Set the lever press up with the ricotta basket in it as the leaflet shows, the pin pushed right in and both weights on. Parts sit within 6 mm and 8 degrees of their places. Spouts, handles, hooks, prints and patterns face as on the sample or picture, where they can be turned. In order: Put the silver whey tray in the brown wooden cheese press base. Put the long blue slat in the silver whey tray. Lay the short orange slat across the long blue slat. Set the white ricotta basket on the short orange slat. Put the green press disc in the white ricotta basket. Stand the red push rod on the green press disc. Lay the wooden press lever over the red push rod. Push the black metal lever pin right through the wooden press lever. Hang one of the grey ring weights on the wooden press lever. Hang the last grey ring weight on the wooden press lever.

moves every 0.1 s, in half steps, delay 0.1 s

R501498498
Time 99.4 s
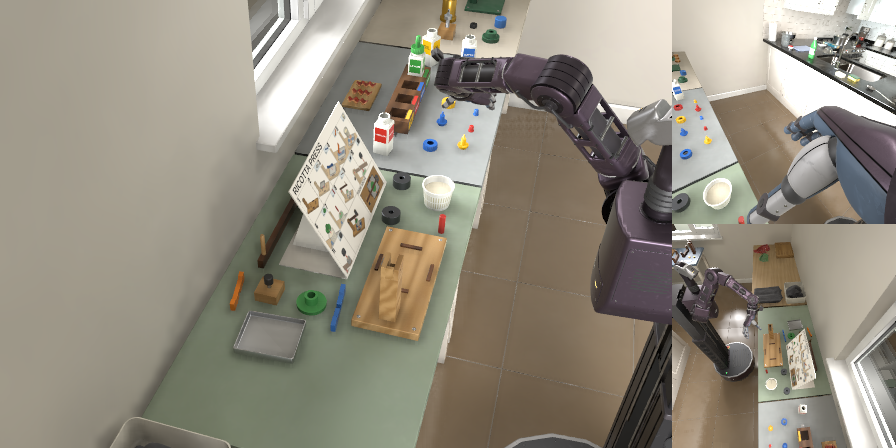C542 R575744623484585550595499531081t513490603i518589604m503590605r489590602l476588586e601686545

R501500498
R506502502501500496500
R513506509501498488500
R522510518502496480500
R529514528501496471500
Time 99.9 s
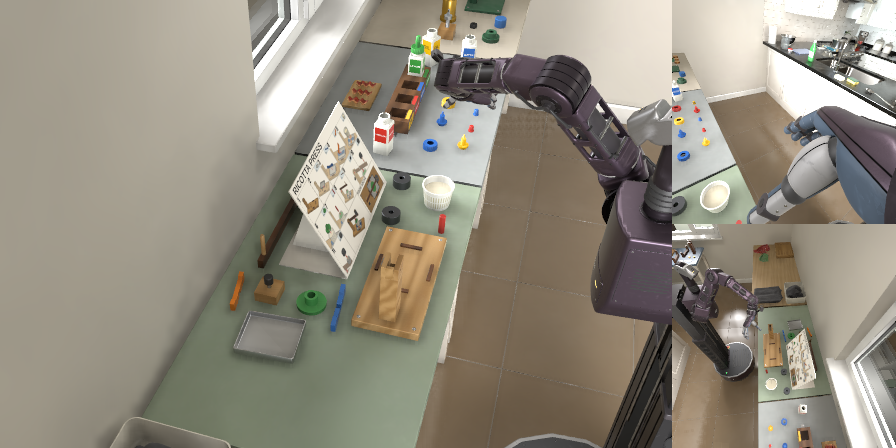C542 R576745624487585550595496532081t513490603i518589604m503590605r489590602l476588586e600687545

R540518538500494461500
R549520544502494452500
R559520549500492444500
R566518552497492434500
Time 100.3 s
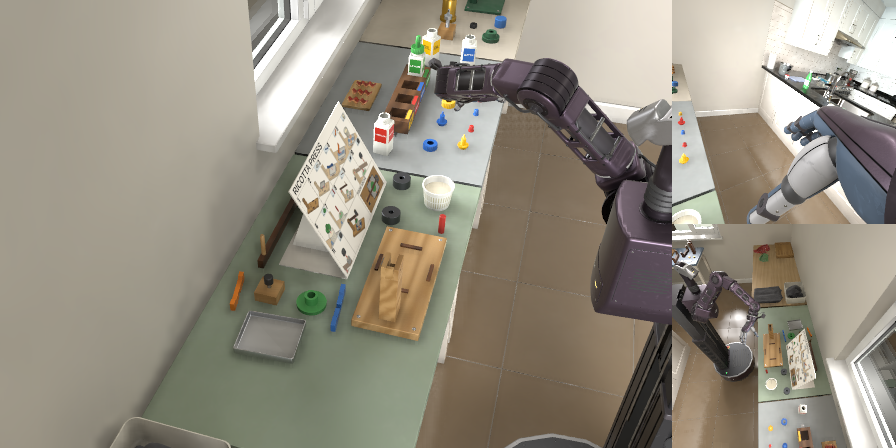C542 R584749632507586550589473535081t513490603i518589604m503590605r489590602l476588586e596691549

R573512556494492425500
R579508558491494415500
R581500559488494406500
R582492557485496396500
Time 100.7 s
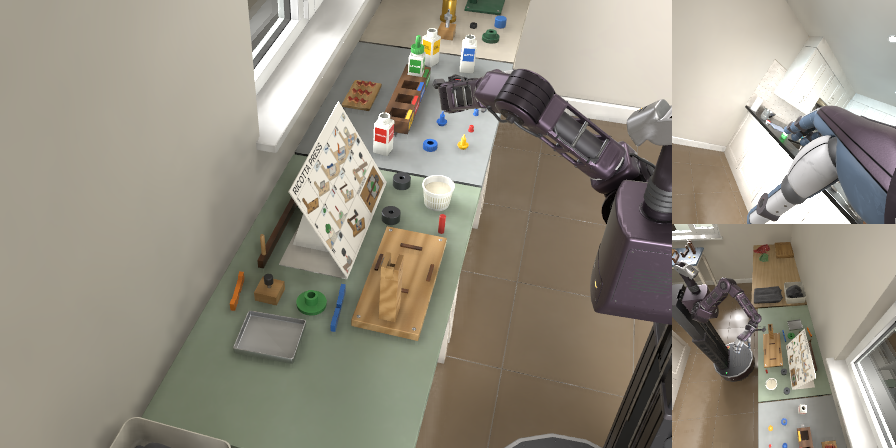C542 R600751643545575548564435542081t513490603i518589604m503590605r489590602l476588586e588701556

R580482556482500387500
R572472553477504379500
R563464549473510371500
R548460546472516366500
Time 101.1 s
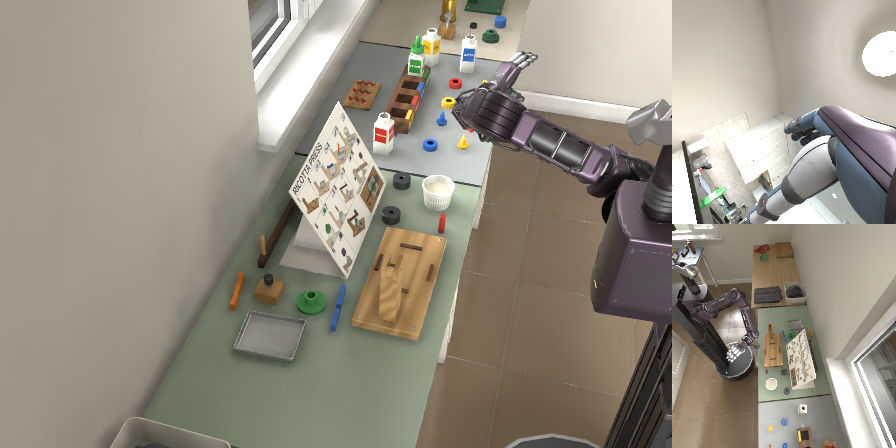C542 R617747655587529540503416554081t513490603i518589604m503590605r489590602l476588586e579718565

R531456543472524358500
R513458541473530351500
R500466539475536348500
R494476537478544343500
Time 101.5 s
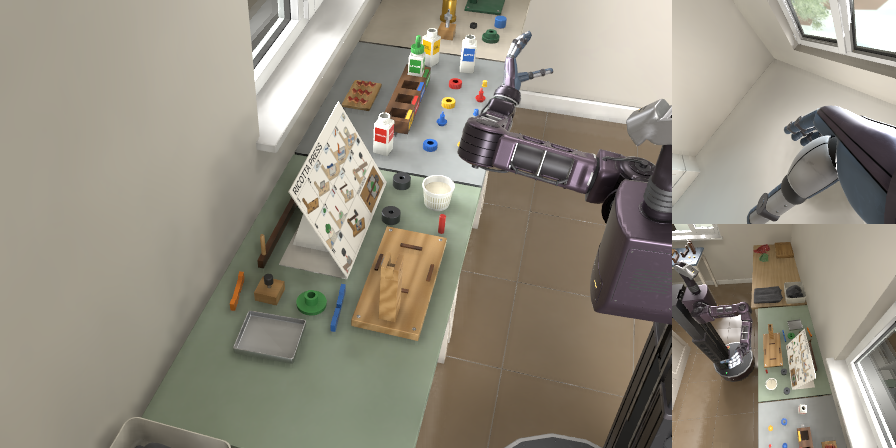C542 R623736664582449528448456573081t513490603i518589604m503590605r489590602l476588586e577742574

R492486539484550345500
R498492540492558345500e563636559
R508492540499564348500e583630563
R512486538509566352500e600616566
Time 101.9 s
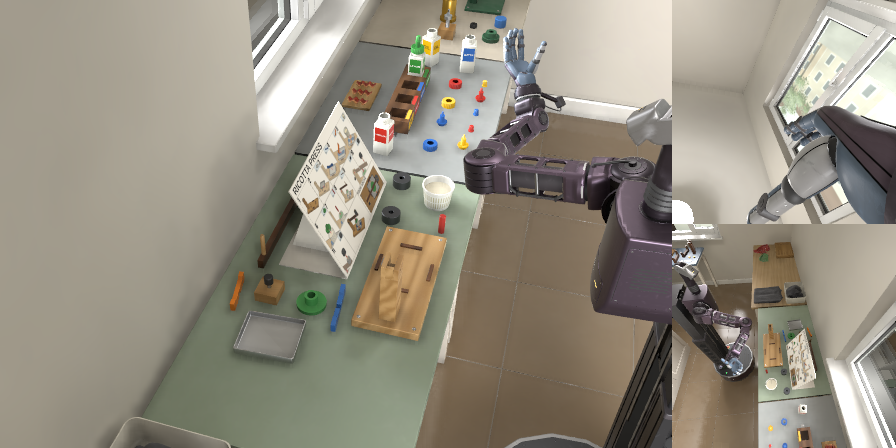C542 R619731672503403523467521592081t513490603i518589604m503590605r489590602l476588586e584768585

R513480534519568352500e617600567
R505478528526566352500e626582564
R494478523533564349500e634564560
R479480517540560349500e639546553
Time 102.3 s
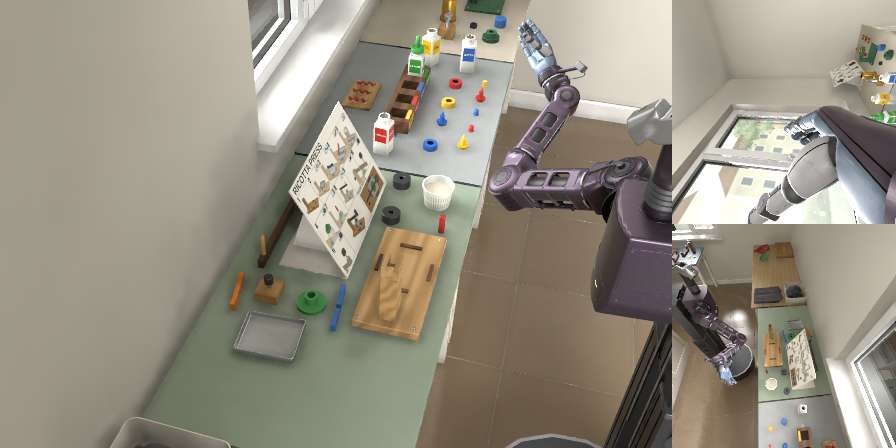C542 R618729680427440533534511593081t513490603i518589604m503590605r489590602l476588586e606789597

R466484513545556349500e641528550
R454492507550552352500e635510544
R447504502551546358500e627496535
R442522499552540363500e619486530
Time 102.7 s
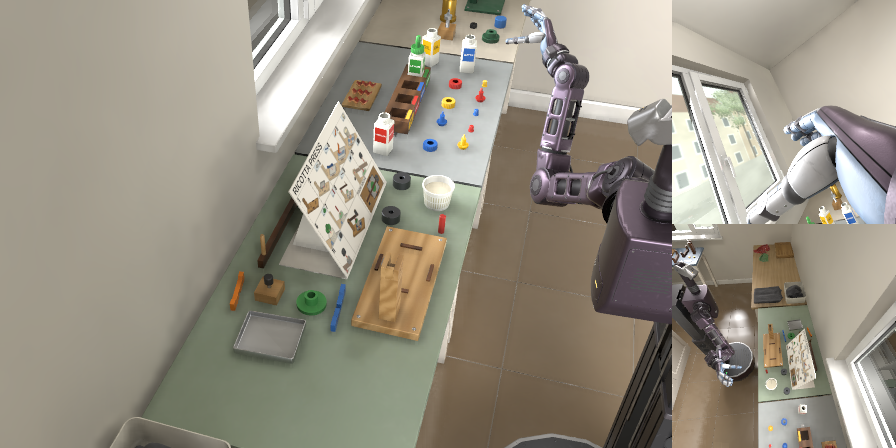C542 R612729684421513560542440568081t513490603i518589604m503590605r489590602l476588586e633795607

R446544496545534377500e605482520
R455568498537530392500e592484511
R471584499531526404500e584486503
R490592500524524421500e576490497
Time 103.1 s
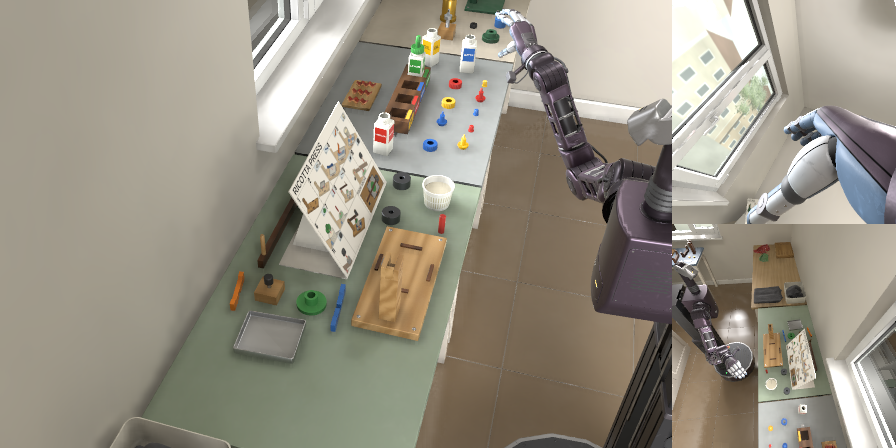C542 R603738685468542585484409539081t513490603i518589604m503590605r489590602l476588586e654792611

R506596499520522433500e570492491
R518594498517520441500e567492488
R525588496517516448500e562492485
R529582493516514453500e558490487
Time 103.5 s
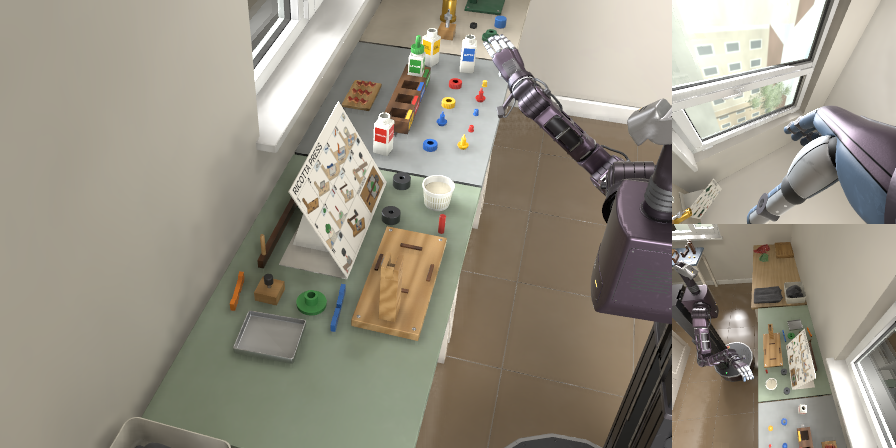C542 R605756686502536593447421531081t513490603i518589604m503590605r489590602l476588586e669791609

R530572489515512457500e554486486
R528564488516510460500e547484489
R525554486516506463500e544482489
R523548484514502466500e539484490
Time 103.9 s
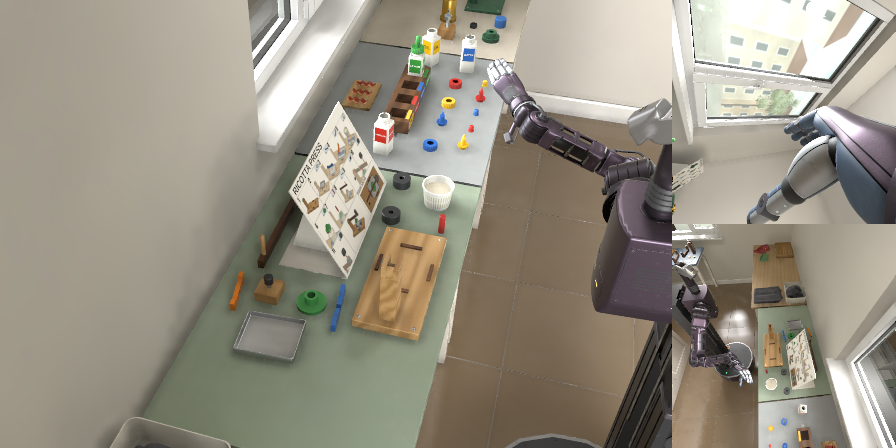C542 R611771684519522596427438529081t513490603i518589604m503590605r489590602l476588586e679788606

R520540485512502469500e535482493
R519534487511500474500e529484493
R516530487511500478500e523484494
R514524488507500483500e521488495
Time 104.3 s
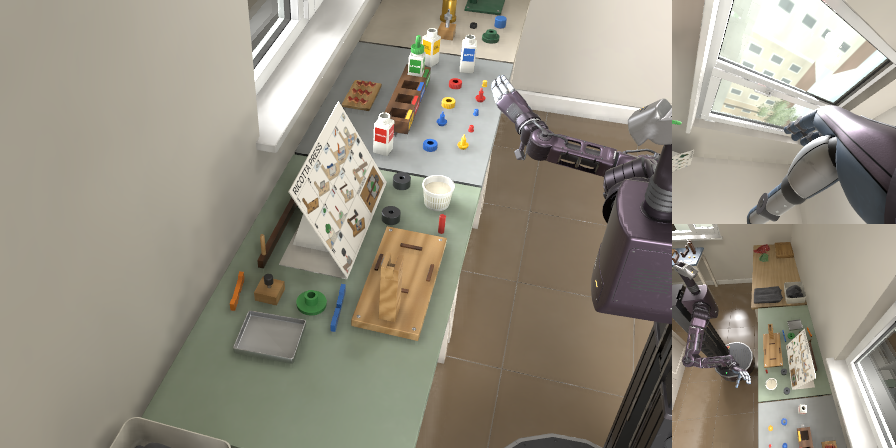C542 R616779682523508597415452524081t513490603i518589604m503590605r489590602l476588586e687785604

R510518490506500487500e515490496
R506512492505498489500e511492498
R503508495503500492500
R501502496
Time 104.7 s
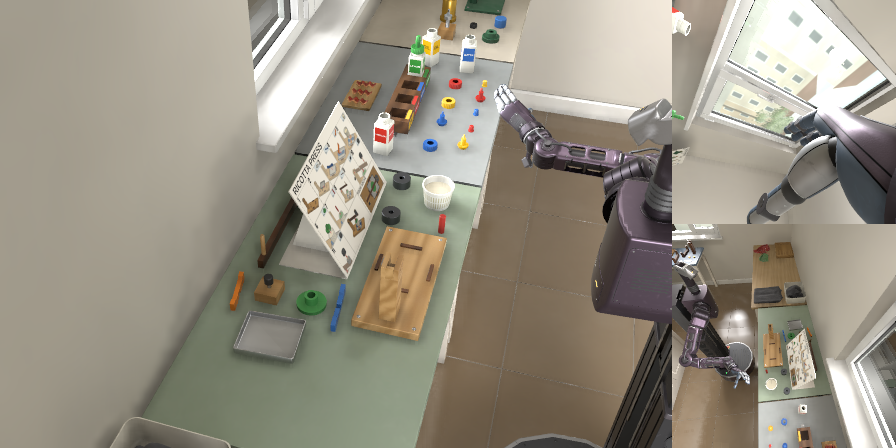C542 R618783680523501597411460522081t513490603i518589604m503590605r489590602l476588586e690783603

hold
hold
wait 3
R498498496
hold
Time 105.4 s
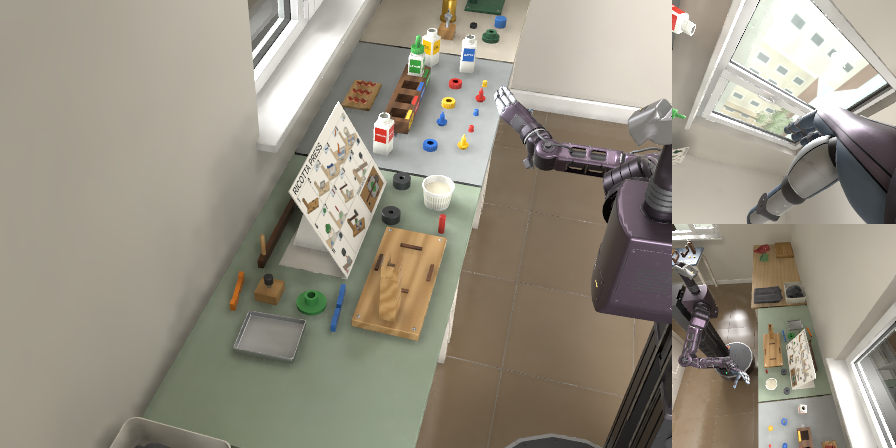C542 R619783680524501597410461522081t513490603i518589604m503590605r489590602l476588586e690783603

hold
hold
R493486500t500508501i500492501m500492500r500492500l500494503
R483470503t500512501i500488501m500488500r500488500l500491504
R467444506t500513501i500487500m500488500r500488500l500492504
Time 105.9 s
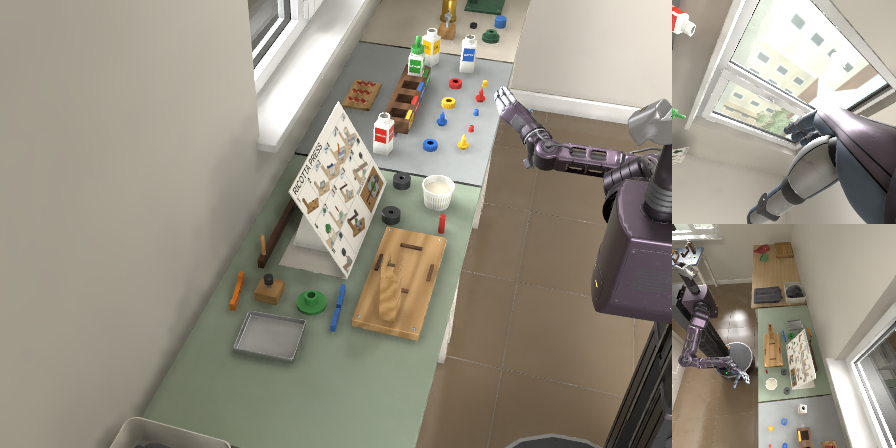C542 R618782680524501597410462522081t513492604i518587605m503588605r490588602l476586587e690783604

R451424510t500512500i500489500m500488500r500488500l500493503e468460541
R442412513t500512500i500488500m500488500r500488500l501484502e461448548
R441410515t500512500i500488500m500488500r500488500l501485501e454444548
R445416513t500511500i500488500m500488500r500488500l500489500e456446542
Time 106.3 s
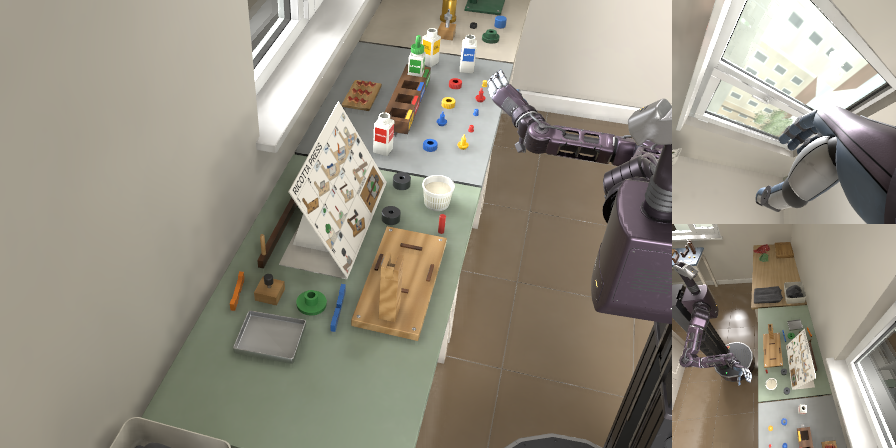C542 R610769682523501597410462522050t513508605i518570605m503571605r490571602l477573592e685776611

R450428512t500510500m500488500r500489500
R463446508t500508500i500495500m500495500r500495500l500495500
R475466504t500503500i500496500m500496500r500496500l500495500
R487484501t500502499
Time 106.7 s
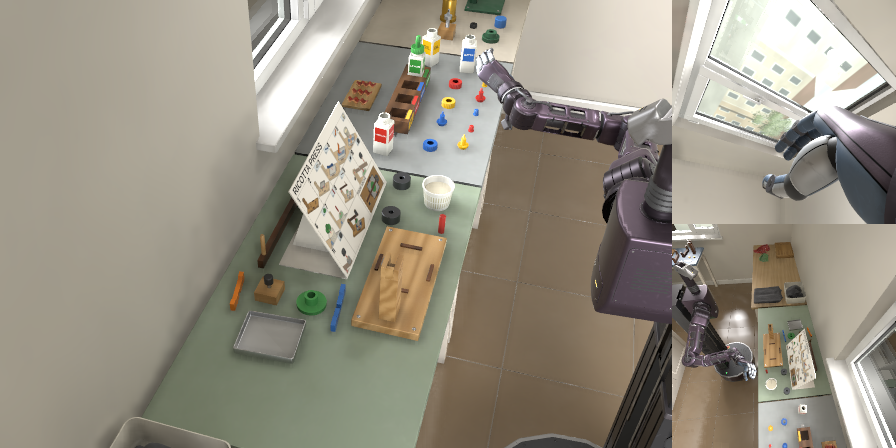C542 R601755685524501597410462522025t513520605i518558605m503558605r490558602l477561592e676766618

Rt501510497i500493498m500495499
Rt500504499i500498499m500499499
Rt500499501i500501500
Rm500502500
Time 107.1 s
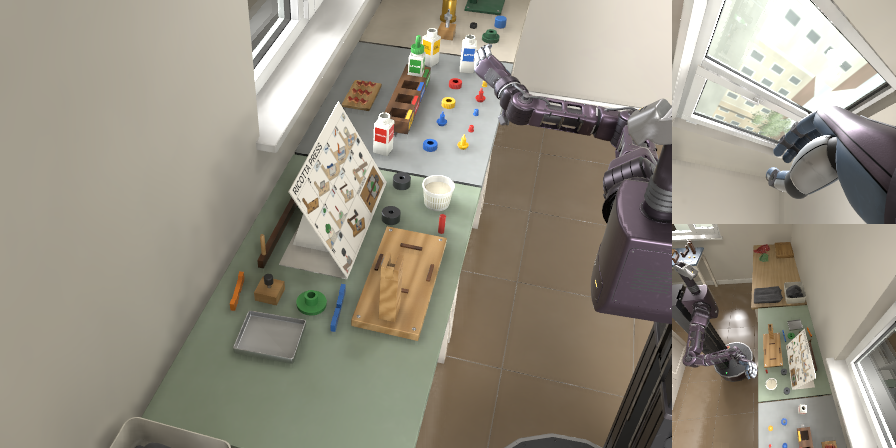C542 R599753685524501597410462522013t513527603i518552604m503554605r490556602l477558592e675764619

Ri500502501m500501501 B501500502
B503501508
B506502517
B509503527
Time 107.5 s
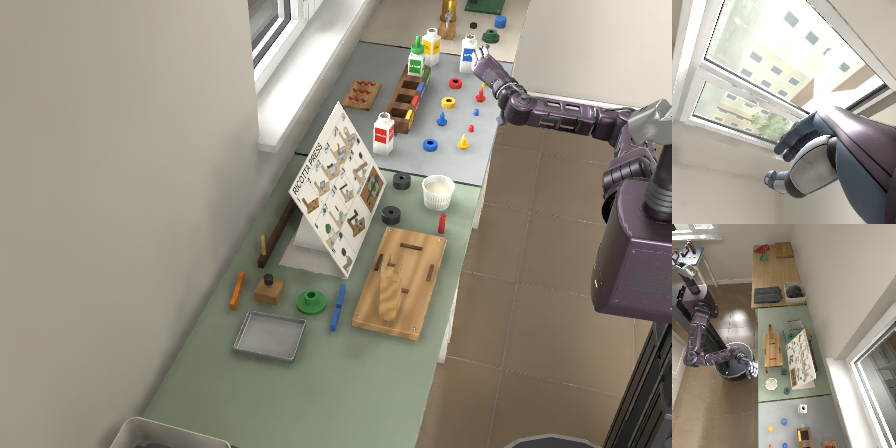C542 R596753685522501598410461521020t513523605i518555605m503556605r490556602l477558592e673765619

B512505537
B515506546
B518507554
B520508561
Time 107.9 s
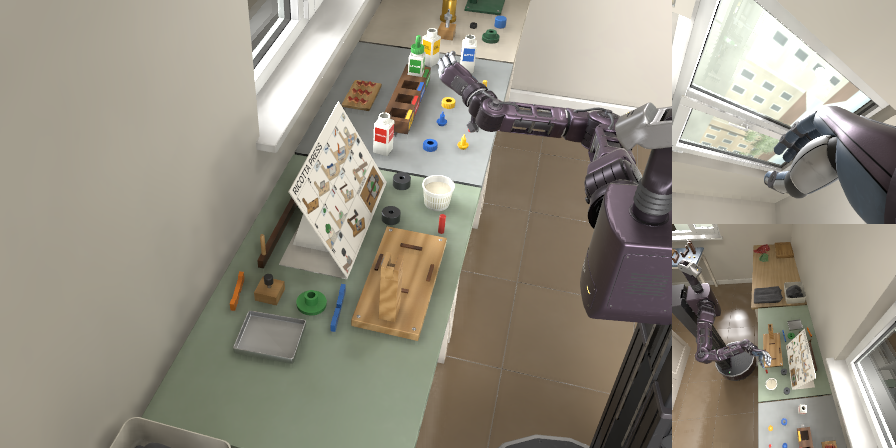C542 R571753676511501599408461510020t513523605i518555605m503556605r490556602l477558592e657765619

B522509568
B524510573
B525510577
B526511580
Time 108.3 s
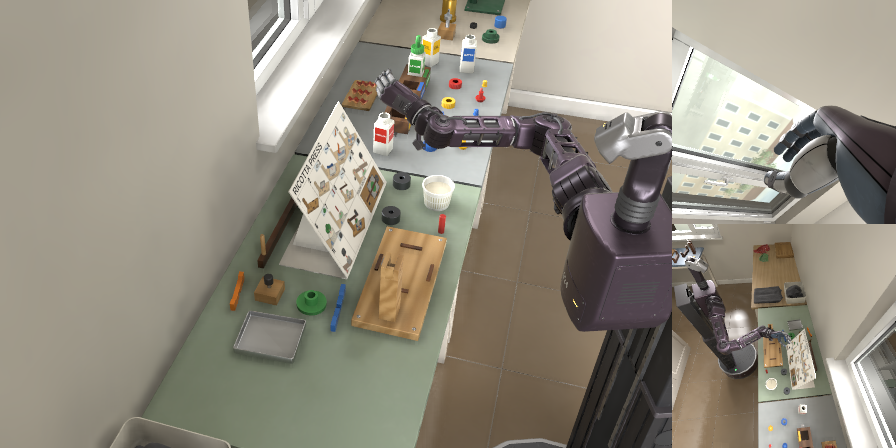C542 R528753653491501600408461492020t513523605i518555605m503556605r490556602l477558592e625765616

B527511583
B528512584
B528512585
R501498496 B527512584
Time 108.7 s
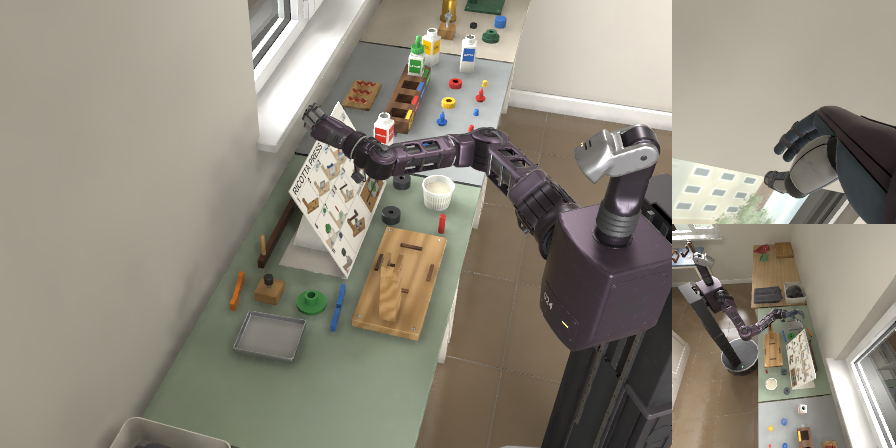C542 R484753615467501595413461470020t513523605i518555605m503556605r490556602l477558592e588765602

B527511583
B526511578
B525510575
B523509569
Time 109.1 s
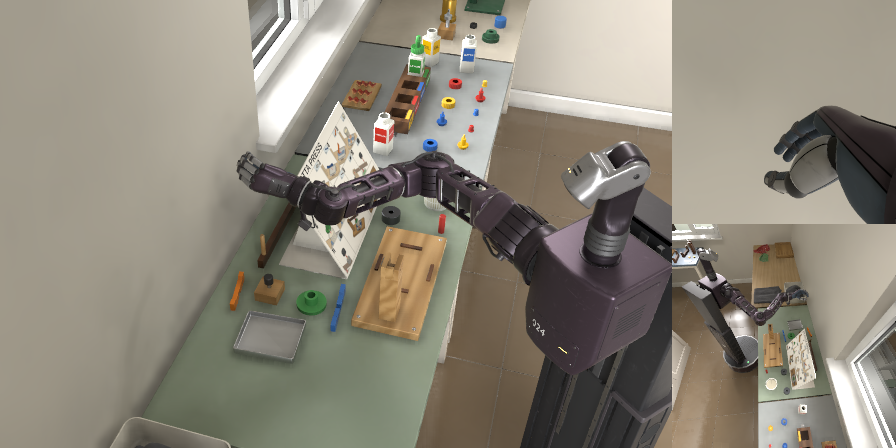C542 R451753568446501584422462450020t513523605i518555605m503556605r490556602l477558592e554765580

B521508564
B518508556
B516507549
B514505541
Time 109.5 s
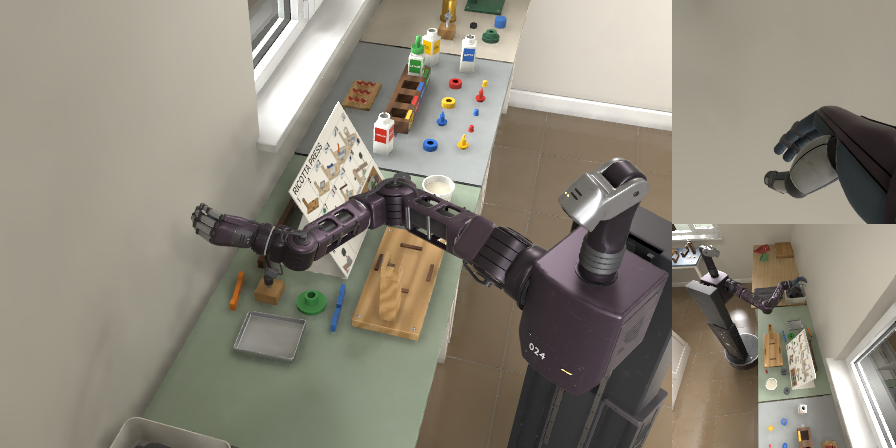C542 R434753529432501573432462437020t513523605i518555605m503556605r490556602l477558592e533765558

B511504533
B507503523
B504501514
hold
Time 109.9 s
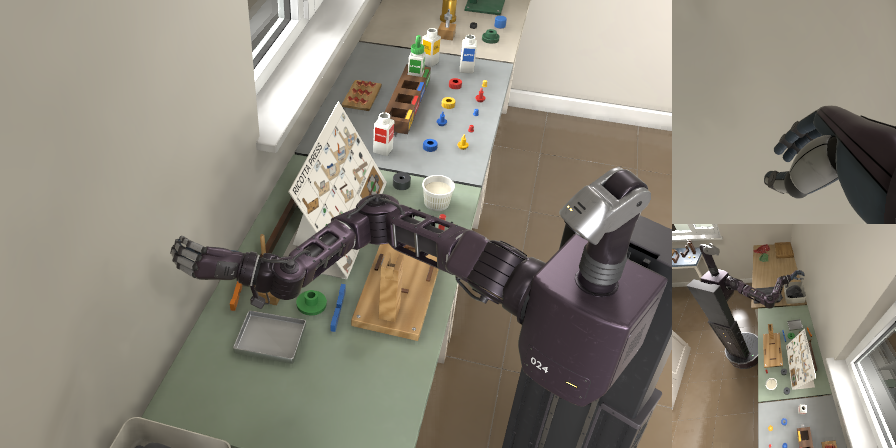C542 R428753509426501567438462432020t513523605i518555605m503556605r490556602l477558592e523765544

hold
hold
hold
hold
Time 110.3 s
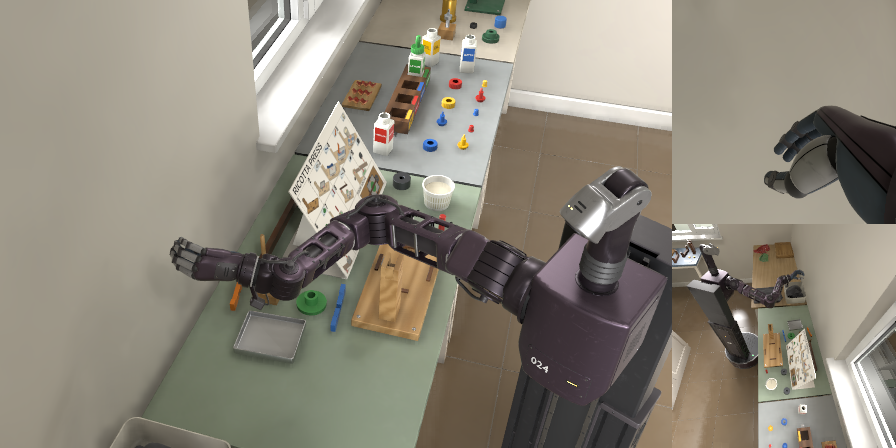C542 R428753509425501567438461431020t513523605i518555605m503556605r490556602l477558592e522765544

hold
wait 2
Rt500498500i500504501m500501500
Rt500489501i501514502m500508501r500495497l501497499
Rt500477501i502525501m501520502r501481482l504485492
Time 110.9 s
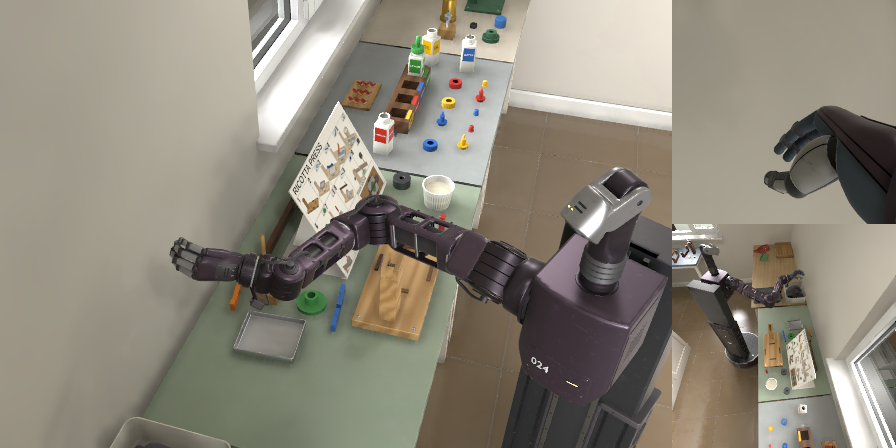C542 R428753508425501567438461431021t513523605i518556606m503556606r490556602l477558592e522765544

Rt500471499i502526498m502528500r502477464l506476478
Rt500477497i501519496m502525498r503487464l504480466
Rr501497475l502491470
Rr500500490l500500484
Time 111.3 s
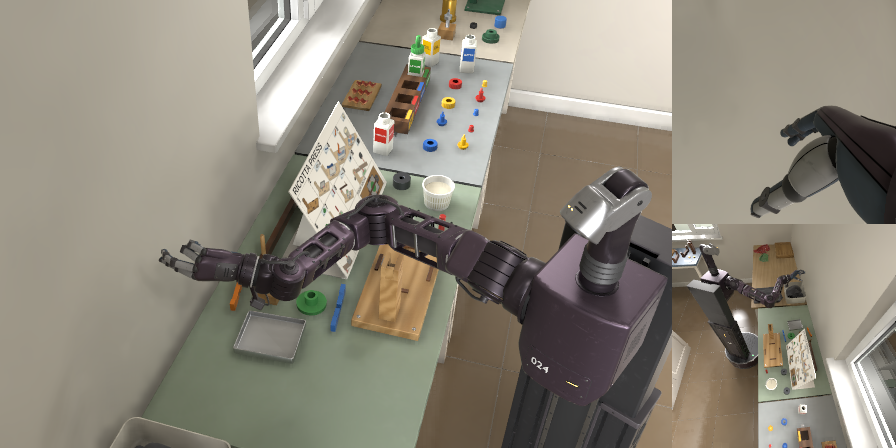C542 R428753508425501567438461431077t513494605i520584606m505584606r492533568l482533569e522765544

Rr500500495l501500494
Rr500500497l500501496
Rl500500498
Rl500500499
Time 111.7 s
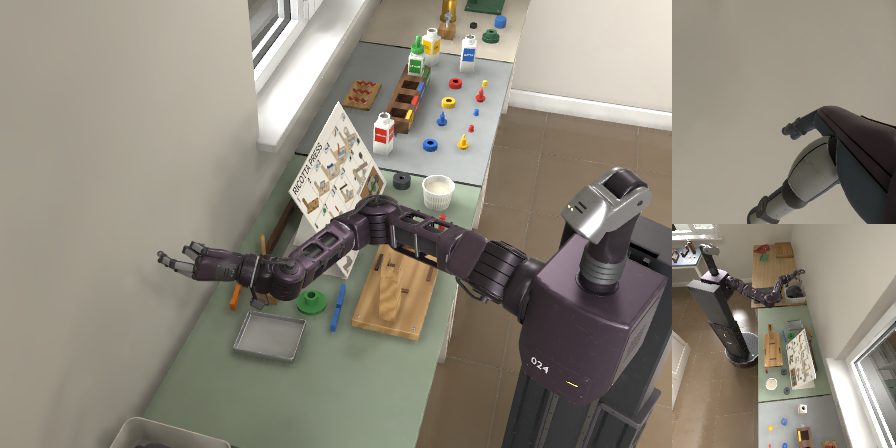C542 R428753508425501567438461431081t513490603i519586605m505590605r492533557l482532552e522765544

hold
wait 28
R508496486501498496500t500517501i500488500m500487500
R516494470500498490500
R529500452501496478500t500514501i500490500m500488500
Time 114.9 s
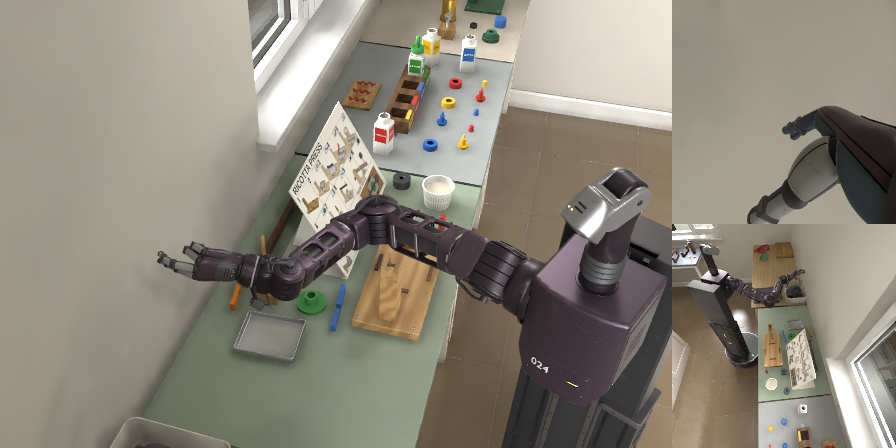C542 R428753508425501566438462431079t513493604i519584606m505586605r492533556l482532551e522764544

R539510442501494471500t500513500i501490500m500488500
R544532445501492464500t500514500i501488500m500488500
R542552458500490461500t500514500i500489500m500488500
R540574474499490460500t500510500i500488500m500488500
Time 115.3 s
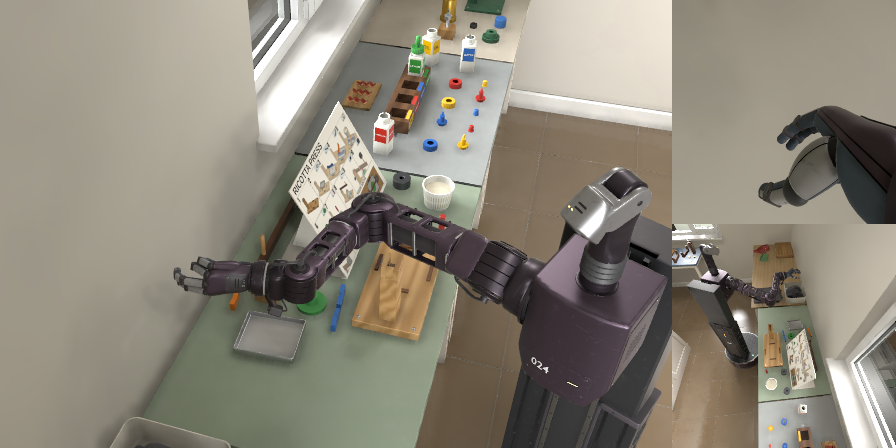C542 R435756498424515563435473429043t512513605i520568606m505569605r492533556l482532551e520761542

R538586485499490460500t500503500i500494500m500493500e515508513
R536596494499492460500t500502500i500494500m500495500
R536600501500492458500t500502499i500497499m500499499
R533604509500490458500t501511497i499493498m500495498r500500498l500500498
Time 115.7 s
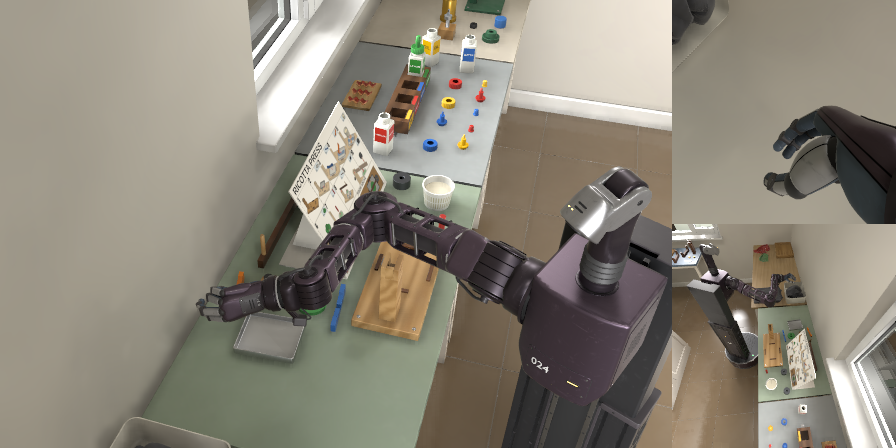C542 R442773494427536558435491424024t513522605i520558606m505558605r492533556l482532551e522763544

R530600516500490461500t500504499i500497499m500498499r500500499l500500499
R526600526500490461500t501508498i499495499m500495499r500501498l500501498
R525598530499492460500t500495501i500503501m500502501r500500501l500500501e530526513
R521598537499492460500m500501501l500500501e528524512
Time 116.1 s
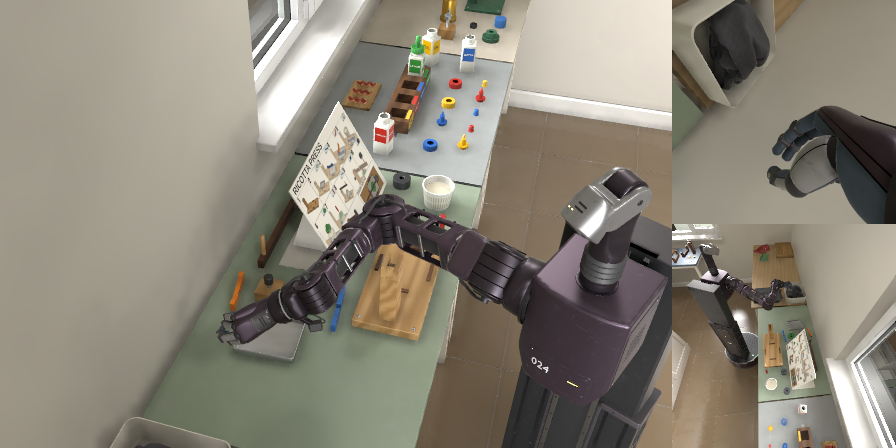C542 R448794497436555554440508420012t513529603i520552604m505554604r492534554l482533549e527767547

R519596543499490460500t499494502e526528508
R517596549500490458500m500500501e520514509
R515592552499490460500e513506506
R513592558500492461500e507508500
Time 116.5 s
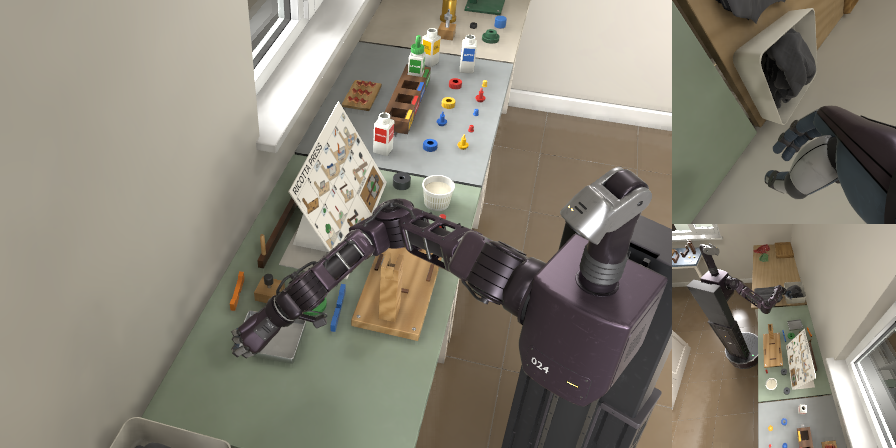C542 R453814505450571550450523417019t513524604i520555605m505555605r492533556l482533550e532772549

R513588558499492463500e500506497
R511584557501492464500e489500492
R509580557500492466500
R507576556500492468500
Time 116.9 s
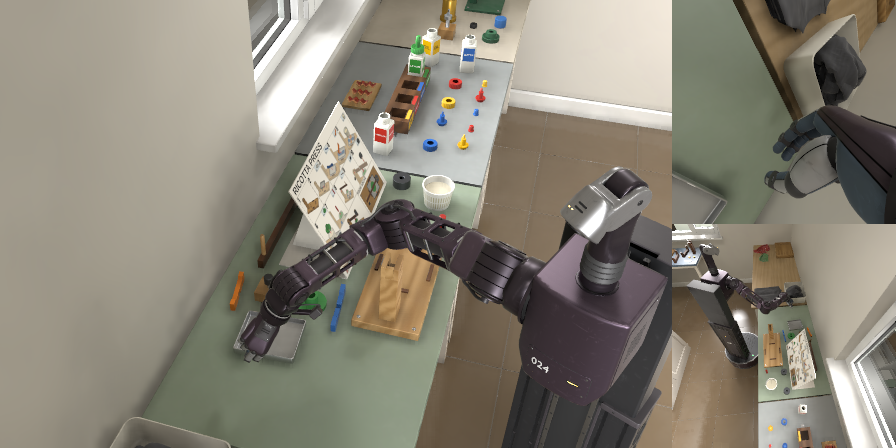C542 R456833517468582547462534414020t512523605i520555605m505555605r492533556l482533550e533773549

R506570558501492471500
R505560555500494476500
R502552553501496478500
R500538542500496486500
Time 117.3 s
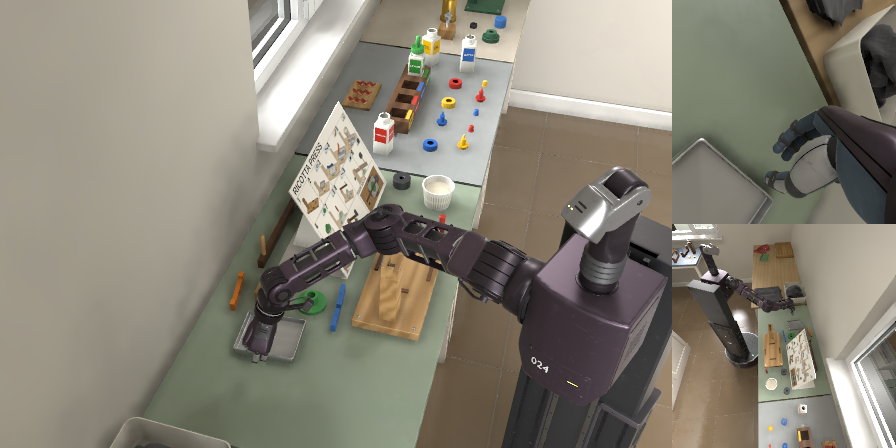C542 R457847529483587546474541412020t512523605i520555605m505555605r492533556l482533550e528774545

R500524527500498490500
R502510511501498496500
R502502504
hold
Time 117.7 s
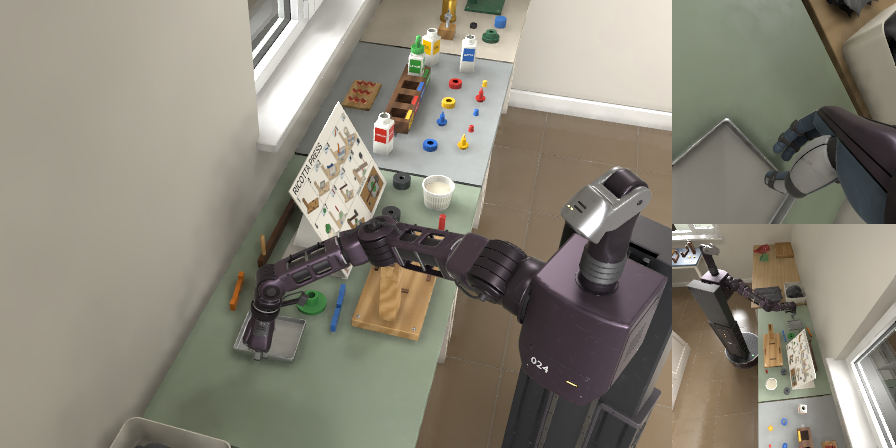C542 R457853535489589545479542412020t512523605i520555605m505555605r492533556l482533550e525777541

hold
hold
R500508497
R497518498500502500500
R494530498
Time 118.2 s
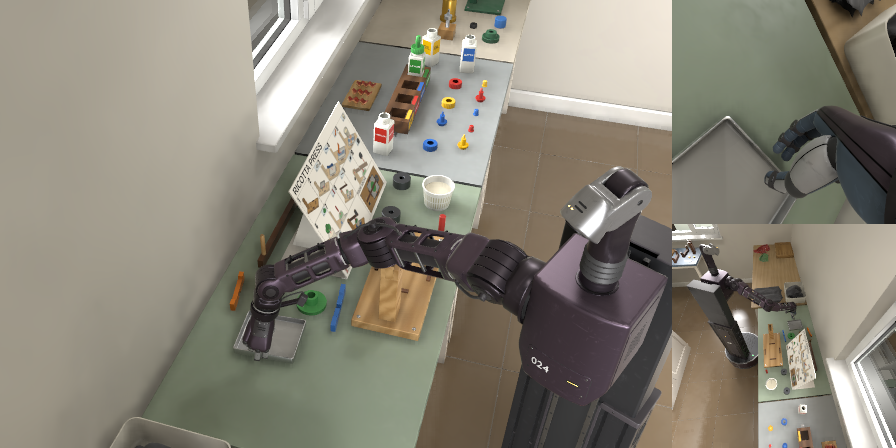C542 R457855535489589545480542412020t512523605i520555605m505555605r492533556l482533550e524777540

R497538498t500506500i500496500m500495500
R500536497
R502528497t500506500i500495500m500495500
R502516497t500505500i500495500m500494500
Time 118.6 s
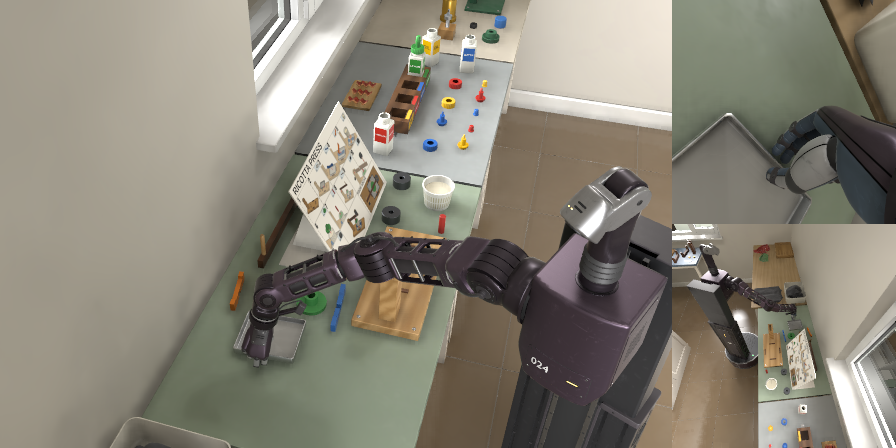C542 R456862535490589545479542412011t513528605i520552605m505551605r492533556l482533550e523783535

R502508497t500505500i500495500m500495500
Rt500505500i500495500m500494500
Rt500501499i500495500m500495499
Rt501510496i499497498m499496497r500501499l500500499
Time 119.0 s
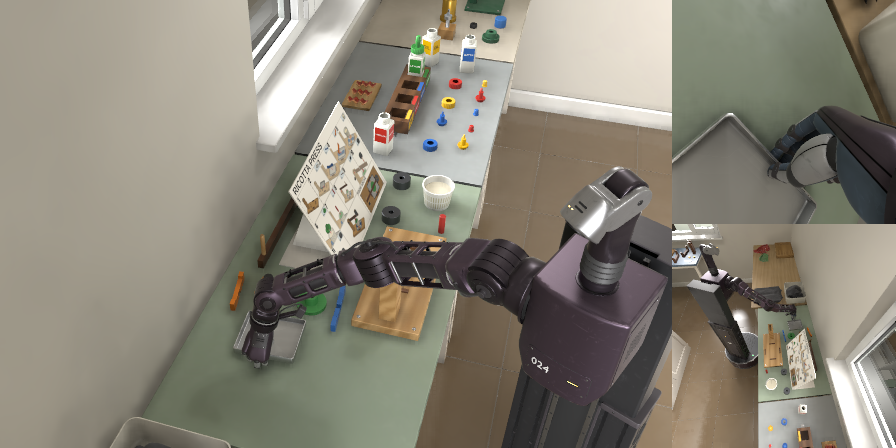C542 R456863535489589545479542412002t512531605i520546606m506546606r492533556l482533550e522785533

Rt502520491i498494496m499493495r500500498l500500498
Rt503528487i498491495m499491494r500500497l501500498
Rt503526488m499490494l501501498
Rt503524489m499489494r500500498l501501498
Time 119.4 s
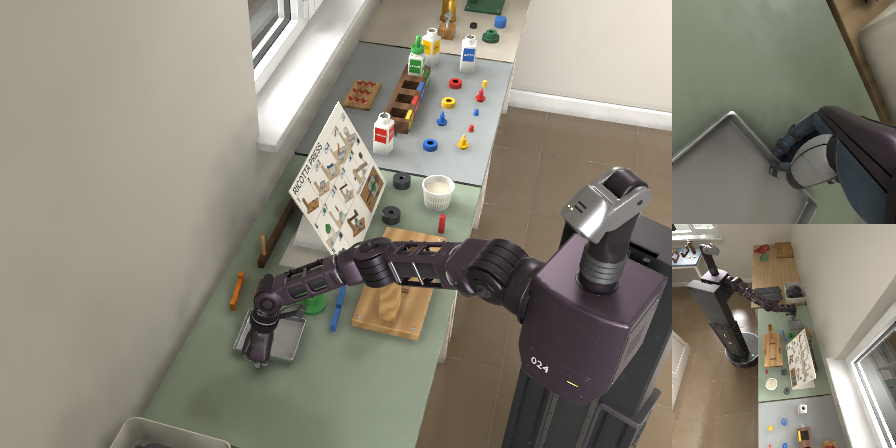C542 R456863535489589545479542412000t512534604i519546604m505545605r492534553l482533548e522785533

R501496498t503523489i498490496r500500498l500500498
R503488500500500500500r500500498l500500498
R503478500497500500500
R503466500i498489495r500500498l500500498
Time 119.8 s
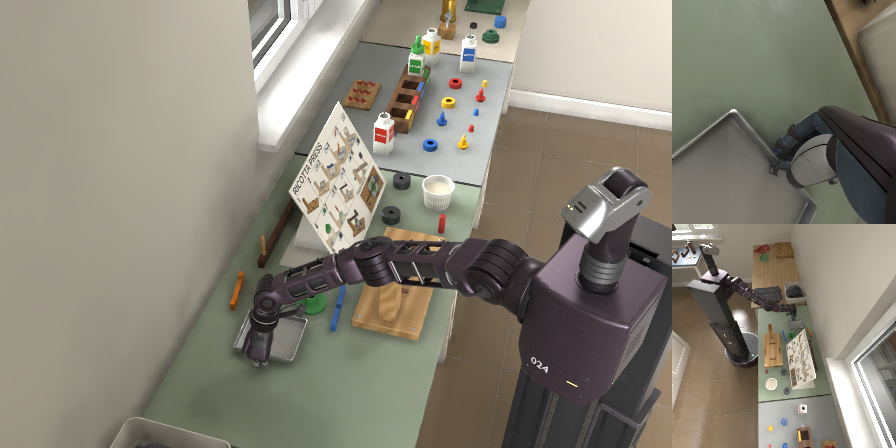C542 R456862535489589545479542412000t513534604i520546605m503545604r492533551l482533546e522784533

R501460498497500500500
R501462498497500500500
R502470497497500500500t502523489r499501498l500501499
R503482500
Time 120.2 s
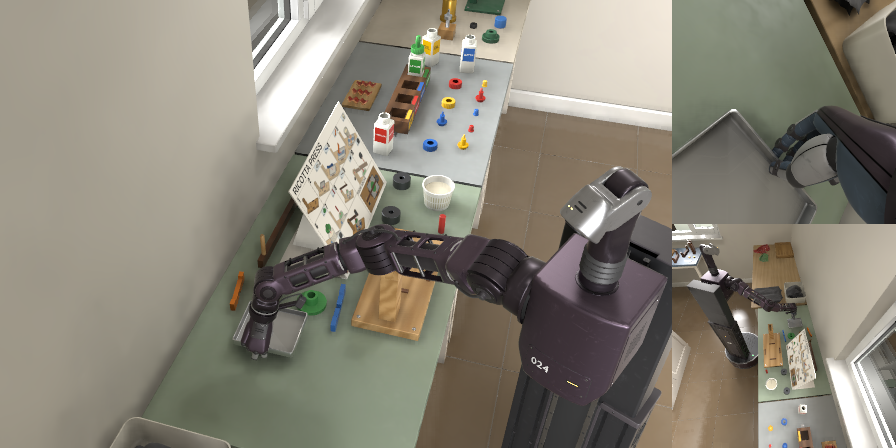C542 R456856535489590542479539411000t513534604i520546605m503544604r492533549l482533544e524780538

hold
hold
hold
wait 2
R504496498
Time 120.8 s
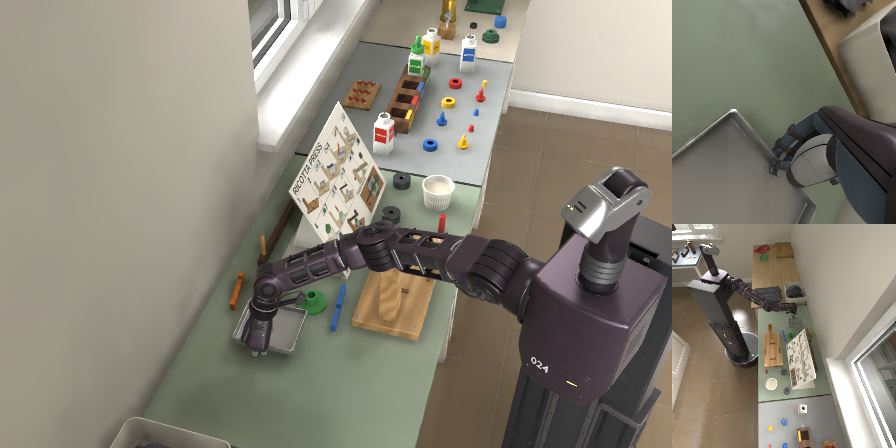C542 R456854536489590542479539410000t513534604i520546605m503544604r491534548l482534543e524779539

Rt501523489i497489495r500501499l500501499
hold
hold
R499486494502504501500
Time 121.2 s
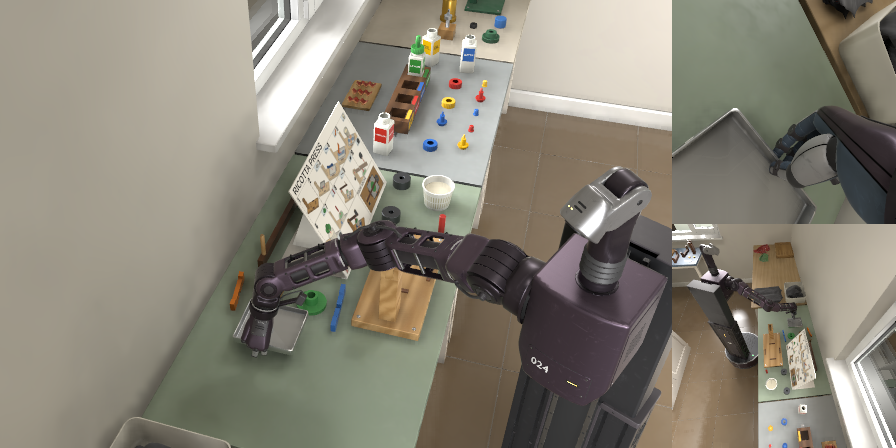C542 R456854536489590542479539410000t513534604i519546605m503544604r491535547l482535543e524779539

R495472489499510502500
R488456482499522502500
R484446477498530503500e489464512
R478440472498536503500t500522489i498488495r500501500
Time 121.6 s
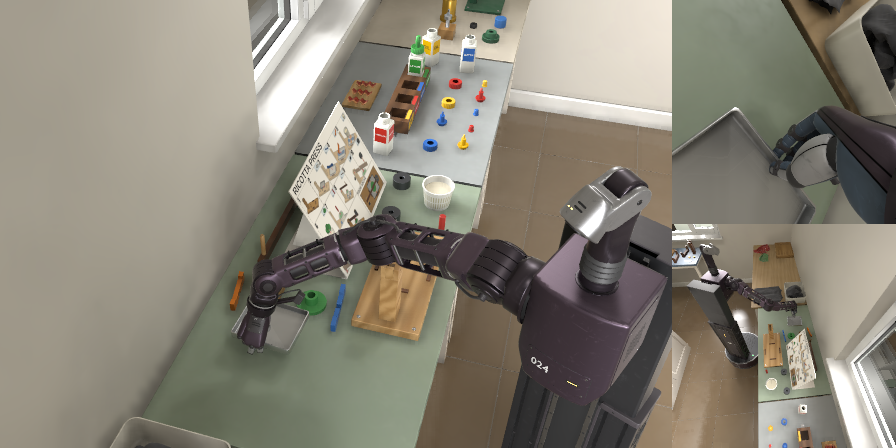C542 R454849533492590542469538413000t513534604i519546605m503544604r492535547l482535542e524776541

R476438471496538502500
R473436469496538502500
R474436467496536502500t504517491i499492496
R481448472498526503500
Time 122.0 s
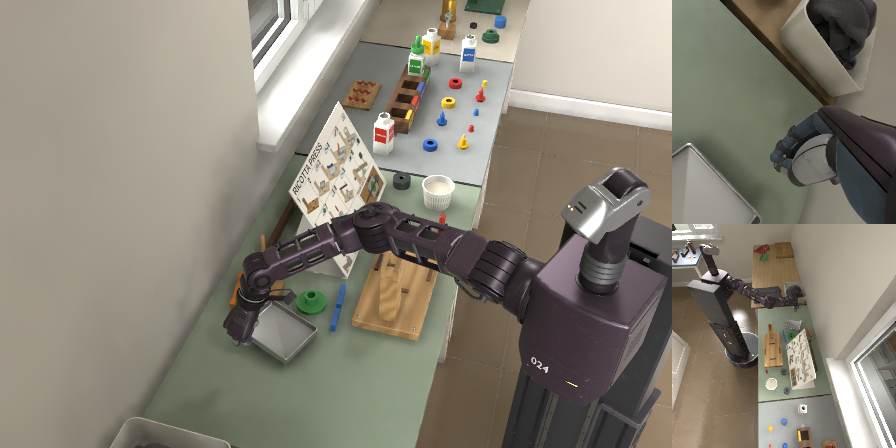C542 R449837528501591541448535422000t512541602i519544604m503541603r492536547l482535542e522769542

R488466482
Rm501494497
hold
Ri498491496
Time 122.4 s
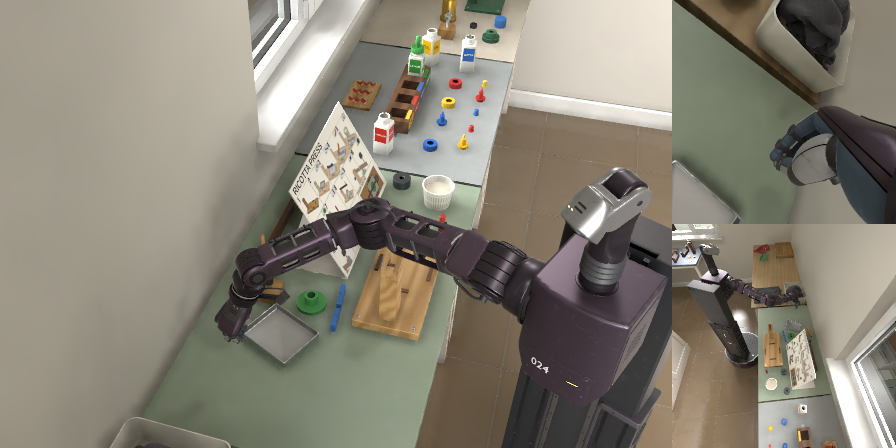C542 R447831525503592540441534427000t513542601i519545604m504540602r492536547l482535542e520765541

R504498501t502514493i498492497
R509494509501502498500t501504497i500498499m500501500r500500501l500500501
R512500521501504496500t499489501i501506501m500510502r500498505l501498504
R519526535501506491500t499481502i501511501m500515502l501498506
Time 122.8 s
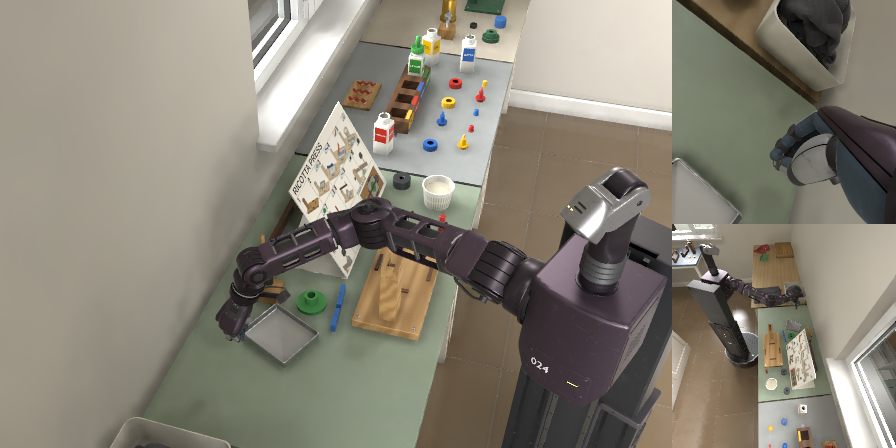C542 R448830526504592540441534427000t513541601i520546605m504542603r492536548l482535543e520765542

R525552547502508490500i501510501m500513502r500499506
R526570550502508490500t499489502r500500504l500499503
R524574546502506490500t500496501i500501500
R520572538501506491500r500500502l500500501
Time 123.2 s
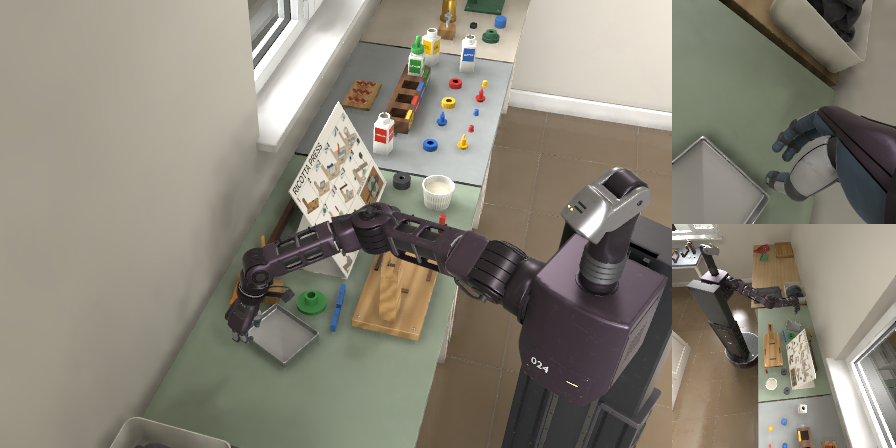C542 R452841536513591540440539431021t512523604i521557606m504556605r492534554l482533549e521769541

R514562525502504494500t501501500m501500500r500500501l500500501
R511546512i499499500
R507530505501502498500
hold
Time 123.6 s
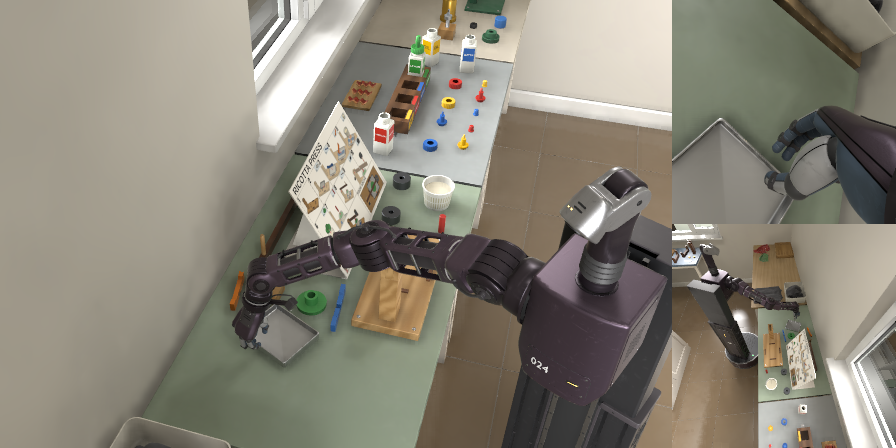C542 R455853540517590540440542432020t513523604i520556606m505556605r492534555l482533550e520777537

hold
hold
hold
R501508498
R501518498
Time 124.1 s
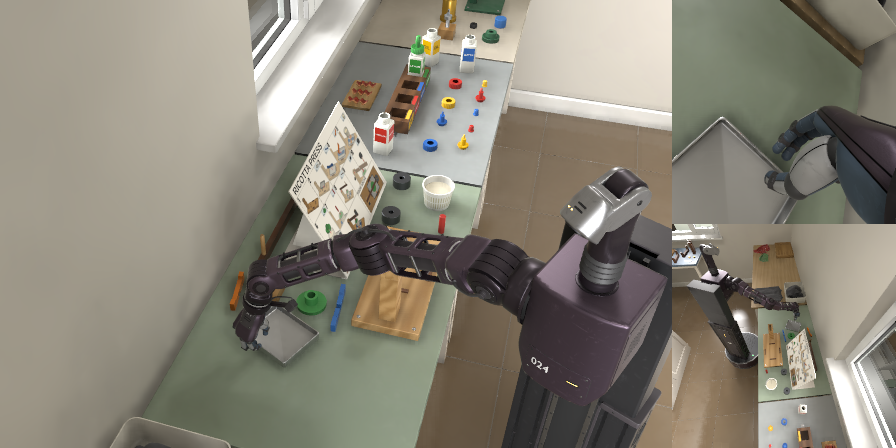C542 R455854541518590540439542433020t513523604i520555606m505556605r492534555l482533550e520778535

R502530497
R502532497t500503501i500494500m500495500
R502532497
R501526498502498501500t500504500i500494499m500495500
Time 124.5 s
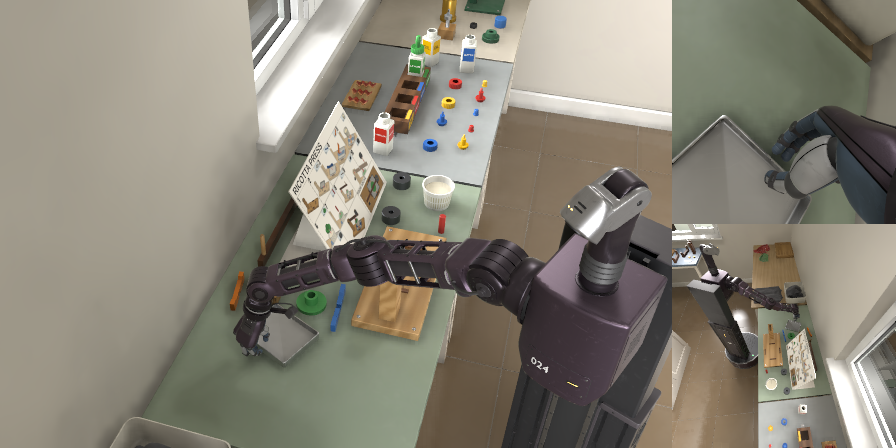C542 R455860541518590540439542433016t513524605i520552606m505553605r492534555l482533550e519782531

R502516497t500506500i500494500m500495500
R504506498i500495500m500495500
R506502499t500505500i500495500m500495500
Rt500505500i500499500m500495500
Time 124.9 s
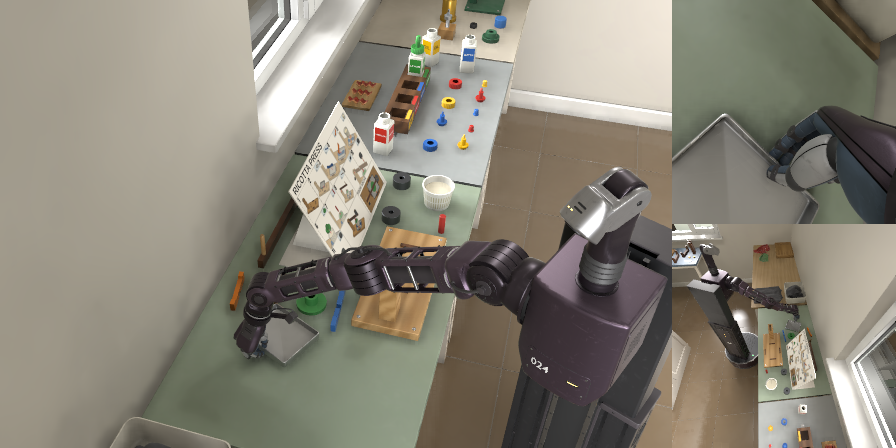C542 R455863540517590541440542432004t513530605i520546606m505547605r492534555l482533550e517785527

Rt500503499i500498499m500499500
Rt501512496i499494498m499497498r500500499l500500499
Rt502521491i497489496m499493495r500500497l501500498
Rt503525488i496487494m499490494
Rl501500498
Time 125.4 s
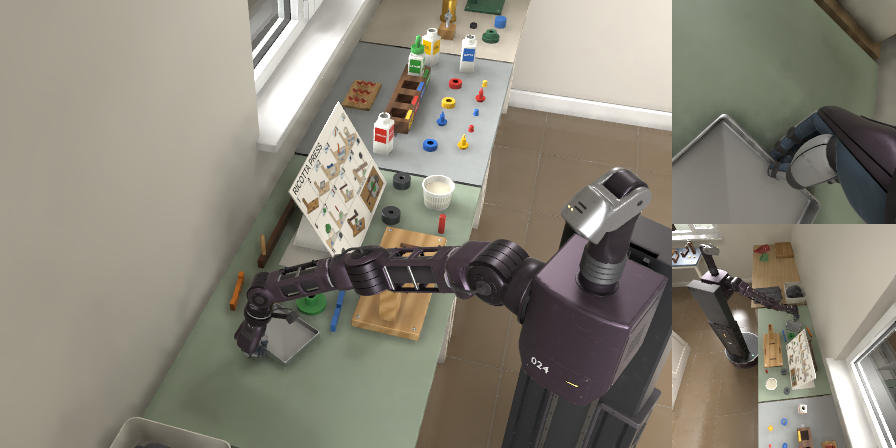C542 R455864541517590541440542432000t513532604i519544606m505544604r492534554l482533549e517785527

R501496498t503524489i498486494m499490495r500500498l501500498
R501488498499500502500r500500498
R504478498r500500498l500500498
R504466498498500503500
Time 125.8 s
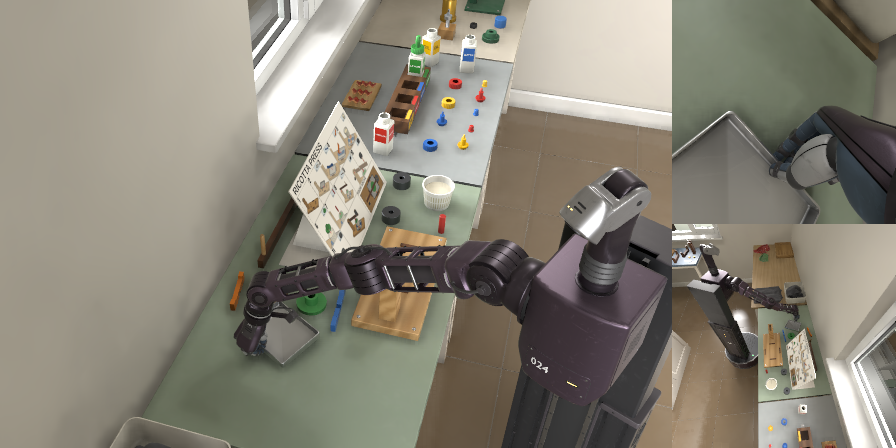C542 R454863541517590540440542432000t512533604i516544606m501542604r492534551l483533546e518785527

R504458498t502524489i500485493m503493496r500500498l500500498
R503460500498500503500
R504468498
Rt500524488r500501498l500501499
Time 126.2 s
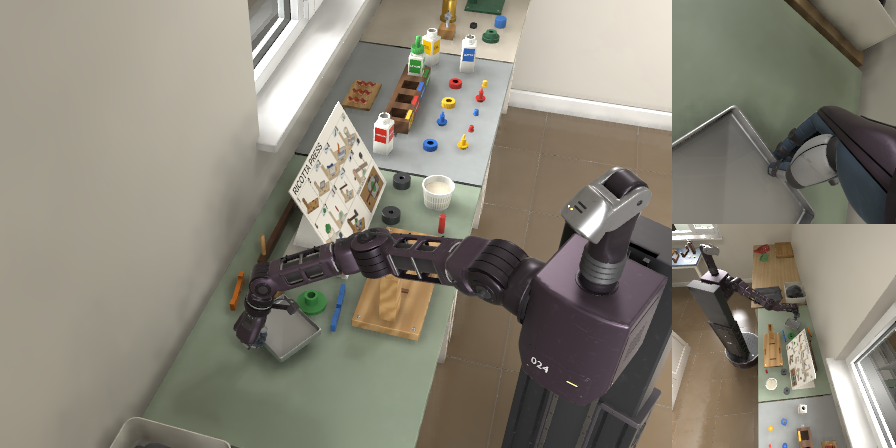C542 R455856541515591539439539431000t514533604i518544606m505543604r492534549l483533544e521780535

R502490497
hold
hold
R504498498i499487494r499501499l500501499
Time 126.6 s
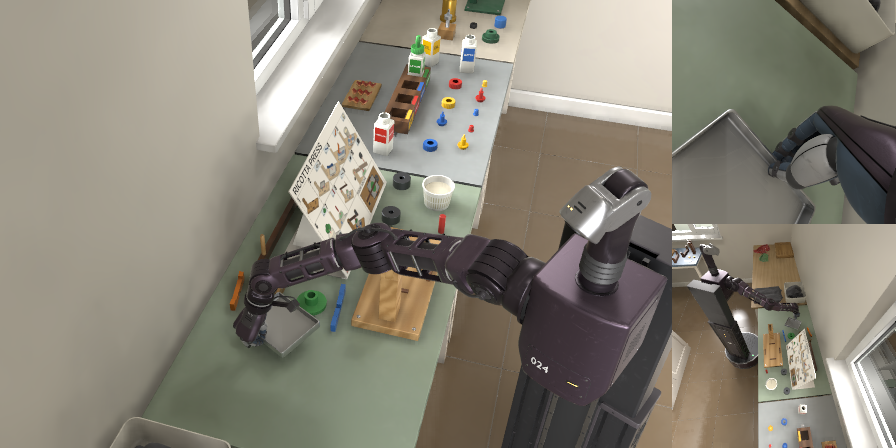C542 R455854541515591538439539431000t513532604i518544605m505543604r492535548l482534543e521778537

hold
hold
Rt501525488i495493497r500501500l500501500
hold
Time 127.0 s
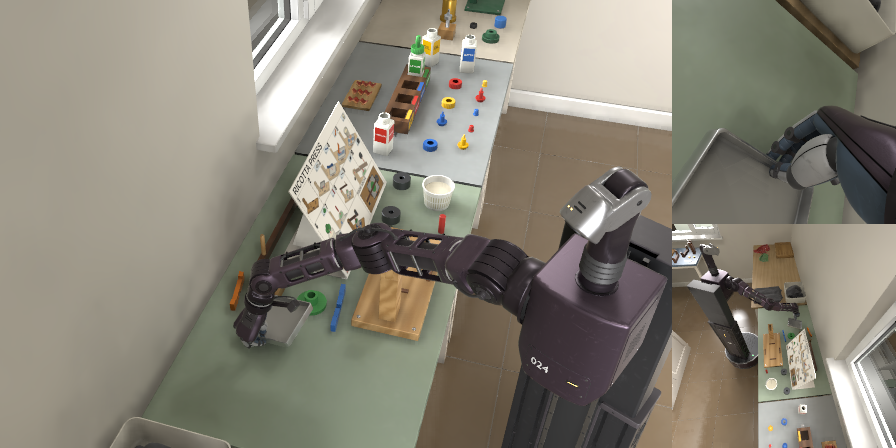C542 R455854541515591538439539431000t511532604i522541604m506545605r491535547l482535543e521778537

hold
R504498491502506501500t503523489i496491496
R504500483502514501500t503521491i496491496m499491496
R506500470502524504500t502519492i497492496m499492496
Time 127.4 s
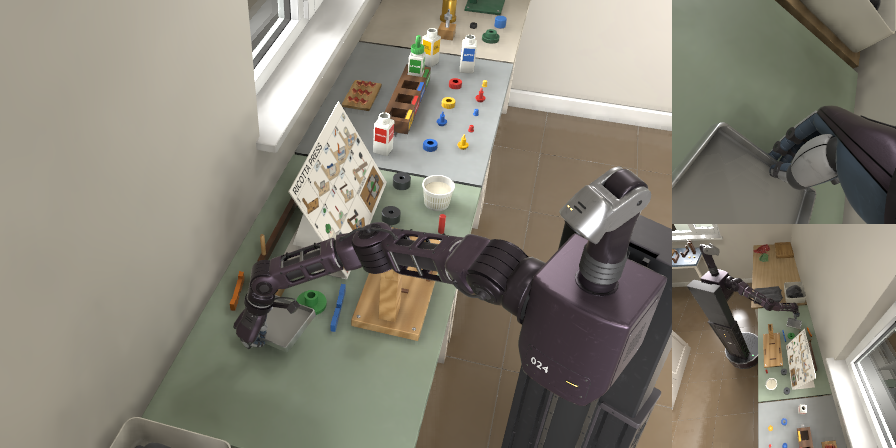C542 R455855540515591538437539433000t512533604i520543605m506544605r492536547l482535543e522778537

R509502462503532507500t502518492e507484515
R513502458503536507500t502518493i498492497m498493497
R516504460503536507500t502517493i498493497m498494497
R518504464503538507500m499494497
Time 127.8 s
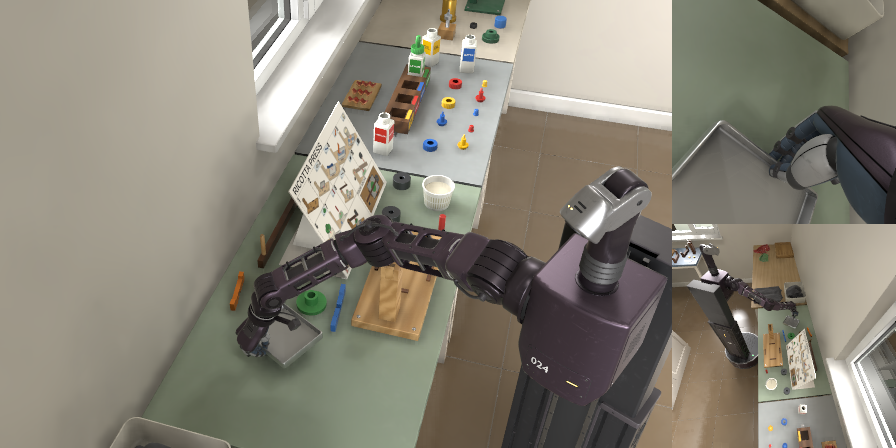C542 R456855533520591536423537449000t512532604i520543605m505544605r492536547l482535543e523776540

R521504471502538504500
R524502476502538504500
R528502481500538503500t502516494m500495498
R532502486500540503500
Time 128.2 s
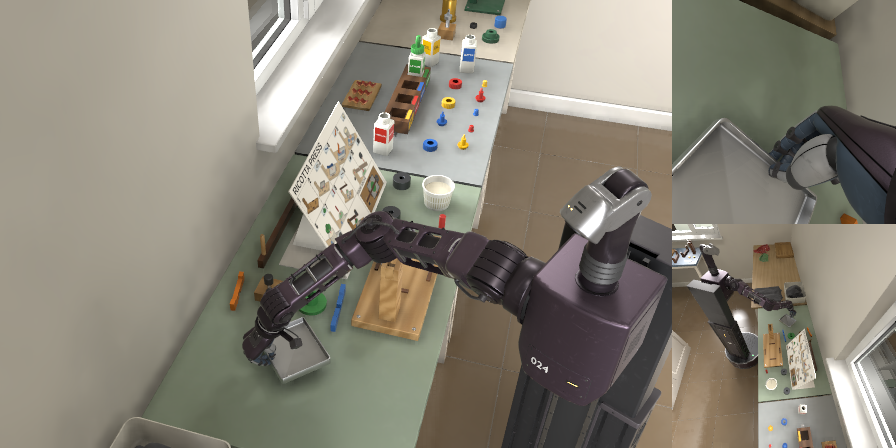C542 R461857527525591532411535470000t512532604i520543605m505544604r492536547l482535543e524775541

R534502490502540501500
R537502496502540501500
R540502499501538498500
R540502502501538498500
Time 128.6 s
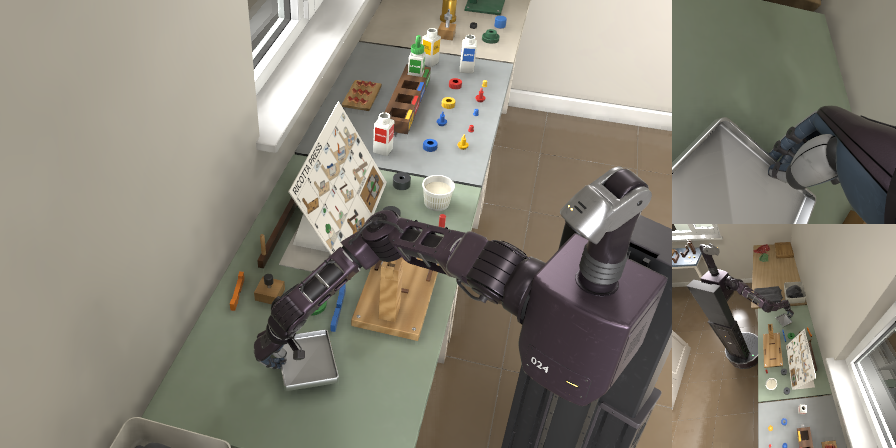C542 R467857526531592525406533496000t512532605i520543605m505544605r492536547l482535543e527776543

R542502503500538500500
R543502505500538500500
R543502505500538500500
R541508504501536498500
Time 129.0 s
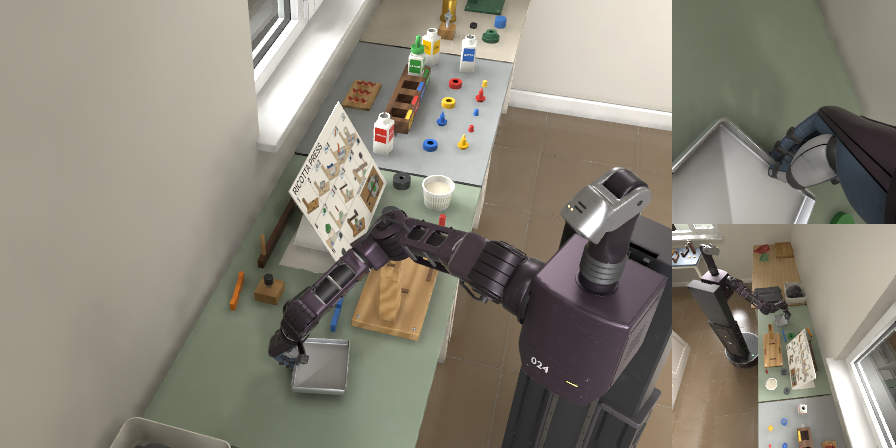C542 R476858526537592516408533520000t512532605i520543605m505544605r492536547l482535543e532778546

R539516503500532497500e517514504
R529518501500522497500
R517518500501512498500
R507510497
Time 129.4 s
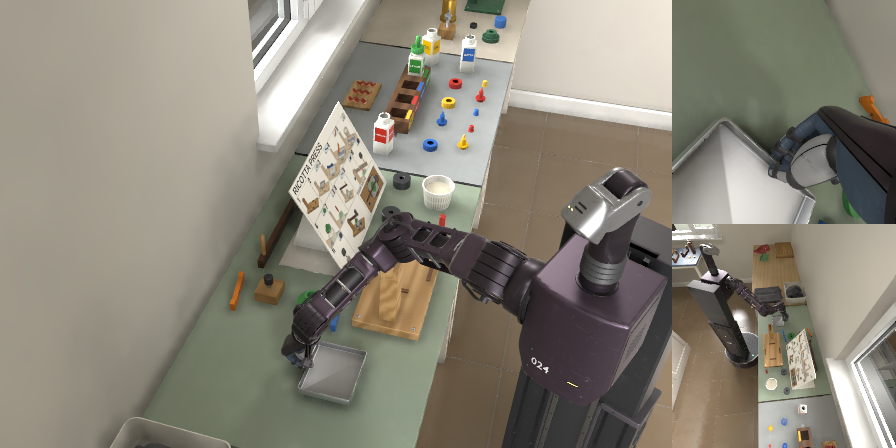C542 R482861527540591508414534537000t512532605i520543605m505544605r492536547l482535543e536781547

R504504498500502500500
R501498498
hold
Rt503517493
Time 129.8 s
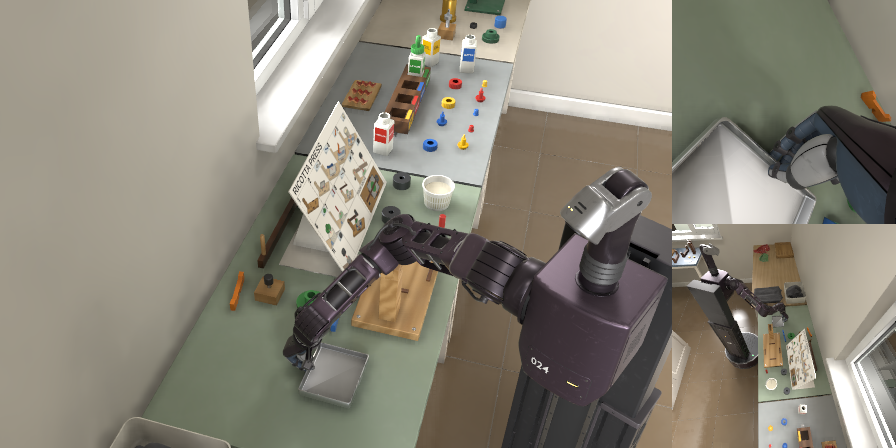C542 R483862527540592508414534539000t512532605i520543605m505544605r492536547l482535543e537782547

hold
hold
R498498499
hold
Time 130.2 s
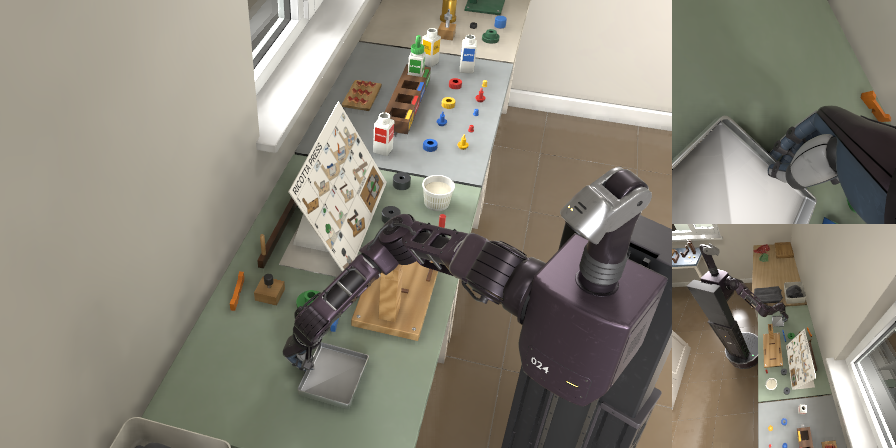C542 R483862527540591508414534539000t513532605i520543605m505544605r492536547l482535543e537782547

hold
hold
R501488498
R501476498
R501464498
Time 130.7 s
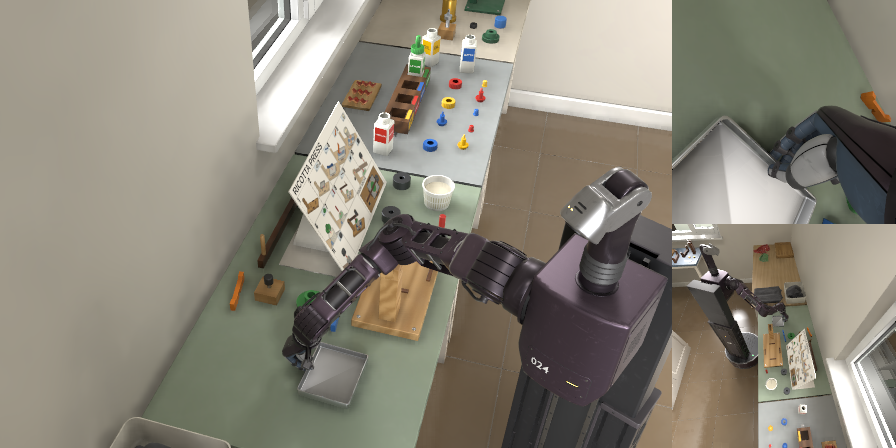C542 R482862527540592508414534539000t513532605i520543605m505544605r492536547l482535543e536782547

R502456497
R502460497
R501468498
R501482498
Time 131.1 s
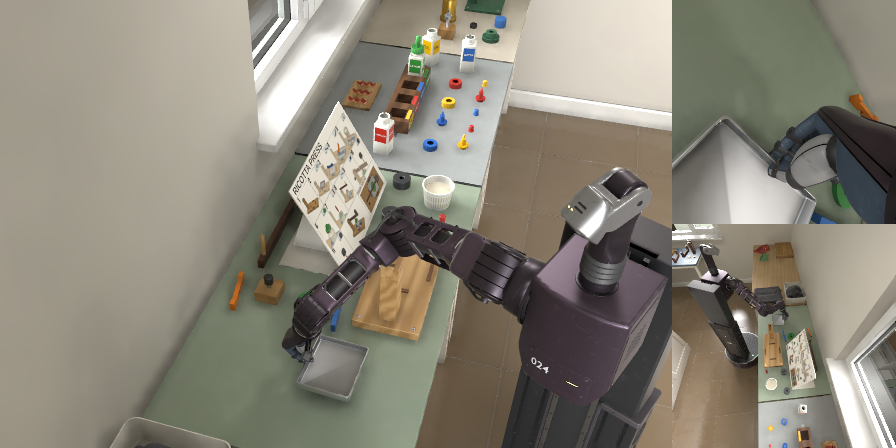C542 R483855527539592508414534539000t513532605i520543605m505544605r492536547l482535543e537778549

R500490497
hold
hold
hold
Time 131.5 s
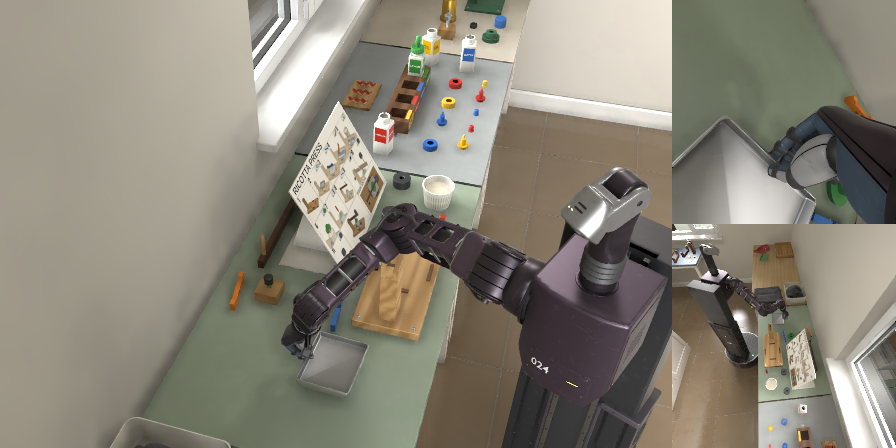C542 R482852527540592508414534539000t513532605i520544605m505544605r492536547l482535543e537777550

R491488499500496500500
R478476497500492500500
R455454495500484500500
R437436492500474500500
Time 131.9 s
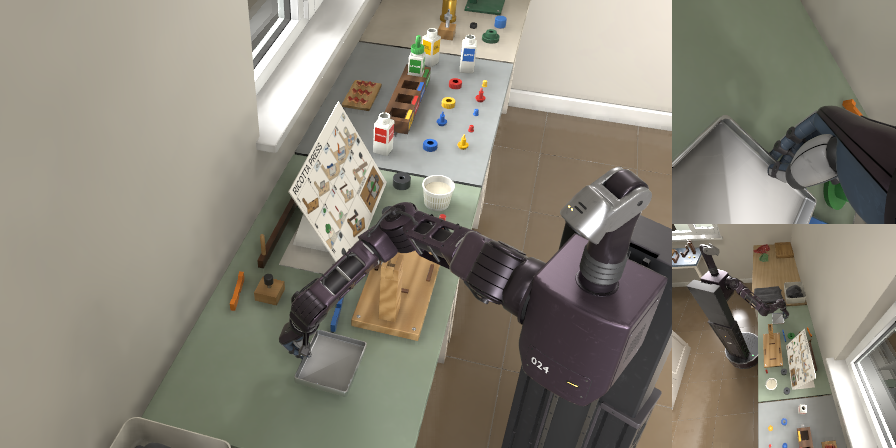C542 R480850527539592509413534537000t513532605i520544605m505544605r492536547l482535543e536776550

R421422491499466502500e458458487
R416418490500462503500e457456485
R418420491500464503500e452456478
R421424491500466503500
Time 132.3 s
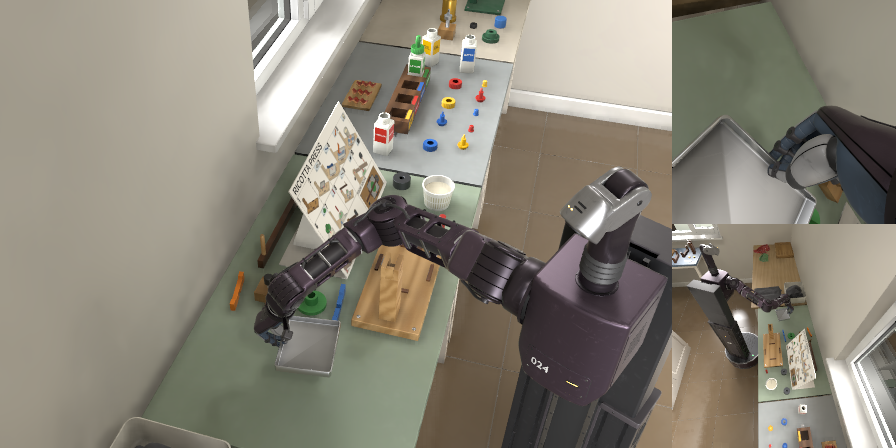C542 R466837526536592516407533518000t513532605i520544605m505544605r492536547l482535543e529768548

R423428492500468503500
R430434492500472503500
R434442493499476502500
R441450493500480500500
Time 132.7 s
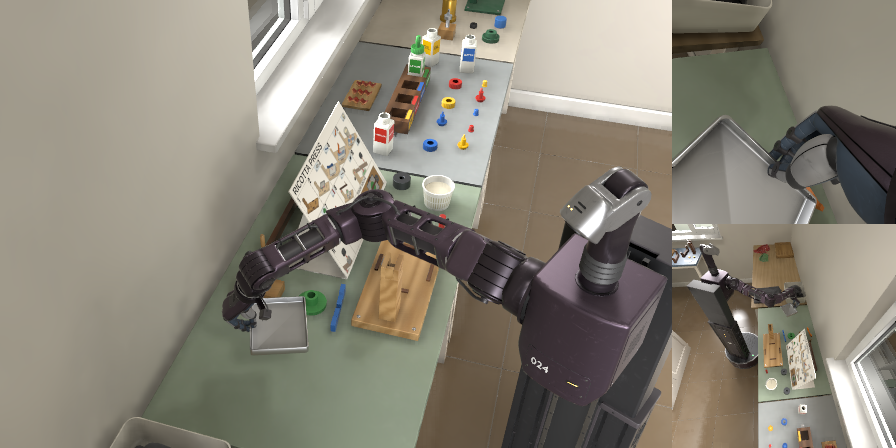C542 R450823525530593524405531497000t513532605i520544605m505544605r492536547l482535543e520761543

R453460497502484501500
R471472497502490501500
R487486498
Ri497491496m499496498
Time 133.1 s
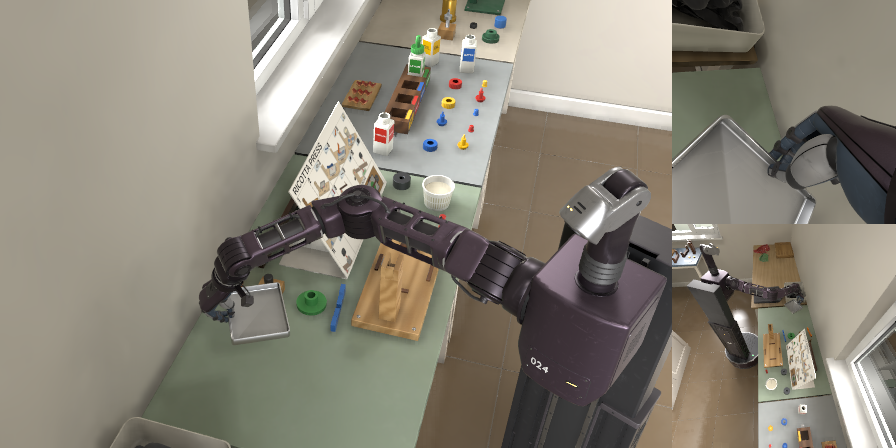C542 R440815525526593527406531486000t513532605i520544605m505544605r492536547l482535543e513753537

hold
hold
hold
hold
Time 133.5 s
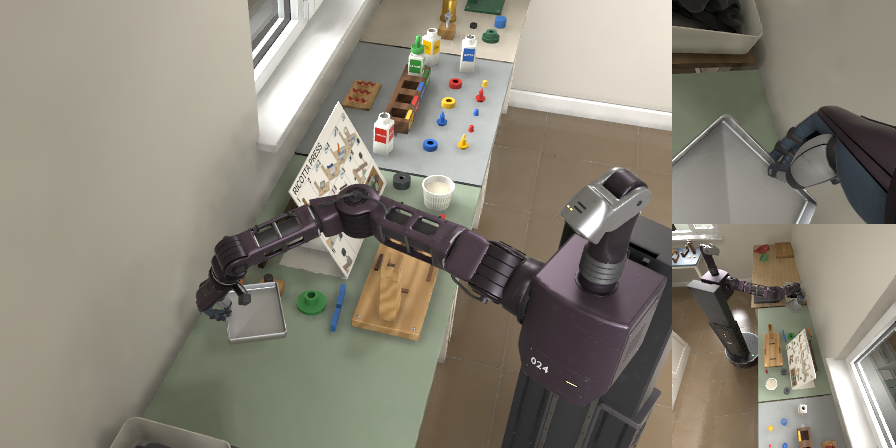C542 R439815525526593527406531486000t513532605i520544605m505544604r492536547l482535543e512752536

R507496497
hold
hold
hold
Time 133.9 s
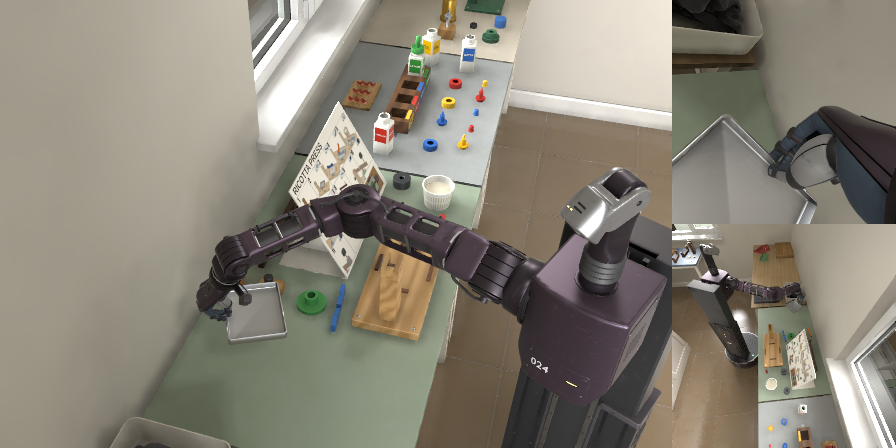C542 R439814525526593527406530486000t513532604i519544605m505544604r492536547l482535543e513752536

hold
B499501494
B499502483
Rt501517493m500497499 B498503469
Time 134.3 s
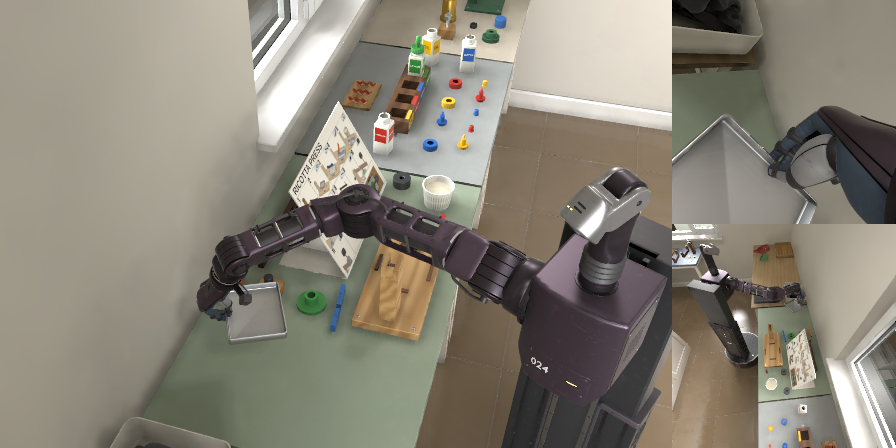C542 R439814525526593527406531486000t513532604i519544605m505544604r492536547l482535543e513752537

B497503457
B495504446
B494506437
B494507431
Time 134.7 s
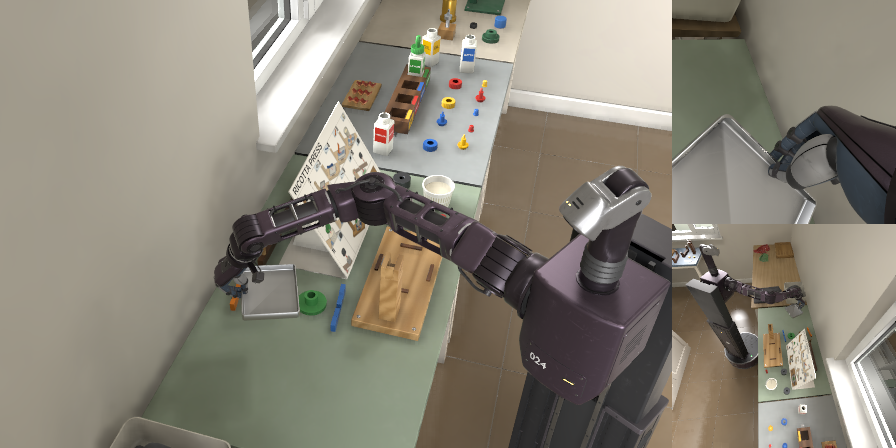C542 R448814545529593524405531497000t513532604i519544605m505544605r492536547l482535543e523752548

B494507424
B494507421
B494507419
B494507421
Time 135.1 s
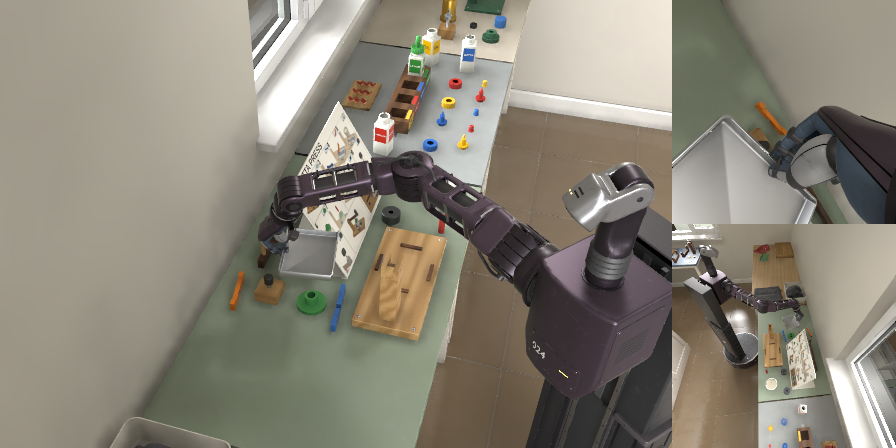C542 R472814579533593517406531518000t513532604i519544605m505544605r492536547l482535543e545752566

B494507423
B494507429
B494506436
B495505445
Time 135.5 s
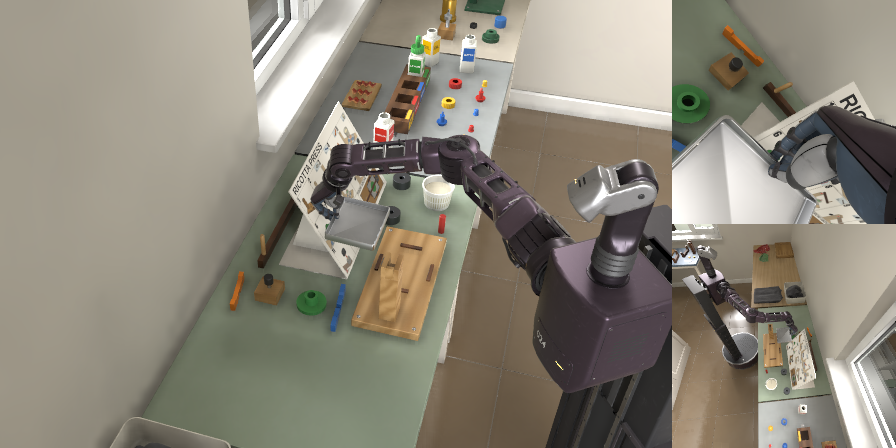C542 R502814608536593509413531538000t512532604i519544605m505544605r492536547l482535543e570753579

B496504456
B498503468
B499501481
hold
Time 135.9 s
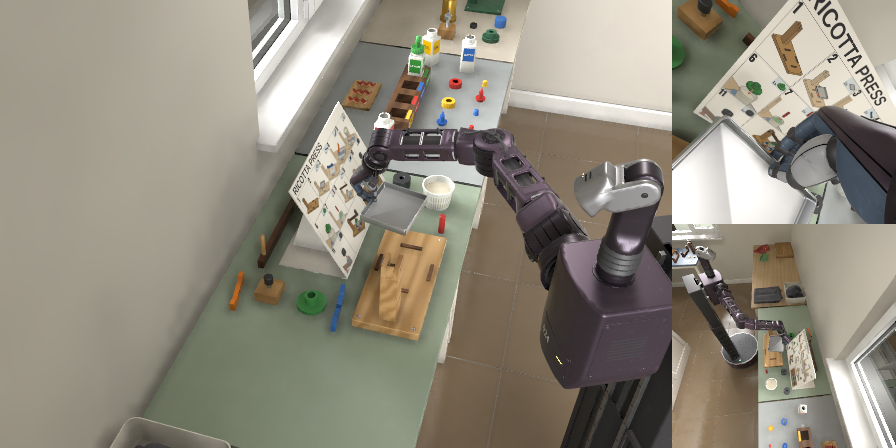C542 R524814622537593504418530549000t512532604i519544605m505544605r492536547l482535543e587753584

hold
hold
hold
hold
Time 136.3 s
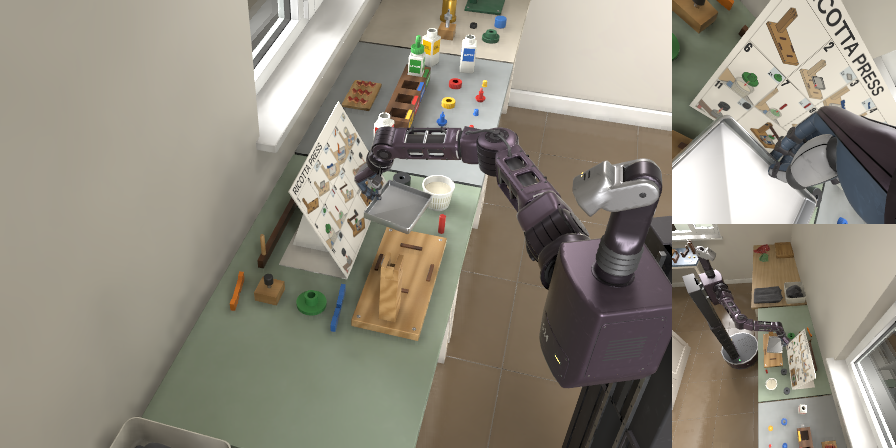C542 R525815623537593504419531550000t512532604i519544605m505544605r492536547l482535543e589752584

hold
R502486490
R506476477500498500500
R515476452500494500500
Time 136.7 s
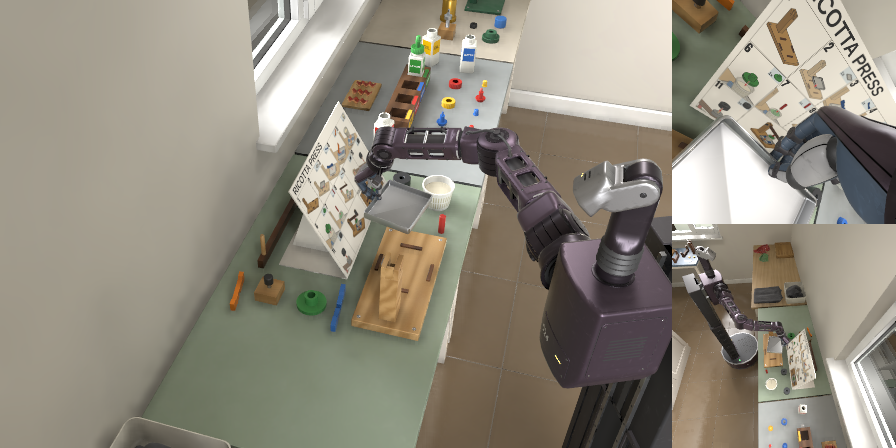C542 R525814622537593504419531550000t512532604i519544605m505544605r492536547l482535543e589753584

R522488434500490500500
R520524441500490500500
R513560460500490500500
R508580479501490498500
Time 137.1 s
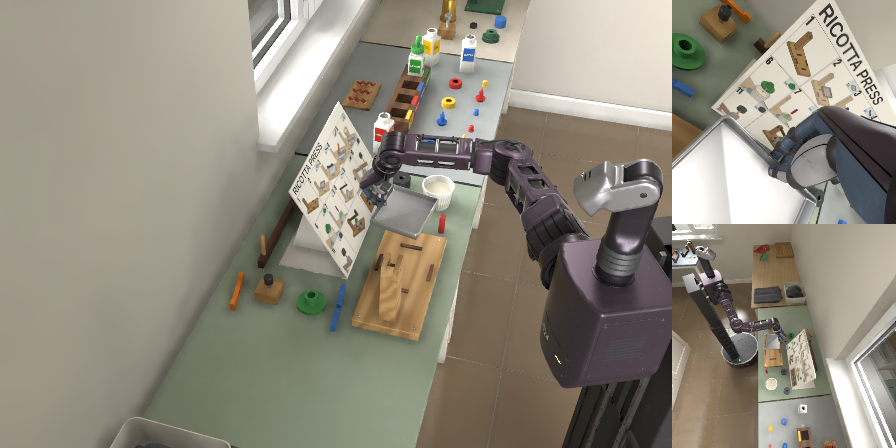C542 R528813612536593506416530546000t512532604i519544605m505544605r492536547l482535543e597761584

R504582488500492500500e496500499
R501574491500492500500e486494500
R501572491500494500500e478490499
R500568493500494500500e472494498
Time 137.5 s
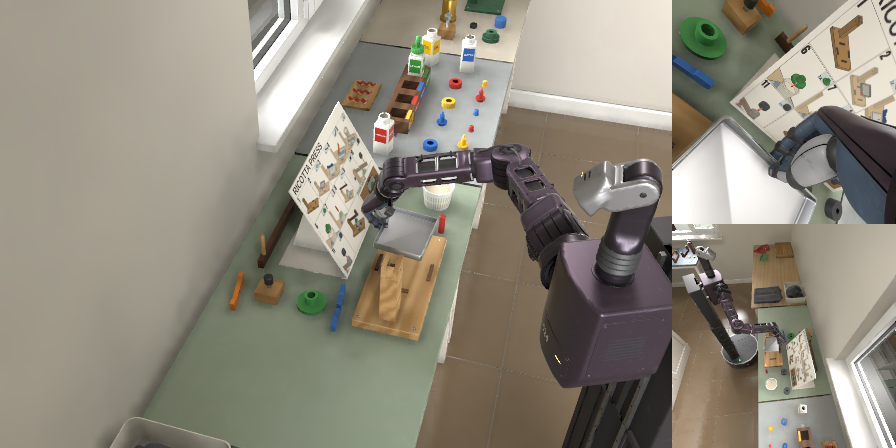C542 R529829610536593509414530541000t512532604i519544605m505544605r492536547l482535543e597762584

R502568497500494500500e473504496
R503566500500494500500
R504566498500494500500
R501554496500494500500
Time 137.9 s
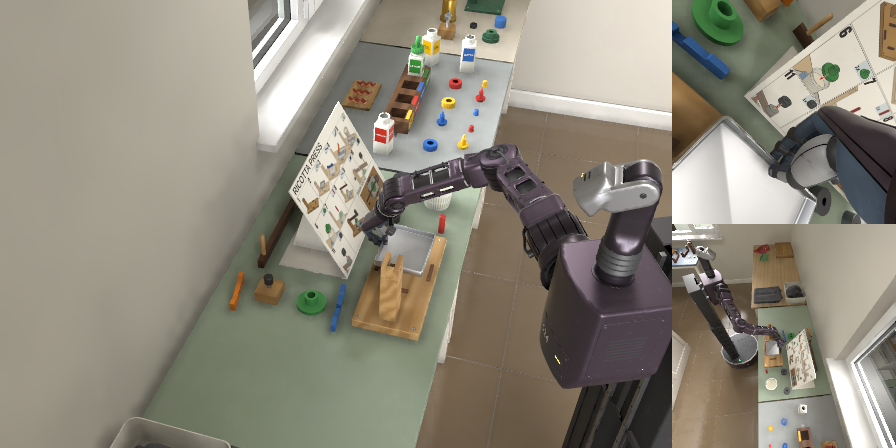C542 R529843609536593510412530537000t512532604i519544605m505544605r492536547l482535543e592764583

R502536494
R501516496
hold
hold
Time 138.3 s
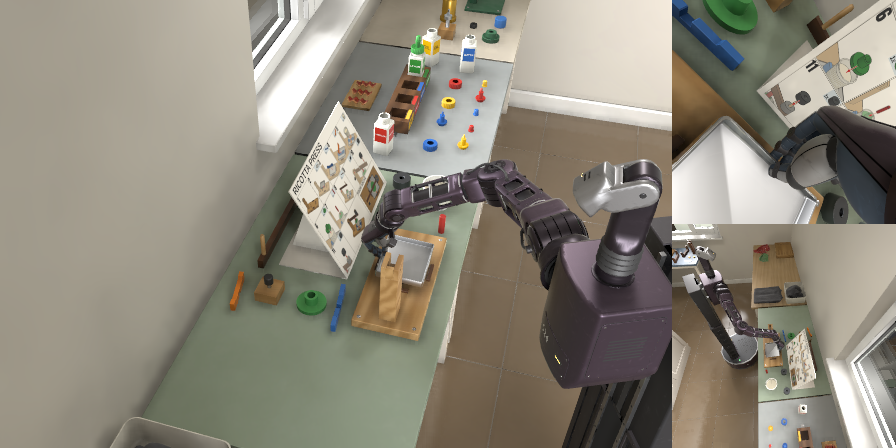C542 R529851609535593511411530535000t512532604i519544605m505544605r492536547l482535543e592772581

hold
hold
hold
R498496499
hold
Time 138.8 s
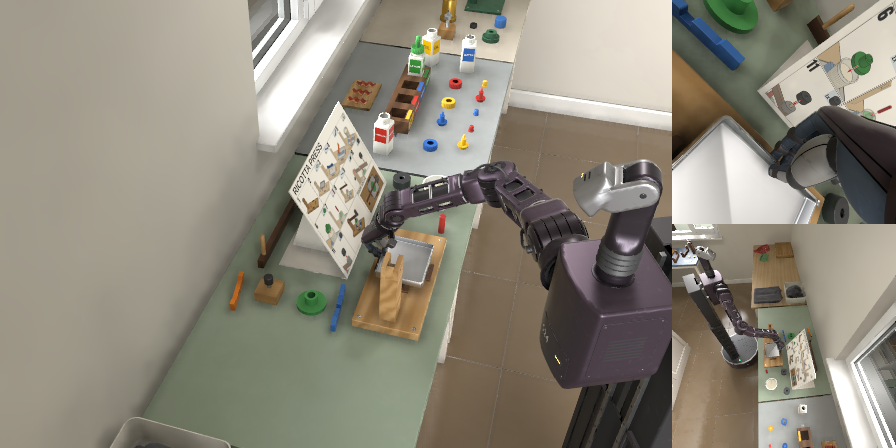C542 R529851609535593511411530535000t512532604i519544605m505544605r492536547l482535543e592772581

hold
hold
R502500497
R502504494
R502508494
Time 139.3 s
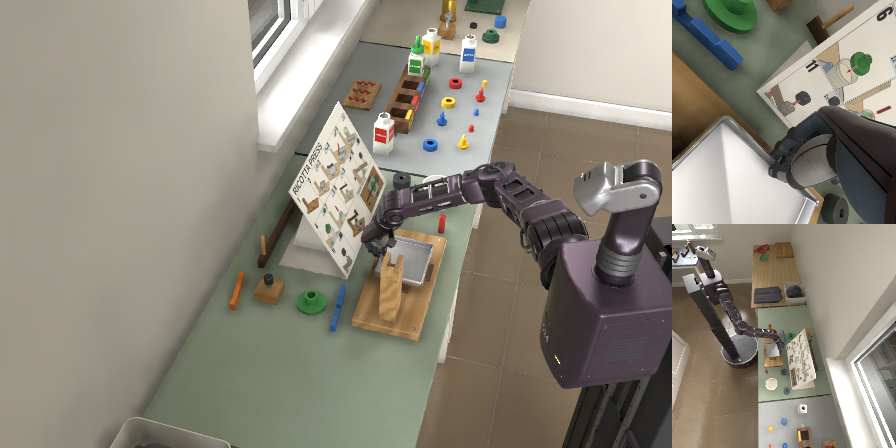C542 R529851609535593511411530535000t512532604i519544605m505544605r492536547l482535543e592772581

R501510496
R502510497
R502510497
R501510498
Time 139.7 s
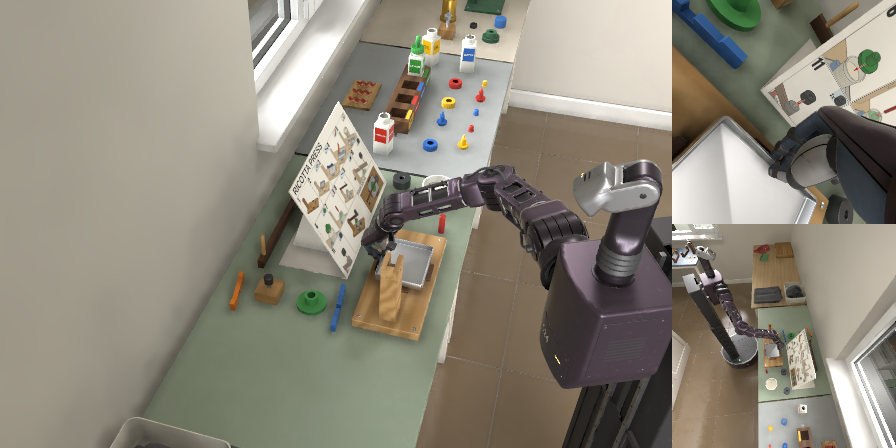C542 R529854609535593511411530535000t512532604i519544605m505544605r492536547l482535543e592774580

R501510498
R500510497
R501510496
R501498498
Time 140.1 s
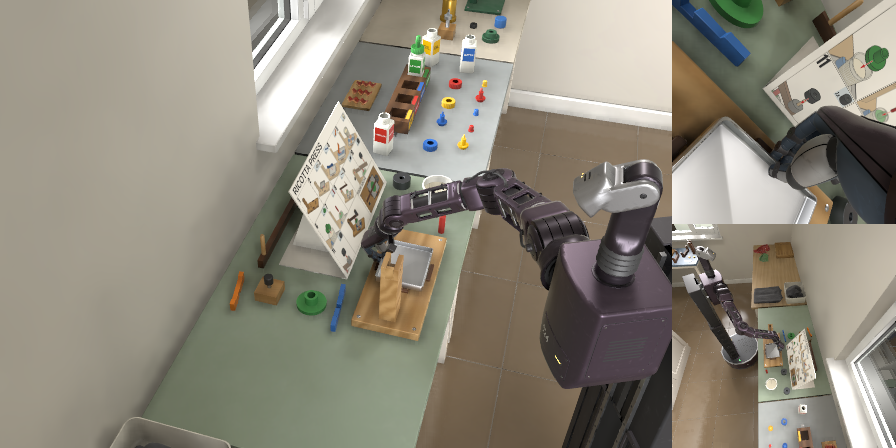C542 R529856609535593511411529535000t512532604i519543605m505544605r492536547l482535543e591776579

R502496497i499494498m500498499
hold
hold
hold
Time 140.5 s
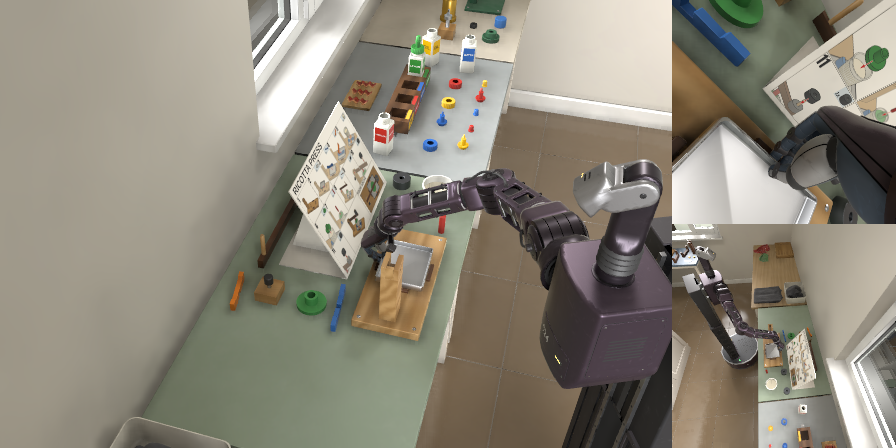C542 R529855609535593511411530535000t512532604i520543605m505544605r492536547l482535543e591776579

hold
Rt501512496i499495498m500498499
R501498498t500503499i500499500m500499500
Rt500498500i500502500m500502500
R501494498t500497500i500504500m500504500
R500486497t500495500i500508500m500508500r500500501l500500501
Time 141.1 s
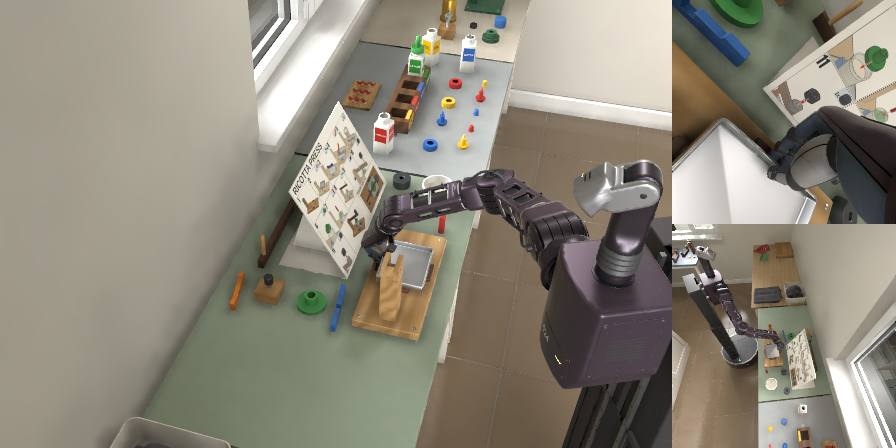C542 R529855609535593511411530535003t512529605i520544605m505545605r492536547l482535543e592776579

R500470497500498500500t500494500i500510500m500507501l500498502
R494438491502494504500t500497500i500507500r500498505l501497503
R482412480505488506500t500497500i500505500m500505500r500499503l500499503e506420523
R460406460506482509500t500492500i500508500m500509500l500500502
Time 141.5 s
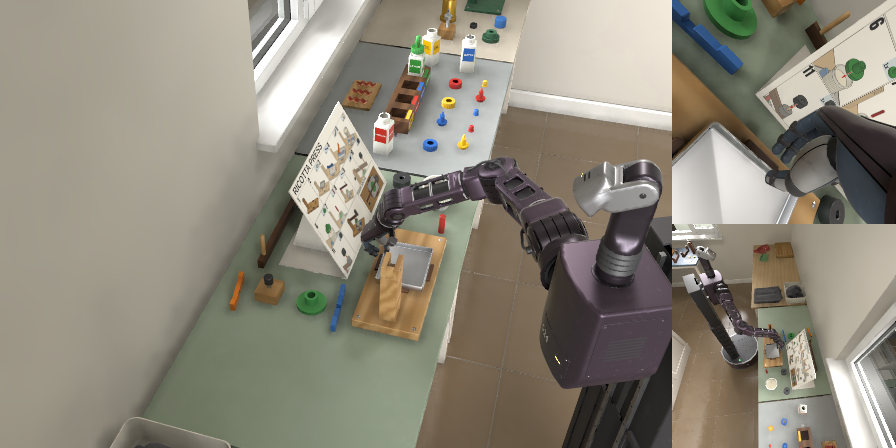C542 R528847608533593513410528533016t512525605i520554605m505553605r492535550l482533545e592770582

R441418444508478510500r500500502l500500501
R432440437508476510500l500500501
R429460438508478510500m500502500e479522492
R424470434506478512500r500500502l501500501e477560484
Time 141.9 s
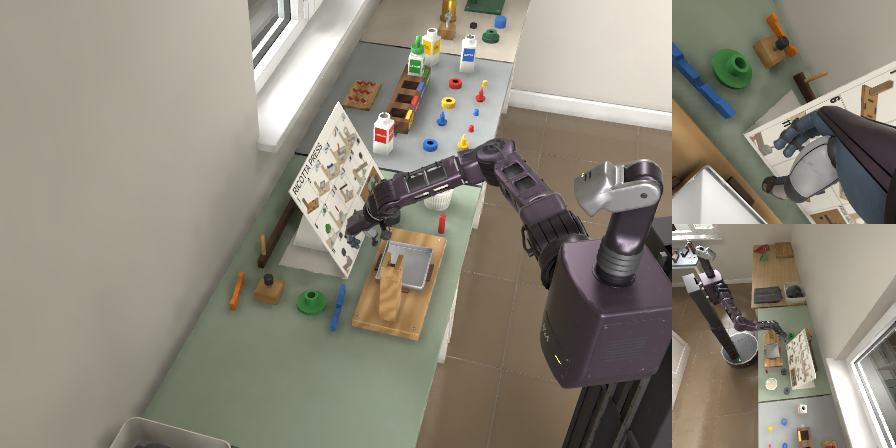C542 R516833598525594523404520520031t512517605i520561605m505561605r492534553l481533547e590759584

R420476426508478513500l501500501e471580475
R415482423508476513500l500500501
R414488425508478513500r500500501l500500501
R417496430508480510500l500500501
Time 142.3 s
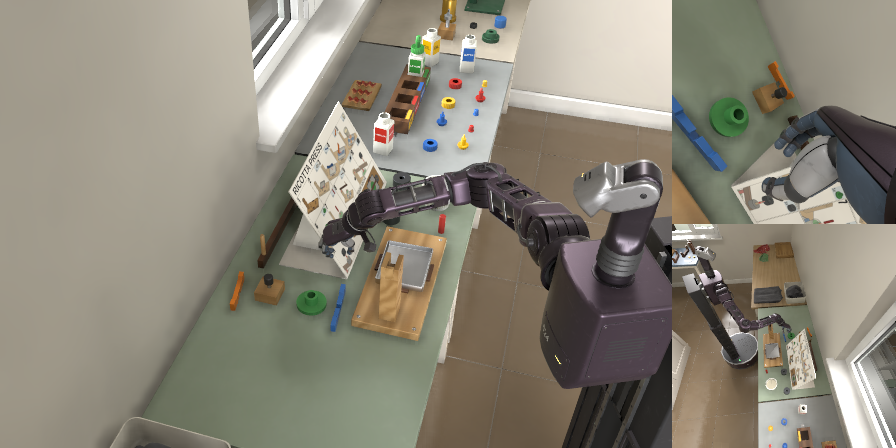C542 R500828585513594530401512506032t512517605i520561605m505562605r492534554l482533548e584772579

R422504433508480510500r500499501
R429514438508482510500l500500501
R435522442506482512500
R442528447506484509500
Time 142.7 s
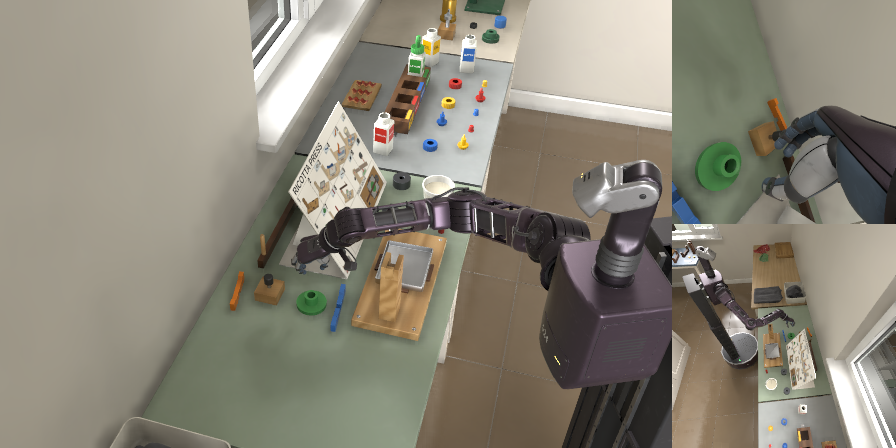C542 R484830573503593536400505494032t512517605i520561605m505562605r492534555l482533549e573783570

R447530453504486508500
R459528461503490507500
R472524470504492505500
R484514484
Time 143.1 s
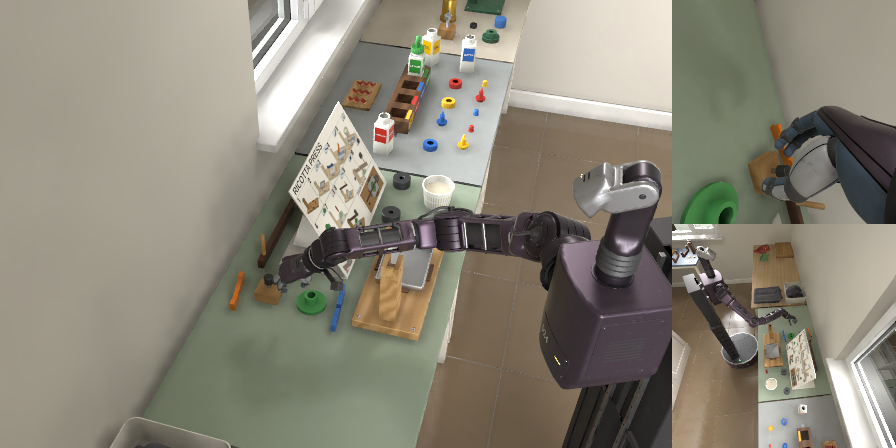C542 R474836564495592539401501485032t512517605i520561605m505562605r492534555l482533550e565789562

hold
R501498498
hold
hold
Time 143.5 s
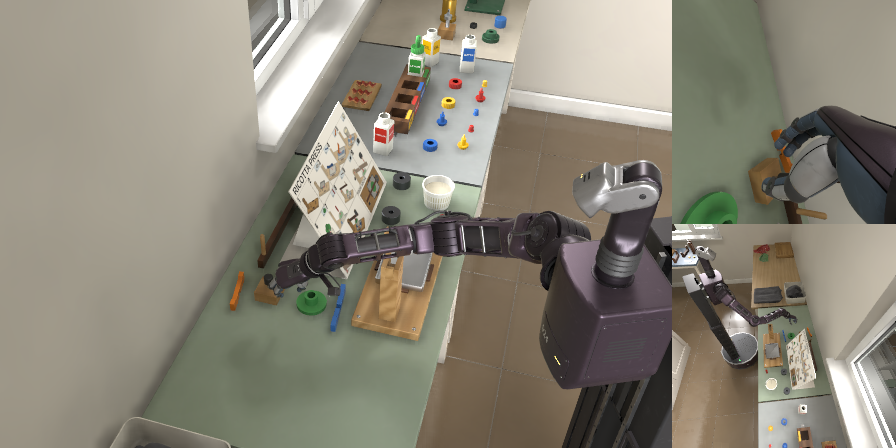C542 R472837563494592540401501484032t512517605i520561605m505562605r492534555l482533550e563790559

hold
hold
R501500498
R503500500
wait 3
B501504495
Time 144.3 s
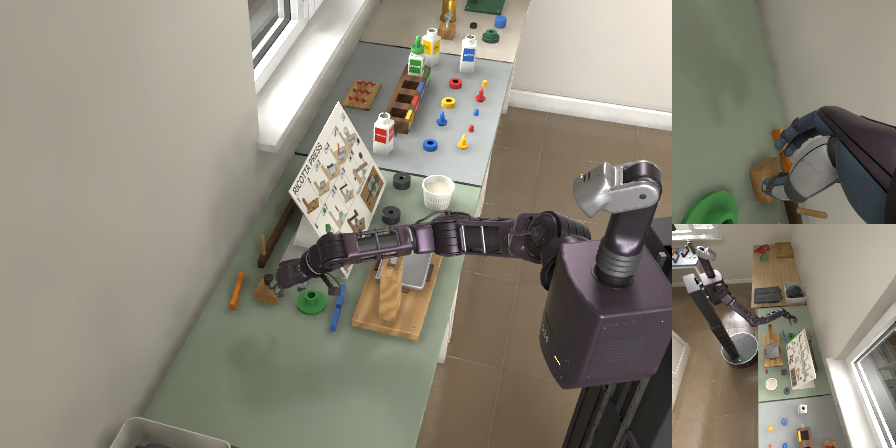C542 R472837563494592539401500484032t512517605i520561605m505562605r492534555l482533550e564790559

B505514484
B509529468
B514542454
B518552443
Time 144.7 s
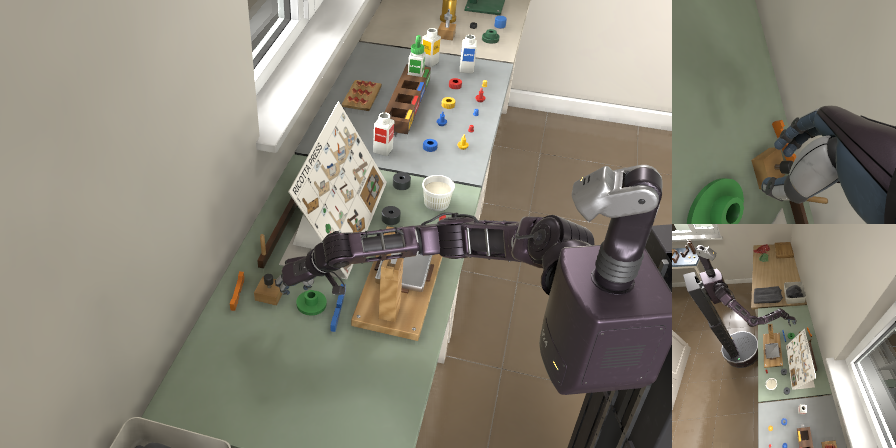C542 R477838565497592539401501490032t512517605i520561605m505562605r492534555l482533550e567790556

B521558436
B521558435
R499502502 B519554439
B517548446
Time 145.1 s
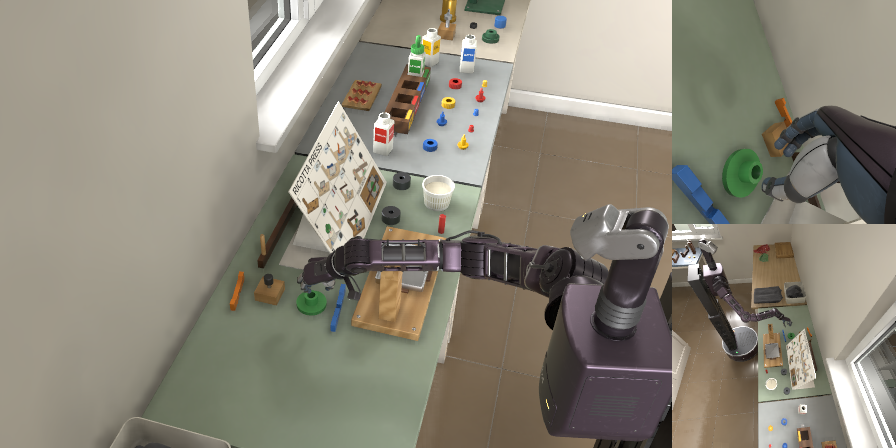C542 R491837565504592540400500508032t512517605i520561605m505562605r492534555l482533550e577790542

B513537458
B508524473
B503509489
hold
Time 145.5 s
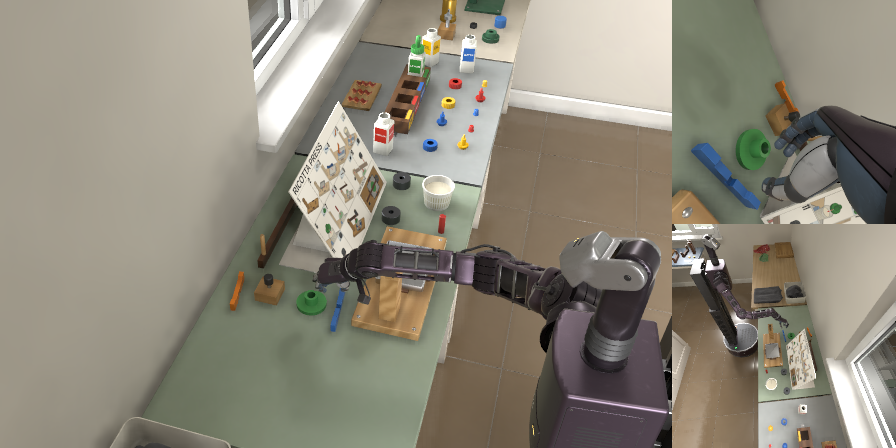C542 R498837565508592539402501519032t512517605i520561605m505562605r492534555l482533550e583790531

hold
hold
hold
hold
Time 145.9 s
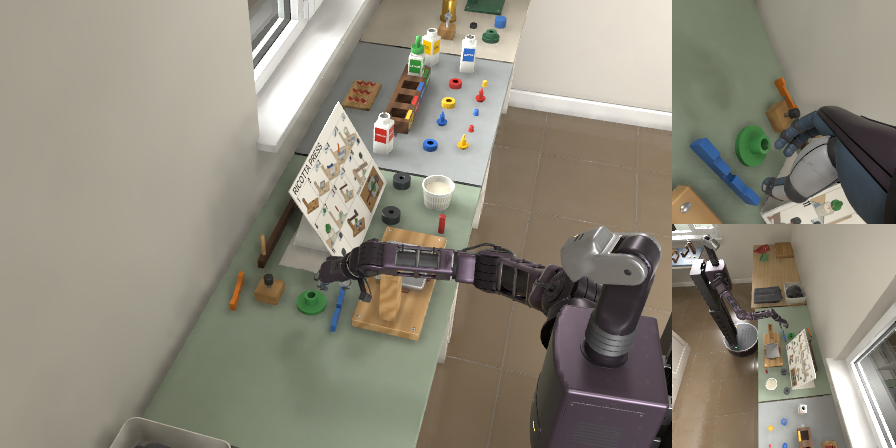C542 R499838566508592539402500519032t512517605i520561605m505562605r492534555l482533550e583790531

hold
hold
R501508498
R501520498
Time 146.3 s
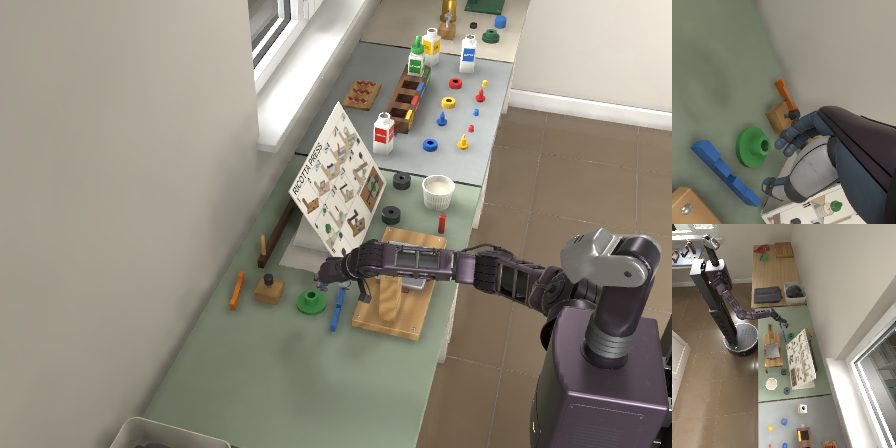C542 R499838566508592539402500519032t512517605i520561605m505562605r492534555l482533550e583790531

R504538498
R504550501
R506558502500502500500
R504558501
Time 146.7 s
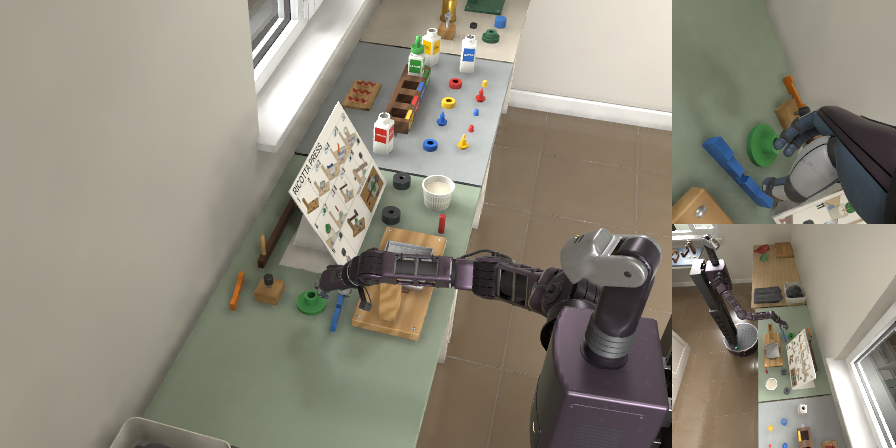C542 R499846566508592539402501519032t512517605i520561605m505562605r492534555l482533550e582793529

R503546500
R503530500
R503514500
hold
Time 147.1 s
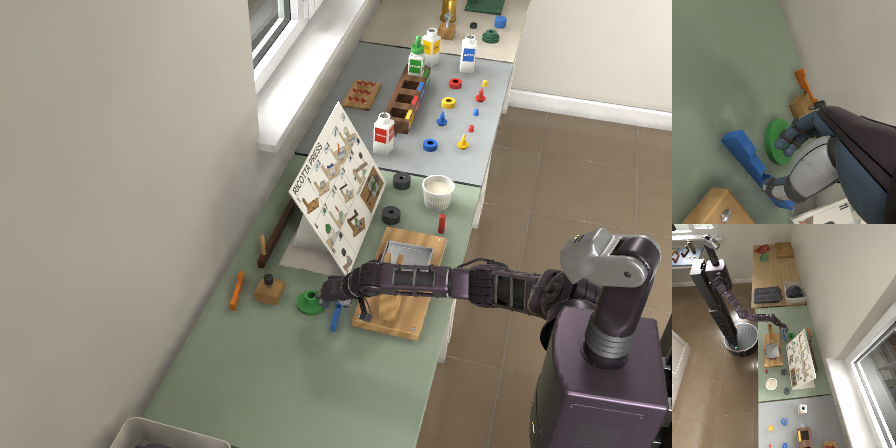C542 R500854567508592539402501519032t512517605i520561605m505562605r492534555l482533550e580796526

hold
hold
R500506497
R500516497
R500526497500500503500
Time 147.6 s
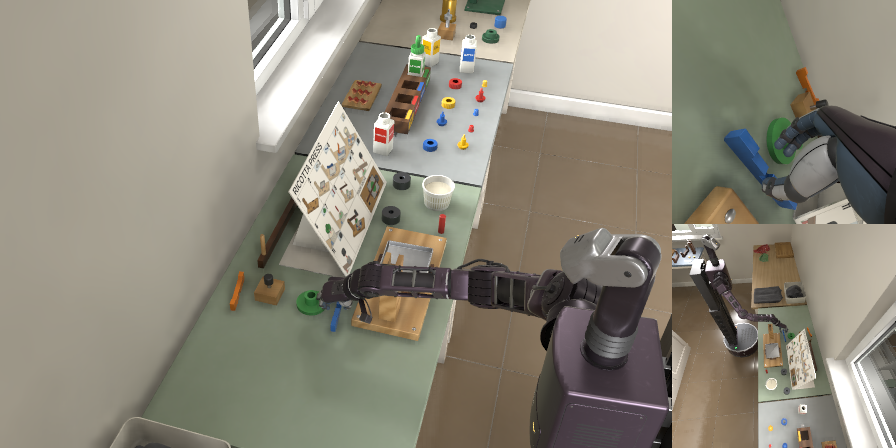C542 R500856567508592539402501520032t512517605i520561605m505562605r492534555l482533550e580796525

R500532497t501506500i500495500m500495500
R500530497
R500524497t500506500i500495500m500495500
R501512498t500505500i500495500m500495500
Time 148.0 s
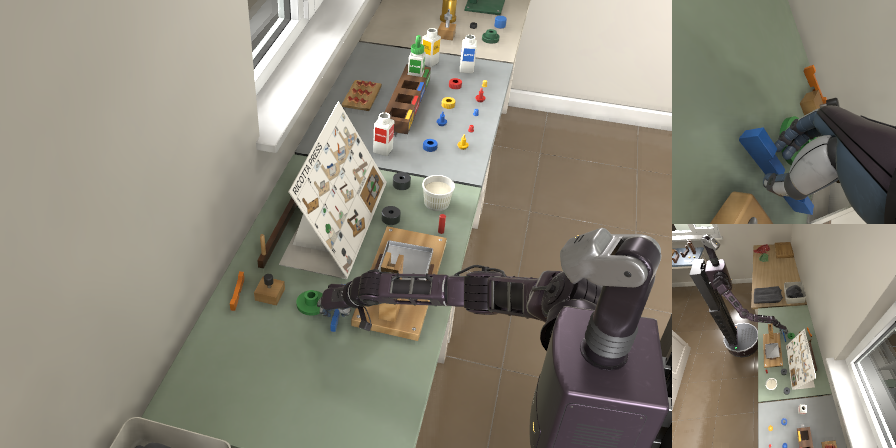C542 R499862566507592539402500520023t513522605i520557605m505557605r492534555l482533550e578798523

Rt500505500i500495500m500495500
Rt500505500i500495500m500495500
Rt500505500i500494500m500495500
Rt500505500i500494500m500495500
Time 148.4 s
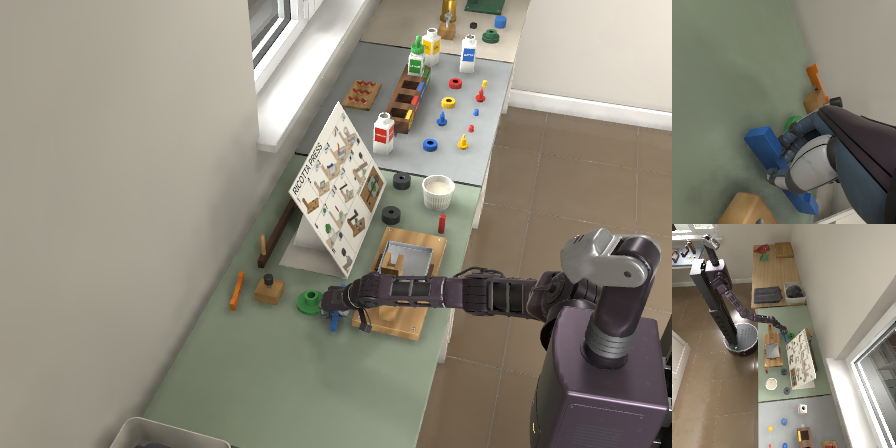C542 R500863566507592539402499520012t513527605i520551606m505551605r492534555l482533550e577798522

Rt500501500i500497500m500494500
Rt500506498i499498499m500498499
R501498498t501511496i499496498m500497497r500500498l501500499
R501490498t502516495i499495498m500496497l501500498
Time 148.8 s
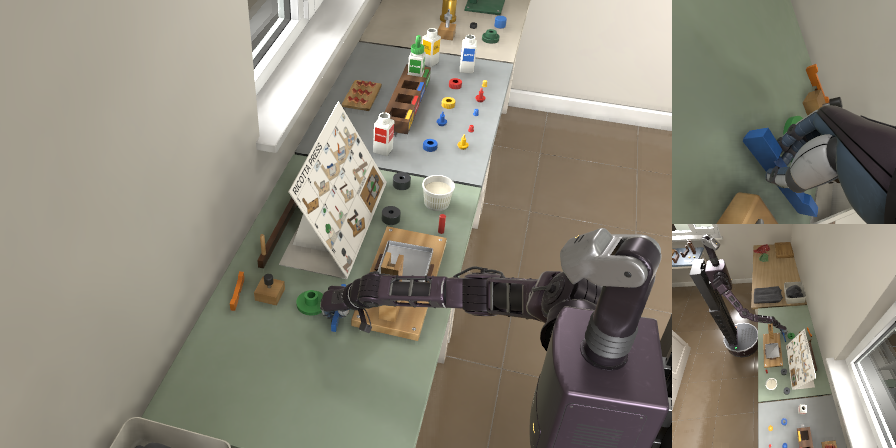C542 R499863566507592539402499520009t513528605i520549606m505549606r492534555l482533550e577798522

R500480497t501514495m500495497r500500497
R502466497i499493497m500494497l501500498
R502460497m499493497r500500498l500500498
R501462498r500500498
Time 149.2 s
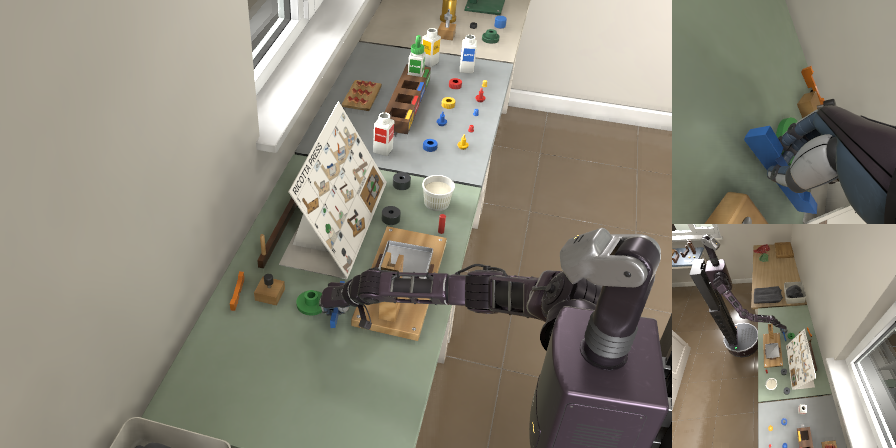C542 R500858566507592539402499520008t513529604i520549605m506550605r492533552l483533547e578798523

R501470498i498493498r500500498l500500498
hold
Rt502513496r500500498l500501498
R500498497
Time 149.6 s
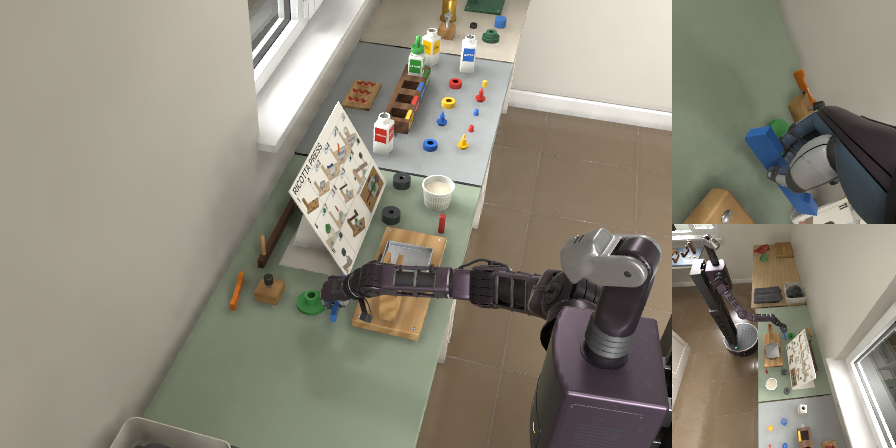C542 R500854566507592539402499520008t512529604i520549606m505549605r492533550l482533545e581796526

hold
Rr500501499l500501499
hold
R501496498
R496486502
R491472509500502500500m500494498r500501499l500500499
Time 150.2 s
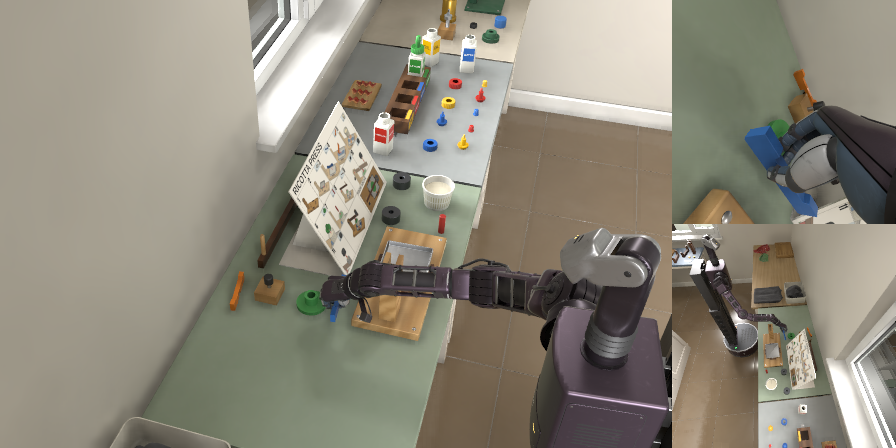C542 R499854566507592539402499520008t513529605i520549606m505549605r492534548l482535543e581796526

R483448520
R483428535
R495416553503502500500
R515420562t501513496m500494497r499501499
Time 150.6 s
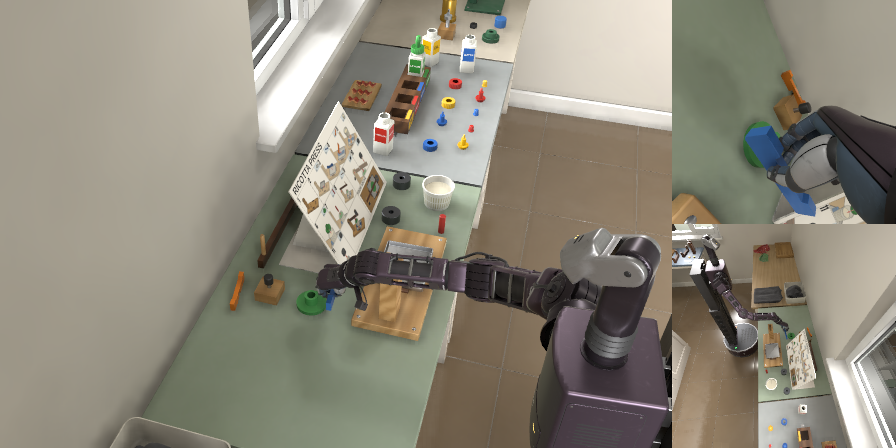C542 R497845570508592539402500520008t513529605i520549606m505549606r492535547l482535543e578792528

R541430568500502500500
R562442568500502500500
R580452561500504500500
R589460550
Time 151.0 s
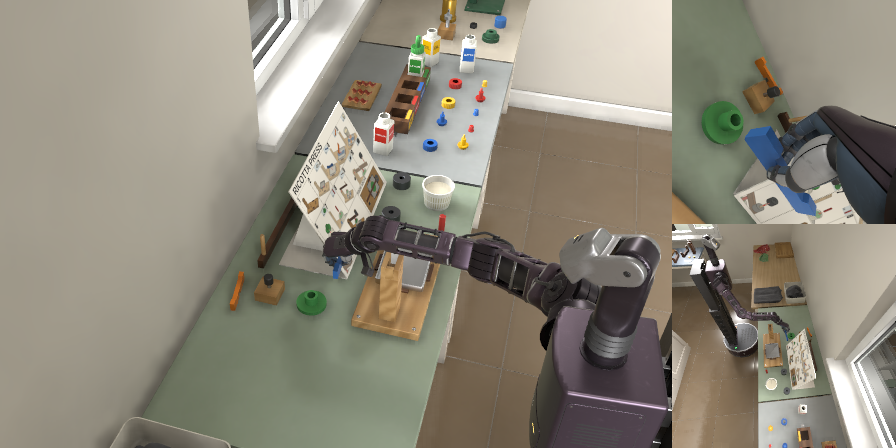C542 R503831584509592539402500522008t513529605i520549606m506549605r491536547l481535542e583784534

R595466542500502500500
R597474536500502500500
R593496528
R584520523501502498500
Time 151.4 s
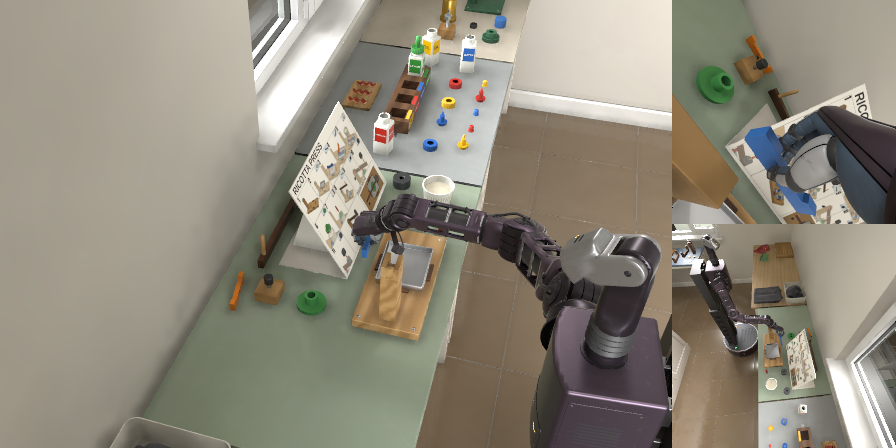C542 R521825593509592539403499524008t513529605i520549606m506549605r491536547l481535542e599776541

R570544515501504498500
R555558509
R543566505
R532566503
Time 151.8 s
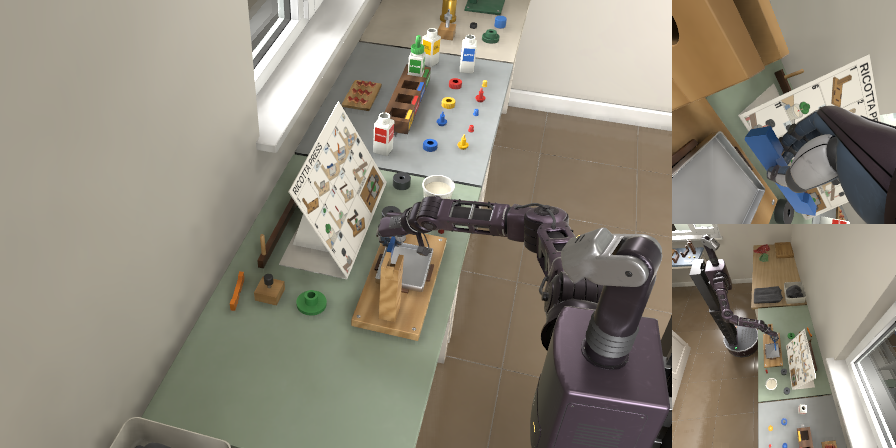C542 R536832597510591539403500525008t513529605i520549606m506549605r491536547l481535542e609772542

R526566501501502498500
R520562499
R514550498
R508532499
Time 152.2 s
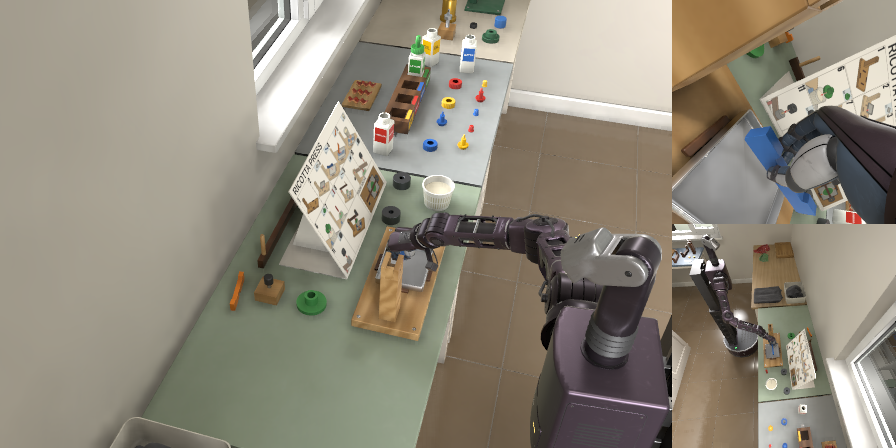C542 R542845598511591539403500526008t513529605i520549606m506549605r491536547l481535542e610779540

R504514498
R502504497
hold
hold
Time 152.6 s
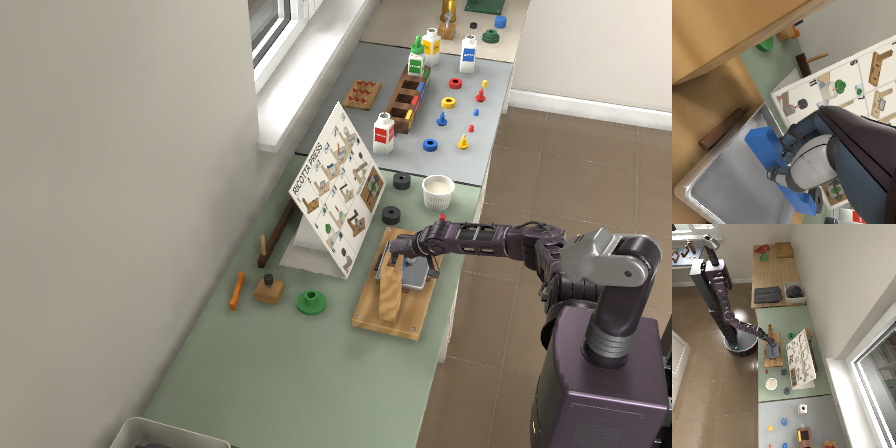C542 R543850598511591539403500526008t513529605i520549606m506549605r491536547l481535542e609781539

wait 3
R500502497502502501500
R498504499503502502500
R500508497502502504500
R500510497
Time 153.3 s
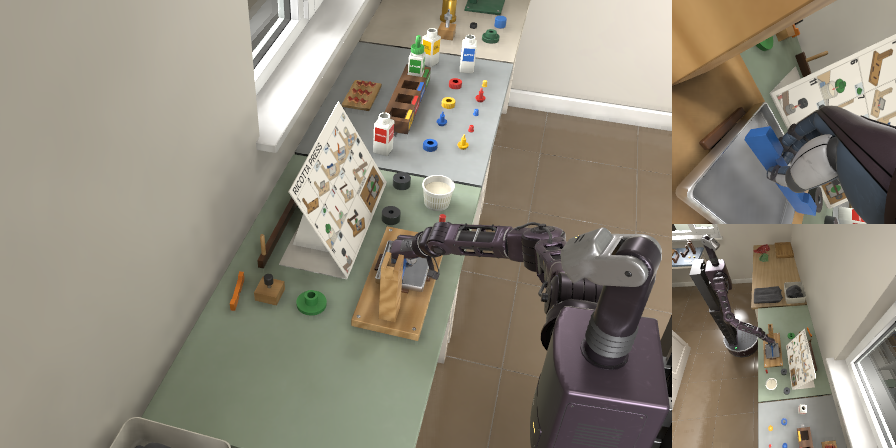C542 R543850598511591540404499527008t513529605i520549606m506549605r491536547l481535542e609782538

R500512497502500501500
R500510497
R500510497
R500510497
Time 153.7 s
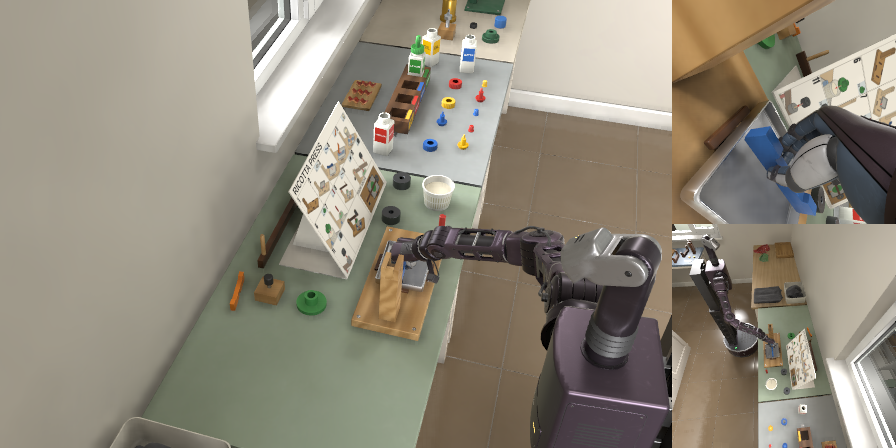C542 R543853598510591541404498527008t513529605i520549606m506549605r491536547l481535542e608784537

R498512496
R501512496
R501508496
hold
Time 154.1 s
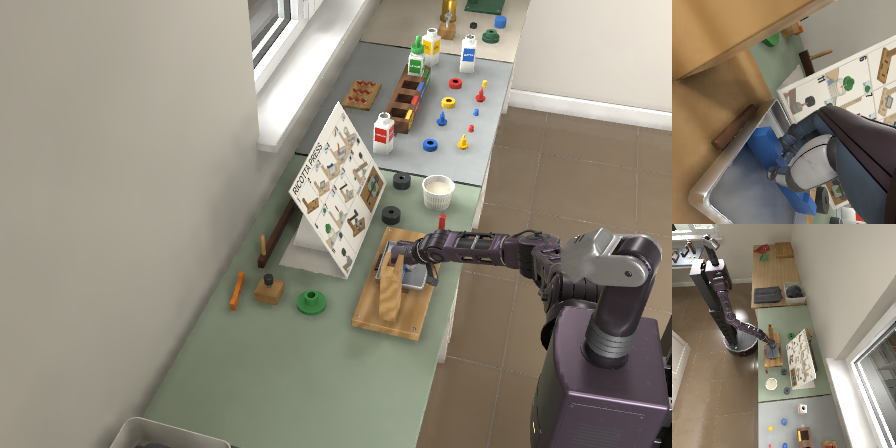C542 R543855598509591541404498527008t513529605i520549606m506549605r491536547l481535542e607786536

R500500497
hold
hold
R500498497t501511497i500495499m499495498
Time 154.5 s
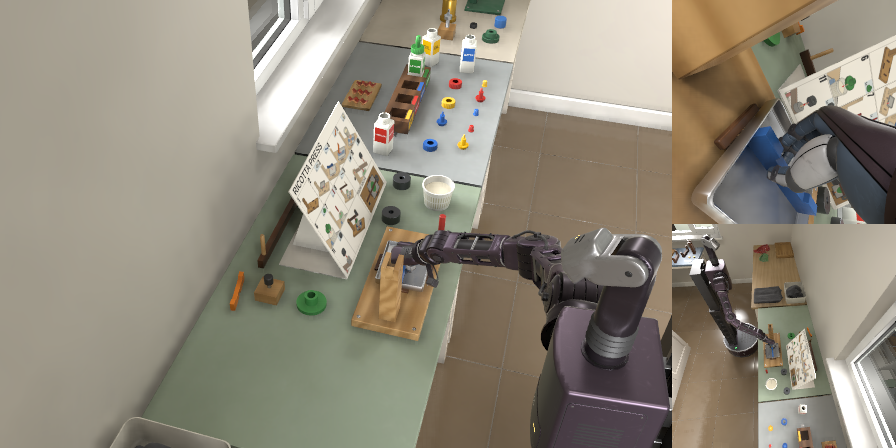C542 R542856598509591541404498527008t512529605i520549606m505549605r491536547l481535542e606786536

Rt501504499i500498499m500498499
R501498498t500499500i500501500m500501500
Rt500497500i500503500m500503500
Rt500495500i500505500m500505500
R500496497t500491500i499509500m500509500r500500501l500500501
R500486497t500494500i500507500m500507500r500498505l501498504
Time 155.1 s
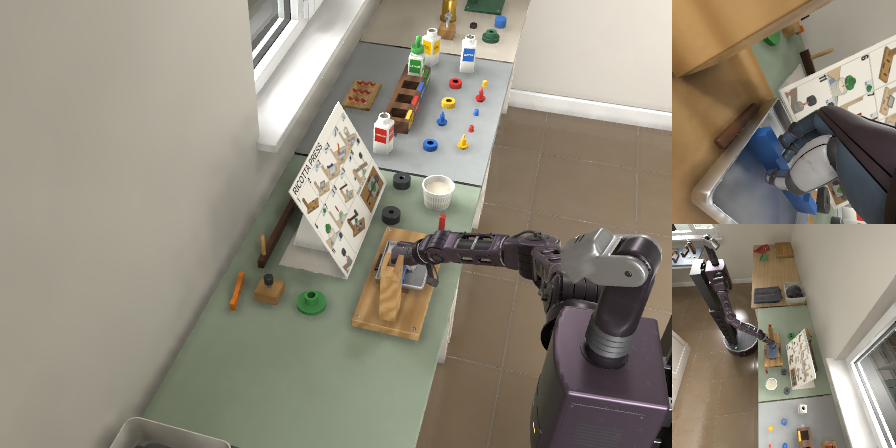C542 R543856598510591541404498527016t512524605i520553606m505553605r491536547l481535542e606786536

R501470496r500499504l500499503
R507440493497504500500r500499506l501499505
R514412488497508500500t500497500i500503500m500503500e543428530
R518396485496510502500r500499504l501499503e547406531
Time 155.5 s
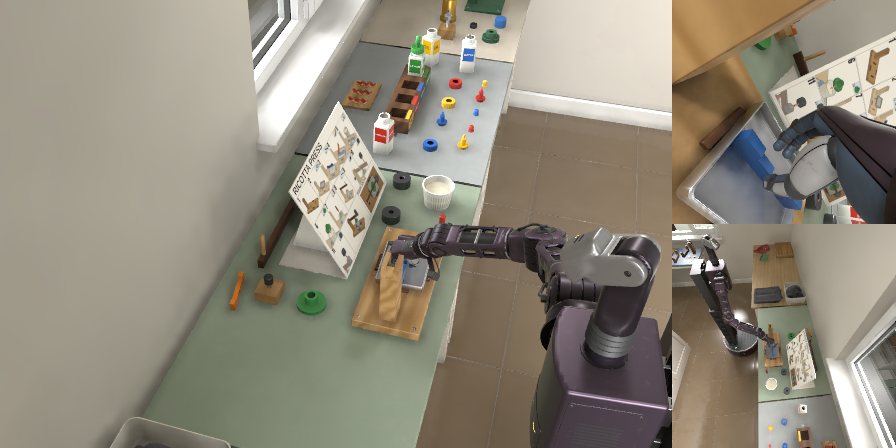C542 R543848598510591540404498529027t512520605i520559606m505559606r491534553l482533547e610782538

R518394481495512504500r500500502e542398527
R515402482493514503500l500500501e536422515
R511406481493514503500l500500501e538458502
R514408483493512503500e539492493
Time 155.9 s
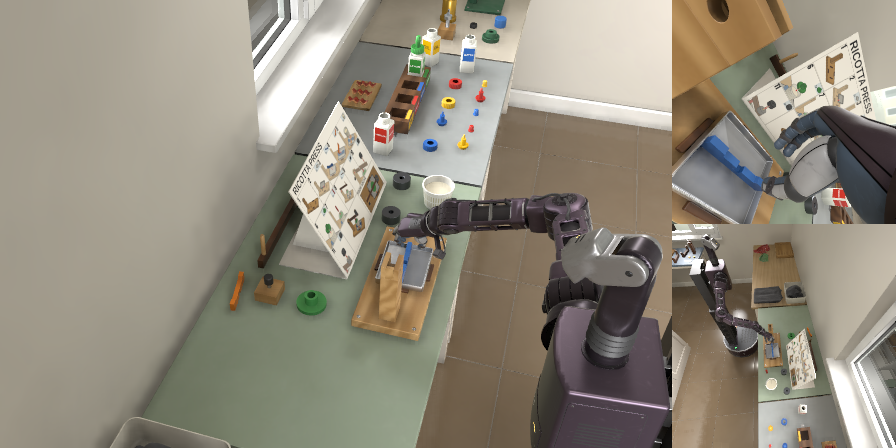C542 R547828595511593536407497537032t512517605i520561606m505562606r491534555l482533550e619764543

R518402485493512503500
R520398485493514503500
R519398484494514501500
R518408485494512501500
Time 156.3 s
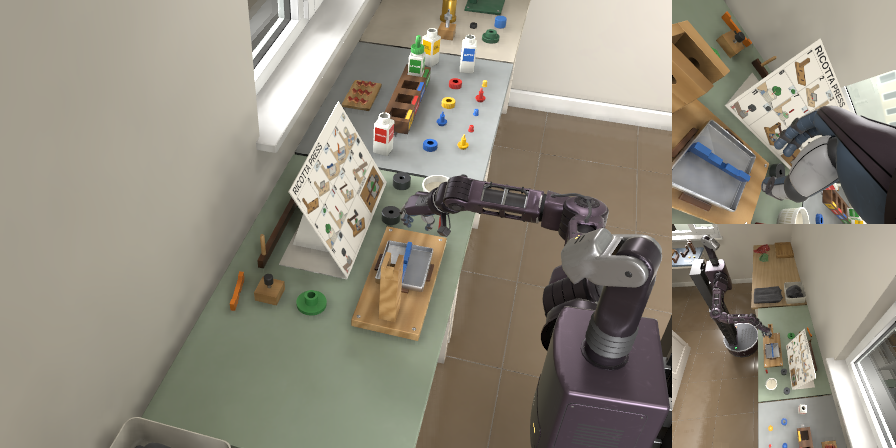C542 R550809591512594531411497545032t512517605i520561606m505562606r491534556l482533550e626765541

R515416486496510502500
R515426486496510502500
R511444488
R507464493
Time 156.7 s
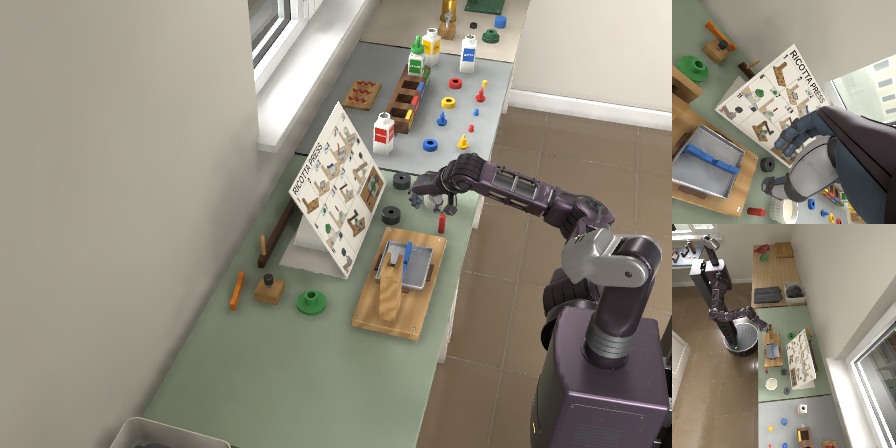C542 R553793589513595527414497551032t512517605i520561606m505562606r491534556l482533550e628766540

R502484497500502500500
hold
R500498497
hold
hold
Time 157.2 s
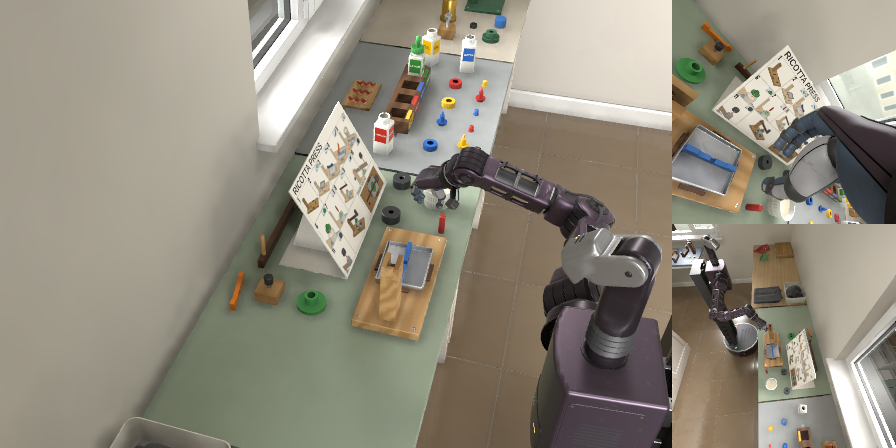C542 R554790588513595527415497552032t512517605i520561606m505562606r491534556l482533550e628765540

B500497503
B499492508
B499484516
R499502502 B498476524
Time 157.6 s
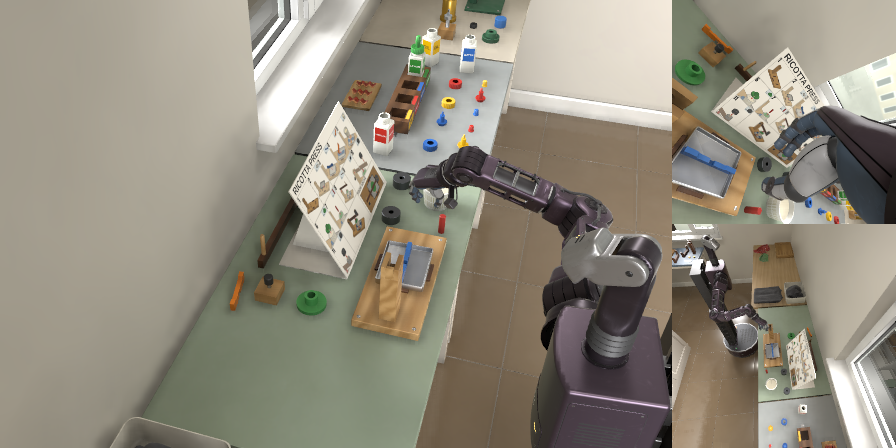C542 R552789589513595527414497551032t512517605i520561606m505562606r491534556l482533550e627766541

B498469532
B498463539
B498457545
B497452549
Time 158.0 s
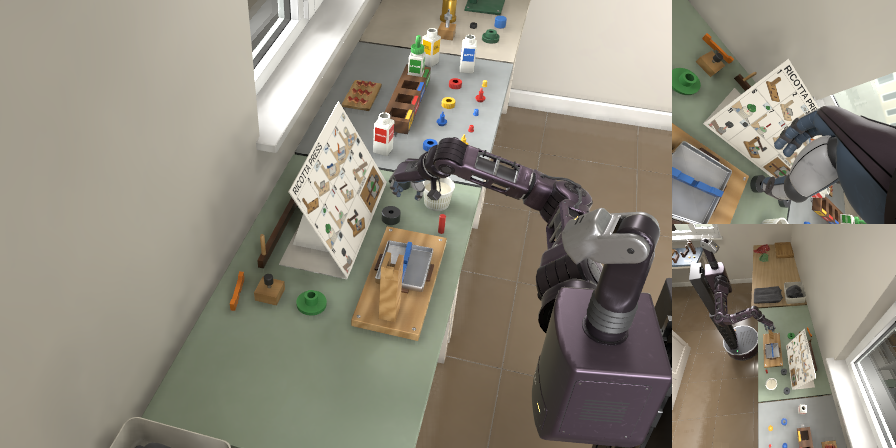C542 R540790596510595528409497542032t512517605i520561606m505562606r491534556l482533550e620765554

B497448554
B498445557
B498442561
B498441561
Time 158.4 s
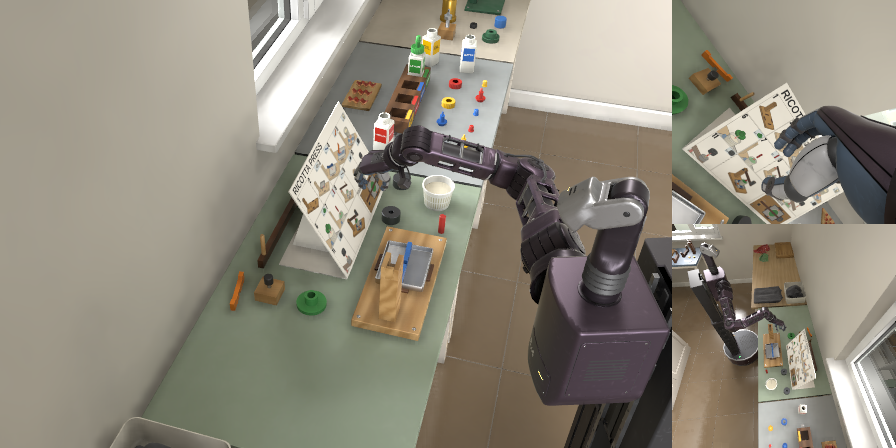C542 R519789604505595530404497527032t512517605i520561606m505562606r491534556l482533550e605765575

B498441561
B498441561
B498443560
B498447555
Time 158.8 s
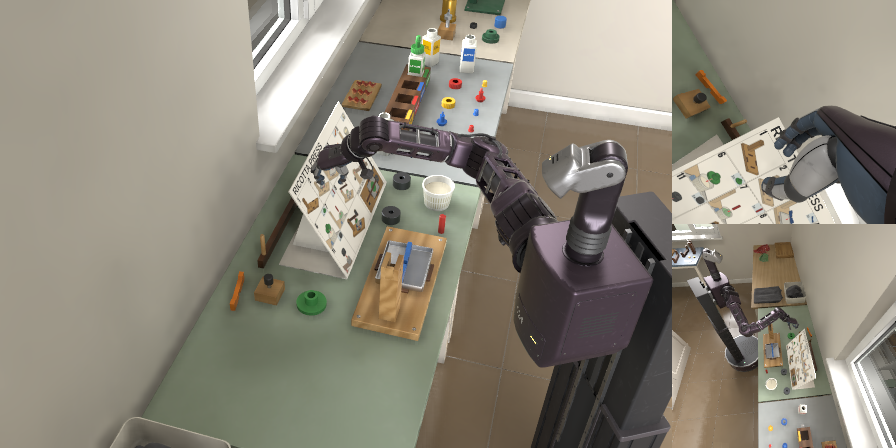C542 R494790609500595530401497510032t512517605i520561606m505562606r491534556l482533550e584765595

B498450551
B497455547
B497461541
B498467535
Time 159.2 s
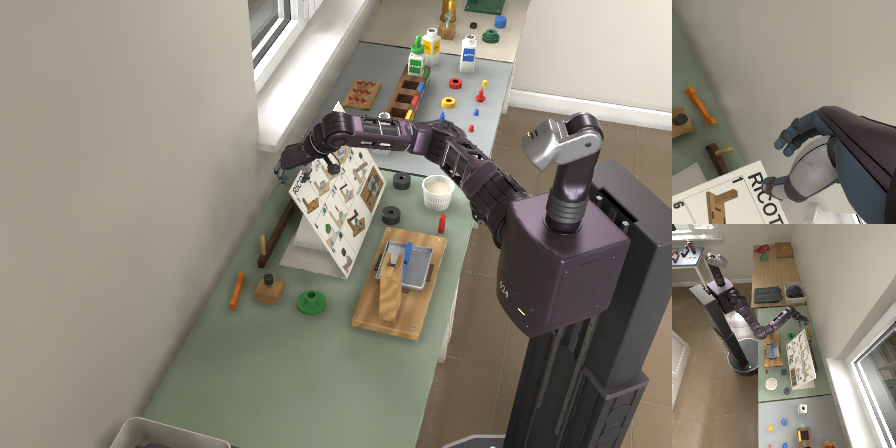C542 R473790610496595530400497495032t512517605i520561606m505562606r491534556l482533550e563765610

B499473527
B499481520
B499489512
hold
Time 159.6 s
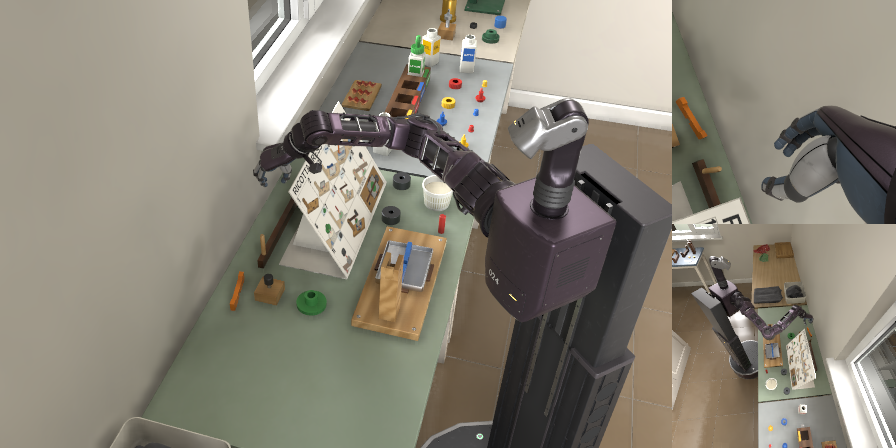C542 R462790609494595529401497488032t512517605i520561606m505562606r491534556l482533550e551765616

hold
hold
hold
hold
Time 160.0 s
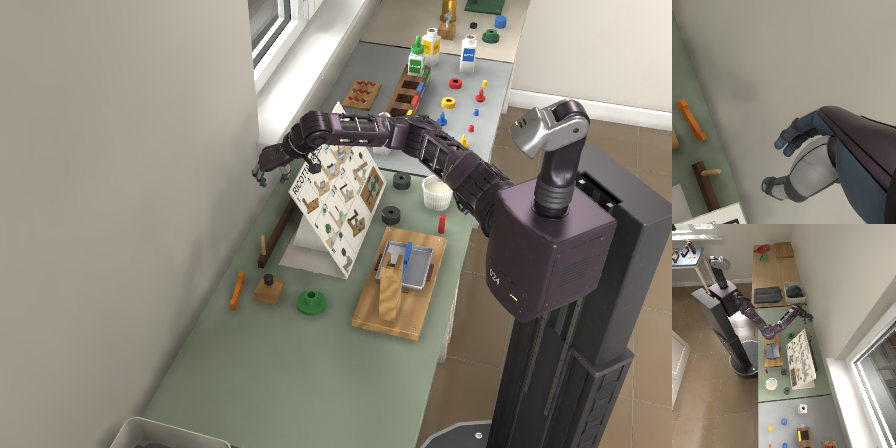C542 R462789608493595529401497488032t512517605i520561606m505562606r491534556l482533550e550765617

hold
Re500510497
Re495518494
Re494524491
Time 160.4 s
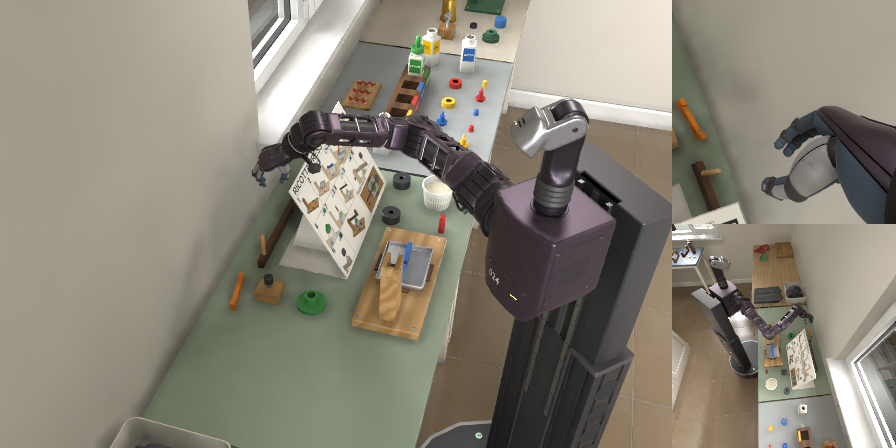C542 R462790608493595529401497488032t512517605i520561606m505562606r491534556l482533550e550766617

R509496494
R522494486500502500500e512502504
R530514472497506500500e520502507
R532546459494510498500
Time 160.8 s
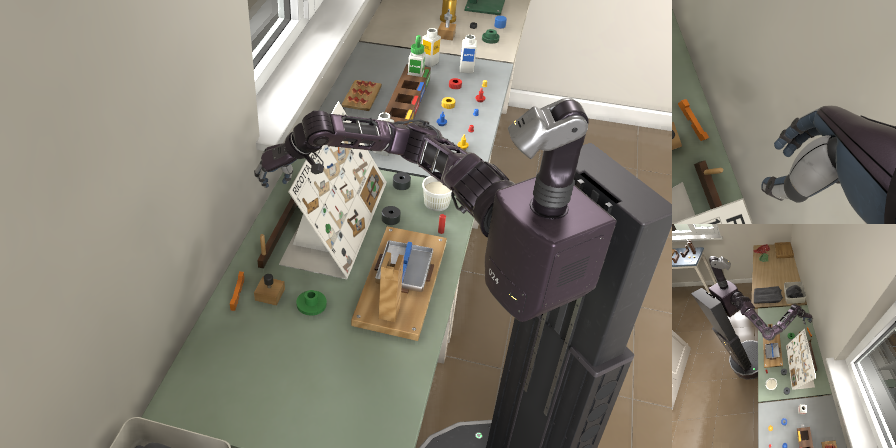C542 R465789607494595529401497489032t512517605i520561606m505562606r491534556l482533550e550769616

R519578455494512498500
R500600461494512498500
R479610468494510498500
R465610473494510498500
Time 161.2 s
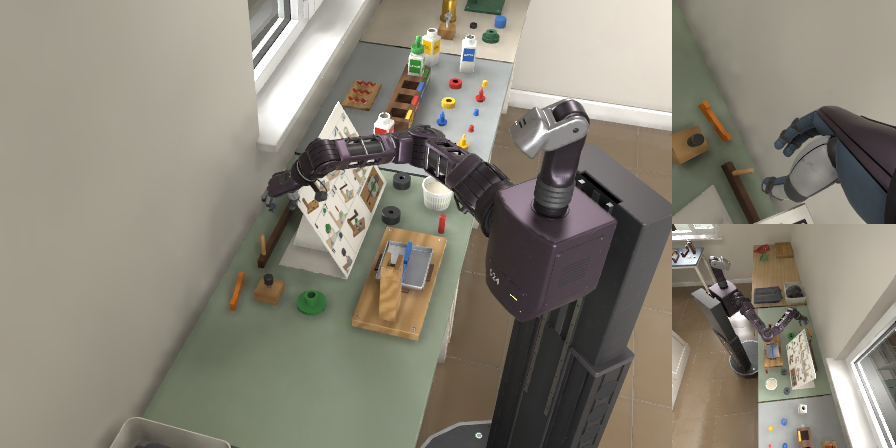C542 R467806599497597526400498497032t512517605i520561606m505562606r491534556l482533550e553772616

R454608475494510498500
R447606482493510500500
R438598491494512501500
R436590494494510501500
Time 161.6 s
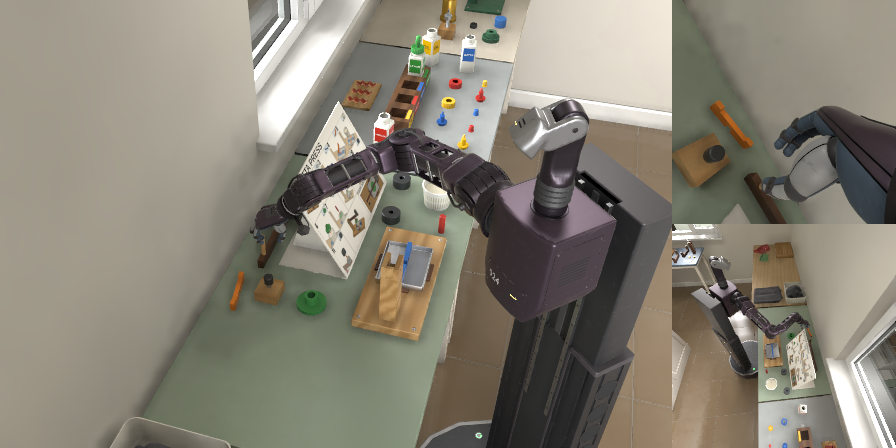C542 R458827595500598522400499504032t512517605i520561606m505562606r491534556l482533550e544771613

R433586492496508499500
R435582491496508499500
R440574492497508500500
R446566496497506500500
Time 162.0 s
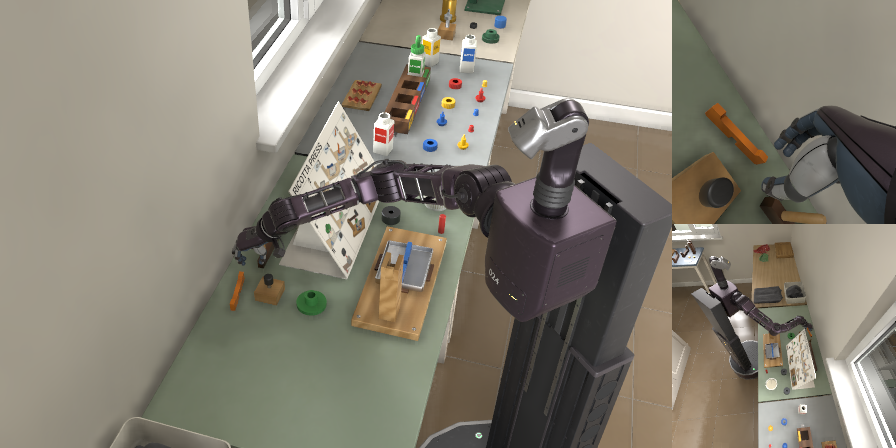C542 R445845594502598518401500511032t512517605i520561606m505562606r491534556l482533550e533785600

R457552499
R470534498499502502500
R484518498
hold
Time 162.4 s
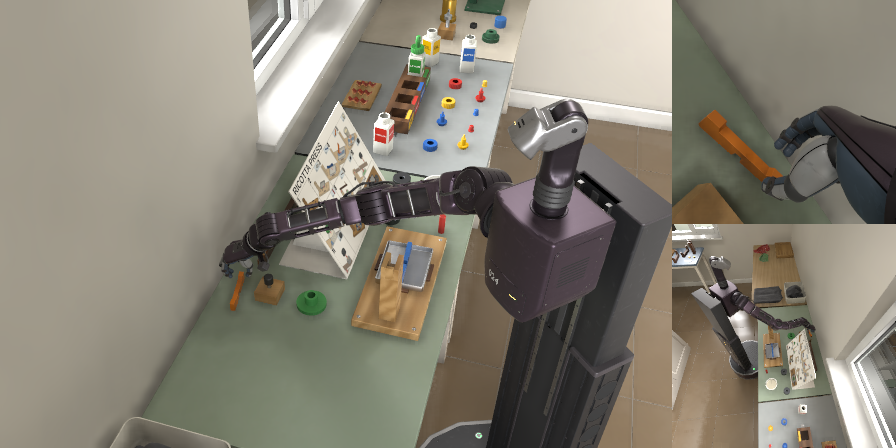C542 R437854594503599517401501513032t512517605i520561606m505562606r491534556l482533550e524791586

hold
hold
hold
R503506500
R504516498
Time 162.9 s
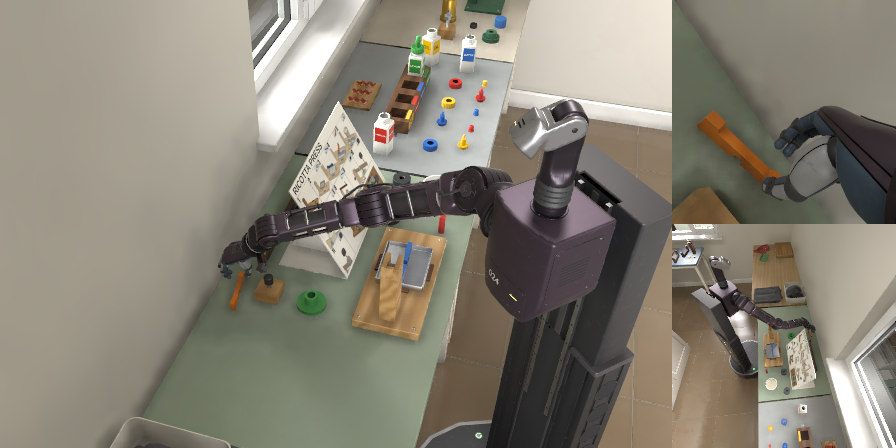C542 R437855594502599517401500513032t512517605i520561606m505562606r491534556l482533550e523791585

R503526495
R502530497502500501500t500507500i500494500m500494500
R502528497
R502522497t500507500i500493500m500494500
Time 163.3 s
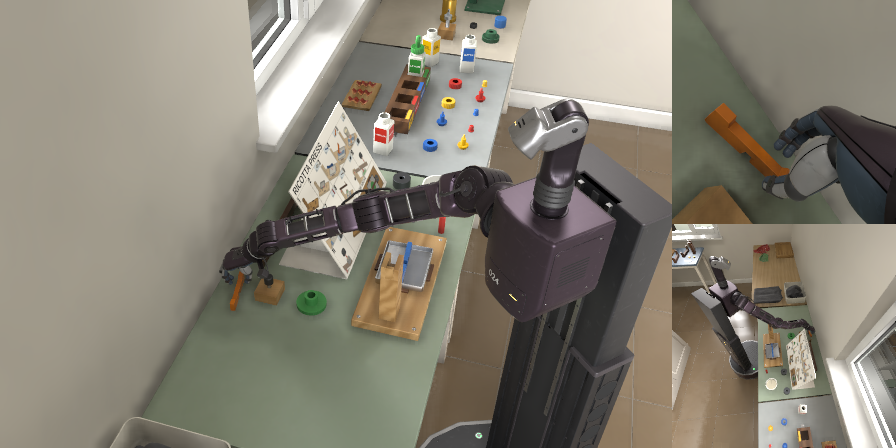C542 R437860594502598517401500513026t512520605i520558606m505559606r491534556l482533550e522792582

R502512497t500506500i500493500m500494500
Rt500506500i500493500m500494500
Rt500506500i500493500m500494500
Rt500506499i500493499m500494499
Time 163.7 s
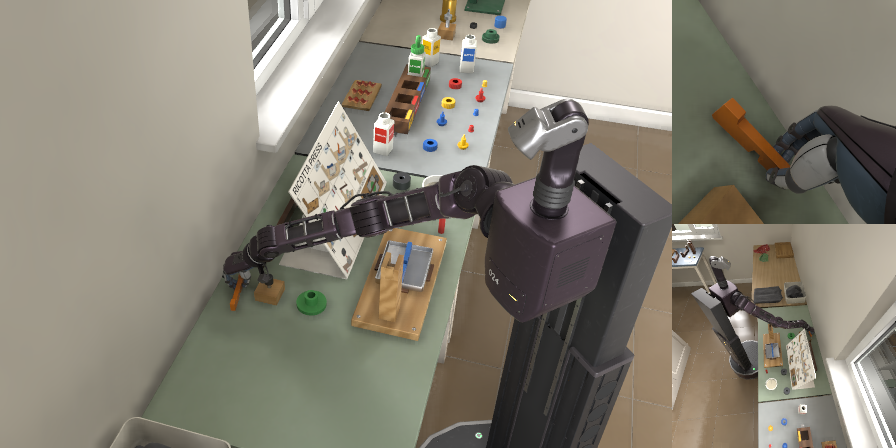C542 R437863593502598517401500513011t512527605i520550606m505551606r491534556l482533550e521793579

Rt500501499i500498499
Rt501508497i499496498m500498498
Rt502514496i498495498m500497498r500500498l500500498
R503496500t502517495i498493498m499495498l501500498
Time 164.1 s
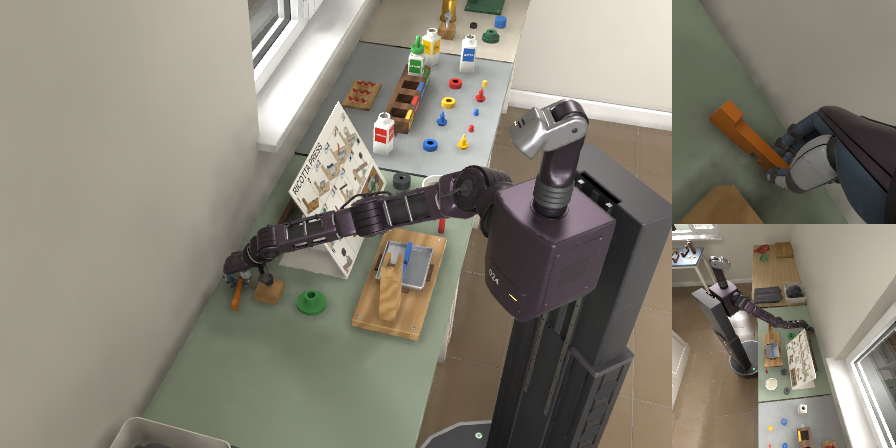C542 R437863594502598518401500513009t512528605i520548606m506549605r491534555l482533550e521793579

R503488500t502515495r500500497
R503478500i498491497m499493497l501501498
R502468497r500500498l501500498
R502460497r500500498l500500498
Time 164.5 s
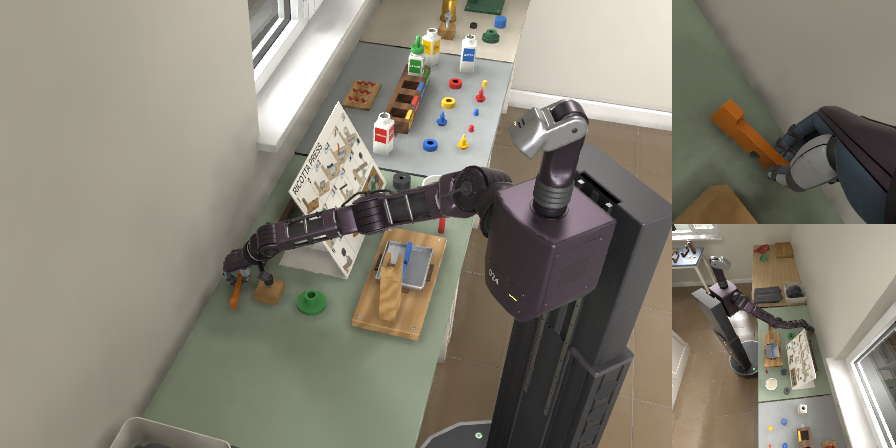C542 R437860594502598518401500513007t512529605i520549606m505550606r491534553l483533547e522793580

R503462500
R501470498i499491497r500500498l500500498
R501484498
R502492497r500500498l500501498
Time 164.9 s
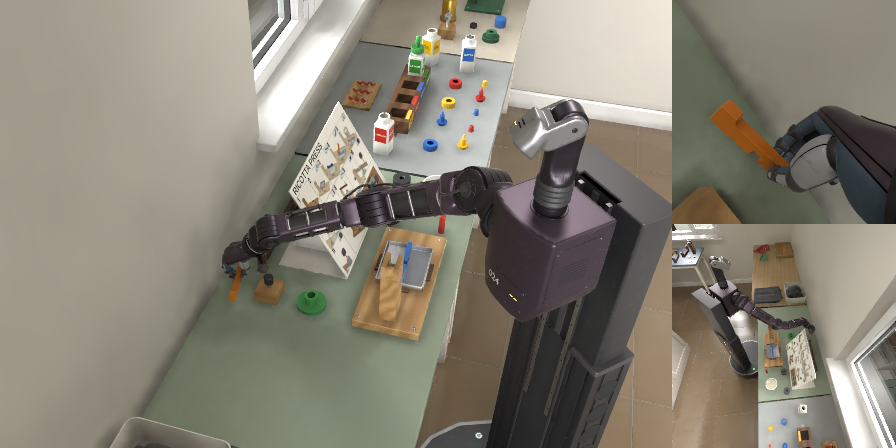C542 R437854594502598518401500513007t512529605i520549606m505549605r492534550l482533545e524791585

hold
hold
Ri498492497r500501499l500501499
R503494495500498500500
R509488491500494500500
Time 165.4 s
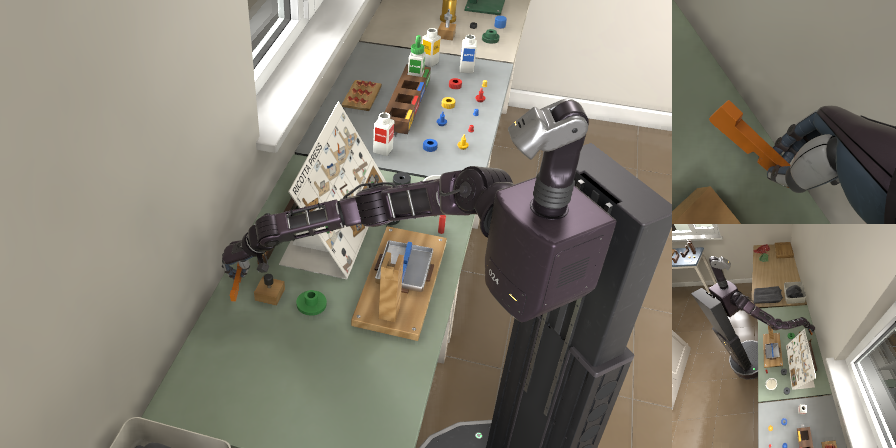C542 R437854594502598518401500513007t512529605i520548606m505549605r492534548l482534543e524791585

R519480484500484500500
R527472475500474500500r500501499
R533466470498466499500
R535462468498464499500
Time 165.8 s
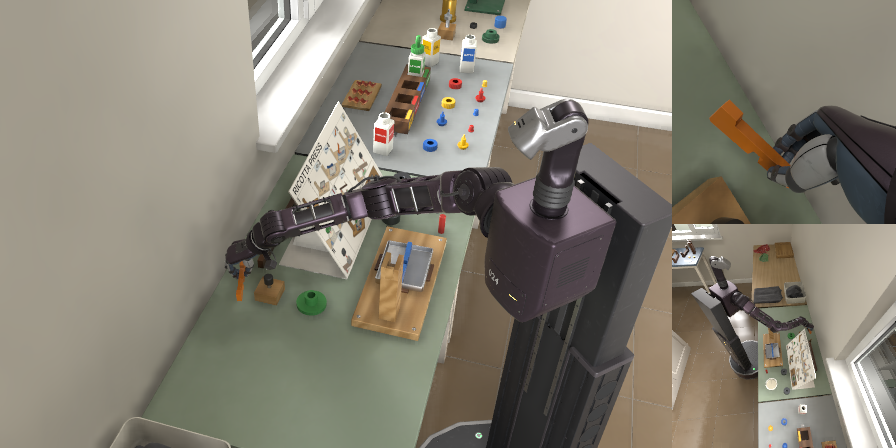C542 R440850590500598518400500500007t512529605i520549606m505549605r492535548l482535543e528790591

R536462466498462499500
R534464465498460499500
R534464465498460499500
R533464467498460499500
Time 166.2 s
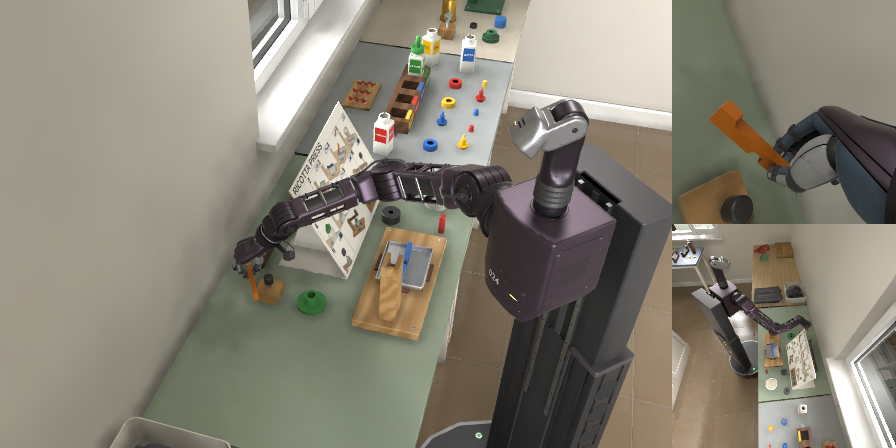C542 R447843584496599517403500474007t512529605i520549606m505549605r492535547l482535543e533784600

R535466468497460500500
R532466469497462500500
R532466469498462499500t501514496r500501499
R532466469498462499500
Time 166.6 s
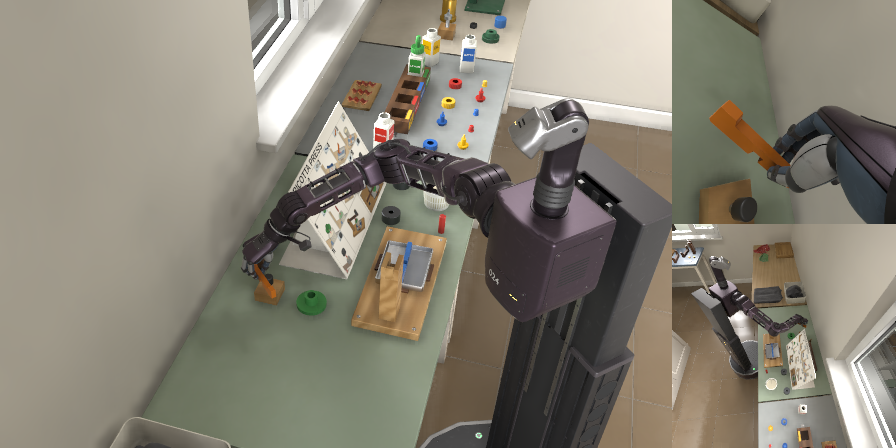C542 R453836577491599514414500450007t512529605i520549606m505549605r492536547l482535543e535775607

R533464467498460499500
R535466468498460499500
R533464467498460499500
R536466466500460500500
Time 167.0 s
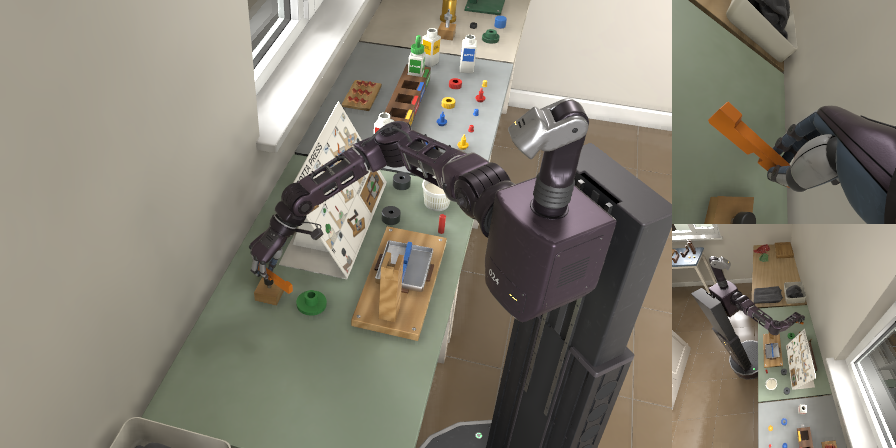C542 R459829571489599511431500428007t512529605i520548606m505549605r492536547l482535543e536766610

R534464465500460500500
R537466465498462499500e490440503
R538464463498462499500e482426495
R539464462498460499500
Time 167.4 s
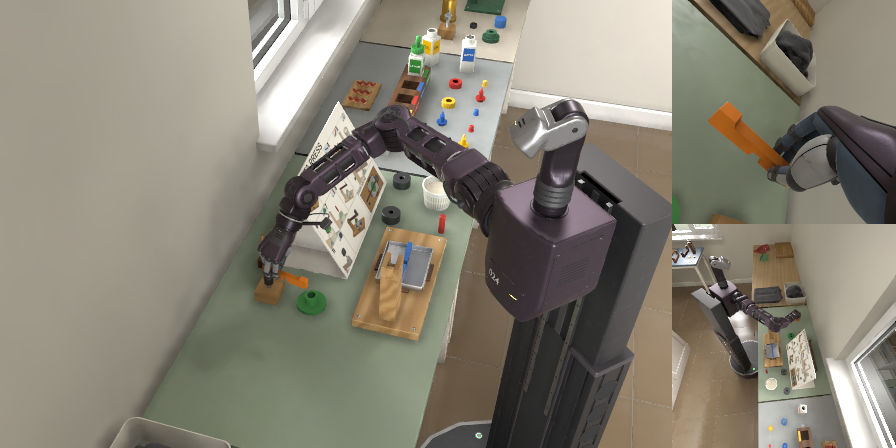C542 R466823564486599507452499412007t512529605i520548606m505549605r492536547l482535543e535755612

R540464460498462499500
R542464458498462499500
R537466465498466499500
R530476472498474499500
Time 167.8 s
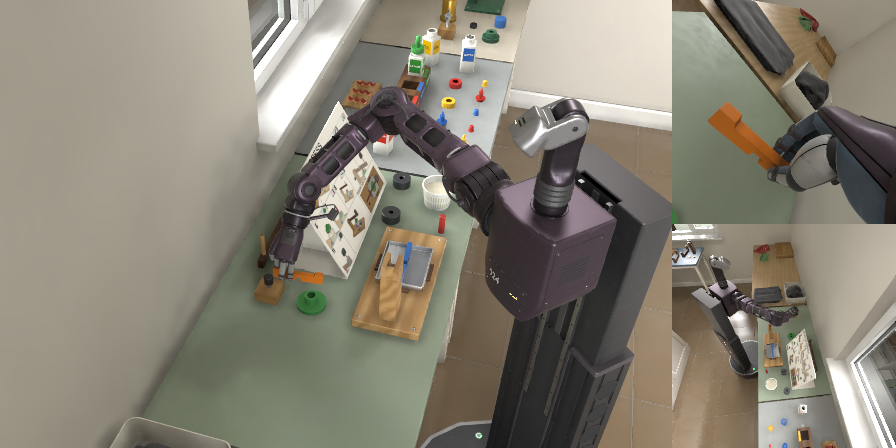C542 R473816557485599503477499403007t512529605i520548606m505549605r492536547l482535543e532742610

R518484481500486500500
R509494491501494498500
hold
R501500498
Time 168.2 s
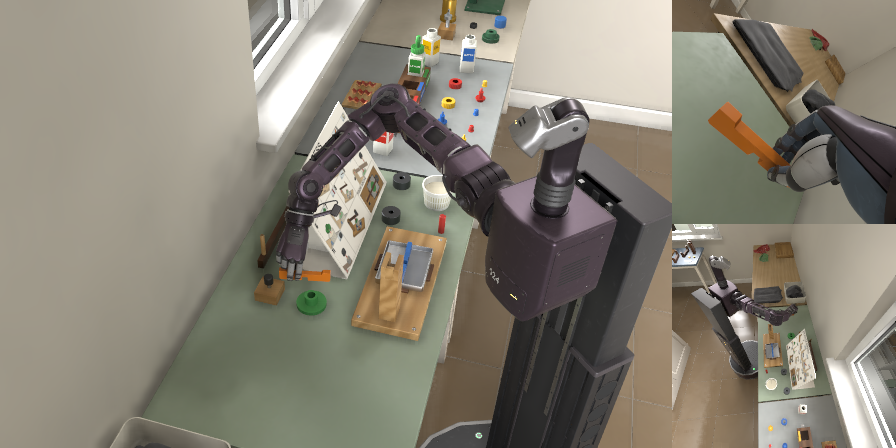C542 R476813554486599501486499401007t512529605i520548606m505549605r492536547l482535543e533741610

hold
hold
B500501494
B499501482
B497502468
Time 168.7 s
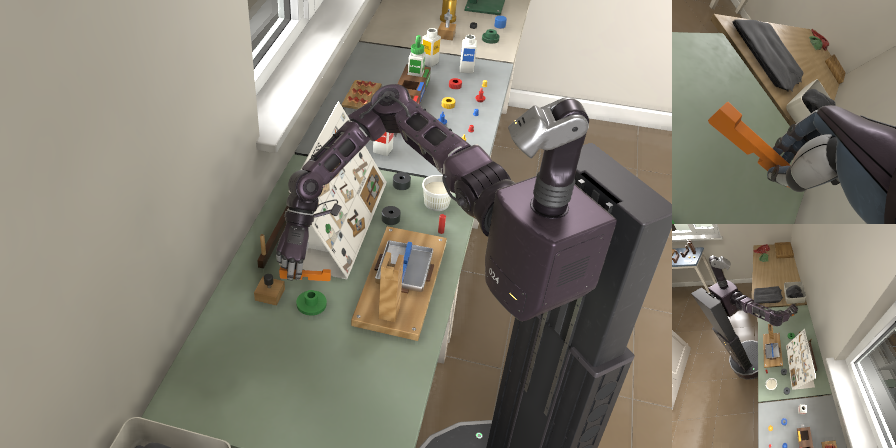C542 R477813555486599501485499401007t512529605i520548606m505549605r492536547l482535543e533741611

B496502456
B495503446
B495504437
B495505428
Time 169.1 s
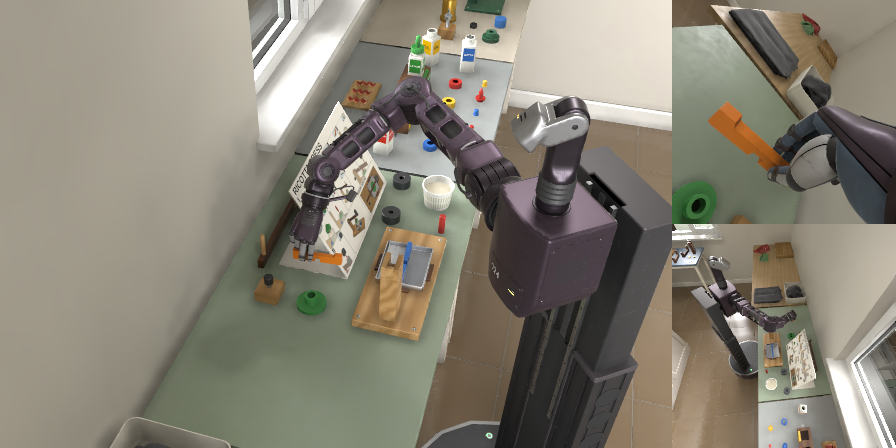C542 R485813572486599503472499404007t512529605i520548606m505549605r492536547l482535543e546741619

B494505423
B494505421
B494505420
B494505421
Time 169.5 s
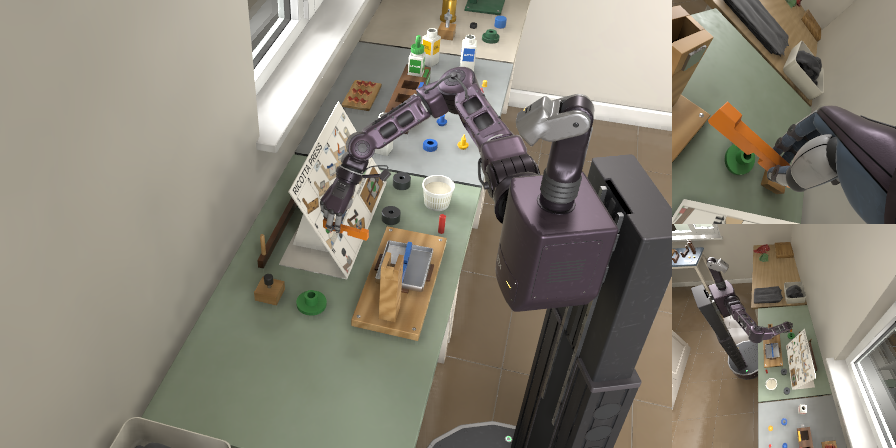C542 R503813597487599506451499413007t512529605i520548606m505549605r492536547l482535543e572741629

B494505426
B494504432
Rt503514495m500494497 B495504439
B496503450
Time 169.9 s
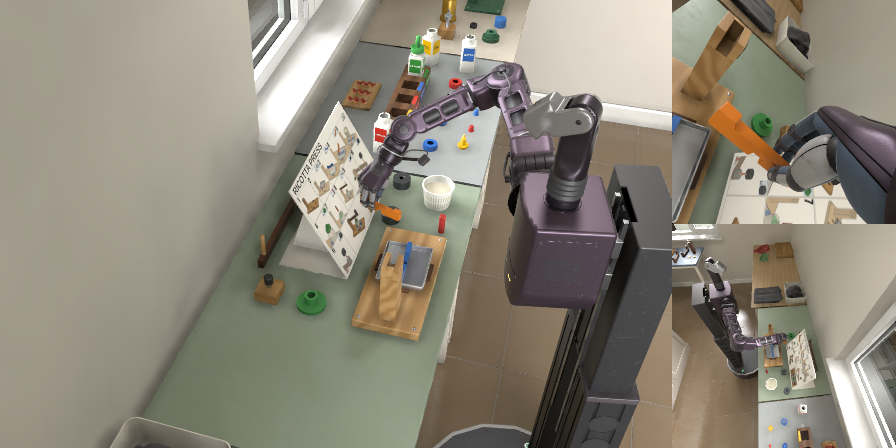C542 R526813616489599509434499425007t512529605i520548606m505549605r492536547l482535543e601741633

B497502461
B498501473
B499501487
hold
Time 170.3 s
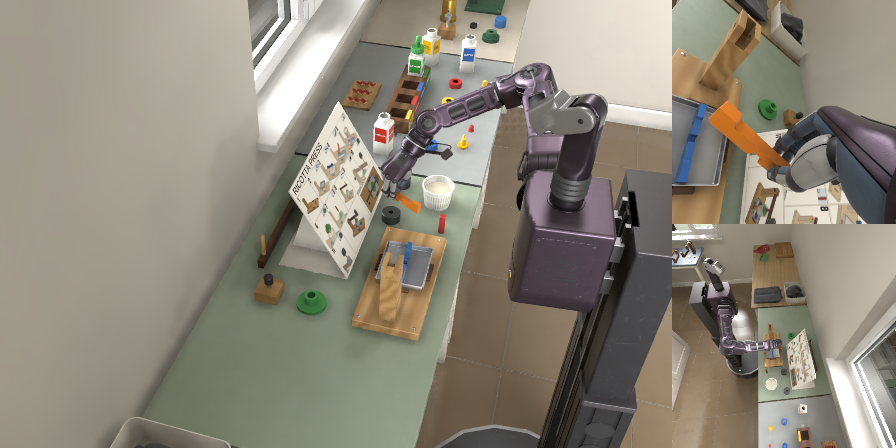C542 R538813624489599510427499432007t512529605i520548606m505549605r492536547l482535543e616741633

hold
hold
hold
hold
R500496490500496500500
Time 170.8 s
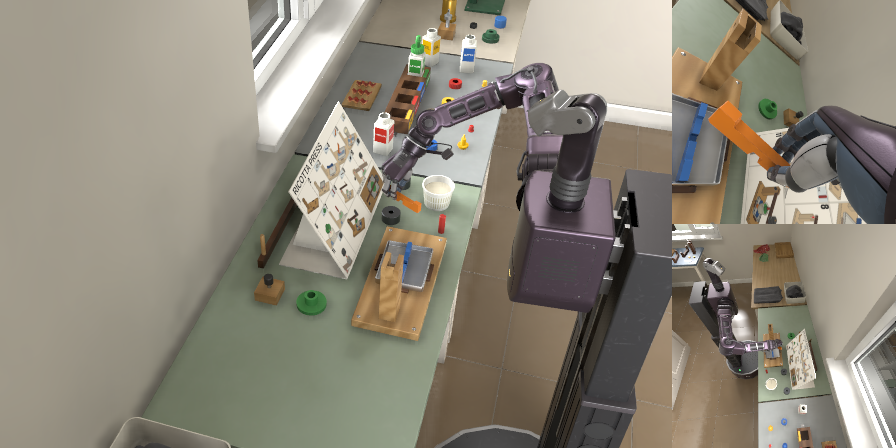C542 R538813624490599510427499432007t512529605i520548606m505549605r492536547l482535543e617741633

R501496481500492500500
R503514465500482500500
R505538455500474500500e520610497
R506562450500470500500e514646488
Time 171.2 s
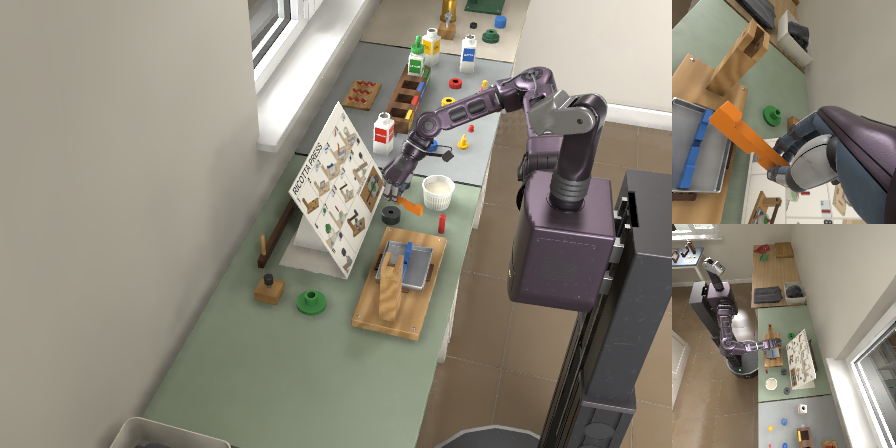C542 R538814620489599509433499426007t512529605i520548606m505549605r492536547l482535543e617744633

R504574449499468502500
R502578452499468502500
R503578461500470500500
R502576470500472500500
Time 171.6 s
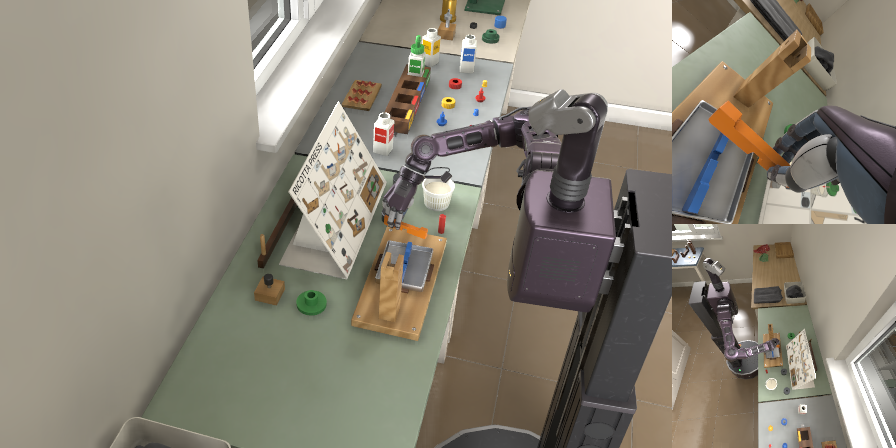C542 R539829610486599506450498413007t512529605i520548606m505549605r492536547l482535543e619769630

R502572480500476500500
R500570486500480500500
R502564490500482500500
R500548493500486500500
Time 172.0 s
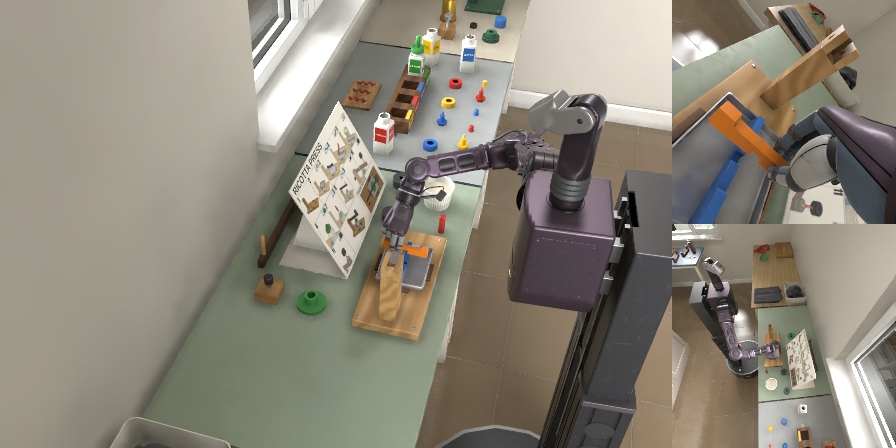C542 R539844607486599503465498406007t512529605i520548606m505549605r492536547l482535543e615782625

R501532496500490500500
R500514497
hold
hold
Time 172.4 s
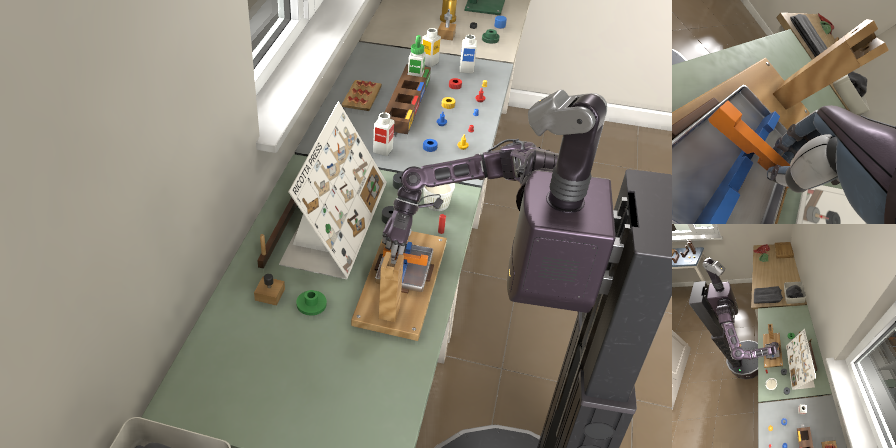C542 R539849606486599502471497404007t512529605i520548606m505549605r492536547l482535543e612787622

R501500498
R500502497504502498500
R498506499
R498508499504502498500
R500510497t501514495i498491497m500495498
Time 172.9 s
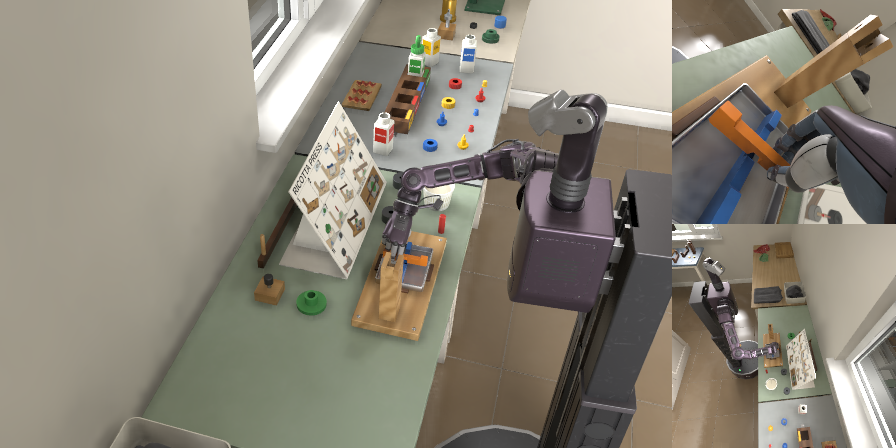C542 R539850606487599504470499405007t512529605i520548606m505549605r492536547l482535543e612787622

R500512497
R500512497
R500512497
R501510498
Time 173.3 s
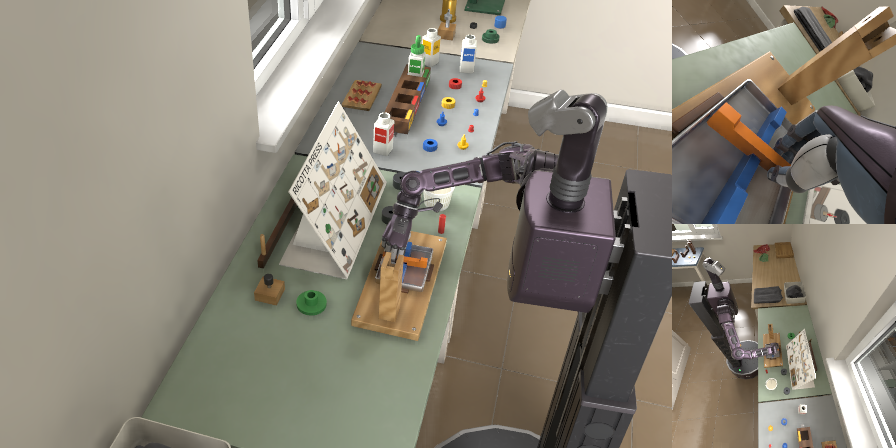C542 R539853606487599504469500405007t511529605i520548606m506549605r492536547l482535543e611789621

R501512498
R501512498
R498510499
R498504499
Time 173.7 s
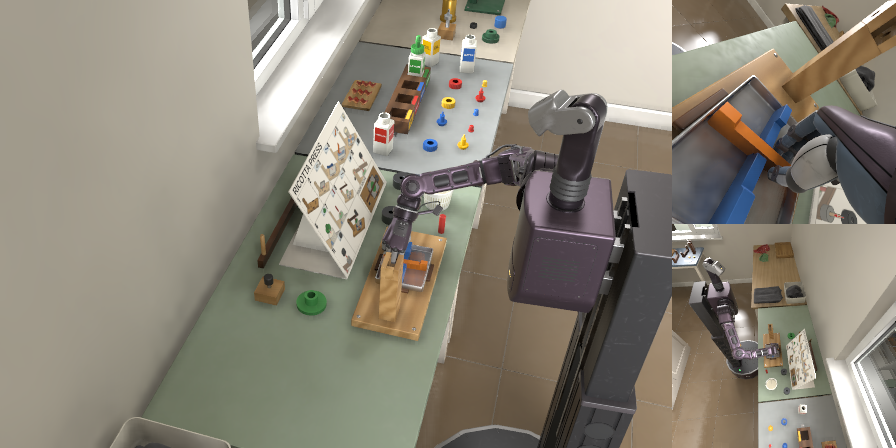C542 R539855606487599504469500405007t511529605i520548606m506549605r492536547l482535543e611790620

hold
hold
Rt502508498i499495498m500497499
R501498498t500501500i500499500m500499500
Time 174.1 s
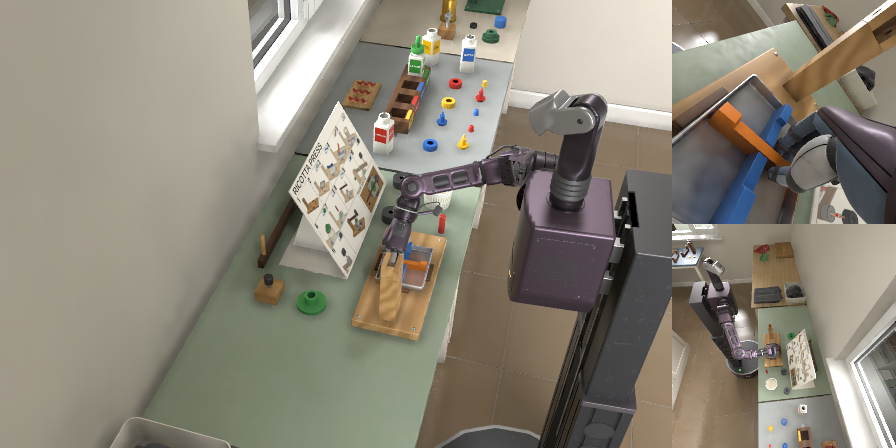C542 R539856606487599504469500405007t511529605i520548606m506549605r492536547l482535543e611790620

Rt500498500i500502500m500502500
R498498499t500496500i500504500m500504500
Rt500492499i500511499m500509499r500499501l500500501
R500496497t501493499r500499503l500499503
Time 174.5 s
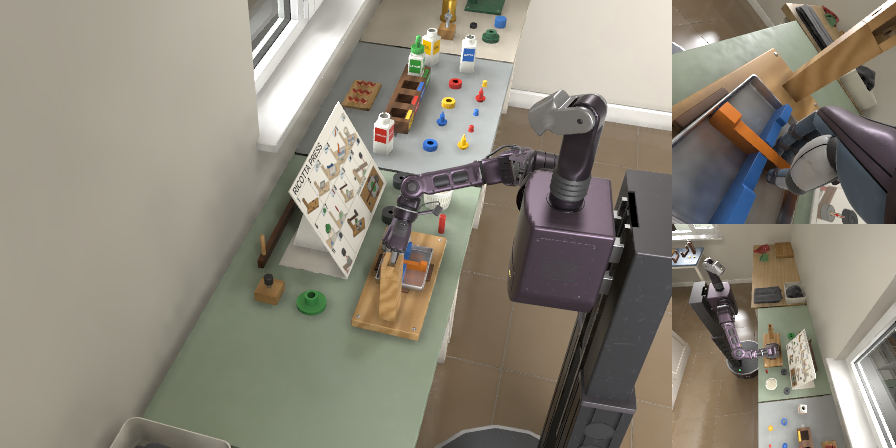C542 R539855606487599504469500405014t511525605i520551606m506552605r492536547l482535543e611790620

R501488498i500506500m500505500r500497504
R501474498i500501500r500499505l501499504
R500454497l500500503
R500440497t500500501r500500502
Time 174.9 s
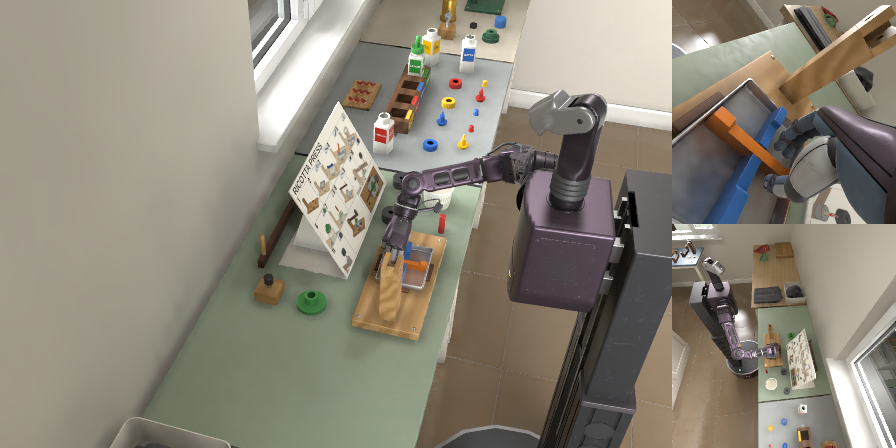C542 R539852606487599504469500405027t512520604i520559606m506559605r492534552l482533547e611789621

R500444497r500500502l500500501
R501462498l500500501
R501480498r500500502l501499502
hold
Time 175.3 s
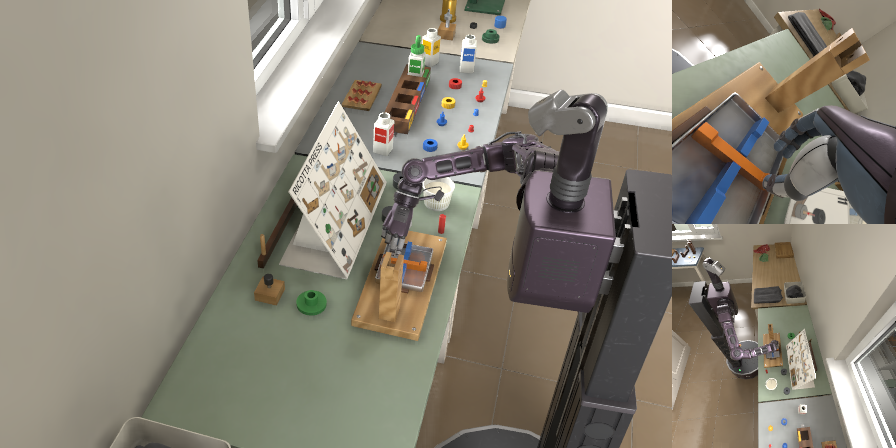C542 R539843606487599505469500405027t512520605i520559605m506559605r492534554l482534549e613783624

hold
hold
hold
R498500499
hold
R498500499
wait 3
Rt500497500i500504501m500501500r500500501
Rt500488501i500514502m499509502r500498510l500499503
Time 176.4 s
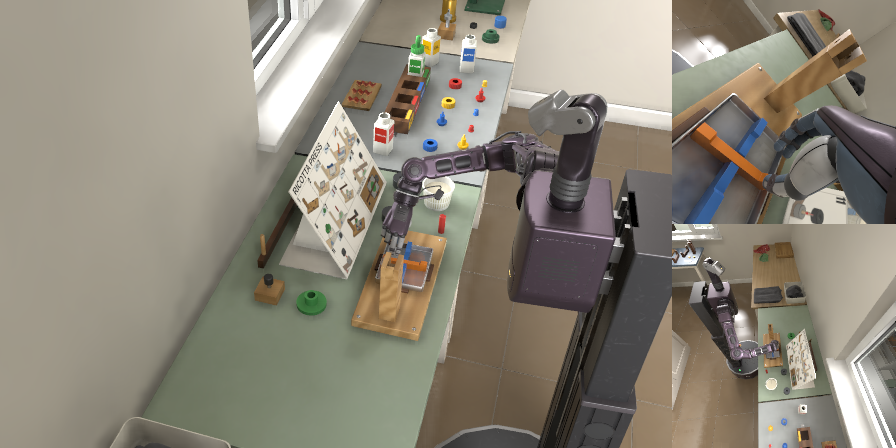C542 R539842606487599504469500405027t512520605i520559605m506559605r492534555l482533550e613783624

Rt500478500i499521500m499520501r498509534l500501522
Rt500475498i498524497m498524500r497538545l497520539
Rt501481497i498517497m498521498r497552534l493550532
Rr500542512l494552512
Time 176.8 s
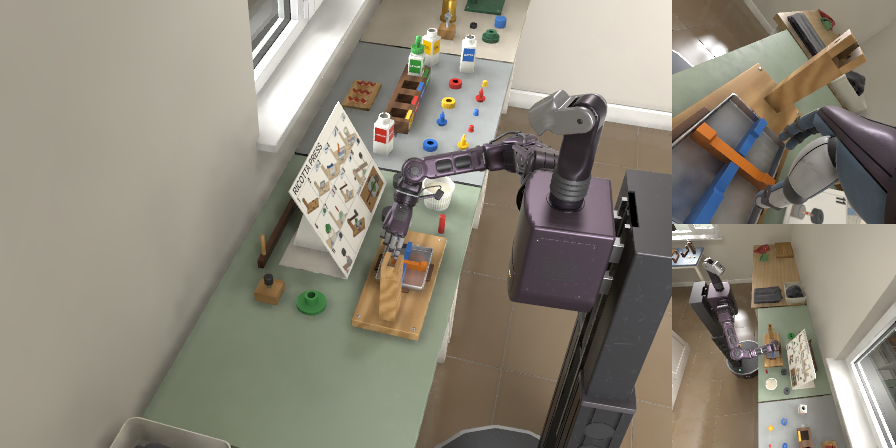C542 R539842606487599504469500405067t512500605i519580606m505578607r490543591l482534575e613783624

Rr501523500l496534496
Rr500511498l500513495
hold
Rr500502499
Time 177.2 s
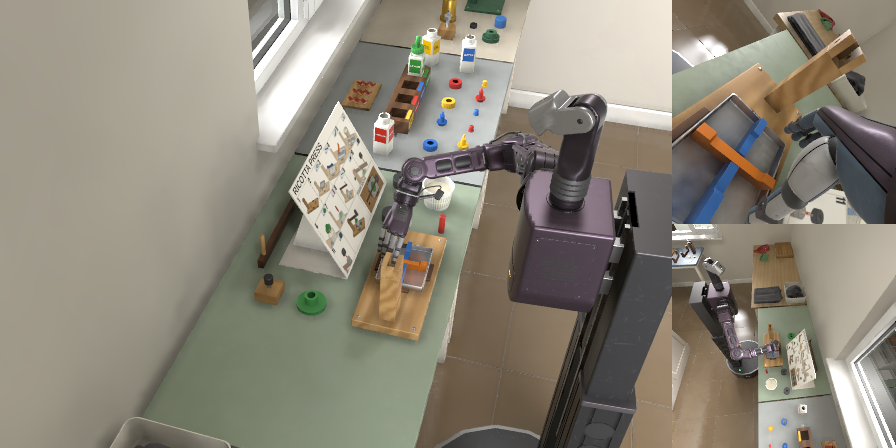C542 R539842606487599504469500405081t513490603i518589604m503589605r490588603l476586586e613783624

hold
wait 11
R505494506499504502500t499508501i500496501m500495500r500495500l500497502
R513490519498510503500t499518501i500488501m500487500r500487500l500491504
R527486538497520505500i500487501m500487500r500488500l500491504
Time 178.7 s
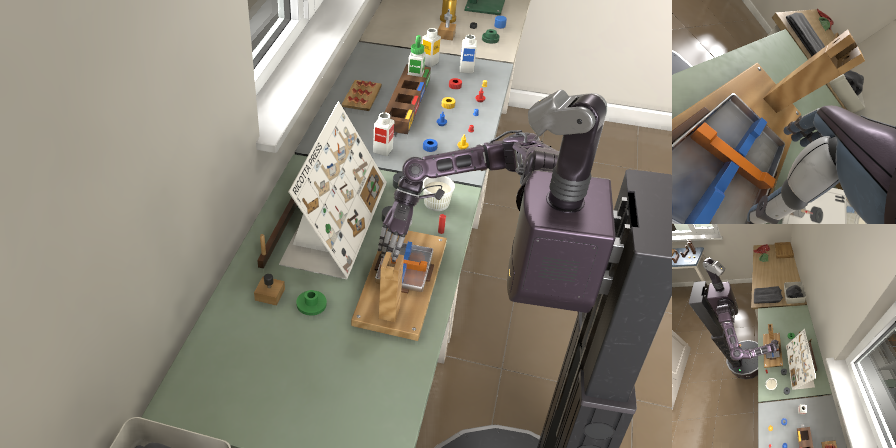C542 R539842607486599504468499405080t513494604i518586605m503586605r490586602l476586587e613783625

R536484552496530509500t500514500i500488500m500488500r500488500l500492503
R544484563495536511500t500513500i500489500m500488500r500488500l500488502
R546488564495538514500t500513500i500489500m500488500r500488500l500484501e558436511
R544492563496538512500t500507500i500489500m500488500r500488500l500486500e559458500
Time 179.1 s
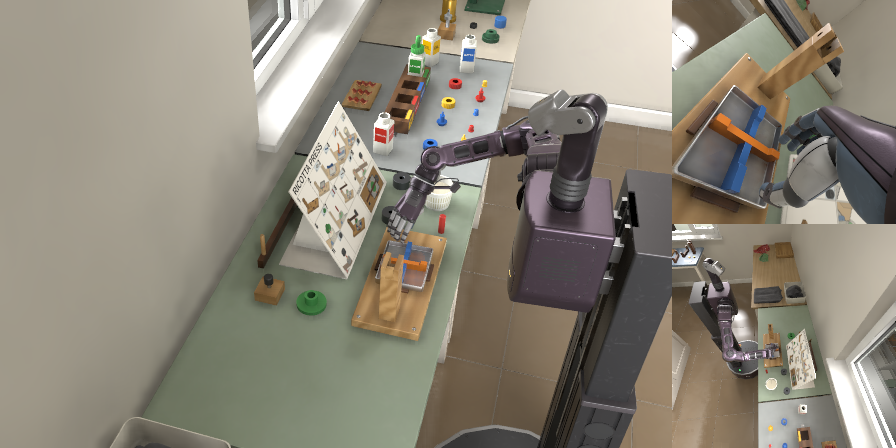C542 R547839618481598504449494414044t512513604i518569606m503569605r490570602l476571592e623773627

R544494563496538512500i500490500m500493500r500495500l500495500e561488487
R544494563495540511500t500502500i500494500m500495500r500495500l501497500
R544494565495540511500i500497500m500497500r500496500
R544496563495540511500t501500500m500500501
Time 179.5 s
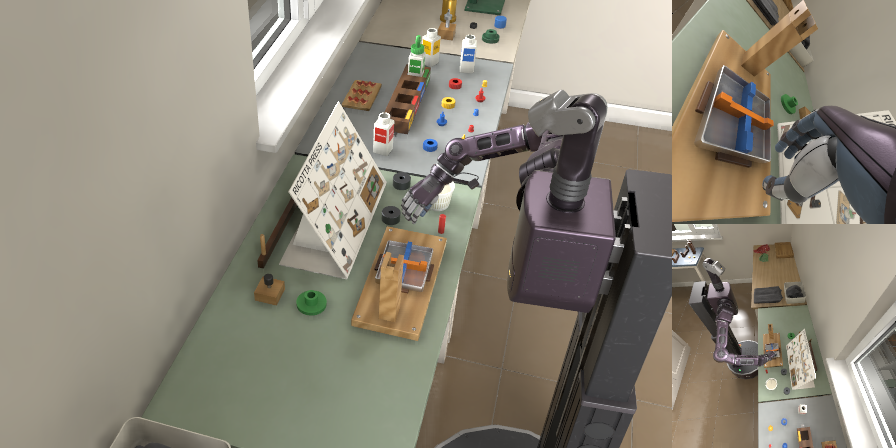C542 R555837631474596507429486431028t512519604i518559606m503560605r490561602l477561592e635769625

R544496563496538512500t501503500i500497499m500499500l500499500
R544496563496538512500t500502500i500499500e544524465
R544496563496540512500t500503499i500498499m500498499e536522469
R542498562495540511500t500499500i500501500m500499500e531522470
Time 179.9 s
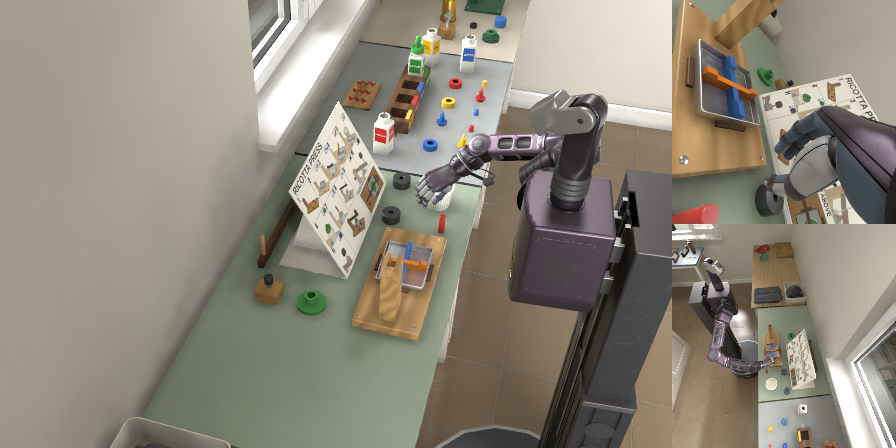C542 R564836644468594511415477452024t513521604i518557605m503558605r490558602l477560592e646775618

R542500562495540511500t500500501e525526471
R540500562496538512500e518524474
R540500562496538512500e512524476
R541504563495538514500e506526477
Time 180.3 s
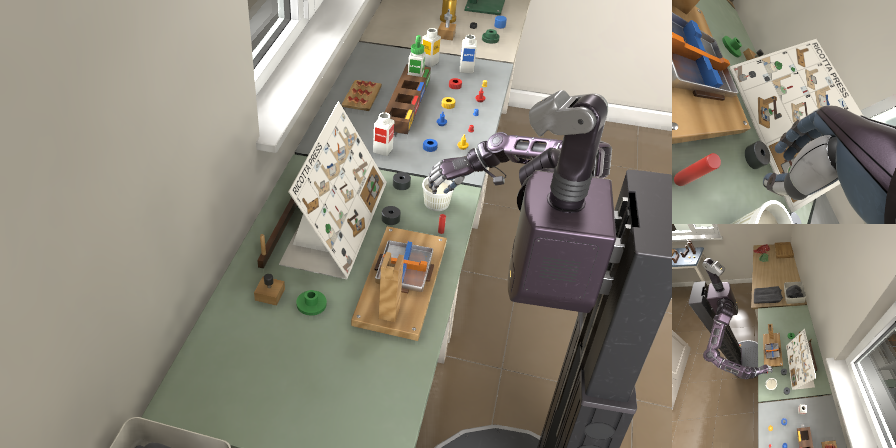C542 R573836657464592517408468478024t513521605i518557605m503558605r490558602l477560592e651779612

R541510563495540514500
R540516562496538512500
R537522555496534509500
R527524541498526506500
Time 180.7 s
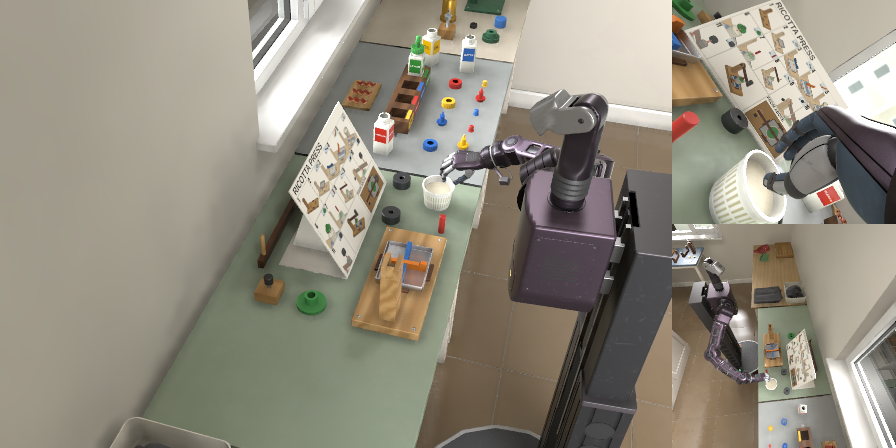C542 R581838670461589524409459503024t513521605i518557605m503558605r490558602l477560592e652785608

R516522526499516504500
R505514511
hold
hold
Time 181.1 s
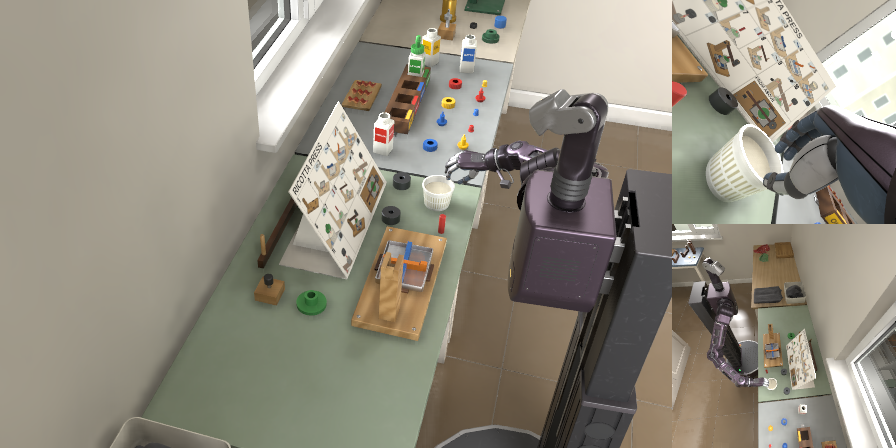C542 R585842675461588527411457513024t513521605i518557605m503558605r490558602l477560592e649790606

R500498497
hold
R498504499
R498514499
R498526496
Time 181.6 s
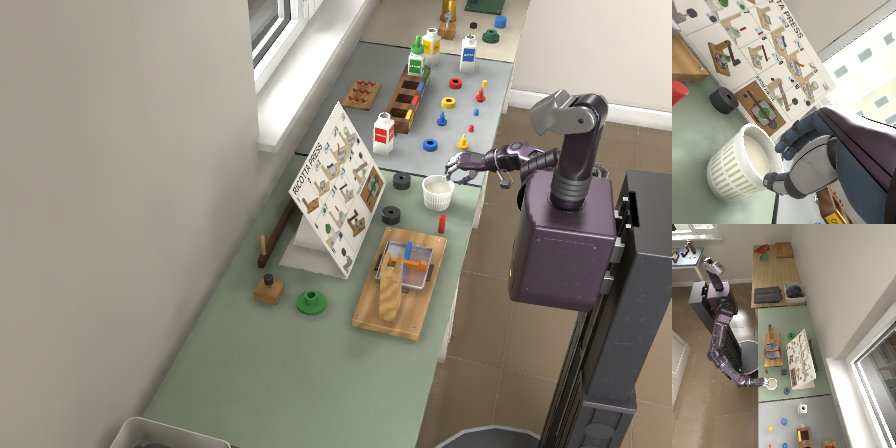C542 R585843675461588527411457513024t513521605i518557605m503558605r490558602l477560592e649790606

R499536494
R498540496t500506499i500496500m500495500r500495500l500495500
R500534497
R500522497t500506500i500496500m500495500r500495500l500495500
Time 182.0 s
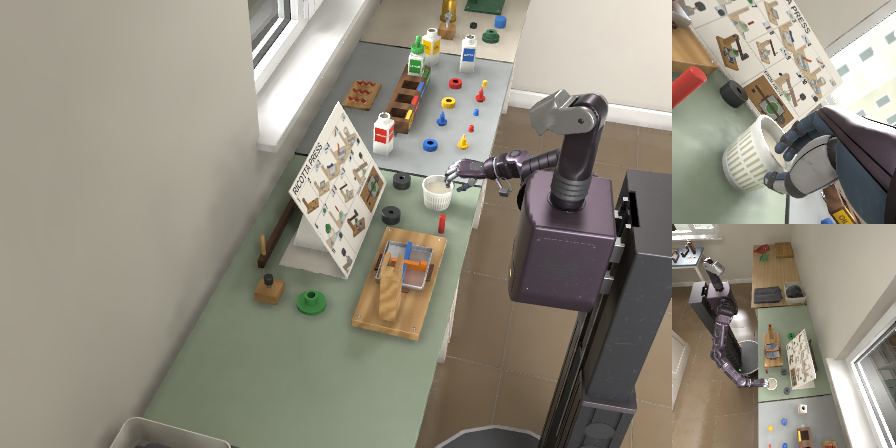C542 R585850674461588527411457512019t513524605i518556605m503555605r490555602l477557592e645794605

R500510497t500504500i500496500m500495500r500495500l500495500
Rt500504500i500496500m500495500r500499500l500495500
Rt500504500i500496500m500495500r500501500l500495500
Rt500504500i500495500m500495500l500495500
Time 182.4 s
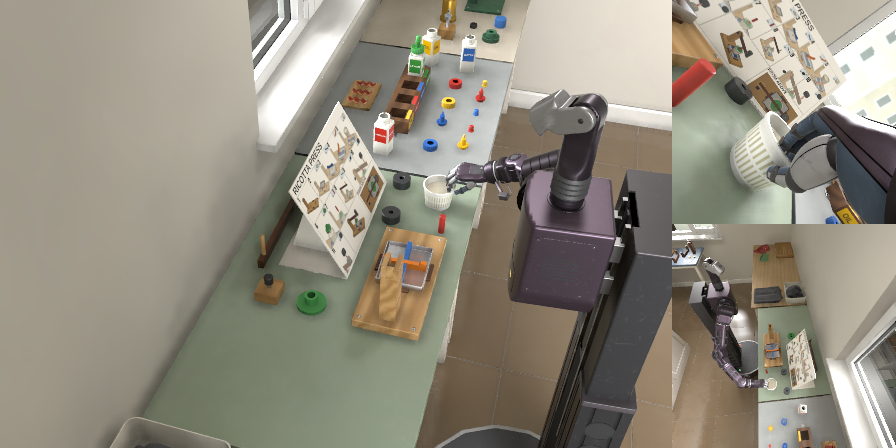C542 R585852674461588527411457512008t513529605i518551605m503549605r490552602l477551592e643796605

Rt500499500i500495500m500495500l500495500
Rt500499500i500495500m500495500l500495500
Rt500502499i500498500m500499499r500499500l500495500
Rt501511497i500498499m500499499r500498499
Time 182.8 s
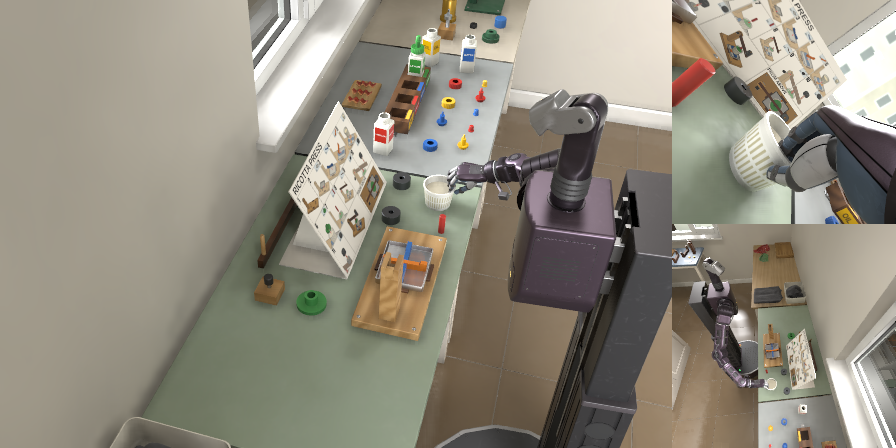C542 R585852674461588527411457512004t513529605i518546606m503545606r490554603l476545592e643796605

Rt502517494i500495497m500497498r500497499
R500494497t502520492i499492496m501495497
R497486498t501517493m501494497
R497472498e520480507
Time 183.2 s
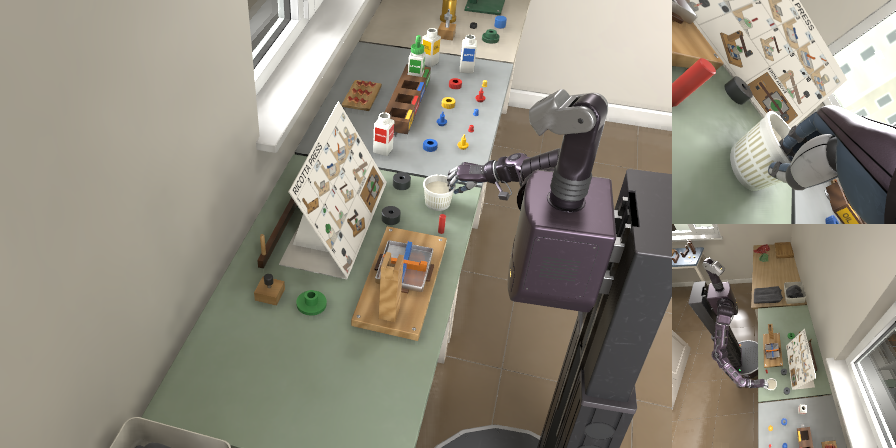C542 R585852674461588527411457513000t513533604i517546605m504545606r490552602l476542592e643796605

R497460498i500491497e526472508
R500458497r500497499e524474504
R500462497
R500474497
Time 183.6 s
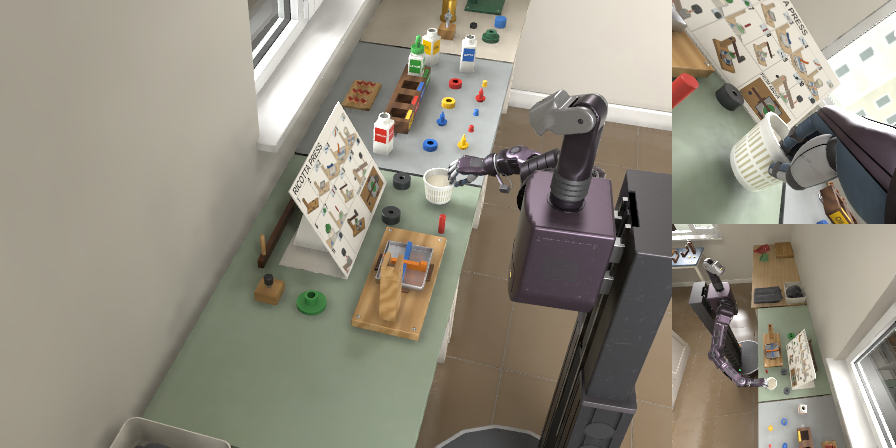C542 R585845674462588527410457513000t513533604i518546605m504545606r489552602l476542592e648791606

hold
hold
hold
R497486493
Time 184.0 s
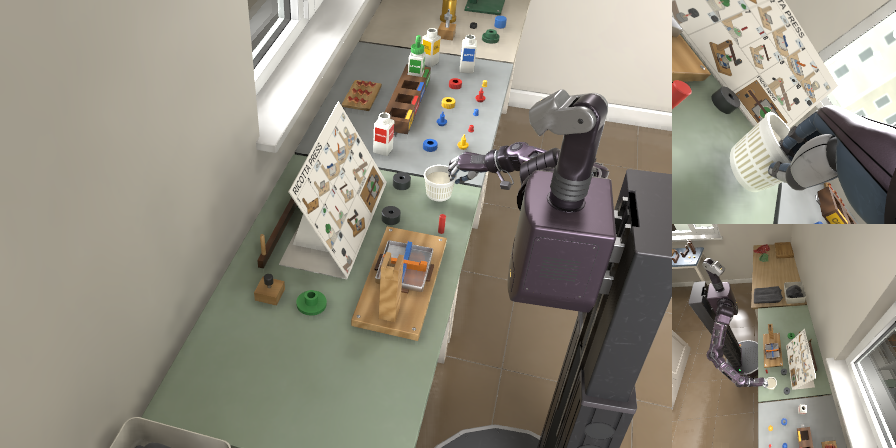C542 R585843674462588527410457513000t513533604i518546605m504545605r489552602l476542592e649790606

R495470487
R487446469500496500500
R480430452499492502500
R472428432500490503500e543472481
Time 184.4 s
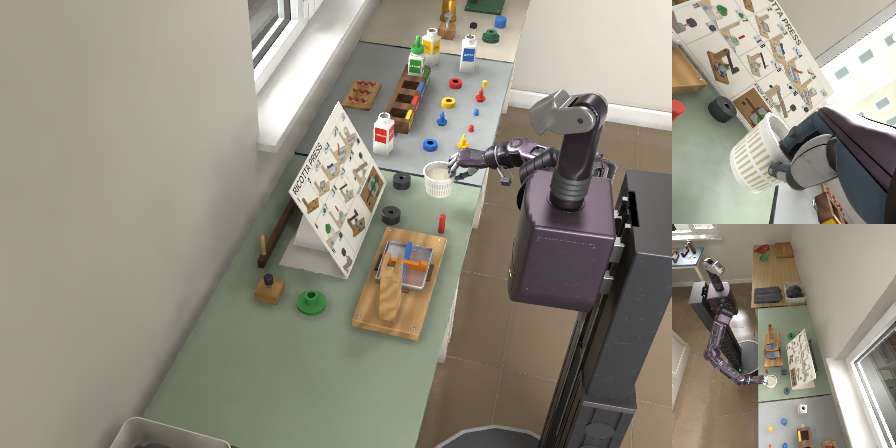C542 R583836671461589526410458511000t513533604i518546605m504545605r489552602l476542592e653786606

R467436418500490503500e538488470
R463448410500490503500e531502466
R459458405500490503500e523512464
R458468400500490503500e516522463
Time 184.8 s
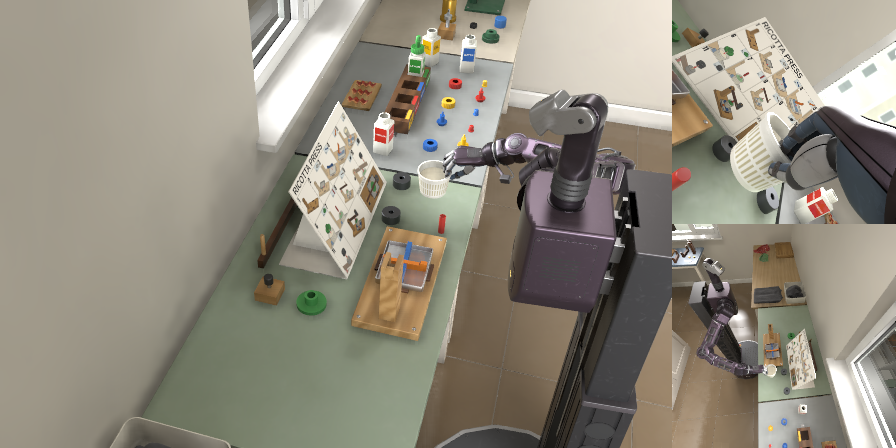C542 R577825655459588524410457505000t513533604i518546605m504545605r489552602l476542592e661781601

R456476399499490502500e509534460
R456482399499490502500e498550454
R458486400499492502500e491552454
R459492402500492503500e490542461
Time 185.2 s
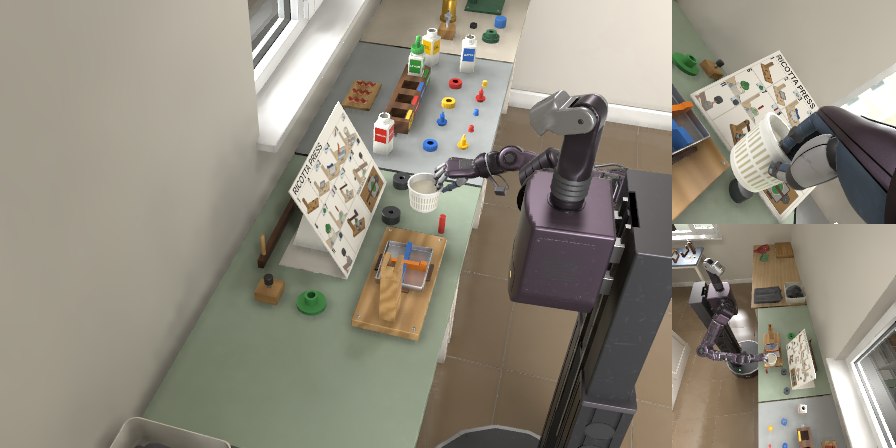C542 R568820635457588521410456500000t513533604i518546605m504545605r489552602l476542592e664787593

R459498405502492501500e491532471
R462508412500490500500e487532474
R465518417499490502500
R470532428499492502500
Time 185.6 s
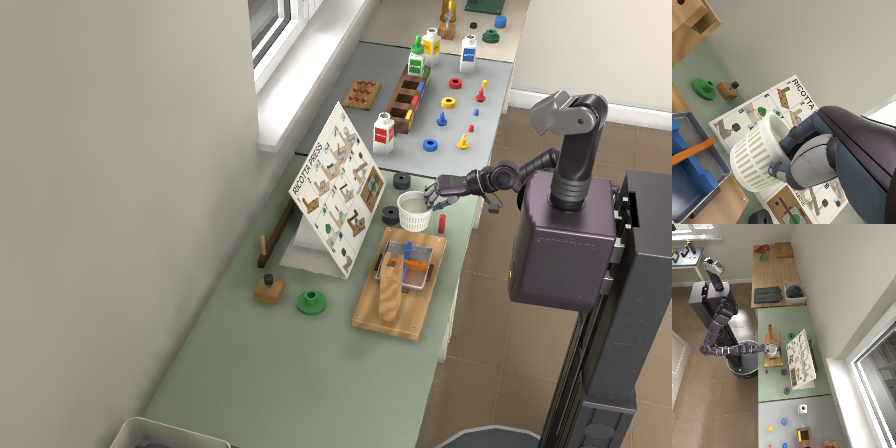C542 R561821617456588519410456495000t513533604i518546605m504545605r489552602l476542592e661795586

R473544437499492502500
R480552452499492502500
R485556465502494501500
R491548479502496501500
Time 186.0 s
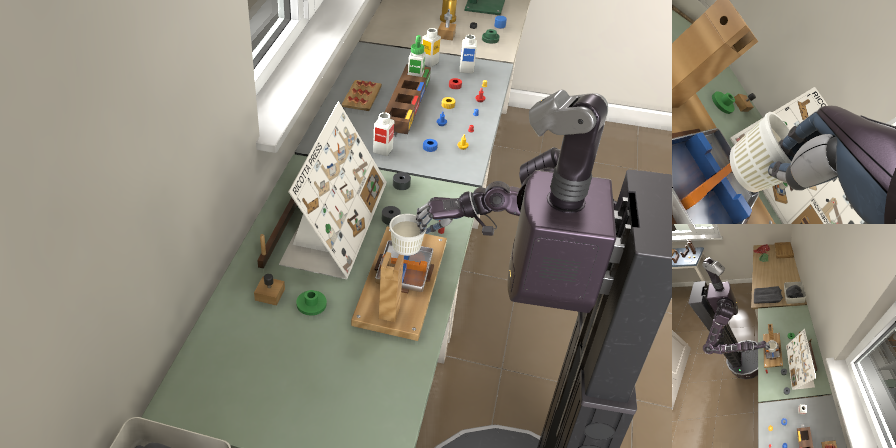C542 R556830606454587516411455490000t513533604i518546605m504545605r489552602l476542592e658801580

R495532487
R499514494
R500504497
hold
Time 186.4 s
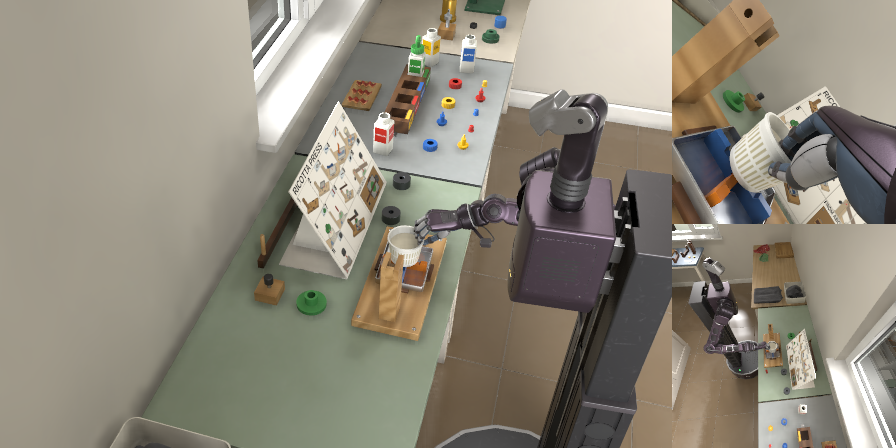C542 R555836604453587516412455489000t513533604i518546605m504545605r489552602l476542592e658802579

hold
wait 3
R497496498
hold
hold
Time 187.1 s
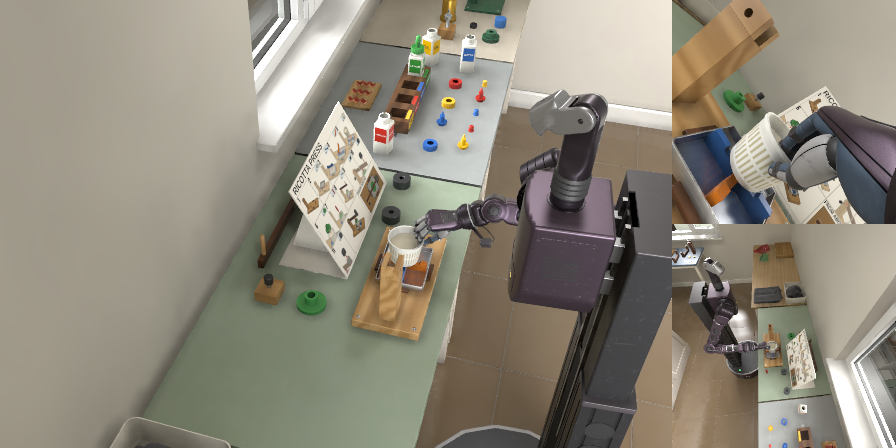C542 R555836604453587516412455489000t513533604i518546605m504545605r489552602l476542592e658803579

hold
R501500498
R502504497498500499500
R502506497
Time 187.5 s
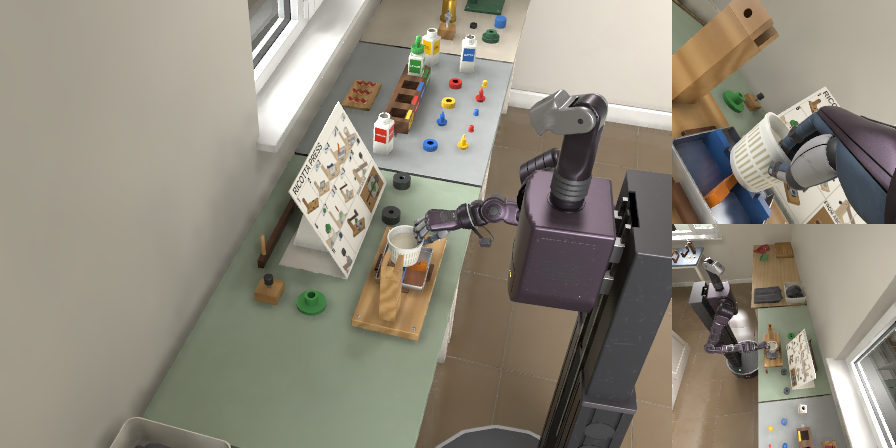C542 R555836604453587516412455489000t513533604i518546605m504545605r489552602l476542592e658803579

R500508497
R500510497
R500512497
R500510497
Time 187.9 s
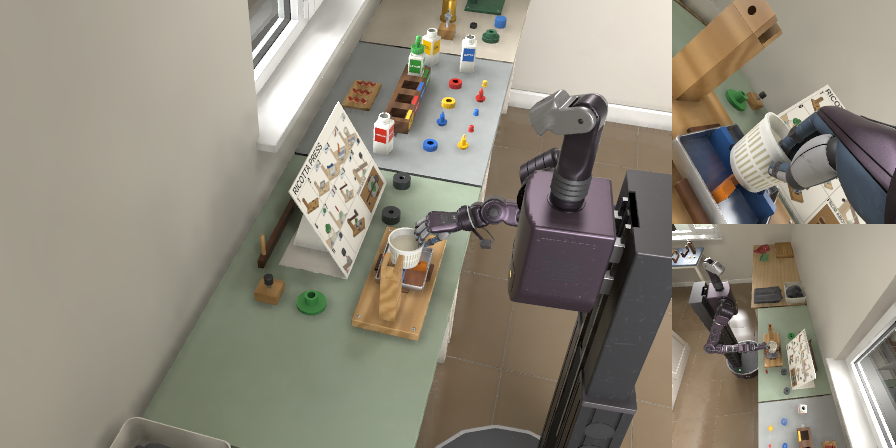C542 R555838604454588515411455489000t513533604i518546605m504545605r489552602l476542592e658802579

R498508499
R498504499
Rt501515494i499491496
hold
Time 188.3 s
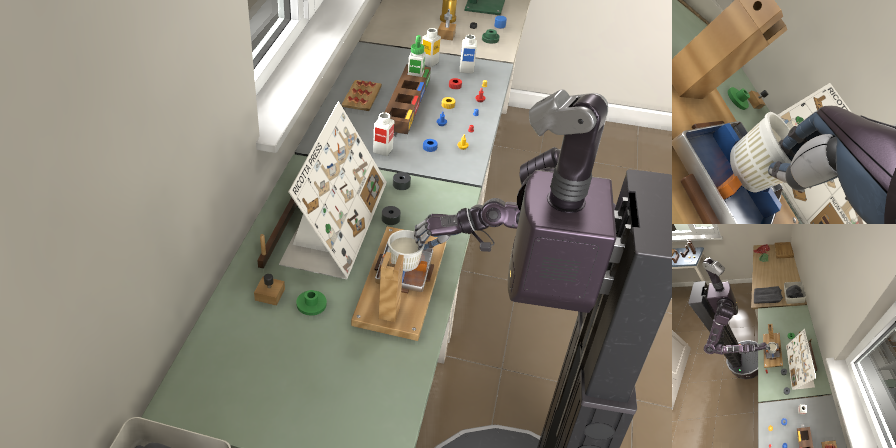C542 R555840604454587515411455489000t513533604i518546605m504545605r489552602l476542592e658802579

hold
R498500499501500498500t501511496i500493497m500496498
Rt500503499i500498499m500499499r500499500
R497498498t500499500i500501500m500501500r500502500l500501500
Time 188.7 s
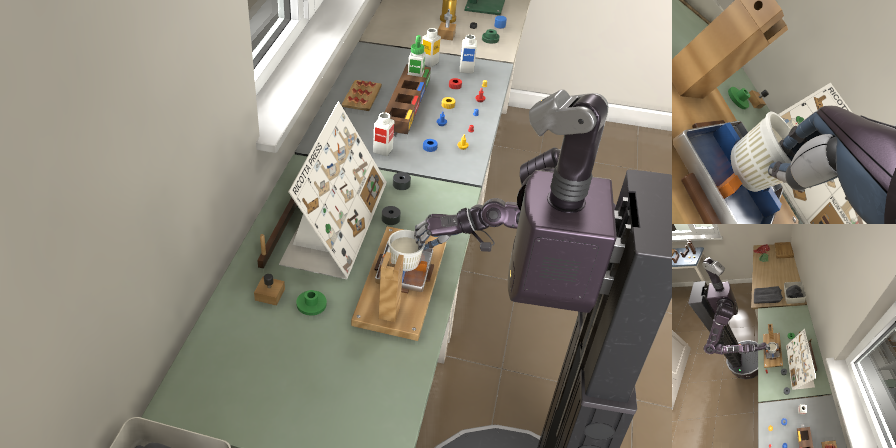C542 R556840604455588515411456489000t513532604i517546605m504545605r489552602l476542592e658802579

Rt500497500i500503500m500503500r500504500l500504500
Rt500495500i500505500m500506500r500505500l500506500
Rt500487500i500512500m500513500r500510500l500514500
Rt500490500i500510500m500510500r500505500l500514500
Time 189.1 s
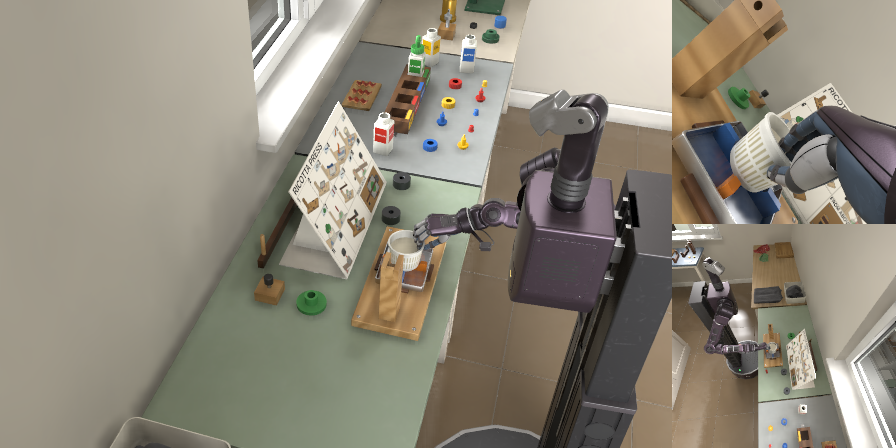C542 R555840604455588516411456489010t513528604i517550605m504550605r489556602l476547592e657803579

Rt500494500i500506500r500501500
R498492499l501506500
R498482499
R500466497
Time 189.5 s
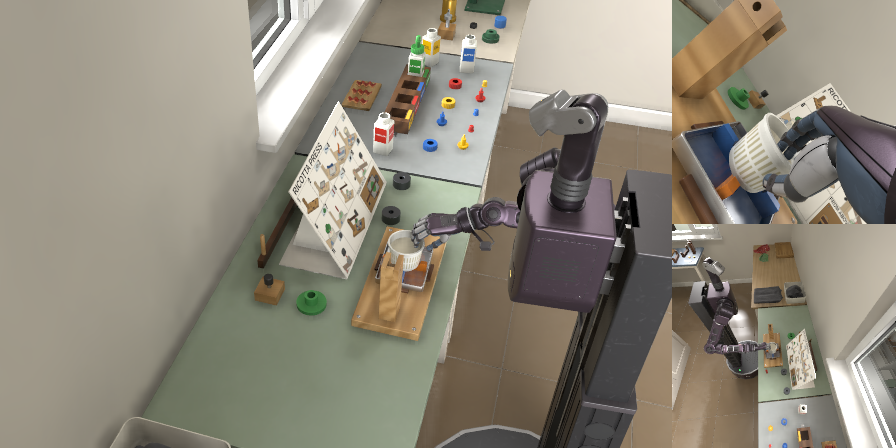C542 R555839604455588515411456489026t513520604i517558605m504558605r489560602l477560592e657802579

R500456497
R498446499e503500500
R497446498e499500502
R497456498e499500504
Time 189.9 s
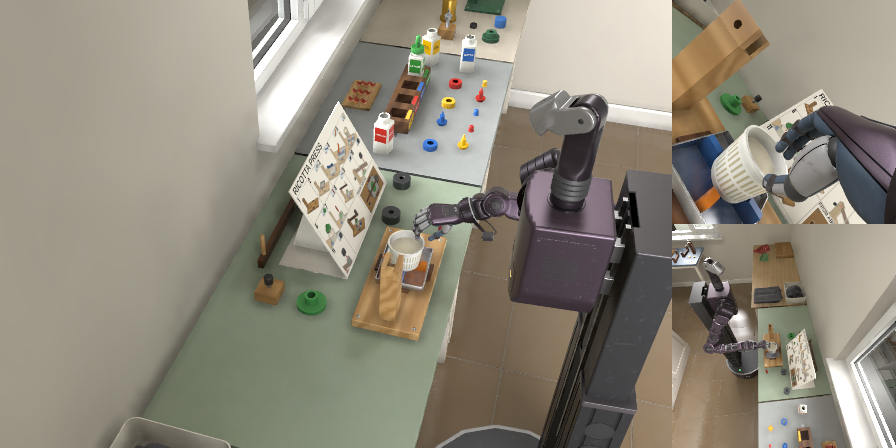C542 R556830604455588515411456489026t513520604i517558605m504558605r489559602l477561592e658802579

R497472498e500498507
R498486499e499498504
Re499498502
R497498498
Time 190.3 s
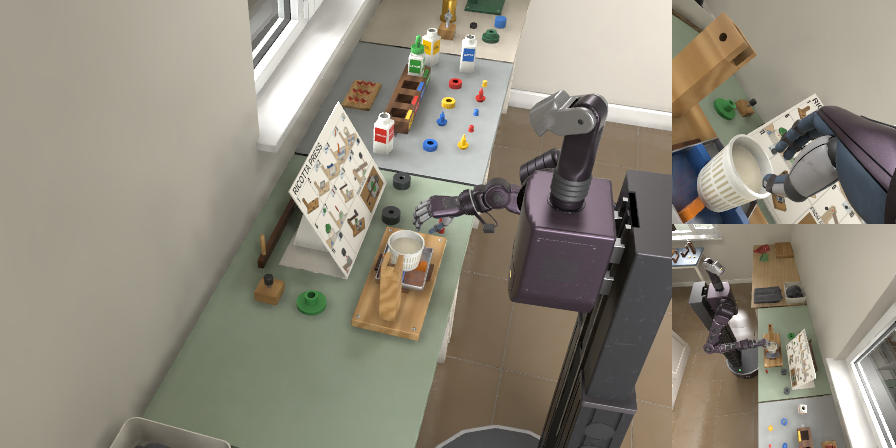C542 R556825604455588515411456489026t513520604i517558605m504558605r489559602l477561592e658802579

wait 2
Ri500502501m500501500
Rt499493501i501509502m500505500r500495498l500499500
Rt499482502i502520502m500515502r501484489l502488496
Rt500475500i502523500m501524501r502475472l505474483
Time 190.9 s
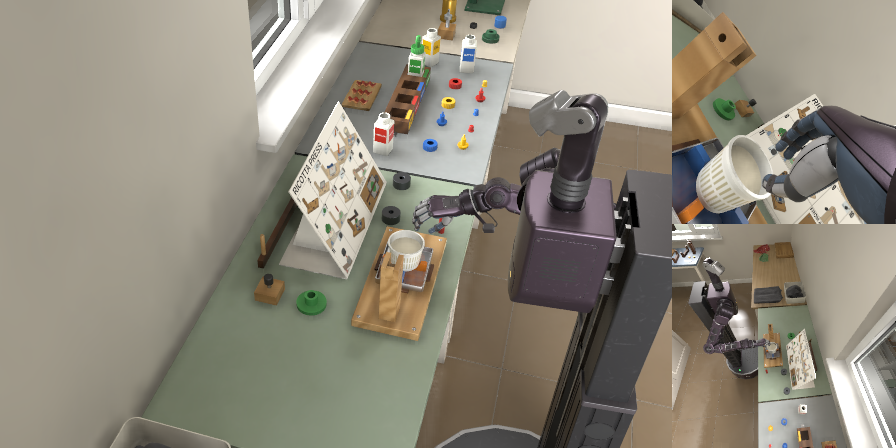C542 R555825604455588515411456489030t513518605i518562606m504560606r489558602l477561592e658802579

Rt500477497i502520497m502525499r502481463l505474468
Ri501511497r501492470l502486468
Rl501498477
Rr500500495l500501490
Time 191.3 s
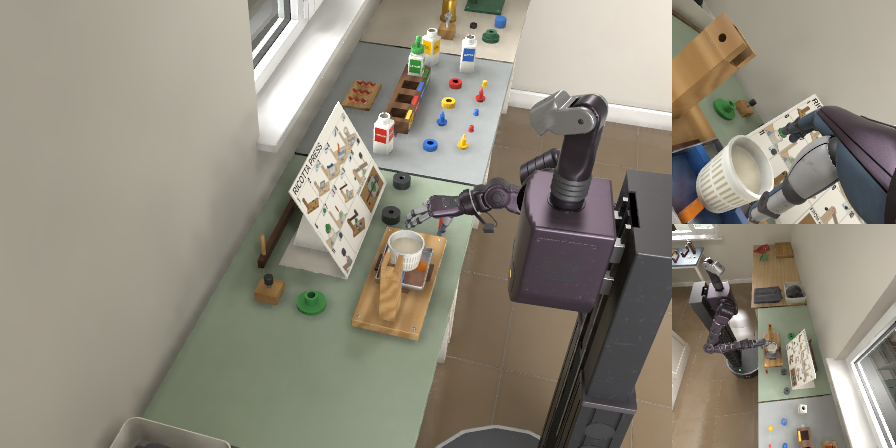C542 R555825604455588515411456489081t512492604i520587605m505587606r491533563l482532561e658802579

Rr500500498l500500496
R495494497500496500500t500517502i500488501m500488500r500500497l500500498
R489484495503492500500
R472474490507486497500t500514501i500488500m500489500
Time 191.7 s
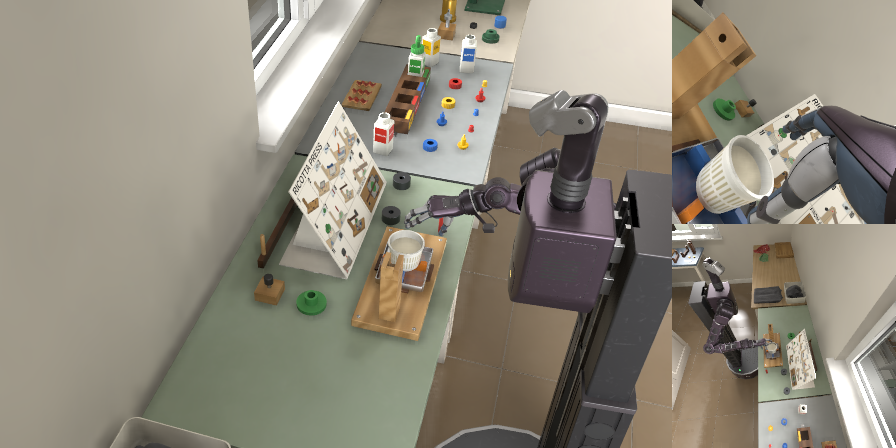C542 R555824603454588515411456488081t512493604i520586605m506586605r491533558l482532551e658802580

R453470484511478495500t501500500i500501500m500499500
R436476477513470495500t501506500i500496500m500495500r500501498l500500499
R425490472516464494500t500502500m500495500r500500499l501500500
R419504470516462494500i500497500e413504576
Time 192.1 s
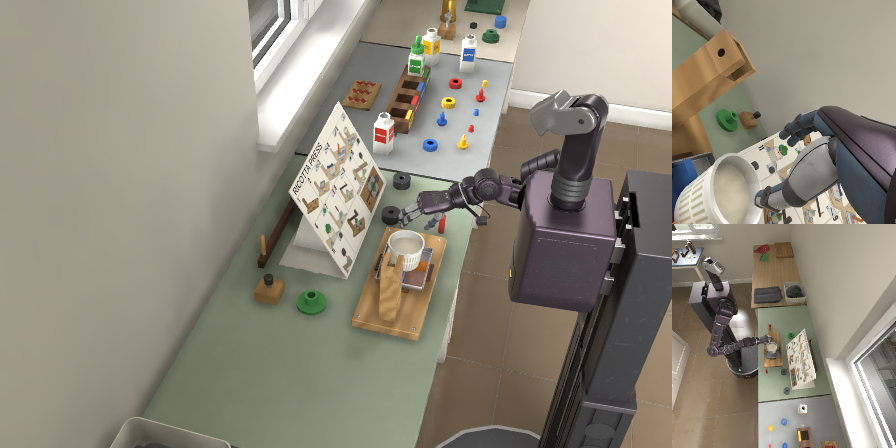C542 R547819601454588514413459473059t513505605i520577606m506577605r492534556l482533550e651802590

R414512466515462493500m500499500l500500501
R414520466516464492500t500508499i500497500m500496499r500500499l500500499
R414526466517464493500t500501500i500499500m500498500r500501500l500501500
R413532468516464494500t500508499i500495499m500495499r500501499l500500499
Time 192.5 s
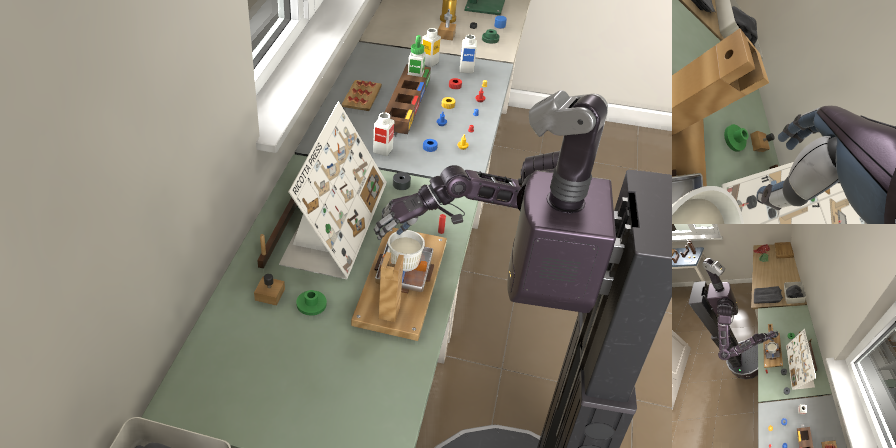C542 R531821595456589512421468448051t513509605i520573606m505572605r492533555l482533550e632803605

R412532465515462496500t500495500i500500499m500501500r500500501l500500501e391504516
R412534465516462494500i500501500m500502500e388508502
R413536463515462493500t500494500
R412540465515462493500
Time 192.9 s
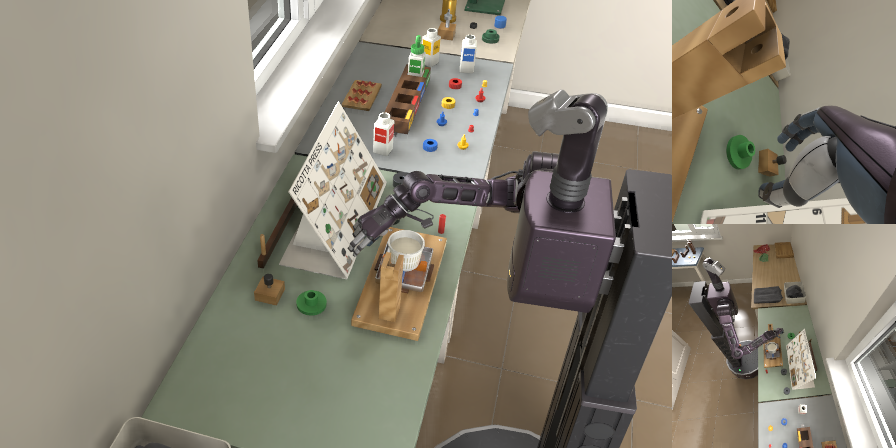C542 R514828589457589512436478426049t513509605i520571605m506570605r492534555l482533550e611803609

R414544466515464493500
R421546469515466496500
R429550469515466496500
R438554474513468495500
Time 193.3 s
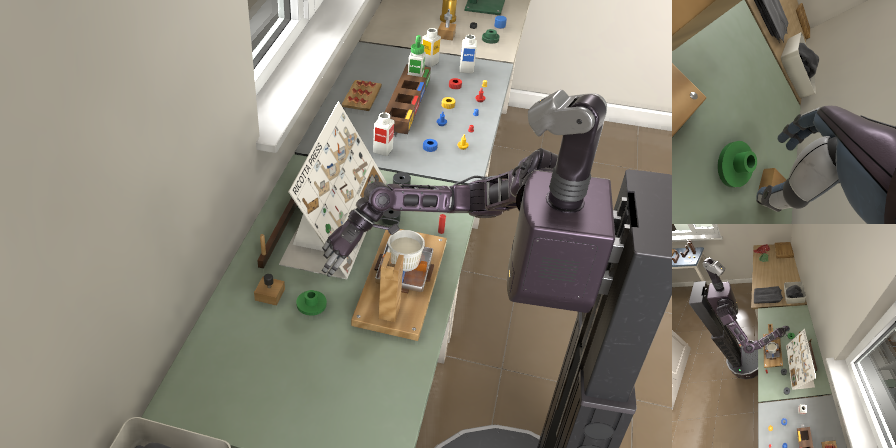C542 R497837583458590510456489411052t512507605i520572605m506571605r492534556l482533550e589804605

R447556478513472495500
R463552484510480497500
R478540489507486497500
R490524493
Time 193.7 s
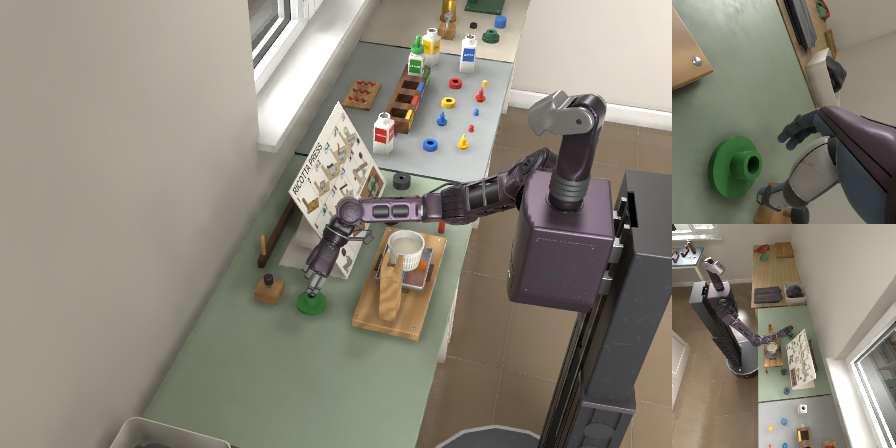C542 R486848579459591509474498403052t512507605i520572605m506571605r492534556l482533550e573802597

R498510496
R501502498502500501500
hold
hold
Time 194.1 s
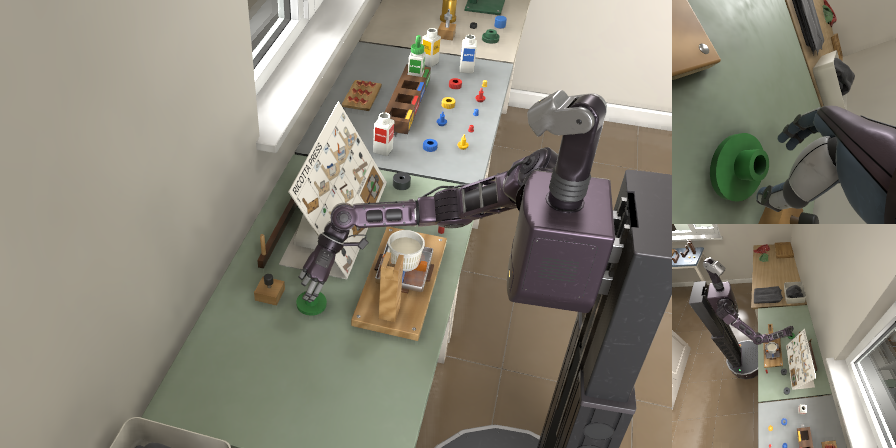C542 R484851578460591509477500403052t512507605i520572605m506571605r492534556l482533550e570802595

hold
hold
R503498500
hold
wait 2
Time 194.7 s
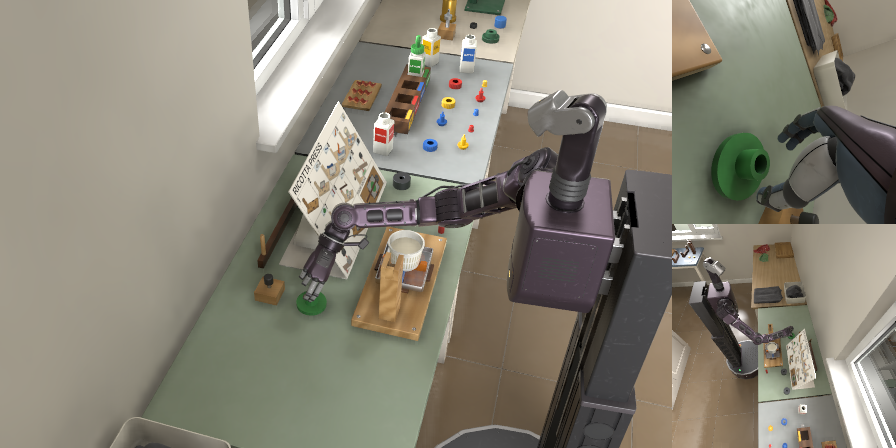C542 R485851578460591510477500403052t512507605i520572605m506571605r492534556l482533550e570802595

R502508497
R502516497
R501526498
R501532498t500506500i500494500m500494500
R501530498t500512500i500488500m500488500
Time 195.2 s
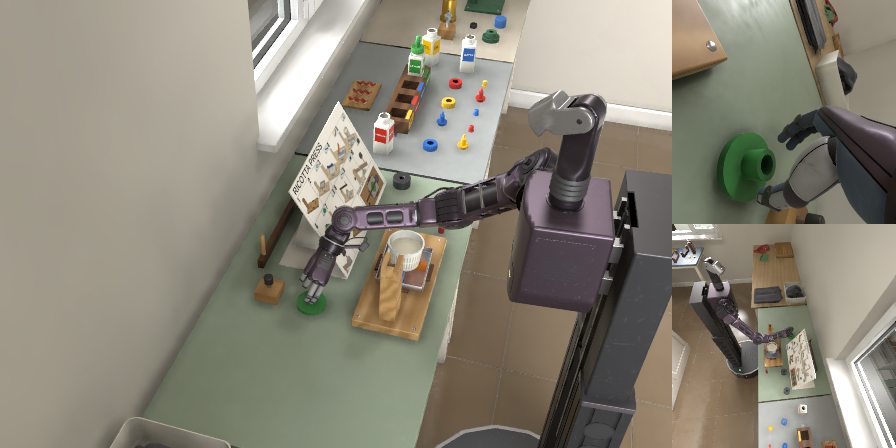C542 R485854578460591510477500403052t512507605i520572605m506571605r492534556l482533550e570802594

R501524498t500512500i500488500m500488500
R501512498t500511500i500488500m500488500
Rt500510500i500489500m500490500
Rt501503499i499499499m500499499r500500499
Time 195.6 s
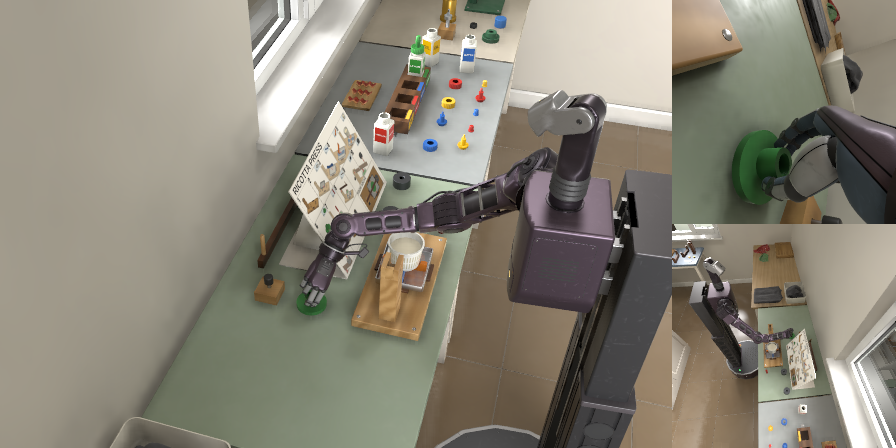C542 R485859579460591510477500403030t512517605i520559606m506559605r492534556l482533550e569803592

Rt502510497i499498498m499498498r500500498l500500498
Rt502516495i499496498m499496497r500500497l501500498
R501500498
Ri499492499m500492498r500500498l501500498
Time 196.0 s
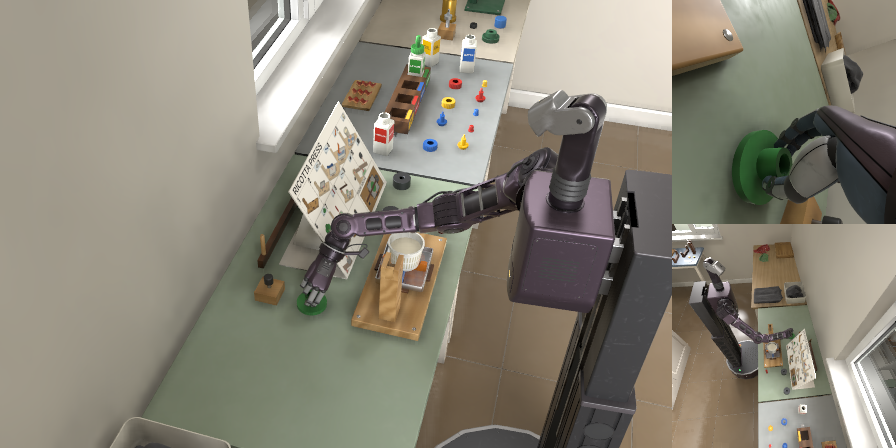C542 R485859579460591510477500403028t513519604i520559605m505559605r492534554l482533549e569803592

Rt501514497i499491498r500500498
R501492498r500500498l500500498
R501482498r500500498l500500498
R500466497
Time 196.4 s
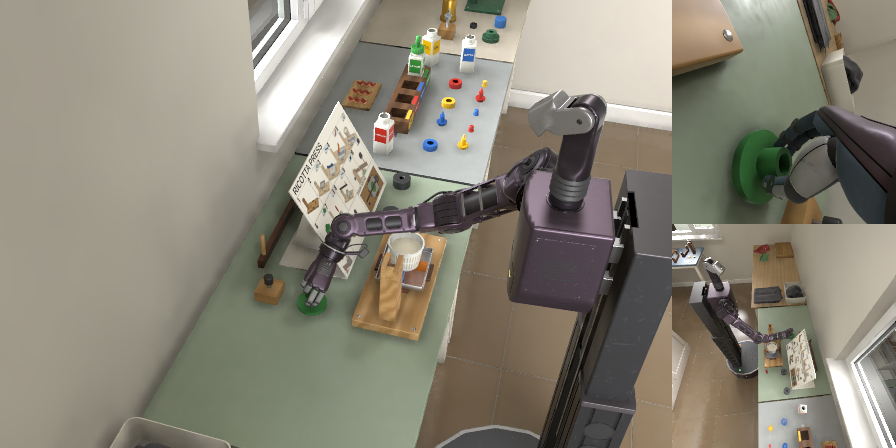C542 R485859579460591510477500403028t513519604i520559605m505559605r492534551l482533547e569803592

R501460498r500500498l500501498
R501462498
R501470498
Rr500501499l500501499
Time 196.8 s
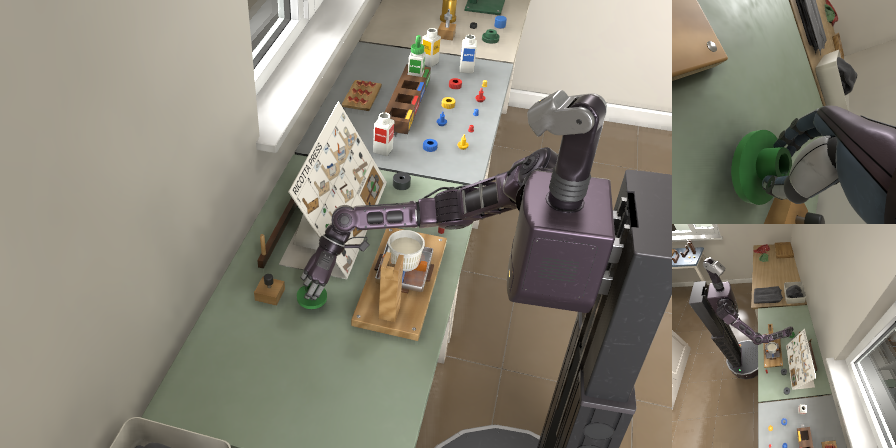C542 R485853579460591510477500403028t513518604i520559605m505558605r492533549l482534544e570802595

hold
R501498498
hold
Rr500501499l500500499
R504492501500502500500
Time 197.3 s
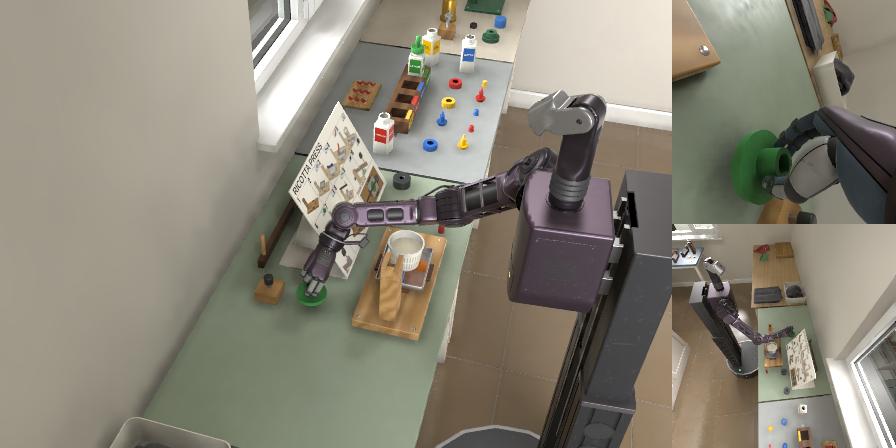C542 R485851579460591510477500403028t513518604i520559605m505558605r492534548l482535543e570802596

R510480502
R526462508500506500500
R546446515500508500500
R566436524500512500500
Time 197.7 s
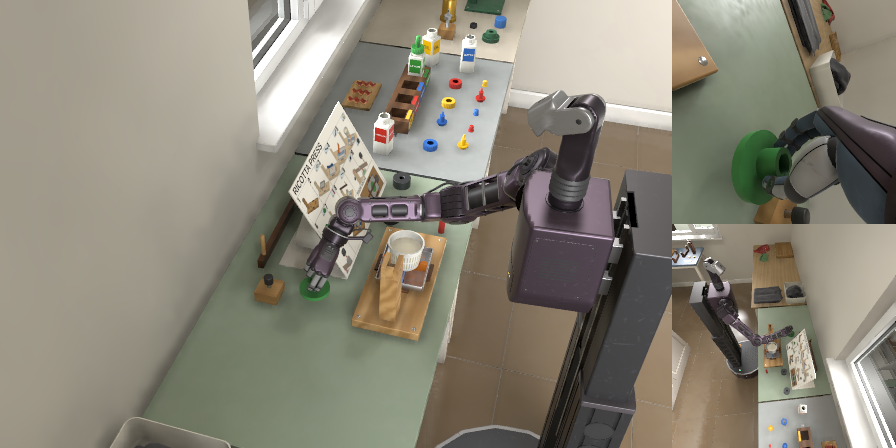C542 R488846580460591511474500403028t513518604i520559605m505558605r492535547l482535543e573802598

R580436532500512500500
R588440535500512500500
R594446537498514499500
R594452537498514499500
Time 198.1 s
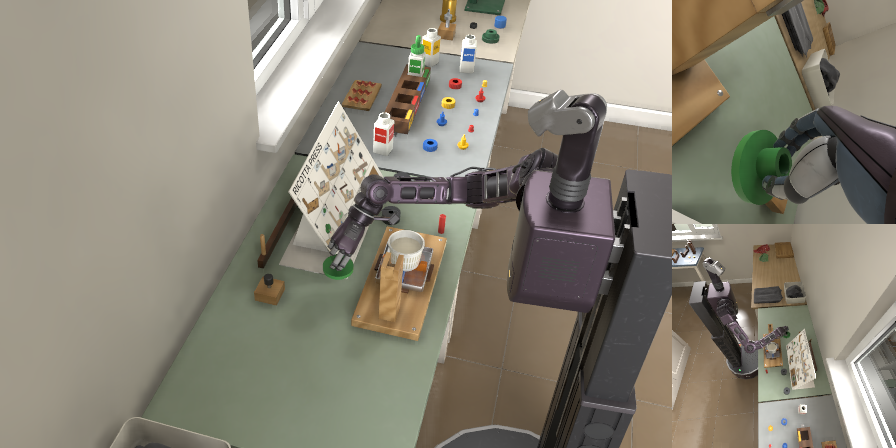C542 R504833587461591514466500406028t513518604i520559605m505558605r492535547l482535543e589800610

R596456538498514499500e602462547
R594460539500514500500
R593466538500514500500
R590474536500512500500
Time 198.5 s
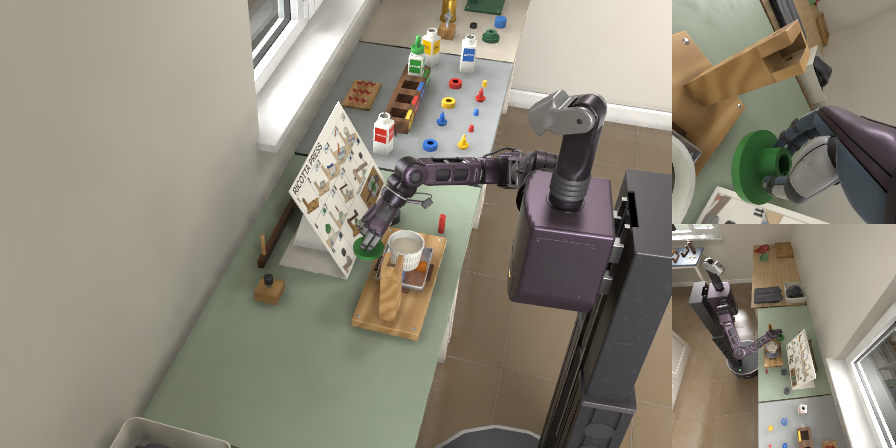C542 R523825594462591518457500410028t513518604i520559605m505558605r492535547l482535543e609792619

R586482534498512499500e595436521
R579496531501512498500e588456503
R569514527501512498500
R551526521501510498500
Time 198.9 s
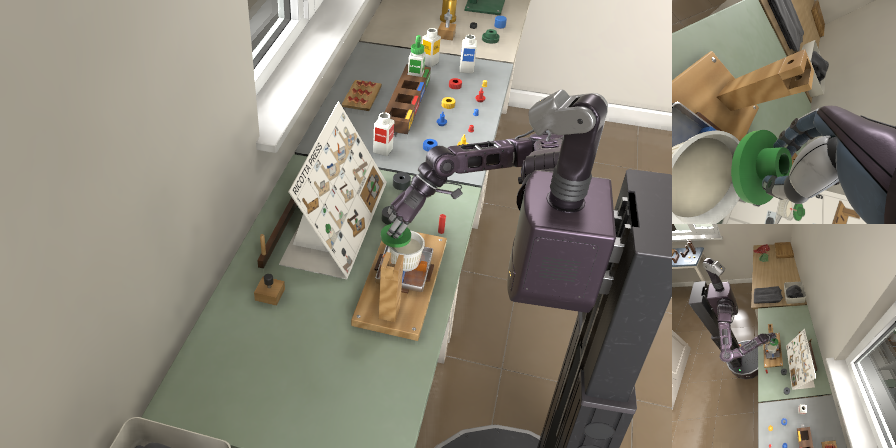C542 R539822601464591521449499414028t513518604i520559605m505558605r492535547l482535543e628780623

R532530513
R514524505
Rt500514497m500492497r499501499
hold
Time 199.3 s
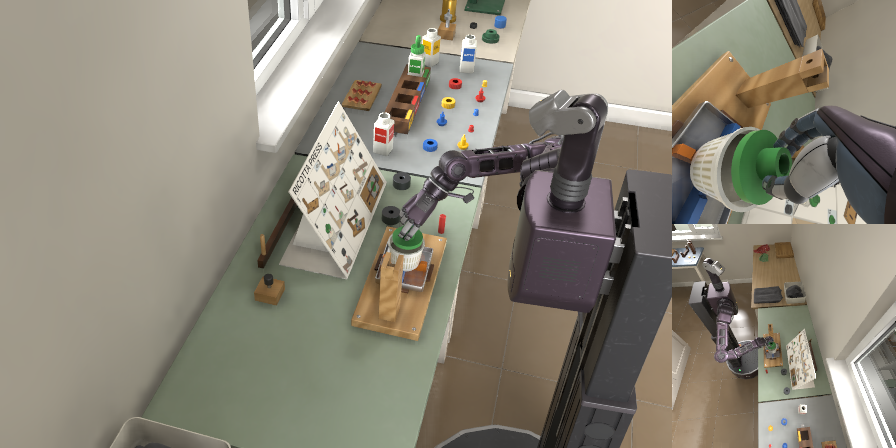C542 R545827604465591522446500416028t513518604i520559605m505558605r492535547l482535543e636781620

hold
hold
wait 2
R497500498
hold
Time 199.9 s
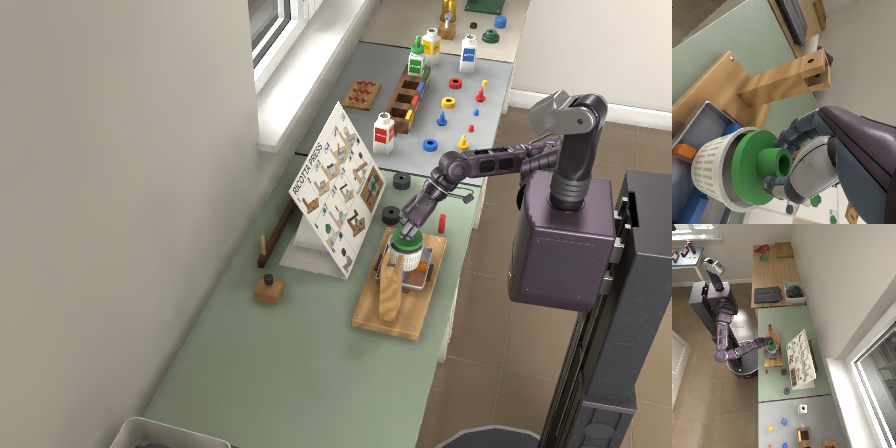C542 R545828604465591522446500416028t512518604i520558605m505558605r491536547l482535543e636781620

hold
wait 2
R498504499
R497508500
R498510499
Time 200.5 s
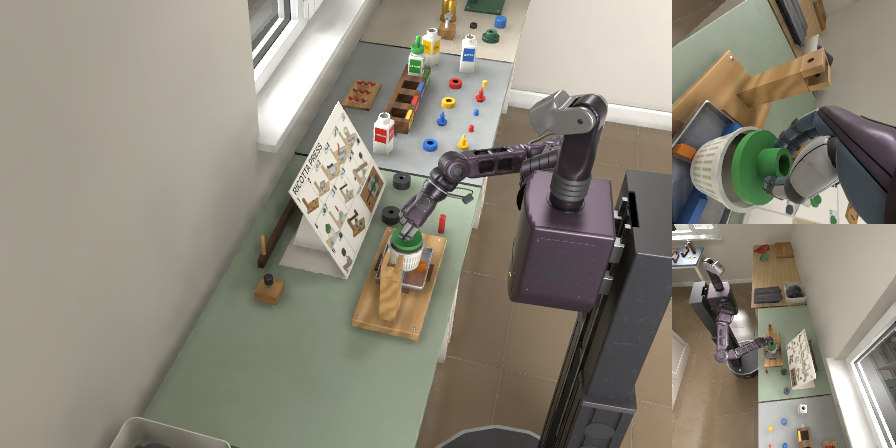C542 R545828604465591522446500416028t512518604i520558605m505558605r491536547l482535543e636781620

R500510497
R500512497
R498512499
R498512499
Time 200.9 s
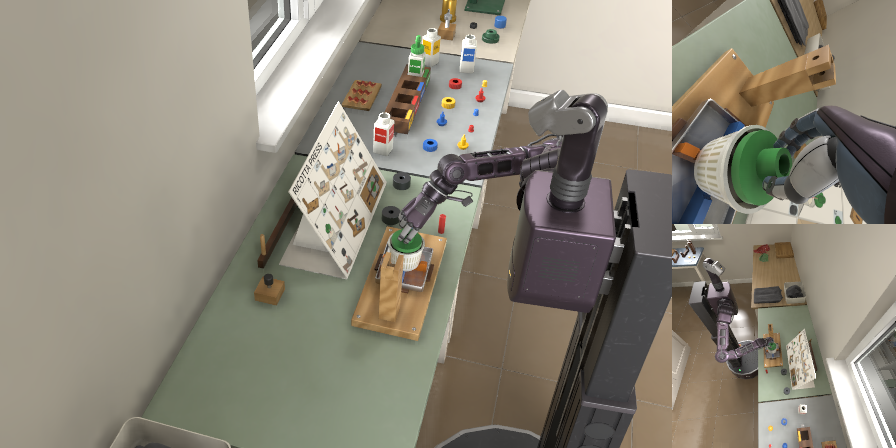C542 R545830604465591522446500416028t512518604i520558605m505558605r491536547l481535543e636782619

R500512497
R500512497
R500510497
R498512499
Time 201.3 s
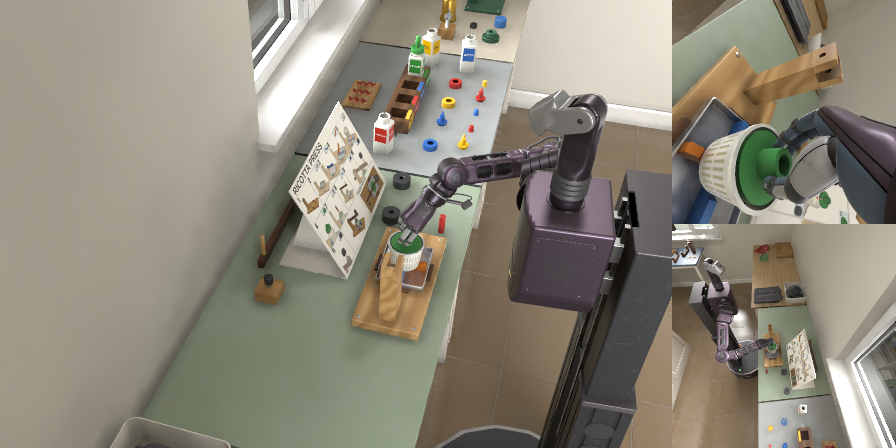C542 R545833604465591522446500416028t512518604i520558605m505558605r491536547l482535543e636783619

R498512499
hold
R500502497
R500502497498500499500
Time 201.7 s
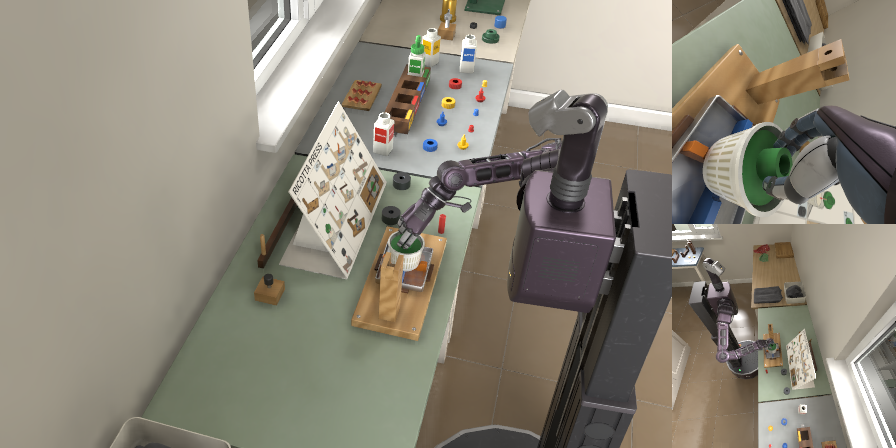C542 R545835604465591522446500416028t512518604i520558605m505558605r491536547l481535543e636784618

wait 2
Rt502515497
Rt501509498i499496499m500496498
R498500499t500502500i500499500m500499500
Rt500498500i500502500m500502500
R498498499t500496500i500504500m500504500
Rt500493500i500508500m500508500r500499501l500500501
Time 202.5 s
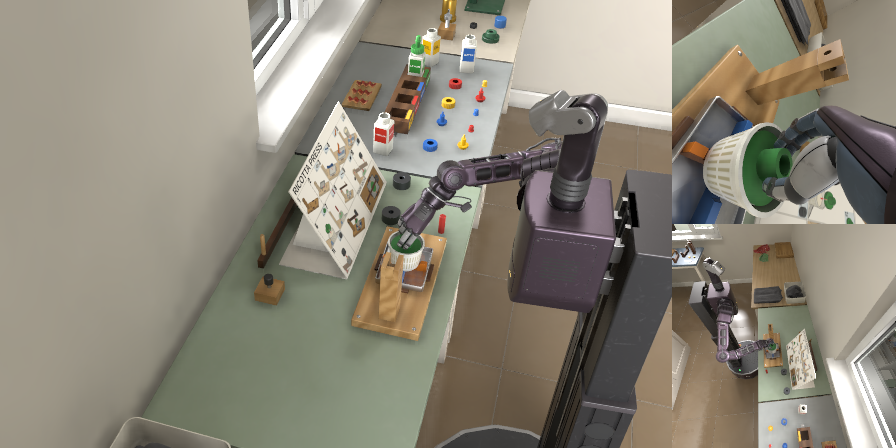C542 R545835604465591521446499416030t512516604i520559605m505559605r491536547l481535543e635784618

Rt501495500i500507500m500508500
R500496497m500505500r500500504l500499503
R500486497r500499503l501497504
R505472506500502500500r500499506l501499505
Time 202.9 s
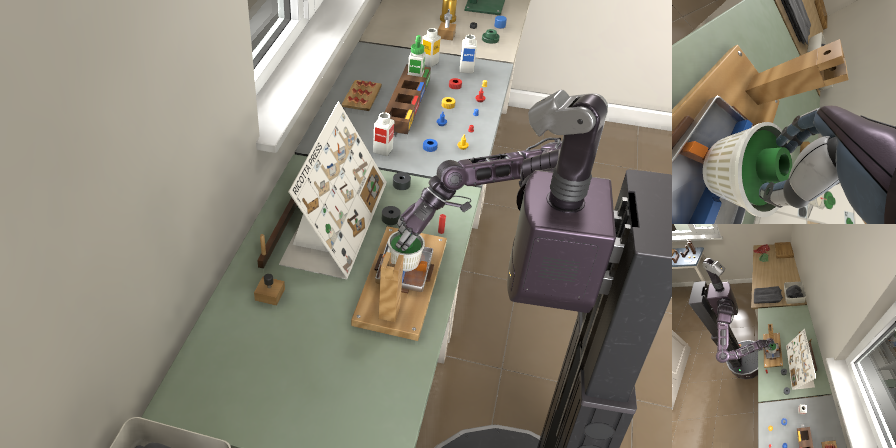C542 R545834604465591521446499416044t512511604i520567605m505568605r491535548l481534544e635784618

R517460524500504500500
R532464545500506500500t500503500i500499500r500500504l500500503
R546486567500508500500t501508500i500497500m500497500r500500501l500500501
R556510581500510497500t500502500i500499500m500499500r500500501l500500501
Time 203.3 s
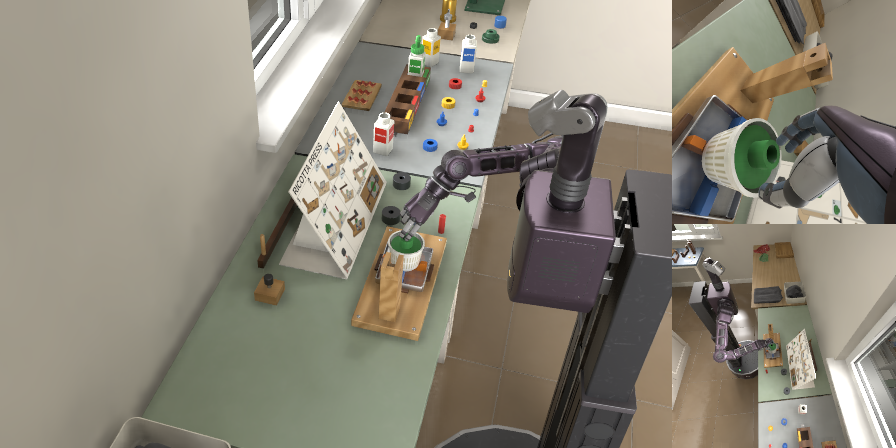C542 R548828608466591522445499417044t512511604i520567605m505568605r491534554l482533549e639780619

R558524585500512497500t500506500i500496500m500496500r500500499l501500500
R556528583500512497500t500499500i500499500m500499500r500500501
R554530580501512498500
R550532574501510498500
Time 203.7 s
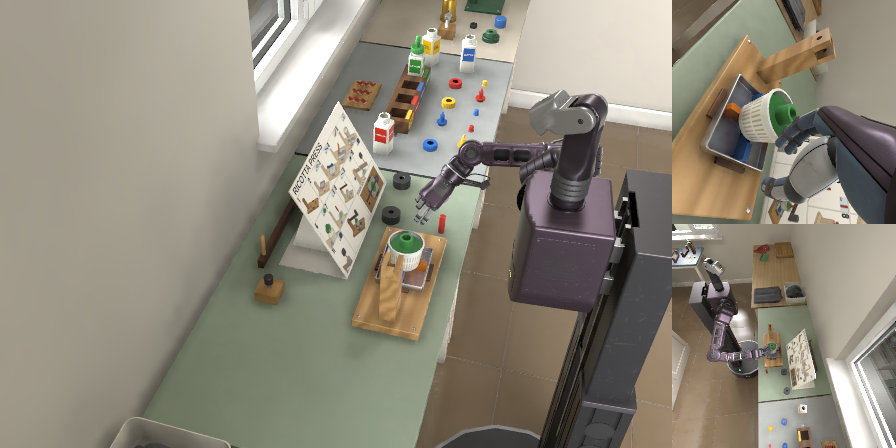C542 R560831625468592523439499421035t513517604i520564605m505565605r491534555l482533550e647781614

R547534569500510497500
R543540564500510497500
R535544554501508498500
R527544541501506498500
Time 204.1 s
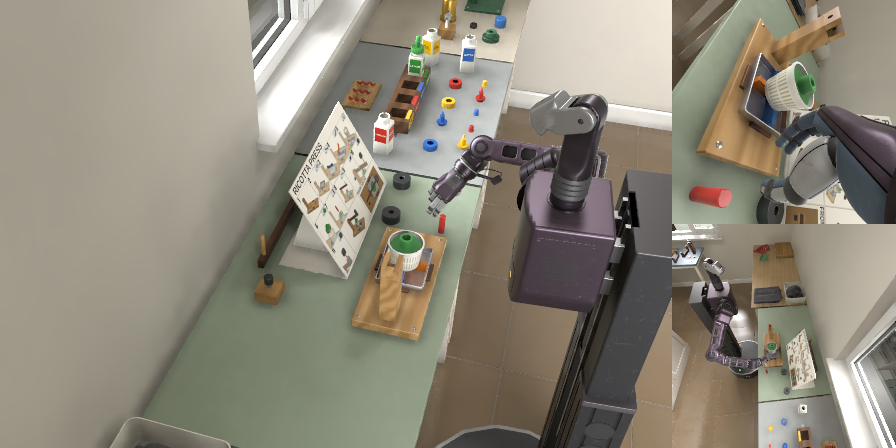C542 R570838639471592525433499425038t513514604i520564605m505565605r491534556l482533550e649784611

R517536524501504498500
R509524511
R502512504
hold
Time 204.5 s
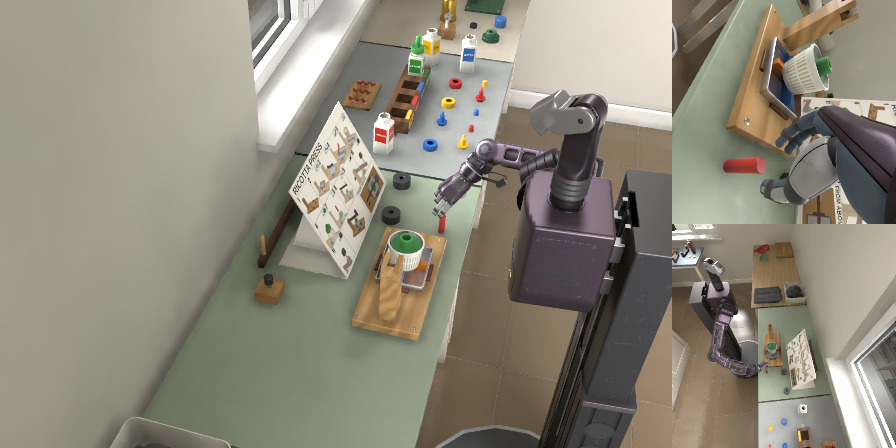C542 R574846646472592526431499427038t513514604i520564605m505565605r491534556l482533550e647787610

hold
hold
R497508498
R497518498
R497528498500500497500
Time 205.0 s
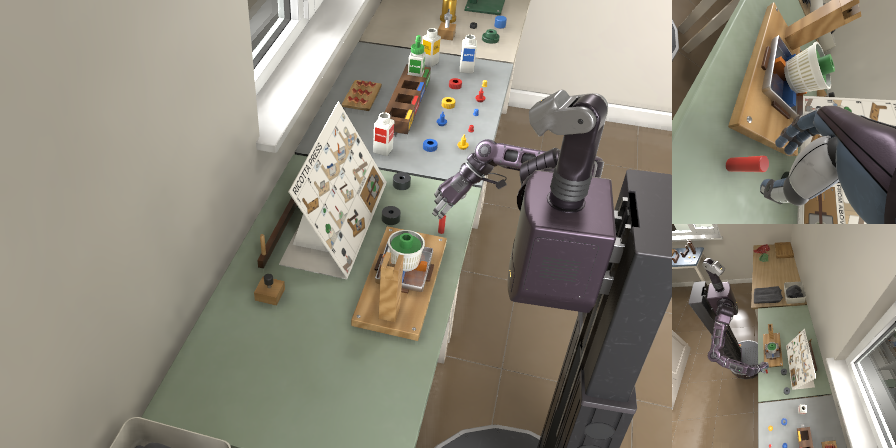C542 R574847646472592526431500427038t513514604i520564605m505565605r491534556l482533550e647787610

R498530499t500504500i500495500m500496500
R498528499
R500524497t500504500i500495500m500496500
R498514496t500504500i500495500m500496500
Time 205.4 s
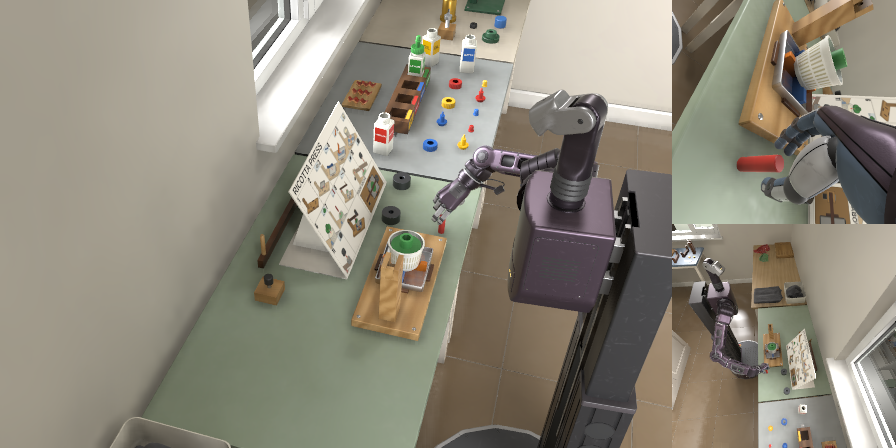C542 R574853646473593526431500427032t513517604i520561605m505562605r491534556l482533550e645790610

Rt500504500i500495500m500496500
Rt500504500i500495500m500496500
R498498499t500504500i500495500m500496500
Rt500504500i500495500m500496500
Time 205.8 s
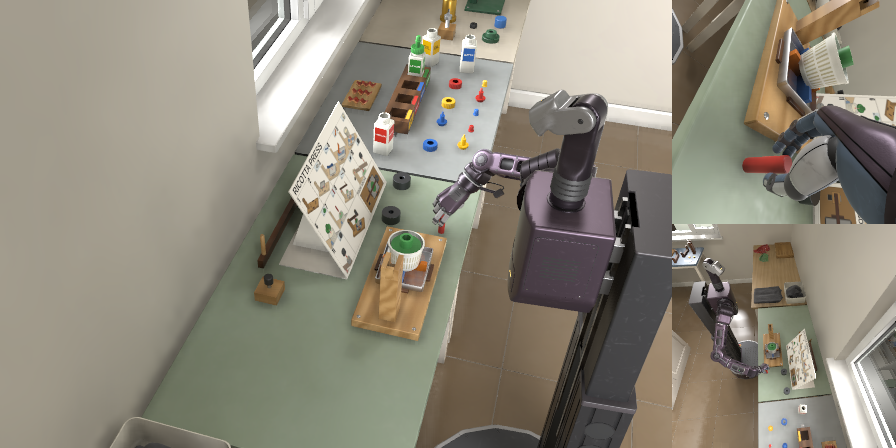C542 R574855646473593526431500427022t513521604i520555605m505557605r491534556l482533550e644791609

Rt500504500i500495500m500496500
Rt500504500i500495500m500496500
R498498499t499500500i500499500m500496500
R498490499t500499500m500496501
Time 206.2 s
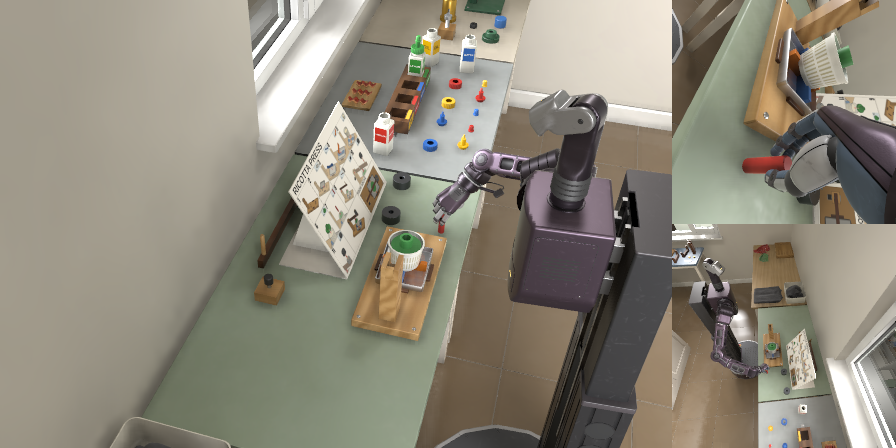C542 R574854646473593526431500427014t513525605i520550606m505553605r491534556l482533550e644791609

R498480499t500503499i499497499m500500499
R500468497t501510498i499495499m500499499r500500499e511478508
R500462497t501513497i499494498m500498498r500500497l500500498
R498464499t501511497m500496498
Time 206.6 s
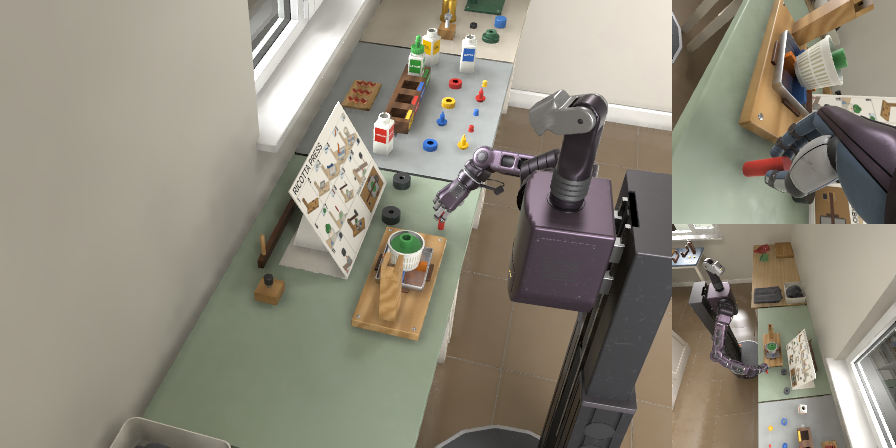C542 R574851646473593526431500427013t513525605i520549606m505551605r491534555l482533550e645789610

R498472499i499494498l501500498
Rm500495498r500500498l501500498
Rr500500498
hold
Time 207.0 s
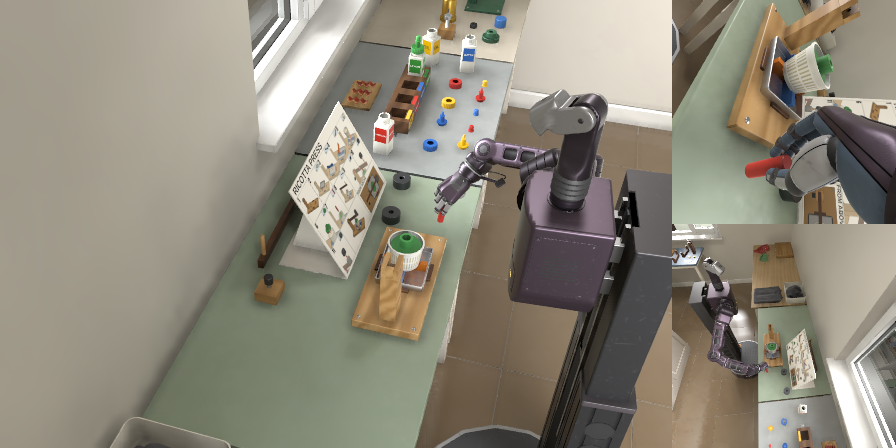C542 R574845646473593526431500427011t513526604i520548605m505552605r492534552l483533547e647786611

Rr500500498l500500498
R500498497
hold
Rr500501498l500501499
R495496494
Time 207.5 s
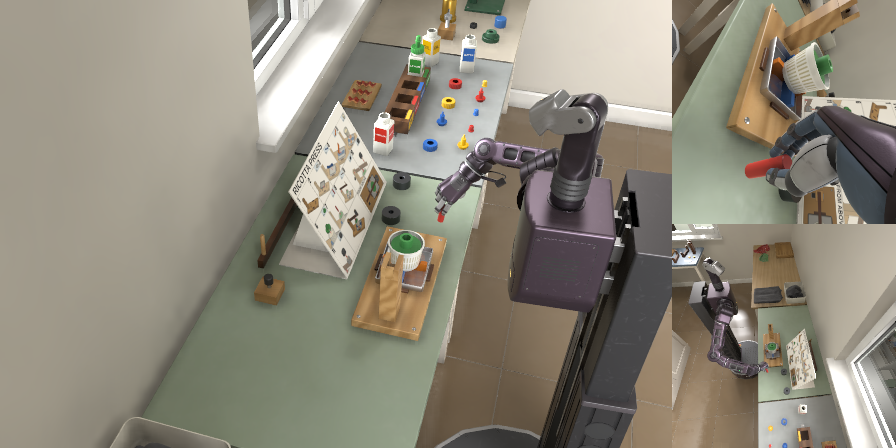C542 R574845646473593526431500427011t513526604i520548605m505552605r492534550l482533545e647785611

R490488486
R481474472498502499500
R468458455497502498500r500501499l500501499
R458446441494502498500
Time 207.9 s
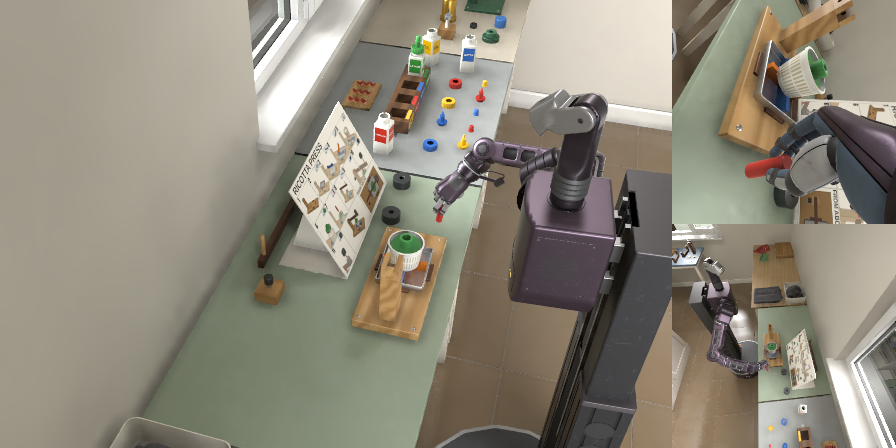C542 R572842642474593525431500428011t513526604i520548605m505552605r492535548l482534544e648785611

R454440433494502498500
R453442431494502498500
R450440428492502497500e488472524
R452442429492502497500
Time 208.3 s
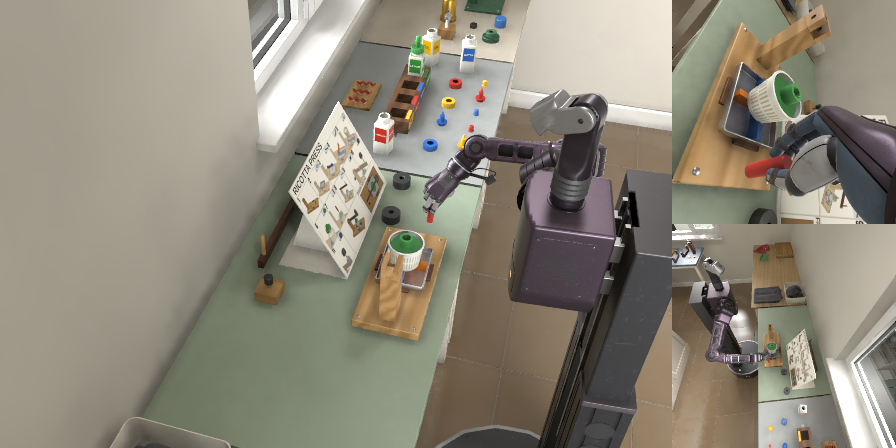C542 R563831629476594522430499429011t513526604i520548605m505552605r492535548l482535543e649780613

R451444431492502497500t502510497i498494498r500501499
R452450432494504498500t502511497i498493498m500494498
R454456433494504498500
R457468433492502497500
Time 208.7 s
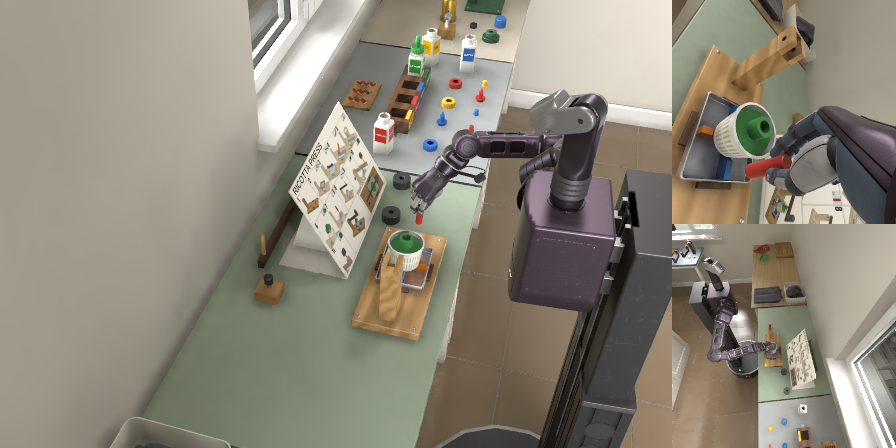C542 R553820616478596519428497431011t513526604i520548606m506551605r492536547l482535543e644775619

R458480438493502500500
R466496451494502498500t501512496
R477510467t501513496i499493497e473484518
R490514483e486490510
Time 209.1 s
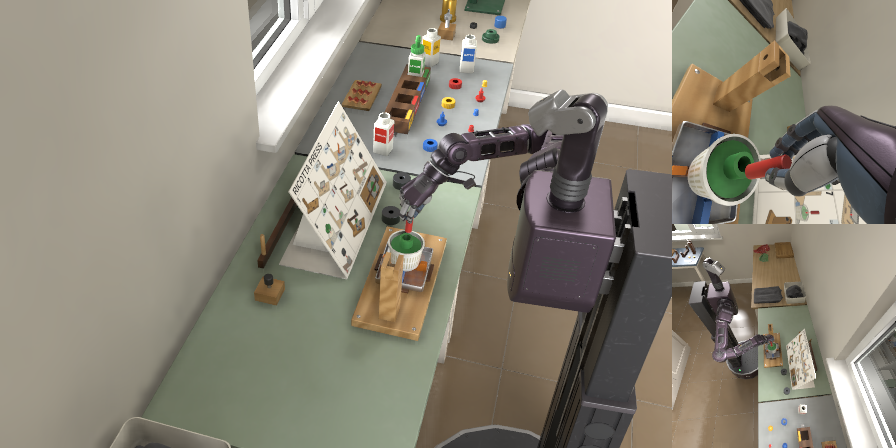C542 R546817605480597515427495432011t513526604i520548606m506551605r492536547l482535543e636771624

Re498494503
hold
R500500497
hold
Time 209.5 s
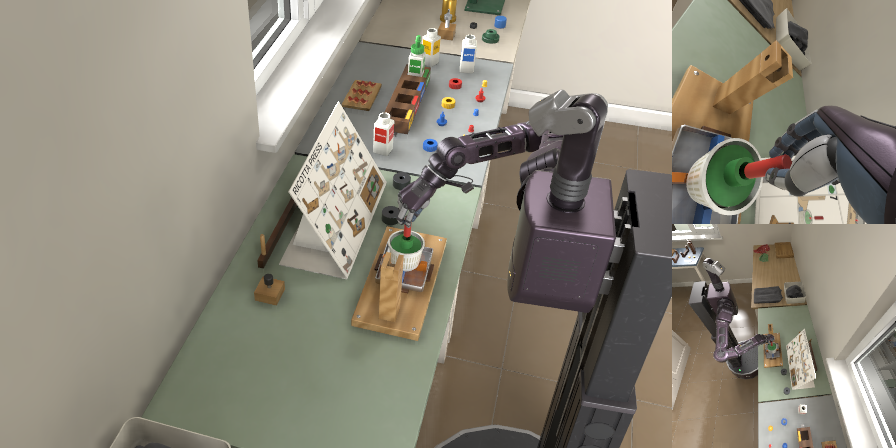C542 R545819604480597515427495432011t513526604i521548605m506551605r492536547l482535543e634769626

hold
R497502498498500499500
R497506498
R497508498498500499500
R500510497
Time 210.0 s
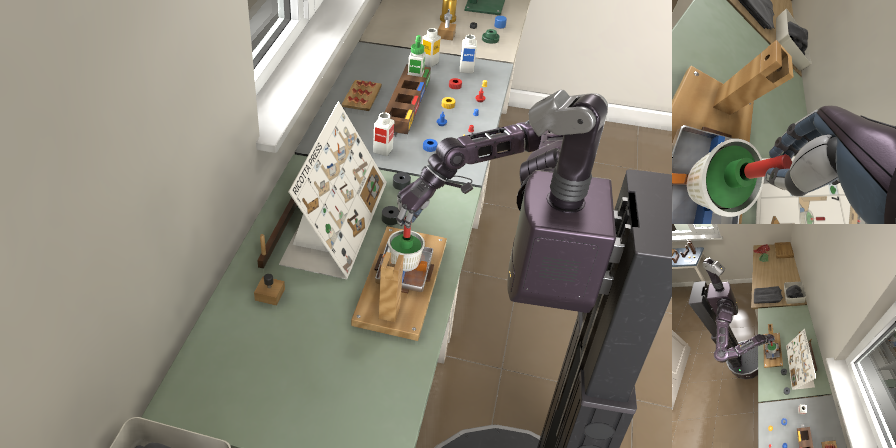C542 R545819604480597514427495432011t513526604i521548605m506551605r492536547l482535543e633769626

R500512497
R500512497
R498512499
R498512499
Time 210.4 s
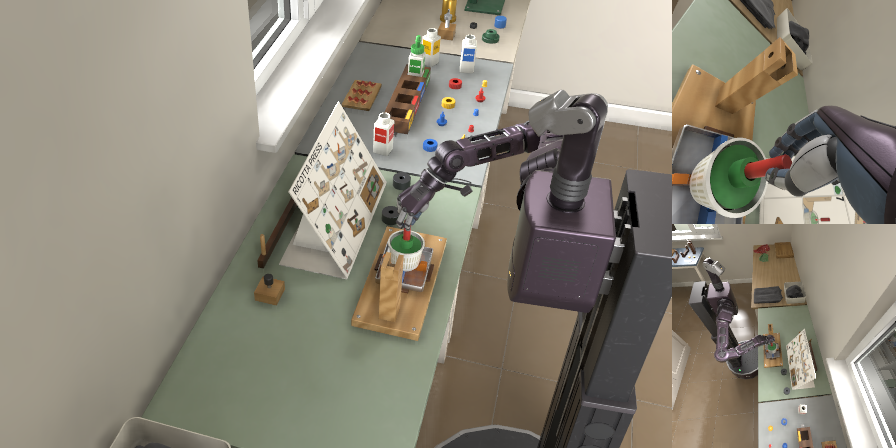C542 R545822604480597513427495432011t513526604i521548605m506551605r492536547l482535543e633769626

R498512499
R500512497
R500512497
R500512497
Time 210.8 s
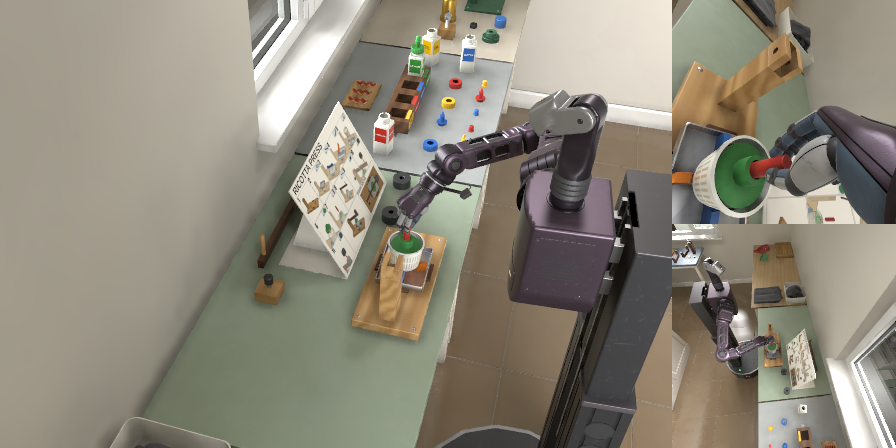C542 R545824604481597513427495432011t513526604i521548605m506551605r492536547l482535543e633770626

R500512497
R500510497
R500506497
hold
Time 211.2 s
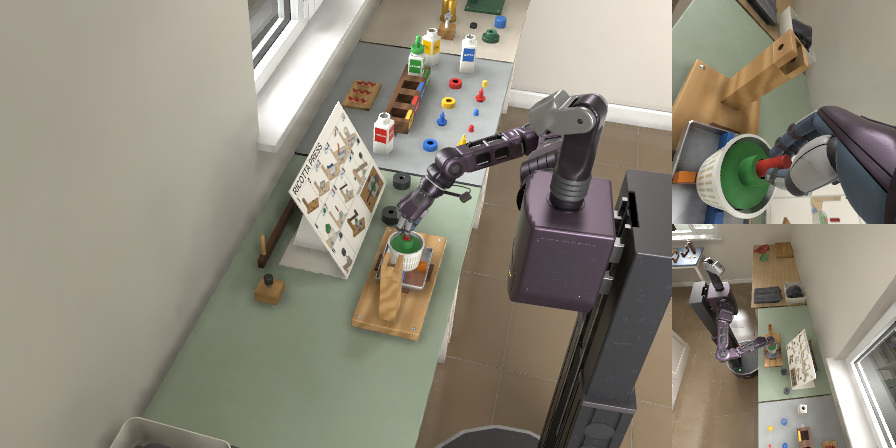C542 R545826604480597513427495432011t513526604i521548605m506551605r492536547l482535543e632771626

hold
R498500499t502508498i499496499m499496499
R498498499t500502500i500499500m500499500
Rt500498500i500501500m500501500
Rt500497500i500503500m501504500
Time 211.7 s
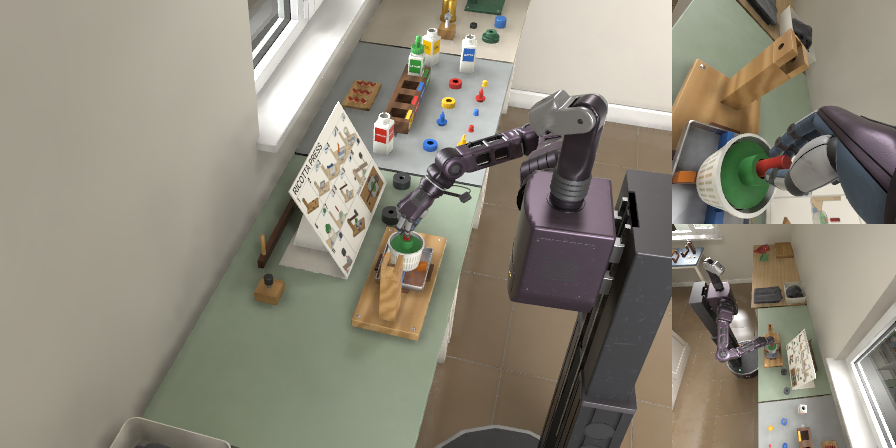C542 R545826604480597513427495432012t513525605i521548606m505552605r492536547l482535543e632771626

Rt500494500i500509500m500507500r500500501l500500501
Rt500491500i500513500m500510500r500499504
Rt500494500i499510500m500507500r500499503l500498504
R500498497m500503500r500498505l500499503
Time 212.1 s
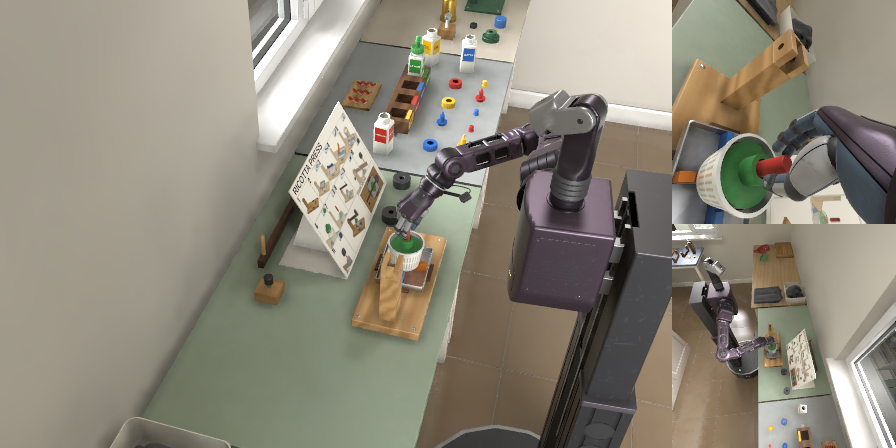C542 R545826604480597513427495432029t513518605i521559606m506560605r492536549l482535544e632770626

R500490497r499500503l501498503
R498476499r499500503l501499503
R493452510501504498500r500500502
R486430524503512500500i500501500m500501500
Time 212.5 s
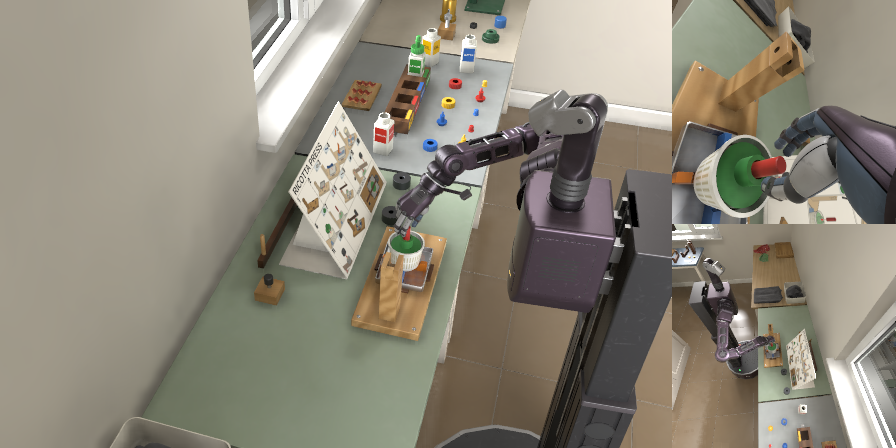C542 R545823604481597513427495432033t513516605i520562606m506562605r491535553l482532548e633770626

R478418541504522498500l500500501
R472416554506528499500r500499501
R469420559507532497500
R467424560507532497500
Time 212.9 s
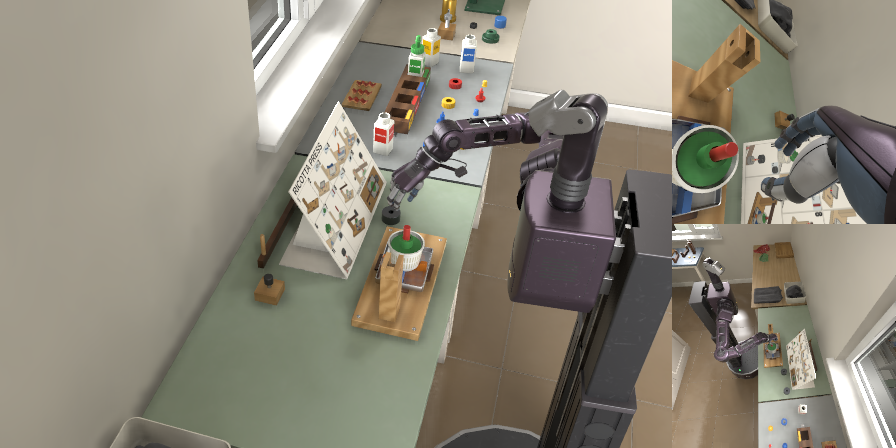C542 R541808613484597519417497444034t513516605i520563606m506563605r492534555l482532550e632767627

R468426556507530497500
R470434553506526499500
R473440549506522499500
R477446547506518499500
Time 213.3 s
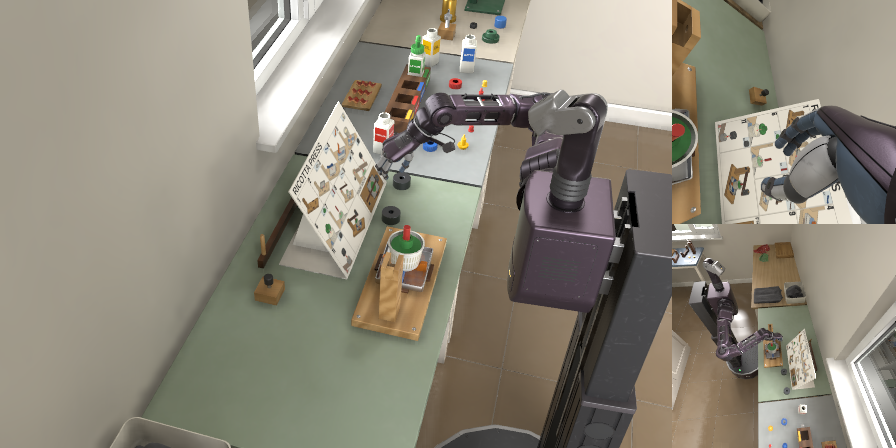C542 R535794625490596525408500461034t513516605i520563606m506563605r492534555l482532550e626760630

R483460535504512498500
R488474521503508500500
R493488510
hold
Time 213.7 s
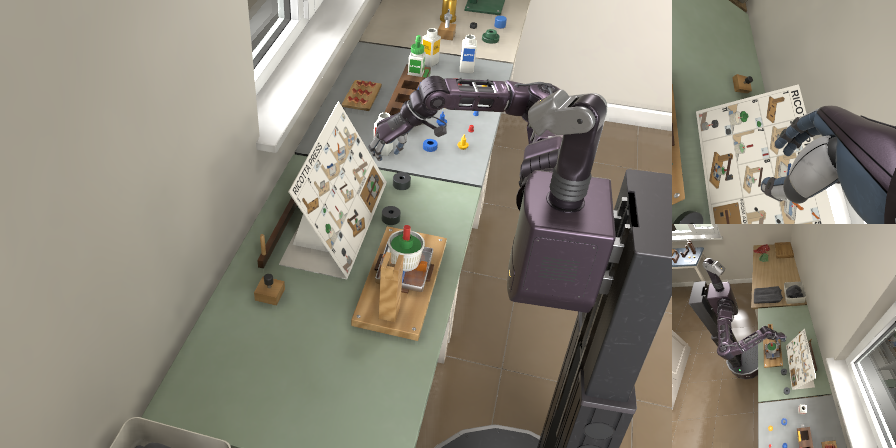C542 R532786632493596528405502469034t513516605i520563606m506563605r492534555l482532550e622753632

hold
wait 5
R502500497 B500500503
B502501511
R500500497 B504501523
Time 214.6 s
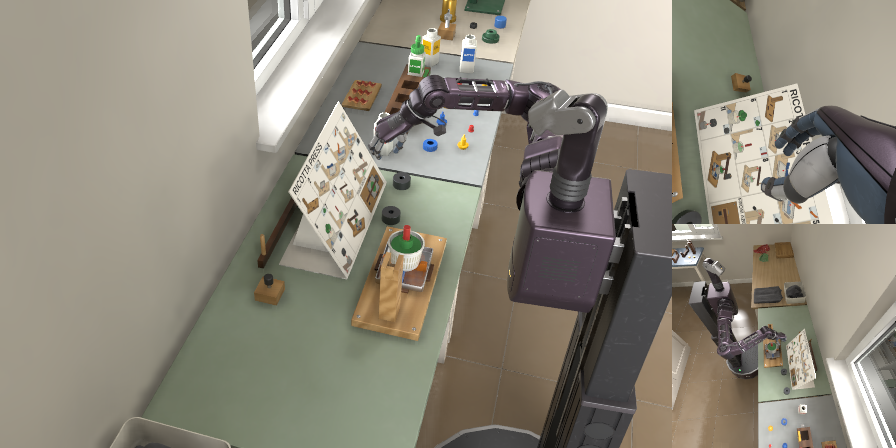C542 R532786632492596528405502468034t513516605i520563606m506563605r492534555l482532550e622753632

B506502537
B507502549
B509503559
B510504566
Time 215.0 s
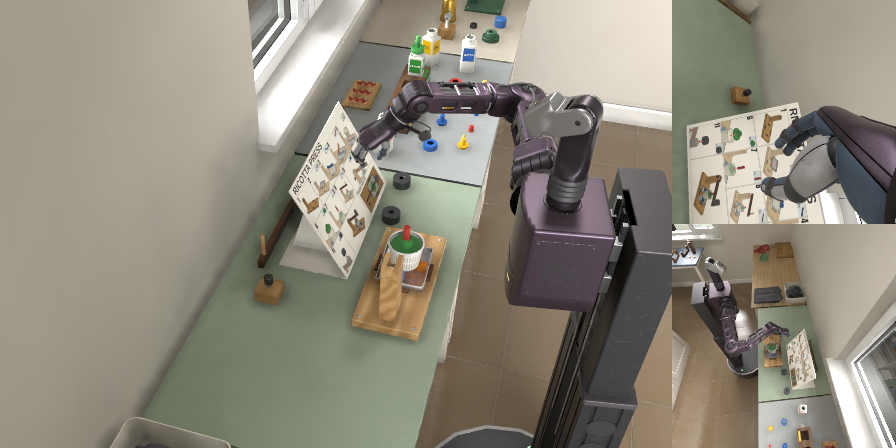C542 R519787623490596527409502459034t513516605i520563606m506563605r492534555l482532550e608753632

B511505573
B512505578
B512504580
B512504581
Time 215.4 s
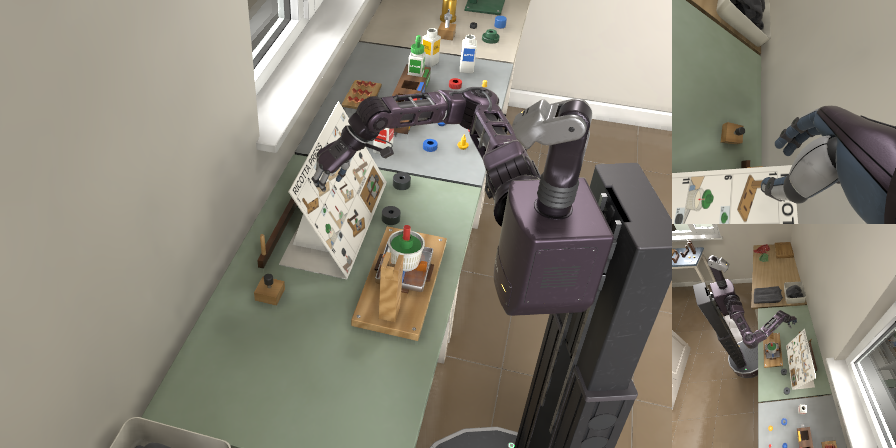C542 R494787599485596524419502442034t513516605i520563606m506563605r492534555l482532550e579753626

B512504579
B512504573
B511504567
B509504560
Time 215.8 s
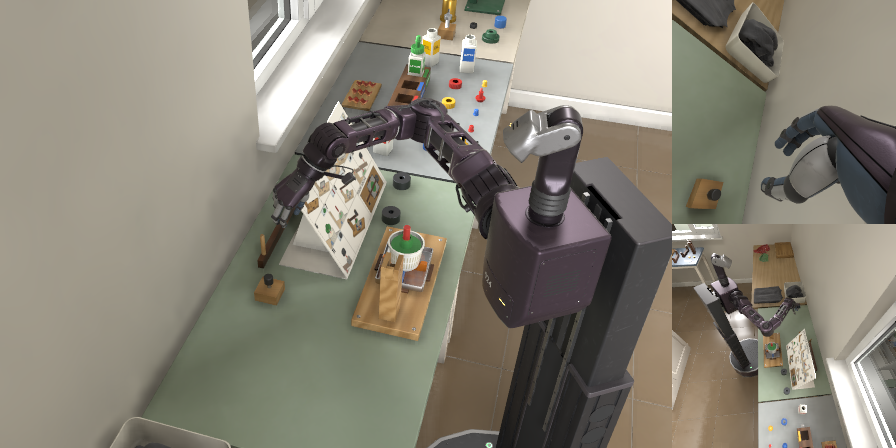C542 R472787569480596520434502425034t513516605i520563606m506563605r492534555l482532550e549753614

B507503551
B506502539
B504501526
B502501514
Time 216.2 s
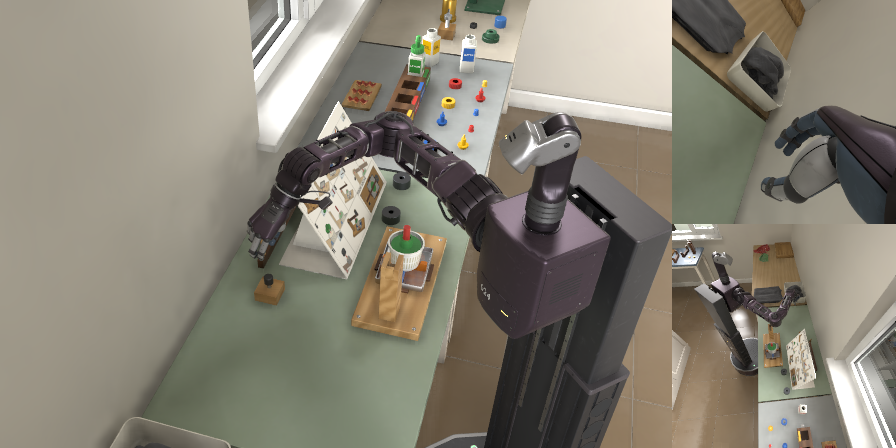C542 R461787545477596517446502416034t513516605i520563606m506563605r492534555l482532550e531753602

hold
hold
hold
hold
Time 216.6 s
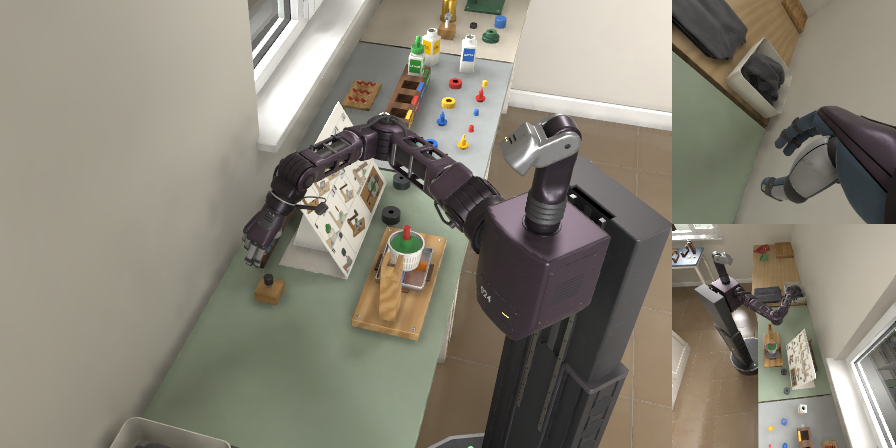C542 R460787541476596516448502414034t513516605i520563606m506563605r492534555l482532550e528753600

hold
hold
R501506498e500508500
R501518498e500522500
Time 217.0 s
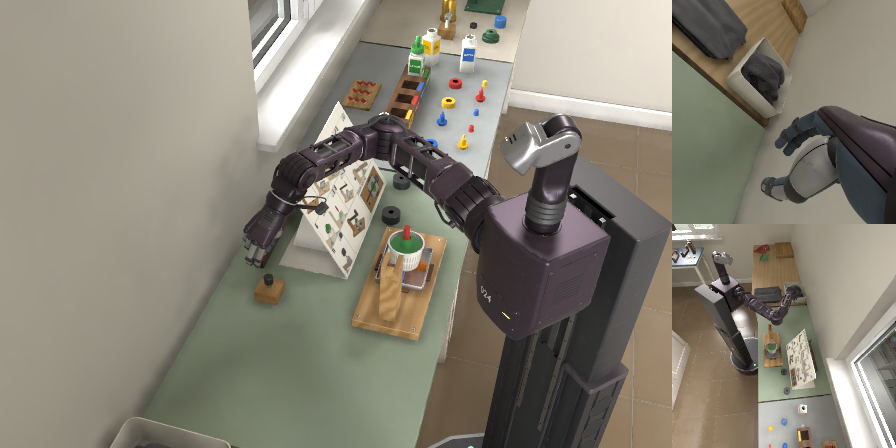C542 R460787541476596516448502414034t513516605i520563606m506563605r492534555l482532550e529753600

R501534498e500536500
R501544498e500548500
R501556498e502552501
R501562498e502556501
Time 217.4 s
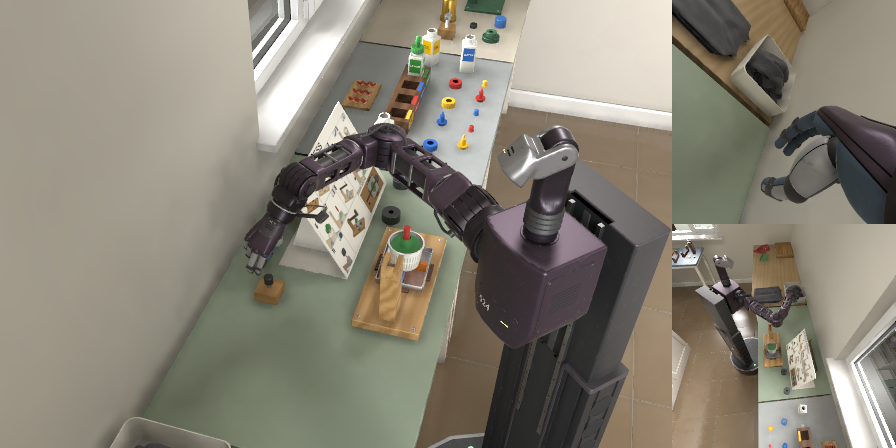C542 R460794541476596516448502414034t513516605i520563606m506563605r492534555l482532550e529759600

R501558498e502554501
R502552497e500554500
R502548497e500552500
R501548498e500552500
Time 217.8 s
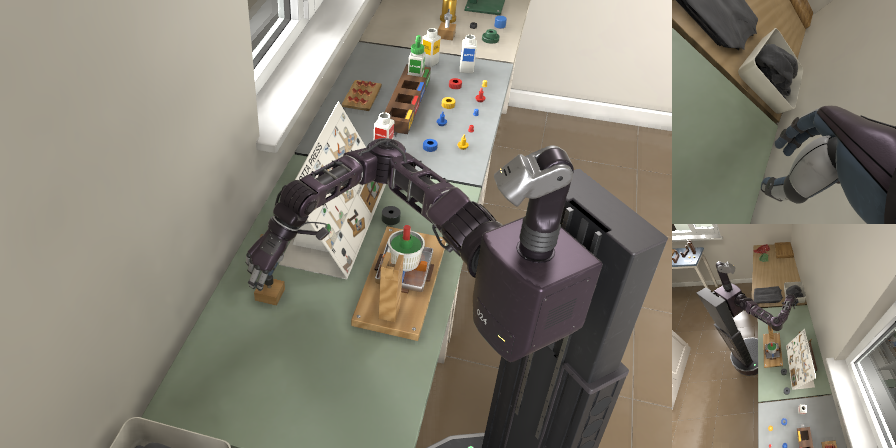C542 R460806541476596516448502414034t513516605i520563606m506563605r492534555l482532550e529770600

R501548498e500550500
R501550498e500550500
R500550497e500550500
R501548498e500552500
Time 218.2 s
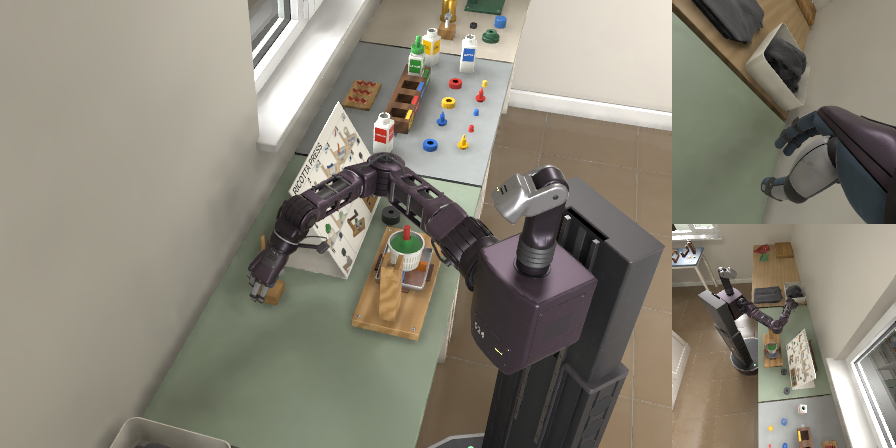C542 R460816541476596516448502414034t513516605i520563606m506563605r492534555l482532550e529780600

R501544498e500550500
R502540497e500550500
R501530498e498542499
R501516498e500526500
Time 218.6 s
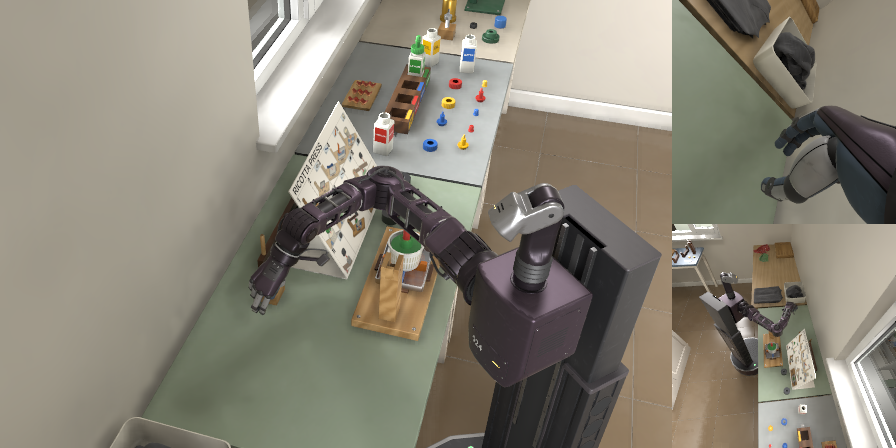C542 R460825541476596516448502414034t513516605i520563606m506563605r492534555l482532550e529789600

hold
hold
hold
hold
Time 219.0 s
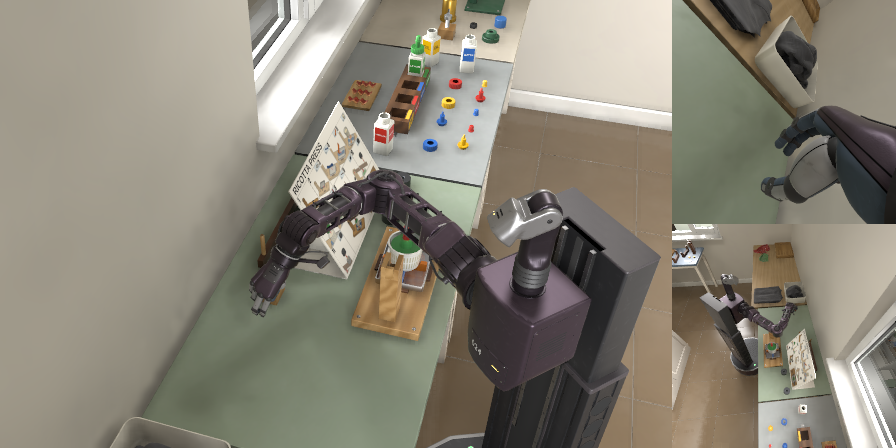C542 R460826541476596516448502414034t513516605i520563606m506563605r492534555l482532550e529792600

R491498506502504501500
R481494516502510501500
R464492534503520502500
R453492550506528502500
R449496562508534503500
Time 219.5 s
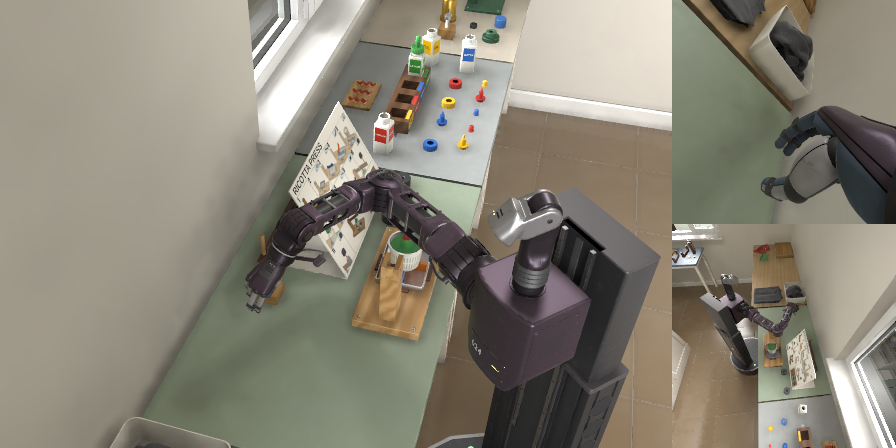C542 R457825545477595519443502418034t513516605i520563606m506563605r492534555l482532550e528791600

R453500570508538503500
R461508573507538505500
R463512577507538505500
R470518577509538504500
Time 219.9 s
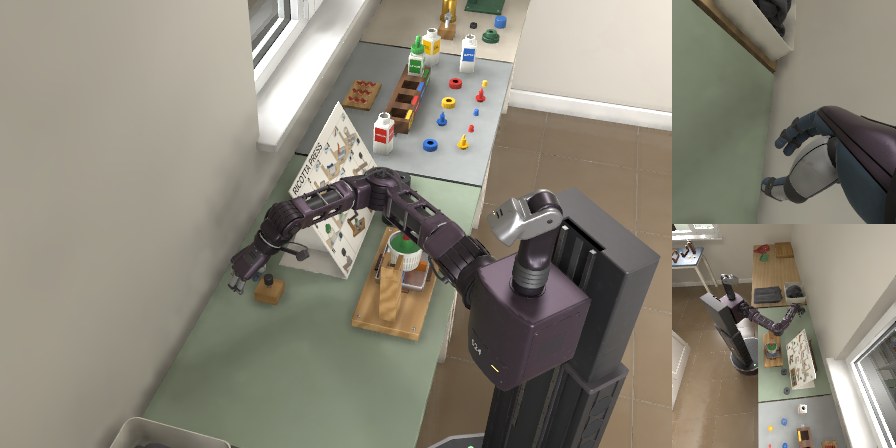C542 R447825559481594528424504435034t513516605i520563606m506563605r492534555l482532550e527790599

R475520578509538504500
R479522578509538504500
R485522577508538503500
R491522579508538503500
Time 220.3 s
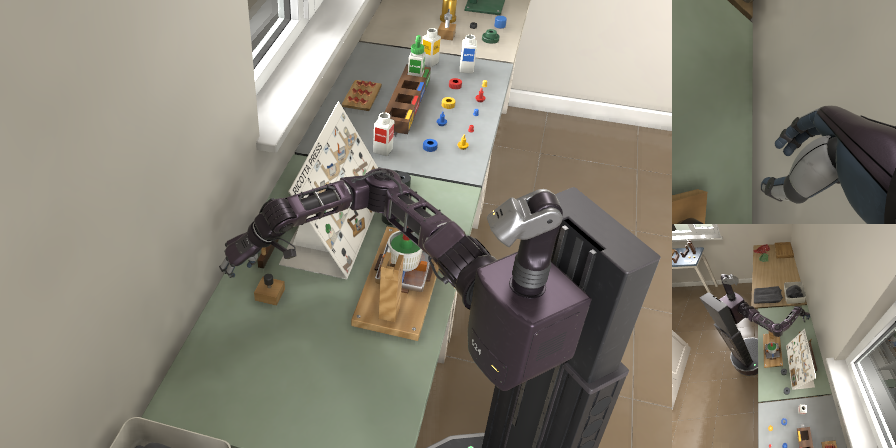C542 R442829575487592537410505457034t513516605i520563606m506563605r492534555l482532550e527791599

R496524578507538505500
R504524578508538506500
R511526579509538504500e511512505
R516528578508538503500
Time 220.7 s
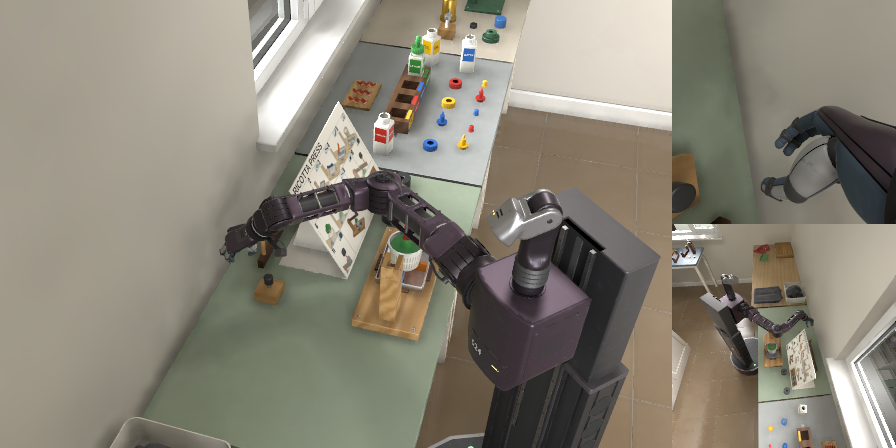C542 R441834591496590543402504482034t513516605i520563606m506563605r492534555l482532550e529794600

R520534573508538503500
R524544566508536503500
R526552557508534503500
R525560544508532503500
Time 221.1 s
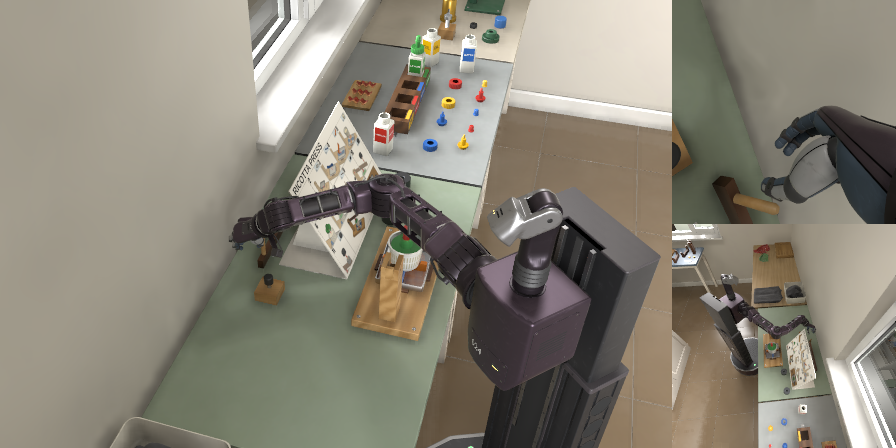C542 R445840607506588548400503508034t513516605i520563606m506563605r492534555l482532550e531797601

R521558532506526502500
R515546518503518502500
R511532508502512501500
R506514502502506501500
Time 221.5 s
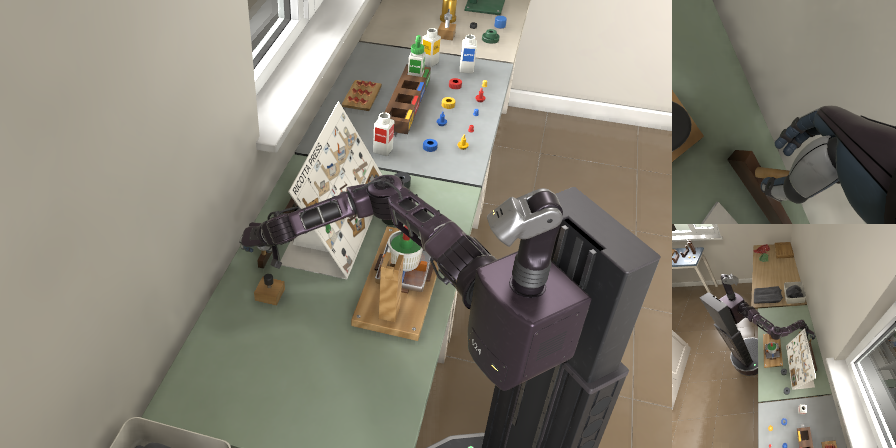C542 R450852614514586549404501526034t513516605i520563606m506563605r492534555l482532550e531797601

hold
hold
hold
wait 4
Re500492500
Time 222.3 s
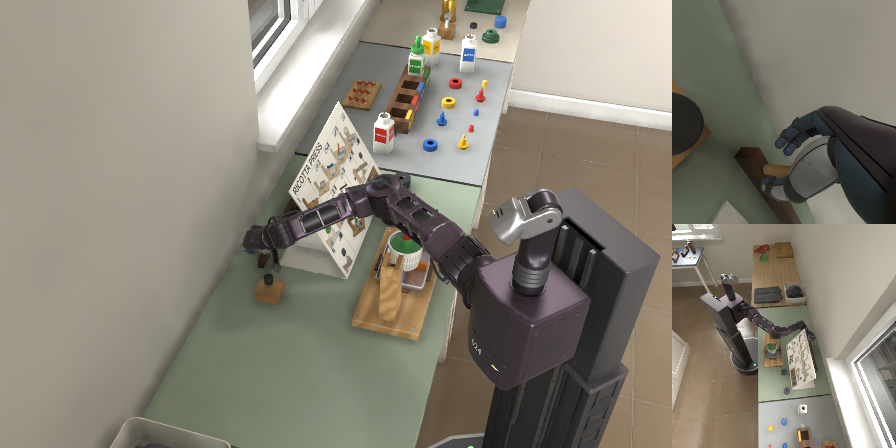C542 R450854615515586549404500529034t513516605i520563606m506563605r492534555l482532550e530796600

Re494484498
Re492474497
Re487462494
Re480444491
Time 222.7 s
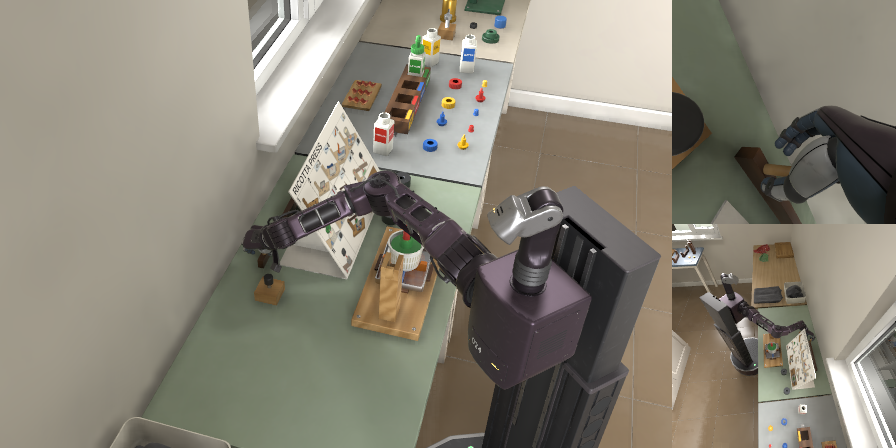C542 R450854615515586549404500529034t513516605i520563606m506563605r492534555l482532550e529794600

Re467422481
Re457412475
Re456420472
Re462440471
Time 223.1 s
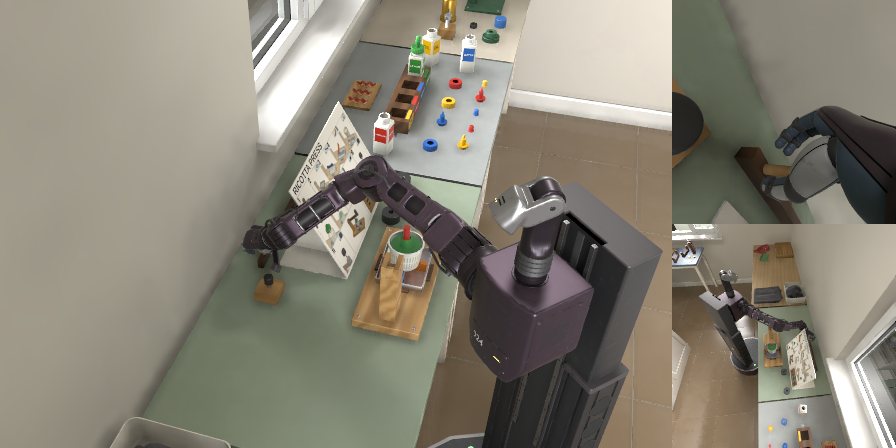C542 R450854615515586549404500529034t513516605i520563606m506563605r492534555l482532550e524780597

Re467456474
Re473470479
Re480476483
Re488482486
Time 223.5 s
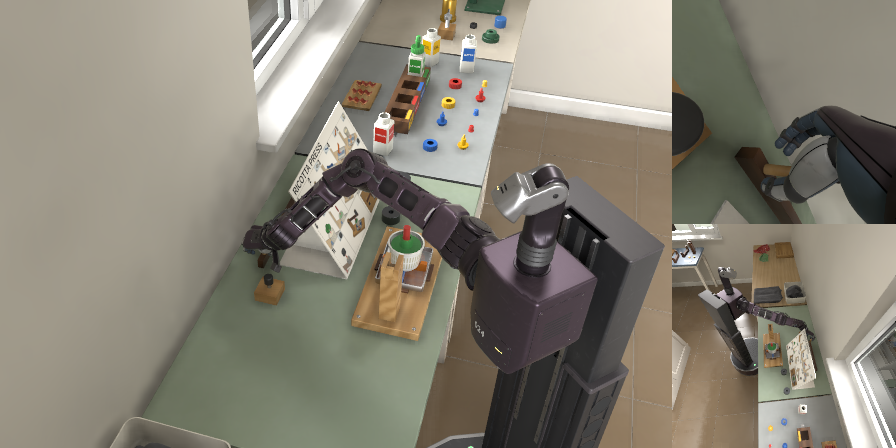C542 R450854615515586549404500529034t513516605i520563606m506563605r492534555l482532550e517770592

R501496498
hold
hold
hold
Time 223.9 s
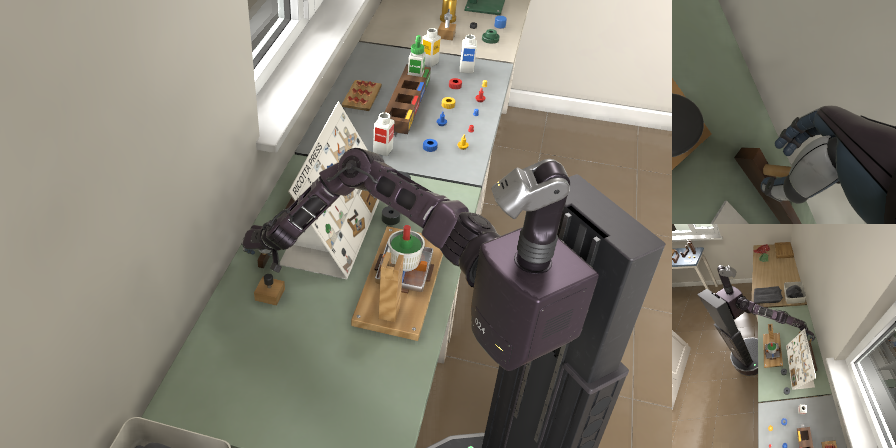C542 R450854615515586549404500529034t513516605i520563606m506563605r492534555l482532550e515768590

R504498501
R506498502 B500500501
R508498506500502500500 B500500504
R511498512 B500500506
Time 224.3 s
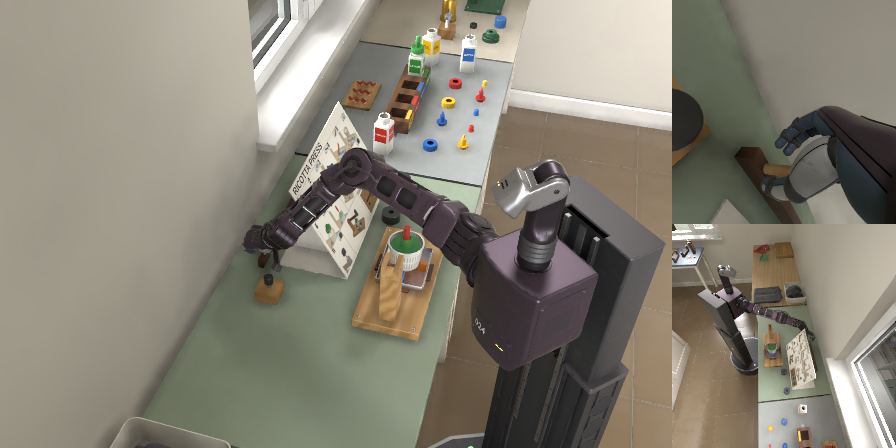C542 R451854615515586549404500529034t513516605i520563606m506563605r492534555l482532550e516768591

R513496516500504500500 B500500508
R517498521500504500500 B500500510
R522498525500506500500 B500500513
R525498530502506501500 B500500514
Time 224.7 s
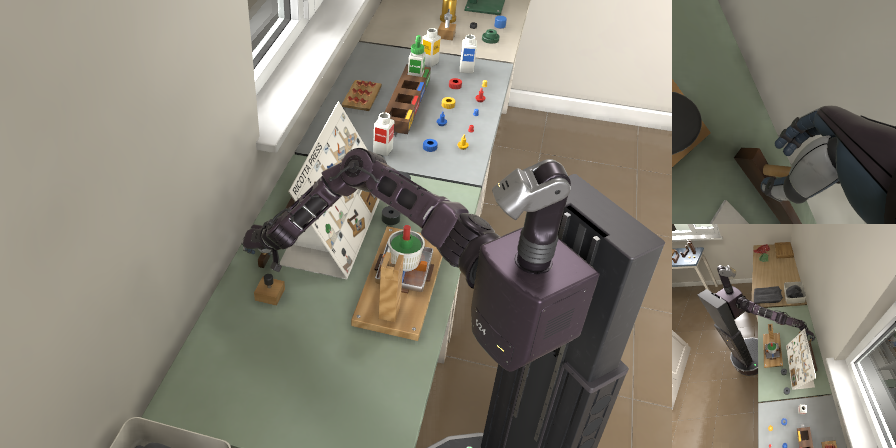C542 R450854615515586549404500529034t513516605i520563606m506563605r492534555l482532550e516769591

R527496534502506501500 B500500516
R529498535500506500500 B500500517
R531500536500508500500 B500500519
R534500541500508500500 B500500519
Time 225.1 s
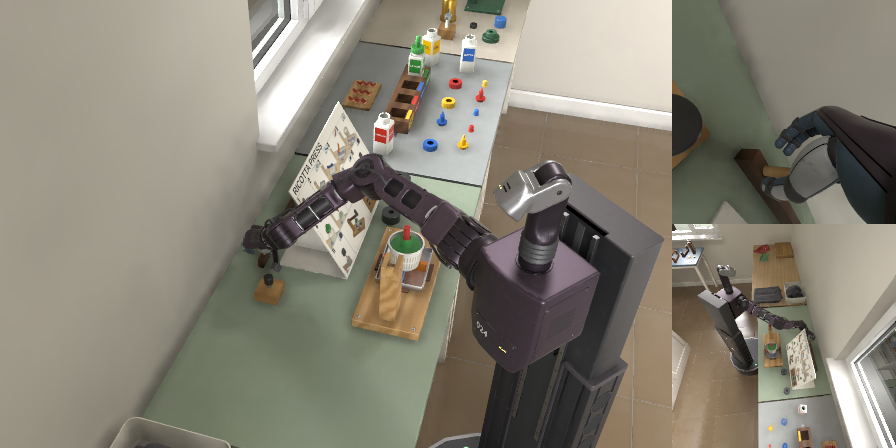C542 R450854615515586549404500529034t513516605i520563606m506563605r492534555l482532550e522777595

R537498545501508498500 B500500521
R537496548501510498500 B500500521
R535498547502510501500 B500500522
R535498547502510501500 B500500522
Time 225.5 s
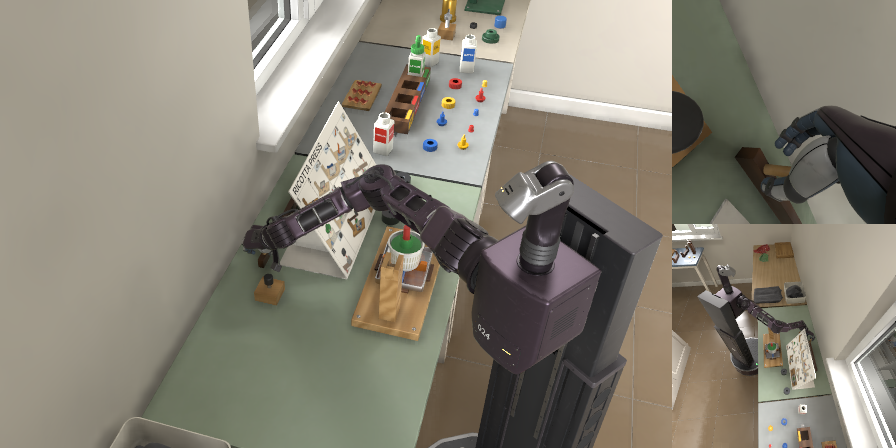C542 R451854615515586549404501529034t513516605i520563606m506563605r492534555l482532550e527785595

R537498545502510501500 B500500523
R535498547500510500500 B500500523
R537498545500508500500 B500500522
R535500544500508500500e525500513 B500500521
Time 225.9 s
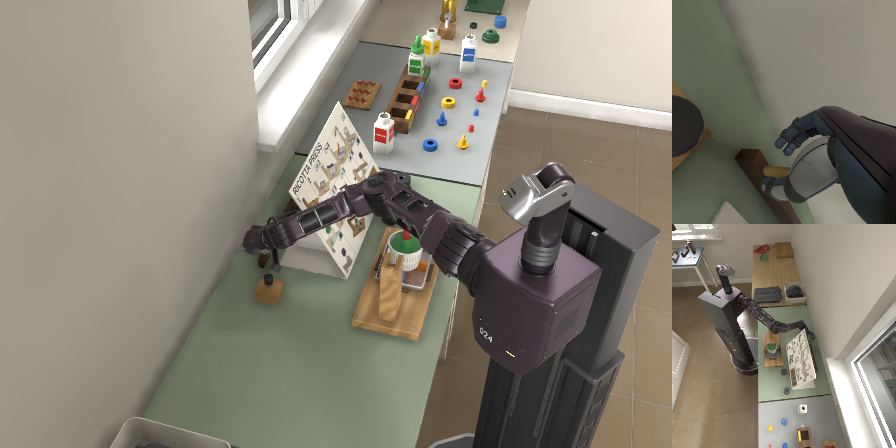C542 R450854614515586549404500529034t513516605i520563606m506563605r492534555l482532550e528789593

R535500544502508501500 B500500520
R530498541502508501500 B500500520
R530498538500508500500 B500500518
R527498534501508498500 B500500517
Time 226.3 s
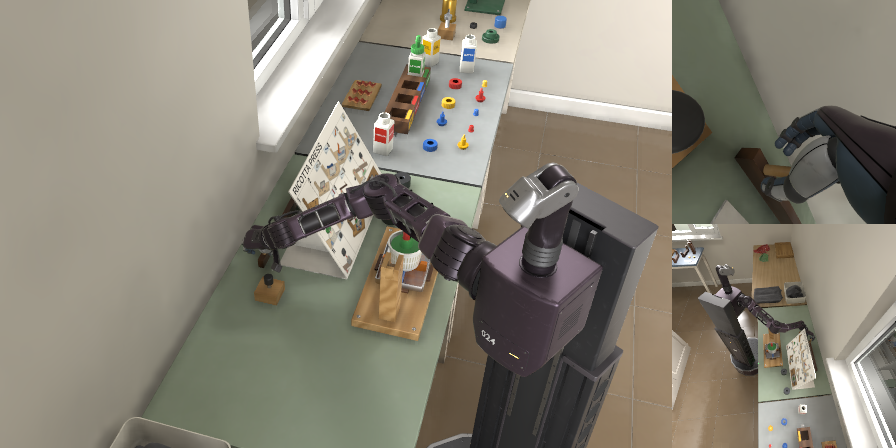C542 R450854614514586549404500528034t513516605i520563606m506563605r492534555l482532550e529789592

R524498532501506498500 B500500515
R522498528500506500500 B500500514
R520498524500506500500 B500500512
R516500519 B500500510
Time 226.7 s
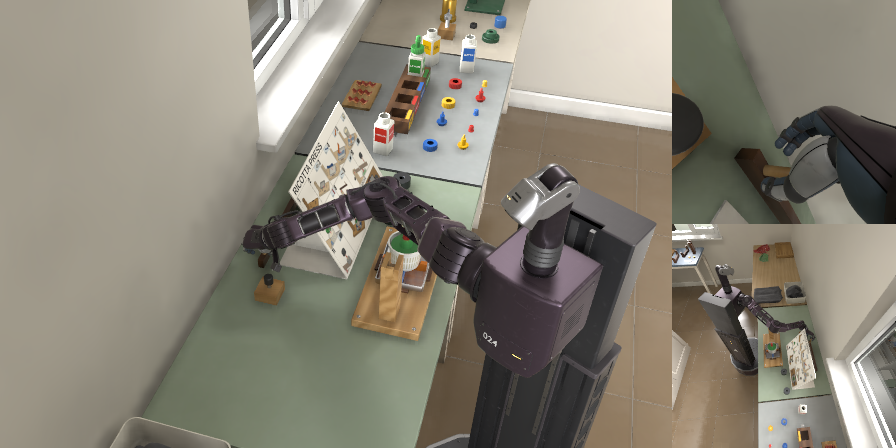C542 R450854614515586549404500529034t513516605i520563606m506563605r492534555l482532550e529790590

R512500514 B500500507
R508498510500502500500 B500500505
R507498505 B500500503
hold
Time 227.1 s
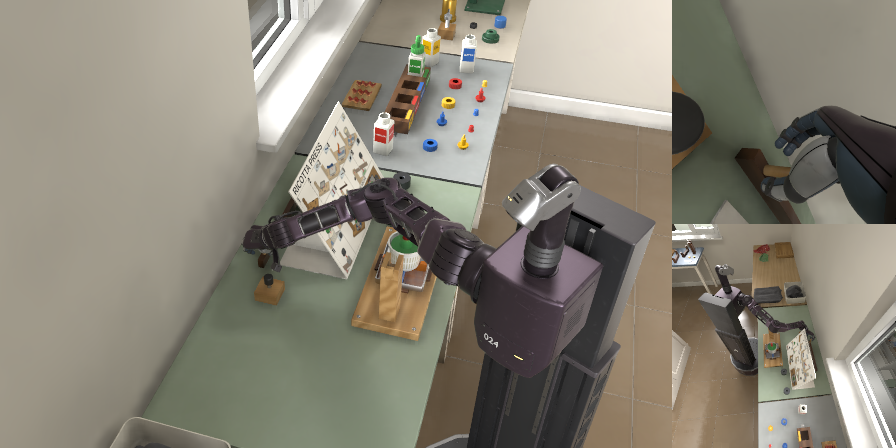C542 R450854615515586549404500528034t513516605i520563606m506563605r492534555l482532550e530790589

hold
hold
R500506497
R500514497e496522492
R500524497502502501500e496534488
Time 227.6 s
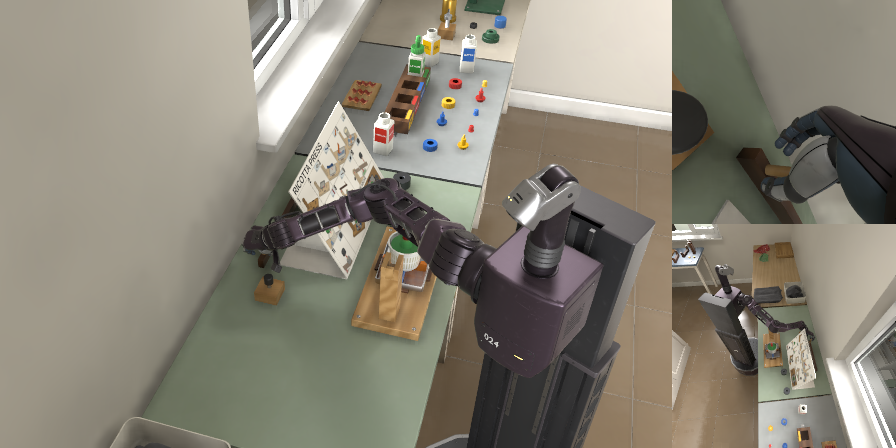C542 R451855615515586549404501528034t513516605i520563606m506563605r492534555l482532550e529790589

R500530497t500506500i500494500m500495500e500540486
R500528497e498534486
R500520497t500505500i500494500m500494500e499528487
R501510498t500505500i500494500m500494500
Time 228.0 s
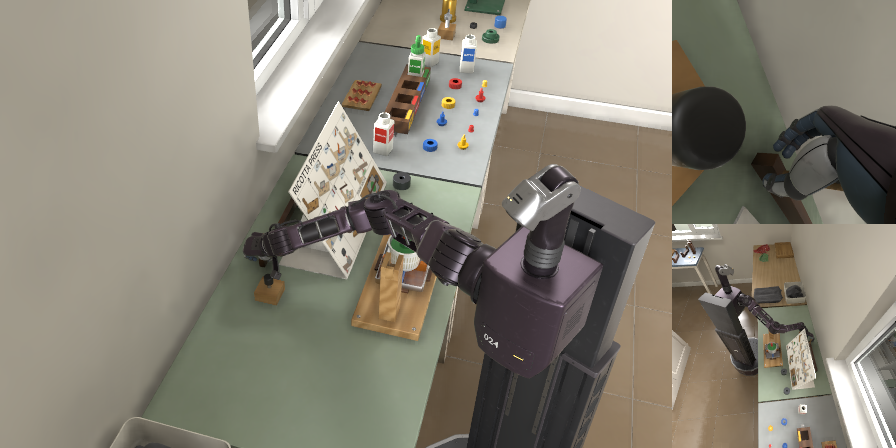C542 R450860614515586550404500529024t513521605i520558606m506558605r492534555l482532550e529797587

R502504497t500504500i500494500m500494500
Rt500504500i500493500m500494500
Rt500505500i500493500m500494500
Rt500501500i500498500m500494500
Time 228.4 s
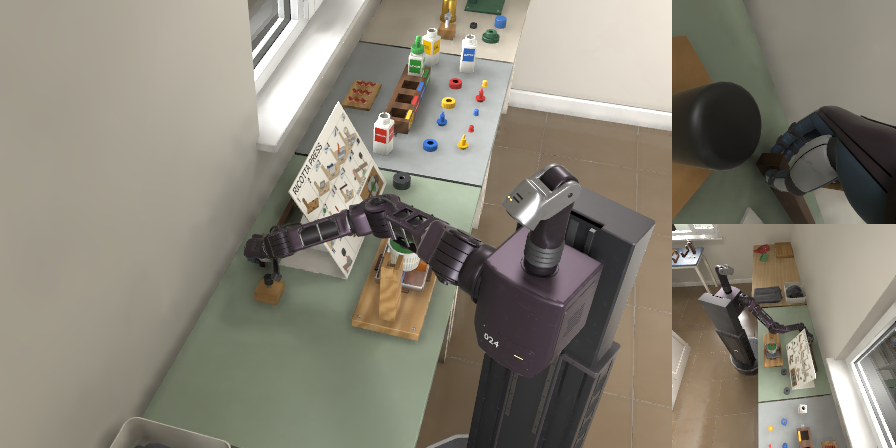C542 R450861614515586550404500529014t513525605i520551606m506551606r492534555l482532550e530799586

Rt500505499i499497499m499498499
Rt501511497i499495498m499497498r500500499l500501499
R500498497t501516495i499493497m499496497r500500497l501500498
R496488492496502502500m500495497l501500498
R492478484493502503500l501500498e498502499
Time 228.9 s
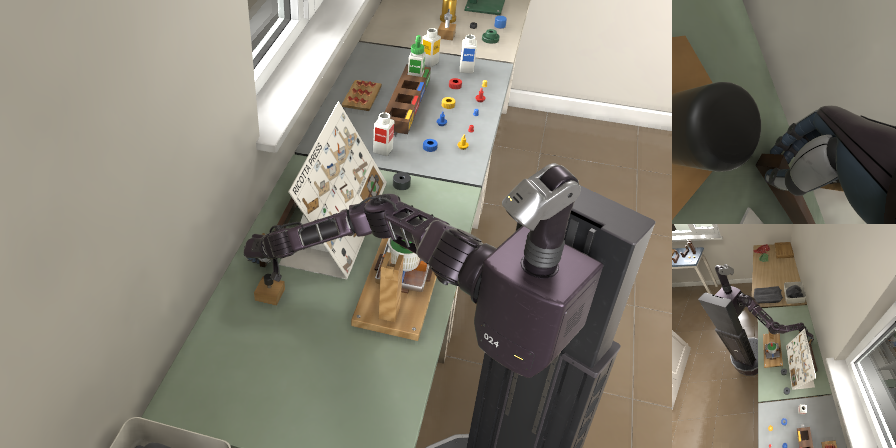C542 R450861614515586549404500529012t513526605i520550606m505550606r492534553l482533548e530799586

R483472466490504503500t501513496m500494497r500500498l500500498
R475472446490504503500r500500498l500500498
R466476430493504503500
R466484420r500500498l500501498
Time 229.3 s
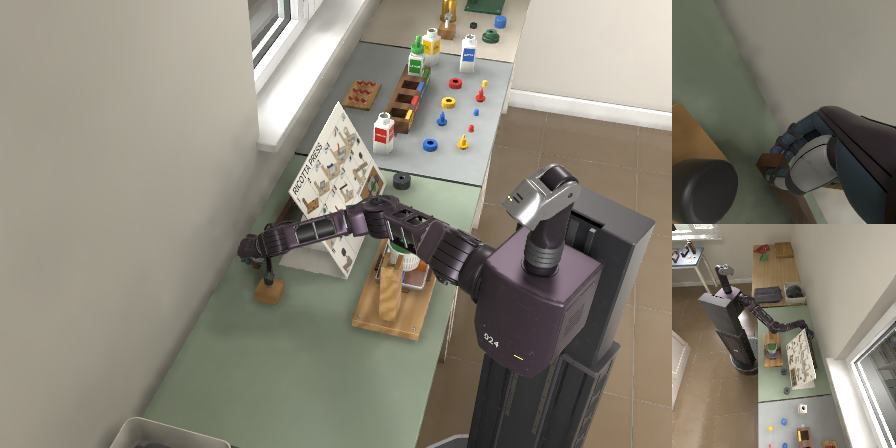C542 R446856607514589544405500532012t513526605i521550606m506550605r492533551l482533546e528799585

R467492411497502500500e456494476
R471496406e451486476
R470498403500500500500r500501498l500501499e450486470
R473500406e451492466
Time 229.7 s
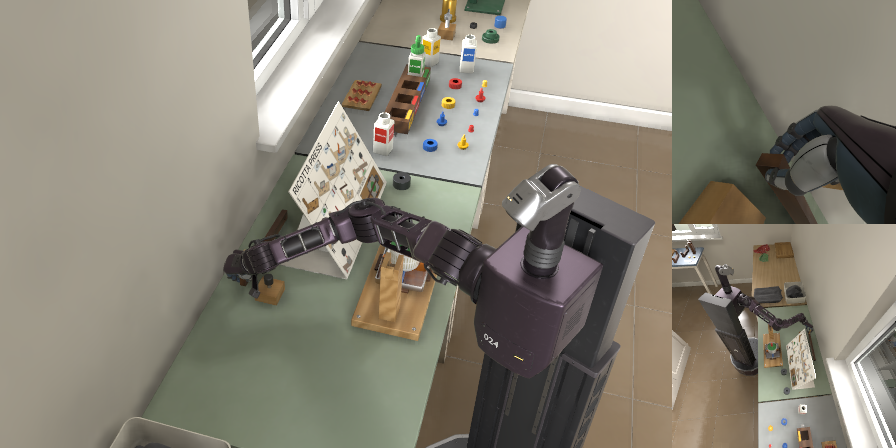C542 R439855589514590542406500533012t513526605i521550606m506550605r492533549l482534544e520798581

R476502405500498500500
R479504402501496498500
R485506404501494498500
R487508403503494500500t502513496r500501499l500501499
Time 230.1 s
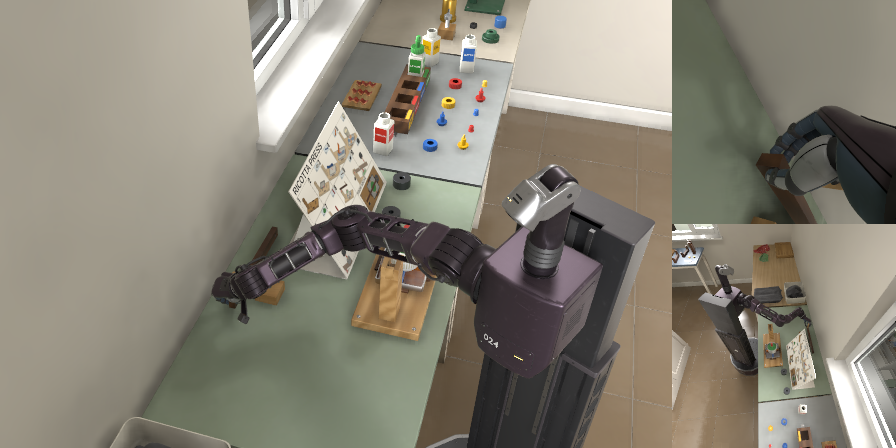C542 R434856571514589544405500531012t513526605i521550606m506550605r492534548l482534544e511797574

R492512404504494498500e474532447
R492512407504494498500e470526445
R493512409504494498500e465502449
R494512418503494500500e459482454
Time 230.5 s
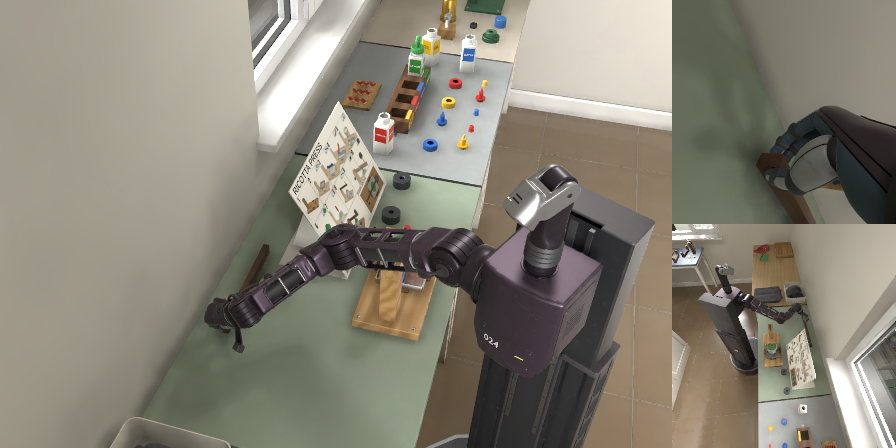C542 R432858552513587547404500528012t513526605i521550606m506550605r492535547l482535543e505803564

R494512442504496501500e466478461
R498514464506498499500e477488469
R501508481e488496482
hold
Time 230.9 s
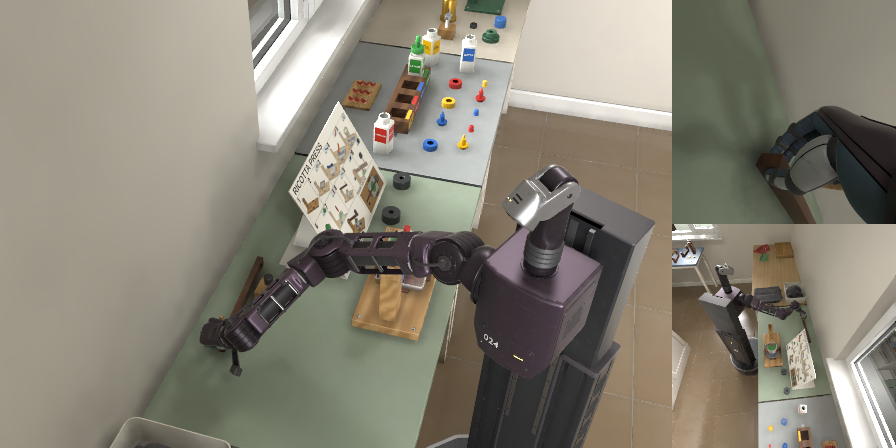C542 R431861542513586550403500525012t513526605i521550606m506550605r492535547l482535543e498800556

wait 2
Rt501507498i499496499m500497499
Rt499500500i500499500m500499500
Rt500498500i500502500m500502500
Rt500496500i500504500m500504500
Rt500491499i500512499m500511499r500500501l500500501
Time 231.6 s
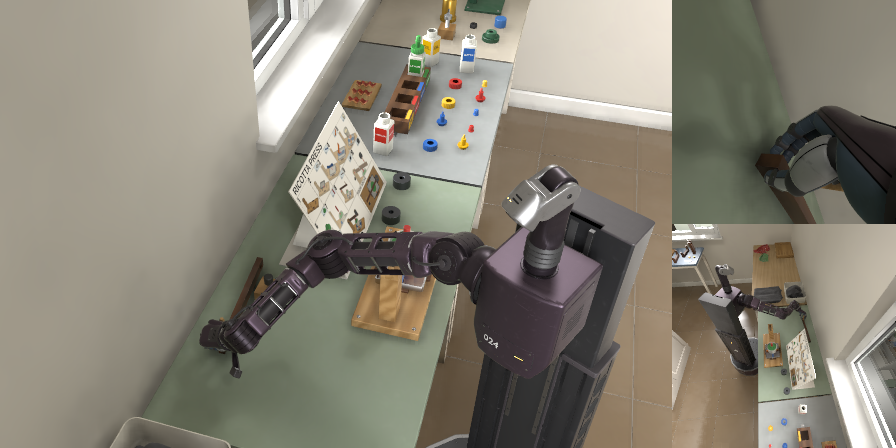C542 R431861541513586550403500525014t513524605i521551606m506551606r492535547l482535543e497800555

Rt500490500i500513500m500512500r500499505l501497503
Rt500494500i499509500r500499504l500499503
R501496498l500499504
R501486498r500500502l500499503e493480503
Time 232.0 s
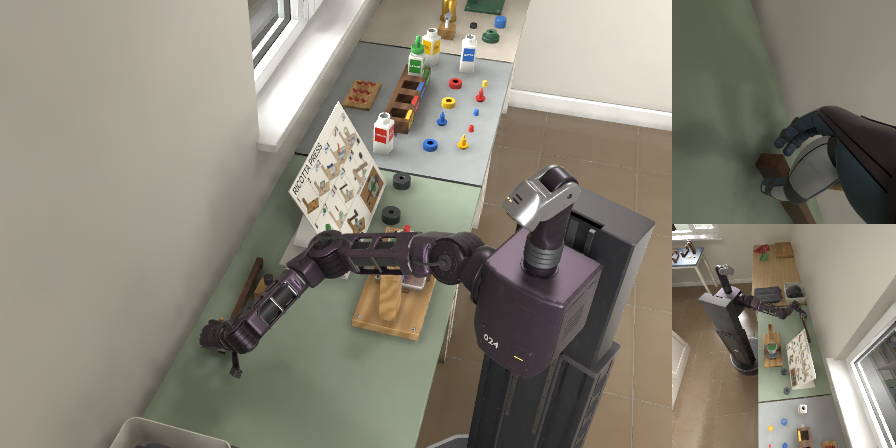C542 R431861541513586550403500525036t513515605i520563606m506563605r492534551l482534545e497800555

R501472498l500499503e488460506
R501448498r500500502l501499502e482430512
R501432498500498500500e479420509
R502428504500500500500r500500502l500500501e485422511
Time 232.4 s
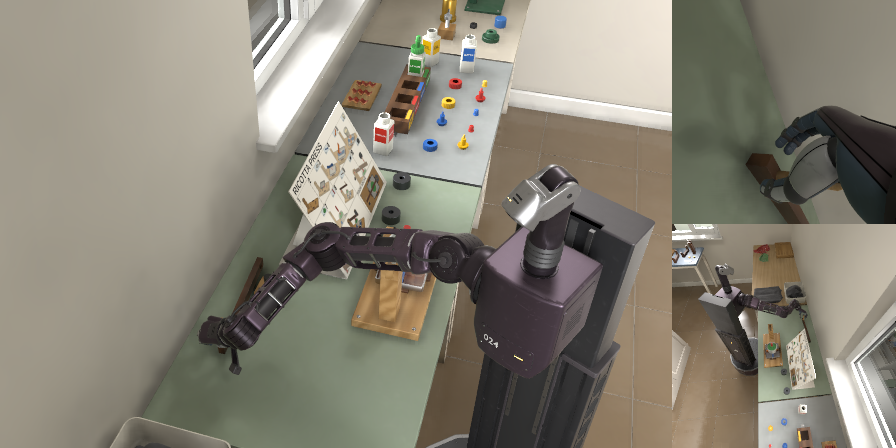C542 R430856541512586550403500525037t513515605i520564606m506564605r492534553l482533549e495793556

R504438505e494432513
R504444505e494444508
R507448522r500500501e506452523
R515452552497500500500
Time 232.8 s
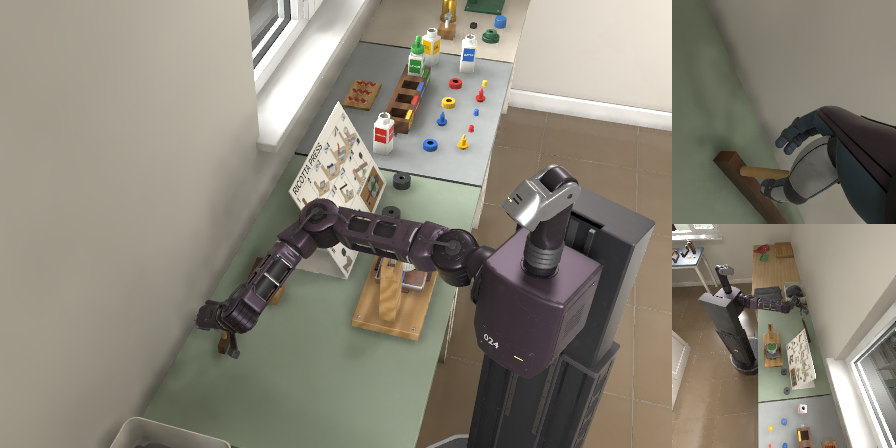C542 R431844542512586550403499525037t513515605i520564606m506564605r492534555l482533550e493779558

R521464581494500501500
R526476599494500501500
R526490602494498501500
R525506596494498501500
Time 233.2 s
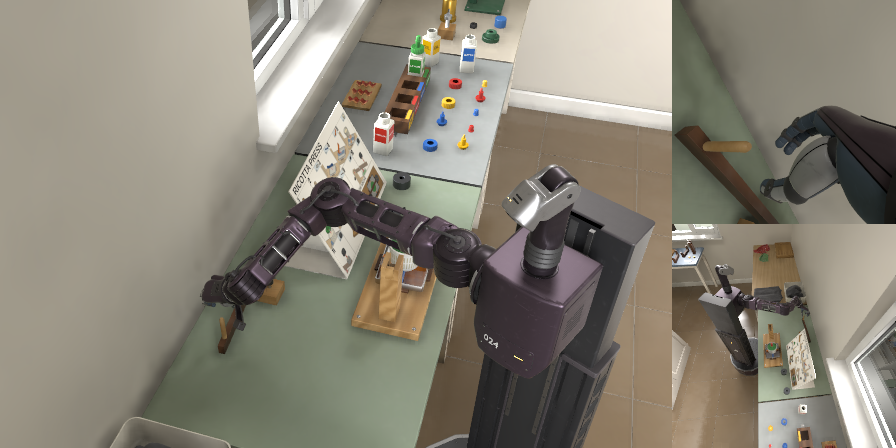C542 R434836556512587547403500525037t513515605i520564606m506564605r492534555l482533550e501773570

R521524581
R518544561497500500500
R511558540497500500500
R507564525
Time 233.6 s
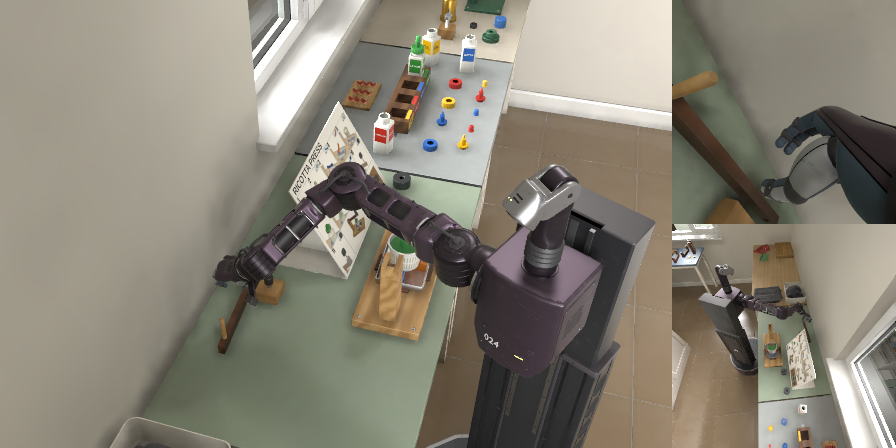C542 R439841572511589545403500524037t513515605i520564606m506564605r492534555l482533550e509771579

R504558512
R503544507
R502526504
R503512500
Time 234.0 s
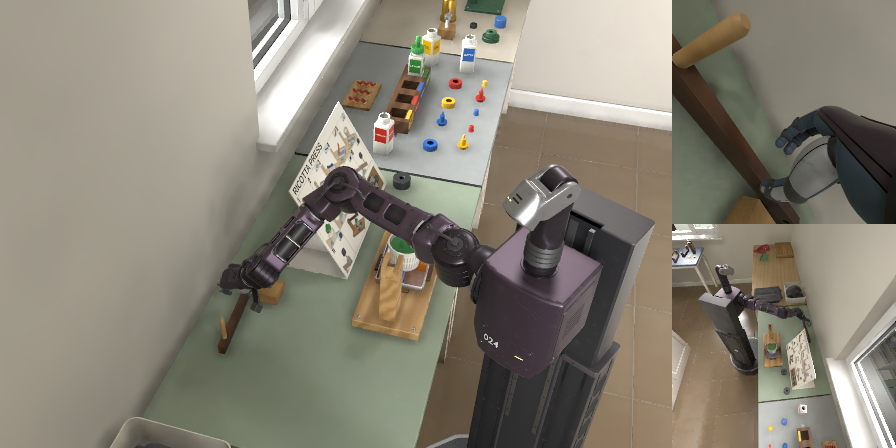C542 R439852576511589544403500524037t513515605i520564606m506564605r492534555l482533550e506772576

hold
hold
R501498498
hold
hold
hold
R500498497
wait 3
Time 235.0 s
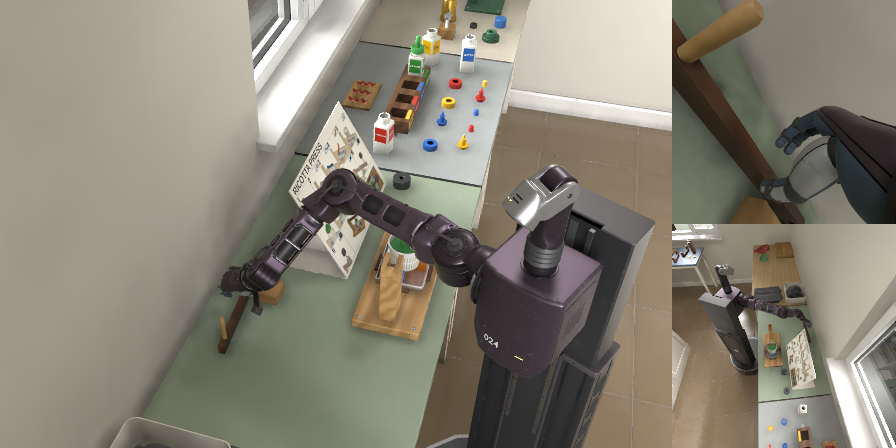C542 R439854576511589544403500524037t513515605i520564606m506564605r492534555l482533550e506772576

R501508498
R501518498
R501528498
R501532498t500506500i500494500m499495500
R503530500500498500500
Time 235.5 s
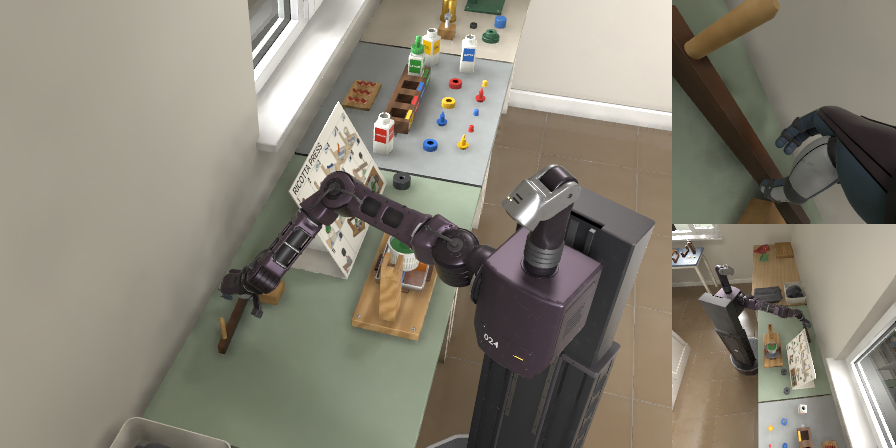C542 R439857576511589544403500524037t513515605i520564606m506564605r492534555l482533550e504773574

R504524498t500505500i500494500m500495500
Rt500505500i500494500m500495500
R502504497t500505500i500494500m500495500
Rt500505500i500494500m500495500
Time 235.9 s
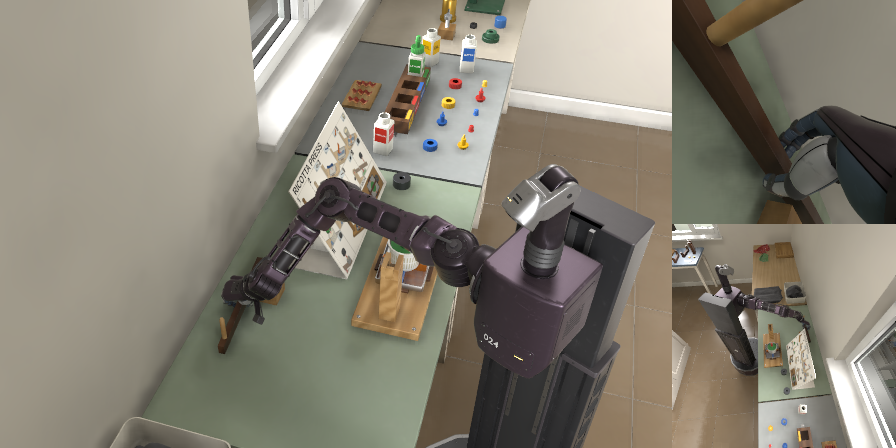C542 R440862576511589544403500523024t513521605i520556606m505558605r492534555l482533550e502775572

Rt500505500i500494500m500495500
Rt500505500i500493500m500495500
Rt500501500i500498500m500495500
Ri500499499m500494500
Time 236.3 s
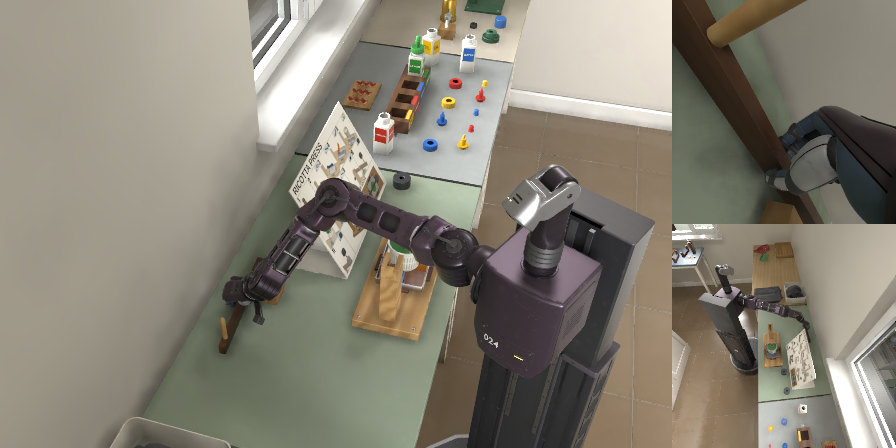C542 R440862576511589544403500523014t513525605i520551606m505552606r492534555l482533550e502775572

R500498500t500507498i499494498m500499499
R500490500t501513497i499492498m500498498r500500499l501500499
R501480498t501518495i499491498m500496497r500500497l501500498
R502466497i498491497m500494497
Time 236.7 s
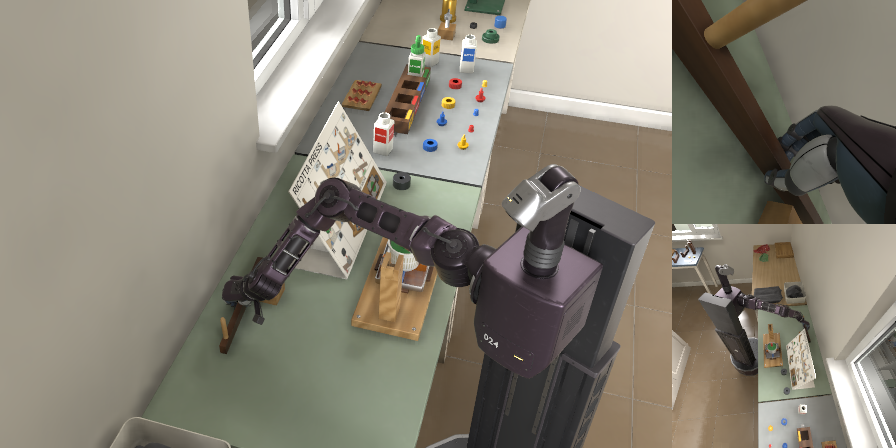C542 R439862576511589544403500523012t513525605i520549606m505550606r492534555l482533550e503775572

R503460500t502516495i498490497m499493497l501500498
R501462498r500500498l501500498
R501470498r499500498
Rt503516495r499500498l500500498
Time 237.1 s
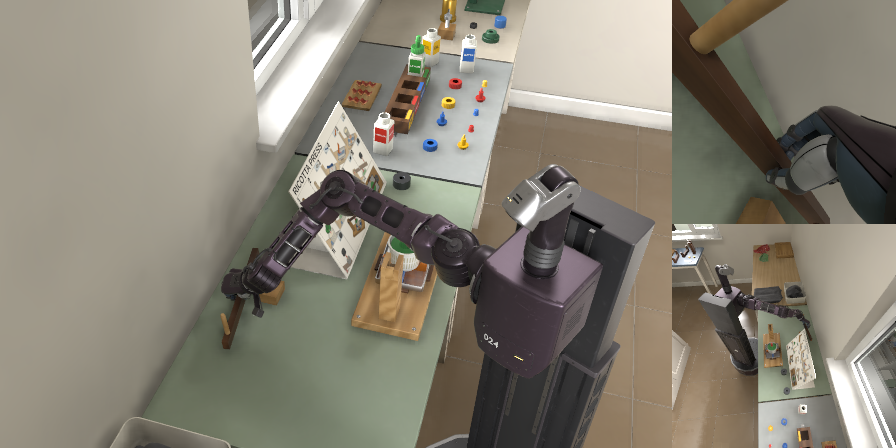C542 R440855576510589544403500523011t512526605i521549607m505551605r492534552l483533547e505772575

hold
R501498498i497490496r500500498l500500498
hold
hold
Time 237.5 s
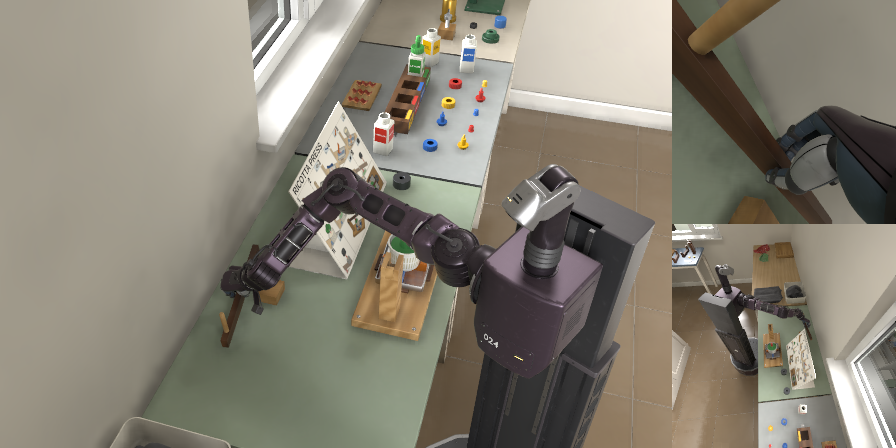C542 R439853576511589544403500523011t512526605i521549607m505550605r491534550l482533545e506772576

R504492491500496500500r500501498l500501499
R509486480502490501500e510500510
R515476464503478500500
R519470452505468496500
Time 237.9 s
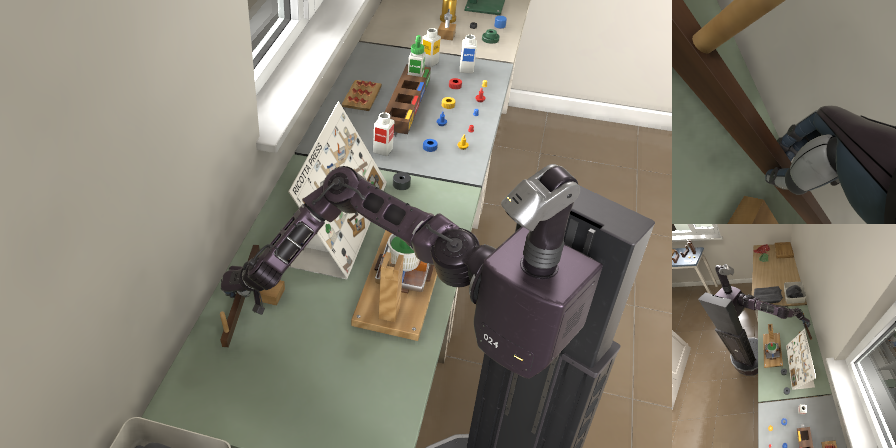C542 R440852575509589544402500520011t512526605i520549606m505550605r492534548l482533544e507772577

R521464449505462496500
R524462446507460497500
R522460447507460497500e524494522
R522462447505460496500e523498519
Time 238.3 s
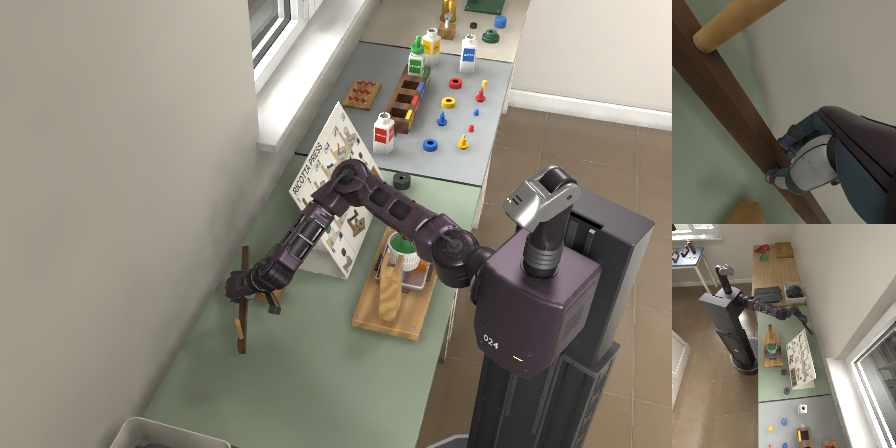C542 R443846565499587549400501496011t512526605i520549606m505550605r492535548l482534543e512769581

R520462448505460496500
R521462449505458496500
R520462451507458497500
R520462451505460496500
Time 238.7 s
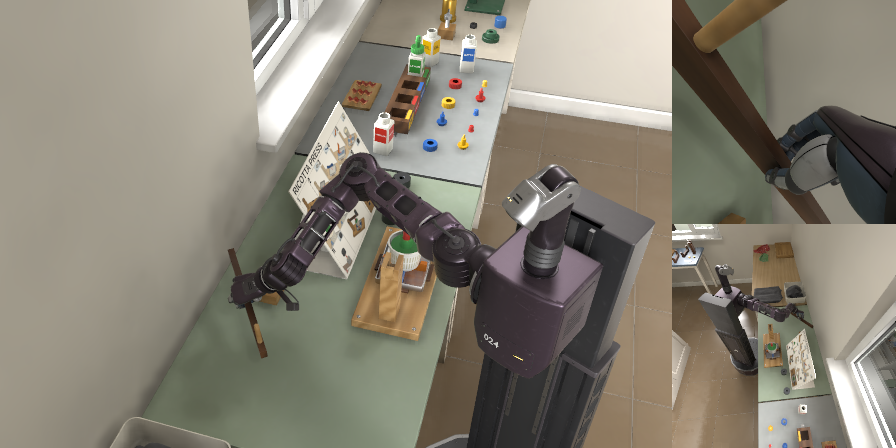C542 R447838555487585550405504468011t512526605i520549606m505550605r492535548l482534543e516768584

R521462449505460496500
R520462451505460496500
R521464453507458497500
R522462452507458497500
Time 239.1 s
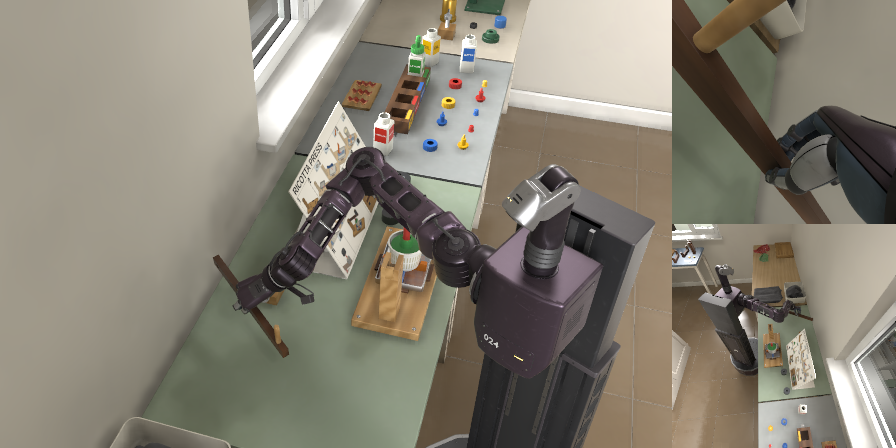C542 R450831545475584548418508444011t512526605i520549606m505550605r492535548l482534543e519766586

R520462451505460496500
R520462451505460496500e507496505
R519464452505460496500
R520462451505458496500
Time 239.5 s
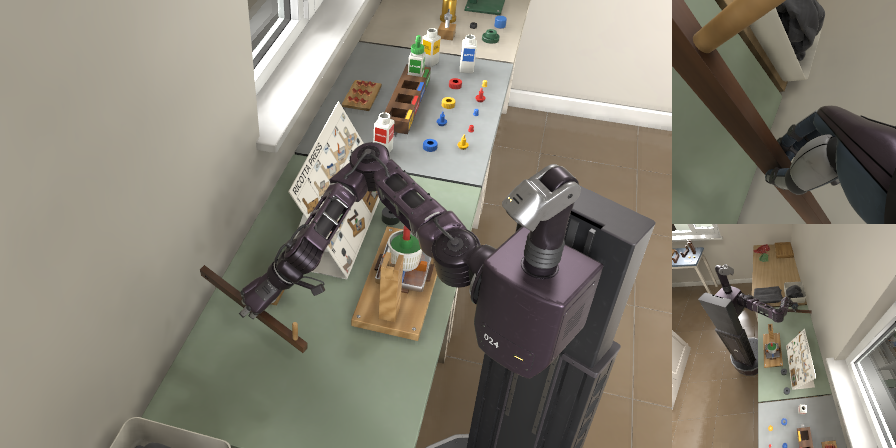C542 R454823536464583543437513423011t512526605i520549606m505550605r492535548l482534543e521764587

R520462451507458497500
R521462449507458497500
R521462449505460496500
R520462448505460496500
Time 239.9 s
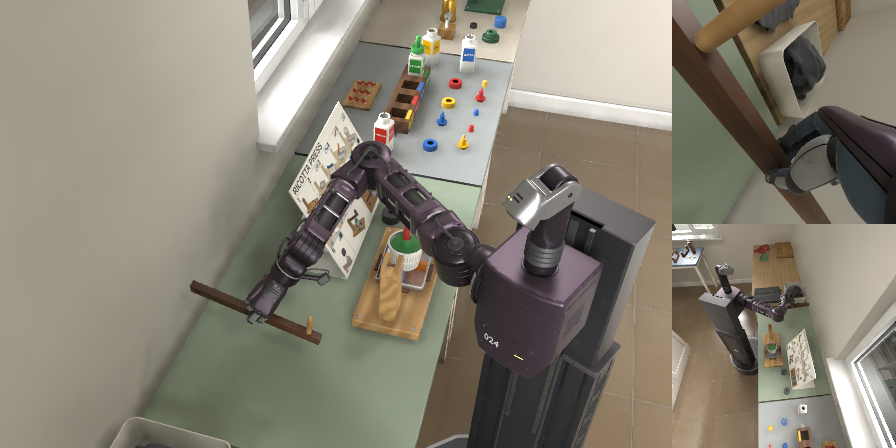C542 R457816526454582535462517409011t512526605i520549606m505550605r492535548l482534543e520762587

R520462448505458496500
R521462446507458497500
R522462444507458497500
R522462444507460497500
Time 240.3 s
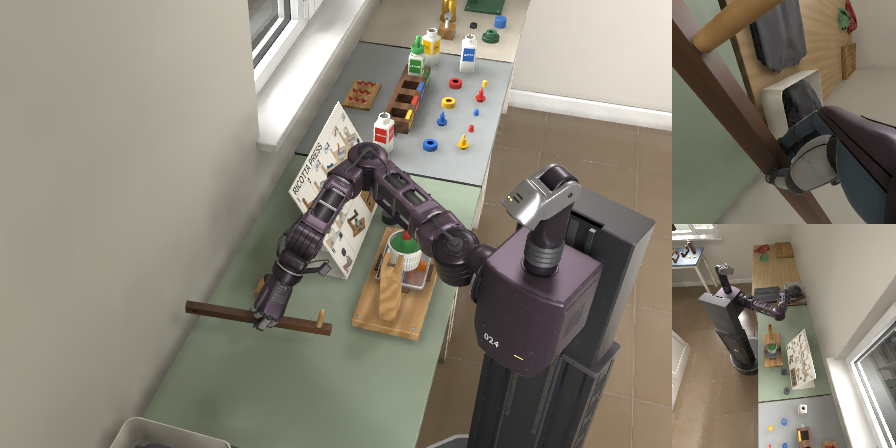C542 R461808515448582524489521403011t512526605i520549606m505550605r492535548l482534543e517762585

R522462444505460496500
R521462442505458496500
R523462440505460496500
R521464442504462498500
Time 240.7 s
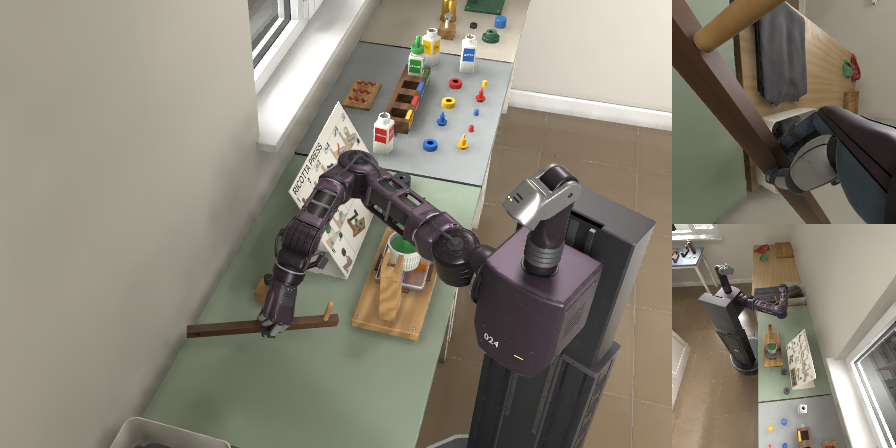C542 R465801504444582512517525405011t512526605i520549606m505550605r492535548l482534543e510764580

R518472454504470498500
R512482469503480500500
R507490483503490500500
R505496493
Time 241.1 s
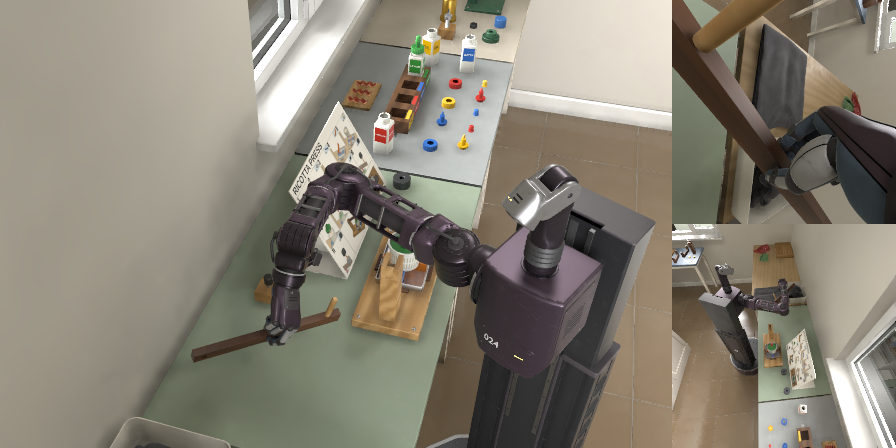C542 R468795495444583502538527411011t512526605i520549606m505550605r492535548l482534543e503766573

hold
hold
hold
hold
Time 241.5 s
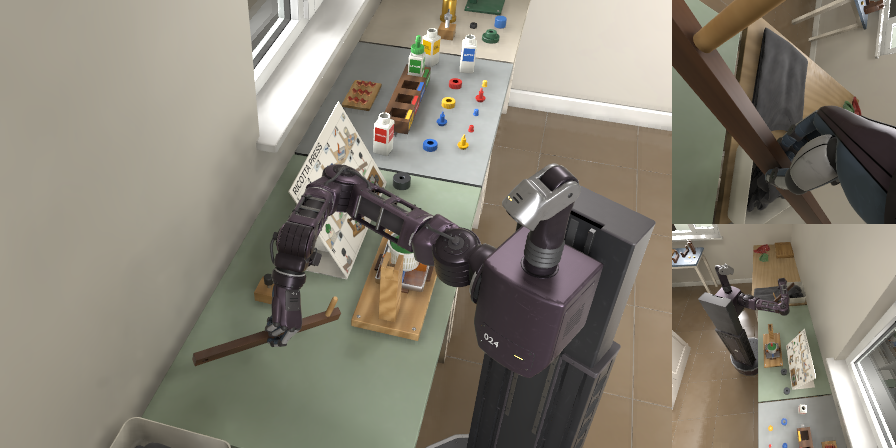C542 R468795494444583502539528412011t512526605i520549606m505550605r492535548l482534543e503767572

R501500498
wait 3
B498499500
B494498500
B487496500
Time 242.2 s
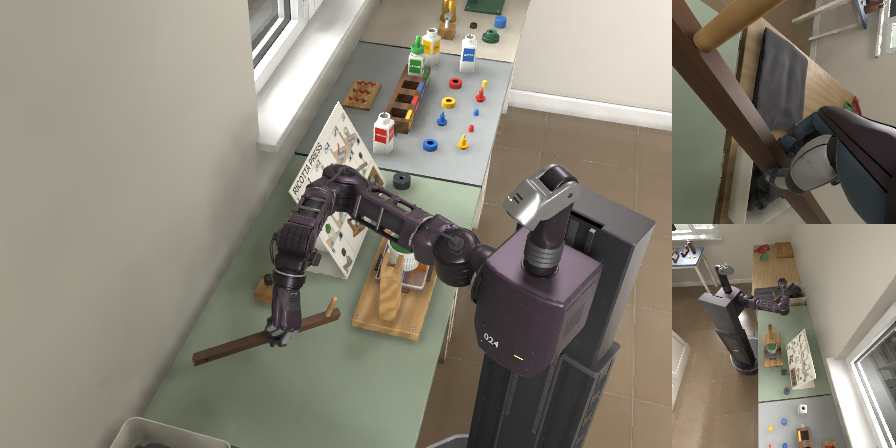C542 R468795494444583502539528412011t512526605i520549606m505550605r492535548l482534543e503767572

B479493500
B471490501
B464488501
B458487501
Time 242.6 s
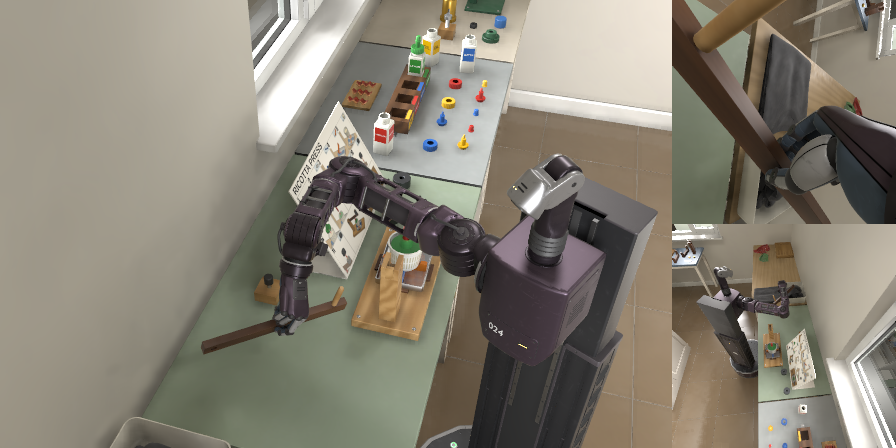C542 R472795503444583502539528412011t512526605i520549606m505550605r492535548l482534543e506767580

B452485500
B447483500
B442481501
B439479501
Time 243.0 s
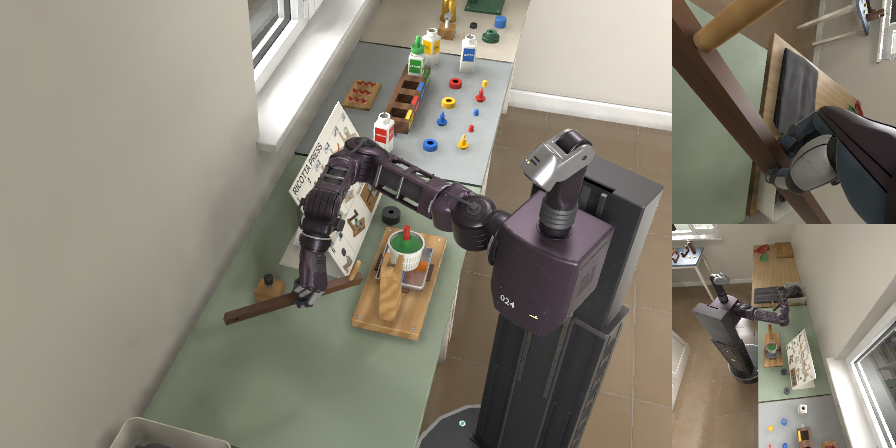C542 R482795522444583502539528412011t512526605i520549606m505550605r492535548l482534543e515767598

B435478501
B433478501
B429477501
B428476501
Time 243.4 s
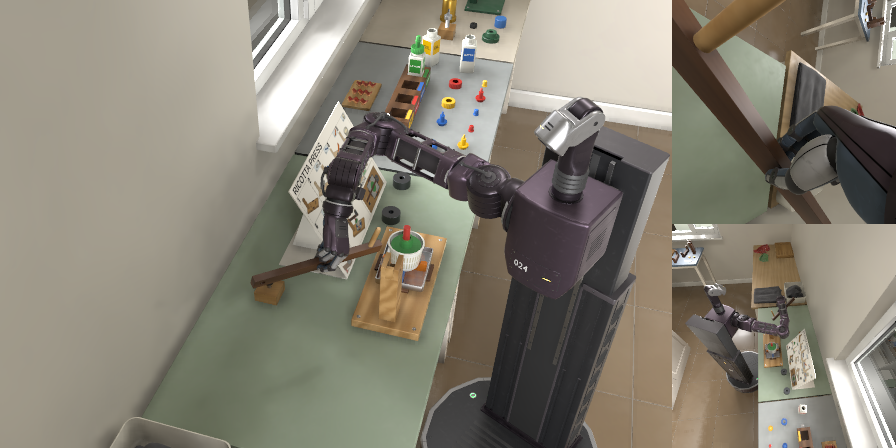C542 R494795548444583501539528412011t512526605i520549606m505550605r492535548l482534543e526767623

R504498501 B428476500
B429477500
B431478501
B432478501
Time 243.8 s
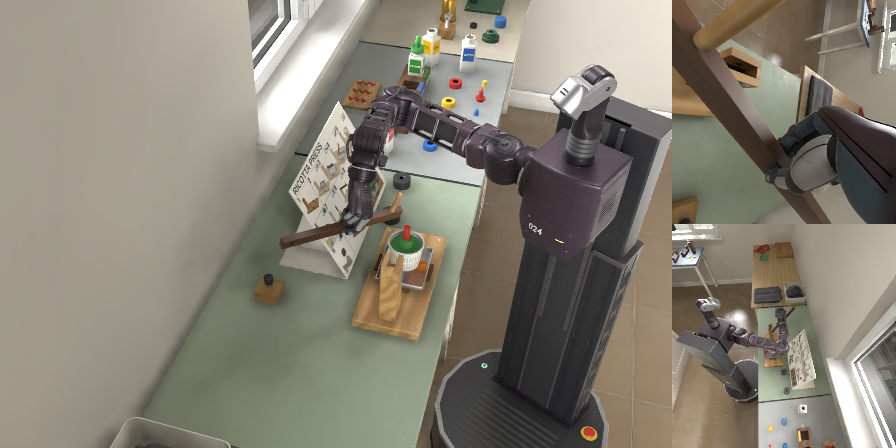C542 R507795577444583501539528412011t512526605i520549606m505550605r492535548l482534543e539767652

B436479501
B439480501
B442481501
B448483501
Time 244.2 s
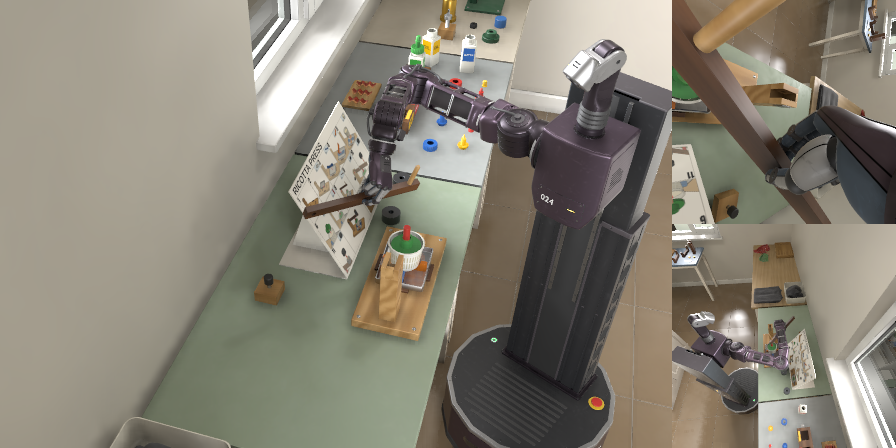C542 R519795602444583501540528413011t512526605i520549606m505550605r492535548l482534543e551767678

B453484500
B459486500
B466489500
B472491501
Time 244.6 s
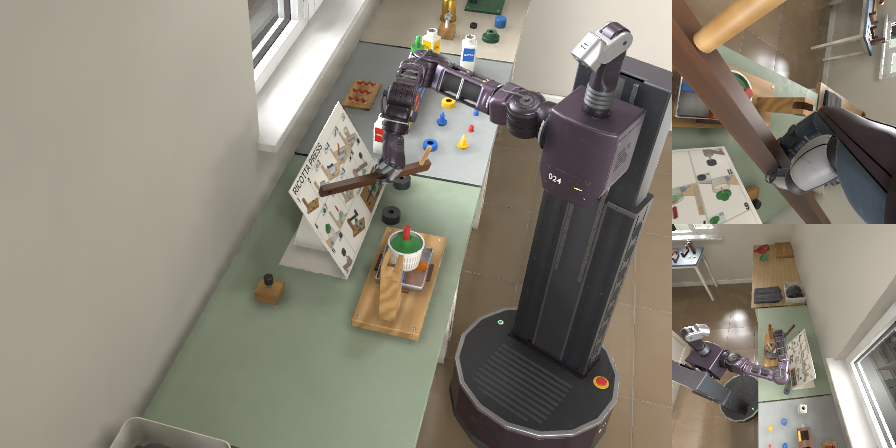C542 R527795620444583501540528413011t512526605i520549606m505550605r492535548l482534543e560767697

B479493501
B487496500
B495498500
hold
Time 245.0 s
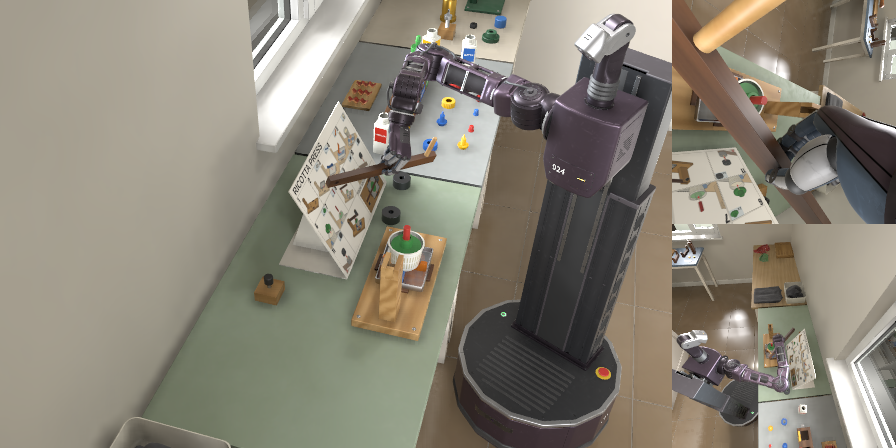C542 R531795628444583501540528413011t512526605i520549606m505550605r492535548l482534543e564767705

hold
hold
hold
R512490496500496500500
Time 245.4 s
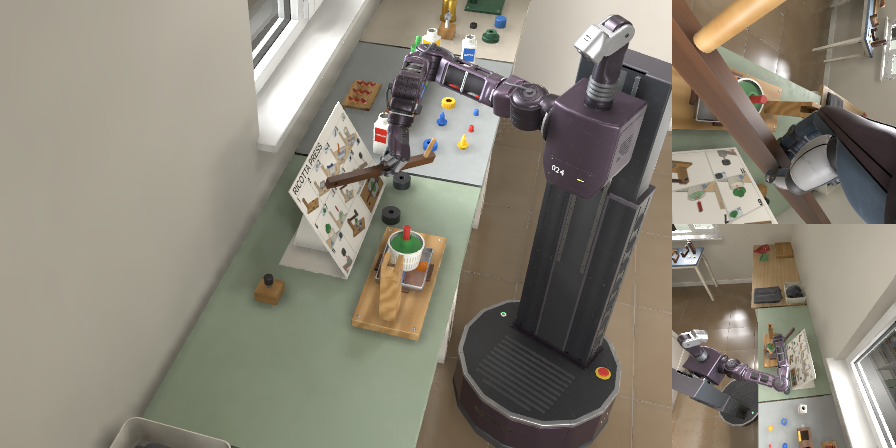C542 R530795627444583501540528413011t512526605i520549606m505550605r492535548l482534543e564767706

R521482491503490500500
R537468479503480500500
R550460471504472498500
R560464464504466498500
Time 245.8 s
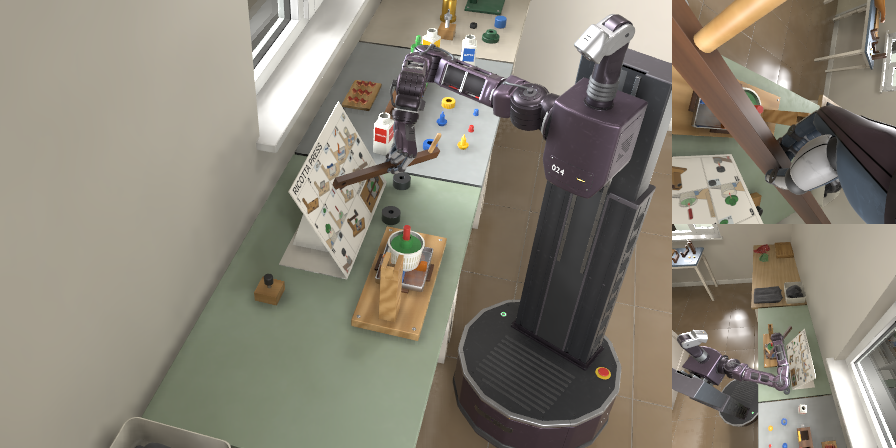C542 R535791624445583497548529417011t512526605i520549606m505550605r492535548l482534543e563767704

R562478458505464496500
R558500453505464496500
R551516448505464496500
R541532446505464496500
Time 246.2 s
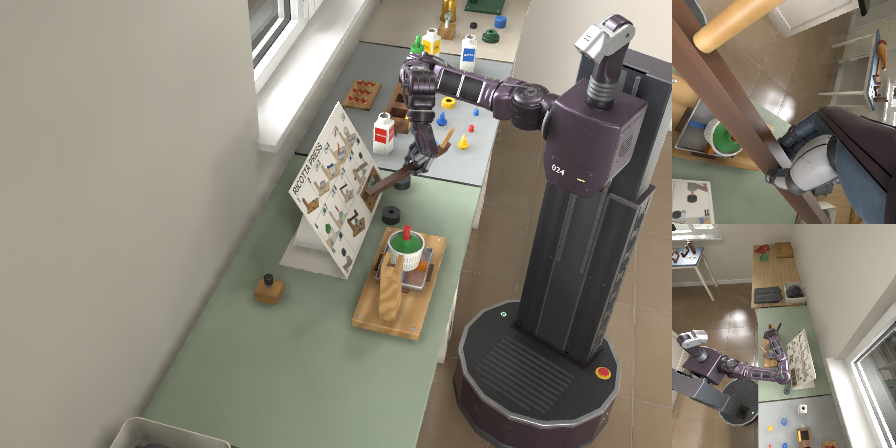C542 R547788616448585486567530432011t512526605i520549606m505550605r492535548l482534543e557768696

R528540446507464497500t504517494r500501499l500501500
R505548447507464497500
R483554451504466498500
R468560463502470497500
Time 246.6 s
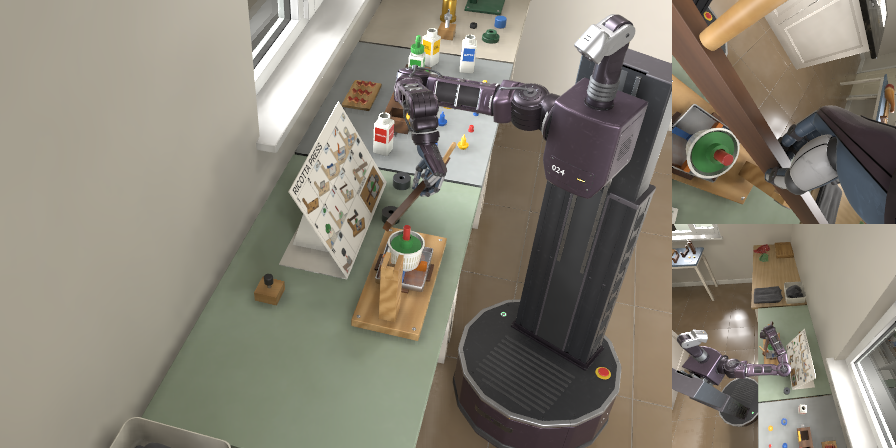C542 R550797605455586478582531452011t514526605i520550606m505550605r492535547l482534543e551772686

R466560476503476500500t502516495r500501500l500501499e494490488
R474544489503484500500e497472500
R482528497500492500500e500482503
R496514499500496500500
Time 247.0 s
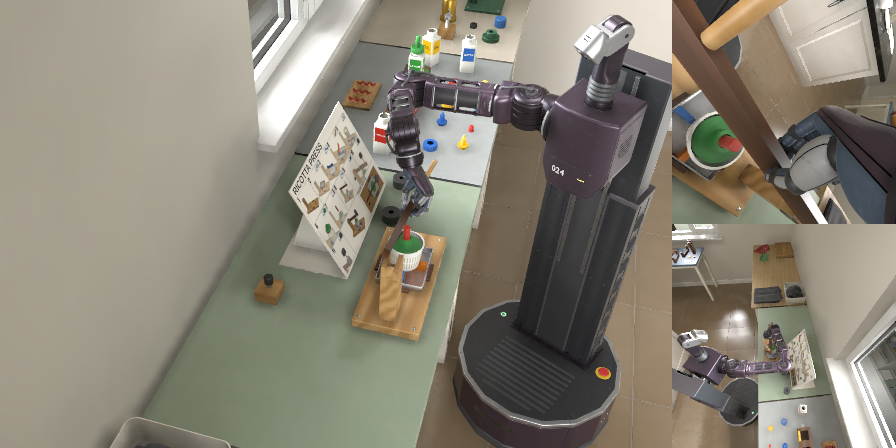C542 R544807600460588473589530466011t514526605i520550606m505550605r492536547l482535542e550772681

hold
R503498500
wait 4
R503496500t501516495i498489496
hold
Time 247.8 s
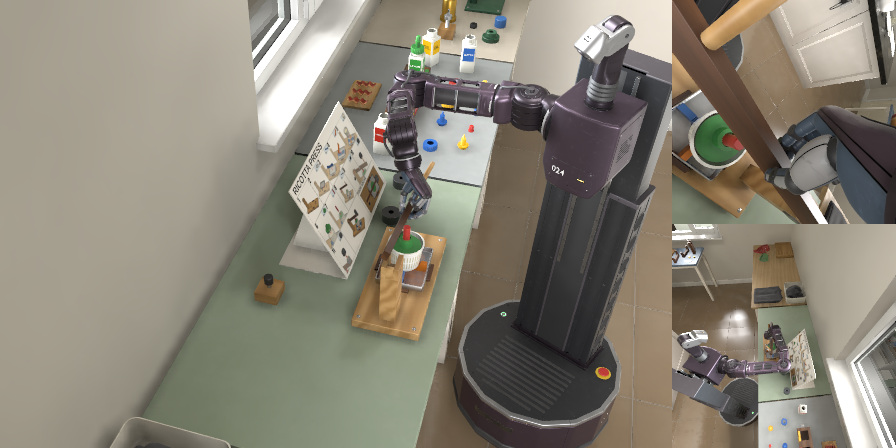C542 R543809600460587473589530467011t514526605i520550606m505550605r492536547l482535542e550772681

hold
hold
R503500500
R501504498500494500500
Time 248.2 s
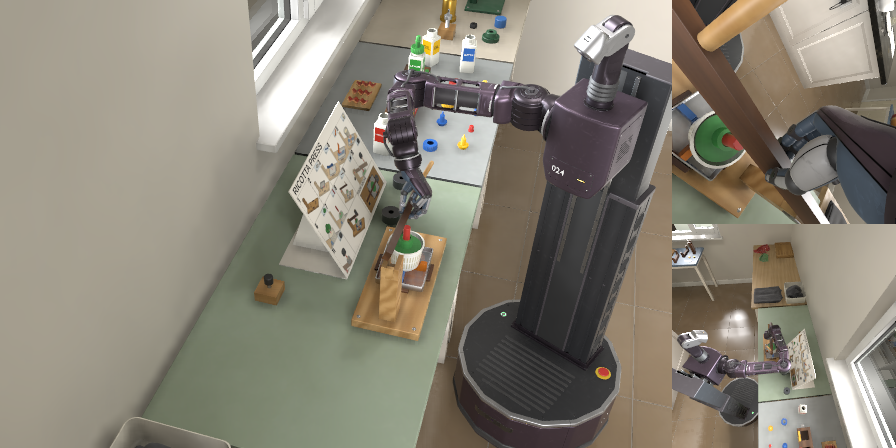C542 R543808600460587473589530467011t513526605i520549606m505550605r492536547l482535542e550772681

R501508498500490500500
R501510498502490501500
R503510500
R506510499
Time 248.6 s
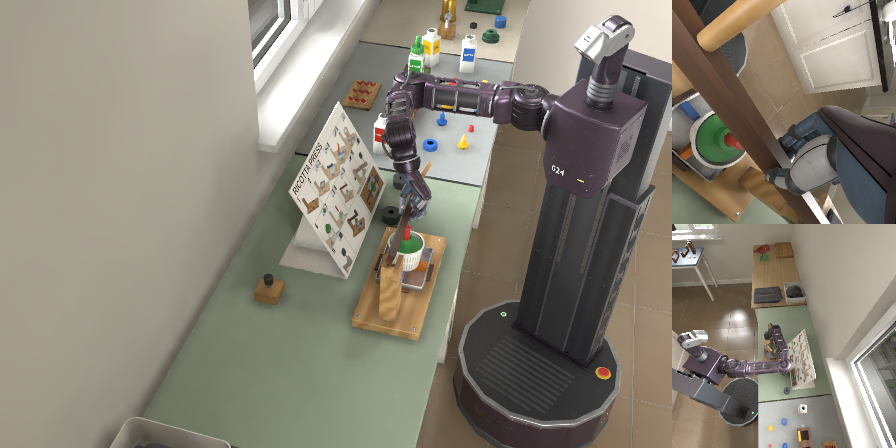C542 R543810600461587471591531472011t513526605i520549606m505550605r492536547l482535542e550773681

R510508497
R512506496
R514504498
R514504498
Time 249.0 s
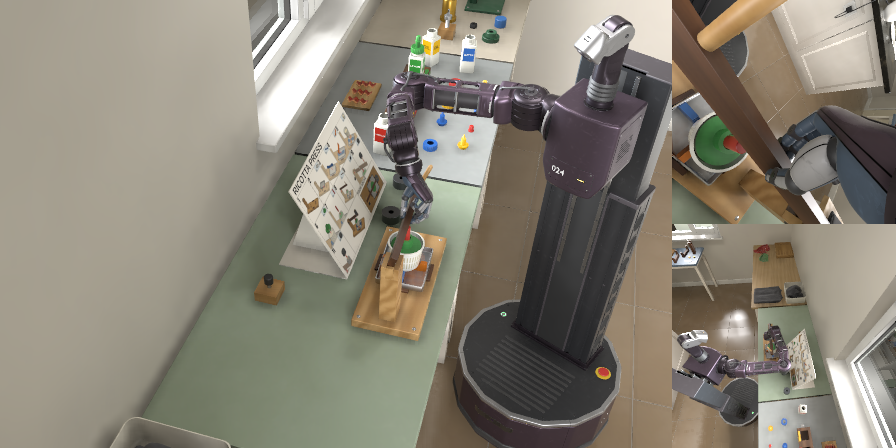C542 R545812600461587471591531472011t513526605i520549606m505550605r492536547l482535542e549773680

R508504499497500493500
R500506500494500481500
R492508501492500473500
R490510503492500473500
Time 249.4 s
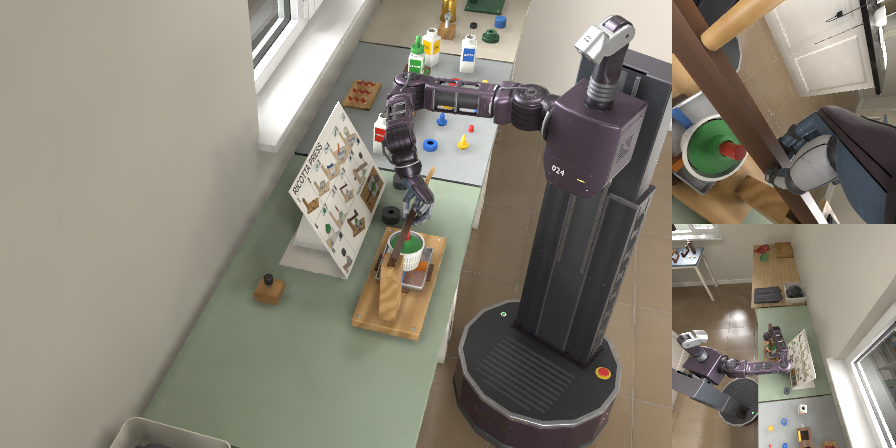C542 R546813600468589469593523471011t513526605i520549606m505550605r492536547l482535542e550774681

R492508501491500474500
R494508501493500475500
R496508499494500481500
R497510500498500486500
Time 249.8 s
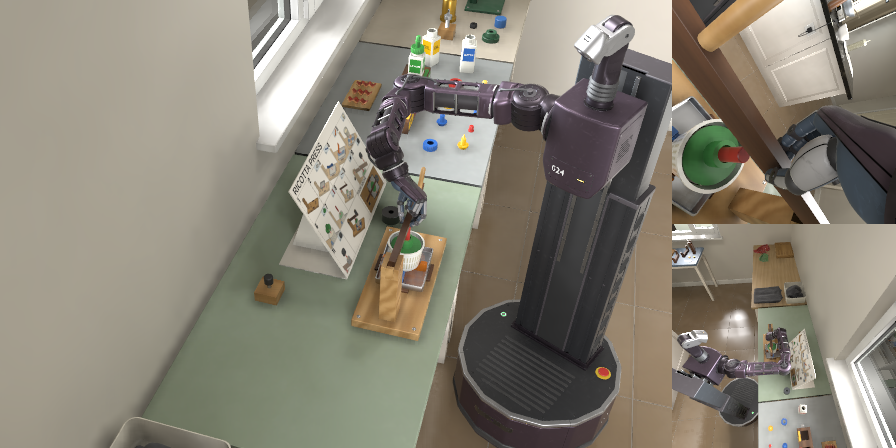C542 R544815600484592464595504470011t513526605i520549606m505550605r492536547l482535542e550776682

R498512499497500490500
R498512499497500490500
R500510497
R499508494
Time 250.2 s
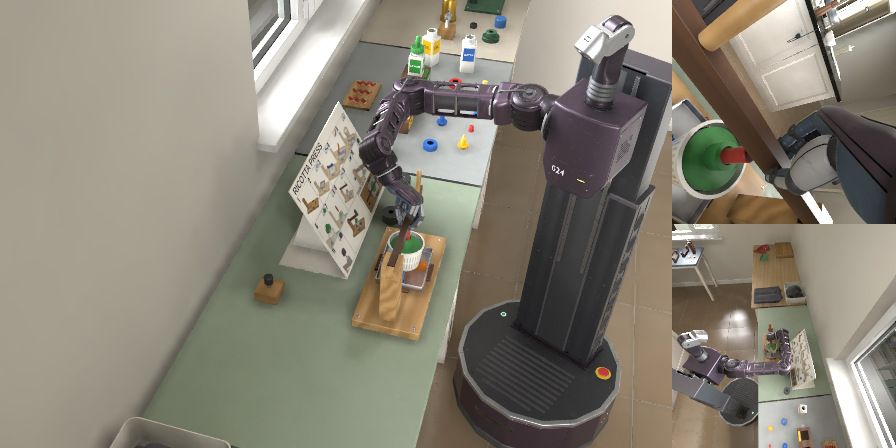C542 R543818600491592461595497470011t513526605i520549606m505550605r492536547l482535542e550778681

R501508496
R501506498
R501504498
hold
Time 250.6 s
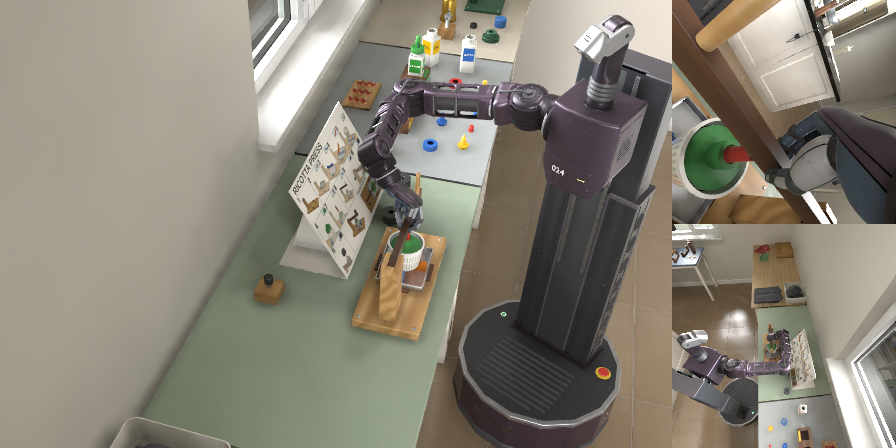C542 R543819599491592461595496470011t513526605i520549606m505550605r492536547l482535542e550778680

hold
R501500498t500510498i499493498m500497499
Rt500502500i500499500m500499500
Rt500498500i500502500m500502500
Rt500497500i500504500m500504500
Rt500493499i501511499m500508499r500499501l500499501
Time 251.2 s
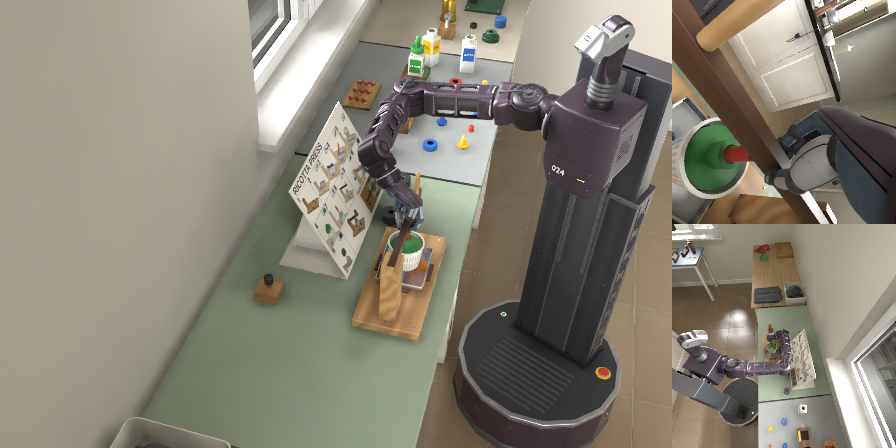C542 R543819599491592461595496470014t513524606i520550607m505551606r492536547l482535542e550778680

R503498500t500491499i499513499m500510500r500500503l501497502
R503498500t500494499i499508499r500499503l500499503
R503496500t500498499r500497504l500500504
R503488500r500498505l500500504
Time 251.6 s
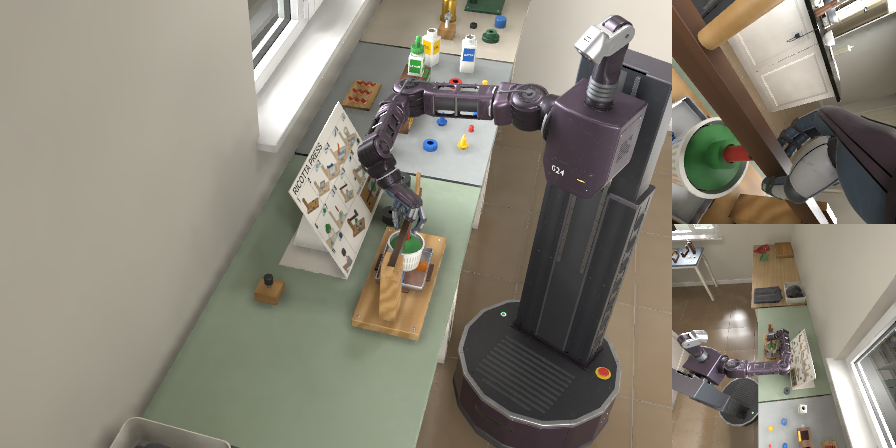C542 R543819599491592462595496470033t513516604i520562606m505561605r492536549l482533544e550778680

R501478498500502500500t500501500i500499500
R499462492500506500500r500501503
R495450482501512498500r500500501l500500501
R490448469502520497500r500500501l500500501
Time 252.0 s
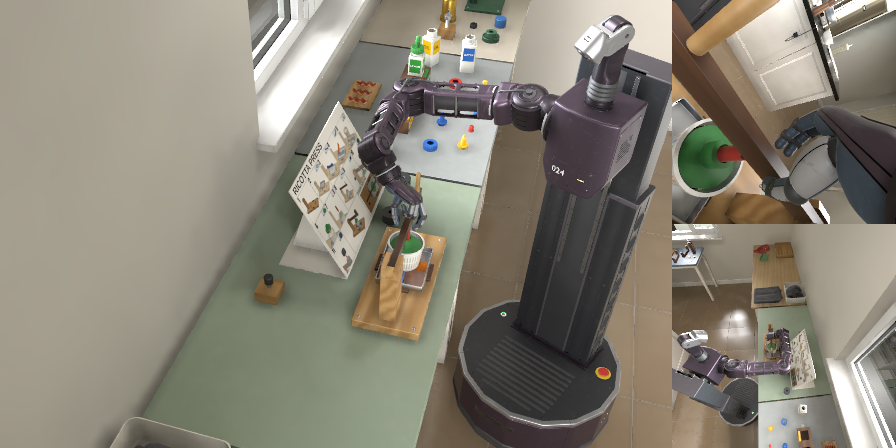C542 R543816599491592462595496469033t513517604i520562605m505562605r492534554l482533548e550778680

R485452458504528498500t500494500i500506500m500506500l501499502
R485456452504532498500
R485456455504530498500
R488466465501524498500e493484475
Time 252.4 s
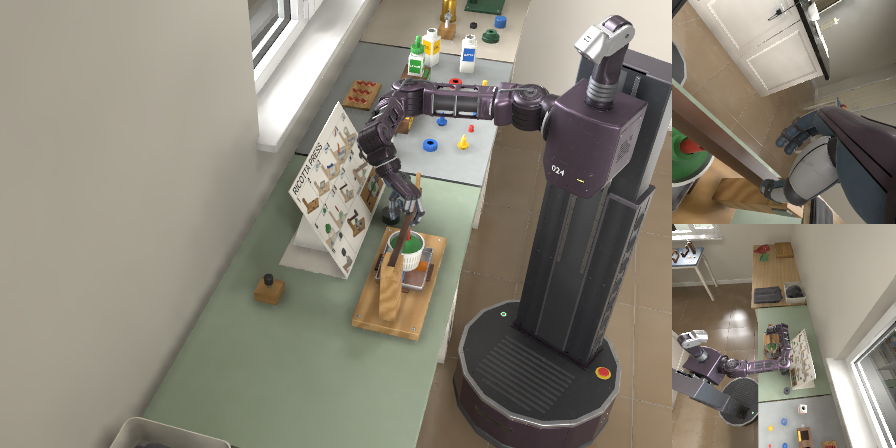C542 R540806592486593466588496453041t513513604i520566605m505566605r492534555l482532550e548775675

R493476475500516500500e496486485
R498488489500508500500
hold
hold
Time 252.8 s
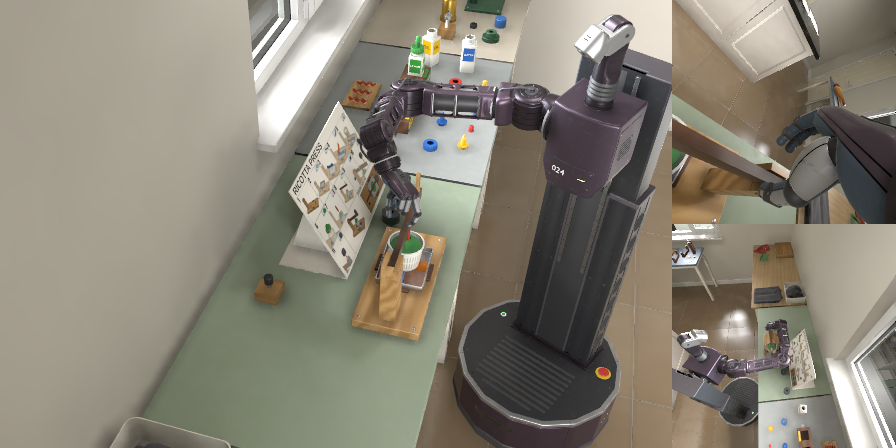C542 R537801586483593469582495442044t513511604i520567605m505568605r492534555l483532550e547773672

hold
B501501498
B504505494
B509511487
B515517479
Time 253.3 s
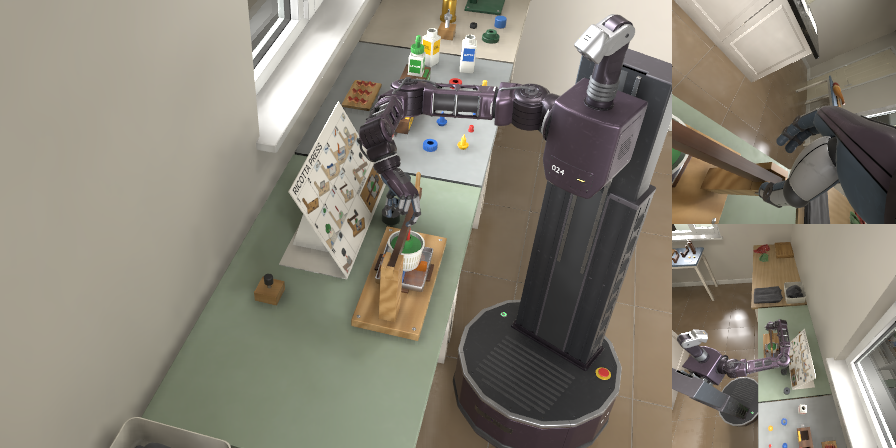C542 R537801587483593469581495442044t513511604i520567605m505568605r492534555l483532550e547773672

B520522471
B525527464
R500500497 B529532458
B533537453
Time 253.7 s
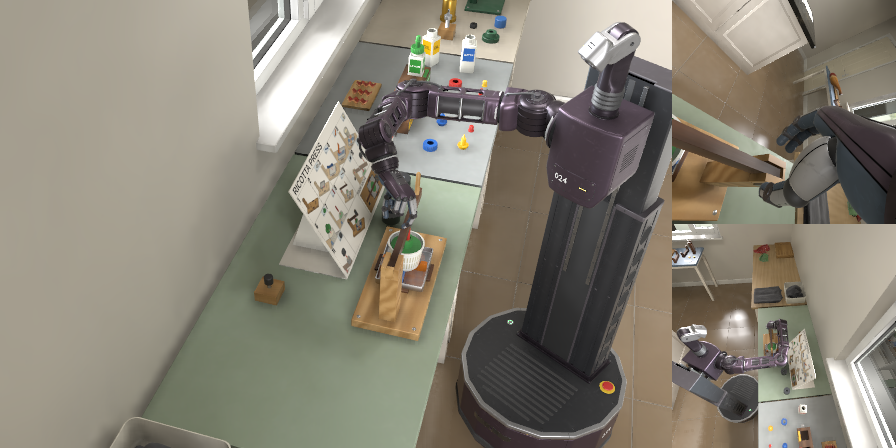C542 R535801585481593470576495436044t513511604i520567605m505568605r492534555l483532550e551773669

B537541447
B541544442
B544546438
B547550433
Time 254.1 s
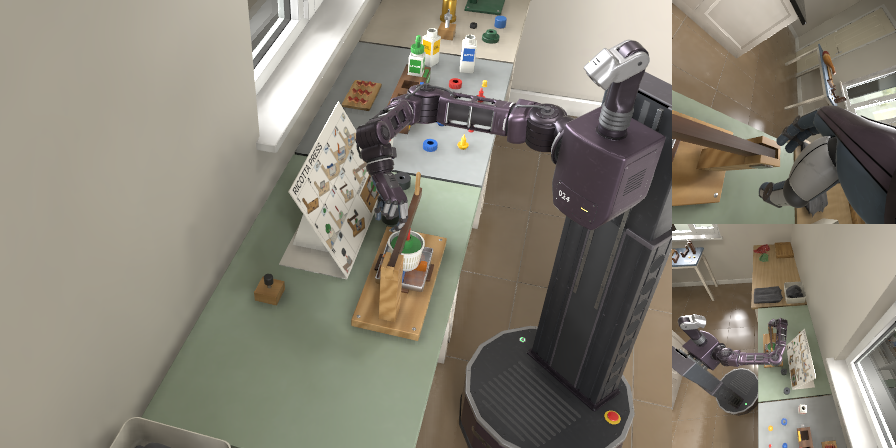C542 R529801582476593473566495425044t513511604i520567605m505568605r492534555l483532550e558773663

B548551432
B551553429
B552554428
B552554427
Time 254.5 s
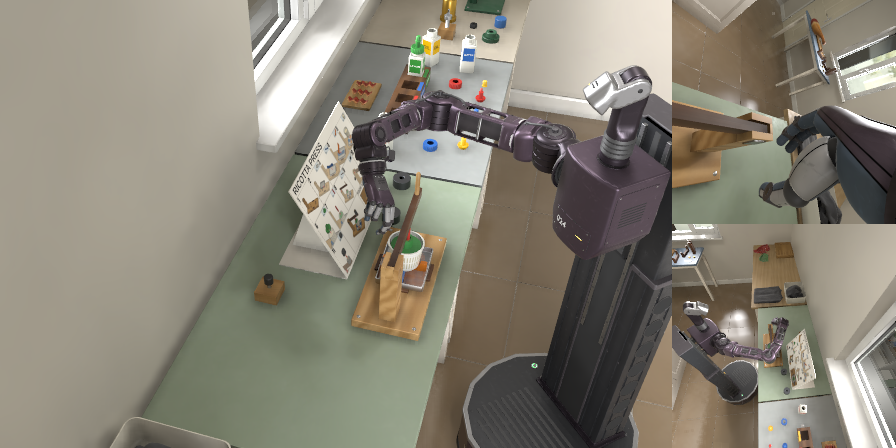C542 R521801581471593478550495413044t513511604i520567605m505568605r492534555l483532550e565773654

B551553428
B552554428
B551553429
B548551432
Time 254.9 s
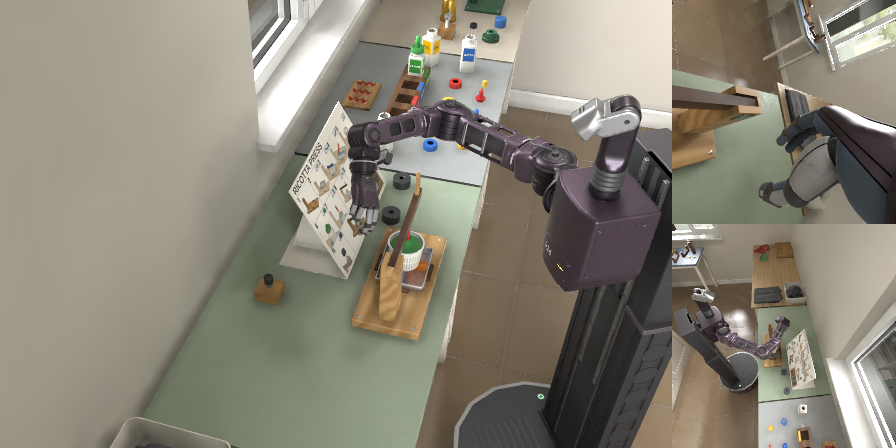C542 R513801582468593485530495405044t513511604i520567605m505568605r492534555l483532550e571773644

B545548435
B542545440
B539541446
B535538450
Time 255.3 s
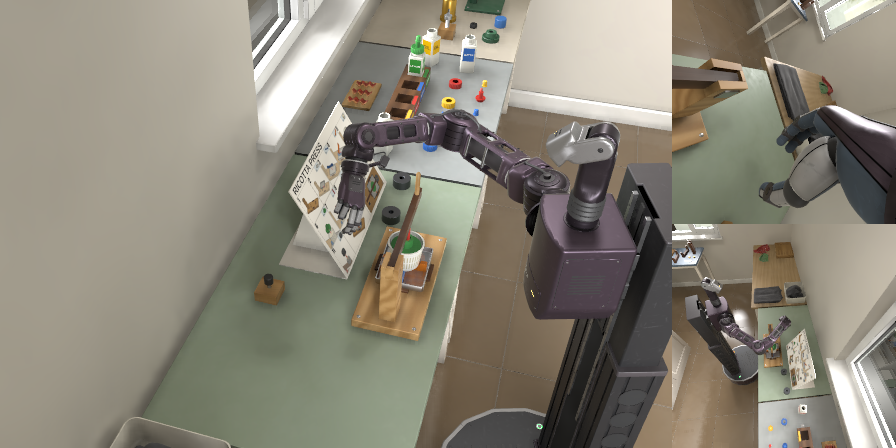C542 R505801583466593491512495401044t513511604i520567605m505568605r492534555l483532550e575773633

B531534456
B526530461
B521524469
B516519476
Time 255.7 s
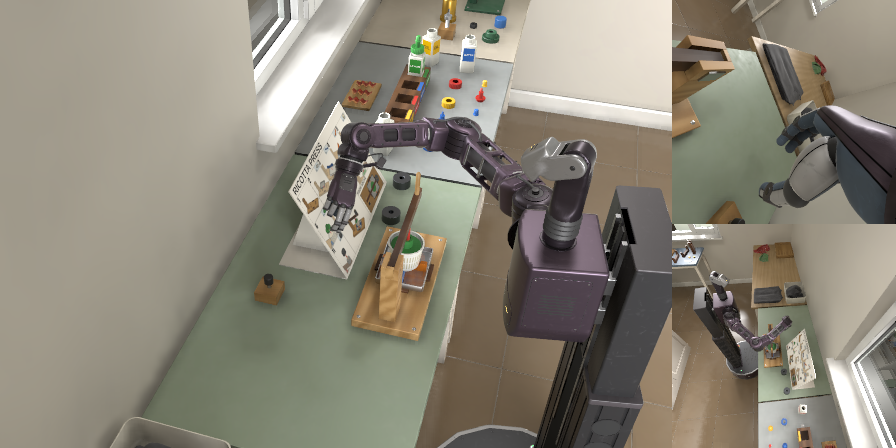C542 R500801585465593496499495400044t513511604i520567605m505568605r492534555l483532550e575773626

B512513483
B507507490
hold
hold
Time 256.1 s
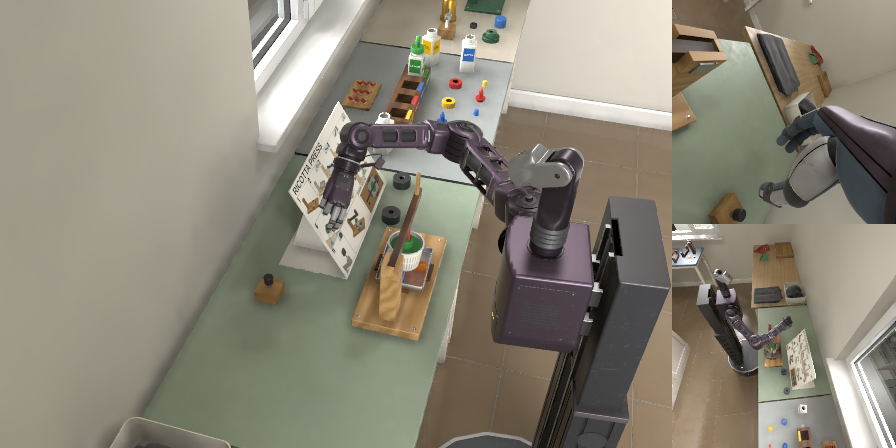C542 R498801586465593498493495400044t513511604i520567605m505568605r492534555l483532550e576773623

hold
hold
hold
hold
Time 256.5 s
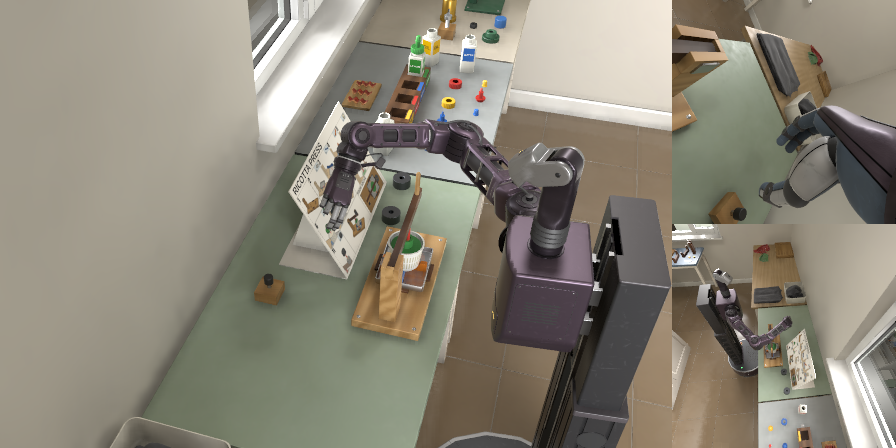C542 R498801587464593498493495400044t513511604i520567605m505568605r492534555l483532550e576773623

hold
R491494499500504500500
R477492498501510498500
R456502496500520497500
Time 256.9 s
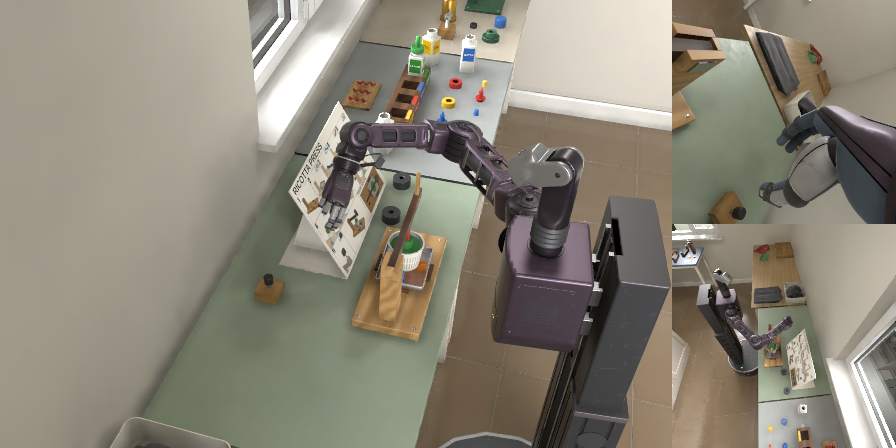C542 R497800587465593498492495400044t513511604i520567605m505568605r492534555l483532550e575773622

R442518496500530497500
R431534498498536496500
R426542497499540494500
R426548497501540496500
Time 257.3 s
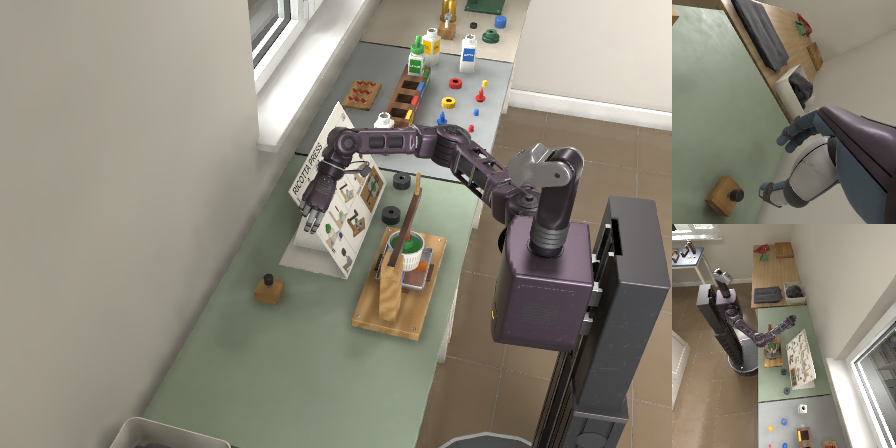C542 R485805587468595504472495404044t513511604i520567605m505568605r492534555l483532550e568774620

R428550498501540496500
R432554499501540496500e456510472
R435560498501540496500e456510469
R441564497500540497500
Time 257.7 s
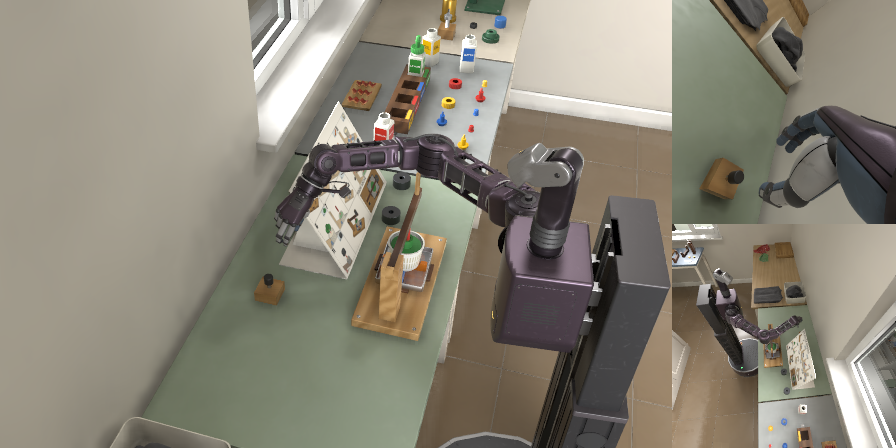C542 R471815587474596512447496415044t513511604i520567605m505568605r492534555l483532550e559776614

R446570496500540497500
R458574497501538496500
R465576497501536496500
R474574499500532497500
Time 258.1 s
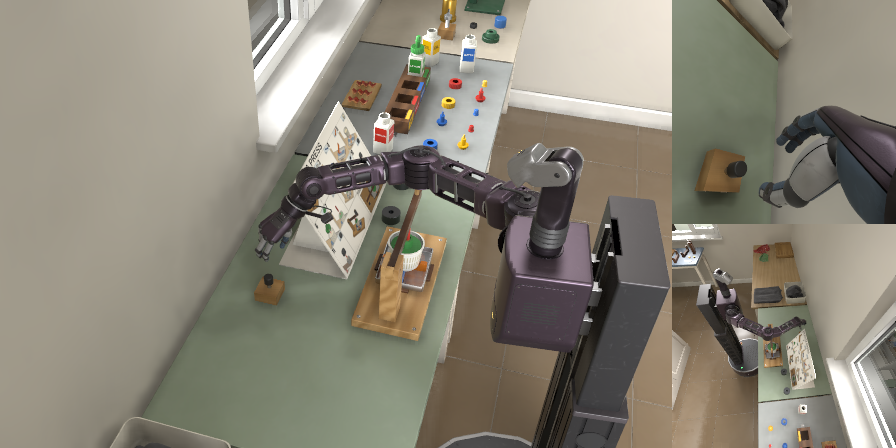C542 R461829587482597518426498432044t513511604i520567605m505568605r492534555l483532550e551780607

R481570499501528498500
R490556498501520498500
R495536497501514498500
R500518497
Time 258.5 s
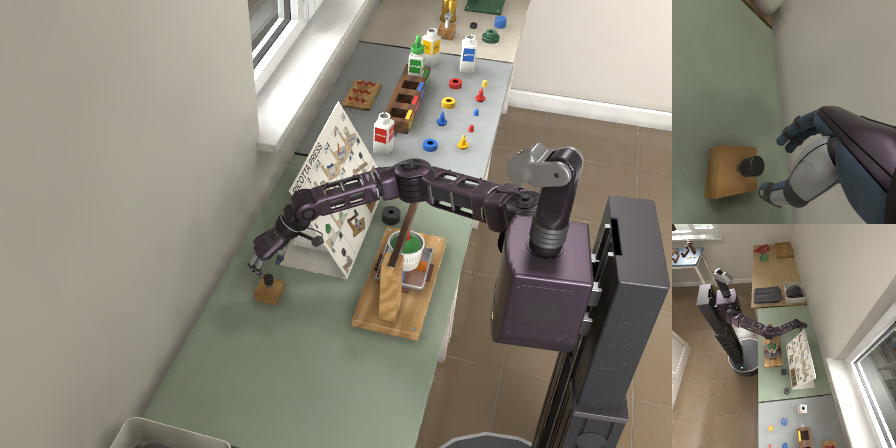C542 R457842587487597520416500446044t513511604i520567605m505568605r492534555l483532550e546786602

hold
hold
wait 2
R501506498
R501516498
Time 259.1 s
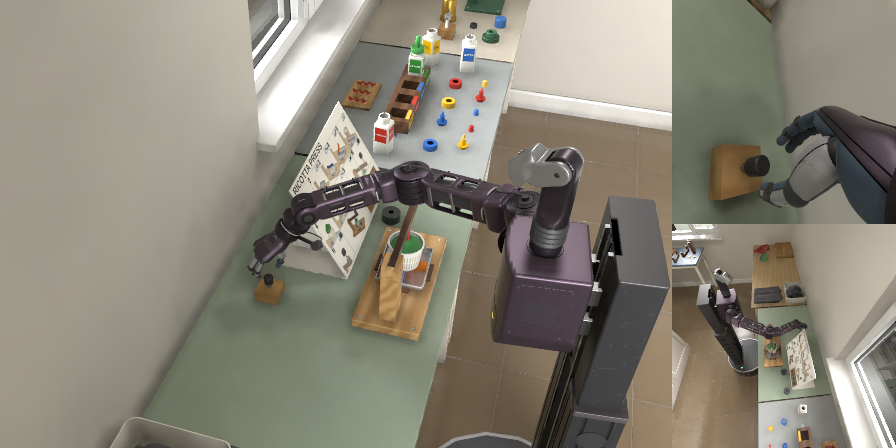C542 R457844587487597521415500448044t513511604i520567605m505568605r492534555l483532550e546787601

R502526497
R501530496t500505500i500495500m500495500
R501528496
R501524498t500505500i500495500m500495500
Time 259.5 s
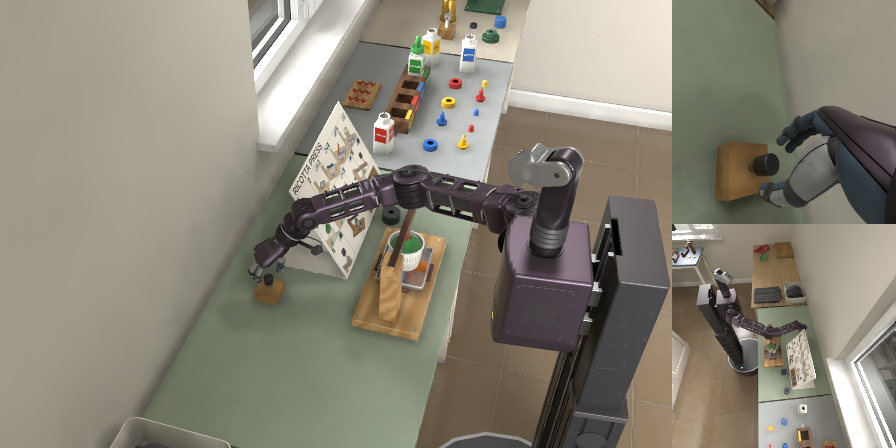C542 R457848587487597521415500448042t513512604i520566605m505567605r492534555l483532550e545790600

Rt500504500i500495500m500495500
R502504497t500504500i500495500m500495500
Ri500495500m500495500
Rt500503500i500495500m500495500
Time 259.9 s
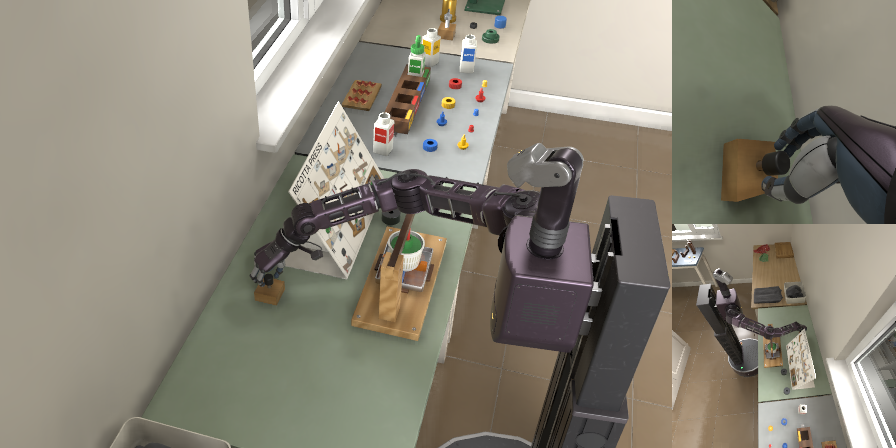C542 R457852587487597521415500448029t513518604i520559605m505560605r492534555l483532550e545791599

R501498498t500503500i500495500m500495500
Rt500504500i500495500m500495500
Rt500504500i500495500m500495500
R501496498t500499500
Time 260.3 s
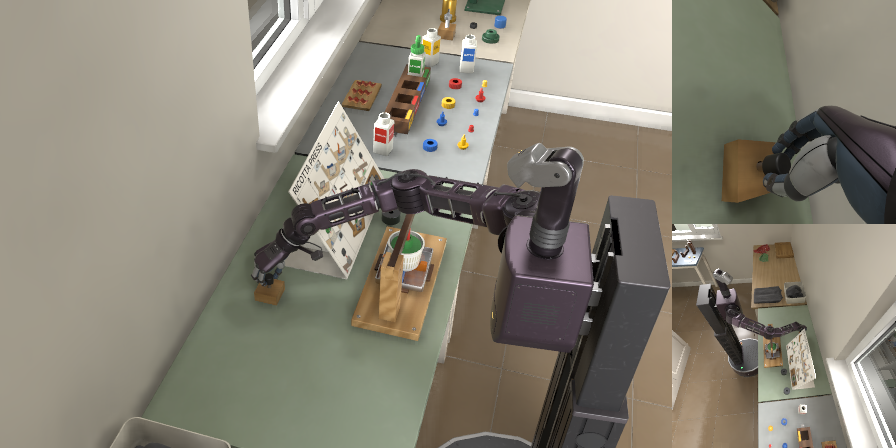C542 R457852587487597521415500448020t513521604i520554606m505554606r492534555l483532550e545791599

R501488498t500506499i500497499m500497499l500501499
R501476498t501514496i499495498m500495497r500500498l500500498e501480508
R502458497t502520494i499493497m500493496
R504448498r500500497l500500498
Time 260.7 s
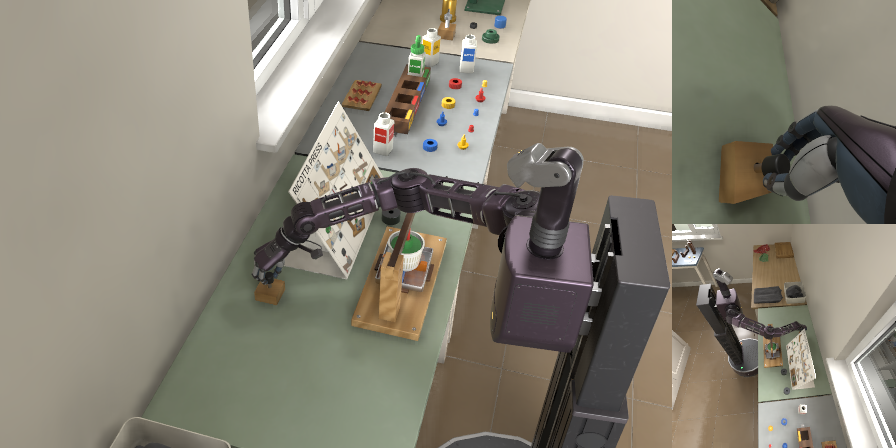C542 R457850587487597521415500448018t513522604i520551605m505552606r492534555l482533549e545790599

R503454500t501518495i498491497m500491496l501500498
R501464498r500500498
R501480498r500500498l501500498
hold
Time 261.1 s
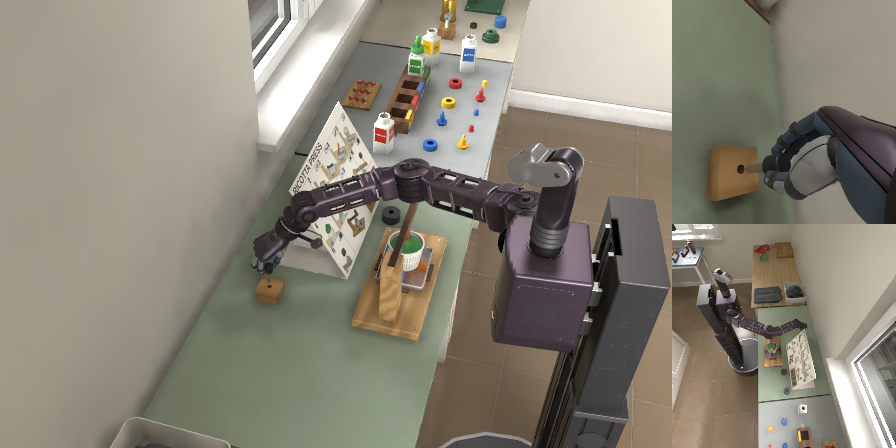C542 R457841587487597521415500448016t513523604i520552605m505552605r492534552l483533547e546785602

Rr500500498l500500498
hold
Rr499500498l500500498
R503494492500500503500
R506484485501500506500
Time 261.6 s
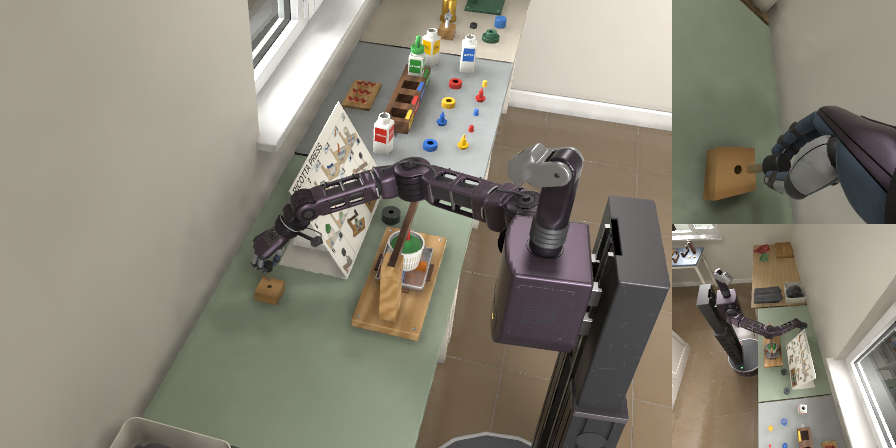C542 R457840587487597521415500448016t513523604i520552605m505552605r492533549l483533544e546785602

R514466473505498511500
R523444457508498520500r500501499l500501500
R528428446510496527500
R530422440513496531500
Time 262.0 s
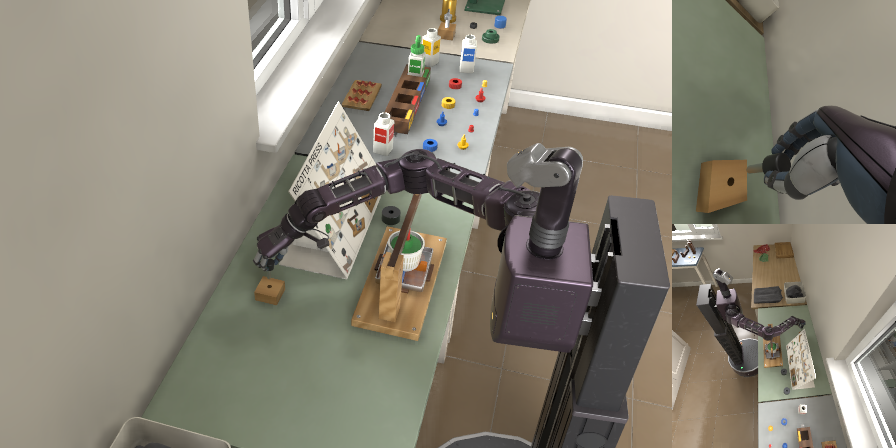C542 R460833582477594524416493447016t513523604i520552605m505552605r492534548l482533544e549782606

R531420439513496534500
R531420439513496534500
R529422437513496534500
R528428439511496532500
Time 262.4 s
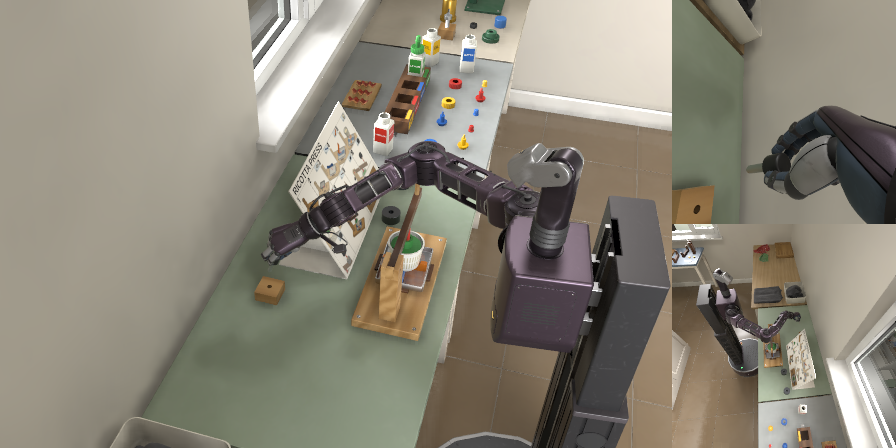C542 R465816570456584531420480443016t513523604i520552605m505552605r492534548l482534544e554780611

R528436439513496531500
R529442437512496528500
R530452436510498527500e483500486
R529462437508498523500
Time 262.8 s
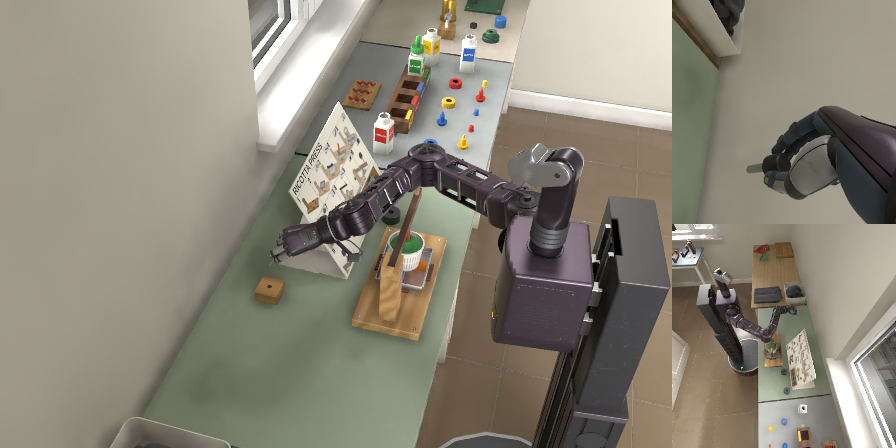C542 R469804558439571537427469439016t513523604i520552605m505552605r492534548l482534544e554781610

R524476446507498517500
R519490459505498511500
R511496474
R506500487
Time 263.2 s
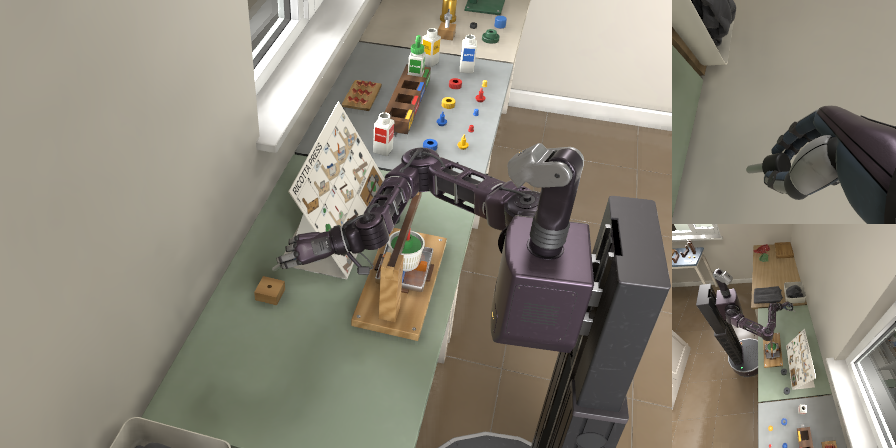C542 R473799549432562539431464437016t513523604i520552605m505552605r492534548l482534544e550782607

hold
hold
hold
R501498498502500501500
B499499500
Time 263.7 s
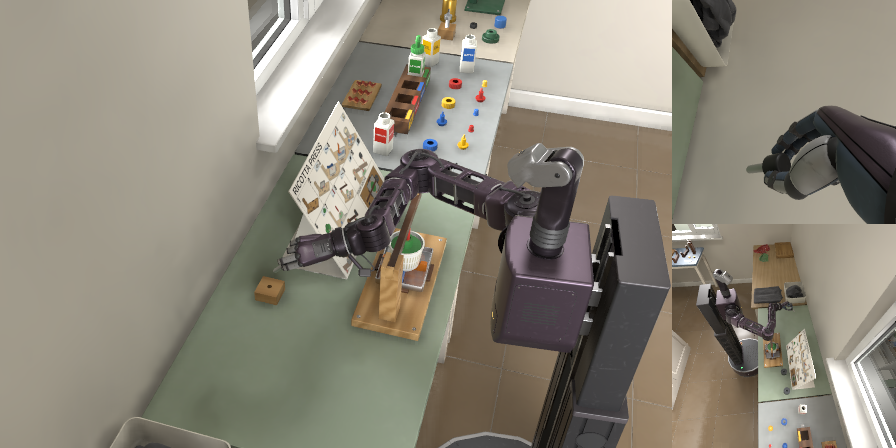C542 R474799548432562539431464437016t513523604i520552605m505552605r492534548l482534544e550782606

B495495500
B486487499
R506498499 B476478498
B466469498
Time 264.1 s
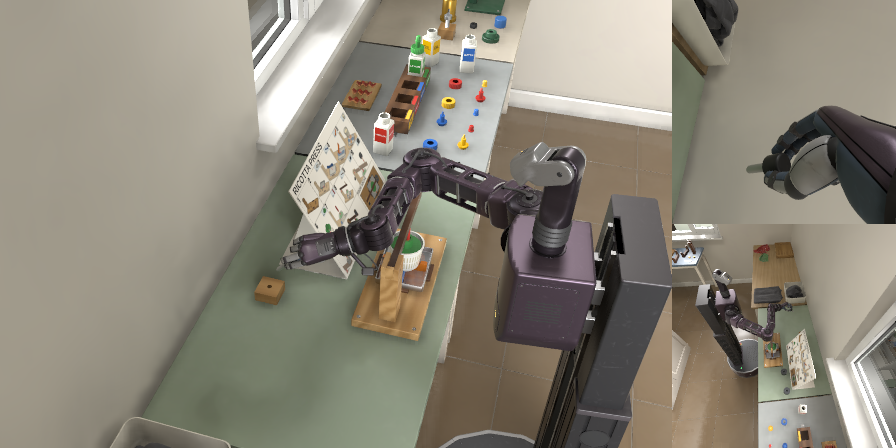C542 R477800550432562539431464437016t513523604i520552605m505552605r492534548l482534544e553782608

B460462498
B455458497
B453456496
B453456497
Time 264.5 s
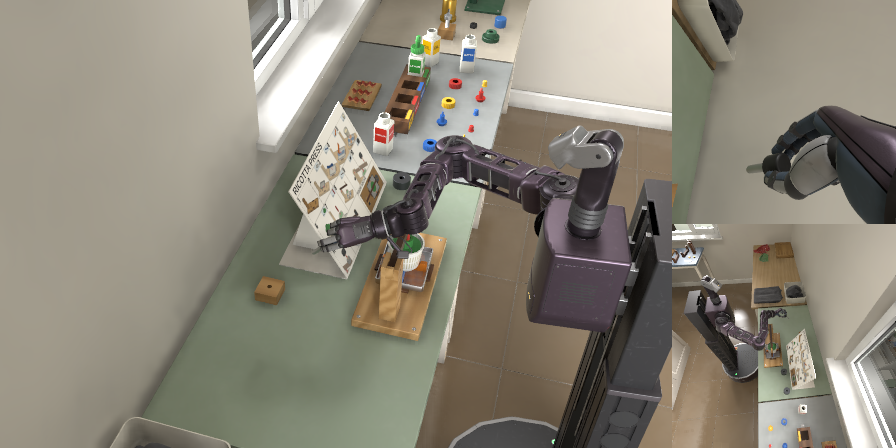C542 R498799564432561540431464437016t513523604i520552605m505552605r492534548l482534544e572782620

B455458497
B461463497
B468470498
B477478499
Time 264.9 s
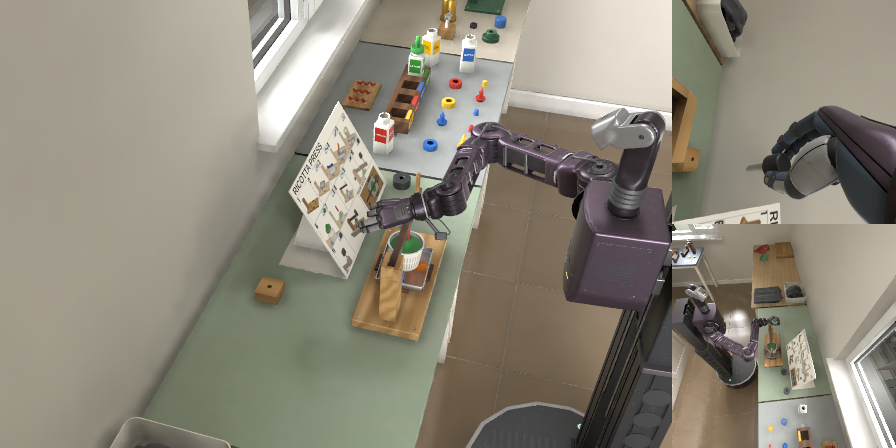C542 R520799578432561540431463438016t513523604i520552605m505552605r492534548l482534544e594782634

B487488499
hold
hold
hold
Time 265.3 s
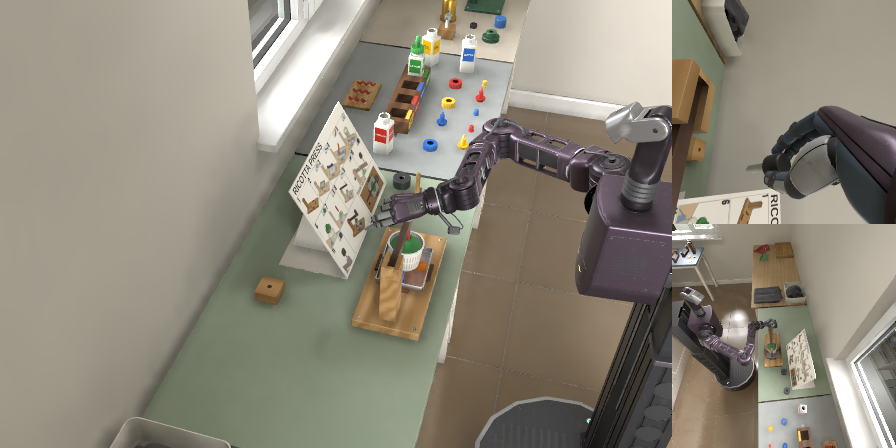C542 R526799582432561540430464438016t513523604i520552605m505552605r492534548l482534544e602782638

hold
hold
hold
hold
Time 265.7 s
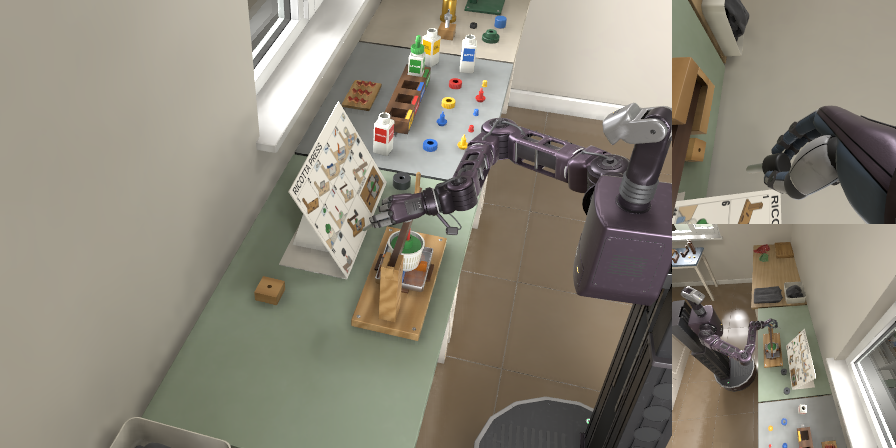C542 R525799582432561540430464438016t513523604i520552605m505552605r492534548l482534544e602782638

hold
R505498486502500504500
R511496474505498511500
R522494452509498519500
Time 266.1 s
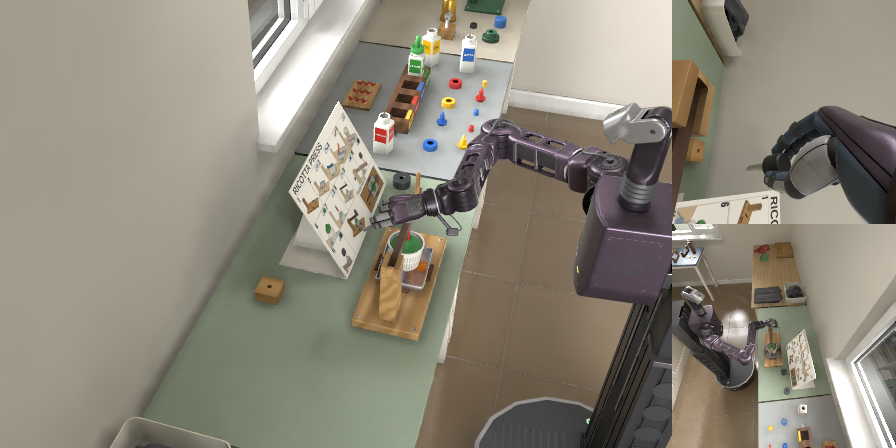C542 R525799581431560541431463438016t513523604i520552605m505552605r492534548l482534544e602782638

R529494435512496528500
R535498422514496532500
R539506420515496535500e479574446
R543512425515496538500e498606440
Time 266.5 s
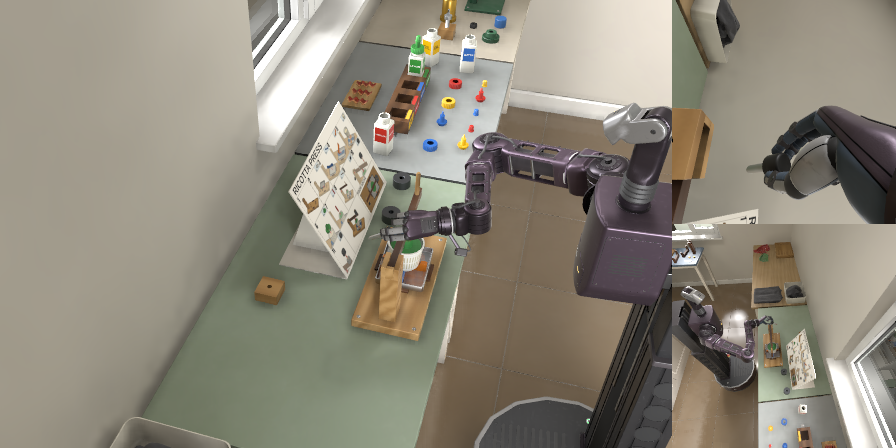C542 R530798568421543543440457433016t513523604i520552605m505552605r492534548l482534544e597789632

R546518427515496538500e513616440
R547522433516496536500e525606444
R549530437516496536500e537598448
R553536442515496538500e552596454
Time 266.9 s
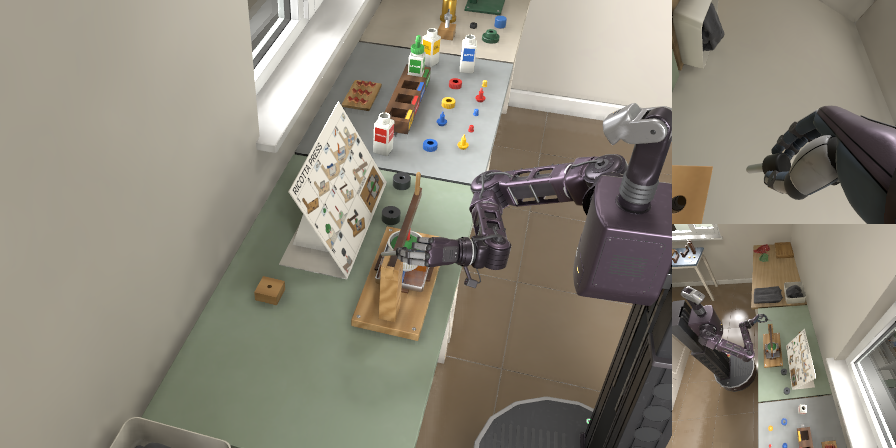C542 R539801554412518544454451426016t513523604i520552605m505552605r492534548l482534544e598809620

R558544445515494538500e565592460
R566552458516496536500e582586470
R570562476514496532500e594574485
R563566508510496524500e586544517
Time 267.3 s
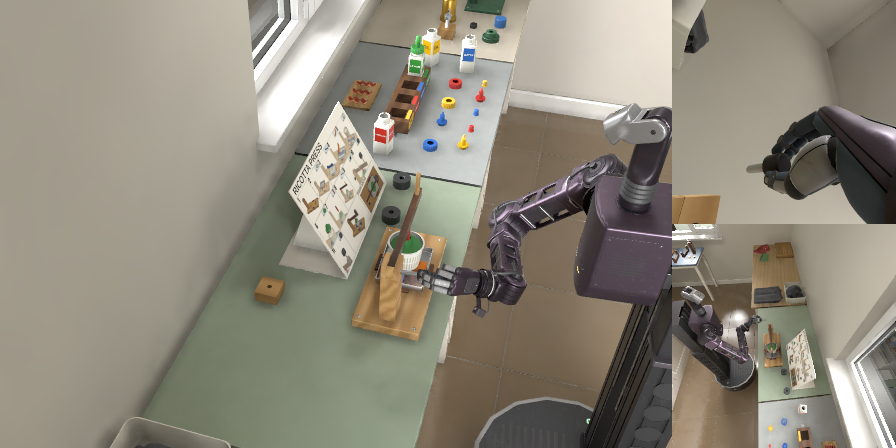C542 R551810545410491542468449420016t513523604i520552605m505552605r492534548l482534544e610827611

R547564541507498515500e565514543
R513546561e535486554
R484528562
R471510548
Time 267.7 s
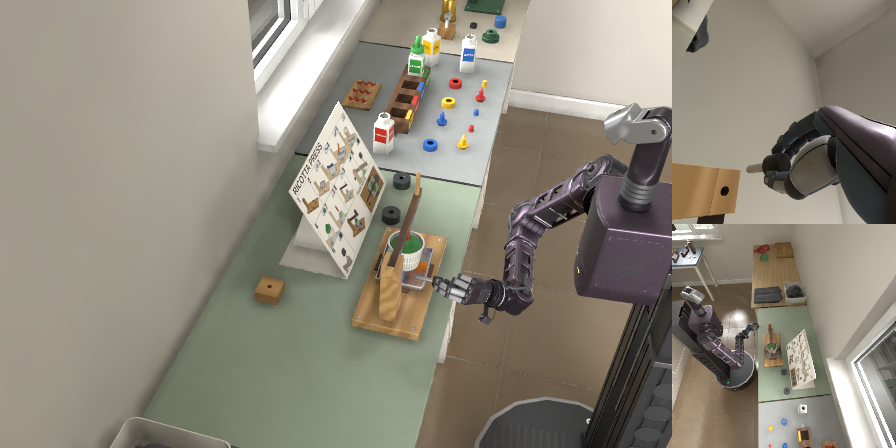C542 R558820553410482540474450417016t513523604i520552605m505552605r492534548l482534544e624832617

R477502530
R488500514
R495500504
hold
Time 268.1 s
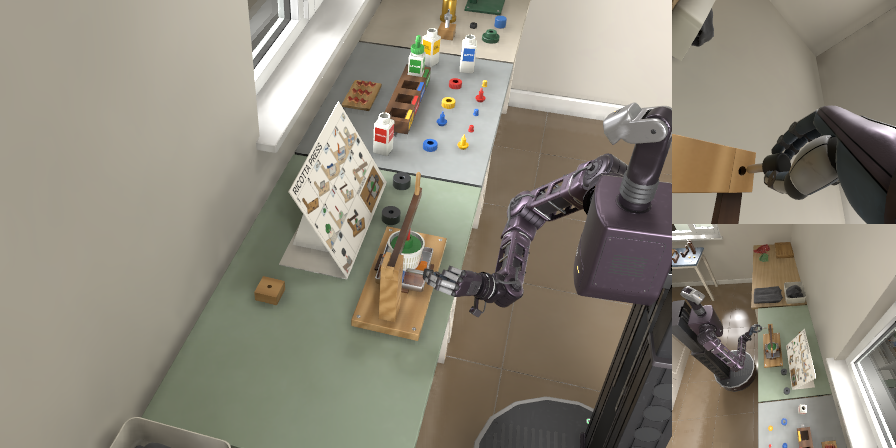C542 R554821559410482540474450418016t513523604i520552605m505552605r492534548l482534544e624829623

Rt501518494i500492497r500501499l500501499
hold
R498498499
R493498500
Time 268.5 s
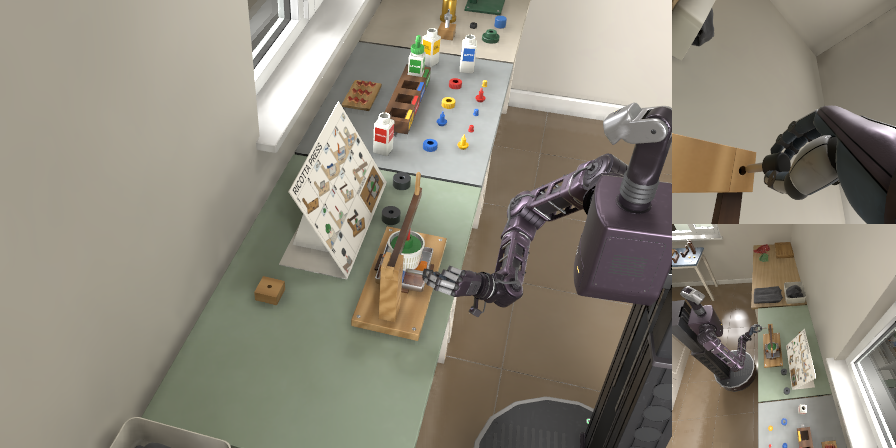C542 R554821559410482540473450418016t513523604i521551605m506552605r492535547l482535543e624829623

R490500500i498493498r500501500
R487500501
R487500501
R489498502
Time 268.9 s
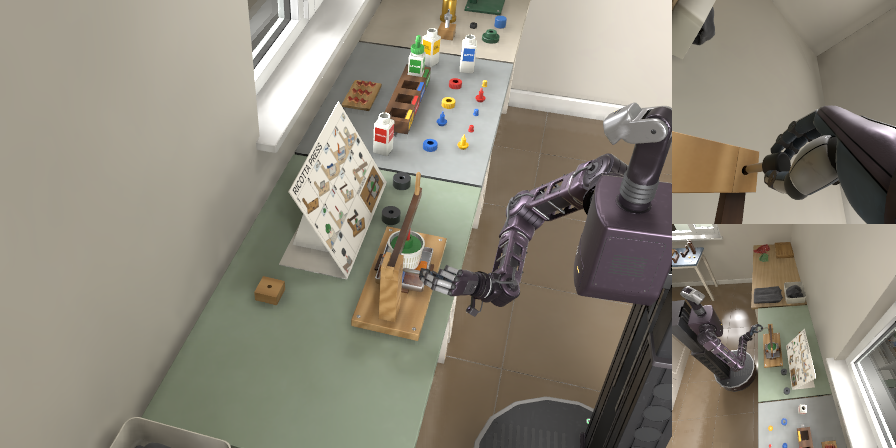C542 R552821559410482540473450418016t513523604i521552605m506552605r492536547l482535543e623828623

R489500502
R489500502502500501500
R489500502
R486498502
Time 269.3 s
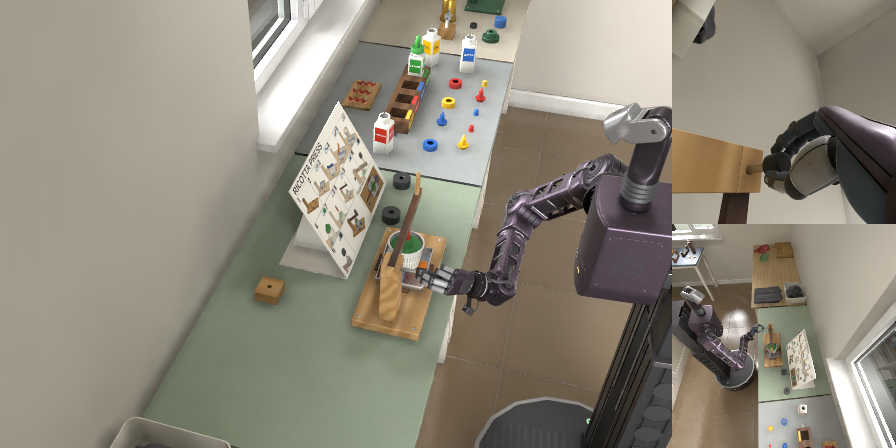C542 R550821560410481540474450417016t513523604i521552605m506552605r492536547l482535543e622828623

R483500503
R482500505
R481500506
R479498505
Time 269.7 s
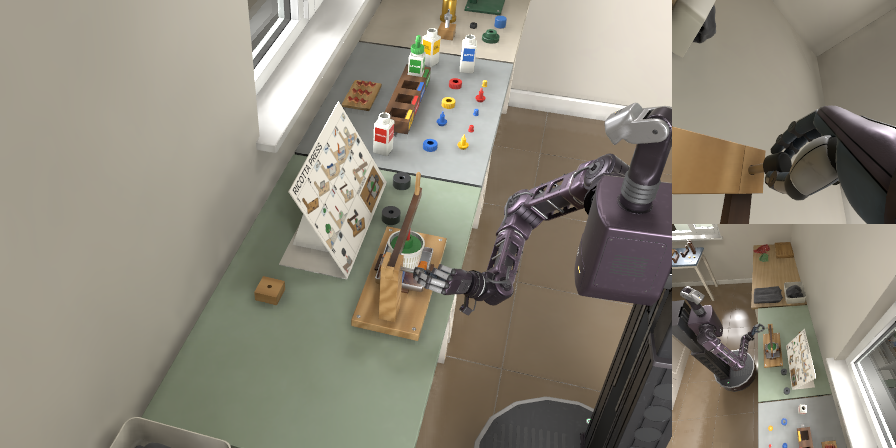C542 R548821560410481540474450417016t512523604i521551605m506553605r492536547l482535543e622827622

R479500505
R479500505
R479500505t503518494
R479500505
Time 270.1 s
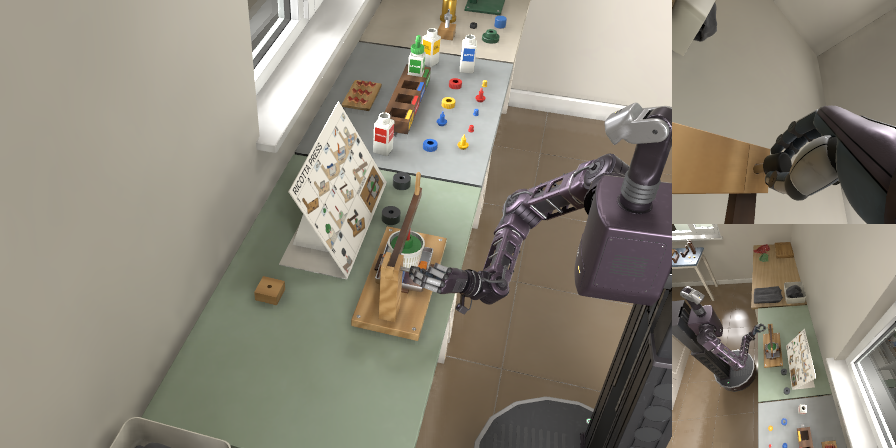C542 R546821561410481540474450417016t512523604i521551605m506553605r492536547l482535543e621827622

R479500505
R479500505
R479500505
R478500507
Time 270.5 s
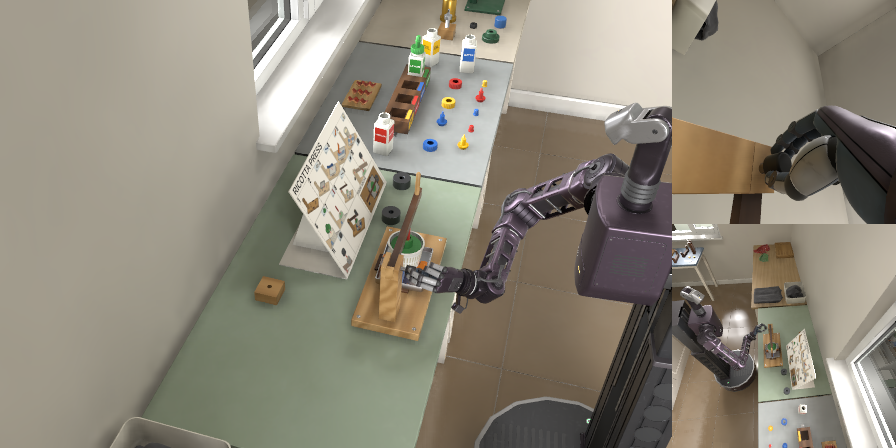C542 R544821562410481540474450417016t513523604i521551605m506552605r492536547l482535543e620826622

R478498507
R479498505t504518495i498492498
R479498505
R479500505
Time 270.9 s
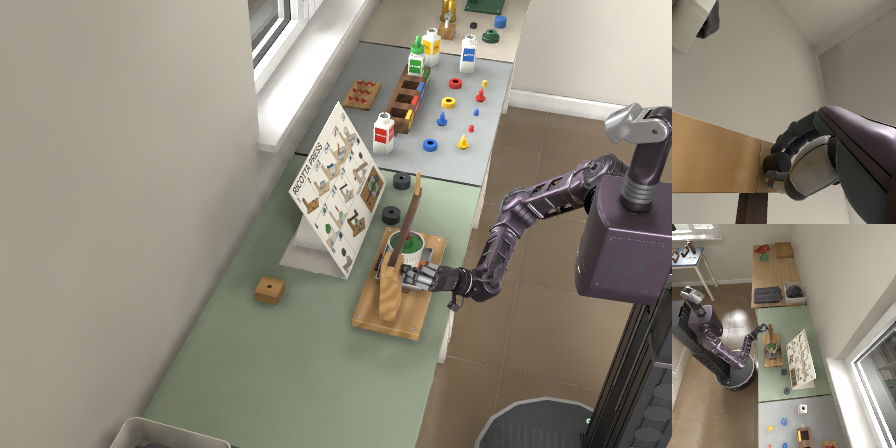C542 R541821563410481540474450417016t514523604i520551605m506552605r492536547l482535543e619826622

R482500505e487492501
hold
R496502499m499493498
hold
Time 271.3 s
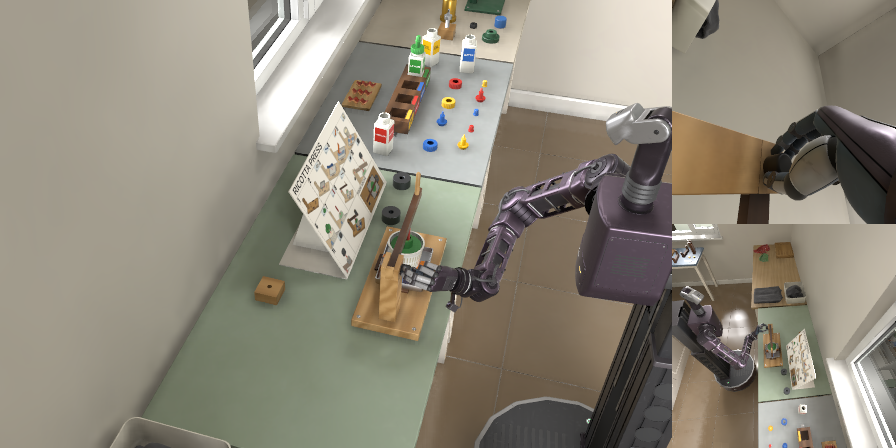C542 R541821563410481540474450417016t514522604i520550605m505551604r492536547l482535543e618825623

hold
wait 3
R496498499t502513496i499495498m500495498
Rt500503500i500499500m500499500
Rt500499500i500502500m500502500
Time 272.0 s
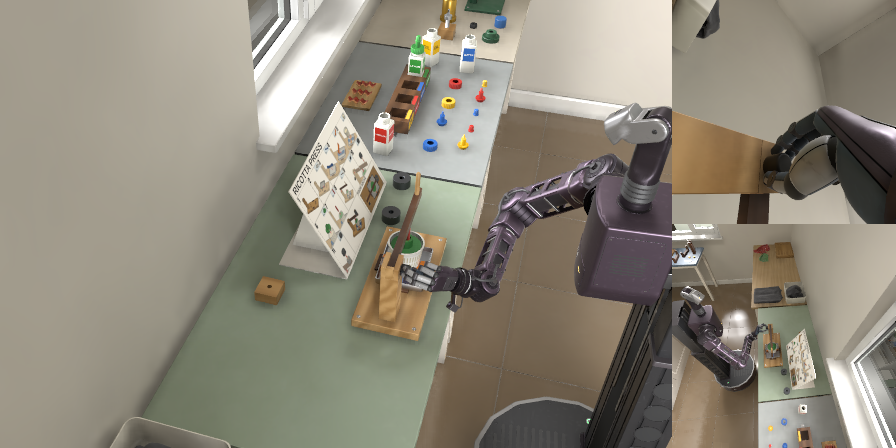C542 R541821562410481540474450417017t514522604i520551605m504551605r492536547l482535543e618825623

Rt500497500i500504500m500504500
R497500500t500494500i500509500m500508500r500500501l500500501
Rt500490500i501516500m500511500r500500503l500500502
Rt499494500i500517500r500499503l501498503
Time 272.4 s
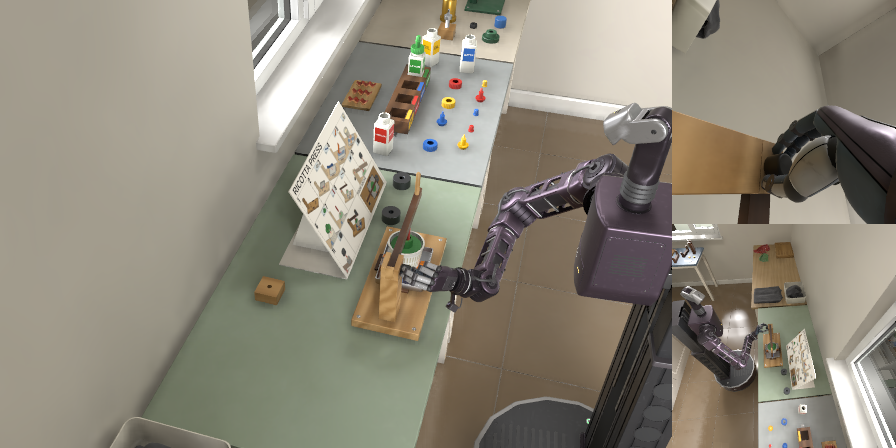C542 R541821563410481540474450417027t514517605i520555605m504558605r492536548l482535543e618825623

R500498497t499498500i500515500m501505500r500498505l500498504
R509498494t499501500i499508500r500499504l500499502
R525498496i500498500r500499504l500500501
R551496511494502498500t500501500i500494500r500500502l501500501
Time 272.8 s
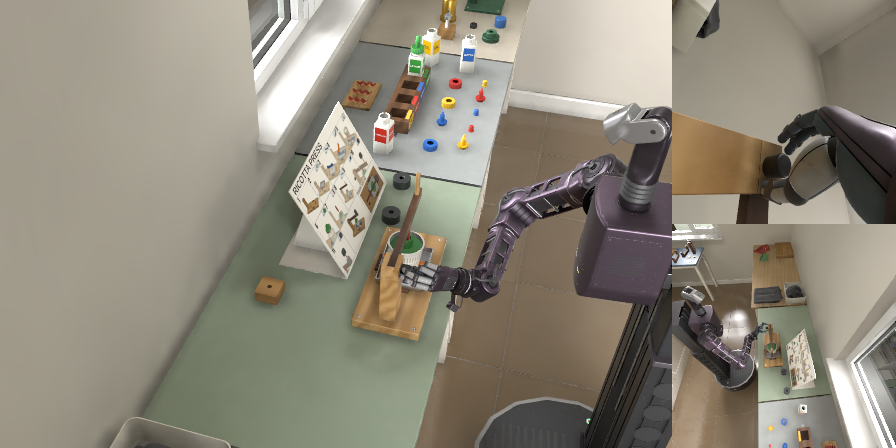C542 R541821562410481540474450417042t513513605i520571605m505565605r492534553l482533547e618825623

R570494532489504495500t500494500i500502500m500507500r500500502
R579488558484504491500t500484500i500514500m500517500l500500501
R577486578481504489500l500500502
R567484593478506487500e584464569
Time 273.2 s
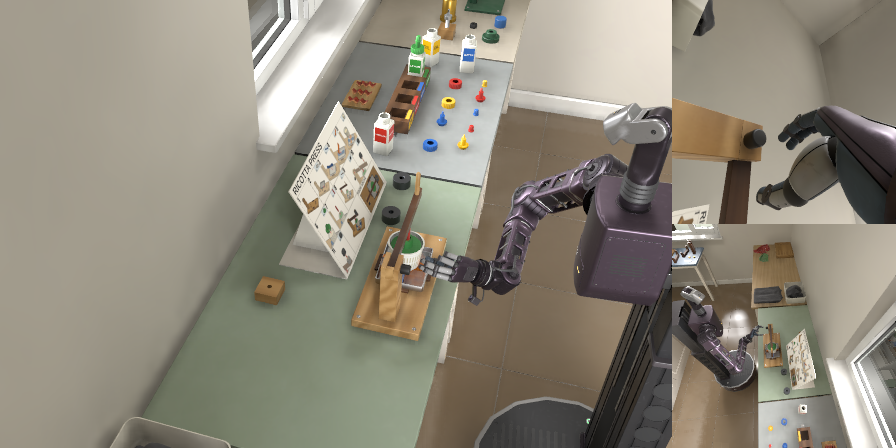C542 R555820570410489543470445422061t512503605i520577605m505576605r492534555l482533548e627825629

R559488600473508486500e589456565
R548490605472510485500l500500501e590448560
R542492608468510483500t500499500e583434559
R535496610467510481500
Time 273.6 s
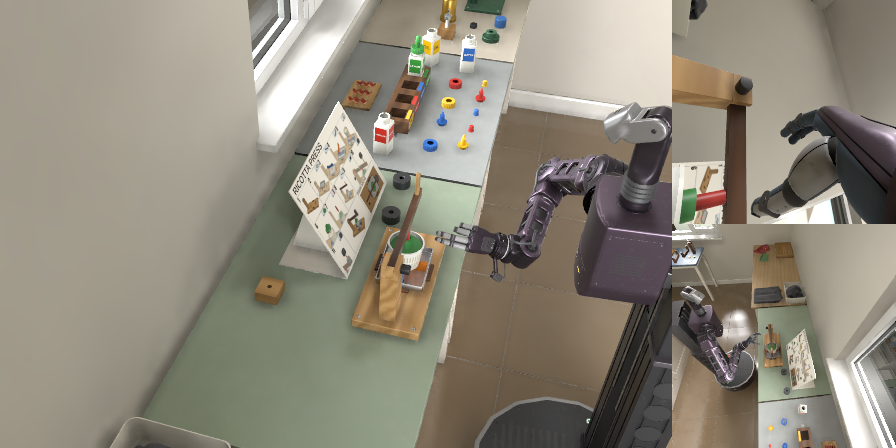C542 R567818591412506548460435435071t512497605i520581605m505581605r492534555l482533550e645817642

R531498610467510481500
R525498608467510481500
R520498607465510480500
R516500602465510480500
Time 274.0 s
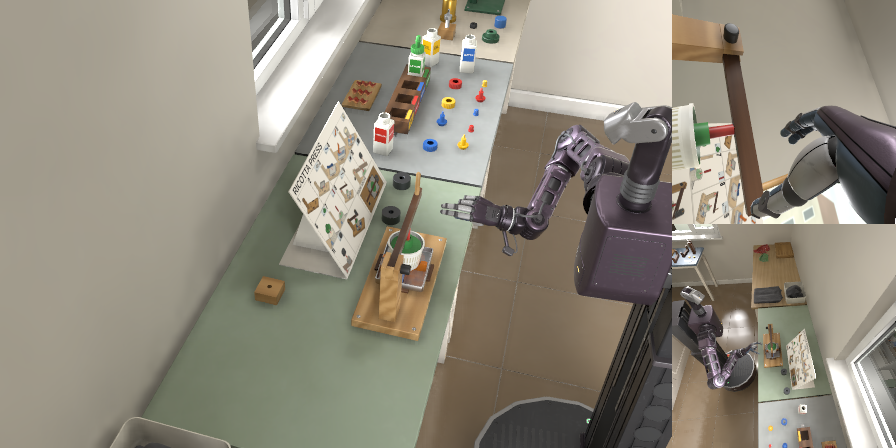C542 R573818613418529549447428454072t512497605i520581605m505581605r492534555l482533550e657798652

R511502596466510479500
R506506589466510479500
R499506582465510480500
R492510575465510480500
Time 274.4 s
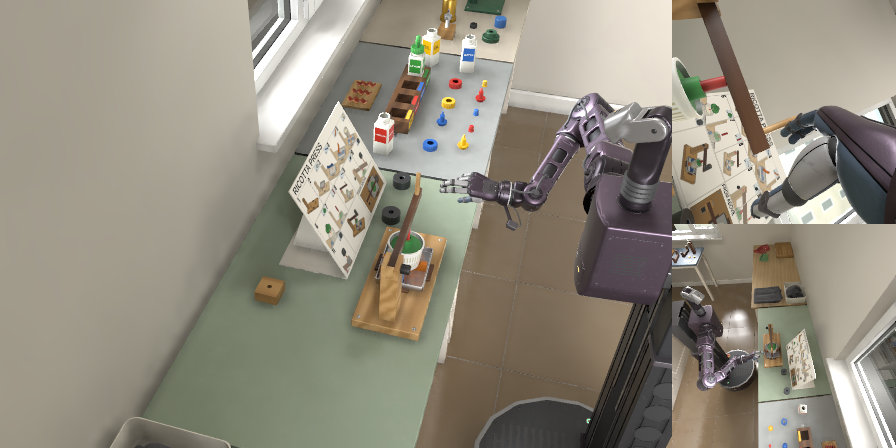C542 R576820632426552544435428475072t512497605i520581605m505581605r492534555l482533550e664777657

R486510568465510480500
R479514561466510479500
R476516554468510480500
R471518545468508480500
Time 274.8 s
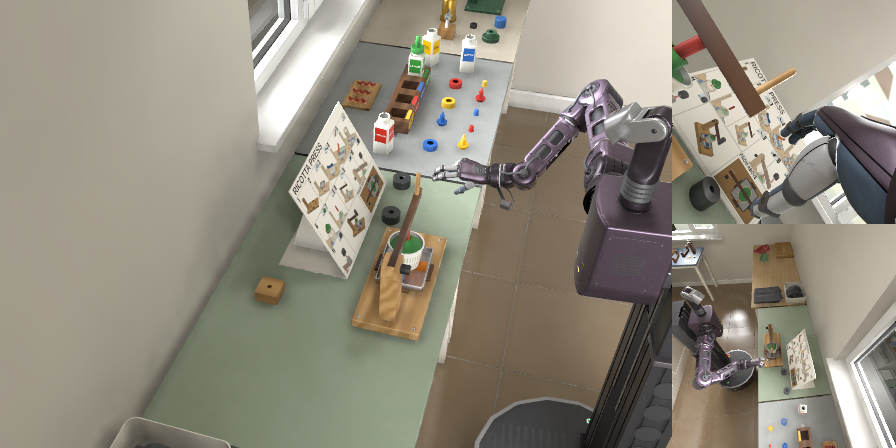C542 R573823645437570533425434497072t512497605i520581605m505581605r492534555l482533550e666767657

R466520542465508480500
R460522533465510480500
R455526529466510479500
R452526523466510479500
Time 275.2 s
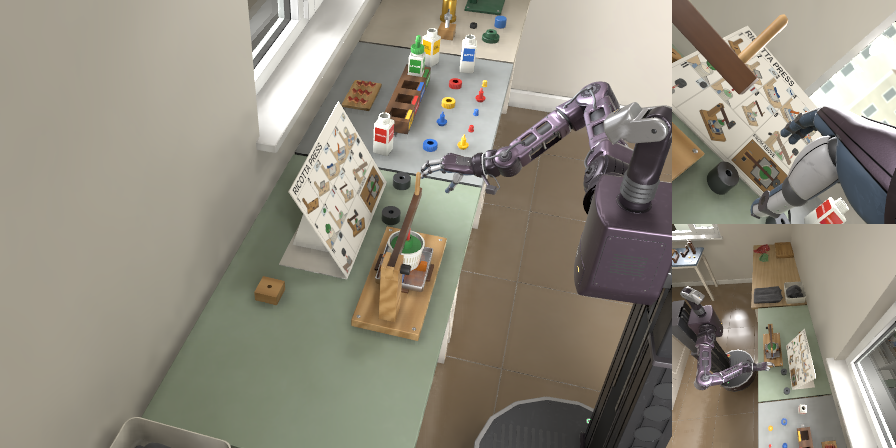C542 R567828653449584518417447516072t512497605i520581605m505581605r492534555l482533550e665769657

R449526520465510480500
R448528515465510480500
R445530513467508481500
R443534511465508480500
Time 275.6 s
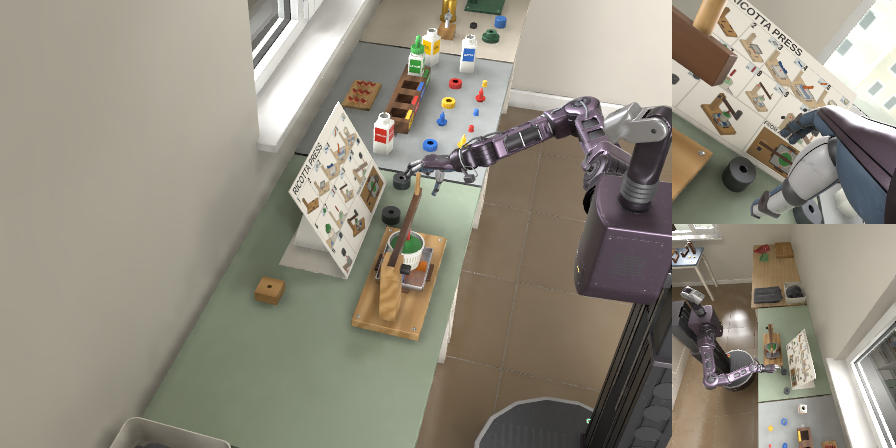C542 R557834657462593500412464532072t512497605i520581605m505581605r492534555l482533550e659779657

R445534513466508479500
R445540513466510479500
R446546511468508480500e422532482
R453558508470508484500
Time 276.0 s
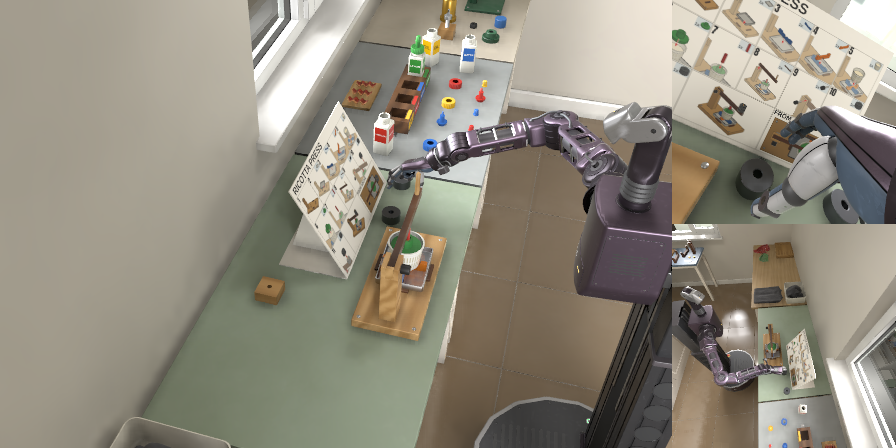C542 R546842660474594479411486544072t512497605i520581605m505581605r492534555l482533550e646788656

R461562507476506486500
R478554504484504491500
R490536500
R500518500500502500500
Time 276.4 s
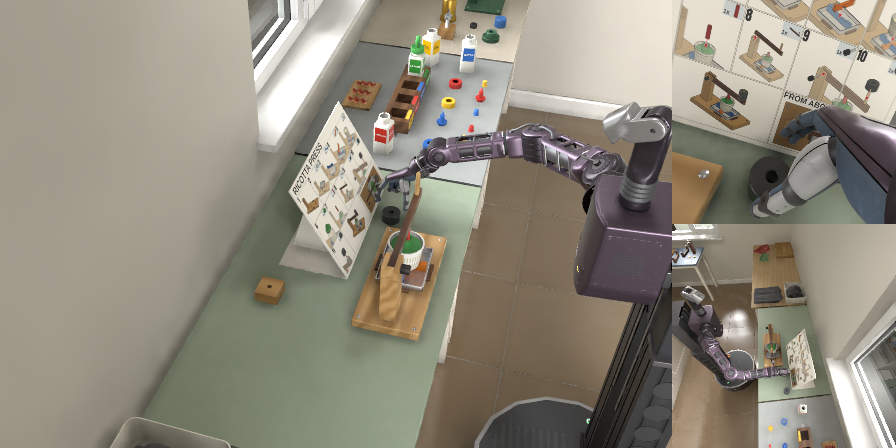C542 R539853661481592465412500547072t512497605i520581605m505581605r492534555l482533550e632795651

hold
hold
hold
R502508497
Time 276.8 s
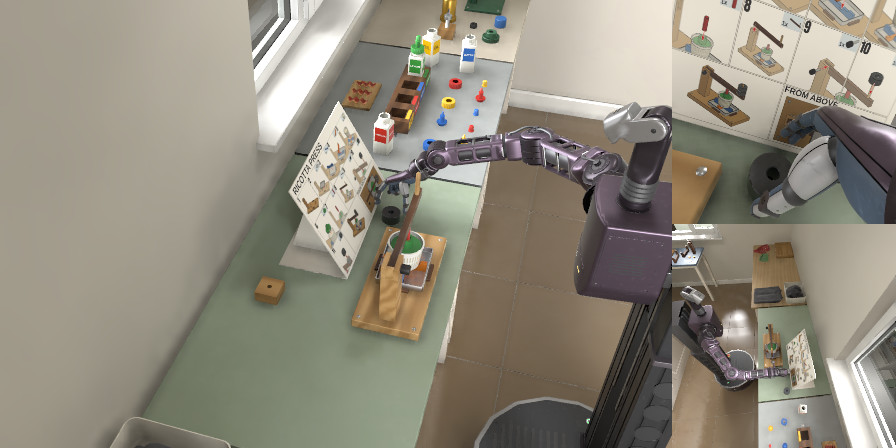C542 R539854661481592465412500548072t512497605i520581605m505581605r492534555l482533550e631797650

R502516497
R502526497
R501530498503500500500t500505500i500493500m500494500
R502530497t500511500i500487500m500488500
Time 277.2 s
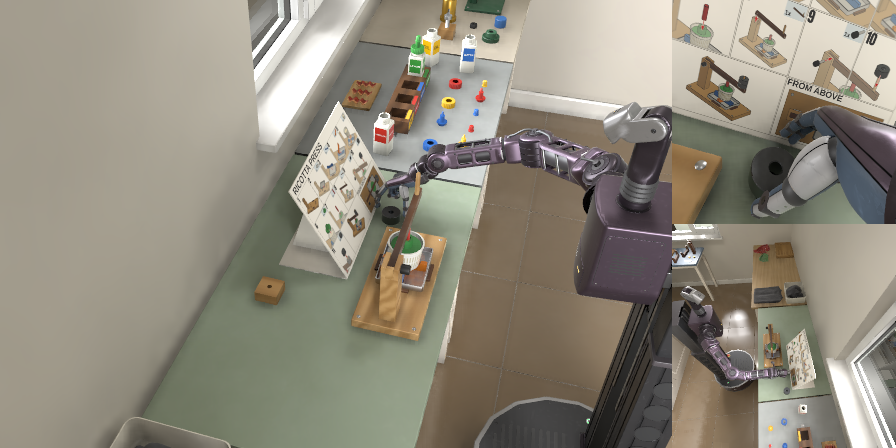C542 R539858661481592466412500548072t512497605i520581605m505581605r492534555l482533550e630798649

R502524497i500487500m500488500
R502512497t500509499i500487500m500488500
Rt500510499i500500501
Rt500502500i500499500m500499500
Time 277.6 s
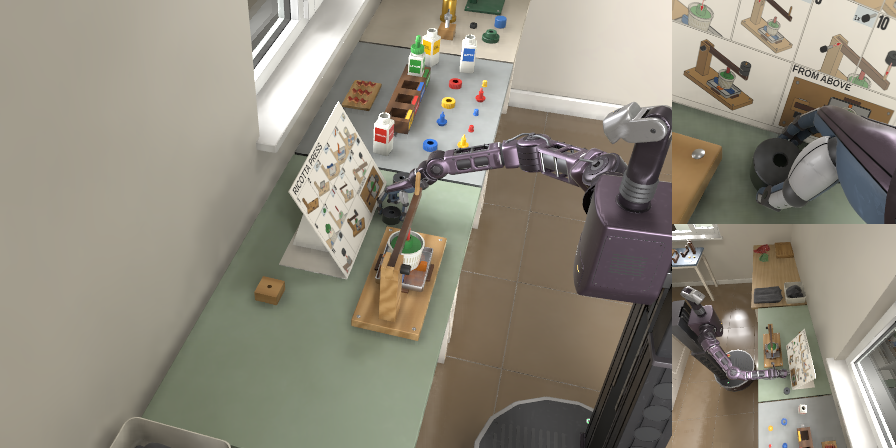C542 R539862661481592466412500548049t513507604i520568605m505568605r492534555l482533550e629801648

Rt501512500i499495500m500497499r500500498l500500498
Rt501520498i499489499m499492498
Rt501523497m499490498r500500497l501500498
Rt501524496i499487498m500488497l501501498
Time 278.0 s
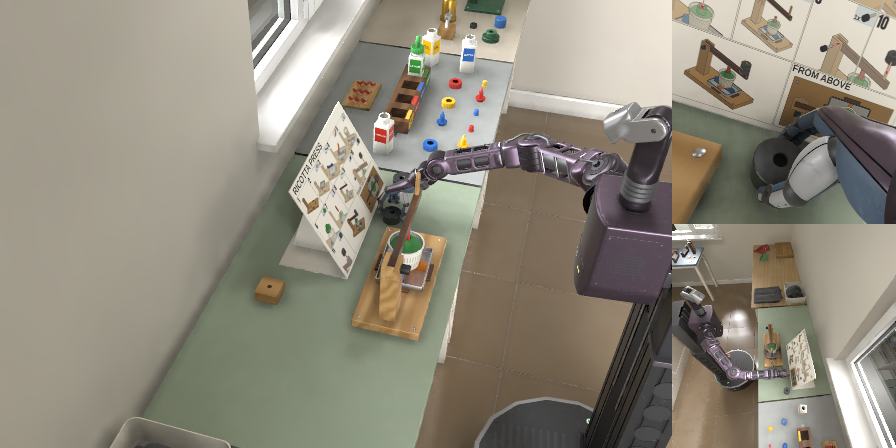C542 R540862661481592467412500548047t513508605i520568606m505568605r492534553l482533548e630801648

Rr500500498
R501490498r500500498l500500498
R500480497r500500498l500500498
R500464497
R500454497r500500498l500500498
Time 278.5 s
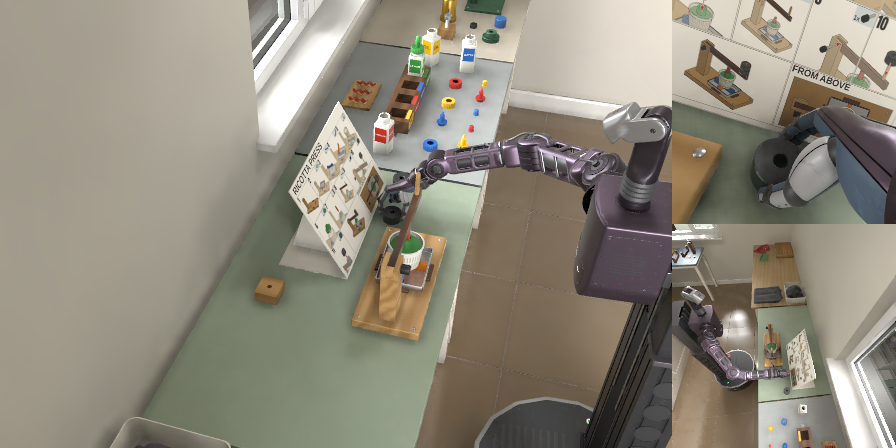C542 R540862661482592466412500548047t512508605i520567606m506568605r492534551l482533546e630800648

R502454497
R502464497
Rt503524496r500501498l500501499
R501490498
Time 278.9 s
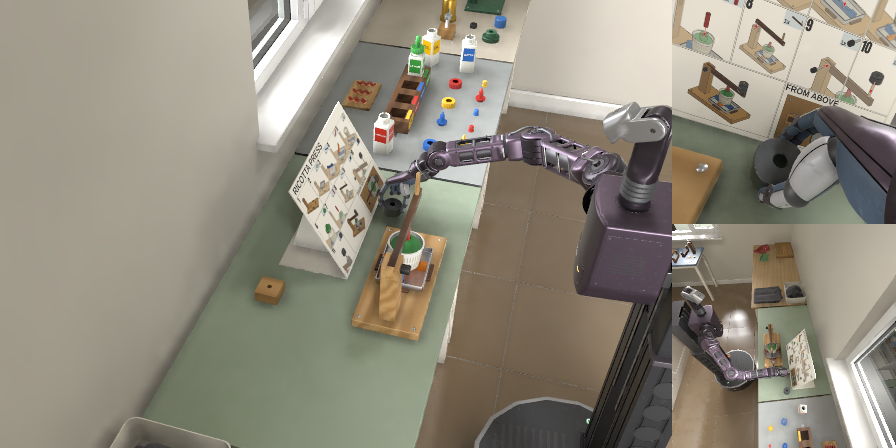C542 R540854661481592467412500548047t512508605i520567606m506568605r492534549l482533544e632797650

hold
hold
Rt503524496r499501499l500501500
hold
R502494497
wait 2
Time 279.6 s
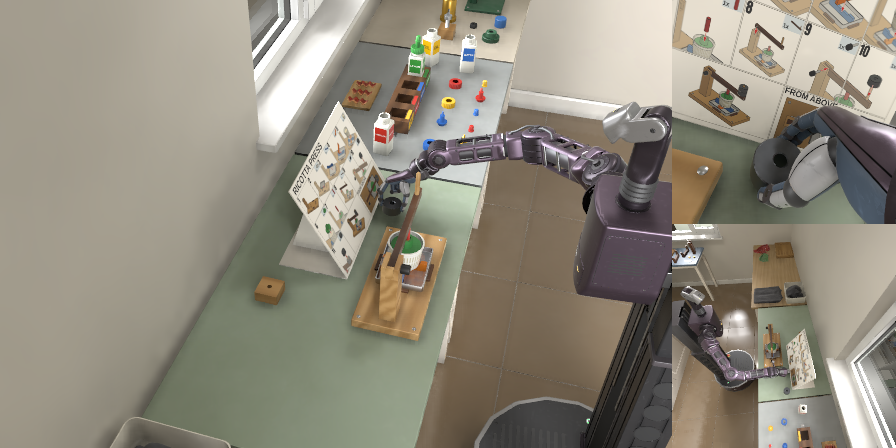C542 R539854661481592466412500548047t512508605i520567606m506568605r491535547l482535543e632796650

hold
R500480497500502500500
R494464498500504500500
R485434497500508500500
R479412495500510500500
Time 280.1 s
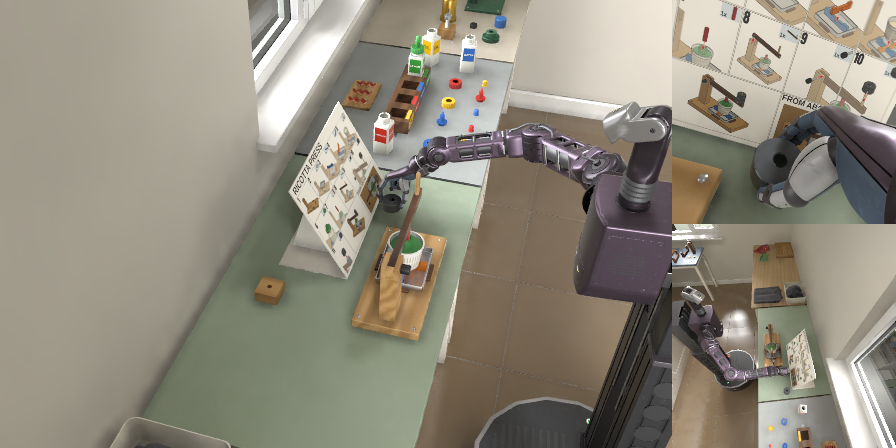C542 R539850661481592467413500550047t512508605i520567606m506568605r491535547l482535543e632795651

R473392493500514500500
R474386489500516500500e485460507
R475382483500516500500e484456506
R480386476500516500500
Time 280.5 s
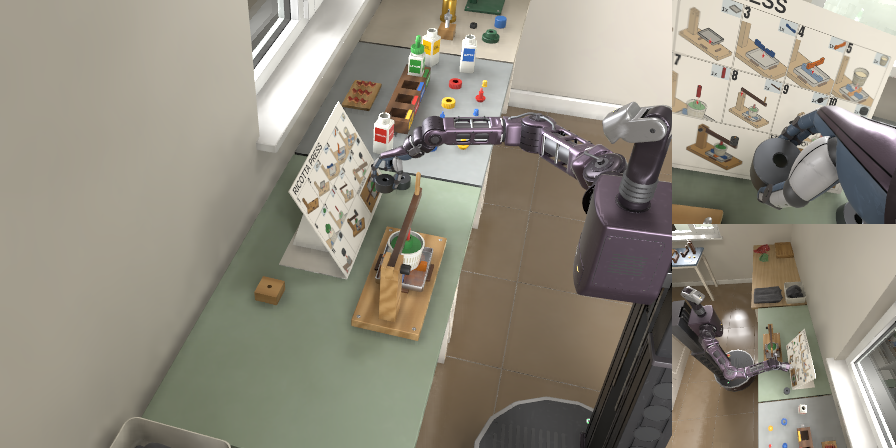C542 R533830659478592469418500558047t512508605i520567606m506568605r491535547l482535543e630789652

R488388465498516499500t504524496m499488498r500501500
R497394452498516499500
R514396442500516500500
R529404437500516500500
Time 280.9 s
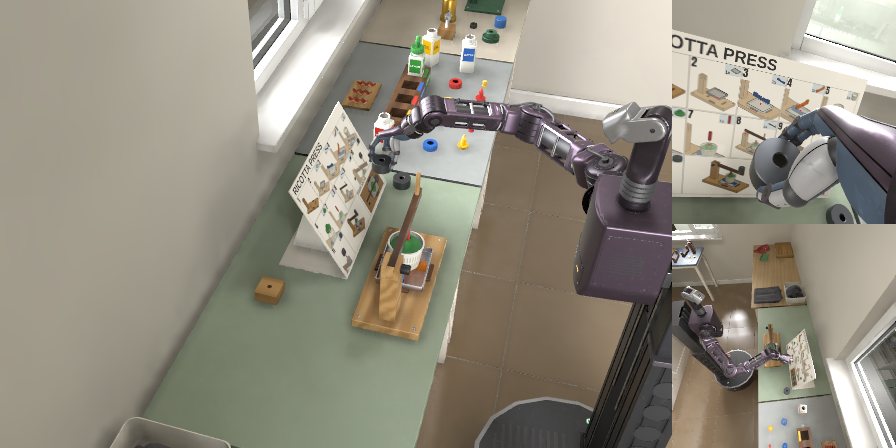C542 R531808652475592471426501567047t514508605i520567606m505568606r491536547l482535543e626782653

R545410436500516500500e515454510
R554416433498516499500e521442512
R564432433498516499500
R568452435498516499500t501524496m500489497
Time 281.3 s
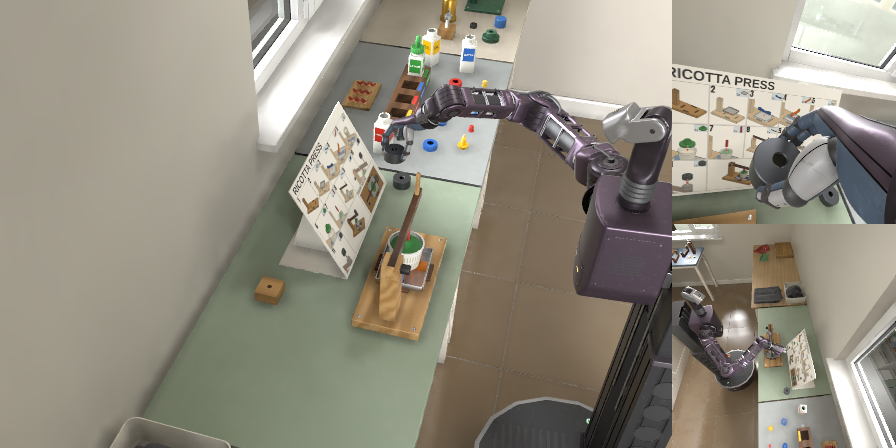C542 R539792640472592474434501575047t514508605i520567606m505568606r491536547l482535543e628773654

R564488444498514499500
R558516455498512499500e537454506
R542530471500508497500e530476506
R524524483e519486504
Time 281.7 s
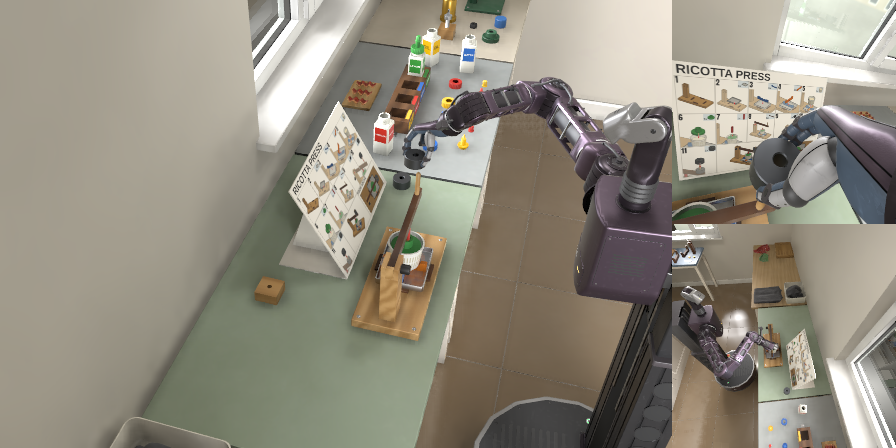C542 R551791630469592476441501581047t513508605i520567606m505568605r491536547l482535543e635764656

R510514490
R503504495498500499500
hold
hold
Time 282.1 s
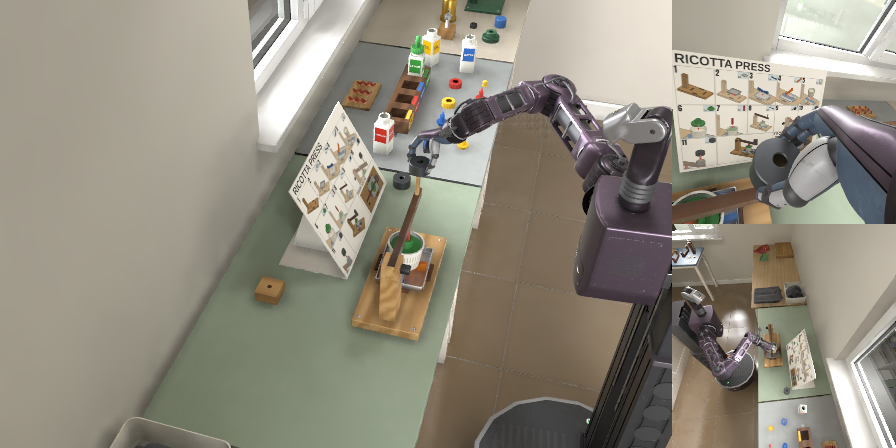C542 R552794629470592476442502582047t513508605i520567606m505568605r491536547l482535543e637763656

hold
R501500498503500500500t501524496
R500506497506500499500
R500512497e500496500
R500514497e502498501
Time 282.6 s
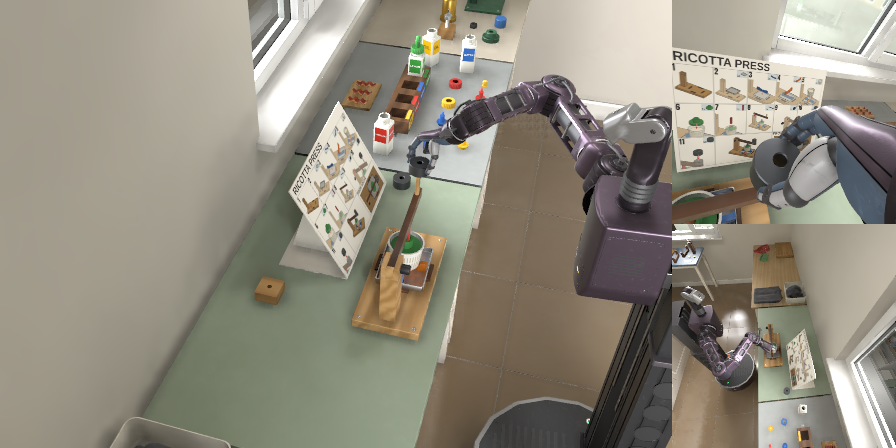C542 R552795629470593478442501582047t512508605i520567606m505568605r491536547l482535543e636763656

R501516498e506498502
R504520498
R504532498
R502538497
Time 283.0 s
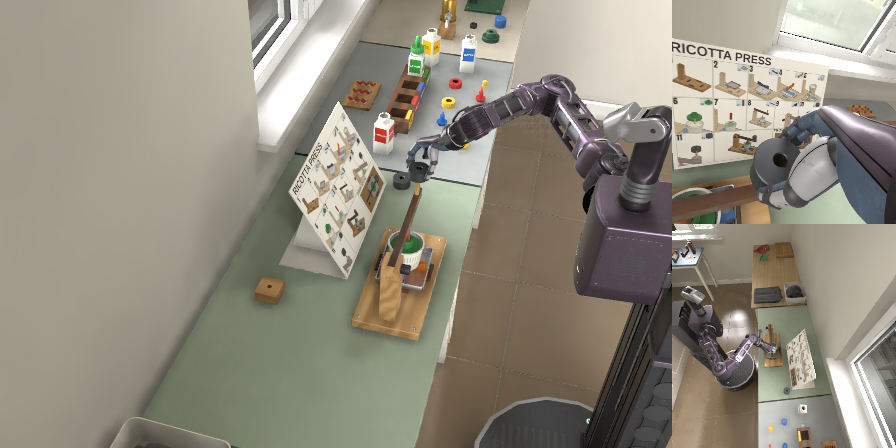C542 R552799629470593478442501582047t512508605i520567606m505568605r491536547l482535543e636763656

R502546497
R501544498
R501536498
R501528498
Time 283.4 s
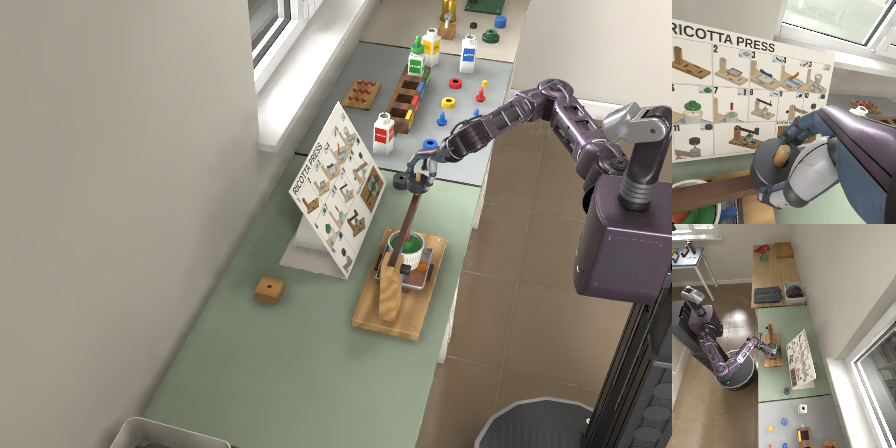C542 R552809629470593478442501582047t512508605i520567606m505568605r491536547l482535543e636766656

R502518497
R502512497
hold
R501500498
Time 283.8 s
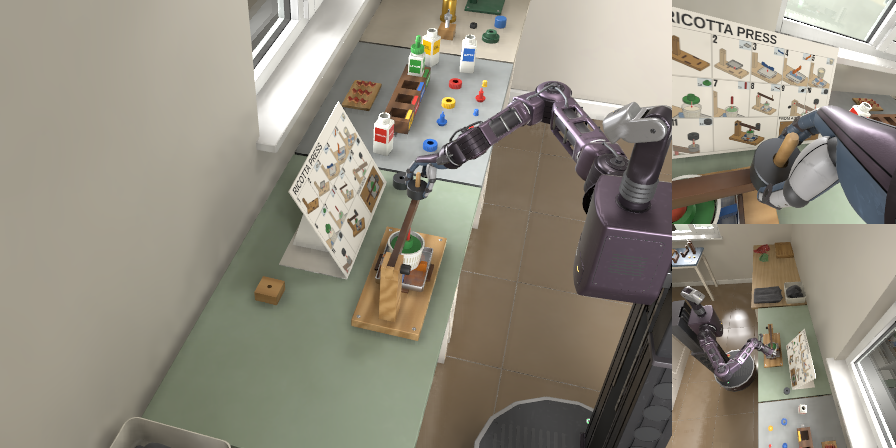C542 R552813629470593478442501582047t512508605i520567606m505568605r491536547l482535543e636768656

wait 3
Rt501512499i500494499m500494499
Rt499500500i500500501m500499500
Rt500498500i500502500m500502500
Rt500496500i500504500m500504500
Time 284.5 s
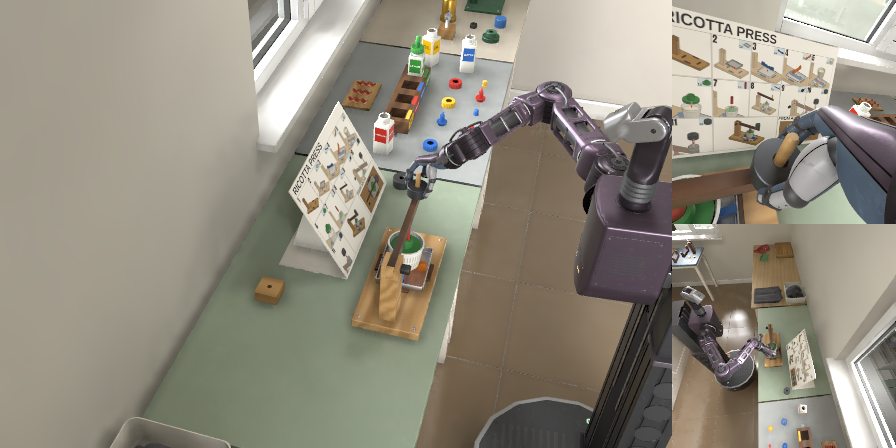C542 R552813629470593478442501582050t512506605i520568606m505568606r491536547l482535543e636768656

Rt500491500i500511500m500511500r500500501l500500501
Ri500510500m500511500r500500503l500498504
Rt500496500m500507500r500499503l500499503
R500496497i500502499r500498505l501498504
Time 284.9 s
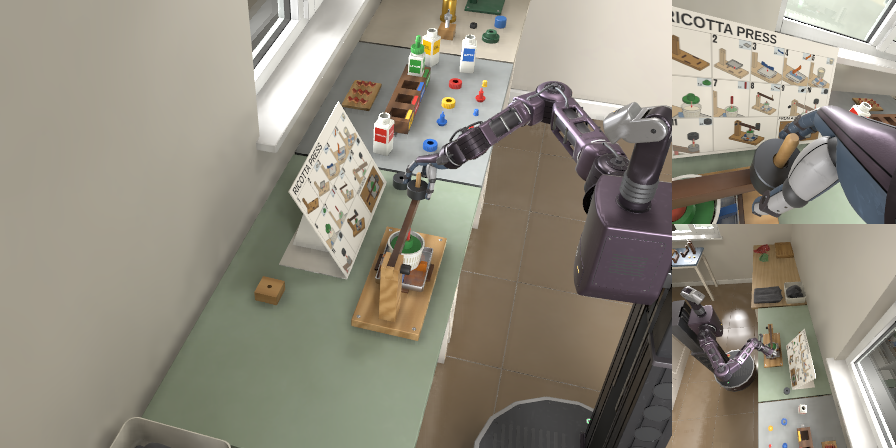C542 R552813629470593478442501582069t512498605i520579606m505579606r491536549l482534545e636768656

R500486497r500499503l501499503
R501472496r500500503
R502452497r500500502
R506434499t501499500i500502500m500502500l500500501
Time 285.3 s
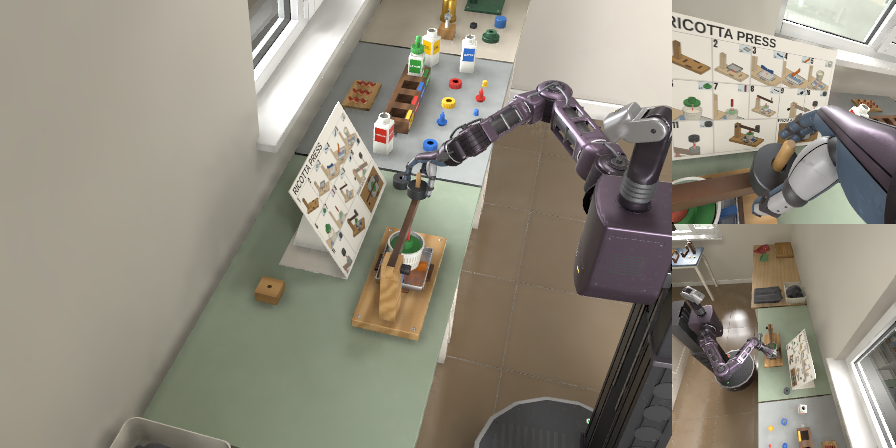C542 R552809629470593478442501582069t512498605i520580605m505580606r492535553l482533549e636767656

R529432508502504501500l500500501
R553448522502510501500r500500501
R562490548500518500500
R551536570500522500500r500499501
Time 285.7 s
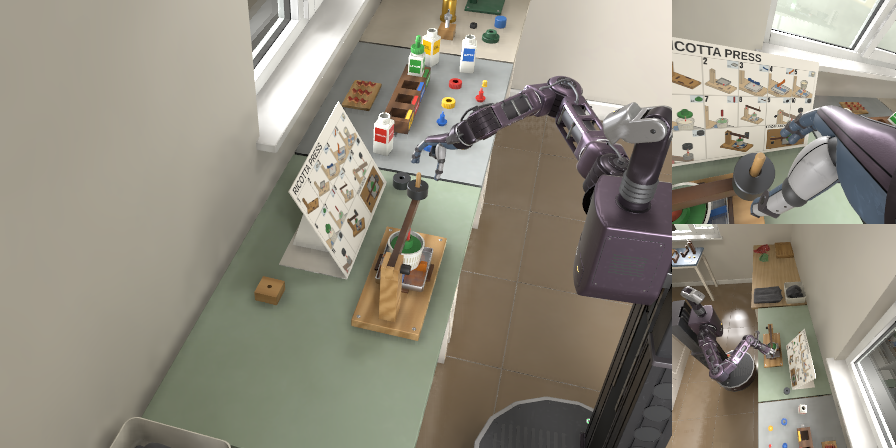C542 R559798632469593480446500584072t513497605i520582605m506582606r492534555l482533550e641764657

R535568586500522500500
R522578587500522500500
R512580587500522500500
R503578586502522501500
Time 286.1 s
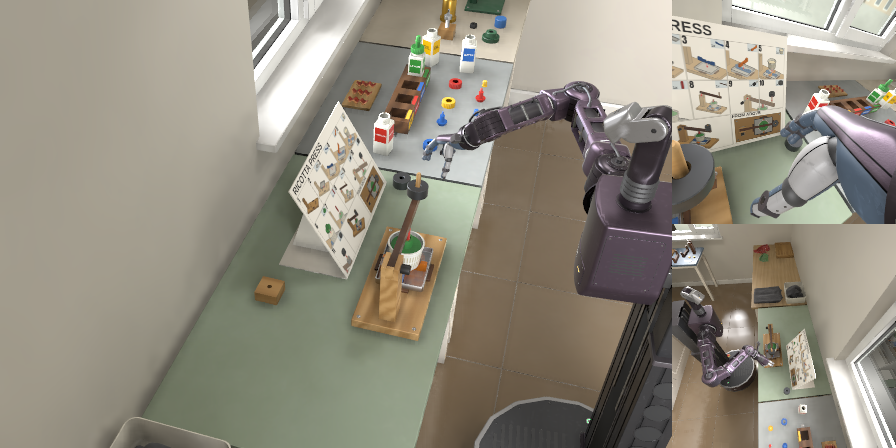C542 R566811649466593484460500591072t513497605i520582605m506582606r492534555l482533550e653769658

R494578589502522501500
R487576588502522501500
R480574588502522501500e466508500
R473570586500520503500e454508499
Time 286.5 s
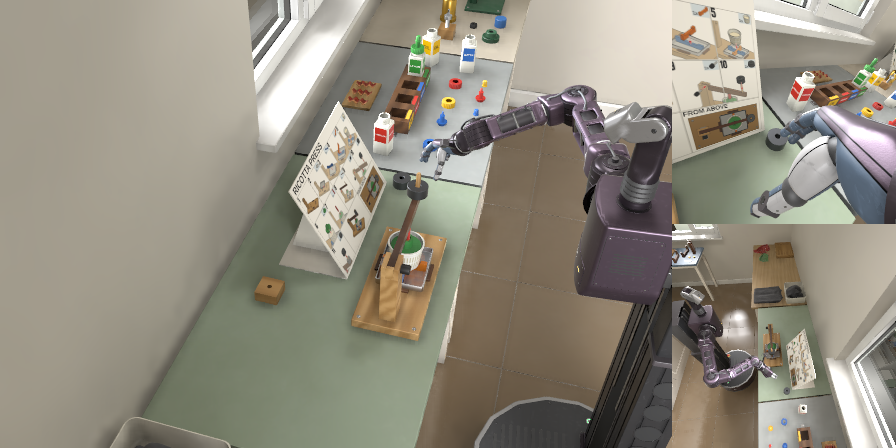C542 R564827667464593490474500596072t513497605i520582605m506582606r492534555l482533550e654772658

R467568585500520503500e442510496
R464566582502520501500
R464560575502518501500
R464560568500516500500
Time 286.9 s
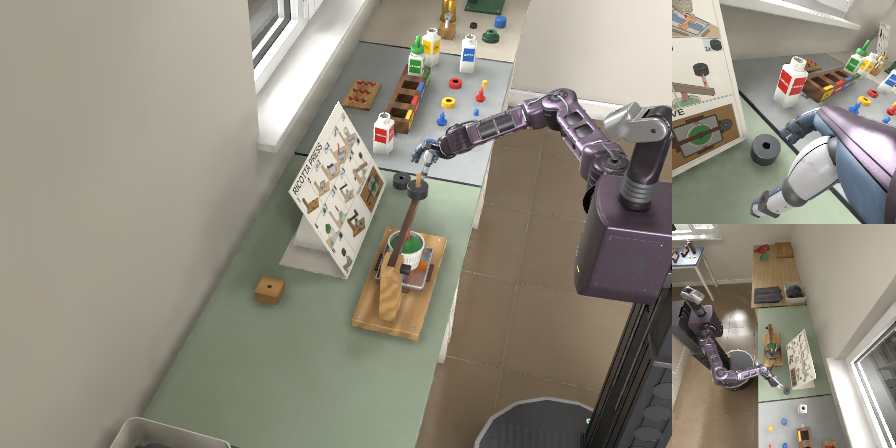C542 R559841685462592495487500599072t513497605i520582605m506582606r492534555l482533550e643774657

R466556559502514501500
R466550549502512501500
R473538535502510501500
R478524521
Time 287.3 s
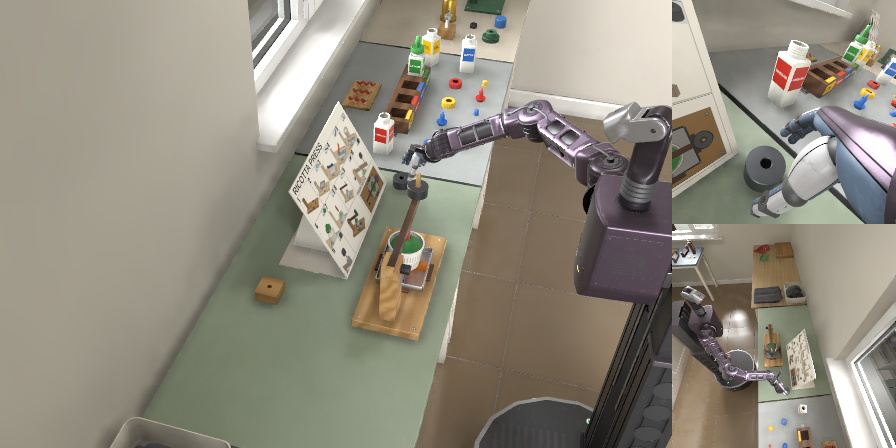C542 R552852697461592498495500600072t513497605i520582605m506582606r492534555l482533550e629780654

R487510508
hold
hold
hold
hold
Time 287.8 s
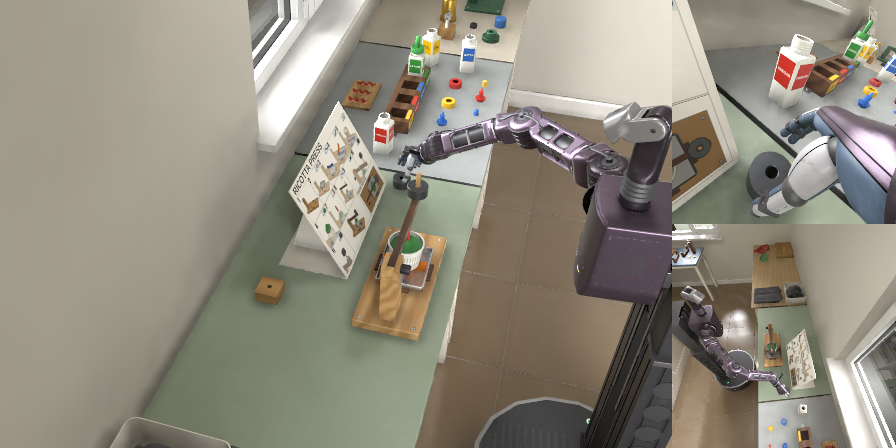C542 R550854699461592499497499600072t513497605i520582605m506582606r492534555l482533550e624783651

hold
R500498497
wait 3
R502508497
R501516496
R500526497
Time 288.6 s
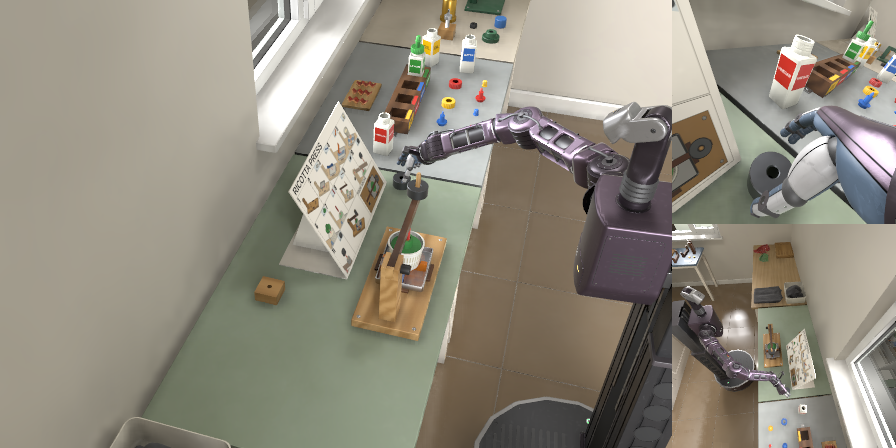C542 R550855699461592499497499600072t513497605i520582605m506582606r492534555l482533550e623784651

R501530498t500505500i500493500m500495500
R502530497499500502500t500511500i500487500m500489500
R502522497t500510500i500488500m500489500
R501512498t500510500i500488500m500488500
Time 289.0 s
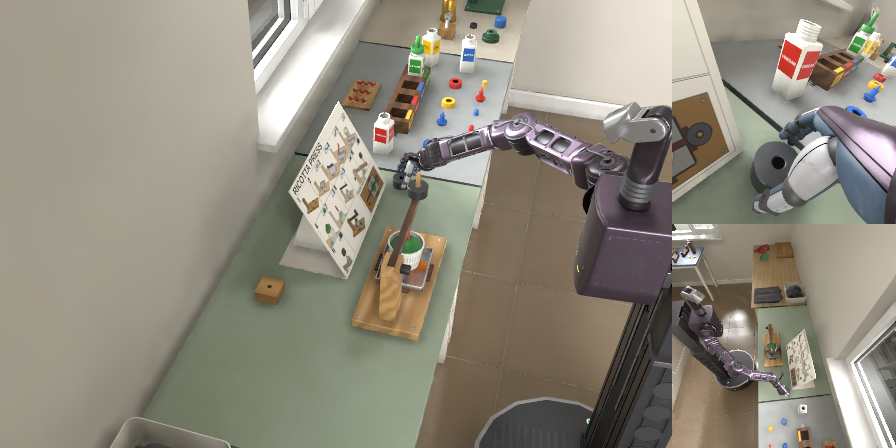C542 R550861699461592499497500600061t513502605i520575605m506577606r492534555l482533550e621787649

Rt500510500i500501500m500488500
Rt500499500i499500500m500500499
Rt500508499i499496499m500498498r500500499l500500499
Rt500518497i499490499m499493497r500500497l500500498
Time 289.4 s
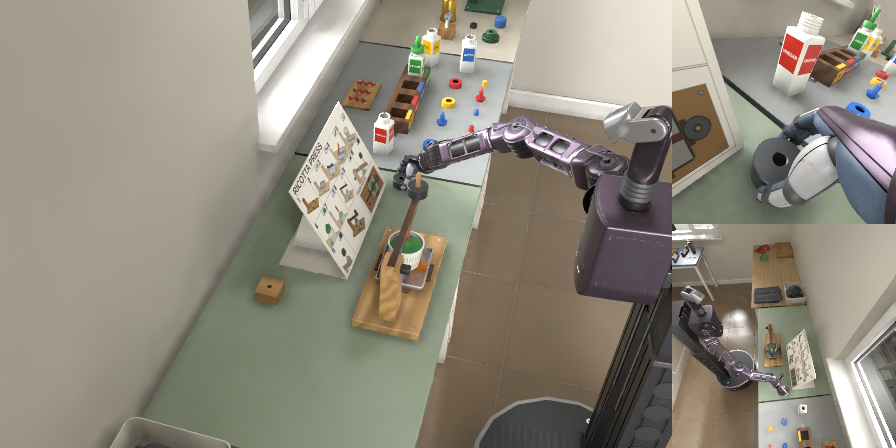C542 R550862699460592499497500600050t513507605i520570605m506569606r492533555l482533550e620789649

Rt501523496i499489499m499489498l501500498
Ri499489499r500500497l501501498
R501496498t501523496i499487499m500487498l501501498
R501488498r500500498l500500498
R501480498r500500498l500500498e504480505
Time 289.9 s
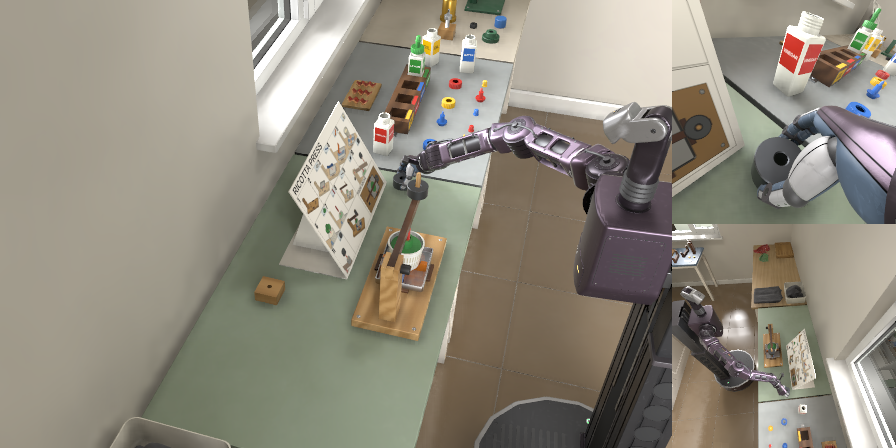C542 R550862699461592499497500600046t513509604i520568605m505568605r492534552l482534547e620789649

R501464498e508472510
R502454497r500500498l500500498
R505454496
R502464497
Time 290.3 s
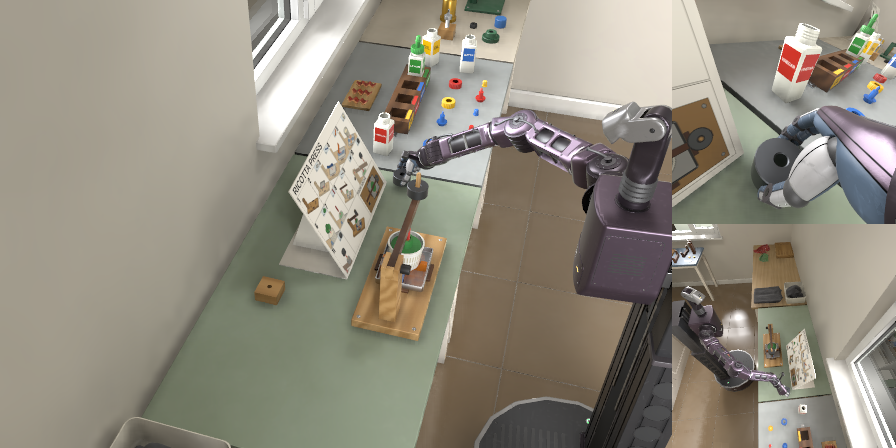C542 R550857699461592499497500600046t512509605i520568605m505568605r492533550l482534545e622784650

R502478497t502524495m500488497r500501499l500501499
hold
hold
hold
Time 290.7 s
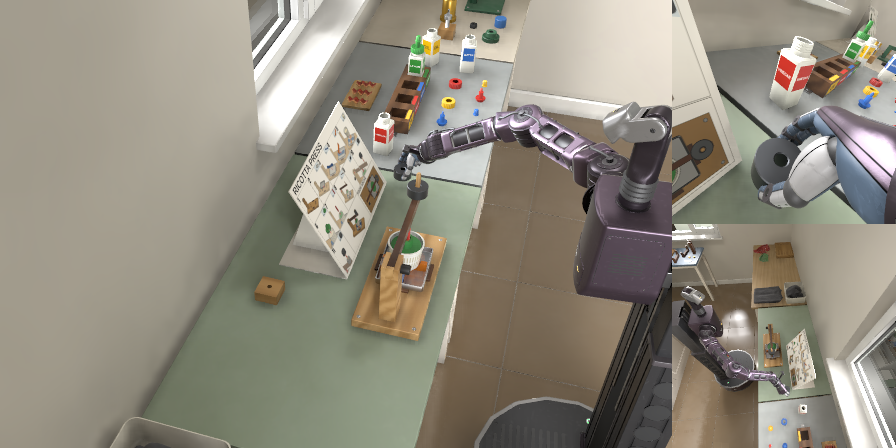C542 R550853699461592499497500600046t512509604i520568605m505568605r492534548l482534543e624782652

R503482495500498500500t502524496r500501499l500501499
R503464492500494500500
R503432482500486500500
R502408472500480500500
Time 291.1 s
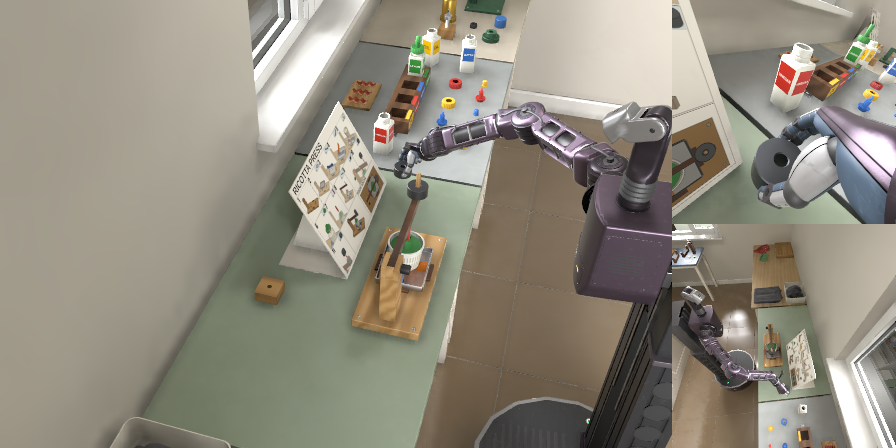C542 R550850698461592498495500600046t512509604i520567605m505568605r492535547l482535542e625781652

R503392461500476500500
R505390452500472500500
R503392441500470500500
R503398433498470499500
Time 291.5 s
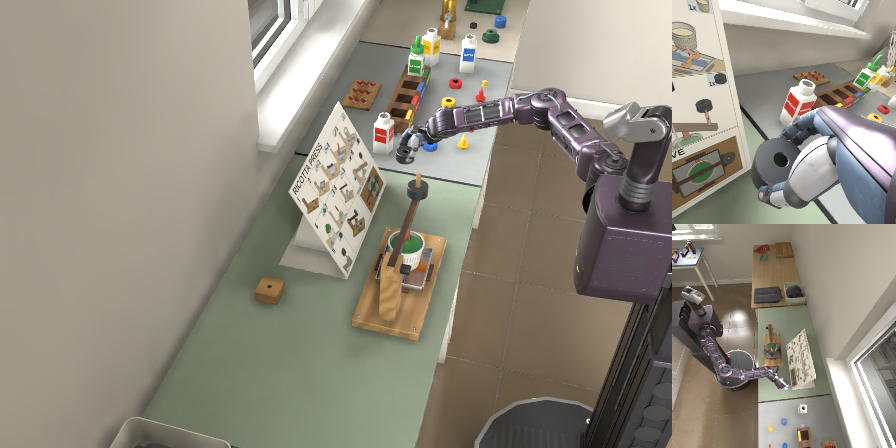C542 R550830691462592491478500597046t512509604i520567605m505568605r492535547l481535542e635773656

R504402422498472499500
R505410416498472499500
R503418409500472500500e524476500
R502424403500470500500
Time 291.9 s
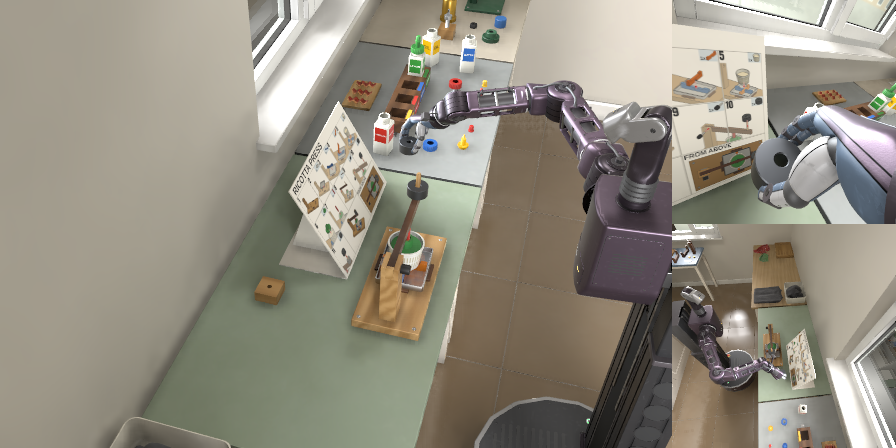C542 R551812675465592484459501591046t512509604i520567605m505568605r492535547l481535542e644768658

R503428402498472499500
R504430400498472499500
R504434400498472499500
R503438402500472500500
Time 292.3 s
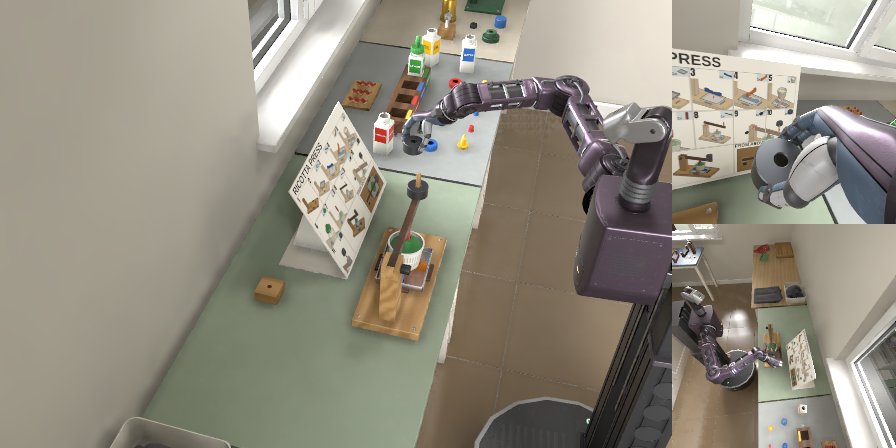C542 R551798657469592478443501582046t512509604i520567605m505568605r492535547l481535542e646764658

R502448403500472500500
R502460403498472499500
R503482412498474499500
R502502423498476499500
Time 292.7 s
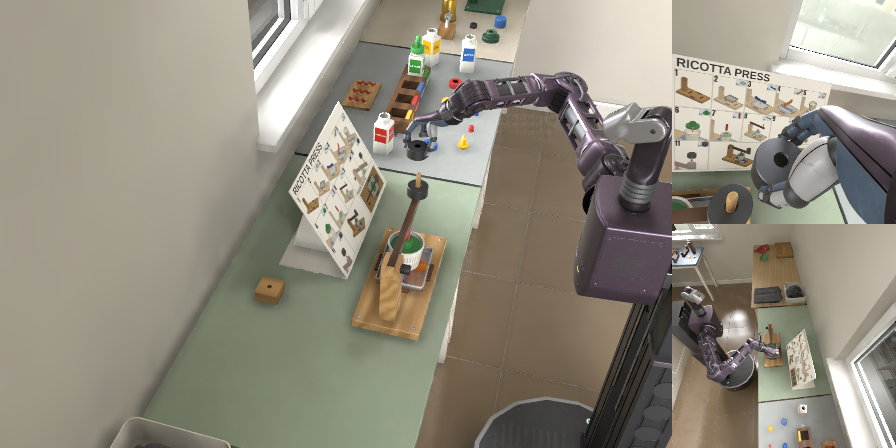C542 R551789638474592472429501570046t512509604i520567605m505568605r492535547l481535542e643762657

R502518448498484499500
R502520470500490500500t503524496i498488498r499501500
R502512487
hold
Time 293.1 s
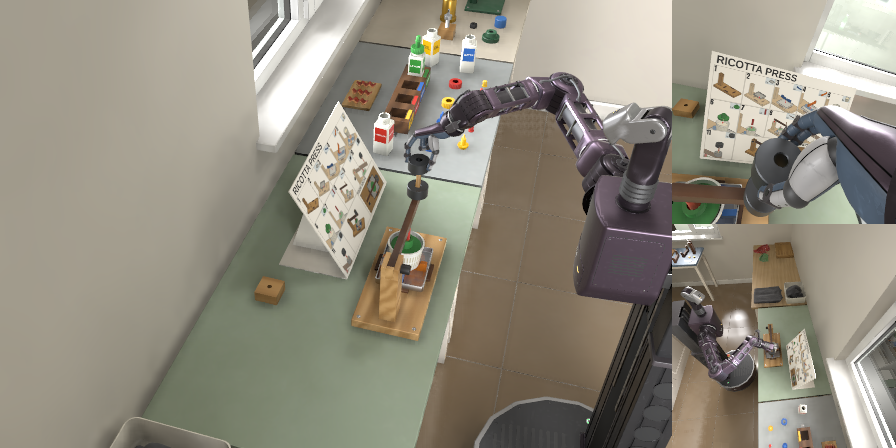C542 R552793629477592469422501562046t512509604i520567605m505568605r491536547l481535542e641762657

hold
hold
R503502500
R504506501
R504510501
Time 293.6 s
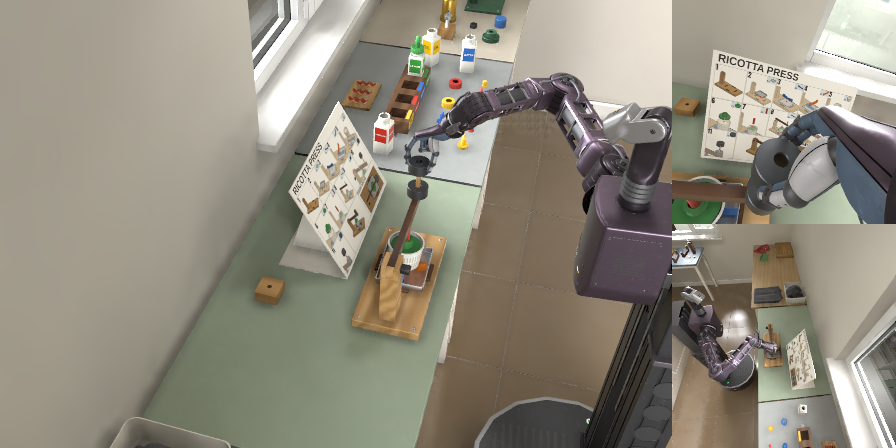C542 R552794629477592469422501562046t513509604i519567605m505568605r491536547l481535542e641762657

R503512500e504500501
R502512497e504498501
R501514496
R501524498
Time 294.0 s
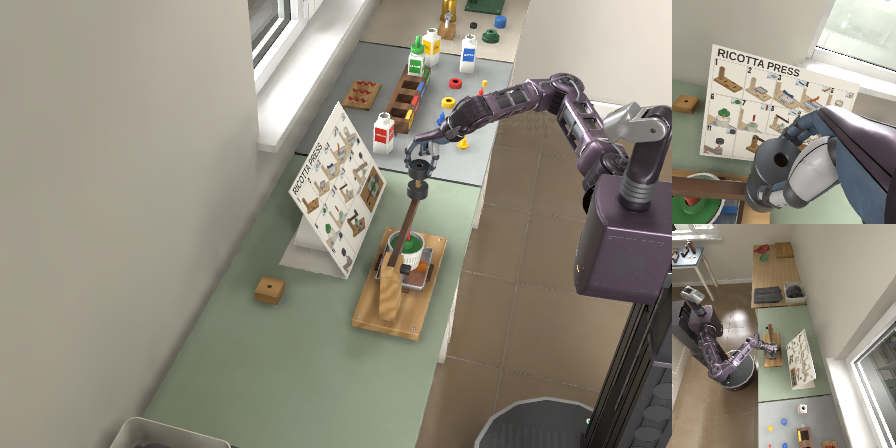C542 R552797629477592469422501562046t513509604i519567605m505568605r491536547l481535542e642762657

R501534498
R501532498
R502526497
R501516498
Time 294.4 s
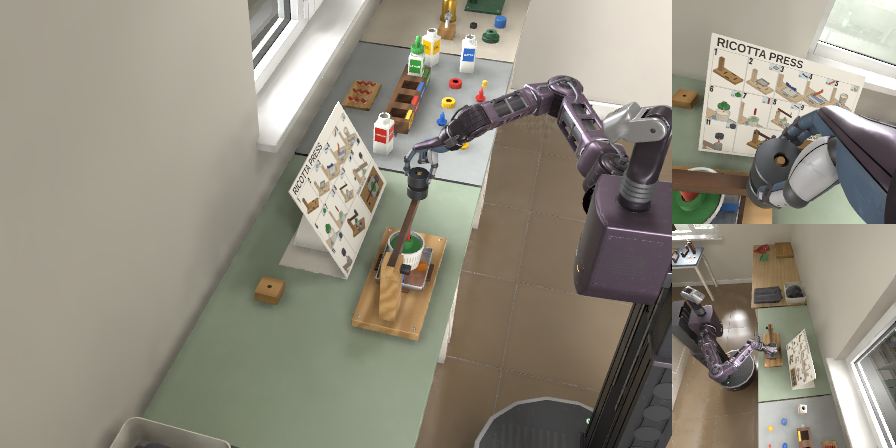C542 R552804629477592469422501562046t513509604i519567605m505568605r491536547l481535542e642764657

R501510498
R501502498
hold
hold
hold
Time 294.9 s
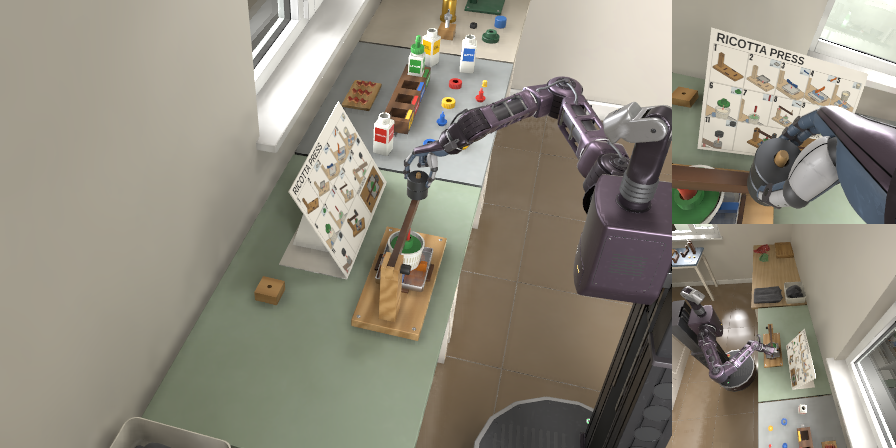C542 R552806629477592469422501562046t513509605i519567605m505568605r491536547l481535542e642765657

R501500496t501519498i499491499m501492499
R500498497t500506500i500497500m500497500
Rt500499500i500501500m500501500
Rt500497500i500503500m500503500
Rt500496500i500505500m500505500
Rt500490500i500512500m500511500r500500501l500499503
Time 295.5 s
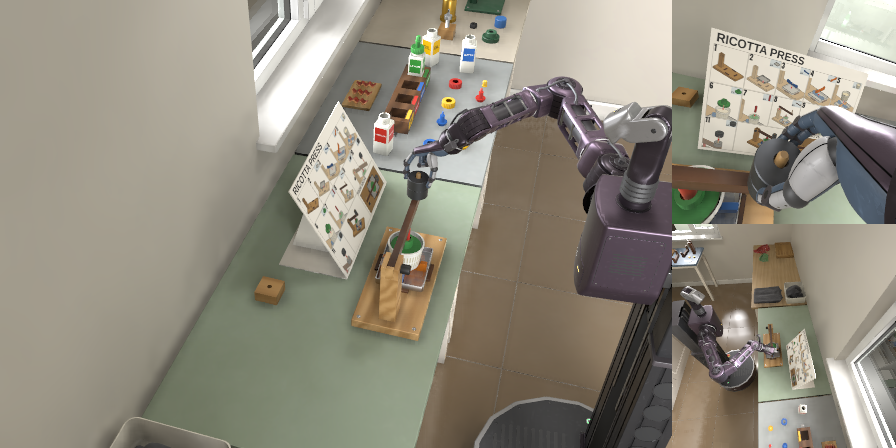C542 R552806629477592469422501562051t513506605i520569605m505569605r491536547l481535542e642765657

Rt500492500i500509500m500509500r500498505l501497503
R502498497t500496500r500499504l500499504
R502488497t500501500l501498503
R502476497r501499503
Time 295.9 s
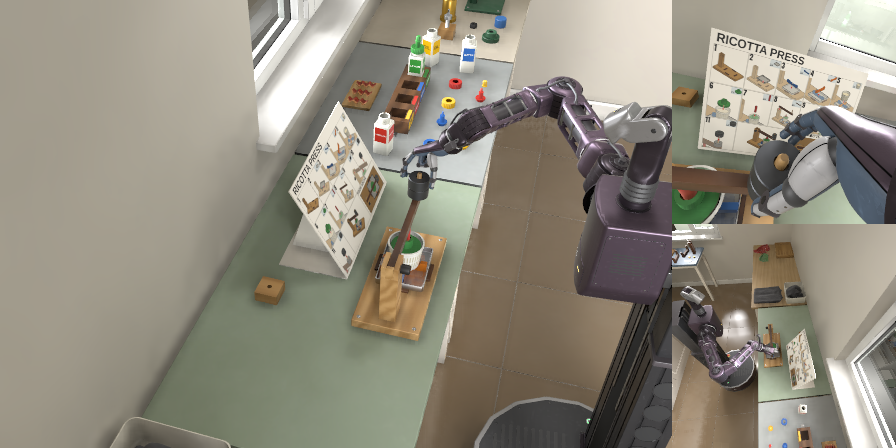C542 R552806629477592469422501562069t512497605i520579606m505579606r491534551l482533546e642765657

R508456499l501499502
R522444501t500494500i500506500m500506500r500499503
R549452503
R577470505l500500501
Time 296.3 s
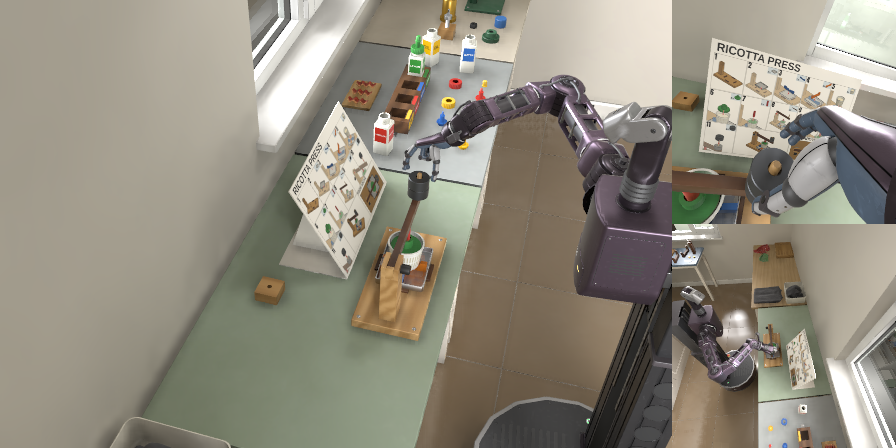C542 R554798629477592469422501562071t512498605i520581606m505581606r492533554l482532548e644764657

R593484507
R596490506
R591494506l500501501
R583494504
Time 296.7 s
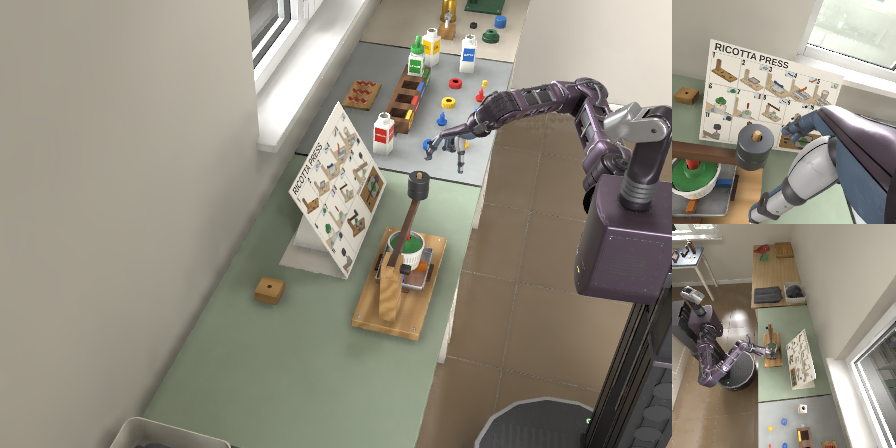C542 R570794631477592470422501562080t512493604i520585605m505586606r492533555l482532549e659767658

R564496503e566528486
R540496502e541524490
R517500500
hold
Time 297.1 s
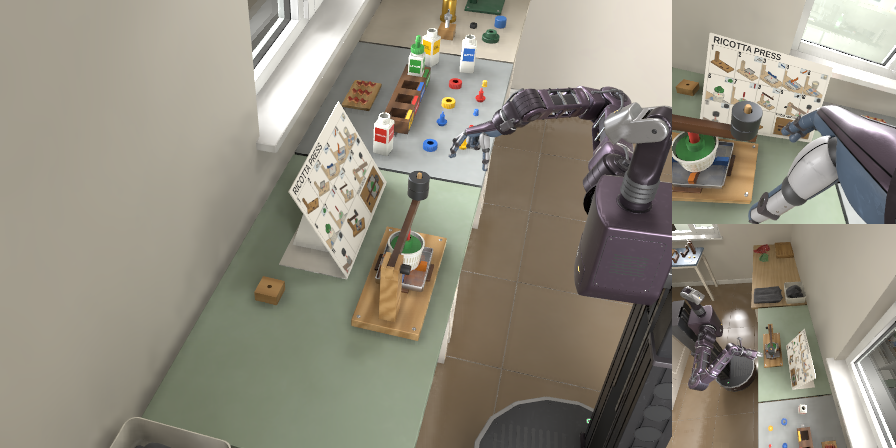C542 R584793632477592470422501562080t512493604i520585605m505586606r492533555l482533550e673772655

hold
hold
hold
hold
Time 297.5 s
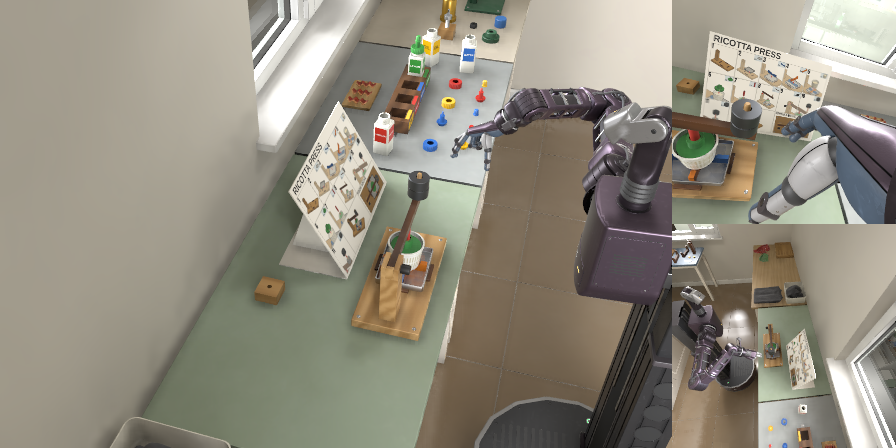C542 R584793632477592469422501562080t512493604i520585605m505586606r492533555l482533550e673773655

hold
R498500499
hold
hold
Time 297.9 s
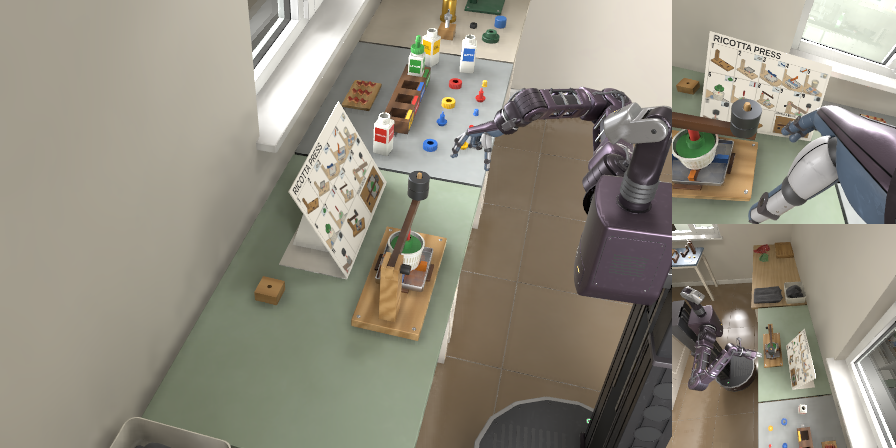C542 R584793632477592469422501562080t512493604i520585605m505586606r492533555l482533550e673773655

hold
hold
hold
hold
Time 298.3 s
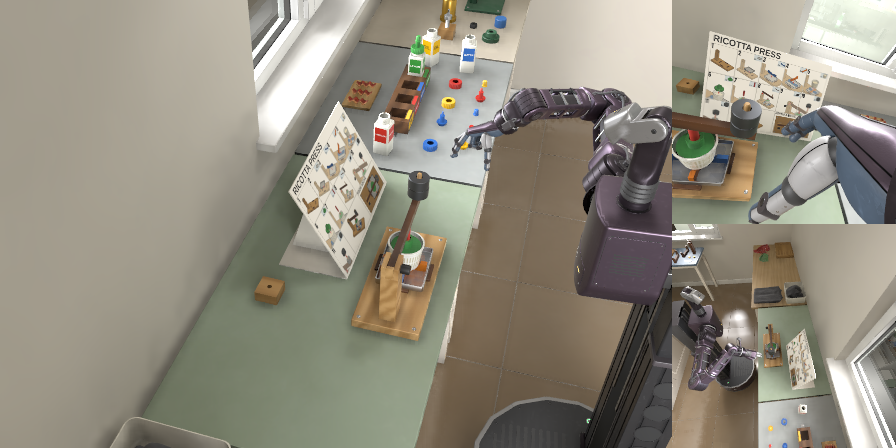C542 R584793632477592469422501562080t512493604i520585605m505586606r492533555l482533550e673773655

done
